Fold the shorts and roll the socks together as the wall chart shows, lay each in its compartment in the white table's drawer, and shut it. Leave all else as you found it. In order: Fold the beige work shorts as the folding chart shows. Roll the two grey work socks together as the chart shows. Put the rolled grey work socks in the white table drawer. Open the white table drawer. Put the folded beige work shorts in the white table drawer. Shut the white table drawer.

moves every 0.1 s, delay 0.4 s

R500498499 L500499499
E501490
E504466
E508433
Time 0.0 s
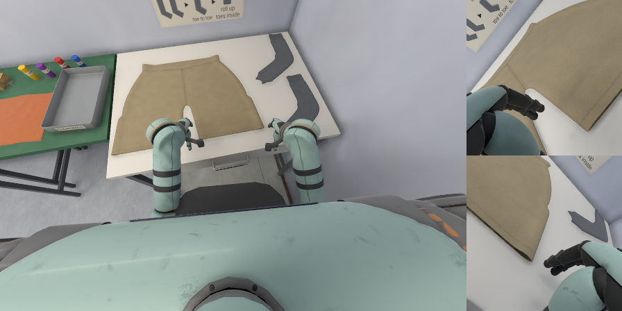C568 R541635321500600500491500600081t513490603i518589604m503590605e566623236 L461633320500600500509500400081t513510603i518411604m503410605e453622232 E495565

E512402
E514382
E514379
E512393
E509423
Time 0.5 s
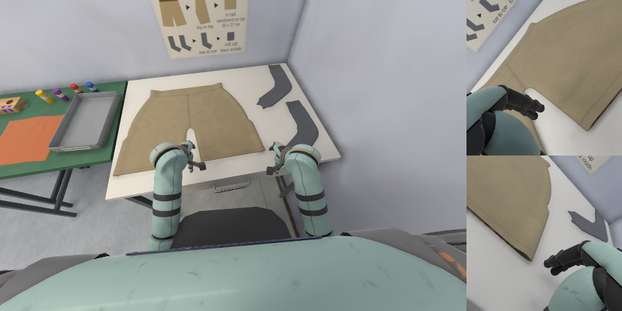C558 R542638317500600500493500600081t513490603i518589604m503590605e566626232 L462636318500600500507500400081t513510603i518411604m503410605e453625230 E496555

hold
hold
hold
hold
hold
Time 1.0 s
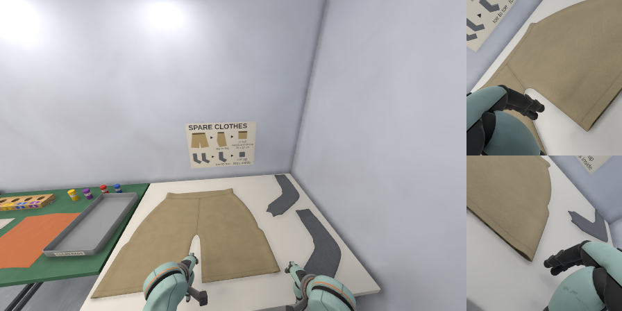C526 R548650310500600500499500600081t513490603i518589604m503590605e566638223 L468648315500600500501500400081t513510603i518411604m503410605e453637228 E500522

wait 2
E500507
E500529
E500561
E500590
E500606
E500602
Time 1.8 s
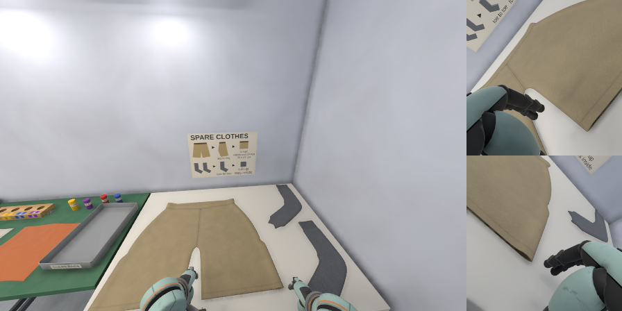C525 R548651309500600500500500600081t513490603i518589604m503590605e566639223 L468649315500600500500500400081t513510603i518411604m503410605e453638229 E500521

E500578
E500545
hold
hold
hold
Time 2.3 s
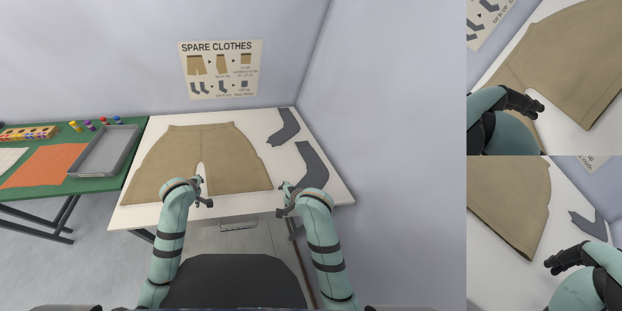C552 R548640313500600500500500600081t513490603i518589604m503590605e566628226 L469638319500600500500500400081t513510603i518411604m503410605e453627232 E500549

hold
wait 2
R499495509501497499500t500502501i500499501m500499500e510500513 L499495502500507500500t500498500i500501500m500501500e487502507
R498492518501493497500t500508502i500495501m500497500e521499526 L498493504500514500500t500492502i500505501m500503500e474503515
R497491521501492497500t500503501i500498501m500499500e524496530 L497493506500516500500t500494502i500505502m500504501e469501517
R497490521502493497500i500499500m500497500e523494529 L497493506500516500500t500499500i500501500m500503500e467499518
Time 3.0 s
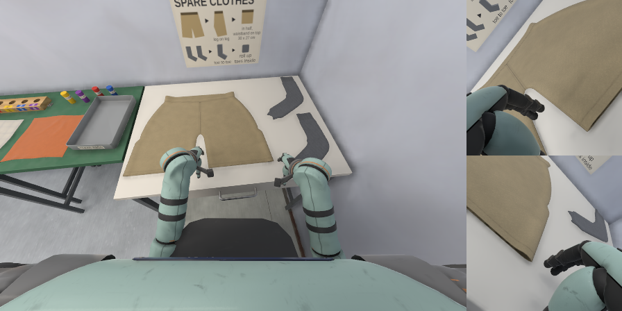C559 R548638314500600500500500600081t513490603i518589604m503590605e566626227 L469636320500600500500500400081t513510603i518411604m503410605e453625234 E500555

R498490520502493497500i500502499e516494527 L498493505500516499500i500499500e466497518
R498490519502492497500t500501500i500501499 L497493504500516499500t500501500i500500499m500501500e466496519
R498490519502492497500t500504501 L497492504500516500500i500501500m500501500e467493519
R498490520501492497500t500512502i500497500m500497500 L498493505500516500500t500498500i500502500m500502500e474492518
R498490520501493497500t500501500i500502499 L498493505500516499500t500494501i500503501m500501500e482493515
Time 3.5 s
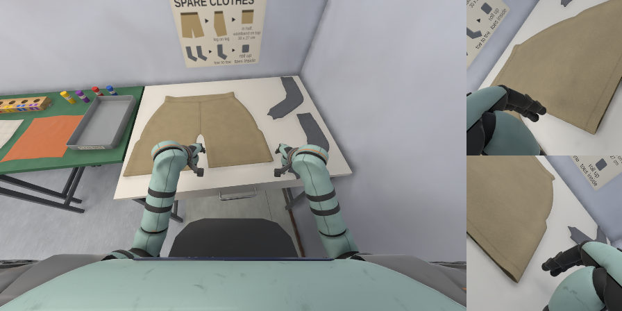C559 R547634324505600502488498599079t513493604i518583606m503587605e576625239 L468633323499600500474500403078t513505605i518415605m503414606e440626241 E500555

R498491520502493498500t500508501i500499500m500497500 L498493505500516499500t500499500i500502500m500501500
R498490520502492498500t500496499i500507498 L498493505500516500500t500495501i500505501m500502500
R498490519502492497500t500498499i500504498m500498500 L498492505500516500500t500487501i500510501m500505500
R498491520502493497500i500505498m500498500 L498492505500516499500t500500499i500499500m500500499
R498491520502493497500t500500499i500503498m500497500 L498493505500516499500t500493500i500505500m500503500
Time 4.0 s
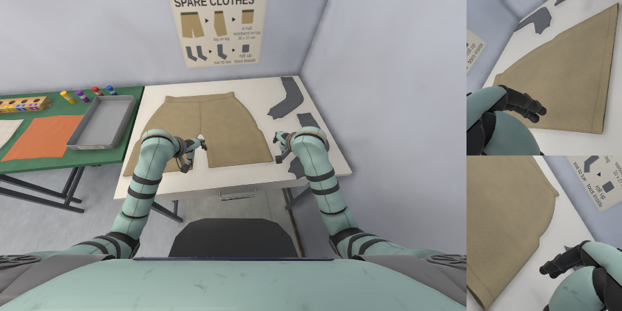C559 R546630336510599506473497596069t513500606i517578607m503584605e579621253 L467630326500600500446500416074t513503605i518417606m504416605e425622250 E500555

R498490519502492497500i500503498 L497493505500516500500t500506499i500497499
R498490519501492497500t500502500i501503498m500497500 L498493504500516500500t500496500i500502500m500504500e494491515
R499490520501493497500t500503500i501506498m500499500 L498493504500516500500t500486499i500508500m500507500e496492515
R498490520502493498500t500513501i500499500m500495500 L498493505500516500500t500502500i500499500m500501500
R498491519502492497500t500502500i500503498m500498500 L498493505500516500500t500494500i500505500m500504500
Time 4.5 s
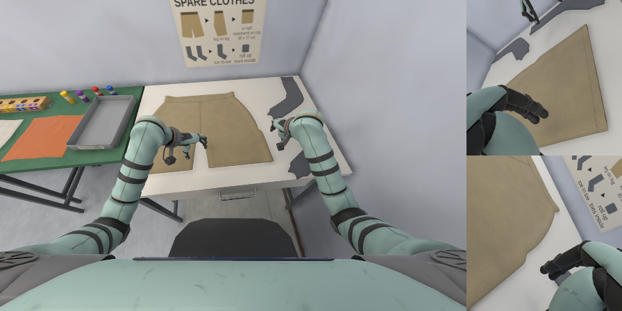C559 R545625348515598511459496591069t513499605i517579607m503580605e581616265 L466627329500600500422500437063t513497605i518423606m504419605e418618259 E500555

R499491519502492497500t500500499i500498498m500498500 L498493504500516500500t500507499i500497499m499500500
R498490519502493497500t500503500i500505499m500498500 L498493504500516500500t500504499m500501500
R498490519502493497500t501515499i500498500m500495499 L498493505500516500500t500504499i500499499m500501500
R499491519502492497500t500499500i500503499m500498500 L498492505500516500500e500489517
R498490520502492497500t500497499i500496498m500499500 L498492505500516500500t500499500i500502500m500502500e502489516
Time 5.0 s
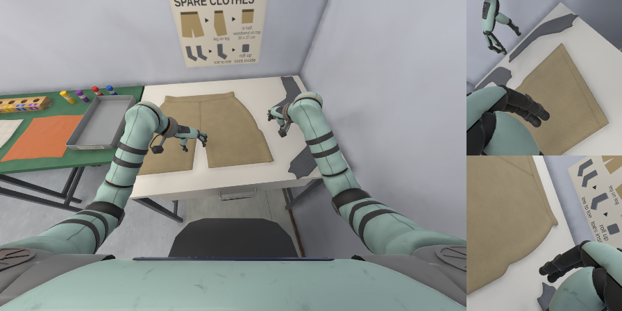C559 R544621359519597515445497584059t513506605i517577607m504576605e582610275 L464623332500600500406500465054t513492605i518426606m504424605e414612267 E500555

R498490520502493497500t499493500i500495499 L499493505500516500500
R498490519502493498500t500498500i500503499m500499500 L498493504500516500500t500498500i500502500m500502500
R498490519501492498500i500499500 L498493504500516500500t500494500i500504500
R499491518501493497500t500502500i500501500m500500501 L498493504500515500500t500498500i500501500
R500494510502496498500t500510500i500493500m500497500 L499495502500509500500
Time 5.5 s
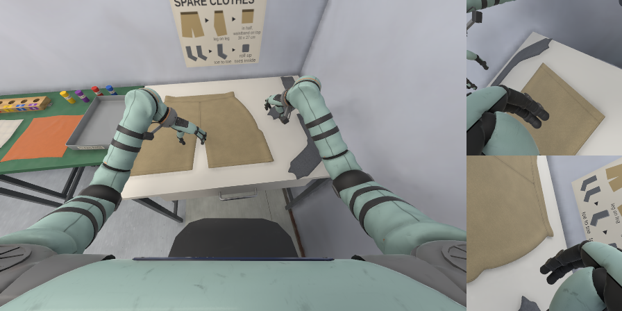C559 R543616371522595521434499575056t513507604i517577606m504574605e582602285 L463620335500600500400500495057t513495604i518426605m503426605e412606276 E500555

Rt500501500i500499500m500499500 L500497500
Rt500498500i500497500 Lt500501500
R500498498
Ri500498500
Rt500499500
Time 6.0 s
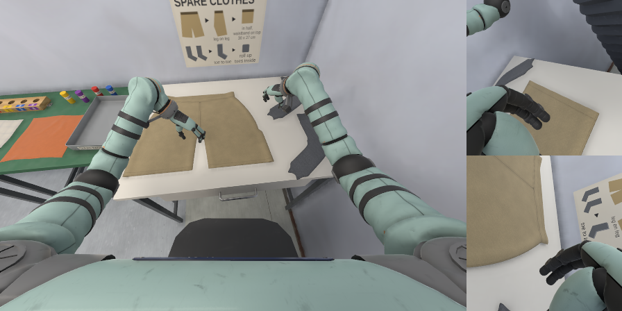C559 R543613380523594525426500567050t513510605i517574606m504572605e580595292 L462618337500600499402500519052t513492605i518428605m503427605e412599283 E500555

R500498499
L500498498
R500498498
hold
hold
hold
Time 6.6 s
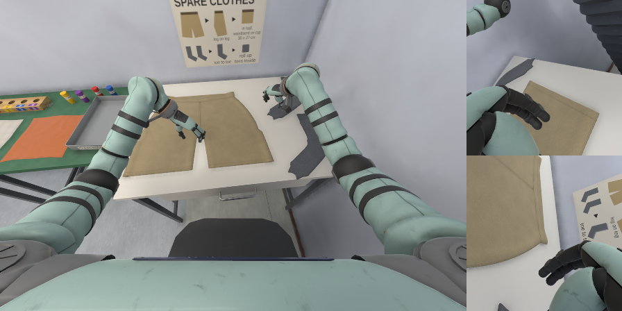C559 R543613380523594526426500567053t513507605i517572606m504572605e580595292 L462618338500600499402500519052t513493605i518428605m503427605e412599283 E500555

R500498499 L501498499
R500497499
Re499504504 L500497499e500504504
Re500508506 Le498507506
R500498499e501509507 Le495507507
Re501509507 Le494506508
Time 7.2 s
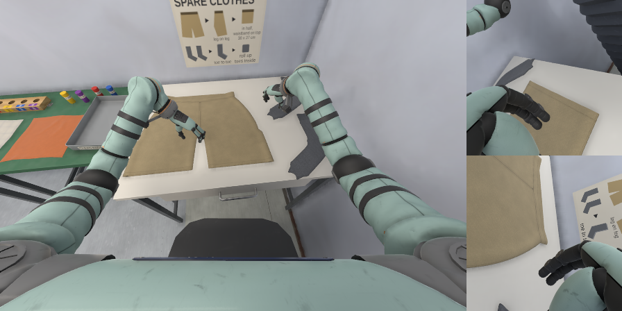C559 R543613380523594526426500567053t513507605i517572606m504572605e580595292 L462618337500600499402500519052t513493605i518428605m503427605e412599283 E500555

R501497499e501511508 Le494507509
Re501512510 Le493508510
R500496498e501513511 Le493509511
Re501514512 Le493509512
Re501514513 L500497499e492508512
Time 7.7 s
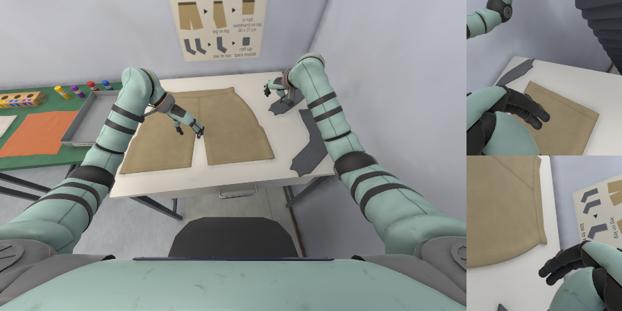C560 R543607377523594526426500567053t513507605i517572606m504572605e581593292 L462612335500600500402500519052t513493605i518428605m503427605e410596284 E500555

Re501513513 Le492508513
Re501513513 Le493508513
Re501513514 Le494508513
R500498499e501512514 Le494508513
Re501512514 Le494508513
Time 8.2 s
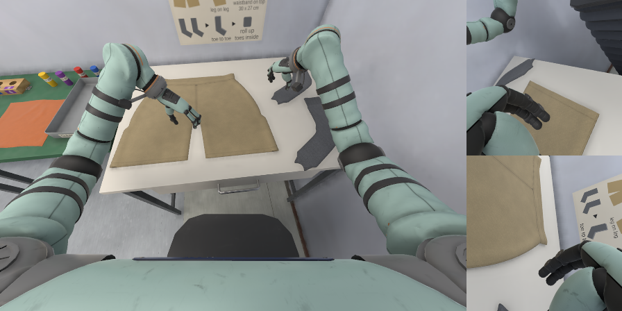C562 R543594372523594526426500567053t513507605i517572606m504572605e582589292 L462599330500600500402500519052t513493605i518428605m503427605e405589284 E500555

Re500511514 L501499499e495508513
Re500510512 Le496507511
R501499499e501508510 Le497506509
Re501506508 Le498505508
R500499498e500505507 L500500498e499505506
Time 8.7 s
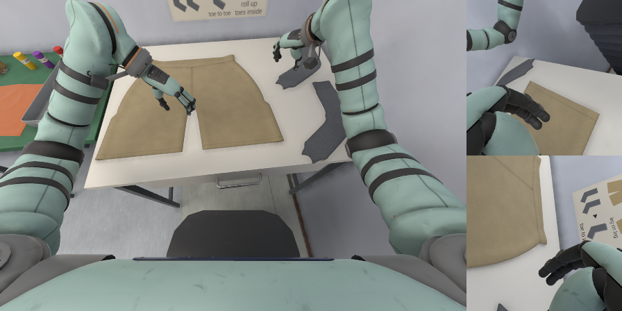C566 R543581365523594526426500567053t513507605i517572606m504572605e583583292 L462586323500600500402500519052t513493605i518428605m503427605e401580283 E500555

R500500498e499504505 Le499503504
hold
hold
hold
hold
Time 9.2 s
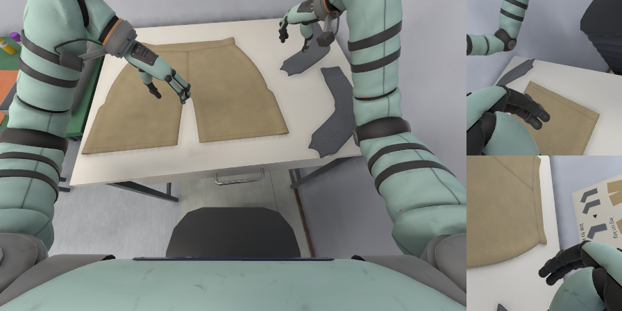C568 R543571360523594526426500567053t513507605i517572606m504572605e584578292 L462576317500600500402500519052t513493605i518428605m503427605e398574283 E500555

hold
hold
B502502506
B504506518
R499499500 B507511530
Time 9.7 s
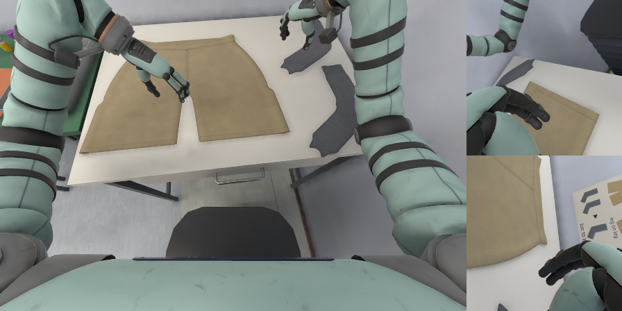C568 R543570359523594526426500567053t513507605i517572606m504572605e584578292 L462575317500600500402500519052t513493605i518428605m503427605e398573283 E500555

B510515541
B512519551
B513522560
B514525567
B515527571
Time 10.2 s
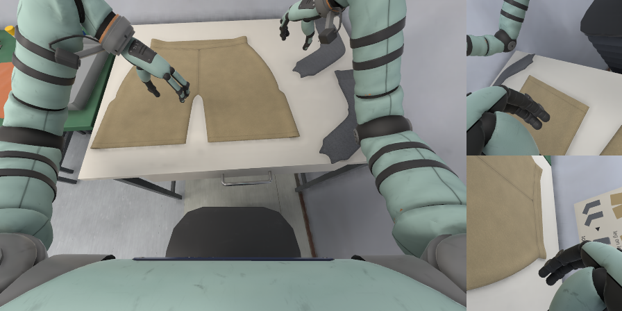C568 R542571359523594526426499567053t513507605i517572606m504572605e585578291 L462575317500600500402500519052t513493605i518428605m503427605e399573284 E500555

B516527573
L499499499 B516527574
B516527573
B515525568
B514523562
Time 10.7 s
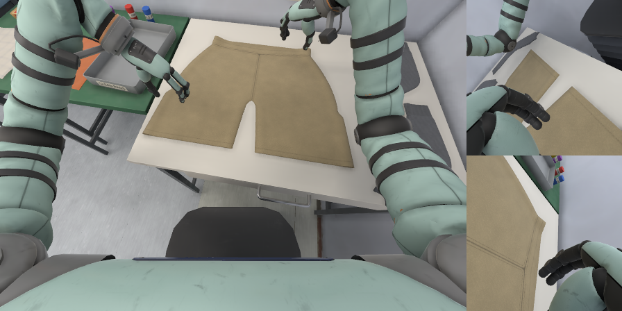C568 R543571359523594526426500567053t513507605i517572606m504572605e588578289 L462576317500600500402500519052t513493605i518428605m503427605e401573284 E500555

B512520554
B510516545
B508512534
B505508522
B502504510
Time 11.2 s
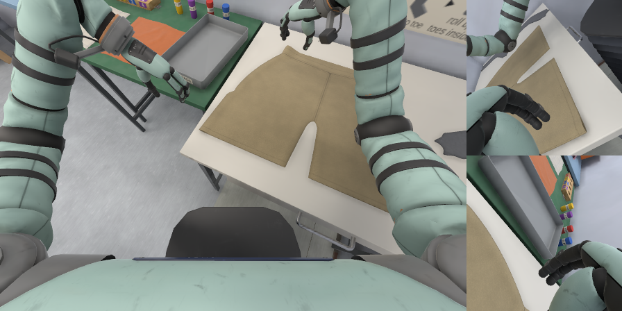C568 R543571359523594526426500567053t513507605i517572606m504572605e588578289 L463576317500600499402500519052t513493605i518428605m503427605e401573284 E500555

hold
hold
hold
hold
hold
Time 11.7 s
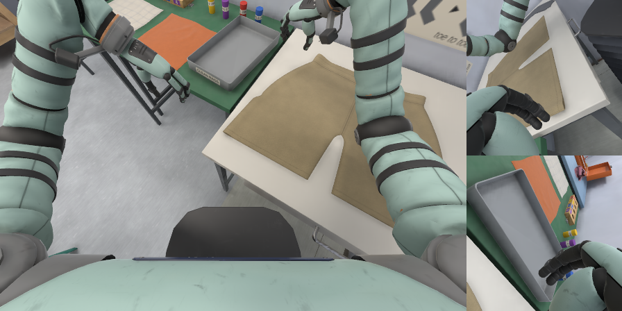C568 R543571359523594526426500567053t513507605i517572606m504572605e585578292 L463576317500600499402500519052t513493605i518428605m503427605e399573282 E500555

hold
hold
R514502507499501501500 L514500498500501500500m500501500
R528506515498501502500t500501500i500499500m500499500 L526502497500503500500i500501500m500501500
R532508517498501502500t500505500i500498500m500498500 L530504498500503500500
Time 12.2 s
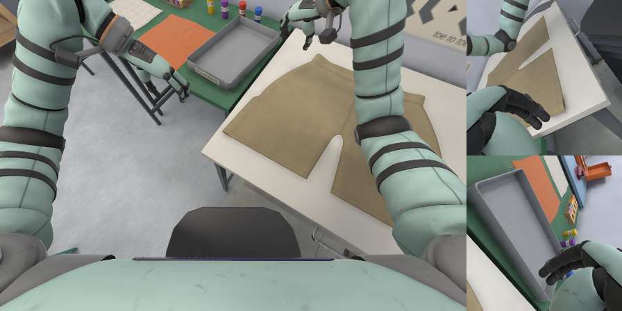C568 R543571359523594526426500567053t513507605i517572606m504572605e584578292 L463576317500600499402500519052t513493605i518428605m503427605e398573283 E500555

R531507516498502502500t500501500i500499500m500499500 L529504498500503500500
R529506516498502502500t500505500i500498500m500498500 L527503497501503500500t500495500i500503500m500502500e523508510
R526506515499501502500t500499500i500499500m500499500 L525504496501503500500t500499500i500501500m500501500e523509508
R525507514499501502500 L524505497500503500500t500495500i500504500m500502500e521507507
R524507513498502502500t500499500 L523505497500502499500t500499500i500501500m500501500e520507506
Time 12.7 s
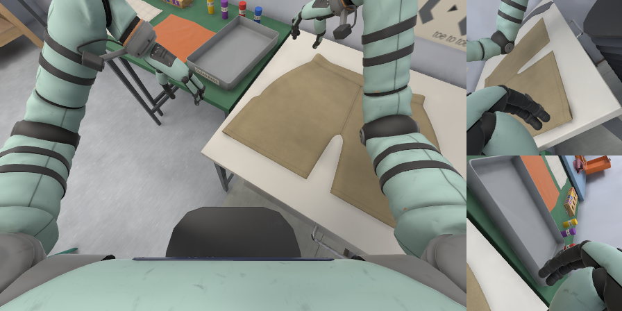C568 R554574366521595522427500568050t513509605i517571606m504571605e587577291 L473577316500600499403500523052t513493605i518429605m503428605e403574286 E500555

R522507512498502502500 L521506497500502499500t500501500i500499500e519507504
R521508511499501502500 L520506498500503500500t500501500i500499500m500501500e519506504
R519508510499501501500t500505500i500497500m500498500 L518505498501503500500
R517508509498502501500t500501500i500499500m500499500 L517506497501503500500t500499500
R516507509498502502500t500506500i500497500m500498500 L515506497500503499500i500501500m500501500
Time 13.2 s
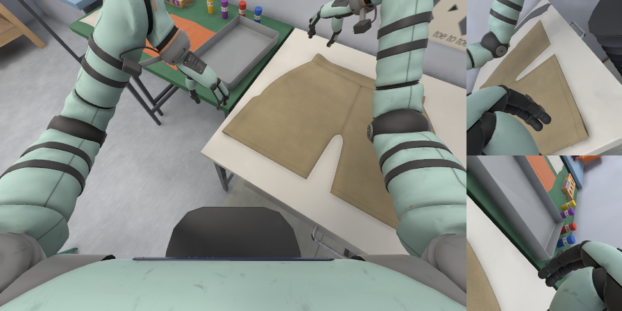C568 R568579374517597518429500570048t513509605i517570606m504570605e589575291 L487581315500600499404500528046t513489605i518432605m503430605e415577291 E500555

R514507508498502502500t500499500i501500500m500499500 L514507498500503499500
R512507506499502502500 L512507498500503500500m500501500
R511508505499501502500t500498500i500500499 L510506498501503500500
R509508505498501501500 L509507498501503500500i500501500m500501500
R506507504498502501500 L507508498500502500500
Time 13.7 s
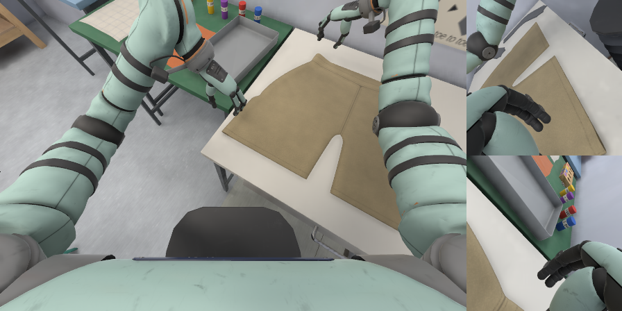C568 R578584381513598513431500572043t513513605i517568606m504568605e590571293 L497585314500600499406500534046t513490605i518431605m503431605e424580292 E500555

R504508502499501501500 L505507498500501500500
R504509501i500500501 L504507498e508509496
R503508501 L504508498
R503508500 L504509498
R502509500 L503510498
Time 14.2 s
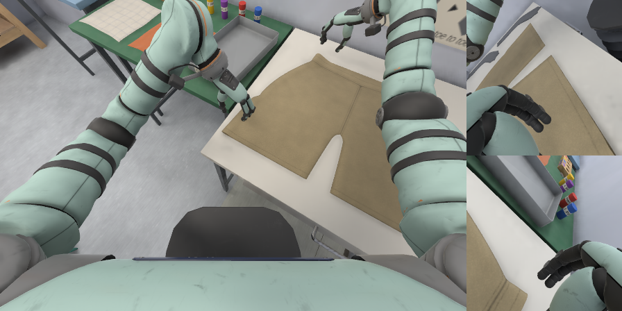C568 R583590384510599509433500574044t513511605i518568605m504568605e589566295 L502590314500600500408500538045t513490605i518432605m503432605e429583292 E500555

R501509500 L503510498
R501509499 L502510498
R500509499 L500510498
R499504498 L500506499
hold
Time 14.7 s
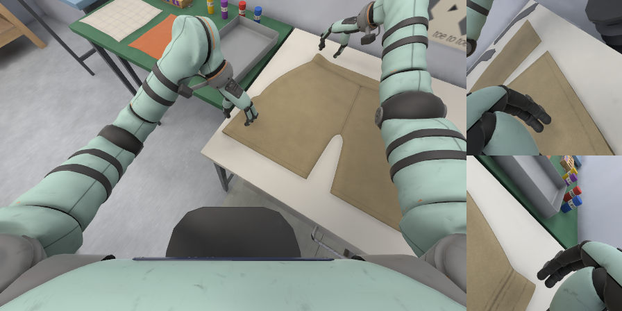C568 R586596385510599509433500574044t513511605i518568606m504568605e588566295 L505596314500600500408500539045t513490605i518432605m503432605e432587290 E500555

R499498498
hold
hold
hold
hold
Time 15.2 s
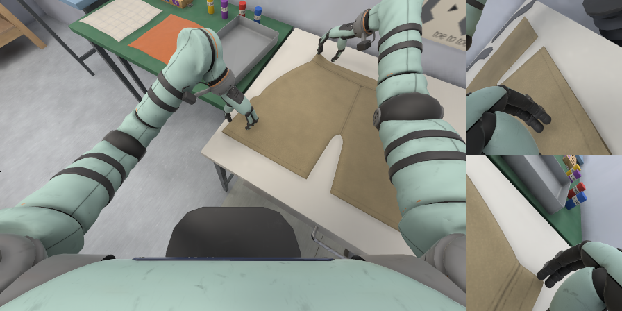C568 R586600386510599509433500574044t513511605i518568606m504568605e588567295 L505600313500600500408500538045t513490605i518432605m503432605e433590288 E500555

R498497497 L498498499
R498497496
R498497497
L499498498
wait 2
R498501498 L499501499
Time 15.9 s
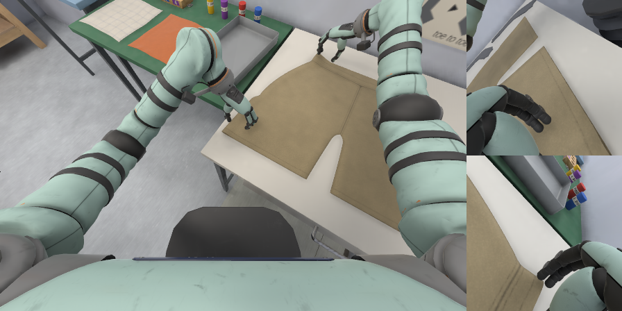C568 R586599385510599509433500574044t513511605i518568606m504568605e588568295 L505599313500600500408500538045t513490605i518432605m503432605e433590288 E500555

R498503498 L499504499
R498504498 L500505499
R497504498 L500505499
R497504498 L500505499
R498504499 L499504499
L499502499
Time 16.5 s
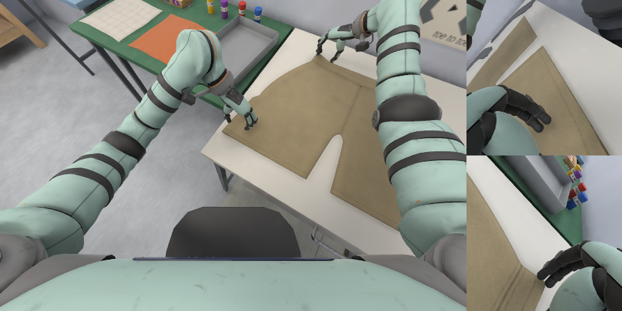C568 R586600386510599509433500574044t513511605i518568606m504568605e588568295 L505601313500600500408500538045t513490605i518432605m503432605e433591288 E500555

Le504503498
R499498497
hold
R499498498
hold
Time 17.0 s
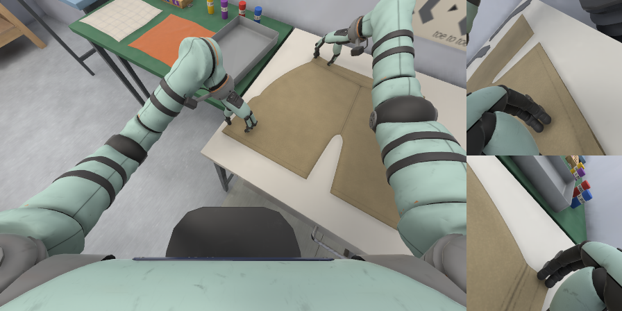C568 R585604386510599509433500574044t513511605i518568606m504568605e587569295 L505604313500600500408500538045t513490605i518432605m503432605e433592286 E500555

hold
R499499498 L499499499
L499500499
hold
hold
hold
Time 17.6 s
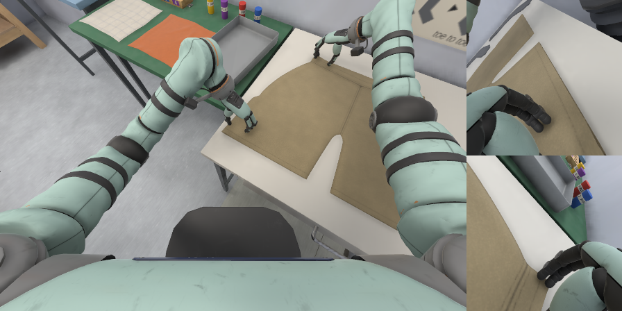C568 R585604386510599509433500574044t513511605i518568606m504568605e587569295 L505604313500600500408500538045t513490605i518432605m503432605e434593286 E500555

R499499498 L500500499
R499500498
L499500499
hold
hold
R499498497
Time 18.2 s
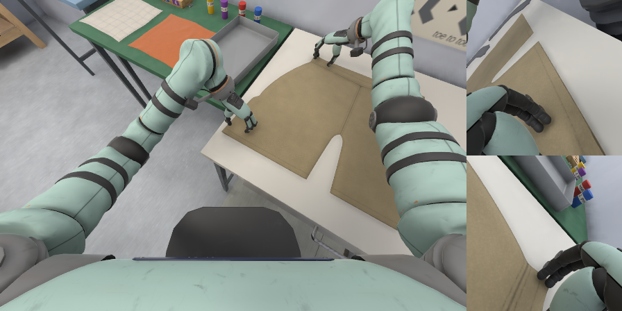C568 R585604386510599509433500574044t513511605i518568606m504568605e587569295 L505604313500600500408500538045t513490605i518432605m503432605e434593286 E500555

hold
R499498498
hold
hold
R499499498 L499499499
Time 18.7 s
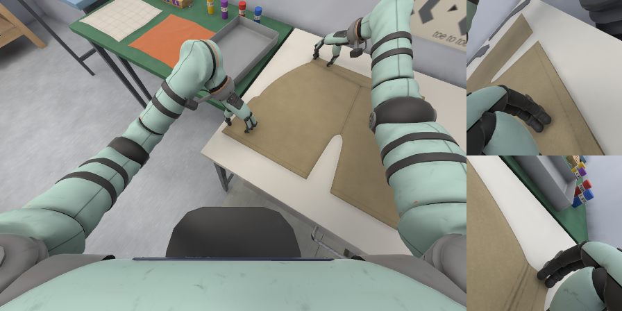C568 R585605386510599509433500574044t513511605i518568606m504568605e587569295 L505605313500600500408500538045t513490605i518432605m503432605e434594285 E500555

L499500499
hold
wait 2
R499500498 L499500499
hold
L500500499
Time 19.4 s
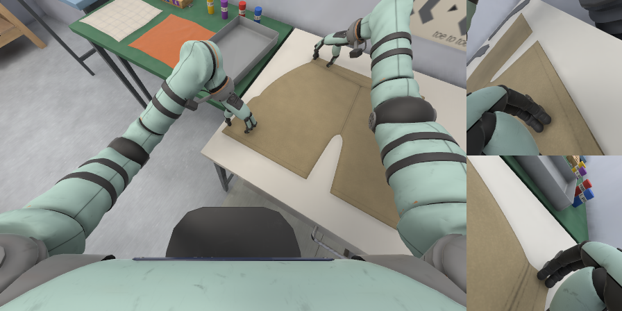C568 R585605386510599509433500574044t513511605i518568606m504568605e587569295 L505605313500600500408500538045t513490605i518432605m503432605e434594285 E500555

R499500498 L500500499
hold
Ri500500499
Rt500502500i500498500m500498500 Lt500497500i500502500m500502500
R499499497t501510499i500493499m500497499 Lt500488499i500507500m500504500
R500499496t502522496i500486498m500493499 L500499498t501476495i500515497m500508498
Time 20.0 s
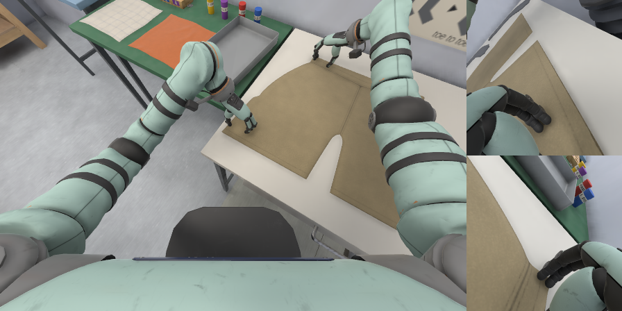C568 R585605386510599510433500574044t513511605i517567605m504568605e587569295 L505605314500600500408500538044t513490605i518433605m503432605e434594285 E500555

Rt503533489i500478494m500489497 L501499498t503465488i499524494m500513497
R500499497t503532488i500478494m500487497 Lt503471489i499522494m500513497
R501499497t502518493i500486496m500490498 L501499499t501487495i500511497
R501498496501500500500t501506499i499493499 L501499498t500500501i500503500m500505500
Rt500500501i499496500m500500501 L501498498t500505503i500500501m500500501
R500498497t499491503i500502501m500503502 L501498498t499513505i500495502m500496502
R501499497t499485505i500507502m500505503 Lt499517506i501491503m500494503
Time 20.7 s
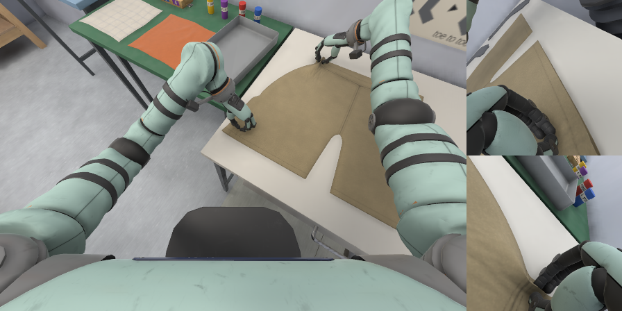C568 R585606385510599509433500574004t514537599i518550602m504557603e587570294 L506606313500600500408500538000t515459597i517453601m503445603e434594285 E500555

R501499497i500506502m500502502 L501499499t499513504i501493502m500497502
R500499497t499489503i500505502 L501499498
R500499497500500501500t500497501i500500501m500498500 L501499498t500501501i500500501m500502501
R501500497t500505499i500498499 L501499499t500494499i500502500m500501500
R501500497t501516496i500492498m500496499 L502499499t501485496i500508498m500503499
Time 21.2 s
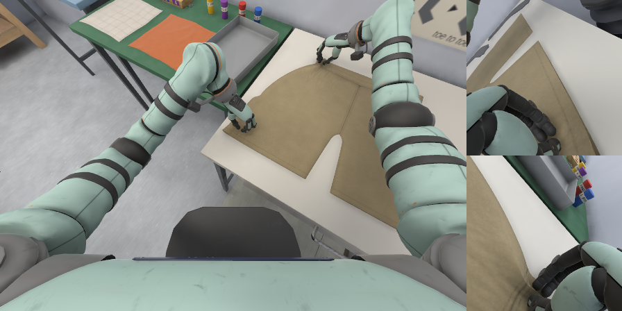C568 R586606385510599510433499574010t513531602i518552604m504555604e588571293 L506606313500600500408500538010t513469602i517448604m503446604e435594285 E500555

R500500496t503526490i500485494m500493497 Lt502474490i499515494m500507497
R500499496t504531484i499480491m500490495 L501499499t504471485i499519491m500509496
R500499497t504525486i499483492m500491496 L501499498t503478488i499515493m500508497
R500499497501500500500 L501499498t503485492i500513494
R500498497i503482492 L501499498t500514506i501495502m500496503
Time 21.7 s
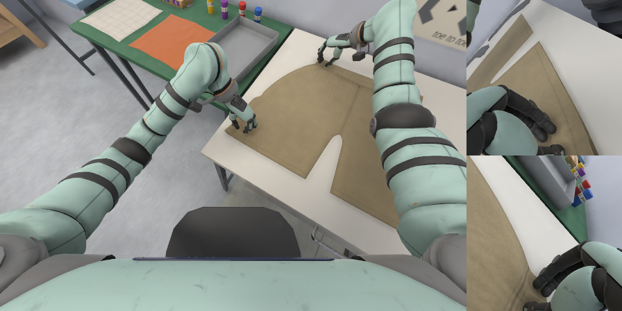C568 R587605384509599510433498574013t513528604i517553605m504554605e589572293 L508605312500600500408500538010t513470603i518448605m503447605e436594285 E500555

R501498497t505524486i503481492m501492497 L501498498t500510506i500498502m500500503
Rt505524486 L501498498t500507505i499499502
R500499497t503525485m500491496 L501499498i499501501m500503501
Ri497481491m500490496 Lt501497501i500503501m500504501
Ri497480491 Lt501496500i500504500m500504500
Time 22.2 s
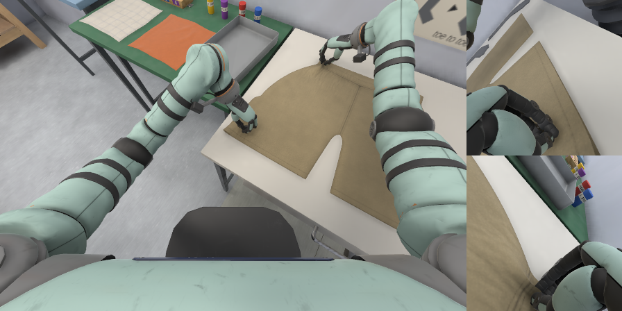C568 R587606383509599511433498574000t512537601i515550604m503550603e590573292 L508606312499600500408500538000t512457599i519454603m503453603e436594285 E500555

Lt501495500i500505500m500505500
Rt503526485 Lt500495499i500506499m500506500
Ri498480490m500490495 Li500506499
Lt501495499m500502500
Rt504527484i498479490 Lt503481493i498511496m501505497
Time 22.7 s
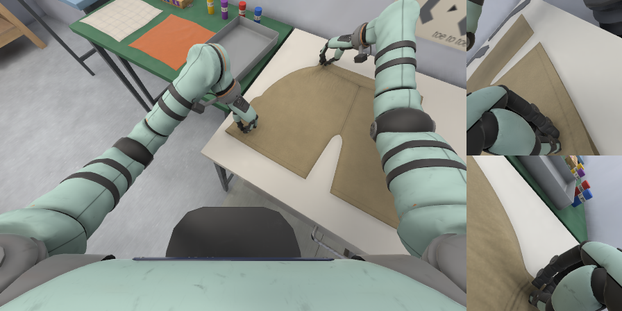C568 R588605383509599511433498574000t514537602i519549604m503550604e590574291 L509605312500600500408500538000t512464605i518454606m503456605e437594285 E500555

Lt505468484i497519490m501509494
L499499500t507462477i497524486m502512492
Rm502489495 L499495500
L499491499
L500491499t507467479
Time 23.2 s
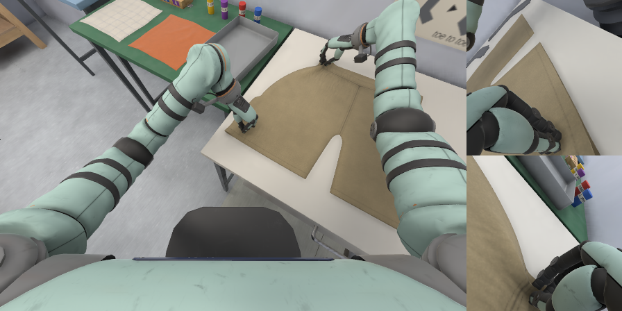C568 R588605383509599511433498574000t513537602i518549605m502549604e590574292 L509605312500600500408500539000t512462605i518458605m503460606e437594286 E500555

L500493499t507468480i497521487
L499495500500501499500t505478488i498514492m501506496
R499500498 Lt503492496i499506497m501502498
L498499500500501500500t502511501i500493501m500492501
L498499500500501500500t502507501i500496501m501496501
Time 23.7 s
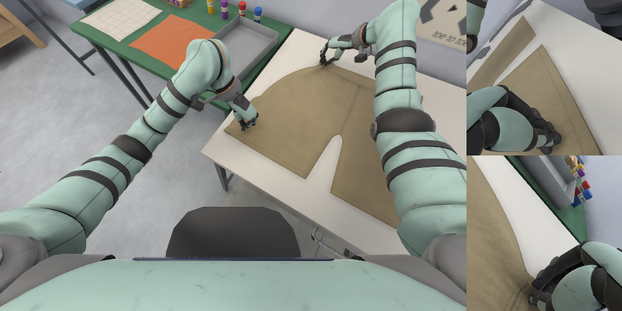C568 R588605383509599511433498574000t514537602i518549605m504549605e590574291 L509603312500600500408500539000t511457603i518460605m503461605e436593287 E500555

L498499501500501499500t501512501i500494500m501492501
L497498501500501499500t500509501i500499500m500495501
L497498501t500514502i500494500m500490502
L497499502500501500500t500506501i500498500m500496501
L497499502499502499500t501508501i499493500m500493500
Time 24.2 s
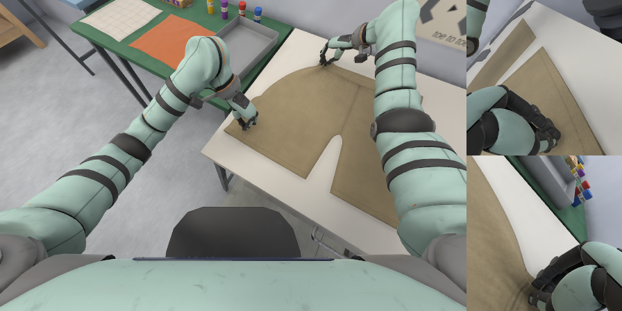C568 R588605383509599511433498574000t514537602i518549605m504549605e590574291 L509602312500600500408500540000t512459603i518455606m503459604e436592287 E500555

L497498501t501502501i499498500m500498500
L497498501500501500500t500507500i499493500m500493500
L498499501500501500500t500501500i500499500m500498500
L498499501500501499500t500506500i500494500m500493500
L498499501500501499500t500501500i500499500m500499500
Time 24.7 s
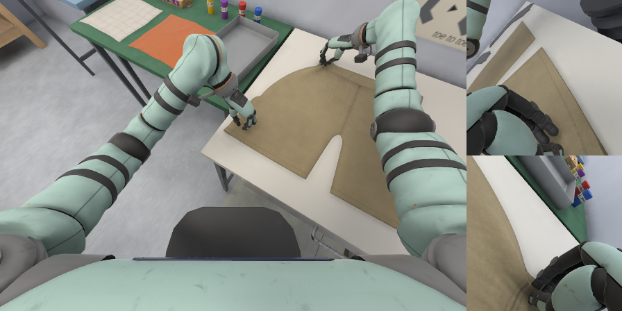C568 R588605383509599511433498574000t514537602i518549605m504549605e590574291 L507602313502600499409502542009t512472604i518450605m503450606e435592287 E500555

L498499500500501500500t500507500i500494500m500494500
L499498500500501500500t500511500i500490500m500490500
L499499500t500516500i500485500m500485500
Lt500518500i500482500m500483500
L499500499t500515500i500485500m500486500e504504498
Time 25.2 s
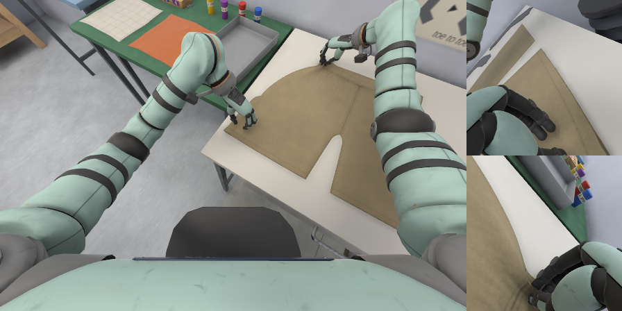C568 R588605383509599511433498574000t514537602i518549605m504549605e590574291 L506602314503600499410503544022t513477605i518444606m503443606e435591288 E500555

L500501499e504504497
L500502499
L499502499
hold
hold
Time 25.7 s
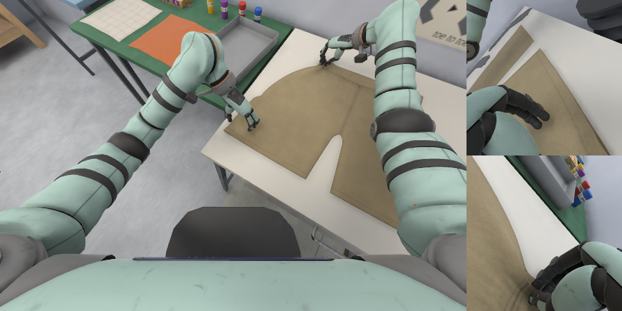C568 R588605383509599511433498574000t514537602i518549605m504549605e590574291 L506602314503600499411503545060t512497605i518424606m503424606e435592287 E500555

hold
L500500499
L499502499
L499502499
L500502499
L500502499
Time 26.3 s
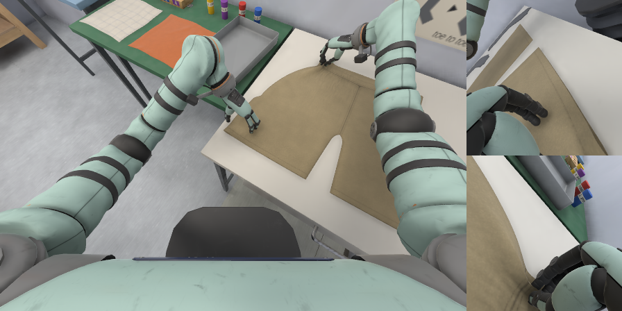C568 R588605383509599511433498574000t514537602i518549605m504549605e590574291 L506604314503600499411503545068t512501605i518420606m503421606e436593287 E500555

L499502500
hold
hold
L500500499t500499500i500501500m500502500
L501500499t500498500m500501500
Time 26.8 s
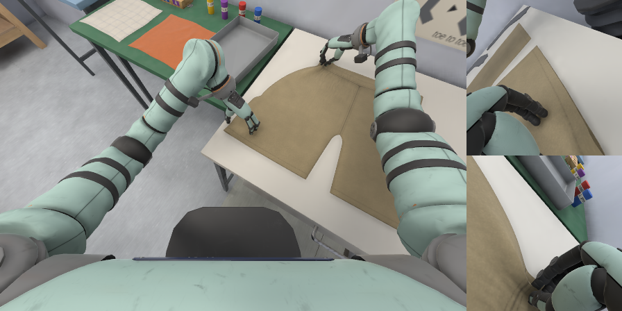C568 R588605383509599511433498574000t514537602i518549605m504549605e590574291 L506606314503600498411503545068t512501605i518420606m503421606e436594286 E500555

L501500499t501485501i500509501m500505500
L501500498t501471498i499518500m500510499
Lt502461494i499524498m500513498
L501501499t502466492i500521497m500513498
L501500499t503473489i500524493m500519497
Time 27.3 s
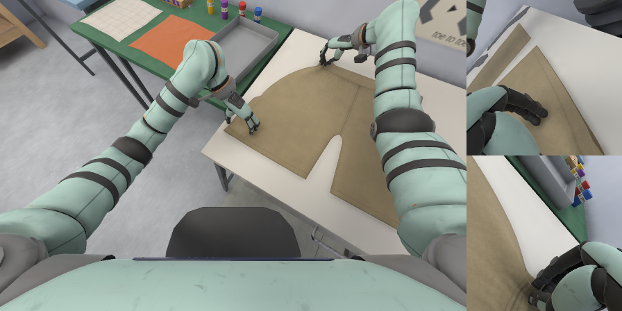C568 R588605383509599511433498574000t514537602i518549605m504549605e590574292 L507606314503600498411503545067t512501605i518421606m503421605e436594286 E500555

Lt501488494i500516495m500515498
L500499499t500501500i500506498m500506500
Lt499513505i500499501m500497502
L500499498t499525506i501488502m500489503
L501499498t499518505i501493502m500495502
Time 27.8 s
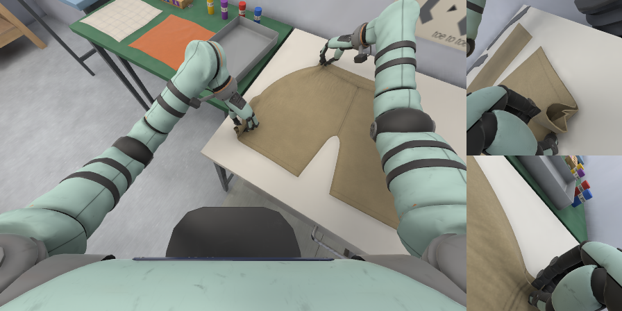C568 R588605383509599511433498574000t514537602i518549605m504549605e590574292 L507606314503600498411503545004t514461598i517446604m503442603e436594286 E500555

Lt500514502i501490501m500493501
L501500499t500503501i500496501m500499501
Lt500501500m500498501
L500500499t500497500i500502500m500502500
L501500498t500492499i500504499
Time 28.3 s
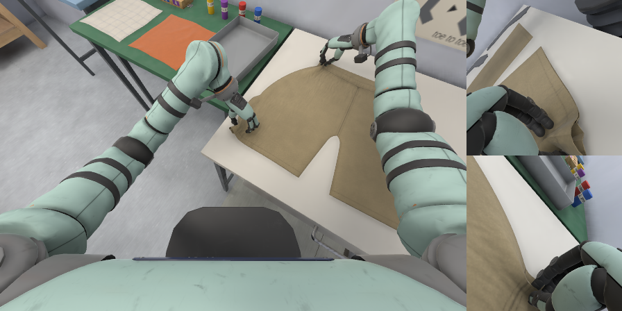C568 R588605383509599511433498574000t514537602i518549605m504549605e590574291 L508606314503600498411503545030t513481604i518440605m503439605e437594286 E500555

Lt501483497i500510498m500504499
L500500499t502473491i500516495m500508497
L500499499t504468485i499521492m500511496
L501499499t503475487i499517493m500510497
Lt503482490i499515494m500507498
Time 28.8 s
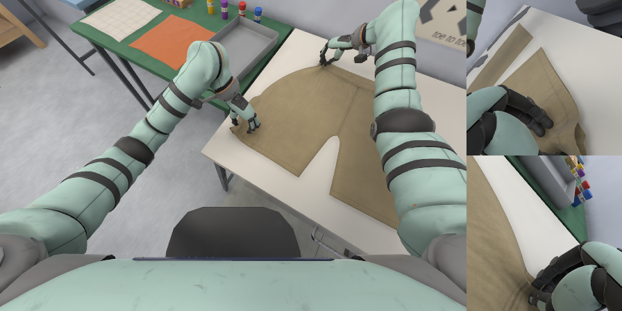C568 R588605383509599511433498574000t514537602i518549605m504549605e590574292 L509606313503600498411503545027t513480604i518440605m503440605e437594286 E500555

L500499499t503482490i500516494
L501499498t504481490i501517494m501507498
Lt504480489i501518493m501508498
Lt504479489i500519493
L501500499t503478488i497519492m500509497
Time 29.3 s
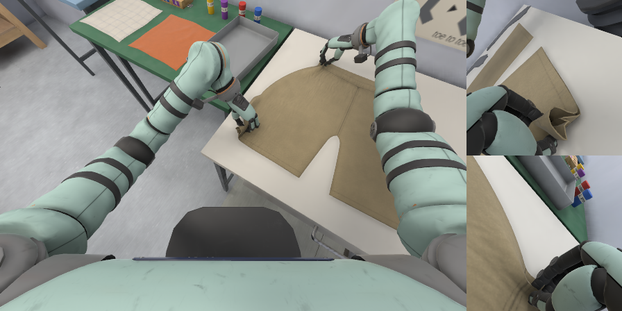C568 R588605383509599511433498574000t514537602i518549605m504549605e590574291 L509606313503600498411503545001t513462600i516449603m503448603e438594286 E500555

Lm500510497
L500499498t502476487m500511496
L500499498
Lt503475486i491516493m500511495
hold
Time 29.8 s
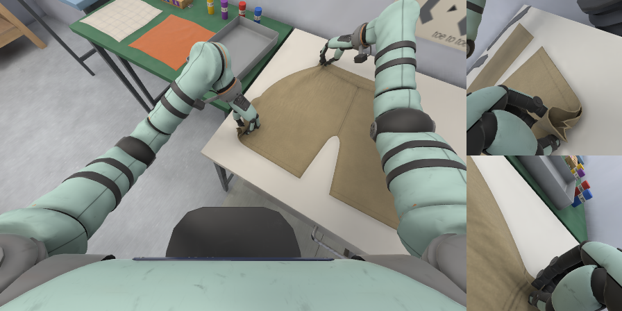C568 R588605383509599511433498574000t514537602i518549605m504549605e590574291 L510606313503600498411503545000t515463601i525452604m504448604e438594286 E500555

Lt503475485
Lt503474485i491516492m500512495
Li491517492
hold
Li495520491
Li496520490
Li497521489m500513494
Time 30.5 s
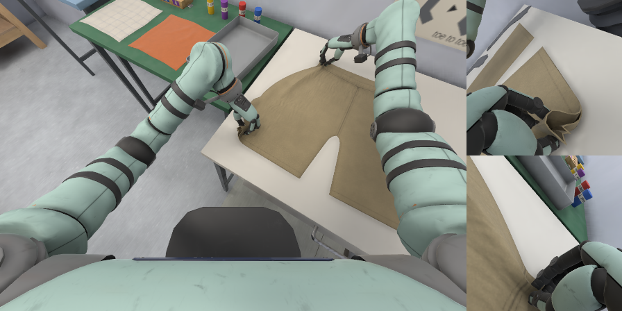C568 R588605383509599511433498574000t514537602i518549605m504549605e590574291 L510606312503600498411503545000t513463602i524452604m504449605e438594286 E500555

Lt507474485
hold
hold
R500498499 L500496499
R500497499 L501492499
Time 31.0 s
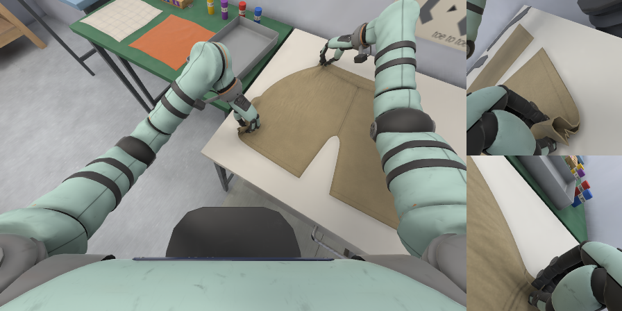C568 R588605383509599511433498574000t514537602i518549605m504549605e590574292 L510605312503600498411503545000t510462602i517451605m503448605e438594286 E500555

R500495498i498479489 L501488499
R500493498501500499500 L501485497501501501500
R500493498 L502483497e504491507
R500492497501499499500 L503482497501500501500
R500491498 L504481496
R500491498 L504481496501500501500
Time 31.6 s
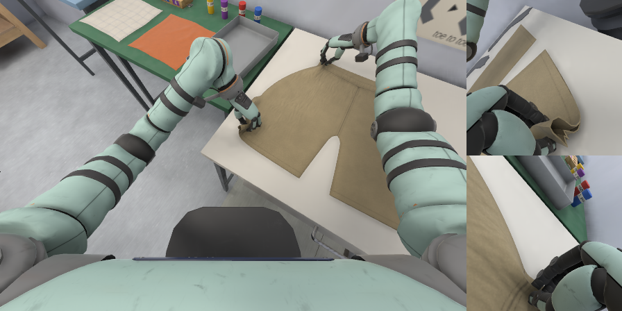C568 R588605383509599511433498574000t514537602i518549605m505549605e590573291 L511603312503600498411503545000t509462602i517451605m503448606e438592287 E500555

R500491497500500499500 L505480496
R501491497501500498500 L506479495501500501500
R501491498 L507478494
R501490498501499499500 L507478494501500501500e509485508
R501490497 L508479493501500502500e510485507
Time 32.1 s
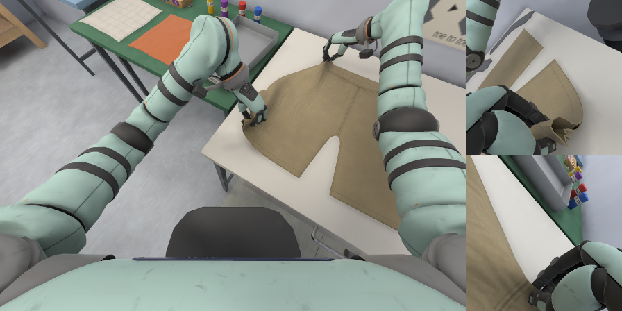C568 R588601382510599512432498573000t514537602i518549605m505549605e591573291 L513593311500600500411500545000t509462602i517451605m503448606e439586292 E500555

R501490497 L509479492e510484508
R502490497501500499500 L510479492501500501500t508473484e510483507
R502490497501499498500 L511479492501500501500e511483506
R502490496 L512480491501500501500e512483505
R502491496501500499500 L512481491501500501500e513484505
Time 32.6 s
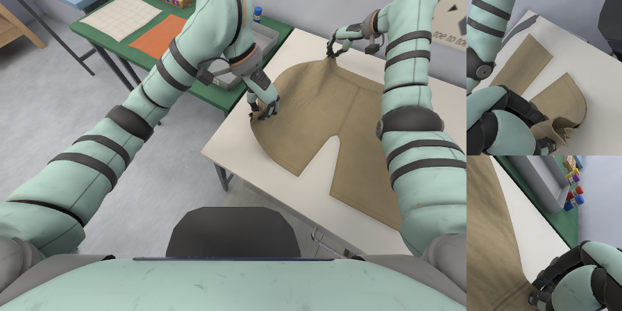C568 R590597382512598514431498573000t514537602i518549605m505549605e592572291 L517582308497600502411497545000t509462602i517451605m503448606e443577297 E500555

R503490497501500499500 L512481491501500501500
R503491497501499499500 L513483490501500501500
R502491496 L513484490501500501500
R502491496500500499500 L513485490501500501500
R503491496501500498500 L513485490501500501500e509478503
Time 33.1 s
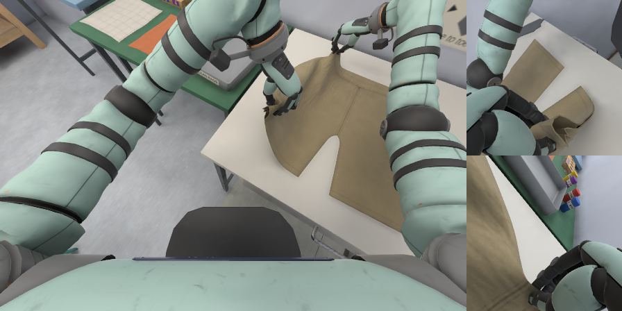C568 R591593381514598515431499572000t514537602i518549605m505549605e594571290 L524572304495600504411493545000t509462602i517451605m503448606e449567300 E500555

R503492496 L513486490501500501500e506474503
R503493496500499499500 L512488491501500501500e506477502
R502493497 L511490491
R502493497501500499500 L511491491500500501500
R502493497 L511491491
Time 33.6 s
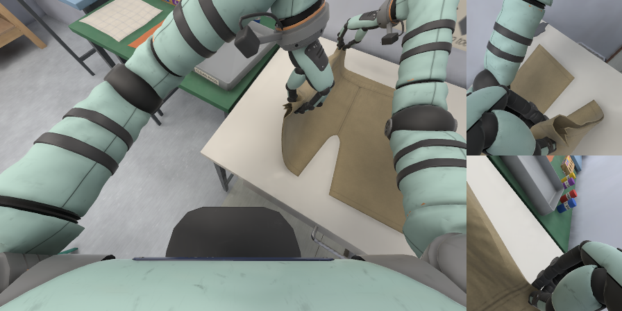C568 R593589380516597517430499571000t514537602i518549605m505549605e595570290 L532563299492599506411490545000t509462602i517451605m503448606e455556302 E500555

R502494496 L509492492501500500500
R502494496 L508494493501500500500
R501495497501499499500 L507495494501500501500
R501496498 L505495494
R500497498 L503496496
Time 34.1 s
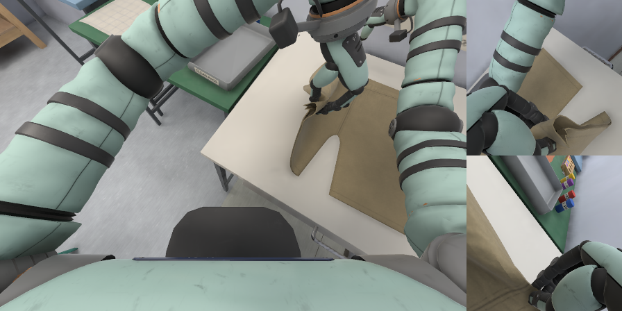C568 R595586379517597518430500571000t514537602i518549605m505549605e597570289 L539558295489599506412488545000t509462602i517451605m503448606e461546302 E500555

hold
hold
hold
hold
hold
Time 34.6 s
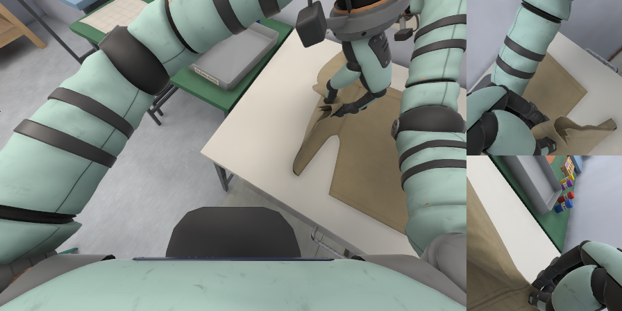C568 R597584378518597519429500570000t514537602i518549605m505549605e597569289 L543556292488599508412486545000t509462602i517451605m503448606e465543301 E500555

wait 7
B494496500
B482488500
B471480500
B468478500
B473481500
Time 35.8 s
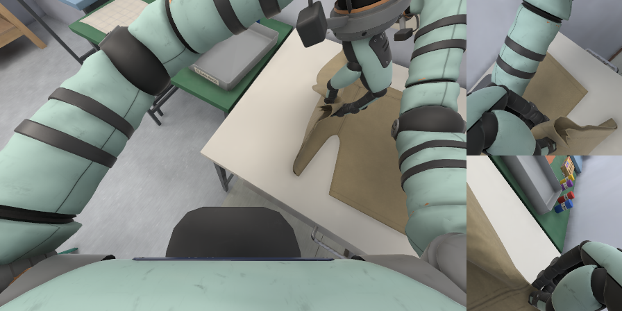C568 R597585378518597519429500570000t514537602i518549605m505549605e598569289 L543556292488599507412486545000t509462602i517451605m503448606e465543301 E500555

B485489500
B493493500
B491486500
B483473500
B475462500
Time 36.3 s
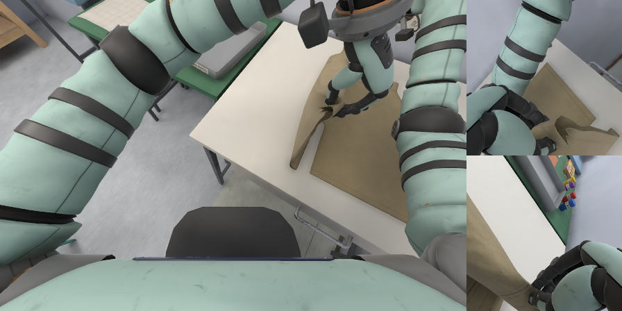C568 R596584379517597520429499570000t514537602i518549605m505549605e595570292 L543556293488599509412485545000t509462602i517451605m503448606e462544305 E500555

B471456500
B471457500
B475463500
B482473500
B491486500
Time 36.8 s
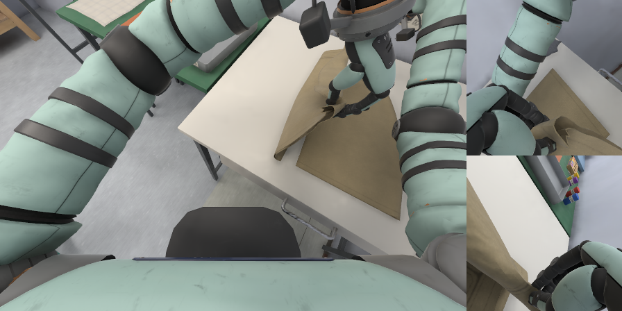C568 R597584377518597519429500570000t514537602i518549605m505549605e597569289 L544556291488599507412486545000t509462602i517451605m503448606e464543302 E500555

hold
hold
L498498498
R502497497
hold
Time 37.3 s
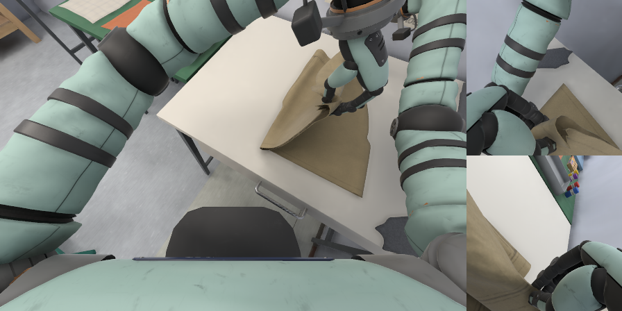C568 R595585379518597519429499570000t514537602i518549605m505549605e595569290 L542557293488599508412486545000t509462602i517451605m503448606e462544302 E500555

hold
hold
hold
hold
hold
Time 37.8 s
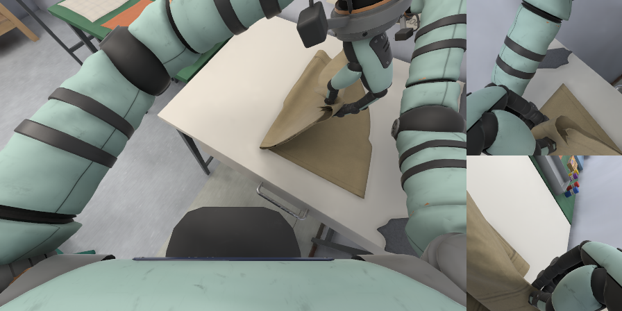C568 R597584378518597519429499570000t514537602i518549605m505549605e597569289 L543556292488599508412486545000t509462602i517451605m503448606e464543301 E500555

hold
hold
hold
hold
hold
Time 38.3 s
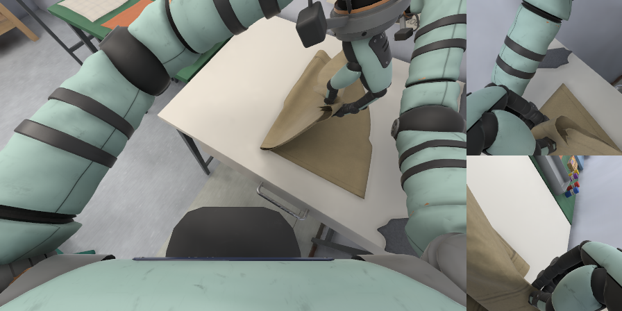C568 R597584378518597519429500570000t514537602i518549605m505549605e597569289 L543556292488599508412486545000t509462602i517451605m503448606e465543301 E500555

hold
R500498498 L502500497
R501499498501500500500 L505501496
R501500498501499501500 L507502495501499501500
R501500498501499501500 L508503494
R502501498502499501500 L509503494
R502501498 L509504494501500500500
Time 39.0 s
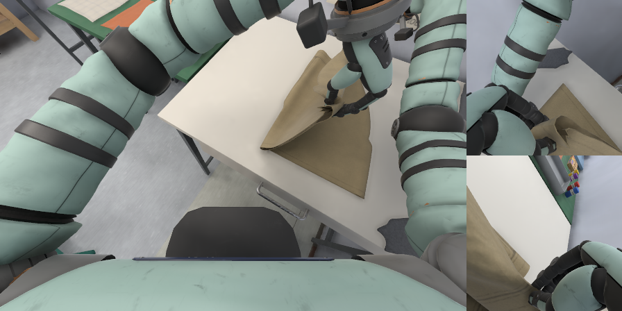C568 R597584378518597519429500570000t514537602i518549605m505549605e598569289 L543557292488599508412486545000t509462602i517451605m503448606e465544301 E500555

R502501498502500501500 L510506493501499501500
R503501498502500501500 L511506493
R503502498502499501500 L512507493501499500500
R503502498502499501500 L512508493502499500500
R503502498502499501500 L513509492502499501500
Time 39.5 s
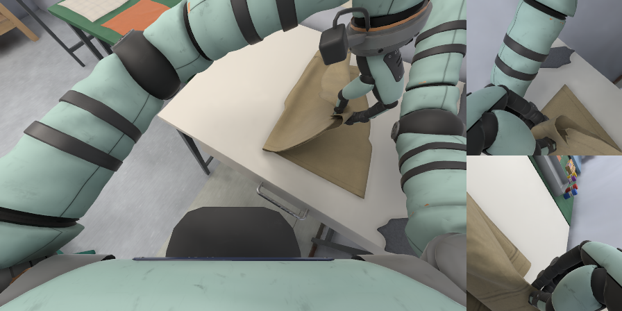C568 R598586378516596521428497569000t514537602i518549605m505549605e598571288 L548559290487599509412484544000t509462602i517451605m503448606e470544299 E500555

R503502498502499501500 L513510492
R503503498503499502500 L512511493501499500500e508498496
R503503498503499502500 L512512493501499501500e506491497
R503503498502499501500 L512512493501499501500e508493496
R503503498502499501500 L511513494501499500500e507496496
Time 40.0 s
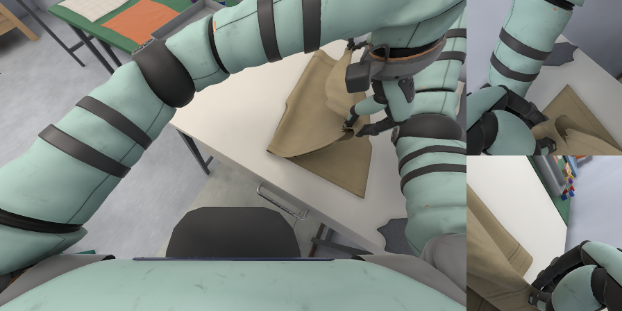C568 R600588378513596525427492568000t514537602i518549605m505549605e599572286 L556565287485598510411482542000t509462602i517451605m503448606e476545296 E500555

R503503498503499501500 L509510495501499500500
R503503498502499501500 L504505496
R501501499501499501500 L500500498
hold
hold
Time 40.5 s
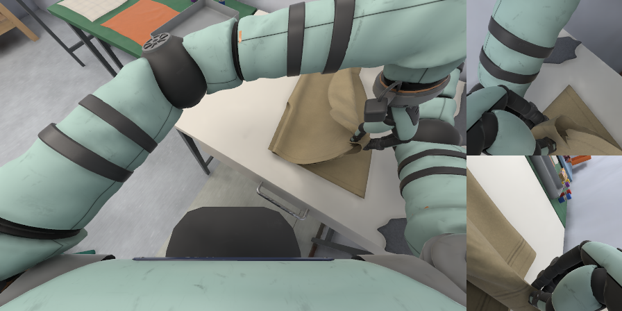C568 R602591378510595529426487566000t514537602i518549605m505549605e600575285 L563572283483598511411479540000t509462602i517451605m503448606e480542294 E500555

hold
hold
hold
R499498498
L499499499
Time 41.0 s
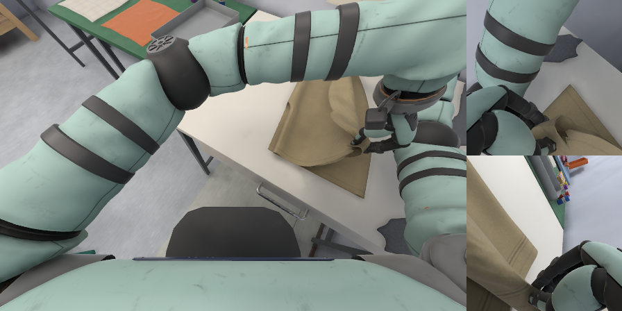C568 R603592378508595531425485565000t514537602i518549605m505549605e600575284 L564574283482598512410479539000t509462602i517451605m503448606e481542294 E500555

L500501498
R500499499501500500500 L502503497500499499500e502500499
R501500499 L503505497499499498500e500499500
R501500498501499501500 L503506497499499498500e500501500
R500501498501499501500 L504507497499499497500e500503500
R501501499502500501500 L505509497498499497500e501504500
R501501499 L505510497498499497500e501502500
R501501499501499501500 L505510497499499497500e500500500
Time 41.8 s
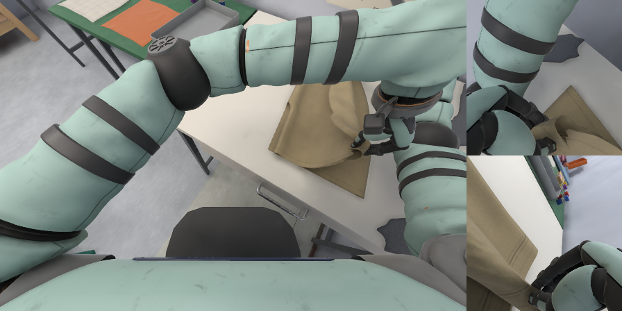C568 R604593378508594532425484565000t514537602i518549605m505549605e600576284 L566576282484598511410481539000t509462602i517451605m503448606e481542294 E500555

R501500499502499501500 L504511497499498497500e500500500
R501501498502499501500 L504512497498498497500e500501500
R501502498 L504512497498499497500e500500500
R501502499502500501500 L504512497498499497500e500500500
R501501499 L504512498498499497500e501501499
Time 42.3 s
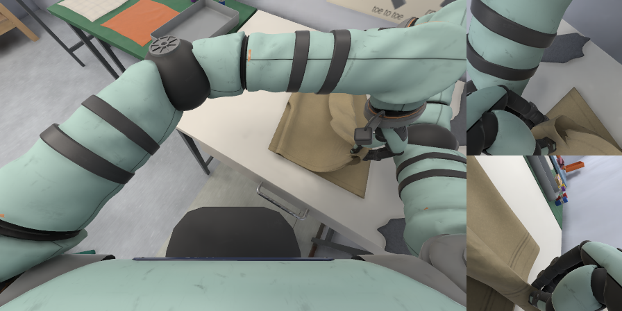C568 R605595378505594534425481563000t514537602i518549605m505549605e600576283 L569582281488599508408486537000t509462602i517451605m503448606e481542294 E500555

R501500499502499501500 L503512498499499497500e500501499
R501500499 L502511498499498497500e500503500
R501501499501499501500 L502510499498499497500e500505500
R501501499 L502509499498499497500e500505500
R500500499501500500500 L501508499499499497500e500504500
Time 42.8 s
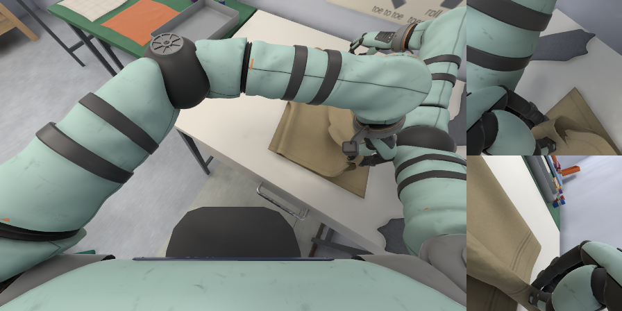C568 R606597378503593537425478562000t514537602i518549605m505549605e601578283 L572590280493600504407493535000t509462602i517451605m503448606e481542294 E500555

R500500498502500500500 L500507499499499498500e500503500
R500500498 L500505499e501502499
L500502499500500499500
hold
hold
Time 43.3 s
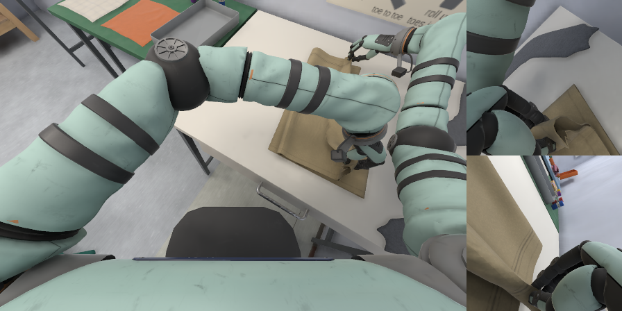C568 R607598379501592539424475560000t514537602i518549605m505549605e600578283 L574596280499600501406499533000t509462602i517451605m503448606e481543294 E500555

hold
R500497498t503525486i499480490m499490495 L499498498t507476486i500520490m501513494
R501497497t501512495i499489496m499495498 L500498498499499499500t505489495i500511496m501508497e501497499
R502497497t500496501i500499499m499500500 L501498498499499498500t504505502i501501500m501503499e501495499
R502497496t500490502i501502500m500502500 L500498498t504511503i501497501m500501500e501497500
R502497496t499485502i501507500m501506500 L500498498499500499500t504515502i500493500m500497499e501498500
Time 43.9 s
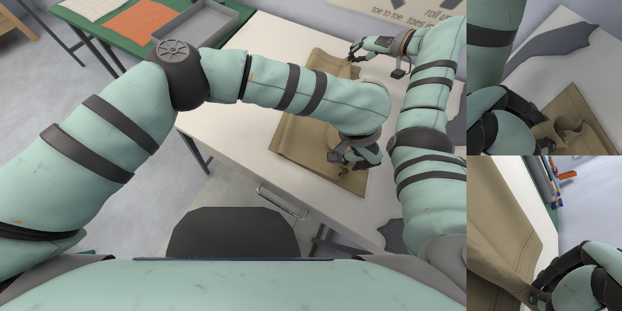C568 R607599379501591540424474560000t514537602i518549605m505549605e601578283 L574598280500600500406500533000t509462602i517451605m503448606e481543294 E500555

R502497497t499489502i501505501m500503501 L500498498499500498500t502510501i500496500m500499499e501499500
R502496497t500491501i500507501m500507501 L500497498499499498500t500509500i500493500m500494500
R501497496t500498500i500502500m500503500 L500498498t499502500i500498500m500498500
R501497496t500495500i500506500m500507500 L500498498499500499500t499505500i500494500m500493500
R502497497t500500499i500501500m500501500 L500498498499500498500t500501500i500498500m500497500e501500500
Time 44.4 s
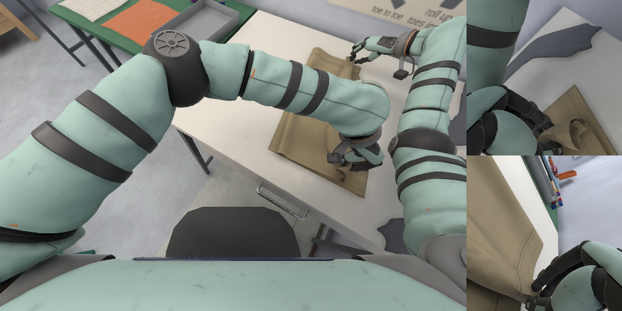C568 R609598377501591540424474560009t513529604i518551605m503551605e601578282 L575598279502600498405502532010t513471604i518449605m503448605e481540294 E500555

R502498497t500494500i500506500m500506500 L500498498t500507500i500493500m500493500
R502497497t500498500i500501500m500501500 L500498498499499499500t500502500i500498500m500498500
R501497496t500493500i500507500m500507500 L500498498499499498500t500507500i500493500m500493500
R501497496t500498500i500502500m500501500 L500498498t500502500i500498500m500498500
R502497497t500493500i500507500m500506500 L500498498499500499500t500507500i500493500m500493500
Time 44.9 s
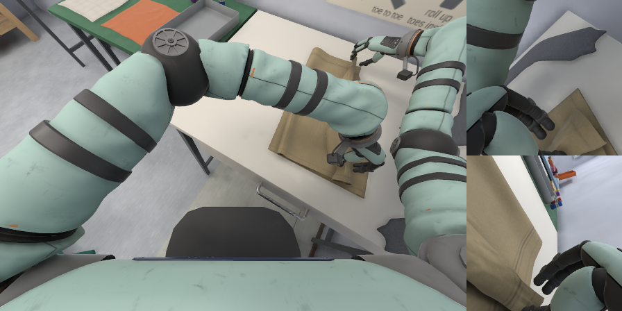C568 R610598376501591541424474560026t512520605i518558605m503559605e602578281 L576598279505600496405506531026t513480604i518442605m503442605e481539294 E500555

R502497497t500498500i500501500m500501500 L501498498499500498500t500502500i500499500m500498500
R502497496t500493500i500506500m500507500 L501498498499499498500t500507500i500494500m500494500
R502497496t500499500i500501500m500502500 L500498498t500502500i500498500m500499500
R502497497t500494500i500506500m500507500 L500498498499500499500t500507500i500493500m500493500
R502498497t500498500i500502500m500501500 L500498498499500498500t500502500i500498500m500498500
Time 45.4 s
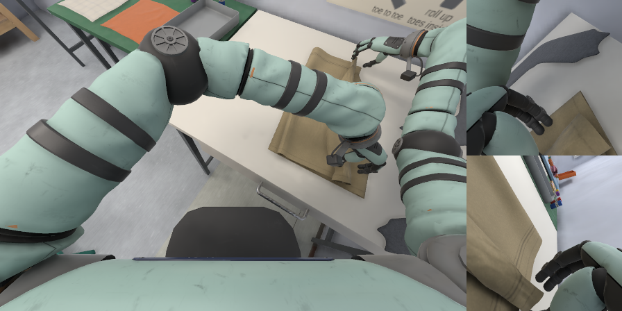C568 R612598375501591541424474560036t512515605i518564605m503564606e603578281 L577597278507600495405509530038t512486604i518435605m503435605e481540294 E500555

R502497496t500493500i500507500m500506500 L500498498t500507500i500494500m500493500
R501497496t501491500i500509500m500508500 L500498498499499499500t500508500i500493500m500493500
hold
hold
R499498499t500498500
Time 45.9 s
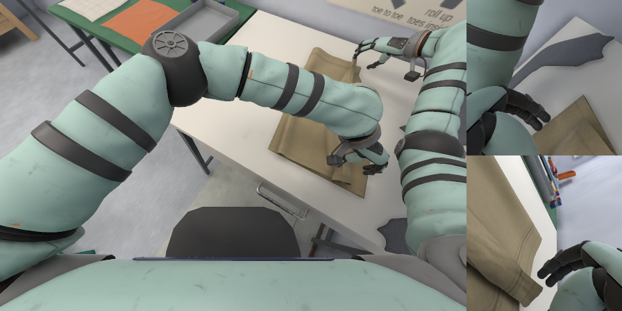C568 R614597374501591541424474560049t512509605i518570606m503570606e604578280 L578597278510599493405512529051t512492604i518429605m503428605e480541294 E500555

hold
L498498499t500499500
R498498497 L497493499500500499500
R497498495 L496489500
R496499495 L494488502500500499500t501494500i500503500m500502500
R496499495 L492487503499500498500t500498500i500502500
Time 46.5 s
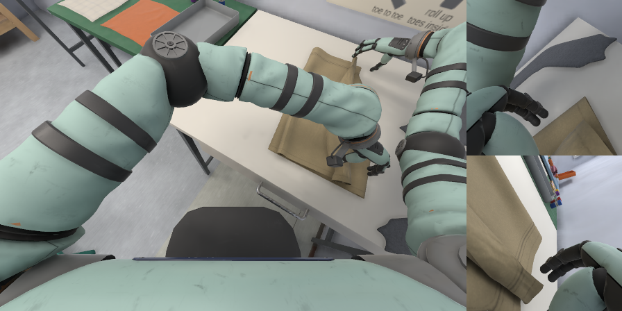C568 R615597374501591540424474560066t513500605i518579606m503578606e604578280 L578597278511599492405513528066t512500604i518422606m503422605e480541294 E500555

R497499495 L491487504t500494500i500503500m500502500
R497499496t500501500i500499500m500499500 L490488505499500499500t500492500i500505500m500504500
R499499496499500499500t500506500i499496500m500498499 L489488505500497500500t500494500i500504500m500503500
R500498495t500501500i500499500m500498500 L489488506500494501500t500501500i500499500m501500500
R502498494499500498500t500505500i500497500m500498500 L487488507500493502500t500507500i500496500m500498500
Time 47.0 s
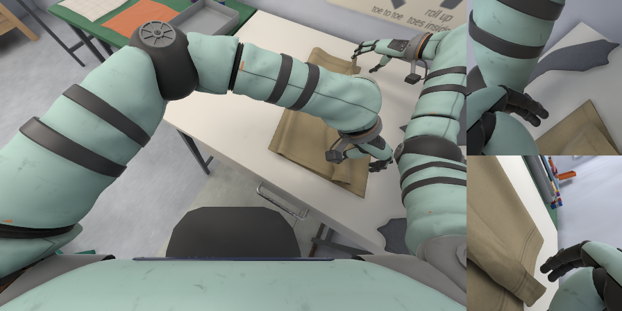C568 R614598372501591540424474560066t513500605i518579606m503578606e605580278 L576592279513599491405515528061t513496605i518424605m503423605e477539296 E500555

R505498492498500497500t500515500i500490500m500494500 L485488508501493503500t500505500i500498500m500499500
R506498491498500497500t500502500i500499500m500499500 L484488510501492503500t500505500i500498500m500498500e489477500
R507498491499500498500t500511500i500493500m500495500 L482488512501492502500
R509498490499500498500t500495500i500502500m501500500 L480488514501492502500i500498500
R511499489498500497500t500497500m500499500 L479489515501493503500m500499500
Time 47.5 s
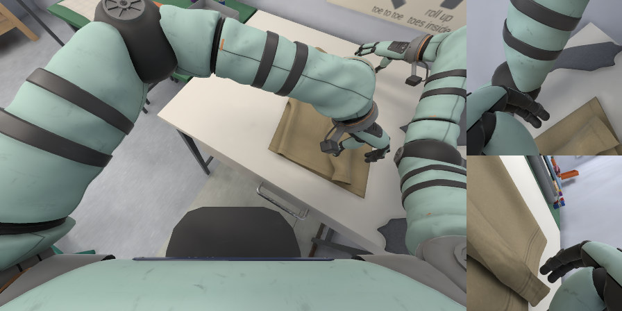C568 R614598370503592539424477560061t513503605i518576606m503576605e606581276 L570587283513599492403515521056t513493605i518425606m504425605e471532298 E500555

R511498489498500497500i500502500 L477489516500493503500t500501500
R511499489499500498500t500499500i500499500m500498500 L476489518500493502500
R511498489499500498500t500507500i500496500m500497500 L474489519501492502500
R511498490498500498500t500500499i500499500m500498500 L472489520501492503500t500501500m500499500
R510498491498500497500t500503500i500498500m500498500 L471489521501493503500e478489500
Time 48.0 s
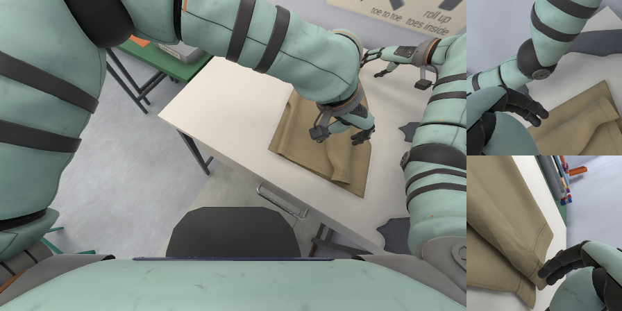C568 R619599366507593536423482561050t513509605i518571606m504572605e609581274 L560581291510599495401510506063t512498605i518423606m504423605e462521299 E500555

R509498491498500497500t501513498i500490499m500493499 L470489523501493502500i500499500
R508498492499500498500t500502500i500499500m500499500 L468490525501492502500
R507497493499500498500t500511498i500493499m500495499 L467489525501492503500
R506494494499500498500t499494500i500504500m500502500 L466489526500493503500
R504491495m500501500 L465490528500493502500
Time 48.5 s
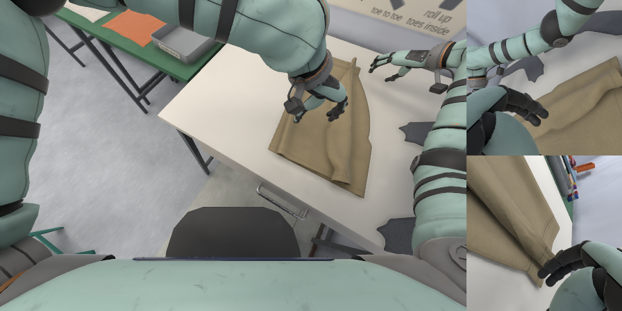C568 R626599361511594533422488561047t513510605i518570606m503570605e612580271 L546575302506600498401506492064t512499605i518423606m504422605e449513299 E500555

R503489496i500504500 L463490529501492502500
R503487497 L464491528501493503500e477498495
R501490497 L477494516501496502500
L493497504
hold
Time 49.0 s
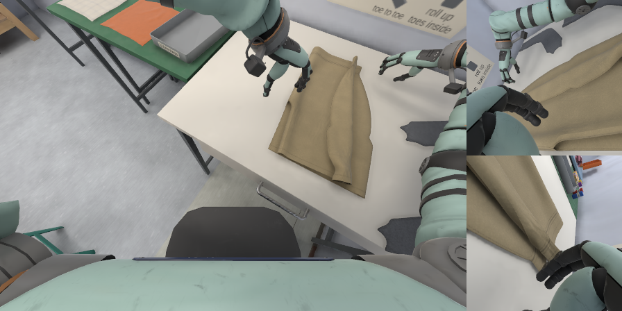C568 R631597357514594532422491561039t512515604i518566605m503567605e615578269 L527570318502600499403502477065t512499605i518422606m504422605e433511297 E500555

hold
hold
hold
R499497499 L498498498
hold
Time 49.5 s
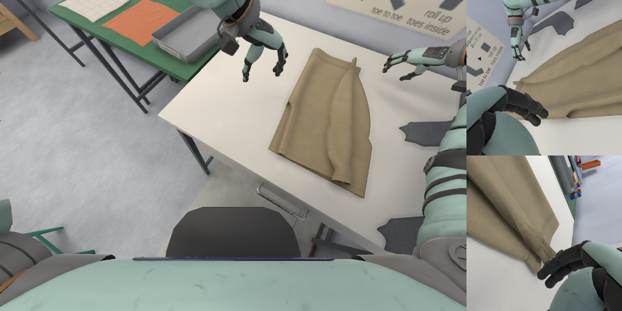C568 R632594357514594532422491561043t512512604i518568605m503567605e615577269 L518568326500600500404500471065t512499605i518422606m504422605e427510296 E500555

hold
hold
R492490503497502498500t501497500i500502500m500502500
R486482507493504496500
R484481508492505496500t500496500i500503500m500504500
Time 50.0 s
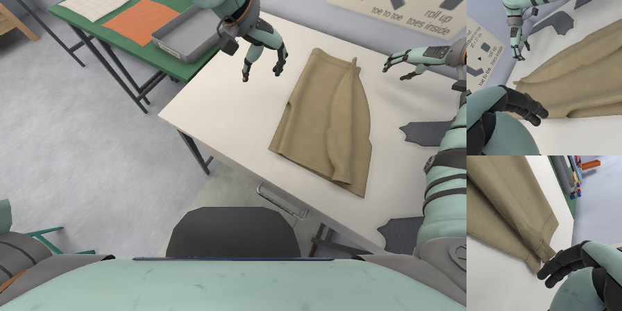C568 R632594357514594532422491561043t512512604i518568605m503567605e615577269 L518568326500600500404500471065t512499605i518422606m504422605e427510296 E500555

R484483508492506496500t500498500m500502500
R485485507492505495500t500496500i500504500m500504500
R486488507493505496500t500498500i500502500m500502500
R486490507493505496500t500496500i500504500m500504500
R485491507492505496500t500498500i500502500m500502500
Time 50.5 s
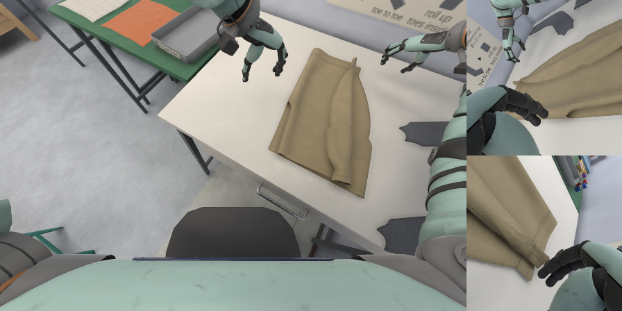C568 R627588360521596521425502566049t513509604i518570605m503570605e614573273 L518568326500600500404500471065t512499605i518422606m504422605e427510296 E500555

R485493506492505496500t500496500i500504500m500504500
R485494506493505495500t500498500i500502500m500502500
R486495506493505495500t500495500i500504500m500504500
R487496506492505496500t500498500i500502500m500502500
R487497506492505496500t500495500i500504500m500505500
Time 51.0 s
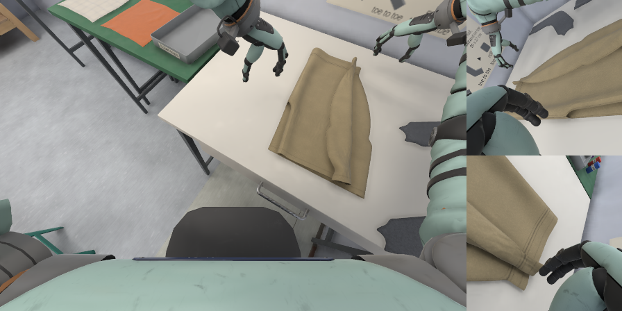C568 R620584364530595503433518572057t513505604i518574605m503574605e610565281 L518568326500600500404500471065t512499605i518422606m504422605e427510296 E500555

R486498506493504496500i500503500
R485501506494503497500
R485504505495501498500m500501500
R485507504496500498500
R486510504497501498500
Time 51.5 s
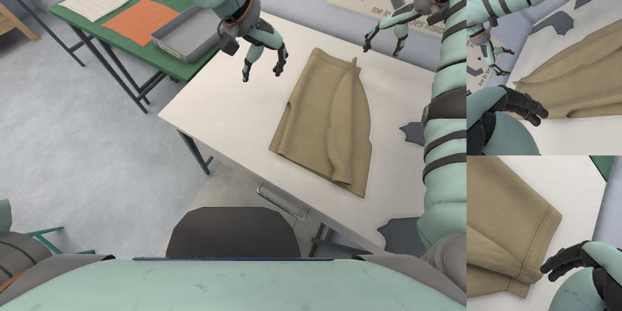C568 R613583368538592486443535574067t513500604i518579605m503579605e602558290 L518568326500600500404500471065t512499605i518422606m504422605e427510296 E500555

R489513503496501498500
R492512502496500498500
R495512499
R498512497
R501512496
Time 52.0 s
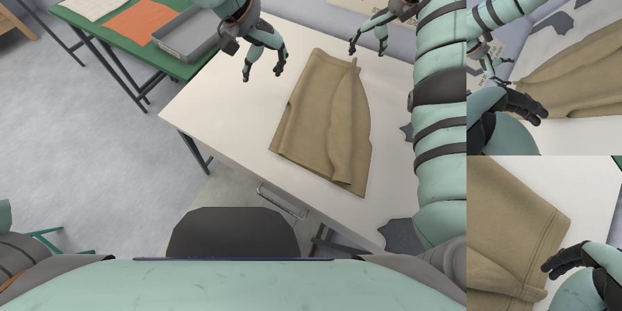C568 R606588371541588476446544572071t513498604i518580605m503581605e593554296 L518568326500600500404500471065t512499605i518422606m504422605e427510296 E500555

R502511495
R502509495
R502505495
R503501493
R505499492499501501500
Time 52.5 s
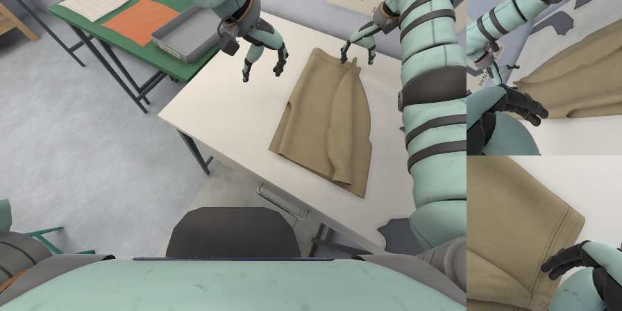C568 R605595372542587474447547570071t513498604i518580605m503581605e590555297 L518568326500600500404500471065t512499605i518422606m504422605e427510296 E500555

R507498490
R508497488
R510497487500500501500
R510498486499501501500
R509498486
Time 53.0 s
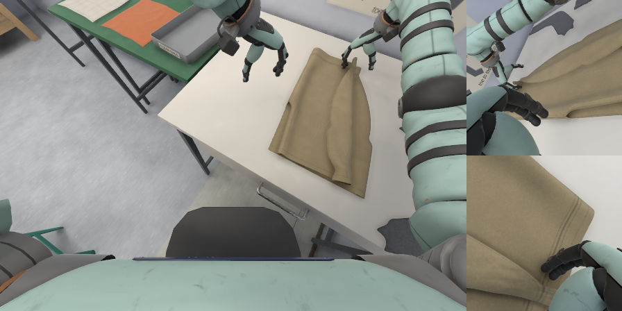C568 R608598369541587473447547571071t513498604i518580605m503581605e592558295 L518568326500600500404500471065t512499605i518422606m504422605e427510296 E500555

R508497487499501501500
R507497486
R505497485499501502500
R503498484498501502500
R501498482498501502500
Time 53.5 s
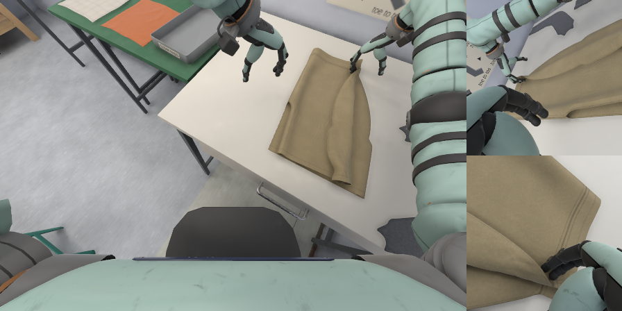C568 R614598363540587472447547571071t513498604i518580605m503581605e599562291 L518568326500600500404500471065t512499605i518422606m504422605e427510296 E500555

R500498480499502502500
R499498479499502502500
R499497479498501502500
R498497479498501502500
R498498479498502502500
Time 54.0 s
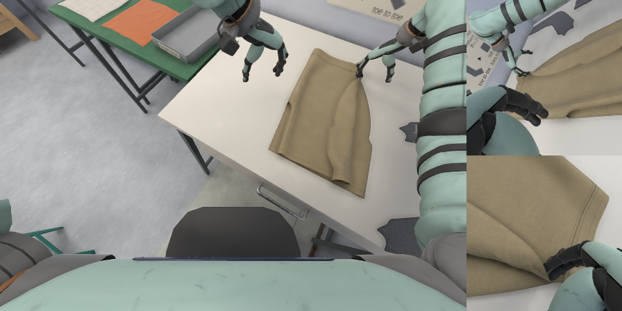C568 R616598355536588469447547571071t513498604i518580605m503581605e605566285 L518568326500600500404500471065t512499605i518422606m504422605e427510296 E500555

R498499481498502502500
R498498488
R499498495499500501500
hold
hold
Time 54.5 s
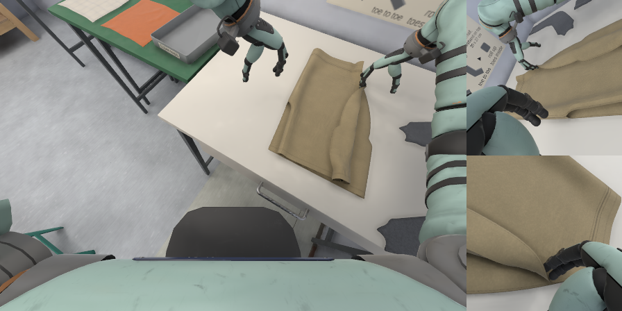C568 R616598344532588466447547571071t513498604i518580605m503581605e612571276 L518568326500600500404500471065t512499605i518422606m504422605e427510296 E500555

hold
hold
hold
R500498499
hold
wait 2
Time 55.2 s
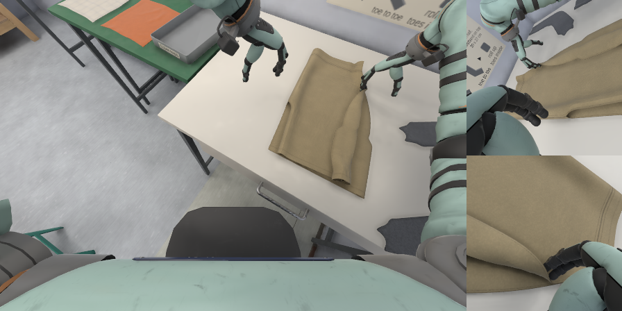C568 R616598342531588465447547570071t513498604i518580605m503581605e614571274 L518568326500600500404500471065t512499605i518422606m504422605e427510296 E500555

R497498490500501501500e501505496
R496498481499501502500
R496498478498501502500
R496498479498502502500
R496499480498502502500
R496499480498501502500
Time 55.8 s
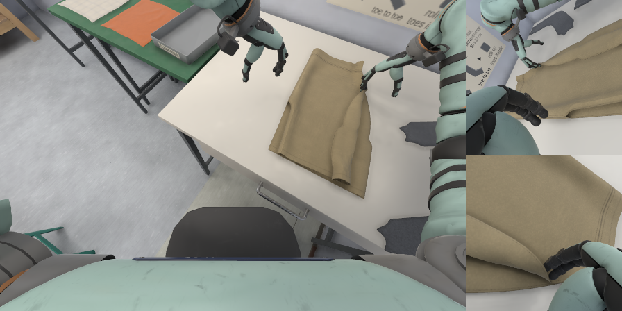C568 R616598341530588464447547571071t513498604i518580605m503581605e615572273 L518568326500600500404500471065t512499605i518422606m504422605e427510296 E500555

R496498479498501502500
R496498479498502503500
R495498480498502503500e506502487
R495498480498501502500
R495499480498501502500
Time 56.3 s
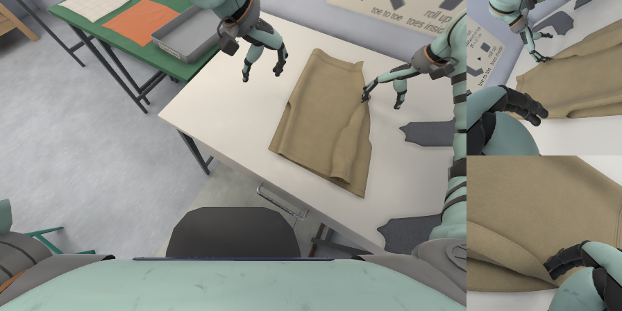C568 R614598330526588461447547571071t513498604i518580605m503581605e621573264 L518568326500600500404500471065t512499605i518422606m504422605e427510296 E500555

R496498480498502502500
R495498480
R495498480499501502500
R494499480
R494498481499501501500e504501486
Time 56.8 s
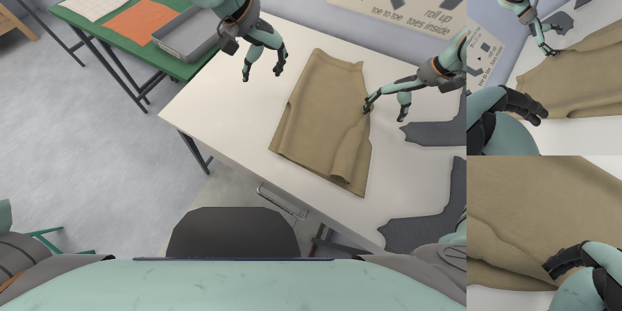C568 R612598319522588458447547571071t513498604i518580605m503581605e626572254 L518568326500600500404500471065t512499605i518422606m504422605e427510296 E500555

R494498481e503501488
R495499481498501501500e503500487
R495498480
R494498480499500502500
R494498481499500502500
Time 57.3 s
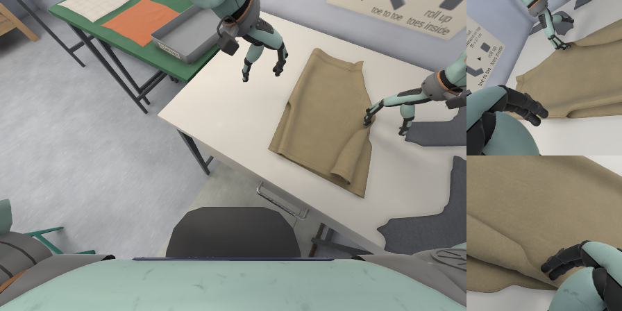C568 R609598308518588456447546571071t513498604i518580605m503581605e630571245 L518568326500600500404500471065t512499605i518422606m504422605e427510296 E500555

R494498481499501501500
R494499480499501501500
R494499480499501501500e501502487
R494498481499501501500e500503488
R494498481499501501500e500501487
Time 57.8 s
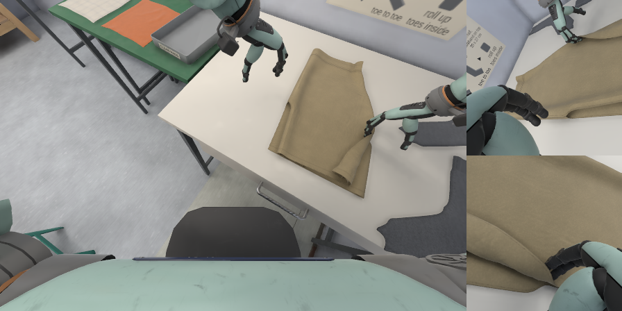C568 R606598298516588454447547571071t513498604i518580605m503581605e632570236 L518569326500600500404500471065t512499605i518422606m504422605e427511296 E500555

R494498480498501501500e500501487
R494499480e500501487
R495499481499500501500
R495498482499500502500
R496498488
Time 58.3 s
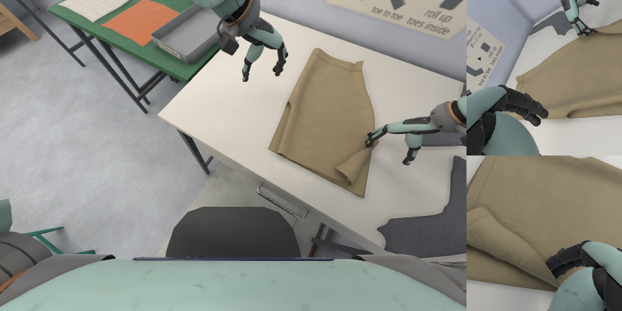C568 R603598287513587453447546571071t513498604i518580605m503581605e633570226 L518568326500600500404500471065t512499605i518422606m504422605e427510296 E500555

hold
hold
hold
hold
R500491500
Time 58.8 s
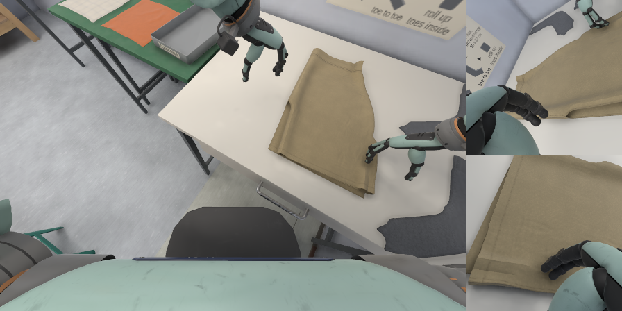C568 R601598278511587451446546571071t513498604i518580605m503581605e633571219 L518568326500600500404500471065t512499605i518422606m504422605e427511296 E500555

R501484501
R501482502
R502484504
R503487505
R503490506500501500500m500499500
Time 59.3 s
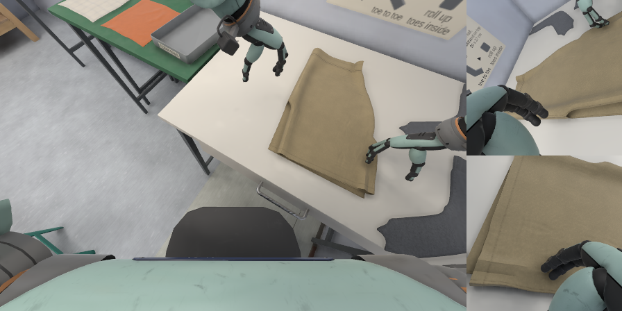C568 R601597278511586451447547570071t513498604i518580605m503581605e633569219 L518568326500600500404500471065t512499605i518422606m504422605e427510296 E500555

R503493509502506499500e500500508
R503495512505510498500t500501500
R502496518506512497500
R501496524506512498500i500499500
R499496530506512498500e499502521
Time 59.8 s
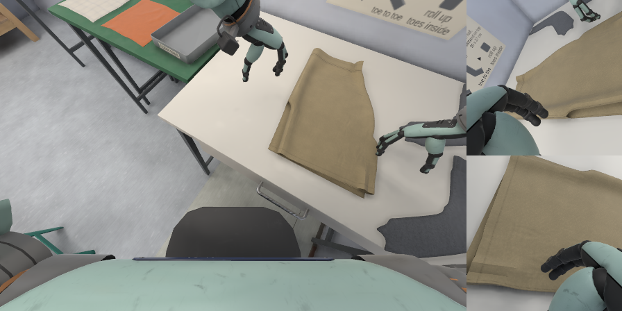C568 R603589281511586451447547571071t513498604i518580605m503581605e635562222 L518568326500600500404500471065t512499605i518422606m504422605e427510296 E500555

R498497535506512498500t500501500m500499500e498502527
R498497539506512498500e497500530
R497497542506512498500e495500533
R496497545506512497500e492503537
R495497547507512497500i500499500m500499500e489506539
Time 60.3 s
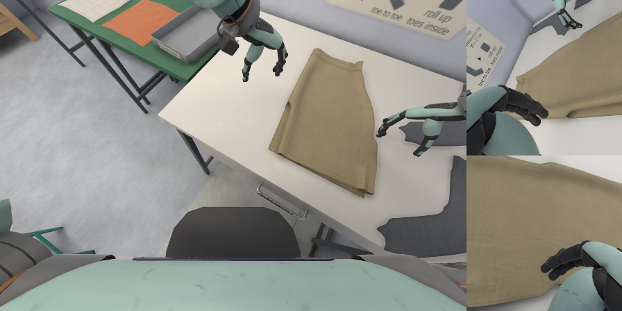C568 R604588294504591458466541584069t513499604i518580605m503580605e635563229 L518568326500600500404500471065t512499605i518422606m504422605e427510296 E500555

R495497548507512498500e486508539
R495497548507512498500t500502500e483509540
R494497548507512498500t500501500e480510540
R494498548507512498500i500499500m500499500e477509539
R494498546507512497500e476507537
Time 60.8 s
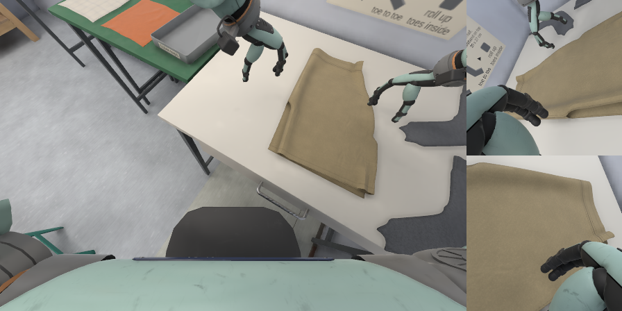C568 R602588319499594466488533594067t513500604i518579605m503579605e631563247 L518568326500600500404500471065t512499605i518422606m504422605e427510296 E500555

R494498543507512497500e476506534
R494498539507512498500e476504530
R495497536506512498500t500501500m500499500e477502526
R496497531506512497500
R496499526506511497500
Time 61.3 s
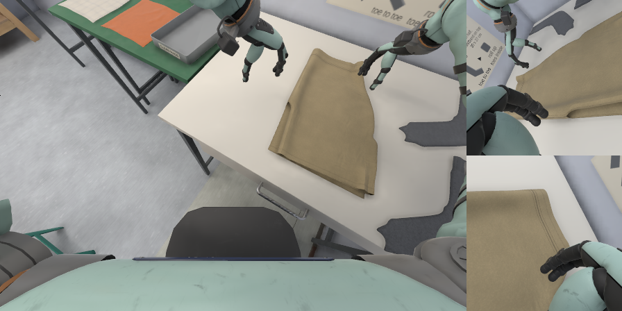C568 R600587346496597477512523597065t513501604i518578605m503578605e621567268 L518568326500600500404500471065t512499605i518422606m504422605e427510296 E500555

R497499522505508498500
R498502519503505499500
R498504517502504499500
R498505516502504499500
R498507515501503499500
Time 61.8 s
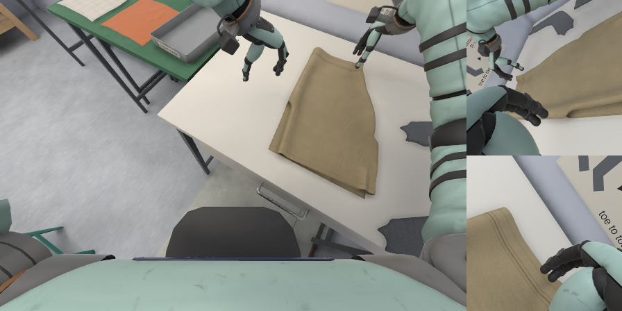C568 R598586365496599488534513593064t513501604i518578605m503577605e610566281 L518568326500600500404500471065t512499605i518422606m504422605e427510296 E500555

R498509514501503499500
R498510513502504499500
R498510511502504499500
R498511509501503500500
R499511507501503500500
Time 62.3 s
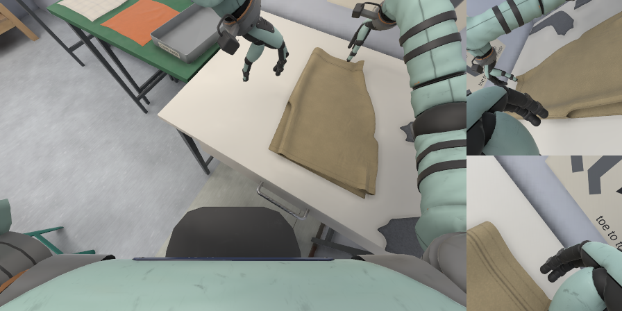C568 R598590376496600491542510590064t513501604i518578605m503577605e602565288 L518568326500600500404500471065t512499605i518422606m504422605e427510296 E500555

R499505503
hold
hold
hold
R499501499
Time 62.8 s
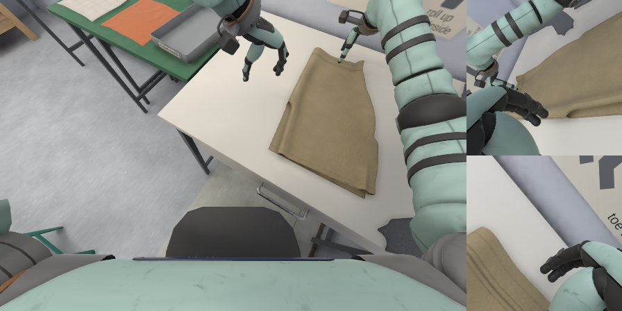C568 R598597383496600493548508588064t513501604i518578605m503577605e596565292 L518568326500600500404500471065t512499605i518422606m504422605e427510296 E500555

R499503499501500499500
R499504499
R499504499
R498504499501500500500
R498504499502500499500
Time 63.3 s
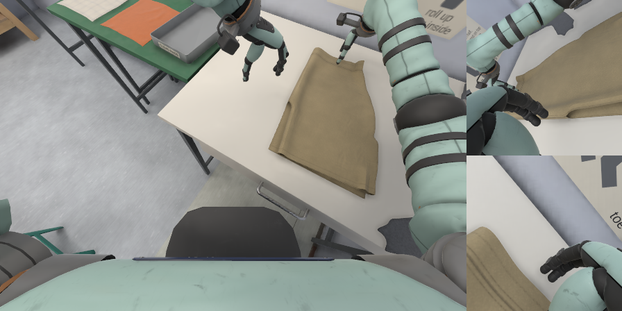C568 R598598383497600494548507587064t513501604i518578605m503577605e596565292 L518568326500600500404500471065t512499605i518422606m504422605e427510296 E500555

R499504499
R499503499
R499501498
R499499498
hold
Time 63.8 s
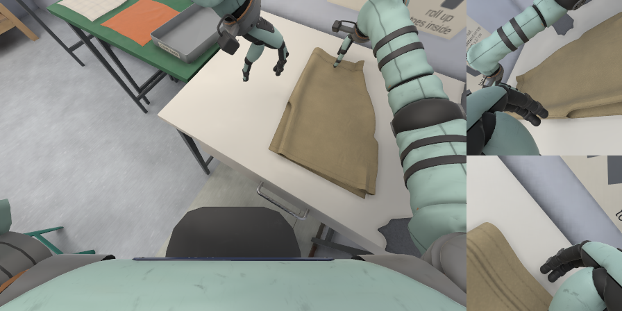C568 R597602384498600496548504588064t513501604i518578605m503577605e596567291 L518568326500600500404500471065t512499605i518422606m504422605e427510296 E500555

hold
R499499498
R499501498
R499502499
R499502499
R499501498
R499501498
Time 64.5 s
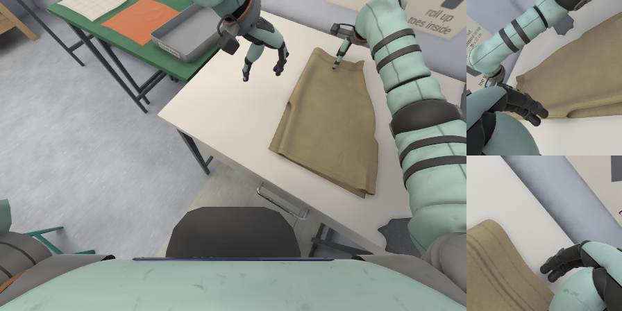C568 R597603384498600496548504587064t513501604i518578605m503577605e596568291 L518568326500600500404500471065t512499605i518422606m504422605e427510296 E500555

R499500498
hold
hold
R499500498t500502500i500497500m500498500
R499500497t500507500i500496500
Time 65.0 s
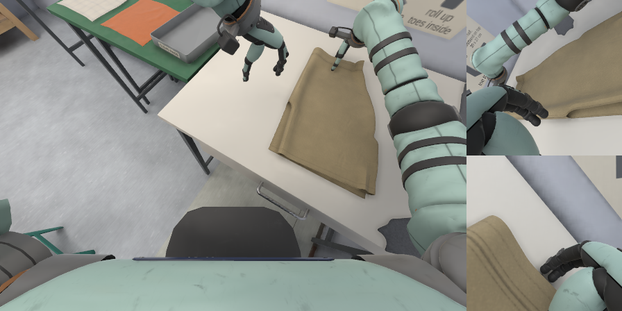C568 R597605384498600496548504587064t513501604i518578605m503577605e595568291 L518568326500600500404500471065t512499605i518422606m504422605e427510296 E500555

R498500496t501519499i499488500m500493500
Rt501524498i499486500m500491500
R499500497t502533494i499479498m500487499
R499500497t503533490i500478495m500485497
R499500497499500501500t502521493i500484496m500487498
Rt501508497i500493498
R498498497t500498501i500499500m500499501
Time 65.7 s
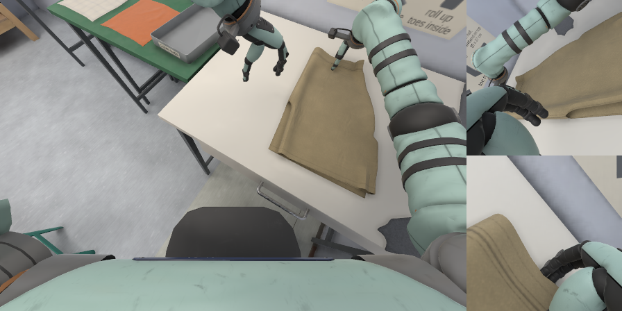C568 R597605383498600496548504588044t513513604i517568605m503572605e596569291 L518568326500600500404500471065t512499605i518422606m504422605e427510296 E500555

Rt499489504i500504502m500502502
R498499497t499481505i501510502m500506502
R498499496t499483504i501507502m500503501
R498499496t499484503i501505501
R498500497499500500500t499490502i500499500m500498500
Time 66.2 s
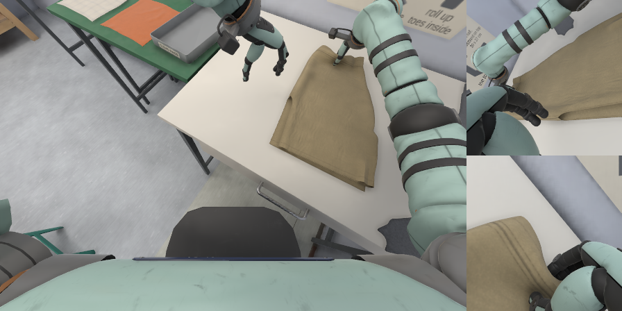C568 R596606382497600495548506587008t514535600i517553603m503557603e596569290 L518568326500600500404500471065t512499605i518422606m504422605e427510296 E500555

R498500497t499492501i500498500
R498500497t500500501i500496500
R498500496t501507499i500496499
Rt502522494i499488496m500495498
R498501497500500501500t503533487i499480493m500489497
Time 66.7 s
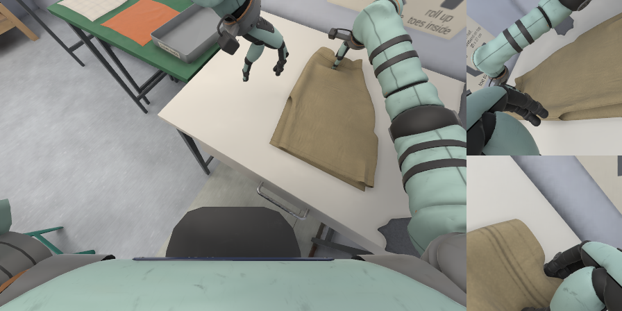C568 R596605381497600494548506587030t513518604i518562606m503561605e597570290 L518568326500600500404500471065t512499605i518422606m504422605e427510296 E500555

R498501497t504532485i499480493m500488496
R498499497t503522488m500491497
R499499496499500500500t503521489i499484494m501493498
Rt503522488i500483493m501492497
R498499497t503523488i500482493
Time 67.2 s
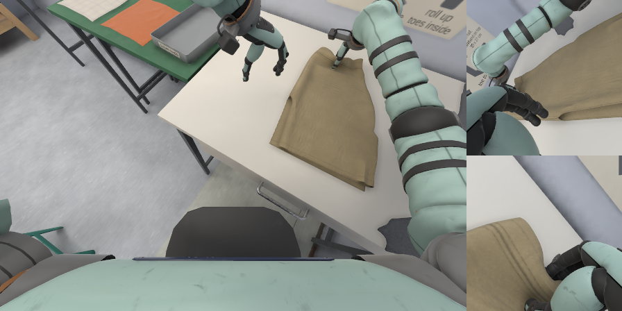C568 R595605380497600494548507587007t514533601i517550603m503556604e597570289 L518568326500600500404500471065t512499605i518422606m504422605e427510296 E500555

Rt503524487m500491497
R498499497m500490497
R498500496t503525486m500490497
R498500497499500500500t503526486m500489496
Ri492485493
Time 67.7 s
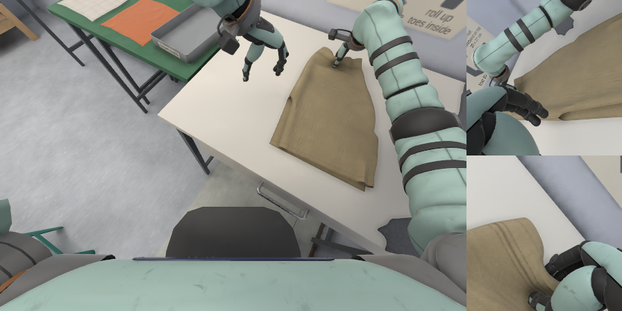C568 R595605379496600493548508587002t515536601i522549603m504552603e598571289 L518568326500600500404500471065t512499605i518422606m504422605e427510296 E500555

R498500498500500500500
Rt503527485i492484492
Rm500489495
Ri493482491
Ri496480490
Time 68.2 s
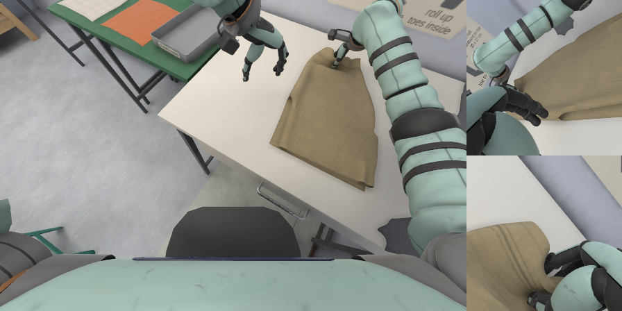C568 R595605379496600492548509587001t515535602i525547604m504550604e598571289 L518568326500600500404500471065t512499605i518422606m504422605e427510296 E500555

Ri497479490
Rt505527485
R500499498
R500496498t505527484m502489495
R500493498i497478489m502488495
R499489498501500500500
R499486498
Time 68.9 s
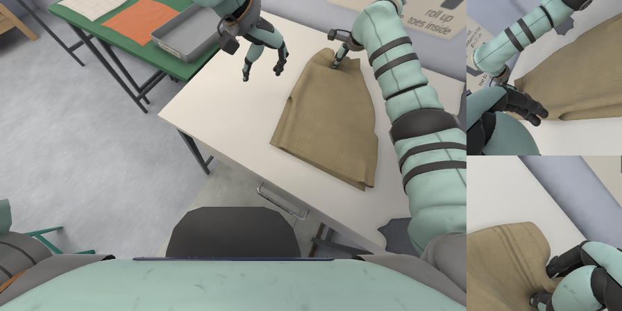C568 R594605379496600492548509587000t512536602i519549605m502550604e598571288 L518568326500600500404500471065t512499605i518422606m504422605e427510296 E500555

R499484497501500499500
R498482496
R498481495
R497481495501500500500
R497480494
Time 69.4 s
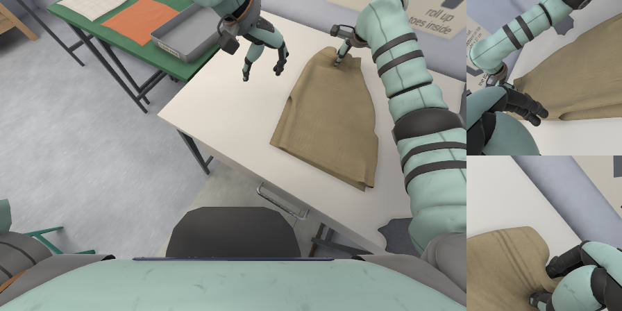C568 R594602378496600493548508587000t512537602i519549605m504550605e598570288 L518568326500600500404500471065t512499605i518422606m504422605e427510296 E500555

R496479493501500499500
R496479493
R496480492501500499500
R495480490
R494480490501500500500
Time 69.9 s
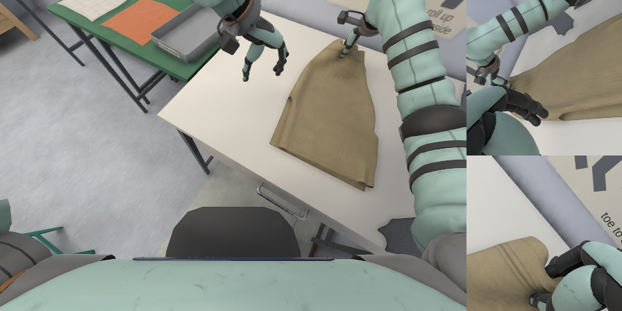C568 R594592376497600495548506587000t512536602i519549605m504550605e600568288 L518568326500600500404500471065t512499605i518422606m504422605e427510296 E500555

R494481490501500499500
R493482489
R493483488501500500500
R493484488501500500500
R493486489e503494499
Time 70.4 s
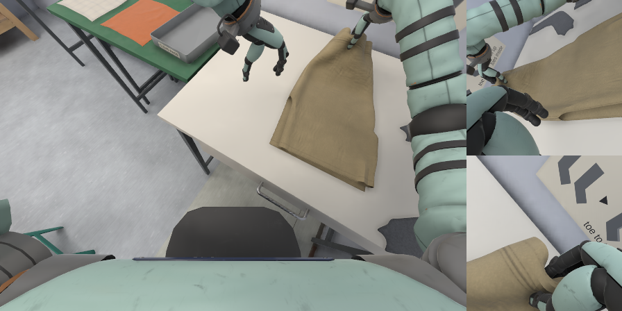C568 R592582372498600497548503587000t512536602i519549605m504550605e602566287 L518568326500600500404500471065t512499605i518422606m504422605e427510296 E500555

R493487489500500499500
R493488489501500499500
R494489490
R495491492
R496493493
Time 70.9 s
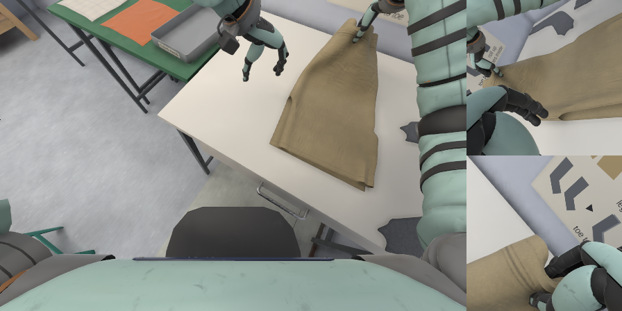C568 R589574367499600499548502588000t512537602i519549605m504550605e605564286 L518568326500600500404500471065t512499605i518422606m504422605e427510296 E500555

R497495495
hold
hold
hold
hold
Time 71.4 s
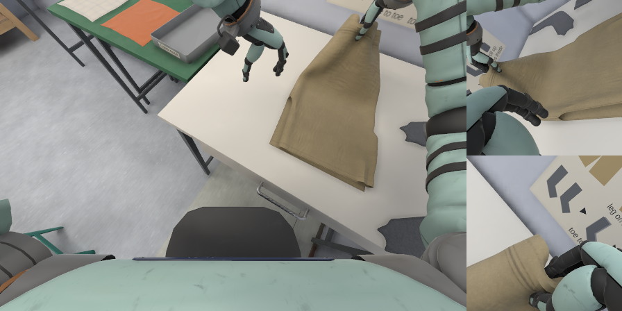C568 R586570363500600500548500588000t512537602i519549605m504550605e606563285 L518568326500600500404500471065t512499605i518422606m504422605e427510296 E500555

B497502500
B488507500
B476514500
B465521500
B456525500
B451528500
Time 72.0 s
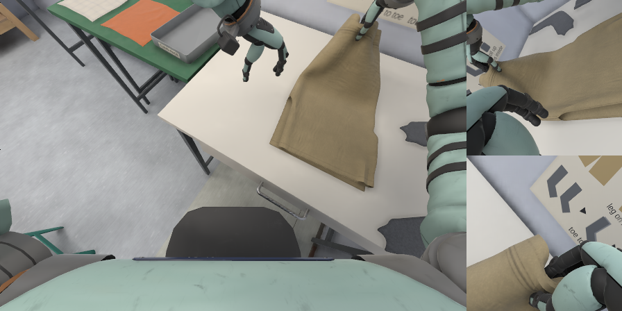C568 R586570362500600499548501588000t512537602i519549605m504550605e606562285 L518568326500600500404500471065t512499605i518422606m504422605e427510295 E500555

B450529500
B453528500
R500501502500500500500 B458525500
B467519500
B478513500
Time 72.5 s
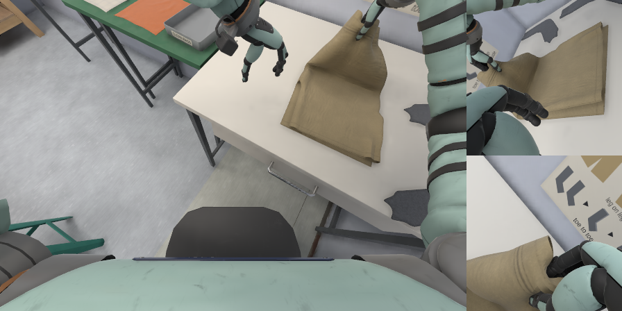C568 R586569362500600500548500588000t513537602i519549605m504550605e607562285 L517568325500600500404500471065t512499605i518422606m504422605e427510295 E500555

R502500501
hold
hold
hold
hold
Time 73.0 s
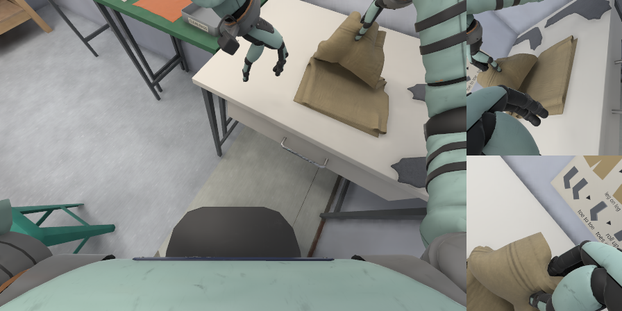C568 R586569363501600500548500588000t513537602i519549605m504550605e607563287 L518568327500600500404500471065t512499605i518422606m504422605e428511298 E500555

hold
hold
hold
hold
hold
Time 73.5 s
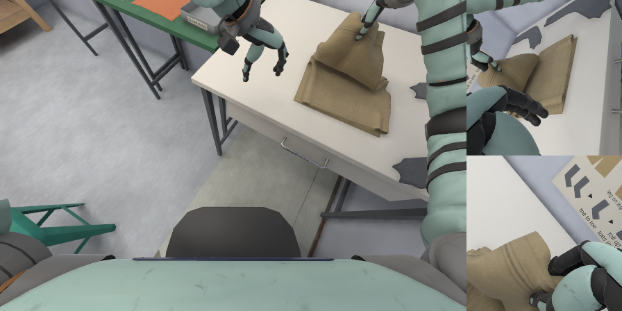C568 R586570362500600500548500588000t513537602i519549605m504550605e606562284 L518568325500600500404500471065t512499605i518422606m504422605e427510295 E500555

hold
hold
hold
hold
hold
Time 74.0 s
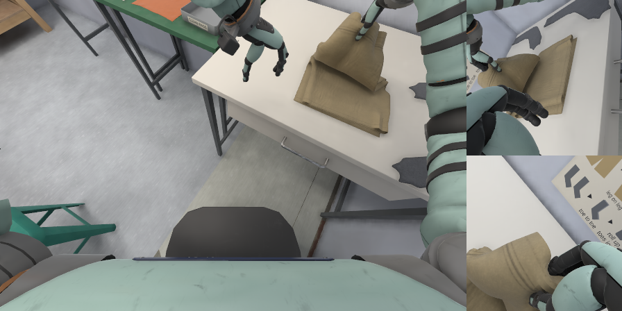C568 R586570362500600500548500588000t513537602i519549605m504550605e606563285 L518568326500600500404500471065t512499605i518422606m504422605e427510295 E500555

hold
hold
hold
hold
hold
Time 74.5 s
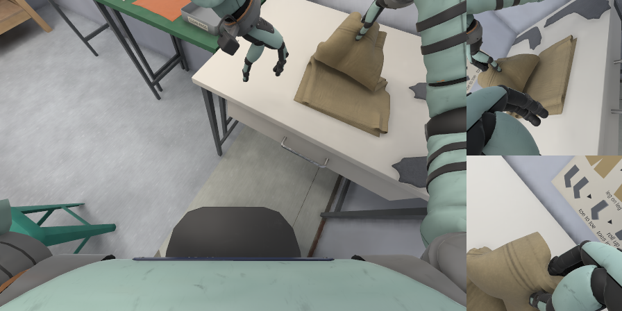C568 R586570362500600500548500588000t513537602i519549605m504550605e607563285 L518568326500600500404500471065t512499605i518422606m504422605e427510296 E500555

hold
R497498495505500497500
R495498491510500495500
R495499490512500494500
R496499491512499494500t505528484m500488494
R496500491511499493500
R495501491511500493500
R495501492511500494500i497477489m500487494
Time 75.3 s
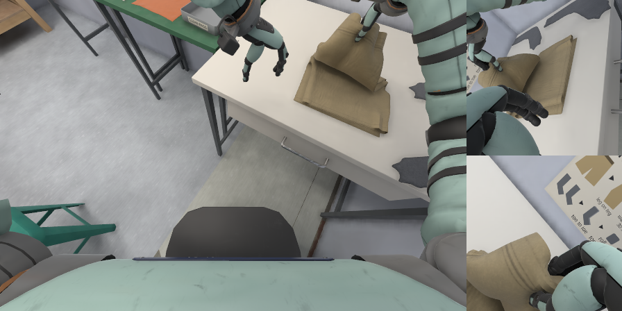C568 R585570360505599510548489587000t512537602i519549605m504550605e608565283 L518568326500600500404500471065t512499605i518422606m504422605e427510296 E500555

R495501492511500494500t505528483
R495501492512500494500
R495502492512500494500i497476488
R496502492511500494500
R496502492511499494500
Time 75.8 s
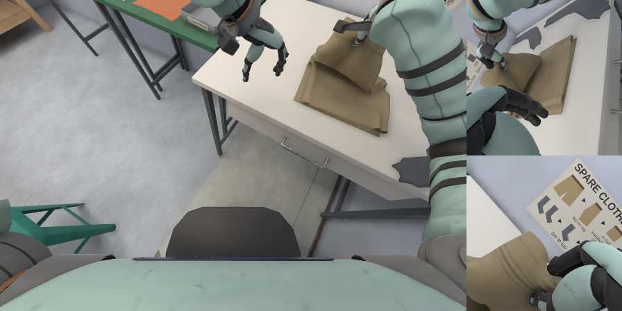C568 R583571357517593532544464582000t512537603i519549605m503550606e613570276 L518568326500600500404500471065t512499605i518422606m504422605e427510296 E500555

R495502492511499494500
R495502492510500494500
R496503493510500495500m502487493
R496504493510500495500
R496504493510500494500
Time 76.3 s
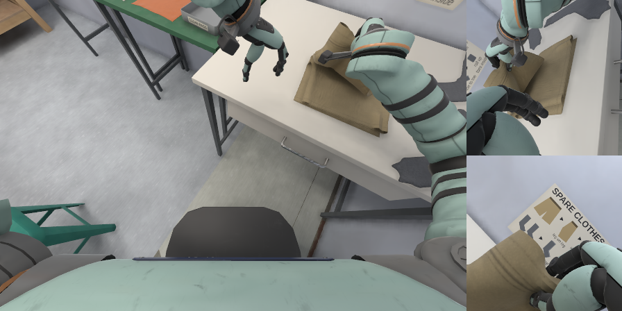C568 R582573354527581552538442572000t512537603i519549606m502549606e616575270 L518568326500600500404500471065t512499605i518422606m504422605e427510296 E500555

R495504493510499494500
R496505493510499495500e502502495
R496506494510500495500e501503496
R496505494510500495500
R497506494510500495500
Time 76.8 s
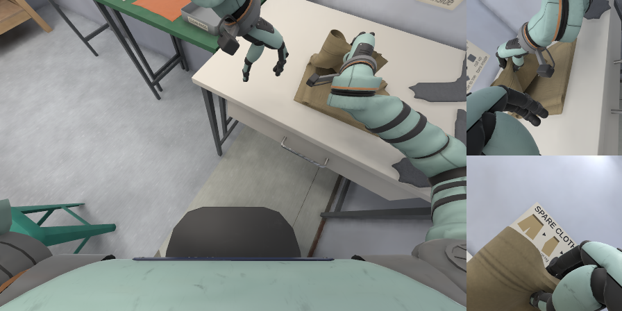C568 R580575351535567566531425559000t512537603i519549606m503550606e617578265 L518568326500600500404500471065t512499605i518422606m504422605e427510296 E500555

R497507494510500495500
R496506494510500494500t505528483
R496507494510500494500
R497507495509500495500
R498503497505500497500
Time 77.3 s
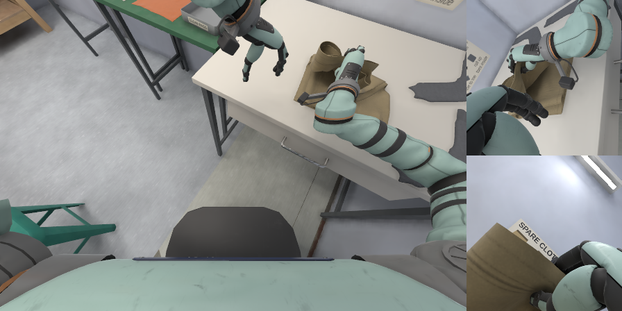C568 R579579349540549577523413543000t512537602i519549606m503550606e618581262 L518568326500600500404500471065t512499605i518422606m504422605e427510296 E500555

R498499498502499499500
hold
hold
R500498499
hold
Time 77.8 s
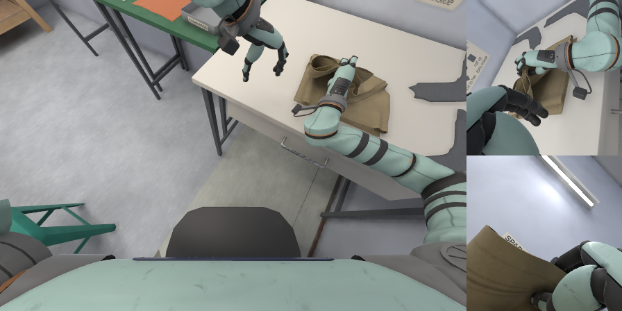C568 R578582347543534584515406531000t512538602i519549606m503550606e617585260 L518568326500600500404500471065t512499605i518422606m504422605e427510296 E500555

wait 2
R497499497
R496500494
R496501493499500501500
R496502494
R496502494e498501502
R496501494499501500500
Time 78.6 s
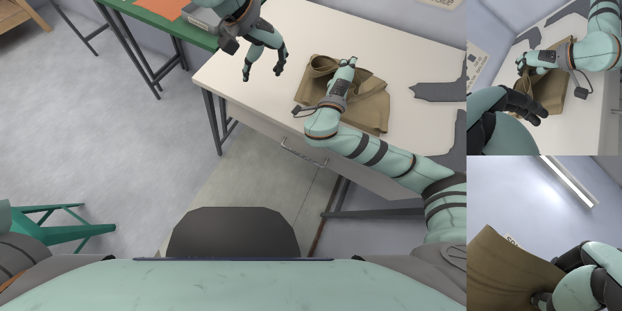C568 R577583346542534584515406530000t512538602i519549606m503550606e617585260 L518568326500600500404500471065t512499605i518422606m504422605e427510296 E500555

R497501495
R497502495
R497502495499500500500
R496502495
R496503495498500501500
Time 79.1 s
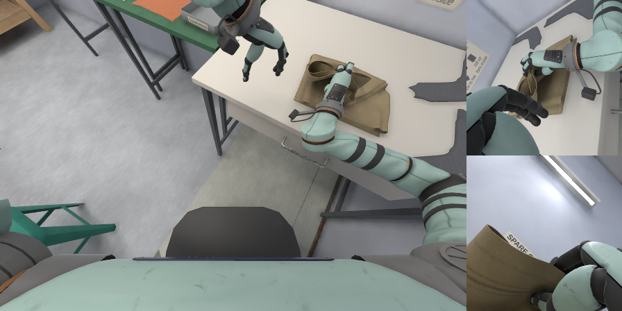C568 R576584343543536583517407532000t512538602i519549606m503550606e616586259 L518568326500600500404500471065t512499605i518422606m504422605e427510296 E500555

R497503495497500502500
R498503495497500502500
R497503496497500501500
R497503496497500501500
R498504496497500502500
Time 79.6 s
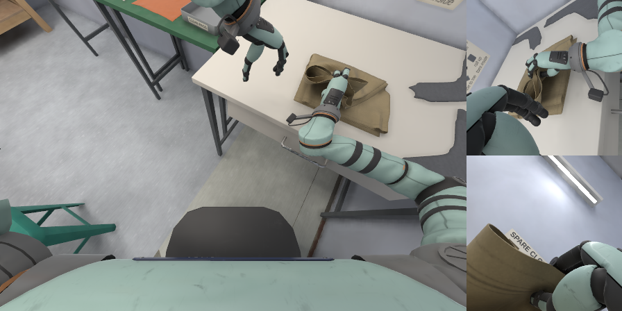C568 R574587341542539582518408535000t512537602i519549606m503550606e616588258 L518568326500600500404500471065t512499605i518422606m504422605e427510296 E500555

R498504496497500502500
R497504496497500501500
R497505496497500501500
R498504497497500502500
R499502498
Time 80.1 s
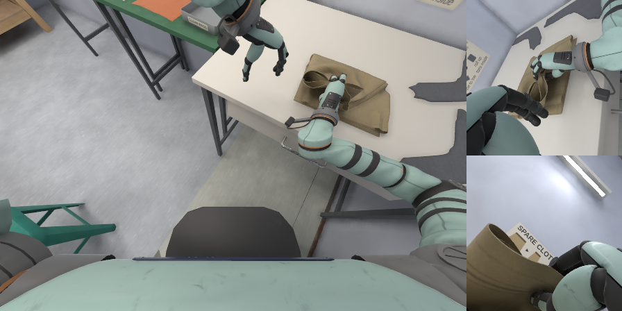C568 R573590339541546579521411540000t512537602i519549606m503550606e615590256 L518568326500600500404500471065t512499605i518422606m504422605e427510296 E500555

hold
hold
hold
hold
R499498498497500501500t505526486i497478489m501487494
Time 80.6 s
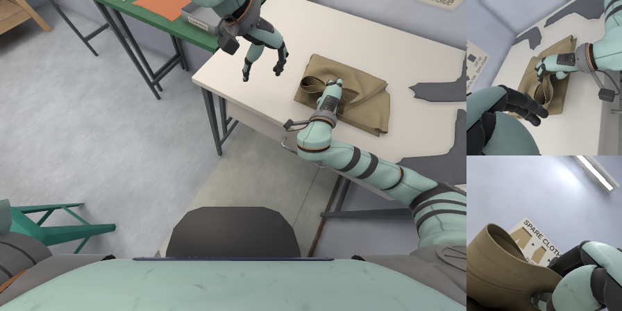C568 R573593338539550577523413544000t512537602i519549606m503550606e614591255 L518568326500600500404500471065t512499605i518422606m504422605e427510296 E500555

R499498498494500503500t503513494i498486494m501492496e501497503
R499498498493500504500t501496501i498498499m501499499
R499498498493500503500t500492502i498500500m500500499
R499499498493500503500t501487501i499505499m500505499
R499499498493500504500t501492501i500502500m500502500
R499498498493500504500t501489500i500507500m500507500
R499498498493500504500t500493500i500503500m500502500
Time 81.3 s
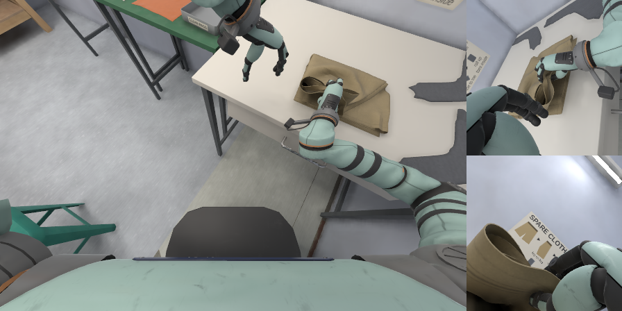C568 R573594338537557573526418551001t512536603i519550606m503550606e615591256 L518568326500600500404500471065t512499605i518422606m504422605e427510296 E500555

R499498498493500504500t500493500i500507500m500507500
R499498498492500504500t499500500i500502500m500502500
R498498497491500504500t500497500i500507500m500507500
R498498497491500504500t499500500i500503500m500503500e497500504
R499498498492500504500t500494500i500507500m500507500
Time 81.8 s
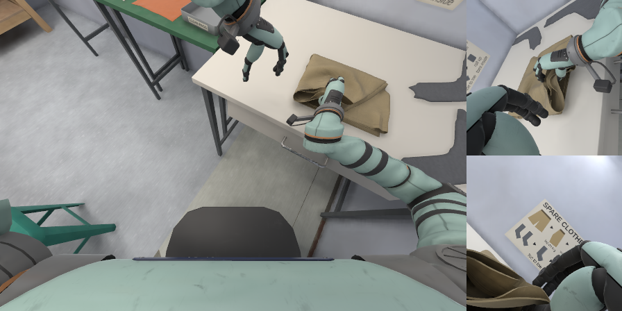C568 R572594337533569564532428561022t513521605i518555605m503555605e614592256 L518568326500600500404500471065t512499605i518422606m504422605e427510296 E500555

R499497498492500504500t500499500i500501500m500502500
R498498497491500505500t500494500i500506500m500506500
R498498497491500505500t500499500i500501500m500501500
R498498497491500504500t500493500i500507500m500506500
R499497497492500504500t500498500i500501500m500501500
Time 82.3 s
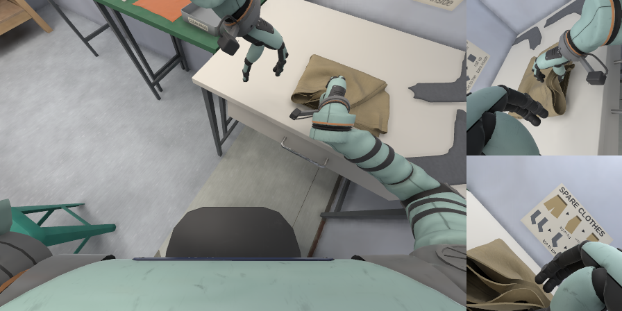C568 R572595336527581552537441572032t513517605i518562605m503562605e612593257 L518568326500600500404500471065t512499605i518422606m504422605e427510296 E500555

R499497497492500504500t500493500i500506500m500506500
R498497497492500504500t500498500i500502500m500502500
R498497497492501504500t500493500i500507500m500507500e490504508
R498497497492500504500t500498500i500502500m500502500
R498497497492500504500t500493500i500507500m500507500
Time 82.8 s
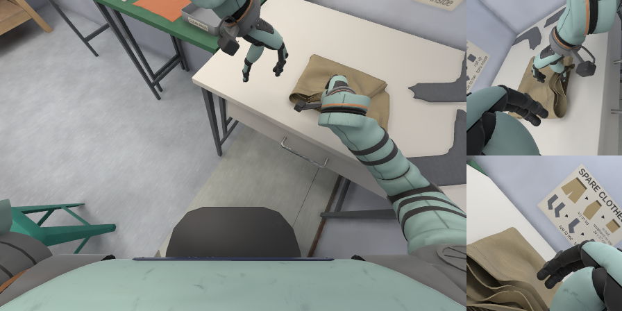C568 R571595334519591537541458581045t512511605i518568606m503568605e608596259 L518568326500600500404500471065t512499605i518422606m504422605e427510296 E500555

R498497496492500504500t500497500i500503500m500503500
R498496496492500504500t500492500i500508500m500508500
R498496496492500504500t500496500i500503500m500504500
R497496496492501504500t500492500i500508500m500508500e483505510
R497496497493500503500t500496500i500504500m500504500e490500511
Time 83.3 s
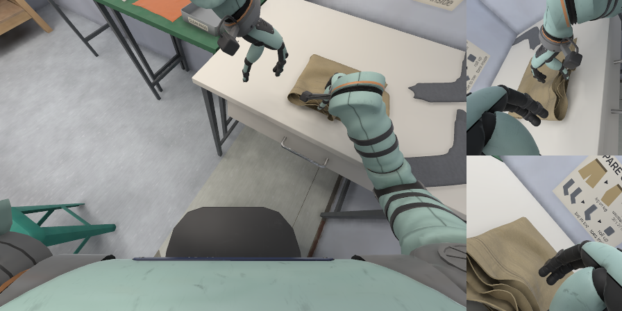C568 R570595333511597522544475586056t512505605i518573606m503573605e602599262 L518568326500600500404500471065t512499605i518422606m504422605e427510296 E500555

R496495497493499503500t501492499i500508499m500508500e511485511
R498495496493500504500m500507500e528472511
R500496496495501502500i500505499e521479506
R500498497t500498499e506493503
hold
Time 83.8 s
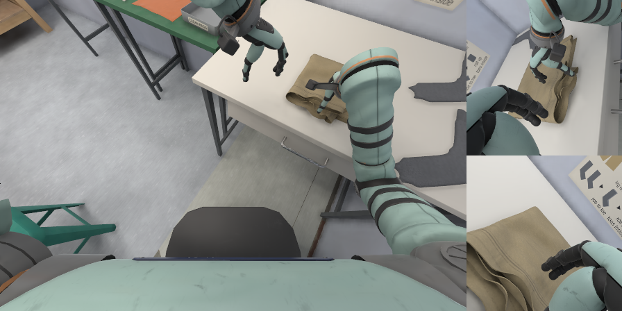C568 R569594331503600507545492589076t512495605i518584606m503583606e594602266 L518568326500600500404500471065t512499605i518422606m504422605e427510296 E500555

hold
hold
hold
hold
hold
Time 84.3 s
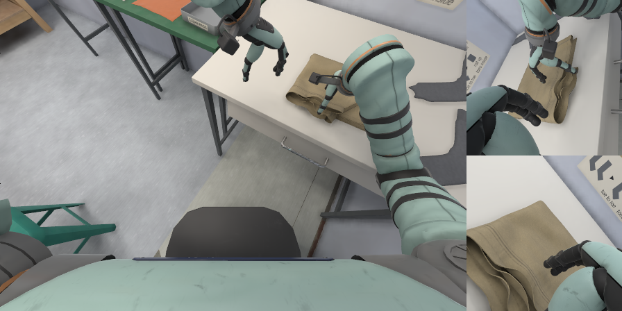C568 R569593330501600500546500589081t513490603i518588605m503590606e602593269 L518568326500600500404500471065t512499605i518422606m504422605e427510296 E500555

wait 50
R499496499 L497499499500499500500
R498490498502499499500e505492503 L485499503500495500500
R497483498505499498500e511484505 L473500507501491499500
R497481497506499497500e514480506 L467500508501489499500
R496482497505498498500e513480505 L466501508501488499500
R495484497505498498500e508484505 L468500509501488500500
R495485497505498498500t500501501i499500500m500499500e504488504 L468500509501489500500i500499500
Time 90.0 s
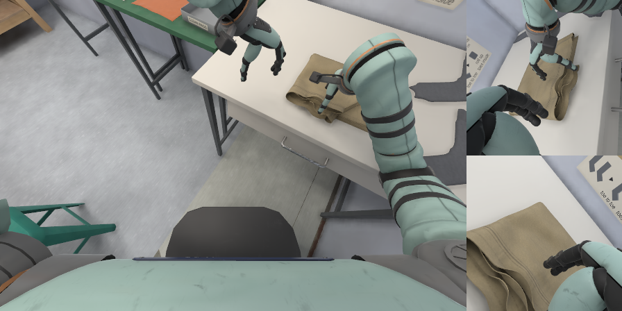C568 R568592330501600501545498589081t513490603i518588605m503590606e604591269 L515568327500600500405500468065t512499605i518422606m504422605e425510295 E500555

R494488497503497499500i499500500e503490504 L468501509501489500500i500501500
R492490496502496499500t500502501i500499500m500497500e503490505 L468500509500489500500i500501500
R490491495501496499500e504486506 L468500509500489499500
R487490494501496500500t500503501i501498501e504481507 L468500509501488499500i500499500
R483491491501496500500m500498500e504478509 L468501508501488500500t500496500i500502500m500502500
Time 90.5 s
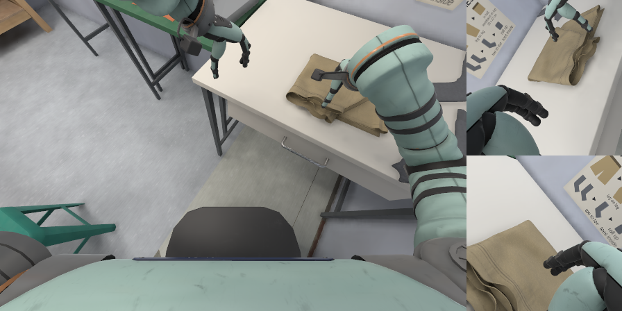C568 R567583329505599512542487590081t513490603i518588605m503590606e611581272 L497569332501600502415502448065t512500605i518422606m504422605e412507289 E500555

R481492489501496500500i500497501e502476511 L468501508501489500500t500499500i499500500m500501500
R478491489501496500500t500504501i500496501e499474513 L468500508501489500500t500495500i500503500m500502500
R475491488500495500500t500514503i499490502m500496501e495472515 L468500509501489500500t500501500i500500499m499500500
R473492487500495500500t500503500i500499500m500497500e492469517 L469500509501489500500i500500499m500499500
R471493485501496500500t500508501i500497500m500497500e488466519 L468501509501488500500i500499500m500499500
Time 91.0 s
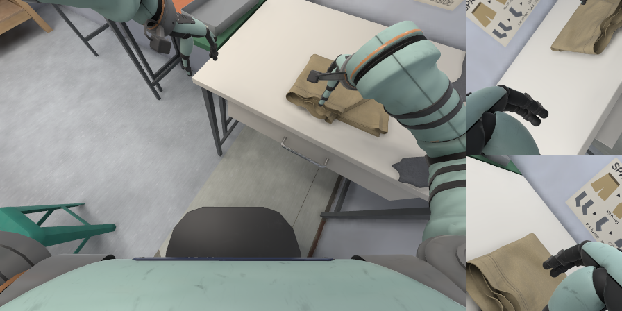C568 R561579327506599515535484592081t513493604i518586605m503587605e614571275 L480570338502600504429504430064t512499605i518422606m504422605e402506282 E500555

R469493484501496500500t500494498i500504498m500500499e483464521 L468500509501488499500
R466494483500495501500t500498499i500500499m500497500e477463521 L468500508501489499500
R463495481500495501500t499497498i500500499m500497500e470460522 L469501508501489500500
R461494480501496500500t500502500i500497500m500498500e463455522 L469500509501489500500
R460495479500496500500t500516501i500489501m500494500e455453518 L468500509501488500500m500501500
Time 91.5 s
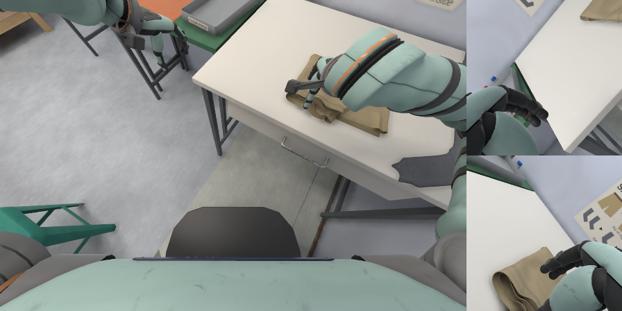C568 R547576320505598518527481595069t513500606i518580607m503582606e611552284 L462572344502600506446506416062t512498605i518423605m503423605e394508275 E500555

R458495479500495500500t500502500i500497500m500497500e449450512 L468500508501488500500
R455496477500495500500t500503500i500497500e438433500 L469500508501489500500
R458497478501496500500t500512499i500492500m500495500e434426486 L471500508501490500500
R475496487t500496499i500501500m500500499e458453484 L483499504501493500500
R493496495t500507500i500495500m500496500e490486494 L496498500
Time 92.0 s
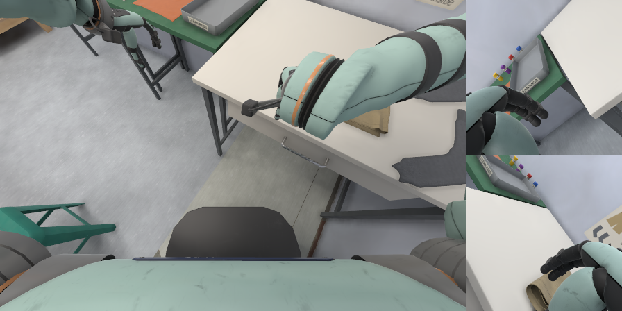C568 R526574310504598520519480596063t513502605i518577606m503579605e592527296 L444573349502600507466508406063t512498605i518423605m503423605e388510270 E500555

R502498499499499501500t500491499i500507499m500502500e504502501 L503498500500500500500
Ri500505499
hold
Ri500502500
R500498498
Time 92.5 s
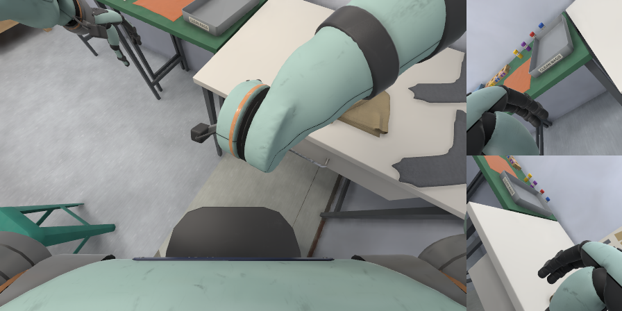C568 R510573303504598521514478597053t513508605i518572606m503575605e567499292 L433573353502600509480509402063t512498605i518423605m503423605e387511268 E500555

L501498497
R502499498
L502498498
hold
hold
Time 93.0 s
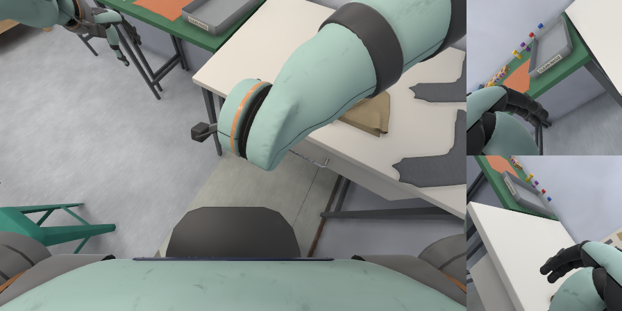C568 R510573303503598521513479597061t513502604i518576605m503576605e567499292 L432573353502600509479509403063t512498605i518423605m503423605e386511267 E500555

R501498499e500497498 L501497499
R501492498e495480489 L501490498e497504501
R501483497501500500500e491463479 L501481498501500500500e494504500
R501475497e491456475 L501474497e496499499
R501473497e494459477 L501473497e498498501
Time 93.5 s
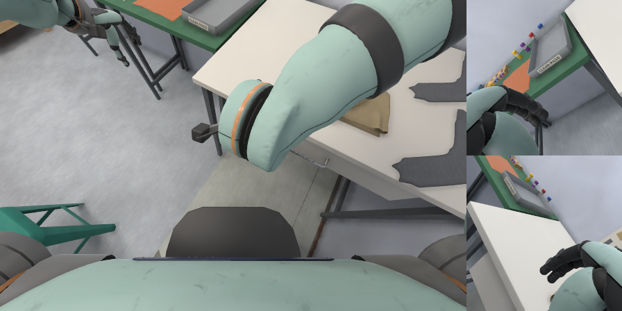C568 R510573302503598521513479597062t513502604i518576605m503576605e567499292 L432573352502600509479509403063t512498605i518423605m503423605e386511267 E500555

R501475499e494464481 L501476499e499497502
R501480501e493470486 L501482501e500498502
R501487501e491476491 L501489501e501500503
R501496501499500501500e492486495 L501497501499500500500e500508504
Le500509503
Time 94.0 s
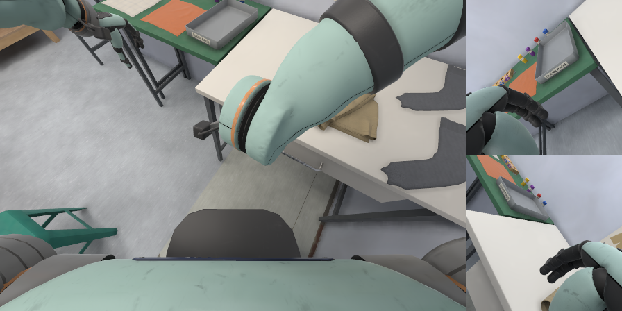C566 R510573307503598522513478597062t513502604i518576605m503576605e563489286 L433572357502600510479510403063t512498605i518423605m503423605e383520271 E500555

hold
hold
hold
hold
R500499498500500499500
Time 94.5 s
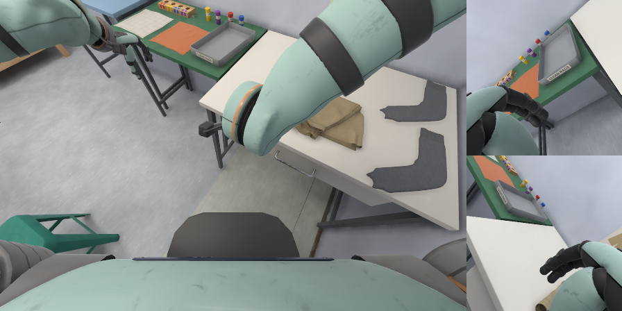C563 R510578313503598521513479597062t513502604i518576605m503576605e559488286 L432578363502600508479508402063t512498605i518423605m503423605e383532277 E500555

R498503498500498499500e502510509
R495508498499496499500e507520518
R493511499498494499500e510529524
R491513499498492499500e512538528 L502498499
R490515498499492500500e514547530
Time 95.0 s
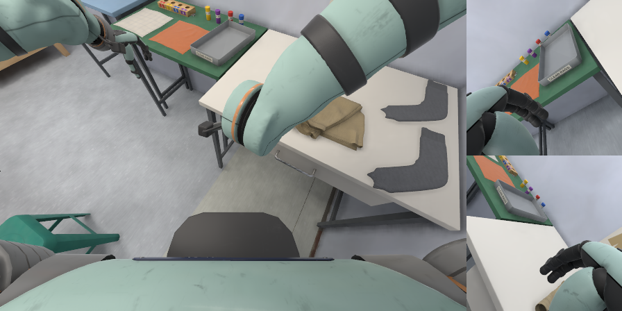C563 R510578313503598521513479597062t513502604i518576605m503576605e559488285 L432577363502600508479509403063t512498605i518423605m503423605e382531276 E500555

R491515500500493501500e519558530
R493513503501495502500e522566526
R497511506502497503500e525569520
R503511510502500503500e526571512
R509510512503503503500e526570504
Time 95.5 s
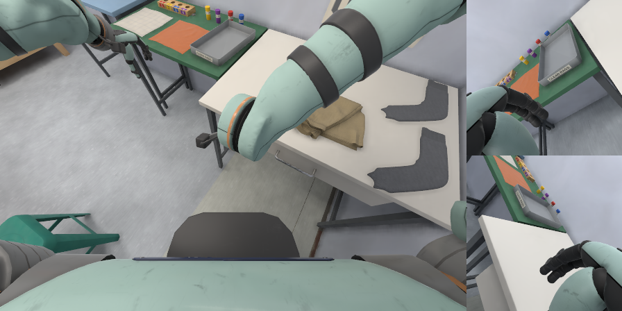C563 R505585312503598518501482598062t513502604i518576605m503576605e564505298 L433577362502600508479509403063t512498605i518423605m503423605e383531276 E500555

R515510513503505502500e523566496
R519510513503506500500e521559491
R520509511503506499500e518549489
R519508508502506499500e514539488
R515506506502505499500e510527490
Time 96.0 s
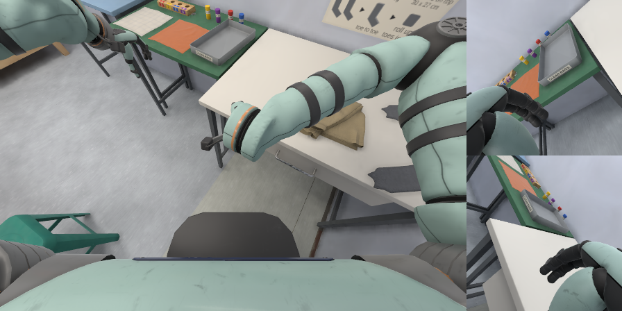C564 R504591317498598520499480598062t513502604i518576605m503576605e576541307 L433577362502600508479509403063t512498605i518423605m503423605e382531276 E500555

R509503502501503499500e505515494
R504500500e502507498
hold
hold
hold
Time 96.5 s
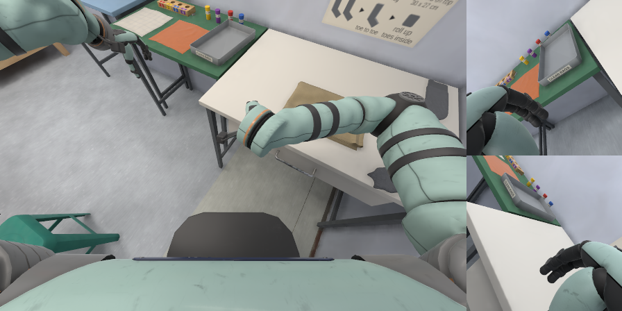C563 R514597323502597524509476597062t513502604i518576605m503576605e585566301 L432577362502600508479509403063t512498605i518423605m503423605e382531276 E500555

hold
L506499500501501501500
L517502502502504503500e507511512
L532506504503508505500e512522520
L544509506504511506500e518535527
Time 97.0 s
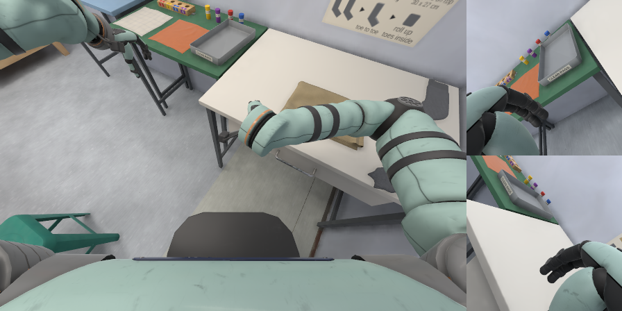C564 R515597324502597524510476597062t513502604i518576605m503576605e585567301 L432577362502600508479509403063t512498605i518423605m503423605e382531276 E500555

L550510507505511504500e523549528
L548509506506508501500e527560523
L538508505507503498500e529566515
L523510503506497495500e530568506
L506513503503492494500e530566497
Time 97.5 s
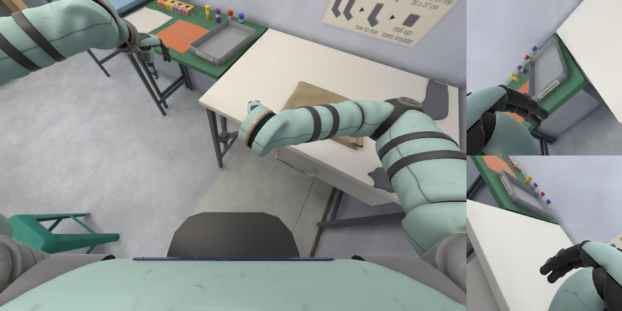C564 R515597324502597524510476597062t513502604i518576605m503576605e585567301 L448580365496599514466511407063t512498605i518423605m503423605e387540284 E500555

L493515502501489494500e527556491
L487516500499489495500e521543489
L488512499499492497500e515527492
L494506499499496499500e508512496
hold
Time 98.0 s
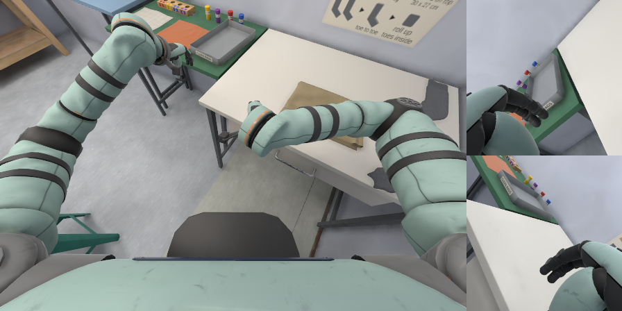C563 R515597324502597524510476597062t513502604i518576605m503576605e585567301 L461587368502598521470521407063t512498605i518423605m503423605e402575290 E500555

hold
hold
hold
hold
L502498499
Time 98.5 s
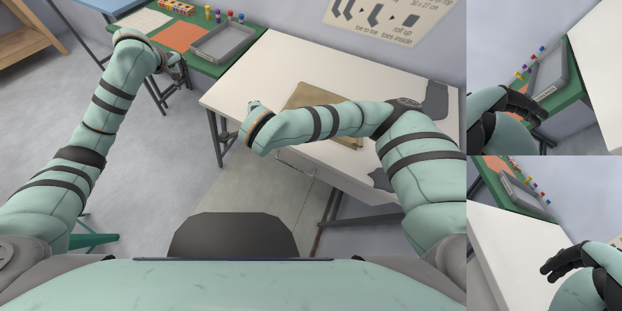C563 R515597324502597524510476597062t513502604i518576605m503576605e585567301 L457592369505598520480520404063t512498605i518423605m503423605e409588286 E500555

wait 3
Re498517495 L500498499
R499498498e494543485
Re488559477
Re482561471
Re477556468
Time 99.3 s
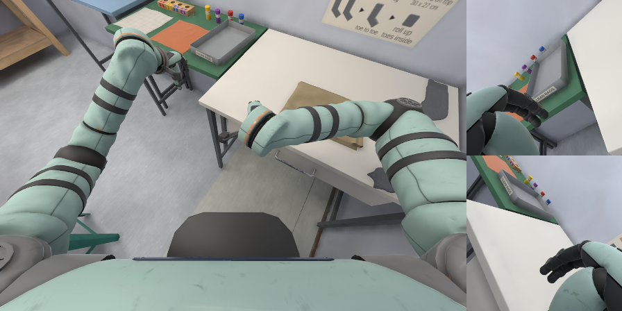C563 R515597324502597524510476597062t513502604i518576605m503576605e585567301 L457592369504598520480520404063t512498605i518423605m503423605e409588286 E500555

Re475545469
R501499498e475535472
Re478526477
Re488513487
hold
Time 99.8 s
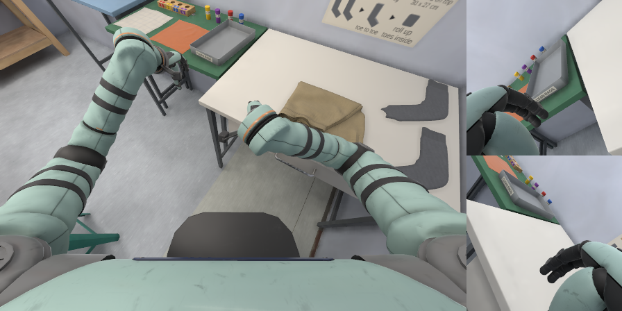C563 R515597324502597523510477597062t513502604i518576605m503576605e577595288 L457592369504598520480520404063t512498605i518423605m503423605e409588286 E500555

hold
hold
hold
B500500498
B502500492
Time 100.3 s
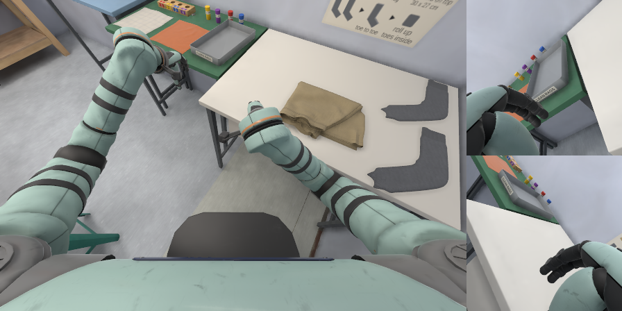C563 R515597324502597524510476597062t513502604i518576605m503576605e567608277 L457592369505598520480520404063t512498605i518423605m503423605e409588286 E500555

B505500484
B507501475
B509501466
B511501459
B513500452
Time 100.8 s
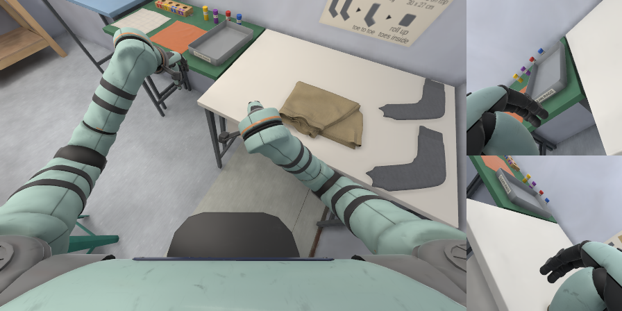C563 R515597324502597524510476597062t513502604i518576605m503576605e567607278 L457592369505598520480521404063t512498605i518423605m503423605e409588286 E500555

B514500445
B516501439
B518501434
B519500429
B520500425
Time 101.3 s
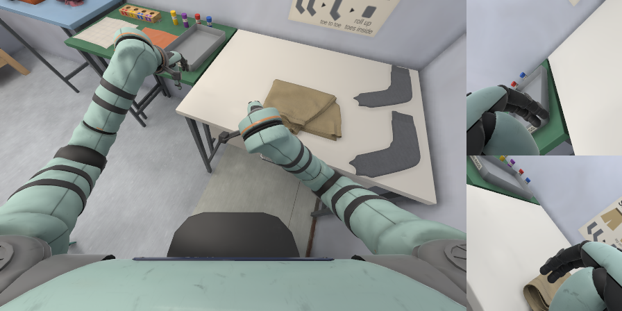C563 R515597324503597524510476597062t513502604i518576605m503576605e567607278 L457592369505598520480520404063t512498605i518423605m503423605e408588284 E500555

B520501423
B520501422
B521500421
B521500421
B521500421
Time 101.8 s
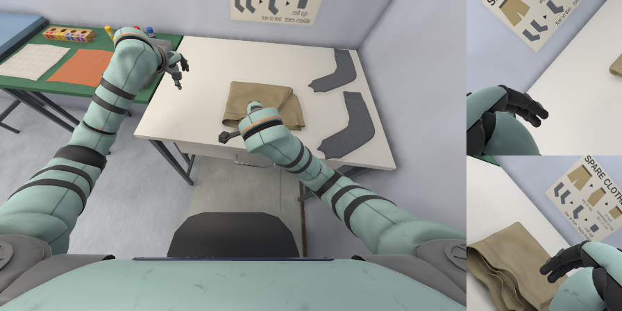C563 R515597324502597524510476597062t513502604i518576605m503576605e566607278 L457592369505598520480520404063t512498605i518423605m503423605e407588282 E500555

B521500423
B520501427
B518501431
B517500436
B515500441
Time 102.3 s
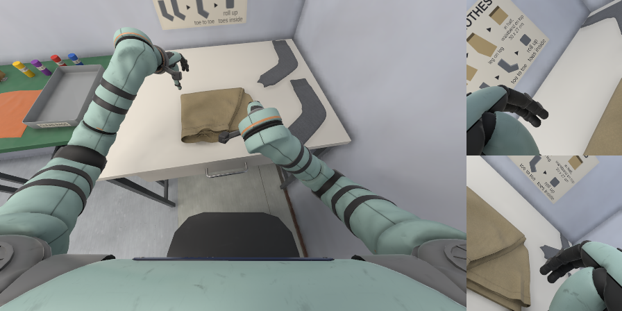C563 R515597324502597524510476597062t513502604i518576605m503576605e566607278 L457592369505598520480520404063t512498605i518423605m503423605e407588282 E500555

B514501447
B512501454
B510500462
B508500470
B506501478
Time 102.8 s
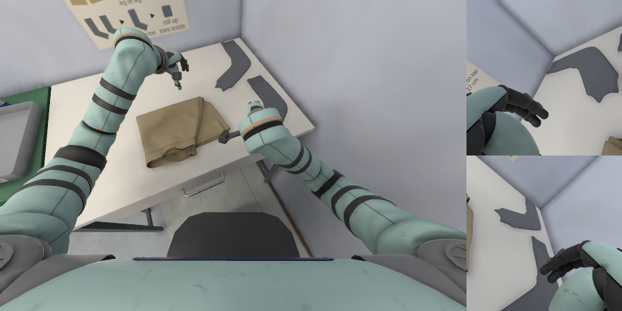C563 R515597323502597524510476597062t513502604i518576605m503576605e566607278 L457592369504598520480520404063t512498605i518423605m503423605e408588283 E500555

B504501486
hold
hold
hold
hold
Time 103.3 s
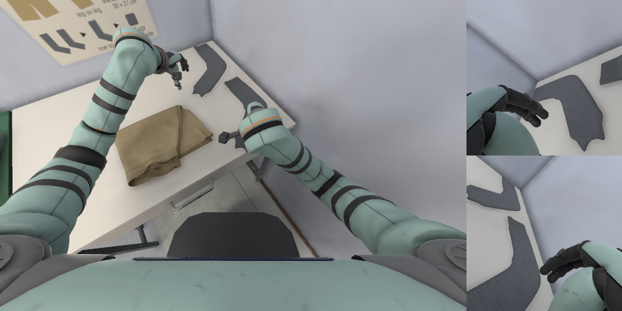C563 R515597323502597524510476597062t513502604i518576605m503576605e567607277 L457592369504598520480520404063t512498605i518423605m503423605e408588285 E500555

hold
R498503500498501500500t500501500 L503506509499501500500t500499500i500501500m500501500
R496508500497502501500 L505512517498502501500t500495500i500504500m500502500
R496510500497503501500t500506500i500497500m500498500 L505514519497502501500t500499500i500502500m500501500
R496509500497503501500t500502500i500498500 L505513518497502501500t500494500i500505500m500503500
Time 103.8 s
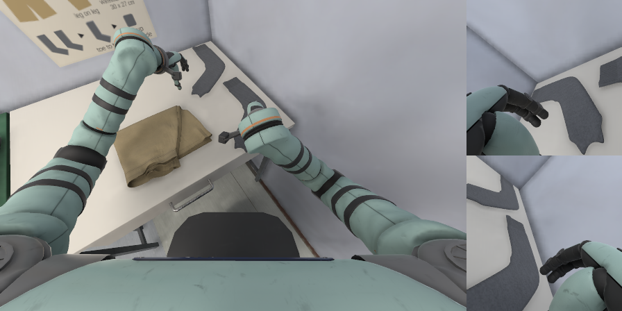C563 R515597324502597524510476597062t513502604i518576605m503576605e567607278 L457592369504598520480520404063t512498605i518423605m503423605e409588287 E500555

R496509500496503501500t500505500i500497500 L504512517498502501500t501500500i500499500m500501500
R496509499496503501500t500499500i501500500 L504512516498502501500t500499500i501500500m500501500
R496509499497503501500i500499500 L504512515497502501500t500501500i500499500
R497508500497502500500t500499500m500499500 L504512514498502501500
R497508500496502500500e498499501 L504512513498502501500m500501500
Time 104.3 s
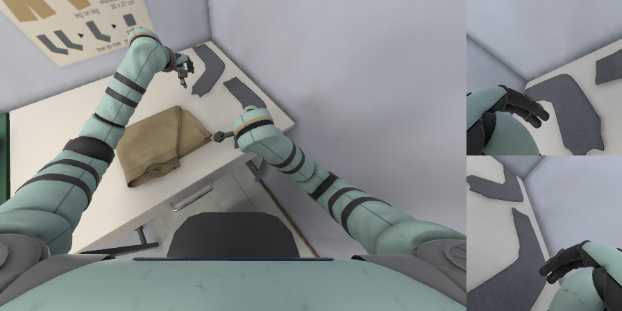C563 R512602324502598518515482597057t513505604i518574605m503575605e565609276 L459600378504599515476515404056t513495605i518427605m503426605e414586290 E500555

R497508499496503501500 L503510511498502501500m500501500
R498508499497503501500i500499500m500499500 L503510509498502501500t500494500i500504500m500502500
R499508500497503501500i500501500 L502510508497502501500t500499500i500502500
R500508500496502501500t500506500i500497500m500498500 L502509507497502501500t500495500i500504500m500502500
R500508499496502501500t500501500i500499500m500499500 L502509505498502501500t500501500i500499500m500501500
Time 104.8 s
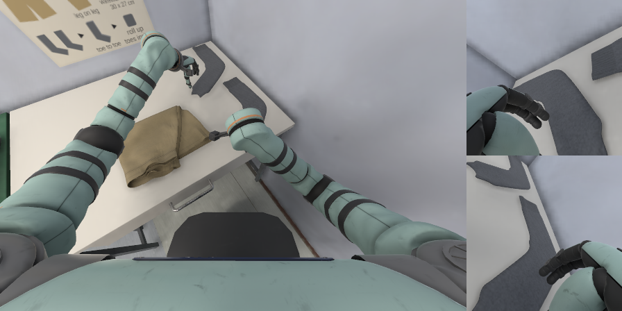C563 R510608324502599511520489597056t513505604i518573605m503574605e562610274 L461608387503600509472509404056t513495605i518426605m503426605e421583295 E500555

R500508499t500506500i500496500m500498500 L502508503i500499500
R500508499t500498500i500501500m500500499 L502508502
R501508499i500501500m500500499 L501508502500500500500
R501508499i500501500m500501500e511496506 L501508501
R500507499e510496506 L501507501
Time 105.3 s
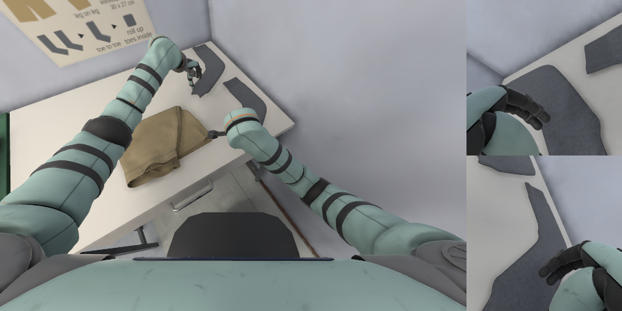C563 R510614324501600504525496597051t513508605i518572605m503572605e560611273 L462614391501600504468504405050t513491605i518429605m504428605e427579299 E500555

R501507499e508497504 L501507501
R500507499e508497503 L501506500
R500506499e507497503 L500505499
R501503499e504498503 L500502498
R501500499e502498502 L500500498
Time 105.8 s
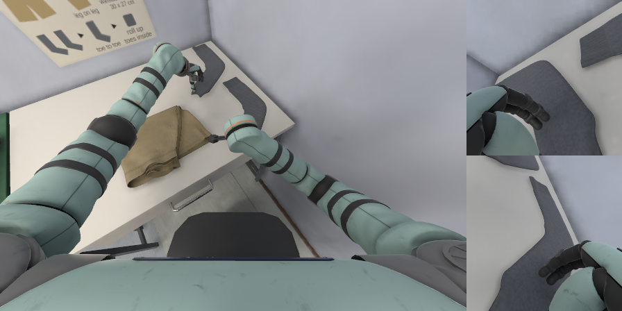C563 R510619324501600504525496597053t513507605i518572605m503573605e565610274 L462619393501600504468504405052t513493605i518428605m504428605e430579299 E500555

Re501498502
hold
hold
R500500499 L501500498
R500502499 L500502498
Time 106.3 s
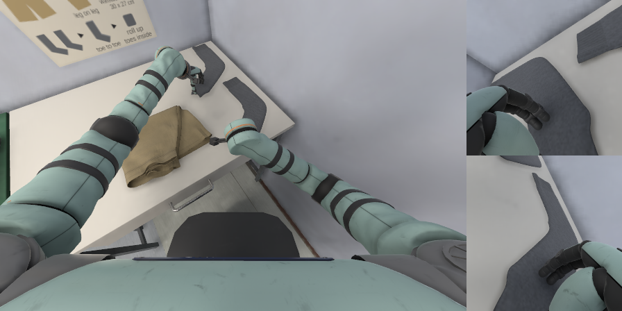C563 R510622324501600504525496597053t513507605i518572605m503573605e567610275 L462622393501600504468504405052t513493605i518428605m504428605e431579299 E500555

R500503499 L500503499
R500504498 L501502499
R500503498 L501502498
R500502499 L500502498
R501501499 L500501498
Lt500501500
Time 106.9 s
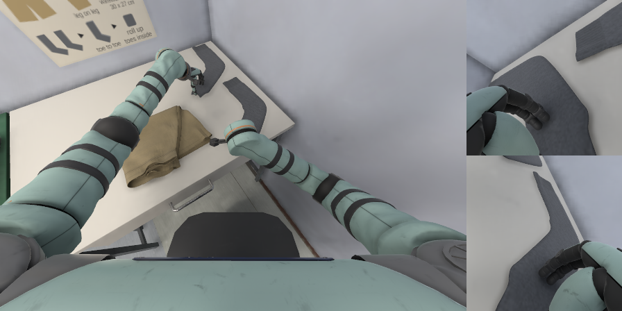C563 R510623324501600504525496597053t513507605i518572605m503573605e568609275 L462624393501600504468504405052t513493605i518428605m504428605e432579299 E500555

Rt499500500
R500500500m500499500
Rt499502500i500498500m500497500 Lt500499500i500502500m500502500
Rt500505500i500497500m500499500 Lt500496500i500503500
R500500500t500511500i500494500m500497500 L501501499t500490500i500507500m500504500
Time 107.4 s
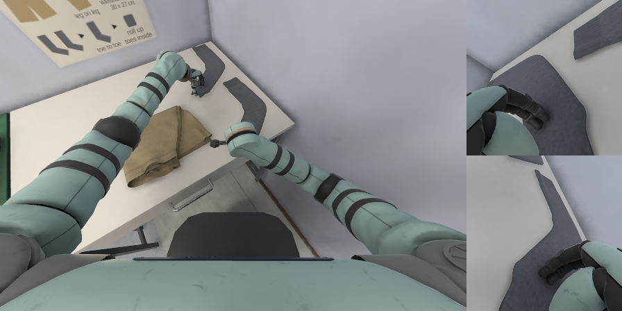C563 R510625324501600504525496597053t513507604i518572605m503573605e569609275 L462625393501600504468504405052t513492605i518428605m504428605e432580300 E500555

R501500501t501518498i500490499m500495499 L501501500t501483498i500511499m500506499
Rt501521497i500488499m500493499 Lt501479497i500512499m500507499
Rt501517497i500489498m500492499 Lt501483497i500511499m500508499
Rt500508498i500493499 L500500499t501491498i500506499
R500499499t500499500i500499500m500497500 L500499499t500501500i500501500m500502500
R500499499t499490502i500505501m500501501 Lt499510502i500495501m500498501
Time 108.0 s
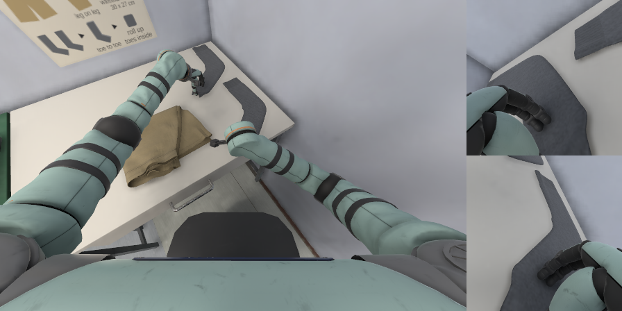C563 R510625325501600504525496597042t513514604i518566605m503569605e569609276 L463625394501600504468504405041t513487605i518434605m504432605e433579300 E500555

R500499500t499487503i500506501 Lt499513502i500494501
Ri500506501 L500499499t499510502i500494501
Ri500504501m500501501 Lt500506501i500495501m500498501
R501500500t500495501i500503501m500501501 Lt500504501
Rt500498500i500499500m500498500 L500500499t500501500i500501500m500501500
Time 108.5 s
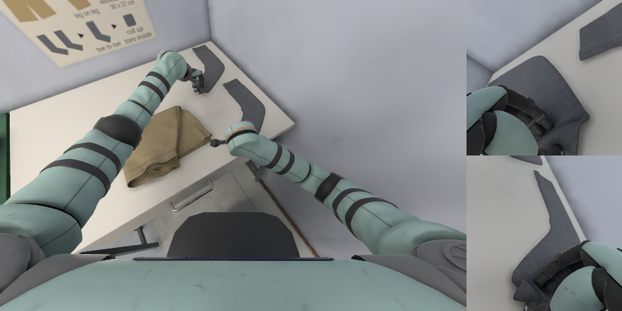C563 R510625325501600504525496597022t514526602i518558604m503562604e569609275 L463625394501600504468504405021t513474603i518442604m504439604e433579300 E500555

Rt499499500i500498500 Lm500502500
R500500500t499500500 L500500499t500499500m500501500
R501500501t500507499i500495499m500498500 L501500500t500492499i500505499m500502499
R501500501t501515497i500491498m500496499 Lt501485497i500510498m500504499
Rt501520495i500488497m500495498 L500500500t502480495i500512497m500506498
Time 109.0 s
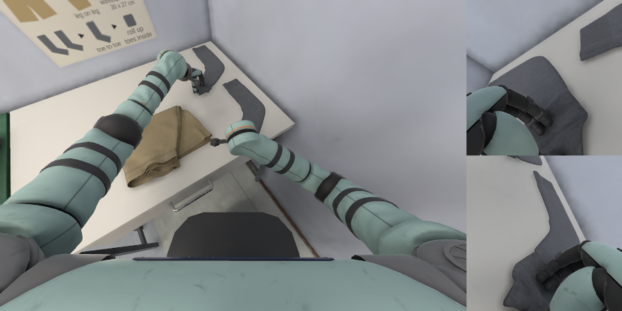C563 R510625326501600504525496597033t513517604i518564606m503563605e569609276 L463625394501600504468504405034t513483604i518436606m504437605e434578300 E500555

Rt501516496i500490498m500494499 Li500510498m500506499
Rt501510497i500493499m500495500 Lt501490497i500507498m500505499
R500499499t501506498i500495499m500496500 Li500505499m500504500
R500499500t500505499i500495499m500496500 L501498498t500495499i499505499m500503500
R501499500t500506498i499494498m500496499 L501498499t500495499i499506499m500503500
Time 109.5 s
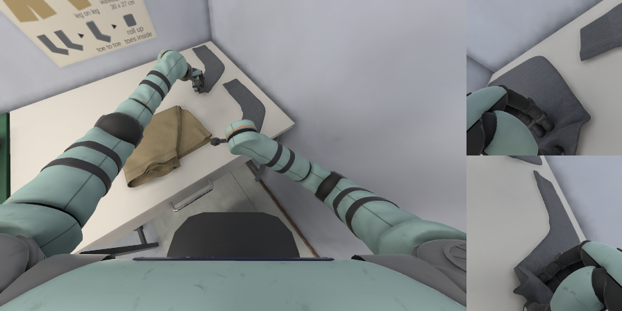C563 R510625326501600504525496597015t514529602i518554604m503558604e569608276 L463625395501600504468504405015t514471602i518446604m504442604e434578301 E500555

Rt500504499i499495499m500497500 Lt500493498i499507498m500503500
Rt500501500i500497500m500499500 Lt500496499i500506499
Rt500502500m500499500 Lt500495499
R500499500t500507498i500494498m500497499 L500499499t501492497i500508497m500503499
Rt501508497i500493498m500496499 Lt501491497i500508497m500504499
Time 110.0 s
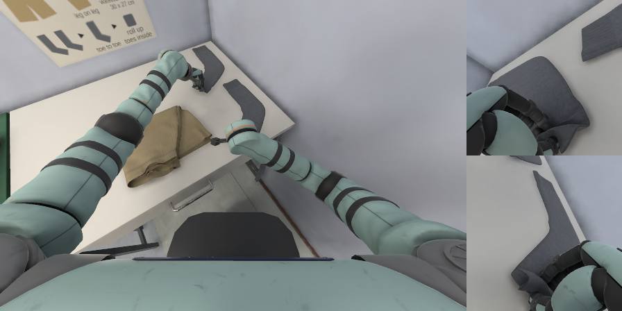C563 R510625326501600504525496597002t514536601i518550603m503552604e569608276 L463625395501600504468504405003t514464601i517450603m504448603e435577301 E500555

Rt501510496i499492497 L501499499t501490496i500509497
R500499500m500496499 L501499499
R501499501 L501499500
hold
Rt501511496i500491497 Lm500504499
Rm501496499 Li499510497
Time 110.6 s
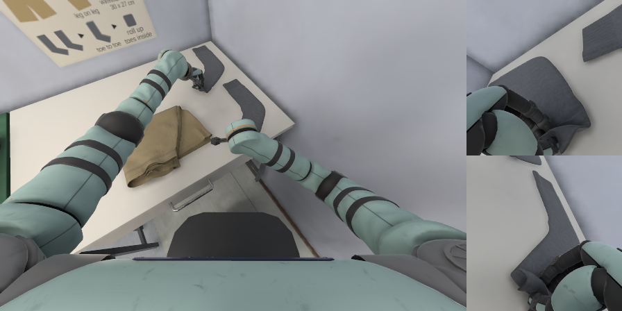C563 R510625327501600504525496597002t514536602i518549604m503550604e569608276 L463625395501600504468504405002t514464602i518450604m504450604e435577301 E500555

R500499500
L500499499t501489496
Rt501512495i500490496m500495498 Lt501488496
Li500510496m500504499
L501500499i500511496
Lt501487495
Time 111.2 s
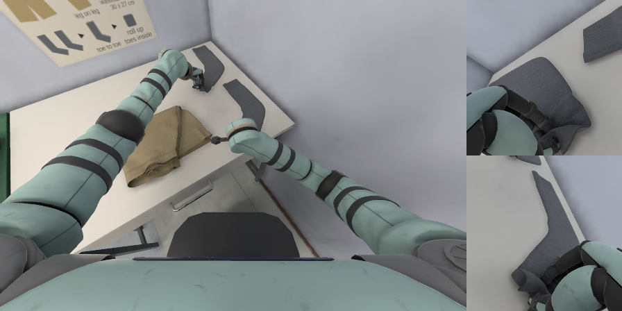C563 R510625327501600504525496597001t514536602i517549604m504550604e570608277 L463625396501600504468504405002t514465602i517451605m503451604e436576302 E500555

Lm501505498
L500500498
hold
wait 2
R500492501503500499500 L499492499501500500500
R499484503505500499500e498495507 L499485499502499500500
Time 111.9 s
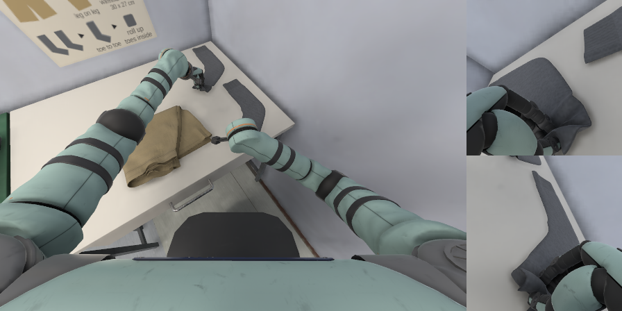C563 R510625327501600504525496597001t514536602i517549604m504550604e570608277 L464625396501600504468504405001t514465603i518451605m504451604e436576302 E500555

R498481503505499499500 L499480499502499499500i499512495
R499481502506499498500 L499479498502499499500
R499480502506500498500 L499479497502499499500
R498480503506499499500 L499480498502500499500
R498480503506499499500 L498480498502500500500
R499480503506499498500e498493508 L498480498502499500500
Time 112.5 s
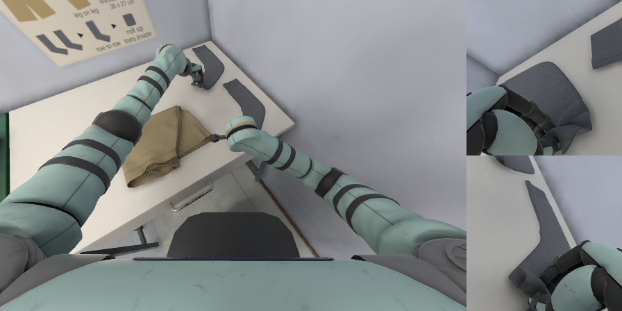C564 R510620328502600509524490597001t514536602i517549604m504550604e569607278 L463620396502600506469506405001t514465603i518450605m504452604e434576301 E500555

R499480503506499498500e498492509 L499480498502499499500
R499480503506500499500e498492509 L499479498502499499500
R498480504506500499500e497493508 L499478497502499499500
R498479504506499499500e497492509 L499478497502500499500
R499479504506499499500e498491509 L498479497503500499500
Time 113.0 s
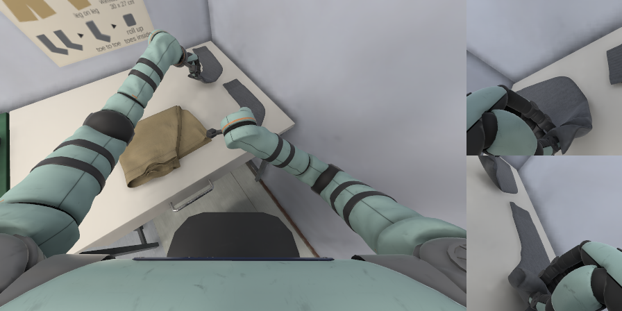C563 R509609331505598521522479595001t514536602i517549604m504550604e566605281 L462609396503599510470510405001t514465603i518450605m504452604e430576301 E500555

R499478504506499499500e498490509 L498478497504499499500
R499478504505499499500e498489510 L498478496504499499500
R499478504505499499500 L497478495504499499500
R499478505506499499500 L497477495505499499500
R498478505506499499500 L497477495505500499500
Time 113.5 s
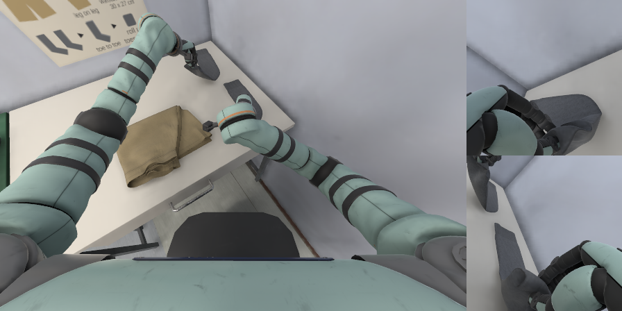C563 R508598334507595532520468592001t514536602i517549604m504550604e564601285 L461598396505599514472515405001t514465603i518450605m504452604e426574300 E500555

R499478505505499499500 L496478494504500499500
R499477505506499499500 L496477494504499499500
R499477505506499499500e502484512 L495477494504499499500
R499477505506499499500e502483513 L495477493504499499500
R499477505506499499500e502483512 L495477492504499499500
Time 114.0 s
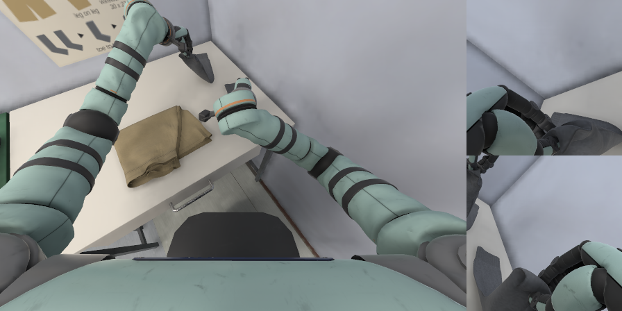C563 R507587338508591541518458589001t514536602i517549604m504550604e562596289 L460586394506597523474524407001t514464603i518450605m504452605e421574299 E500555

R499477505505499499500e502483511 L494476493504500499500
R498476505505499499500 L494476492504500499500
R498476506506499500500 L494476491504499499500
R499476506506499500500 L493475491505499499500
R499476506506499499500 L494475491505500499500
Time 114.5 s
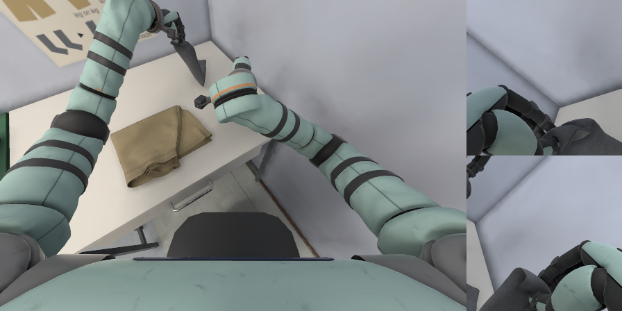C564 R506574342509586551515448584001t514536602i517549604m504550604e562589295 L457574391507595530476531408001t514464603i518450605m504452605e417573298 E500555

R499476506506499499500e505478511 L494476491504500499500
R499476506505499499500e506476510 L493475490504499499500
R499475506505499499500 L492475490504499499500
R499474506506499499500 L492474489504499499500
R499475507506499500500 L492475489504499499500
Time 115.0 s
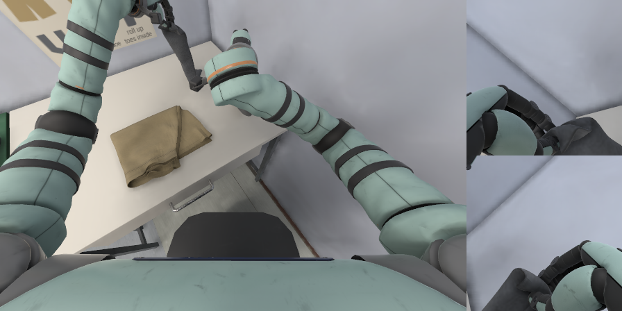C563 R505561346509580560513440579001t514536602i517549604m504550604e561580300 L453561387509592539477540411001t514464603i518450605m504452605e412571297 E500555

R499475507506498500500 L492474489504500499500
R499475507506498499500e506475507 L492474489504500499500
R500474507505499499500e505474506 L491474488504499499500
R499473507505499499500e504476505 L491474488504499499500
R499473507506499499500e504476504 L491473487505499499500
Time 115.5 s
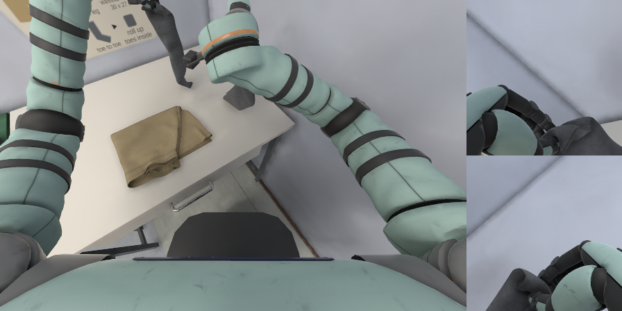C563 R504548351509573568511432572001t514536602i517549604m504550604e563569305 L448548383510588546480547414001t514464603i518450605m504452605e407568296 E500555

R499474508506499499500e504477503 L491473487505499499500
R499475507506499500500e503479502 L491474488504500499500
R500484503 L496484492
L499494496
hold
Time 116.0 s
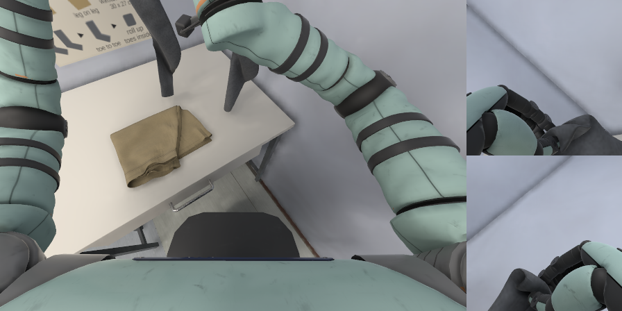C564 R503534356509565575508424565001t514536602i517549604m504550605e565555307 L443534377511584553482554418001t514464603i518450605m504452605e403563294 E500555

R501499499
L502498499
R501498498
R502498498
hold
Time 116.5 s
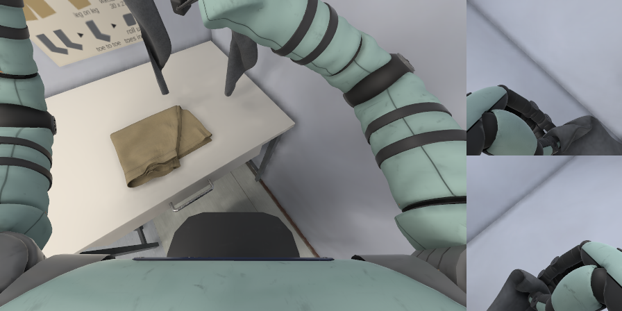C564 R502527358508562578507421561001t514536602i517549604m504550605e565550308 L440527374512582556482557420001t514464603i518450605m504452605e400560293 E500555

R502499499
hold
hold
hold
hold
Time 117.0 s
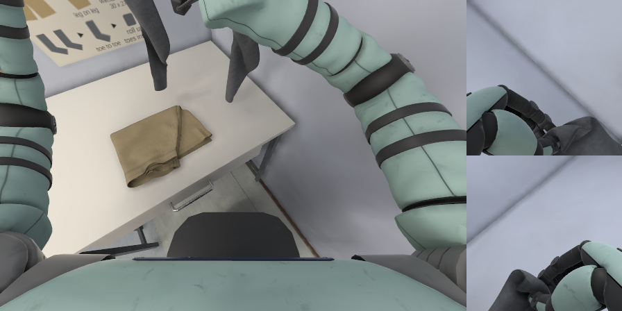C564 R502527358508562578507421561001t514536602i517549604m504550605e565550308 L440527374512582556482557420001t514464603i518450605m504452605e401560293 E500555

hold
hold
hold
hold
hold
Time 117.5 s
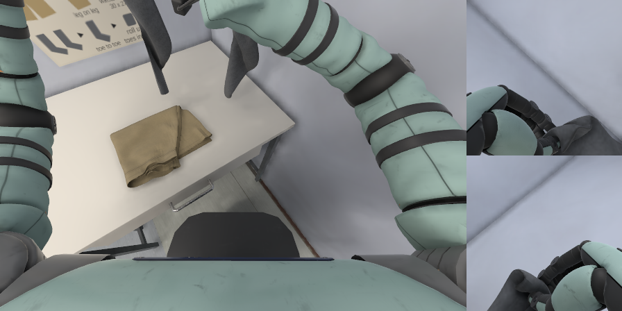C564 R503527358508562578507421561001t514536602i517549604m504550605e566550308 L440527374512582556482557420001t514464603i518450605m504452605e401560293 E500555

hold
hold
hold
hold
hold
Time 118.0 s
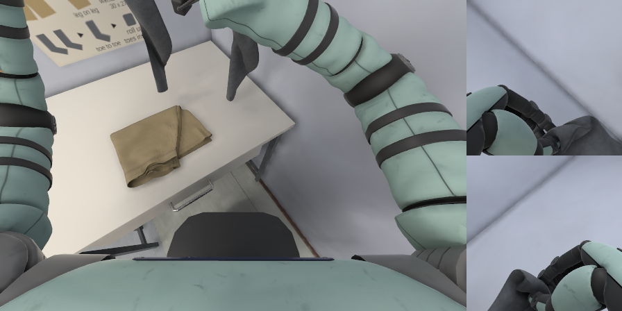C564 R503527358508562578507421561001t514536602i517549604m504550605e566550308 L440527374512582556482557420001t514464603i518450605m504452605e401560293 E500555

hold
hold
hold
hold
hold
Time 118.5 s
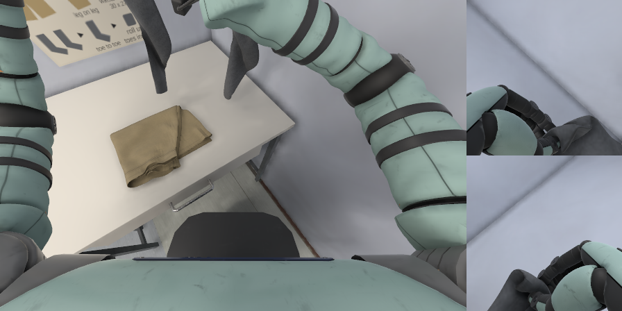C564 R503527358508562578507421561001t514536602i517549604m504550605e566550308 L440527374512582556482557420001t514464603i518450605m504452605e401560293 E500555

hold
hold
hold
hold
hold
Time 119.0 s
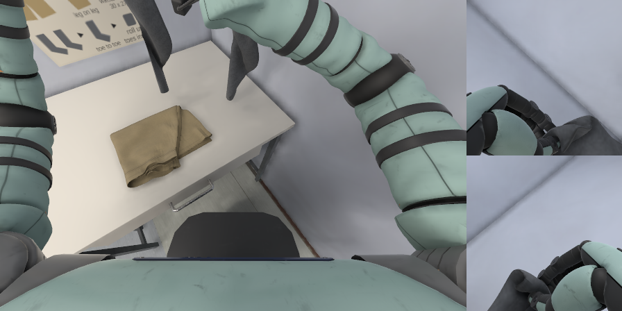C564 R503527358508562578507421561001t514536602i517549604m504550605e566550308 L440527374512582556482557420001t514464603i518450605m504452605e401560293 E500555

hold
hold
hold
hold
hold
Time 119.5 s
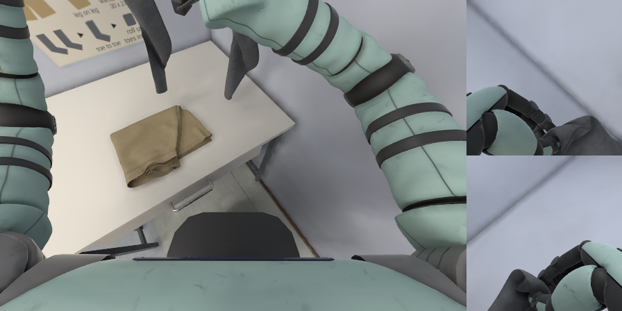C564 R503527358508562578507421561001t514536602i517549604m504550605e566550308 L440527374512582556482557420001t514464603i518450605m504452605e401560293 E500555

hold
hold
B499501502
B495506508
B487514519
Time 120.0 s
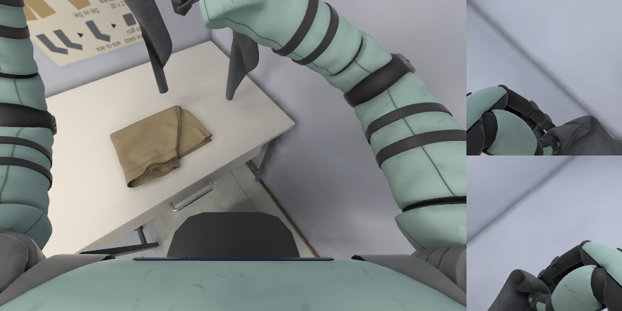C564 R503527358508562578507421561001t514536602i517549604m504550605e566550308 L440527374512582556482557420001t514464603i518450605m504452605e401560293 E500555

R497497495500500499500 B480522530
B473529540
B467535548
B462540555
B458543561
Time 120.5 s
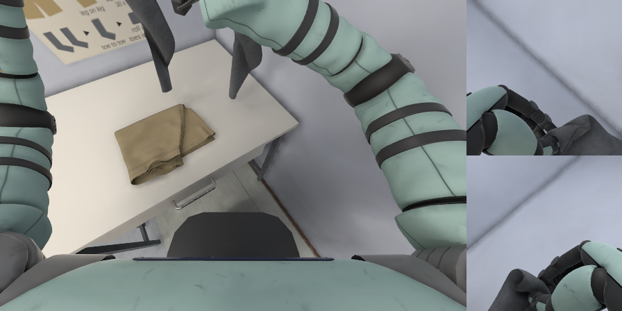C564 R502528358508562578507422562001t514536602i517549604m504550605e563550306 L440527373512583555482556420001t514464603i518450605m504451605e398560291 E500555

B455545564
B455546565
B456546564
B457543561
B460540557
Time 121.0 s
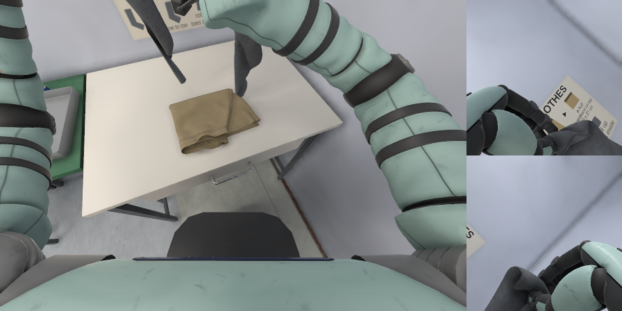C564 R503527358509562578506421562001t514536602i517549604m504550605e565550307 L440527373512582556482557420001t514464603i518450605m504451605e400560292 E500555

B466536551
B472530542
B478524533
B485516522
B492508511
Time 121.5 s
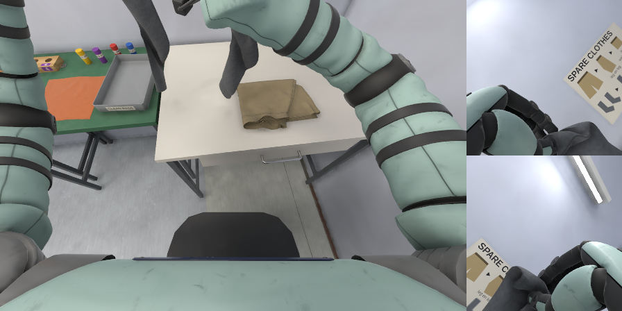C563 R503527358509562578506421561001t514536602i517549604m504550604e567550308 L440527374513582556482557420001t513464603i518450605m504451605e402560294 E500555

hold
hold
hold
hold
hold
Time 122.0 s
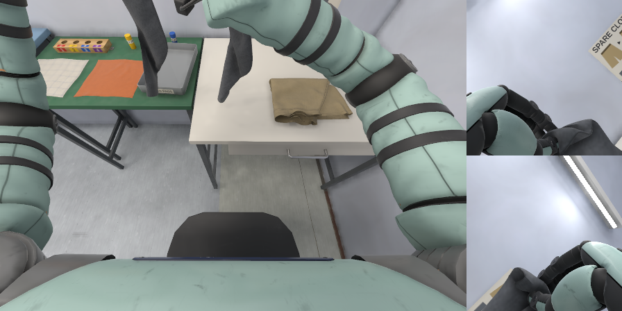C563 R504527359509562578506421561001t514536602i517549604m504550604e568550309 L441527374513582556482557420001t513464603i518450605m504451605e403560295 E500555

hold
hold
hold
hold
hold
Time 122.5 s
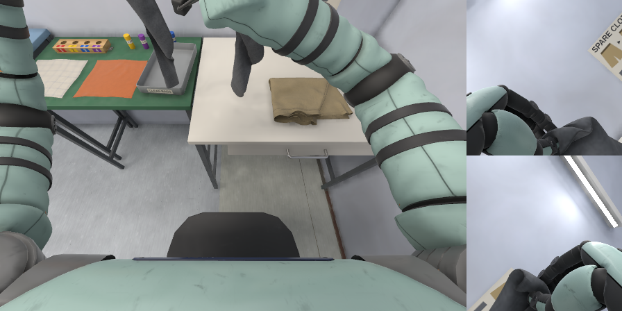C564 R503527358509562578506421561001t514536602i517549604m504550604e565550308 L440527374512582556482557420001t513464603i518450605m504451605e400560293 E500555

hold
hold
hold
hold
hold
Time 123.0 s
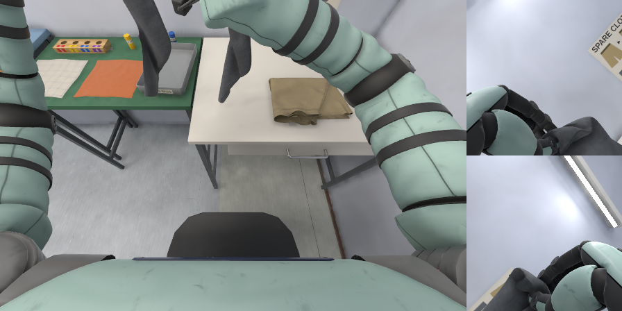C564 R503527358509562578507421561001t514536602i517549604m504550604e565550308 L440527374512582556482557420001t513464603i518450605m504451605e400560293 E500555

hold
hold
hold
hold
hold
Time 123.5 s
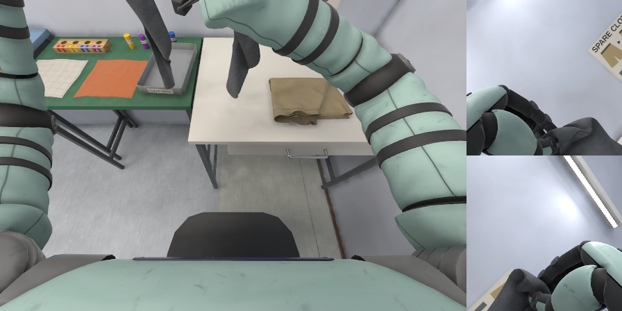C564 R503527358509562578507421561001t514536602i517549604m504550604e566550308 L440527374512582556482557420001t513464603i518450605m504451605e400560293 E500555

hold
hold
hold
hold
hold
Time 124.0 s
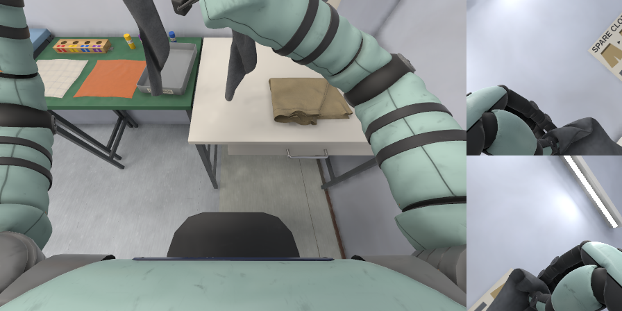C564 R503527358509562578507421561001t514536602i517549604m504550604e566550308 L440527374512582556482557420001t513464603i518450605m504451605e401560293 E500555

hold
hold
hold
hold
hold
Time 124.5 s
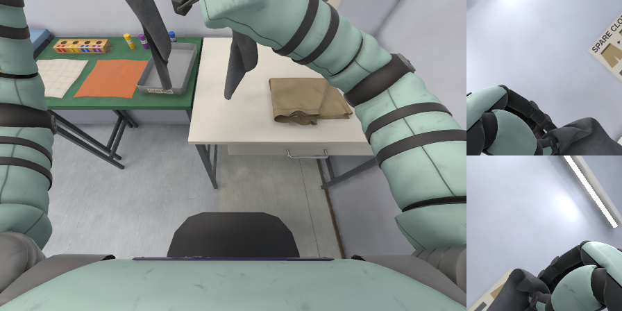C564 R503527358509562578507421561001t514536602i517549604m504550604e566550308 L440527374512582556482557420001t513464603i518450605m504451605e401560293 E500555

hold
hold
hold
hold
hold
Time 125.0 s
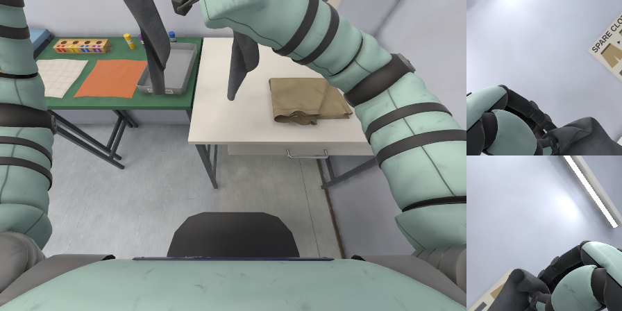C564 R503527358509562578507421561001t514536602i517549604m504550604e566550308 L440527374512582556482557420001t513464603i518450605m504451605e401560293 E500555

hold
hold
hold
hold
hold
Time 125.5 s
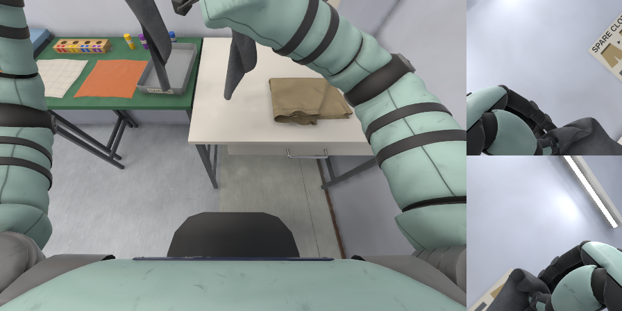C564 R503527358509562578507421561001t514536602i517549604m504550604e566550308 L440527374512582556482557420001t513464603i518450605m504451605e401560293 E500555

hold
hold
hold
hold
hold
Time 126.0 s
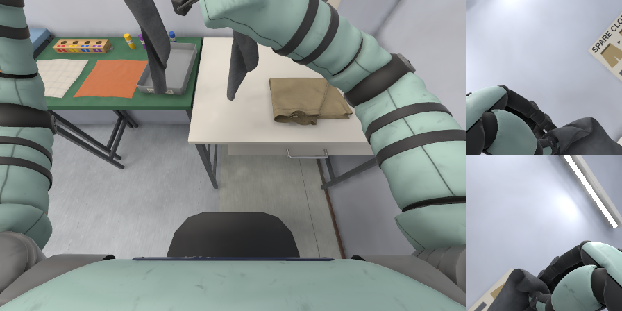C564 R503527358509562578507421561001t514536602i517549604m504550604e566550308 L440527374512582556482557420001t513464603i518450605m504451605e401560293 E500555

hold
hold
hold
hold
hold
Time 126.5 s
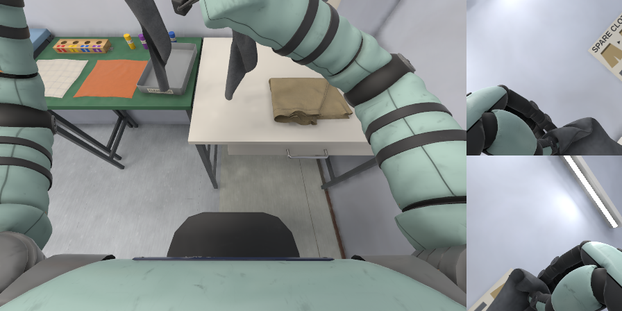C564 R503527358509562578507421561001t514536602i517549604m504550604e566550308 L440527374512582556482557420001t513464603i518450605m504451605e401560293 E500555

hold
R499499516500495500500
R497499534500491500500
R499498538499489500500
R499498537499488500500e514483498
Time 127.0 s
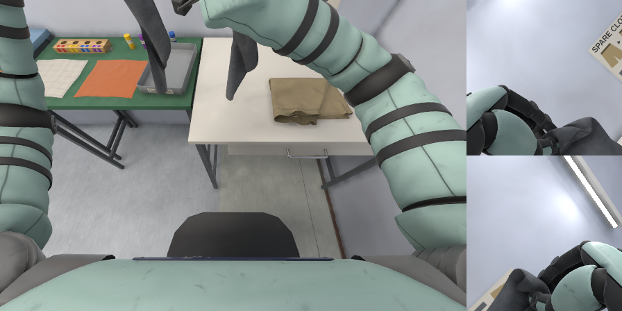C564 R503527358509562578507421561001t514536602i517549604m504550604e566550308 L440527374512582556482557420001t513464603i518450605m504451605e401560293 E500555

R498498535500488500500e510486498
R498499533501488500500e505490499
R498499531500488501500e502492499
R498499529500488501500e499494500
R498499527500489500500
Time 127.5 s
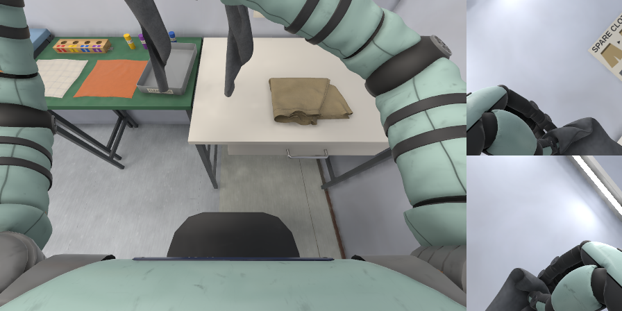C564 R500528375497563578497422563001t515536602i517549604m504549604e572542307 L440527374512582556482557420001t513464603i518450605m504451605e400560293 E500555

R498501525500489500500
R497501522500488500500
R497500520500488500500
R498500517500489500500
R498501514500489500500
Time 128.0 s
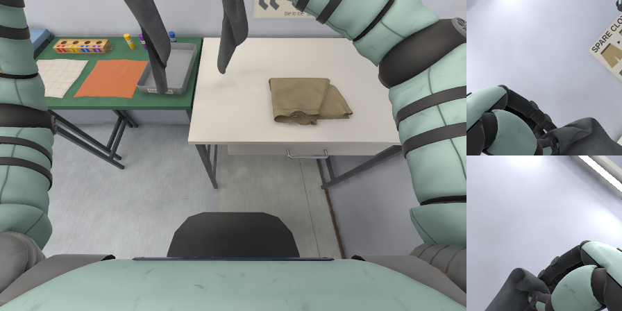C564 R498528392481563575484423561000t515536602i517549604m504549604e572537307 L440527374512582556482557420001t513464603i518450605m504451605e400560293 E500555

R497501511499488500500
R495503507499488500500e483473496
R492505501499490501500e478466493 Le502501501
R500499501500494501500e475464490
R507495502501497501500e476474492
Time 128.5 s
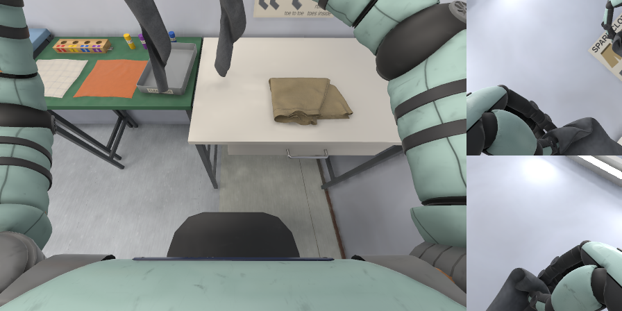C564 R495530403466564569470423557000t515536602i517549604m504549604e567533307 L440527374512582556482557420001t513464603i518450605m504451605e400560293 E500555

R504498498501496500500e481489495 Le502500500
R499504496e490501499
R497510496e499510503
R497514496
R497516495
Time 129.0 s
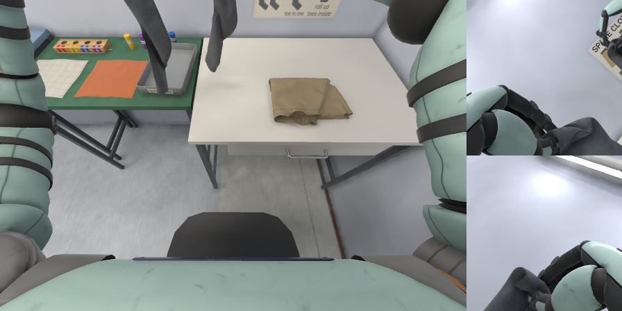C563 R493531407454564562463423552000t515536602i517549604m504549604e557518304 L440528374512582556482557420001t513464603i518450605m504451605e401561293 E500555

R496518493
R495519491499499500500e512531507
R497516491e514543509
R501513493e512541506
R503511492500501500500e509532503
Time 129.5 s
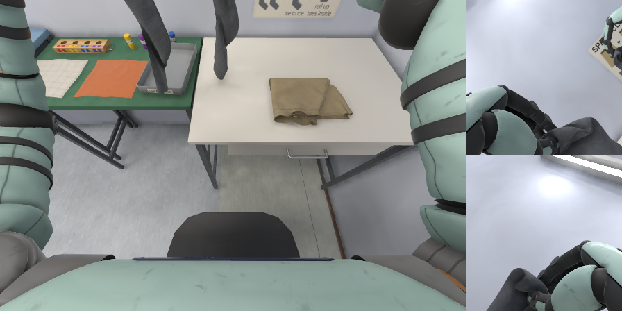C564 R491537407453564561461423551000t515536602i517549604m504549604e557521305 L440527374512582556482557420001t513464603i518450605m504451605e401560293 E500555

R500511488e508529501
R500511485499501500500e508527500
R500512483499501499500
R500512483499501499500
R500512482498501499500
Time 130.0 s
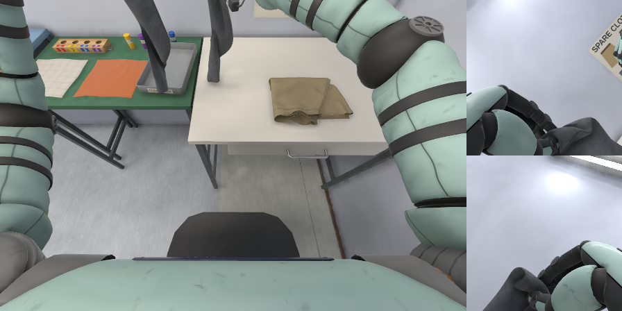C564 R490546404454566560460424552000t515536602i517549604m504549604e564540308 L440527374512582556482557420001t513464603i518450605m504451605e401560293 E500555

R500512482498501499500
R500512482498501499500
R501513482498501498500
R503513482498502498500
R506513483497503499500
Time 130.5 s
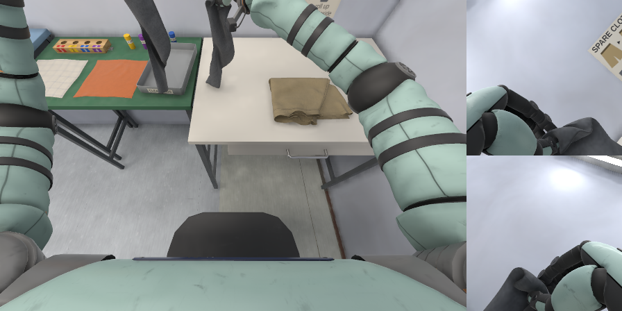C564 R489553397457568559460427555000t515536602i517549604m504549604e570554307 L440527374512582556482557420001t513464603i518450605m504451605e401560293 E500555

R509513483497503499500
R512513482497503498500
R513513482497503498500
R514514482497503498500
R516514481497503498500
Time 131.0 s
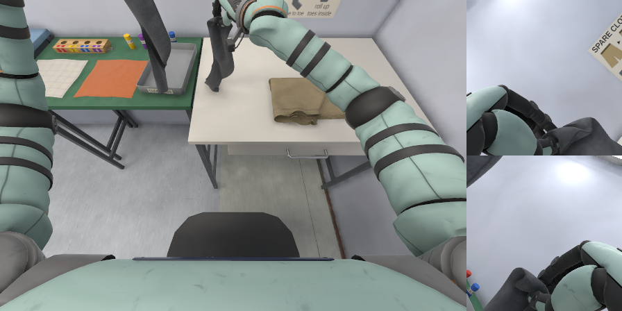C564 R491561387461571558460430559000t515536602i517549604m504549604e574564304 L440527374512582556482557420001t513464603i518450605m504451605e401560293 E500555

R511509486498502499500
R505502494
hold
hold
hold
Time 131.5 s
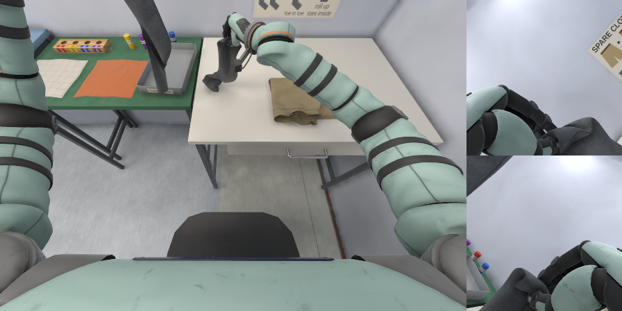C564 R498570378467576556462435566000t515536602i517549604m504549604e582572300 L440527374512582556482557420001t513464603i518450605m504451605e401560293 E500555

hold
hold
R500499499
hold
hold
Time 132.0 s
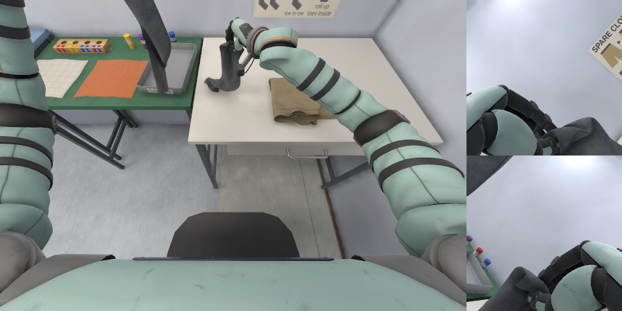C564 R499571377468576556462435566000t515536602i517549604m504549604e583573299 L440527374512582556482557420001t513464603i518450605m504451605e401560293 E500555

hold
hold
hold
R503496494501501500500
R506493489501502500500
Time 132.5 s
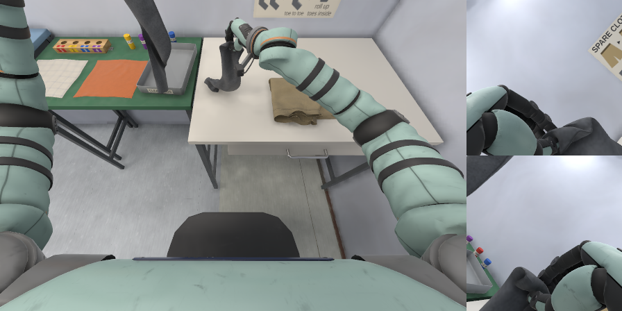C564 R499571377468576556462436566000t515536602i517549604m504549604e583573299 L440527374512582556482557420001t513464603i518450605m504451605e401560293 E500555

R508493487501502501500
R508493487501502501500
R508493488501502500500e508500497
R507493488501501500500e508499497
R507493488501501501500e507502496
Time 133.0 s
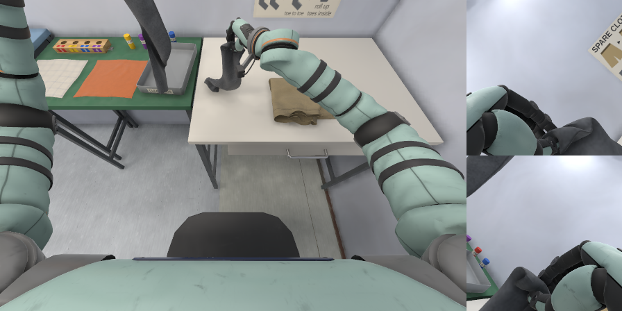C564 R500570375469576557463435566000t515536602i517549604m504549604e584574298 L440527374512582556482557420001t513464603i518450605m504451605e401560293 E500555

R508493488502502501500e506503496
R507493487502502501500
R507493487
R507493488501502500500
R507493488501502501500
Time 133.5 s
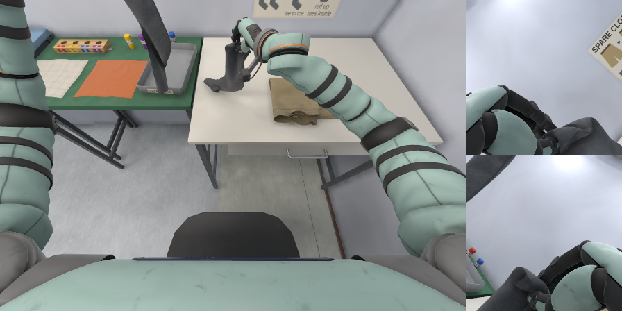C564 R504567368469574559466433566000t515536602i517549604m504549604e589576296 L440527374512582556482557420001t513464603i518450605m504451605e401560293 E500555

R507493488501502501500
R507493488502502500500
R507493487
R507494488501501501500
R505496493
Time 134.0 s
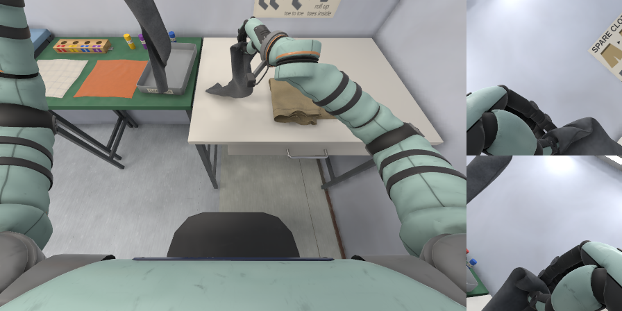C564 R508564362470572562469431565000t515536602i517549604m504549604e592577294 L440527374512582556482557420001t513464603i518450605m504451605e401560294 E500555

R502498497
hold
hold
R500498499
hold
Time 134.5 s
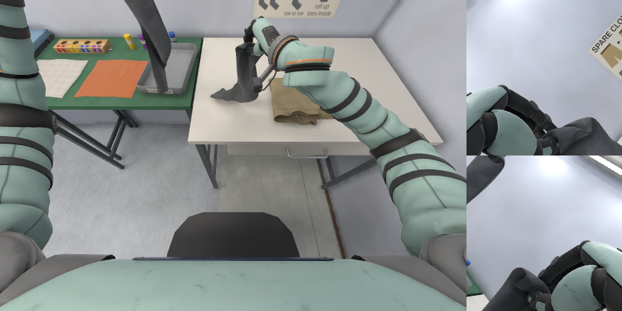C564 R511561357471571565472429565000t515536602i517549604m504549604e595579292 L440527374512582556482557420001t513464603i518450605m504451605e401560294 E500555

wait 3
R503504496499501499500
R506510493497502499500
R507512491497503499500
R507512491497503499500
R506512492497502499500
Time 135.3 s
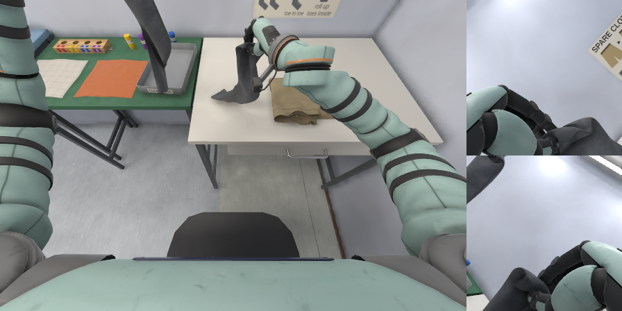C564 R511561357471571565471429565000t515536602i517549604m504549604e595579292 L440527374512582556482557420001t513464603i518450605m504451605e401560294 E500555

R506512492497502499500
R506512492497502498500
R505512491497502498500e504503496
R505512491496503499500
R505512492496503499500
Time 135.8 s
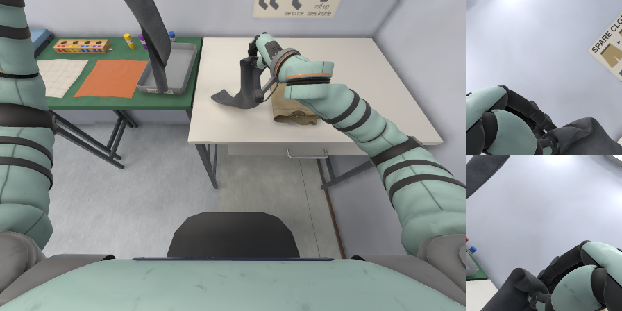C564 R515568353476575562473433570000t515536602i517549604m504549604e596583288 L440527374512582556482557420001t513464603i518450605m504451605e401560294 E500555

R504512492497502499500
R504512491497502499500
R504512491496502499500
R503513491496503499500
R503513491496503498500
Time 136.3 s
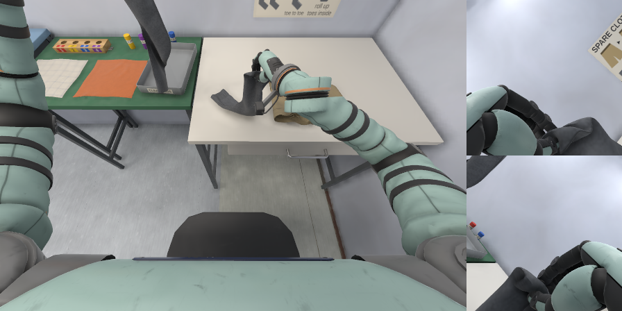C564 R518576349480579558475439575000t515536602i517549604m504549604e598586285 L440527374512582556482557420001t513464603i518450605m504451605e401560294 E500555

R503513491496503498500
R503513491496503499500
R503513491495503499500
R503513491495503499500e499505496
R502513491496503499500e499504496
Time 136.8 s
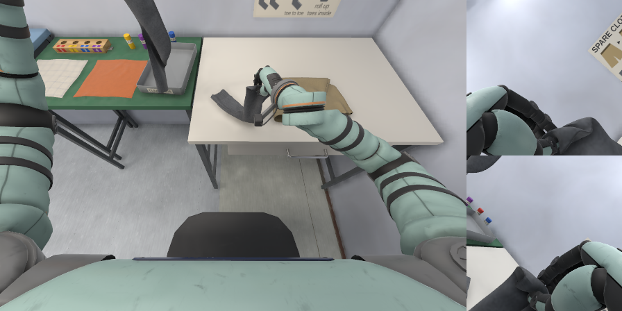C564 R520584344485584553477445580000t515536602i517549604m504549604e598590282 L440527374512582556482557420001t513464603i518450605m504451605e401560294 E500555

R502513491496503499500
R502513491495503499500
R501513491495503499500
R501513491496503499500
R500513492496503499500
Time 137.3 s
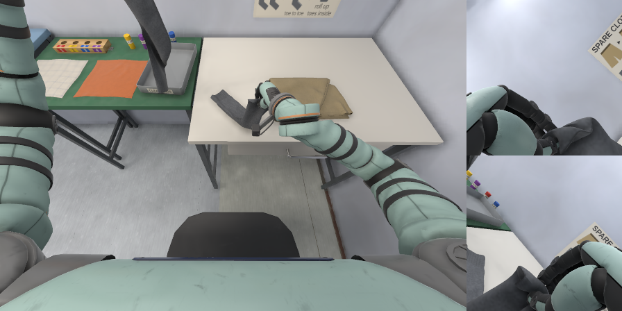C563 R521593340489588546481452586001t515536602i517549604m504549604e597594279 L440527374512582556482557420001t513464603i518450605m504451605e401560294 E500555

R500513492496503499500
R500513491496503499500
R500513491496503500500
R500514492497502500500
R500514492497502499500e499504495
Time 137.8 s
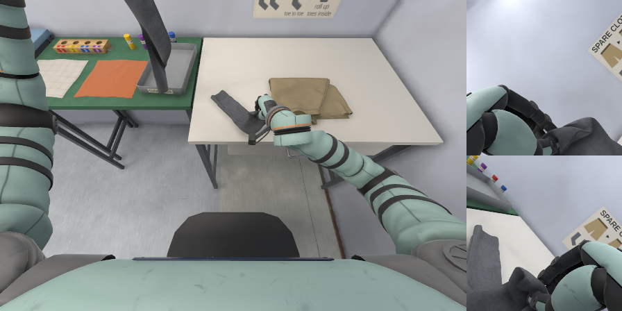C563 R522601335493592539485460591001t515536602i517549604m504549604e594599276 L440527374512582556482557420001t513464603i518450605m504451605e401561294 E500555

R500513491496503499500e498505496
R500513492496503500500
R500514492496503500500
R500514492496502500500
R501513492496502499500
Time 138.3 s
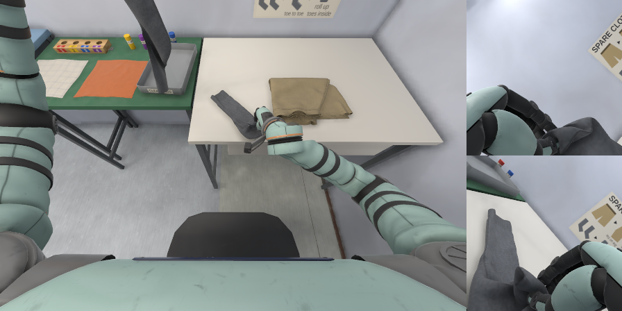C563 R522610331496594533489467594001t515536602i517549604m504549604e592604272 L440527374512582556482557420001t513464603i518450605m504451605e401561294 E500555

R501512492497503499500
R500507495
R500501498
hold
hold
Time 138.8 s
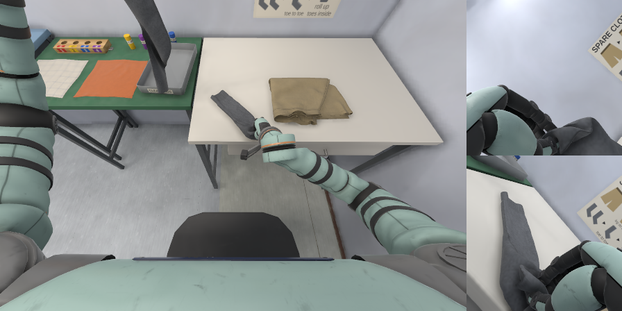C563 R522618326499597526494474596001t515536602i517549604m504549604e590608268 L440527374512582556482557420001t513464603i518450605m504451605e401561294 E500555

R498499497498501500500
R496499494496502500500
R495498493496502501500
R495498493497502500500
R495499493496502500500
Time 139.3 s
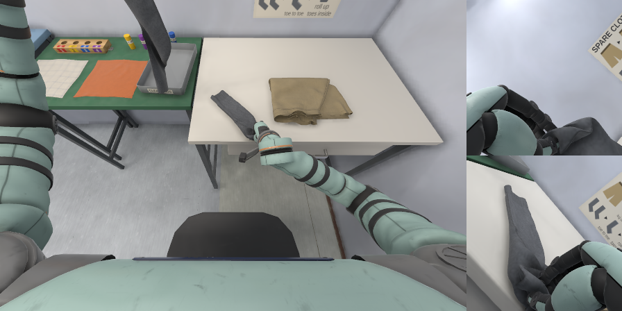C563 R522620325499597524496476597001t515536602i517549604m504549604e589609266 L440527374512582556482557420001t513464603i518450605m504451605e401561294 E500555

R495499493496502500500
R495499493496502500500
R495499493496502500500e488504499
R495499494497503500500
R495499494497503500500
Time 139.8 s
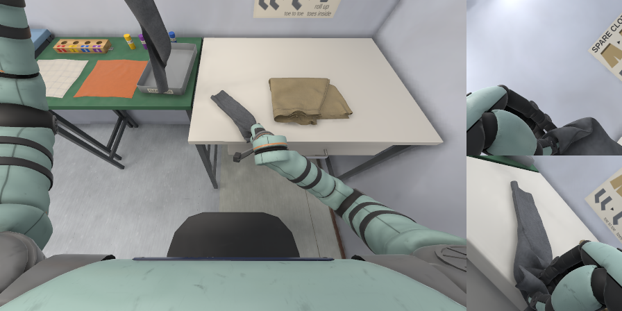C563 R519620322500599516500484599001t514536602i517549604m504549604e582612265 L440527374512582556482557420001t513464603i518450605m504451605e401561294 E500555

R495499493496502500500
R495498493496502500500
R496498493496502500500
R496499494497502500500
R497499496498501500500
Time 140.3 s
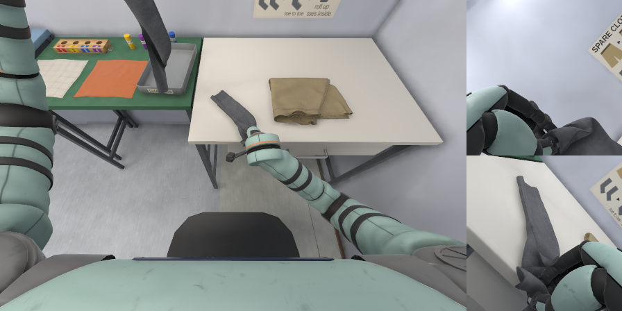C563 R516621318501600509504491599001t514536602i517549604m504549604e574615263 L440527374512582556482557420001t513464603i518450605m504451605e401561294 E500555

hold
hold
hold
hold
R500488505503499500500 L500497496
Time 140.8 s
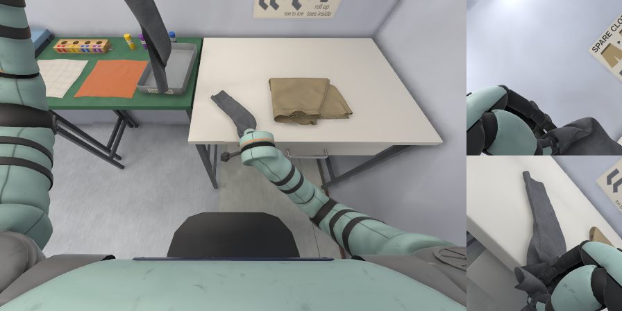C563 R514621316501600503507496600001t514536602i517549604m504549604e567618260 L440527374512582556482557420001t513464603i518450605m504451605e401561294 E500555

R498478511507497500500e503492518 L498497493
R497475513508496501500e505489521 L498497493
R497474514507496501500e503489520 L498497494
R498474515507496500500 L498496493
R498475515508496500500 L498497492
R497475515508497501500 L498497492
R497474516508497501500 L499496493
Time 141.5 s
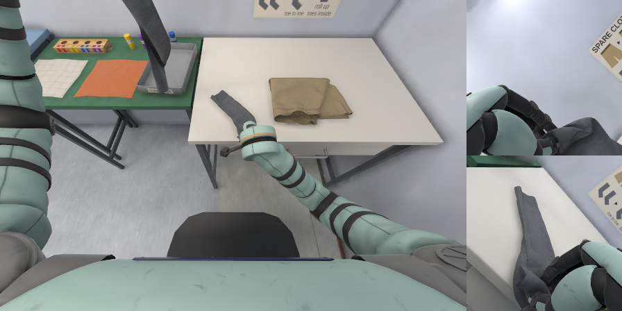C563 R513613320500599511503489599001t514536602i517549604m504549604e567615266 L439527372512582556482557420001t513464603i518450605m504451605e400561293 E500555

R497474517508496500500e507482522 L499496493
R497474517508496500500e509481522 L498497493
R497474516507496501500e507481520 L498497493
R497474517507496501500 L499497493
R497474518508496500500 L499497493
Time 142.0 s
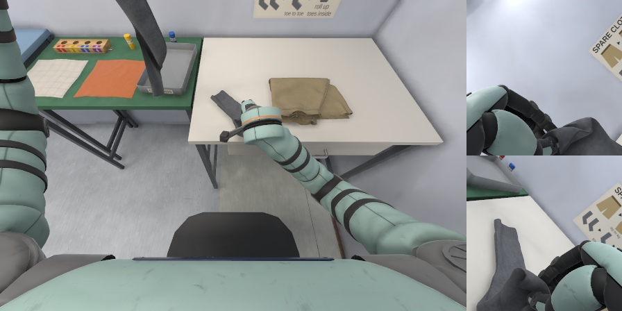C563 R511600330498597525497475597001t514536602i517549604m504549604e568609276 L438526369512582556482557420001t513464603i518450605m504451605e397560291 E500555

R497474518508496500500 L498496493
R496473518507496501500 L498496493
R496473519507496502500e508478516 L498497493
R495472520507495502500e508476516 L498497493
R495472522507495502500e506477514 L499497493
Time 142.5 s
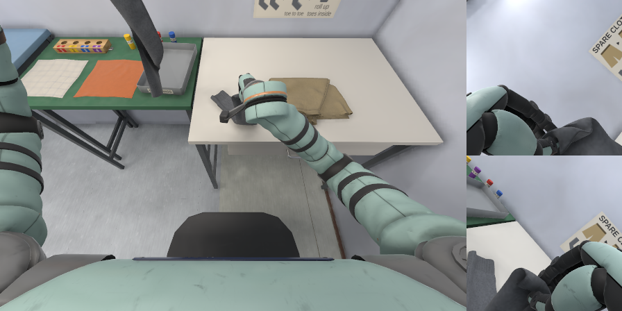C563 R508586341496592538490461592001t515536602i517549604m504549604e571598287 L436525366512582556482557420001t513464603i518450605m504451605e395560290 E500555

R495471522506496502500e504477513 L499497493
R495470523506496502500 L499496493
R495471523507495502500 L498496493
R495471523507495502500 L498497493
R495472523507495502500 L499497493
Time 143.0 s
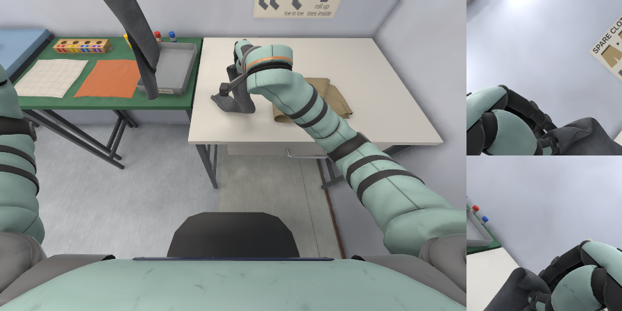C564 R505571353490586549483450585000t515536602i517549604m504549604e574586295 L435524362512582556482557420001t513464603i518450605m504451605e393560288 E500555

R496473523507495502500 L499497493
R497474523507496502500 L499497495
R497476522507496503500
R499478520507495503500
R500480519506495502500
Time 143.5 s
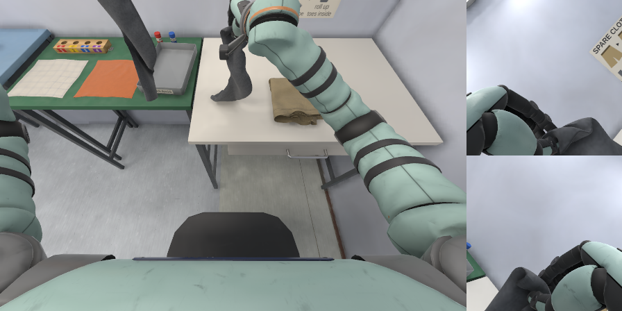C563 R501555367483580558478440577000t515536602i517549604m504549604e574574302 L433524359512582556482557420001t513464603i518450605m504451605e391559286 E500555

R501482519505496501500
R502483518503496501500
R502484518502495502500
R502484517503495502500
R502485516503496501500
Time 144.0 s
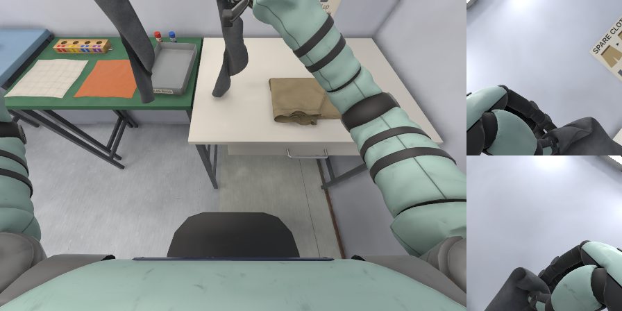C563 R499543380474572565474430567000t515536602i517549604m504549604e573565305 L433523358512582556482557420001t513464603i518450605m504451605e390559285 E500555

R503486516502496501500
R503487516502495501500
R504488515503495501500
R504489514503496501500
R504490513502496501500
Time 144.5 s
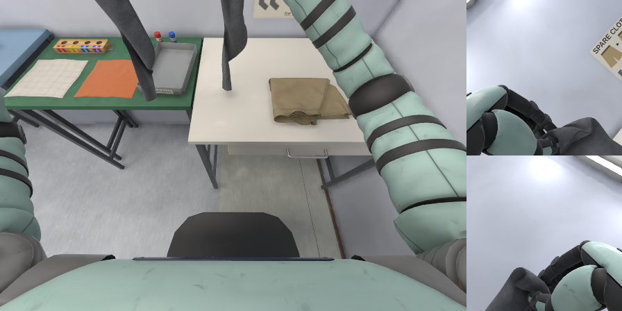C564 R499535391467568566470427561000t515536602i517549604m504549604e572556306 L433523358512582556482557420001t513464603i518450605m504451605e390559285 E500555

R503493507
R502497501501500501500
R502499498
hold
R501498498
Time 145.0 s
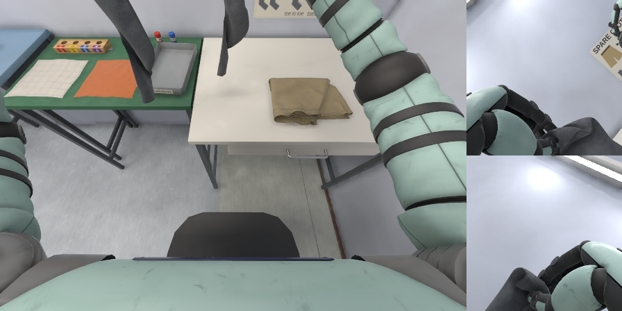C564 R500529400460565565466424555000t515536602i517549604m504549604e570548308 L433523358512582556482557420001t513464603i518450605m504451605e390559285 E500555

hold
hold
hold
B506500500
B518500500
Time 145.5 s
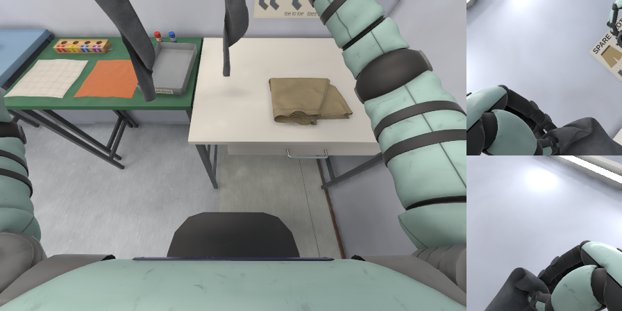C564 R500529401460564565466423555000t515536602i517549604m504549604e570548308 L433523358512582556482557420001t513464603i518450605m504451605e390559285 E500555

B530500500
B537500499
B536499499
B527499500
B513500500
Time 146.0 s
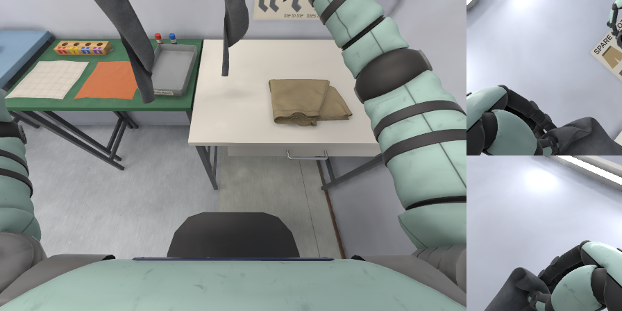C563 R500528401460564566466423554000t515536602i517549604m504549604e569548310 L433523359512582556482558420001t513464603i518450605m504451605e390560288 E500555

hold
hold
hold
hold
hold
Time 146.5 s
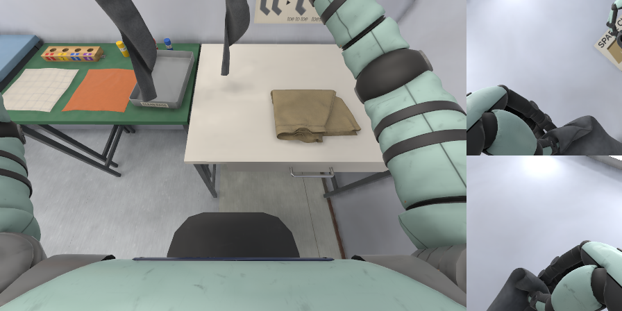C564 R500530400460565565467424555000t515536602i517549604m504549604e570547304 L433524357512583555482556419001t513464603i518450605m504451605e390558281 E500555

hold
hold
hold
hold
hold
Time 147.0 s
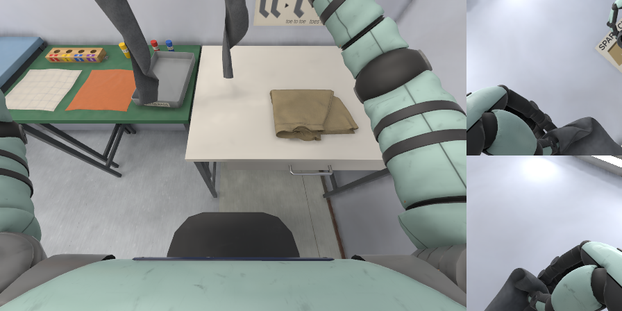C564 R500529401460564565466423555000t515536602i517549604m504549604e569548308 L433524359512582556482557420001t513464603i518450605m504451605e391559285 E500555

hold
hold
hold
hold
hold
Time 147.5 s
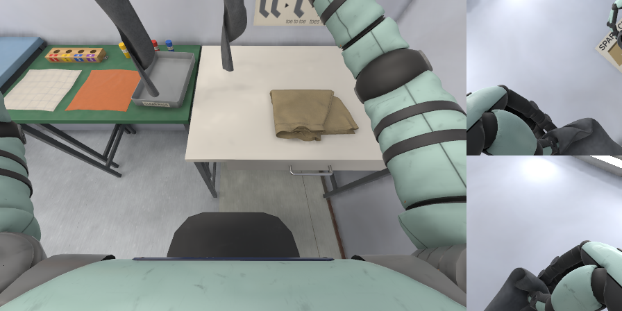C563 R500528401460564566466423555000t515536602i517549604m504549604e570548308 L433523358512582556482557420001t513464603i518450605m504451605e390559286 E500555

hold
hold
hold
hold
hold
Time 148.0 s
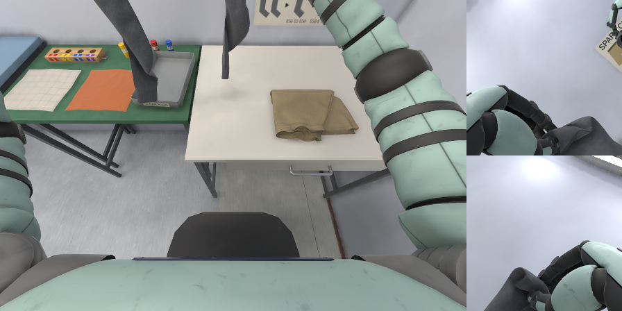C563 R500529401460564565466423555000t515536602i517549604m504549604e570548308 L433523358512582556482557420001t513464603i518450605m504451605e390559285 E500555

hold
hold
hold
hold
hold
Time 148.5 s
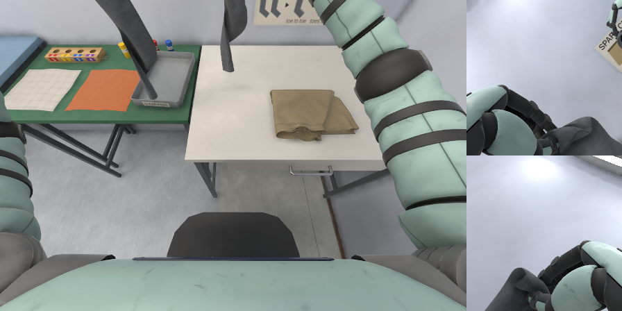C564 R500529401460564565466423555000t515536602i517549604m504549604e570548308 L433523358512582556482557420001t513464603i518450605m504451605e390559285 E500555

hold
hold
hold
hold
hold
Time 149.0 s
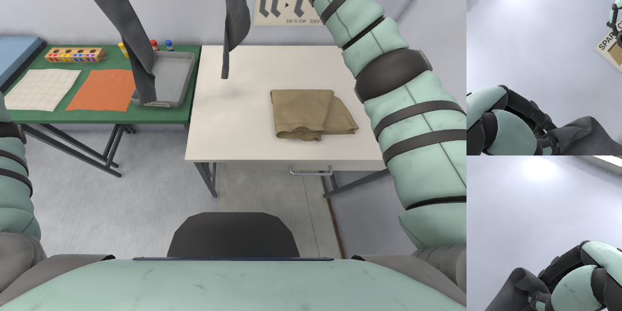C564 R500529401460564565466423555000t515536602i517549604m504549604e570548308 L433523358512582556482557420001t513464603i518450605m504451605e390559285 E500555

hold
hold
hold
hold
hold
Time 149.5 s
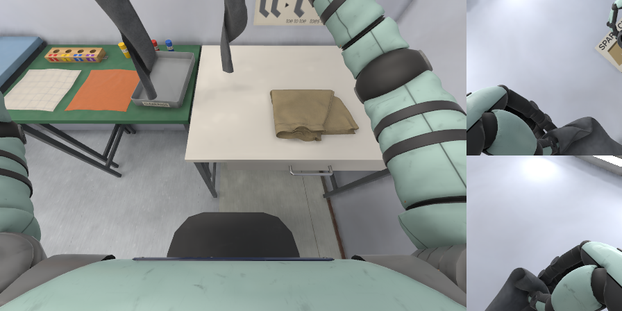C564 R500529401460564565466423555000t515536602i517549604m504549604e570548308 L433523358512582556482557420001t513464603i518450605m504451605e390559285 E500555

hold
hold
hold
hold
hold
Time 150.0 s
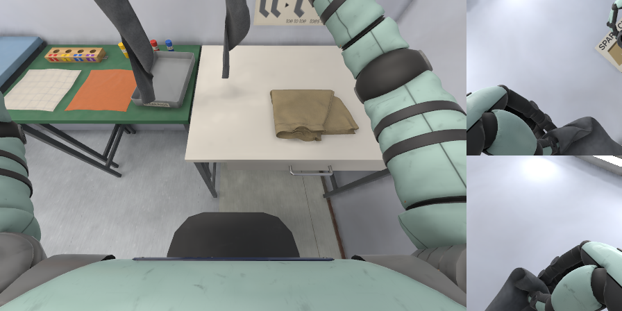C564 R500529401460564565466423555000t515536602i517549604m504549604e570548308 L433523358512582556482557420001t513464603i518450605m504451605e390559285 E500555

hold
hold
hold
hold
hold
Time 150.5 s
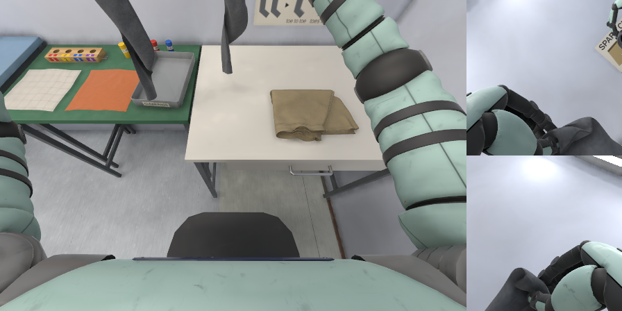C564 R500529401460564565466423555000t515536602i517549604m504549604e570548308 L433523358512582556482557420001t513464603i518450605m504451605e390559285 E500555

hold
hold
hold
hold
hold
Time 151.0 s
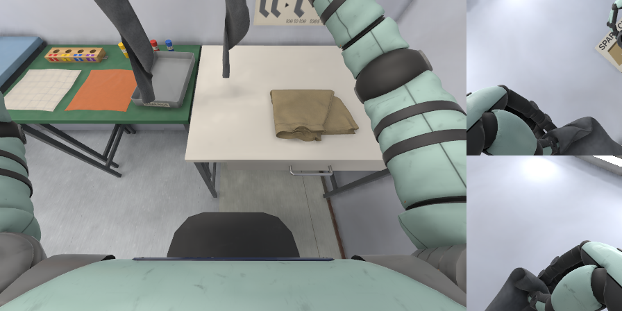C564 R500529401460564565466423555000t515536602i517549604m504549604e570548308 L433523358512582556482557420001t513464603i518450605m504451605e390559285 E500555

hold
hold
hold
hold
hold
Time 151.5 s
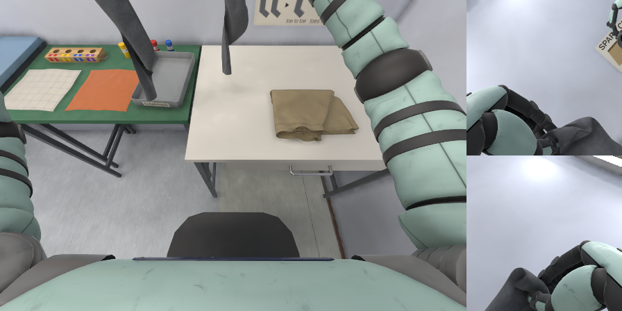C564 R500529401460564565466423555000t515536602i517549604m504549604e570548308 L433523358512582556482557420001t513464603i518450605m504451605e390559285 E500555

hold
hold
hold
hold
hold
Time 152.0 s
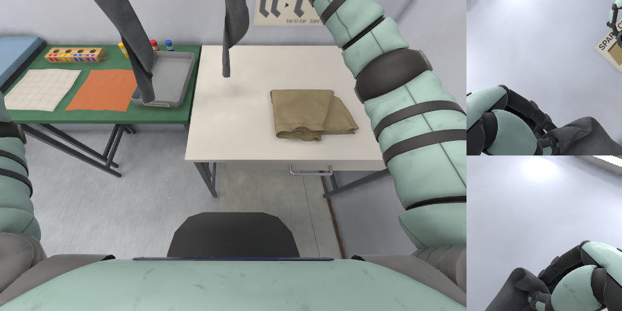C564 R500529401460564565466423555000t515536602i517549604m504549604e570548308 L433523358512582556482557420001t513464603i518450605m504451605e390559285 E500555

hold
hold
hold
hold
hold
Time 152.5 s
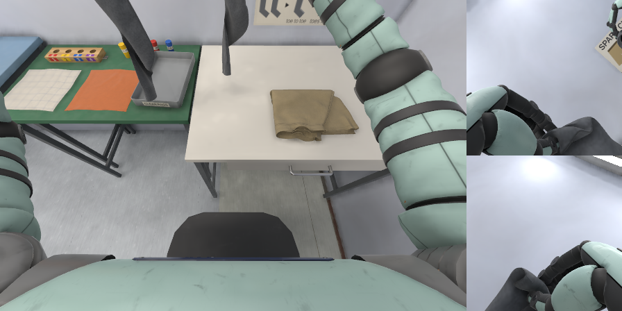C564 R500529401460564565466423555000t515536602i517549604m504549604e570548308 L433523358512582556482557420001t513464603i518450605m504451605e390559285 E500555

hold
hold
hold
hold
hold
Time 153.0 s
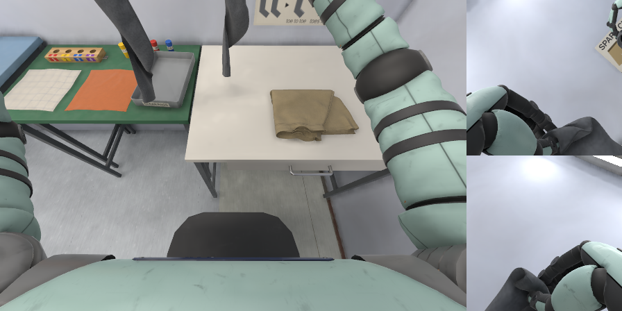C564 R500529401460564565466423555000t515536602i517549604m504549604e570548308 L433523358512582556482557420001t513464603i518450605m504451605e390559285 E500555

hold
hold
hold
hold
hold
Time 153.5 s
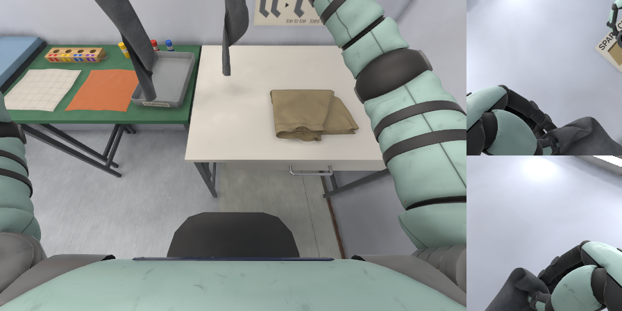C564 R500529401460564565466423555000t515536602i517549604m504549604e570548308 L433523358512582556482557420001t513464603i518450605m504451605e390559285 E500555

hold
hold
hold
hold
hold
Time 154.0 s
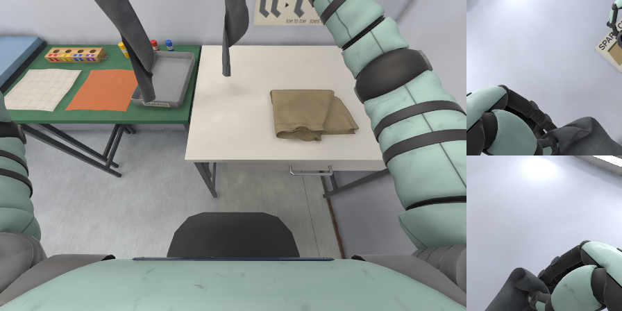C564 R500529401460564565466423555000t515536602i517549604m504549604e570548308 L433523358512582556482557420001t513464603i518450605m504451605e390559285 E500555

hold
hold
hold
hold
hold
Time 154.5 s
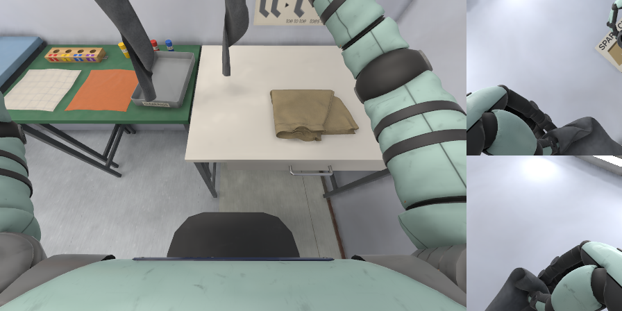C564 R500529401460564565466423555000t515536602i517549604m504549604e570548308 L433523358512582556482557420001t513464603i518450605m504451605e390559285 E500555

hold
hold
hold
hold
R494500501500505500500
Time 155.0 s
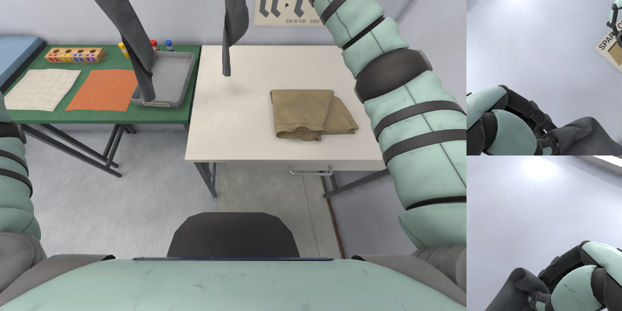C564 R500529401460564565466423555000t515536602i517549604m504549604e570548308 L433523358512582556482557420001t513464603i518450605m504451605e390559285 E500555

R488501503501509500500
R487502503501510501500
R488503502501511501500
R491503502501512500500
R493504501501511500500
R494504500501511500500
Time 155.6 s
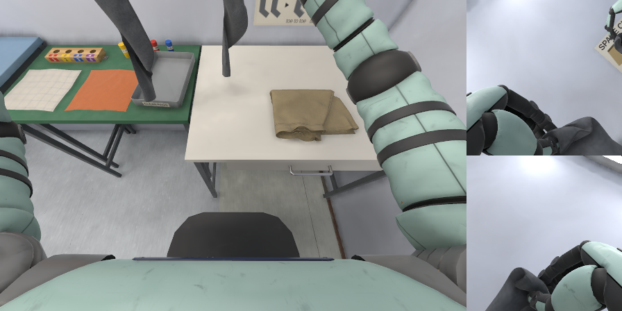C564 R498529402464564568470423557000t515536602i517549604m504549604e565549308 L433523358512582556482557420001t513464603i518450605m504451605e390559285 E500555

R495505499501511500500
R496504498501511500500
R497505499501511500500
R498505499501511500500
R499505498501510500500
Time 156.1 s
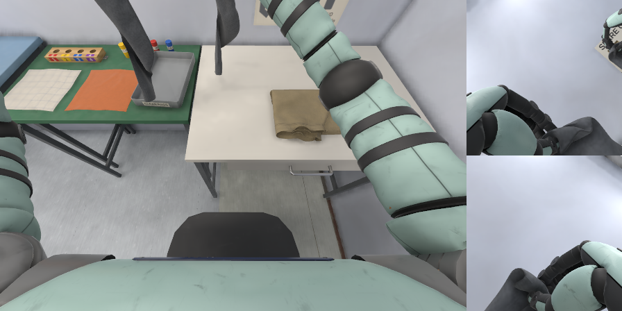C564 R493532404479563575483422561000t515536602i517549604m504549604e553552308 L433523358512582556482557420001t513464603i518450605m504451605e390559285 E500555

R502506495500507500500
R505506492
R508507489499502500500
R510508486499502500500
R510508482499502500500
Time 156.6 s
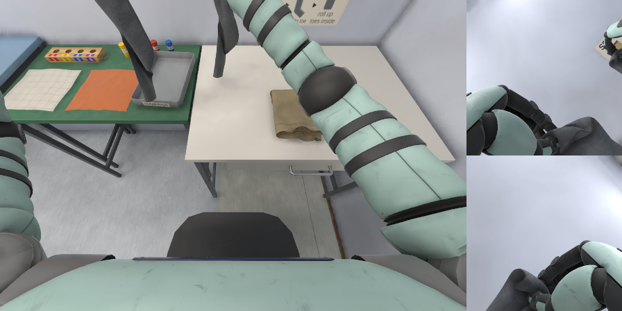C564 R491536404495562579496421561000t515536602i517549604m504549604e544554306 L433523358512582556482557420001t513464603i518450605m504451605e391559285 E500555

R510508480e512518498
R511508480499502500500e515515498
R512509480498502500500e516513498
R512510480498502500500e513514497
R512511480497502500500
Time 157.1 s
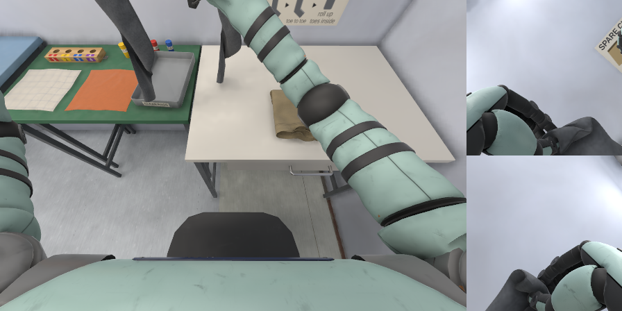C564 R495541398499563578499422563000t514536602i517549604m504549604e547563305 L433523358512582556482557420001t513464603i518450605m504451605e390559285 E500555

R512511479497502500500
R512511478497502500500
R511512478497503500500
R511512479496503500500
R510512479496502500500e505515492
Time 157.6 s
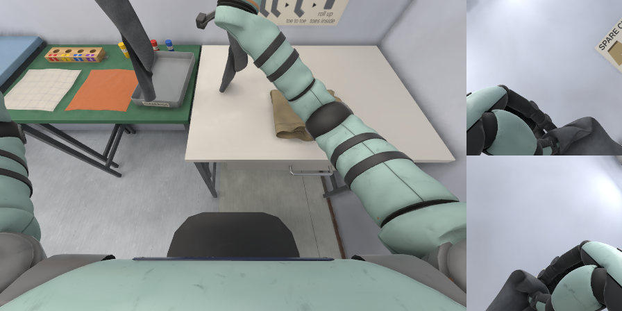C564 R501547387501565576501424565000t514536602i517549604m504549604e555573303 L433523358512582556482557420001t513464603i518450605m504451605e390559285 E500555

R509513479497502500500e509512494
R509513480497502501500e510510495
R508513480496502501500e506512493
R508513480496502500500e502514490
R507514480496502500500e501515489
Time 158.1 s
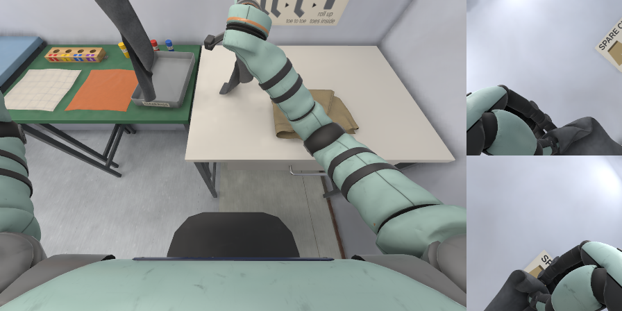C563 R507554376504570571504429570000t514536602i517549604m504549604e558583298 L433523358512582556482557420001t513464603i518450605m504451605e391559285 E500555

R506514480496502500500e504512491
R506513481497502500500e507508494
R504507489498501500500e506504497
R502502496
hold
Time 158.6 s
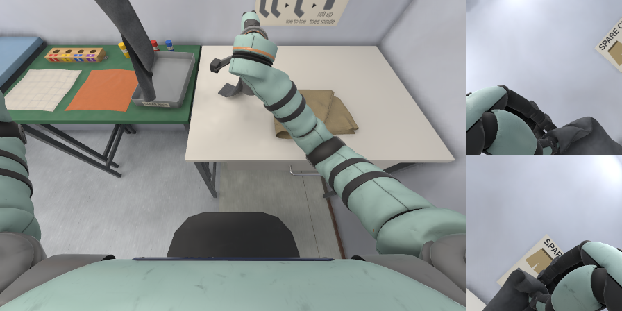C563 R511563365506574567507433574001t514536602i517549604m504549604e561591293 L433524359512582556482557420001t513464603i518450605m504451605e390559285 E500555

hold
hold
hold
hold
hold
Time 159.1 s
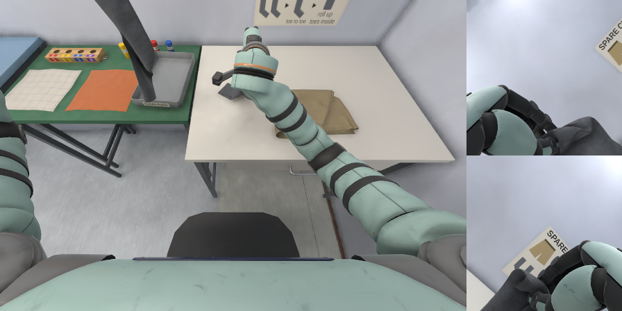C563 R512567360507577564508436576001t514536602i517549604m504549604e563594291 L433524359512582556482557420001t513464603i518450605m504451605e390559285 E500555

hold
R503505492498500500500
R506512486496501501500
R507515484496501501500
R506515484496501501500
R505515484495501500500e505508492
R504514484495501500500e508505495
R504515484495501501500e504508492
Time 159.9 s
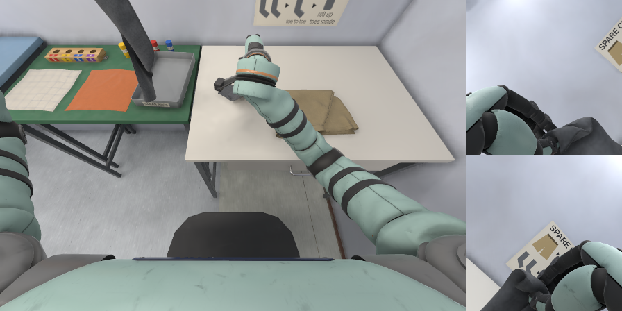C563 R514571356507579561509439578001t514536602i517549604m504549604e563597289 L433524359512582556482557420001t513464603i518450605m504451605e390559285 E500555

R503515484495501501500e500511489
R502515483496501501500
R501515483496501501500
R501515484495501500500
R500516485494501500500
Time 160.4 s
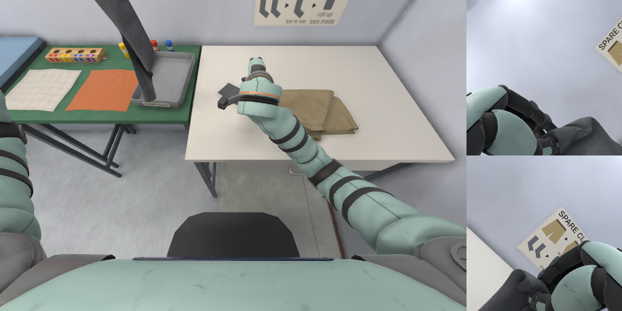C563 R516581348507584554511446583001t514536602i517549604m504549604e565602284 L433524359512582556482557420001t513464603i518450605m504451605e390559285 E500555

R499517484493501501500
R498517484493501501500
R498516484494501501500e495509488
R497516484494501501500e495508488
R497517484494501501500e493508486
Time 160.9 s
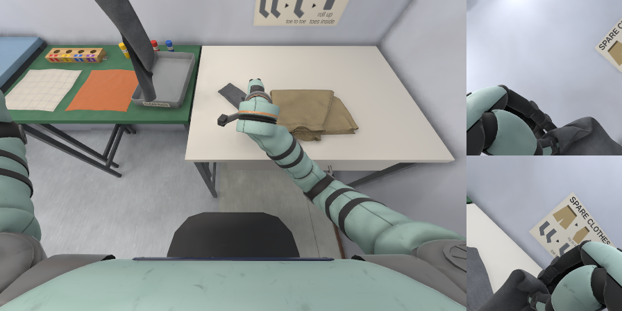C563 R516590339507589545513454588001t514536602i517549604m504549604e562609276 L433524359512582556482557420001t513464603i518450605m504451605e390559286 E500555

R497516484493501501500e493507485
R497515485493501501500
R496515485494501501500
R496514485494501501500
R496513486494501502500
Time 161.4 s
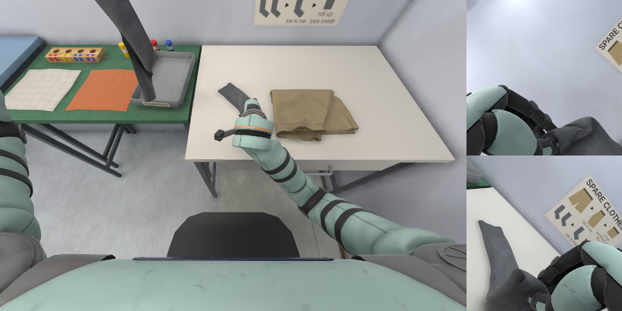C563 R514601330506594534515465593001t514536602i517549604m504549604e559615267 L433523359512582556482557420001t513464603i518450605m504451605e390559286 E500555

R496513486493501502500
R497513486493501501500
R496512487494501501500e497503493
R495511487494501501500e501501498
R495511487494501501500e500501497
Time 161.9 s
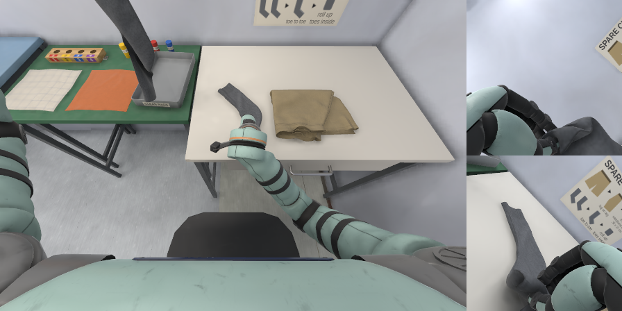C563 R511610322504597522518477596001t514536602i517549604m504549604e555618259 L433524359512582556482557420001t513464603i518450605m504451605e391559286 E500555

R495511487494501502500e499501496
R495510487494501502500e498501497
R495508488494501501500e498501498
R497505493
hold
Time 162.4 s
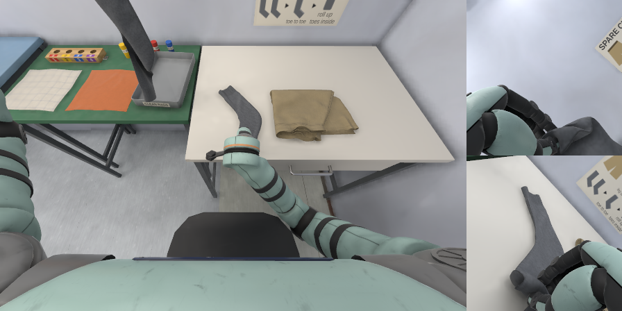C563 R508617315502599510520489597001t514536602i517549604m504549604e553620254 L433524359512582556482557420001t513464603i518450605m504451605e391559286 E500555

R501499499499500500500
hold
R501498499
hold
hold
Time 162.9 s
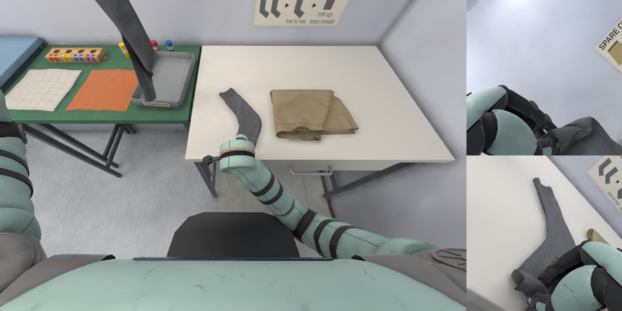C563 R506621311501600504521496598001t514536603i517549604m504549604e552620253 L433524359512582556482557420001t513464603i518450605m504451605e391559286 E500555

hold
Rt500507497i500493498m500498499
Rt499498500i500499500m500501500
Rt498492502i500503501m500503501
Rt498491502i500504501m500503501
Rt499492502i500504501
Ri500503500m500503500
Rt500496500i500504500m500504500
Ri500503500
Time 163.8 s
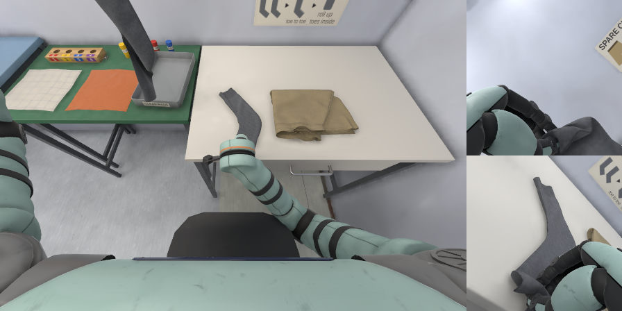C563 R506621311501600503521497598004t514533603i518549605m504550604e551620252 L433524359512582556482557420001t513464603i518450605m504451605e391559286 E500555

hold
Rt500498500i500502500m500502500
Rt500496500i500504500m500503500
R502498499i500503500
hold
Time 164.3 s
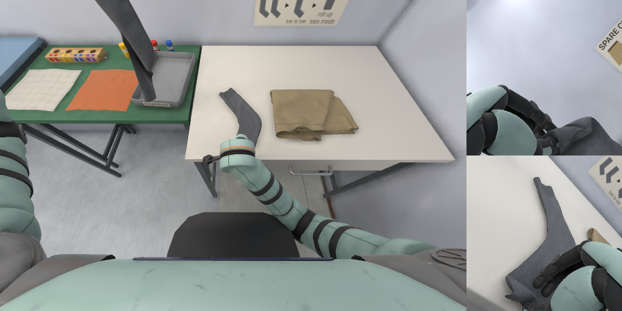C563 R506621311501600503521497598018t512524605i518555605m504555605e551620252 L433524359512582556482557420001t513464603i518450605m504451605e391559286 E500555

Rt500498500i500502500m500502500
Rt500496500i500504500m500504500
hold
Ri500502500
Rt501498500i500502500m500502500
R501498499t501496500i500503500m500504500
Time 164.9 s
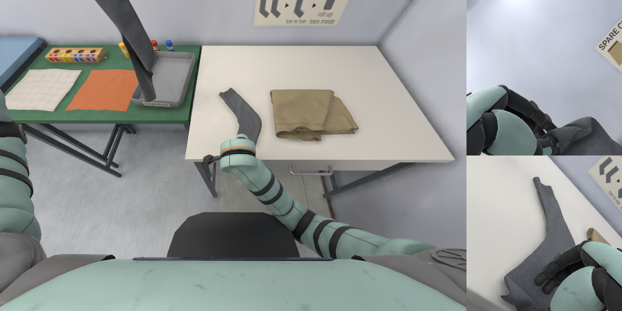C563 R506620311501600503521497598026t512520604i518559605m503559605e551620252 L433524359512582556482557420001t513464603i518450605m504451605e391559286 E500555

Ri500503500m500503500
hold
Rt500498500i500502500m500502500
R502498499t500496500i500504500m500504500
Rm500503500
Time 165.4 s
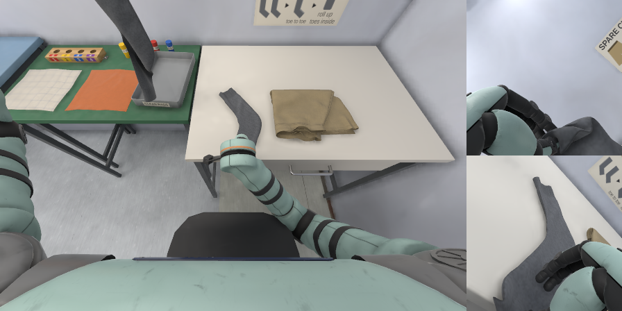C563 R506620311501600503521497598035t513516604i518563605m503563605e551620252 L433524359512582556482557420001t513464603i518450605m504451605e391559286 E500555

hold
Rt500498500i500502500m500502500
R501498499t500496500i500504500m500504500
R501497499i500503500e505499505
R502495499501498500500e507499507
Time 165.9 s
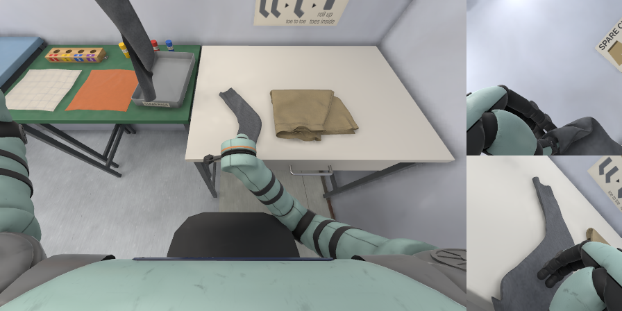C563 R507620311501600503521497598046t513510605i518569605m503568605e551620252 L433524359512582556482557420001t513464603i518450605m504451605e391559286 E500555

R503492500502496500500t500499500
R504487500502495500500
R505484501502495500500
R506482501502496500500
R507480501502496500500
R507481502502496500500
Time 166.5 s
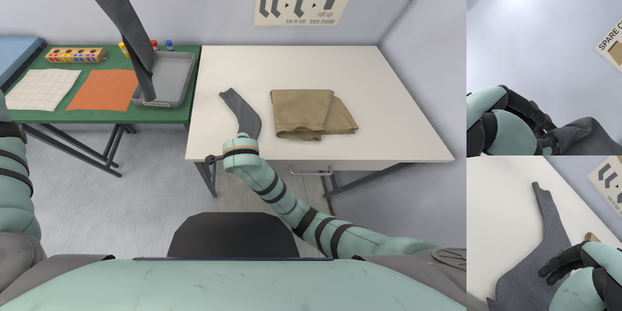C563 R507618311501600505517495598053t513507605i518572605m503572605e553620254 L433524359512582556482557420001t513464603i518450605m504451605e391559286 E500555

R507483502502495500500e502497510
R509485502502491500500e513496514
R512487503502488500500
R514487505503487501500
R516488505503487501500
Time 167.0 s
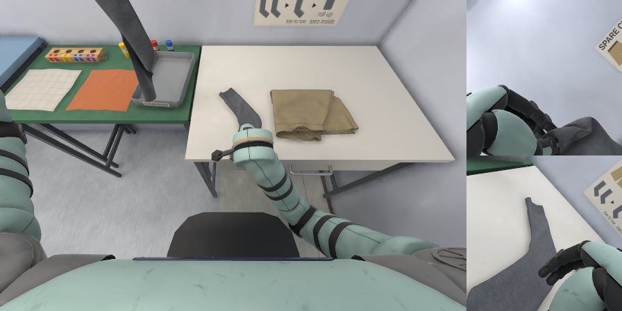C563 R510608312500600508509492599053t513506605i518572605m503572605e552619256 L433523359512582556482557420001t513464603i518450605m504451605e391559286 E500555

R519488506503486501500e542489517
R521488507503486501500e553483520
R524488508502487501500e550482513
R526488509502487501500e543486503
R527488509503486502500e538488496
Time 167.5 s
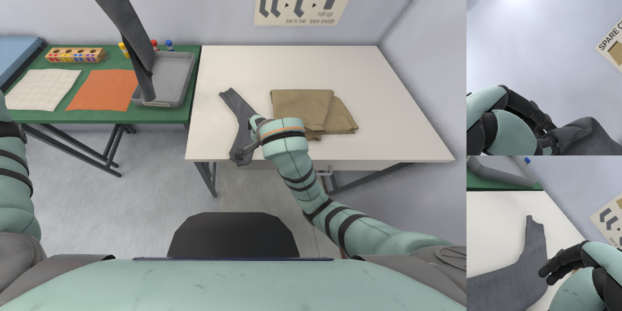C563 R517602315497599513485487598053t513506605i518572605m503572605e563617262 L433523359512582556482557420001t513464603i518450605m504451605e391559286 E500555

R529489510503486502500e534491492
R532490511503487501500e529492490
R534491512503487501500e525492489
R535491513503486501500e521492490
R536491513503486501500e517492492
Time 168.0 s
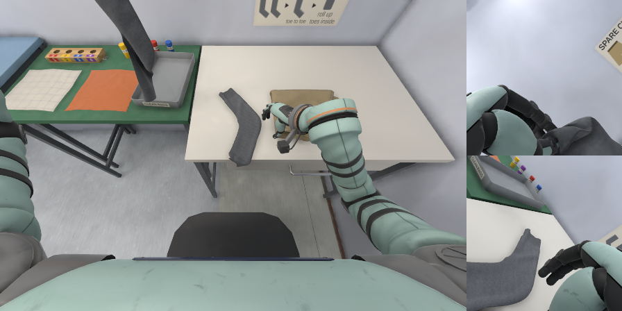C563 R531596321491598516460481590053t513506605i518572605m503572605e588609267 L433524359512582556482557420001t513464603i518450605m504451605e390559286 E500555

R537491514503487501500e514492494
R536492513503488500500e511492498
R523495508502492500500e506495500
hold
hold
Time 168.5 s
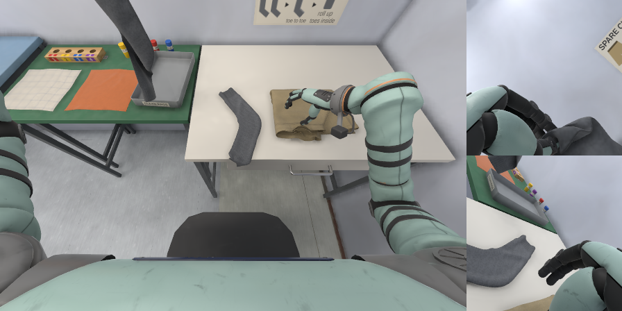C563 R550591328484597518438476575053t513506605i518572605m503572605e602604261 L433523359512582556482557420001t513464603i518450605m504451605e390559286 E500555

hold
hold
hold
R500500499
hold
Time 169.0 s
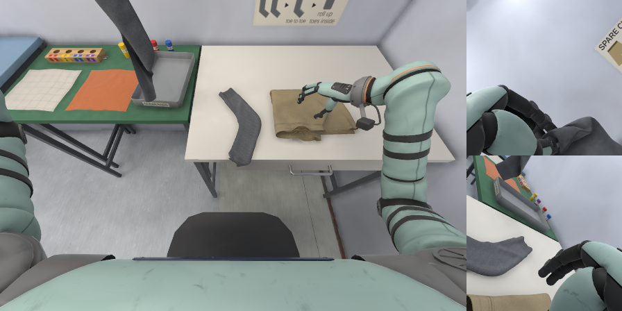C563 R557589332481596518432474568053t513506605i518572605m503572605e605602260 L433523359512582556482557420001t513464603i518450605m504451605e390559286 E500555

hold
hold
L508499504501500500500
L516500510502499500500
R500499500 L519501513
L519501513502499500500
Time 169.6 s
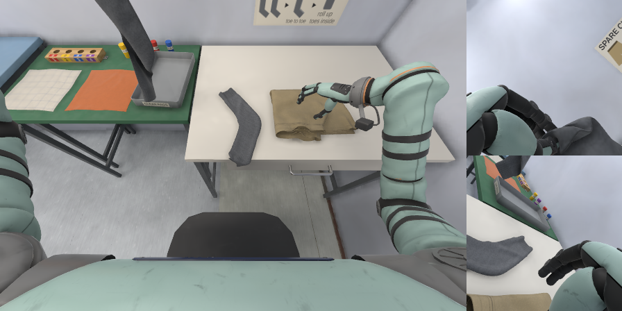C563 R557590332481597518432474568053t513506605i518572605m503572605e605602260 L433523359512582556482557420001t513464603i518450605m504451605e390559286 E500555

L519500512502498499500
L519500511502498499500
L518500511502499500500
L518501512502499500500
L518500512502499500500
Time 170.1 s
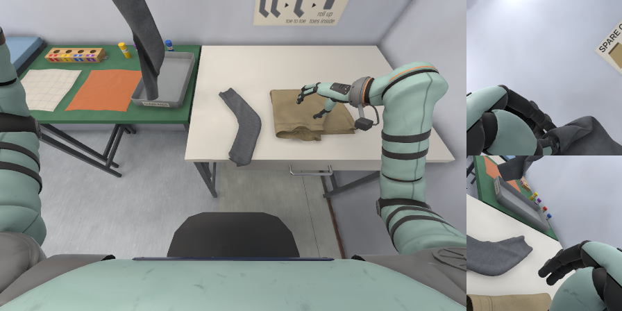C563 R557590332481597518432474568053t513506605i518572605m503572605e605602260 L440524364511581558483559421001t513464603i518450605m504451605e396560290 E500555

L518501512502499500500
L518501512502499499500
L518500512502499499500
L518500511502499500500
L518500511503499500500
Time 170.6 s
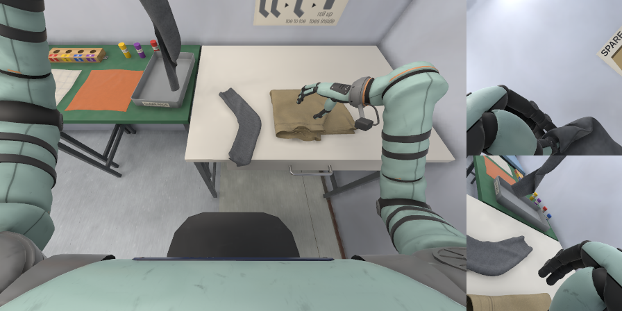C563 R557590332481597518432474568053t513506605i518572605m503572605e605602260 L450525372510579560486561422001t513464602i518450605m504451605e404560296 E500555

L518501512
L518501512502499499500
L517500512502498499500
L517500511502498500500
L518500511502499500500
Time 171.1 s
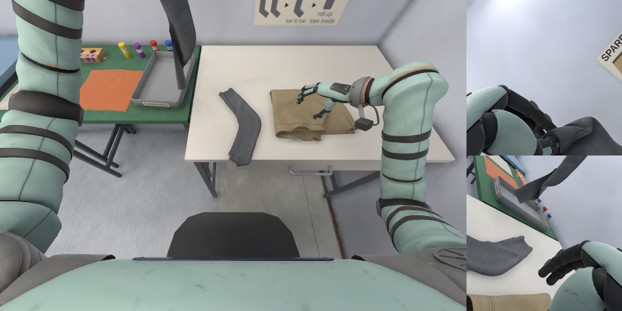C563 R557590332481597518432474568053t513506605i518572605m503572605e605602260 L461526380509577563488564424001t513464602i518450605m504451605e413560301 E500555

L518501512502499500500
L517500512502499499500
L517501512502499499500
L517500511503499500500
L517500511503499500500
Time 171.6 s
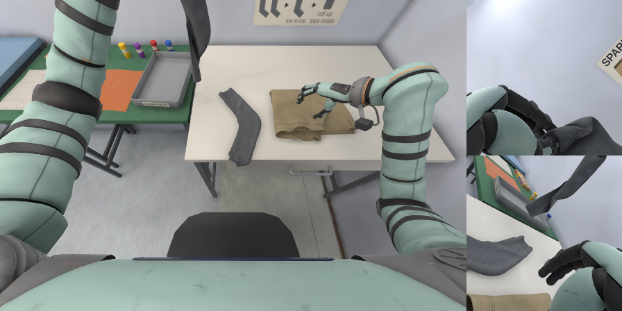C563 R557590332481597518432474568053t513506605i518572605m503572605e605602260 L471528387508575565490566426001t513464602i518450605m504451605e422558304 E500555

L518501512502499499500
L518501512502499499500
L517500511502499500500
L516500510502499500500
L509499506
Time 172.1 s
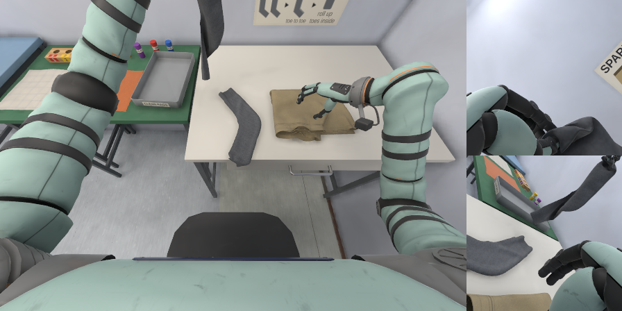C563 R557590332481597518432474568053t513506605i518572605m503572605e605602260 L481529395507573569492569428001t513464602i518450605m504451605e431556307 E500555

hold
hold
hold
L499499498
hold
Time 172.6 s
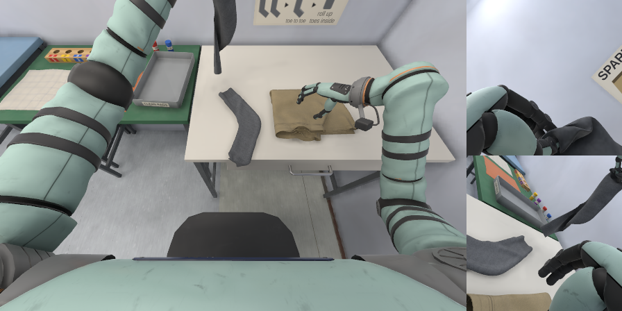C563 R557590332481596518432474568053t513506605i518572605m503572605e605602260 L490530402506571570493571430001t513464602i518450605m504451605e440553308 E500555

hold
L498499498
hold
hold
hold
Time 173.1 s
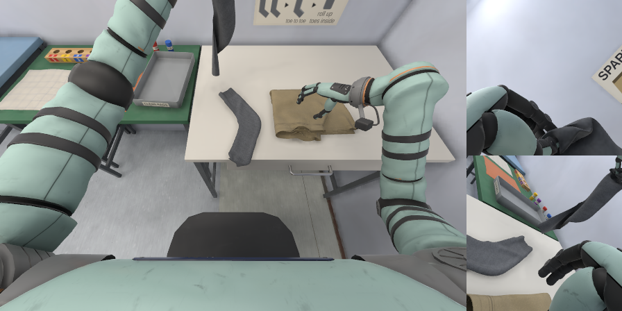C563 R557590332481596518432474568053t513506605i518572605m503572605e605602260 L490530402506571571493571430001t513464602i518450605m504451605e440553308 E500555

hold
hold
hold
hold
hold
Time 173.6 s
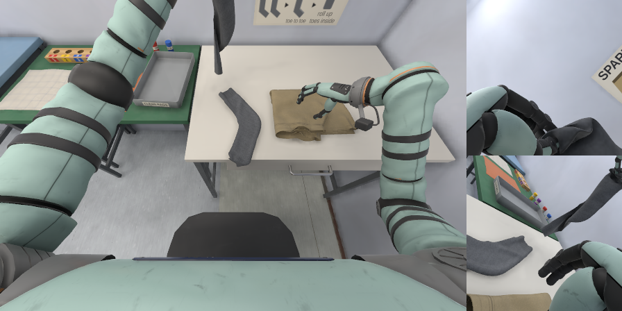C563 R557590332481596518432474568053t513506605i518572605m503572605e605602260 L490530401506571571493571430001t513464602i518450605m504451605e440553308 E500555

hold
hold
hold
hold
hold
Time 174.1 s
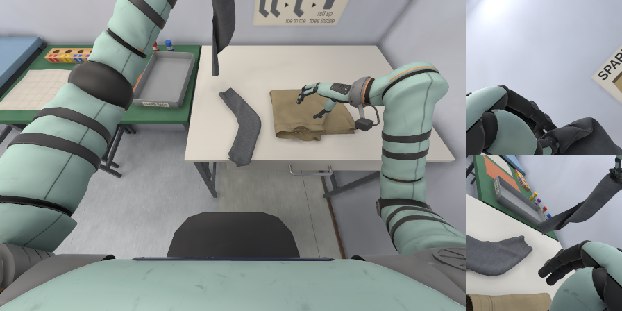C563 R557590332481596518432474568053t513506605i518572605m503572605e605602260 L490530401506571571493571430001t513464602i518450605m504451605e440553308 E500555

hold
hold
hold
hold
hold
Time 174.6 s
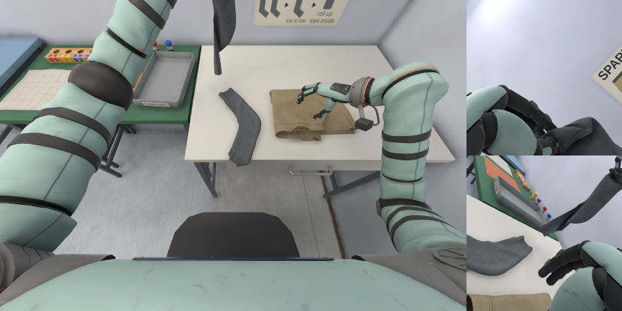C563 R557590332481596518432474568053t513506605i518572605m503572605e605602260 L490530401506571571493571430001t513464602i518450605m504451605e440553308 E500555

hold
hold
hold
hold
hold
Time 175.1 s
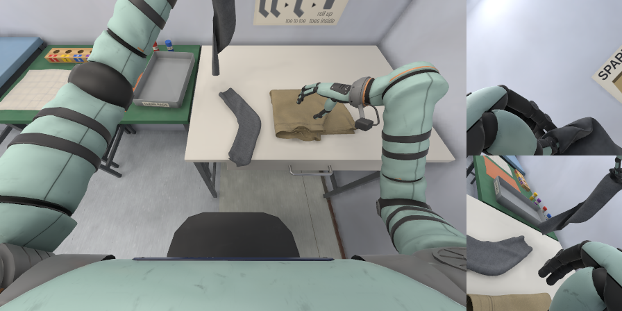C563 R557590332481596518432474568053t513506605i518572605m503572605e605602260 L490530401506571571493571430001t513464602i518450605m504451605e440553308 E500555

hold
hold
hold
hold
hold
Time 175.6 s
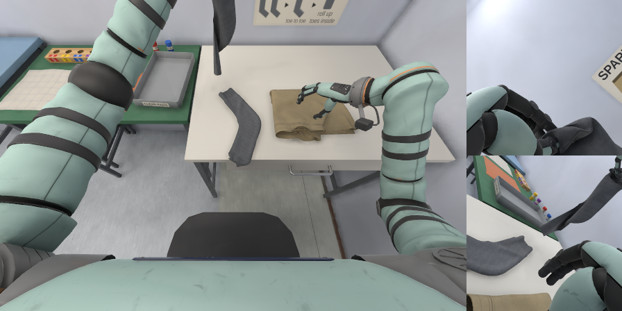C563 R557590332481596518432474568053t513506605i518572605m503572605e605602260 L490530401506571571493571430001t513464602i518450605m504451605e440553308 E500555

hold
hold
L499499499
L498501499500504500500
L498502498500508500500
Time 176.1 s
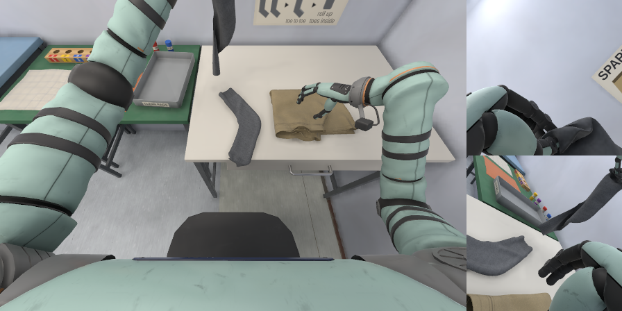C563 R557590332481596518432474568053t513506605i518572605m503572605e605602260 L490530401506571571493571430001t513464602i518450605m504451605e440553308 E500555

L497503498500509499500
L498504498500509499500
L498504498500509500500
L498505499500510500500
L498505499500510500500
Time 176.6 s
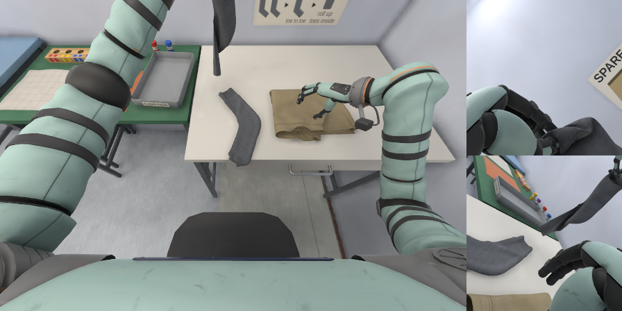C563 R557590332481596518432474568053t513506605i518572605m503572605e605602260 L489531401510571570489571430001t513464602i518450605m504451605e438554308 E500555

L498505498500509500500
L498505497500509499500
L498506498500510499500
L498506498500510500500
L498506498500509500500
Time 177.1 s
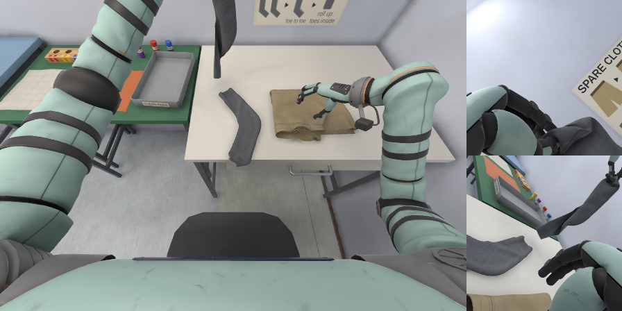C563 R557590332481596518432474568053t513506605i518572605m503572605e605602260 L489534401523571567477571433001t514464602i518450605m504451605e432555307 E500555

L501506495
L503506492500502500500
L505506488
L508507485
L510507482499500500500
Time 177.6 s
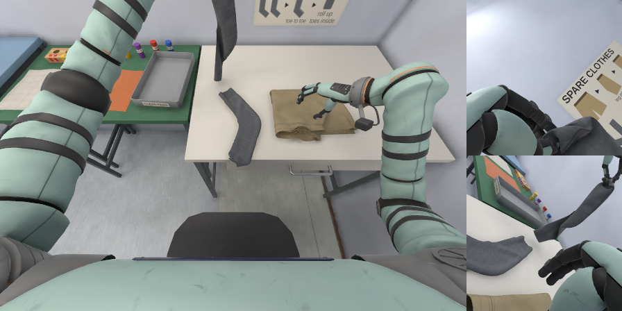C563 R557590332481596518432474568053t513506605i518572605m503572605e605602260 L489539401534571562465571438001t514464602i518450605m504451605e427556306 E500555

L510508480
L510508480e498510497
L511509481500500501500
L511510481499499501500
L511510481
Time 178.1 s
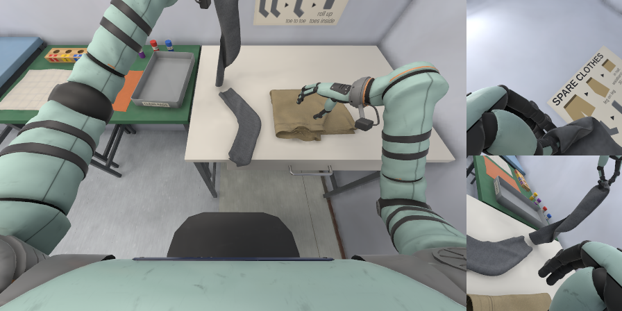C563 R557590332481596518432474568053t513506605i518572605m503572605e605602260 L493543394535571561464570438001t514464602i518450605m504451605e425561304 E500555

L511512481498499501500
L511512480498499501500
L510512479499499500500
L509513480499498501500
L510513481498498501500
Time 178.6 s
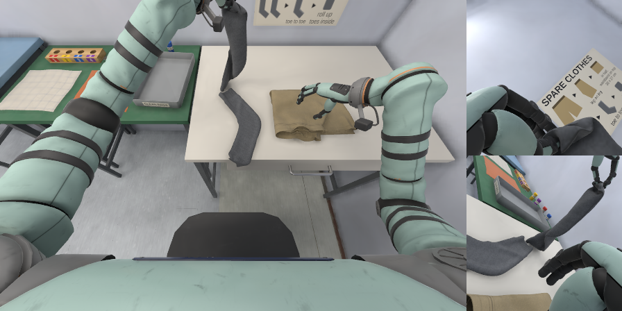C563 R557590332481597518432474568053t513506605i518572605m503572605e605602260 L499549384534572560464569437001t514464602i518450605m504451605e425569303 E500555

L509513482497499501500
L508513482497499502500
L507513482497498502500
L508513482497498501500
L507514483497499501500
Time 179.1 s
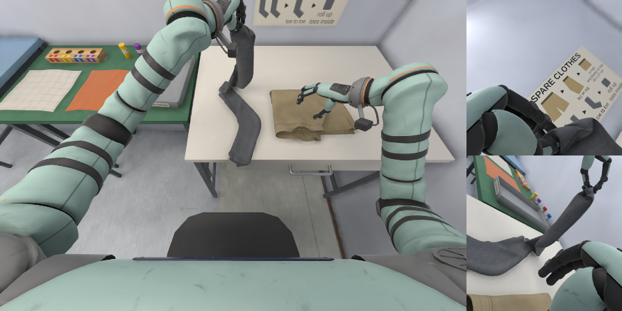C563 R557590332481596518432474568053t513506605i518572605m503572605e605602260 L506558374531575559465567434001t514464603i518450605m504451605e428577300 E500555

L506514483497499502500
L505513484497498502500
L503507490498499501500
hold
hold
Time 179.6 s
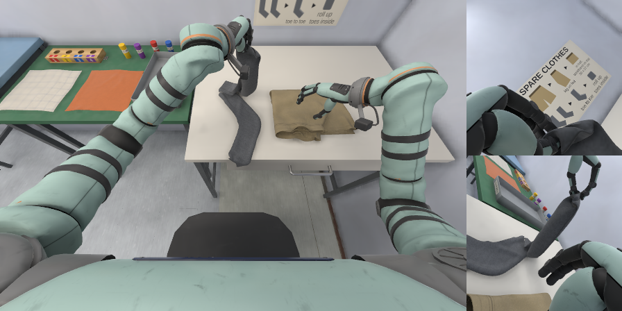C563 R557590332481596518432474568053t513506605i518572605m503572605e605602260 L510566365527579556466562429001t514464603i518450605m504451605e432584297 E500555

R499498499
hold
hold
hold
L499498499
hold
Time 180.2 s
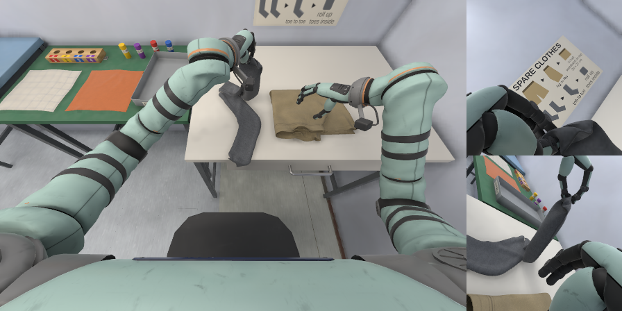C563 R557590332481596518432474568053t513506605i518572605m503572605e605602260 L512570360525581553465559427001t514464603i518450605m504451605e434587296 E500555

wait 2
L497493498
L496487497501499499500e498494504
L497487496
L498488495
L498489494501499500500
L498492493502499499500
L498494493
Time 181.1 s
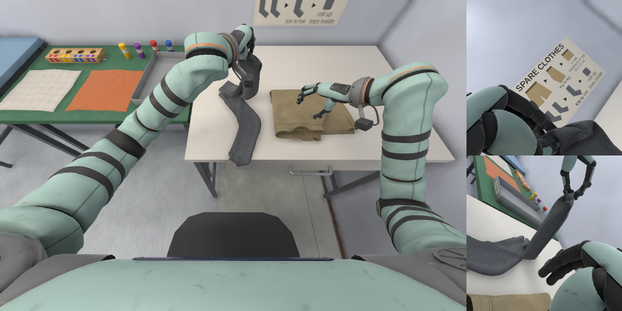C563 R557590332481596518432474568053t513506605i518572605m503572605e605602260 L511567360525580554466560427001t514464603i518450605m504451605e433586296 E500555

L498495493
L499497493500499500500
L500499492
L500500491
L500500490499499501500
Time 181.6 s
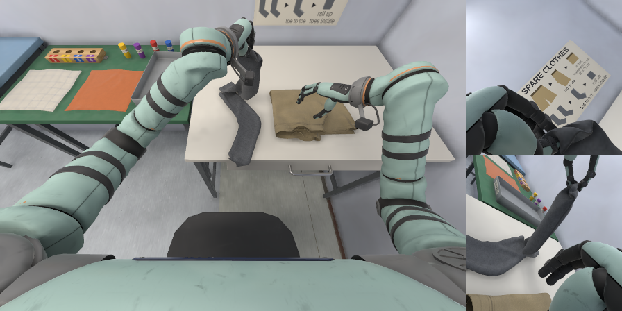C563 R557590332481596518432474568053t513506605i518572605m503572605e605602260 L510563357525579556468561428001t514464603i518450605m504451605e434585297 E500555

L501502489
L502503488499499500500
L502504487499499500500
L502505487
L502507486499499500500
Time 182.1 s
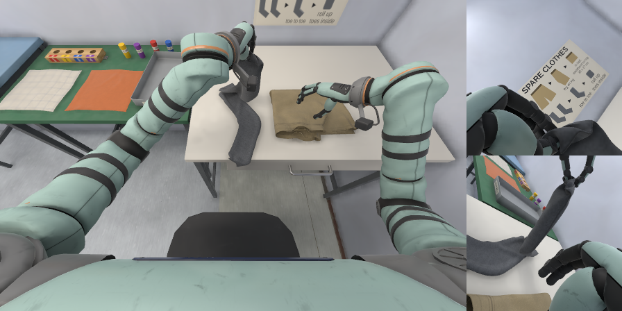C563 R557590332481596518432474568053t513506605i518572605m503572605e605602260 L511563353524580556468560427001t514464603i518450605m504451605e435587296 E500555

L502508486
L501504491
hold
hold
L499499499
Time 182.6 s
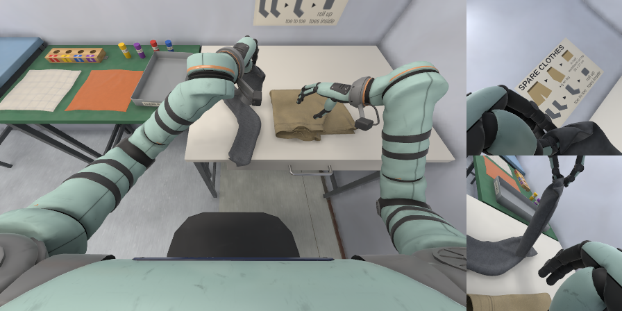C563 R557590332481596518432474568053t513506605i518572605m503572605e605602260 L512568346523581555469559425001t514464603i518450605m504451605e438591293 E500555

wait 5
L499499495
L498499491499500501500
L498499489
L498500489499500500500e500502498
L498502489e500502498
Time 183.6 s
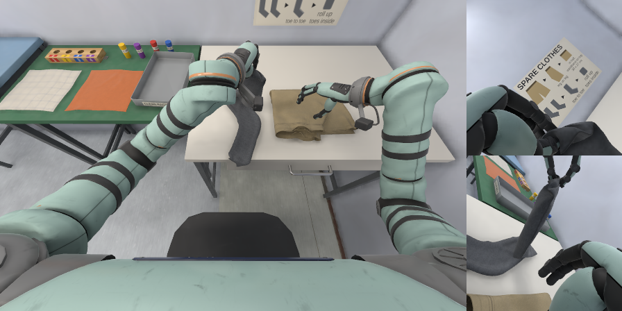C563 R557590332481596518432474568053t513506605i518572605m503572605e605602260 L513569344522581555469559425001t514464603i518450605m504451605e438593292 E500555

L498502489499500501500e501504497
L498502489e502505496
L499502489499499500500e502504496
L499504490497499501500e501502498
L499506489496500502500e499501500
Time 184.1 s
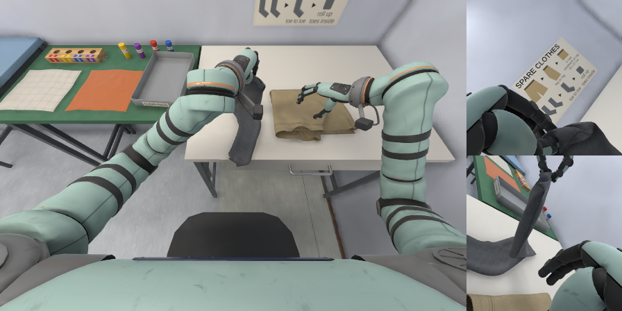C563 R557590332481596518432474568053t513506605i518572605m503572605e605602261 L512570339522582553469557424001t514464603i518450605m504451605e439595291 E500555

L499510489496499502500e497500500
L498512489496499501500e498503497
L499514489495499501500e500507494
L499516489495499502500
L499516489496499502500
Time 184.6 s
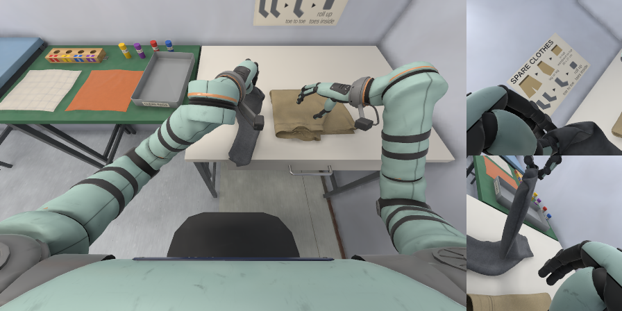C563 R557590332481596518432474568053t513506605i518572605m503572605e605602261 L512573333519585549468553421001t514464603i518450605m504451605e440597289 E500555

L499517489496499502500
L499517490496499501500
L498516491496499501500e494503497
L498515491495500502500e491498503
L498514492495500502500e494500500
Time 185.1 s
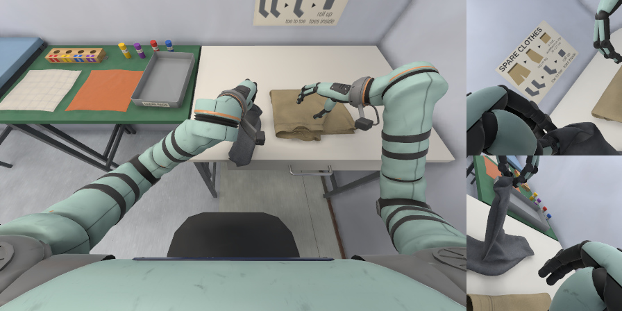C563 R557590332481596518432474568053t513506605i518572605m503572605e605602261 L512583328516589542468545417001t514464603i518450605m504451605e440601285 E500555

L498515492495500502500e497504495
L497515491494500502500e498506493
L497515491494500502500
L497515492495500502500
L497515493495500502500
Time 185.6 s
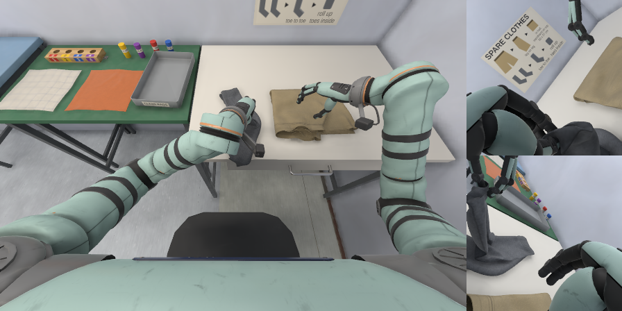C563 R557590332481596518432474568053t513506605i518572605m503572605e605602261 L511592323512593535468537413001t514464603i518450605m504451605e438603283 E500555

L496514494495500501500
L497507496497500501500t501487494
hold
hold
hold
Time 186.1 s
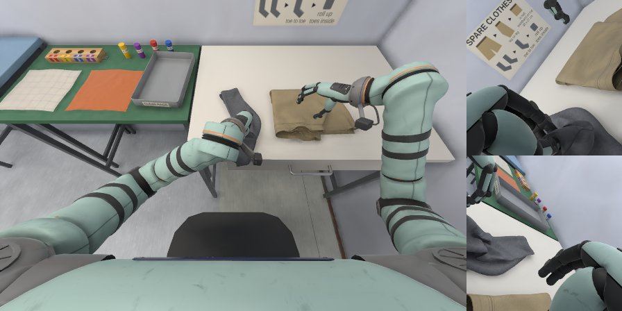C563 R557590332481596518432474568053t513506605i518572605m503572605e605602261 L510602319509597525467526409001t514465603i518451605m504451605e437607279 E500555

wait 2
L500486504502499499500
L502474510504499498500e508489513
L503471512504499498500e503481522
L503472512504499499500e503479522
L503474511504498499500e505483517
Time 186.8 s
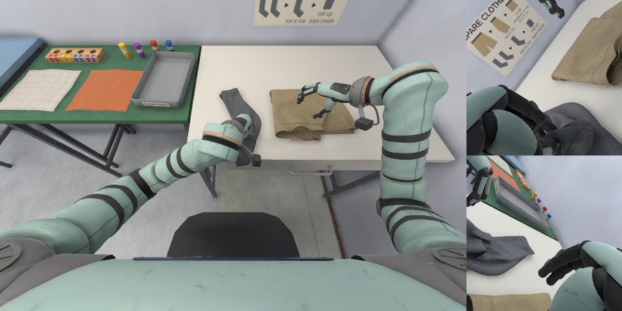C563 R557590332481596518432474568053t513506605i518572605m503572605e605602261 L510603319508597523467525409001t514465603i518451605m504452605e437608278 E500555

L504475510505498498500e503482517
L504476510505499498500e500479519
L504479510505499498500e501482515
L505482510505498499500e504486510
L506483509504498499500
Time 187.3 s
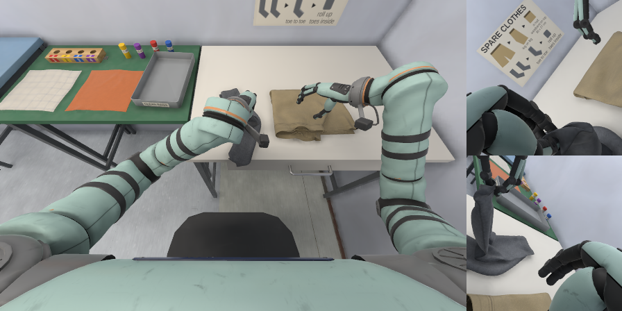C563 R557590332481596518432474568053t513506605i518572605m503572605e605602261 L512588326510595531470533410001t513465603i518451605m504451605e440599287 E500555

L506486509504499498500
L506489509505499498500
L507491509503498499500
L509491509501497499500e508485510
L511492510500496500500e506478513
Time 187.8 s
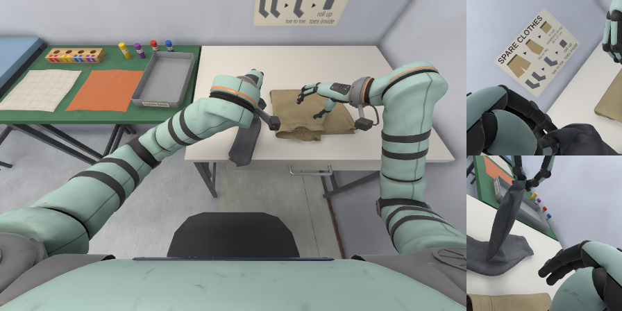C563 R557590332481596518432474568053t513506605i518572605m503572605e605602261 L515578332511591539474541413001t513465603i518451605m504451605e443591294 E500555

L513493510500497500500e506476513
L513493509501497500500e507477511
L511495507500497500500e509484507
L509495505500497499500e510491502
L507496503500497499500e509495501
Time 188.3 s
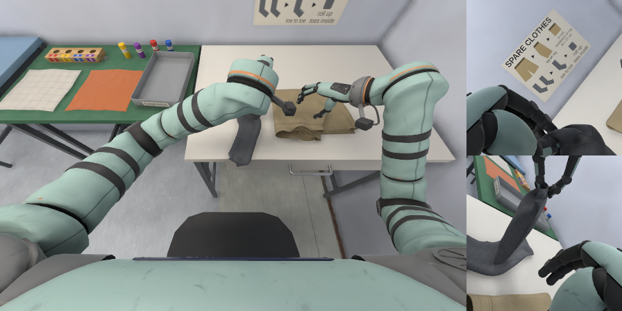C563 R557590332481596518432474568053t513506605i518572605m503572605e605602260 L521574338510590543479544413001t513465603i518451605m504451605e446583298 E500555

L504499500499498500500e505494502
L501501499498500501500e500493503
L500502499497501500500e498493503
L500504499496501500500e497494503
L500506498496501501500e499497501
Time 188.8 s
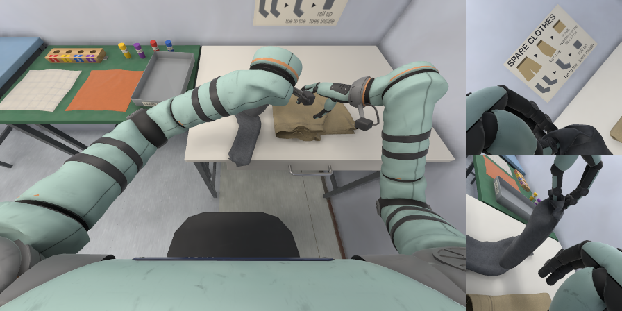C563 R557590332481596518432474568053t513506605i518572605m503572605e605602260 L527572342508590543484543411001t513465603i518451605m504451605e452575301 E500555

L500508497496501501500e500502499
L500511495496501500500e499504498
L500512495496501500500
L499514494496501501500
L499516493497501501500
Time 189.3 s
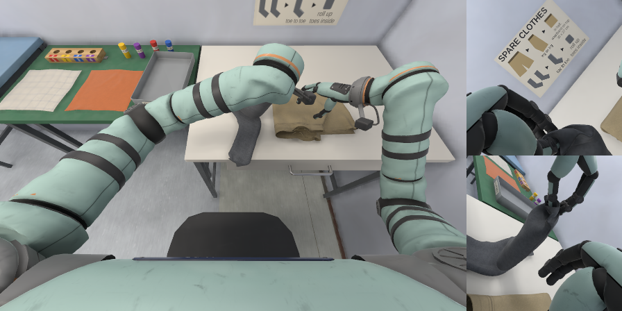C563 R557590332481596518432474568053t513506605i518572605m503572605e605602260 L527576342507593537482537409001t513465603i518451605m504451605e451573303 E500555

L499516491497500501500
L499516490497500501500
L499510493498501500500
hold
L499498499
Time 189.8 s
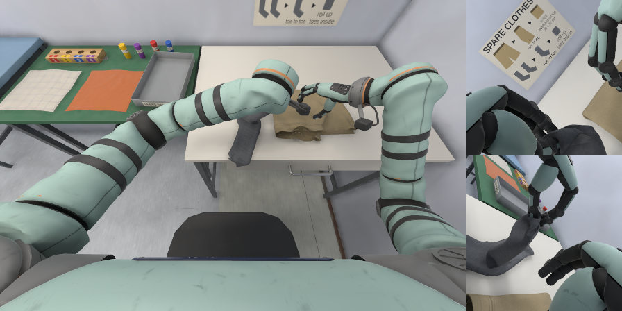C563 R557590332481596518432474568053t513506605i518572605m503572605e604602260 L528585339506595530480530407001t513465603i518451605m504451605e451577301 E500555

hold
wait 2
L498501493499500500500
L496505488499501500500
L496506486499501500500
L496506486498501501500
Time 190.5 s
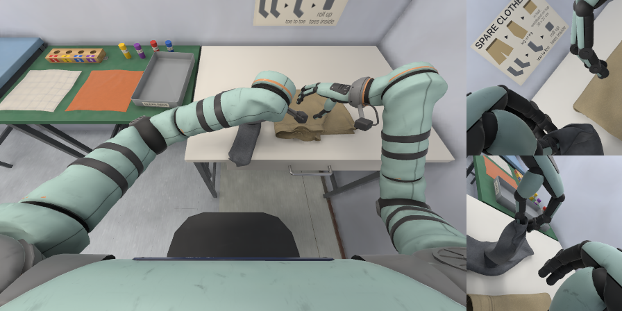C563 R557590332481596518432474568053t513506605i518572605m503572605e604602260 L528589337506596527479528406001t513465603i518451605m504451605e450580300 E500555

L496507487498502501500e495505499
L495507487e494504499
L495507488499501500500
L495507489498502500500
L495507489498502501500
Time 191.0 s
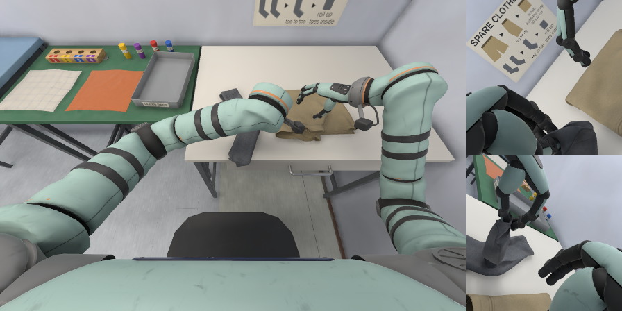C563 R557590332481596518432474568053t513506605i518572605m503572605e605602261 L527592331506597525477525406001t513465603i518451605m504451605e450584298 E500555

L495507489498501501500
L495507489498501500500
L494507490498502500500
L494508491498502501500
L494509492498501501500
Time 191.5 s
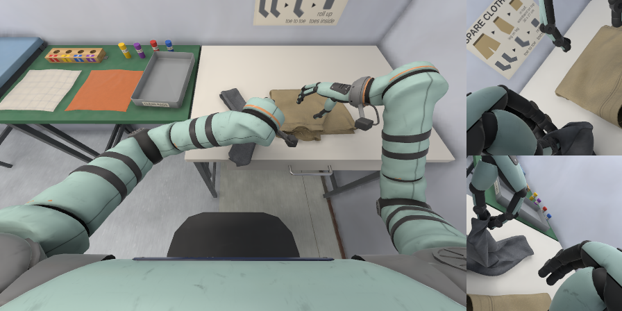C563 R557590332481596518432474568053t513506605i518572605m503572605e605602261 L524597325506597522474523406001t513465603i518451605m504451605e446587296 E500555

L494508492498501501500
L494508492497502501500
L493509492
L492510493498501501500
L492509493497502501500
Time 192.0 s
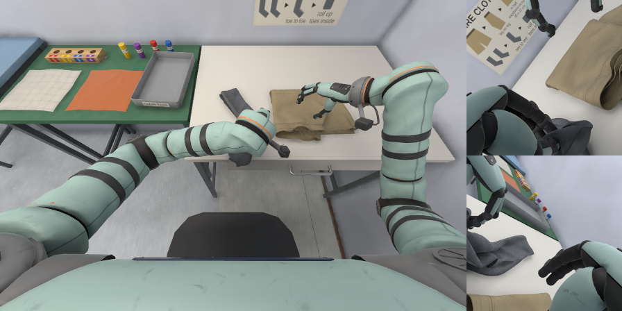C563 R557590332481596518432474568053t513506605i518572605m503572605e605602261 L521602320505598518472519406001t513465603i518451605m504452605e443591294 E500555

L493509493497502500500
L492509494498501500500
L492509493498501501500e490501499
L492508493497502501500
L492507495497502501500
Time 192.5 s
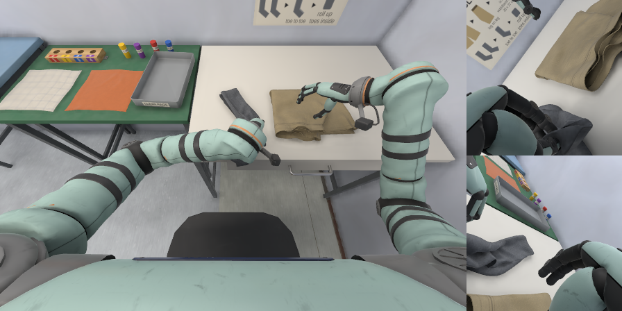C563 R557590332481596518432474568053t513506605i518572605m503572605e605602261 L518608316504599513468514406001t513465603i518451605m504452604e439594292 E500555

L492506495498501501500
L491506494498501501500
L491506494498501501500
L491506495498501501500
L491505496498502501500
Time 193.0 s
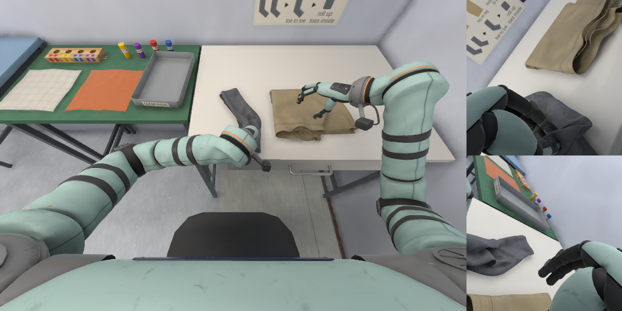C563 R557590332481596518432474568053t513506605i518572605m503572605e605602261 L514613313503600508465509407001t513465603i518451605m504452604e434595290 E500555

L492504496498502500500
L494502497
L498500498499500500500
hold
hold
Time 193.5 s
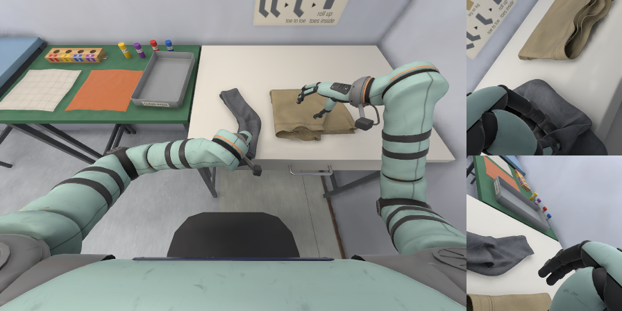C563 R557590332481596518432474568053t513506605i518572605m503572605e605602261 L509617311501600505463505407001t514465603i518451605m504452604e429596288 E500555

L499498499
hold
hold
L497500499500499500500
L496502499500497500500
L496502499500496500500
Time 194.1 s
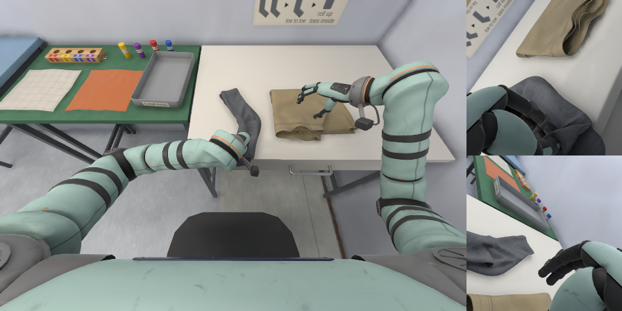C563 R557590332481596518432474568053t513506605i518572605m503572605e605602261 L509618310501600503462504407001t514465603i518451605m504452604e427596288 E500555

L497501499500497500500
Lt501491497i499509497m500503499
Lt500501500i499502499m499499500
Lt499509502i500496501m499495501
Lt499510502i500495501m499494501
Lt499510501i500494500
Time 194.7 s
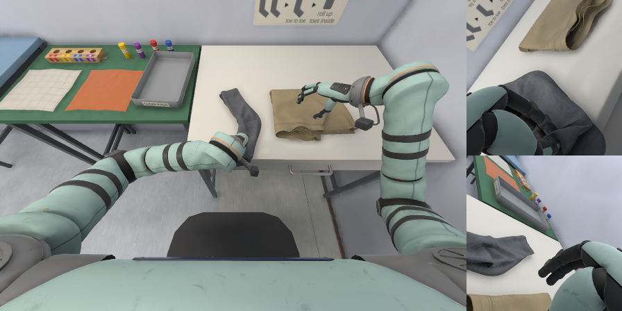C563 R557590332481596518432474568053t513506605i518572605m503572605e605602261 L507619310501600503467503406001t513465603i518451605m504452604e427597287 E500555

Lt500504500i500497500m500498500
Li500499500
Lt500502500i500498500m500498500
Lt500504500i500497500m500496500
hold
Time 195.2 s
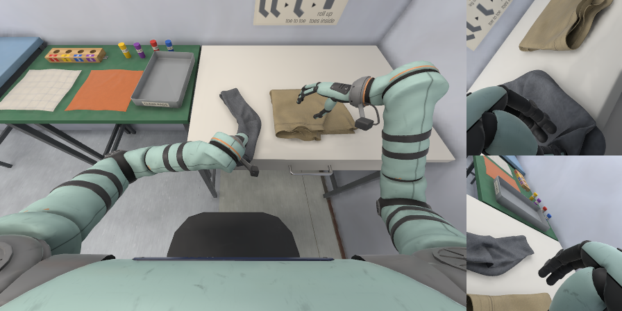C563 R557590332481596518432474568053t513506605i518572605m503572605e605602261 L507619310501600503467503406016t512475605i518446605m503446606e427598286 E500555

hold
Lt500502500i500498500m500498500
Lt500504500i500495500m500496500
Li500496500
hold
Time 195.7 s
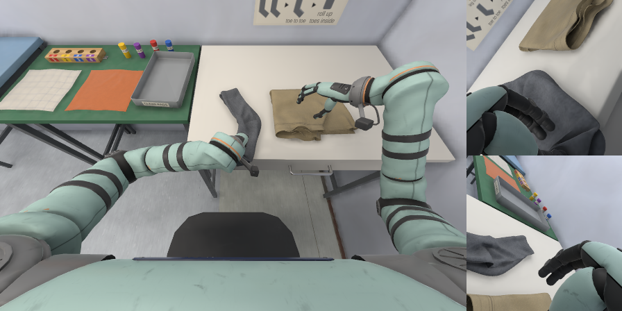C563 R557590332481596518432474568053t513506605i518572605m503572605e605602261 L507619310501600503467503406023t512479604i518443605m503442605e427597286 E500555

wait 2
Lt501503500i500498500m500498500
Lt501505500i500496500m500496500
Li500496500
hold
Lt500502500i500498500m500498500
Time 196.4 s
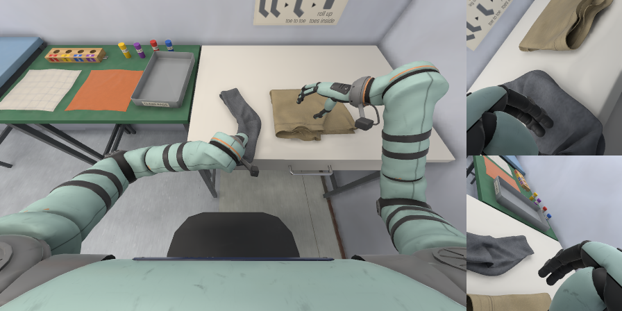C563 R557590332481596518432474568053t513506605i518572605m503572605e605602261 L507619310501600503467503406032t512483604i518439605m503438605e427597286 E500555

Lt500504500i500496500m500496500
Li500496500
hold
hold
hold
hold
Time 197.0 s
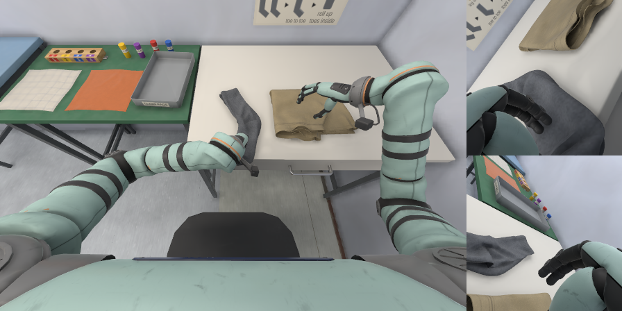C563 R557590332481596518432474568053t513506605i518572605m503572605e605602261 L507619310501600503467503406042t513488604i518433605m503433605e427597286 E500555

hold
R499500501501495501500 L498495498501499500500
R499502504501491503500 L498491498
R499503505501489503500 L499490498
R499503505502489503500 L499490497501500500500
R499502505502489503500 L498490497
R499502504502489503500 L498491498
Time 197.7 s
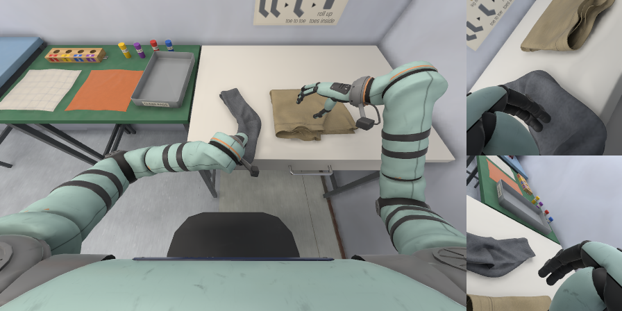C563 R557590333479596518429472564053t513506605i518572605m503572605e605602261 L507618310501600504468504405047t513491604i518431605m503431605e427598286 E500555

R499503504502489503500 L498491498501499499500
R500503505502489504500e493500508 L498490497
R499502505502489504500e492499510 L499490497
R499502505502489503500 L499491498501500500500
R499503505501489503500 L498491497
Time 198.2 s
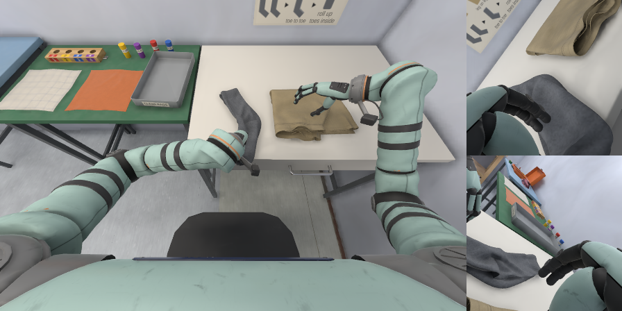C563 R557593336469594515419466547053t513506605i518572605m503572605e603602263 L507614309501600505468505405047t513491604i518431605m503431605e428597287 E500555

R499503505501489503500 L499491497
R499503505502489503500 L499494498
R499502504502489503500
R499502505502490503500 L499498499
R499502505502490502500
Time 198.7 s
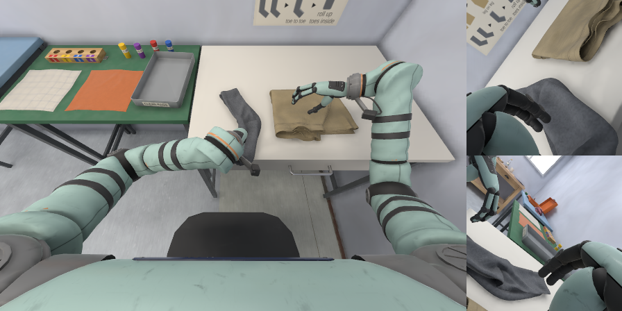C563 R556595339460591510413458527053t513506605i518572605m503572605e600601268 L506609308502600506469507405047t513491604i518431605m503431605e429597287 E500555

R499501502501494501500
hold
hold
hold
hold
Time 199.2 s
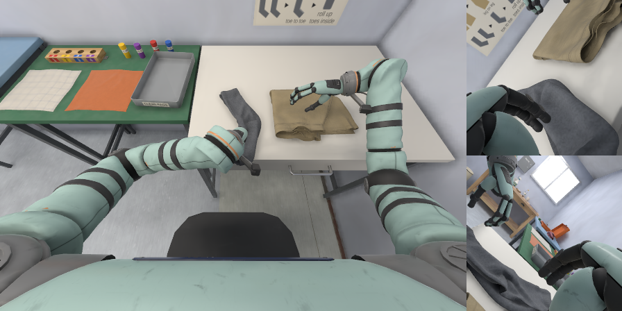C563 R556597342453588504412453508053t513506605i518572605m503572605e598598274 L506608308502600506468507405047t513491604i518431605m503431605e430597288 E500555

hold
R498497499
hold
R499498499
hold
hold
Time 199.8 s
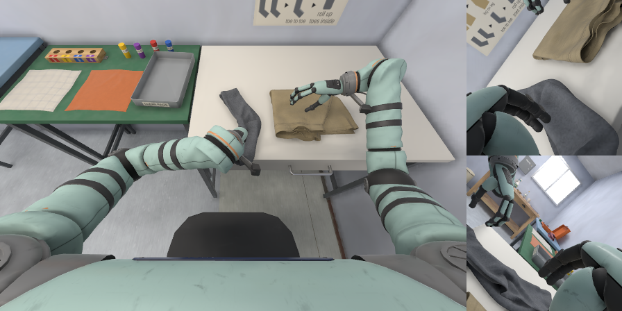C563 R556597342453588504412453508053t513506605i518572605m503572605e598597274 L506608308502600506468507405047t513491604i518431605m503431605e430597288 E500555

hold
R498498499 L498498499 B500499500
R497498499 L497498499 B500498500
R496499500 L497499499 B500497500
R496499500 L496499500 B499496500
R495498500 L495498500 B499496500
R494498499 L494498499 B499495500
R492498499 L492499500 B499493500
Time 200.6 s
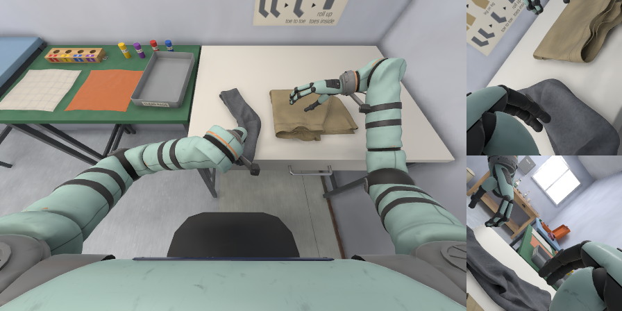C563 R555597342453588504412453508053t513506605i518572605m503572605e598597274 L506608308502600506469507405047t513491604i518431605m503431605e430597288 E500555

R492499500 L492499500 B499492500
R492499501 L492498500e490496501 B499492500
R491498501 L491498501 B498492500
R489498500e491502504 L489499501 B498491500
R488498500e490502504 L488499500 B498489500
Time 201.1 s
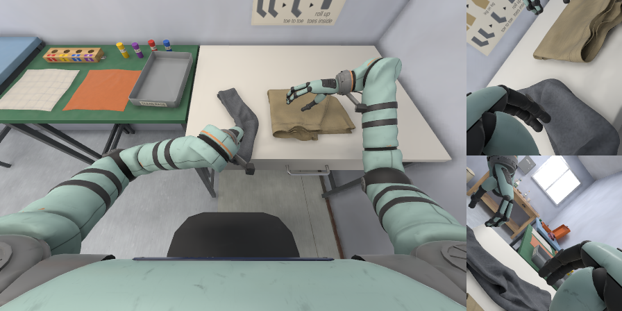C563 R553597342453588504412453508053t513506605i518572605m503572605e597598275 L503608309502600506468507405047t513491604i518431605m503431605e427597287 E500555

R489498501e491501505 L489498500 B498488500
R489499501 L489498501501499500500 B498488500
R488499501 L488499501 B498488500
R486498501 L486499501500500500500 B498487500
R485498501 L485498501 B498486500
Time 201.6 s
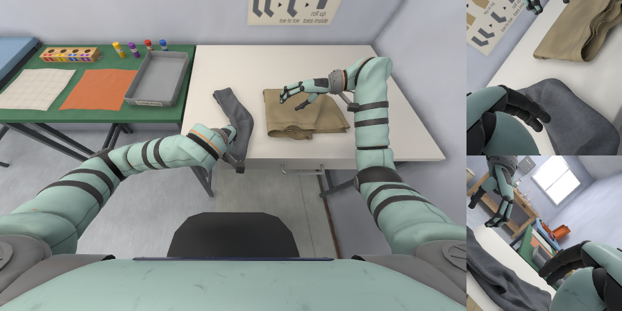C563 R547597343453588504412453508053t513506605i518572605m503572605e594599277 L498609310502600506468507405047t513491604i518431605m503431605e421595286 E500555

R485498501 L485498502 B498486500
R486498501 L486499502 B498486500
R485498502 L485499501 B497485500
R484499502 L484498501 B497484500
R484499501 L485498501 B498484500
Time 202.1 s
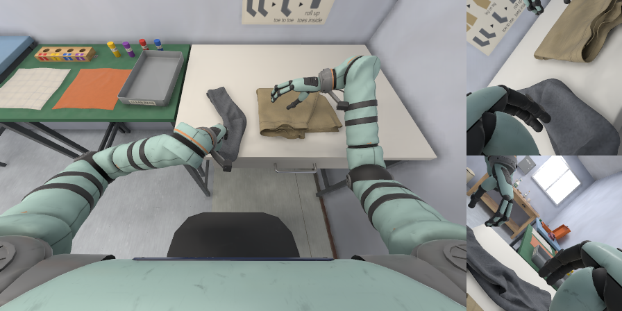C563 R540597345453588504412453508053t513506605i518572605m503572605e589600278 L491608311502600507469507405047t513491604i518431605m503431605e413594284 E500555

R484498501 L485499502 B498484500
R484498502 L484499502 B497484500
R484499502e486501505 L483498502 B497484500
R484498501e485501505 L483498501 B497484500
R483498501 L483499502 B497483500
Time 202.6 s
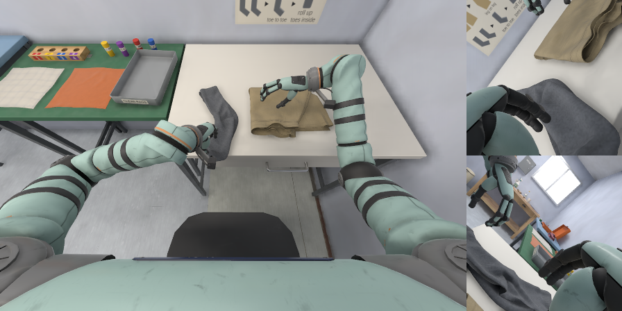C563 R532597346453588504412453508053t513506605i518572605m503572605e584600281 L482608312502600507469507405047t513491604i518431605m503431605e404592280 E500555

R483498501 L484499502 B497483500
R484498502 L484498502 B497484500
R485499502 L484499502 B498484500
R483499501 L483499502 B498483500
R484499502 L484499502 B497484500
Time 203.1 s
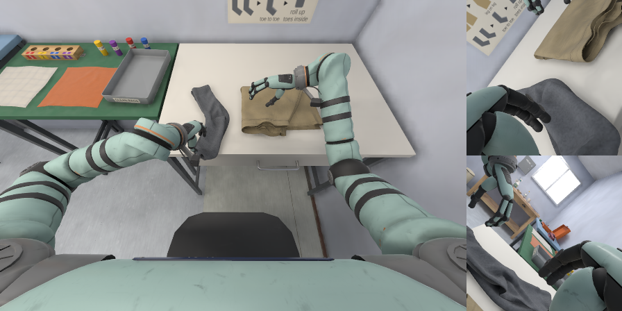C563 R523597347453588504412453508053t513506605i518572605m503572605e578601283 L473609314502600507469507405047t513491604i518431605m503431605e395588274 E500555

R486498502 L485498501 B497484500
R485497501 L485498500 B497484500
R485498501 L486499501 B497485500
R486499501 L486499502 B498486500
R486498501 L485498502 B498486500
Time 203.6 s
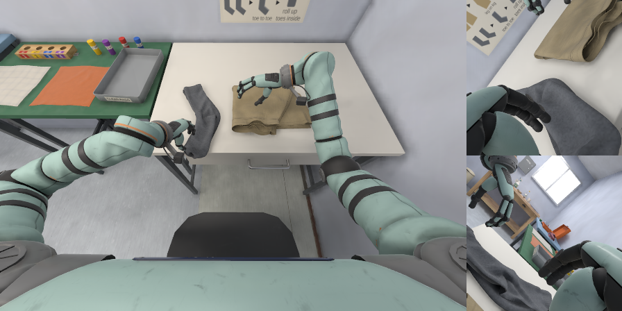C563 R513597349453588504412453508053t513506605i518572605m503572605e572600285 L464609315502600507469507405047t513491604i518431605m503431605e386584267 E500555

R486499502 L486499502 B498486500
R487499501e487498503 L488498501 B498486500
R489498501e488498503 L488498501 B498487500
R489498501e490497503 L489498501 B498488500
R489498501e491497503 L489499501 B498489500
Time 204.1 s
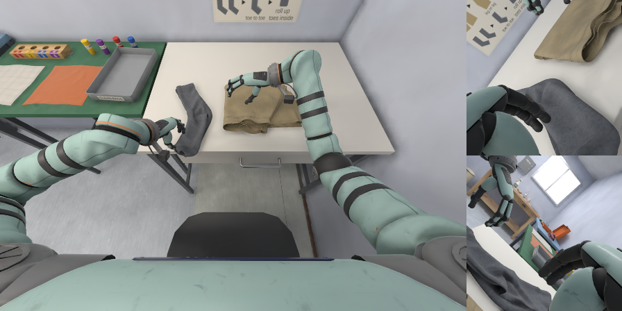C563 R505597350453588504412453508053t513506605i518572605m503572605e567599287 L455608317502600507469507405047t513491604i518431605m503431605e380579261 E500555

R490498500 L489499501 B498489500
R491499500 L491499500 B498490500
R492498500 L492498500 B498491500
R493498500 L492498501 B499492500
R493498500 L493499500 B499492500
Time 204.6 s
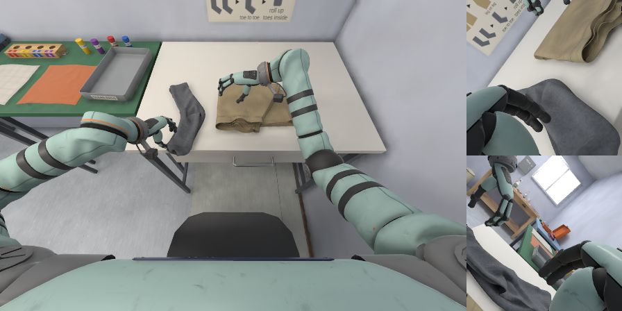C563 R498597352453588504412453508053t513506605i518572605m503572605e561598288 L448608318502600507469507405047t513491604i518431605m503431605e375575256 E500555

R493499501 L494499501 B499493500
R495499500 L495498500 B499494500
R496498499 L496498499 B499495500
R497498499 L497499499 B499496500
R498498499 L498499500 B499497500
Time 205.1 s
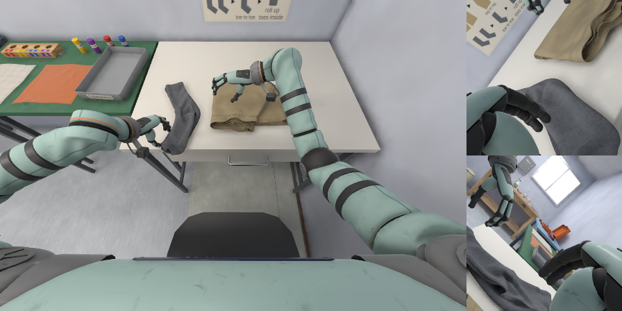C563 R493597352453588504412453508053t513506605i518572605m503572605e558597289 L443609319502600507469507405047t513491604i518431605m503431605e373571252 E500555

L498498500
R500498500 B500499500
hold
R500499499
hold
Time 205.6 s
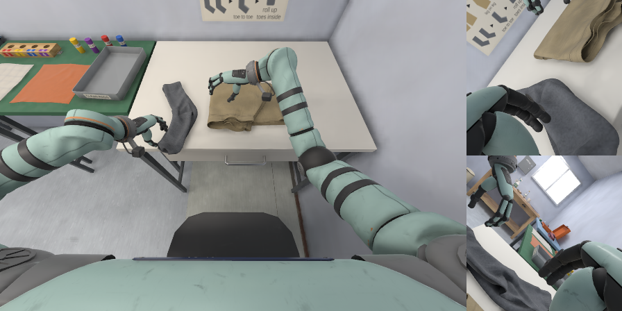C563 R490597353453588504412453508053t513506605i518572605m503572605e557596289 L441609319502600507469507405047t513491604i518431605m503431605e372570250 E500555

hold
L500503494507499498500
L500507489514498496500
L500508486516498495500
L500509487516498495500
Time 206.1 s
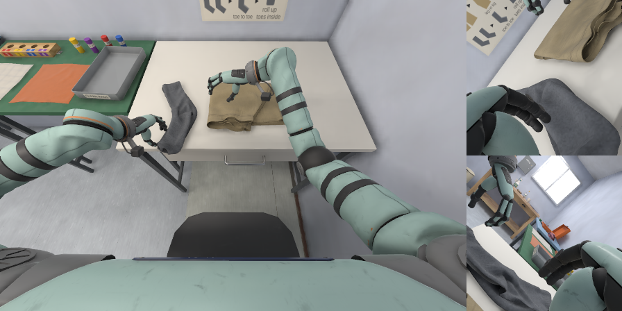C563 R490597353453588504412453508053t513506605i518572605m503572605e557596289 L441609319502600507469507405047t513491604i518431605m503431605e372569250 E500555

L501509489516498496500i500501500
L501509491515498496500t500499500
L500509492515498496500
L500509493514498497500m500501500
L501509494514499497500
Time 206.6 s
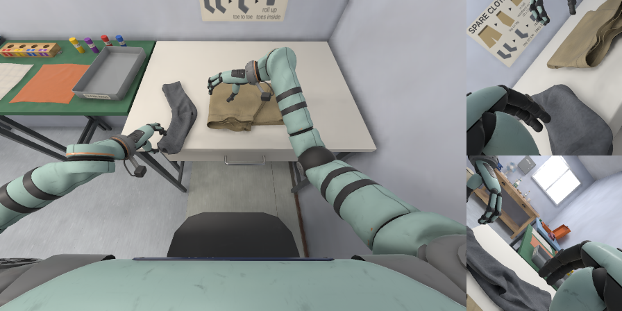C563 R490597353453588504412453508053t513506605i518572605m503572605e557596289 L440612315509595529473530409047t513491604i518430605m503431605e372579234 E500555

L501509495514499497500t500499500
L501510496513499497500
L501510497513499497500
L501510498513499497500i500501500
L501510498513499497500
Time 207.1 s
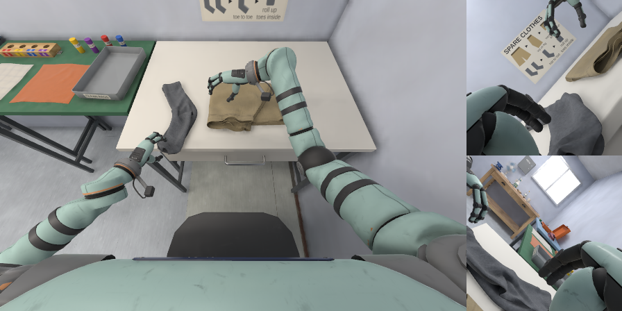C563 R490597353453588504412453508053t513506605i518572605m503572605e557596290 L441618312515583554479556420046t513490604i518431605m503431605e382594212 E500555

L501509498510499498500
L502508499507500499500
L502505501505500499500
L501503503503500499500
L502501506502500499500
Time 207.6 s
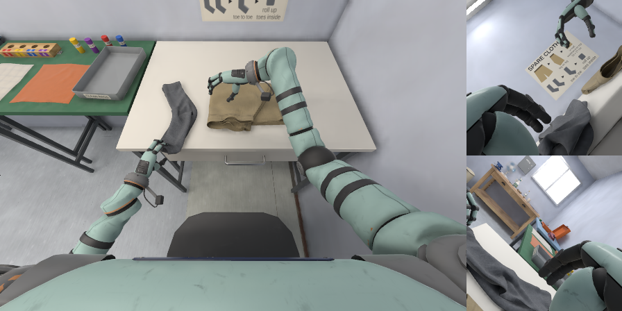C563 R490597353453588504412453508053t513506605i518572605m503572605e556596290 L441624312518566573485576436045t513489604i518432605m503432605e404607196 E500555

L503501507502500499500
L503501507
L502501505
L501502503
L501504501
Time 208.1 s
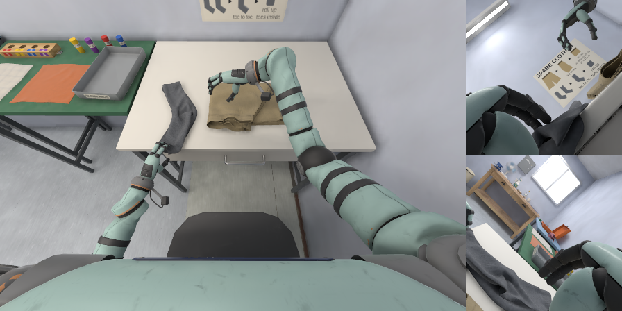C563 R490597353453588504412453508053t513506605i518572605m503572605e556596290 L441627313519558579487581443045t513489604i518432605m503432605e416612195 E500555

L501505500
L501504500t500499500i500501500
L501501499501500501500m500501500
hold
L500499498501500500500
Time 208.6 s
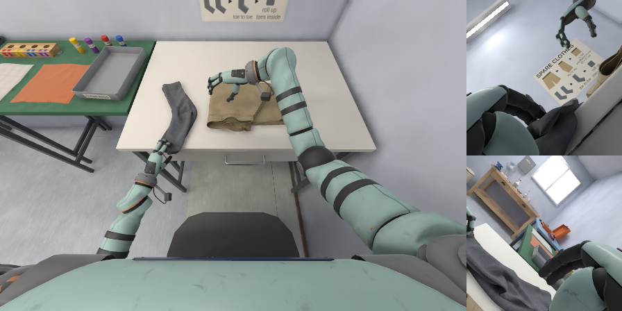C563 R490597353453588504412453508053t513506605i518572605m503572605e556596290 L442629316519558580487582444045t513489604i518432605m503432605e418614197 E500555

L500499498502500499500t500499500i500502500m501502500
L500499497503500499500t500495500i500503500
L500499496503500499500t500498500i500502500m500502500
L500499496504500499500t500496500i500503500
L499499496504500499500t500491499i500507499m500504499
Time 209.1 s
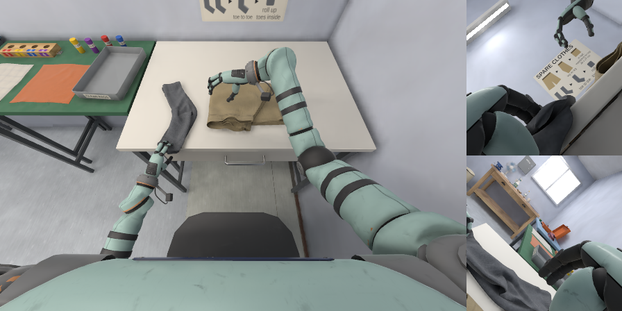C563 R490597353453588504412453508053t513506605i518572605m503572605e556596290 L442630316519556580487583445044t513489604i518432605m503432605e420615197 E500555

L499499495504500499500t500499500i500501500m500501500
L499499494505499499500t500493499i500505499m500504499
Lt499504500i500501500m500502500
Li500501500
hold
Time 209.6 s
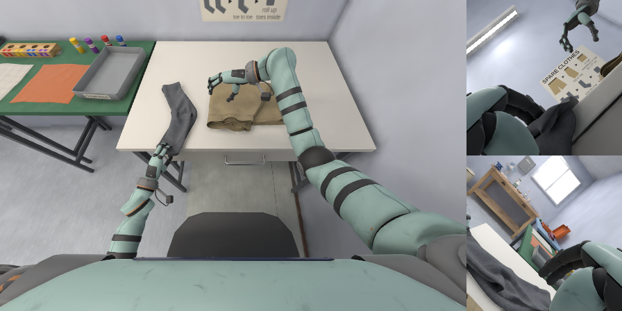C563 R490597353453588504412453508053t513506605i518572605m503572605e556596290 L442630315520551584488586451037t513484604i518434605m503433605e426616195 E500555

hold
hold
hold
L501499500m500502500
L502499500
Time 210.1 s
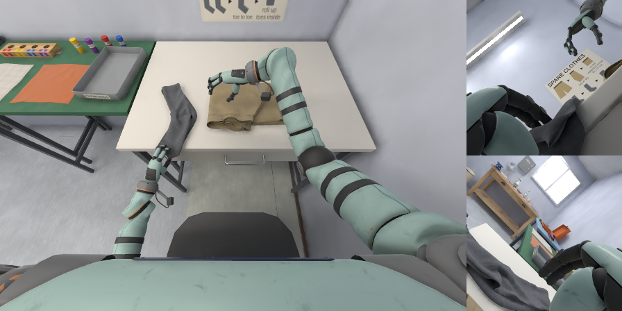C563 R490597353453588504412453508053t513506605i518572605m503572605e556596290 L441630313520547586490588454036t512484604i518436605m503435605e430616194 E500555

Le503501502
hold
hold
Li499500501
hold
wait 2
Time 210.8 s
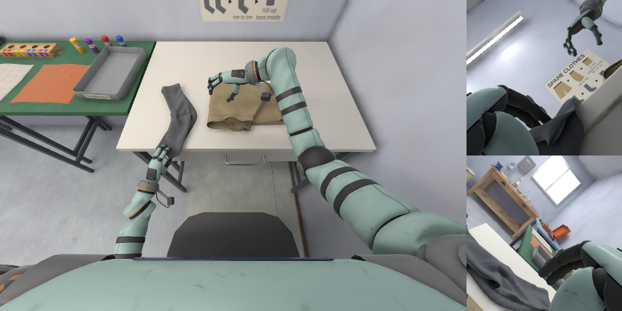C563 R490597353453588504412453508053t513506605i518572605m503572605e556596290 L442630314520547586490588454037t512485604i518436606m503436605e431617195 E500555

hold
L501501499501501500500t500505500i500495499m500496500
L501503499502501500500t500503500i500498499m501498500
L501503500502500500500t500507500i501492499m501493500
L501502500502500499500t500503501i501496500m501497500
L500502500502500499500t500507500i501491499m500492499
L500502500502500500500t500503500i500497499m500496499
L501501500502500500500t500507500i500493500m500491500
L501501499502500499500t501503500i500499500m499497500
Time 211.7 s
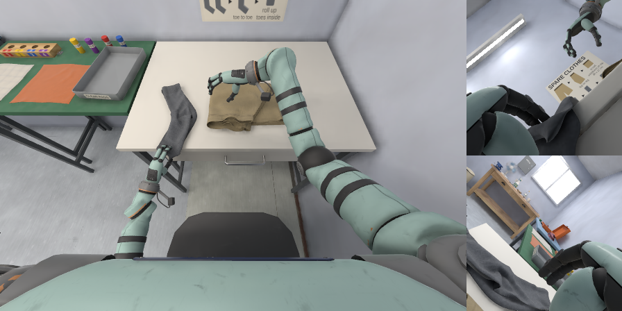C563 R490597353453588504412453508053t513506605i518572605m503572605e556596290 L442631314520545587489589457045t512489604i517431605m504431605e432617195 E500555

L500500499503500499500t501508500i500495500m499495500
L500500499503500500500t500504500i500500501m499500500
L501500500503500500500t500505500i500497500m500498500
L501500502503500499500
L502500505503500499500t500502500i500498500
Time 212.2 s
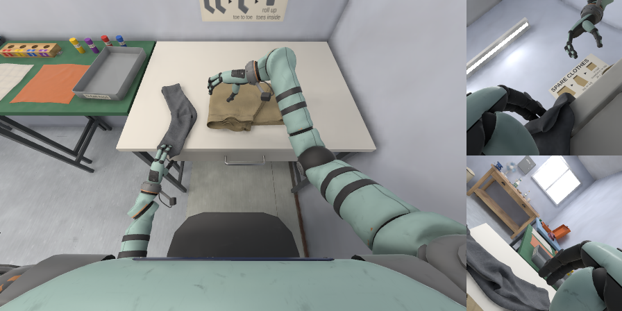C563 R490597353453588504412453508053t513506605i518572605m503572605e556596290 L442633314521541589491591460062t512496605i518422605m504421605e435618196 E500555

L502499507503500499500m500499500
L502499507503500499500e499504510
L502499507503500499500e497503509
L502499506e497503508
L501499504501500500500m500501500e497502506
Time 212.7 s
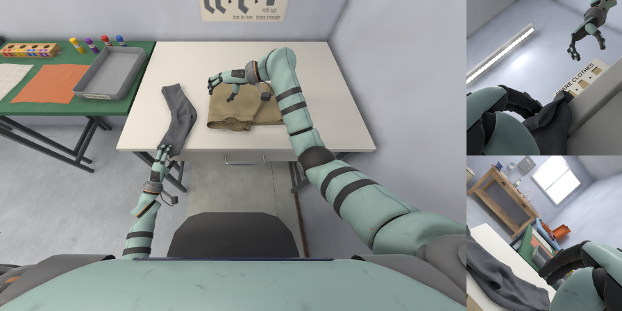C563 R490597353453588504412453508053t513506605i518572605m503572605e556596290 L442634315522535591492594466070t513502605i518419605m503419605e437619199 E500555

L501498501501500500500t500495501i500503501m500502501e496501503
L501497500t500498500i500502500m500503500e495500501
L501496499501500500500t500498500m500501500e497500501
L500496499t500492501i499505501m500503500e499500500
L500497499t500499500i500501500m500501500e499500500
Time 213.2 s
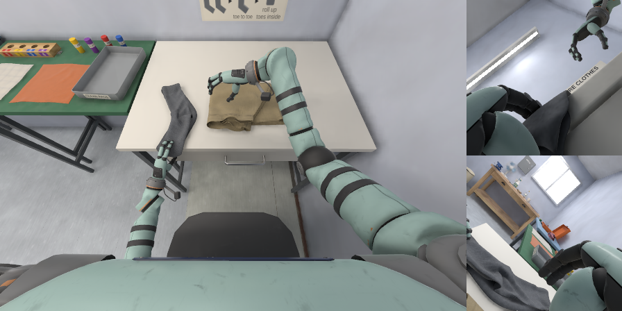C563 R490597353453588504412453508053t513506605i518572605m503572605e556596290 L443633319522531592493595470071t513503604i518418605m503419605e436621203 E500555

Lt500498500i500502500
Lt500492500i500505500m500503500
Lt501483499i500511500m500506499
Lt501482499i500512500m500507500
Lt500489498i500508499m500507499
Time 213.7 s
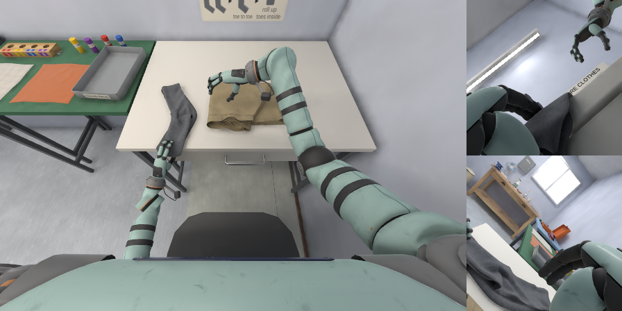C563 R490597353453588504412453508053t513506605i518572605m503572605e556596290 L443632319522530593493595471061t513496605i518423606m503422605e435620203 E500555

Lt500495499i500509499m500509500
Lt500499499m500508500
Lt500502500i500507499
hold
Lt499503501i500505500
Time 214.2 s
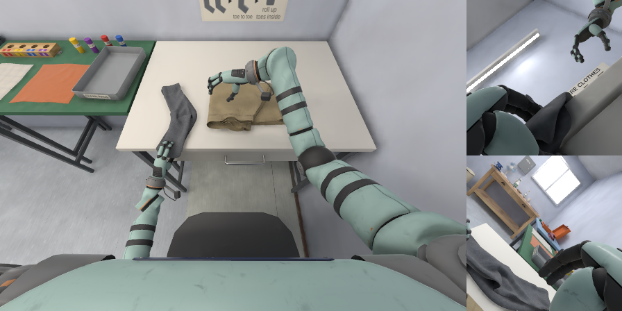C563 R490597353453588504412453508053t513506605i518572605m503572605e556596290 L443632319522530593493595471038t514481604i518430606m503429605e435620203 E500555

Lt499503501i500504500
hold
Lt500502500
hold
Lt500502500i500504500
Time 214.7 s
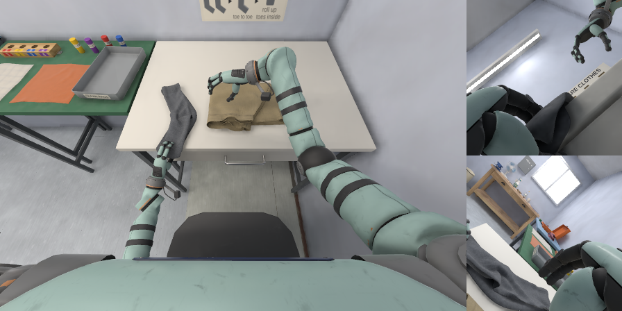C563 R490597353453588504412453508053t513506605i518572605m503572605e556596290 L443632319522529593493596471036t513481604i518432605m503432605e435621203 E500555

Lm500504500
L499499498498500501500t500504500i500501500m500501500
L499498497497500501500
L499497497497500500500t500509500i500495500m500495500
L499497497498500500500t500504500i500499499m500499499
L499496497498500501500t500504500i500497499m500497499
L499495496498500501500t500499500i500501500m500501500
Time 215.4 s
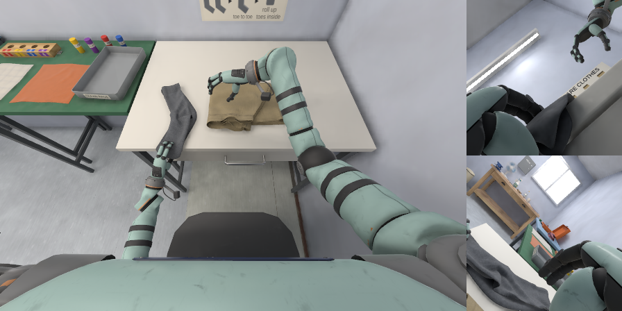C563 R490597353453588504412453508053t513506605i518572605m503572605e556596290 L443632319522531592492595470042t513486604i518432606m503432606e434620203 E500555

L500495496498500501500m500501500
L500496496497500500500t500497500i500503500m500503500
L499496496497500500500t500496500m500501500
L499496496498500501500t501491500i500506500m500502500
L500495496498500501500t501500500i500501500m500501500
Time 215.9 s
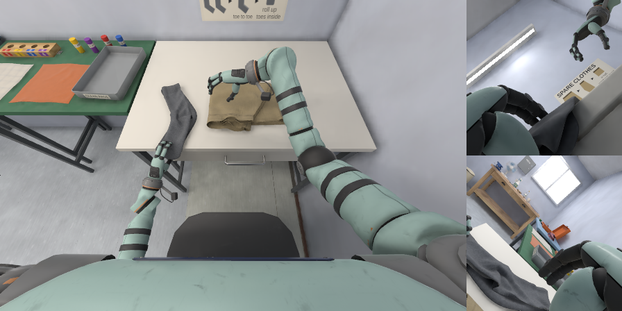C563 R490597353453588504412453508053t513506605i518572605m503572605e556596290 L442630317521536591491593466050t512491605i518429605m503429605e432619200 E500555

L500496495497500501500t500495500i500504500m500503500
L499496494t500499500
L499496495498500501500i500501500m500501500
L500495496t500492499i500505500m500503500
L500496497499500500500t500496500m500505500
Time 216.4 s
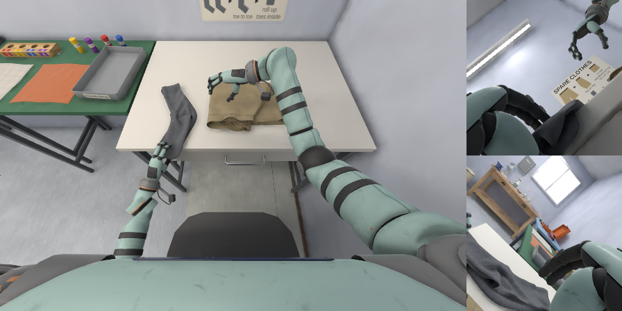C563 R490597353453588504412453508053t513506605i518572605m503572605e556596290 L442629315521541589491591460041t513486605i518434605m503432605e430618197 E500555

L500496498i500505500m500505500
L500496498t500498500i500505500m500505500
L500497498m500505500
L501497498501500500500t500497500i500501500m500501500
L501497497502500500500t500490498i499506499m500503499
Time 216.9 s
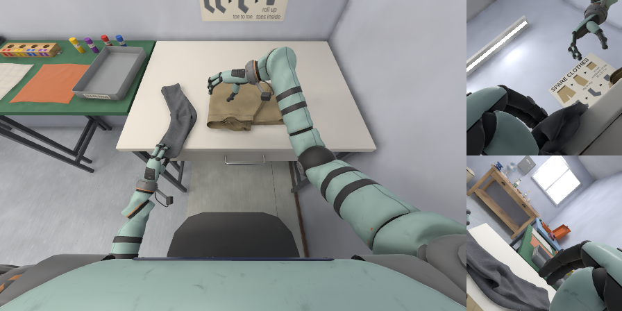C563 R490597353453588504412453508053t513506605i518572605m503572605e556596290 L441628313521544588490590458029t513480604i518439605m503437605e428616195 E500555

L501497497502500500500t501483495i499510497m500505498
Lt501482494i499512496m500506498
Lm500506499
Lt501493498i500506499
Lt499511504i501493503m500498502
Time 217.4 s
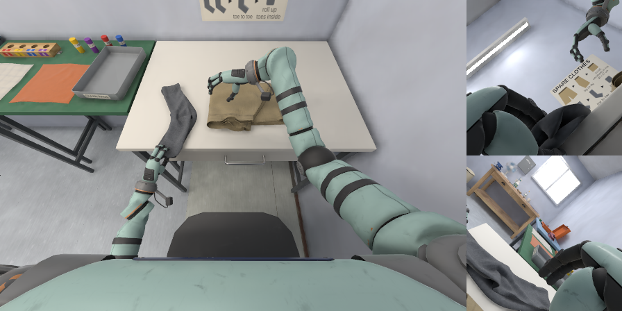C563 R490597353453588504412453508053t513506605i518572605m503572605e556596290 L441627313521542588490591459018t513474604i517445605m503442605e428616194 E500555

Lt500505502i501497501m500498501
Lt499511503i501495501m500499501
Lt500505501i500499500
Li500499501
Lt500501500
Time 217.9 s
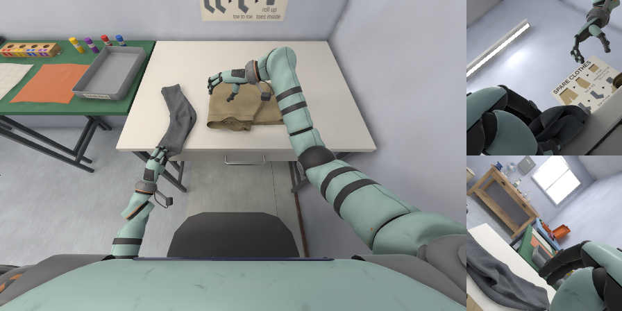C563 R490597353453588504412453508053t513506605i518572605m503572605e556596290 L441626312521542588490591459009t513469603i517448605m503447605e428616194 E500555

hold
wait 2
L501498502499500500500i500501500
L501498504498500500500t500497500i500503499
L501498503498500500500t500493498i500506498m500502499
L501498502498500501500t500499500i500501500m500501500
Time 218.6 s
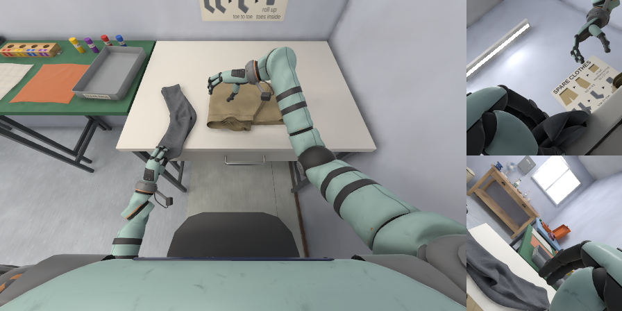C563 R490597353453588504412453508053t513506605i518572605m503572605e556596290 L441626312521542588490591459017t513475604i518446606m503446605e428616194 E500555

L501498502t500497500i500502500m500501500
L501498501t501494498i500504499m500502499
Lt501489497i499508498m500504499
Lt501490497i499507498m500504499
hold
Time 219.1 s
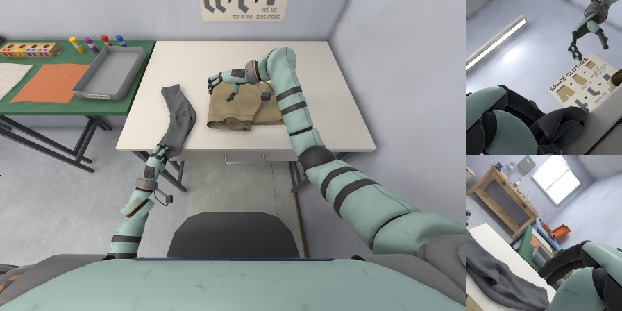C563 R490597353453588504412453508053t513506605i518572605m503572605e556596290 L442626314520545587489589456011t513472604i518449605m503447605e426616195 E500555

Lt501493498i500506498m500503500
Lt499505502i501498501m500498501
Lt500499500i500501500m500500501
Lt499504501i500497501m500501501
Lt500499500i500501500m500501500
Lt500494499i500504499m500502499
Lt501488496i500508497m500503498
Lt500500501i500501500m500502500
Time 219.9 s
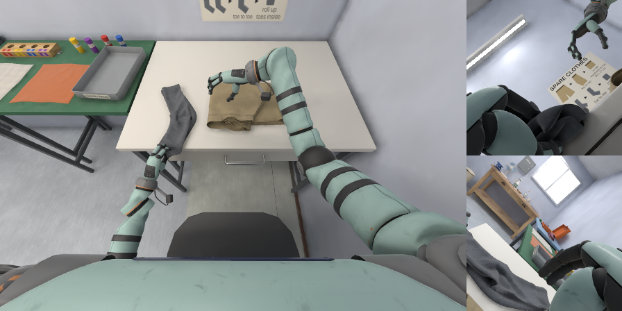C563 R490597353453588504412453508053t513506605i518572605m503572605e556596290 L442626315520545587489589456005t513468604i517452605m503450605e426616195 E500555

Lt500499500i500501500m500501500
Lt500494498i499505499m500502500
Lt501487495i499509497m500504498
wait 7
L501495500495500501500
L501492501490500502500
L501491501488500503500
L500491501488500503500
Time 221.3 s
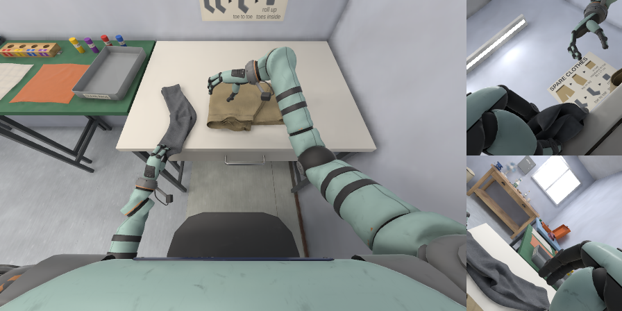C563 R490597353453588504412453508053t513506605i518572605m503572605e556596290 L442626315520545587489589456001t513467604i517453605m503453604e426616195 E500555

L501491501489500503500
L502491502489500503500
L501491502488500503500
L501492502487500503500
L501492503487500503500
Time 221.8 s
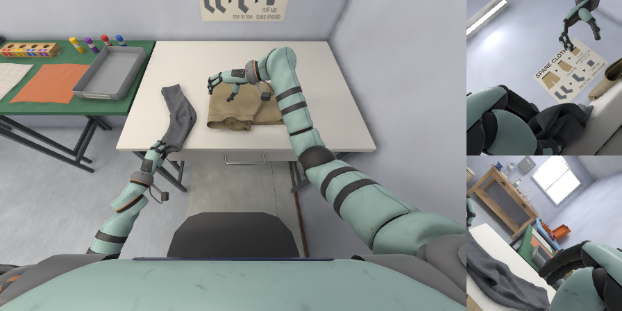C563 R490597353453588504412453508053t513506605i518572605m503572605e556596290 L442623315518562577486579440001t513467604i517453605m503453604e412612197 E500555

L502492503486500503500
L502492503486500504500
L502492504486500504500
L502492505485500503500e482484538
L502492505485500504500e485483540
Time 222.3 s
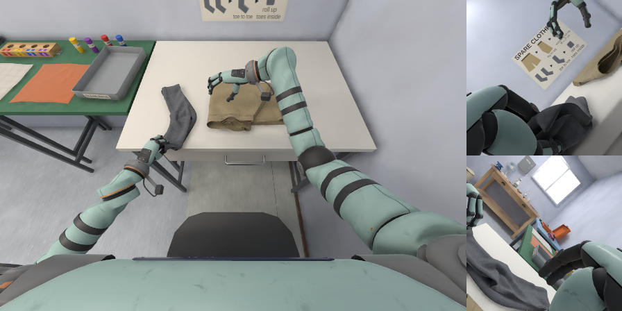C563 R490597353453588504412453508053t513506605i518572605m503572605e556596290 L442620317514579560482561423001t513467604i517453605m503453604e392603209 E500555

L502493506484500504500
L503493506484500504500
L503493506484500504500
L502494507484500504500
L503495507484500503500
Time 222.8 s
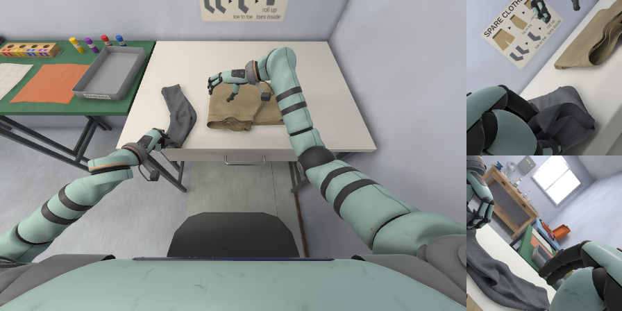C563 R490597353453588504412453508053t513506605i518572605m503572605e557596290 L443618319508593535479536409001t513467604i517453605m503453604e382595229 E500555

L503496506485500503500
L503497506485500504500
L503498507485500504500
L503498507485500503500
L503498507485500503500
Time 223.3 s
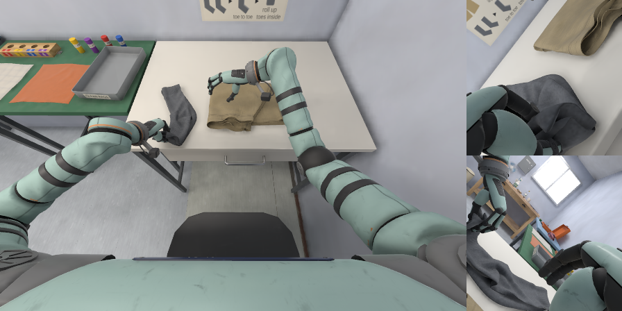C563 R490597353453588504412453508053t513506605i518572605m503572605e557596289 L444616322501600505477505403001t513467604i517453605m503453604e380588250 E500555

L503499507485500504500
L503499507486500503500
L503499507486500503500
L503499507487500503500
L503499507488500503500
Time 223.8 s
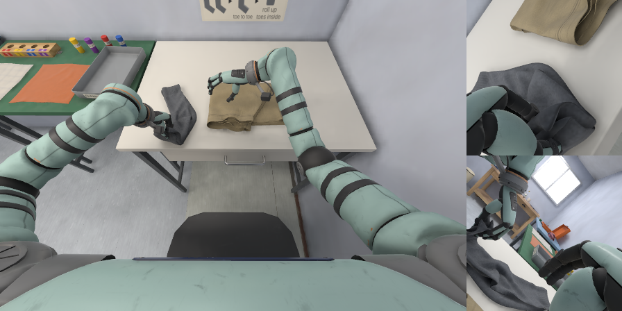C563 R490597353453588504412453508053t513506605i518572605m503572605e557596289 L444616325494597476478475406001t513467604i517453605m503453604e384581266 E500555

L502499506488500503500
L502501505489500503500
L502502504490500503500
L502504504490500502500
L502505504491500502500
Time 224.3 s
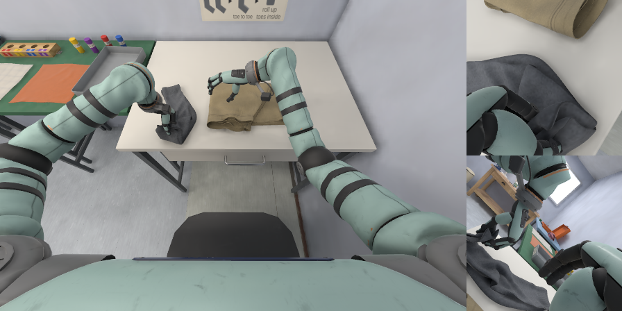C563 R490597353453588504412453508053t513506605i518572605m503572605e556596289 L445616329489587451480450416001t513467604i517453605m503453604e390575279 E500555

L502506503492500502500
L502506502493500502500
L501503501496500501500
L500500500499500501500
hold
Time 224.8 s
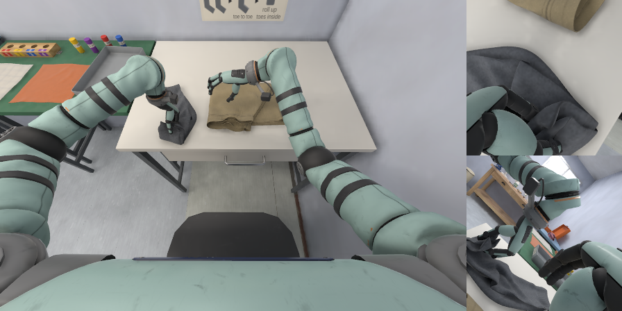C563 R490597353453588504412453508053t513506605i518572605m503572605e556596289 L446618331485575435483434427001t513467604i517453605m503453604e397572287 E500555

hold
hold
hold
L501498498
hold
hold
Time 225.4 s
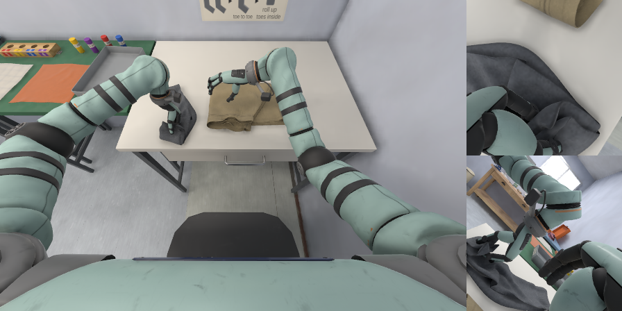C563 R490597353453588504412453508053t513506605i518572605m503572605e556596289 L446620332484571431484429431001t513467604i517453605m503453604e400572289 E500555

hold
L501498500504500499500t501489496i500507497
L501498501508500498500t500495498i500503499m501500500e497509493
L501498501509500498500t500503500i500497500m500497501
L501499500509500498500t500505500i500496500
L501499501509500498500t500509500i500492500m500493500
L501498502509500498500t500505500i500496500m500497500
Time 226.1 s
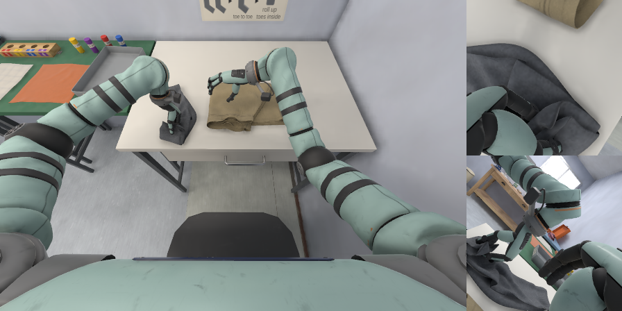C563 R490597353453588504412453508053t513506605i518572605m503572605e556596289 L446620332484573433483431429001t513467604i517454605m503453604e400573289 E500555

L501498502509500498500t500506500i500494500m500494500
L501498502509500498500i500497500m500497500
L501497501510500498500t500505500i500496500m500495500
L502497501510500498500
L502498502509500498500t500504500i500496500m500496500
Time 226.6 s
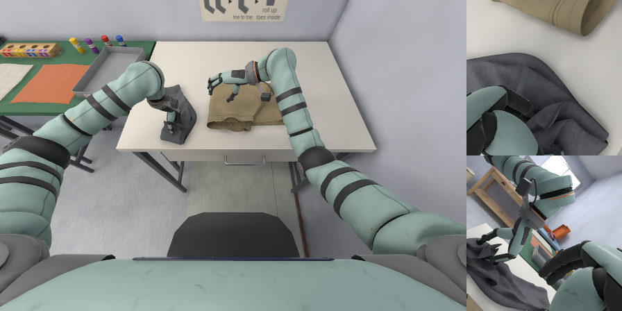C563 R490597353453588504412453508053t513506605i518572605m503572605e556596289 L446621334488584447481445419014t513474604i518447605m503447605e396577284 E500555

L501498502509500498500
L501498502510500498500t500503500i500496500m500497500
L502498503510500498500t500503500i500497500m500497500e498512490
L502498502510501497500t500503500i500497500m500497500
L501498503510500498500t500503500i500497500m500497500
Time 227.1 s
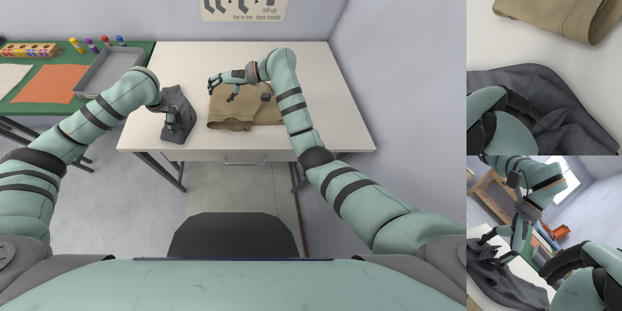C563 R490597353453588504412453508053t513506605i518572605m503572605e556596289 L447620336491592463479462410025t513479604i518442605m503442605e393580279 E500555

L501499503510500498500t500503500
L502499502509500498500
L502499501506500499500
hold
hold
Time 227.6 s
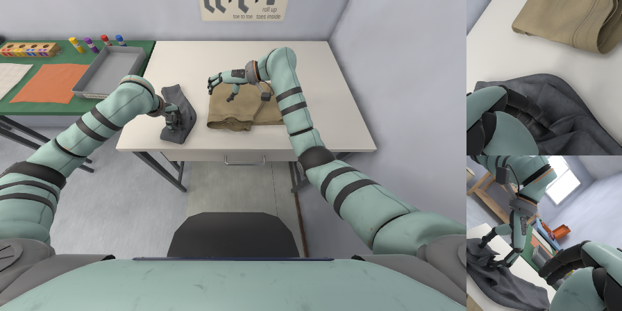C563 R490597353453588504412453508053t513506605i518572605m503572605e556596289 L447620338495598481478481405033t513483604i518437605m503437605e391585273 E500555

hold
L500492498t500502500i500498500m500498500
L500486496501500499500t500503500i500497500m500497500
L500485494502500499500m500497500
L500488493t500503500i500497500m500497500
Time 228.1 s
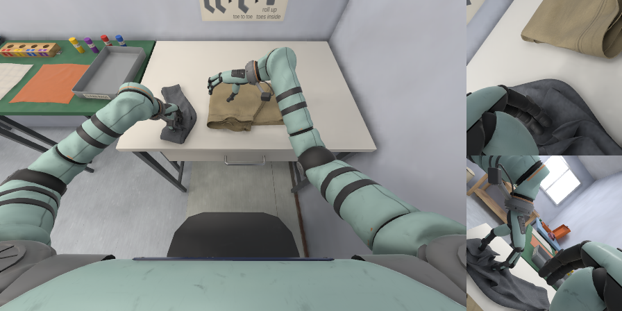C563 R490597353453588504412453508053t513506605i518572605m503572605e556596289 L448620340497599490477490403037t512485604i518436605m503436605e391587270 E500555

L499491493501500500500
L499493492502500500500t500502500i500498500m500498500
L498496489t500503500i500497500m500497500
L497499486501500500500i500498500
L497500483501500500500t500504500i500497500m500497500
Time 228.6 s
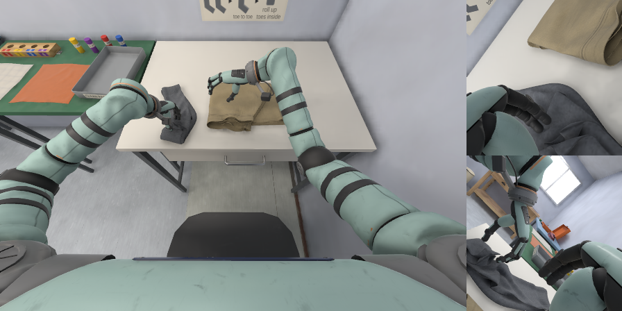C563 R490597353453588504412453508053t513506605i518572605m503572605e556596289 L447615337498600492477492403043t512488604i518433605m503433605e389585270 E500555

L497501482501500499500t500502500
L497502484502500499500t501503500i500497500m500497500
L498503487m500498500
L499505491501500500500i500499500
L500508494
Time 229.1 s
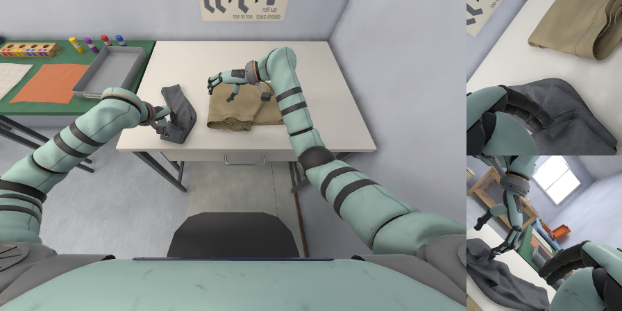C563 R490597353453588504412453508053t513506605i518572605m503572605e557596289 L446614331499600495477495403050t512492604i518429605m503429605e385584265 E500555

L500511496501500500500
L500513497502500500500
L500511497
L501507497502500500500
L501504497503500499500
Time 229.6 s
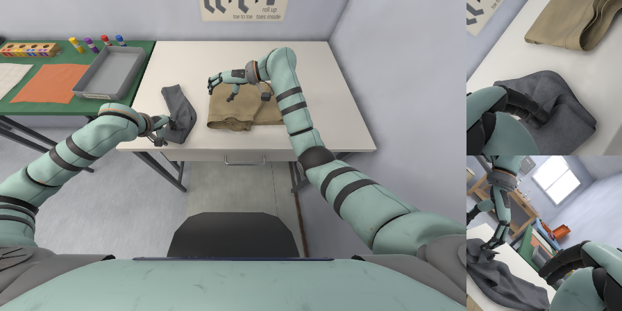C563 R490597353453588504412453508053t513506605i518572605m503572605e557596289 L445618326500600497477497403055t513494604i518427605m503427605e382586258 E500555

L500502497504500499500e501508490
L500502495506500499500
L500502493508500498500
L499504491511500498500m501501501
L498504490513500497500i500502501
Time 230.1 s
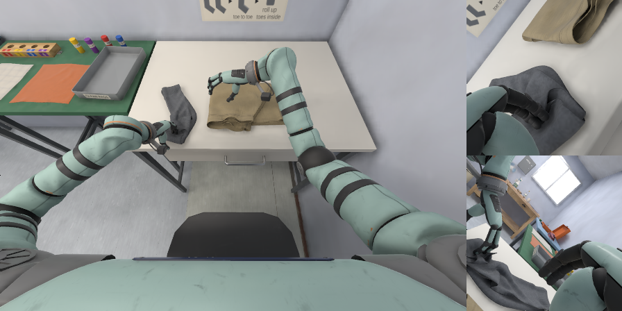C563 R490597353453588504412453508053t513506605i518572605m503572605e556596289 L444623325501600502477503403055t513494604i518426605m503427605e383590253 E500555

L498504489514500496500
L498505488515500497500i500503501m500503500
L498505489515500497500i500503500
L499505489514500497500i500503500
L499505491514500497500
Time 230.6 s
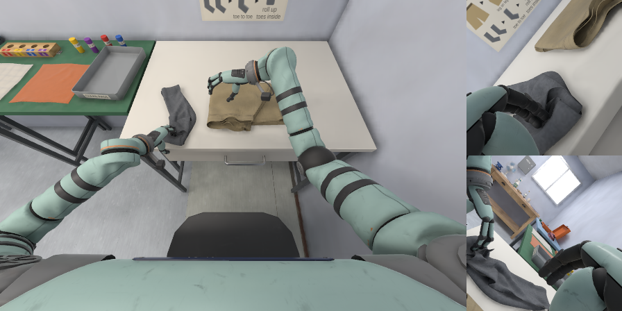C563 R490597353453588504412453508053t513506605i518572605m503572605e556596289 L443625322505597522478523405056t513494604i518426605m504426606e382594241 E500555

L499504492514500497500i500503500m500503500
L499504492513500497500
L499504493513500497500t500499500m500503499
L499504494513500497500i500503499
L499504494513500497500m500503499
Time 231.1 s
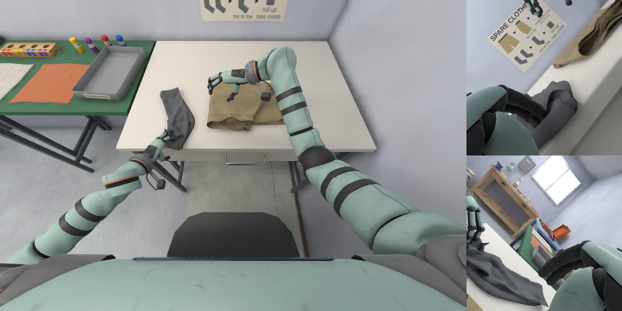C563 R490597353453588504412453508053t513506605i518572605m503572605e556596290 L443627318511587548480550415055t513495604i518427606m504427606e386600220 E500555

L500504495513500497500
L500504496513500497500i500503500m500503500
L500504496514500497500
L500503496514499497500t500498500i499504500m500503500
L500503497513499497500m500503500
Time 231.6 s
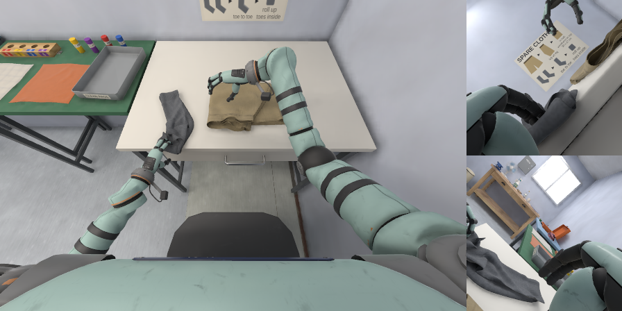C563 R490597353453588504412453508053t513506605i518572605m503572605e556596290 L442629315516571568483570431053t513494604i518428605m504428605e400607203 E500555

L499503498513500497500m500501500
L499503498513500496500i500502500m500502500
L500502498512500497500i500502501
L500500499508500498500i501502501
Lm500503501
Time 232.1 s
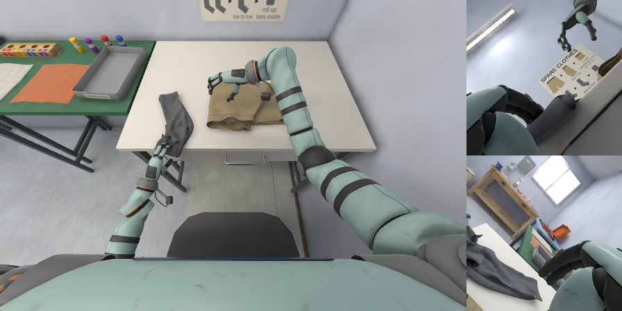C563 R490597353453588504412453508053t513506605i518572605m503572605e556596290 L442630314520551584488586451050t513493604i517430605m503429605e424615195 E500555

Lm500503500
hold
hold
hold
hold
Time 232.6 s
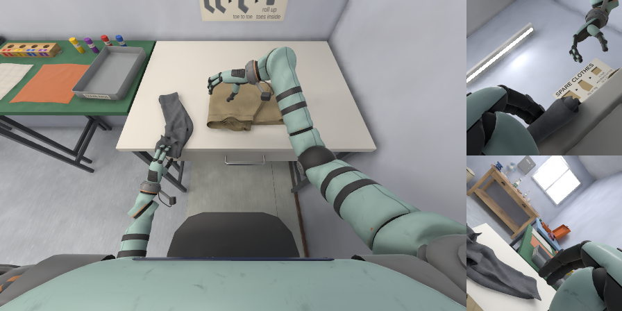C563 R490597353453588504412453508053t513506605i518572605m503572605e556596290 L442631314522537590491593464049t513492604i518431606m503430606e434618197 E500555

L500499500501500500500t499497501i500503500m500503500
L500498500502500500500t500495501i500502500m500502500
L501497500502499499500t500497501
L501497500502499499500t500495500i500505500m500505500
L501497500m500505500
L501497500501501500500t500496500i500506500m500505500
L500496500t500496500i500505500m500506500
L500496500501500500500t500497499i500503499m500502499
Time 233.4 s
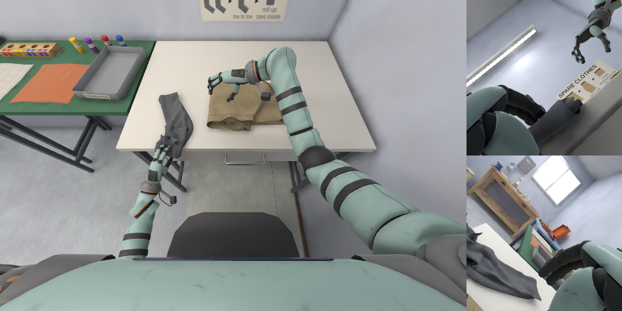C563 R490597353453588504412453508053t513506605i518572605m503572605e556596290 L442630314521535591492594466044t513488605i518432606m504432605e435618197 E500555

L501497500t500492499i499506499m500504499
L501497500t500496500i500506500m500505500
L500496500t500497500i500505500
L500496500t500497500i500505500m500505500
L501496500t500496500i500505500m500506500
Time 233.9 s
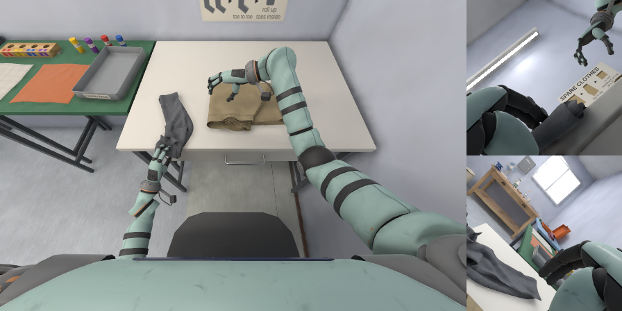C563 R490597353453588504412453508053t513506605i518572605m503572605e556596290 L442629315522533592492594468032t513483604i518438605m504437605e435618198 E500555

L501495500499500500500i500506500m500506500
L500495500498500500500t499497500m500506499
L500496500498500501500t499497500i500506499m500506499
L500496499498500501500t500496500
L501496499498500501500t500496500m500504500
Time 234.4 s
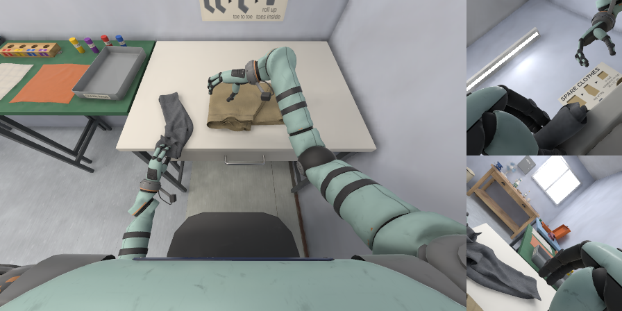C563 R490597353453588504412453508053t513506605i518572605m503572605e556596290 L442627315522533592492594468020t513477604i518445606m504444606e435618198 E500555

L501497499t500499500i500501500m500501500
Lt500496499i499504499m500502499
Lt501491497i499507498m500504498
Lt501489496i499508497
Lt501491497
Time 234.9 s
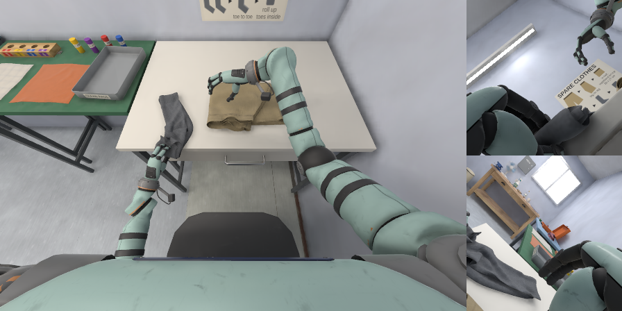C563 R490597353453588504412453508053t513506605i518572605m503572605e556596290 L442626315521537590491593464010t513472604i518450605m504450606e433618197 E500555

hold
Li500507498
hold
hold
Lm500504499
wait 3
Li500508497
hold
L500497500496500501500
L501493502490500502500
L501491502487500503500
L501491502486500503500i499507498
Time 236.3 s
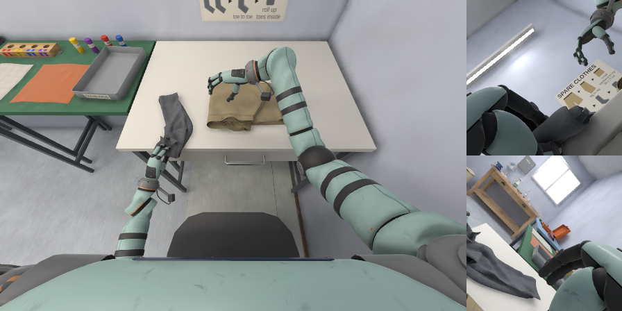C563 R490597353453588504412453508053t513506605i518572605m503572605e556596290 L442626315521537591491593464005t513469603i518452605m503451605e432618197 E500555

L501491503486499503500
L501490503486499503500
L502491503486500504500m500504498
L502492503486500504500t501491497e451478532
L501492504485499504500
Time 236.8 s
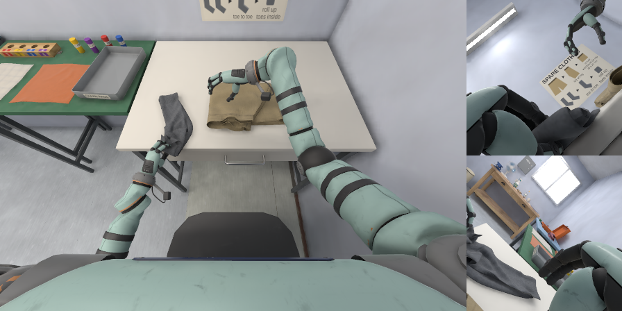C563 R490597353453588504412453508053t513506605i518572605m503572605e556596290 L442623316519556581487583446005t513469603i518452605m503451605e418614197 E500555

L501492504485499504500
L502493504485499503500
L502493505485499503500
L502493505485499504500
L503493505484499504500
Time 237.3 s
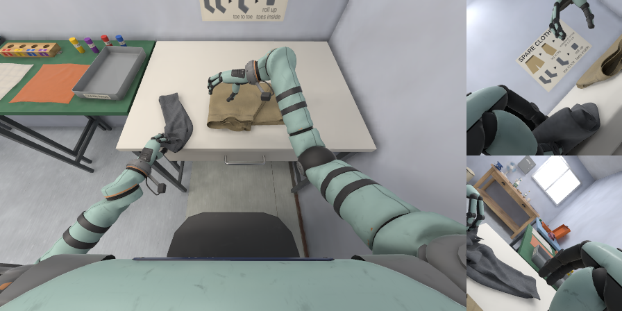C563 R490597353453588504412453508053t513506605i518572605m503572605e557596290 L443620318514577562483564425005t513470604i518453605m503452605e392604211 E500555

L503493506484498503500
L503493506484498503500
L503494506484498503500
L502494507484498503500
L502495507484498503500
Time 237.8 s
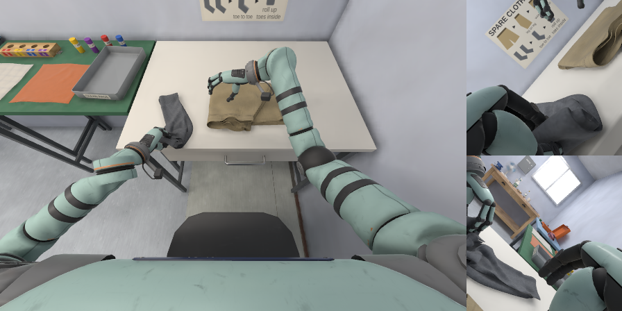C563 R490597353453588504412453508053t513506605i518572605m503572605e557596289 L444618320507593537482538409005t513470604i518453605m503452605e383596230 E500555

L503496506485498503500
L503497505485498502500
L502498505485498502500
L502498505485498502500
L502498505485497502500
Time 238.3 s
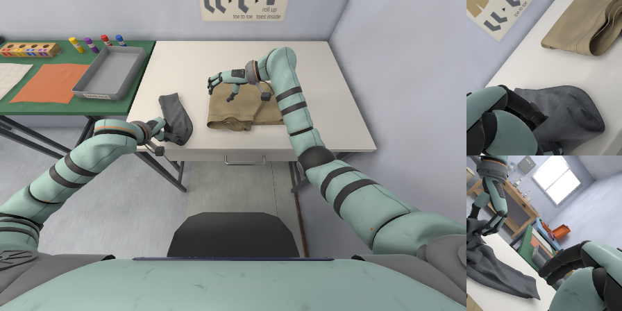C563 R490597353453588504412453508053t513506605i518572605m503572605e557596289 L444616324501600508485508402005t513470604i518453605m503452605e383592250 E500555

L502499505485497502500
L502499505485497502500
L502499505486497501500
L502499505486497501500
L502499505486498501500
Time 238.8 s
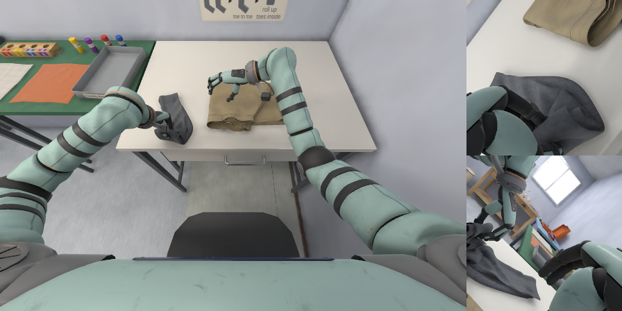C563 R490597353453588504412453508053t513506605i518572605m503572605e557596289 L445616326498598479490479403005t513470604i518453605m503452605e386586266 E500555

L502499505487498501500
L502500505488497501500
L501501506488497500500
L501502506489497500500
L501503506489497500500
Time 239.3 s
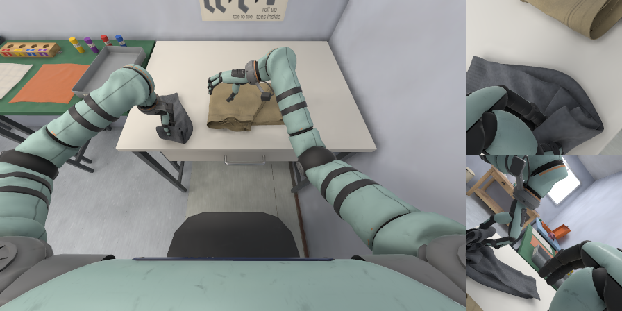C563 R490597353453588504412453508053t513506605i518572605m503572605e556596289 L445616328497588452495452412005t513470604i518453605m503452604e391579277 E500555

L501504506489497500500
L501504506490497500500
L501503504493498500500
hold
hold
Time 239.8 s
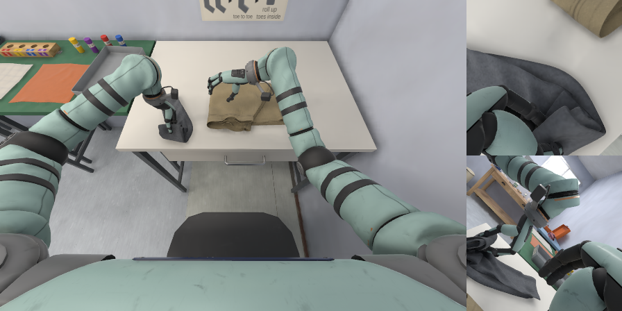C563 R490597353453588504412453508053t513506605i518572605m503572605e556596289 L446618332500574433500433426005t513470604i518453605m503452604e397575286 E500555

L500498499
hold
hold
hold
hold
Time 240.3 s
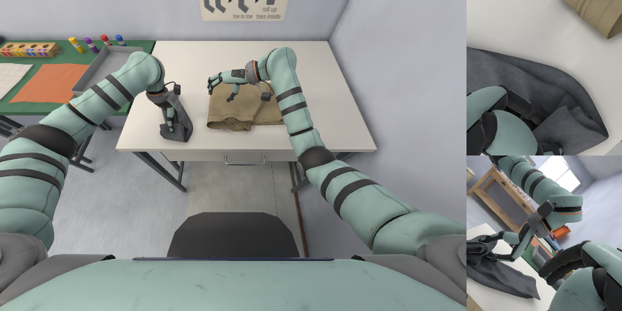C564 R490597352453588504412453508053t513506605i518572605m503572605e556596289 L446619333502568427501427432005t513470604i518453605m503452604e401574289 E500555

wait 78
L500498500503499501500
L500497501507499501500
L501497500508500500500t500494498i499504498m501501499e498507494
L501497501508500500500t500499500i500499499m500498500
L500498501508500500500t500505501i500494500m500494501
L500498502509499500500t500504501m500496501
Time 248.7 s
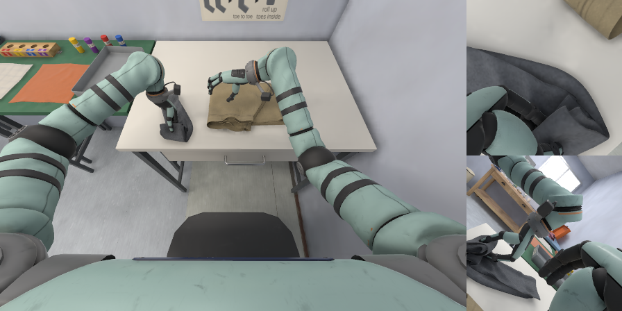C564 R490597353453588504412453508053t513506605i518572605m503572605e556596289 L446619333502570428502428430005t513470604i518453605m503452604e400574289 E500555

L500497502509499501500t500508500i500492500m500493500
L500497502509500501500t500504500i500497500m500498500
L500497502509500500500t500506500i500495500m500495500
L500497502509499500500t500502500i500498500m500498500
L501498502510499501500t500505500i500495500m500495500
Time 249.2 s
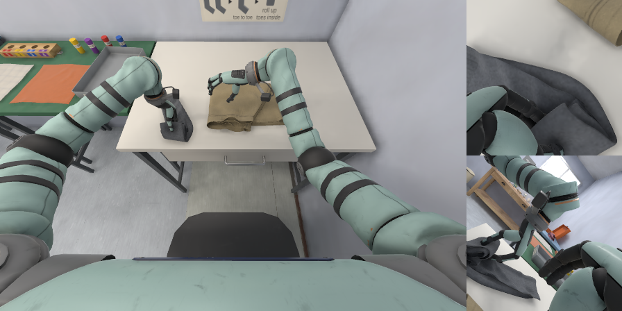C563 R490598353453588504412453508053t513506605i518572605m503572605e556596289 L445619335503580441503441420012t513473604i518448605m503448605e398577285 E500555

L501498503510500501500t500502500i500498500m500498500
L500498504511500500500t500505500i500495500m500495500
L500498504512499500500t500502500i500498500m500498500e499512492
L500498504511499501500t500505500i500496500m500495500
L501498504510499501500t500502500i500498500m500498500
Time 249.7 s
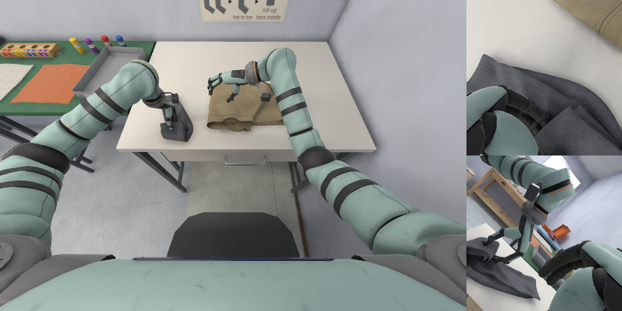C563 R490598353453588504412453508053t513506605i518572605m503572605e556596289 L445619338502590456505456410024t513479604i518442605m503442605e395579281 E500555

L500498503509499501500t500504500i500496500m500496500
L501497501508500500500i500498500m500498500
L501495499506500500500t500504500i500496500m500496500
L500491498505500501500i500498500m500498500
L500487496504500501500t500504500i500496500m500497500
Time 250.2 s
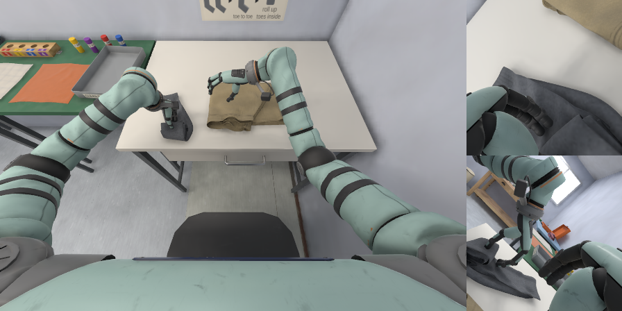C564 R490597353453588504412453508053t513506605i518572605m503572605e557596289 L445619341501597476506475403035t512484604i518437605m503437605e394584277 E500555

L501485494502500500500t501502500i500498500
L501486492502500500500t501503500i500497500m500497500
L501489491503500500500
L501493489t500503500i500497500m500497500
L501496487502500500500
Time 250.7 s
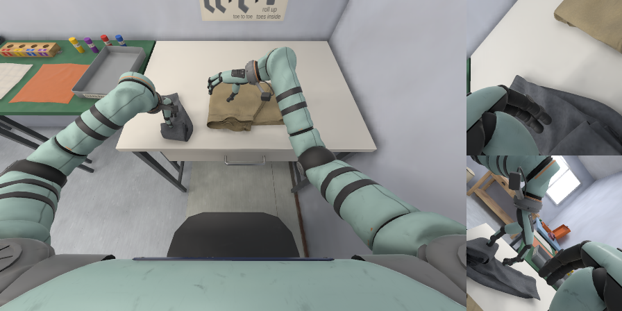C563 R490597353453588504412453508053t513506605i518572605m503572605e557596289 L445615341501599487507487401043t512488604i518433605m503433605e392584274 E500555

L501497485503501501500t500503500i500497500m500497500
L502498482
L502498479502501500500t500503500i500498500m500498500
L503498479t500502500
L502498487
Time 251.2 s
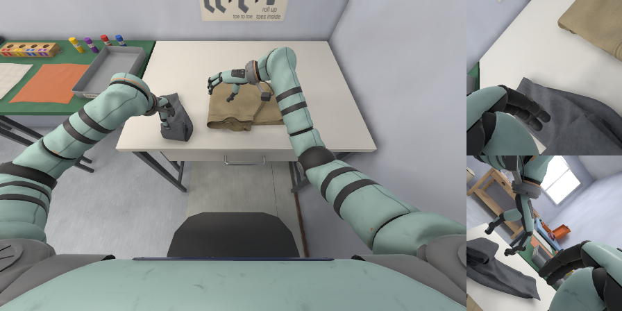C563 R490597353453588504412453508053t513506605i518572605m503572605e556596289 L445611336501600491506491401050t513492604i518429605m503429605e389582272 E500555

L501499495
L501499499500500500500
hold
L501499499
L500506498500501500500
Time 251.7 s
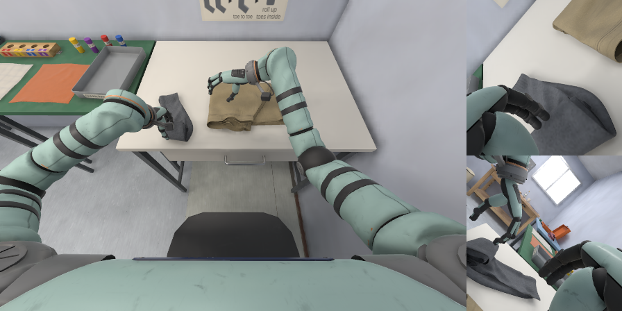C563 R490597353453588504412453508053t513506605i518572605m503572605e557596289 L446611328500600495505495400056t513495604i518427605m503427605e385582267 E500555

L499513498501501500500
L499514498
L500513497501501501500
L500511497
L500509497502501500500
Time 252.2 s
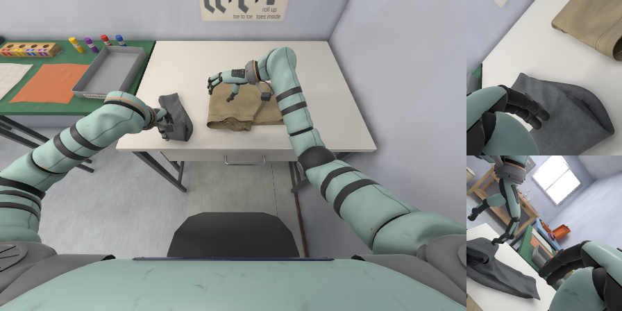C563 R490597353453588504412453508053t513506605i518572605m503572605e556596289 L445612327500600495504495400056t513495604i518427605m503427605e385583266 E500555

L501507497
L501505498502500500500
L501503498
L501502497502500500500m501500500
L500503495504500500500
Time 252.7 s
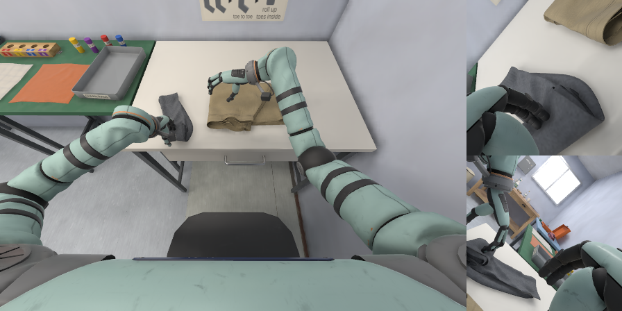C563 R490597353453588504412453508053t513506605i518572605m503572605e556596289 L445620326500600497503497400056t513495604i518426605m503427605e385587261 E500555

L499503494507501500500i499501500
L498504491510502500500
L497505489512502500500
L497505488514502500500
L496506488516503500500i500503501
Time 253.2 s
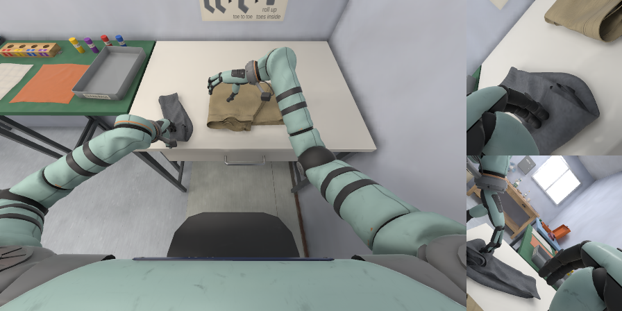C563 R490597353453588504412453508053t513506605i518572605m503572605e556596289 L445622326500600503503503400057t513495604i518425605m504426605e384589258 E500555

L496506489516503500500
L497505489515502500500m500502500
L497506490515502500500i500504500
L498506491514503499500i500503500
L498505492514503499500t500496500i500501500m500501500
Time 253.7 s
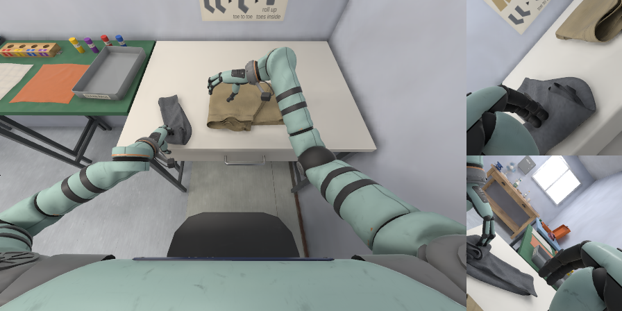C563 R490597353453588504412453508053t513506605i518572605m503572605e556596289 L443624322501596528499528404058t513495604i518425605m504425605e381592244 E500555

L498505492514502499500t500491500i500504500m500503500
L498505492514502499500t500498500i500501500m500501500
L498504493514502499500t500502500i500502500m500502500e508507478
L498504494514502499500i500503500e509507480
L498504494514502498500i500504500m499504500e510509481
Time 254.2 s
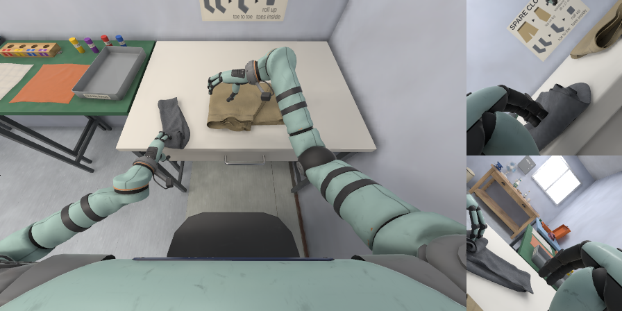C563 R490597353453588504412453508053t513506605i518572605m503572605e556596290 L441627318503584554494554416057t513495604i518425605m504425605e380594228 E500555

L498504494513502498500t500501500i500505500
L498504495513502499500t500499500i500504500
L498503496513502499500t500497500i500503500m500501500
L498503496512503498500t500492500i500505500m500502500
L499503496512503498500t500499500i500501500m500501500
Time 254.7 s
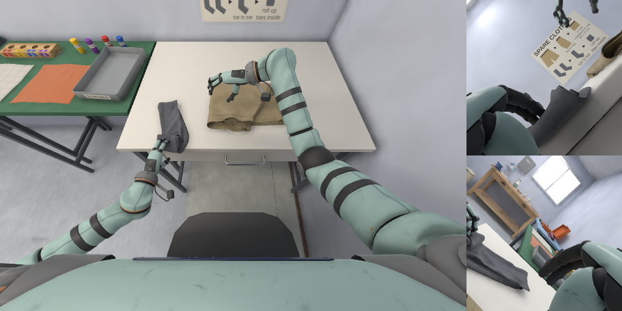C563 R490597353453588504412453508053t513506605i518572605m503572605e556596290 L440629315508567574493575434056t513493604i518425605m504425605e385598216 E500555

L499502497512502498500t500496500i500504500m500503500
Lt500503500i500503500m500502500
L501499499502501499500t500499500i500502500m500501500
Lt500503500i500504500m500504500
L500499500t500502500m500505500
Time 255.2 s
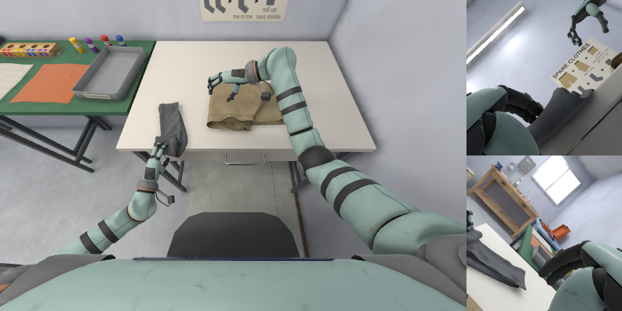C563 R490597353453588504412453508053t513506605i518572605m503572605e556596290 L439630314513547588493588454051t513489604i518426605m503425605e388601213 E500555

Li500505500m500506500
hold
Li500505501m501505500
Lm501505500
hold
Li499505500m500505500
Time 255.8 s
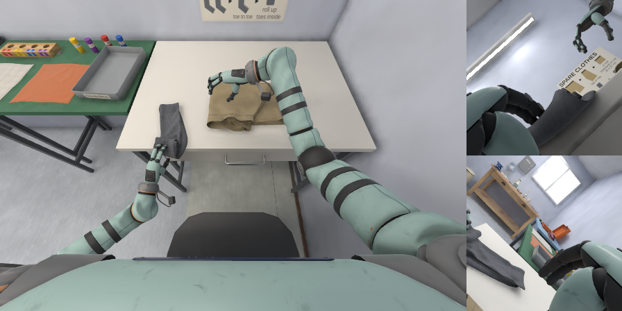C563 R490597353453588504412453508053t513506605i518572605m503572605e556596290 L439630313515541590494591460051t513491604i518428605m503428605e388601214 E500555

Li499502500m500504500
L501499500501500500500t500499500i500500499m500502500
L501498501503500500500t500495500i500502500
L501498501503500500500t500497500i500501500m500503500
L501497501503500499500t500496500i500505500m500505499
L501497501503500499500t500497500i500504500m500505500
L501497501502500500500t500497500i500504500m500506500
L502496501502500500500t500496500i500505500m500505500
L501496501t500496500i500505500m500506500
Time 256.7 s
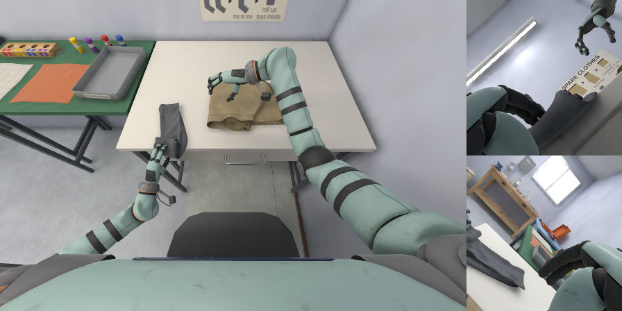C563 R490597353453588504412453508053t513506605i518572605m503572605e556596290 L439629314515538591493593463047t513489605i518429606m504429606e389602214 E500555

L501496500t500496500i500505500m500506500
L501496500t500496500i500506500m500506500
L501496501t500496500i500506500m500506500
L501496501501500500500t500499500i500503500m500502499
L501497500t500496499i500504499m500503499
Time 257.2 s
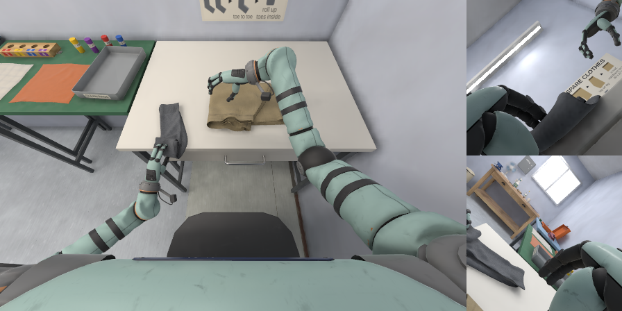C563 R490597353453588504412453508053t513506605i518572605m503572605e556596290 L439628315515534593494594467037t513484605i518434606m504435606e389603215 E500555

L501497500t500498500i500504500m500504500
L501496499t500496500i500506500m500505500
L501495499m500505500
Lt500496500i500505499m500505499
Lm500502499
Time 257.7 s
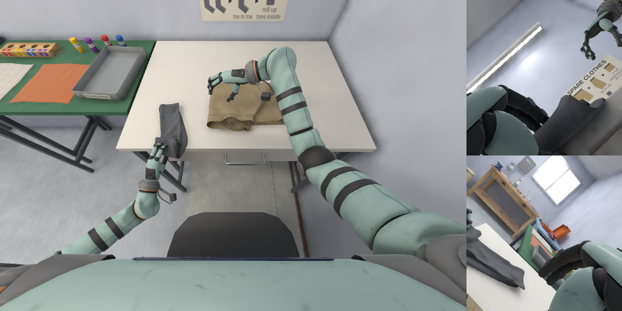C563 R490597353453588504412453508053t513506605i518572605m503572605e556596290 L440627315515533593494594468028t513480604i518440606m504440605e389602216 E500555

Lt500493499i500506499m500503499
Lt500490497i500508498m500504499
Lm500505499
Lt501492498i500508498
Lt501493498
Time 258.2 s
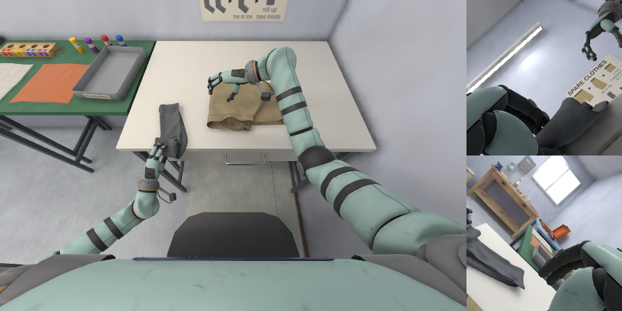C563 R490597353453588504412453508053t513506605i518572605m503572605e556596290 L440625315515533593494594468018t513476604i518445605m504445605e389602215 E500555

hold
Lm500505499
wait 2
Lt500492498i499508498m500505498
hold
L500498500498500500500
L500495501493499501500i499509497
L501491501488499502500
L501490501486500502500
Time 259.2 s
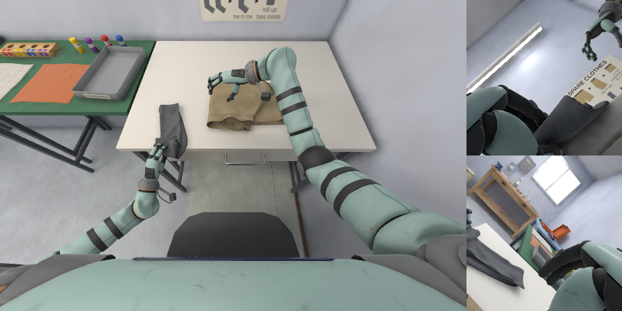C563 R490597353453588504412453508053t513506605i518572605m503572605e556596290 L440625315515533593494594468011t513471604i518448606m503447606e389602215 E500555

L501490502486499502500
L502490503485499503500t501491497
L502490503485499503500
L502491503486499502500
L502492503485499502500m500504499
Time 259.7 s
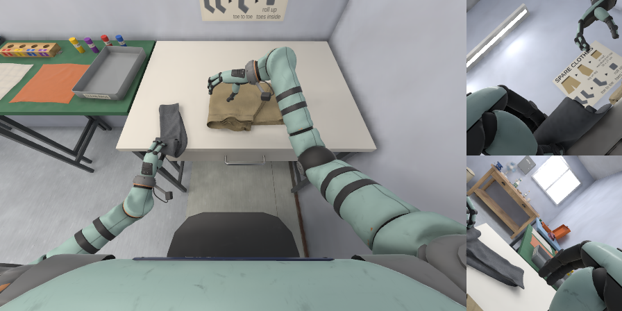C563 R490597353453588504412453508053t513506605i518572605m503572605e556596290 L439623316513550586493587451011t513472604i517449605m503448605e387599213 E500555

L501492504484499502500
L501493504484499502500e485481532
L502493504484498502500e488483533
L502494504483498502500
L502493505483498502500
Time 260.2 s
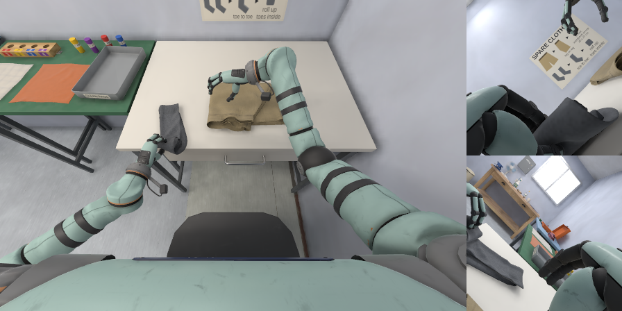C563 R490597353453588504412453508053t513506605i518572605m503572605e556596290 L440619318509573568490569428011t513472604i517449605m503449605e382594218 E500555

L502493506483497502500
L502494506483496502500
L502494506483496501500
L502495506482497500500
L502495506482497501500
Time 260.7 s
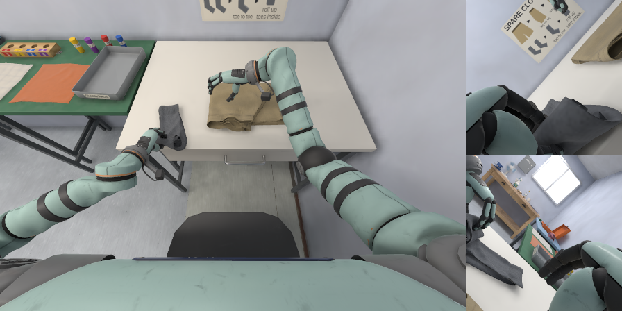C563 R490597353453588504412453508053t513506605i518572605m503572605e557596289 L440617320504590542491543410011t513472604i517450605m503449605e376586235 E500555

L501496506483496501500
L501497506484496500500
L502498506484496500500
L502498506484497500500
L501498506485497499500
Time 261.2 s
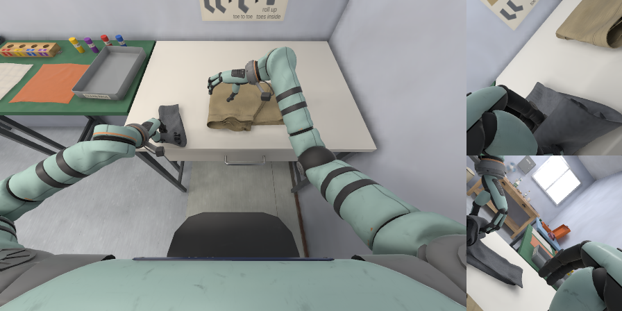C563 R490597353453588504412453508053t513506605i518572605m503572605e557596289 L441615323500599511497511401011t512473604i517450605m503449605e378582252 E500555

L500499506485496499500
L501499506485496500500
L501498506486496500500
L501498506486496499500
L501499505486497498500
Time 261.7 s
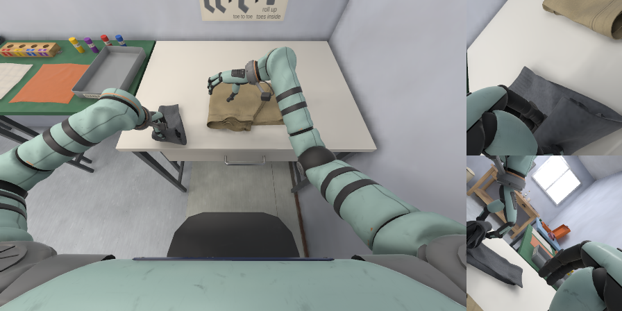C563 R490597353453588504412453508053t513506605i518572605m503572605e556596289 L441615326501598481504481402011t512473604i517450605m503449605e381578265 E500555

L500499505487497498500
L500499506488496499500
L501500506488496499500
L500500506489497498500
L500501506489497498500
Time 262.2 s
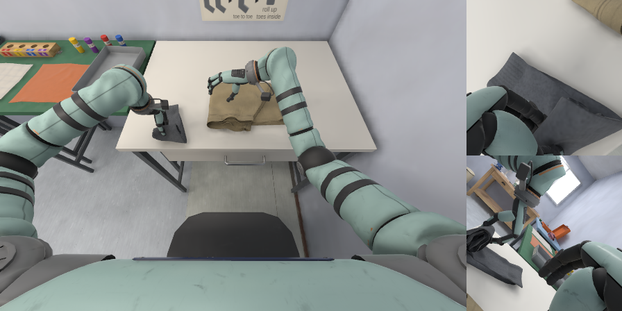C564 R490597353453588504412453508053t513506605i518572605m503572605e556596289 L441615329505589454510454412010t512473604i517450605m503449605e386573275 E500555

L500503506489497499500
L499503507490497498500
L499503506491498498500
L500501503
hold
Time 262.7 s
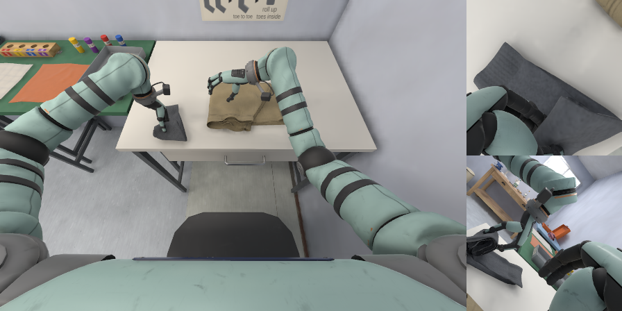C564 R490597353453588504412453508053t513506605i518572605m503572605e557596289 L441616332512576436513435426010t512473604i517450605m503449605e392570283 E500555

hold
hold
L501498499500499500500
hold
hold
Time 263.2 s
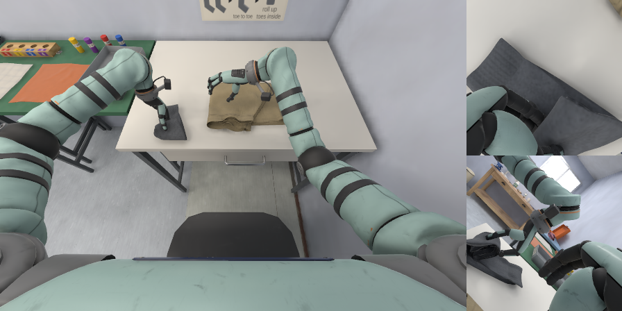C564 R490597352453588504412453508053t513506605i518572605m503572605e556596289 L440618334515568428513427433010t512473604i517450605m503449605e396570287 E500555

hold
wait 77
L500498500503500501500
L500498501507500502500
L500498502508500502500t501493498i500504499m501502499
L500498502508500502500t501499500i500499500m501499500
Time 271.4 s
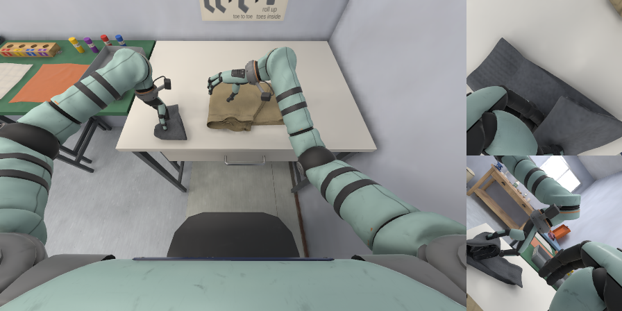C564 R490597353453588504412453508053t513506605i518572605m503572605e557596289 L440617334515568429514427433010t512473604i517450605m503449605e396570287 E500555

L500497502508500502500t500505500i501494500m500494500
L500497503508500501500t500503500i500496500m500497500
L500498503509500502500t500508500i500492500m500492500
L500498503509500502500t500504500i500496500m500497500e499507495
L500497503509500502500t500509500i500493500m500493500
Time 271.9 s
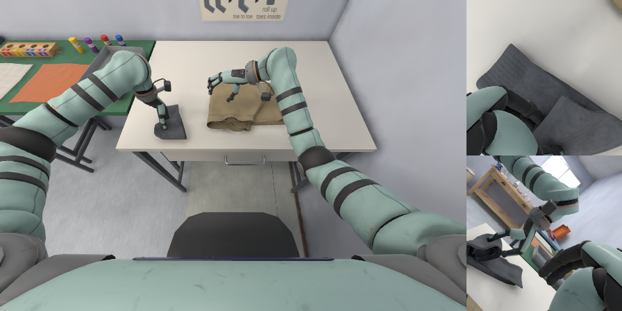C564 R490597353453588504412453508053t513506605i518572605m503572605e557596289 L440618336513576437516435425012t512473604i517449605m504448605e394571285 E500555

L500498503509500502500t500502500i500499500m500499500
L500498503509500502500t500505500i500495500m500494500
L500498504509500502500t500501500i500498500m500498500
L500498505509500502500t500505500i500494500m500494500
L500498504509500502500t500502500i500498500m500499500
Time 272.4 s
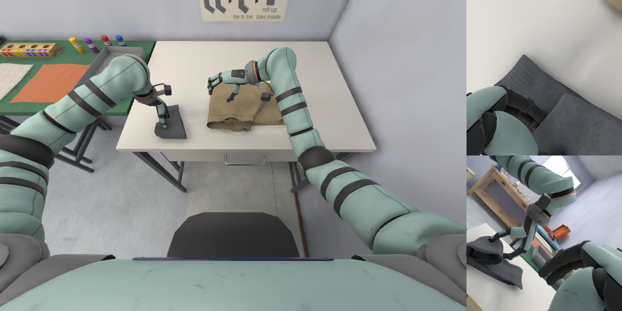C563 R490597353453588504412453508053t513506605i518572605m503572605e557596289 L439618339510586450518449416028t512481604i518440605m503441606e392573282 E500555

L500498503509500502500t501505500i500495500m500495500
L500497501508500501500t501502500i500498500m500498500
L501494499507501501500t500504500i500496500m500496500
L501490498506501502500t500502500i500499500m500498500
L501486496506500502500t500504500i500497500m500497500
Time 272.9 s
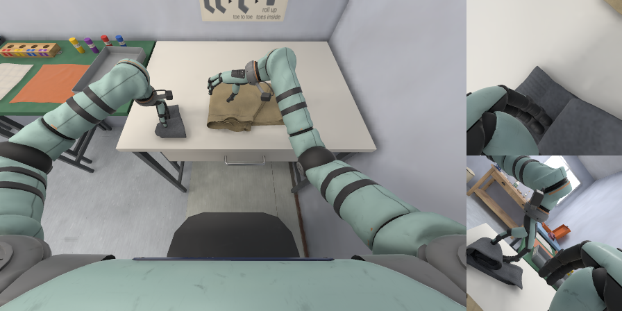C563 R490597353453588504412453508053t513506605i518572605m503572605e556596289 L439618342507594466519465408039t512486604i518435605m503434606e390575279 E500555

L502484494505500501500t500502500
L503486492504501501500t500503500i500497500m500497500
L503489491504501501500
L503493489504501500500t500503500i500497500m500498500
L504496487504501500500m500498500
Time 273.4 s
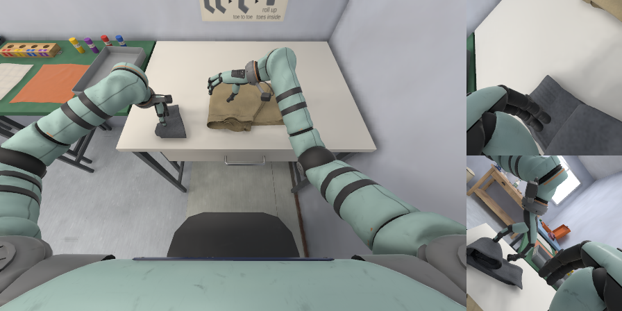C563 R490597353453588504412453508053t513506605i518572605m503572605e556596289 L438614342504598479520479404047t513490604i518431605m503431606e388575277 E500555

L504497484504501501500t500503500i500498500m500498500
L505498480504501501500i500498500m500498500
L506498477503501501500t500502500i500498500m500498500e495504491
L506498477503500501500t500502500
L504498486502500500500
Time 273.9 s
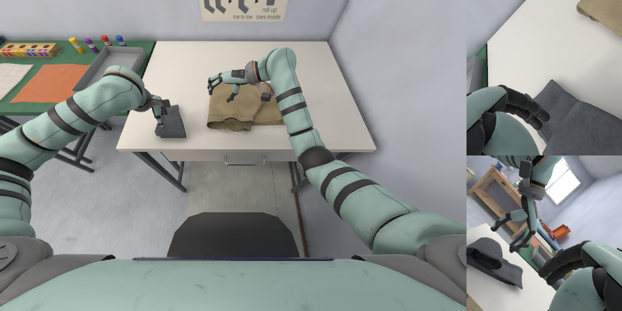C563 R490597353453588504412453508053t513506605i518572605m503572605e556596289 L440610338503599487518487402054t513494604i518427605m503427606e385573273 E500555

hold
hold
hold
L501505499t500501500i500499500m500499500
L501512499i500498500m500498500
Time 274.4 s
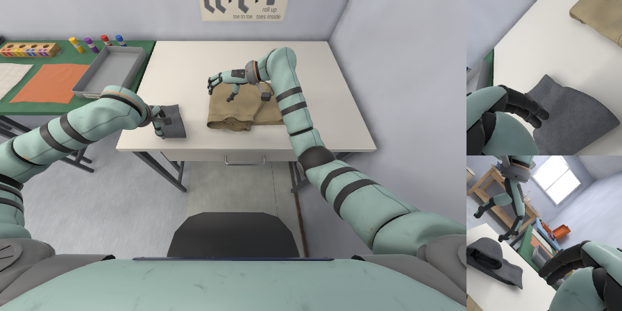C563 R490597353453588504412453508053t513506605i518572605m503572605e556596289 L442609328501600494517494402059t512497604i518425605m503425606e382574269 E500555

L502514499500501500500
L502513498501502500500t500501500
L501511498
L501509498502501501500
L501507499
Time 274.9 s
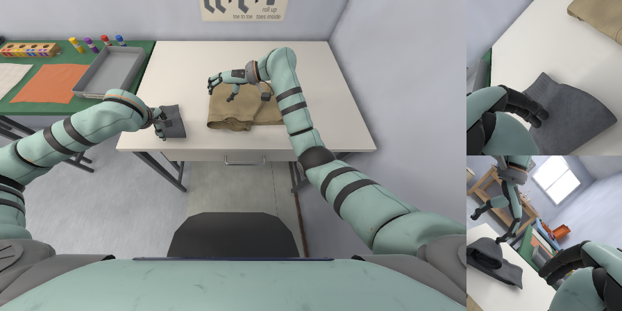C563 R490597353453588504412453508053t513506605i518572605m503572605e556596289 L442612328501600493517493402061t512497604i518424605m503424606e382575268 E500555

L500506499502502500500
L500505498503502500500
L500503497504502501500
L500503495506503501500
L500504493508503501500
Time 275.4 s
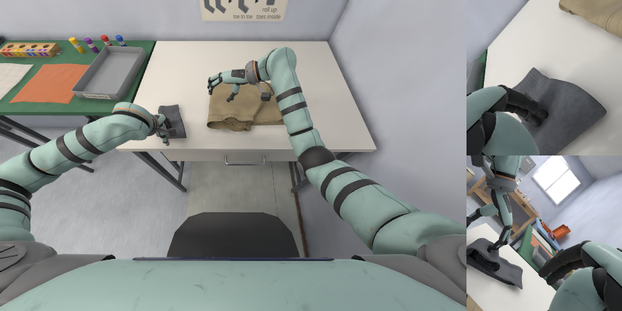C563 R490597353453588504412453508053t513506605i518572605m503572605e557596289 L442619328500600496515496401062t512498604i518423605m503423606e383579266 E500555

L499505491510503501500
L498505489512503501500
L497506487513503501500i500502500
L498506486514504500500
L498506487514504500500
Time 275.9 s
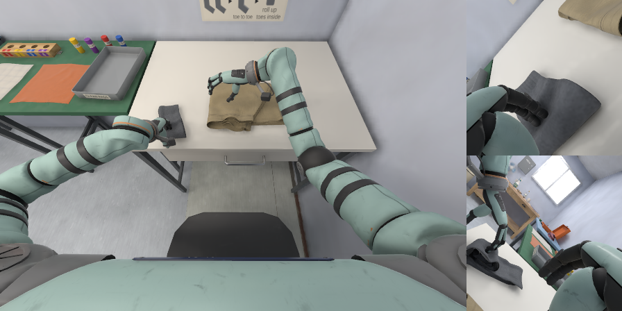C563 R490597353453588504412453508053t513506605i518572605m503572605e556596289 L442621327499600507510507401064t512498604i518422605m503422605e381582260 E500555

L498505488514503501500i500502500m501503500
L498505489514503500500
L498505491514504500500m500504500
L498505491513504500500
L498505491513503499500t500499500e499503482
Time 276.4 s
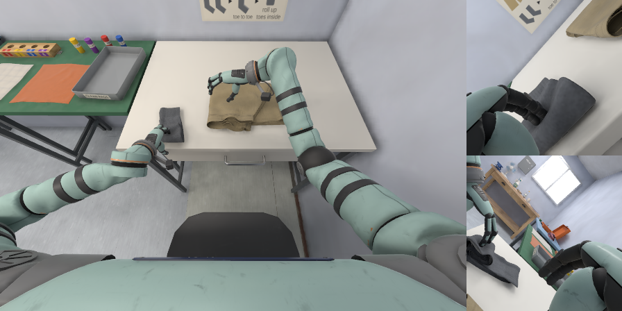C563 R490597353453588504412453508053t513506605i518572605m503572605e556596290 L440624322499595532503532405064t512498604i518422605m503421605e377584247 E500555

L498504492514503499500t500496500i500504500m500501500e501504483
L499504492514503500500t500499500i500502500m500503500e502505483
L499504492513503499500t500496500i500504500m500502500
L499504493513504499500t500501500i500501500m500503500
L499503494513504499500t500501500m500503500
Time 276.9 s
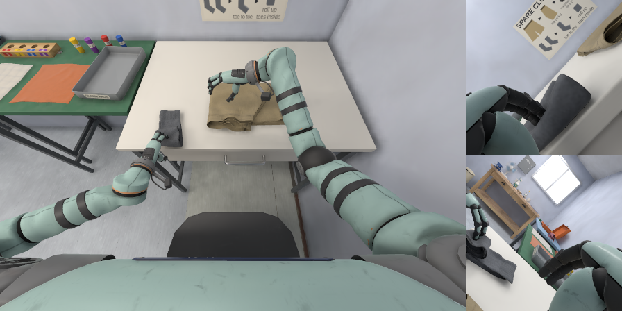C563 R490597353453588504412453508053t513506605i518572605m503572605e556596290 L439626318502583556497556417063t512498604i518423605m504422605e376586235 E500555

L499502494512503499500t500501500
L499502495512503499500m500503500
L499502495512503498500t500499500i500501500
L499502495512503498500t500496500i500504500m500501500
L500501496511503498500t500499500i500501500
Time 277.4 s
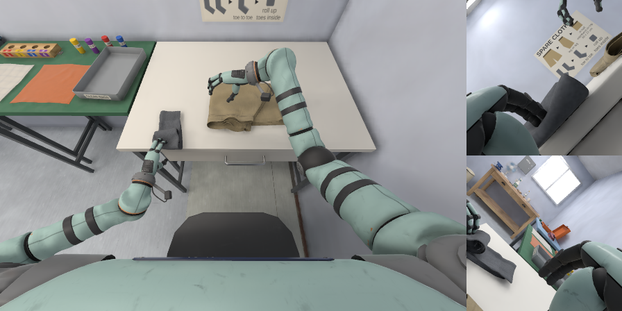C563 R490598353453588504412453508053t513506605i518572605m503572605e556596290 L438629315507566575493575435059t513496605i518425605m504424605e377589226 E500555

L501500497507502499500
hold
hold
hold
hold
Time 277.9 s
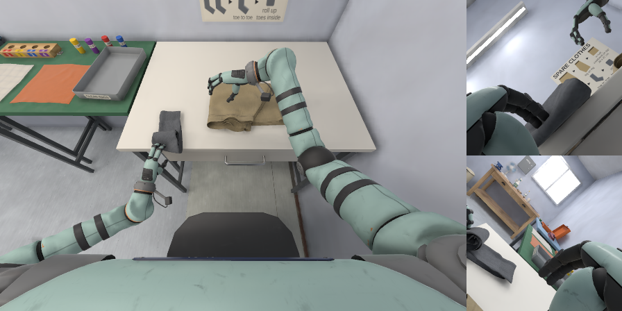C563 R490598353453588504412453508053t513506605i518572605m503572605e556596290 L437630313514547587493588453055t513494605i518427605m504426605e380593223 E500555

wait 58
L500492499498499501500t500502500i500499500m500499500
L500486498496499501500t500503500i500498500m500498500
L501485498496499501500
L502487499496499501500t500502500i500498500m500498500
L501490499496499500500t500502500i500498500m500498500
L501493500496499500500t500502500i500497500m500498500
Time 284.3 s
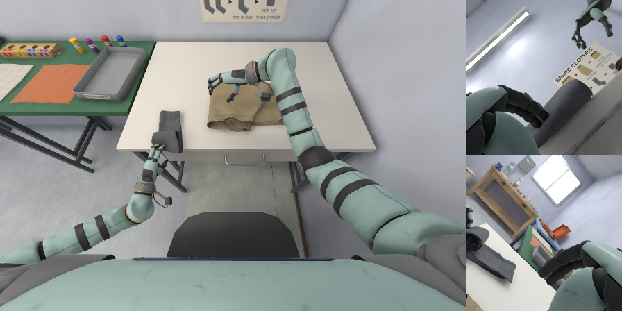C563 R490598353453588504412453508053t513506605i518572605m503572605e556596290 L437629313514547587493588454057t512495605i518426605m504426605e380593223 E500555

L503495502496499501500m500498500
L504497504496499501500t500502500i500498500m500498500e499500508
L504498507496499501500
L504498508497498501500t500502500i500499500m500498500
L504498507497498500500
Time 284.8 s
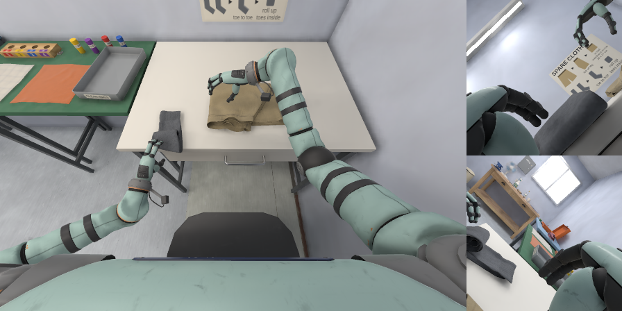C563 R490598353453588504412453508053t513506605i518572605m503572605e556596290 L437624313512554583493584446063t512499605i518423605m504423605e377589222 E500555

L504498505496499500500
L503500502496500500500
L501504500497500501500t501499500i500502500
L501508500497500501500i500501500m500501500
L501510500496500500500t500498500m500502500
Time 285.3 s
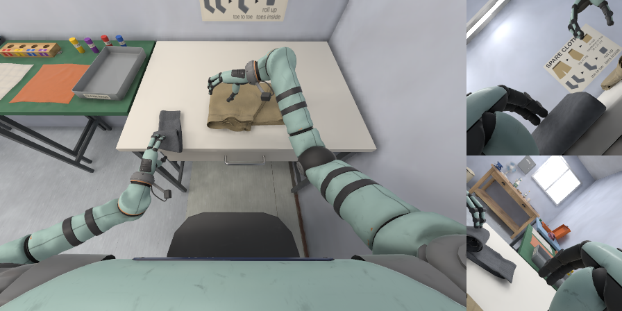C563 R490597353453588504412453508053t513506605i518572605m503572605e557596289 L439623316509560579493580440068t512501605i518421605m504420605e378590225 E500555

L501510500497500500500t500499500
L501508499t500498500i500501500m500502500
L501505499499500501500t500497500i500504500
L501503499t500498500i500503500m500501500
L500502499500500500500t500497500i500505501m500503500
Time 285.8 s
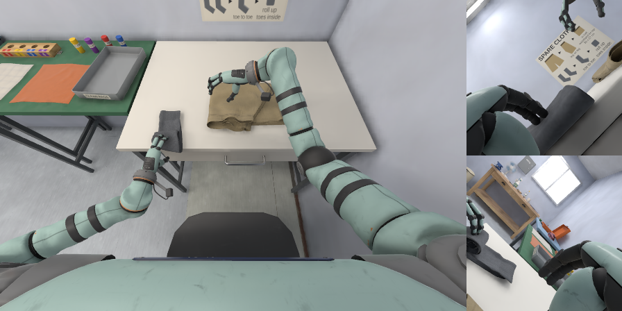C563 R490597353453588504412453508053t513506605i518572605m503572605e557596290 L440627317508566575493575435067t513500605i518422605m504420605e378591227 E500555

L500502498t500499500i500503501m500501501
L501501497501501499500t500496500i500507501m500503500
L500501496503501499500t500499500i500503501
L499502496505500500500m500505500
L499502495506500500500m500506501
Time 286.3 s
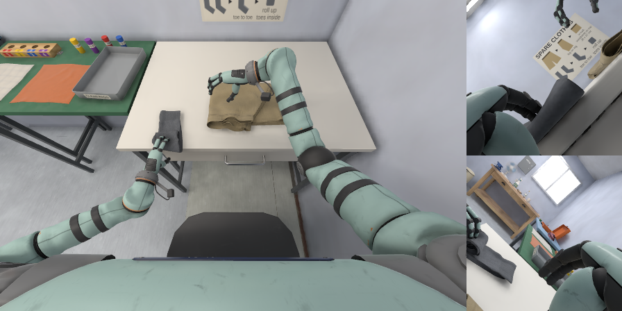C563 R490597353453588504412453508053t513506605i518572605m503572605e556596290 L440630317508566575492575435066t513497605i518420604m504417605e379592227 E500555

L499501494507501499500i500501500
L499501493508502499500t500499500m500506500
L499501493509502499500m500505500
L500501493509501498500m500505500
L500500495506501499500m500505500
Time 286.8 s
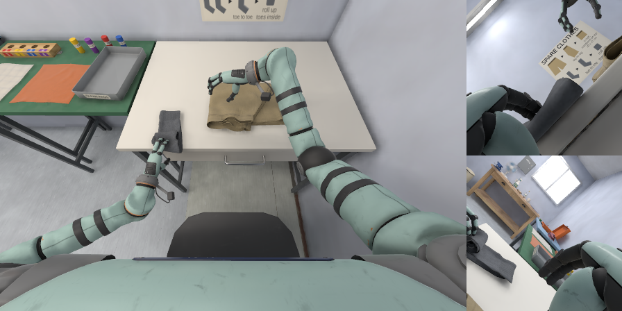C563 R490597353453588504412453508053t513506605i518572605m503572605e556596290 L439630316509560580493580441064t513495605i518419605m504418605e380593224 E500555

Li500502500m500501500
Lt500495500i500505501m500501500
Lt500499500i500503500m500502500
Lm500501500
Lt500496500i500504500m500503500
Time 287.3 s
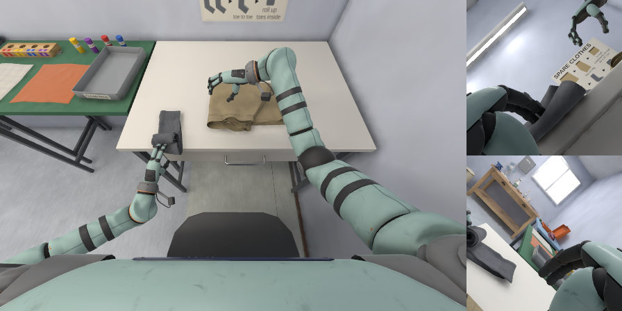C563 R490597353453588504412453508053t513506605i518572605m503572605e556596290 L439631313513547587493588453061t513495605i518420605m504423605e382595222 E500555

Lt500502500i500503500
Lt500498500m500501500
Lt500503500i500503500m500503500
L501499499m500504500
Lt499500500m500502500
L501498500501500500500t500501500i500501500m500502500
L501497501503500500500t500496500i500503500
L501497501504500499500t500498500i500504500m500503500
L501497502504500499500t500496500i500506500m500505500
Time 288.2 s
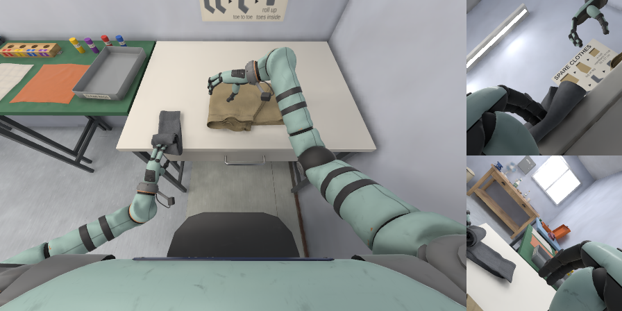C563 R490597353453588504412453508053t513506605i518572605m503572605e556596290 L439631313513547587493588453055t513493605i518426605m504425605e382595222 E500555

L501496502504500500500t500496500i500506500m500505500
L501496501503500500500t500496500i500505500m500505500
L501497501503500500500t500496500i500505500m500505500
L501496502t500496500i500505500m500505500
L502496502501500500500t500496500i500505500m500505500e500501505
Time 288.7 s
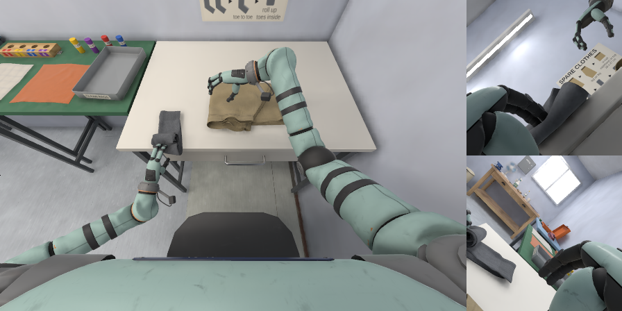C563 R490597353453588504412453508053t513506605i518572605m503572605e556596290 L439630314513542590494591459049t513490605i518430605m504429605e383597222 E500555

L501496501501500499500t500496500i500505500m500505500e500500505
L501496501t500496500i500505500m500505500
L501496500t500496500i500505500m500506500
L501496500t500496500i500505500m500506500
L501496501t500499500i500501500m500501500
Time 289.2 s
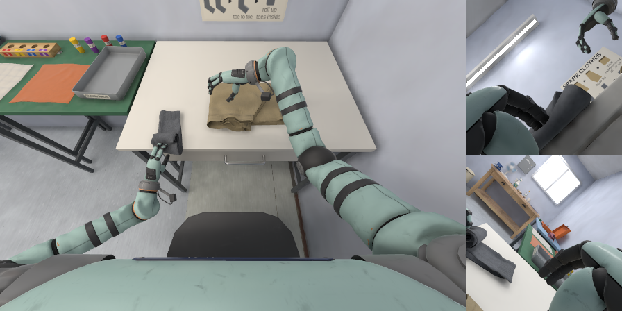C563 R490597353453588504412453508053t513506605i518572605m503572605e556596290 L439628315513538592494593462036t513485605i518437605m504435606e384597223 E500555

L501496501t500495499i500503499m500502499
L501496500t500497500i500503500m500504500
L501496500499500501500t500495500i500504500m500505500
L501495499i500504500m500505500
L501496499t500499500i500501500m500501500
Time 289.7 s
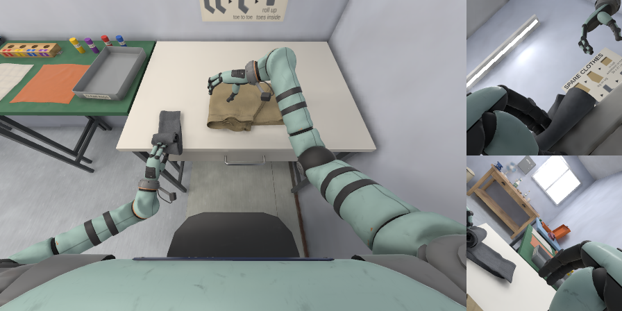C563 R490597353453588504412453508053t513506605i518572605m503572605e556596290 L439627316514538592495593463026t513480605i518442605m504441606e383597224 E500555

Lt500495499i500503499m500503499
Lt500491498i500506499m500504499
Lt500489497i500507498m500505498
hold
Lt500494498i500505499m500503499
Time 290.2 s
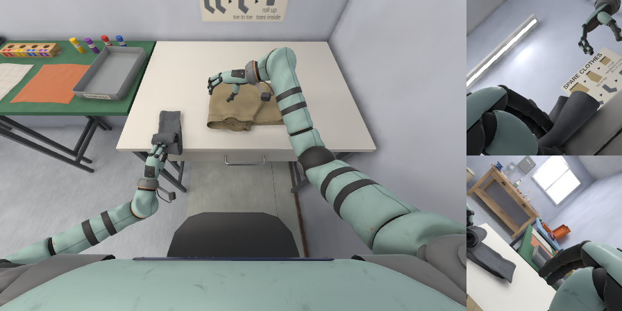C563 R490597353453588504412453508053t513506605i518572605m503572605e556596290 L439626316513539591494592462017t513476605i518446605m504445606e383596224 E500555

hold
hold
Li499505498m500503499
Lt501494498i499506498m500504499
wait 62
L501496500495499501500
L501493501490499501500
L501492501488499501500
L501492501487499502500
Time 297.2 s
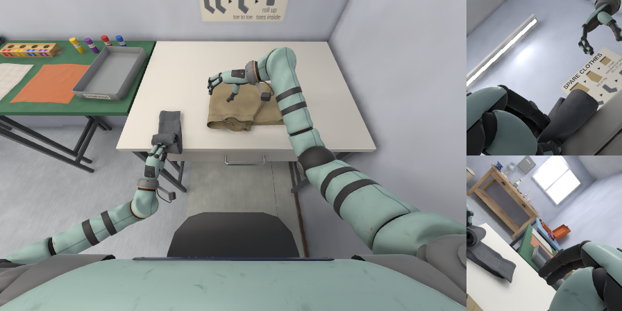C563 R490597353453588504412453508053t513506605i518572605m503572605e556596290 L439626316513539591494592462006t513468603i517450605m504450605e383596224 E500555

L502491502487499502500
L502491503487499502500e492489510
L502492503487499502500e492488513
L501492503486498502500e493488514
L501491503486498501500e493487517
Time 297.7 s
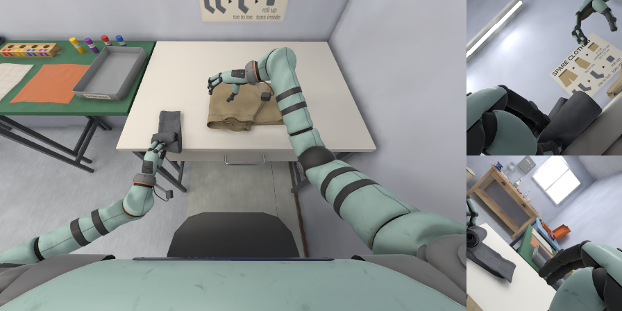C563 R490597353453588504412453508053t513506605i518572605m503572605e556596290 L439624317511554583493584446005t513468603i517451605m504450605e379592224 E500555

L501491504485498501500e494487520
L501491505484498502500
L501491505484498502500
L502491506484498501500
L501491507483498501500
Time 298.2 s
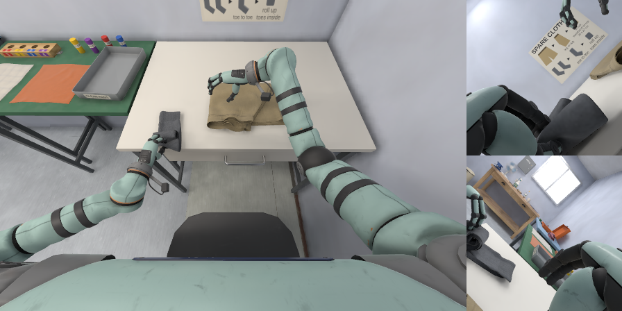C563 R490597353453588504412453508053t513506605i518572605m503572605e556596290 L440620318507574567492567426005t513468603i517451605m504450605e375585231 E500555

L501491507483497501500
L501492507483497501500
L502493508483498500500e503486529
L502493508483497500500
L501494508483497501500
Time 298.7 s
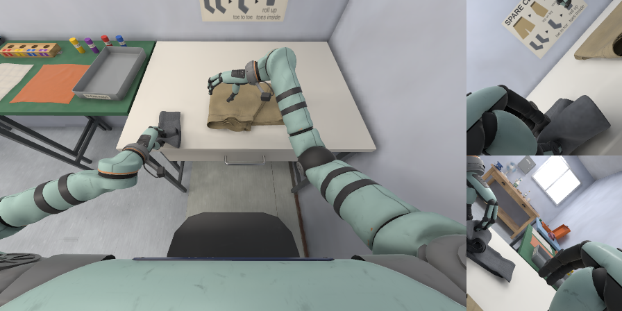C563 R490597353453588504412453508053t513506605i518572605m503572605e557596289 L440617321502591541494541409005t513469603i517451604m504450605e373578243 E500555

L501495509483498500500
L500495509483497500500
L500495510483497500500
L501496510484497500500
L501496510484497499500
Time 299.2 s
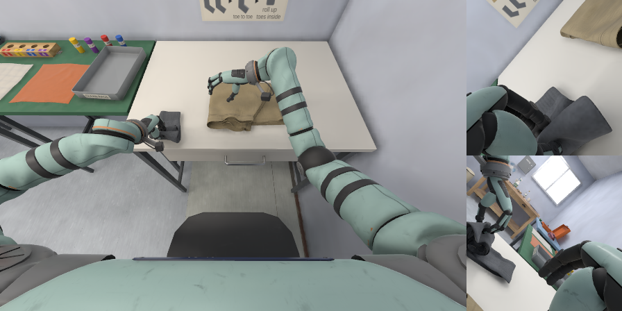C563 R490597353453588504412453508053t513506605i518572605m503572605e557596289 L440614325500600510499510400005t513469603i517451604m504450605e376572258 E500555

L500496511484497499500
L500497511485498499500
L500498511486498499500
L500498511486497499500
L499499512486497500500
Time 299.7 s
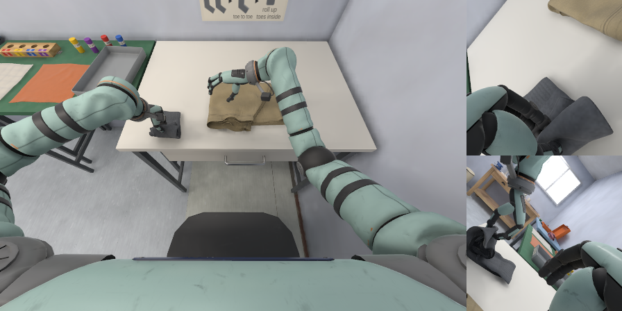C563 R490597353453588504412453508053t513506605i518572605m503572605e557596289 L440613330501597478504478403005t513469603i517451604m504450605e381567271 E500555

L500500512487497499500
L500501512488497499500
L499502513489498499500
L499502512491498499500
L500502511492498499500
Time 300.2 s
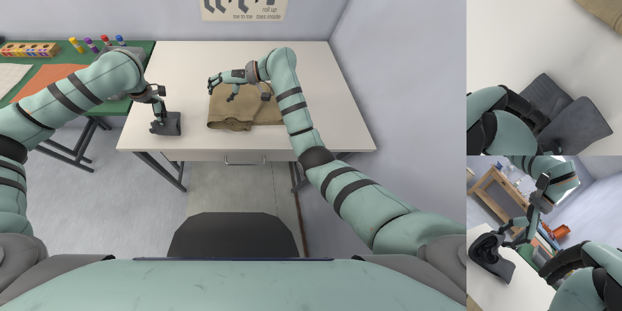C563 R490597353453588504412453508053t513506605i518572605m503572605e557596289 L439612336504587451508451413005t513469603i517452604m504450605e388564282 E500555

L500502510494499500500
L500503509496500500500
L500503508497500500500
L499503508498500500500
L500503508498500500500
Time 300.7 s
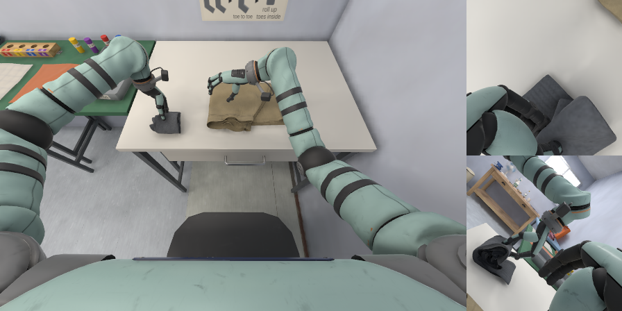C564 R490597353453588504412453508053t513506605i518572605m503572605e557596289 L438613343509574434510433426005t513469603i517452604m504450605e398564290 E500555

L500503506
L500502503
hold
hold
hold
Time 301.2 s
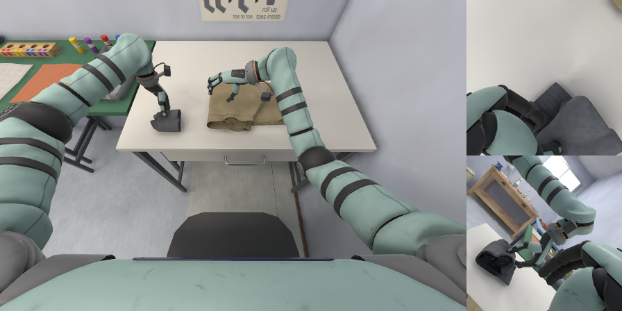C563 R490597353453588504412453508053t513506605i518572605m503572605e557596289 L438616348510569429509428431005t513469603i517452604m504450605e405565295 E500555

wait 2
L501497500503500500500
L500497501506500501500
L500497501507501501500t500497499i500502499m500501499
L500497502507500501500t500503500i500498500m500498500
L500498502507500501500t500509502i500492501m500493501
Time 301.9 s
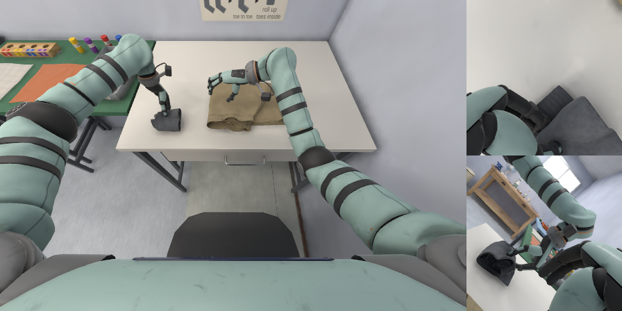C564 R490597353453588504412453508053t513506605i518572605m503572605e556596289 L438617350510570429510428431005t513468603i517452604m504450605e406565296 E500555

L501498502507500501500t500507501i500494501m500495501
L500498503508500501500t500512501i500491501m500492501
L500498503508500501500t500504500i500498500m500498500
L500498502508500501500t500507500i500494500m500494500
L500498503508500501500t500501500i500499500m500499500
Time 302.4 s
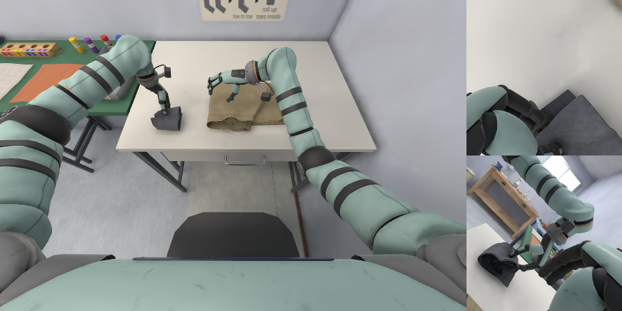C563 R490597353453588504412453508053t513506605i518572605m503572605e556596289 L437617351508578438510437423011t513472603i517449605m504448605e403566293 E500555

L500498504509500501500t500506500i500493500m500493500
L500498505509500501500t500501500i500498500m500498500
L500497505509500501500t500507500i500493500m500493500
L500497505508500501500t500502500i500498500m500499500
L500498504508500502500t500507500i500493500m500494500
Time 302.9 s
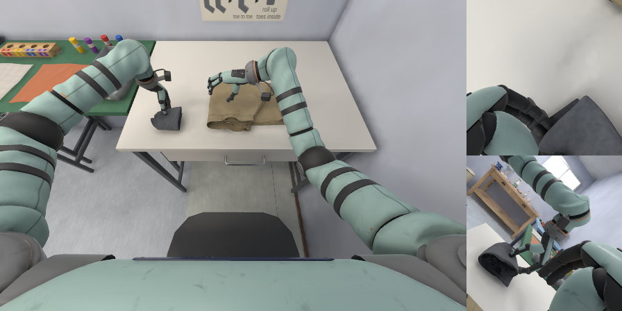C563 R490597353453588504412453508053t513506605i518572605m503572605e557596289 L437617354507587451511450414029t513482604i517440605m504440606e399567291 E500555

L500497503508500502500t500502500i500499500m500499500
L501494501507500501500t500507500i500494500m500493500
L501490499507500500500t500501500i500499500m500498500
L501487497507501500500t500506500i500493500m500493500
L501485496506501501500t500502500i500498500m500498500
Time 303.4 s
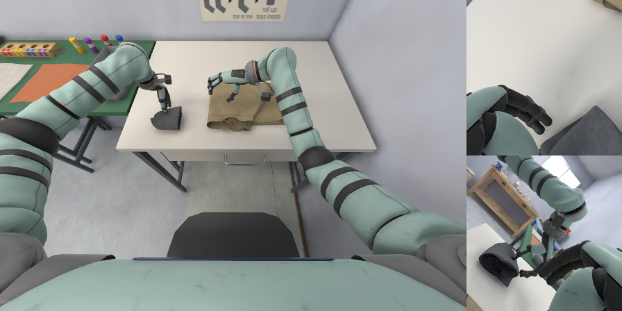C563 R490597353453588504412453508053t513506605i518572605m503572605e557596289 L436617358504594466512465407040t513487604i518434605m504435606e397568288 E500555

L502485496505501501500t500507500i500493500m500493500
L502487495505501501500t500502500i500498500m500498500
L502491493505501501500t500507500i500493500m500493500
L502494492505501500500t500503500i500498500m500498500
L502495491505501500500t500507500i500493500m500493500
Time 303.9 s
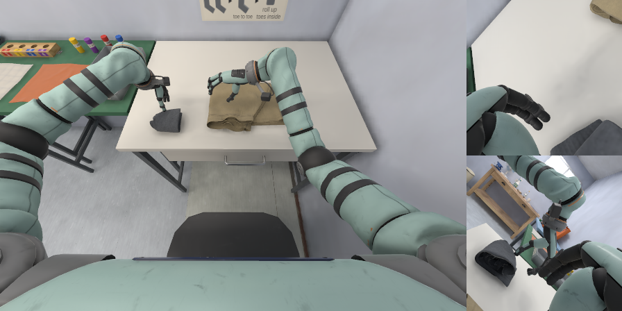C563 R490597353453588504412453508053t513506605i518572605m503572605e557596289 L436612358503598478512478403053t512493605i518428606m504428606e393567285 E500555

L503495489505501501500t500503500i500497500m500497500
L503495486504501501500t500507500i500494500m500493500
L503496484504501500500t500504500i500497500m500497500
L504496483504501500500t500506499i500495499m500494499
L504497483503501500500
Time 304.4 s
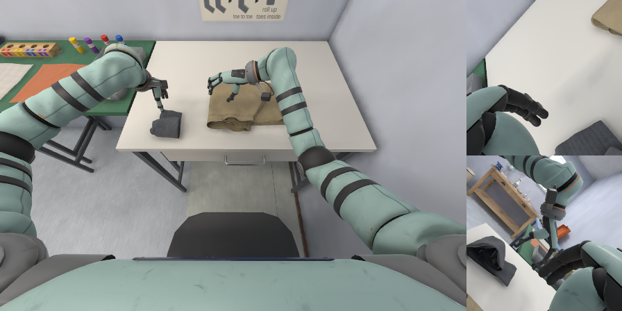C563 R490597353453588504412453508053t513506605i518572605m503572605e557596289 L437608355501599488510488401066t512500605i518421606m504422606e389566281 E500555

L502497489
Lm500499500
hold
hold
hold
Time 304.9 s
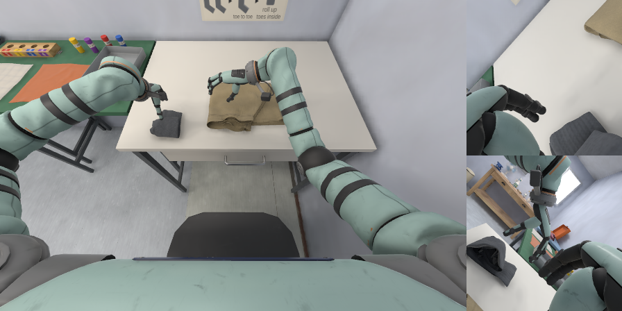C563 R490597353453588504412453508053t513506605i518572605m503572605e557596289 L438607348500600496508496400081t512508604i518414605m503414605e384566276 E500555

hold
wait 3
L500500489505501501500t501499500i500501500m500501500
L500501479509502501500t500498501i500502501m500502500
L499502476510503501500
L499503478511503501500t500498500i500502500m500502500
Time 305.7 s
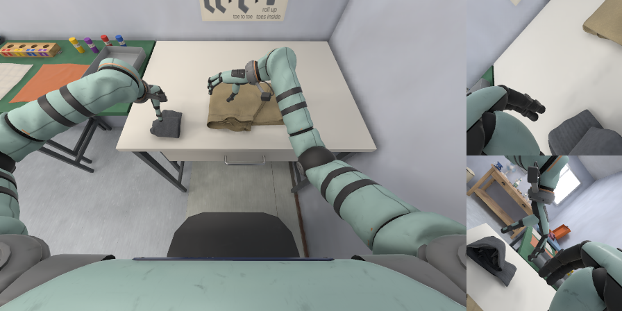C563 R490597353453588504412453508053t513506605i518572605m503572605e557596289 L439607347501600496508496400081t512509604i518413605m503413605e384565276 E500555

L500503482511502500500t500498500i500501500m500502500
L500504487511502500500t500498500i500501500m500502500
L500505490512502501500t500496501i500501500
L501506492514501501500t500499500i500501500
L501506493516501500500i500501500m500501500
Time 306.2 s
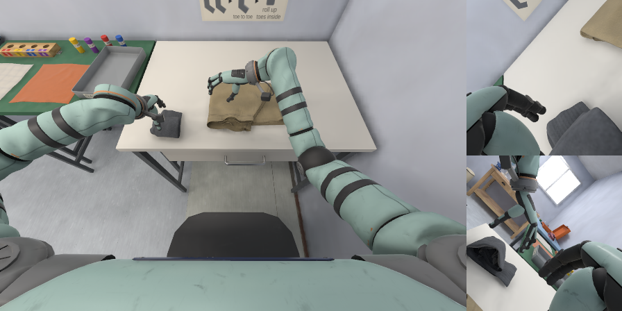C563 R490597353453588504412453508053t513506605i518572605m503572605e557596289 L438608338499599512504512401079t512507604i518415606m503415605e378567266 E500555

L500507493516501500500t500500499i500501500m500502500
L500507493516501500500t500496500i500503500
L501507493515501500500t500499500i500501500m500502500
L501507493513501501500i500501500
L501507495511501501500t500499500i500502500m500503500
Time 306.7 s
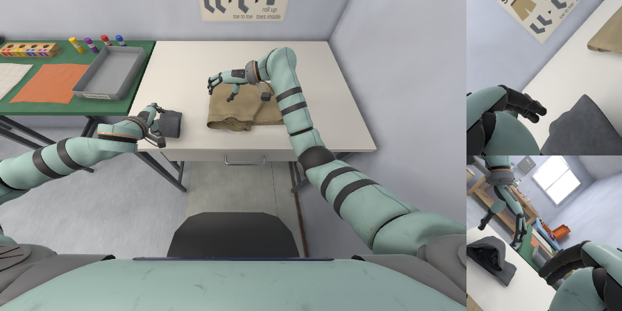C563 R490597353453588504412453508053t513506605i518572605m503572605e557596289 L438611334499593537501537407074t513504605i518417605m503416605e375573256 E500555

L501507497508500500500t500495500i500502500m500501500
L501506499506500500500t500497500i500501500m500502500
L500504501504500500500t500498500
L501503502503500500500t500494500i500504500m500504500
L501502502t500497500m500505500
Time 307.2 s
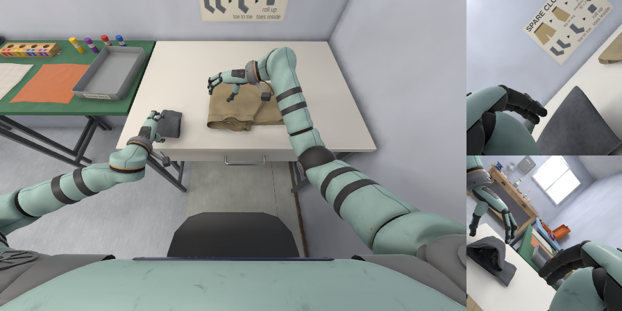C563 R490597353453588504412453508053t513506605i518572605m503572605e557596289 L438616332500581559499559419070t513502604i518419606m504419605e376582246 E500555

L500501501500500500500t500495500m500505500
L501500501499500500500t500497500i500504500m500505500
L501500501498500500500t500495500i500504500m500505500
L501501501498500500500t500495500i500504500m500505500
L501501501498500500500t500495500i500506500m500505500
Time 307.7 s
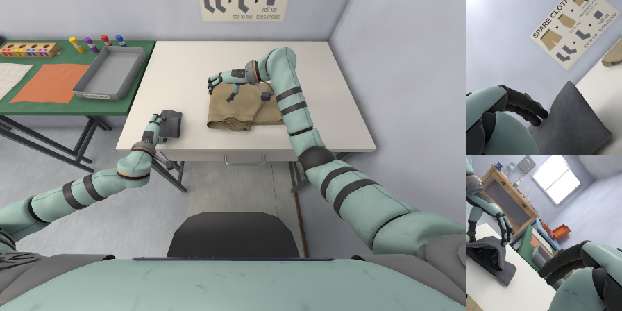C563 R490597353453588504412453508053t513506605i518572605m503572605e557596289 L438619333500576565500565424060t513496604i518423606m504423605e378586244 E500555

L501501501498500500500t500496500i500504500m500505500
L501501501498500501500t500496500i500506500m500505500
L501501500t500496500i500505500m500505500
L500501501t500497500i500505500m500505500
Lt500497500i500505500m500505500
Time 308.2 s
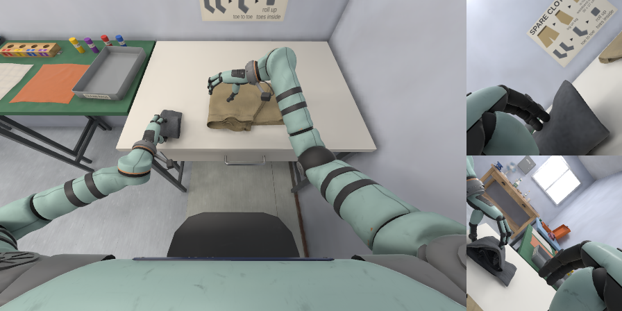C563 R490597353453588504412453508053t513506605i518572605m503572605e557596289 L438620333500578562500562422047t513489604i517429606m504430605e378586245 E500555

L501500501t500497500i500506500m500505500
L501501501502500500500t500497500i500506500m500505500
L501501500503500500500t500497500i500506500m500505500
L501500500503500500500t500497501i500506500m500505500
L501500500504500500500i500507500m500505500
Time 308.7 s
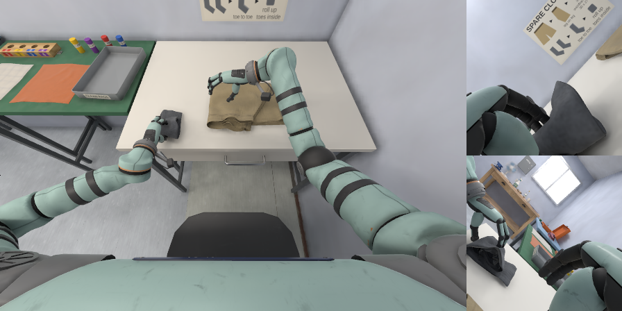C563 R490597353453588504412453508053t513506605i518572605m503572605e556596290 L437621334500580561499561420034t513483604i517436606m504438605e378586246 E500555

L500501501505500500500t500497501m500505500
L500501501504500500500t500495500
L501501500503500500500t500497499i500505499m500502499
Lt500492498i500508498m500504499
Lt501489497i500511497m500506498
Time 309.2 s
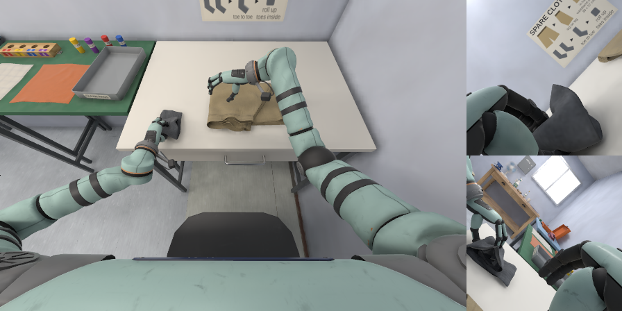C563 R490597353453588504412453508053t513506605i518572605m503572605e556596290 L438622335500576565499565424022t513478605i517444606m504444606e379588245 E500555

hold
hold
Lt500490497i499510497
hold
hold
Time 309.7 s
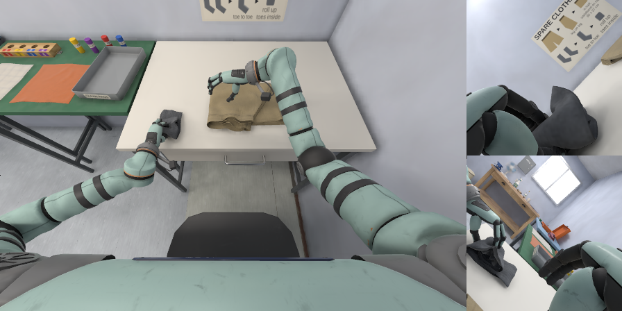C563 R490597353453588504412453508053t513506605i518572605m503572605e556596290 L438623335500573568499568427013t513474604i518448606m504447605e380590244 E500555

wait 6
L500499492
L500498485
L500498484m500505498e496497492
L500498485e497497493
L501498486e498498493
L501498489e498498495
L501498492
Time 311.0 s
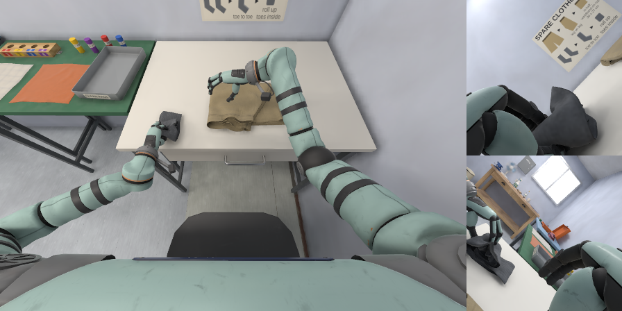C563 R490597353453588504412453508053t513506605i518572605m503572605e556596289 L438622331500573568499568427012t513473604i517449606m504448605e379590241 E500555

L500497495
L500495498498500500500
L501494500496500500500
L501493501492500500500
L501492502489500500500
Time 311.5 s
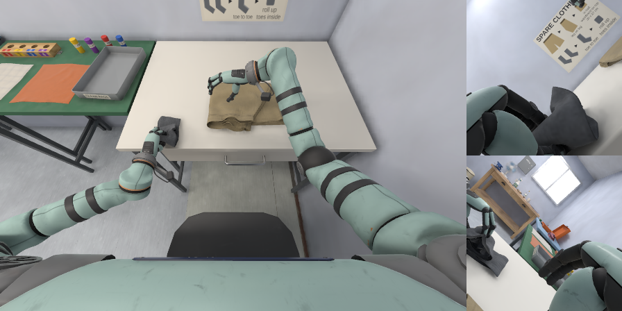C563 R490597353453588504412453508053t513506605i518572605m503572605e556596289 L438622326500573568499568427012t513473604i517449606m503448605e378588238 E500555

L501490504486500500500
L501489505484500500500
L501490505483500501500
L501490505482500501500e498478527
L501491505481500500500
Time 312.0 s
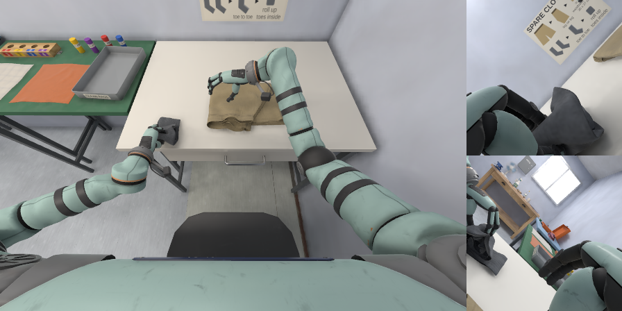C563 R490597353453588504412453508053t513506605i518572605m503572605e557596289 L438619326500582557500557418011t513473604i517450606m503449605e376585241 E500555

L501492505482500500500
L501493506483500500500
L501494507483500500500t501489497m500503499
L501495509483500500500
L501495510483500500500
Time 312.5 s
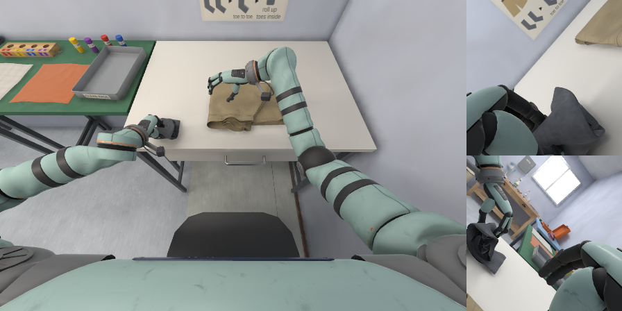C563 R490597353453588504412453508053t513506605i518572605m503572605e557596289 L438615329500597526499526403011t513474604i517450606m503449605e374574253 E500555

L501495511482499500500i500508497
L501496512482499500500
L502497512483500500500m500503499
L501497512484500500500
L501498511484500500500
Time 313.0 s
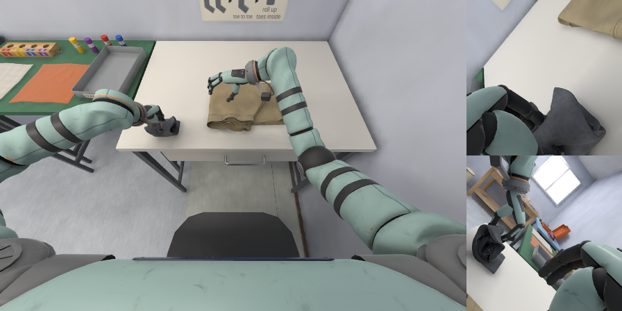C563 R490597353453588504412453508053t513506605i518572605m503572605e557596289 L437613333500600494500494400011t513474604i517451605m503450605e377567265 E500555

L501500511484500500500
L501500512485500500500
L502501512485500500500
L502501512486500500500
L501501512487500501500
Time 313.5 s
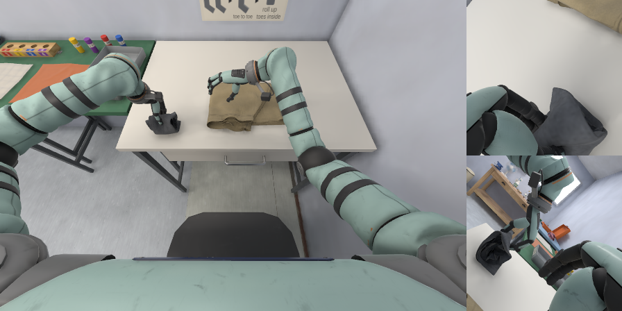C563 R490597353453588504412453508053t513506605i518572605m503572605e557596289 L438613339500592462500462408011t513474604i518452605m503450605e385564278 E500555

L501502511489500501500
L501502510491500500500
L500502509493500500500
L500502508495500501500
L501502508496500501500
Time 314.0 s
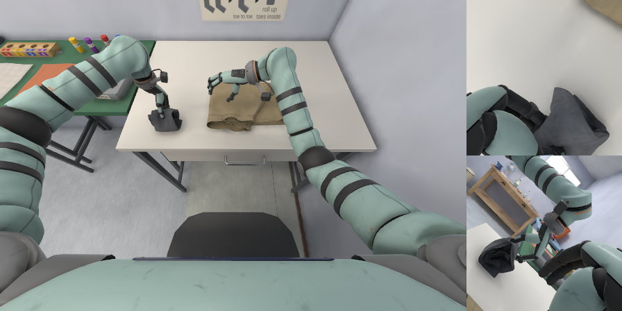C564 R490597353453588504412453508053t513506605i518572605m503572605e557596289 L438614346500578437500437422011t513474605i518452605m503450605e397563290 E500555

L501503507497500500500
L501504506498501500500
L501503506
L501501503499500500500
hold
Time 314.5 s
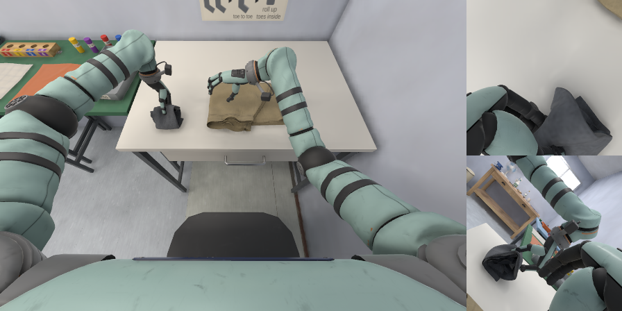C564 R490597352453588504412453508053t513506605i518572605m503572605e556596289 L438616351500570428500428430011t513474605i518452605m503450605e408563297 E500555

hold
L500498498501500501500
hold
hold
L501495498501500500500
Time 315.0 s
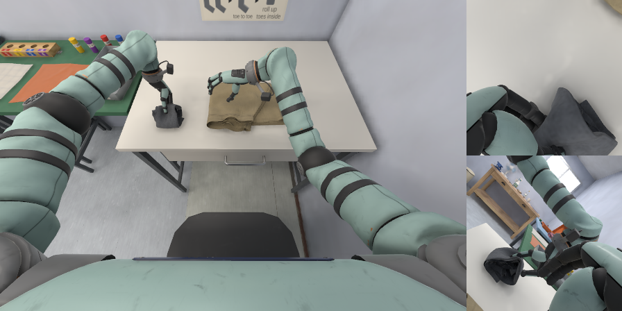C564 R490597352453588504412453508053t513506605i518572605m503572605e556596289 L438617353500568426499426432011t513474605i518452605m503450605e414563300 E500555

L501491497
L500489497502500500500
L500488496503500500500
L500488496503500500500
L499488496503500500500
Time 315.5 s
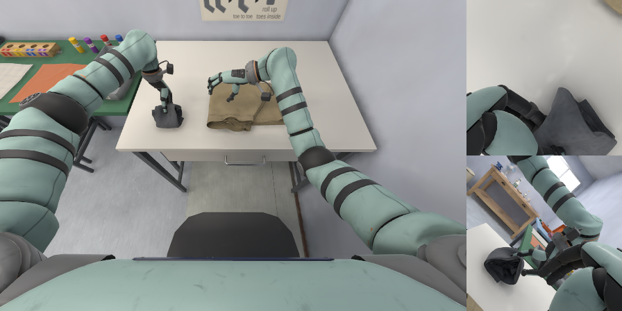C564 R490597352453588504412453508053t513506605i518572605m503572605e556596289 L438616353499569428500427431011t513474605i518452605m503450605e413563299 E500555

L499487495503500500500
L500486495503500500500
L499486494503500500500
L498486493504500500500
L497485492505500500500
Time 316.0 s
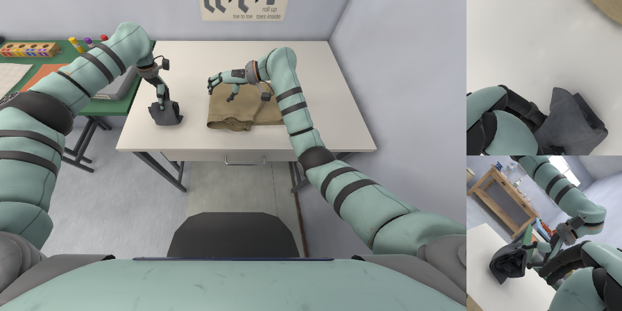C564 R490597352453588504412453508053t513506605i518572605m503572605e556596289 L437611352499573432500432427011t513474605i518452605m503450605e407561297 E500555

L496484490505500499500
L495484489505499499500
L494484488505500500500
L493483486506500500500
L493482485506500500500
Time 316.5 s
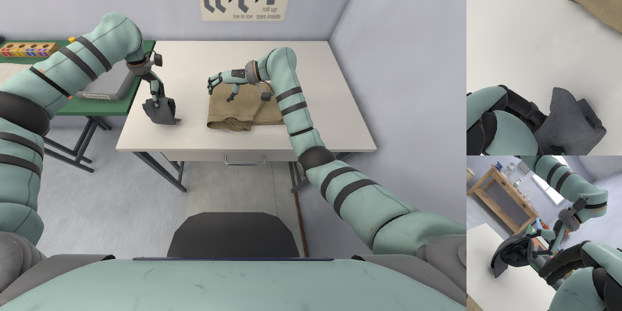C564 R490597352453588504412453508053t513506605i518572605m503572605e556596289 L436604349499578438500438422011t513474605i518452605m503450605e400557294 E500555

L492482484507500500500
L491481484507500500500
L491481483507500500500
L492482483507500500500
L495488489504500500500
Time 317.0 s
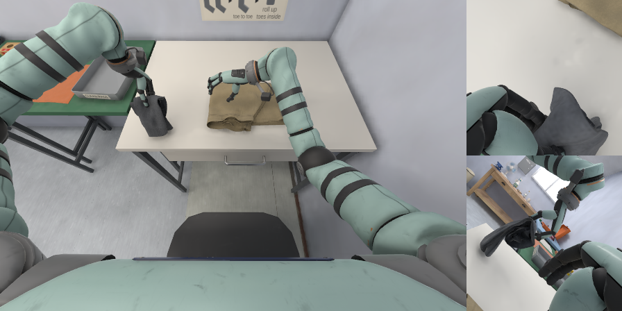C564 R490597352453588504412453508053t513506605i518572605m503572605e557596289 L432596342500585448499448415011t513474605i518451605m503450605e390553286 E500555

hold
hold
hold
hold
hold
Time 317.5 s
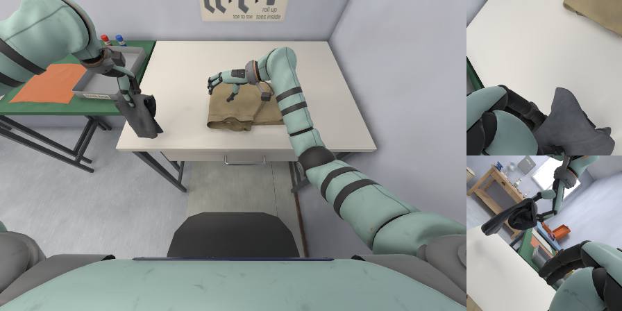C563 R490597353453588504412453508053t513506605i518572605m503572605e557596289 L427588336499591458500458409011t513474604i518451605m503450605e381547276 E500555

hold
hold
hold
hold
hold
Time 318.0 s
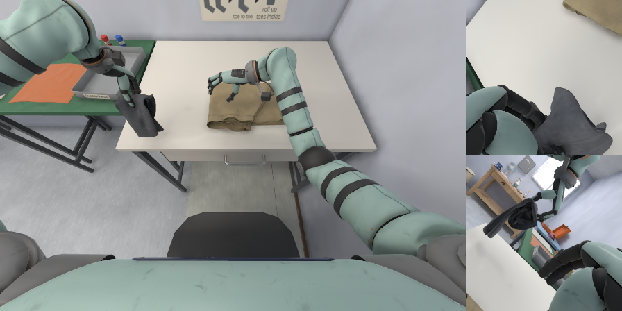C563 R490597353453588504412453508053t513506605i518572605m503572605e557596289 L427589336499591458499458409011t513474604i518451605m503450605e381547276 E500555

hold
hold
hold
hold
hold
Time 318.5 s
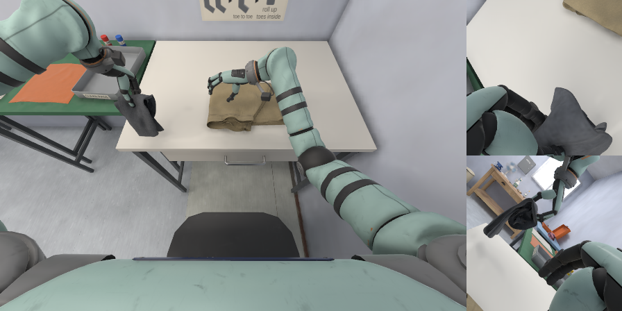C564 R490597353453588504412453508053t513506605i518572605m503572605e557596289 L427589336499591458499458409011t513474604i518451605m503450605e381547276 E500555

hold
hold
hold
hold
hold
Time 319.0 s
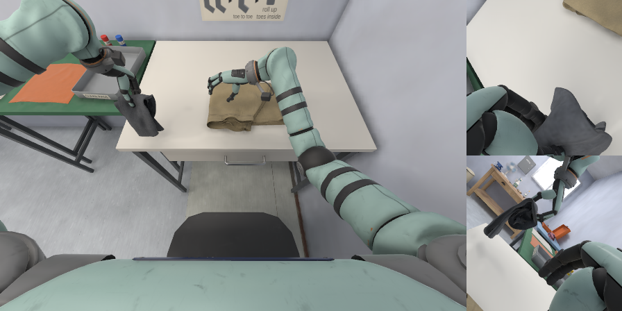C563 R490597353453588504412453508053t513506605i518572605m503572605e557596289 L427589336499591458500458409011t513474604i518451605m503450605e381547276 E500555

hold
hold
hold
hold
hold
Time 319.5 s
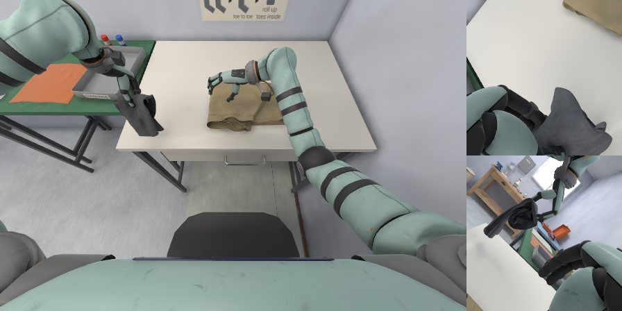C563 R490597353453588504412453508053t513506605i518572605m503572605e557596289 L427589336499591458499458409011t513474604i518451605m503450605e381547276 E500555

hold
hold
hold
hold
E512500
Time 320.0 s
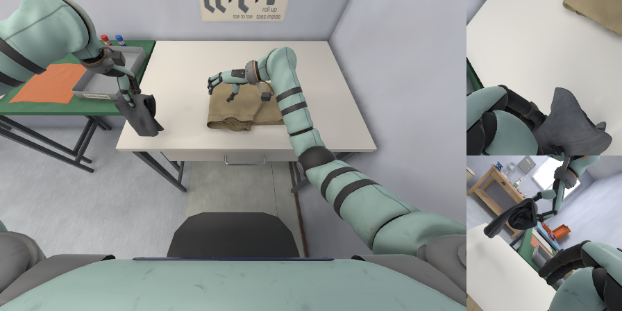C563 R490597353453588504412453508053t513506605i518572605m503572605e557596289 L427589336499591458499458409011t513474604i518451605m503450605e381547276 E500555

E535500
E565500
E595500
E622500
E641500
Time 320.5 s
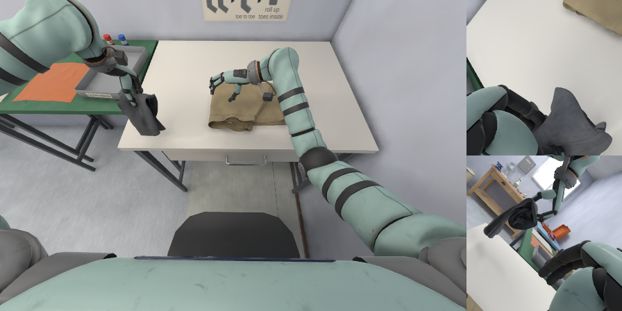C563 R493597353453588506412453510053t513506605i518572605m503572605e558596288 L430589338498591458497458410011t513474604i518451605m503450605e382547279 E502555

E653500
L500498498 E656500
E650500
E635500
E612500
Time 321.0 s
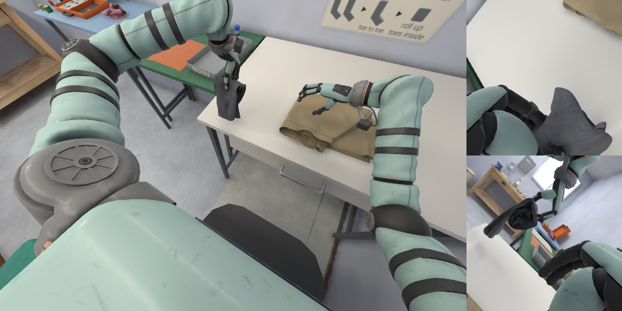C562 R563598337464588531433453557053t513506605i518572605m503572605e580597246 L502589359475591466447458426011t513474604i518451605m503450605e429548337 E536555

E582500
E549500
hold
hold
hold
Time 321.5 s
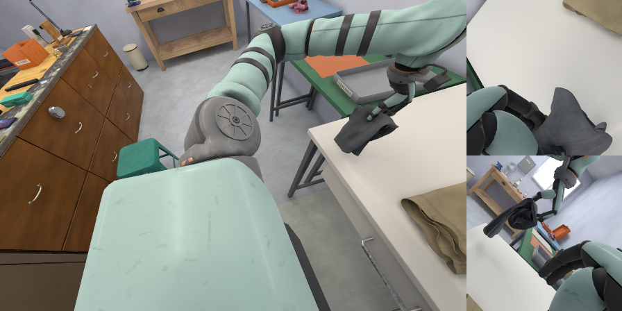C556 R618600266495588547491453588053t513506605i518572605m503572605e569599188 L590591324458591492411458483011t513474604i518451605m503450605e521550358 E579555

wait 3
E499500
E489500
E468498
E440496
E410494
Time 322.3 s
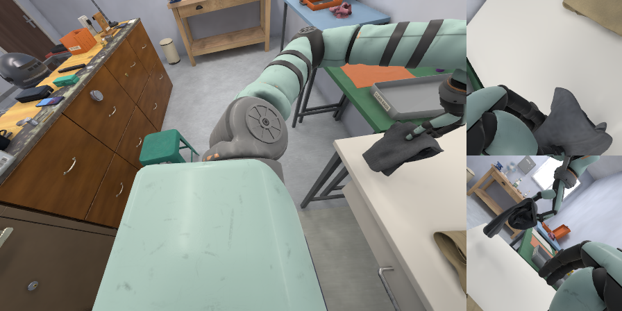C555 R622600251501588547502453588053t513506605i518572605m503572605e563599180 L600591312458591497410458494011t513474604i518451605m503450605e537550354 E586555

E383492
E362490
E347489
E338489
E337489
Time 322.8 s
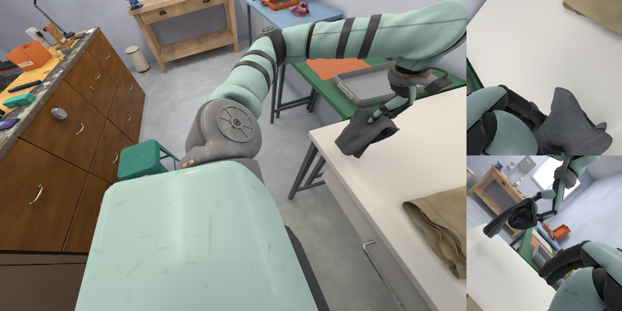C556 R614600277490588546482453586053t513506605i518572605m503572605e573599195 L580591332459591488413458474011t513474604i518451605m503450605e509550359 E573554

E344489
E358490
E379491
E405493
E435495
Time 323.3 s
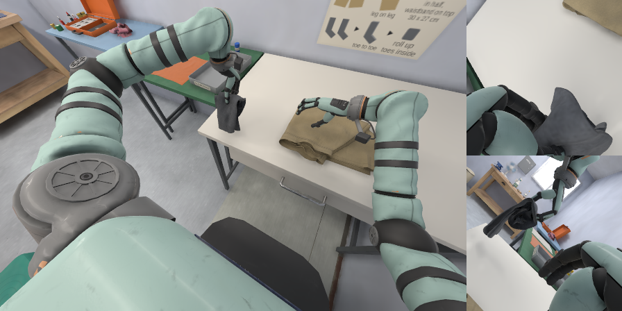C558 R543599345460588524424453545053t513506605i518572605m503572605e576598259 L479590356481591462461458418011t513474604i518451605m503450605e411549322 E526551

hold
hold
hold
hold
hold
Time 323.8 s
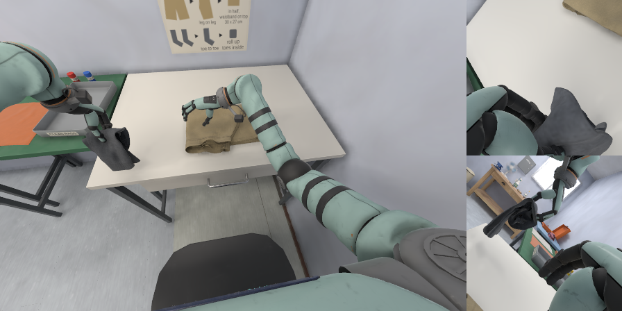C557 R467599346453588495412453491053t513506605i518572605m503572605e545598297 L409591318508591458517458411011t513474604i518451605m503450605e374549250 E489548

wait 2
B499501500
B494505500
B486512500
B478519500
B470525499
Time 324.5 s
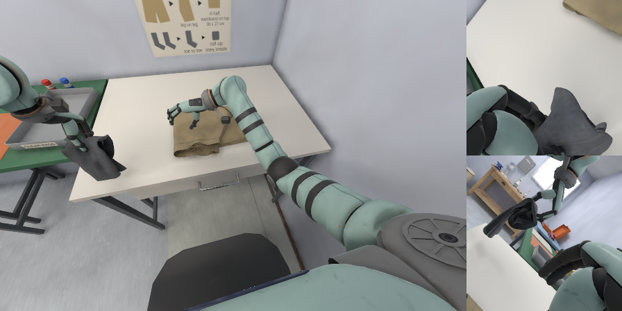C556 R461599344454588493413453487053t513506605i518572605m503572605e541599299 L404591313510591459521458412011t513474604i518451605m503450605e373549243 E486548

B464531499
B459536500
B455539500
B452541499
B451542499
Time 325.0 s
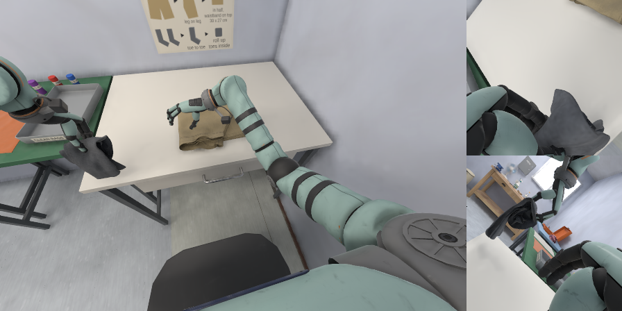C556 R461599343453588493413453487053t513506605i518572605m503572605e541599297 L404591312509590458522457412011t513474604i518451605m503450605e373549241 E486548

B451542499
B452540500
B455538500
B459535499
B464531499
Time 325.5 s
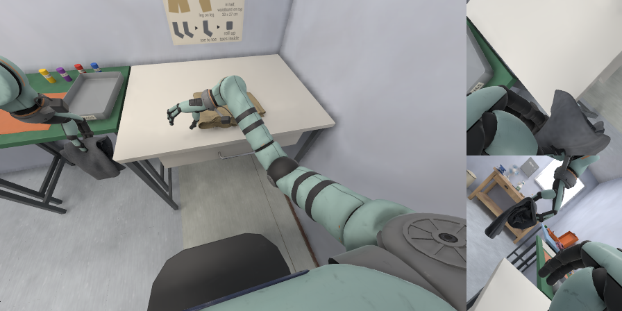C556 R461599344454588493413453487053t513506605i518572605m503572605e541599299 L404591313510591459521457412011t513474604i518451605m503450605e373549243 E486548

B471525500
B479518500
B486512500
hold
hold
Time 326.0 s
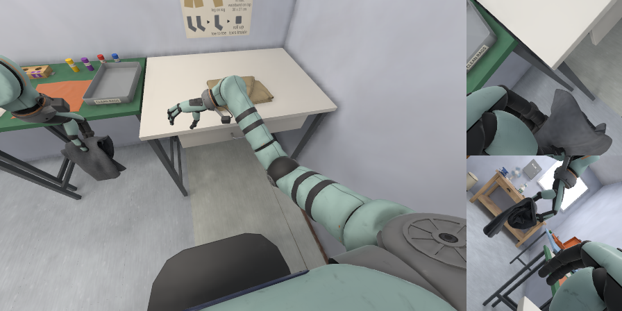C556 R461599345454588493413453487053t513506605i518572605m503572605e541599300 L405591314510591459521458412011t513474604i518451605m503450605e374550245 E486548

hold
hold
hold
hold
hold
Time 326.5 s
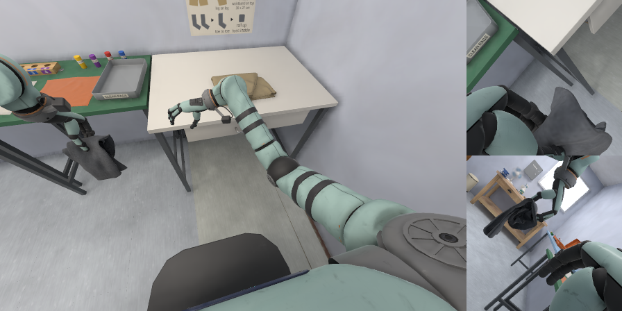C556 R461599345454588493413453487053t513506605i518572605m503572605e541598300 L405591314510591459521458412011t513474604i518451605m503450605e374550245 E486548

hold
hold
hold
hold
hold
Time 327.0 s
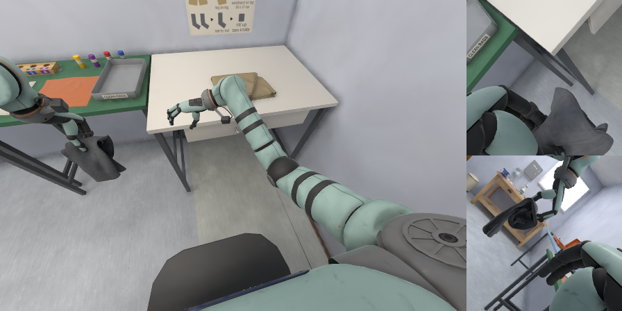C556 R461599345454588493413453487053t513506605i518572605m503572605e541599299 L404591313510591459521458412011t513474604i518451605m503450605e374549244 E486548

hold
hold
R504499500500501500500
R516502502500505501500e517506499
R528505505500510502500t500501500m500499500e533512497
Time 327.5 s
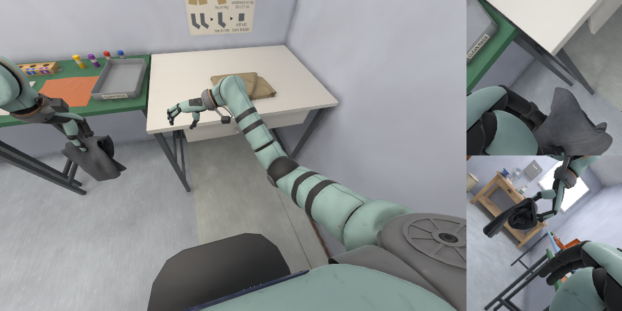C556 R461599344454588493413453487053t513506605i518572605m503572605e541599299 L404591313510591459521458412011t513474604i518451605m503450605e373549243 E486548

R533506506500512502500e533515493
R534507506500512502500i500499500e526516488
R532508506500512502500e521516484
R531508506500513503500
R530508506500513503500
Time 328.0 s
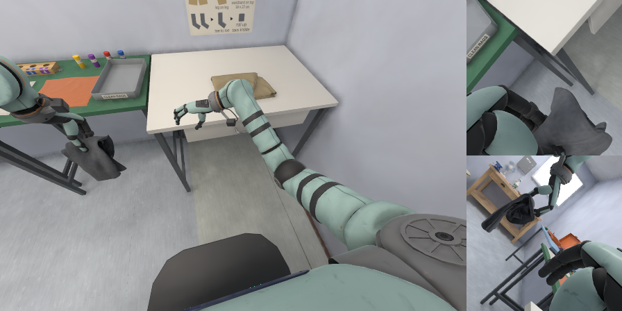C556 R467601346452588497412452494053t513507605i518572605m503572605e549602298 L404591313510591459521457412011t513474604i518451605m503450605e374549243 E486548

R530508506500512502500
R530509506501512502500t500501500
R528509505501512503500
R527509505501512503500m500499500e505512478
R527510505502513503500
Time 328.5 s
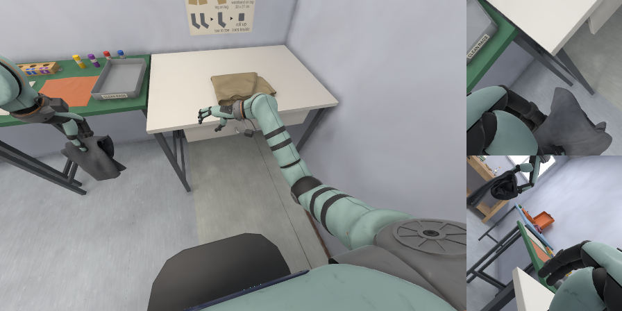C556 R484606350449585509416448515051t513507605i518571605m503571605e561611289 L404591313510591459521458412011t513474604i518451605m503450605e373549243 E486548

R526510505502513503500i500499500
R525510505501512503500
R525510505502513503500t500505500i500497500m500498500
R524510505502513503500t500501500i500499500m500499500e504508480
R522511504502512503500e509506483
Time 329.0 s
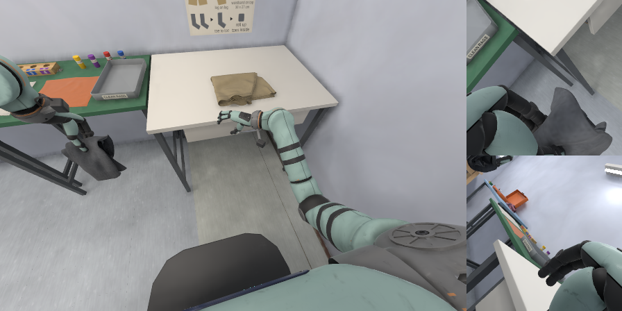C556 R500612355448582523425443533051t513508605i518571605m503571605e567618277 L404591313510591459521458412011t513474604i518451605m503450605e373550243 E486548

R522511505503513503500t500499500e510504484
R522511506503513503500e504504484
R521512507503513503500m500499500e502504485
R520513507504513503500e504503487
R519513508504513503500t500501500i500499500e504502489
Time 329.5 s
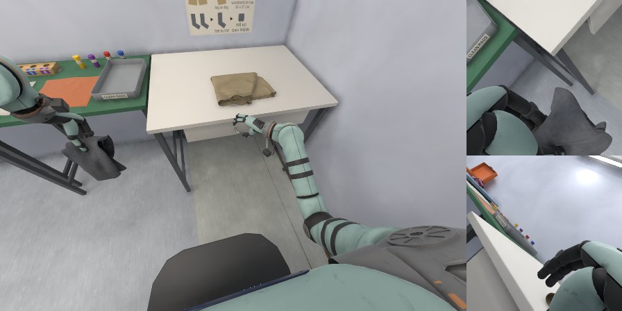C556 R513618358451578538438438548047t513510605i518569605m503570605e570622266 L404591313510591459521457412011t513474604i518451605m503450605e373550244 E486548

R519513508505513503500
R518513508505513503500e498502491
R517514509505513503500e502501495
R516515510505513503500e504500498
R515515509506513503500m500499500e501500500
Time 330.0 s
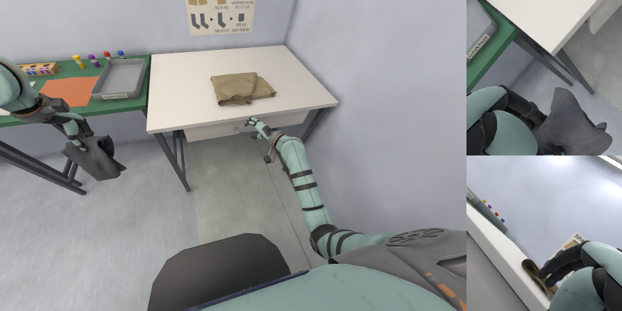C556 R525625363458572554456431557047t513509605i518569605m503569605e573624258 L404591313510591459521458412011t513474604i518451605m503450605e373550244 E486548

R515514509506513502500
R514515510506513502500t500505500i500497500m500498500
R513514509506512502500t500501500i500499500m500499500
R508508505504508501500
R503501501i500501500
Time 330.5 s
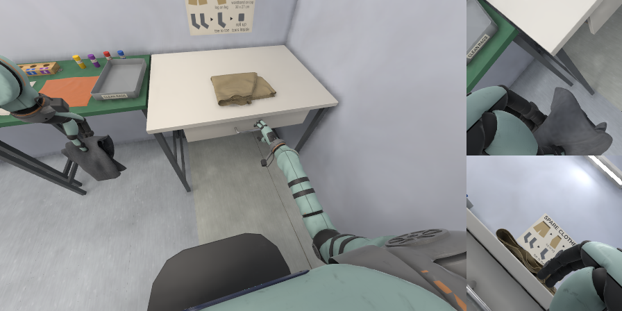C556 R534634369469564571475423559046t513510605i518568605m503569605e574624255 L404591313510591459521458412011t513474604i518451605m503450605e373550244 E486548

hold
hold
hold
hold
R501498500
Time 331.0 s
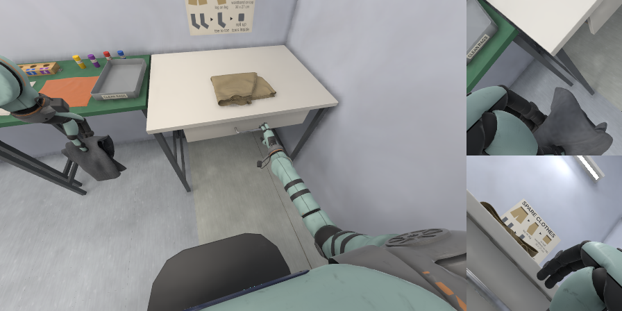C556 R539640373480557580486418556043t513512605i518567605m503567605e576623257 L404591313510591459521458412011t513474604i518451605m503450605e373550244 E486548

hold
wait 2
R499503504501500500500t500503500i500498500m500499500
R498507510t501512498i500492499m500496499
R498508512502500501500t500504500i500495500m500496500
R498508511t500508499i500494500m500496500
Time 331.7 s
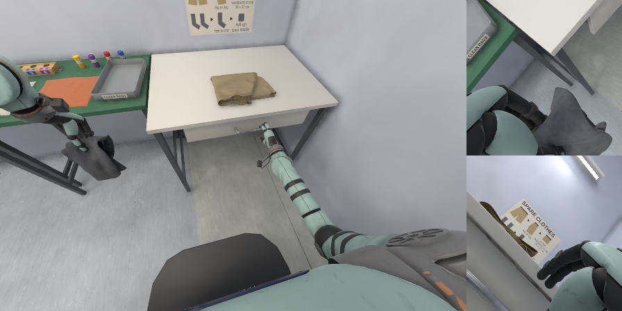C556 R540640374480557580486418556044t513511605i518567605m503567605e576623257 L404591313510591459521458412011t513474604i518451605m503450605e373550244 E486548

R498507510501500500500t499499501i500499501m500499501
R498506509t500503500i500497500m500499500
R498506509t501511498i500492498m500495499
R498505511t500499500i500501500m500498500
R498506511i500503500
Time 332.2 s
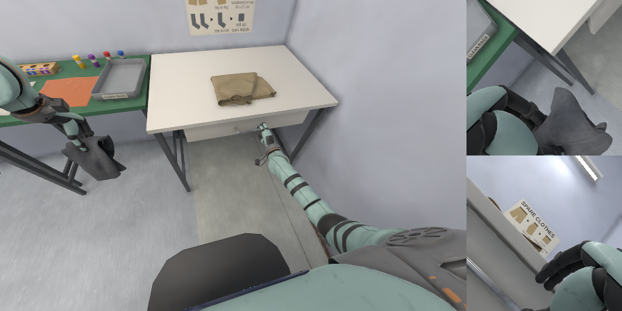C556 R538644379480555581487416553032t513518604i518562605m503563605e579620266 L404591313510591459521458412011t513474604i518451605m503450605e373550244 E486548

R498506510i500504501
R498506510500500500500
R498505508t500499500m500499500
R499502506
R499500504
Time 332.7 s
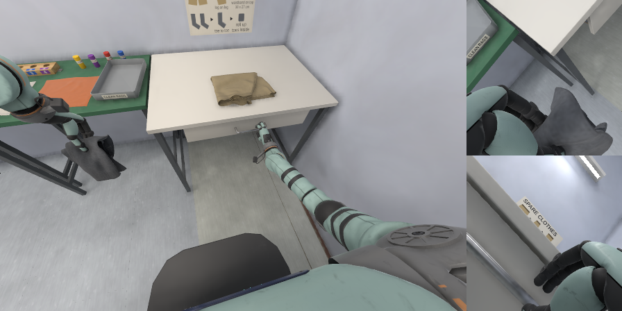C556 R537648385480554581487416553026t513521604i518559605m503560605e578617275 L404591313510591459521458412011t513474604i518451605m503450605e373550244 E486548

hold
hold
Rt500501500i500498500m500499500
Rt500505499i500496499m500498499
Rt500501500i500498500m500498500
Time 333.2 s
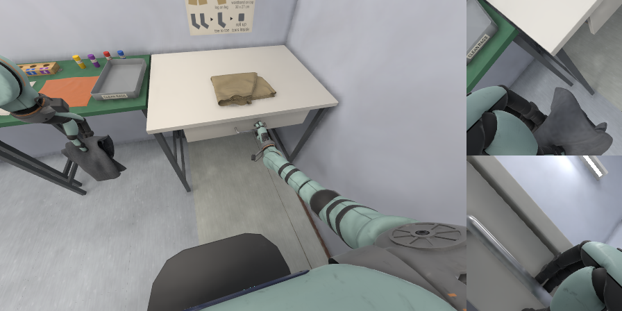C556 R536651389480554582487416553029t513518604i518560605m503560605e575614281 L404591313510591459521458412011t513474604i518451605m503450605e373550243 E486548

Rt500503500i500497500
Rt501514497i500490498m500495499
Rt500501500i500499500m500499500
Rt501512497i500492498m500495499
Rt499495502i500504501m500500501
Rt500497502i500500501m500499501
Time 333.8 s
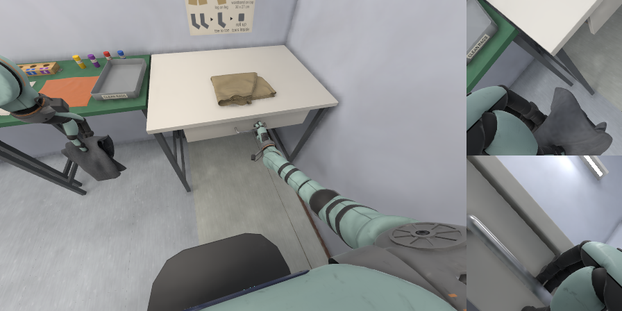C556 R536651389480555581487416553023t513521604i518557605m504558605e575614281 L404591313510591459521458412011t513474604i518451605m503450605e373550243 E486548

Rt500497501i500501501m500500501
Rt501511496i500491497m500495498
Rt500504499i500498499m500498499
Rt499500501i500499501m500497500
Rt500499501i500501501m500500501
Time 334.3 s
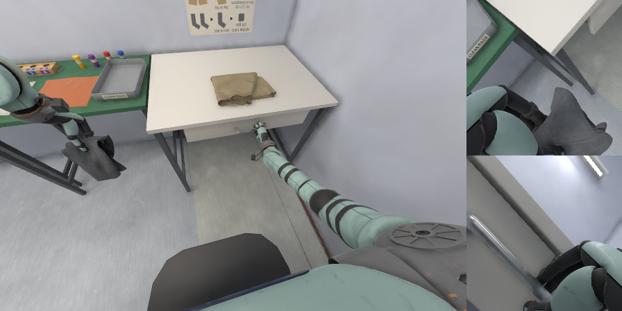C556 R536651389480555581487416553016t513525604i518553605m503555605e575614281 L404591313510591459521458412011t513474604i518451605m503450605e373550243 E486548

Rt501514495i499491497m500495498
Rt504529486i499481491m500489495
Rt500499500i500501500m500499500
Rt501508497i500494498m500499500
Rt502518491i501488494m501497499
Rt502521490i500487494
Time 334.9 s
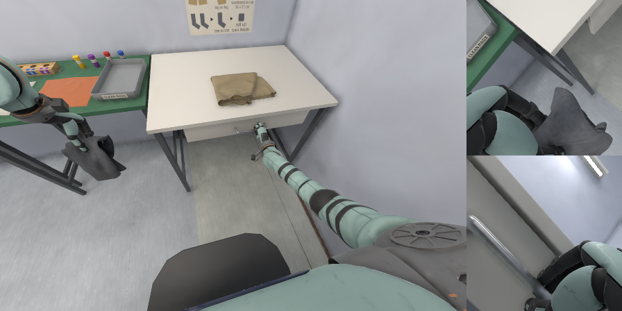C556 R536651389480555581487416553005t513532603i518548604m504551605e575614281 L404591313510591459521458412011t513474604i518451605m503450605e373550243 E486548

Rt502519491i500488495m500495498
Rt501514493i500490496m500498499
Rt503522488i500485493m500496498
Rt503524486i499483491m500495498
Rt503526485i499482490m500494497
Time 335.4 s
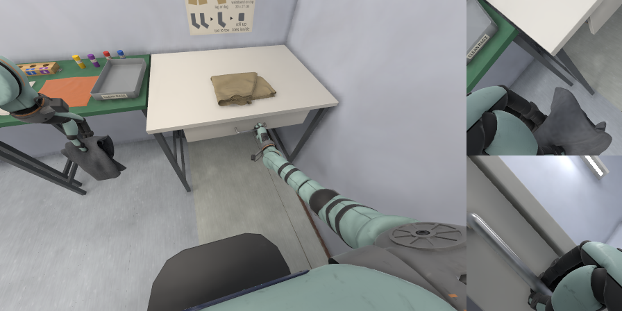C556 R536651389480555581487416553000t513536602i517544603m504545603e574614281 L404591313510591459521457412011t513474604i518451605m503450605e373549243 E486548

Ri499482491
hold
hold
Rt504526485i499481490m500495498
hold
hold
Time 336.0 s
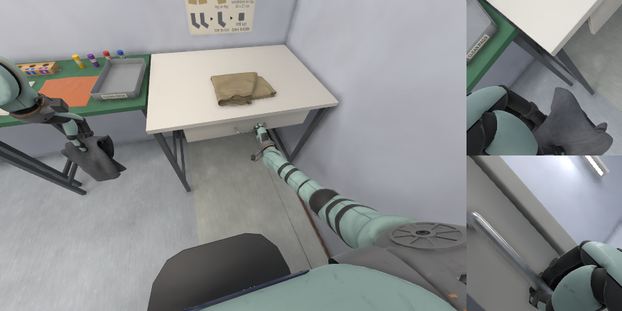C556 R536652389480555581487416553000t513537602i518544603m504543602e574614281 L404591313510590459521457412011t513474604i518451605m503450605e373549242 E486548

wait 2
R501496497
R501496496
R502497494i499480489m501494497
R502497493
R502497491
R502497490
R503497489
R503497487
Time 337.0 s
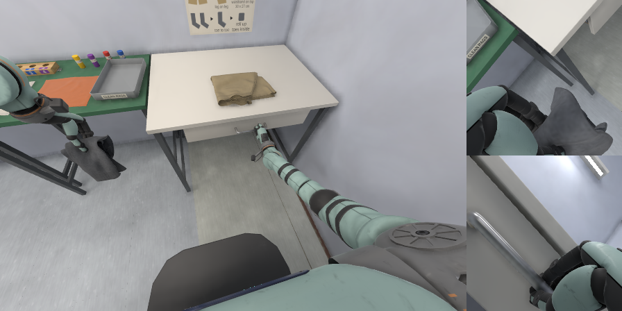C556 R536652388480555581487416553000t513538602i517544604m503543603e575614281 L404591313510590459521457412011t513474604i518451605m503450605e373549242 E486548

R504497484500500500500
R505497481499500500500
R505497479
R505497477499500500500
R505497476499500499500t504525486i498479488
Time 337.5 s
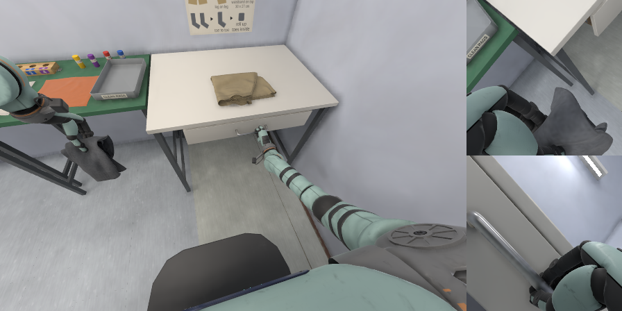C556 R537652384480555581487416553000t513538602i518544604m503542603e577616277 L404591313510590459521457412011t513474604i518451605m503450605e373549243 E486548

R506497477499500499500
R506497477
R505497476499500500500
R505497476498500500500
R505497476498499499500
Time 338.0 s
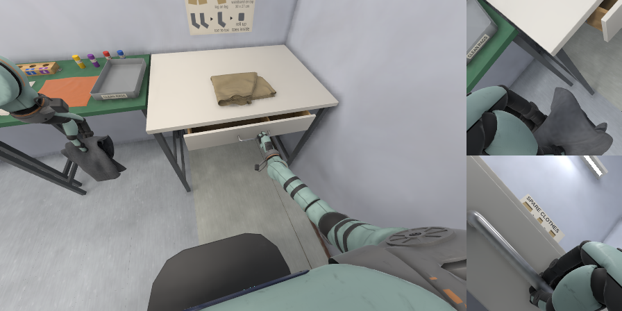C556 R539652375481557580486418556000t513538602i518544604m503542603e580620265 L404591313510590459521457412011t513474604i518451605m503450605e373549243 E486548

R506497475498499499500
R506497474498500500500
R506497473498500499500i498478487m501493496
R506497472497500499500
R506497471497500499500
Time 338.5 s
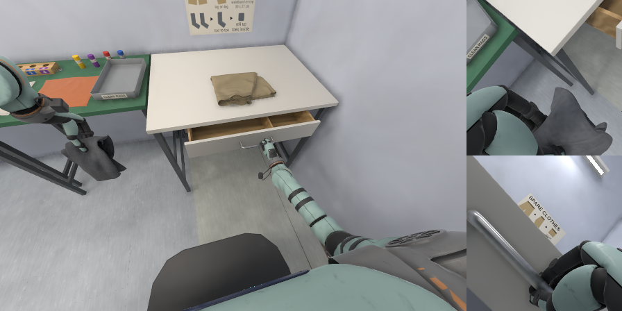C556 R542652364481561577485420559000t513538602i518544604m503542603e582623253 L404591313510590459521457412011t513474604i518451605m503450605e373549243 E486548

R506497471497500499500
R506497471497500499500
R506497470497500499500
R507498469496500499500
R506498471496500499500
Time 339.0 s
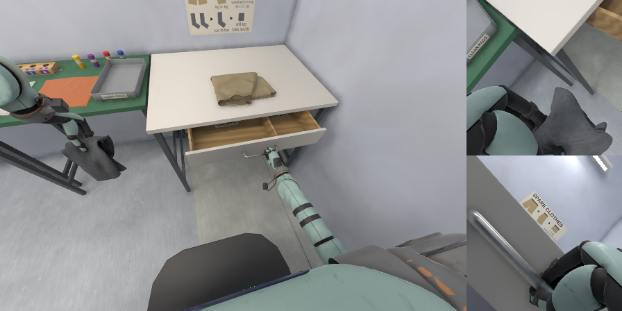C556 R546652351482565574484424563000t513538602i517544604m505542603e581624238 L404591313510590459521457412011t513474604i518451605m503450605e373549243 E486548

R504498480
hold
Ri498478488
hold
R500497496t505524486
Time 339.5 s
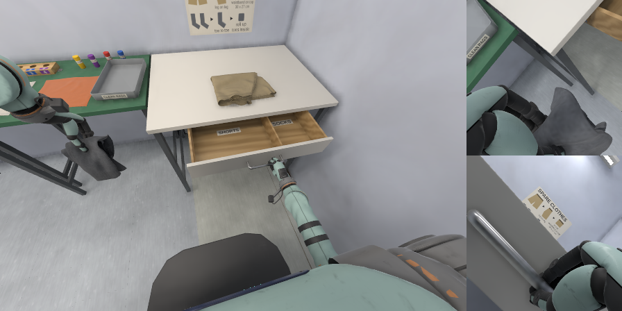C556 R549652337483571569483429569000t513539602i517544604m505542603e577623222 L404591313510591459521457412011t513474604i518451605m503450605e373550243 E486548

R501497492499499500500
R502497488i498477487
R502497485499500499500
R502497484
R502498485499500500500
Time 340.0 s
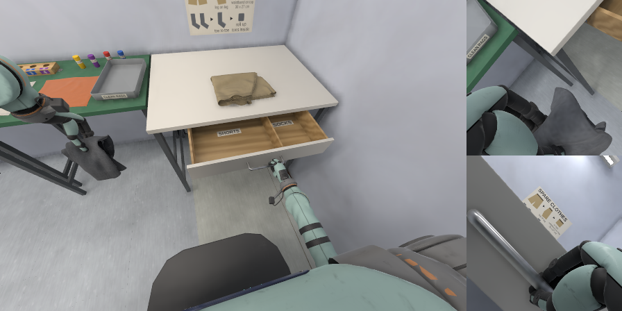C556 R549652336483571569483429569000t513539602i518544604m505542603e578622221 L404591313510590459521457412011t513474604i518451605m503450605e373550243 E486548

R502498485
R503497485499500500500
R502497485
R502498486499500499500
R502498486
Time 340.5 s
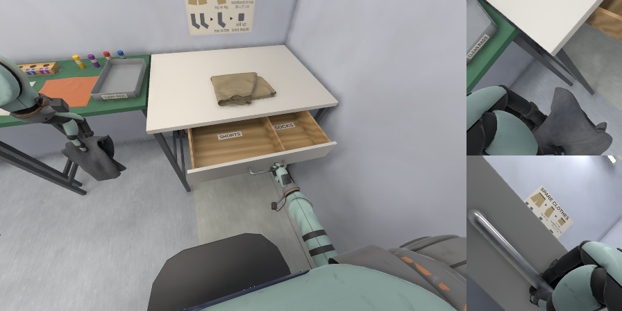C556 R551652330484573567483431571000t513539602i517545604m505542603e578621216 L404591313510591459521457412011t513474604i518451605m503450605e373550243 E486548

R501497490499500500500
R500497494
hold
hold
R501498492
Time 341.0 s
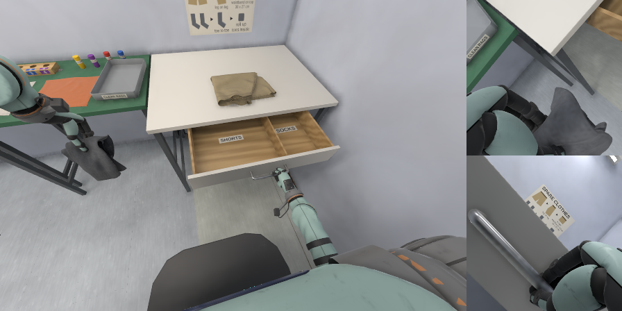C556 R552652325484574565482433572000t513539602i517544604m505542603e578619210 L404591313510590459521457412011t513474604i518451605m503450605e373550243 E486548

R502498487499499499500i498477486
R502497484
R502497485499500500500e497495488
R502498485499500500500
R502498486499500500500
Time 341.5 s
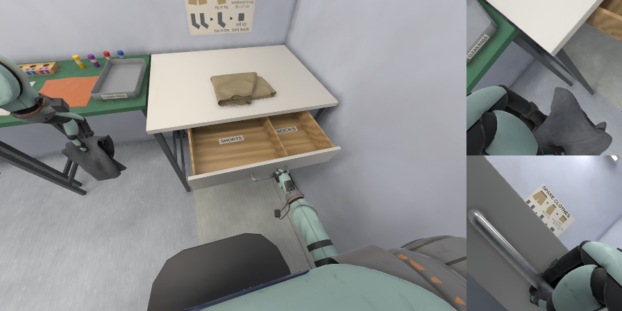C556 R552652323484575565482433573000t513539602i517545604m505542603e579618209 L404591313510590459521457412011t513474604i518451605m503450605e373550243 E486548

R501497490t505523487
hold
hold
R500498492499499499500
R501498487
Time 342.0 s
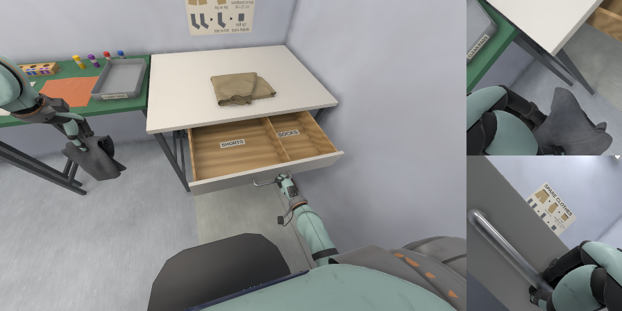C556 R554652317485576563482435574000t513539602i518544604m505542603e579615204 L404591313510590459521457412011t513474604i518451605m503450605e373550243 E486548

R502497485499500500500
R502498484498500500500
R502498485
R502498486499500499500
R501498490
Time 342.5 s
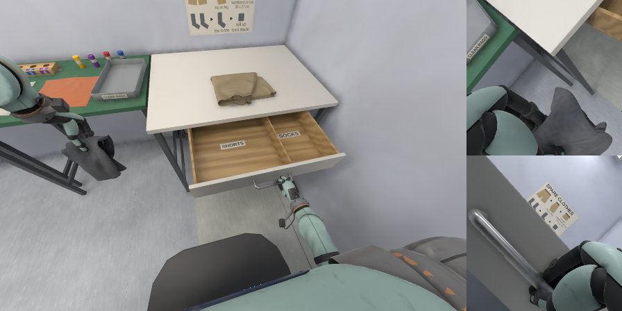C556 R555652315485577562481437575000t513539602i518544604m505542603e579614202 L404591313510590459521457412011t513474604i518451605m503450605e373550243 E486548

Ri498477486
hold
hold
hold
hold
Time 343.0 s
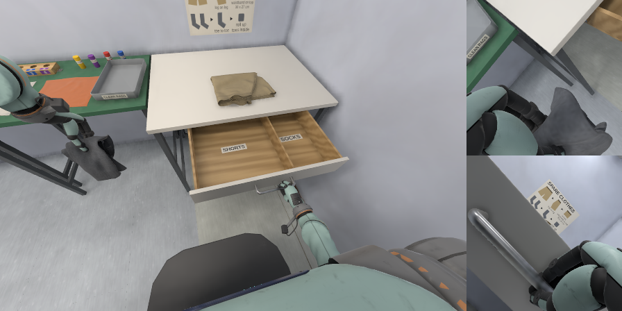C556 R556653310486579560481438577000t513539602i518544604m505542603e579611197 L404591313510591459521457412011t513474604i518451605m503450605e373550244 E486548

R500498492
R501498488499499500500
R502497487498499500500t506523487
R502498487
R502498487499500499500
R501498488
R501498491499500500500i498476486
hold
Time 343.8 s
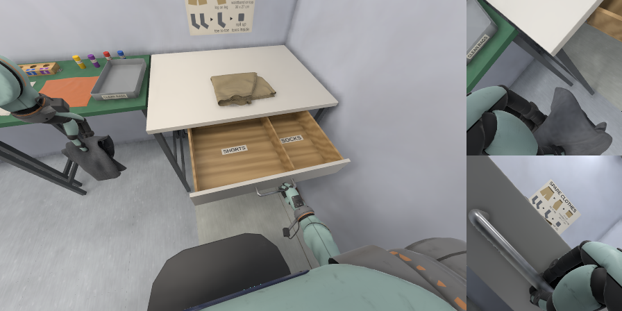C556 R556652307485580558481440578000t513539602i517544604m505542603e581609195 L404591313510590459521457412011t513474604i518451605m503450605e373550243 E486548

Rt505526484i498477487
hold
hold
Ri498476486
Rt503520489i498482490m499495497
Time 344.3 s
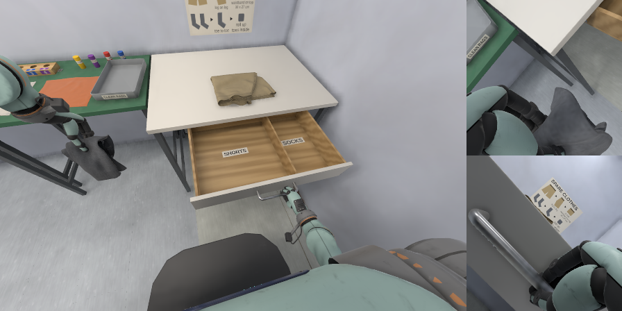C556 R557653304486581557481441579000t513539602i518544604m505541603e581607193 L404591313510590459521457412011t513474604i518451605m503450605e373550244 E486548

Rt501507497i499493497m500498499
Rt500499500i500501500m500501500
Rt500499500i500501500
Rt500498500i500501500m501502500
Rt500498500
Rt500498500i500500499m501502499
Rt499493501i500505499m500506500
Rt499491502i500506500m500509501
R500498499t500492502i500506501m498509502
Rt500493501
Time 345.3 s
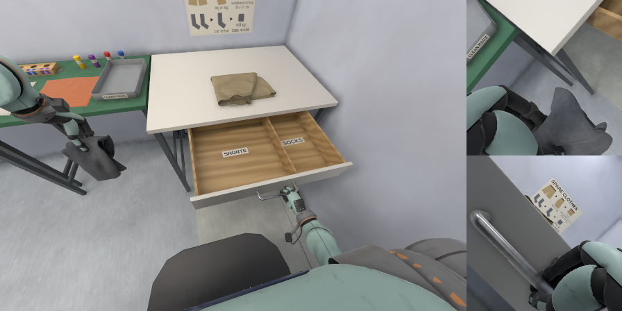C556 R557652304486581557481441579000t513537602i518548605m505545604e581607193 L404591314510591459521458412011t513474604i518451605m503450605e373550244 E486548

Rt500493501i500503501m498504501
Ri500502500
hold
hold
hold
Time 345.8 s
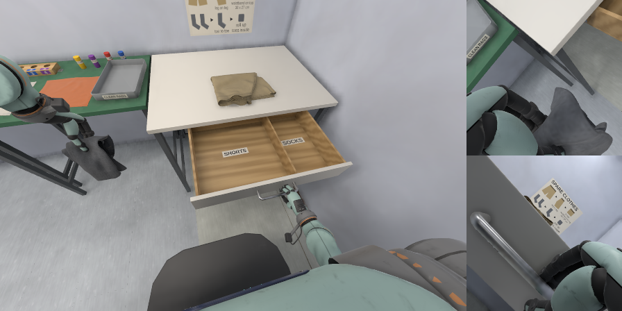C556 R557652304486581557480441579015t513528604i518554605m504555605e581607193 L404591314510591459521458412011t513474604i518451605m503450605e373550244 E486548

Rt500498500i500502500m500502500
Rt500497500i500503500m500503500
hold
Rm500501500
Rt500498500i500501500m500501500
Rt500497500i500502500m500502500
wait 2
Rt501498500i500502500m500502500
hold
Rm500501500
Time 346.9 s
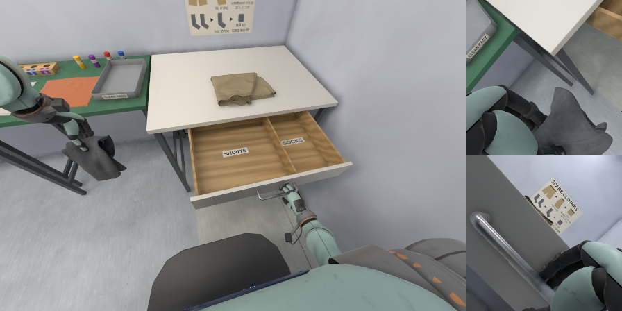C556 R557652304486581557480441579030t512518605i518561605m503561605e581607193 L404591314510591459521458412011t513474604i518451605m503450605e373550244 E486548

hold
R501499499m500501500
R501498497501500500500
R502497495t500499500i500501500
R503496492502500501500
R503495490503500501500m500501500
R503494487504500501500t500499500
R504492485504500501500
R505492484505500501500
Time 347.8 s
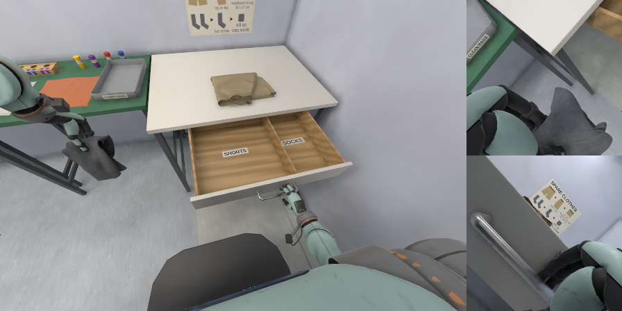C556 R557652303486581558480441578034t513516605i518563605m503563605e583606192 L404591314510591459521458412011t513474604i518451605m503450605e373550244 E486548

R504492484505500501500
R502494490
hold
hold
hold
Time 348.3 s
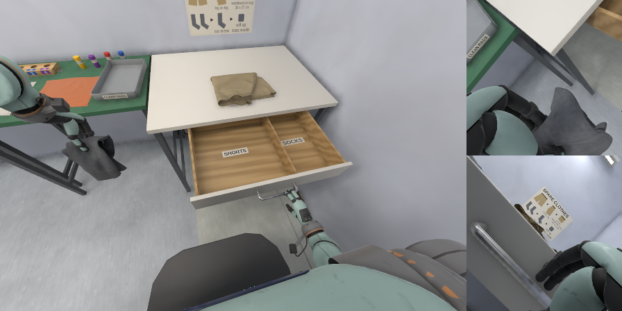C556 R559648296485576563482435574037t513515605i518564605m503564605e598597192 L404591314510591459521458412011t513474604i518451605m503450605e373550244 E486548

hold
hold
R501500499
hold
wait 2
B501497497
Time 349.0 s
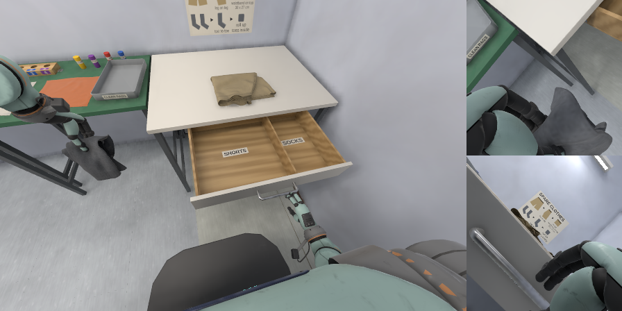C556 R560647293484574565482433572037t513515605i518564605m503564605e601594192 L404591314510591459521458412011t513474604i518451605m503450605e373550244 E486548

R501499500 B504489487
B507478474
B510466461
B513456449
B515448440
B516443435
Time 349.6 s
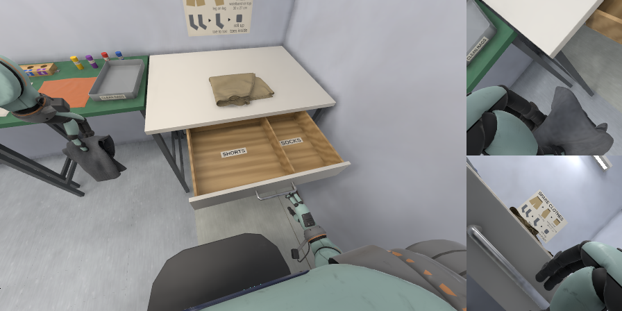C556 R560647294485574565482433572037t513515605i518564605m503564605e603595193 L404591314510591459521458412011t513474604i518451605m503450605e375550246 E486548

B517441431
B517441431
B516442433
B515447439
B513455447
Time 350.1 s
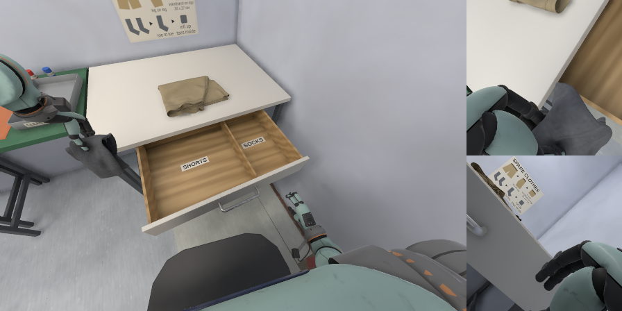C556 R560648293485575565482433572037t513515605i518564605m503564605e602594192 L405591314510590458521457412011t513474605i518451605m503450605e374550244 E486548

B511463457
B508474470
B505486484
hold
hold
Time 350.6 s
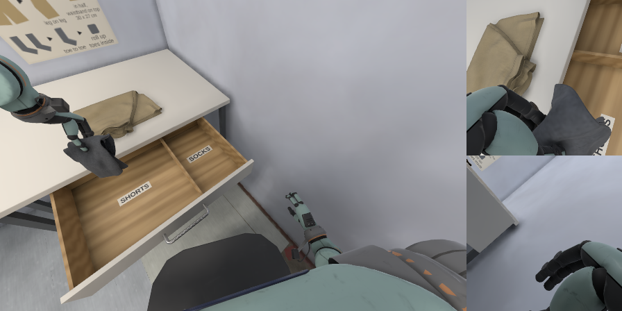C556 R559648293484575565482433572037t513515605i518564605m503564605e600594191 L404591313509590458522457412011t514474605i518451605m503450605e372550243 E486548

hold
hold
hold
hold
R500499499
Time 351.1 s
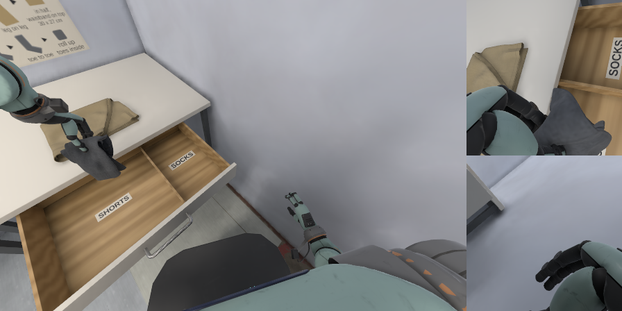C556 R559647293484574565482433572037t513515605i518564605m503564605e601594192 L404591313510591459521458412011t514474605i518451605m503450605e373550244 E486548

hold
hold
hold
hold
hold
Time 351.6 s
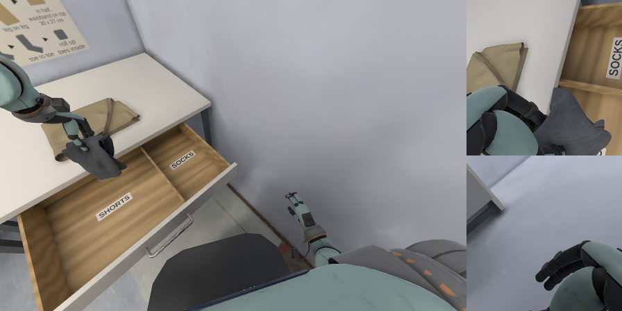C556 R560648293484574565482433572037t513515605i518564605m503564605e601595192 L404591314510591459521458412011t514474605i518451605m503450605e373550244 E486548

hold
E503501
E521502
E548505
E572507
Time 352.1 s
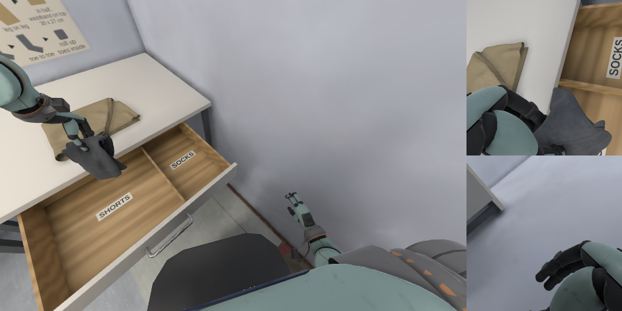C556 R560648293484574565482433572037t513515605i518564605m503564605e601595192 L404591314510591459521458412011t514474605i518451605m503450605e373550244 E486548

E579507
E563505
hold
hold
hold
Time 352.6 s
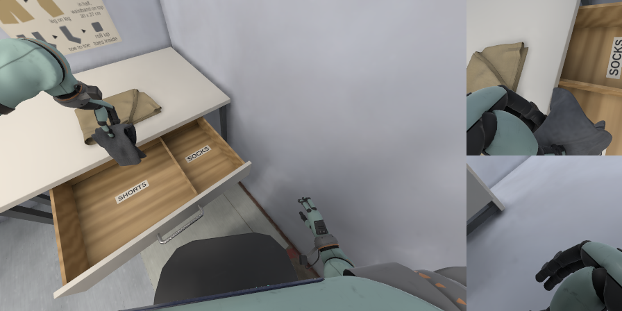C557 R569647283495574567494433574037t513515605i518564605m503564605e594594177 L419590329503591458507458410011t514474605i518451605m503450605e377549265 E495549

hold
hold
hold
hold
hold
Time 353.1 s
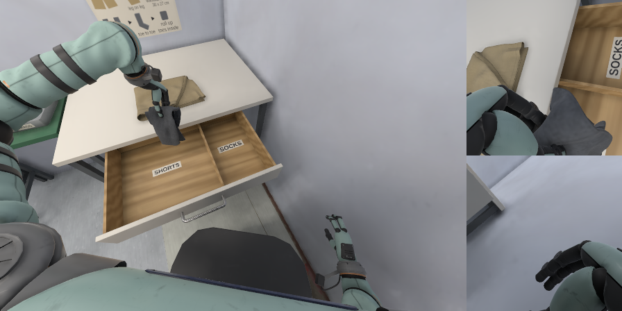C558 R579647268510574566510433574037t513515605i518564605m503564605e580594158 L442590344494591458487458410011t514474605i518451605m503450605e388549291 E508550

L505499500500499500500
L510499501
L514499503500498500500
L517501503500497500500
L523502504501497500500
L528502505501497500500
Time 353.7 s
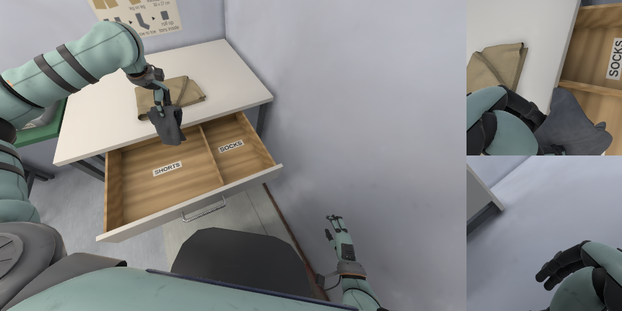C558 R579647268510574566510433574037t513515605i518564605m503564605e580594158 L444590345494590458488457410011t514474605i518451605m503450605e389549292 E508550

L534504506500497499500
L539506507500496499500
L542508507501496500500
L543509507501496500500
L540509506501496500500
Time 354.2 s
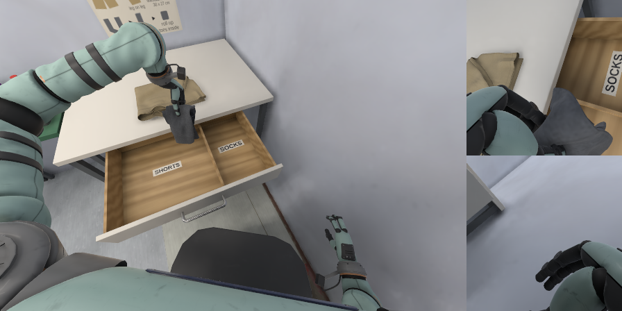C558 R579647268510574566510433574037t513515605i518564605m503564605e580594158 L457592348496591458493458410011t514474605i518451605m503450605e396551299 E508550

L537510505501496500500
L536513503500496499500e532512510
L535515502500496499500e531513508
L533518501501496500500e530512506
L530519500501496500500e528512504
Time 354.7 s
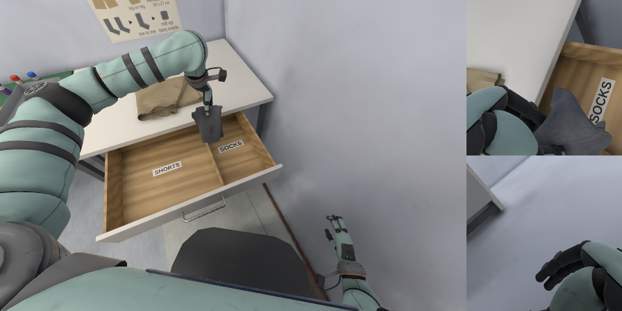C558 R579647267510575566510433574037t513515605i518564605m503564605e580594158 L479598352499591458500458409011t514474605i518451605m503450605e414554309 E508550

L523520498501496499500
L516520497501497499500
L508520497501498500500
L502520496501498500500
L500520496
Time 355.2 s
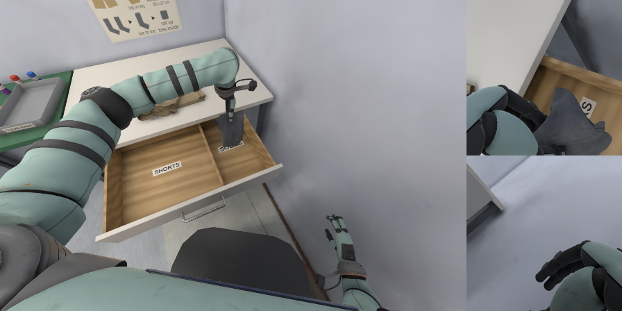C558 R579647267510575566510433574037t513515605i518564605m503564605e580594158 L498608353503590457507457410011t513474605i518451605m503450605e431559313 E508550

L499519497501498500500
L499518497
L499517497
L499515496501499500500
L499513495
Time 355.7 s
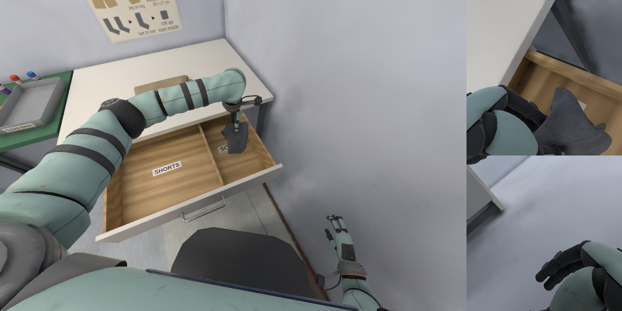C558 R579647267510574566510433574037t513515605i518564605m503564605e580594158 L501620352505591459511458410011t513474604i518451605m503450605e436566313 E508550

L501510492501500500500
L501508488502500500500
L501506484503500500500
L502505480502500500500
L502505480502500500500
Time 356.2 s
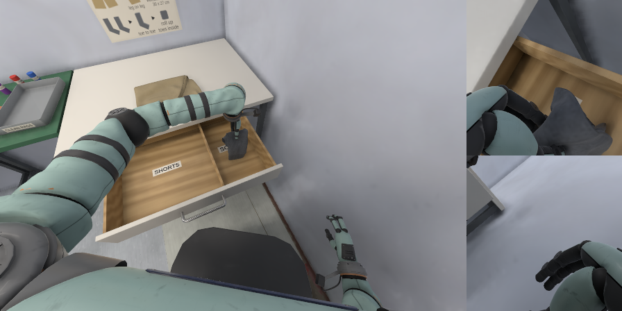C558 R579647267510574566510433574037t513515605i518564605m503564605e580594158 L501629350505591460513459410011t513474604i518451605m503450605e436571311 E508550

L502505481502500500500
L502507482502500500500
L502508482503500500500
L501509482503500501500
L501510484502500501500
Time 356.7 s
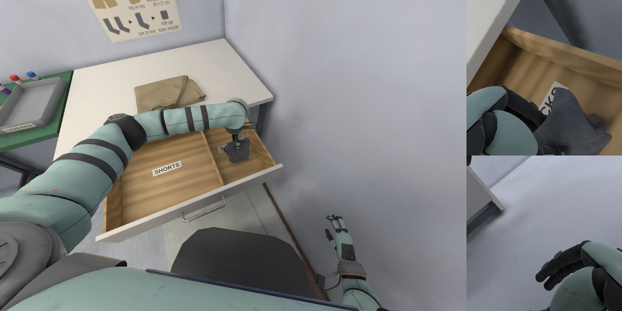C558 R579647267510574566510433574037t513515605i518564605m503564605e580594158 L502634341505593464513464408011t513474604i518451605m503450605e433575310 E508550

L501509488502500500500
L501508491
L500508496499500500500
L499507499497500500500
L499506501496500499500
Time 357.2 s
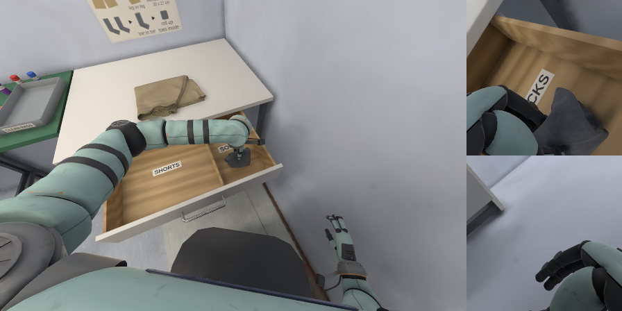C558 R579647267510574566510433574037t513515605i518564605m503564605e580594158 L504640332504595468513468406011t513474604i518451605m503450605e432578308 E508550

L499504502495500499500
L499503503493500499500
L499502505492500499500
L499502507490500498500
L498502508489500498500
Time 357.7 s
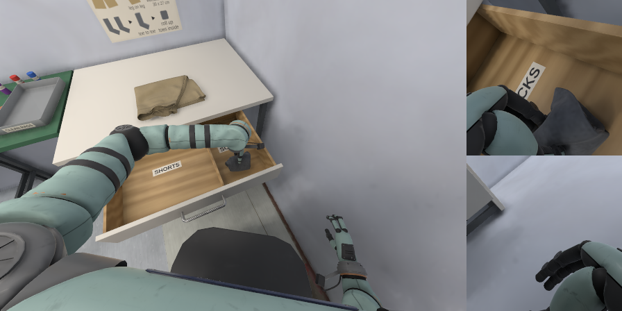C558 R579647267510574566510433574037t513515605i518564605m503564605e580594158 L504644331505593464513464408011t513474604i518451605m503450605e433581307 E508550

L498501510489500498500
L498501511488500498500
L498501510489500498500
L498502510492500499500
L498502510493500499500
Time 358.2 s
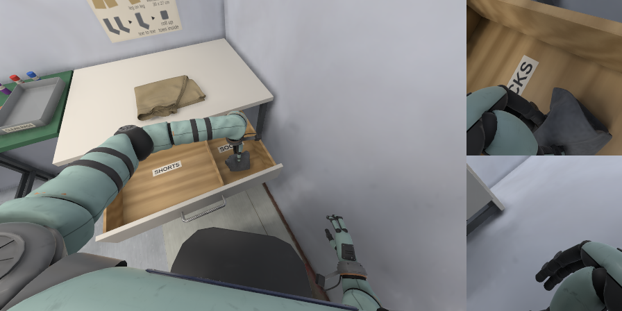C558 R579647267510574566510433574037t513515605i518564605m503564605e580594158 L503646334507585448512447416011t513474604i518451605m503450605e435582307 E508550

L498502509494500499500
L498503508495500500500
L498504507496500500500
L498504508497500499500
L498503508498500499500
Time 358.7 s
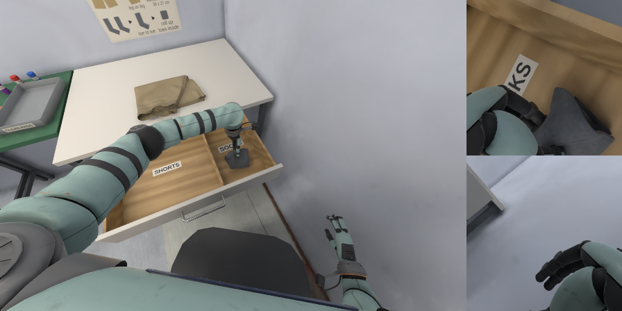C558 R579647267510574566510433574037t513515605i518564605m503564605e580594158 L503647340509573433510432427011t513474605i518451605m503450605e442582307 E508550

L499501504499500500500
hold
hold
hold
hold
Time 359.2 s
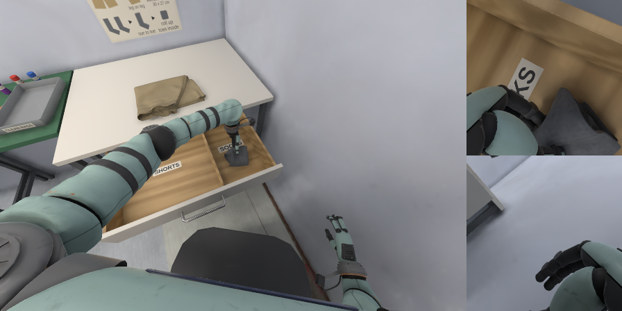C558 R579647267510574566510433574037t513515605i518564605m503564605e580594158 L502650344510568428509427432011t513474605i518451605m503450605e450582307 E508550

L498499499
hold
hold
hold
hold
hold
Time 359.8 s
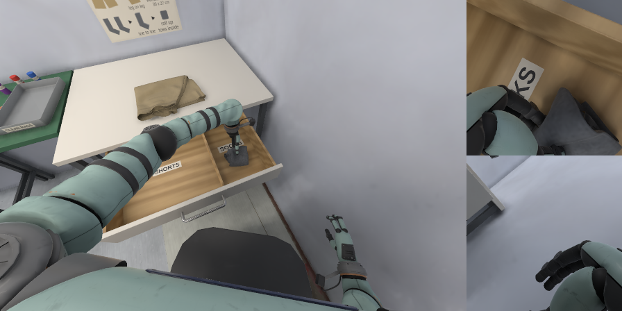C558 R579647267510574566510433574037t513515605i518564605m503564605e580594158 L502650344510568428509427432011t513474605i518451605m503450605e451581307 E508550

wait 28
L499498501503500500500
L499498502506500501500
L499498501507500501500t500491498i500505499m500502500
L499497501508500501500t500497499i500499500m500498500
L499497502508500501500t500503500i500493500m500494500
L498498502508500501500t499500500i500496500m500497500
L499498502508500501500t500505500i500492500m500493500
L499498502508500501500t500502500i500496500m501497500
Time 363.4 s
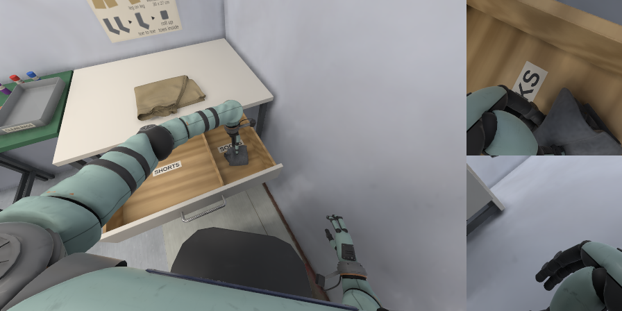C558 R579647267510574566510433574037t513515605i518564605m503564605e580594158 L501650345509574433510432427011t513474605i518451605m503450605e448582307 E508550

L499498502509500501500t500508499i500492499m501492499
L499498503509500501500t500504500i500499500m500499500
L499499504509500501500t500509499i500495500m500495500
L499499504509500501500t500504500i500498500m500498500
L499498504510500501500t500507500i500492500m500492500
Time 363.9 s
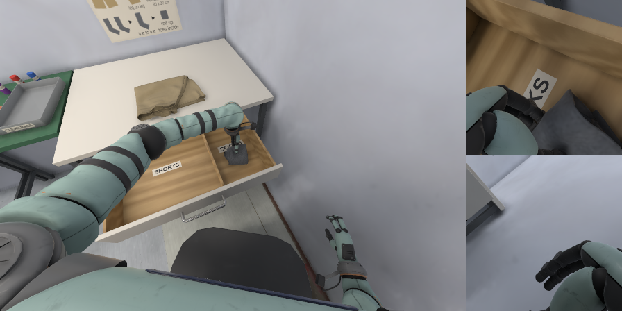C558 R579647267510574566510433574037t513515605i518564605m503564605e580594158 L501650347507583445512445417024t513479605i518442606m503442605e443581307 E508550

L499498504510500501500t500501500i500497500m500497500
L498499504510500501500t500505500i500493500m500493500
L499499503510500501500t501501500i500498500m500498500
L500499501510500501500t501506500i500494500m500494500
L499501500510500502500t501503500i500498500m500498500
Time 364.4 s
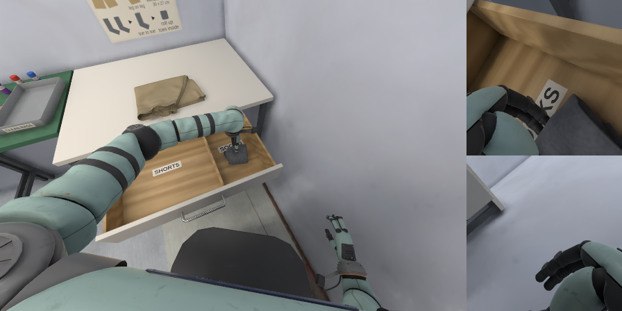C558 R579647267510574566510433574037t513515605i518564605m503564605e580594158 L501650350505592461513461409038t512487604i518436605m504436605e439581307 E508550

L499503500511500502500t500507500i500495500m500495500
L500504499511500501500t500504500i500498500m500498500
L500504499508500501500t500505500i500497500m500497500
L499503499505500501500
L499502499503500500500
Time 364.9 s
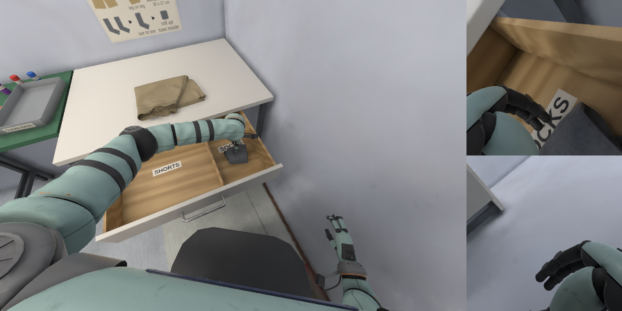C558 R579647267510574566510433574037t513515605i518564605m503564605e580594158 L500651353503598480513479403051t513493604i518429606m504429605e437583307 E508550

Li500499500m500499500
L499498499t501501500
L499494499i500499500m500499500
L500489499
L500484498499500500500t501501500i500498500m500499500e498490504
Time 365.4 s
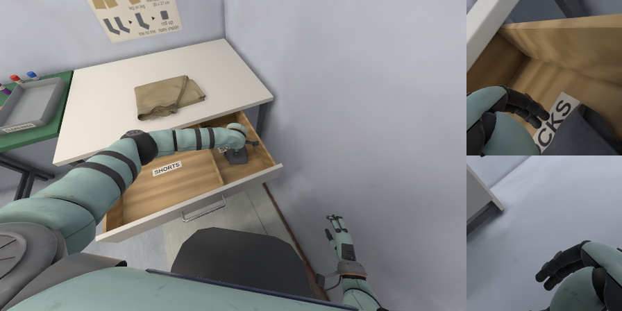C558 R579647267510574566510433574037t513515605i518564605m503564605e580594158 L500652353501600493514493401059t512498604i518426606m504426605e437585306 E508550

L499480498m500499500
L499479498499500500500t500501500m500499500
L500479498498500500500t499500500m500499500
L500480497t499499500
L500483496498500500500
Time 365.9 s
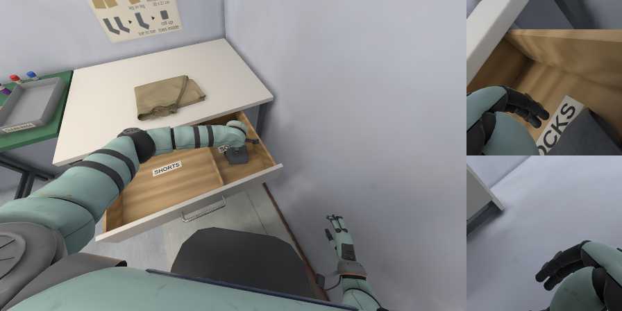C558 R579647267510574566510433574037t513515605i518564605m503564605e580594158 L501648353501600492514492401061t513498604i518425606m504425605e436582307 E508550

L500484494
L500484492498500500500
L501485490498500500500
L501486488498500500500
L501486487497500499500
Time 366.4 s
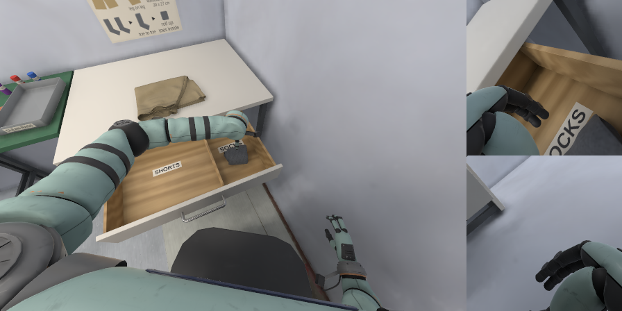C558 R579647268510574566510433574037t513515605i518564605m503564605e580594158 L501638352501599489514489402062t513498604i518424606m504424605e433578308 E508550

L502486486497500499500
L501487486497500500500
L500492491
L500497496
hold
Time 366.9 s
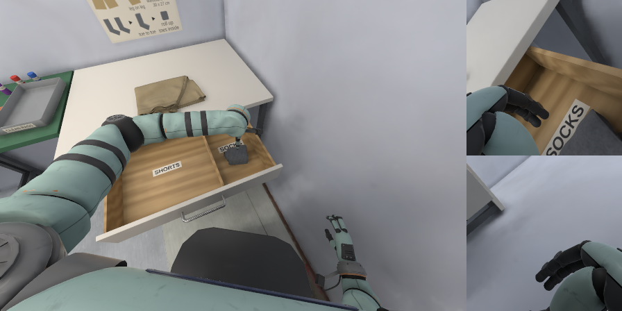C558 R579647268510574566510433574037t513515605i518564605m503564605e580594158 L501631346502599485513485402062t513498604i518424606m504424605e431575309 E508550

hold
hold
hold
R499494502t500501500m500499500 L497490502502502500500t500498500i500502500m500501500
R499489505500499500500 L495482504504504500500t500495500
R497486507500498500500t500506499i499496499m500498499 L493480505505505500500t500497500i500501500m500502500
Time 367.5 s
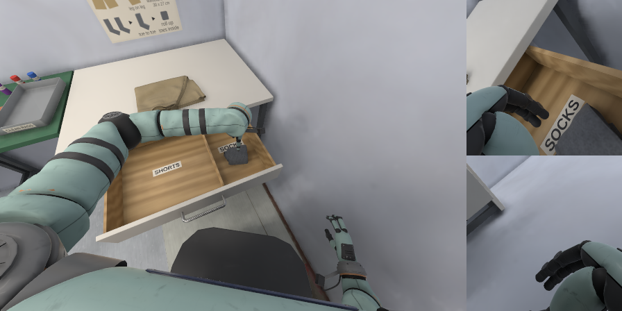C558 R579647268510574566510433574037t513515605i518564605m503564605e580594158 L502628342502598483513483402062t513498604i518424606m504424605e431573310 E508550

R496485509501498500500t500502500i500498500m500497500 L493481505505505500500t500497500m500501500
R496484511501498500500t500506499i500497500m500498500 L494481505505504501500t500493500i500504500m500503500
R495482514500498500500t501512497i500493499m500496499 L495482504505504501500t500496500m500505500
R493480517500498500500t500502500i500499500m500499500 L494483504505505500500i500504500
R492478519500497500500t500507499i500495499m500496499 L494483504506505500500t500498500i500501500m500501500
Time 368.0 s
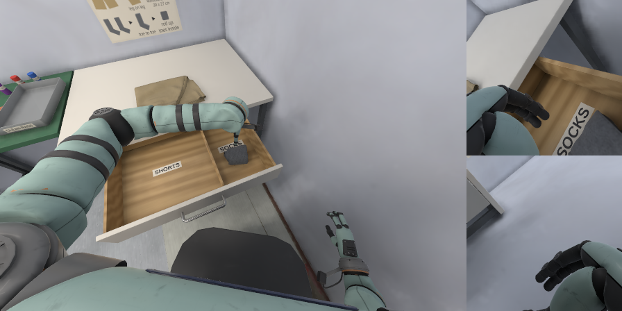C558 R578643270508574566509433574032t513518604i518562605m503563605e577595158 L500621344501599489508489401057t513495604i518425606m504425605e428570310 E508550

R490476523499496500500t499494502i500501501m500499501 L495483505506505500500t500493500i500503500m500501500
R488474528499496500500t500497501i500500501m500498501e462526533 L496484505506505500500t500497500i500504500m500505500
R487473531498496500500t500499500i500500501m500500501e481525536 L497485505507505499500t500498500i500505500
R487473533498496501500t500499500m500498500e496525538 L497485505507505499500t500499500i500501500m500501500
R486472534498496501500e507525541 L497486504507505500500t500493500i500504500m500501500
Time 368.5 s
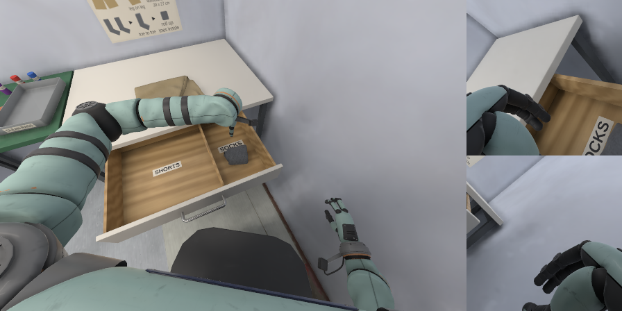C558 R575632280505575566505433574020t513525603i518557605m503559605e560603162 L497612348500600499499499400048t513490604i518429606m504429605e423566310 E508550

R485472535498496500500t500500501i500498500m500497500e516525545 L497486504507505500500t500496500i500505500m500505500
R486473534498497500500t500505499i500495499m500498499e523522547 L497486504507505499500m500505500e490494498
R487474533498497500500t500501500i500498500m500498500e527518548 L497486504508506498500t500498500i500505500m500505500e490494497
R487476532498497500500t500505499i500496499m500498499e528513550 L497486504508506498500t500499500i500502500m499500500
R488478531498497500500t501510497i500493498m500496499e527508551 L497487504508505499500t500495499i500504499m500501499
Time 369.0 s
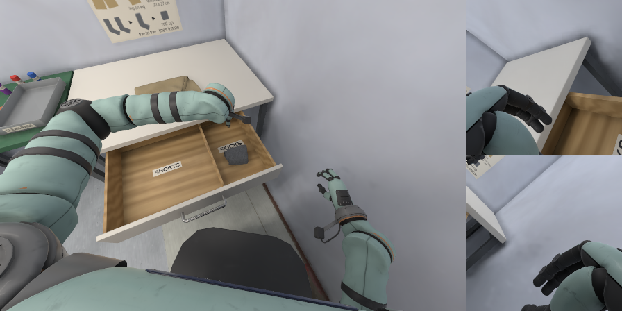C558 R567618299499577564500436577022t513522604i518557606m503557605e550617183 L495604351501599512489512401037t513484604i518434606m504433605e419563309 E508550

R489478531498497500500t500501500i500498500m500499500e527504552 L497488504508505498500t500497500i500504500m500505500
R489479531498497500500t501507498i500495498m500497499e528499553 L496488504508506498500t500499500i500503500m500501500
R489480531498497500500t499496502i500503501m500500501e528494552 L496489504509506498500t500495499i500505499m500502500
R491480532498498500500t500502500i500498500m500499500e525490551 L497489504509505497500t500497500i500504500m500503500
R491481532497498500500t501512496i499492498m500496499e514488550 L497489503509506497500i500504500m500505500
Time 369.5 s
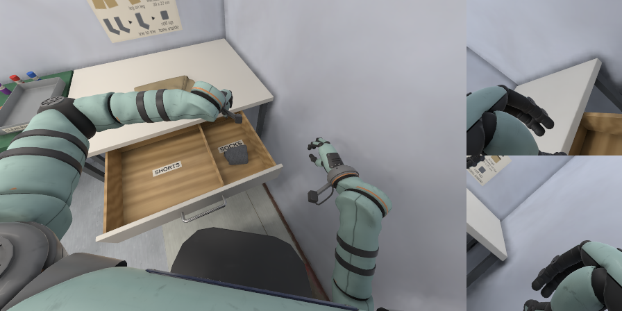C558 R560605317496580560495440580009t513530603i518550604m503553604e564626210 L494597354506596527479527406028t513480604i518441605m503438605e413561308 E508550

R491481532497498500500t500499500i500501500m500499500 L497490503509506497500t500498501i500503501
R490482532498498500500t500506498i500498499m500497499e501485544 L497491503509506496500i500504500m500505500
R491483530498498500500t499493503i501504502m500500501e504483538 L496491503509506497500t500497500m500505500
R496489517t500502500i500498500m500499500 L498494501506504498500t499496500m500505500
R499496504t501510497i499493498m500497499 L500497500502501499500t500496499i500503499m500500499
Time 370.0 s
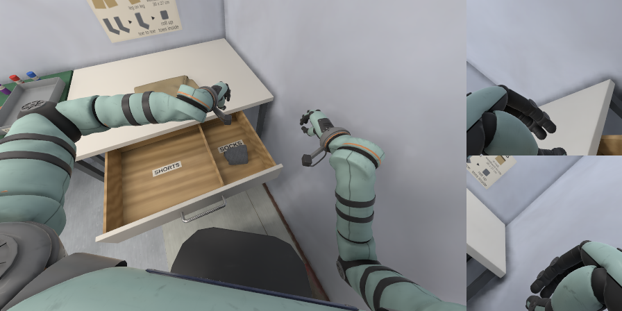C558 R555595335494583555491445583000t514535602i517545604m503550604e577622238 L492592357514590541470543415019t513476604i518446605m503444605e406560304 E508550

Rt500497501i500502501m500500501 Lt500499500i500501500m500501500
Rm500501501 L501498498t500498500i500502500m500501500
Lt500495499i500503499m500503500
Ri500502500 Lt500499500i499500500m500499500
Lt500501500i500498500m500500501
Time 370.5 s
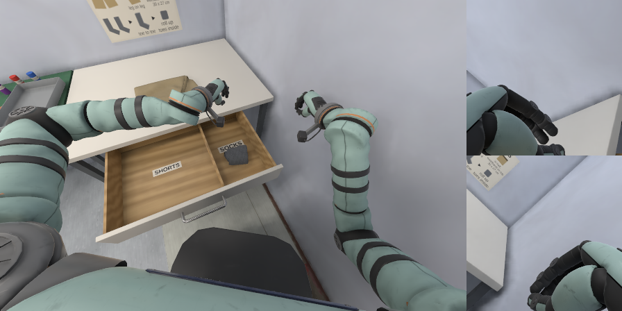C558 R552590346493585553490447584000t513537602i517545604m503548604e577616254 L491589359520585549467553422010t513472604i518451605m503449605e402561301 E508550

Rt500499500 L501499499i500497501
Lm500501500
hold
L500498499
hold
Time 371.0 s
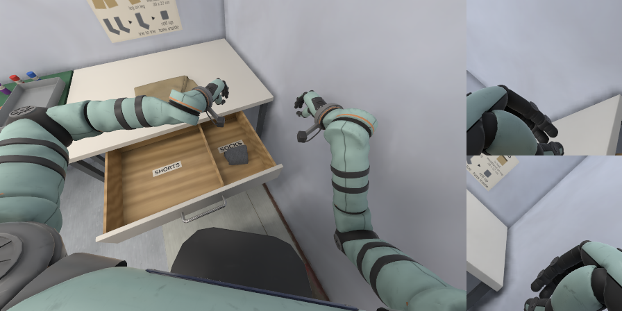C558 R552590346493585553490447584008t513529604i518550605m503550605e577616254 L491589359520585549467553422008t513470604i517451605m503449605e402561301 E508550

B500500503
B500502513
B501504527
B501506540
B501508552
B501510561
B501511567
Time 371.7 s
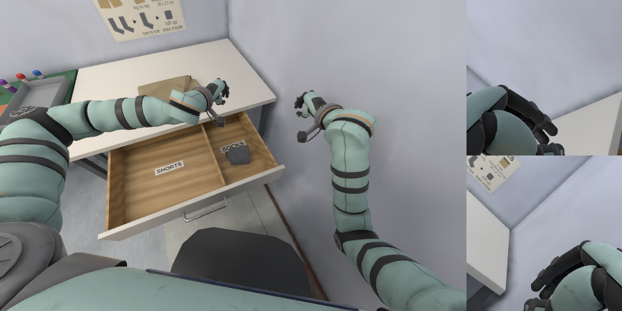C558 R551590346493585553490447584009t513529604i518550605m503550605e577616253 L491589359520585549467553422009t513471604i518450606m503450605e402561302 E508550

B501511570
B501511571
B501510568
B501509562
B501508554
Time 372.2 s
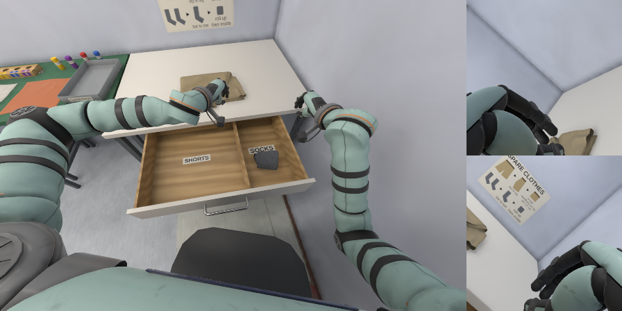C558 R552590346493585553490447584009t513529604i518550605m503550605e579616251 L491589359520585549467553422009t513471604i518450606m503450605e405561303 E508550

B501507543
B501505531
B500503517
R502498499500500500500
R502498498
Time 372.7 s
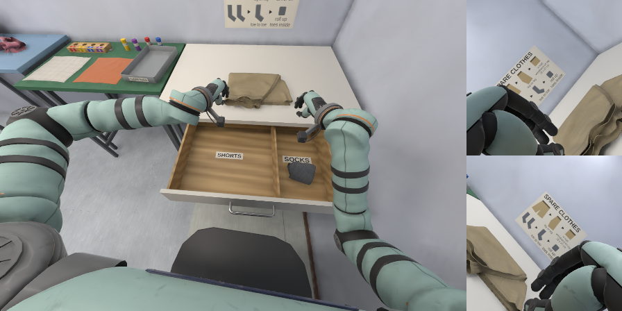C558 R552590346493585553490447584009t513529604i518550605m503550605e578616252 L492589359521585549467553422009t513471604i518450606m503450605e404561303 E508550

hold
hold
hold
hold
hold
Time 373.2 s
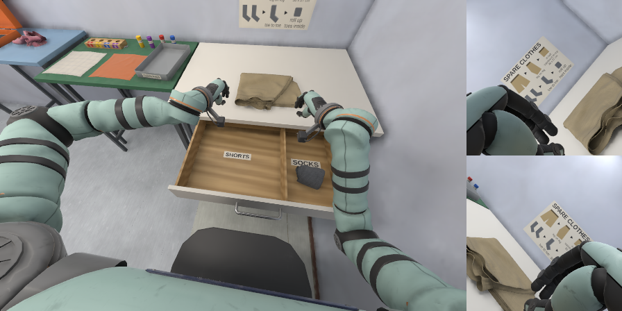C558 R552590346493585553490447584009t513529604i518550605m503550605e577616254 L492589359520585549467553422009t513471604i518450606m503450605e402561301 E508550

hold
E495499
E480496
E467492
E467492
hold
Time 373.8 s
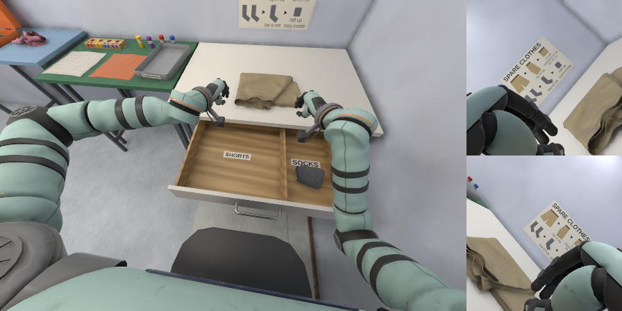C558 R552590346493585553490447584009t513529604i518550605m503550605e577616254 L491589359520585549467553422009t513471604i518450606m503450605e402561301 E508550

hold
hold
hold
hold
hold
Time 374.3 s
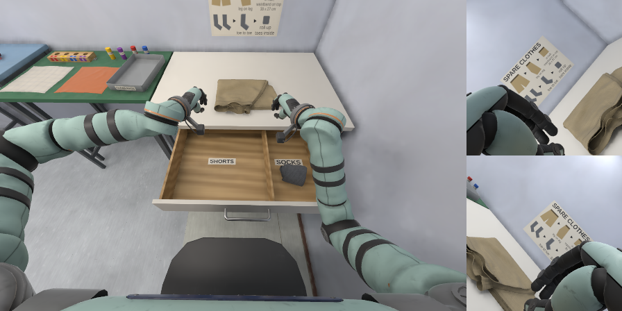C557 R536591351486585551479447582009t513529604i518550605m503550605e573617263 L474590356514585551478553418009t513471604i518450606m503450605e393562287 E500548

hold
Re512496503
R500498499e533487508
Re546479511
Re548473513
Re545468513
Re541464513
Re536461513
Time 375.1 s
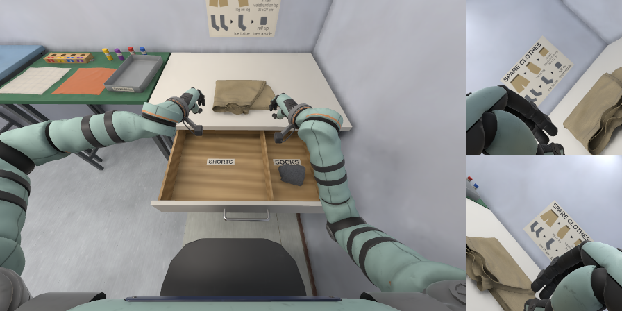C557 R535591351486585551478447582009t513529604i518550605m503550605e580614265 L474590356513585551478553418009t513471604i518450606m503450605e393562286 E500548

Re531460512
Re520470509
hold
hold
hold
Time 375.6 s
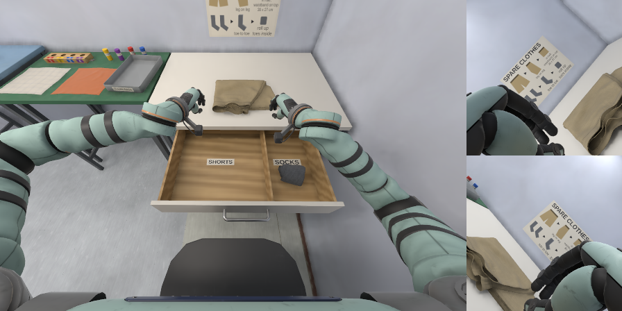C557 R535591351486585552478447582009t513529604i518550605m503550605e603596272 L473590356513585551478553418009t513471604i518450606m503450605e393562286 E500548

R500500499 L500499499
R500506499e493518498 L500505499e503529497
R500514500499500500500e485539497 L501515500e506560495
R500521500e482550497 L500523501499500500500e510572494
R500523500e482550497 L499523500e513572494
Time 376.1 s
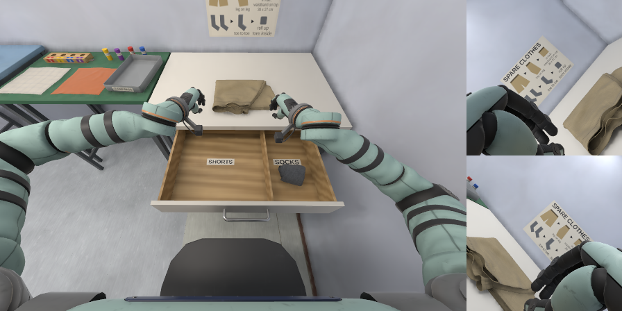C557 R535591351486585551478447582009t513529604i518550605m503550605e608589274 L473589356513585551478553418009t513471604i518450606m503450605e393562286 E500548

R500519499e482546499 L499519499e515567494
R500511498e482540503 L500511498e518559497
R500501497502500500500e483527502 L500501497502500500500e520545496
Re489512500 L500496498e514523495
hold
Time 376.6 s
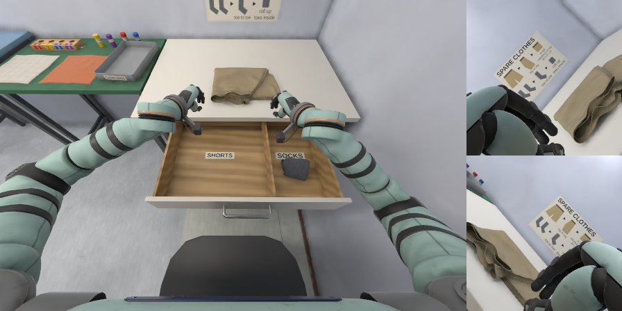C559 R535591346486585550478448583009t513529604i518550605m503550605e601598266 L474590351514586550478551417009t513471604i518450606m503450605e397580278 E500548

hold
hold
R501503511499501500500t500498500i500502500m500502500 L503503509499499500500t500502500i500498500m500498500
R502505521498502499500t500497500i500503500m500503500 L506505518498499501500t500503500i500497500m500496500
R503506523497502499500t500495500i500504500m500505500 L507505520497499501500t500505500i500496500m500495500
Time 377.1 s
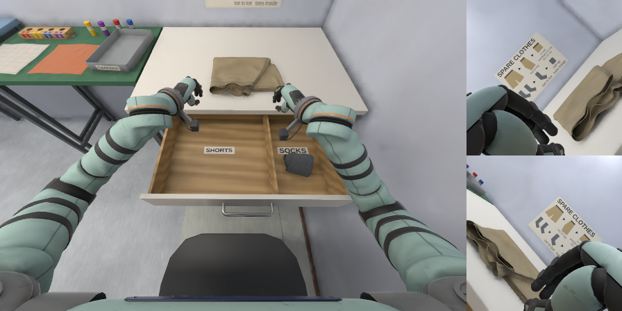C560 R535587343486585551478447582009t513529604i518550605m503550605e595605264 L473586348514585551478553418009t513471604i518450606m503450605e404594273 E500548

R503505521497502499500t500497500m500503500 L506504519497498501500t500503500m500497500
R503505520497502499500t500495500i500504500m500505500 L506504517497499501500t500505500i500495500m500495500
R503505520497501500500t500497500m500502500 L506504517497499501500t500503500i500497500m500498500
R502504520497501500500t500495500i500505500m500505500 L506504517497499500500t500505500i500495500m500495500
R503504519497502499500t500498500i500502500m500502500 L505503517497499500500t500502500i500498500m500498500
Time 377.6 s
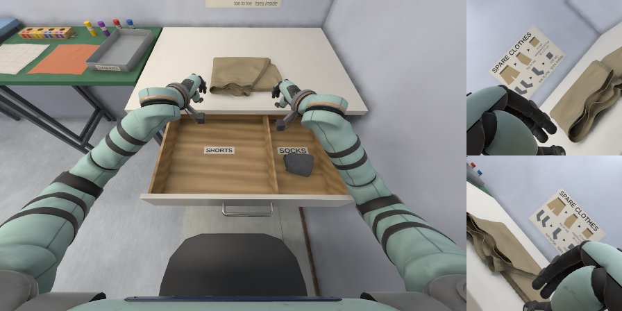C560 R536590351488587548480450584016t513525604i518553605m503553605e593603267 L476589355512587548479549416016t513475604i518447605m503446605e408593276 E500548

R503504518497502499500t500495500i500505500m500505500 L505503516497499501500t500506500i500495500m500494500
R502504518497501499500t500498500i500502500m500502500 L505503514496499501500t500503500i500498500m500498500
R502503517497501499500t500494500i500506500m500505500 L504502513496500501500t500506500i500494500m500494500
R503503516497501499500t500497500i500502500m500502500 L504502513497500501500t500502500i500498500m500498500
R503503515496501499500t500494500i500506500m500506500 L504503513497499501500t500506500i500494500m500494500
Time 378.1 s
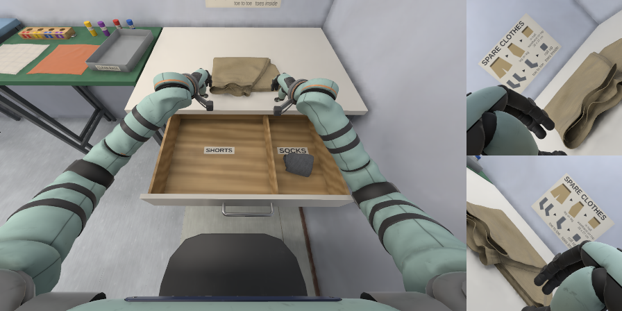C560 R538594363491590543482456588025t513521604i518558605m503558605e590599274 L479592365510590542480544412026t513480604i518441605m503441605e414590283 E500548

R502502515496500499500t500498500i500502500m500502500 L504502512496500501500t500502500i500498500m500498500
R502502514496500499500t500494500i500506500m500506500 L504502511496500501500t500507500i500494500m500494500
R502502513496500499500t500498500i500502500m500502500 L503501510496500501500t500502500i500498500m500498500
R502502513496500499500t500494500i500505500m500506500 L503501510496500501500t500507500i500493500m500494500
R502501513495500499500t500498500i500501500m500502500 L503501510496500500500t500502500i500498500m500499500
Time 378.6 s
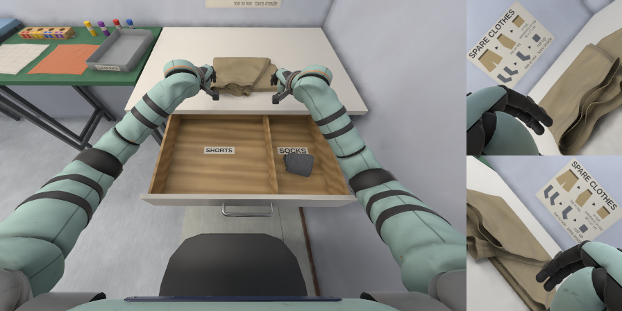C561 R539597372493593536482463591037t512515604i518565605m503564605e587595280 L481594373507593535480536409038t512486604i518435606m503435605e420586288 E500548

R502501512495500499500t500494500i500506500m500506500 L503501509496500501500t500507500i500494500m500494500
R502501512495500499500t501498500i500502500m500501500 L503501509495500501500t501502500i500499500m500498500
R503501512495500499500t501494500i500506500m500505500 L503500508495500501500t501507500i500493500m500493500
R503500511495500499500t500498500i500502500m500502500 L503499508495500501500t500502500i500498500m500498500
R502500510495500499500t500494500i500506500m500506500 L503500507495500501500t500507500i500493500m500493500
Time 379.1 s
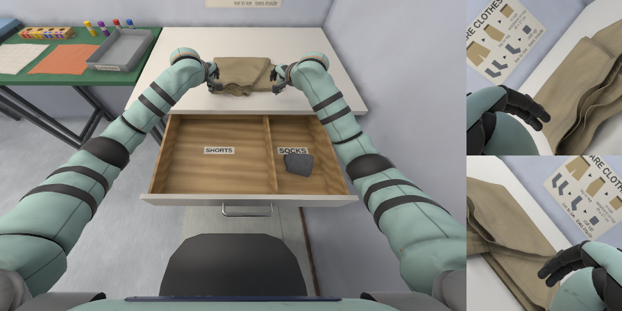C561 R541599380495596528481472594048t512509604i518569605m503570605e584589286 L483596379506596527479528406050t512492604i518429606m503430605e426581292 E500548

R501499510494500499500t500498500i500502500m500502500 L502500507495500501500t500502500i500498500m500498500
R501499510494501498500t500494500i500505500m500506500 L502499506495500501500t500507500i500493500m500493500
R502499509494501498500t500497500i500502500m500502500 L502499506495500501500t500503500i500498499m500497500
R502499508494500499500t500494500i500505500m500506500 L501499505495500502500t500507500i500494499m500493500
R501498506495500499500i500504500 L502498503495500502500
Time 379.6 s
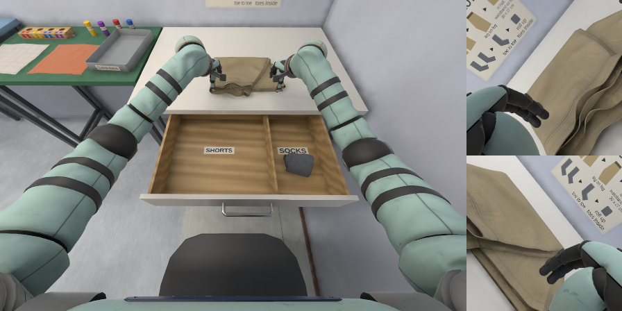C561 R542600387496598517481483597060t513503604i518576605m503576605e579582292 L485597384504598517478518404064t513499604i518422606m503423605e433575296 E500548

R501497503497500499500 L501498501
hold
R499498498
hold
hold
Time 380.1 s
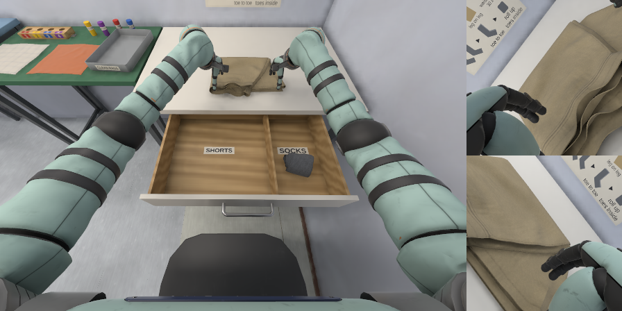C561 R543601392499600506481494598073t513497604i518582605m503582606e572572297 L486598387501600507478507403079t513507604i518415605m503415605e440569299 E500548

hold
R499498497 L499498498
L499498497
R500498497
hold
R500498498
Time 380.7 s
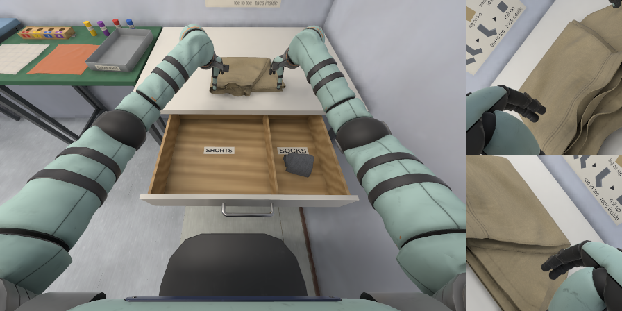C561 R543601392499600505481495598074t513496604i518583605m503583605e571571298 L486598387501600508478508403080t513507604i518415605m503414605e441568299 E500548

hold
R499500498 L499501498
R499506498499500500500 L499508499
R500509499498500500500 L500512499
R500509499498500500500 L500512498
R500508498498500499500 L499511498499500500500
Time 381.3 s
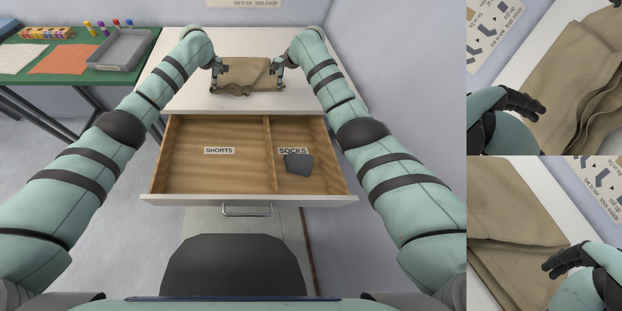C561 R543601392499600506481494598074t513496604i518583605m503583605e572572298 L486598387501600508478508403080t513507604i518415605m503414605e440568299 E500548

R500507498 L499510498
R499505498499500500500 L500508498
R499505498499500500500 L500507499
R500504498499500500500 L500505499499500500500
R500503498499500500500 L500503498
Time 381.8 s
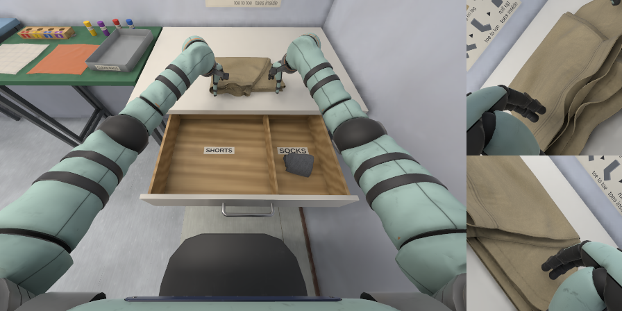C561 R543606392500600502481498598074t513496604i518583605m503583605e570572298 L486605387501600506478507403080t513507604i518415605m503414605e441571298 E500548

R499501498499500500500 L500502498
R499500498499500499500 L499501498499500500500
R500500498 L499500498498500501500
R500500497
Rm501500500 L499500497
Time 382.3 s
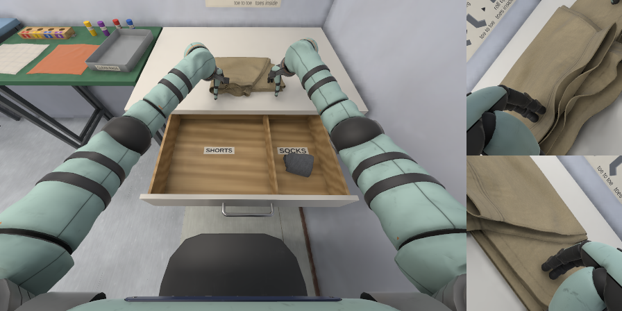C561 R543610392500600500481500598074t513496604i518583605m503583605e568571298 L486609387501600505478506403080t513507604i518415605m503414605e442572298 E500548

R500499496499500500500 L499500496
R499499494 L499500495m501500500
R498500493 L498499493i499501501
R498500492m500498500 L498499492m501501500
R498500490 L497500490499500500500m500502500e493502499
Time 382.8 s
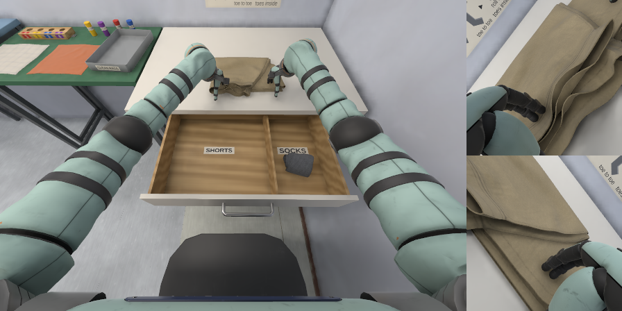C560 R543610392501600499481501598074t513496604i518583605m503583605e567571299 L486610387500600504478504403081t513507604i518414605m503414605e443571299 E500548

R498499488i500499500 L497500489i500503501
R497499487m500497500 L496499488m500503500
R496500487 L496500487i500504501
R496500485 L496500486m500503501
R496499484 L495500484
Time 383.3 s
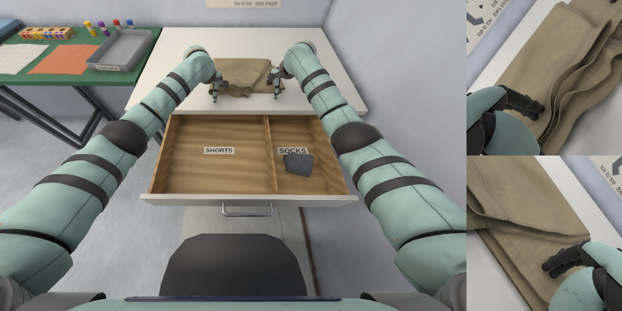C560 R542610389501600499481501598075t513496604i518583605m503584605e570575297 L485610384500600504478504403081t513507604i517412605m504413605e439574298 E500548

R496499483 L495500483
R495500482m501498501e508508494 L495500482i500503501
R495500482 L494500481
R497499485 L495500485
hold
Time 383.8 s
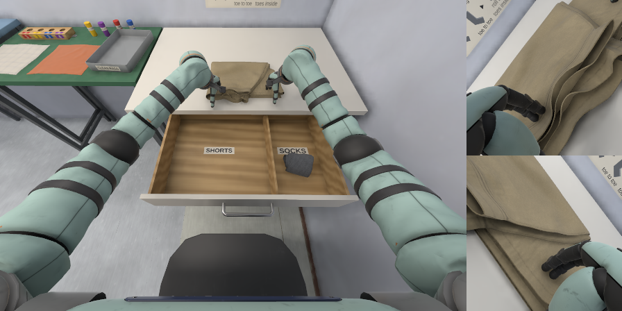C560 R540610381501600499481501598074t513496604i518582605m503583605e574581294 L483610377501600504478504403080t513507604i517414605m504414605e433579295 E500548

R499500498
Lm499502500
hold
L499500498
Rm500498500 L499501498i501503501
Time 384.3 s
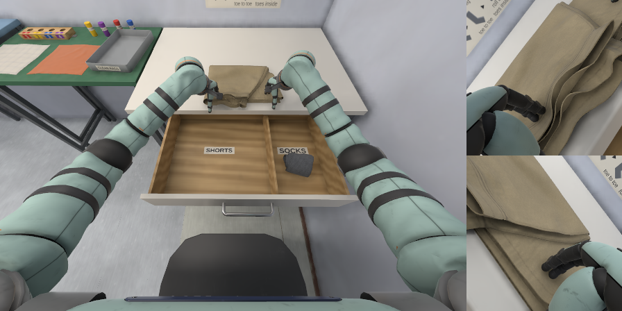C560 R538610375501600499481501598074t513496604i518582605m504583605e578585290 L481610371501600504478504403080t513507604i517414605m504414605e427583292 E500548

R499501499i499500500e497496499 Le502496499
Re496492498 L500502499m500501500e504491498
Rm500498501e494488496 Le506488496
R500502498e493484495 Le507486494
Re493481494 Le508483493
R500502499i501500500e491479495 Le510482493
R500502499e490478495 Le510481493
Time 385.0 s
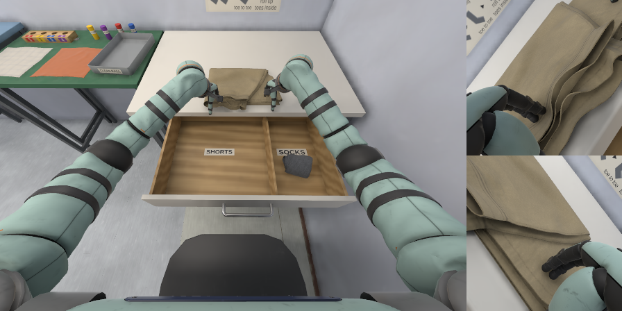C560 R538613377501600499481501598073t513496604i517582605m503582605e577586291 L481613372500600504478504403080t513507604i518415606m503415605e427584293 E500548

Re489477495 Le511480493
Ri500501500m500499500e488477496 Li500502500e512480494
R500501499i500501500e488477497 L499502498e512480495
Re489479498 L499501498e512483495
Re490481499 L499501499m501500500e511484497
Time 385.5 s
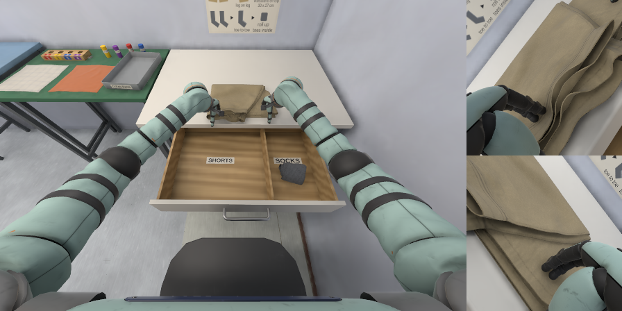C557 R538625383501600499481501598073t513496604i518582605m503582605e574589295 L481625379501600504478504403080t513507604i518415606m503415605e430587296 E500548

R500500498e491485499 L500501499i500500499e510487498
R500499498e493489500 L500500499i501500499e508491499
Re495493501 Li501499498e505495500
Rm501499501 Li501498498m500499501
Li500498498
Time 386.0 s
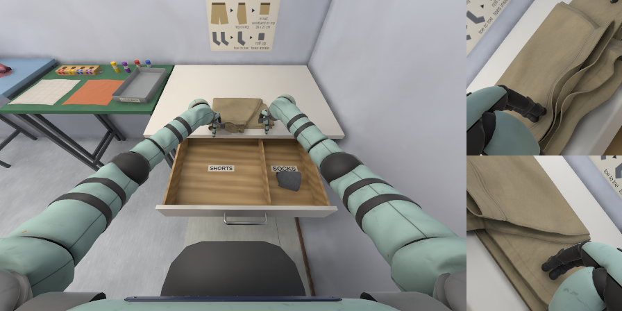C554 R538636389501600499481501598074t513496604i518582605m503582605e569588298 L481636385501600504478504403079t513507604i518416606m504415605e435588298 E500548

hold
hold
R500500497500500500500 L499501497502500499500
R499500495500500501500 L498502495505500498500i500501501
R499501494501500501500 L498502494506500498500
R499501493502500501500 L497502493506500499500i500503502m499501500
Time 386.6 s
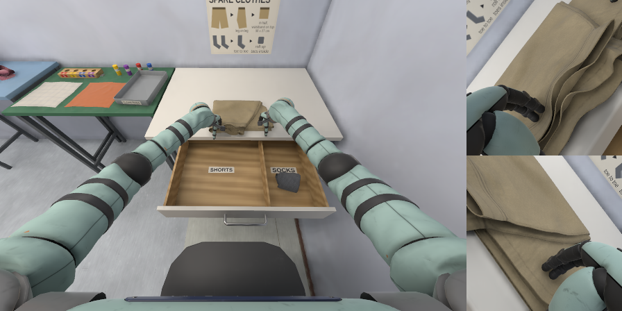C554 R538638390501600499481501598074t513496604i518583605m503583605e568587299 L481638385500600504478504403081t513507604i518413604m504414606e437587298 E500548

R499501492502499501500m501497500 L498503493506500499500m499503500
R498502493503499500500 L498503493507500498500t500499500m499502499
R498502493503500500500i501499500 L497503493508500498500t500496501i500506501m500501500
R499502492503500501500m500496500 L497503493508500498500t500492502i500508502m500502501
R499502492504500501500 L498503493508500498500t500499500i500503501m500501500
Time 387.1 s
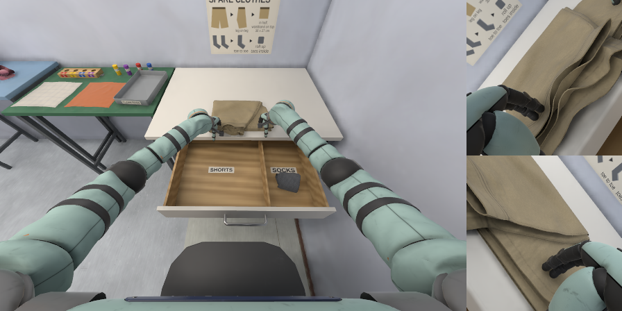C554 R537638388499600502481498598075t513496604i518583605m503585605e571590296 L480639383503599513478513403081t513507604i518412604m504412606e431592294 E500548

R498502492505500501500i500498500m500498500 L498503493509500498500m500503500
R498503492506500502500m500496501 L498503493509500498500t500502500i500504501m500501500
R498503492507500502500t500502500i499497500m500495501 L498503493510500498500t500496501i500508502m500503501
R498503492509500502500t500507501i499494501m500496501 L498503493511500497500t500498499i500506500m500505500
R498504492511500502500t500502500i500496500 L498503494512500497500t500498499i500506500m500505500
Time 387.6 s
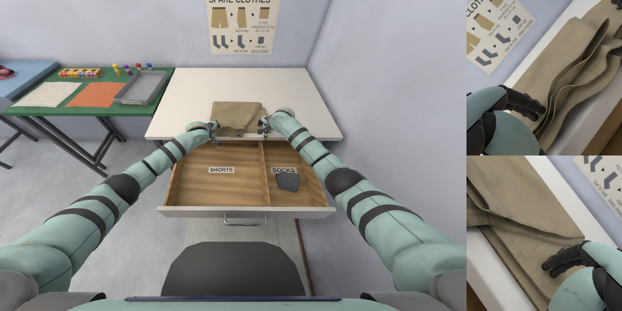C554 R537639385498599510480490598075t513496604i518583605m504584605e575596291 L479641381506596528479529407076t513502606i518414605m503413605e426599288 E500548

R497504492512500502500t500502500m500499500 L498503495512500497500i500505500m500504500
R497504492513500503500t500510501i500491501m500495500 L498502494512500497500t500497499i500507500m500505500
R497503493513500503500t500501500i500496501m500498500 L498501494511500498500t500495500i500507501m500505500
R497502493512499502500t500502499i500494500m500494500 L498500494510500498500t500494500i500507500m500505500e508511485
R497502494511499502500t500500499i500495500m500495500 L498500495508500498500i500507500m500505500e509510486
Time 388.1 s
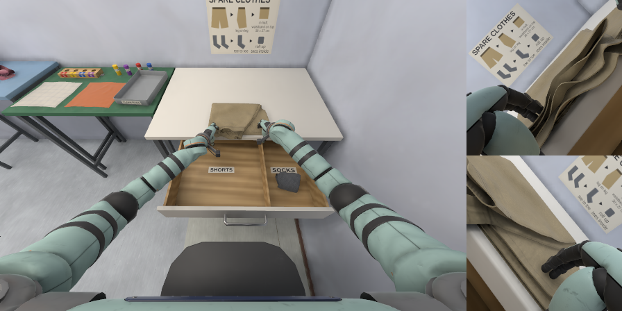C554 R535641382495596527481473594069t513500605i518580605m503583605e579604283 L478642378511588547481548414072t513501605i518417605m503416605e425608279 E500548

R497502494511500502500m500495500 L499499495507500498500t500495500i500506500m500505500e511511486
R497501494510500502500t500504500i500495500m500495500 L498499494507499499500i500506500m500505500e512511486
R498500495510500502500t500505500i500494500m500495500 L498499494507499499500t500495500i500507500m500505500e513510486
R498500496510501502500i500494500m500495500 L499498495506500498500m500505500e515509487
R498500495510501502500t500504500i500494500m500495500 L499498495505500499500t500495500i500507500m500505500e516508487
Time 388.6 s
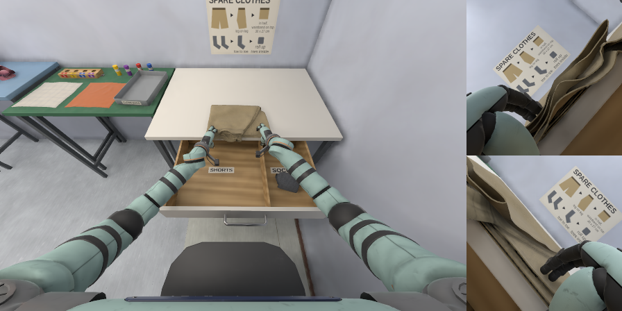C554 R533643379490587548482451585061t513504605i518576605m503578605e578612274 L478643376515577562483564425060t513496604i518423605m503422605e428615269 E500548

R498499495509500502500t500504500i500494500m500495500 L498498495505500499500m500505500e516507488
R498499495508500501500t500504500i500494500m500495500 L498498495504500499500m500505500
R499499497505500501500m500495500 L498499496i500504500m500505500
Rt500507499i500494500m500497500 Lt500497500m500501500
Rt501518497i500487499m501494499 Lt500499500i500502500m500502500
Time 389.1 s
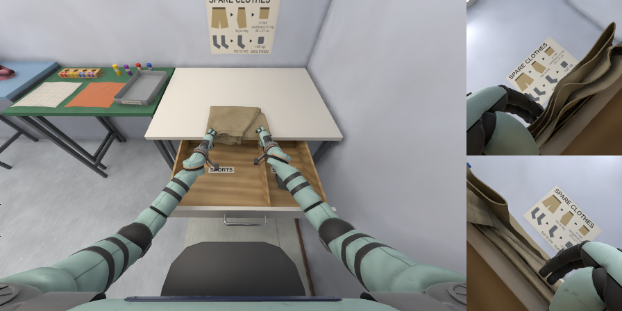C554 R532644377487576564485435575051t513509604i517572605m503573605e571619265 L477643374516569571485573433049t513490604i518429605m504428605e435620262 E500548

Rt500502500i500497500m500498500 Lt500498500i500502500
Rt500495501i500499500m500498500 Lt500494499i500505500m500504499
Ri500501500 Lt500499500i500501500m500501499
Lt500496500i500504500m500502500
Rt500497500 Lt500504500i500502500m500502500
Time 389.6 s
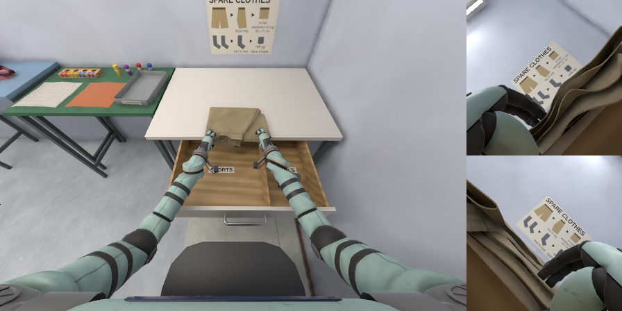C554 R531643376485571569486429569037t513518604i517566605m503568605e566621262 L477643373517566573486575435042t513486604i518432605m504431605e438622259 E500548

Rm500498500 Lt500504500m500503500
Lm500503500
Ri500499500m500497500 Lm500503500
Ri501498500 Li500503501m500503500
Lm500504500
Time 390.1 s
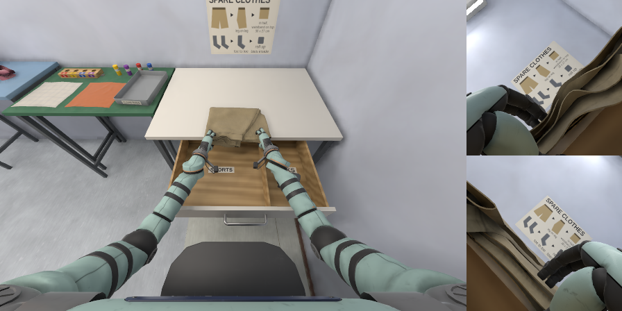C554 R531643376486571569486429569041t513513605i518567605m503567605e566621262 L477643373517566573486575436039t513484604i518433605m504432605e438622259 E500548

Rt500502500m500496500 Lt500498500i500503500
Rt500503500i500498500m500498500 L500498500501500500500m500502499
R500498499t500501500i499499500 L500498500502500500500t500493500i500505499m500503499
R500498499499500499500t500501500 L501498500503500499500t500497501m500505500
R500497499t500506499i500495500m500497499 L501498499t500497500i500503500m500502500
R500496499t500504500i500496500m500495500 L501498498501499500500t500501500i500501500
R500496499t500504500i500495500m500494500 L500497499502499500500t500496500i500505500m500506500
R500496499t500503500i500495500m500495500 L500497500502500500500m500506500
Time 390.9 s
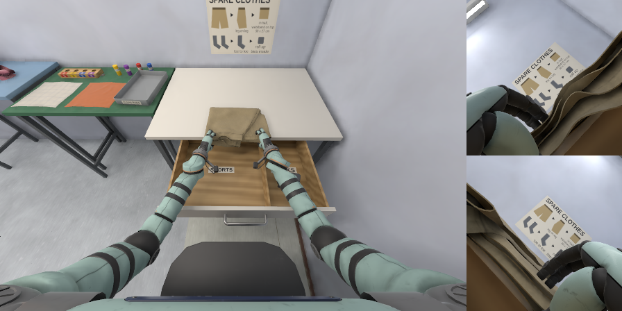C554 R531643376486571569486429569040t513514605i518567605m503567606e566621261 L477642373517565574486576437038t513485604i518435605m504434605e440622258 E500548

R500496499t500503500i500495500m500494499 L500496500t500496500i500505500
R500496498501500501500t500503500i500495500m500494499 L500496500501500500500t500496500i500505500m500506499
R499497498502500501500t500503500i500495500m500494500 L500496500t500496500i500505500m500506499e506498501
R499496498503500501500t500504500i500495500m500495500 L500496500501500499500t500496500i500505500m500506500e502499502
R499496498504500501500i500494500m500495500 L500496500t500496500i500506500m500506500e500499502
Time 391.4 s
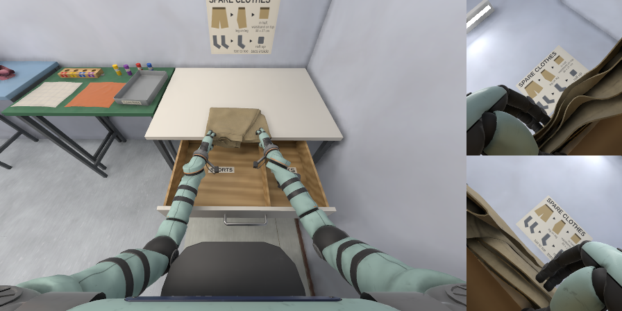C554 R531642376486571569485430570031t513519604i518562605m503563606e567621261 L477642373517562577487579440029t513481605i518439605m504439606e453622255 E500548

R499496498505500501500t499504500i500494500m500494500 L500496501501500500500t500496500i500506500m500506500e499499503
R500496498505500500500t499504500i500494500m500494500 L500496501t500497499i500503499m500502499e498499503
R500497498t500504500 Lt500490497i500507498m500505498e498500502
Rt500504499i500496499m500497499 Lt501484495i499511496m500506497
Rt501510497i500492497m501495498 L500498499t501484495m500507498
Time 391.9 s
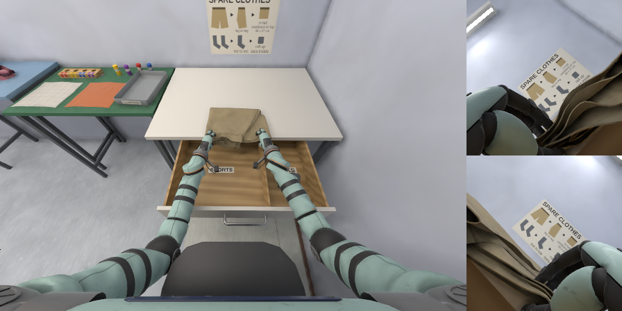C554 R531641376485568572487427567020t513523604i518556606m503556606e565622260 L477640374518560578487580441018t513476605i518444606m504445606e454622255 E500548

Rt501516495i499488496m501493497
Rt501514495
Li500509497
Ri500491496m500495498
R500500499t501510496i500490496 Lt501488496m500506498
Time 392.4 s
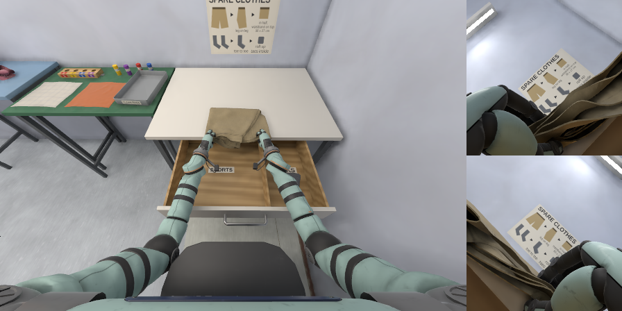C554 R531640375485565574487424564008t513529604i518549605m503550605e562622258 L477640374518560578487580442006t514468603i517450605m503449605e453622256 E500548

Rt501511496
Li500509497
hold
Rm500494498 Lt501487495i500510496
Lm501506497
hold
Li499510497
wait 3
R498498498 L498495499499500500500
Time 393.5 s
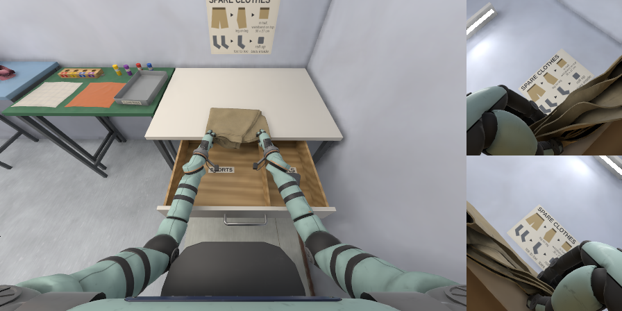C554 R531640375485565575487424563002t513533603i518547605m503548605e562622258 L477640374518560578487580442005t514468604i518451605m504450605e453622256 E500548

R497495496500500500500 L496493498498500501500
R496494495 L495493497m500506498
R495494495 L495494495498500500500
R495495494 L495495493497500500500
R494496494 L494497493497500500500
R493497494 L493497494497500501500
R493498493i499490496 L492498493497500501500
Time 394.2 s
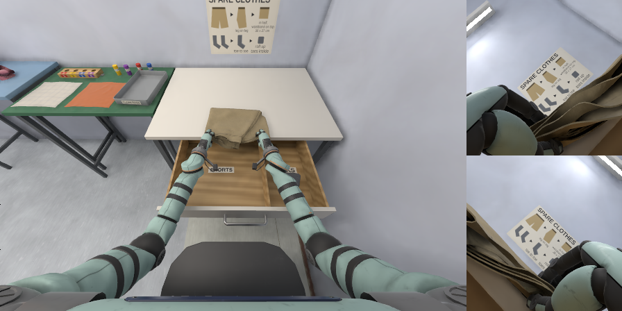C554 R530639374485565575487424564001t513533603i518547605m503547605e562623257 L476638374517562577486579440005t514468604i518451605m504451605e442623257 E500548

R491498492499500500500 L490499492497500501500
R489499492498500500500 L489499492497500501500t501486495
R488499491498500500500 L489499491497500500500
R488500490497500499500 L488500491497500500500i499510496
R488500490496500499500 L487500490497500501500m500506497
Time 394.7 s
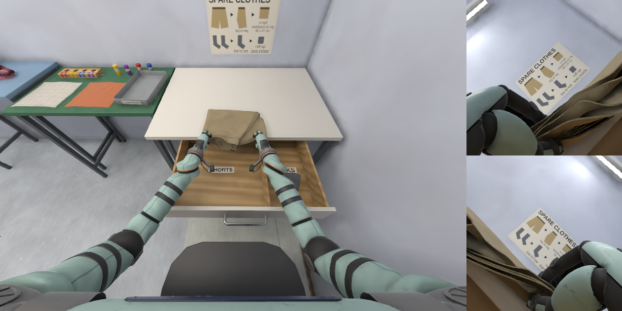C554 R526638371485565575487424564001t513533603i518547605m503547605e560624254 L473637370516566573486575435004t514468604i518451605m503451605e428621258 E500548

R487500490496500499500 L487500490497500501500
R488500490496500499500 L488500490497500501500e480492499
R489500490496500499500e501500499 L489500490496500501500e480492499
R490501489495500499500 L490500489496500501500e484493497
R491501489495500500500 L491500489496500501500
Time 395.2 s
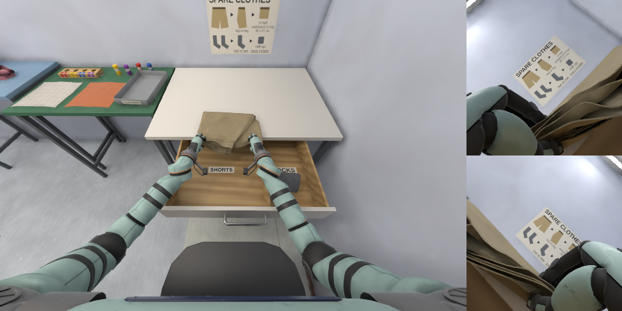C554 R520638366486569571486428568001t513533603i517547605m503547605e559624252 L466638365515571569485571431004t514468604i517451605m503451605e418619256 E500548

R493500489495500500500 L493500489496500501500
R496501489495500499500 L495502489496500501500
R497501490495500499500 L497501489495500501500
R498502490495500499500e506501500 L498501489495500501500
R498503489495500499500e509501501 L498503489495500501500
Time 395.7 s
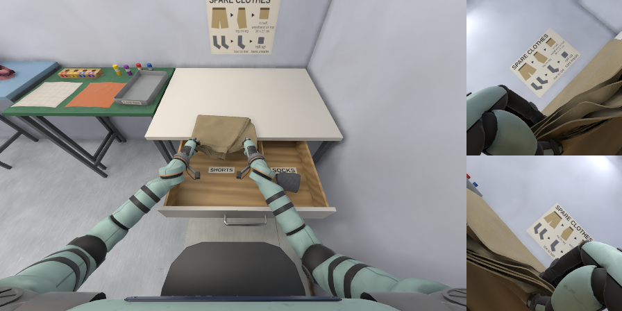C554 R514640361487575565485434574001t513533603i517547605m503547605e558625250 L460639360514576564484565426004t513468604i517451605m503452605e408615254 E500548

R498504488494499499500e508500501 L499504489494500501500
R499505488493499499500e509499501 L499504488493500502500
R499506488493500499500e511499503 L499505488493501502500
R499506487493500499500e511499505 L499507488493500502500
R499507488493500498500e511498505 L500507488493500501500
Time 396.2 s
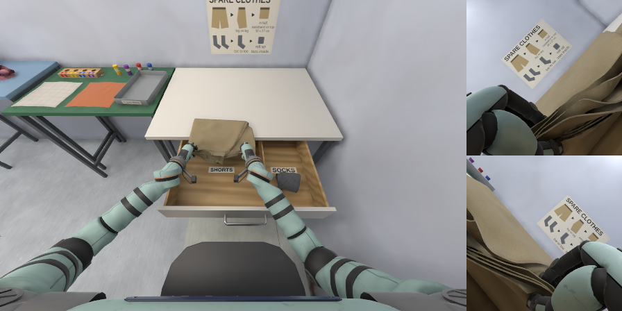C554 R512642355489581557484442580001t513533603i517547605m503547605e560625249 L458641354513581557483558420004t513469604i517452605m503452605e403613252 E500548

R499507488493500498500e510497506 L500507487492500502500
R500507487492500499500e510497506 L499508487492500502500
R500508487491500499500e510497507 L500508487492500502500
R500508488492500498500e509497507 L500508488492500502500
R500504492495500499500e505498505 L500504492
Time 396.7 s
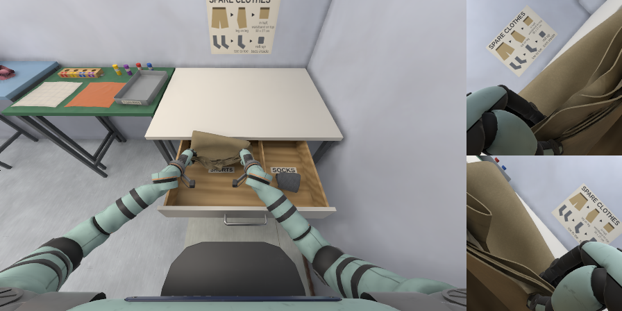C554 R511646348491588546482453587001t513533603i517547605m503547605e566625250 L457646347511589545481546414004t514469604i517452605m503452605e398610252 E500548

R500500497
hold
hold
hold
hold
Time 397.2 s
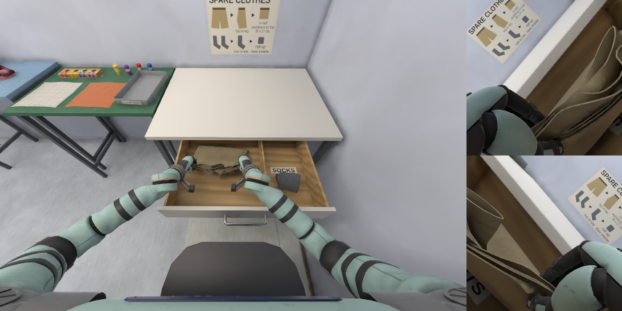C554 R510651342493594533482466592001t513533603i517547605m503547605e570624253 L457651341508594533480534408004t514469604i517452605m503453604e396608253 E500548

R501499500 L501498500
hold
R501498500 L501498500
hold
hold
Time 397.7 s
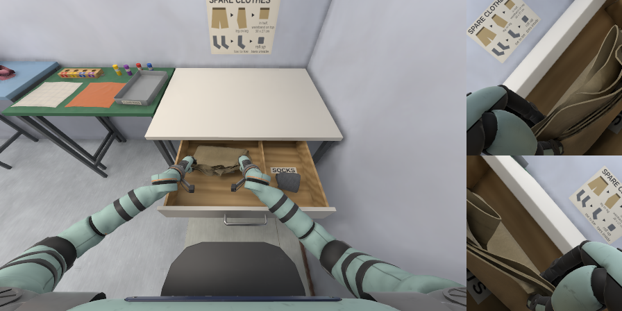C554 R510651342493594533481466592001t513533603i517547605m503547605e570624253 L457651341508594533480534408004t514469604i517452605m503453604e396608253 E500548

hold
R501500497499500500500 L500500497498500500500
R501501495498500500500e505499504 L500501495497500501500
R501502494497500499500e506497506 L501502494497500501500
R501503493496500499500e504498504 L501502493496500501500
R500503492496500499500e502499502 L500503492496500501500
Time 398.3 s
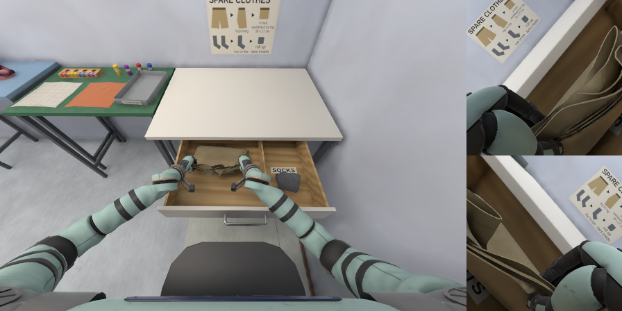C554 R510651342493594533481467592001t513533603i517547605m503547605e570623253 L457651341508594533480534408004t514469604i517452605m503453604e397608253 E500548

R500504491495500499500 L500504491495500501500
R500505491494500499500 L500504490494500502500
R500505490494500499500 L501505489494500502500
R501506489494500499500 L501506489494500501500
R501507488493500499500 L501506489493500501500
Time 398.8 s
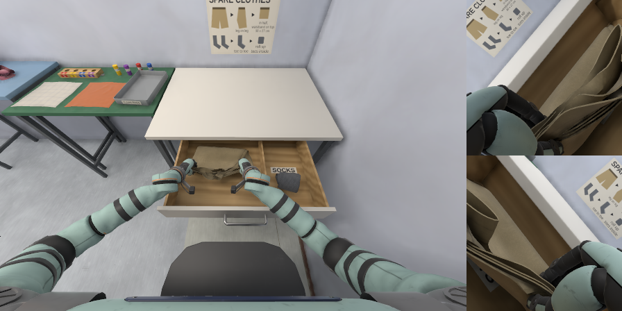C554 R510654338495596526481473594001t513533603i517547605m503547605e572623254 L457654338506596526479526406004t513469604i517452605m503453604e396608253 E500548

R500506488493500499500 L501506489493500502500
R500506489493500499500e501499502 L501506489493500502500
R501506490494500498500t501512495e504497506 L500505489494500502500
R501505490494500498500e503498505 L500505490494500502500
R500504490494500499500e500500502 L501505491494500501500
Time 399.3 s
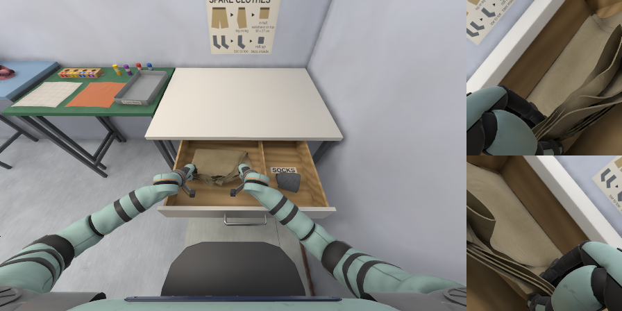C554 R510658333497599514481486597001t513533603i517546605m503547605e571624253 L457658332503599514479514403004t513469604i517452605m503453604e396607253 E500548

R500504492495500499500 L501504492495500501500
R500504492495500499500 L500503492495500501500
R501504492495500499500 L500503492495500501500
R501503493495500500500e500499502 L501503493496500501500
R500503493496500500500e503498505 L501503493496500501500
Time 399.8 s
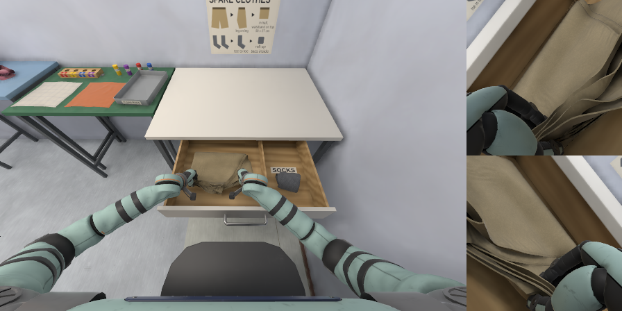C554 R510662327500600503480497598001t513533603i517546605m503547605e572623254 L457662326500600502478502402004t513469604i517452604m503453604e396607254 E500548

R500503494496500499500e503497506 L501503493495500501500
R501502494496500499500e502498505 L500503494496500501500t501484494
R501500496e502499503
hold
R500499499
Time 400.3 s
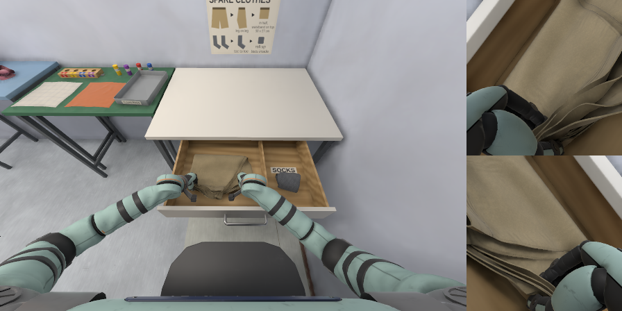C554 R510665323501600494480506598001t513533603i517546605m503546605e571623254 L457664322499600494478493403004t513469604i517453604m503453604e396607254 E500548

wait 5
Rt501509497i500493498m500497499 Lt501488496i500506498m500503499
Rt500501500i501500500m500502500 L500499498t500496498i501500500m500499500
R501498499t500495501i501504500m500504500 Lt499502500i501497501m500496501
Rt499495501i501505500m500505500 Lt499502500i501496501
Rt499495501i500505501m500503501 L501498499t499502500m501497501
Rt500495501i500504501m500503501 Lt499503500i500496500m501497500
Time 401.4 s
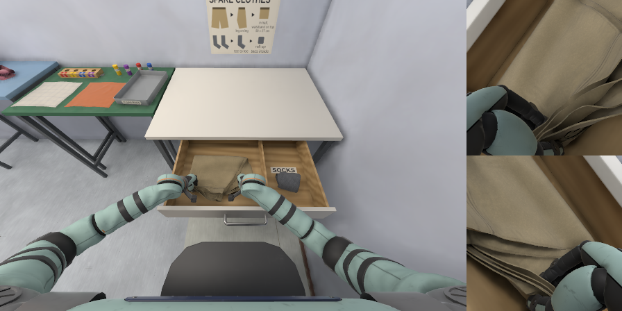C554 R510666322501600491480509598001t513533603i517546605m503547605e572623255 L457665321498600491478491403005t513470605i517453604m503453604e396607255 E500548

R500498499i500503500m500503500 Lt500504500m500497500
Rt500498500m500502500
L500498499
Rt500499499i500502500m500502500 Lt500502500i500497500m500498500
R501498498t500497500i500503500m500503500 Lm500497500
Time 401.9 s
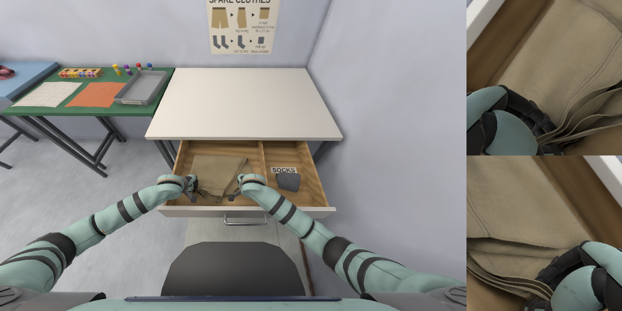C554 R511665322502600491480509598014t513526605i518553606m503552605e572623255 L457665321498600491478491403014t512474605i518448605m504448605e396607255 E500548

L501498499m500498500
Rt500498500
Rt500497500i500502500m500503500 Lt500502500i500498500m500498500
Rt500497500i500503500m500503500 L500498499t500503500i500497500m500497500
R500498499
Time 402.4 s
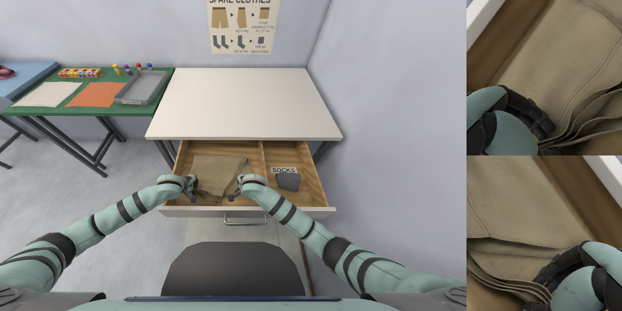C554 R511665321501600491480509598020t513523604i518555605m503555605e572623255 L457665321498600491478491403021t512477605i518444605m503444605e396607255 E500548

L501498498
Rt500498500i500502500m500502500 Lt500502500i500498500m500498500
R501498499t500497500i500503500m500503500 Lt500503500i500497500m500497500
Rt500498500i500502500m500502500 L500497499t500502500i500498500m500498500
R500498498t500495500i500505500m500505500 Lt500505500i500495500m500495500
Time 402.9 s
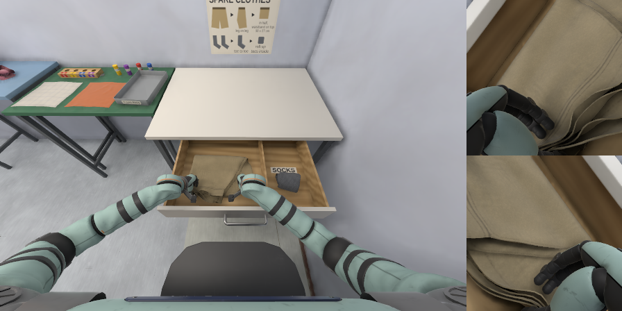C554 R510665321502600491480509598027t513520605i518559605m503559605e572623255 L457665321498600491478491403026t512480605i518441605m503441605e396607254 E500548

R500497498t500498500i500502500m500502500 L500497499t501502500i500498500m500498500
R500496499t500493500i500506500m500506500 L501496498t501507500i500494500m500494500
R501496499t500498500i500501500m500502500 L501496498t500502500i500499500m500499500
R501496498t500493500i500506500m500507500 L501496498t500507500i500494500m500494500
R501495498t500498500i500502500m500501500 L500495498t500502500i500498500m500498500
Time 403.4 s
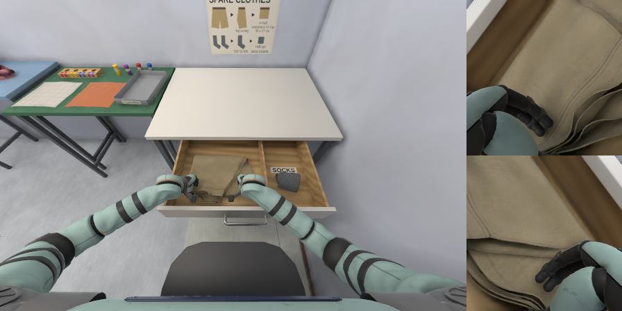C554 R510665321502600491480509598035t512516605i518563605m503563605e572623255 L457664320498600491478491403034t512484605i518437605m503437605e396607254 E500548

R500495499t500493500i500507500m500506500 L500495499t500507500i500493500m500493500
R500495499t501498500i500502500m500501500 L501495499t500501500i500498500m500498500
R501494499t501494500i500506500m500507500 L501494499t500506500i500494500m500494500
R501493499t500498500i500502500m500502500 L500493499t500502500i500498500m500498500
R500491499t500496500i500504500m500505500 L500491499t500505500i500496500m500495500e497495504
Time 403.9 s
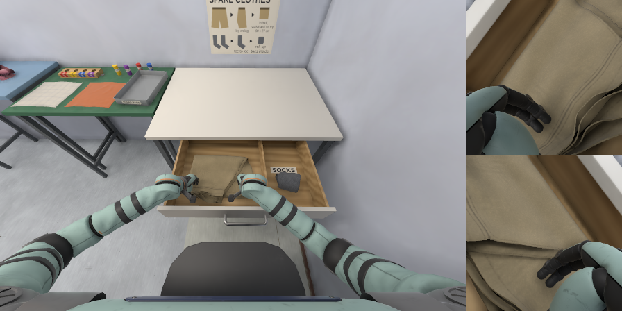C554 R511663321501600491480509598046t512510605i518568605m503569605e572623254 L457663320498600491478491403046t513490605i518432605m503432605e395607254 E500548

R500489499501500500500m500502500 L500488500m500498500
R500486499t500497500i500503500m500503500 L500485500501500500500i500497500m500497500
R499483500501500500500 L500483500502500500500
R499481500502500500500 L500481500502500500500
R500479500503500501500 L499480500502500499500
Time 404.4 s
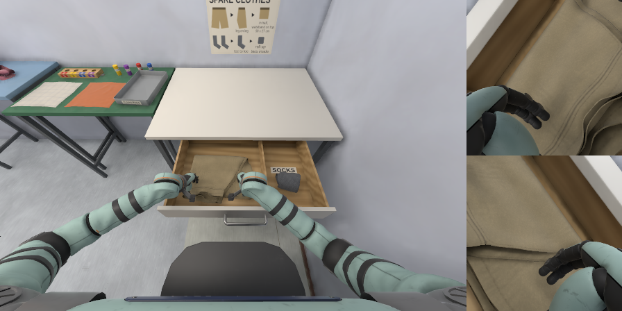C554 R510660321501600491480509598057t513505605i518574605m503574605e571623254 L457659320498600491478491403057t512495605i518426605m503426605e394606255 E500548

R500480500e500499504 L499480500502500499500
R499481501502500500500e503496510 L500480501502500500500
R500481502503500500500e506495513 L500481501502500500500
R500482501502500501500e504496509 L499482501502500500500
R499482501502500501500 L499482502503500500500
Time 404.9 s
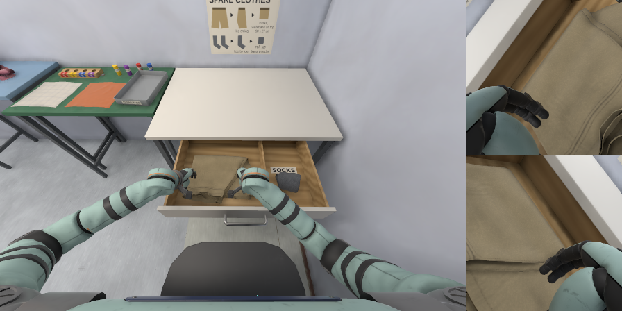C554 R510650321501600495480505598061t513503605i518576605m503576605e570623254 L456650320499600495478494403061t512497605i518424605m503424605e392603255 E500548

R499482501503500500500 L499482502503500499500
R499483502503500500500 L499482501503500499500
R499482503503500501500 L499482502503500499500
R499482503503500501500 L499482503503500500500
R500483503503500500500e502495510 L500483503503500500500
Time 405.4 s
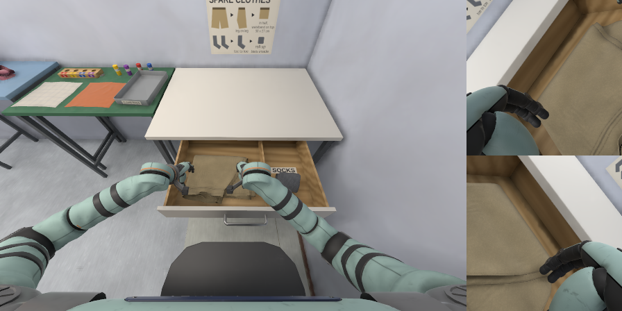C554 R509641322500600499480501598061t513503605i518576605m503576605e571622258 L456640322500600499478499402061t512497605i518424605m503424605e390600256 E500548

R500489501502500500500e505495510 L500489502
hold
hold
hold
R505497498503501501500t500501500i499499500m500499500 L493496499502499499500t500501500
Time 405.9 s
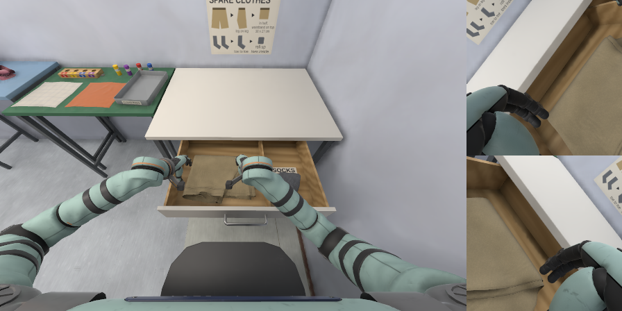C554 R509632324499600505480495598061t513503605i518576605m503576605e570621261 L455632324501600504478505402061t512497605i518424605m503424605e388597258 E500548

R510495497506502502500t500506500i499496500m500498500 L486493500504499499500i500499500m500499500
R512496494508502501500t500503500m500497500 L485491500504499499500
R514497493509502501500t500504500 L484492501504499499500t500501500
R518498493509502502500t500500499i500498500 L484492501504499500500
R521500491509502502500t500501500 L484492501504498500500t500501500
R524500489510503501500t500506500i500495500m500497500 L484492501504498499500
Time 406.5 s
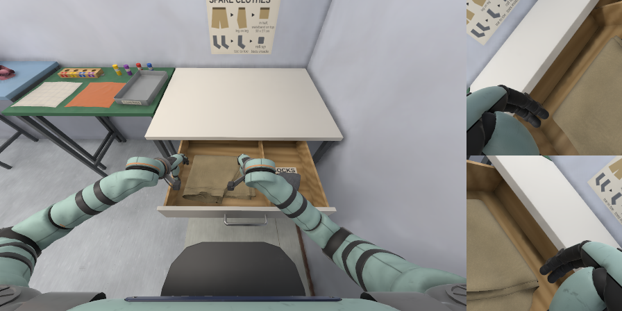C554 R511631324498600509482490598059t513504605i518575605m503576605e573620260 L452630324502600507479508402062t512498605i518424605m503423605e385595255 E500548

R527500488511503501500t500505500m500495500e535493479 L484492501504499499500t500501500i500499500m500499500
R530500486512502502500i500495500m500495500e540489476 L484493500504499500500
R532500485513502502500t500504500i500495500m500495500e539486471 L484493500505499500500t500501500
R533501483513502501500t500504500i500495500m500495500e536484468 L484492501505498499500
R534501482512503501500t500504500i500495500m500495500e533481467 L484492501504498499500i500499500m500499500
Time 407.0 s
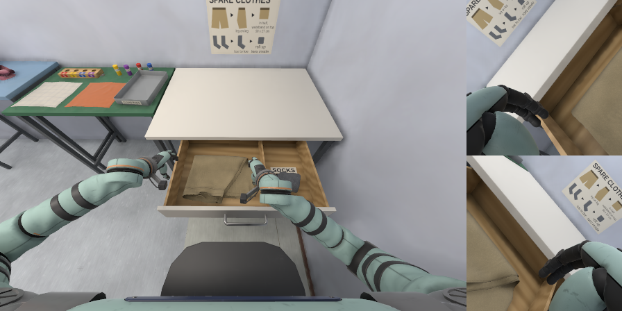C554 R521630320496596527487473595052t513508605i517571605m503573605e587620251 L442626325503599515482515403063t512499605i518423605m503423605e379590249 E500548

R533502482511503501500t500504500i500495500m500495500 L484493501504499500500
R532501482511502500500t500504500i500495500m500495500 L484492501504499500500t500501500
R530501481511502500500t500504500i500495500m500495500 L484492501504498499500
R527502481510503501500t500504500i500495500m500495500e516481469 L484492501504498499500i500499500m500499500
R526503480510503501500t500504500i500495500m500495500e513481471 L483493500504499500500
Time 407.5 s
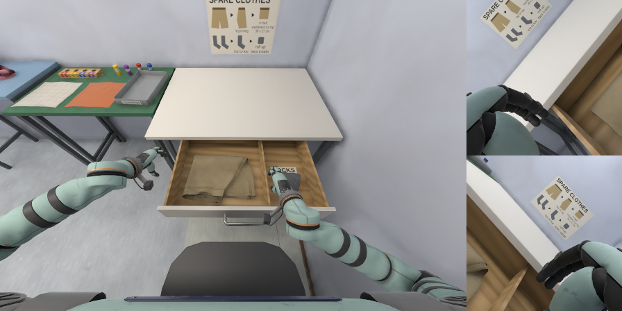C554 R538631313495587549492450586037t513514604i517563605m503565605e608612235 L433623326504597523485523404065t512500605i518422605m503422605e374584242 E500548

R526504477510503500500t500506500i500495500m500494500e510481470 L483493500504499500500t500501500e495488489
R526505474509503499500i500495500m500494500 L484492501505498500500e495489490
R526506472509503500500t500505500i501495500m500494500 L484492501505498500500i499499500m500499500e497492490
R524508473508503500500t500504500i501495500m500494500 L484492501504499500500e497493489
R520509474507503500500t499505500i500494500m500494500 L484492501504499499500
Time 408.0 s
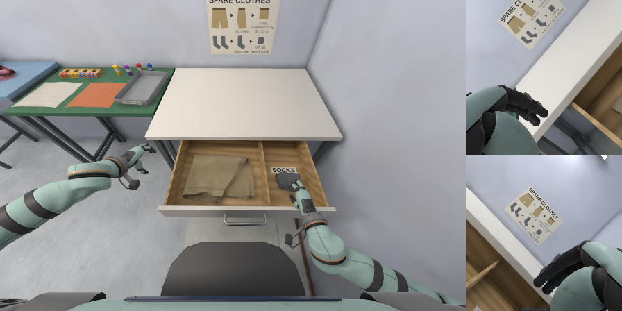C554 R554632303496575566496434575025t513520605i517556605m503558605e619600217 L424619328505595530487530406067t512501605i518421605m503421605e371578236 E500548

R515511478505502500500t499505500i500494500m500494500 L483493501504499499500
R511511483504502500500t500505500i500494500m500494500 L484493501504498500500
R507513489t500505500i500495500m500494500 L491496500
R504515493t500505500 L498498500
R503518494t500505500
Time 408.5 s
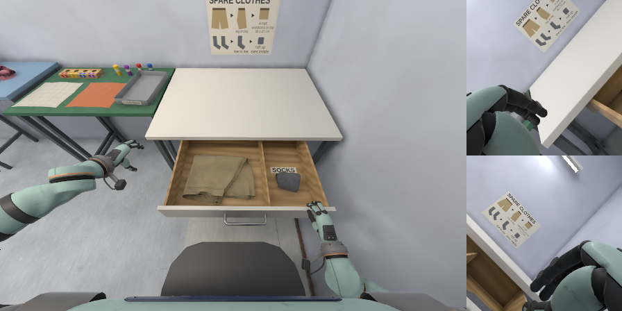C554 R568636289499564576500424564010t513527605i518548606m503549606e622591203 L414616329505592538490538408069t512502605i517420605m503420605e369573230 E500548

R503520495t500502499i500498499m500499499
R502521496t501507497i499495498m500498498
R501521497t501512495i499491496m501496497
R501520499t501505499i499496499m500499500
R500519501t501503499i500497499
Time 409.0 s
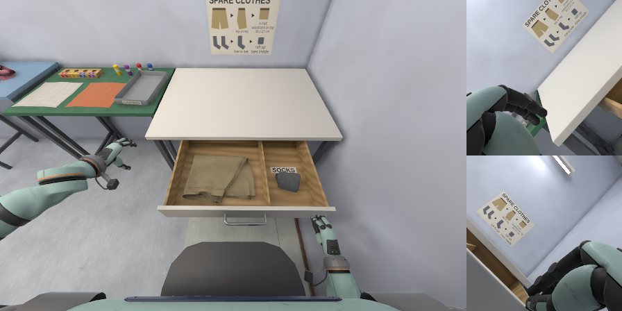C554 R571645283501561579501421561000t513533605i518543606m503542606e619592199 L410614329504591541491541409070t512502605i517420605m503420605e368572228 E500548

R500519502
R500518502
R501511502t501504499
Rt501504499i500499500
hold
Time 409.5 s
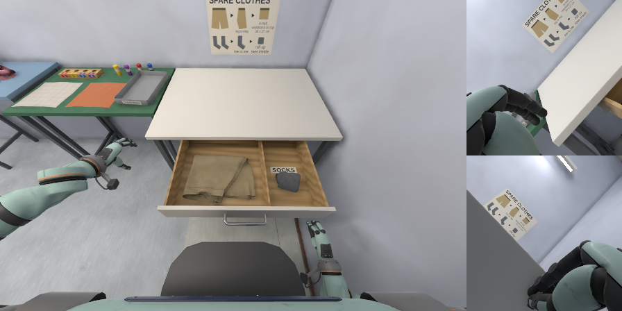C554 R572657282501561579501421561000t512535604i518542606m503541605e615598200 L410614329504591541491541409070t512502605i517420605m503420605e368572228 E500548

Rt501504499
hold
hold
hold
hold
hold
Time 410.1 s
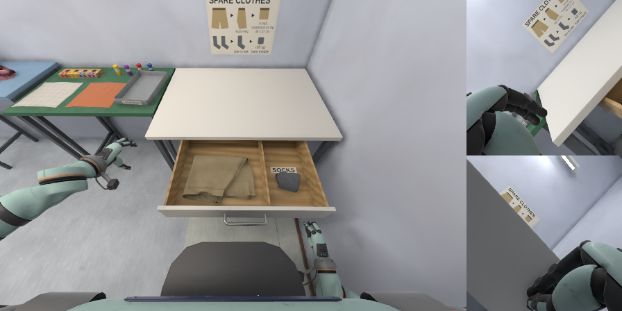C554 R572662283501562579501421562000t512534604i518541605m503540605e612602202 L410614329504591541491541409070t512502605i517420605m503420605e368572228 E500548

hold
hold
hold
Ri500499500
hold
Rt500503499
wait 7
Rt501503499i499498499
hold
hold
hold
R500499502
R500499504
R500499505
R501498506
R501498507i501500500
R500499508t501504498e502501508
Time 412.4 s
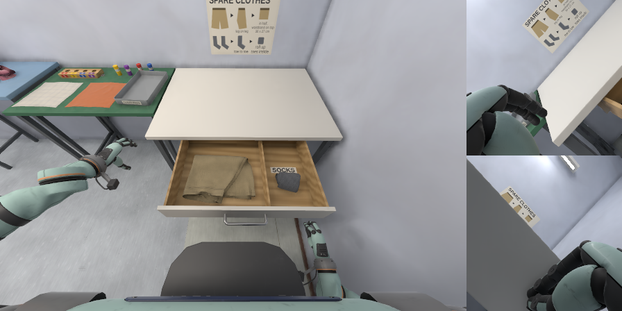C554 R572662283501562579501421562000t512533604i518540605m503540605e612602202 L410614329504591541491541409070t512502605i517420605m503420605e368572228 E500548

R500499508t500503498i500501500
R501499508t500503499i500501500
R501499509
R500499510
R500499511
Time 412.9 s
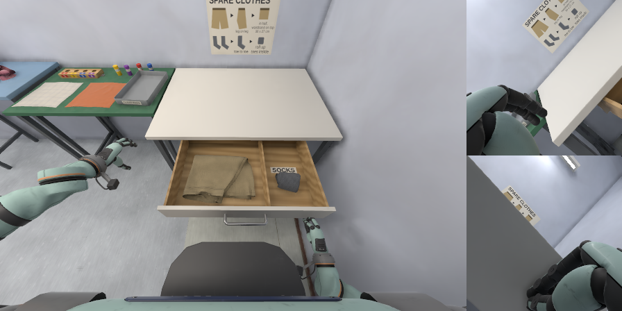C554 R572662287501562579501421562000t512533604i518540605m503540605e613603205 L410614329504591541491541409070t512502605i517420605m503420605e368572228 E500548

R501499515
R501499518
R500500519m500503501
R500500519
R501499520
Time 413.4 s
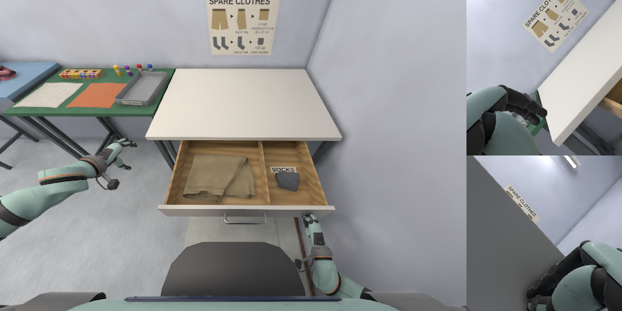C554 R572662292501562579501421562000t511532604i518539604m503538604e613604208 L410614330504591541491542410070t512502605i517420605m503420605e368572228 E500548

R500499522
R500500523
R500499524
R500499525
R500499526
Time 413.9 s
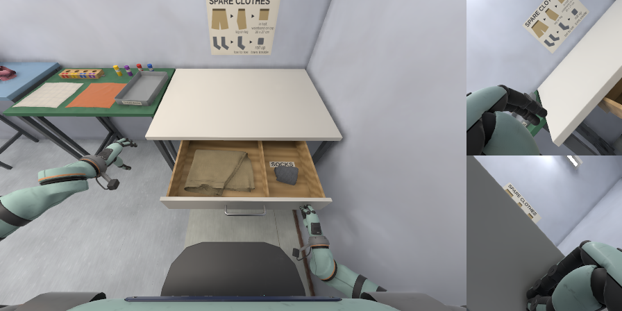C554 R572662300501562579501421562000t511532604i518538604m504537603e612606213 L410614330504591541491542409070t512502605i517420605m503420605e368572228 E500548

R500499526t500504498
R500499527
R500499527
R500499527i501503501
R500499528
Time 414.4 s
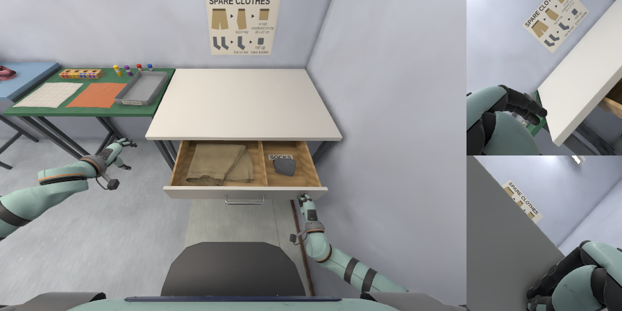C554 R572662312501562579501421562000t511532605i518538604m504537603e611609220 L410614330504591541491542409070t512502605i517420605m503420605e368572228 E500548

R500500528e498503523
R500500528i501504501e497502523
R500499527t500504499
R500499527
R500499527 L500499500
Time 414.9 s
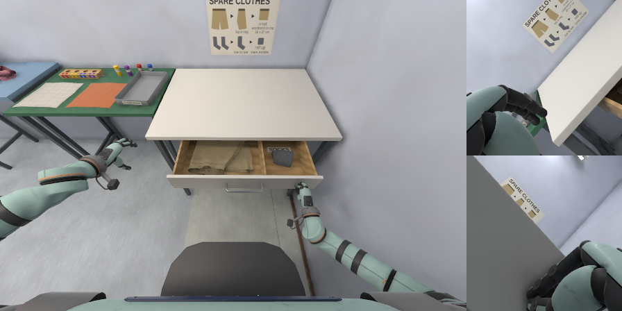C554 R572662326501562579501421562000t511531604i518538604m504537603e609612229 L410614330504591541491542409070t512502605i517420605m503420605e368572228 E500548

R500499526
R500499525
R500499525m500504502
R500499524
R500500523
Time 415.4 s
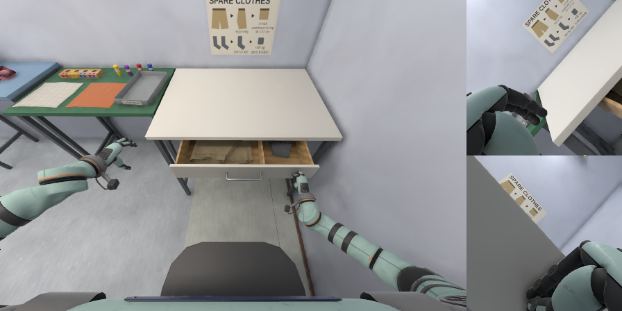C554 R572662339501562579501421562000t511531604i518538604m504537603e606613240 L410614329504591541491542409070t512502605i517420605m503420605e368572228 E500548

R500499522
R500499521
R500499520
R500499518
R500499517
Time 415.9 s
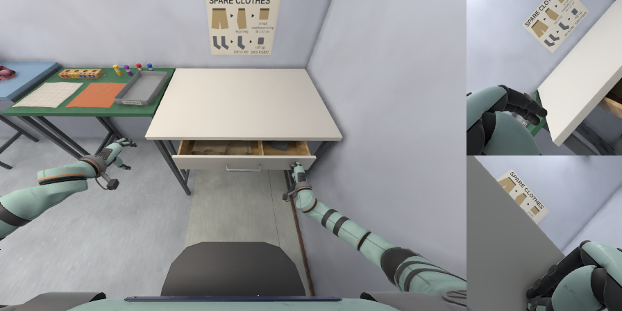C554 R572663351501562579501421562000t511532604i518539604m504538603e602613249 L410614329504591541491542409070t512502605i517420605m503420605e368572228 E500548

R500499516
R500499515
R500499514
R501499514
R501499514
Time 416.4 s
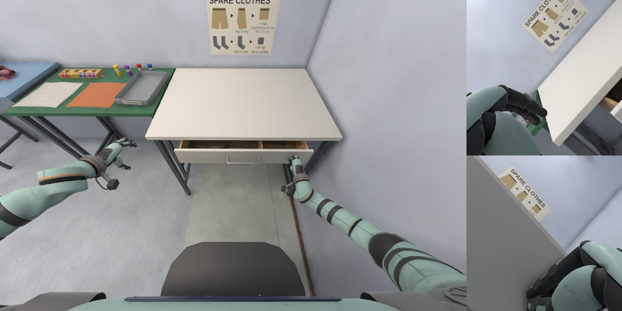C554 R573663360501562579501421562000t511532604i518539604m504538603e598613257 L410614329504591541491542409070t512502605i517420605m503420605e368572228 E500548

R500500513
R500500512
R500500511
R501500511i500503500
hold
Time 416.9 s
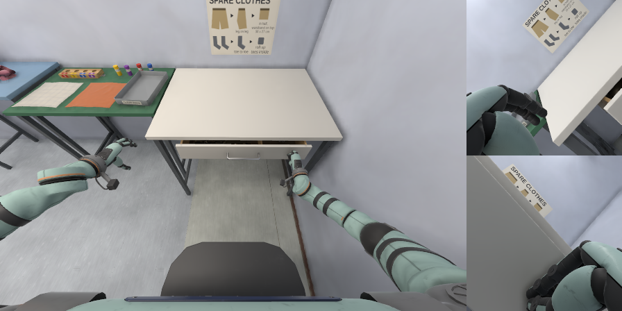C554 R573663367501562579501421562000t511532604i518539604m504538603e595612263 L410614329504591541491542409070t512502605i517420605m503420605e369572228 E500548

R500499504
hold
hold
hold
hold
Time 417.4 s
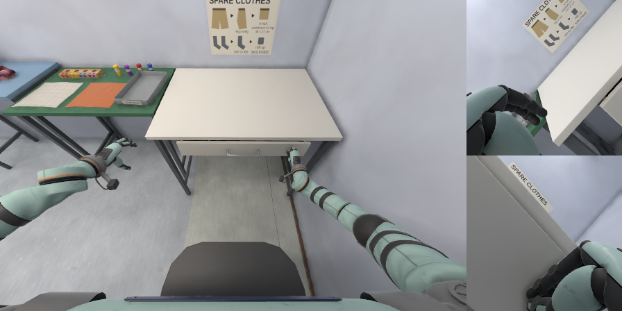C554 R573663372501561579501421561000t511532604i518539604m504538603e592611267 L410614329504591541491541409070t512502605i517420605m503420605e369572228 E500548

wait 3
R501500503
R501501505499500500500
R500502506
R500502506498499500500
R500501506
R501501506499500500500
R501502505
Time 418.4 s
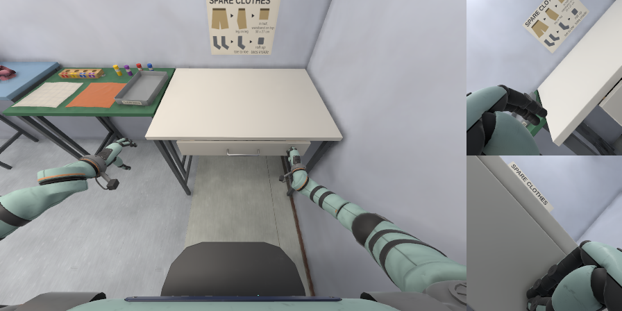C554 R573663373501562579501421562000t511532604i518539604m504538603e591611268 L410614329504591541491542409070t512502605i517420605m503420605e369572228 E500548

R500502505498500500500
R500502506
R501501506
Rt500503499
hold
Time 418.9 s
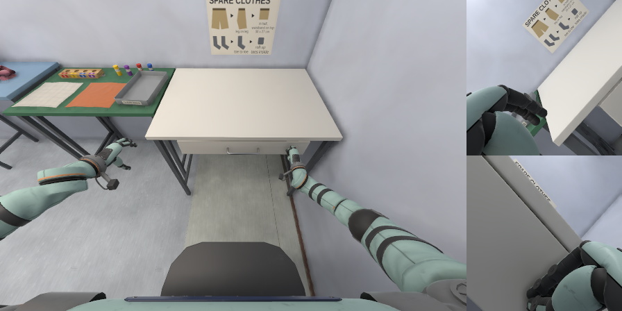C554 R573664375501563578501422563000t511532604i518539604m504538603e590610271 L410614329504591541491542409070t512502605i517420605m503420605e369572228 E500548

hold
R500500502
R500500503
R500500504
R500500504
hold
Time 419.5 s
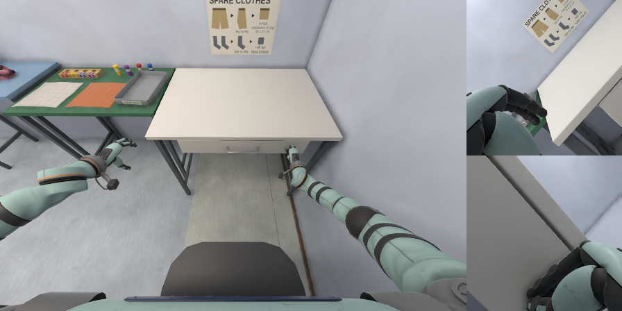C554 R573664376501564577501423564000t512532604i518539605m504538603e588610272 L410614329504591541491541409070t512502605i517420605m503420605e369572228 E500548

Ri500502500
hold
hold
R501500503
hold
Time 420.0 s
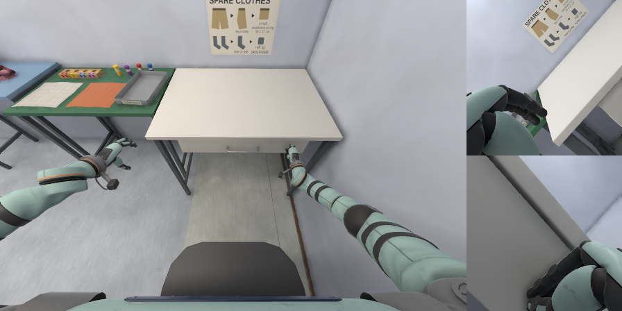C554 R573665377501564577501423564000t511532604i518539604m504538603e587609273 L410614329504591541491542409070t512502605i517420605m503420605e369572228 E500548

R500499504
R500499504
hold
Rm499504502
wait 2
R501500502
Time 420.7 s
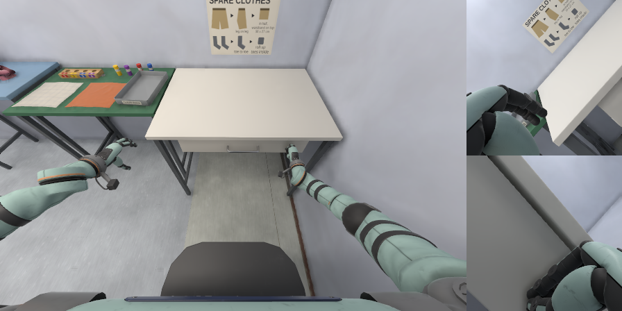C554 R573665378501564577501423564000t511531604i518539604m504537603e586609274 L410614329504591541491541409070t512502605i517420605m503420605e368572228 E500548

R502500503
R501500504
hold
R501500504
hold
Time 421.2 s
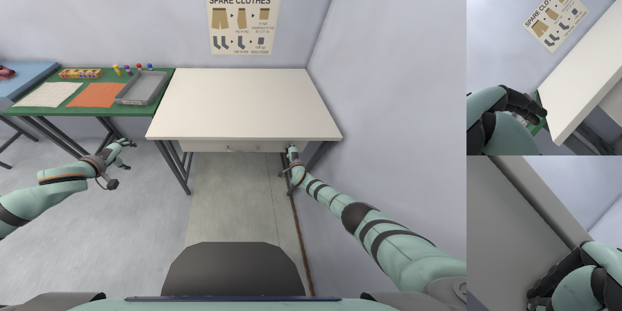C554 R573665378501564577500423564000t511531604i518539604m504537603e586609275 L410614329504591541492542409070t512502605i517420605m503420605e369572228 E500548

hold
Ri501503501
hold
R501500501
R500499496498500501500
R499498491t500503499i501504501m499505502
R498497487499499500500t500500499i501506501m499506501
R497495485499499500500t500496500i501509501m500507501
R496495485498500500500i500509501m500507501
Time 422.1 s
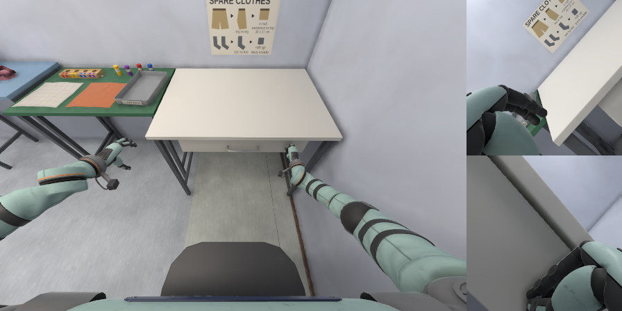C554 R573665379501564577501423564000t511531604i518538604m504537603e586609275 L410614329504591541492542409070t512502605i517420605m503420605e369572228 E500548

R496496486498500500500t501496501i500509501m501506501
R496496487498500500500i500505500
R495496488498500500500t501498501i500504500m500503500
R494496488498500500500
R493495488498500500500t500498500i499503500m500503500
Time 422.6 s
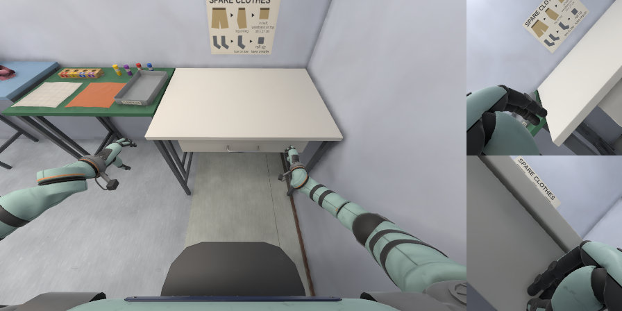C554 R571664372501567574501426567004t511530604i519545606m503546605e592611267 L410614329504591541491541409070t512502605i517420605m503420605e368572227 E500548

R493495487498500501500e507500492
R492495488498500501500t500497500i499503500m500504500
R491496488497499500500
R490495488497499500500t501497500i500504500m500504500
R490495488497500500500
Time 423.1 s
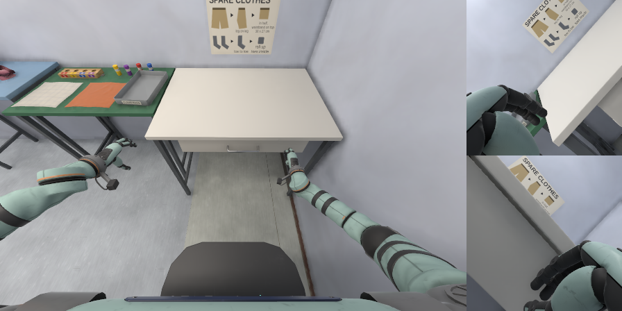C554 R568662365501570571501429570012t512526605i518552606m503551606e596613259 L410614329504591541491541409070t512502605i517420605m503420605e368572227 E500548

R490495488497500500500t501496500i500504500m500504500
R488495488497500500500t500496500
R487495488496500500500t500496500i500504500m500504500
R487494489496500500500t500496500i500504500m500504500
R487494489496500500500t500496500m500504500
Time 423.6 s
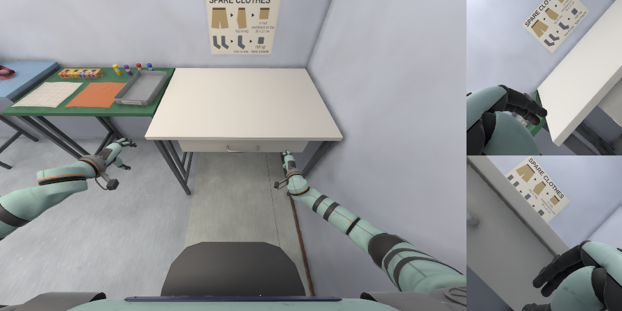C554 R562661358501574567501433574021t512523604i518556606m503556606e599613255 L410614329504591541491541409070t512502605i517420605m503420605e368572227 E500548

R486495488496500501500t500494500i500505500m500505500
R485494488496500501500t500496500i500503500
R485494489496500500500t500494500i500506500m500506500
R484494489495500500500t500497500i500503500m500503500e498501502
R483493489495500500500t500493500i500507499m500507499e498501503
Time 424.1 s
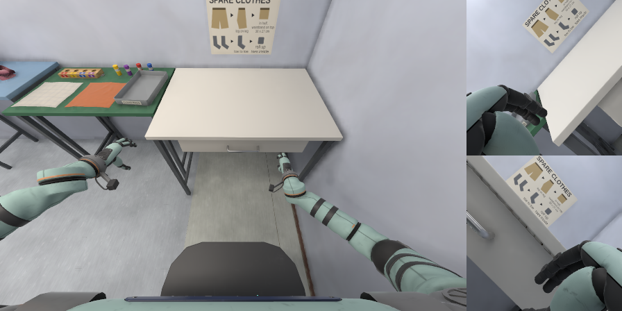C554 R555658352501579562501438579031t513518604i518561606m503562606e599614252 L410614329504591541491541409070t512502605i517420605m503420605e368572227 E500548

R482493490495500500500t500497500i500503499m500503499
R482493490495499500500t500492500i500508500m500507500
R486494491496499500500t500493500m500506500
Ri500505500
hold
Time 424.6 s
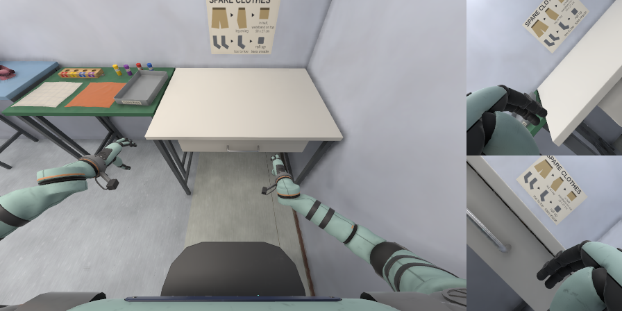C554 R546656346501584554501446584045t512511604i518568606m503568606e598615251 L410614329504591541491541409070t512502605i517420605m503420605e368572227 E500548

hold
hold
hold
hold
hold
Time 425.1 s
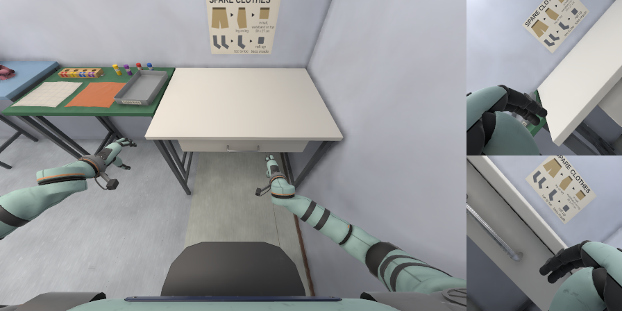C554 R540654342501587549500451587061t512503605i518576605m503576605e596616251 L410614329504591541491541409070t512502605i517420605m503420605e369572227 E500548

hold
hold
hold
hold
hold
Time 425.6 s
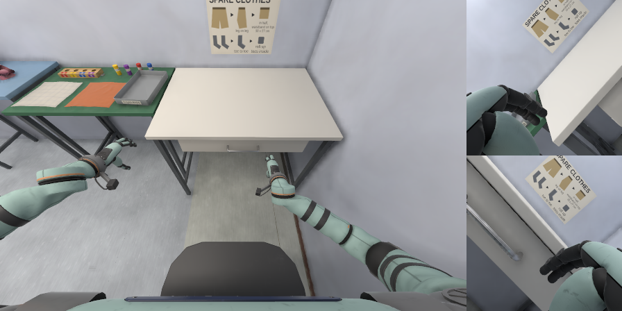C554 R540654342501587549500451587062t512502604i518576605m503576605e596616251 L410614329504591541491541409070t512502605i517420605m503420605e368572227 E500548

hold
hold
hold
hold
hold
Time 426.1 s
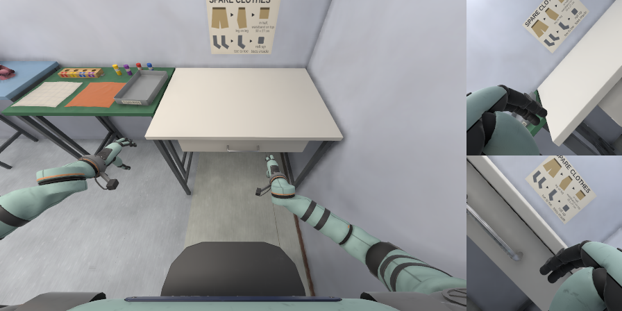C554 R540654342501587549500451587062t512502604i518576605m503576605e596616251 L410614329504591541491541409070t512502605i517420605m503420605e368572227 E500548

done
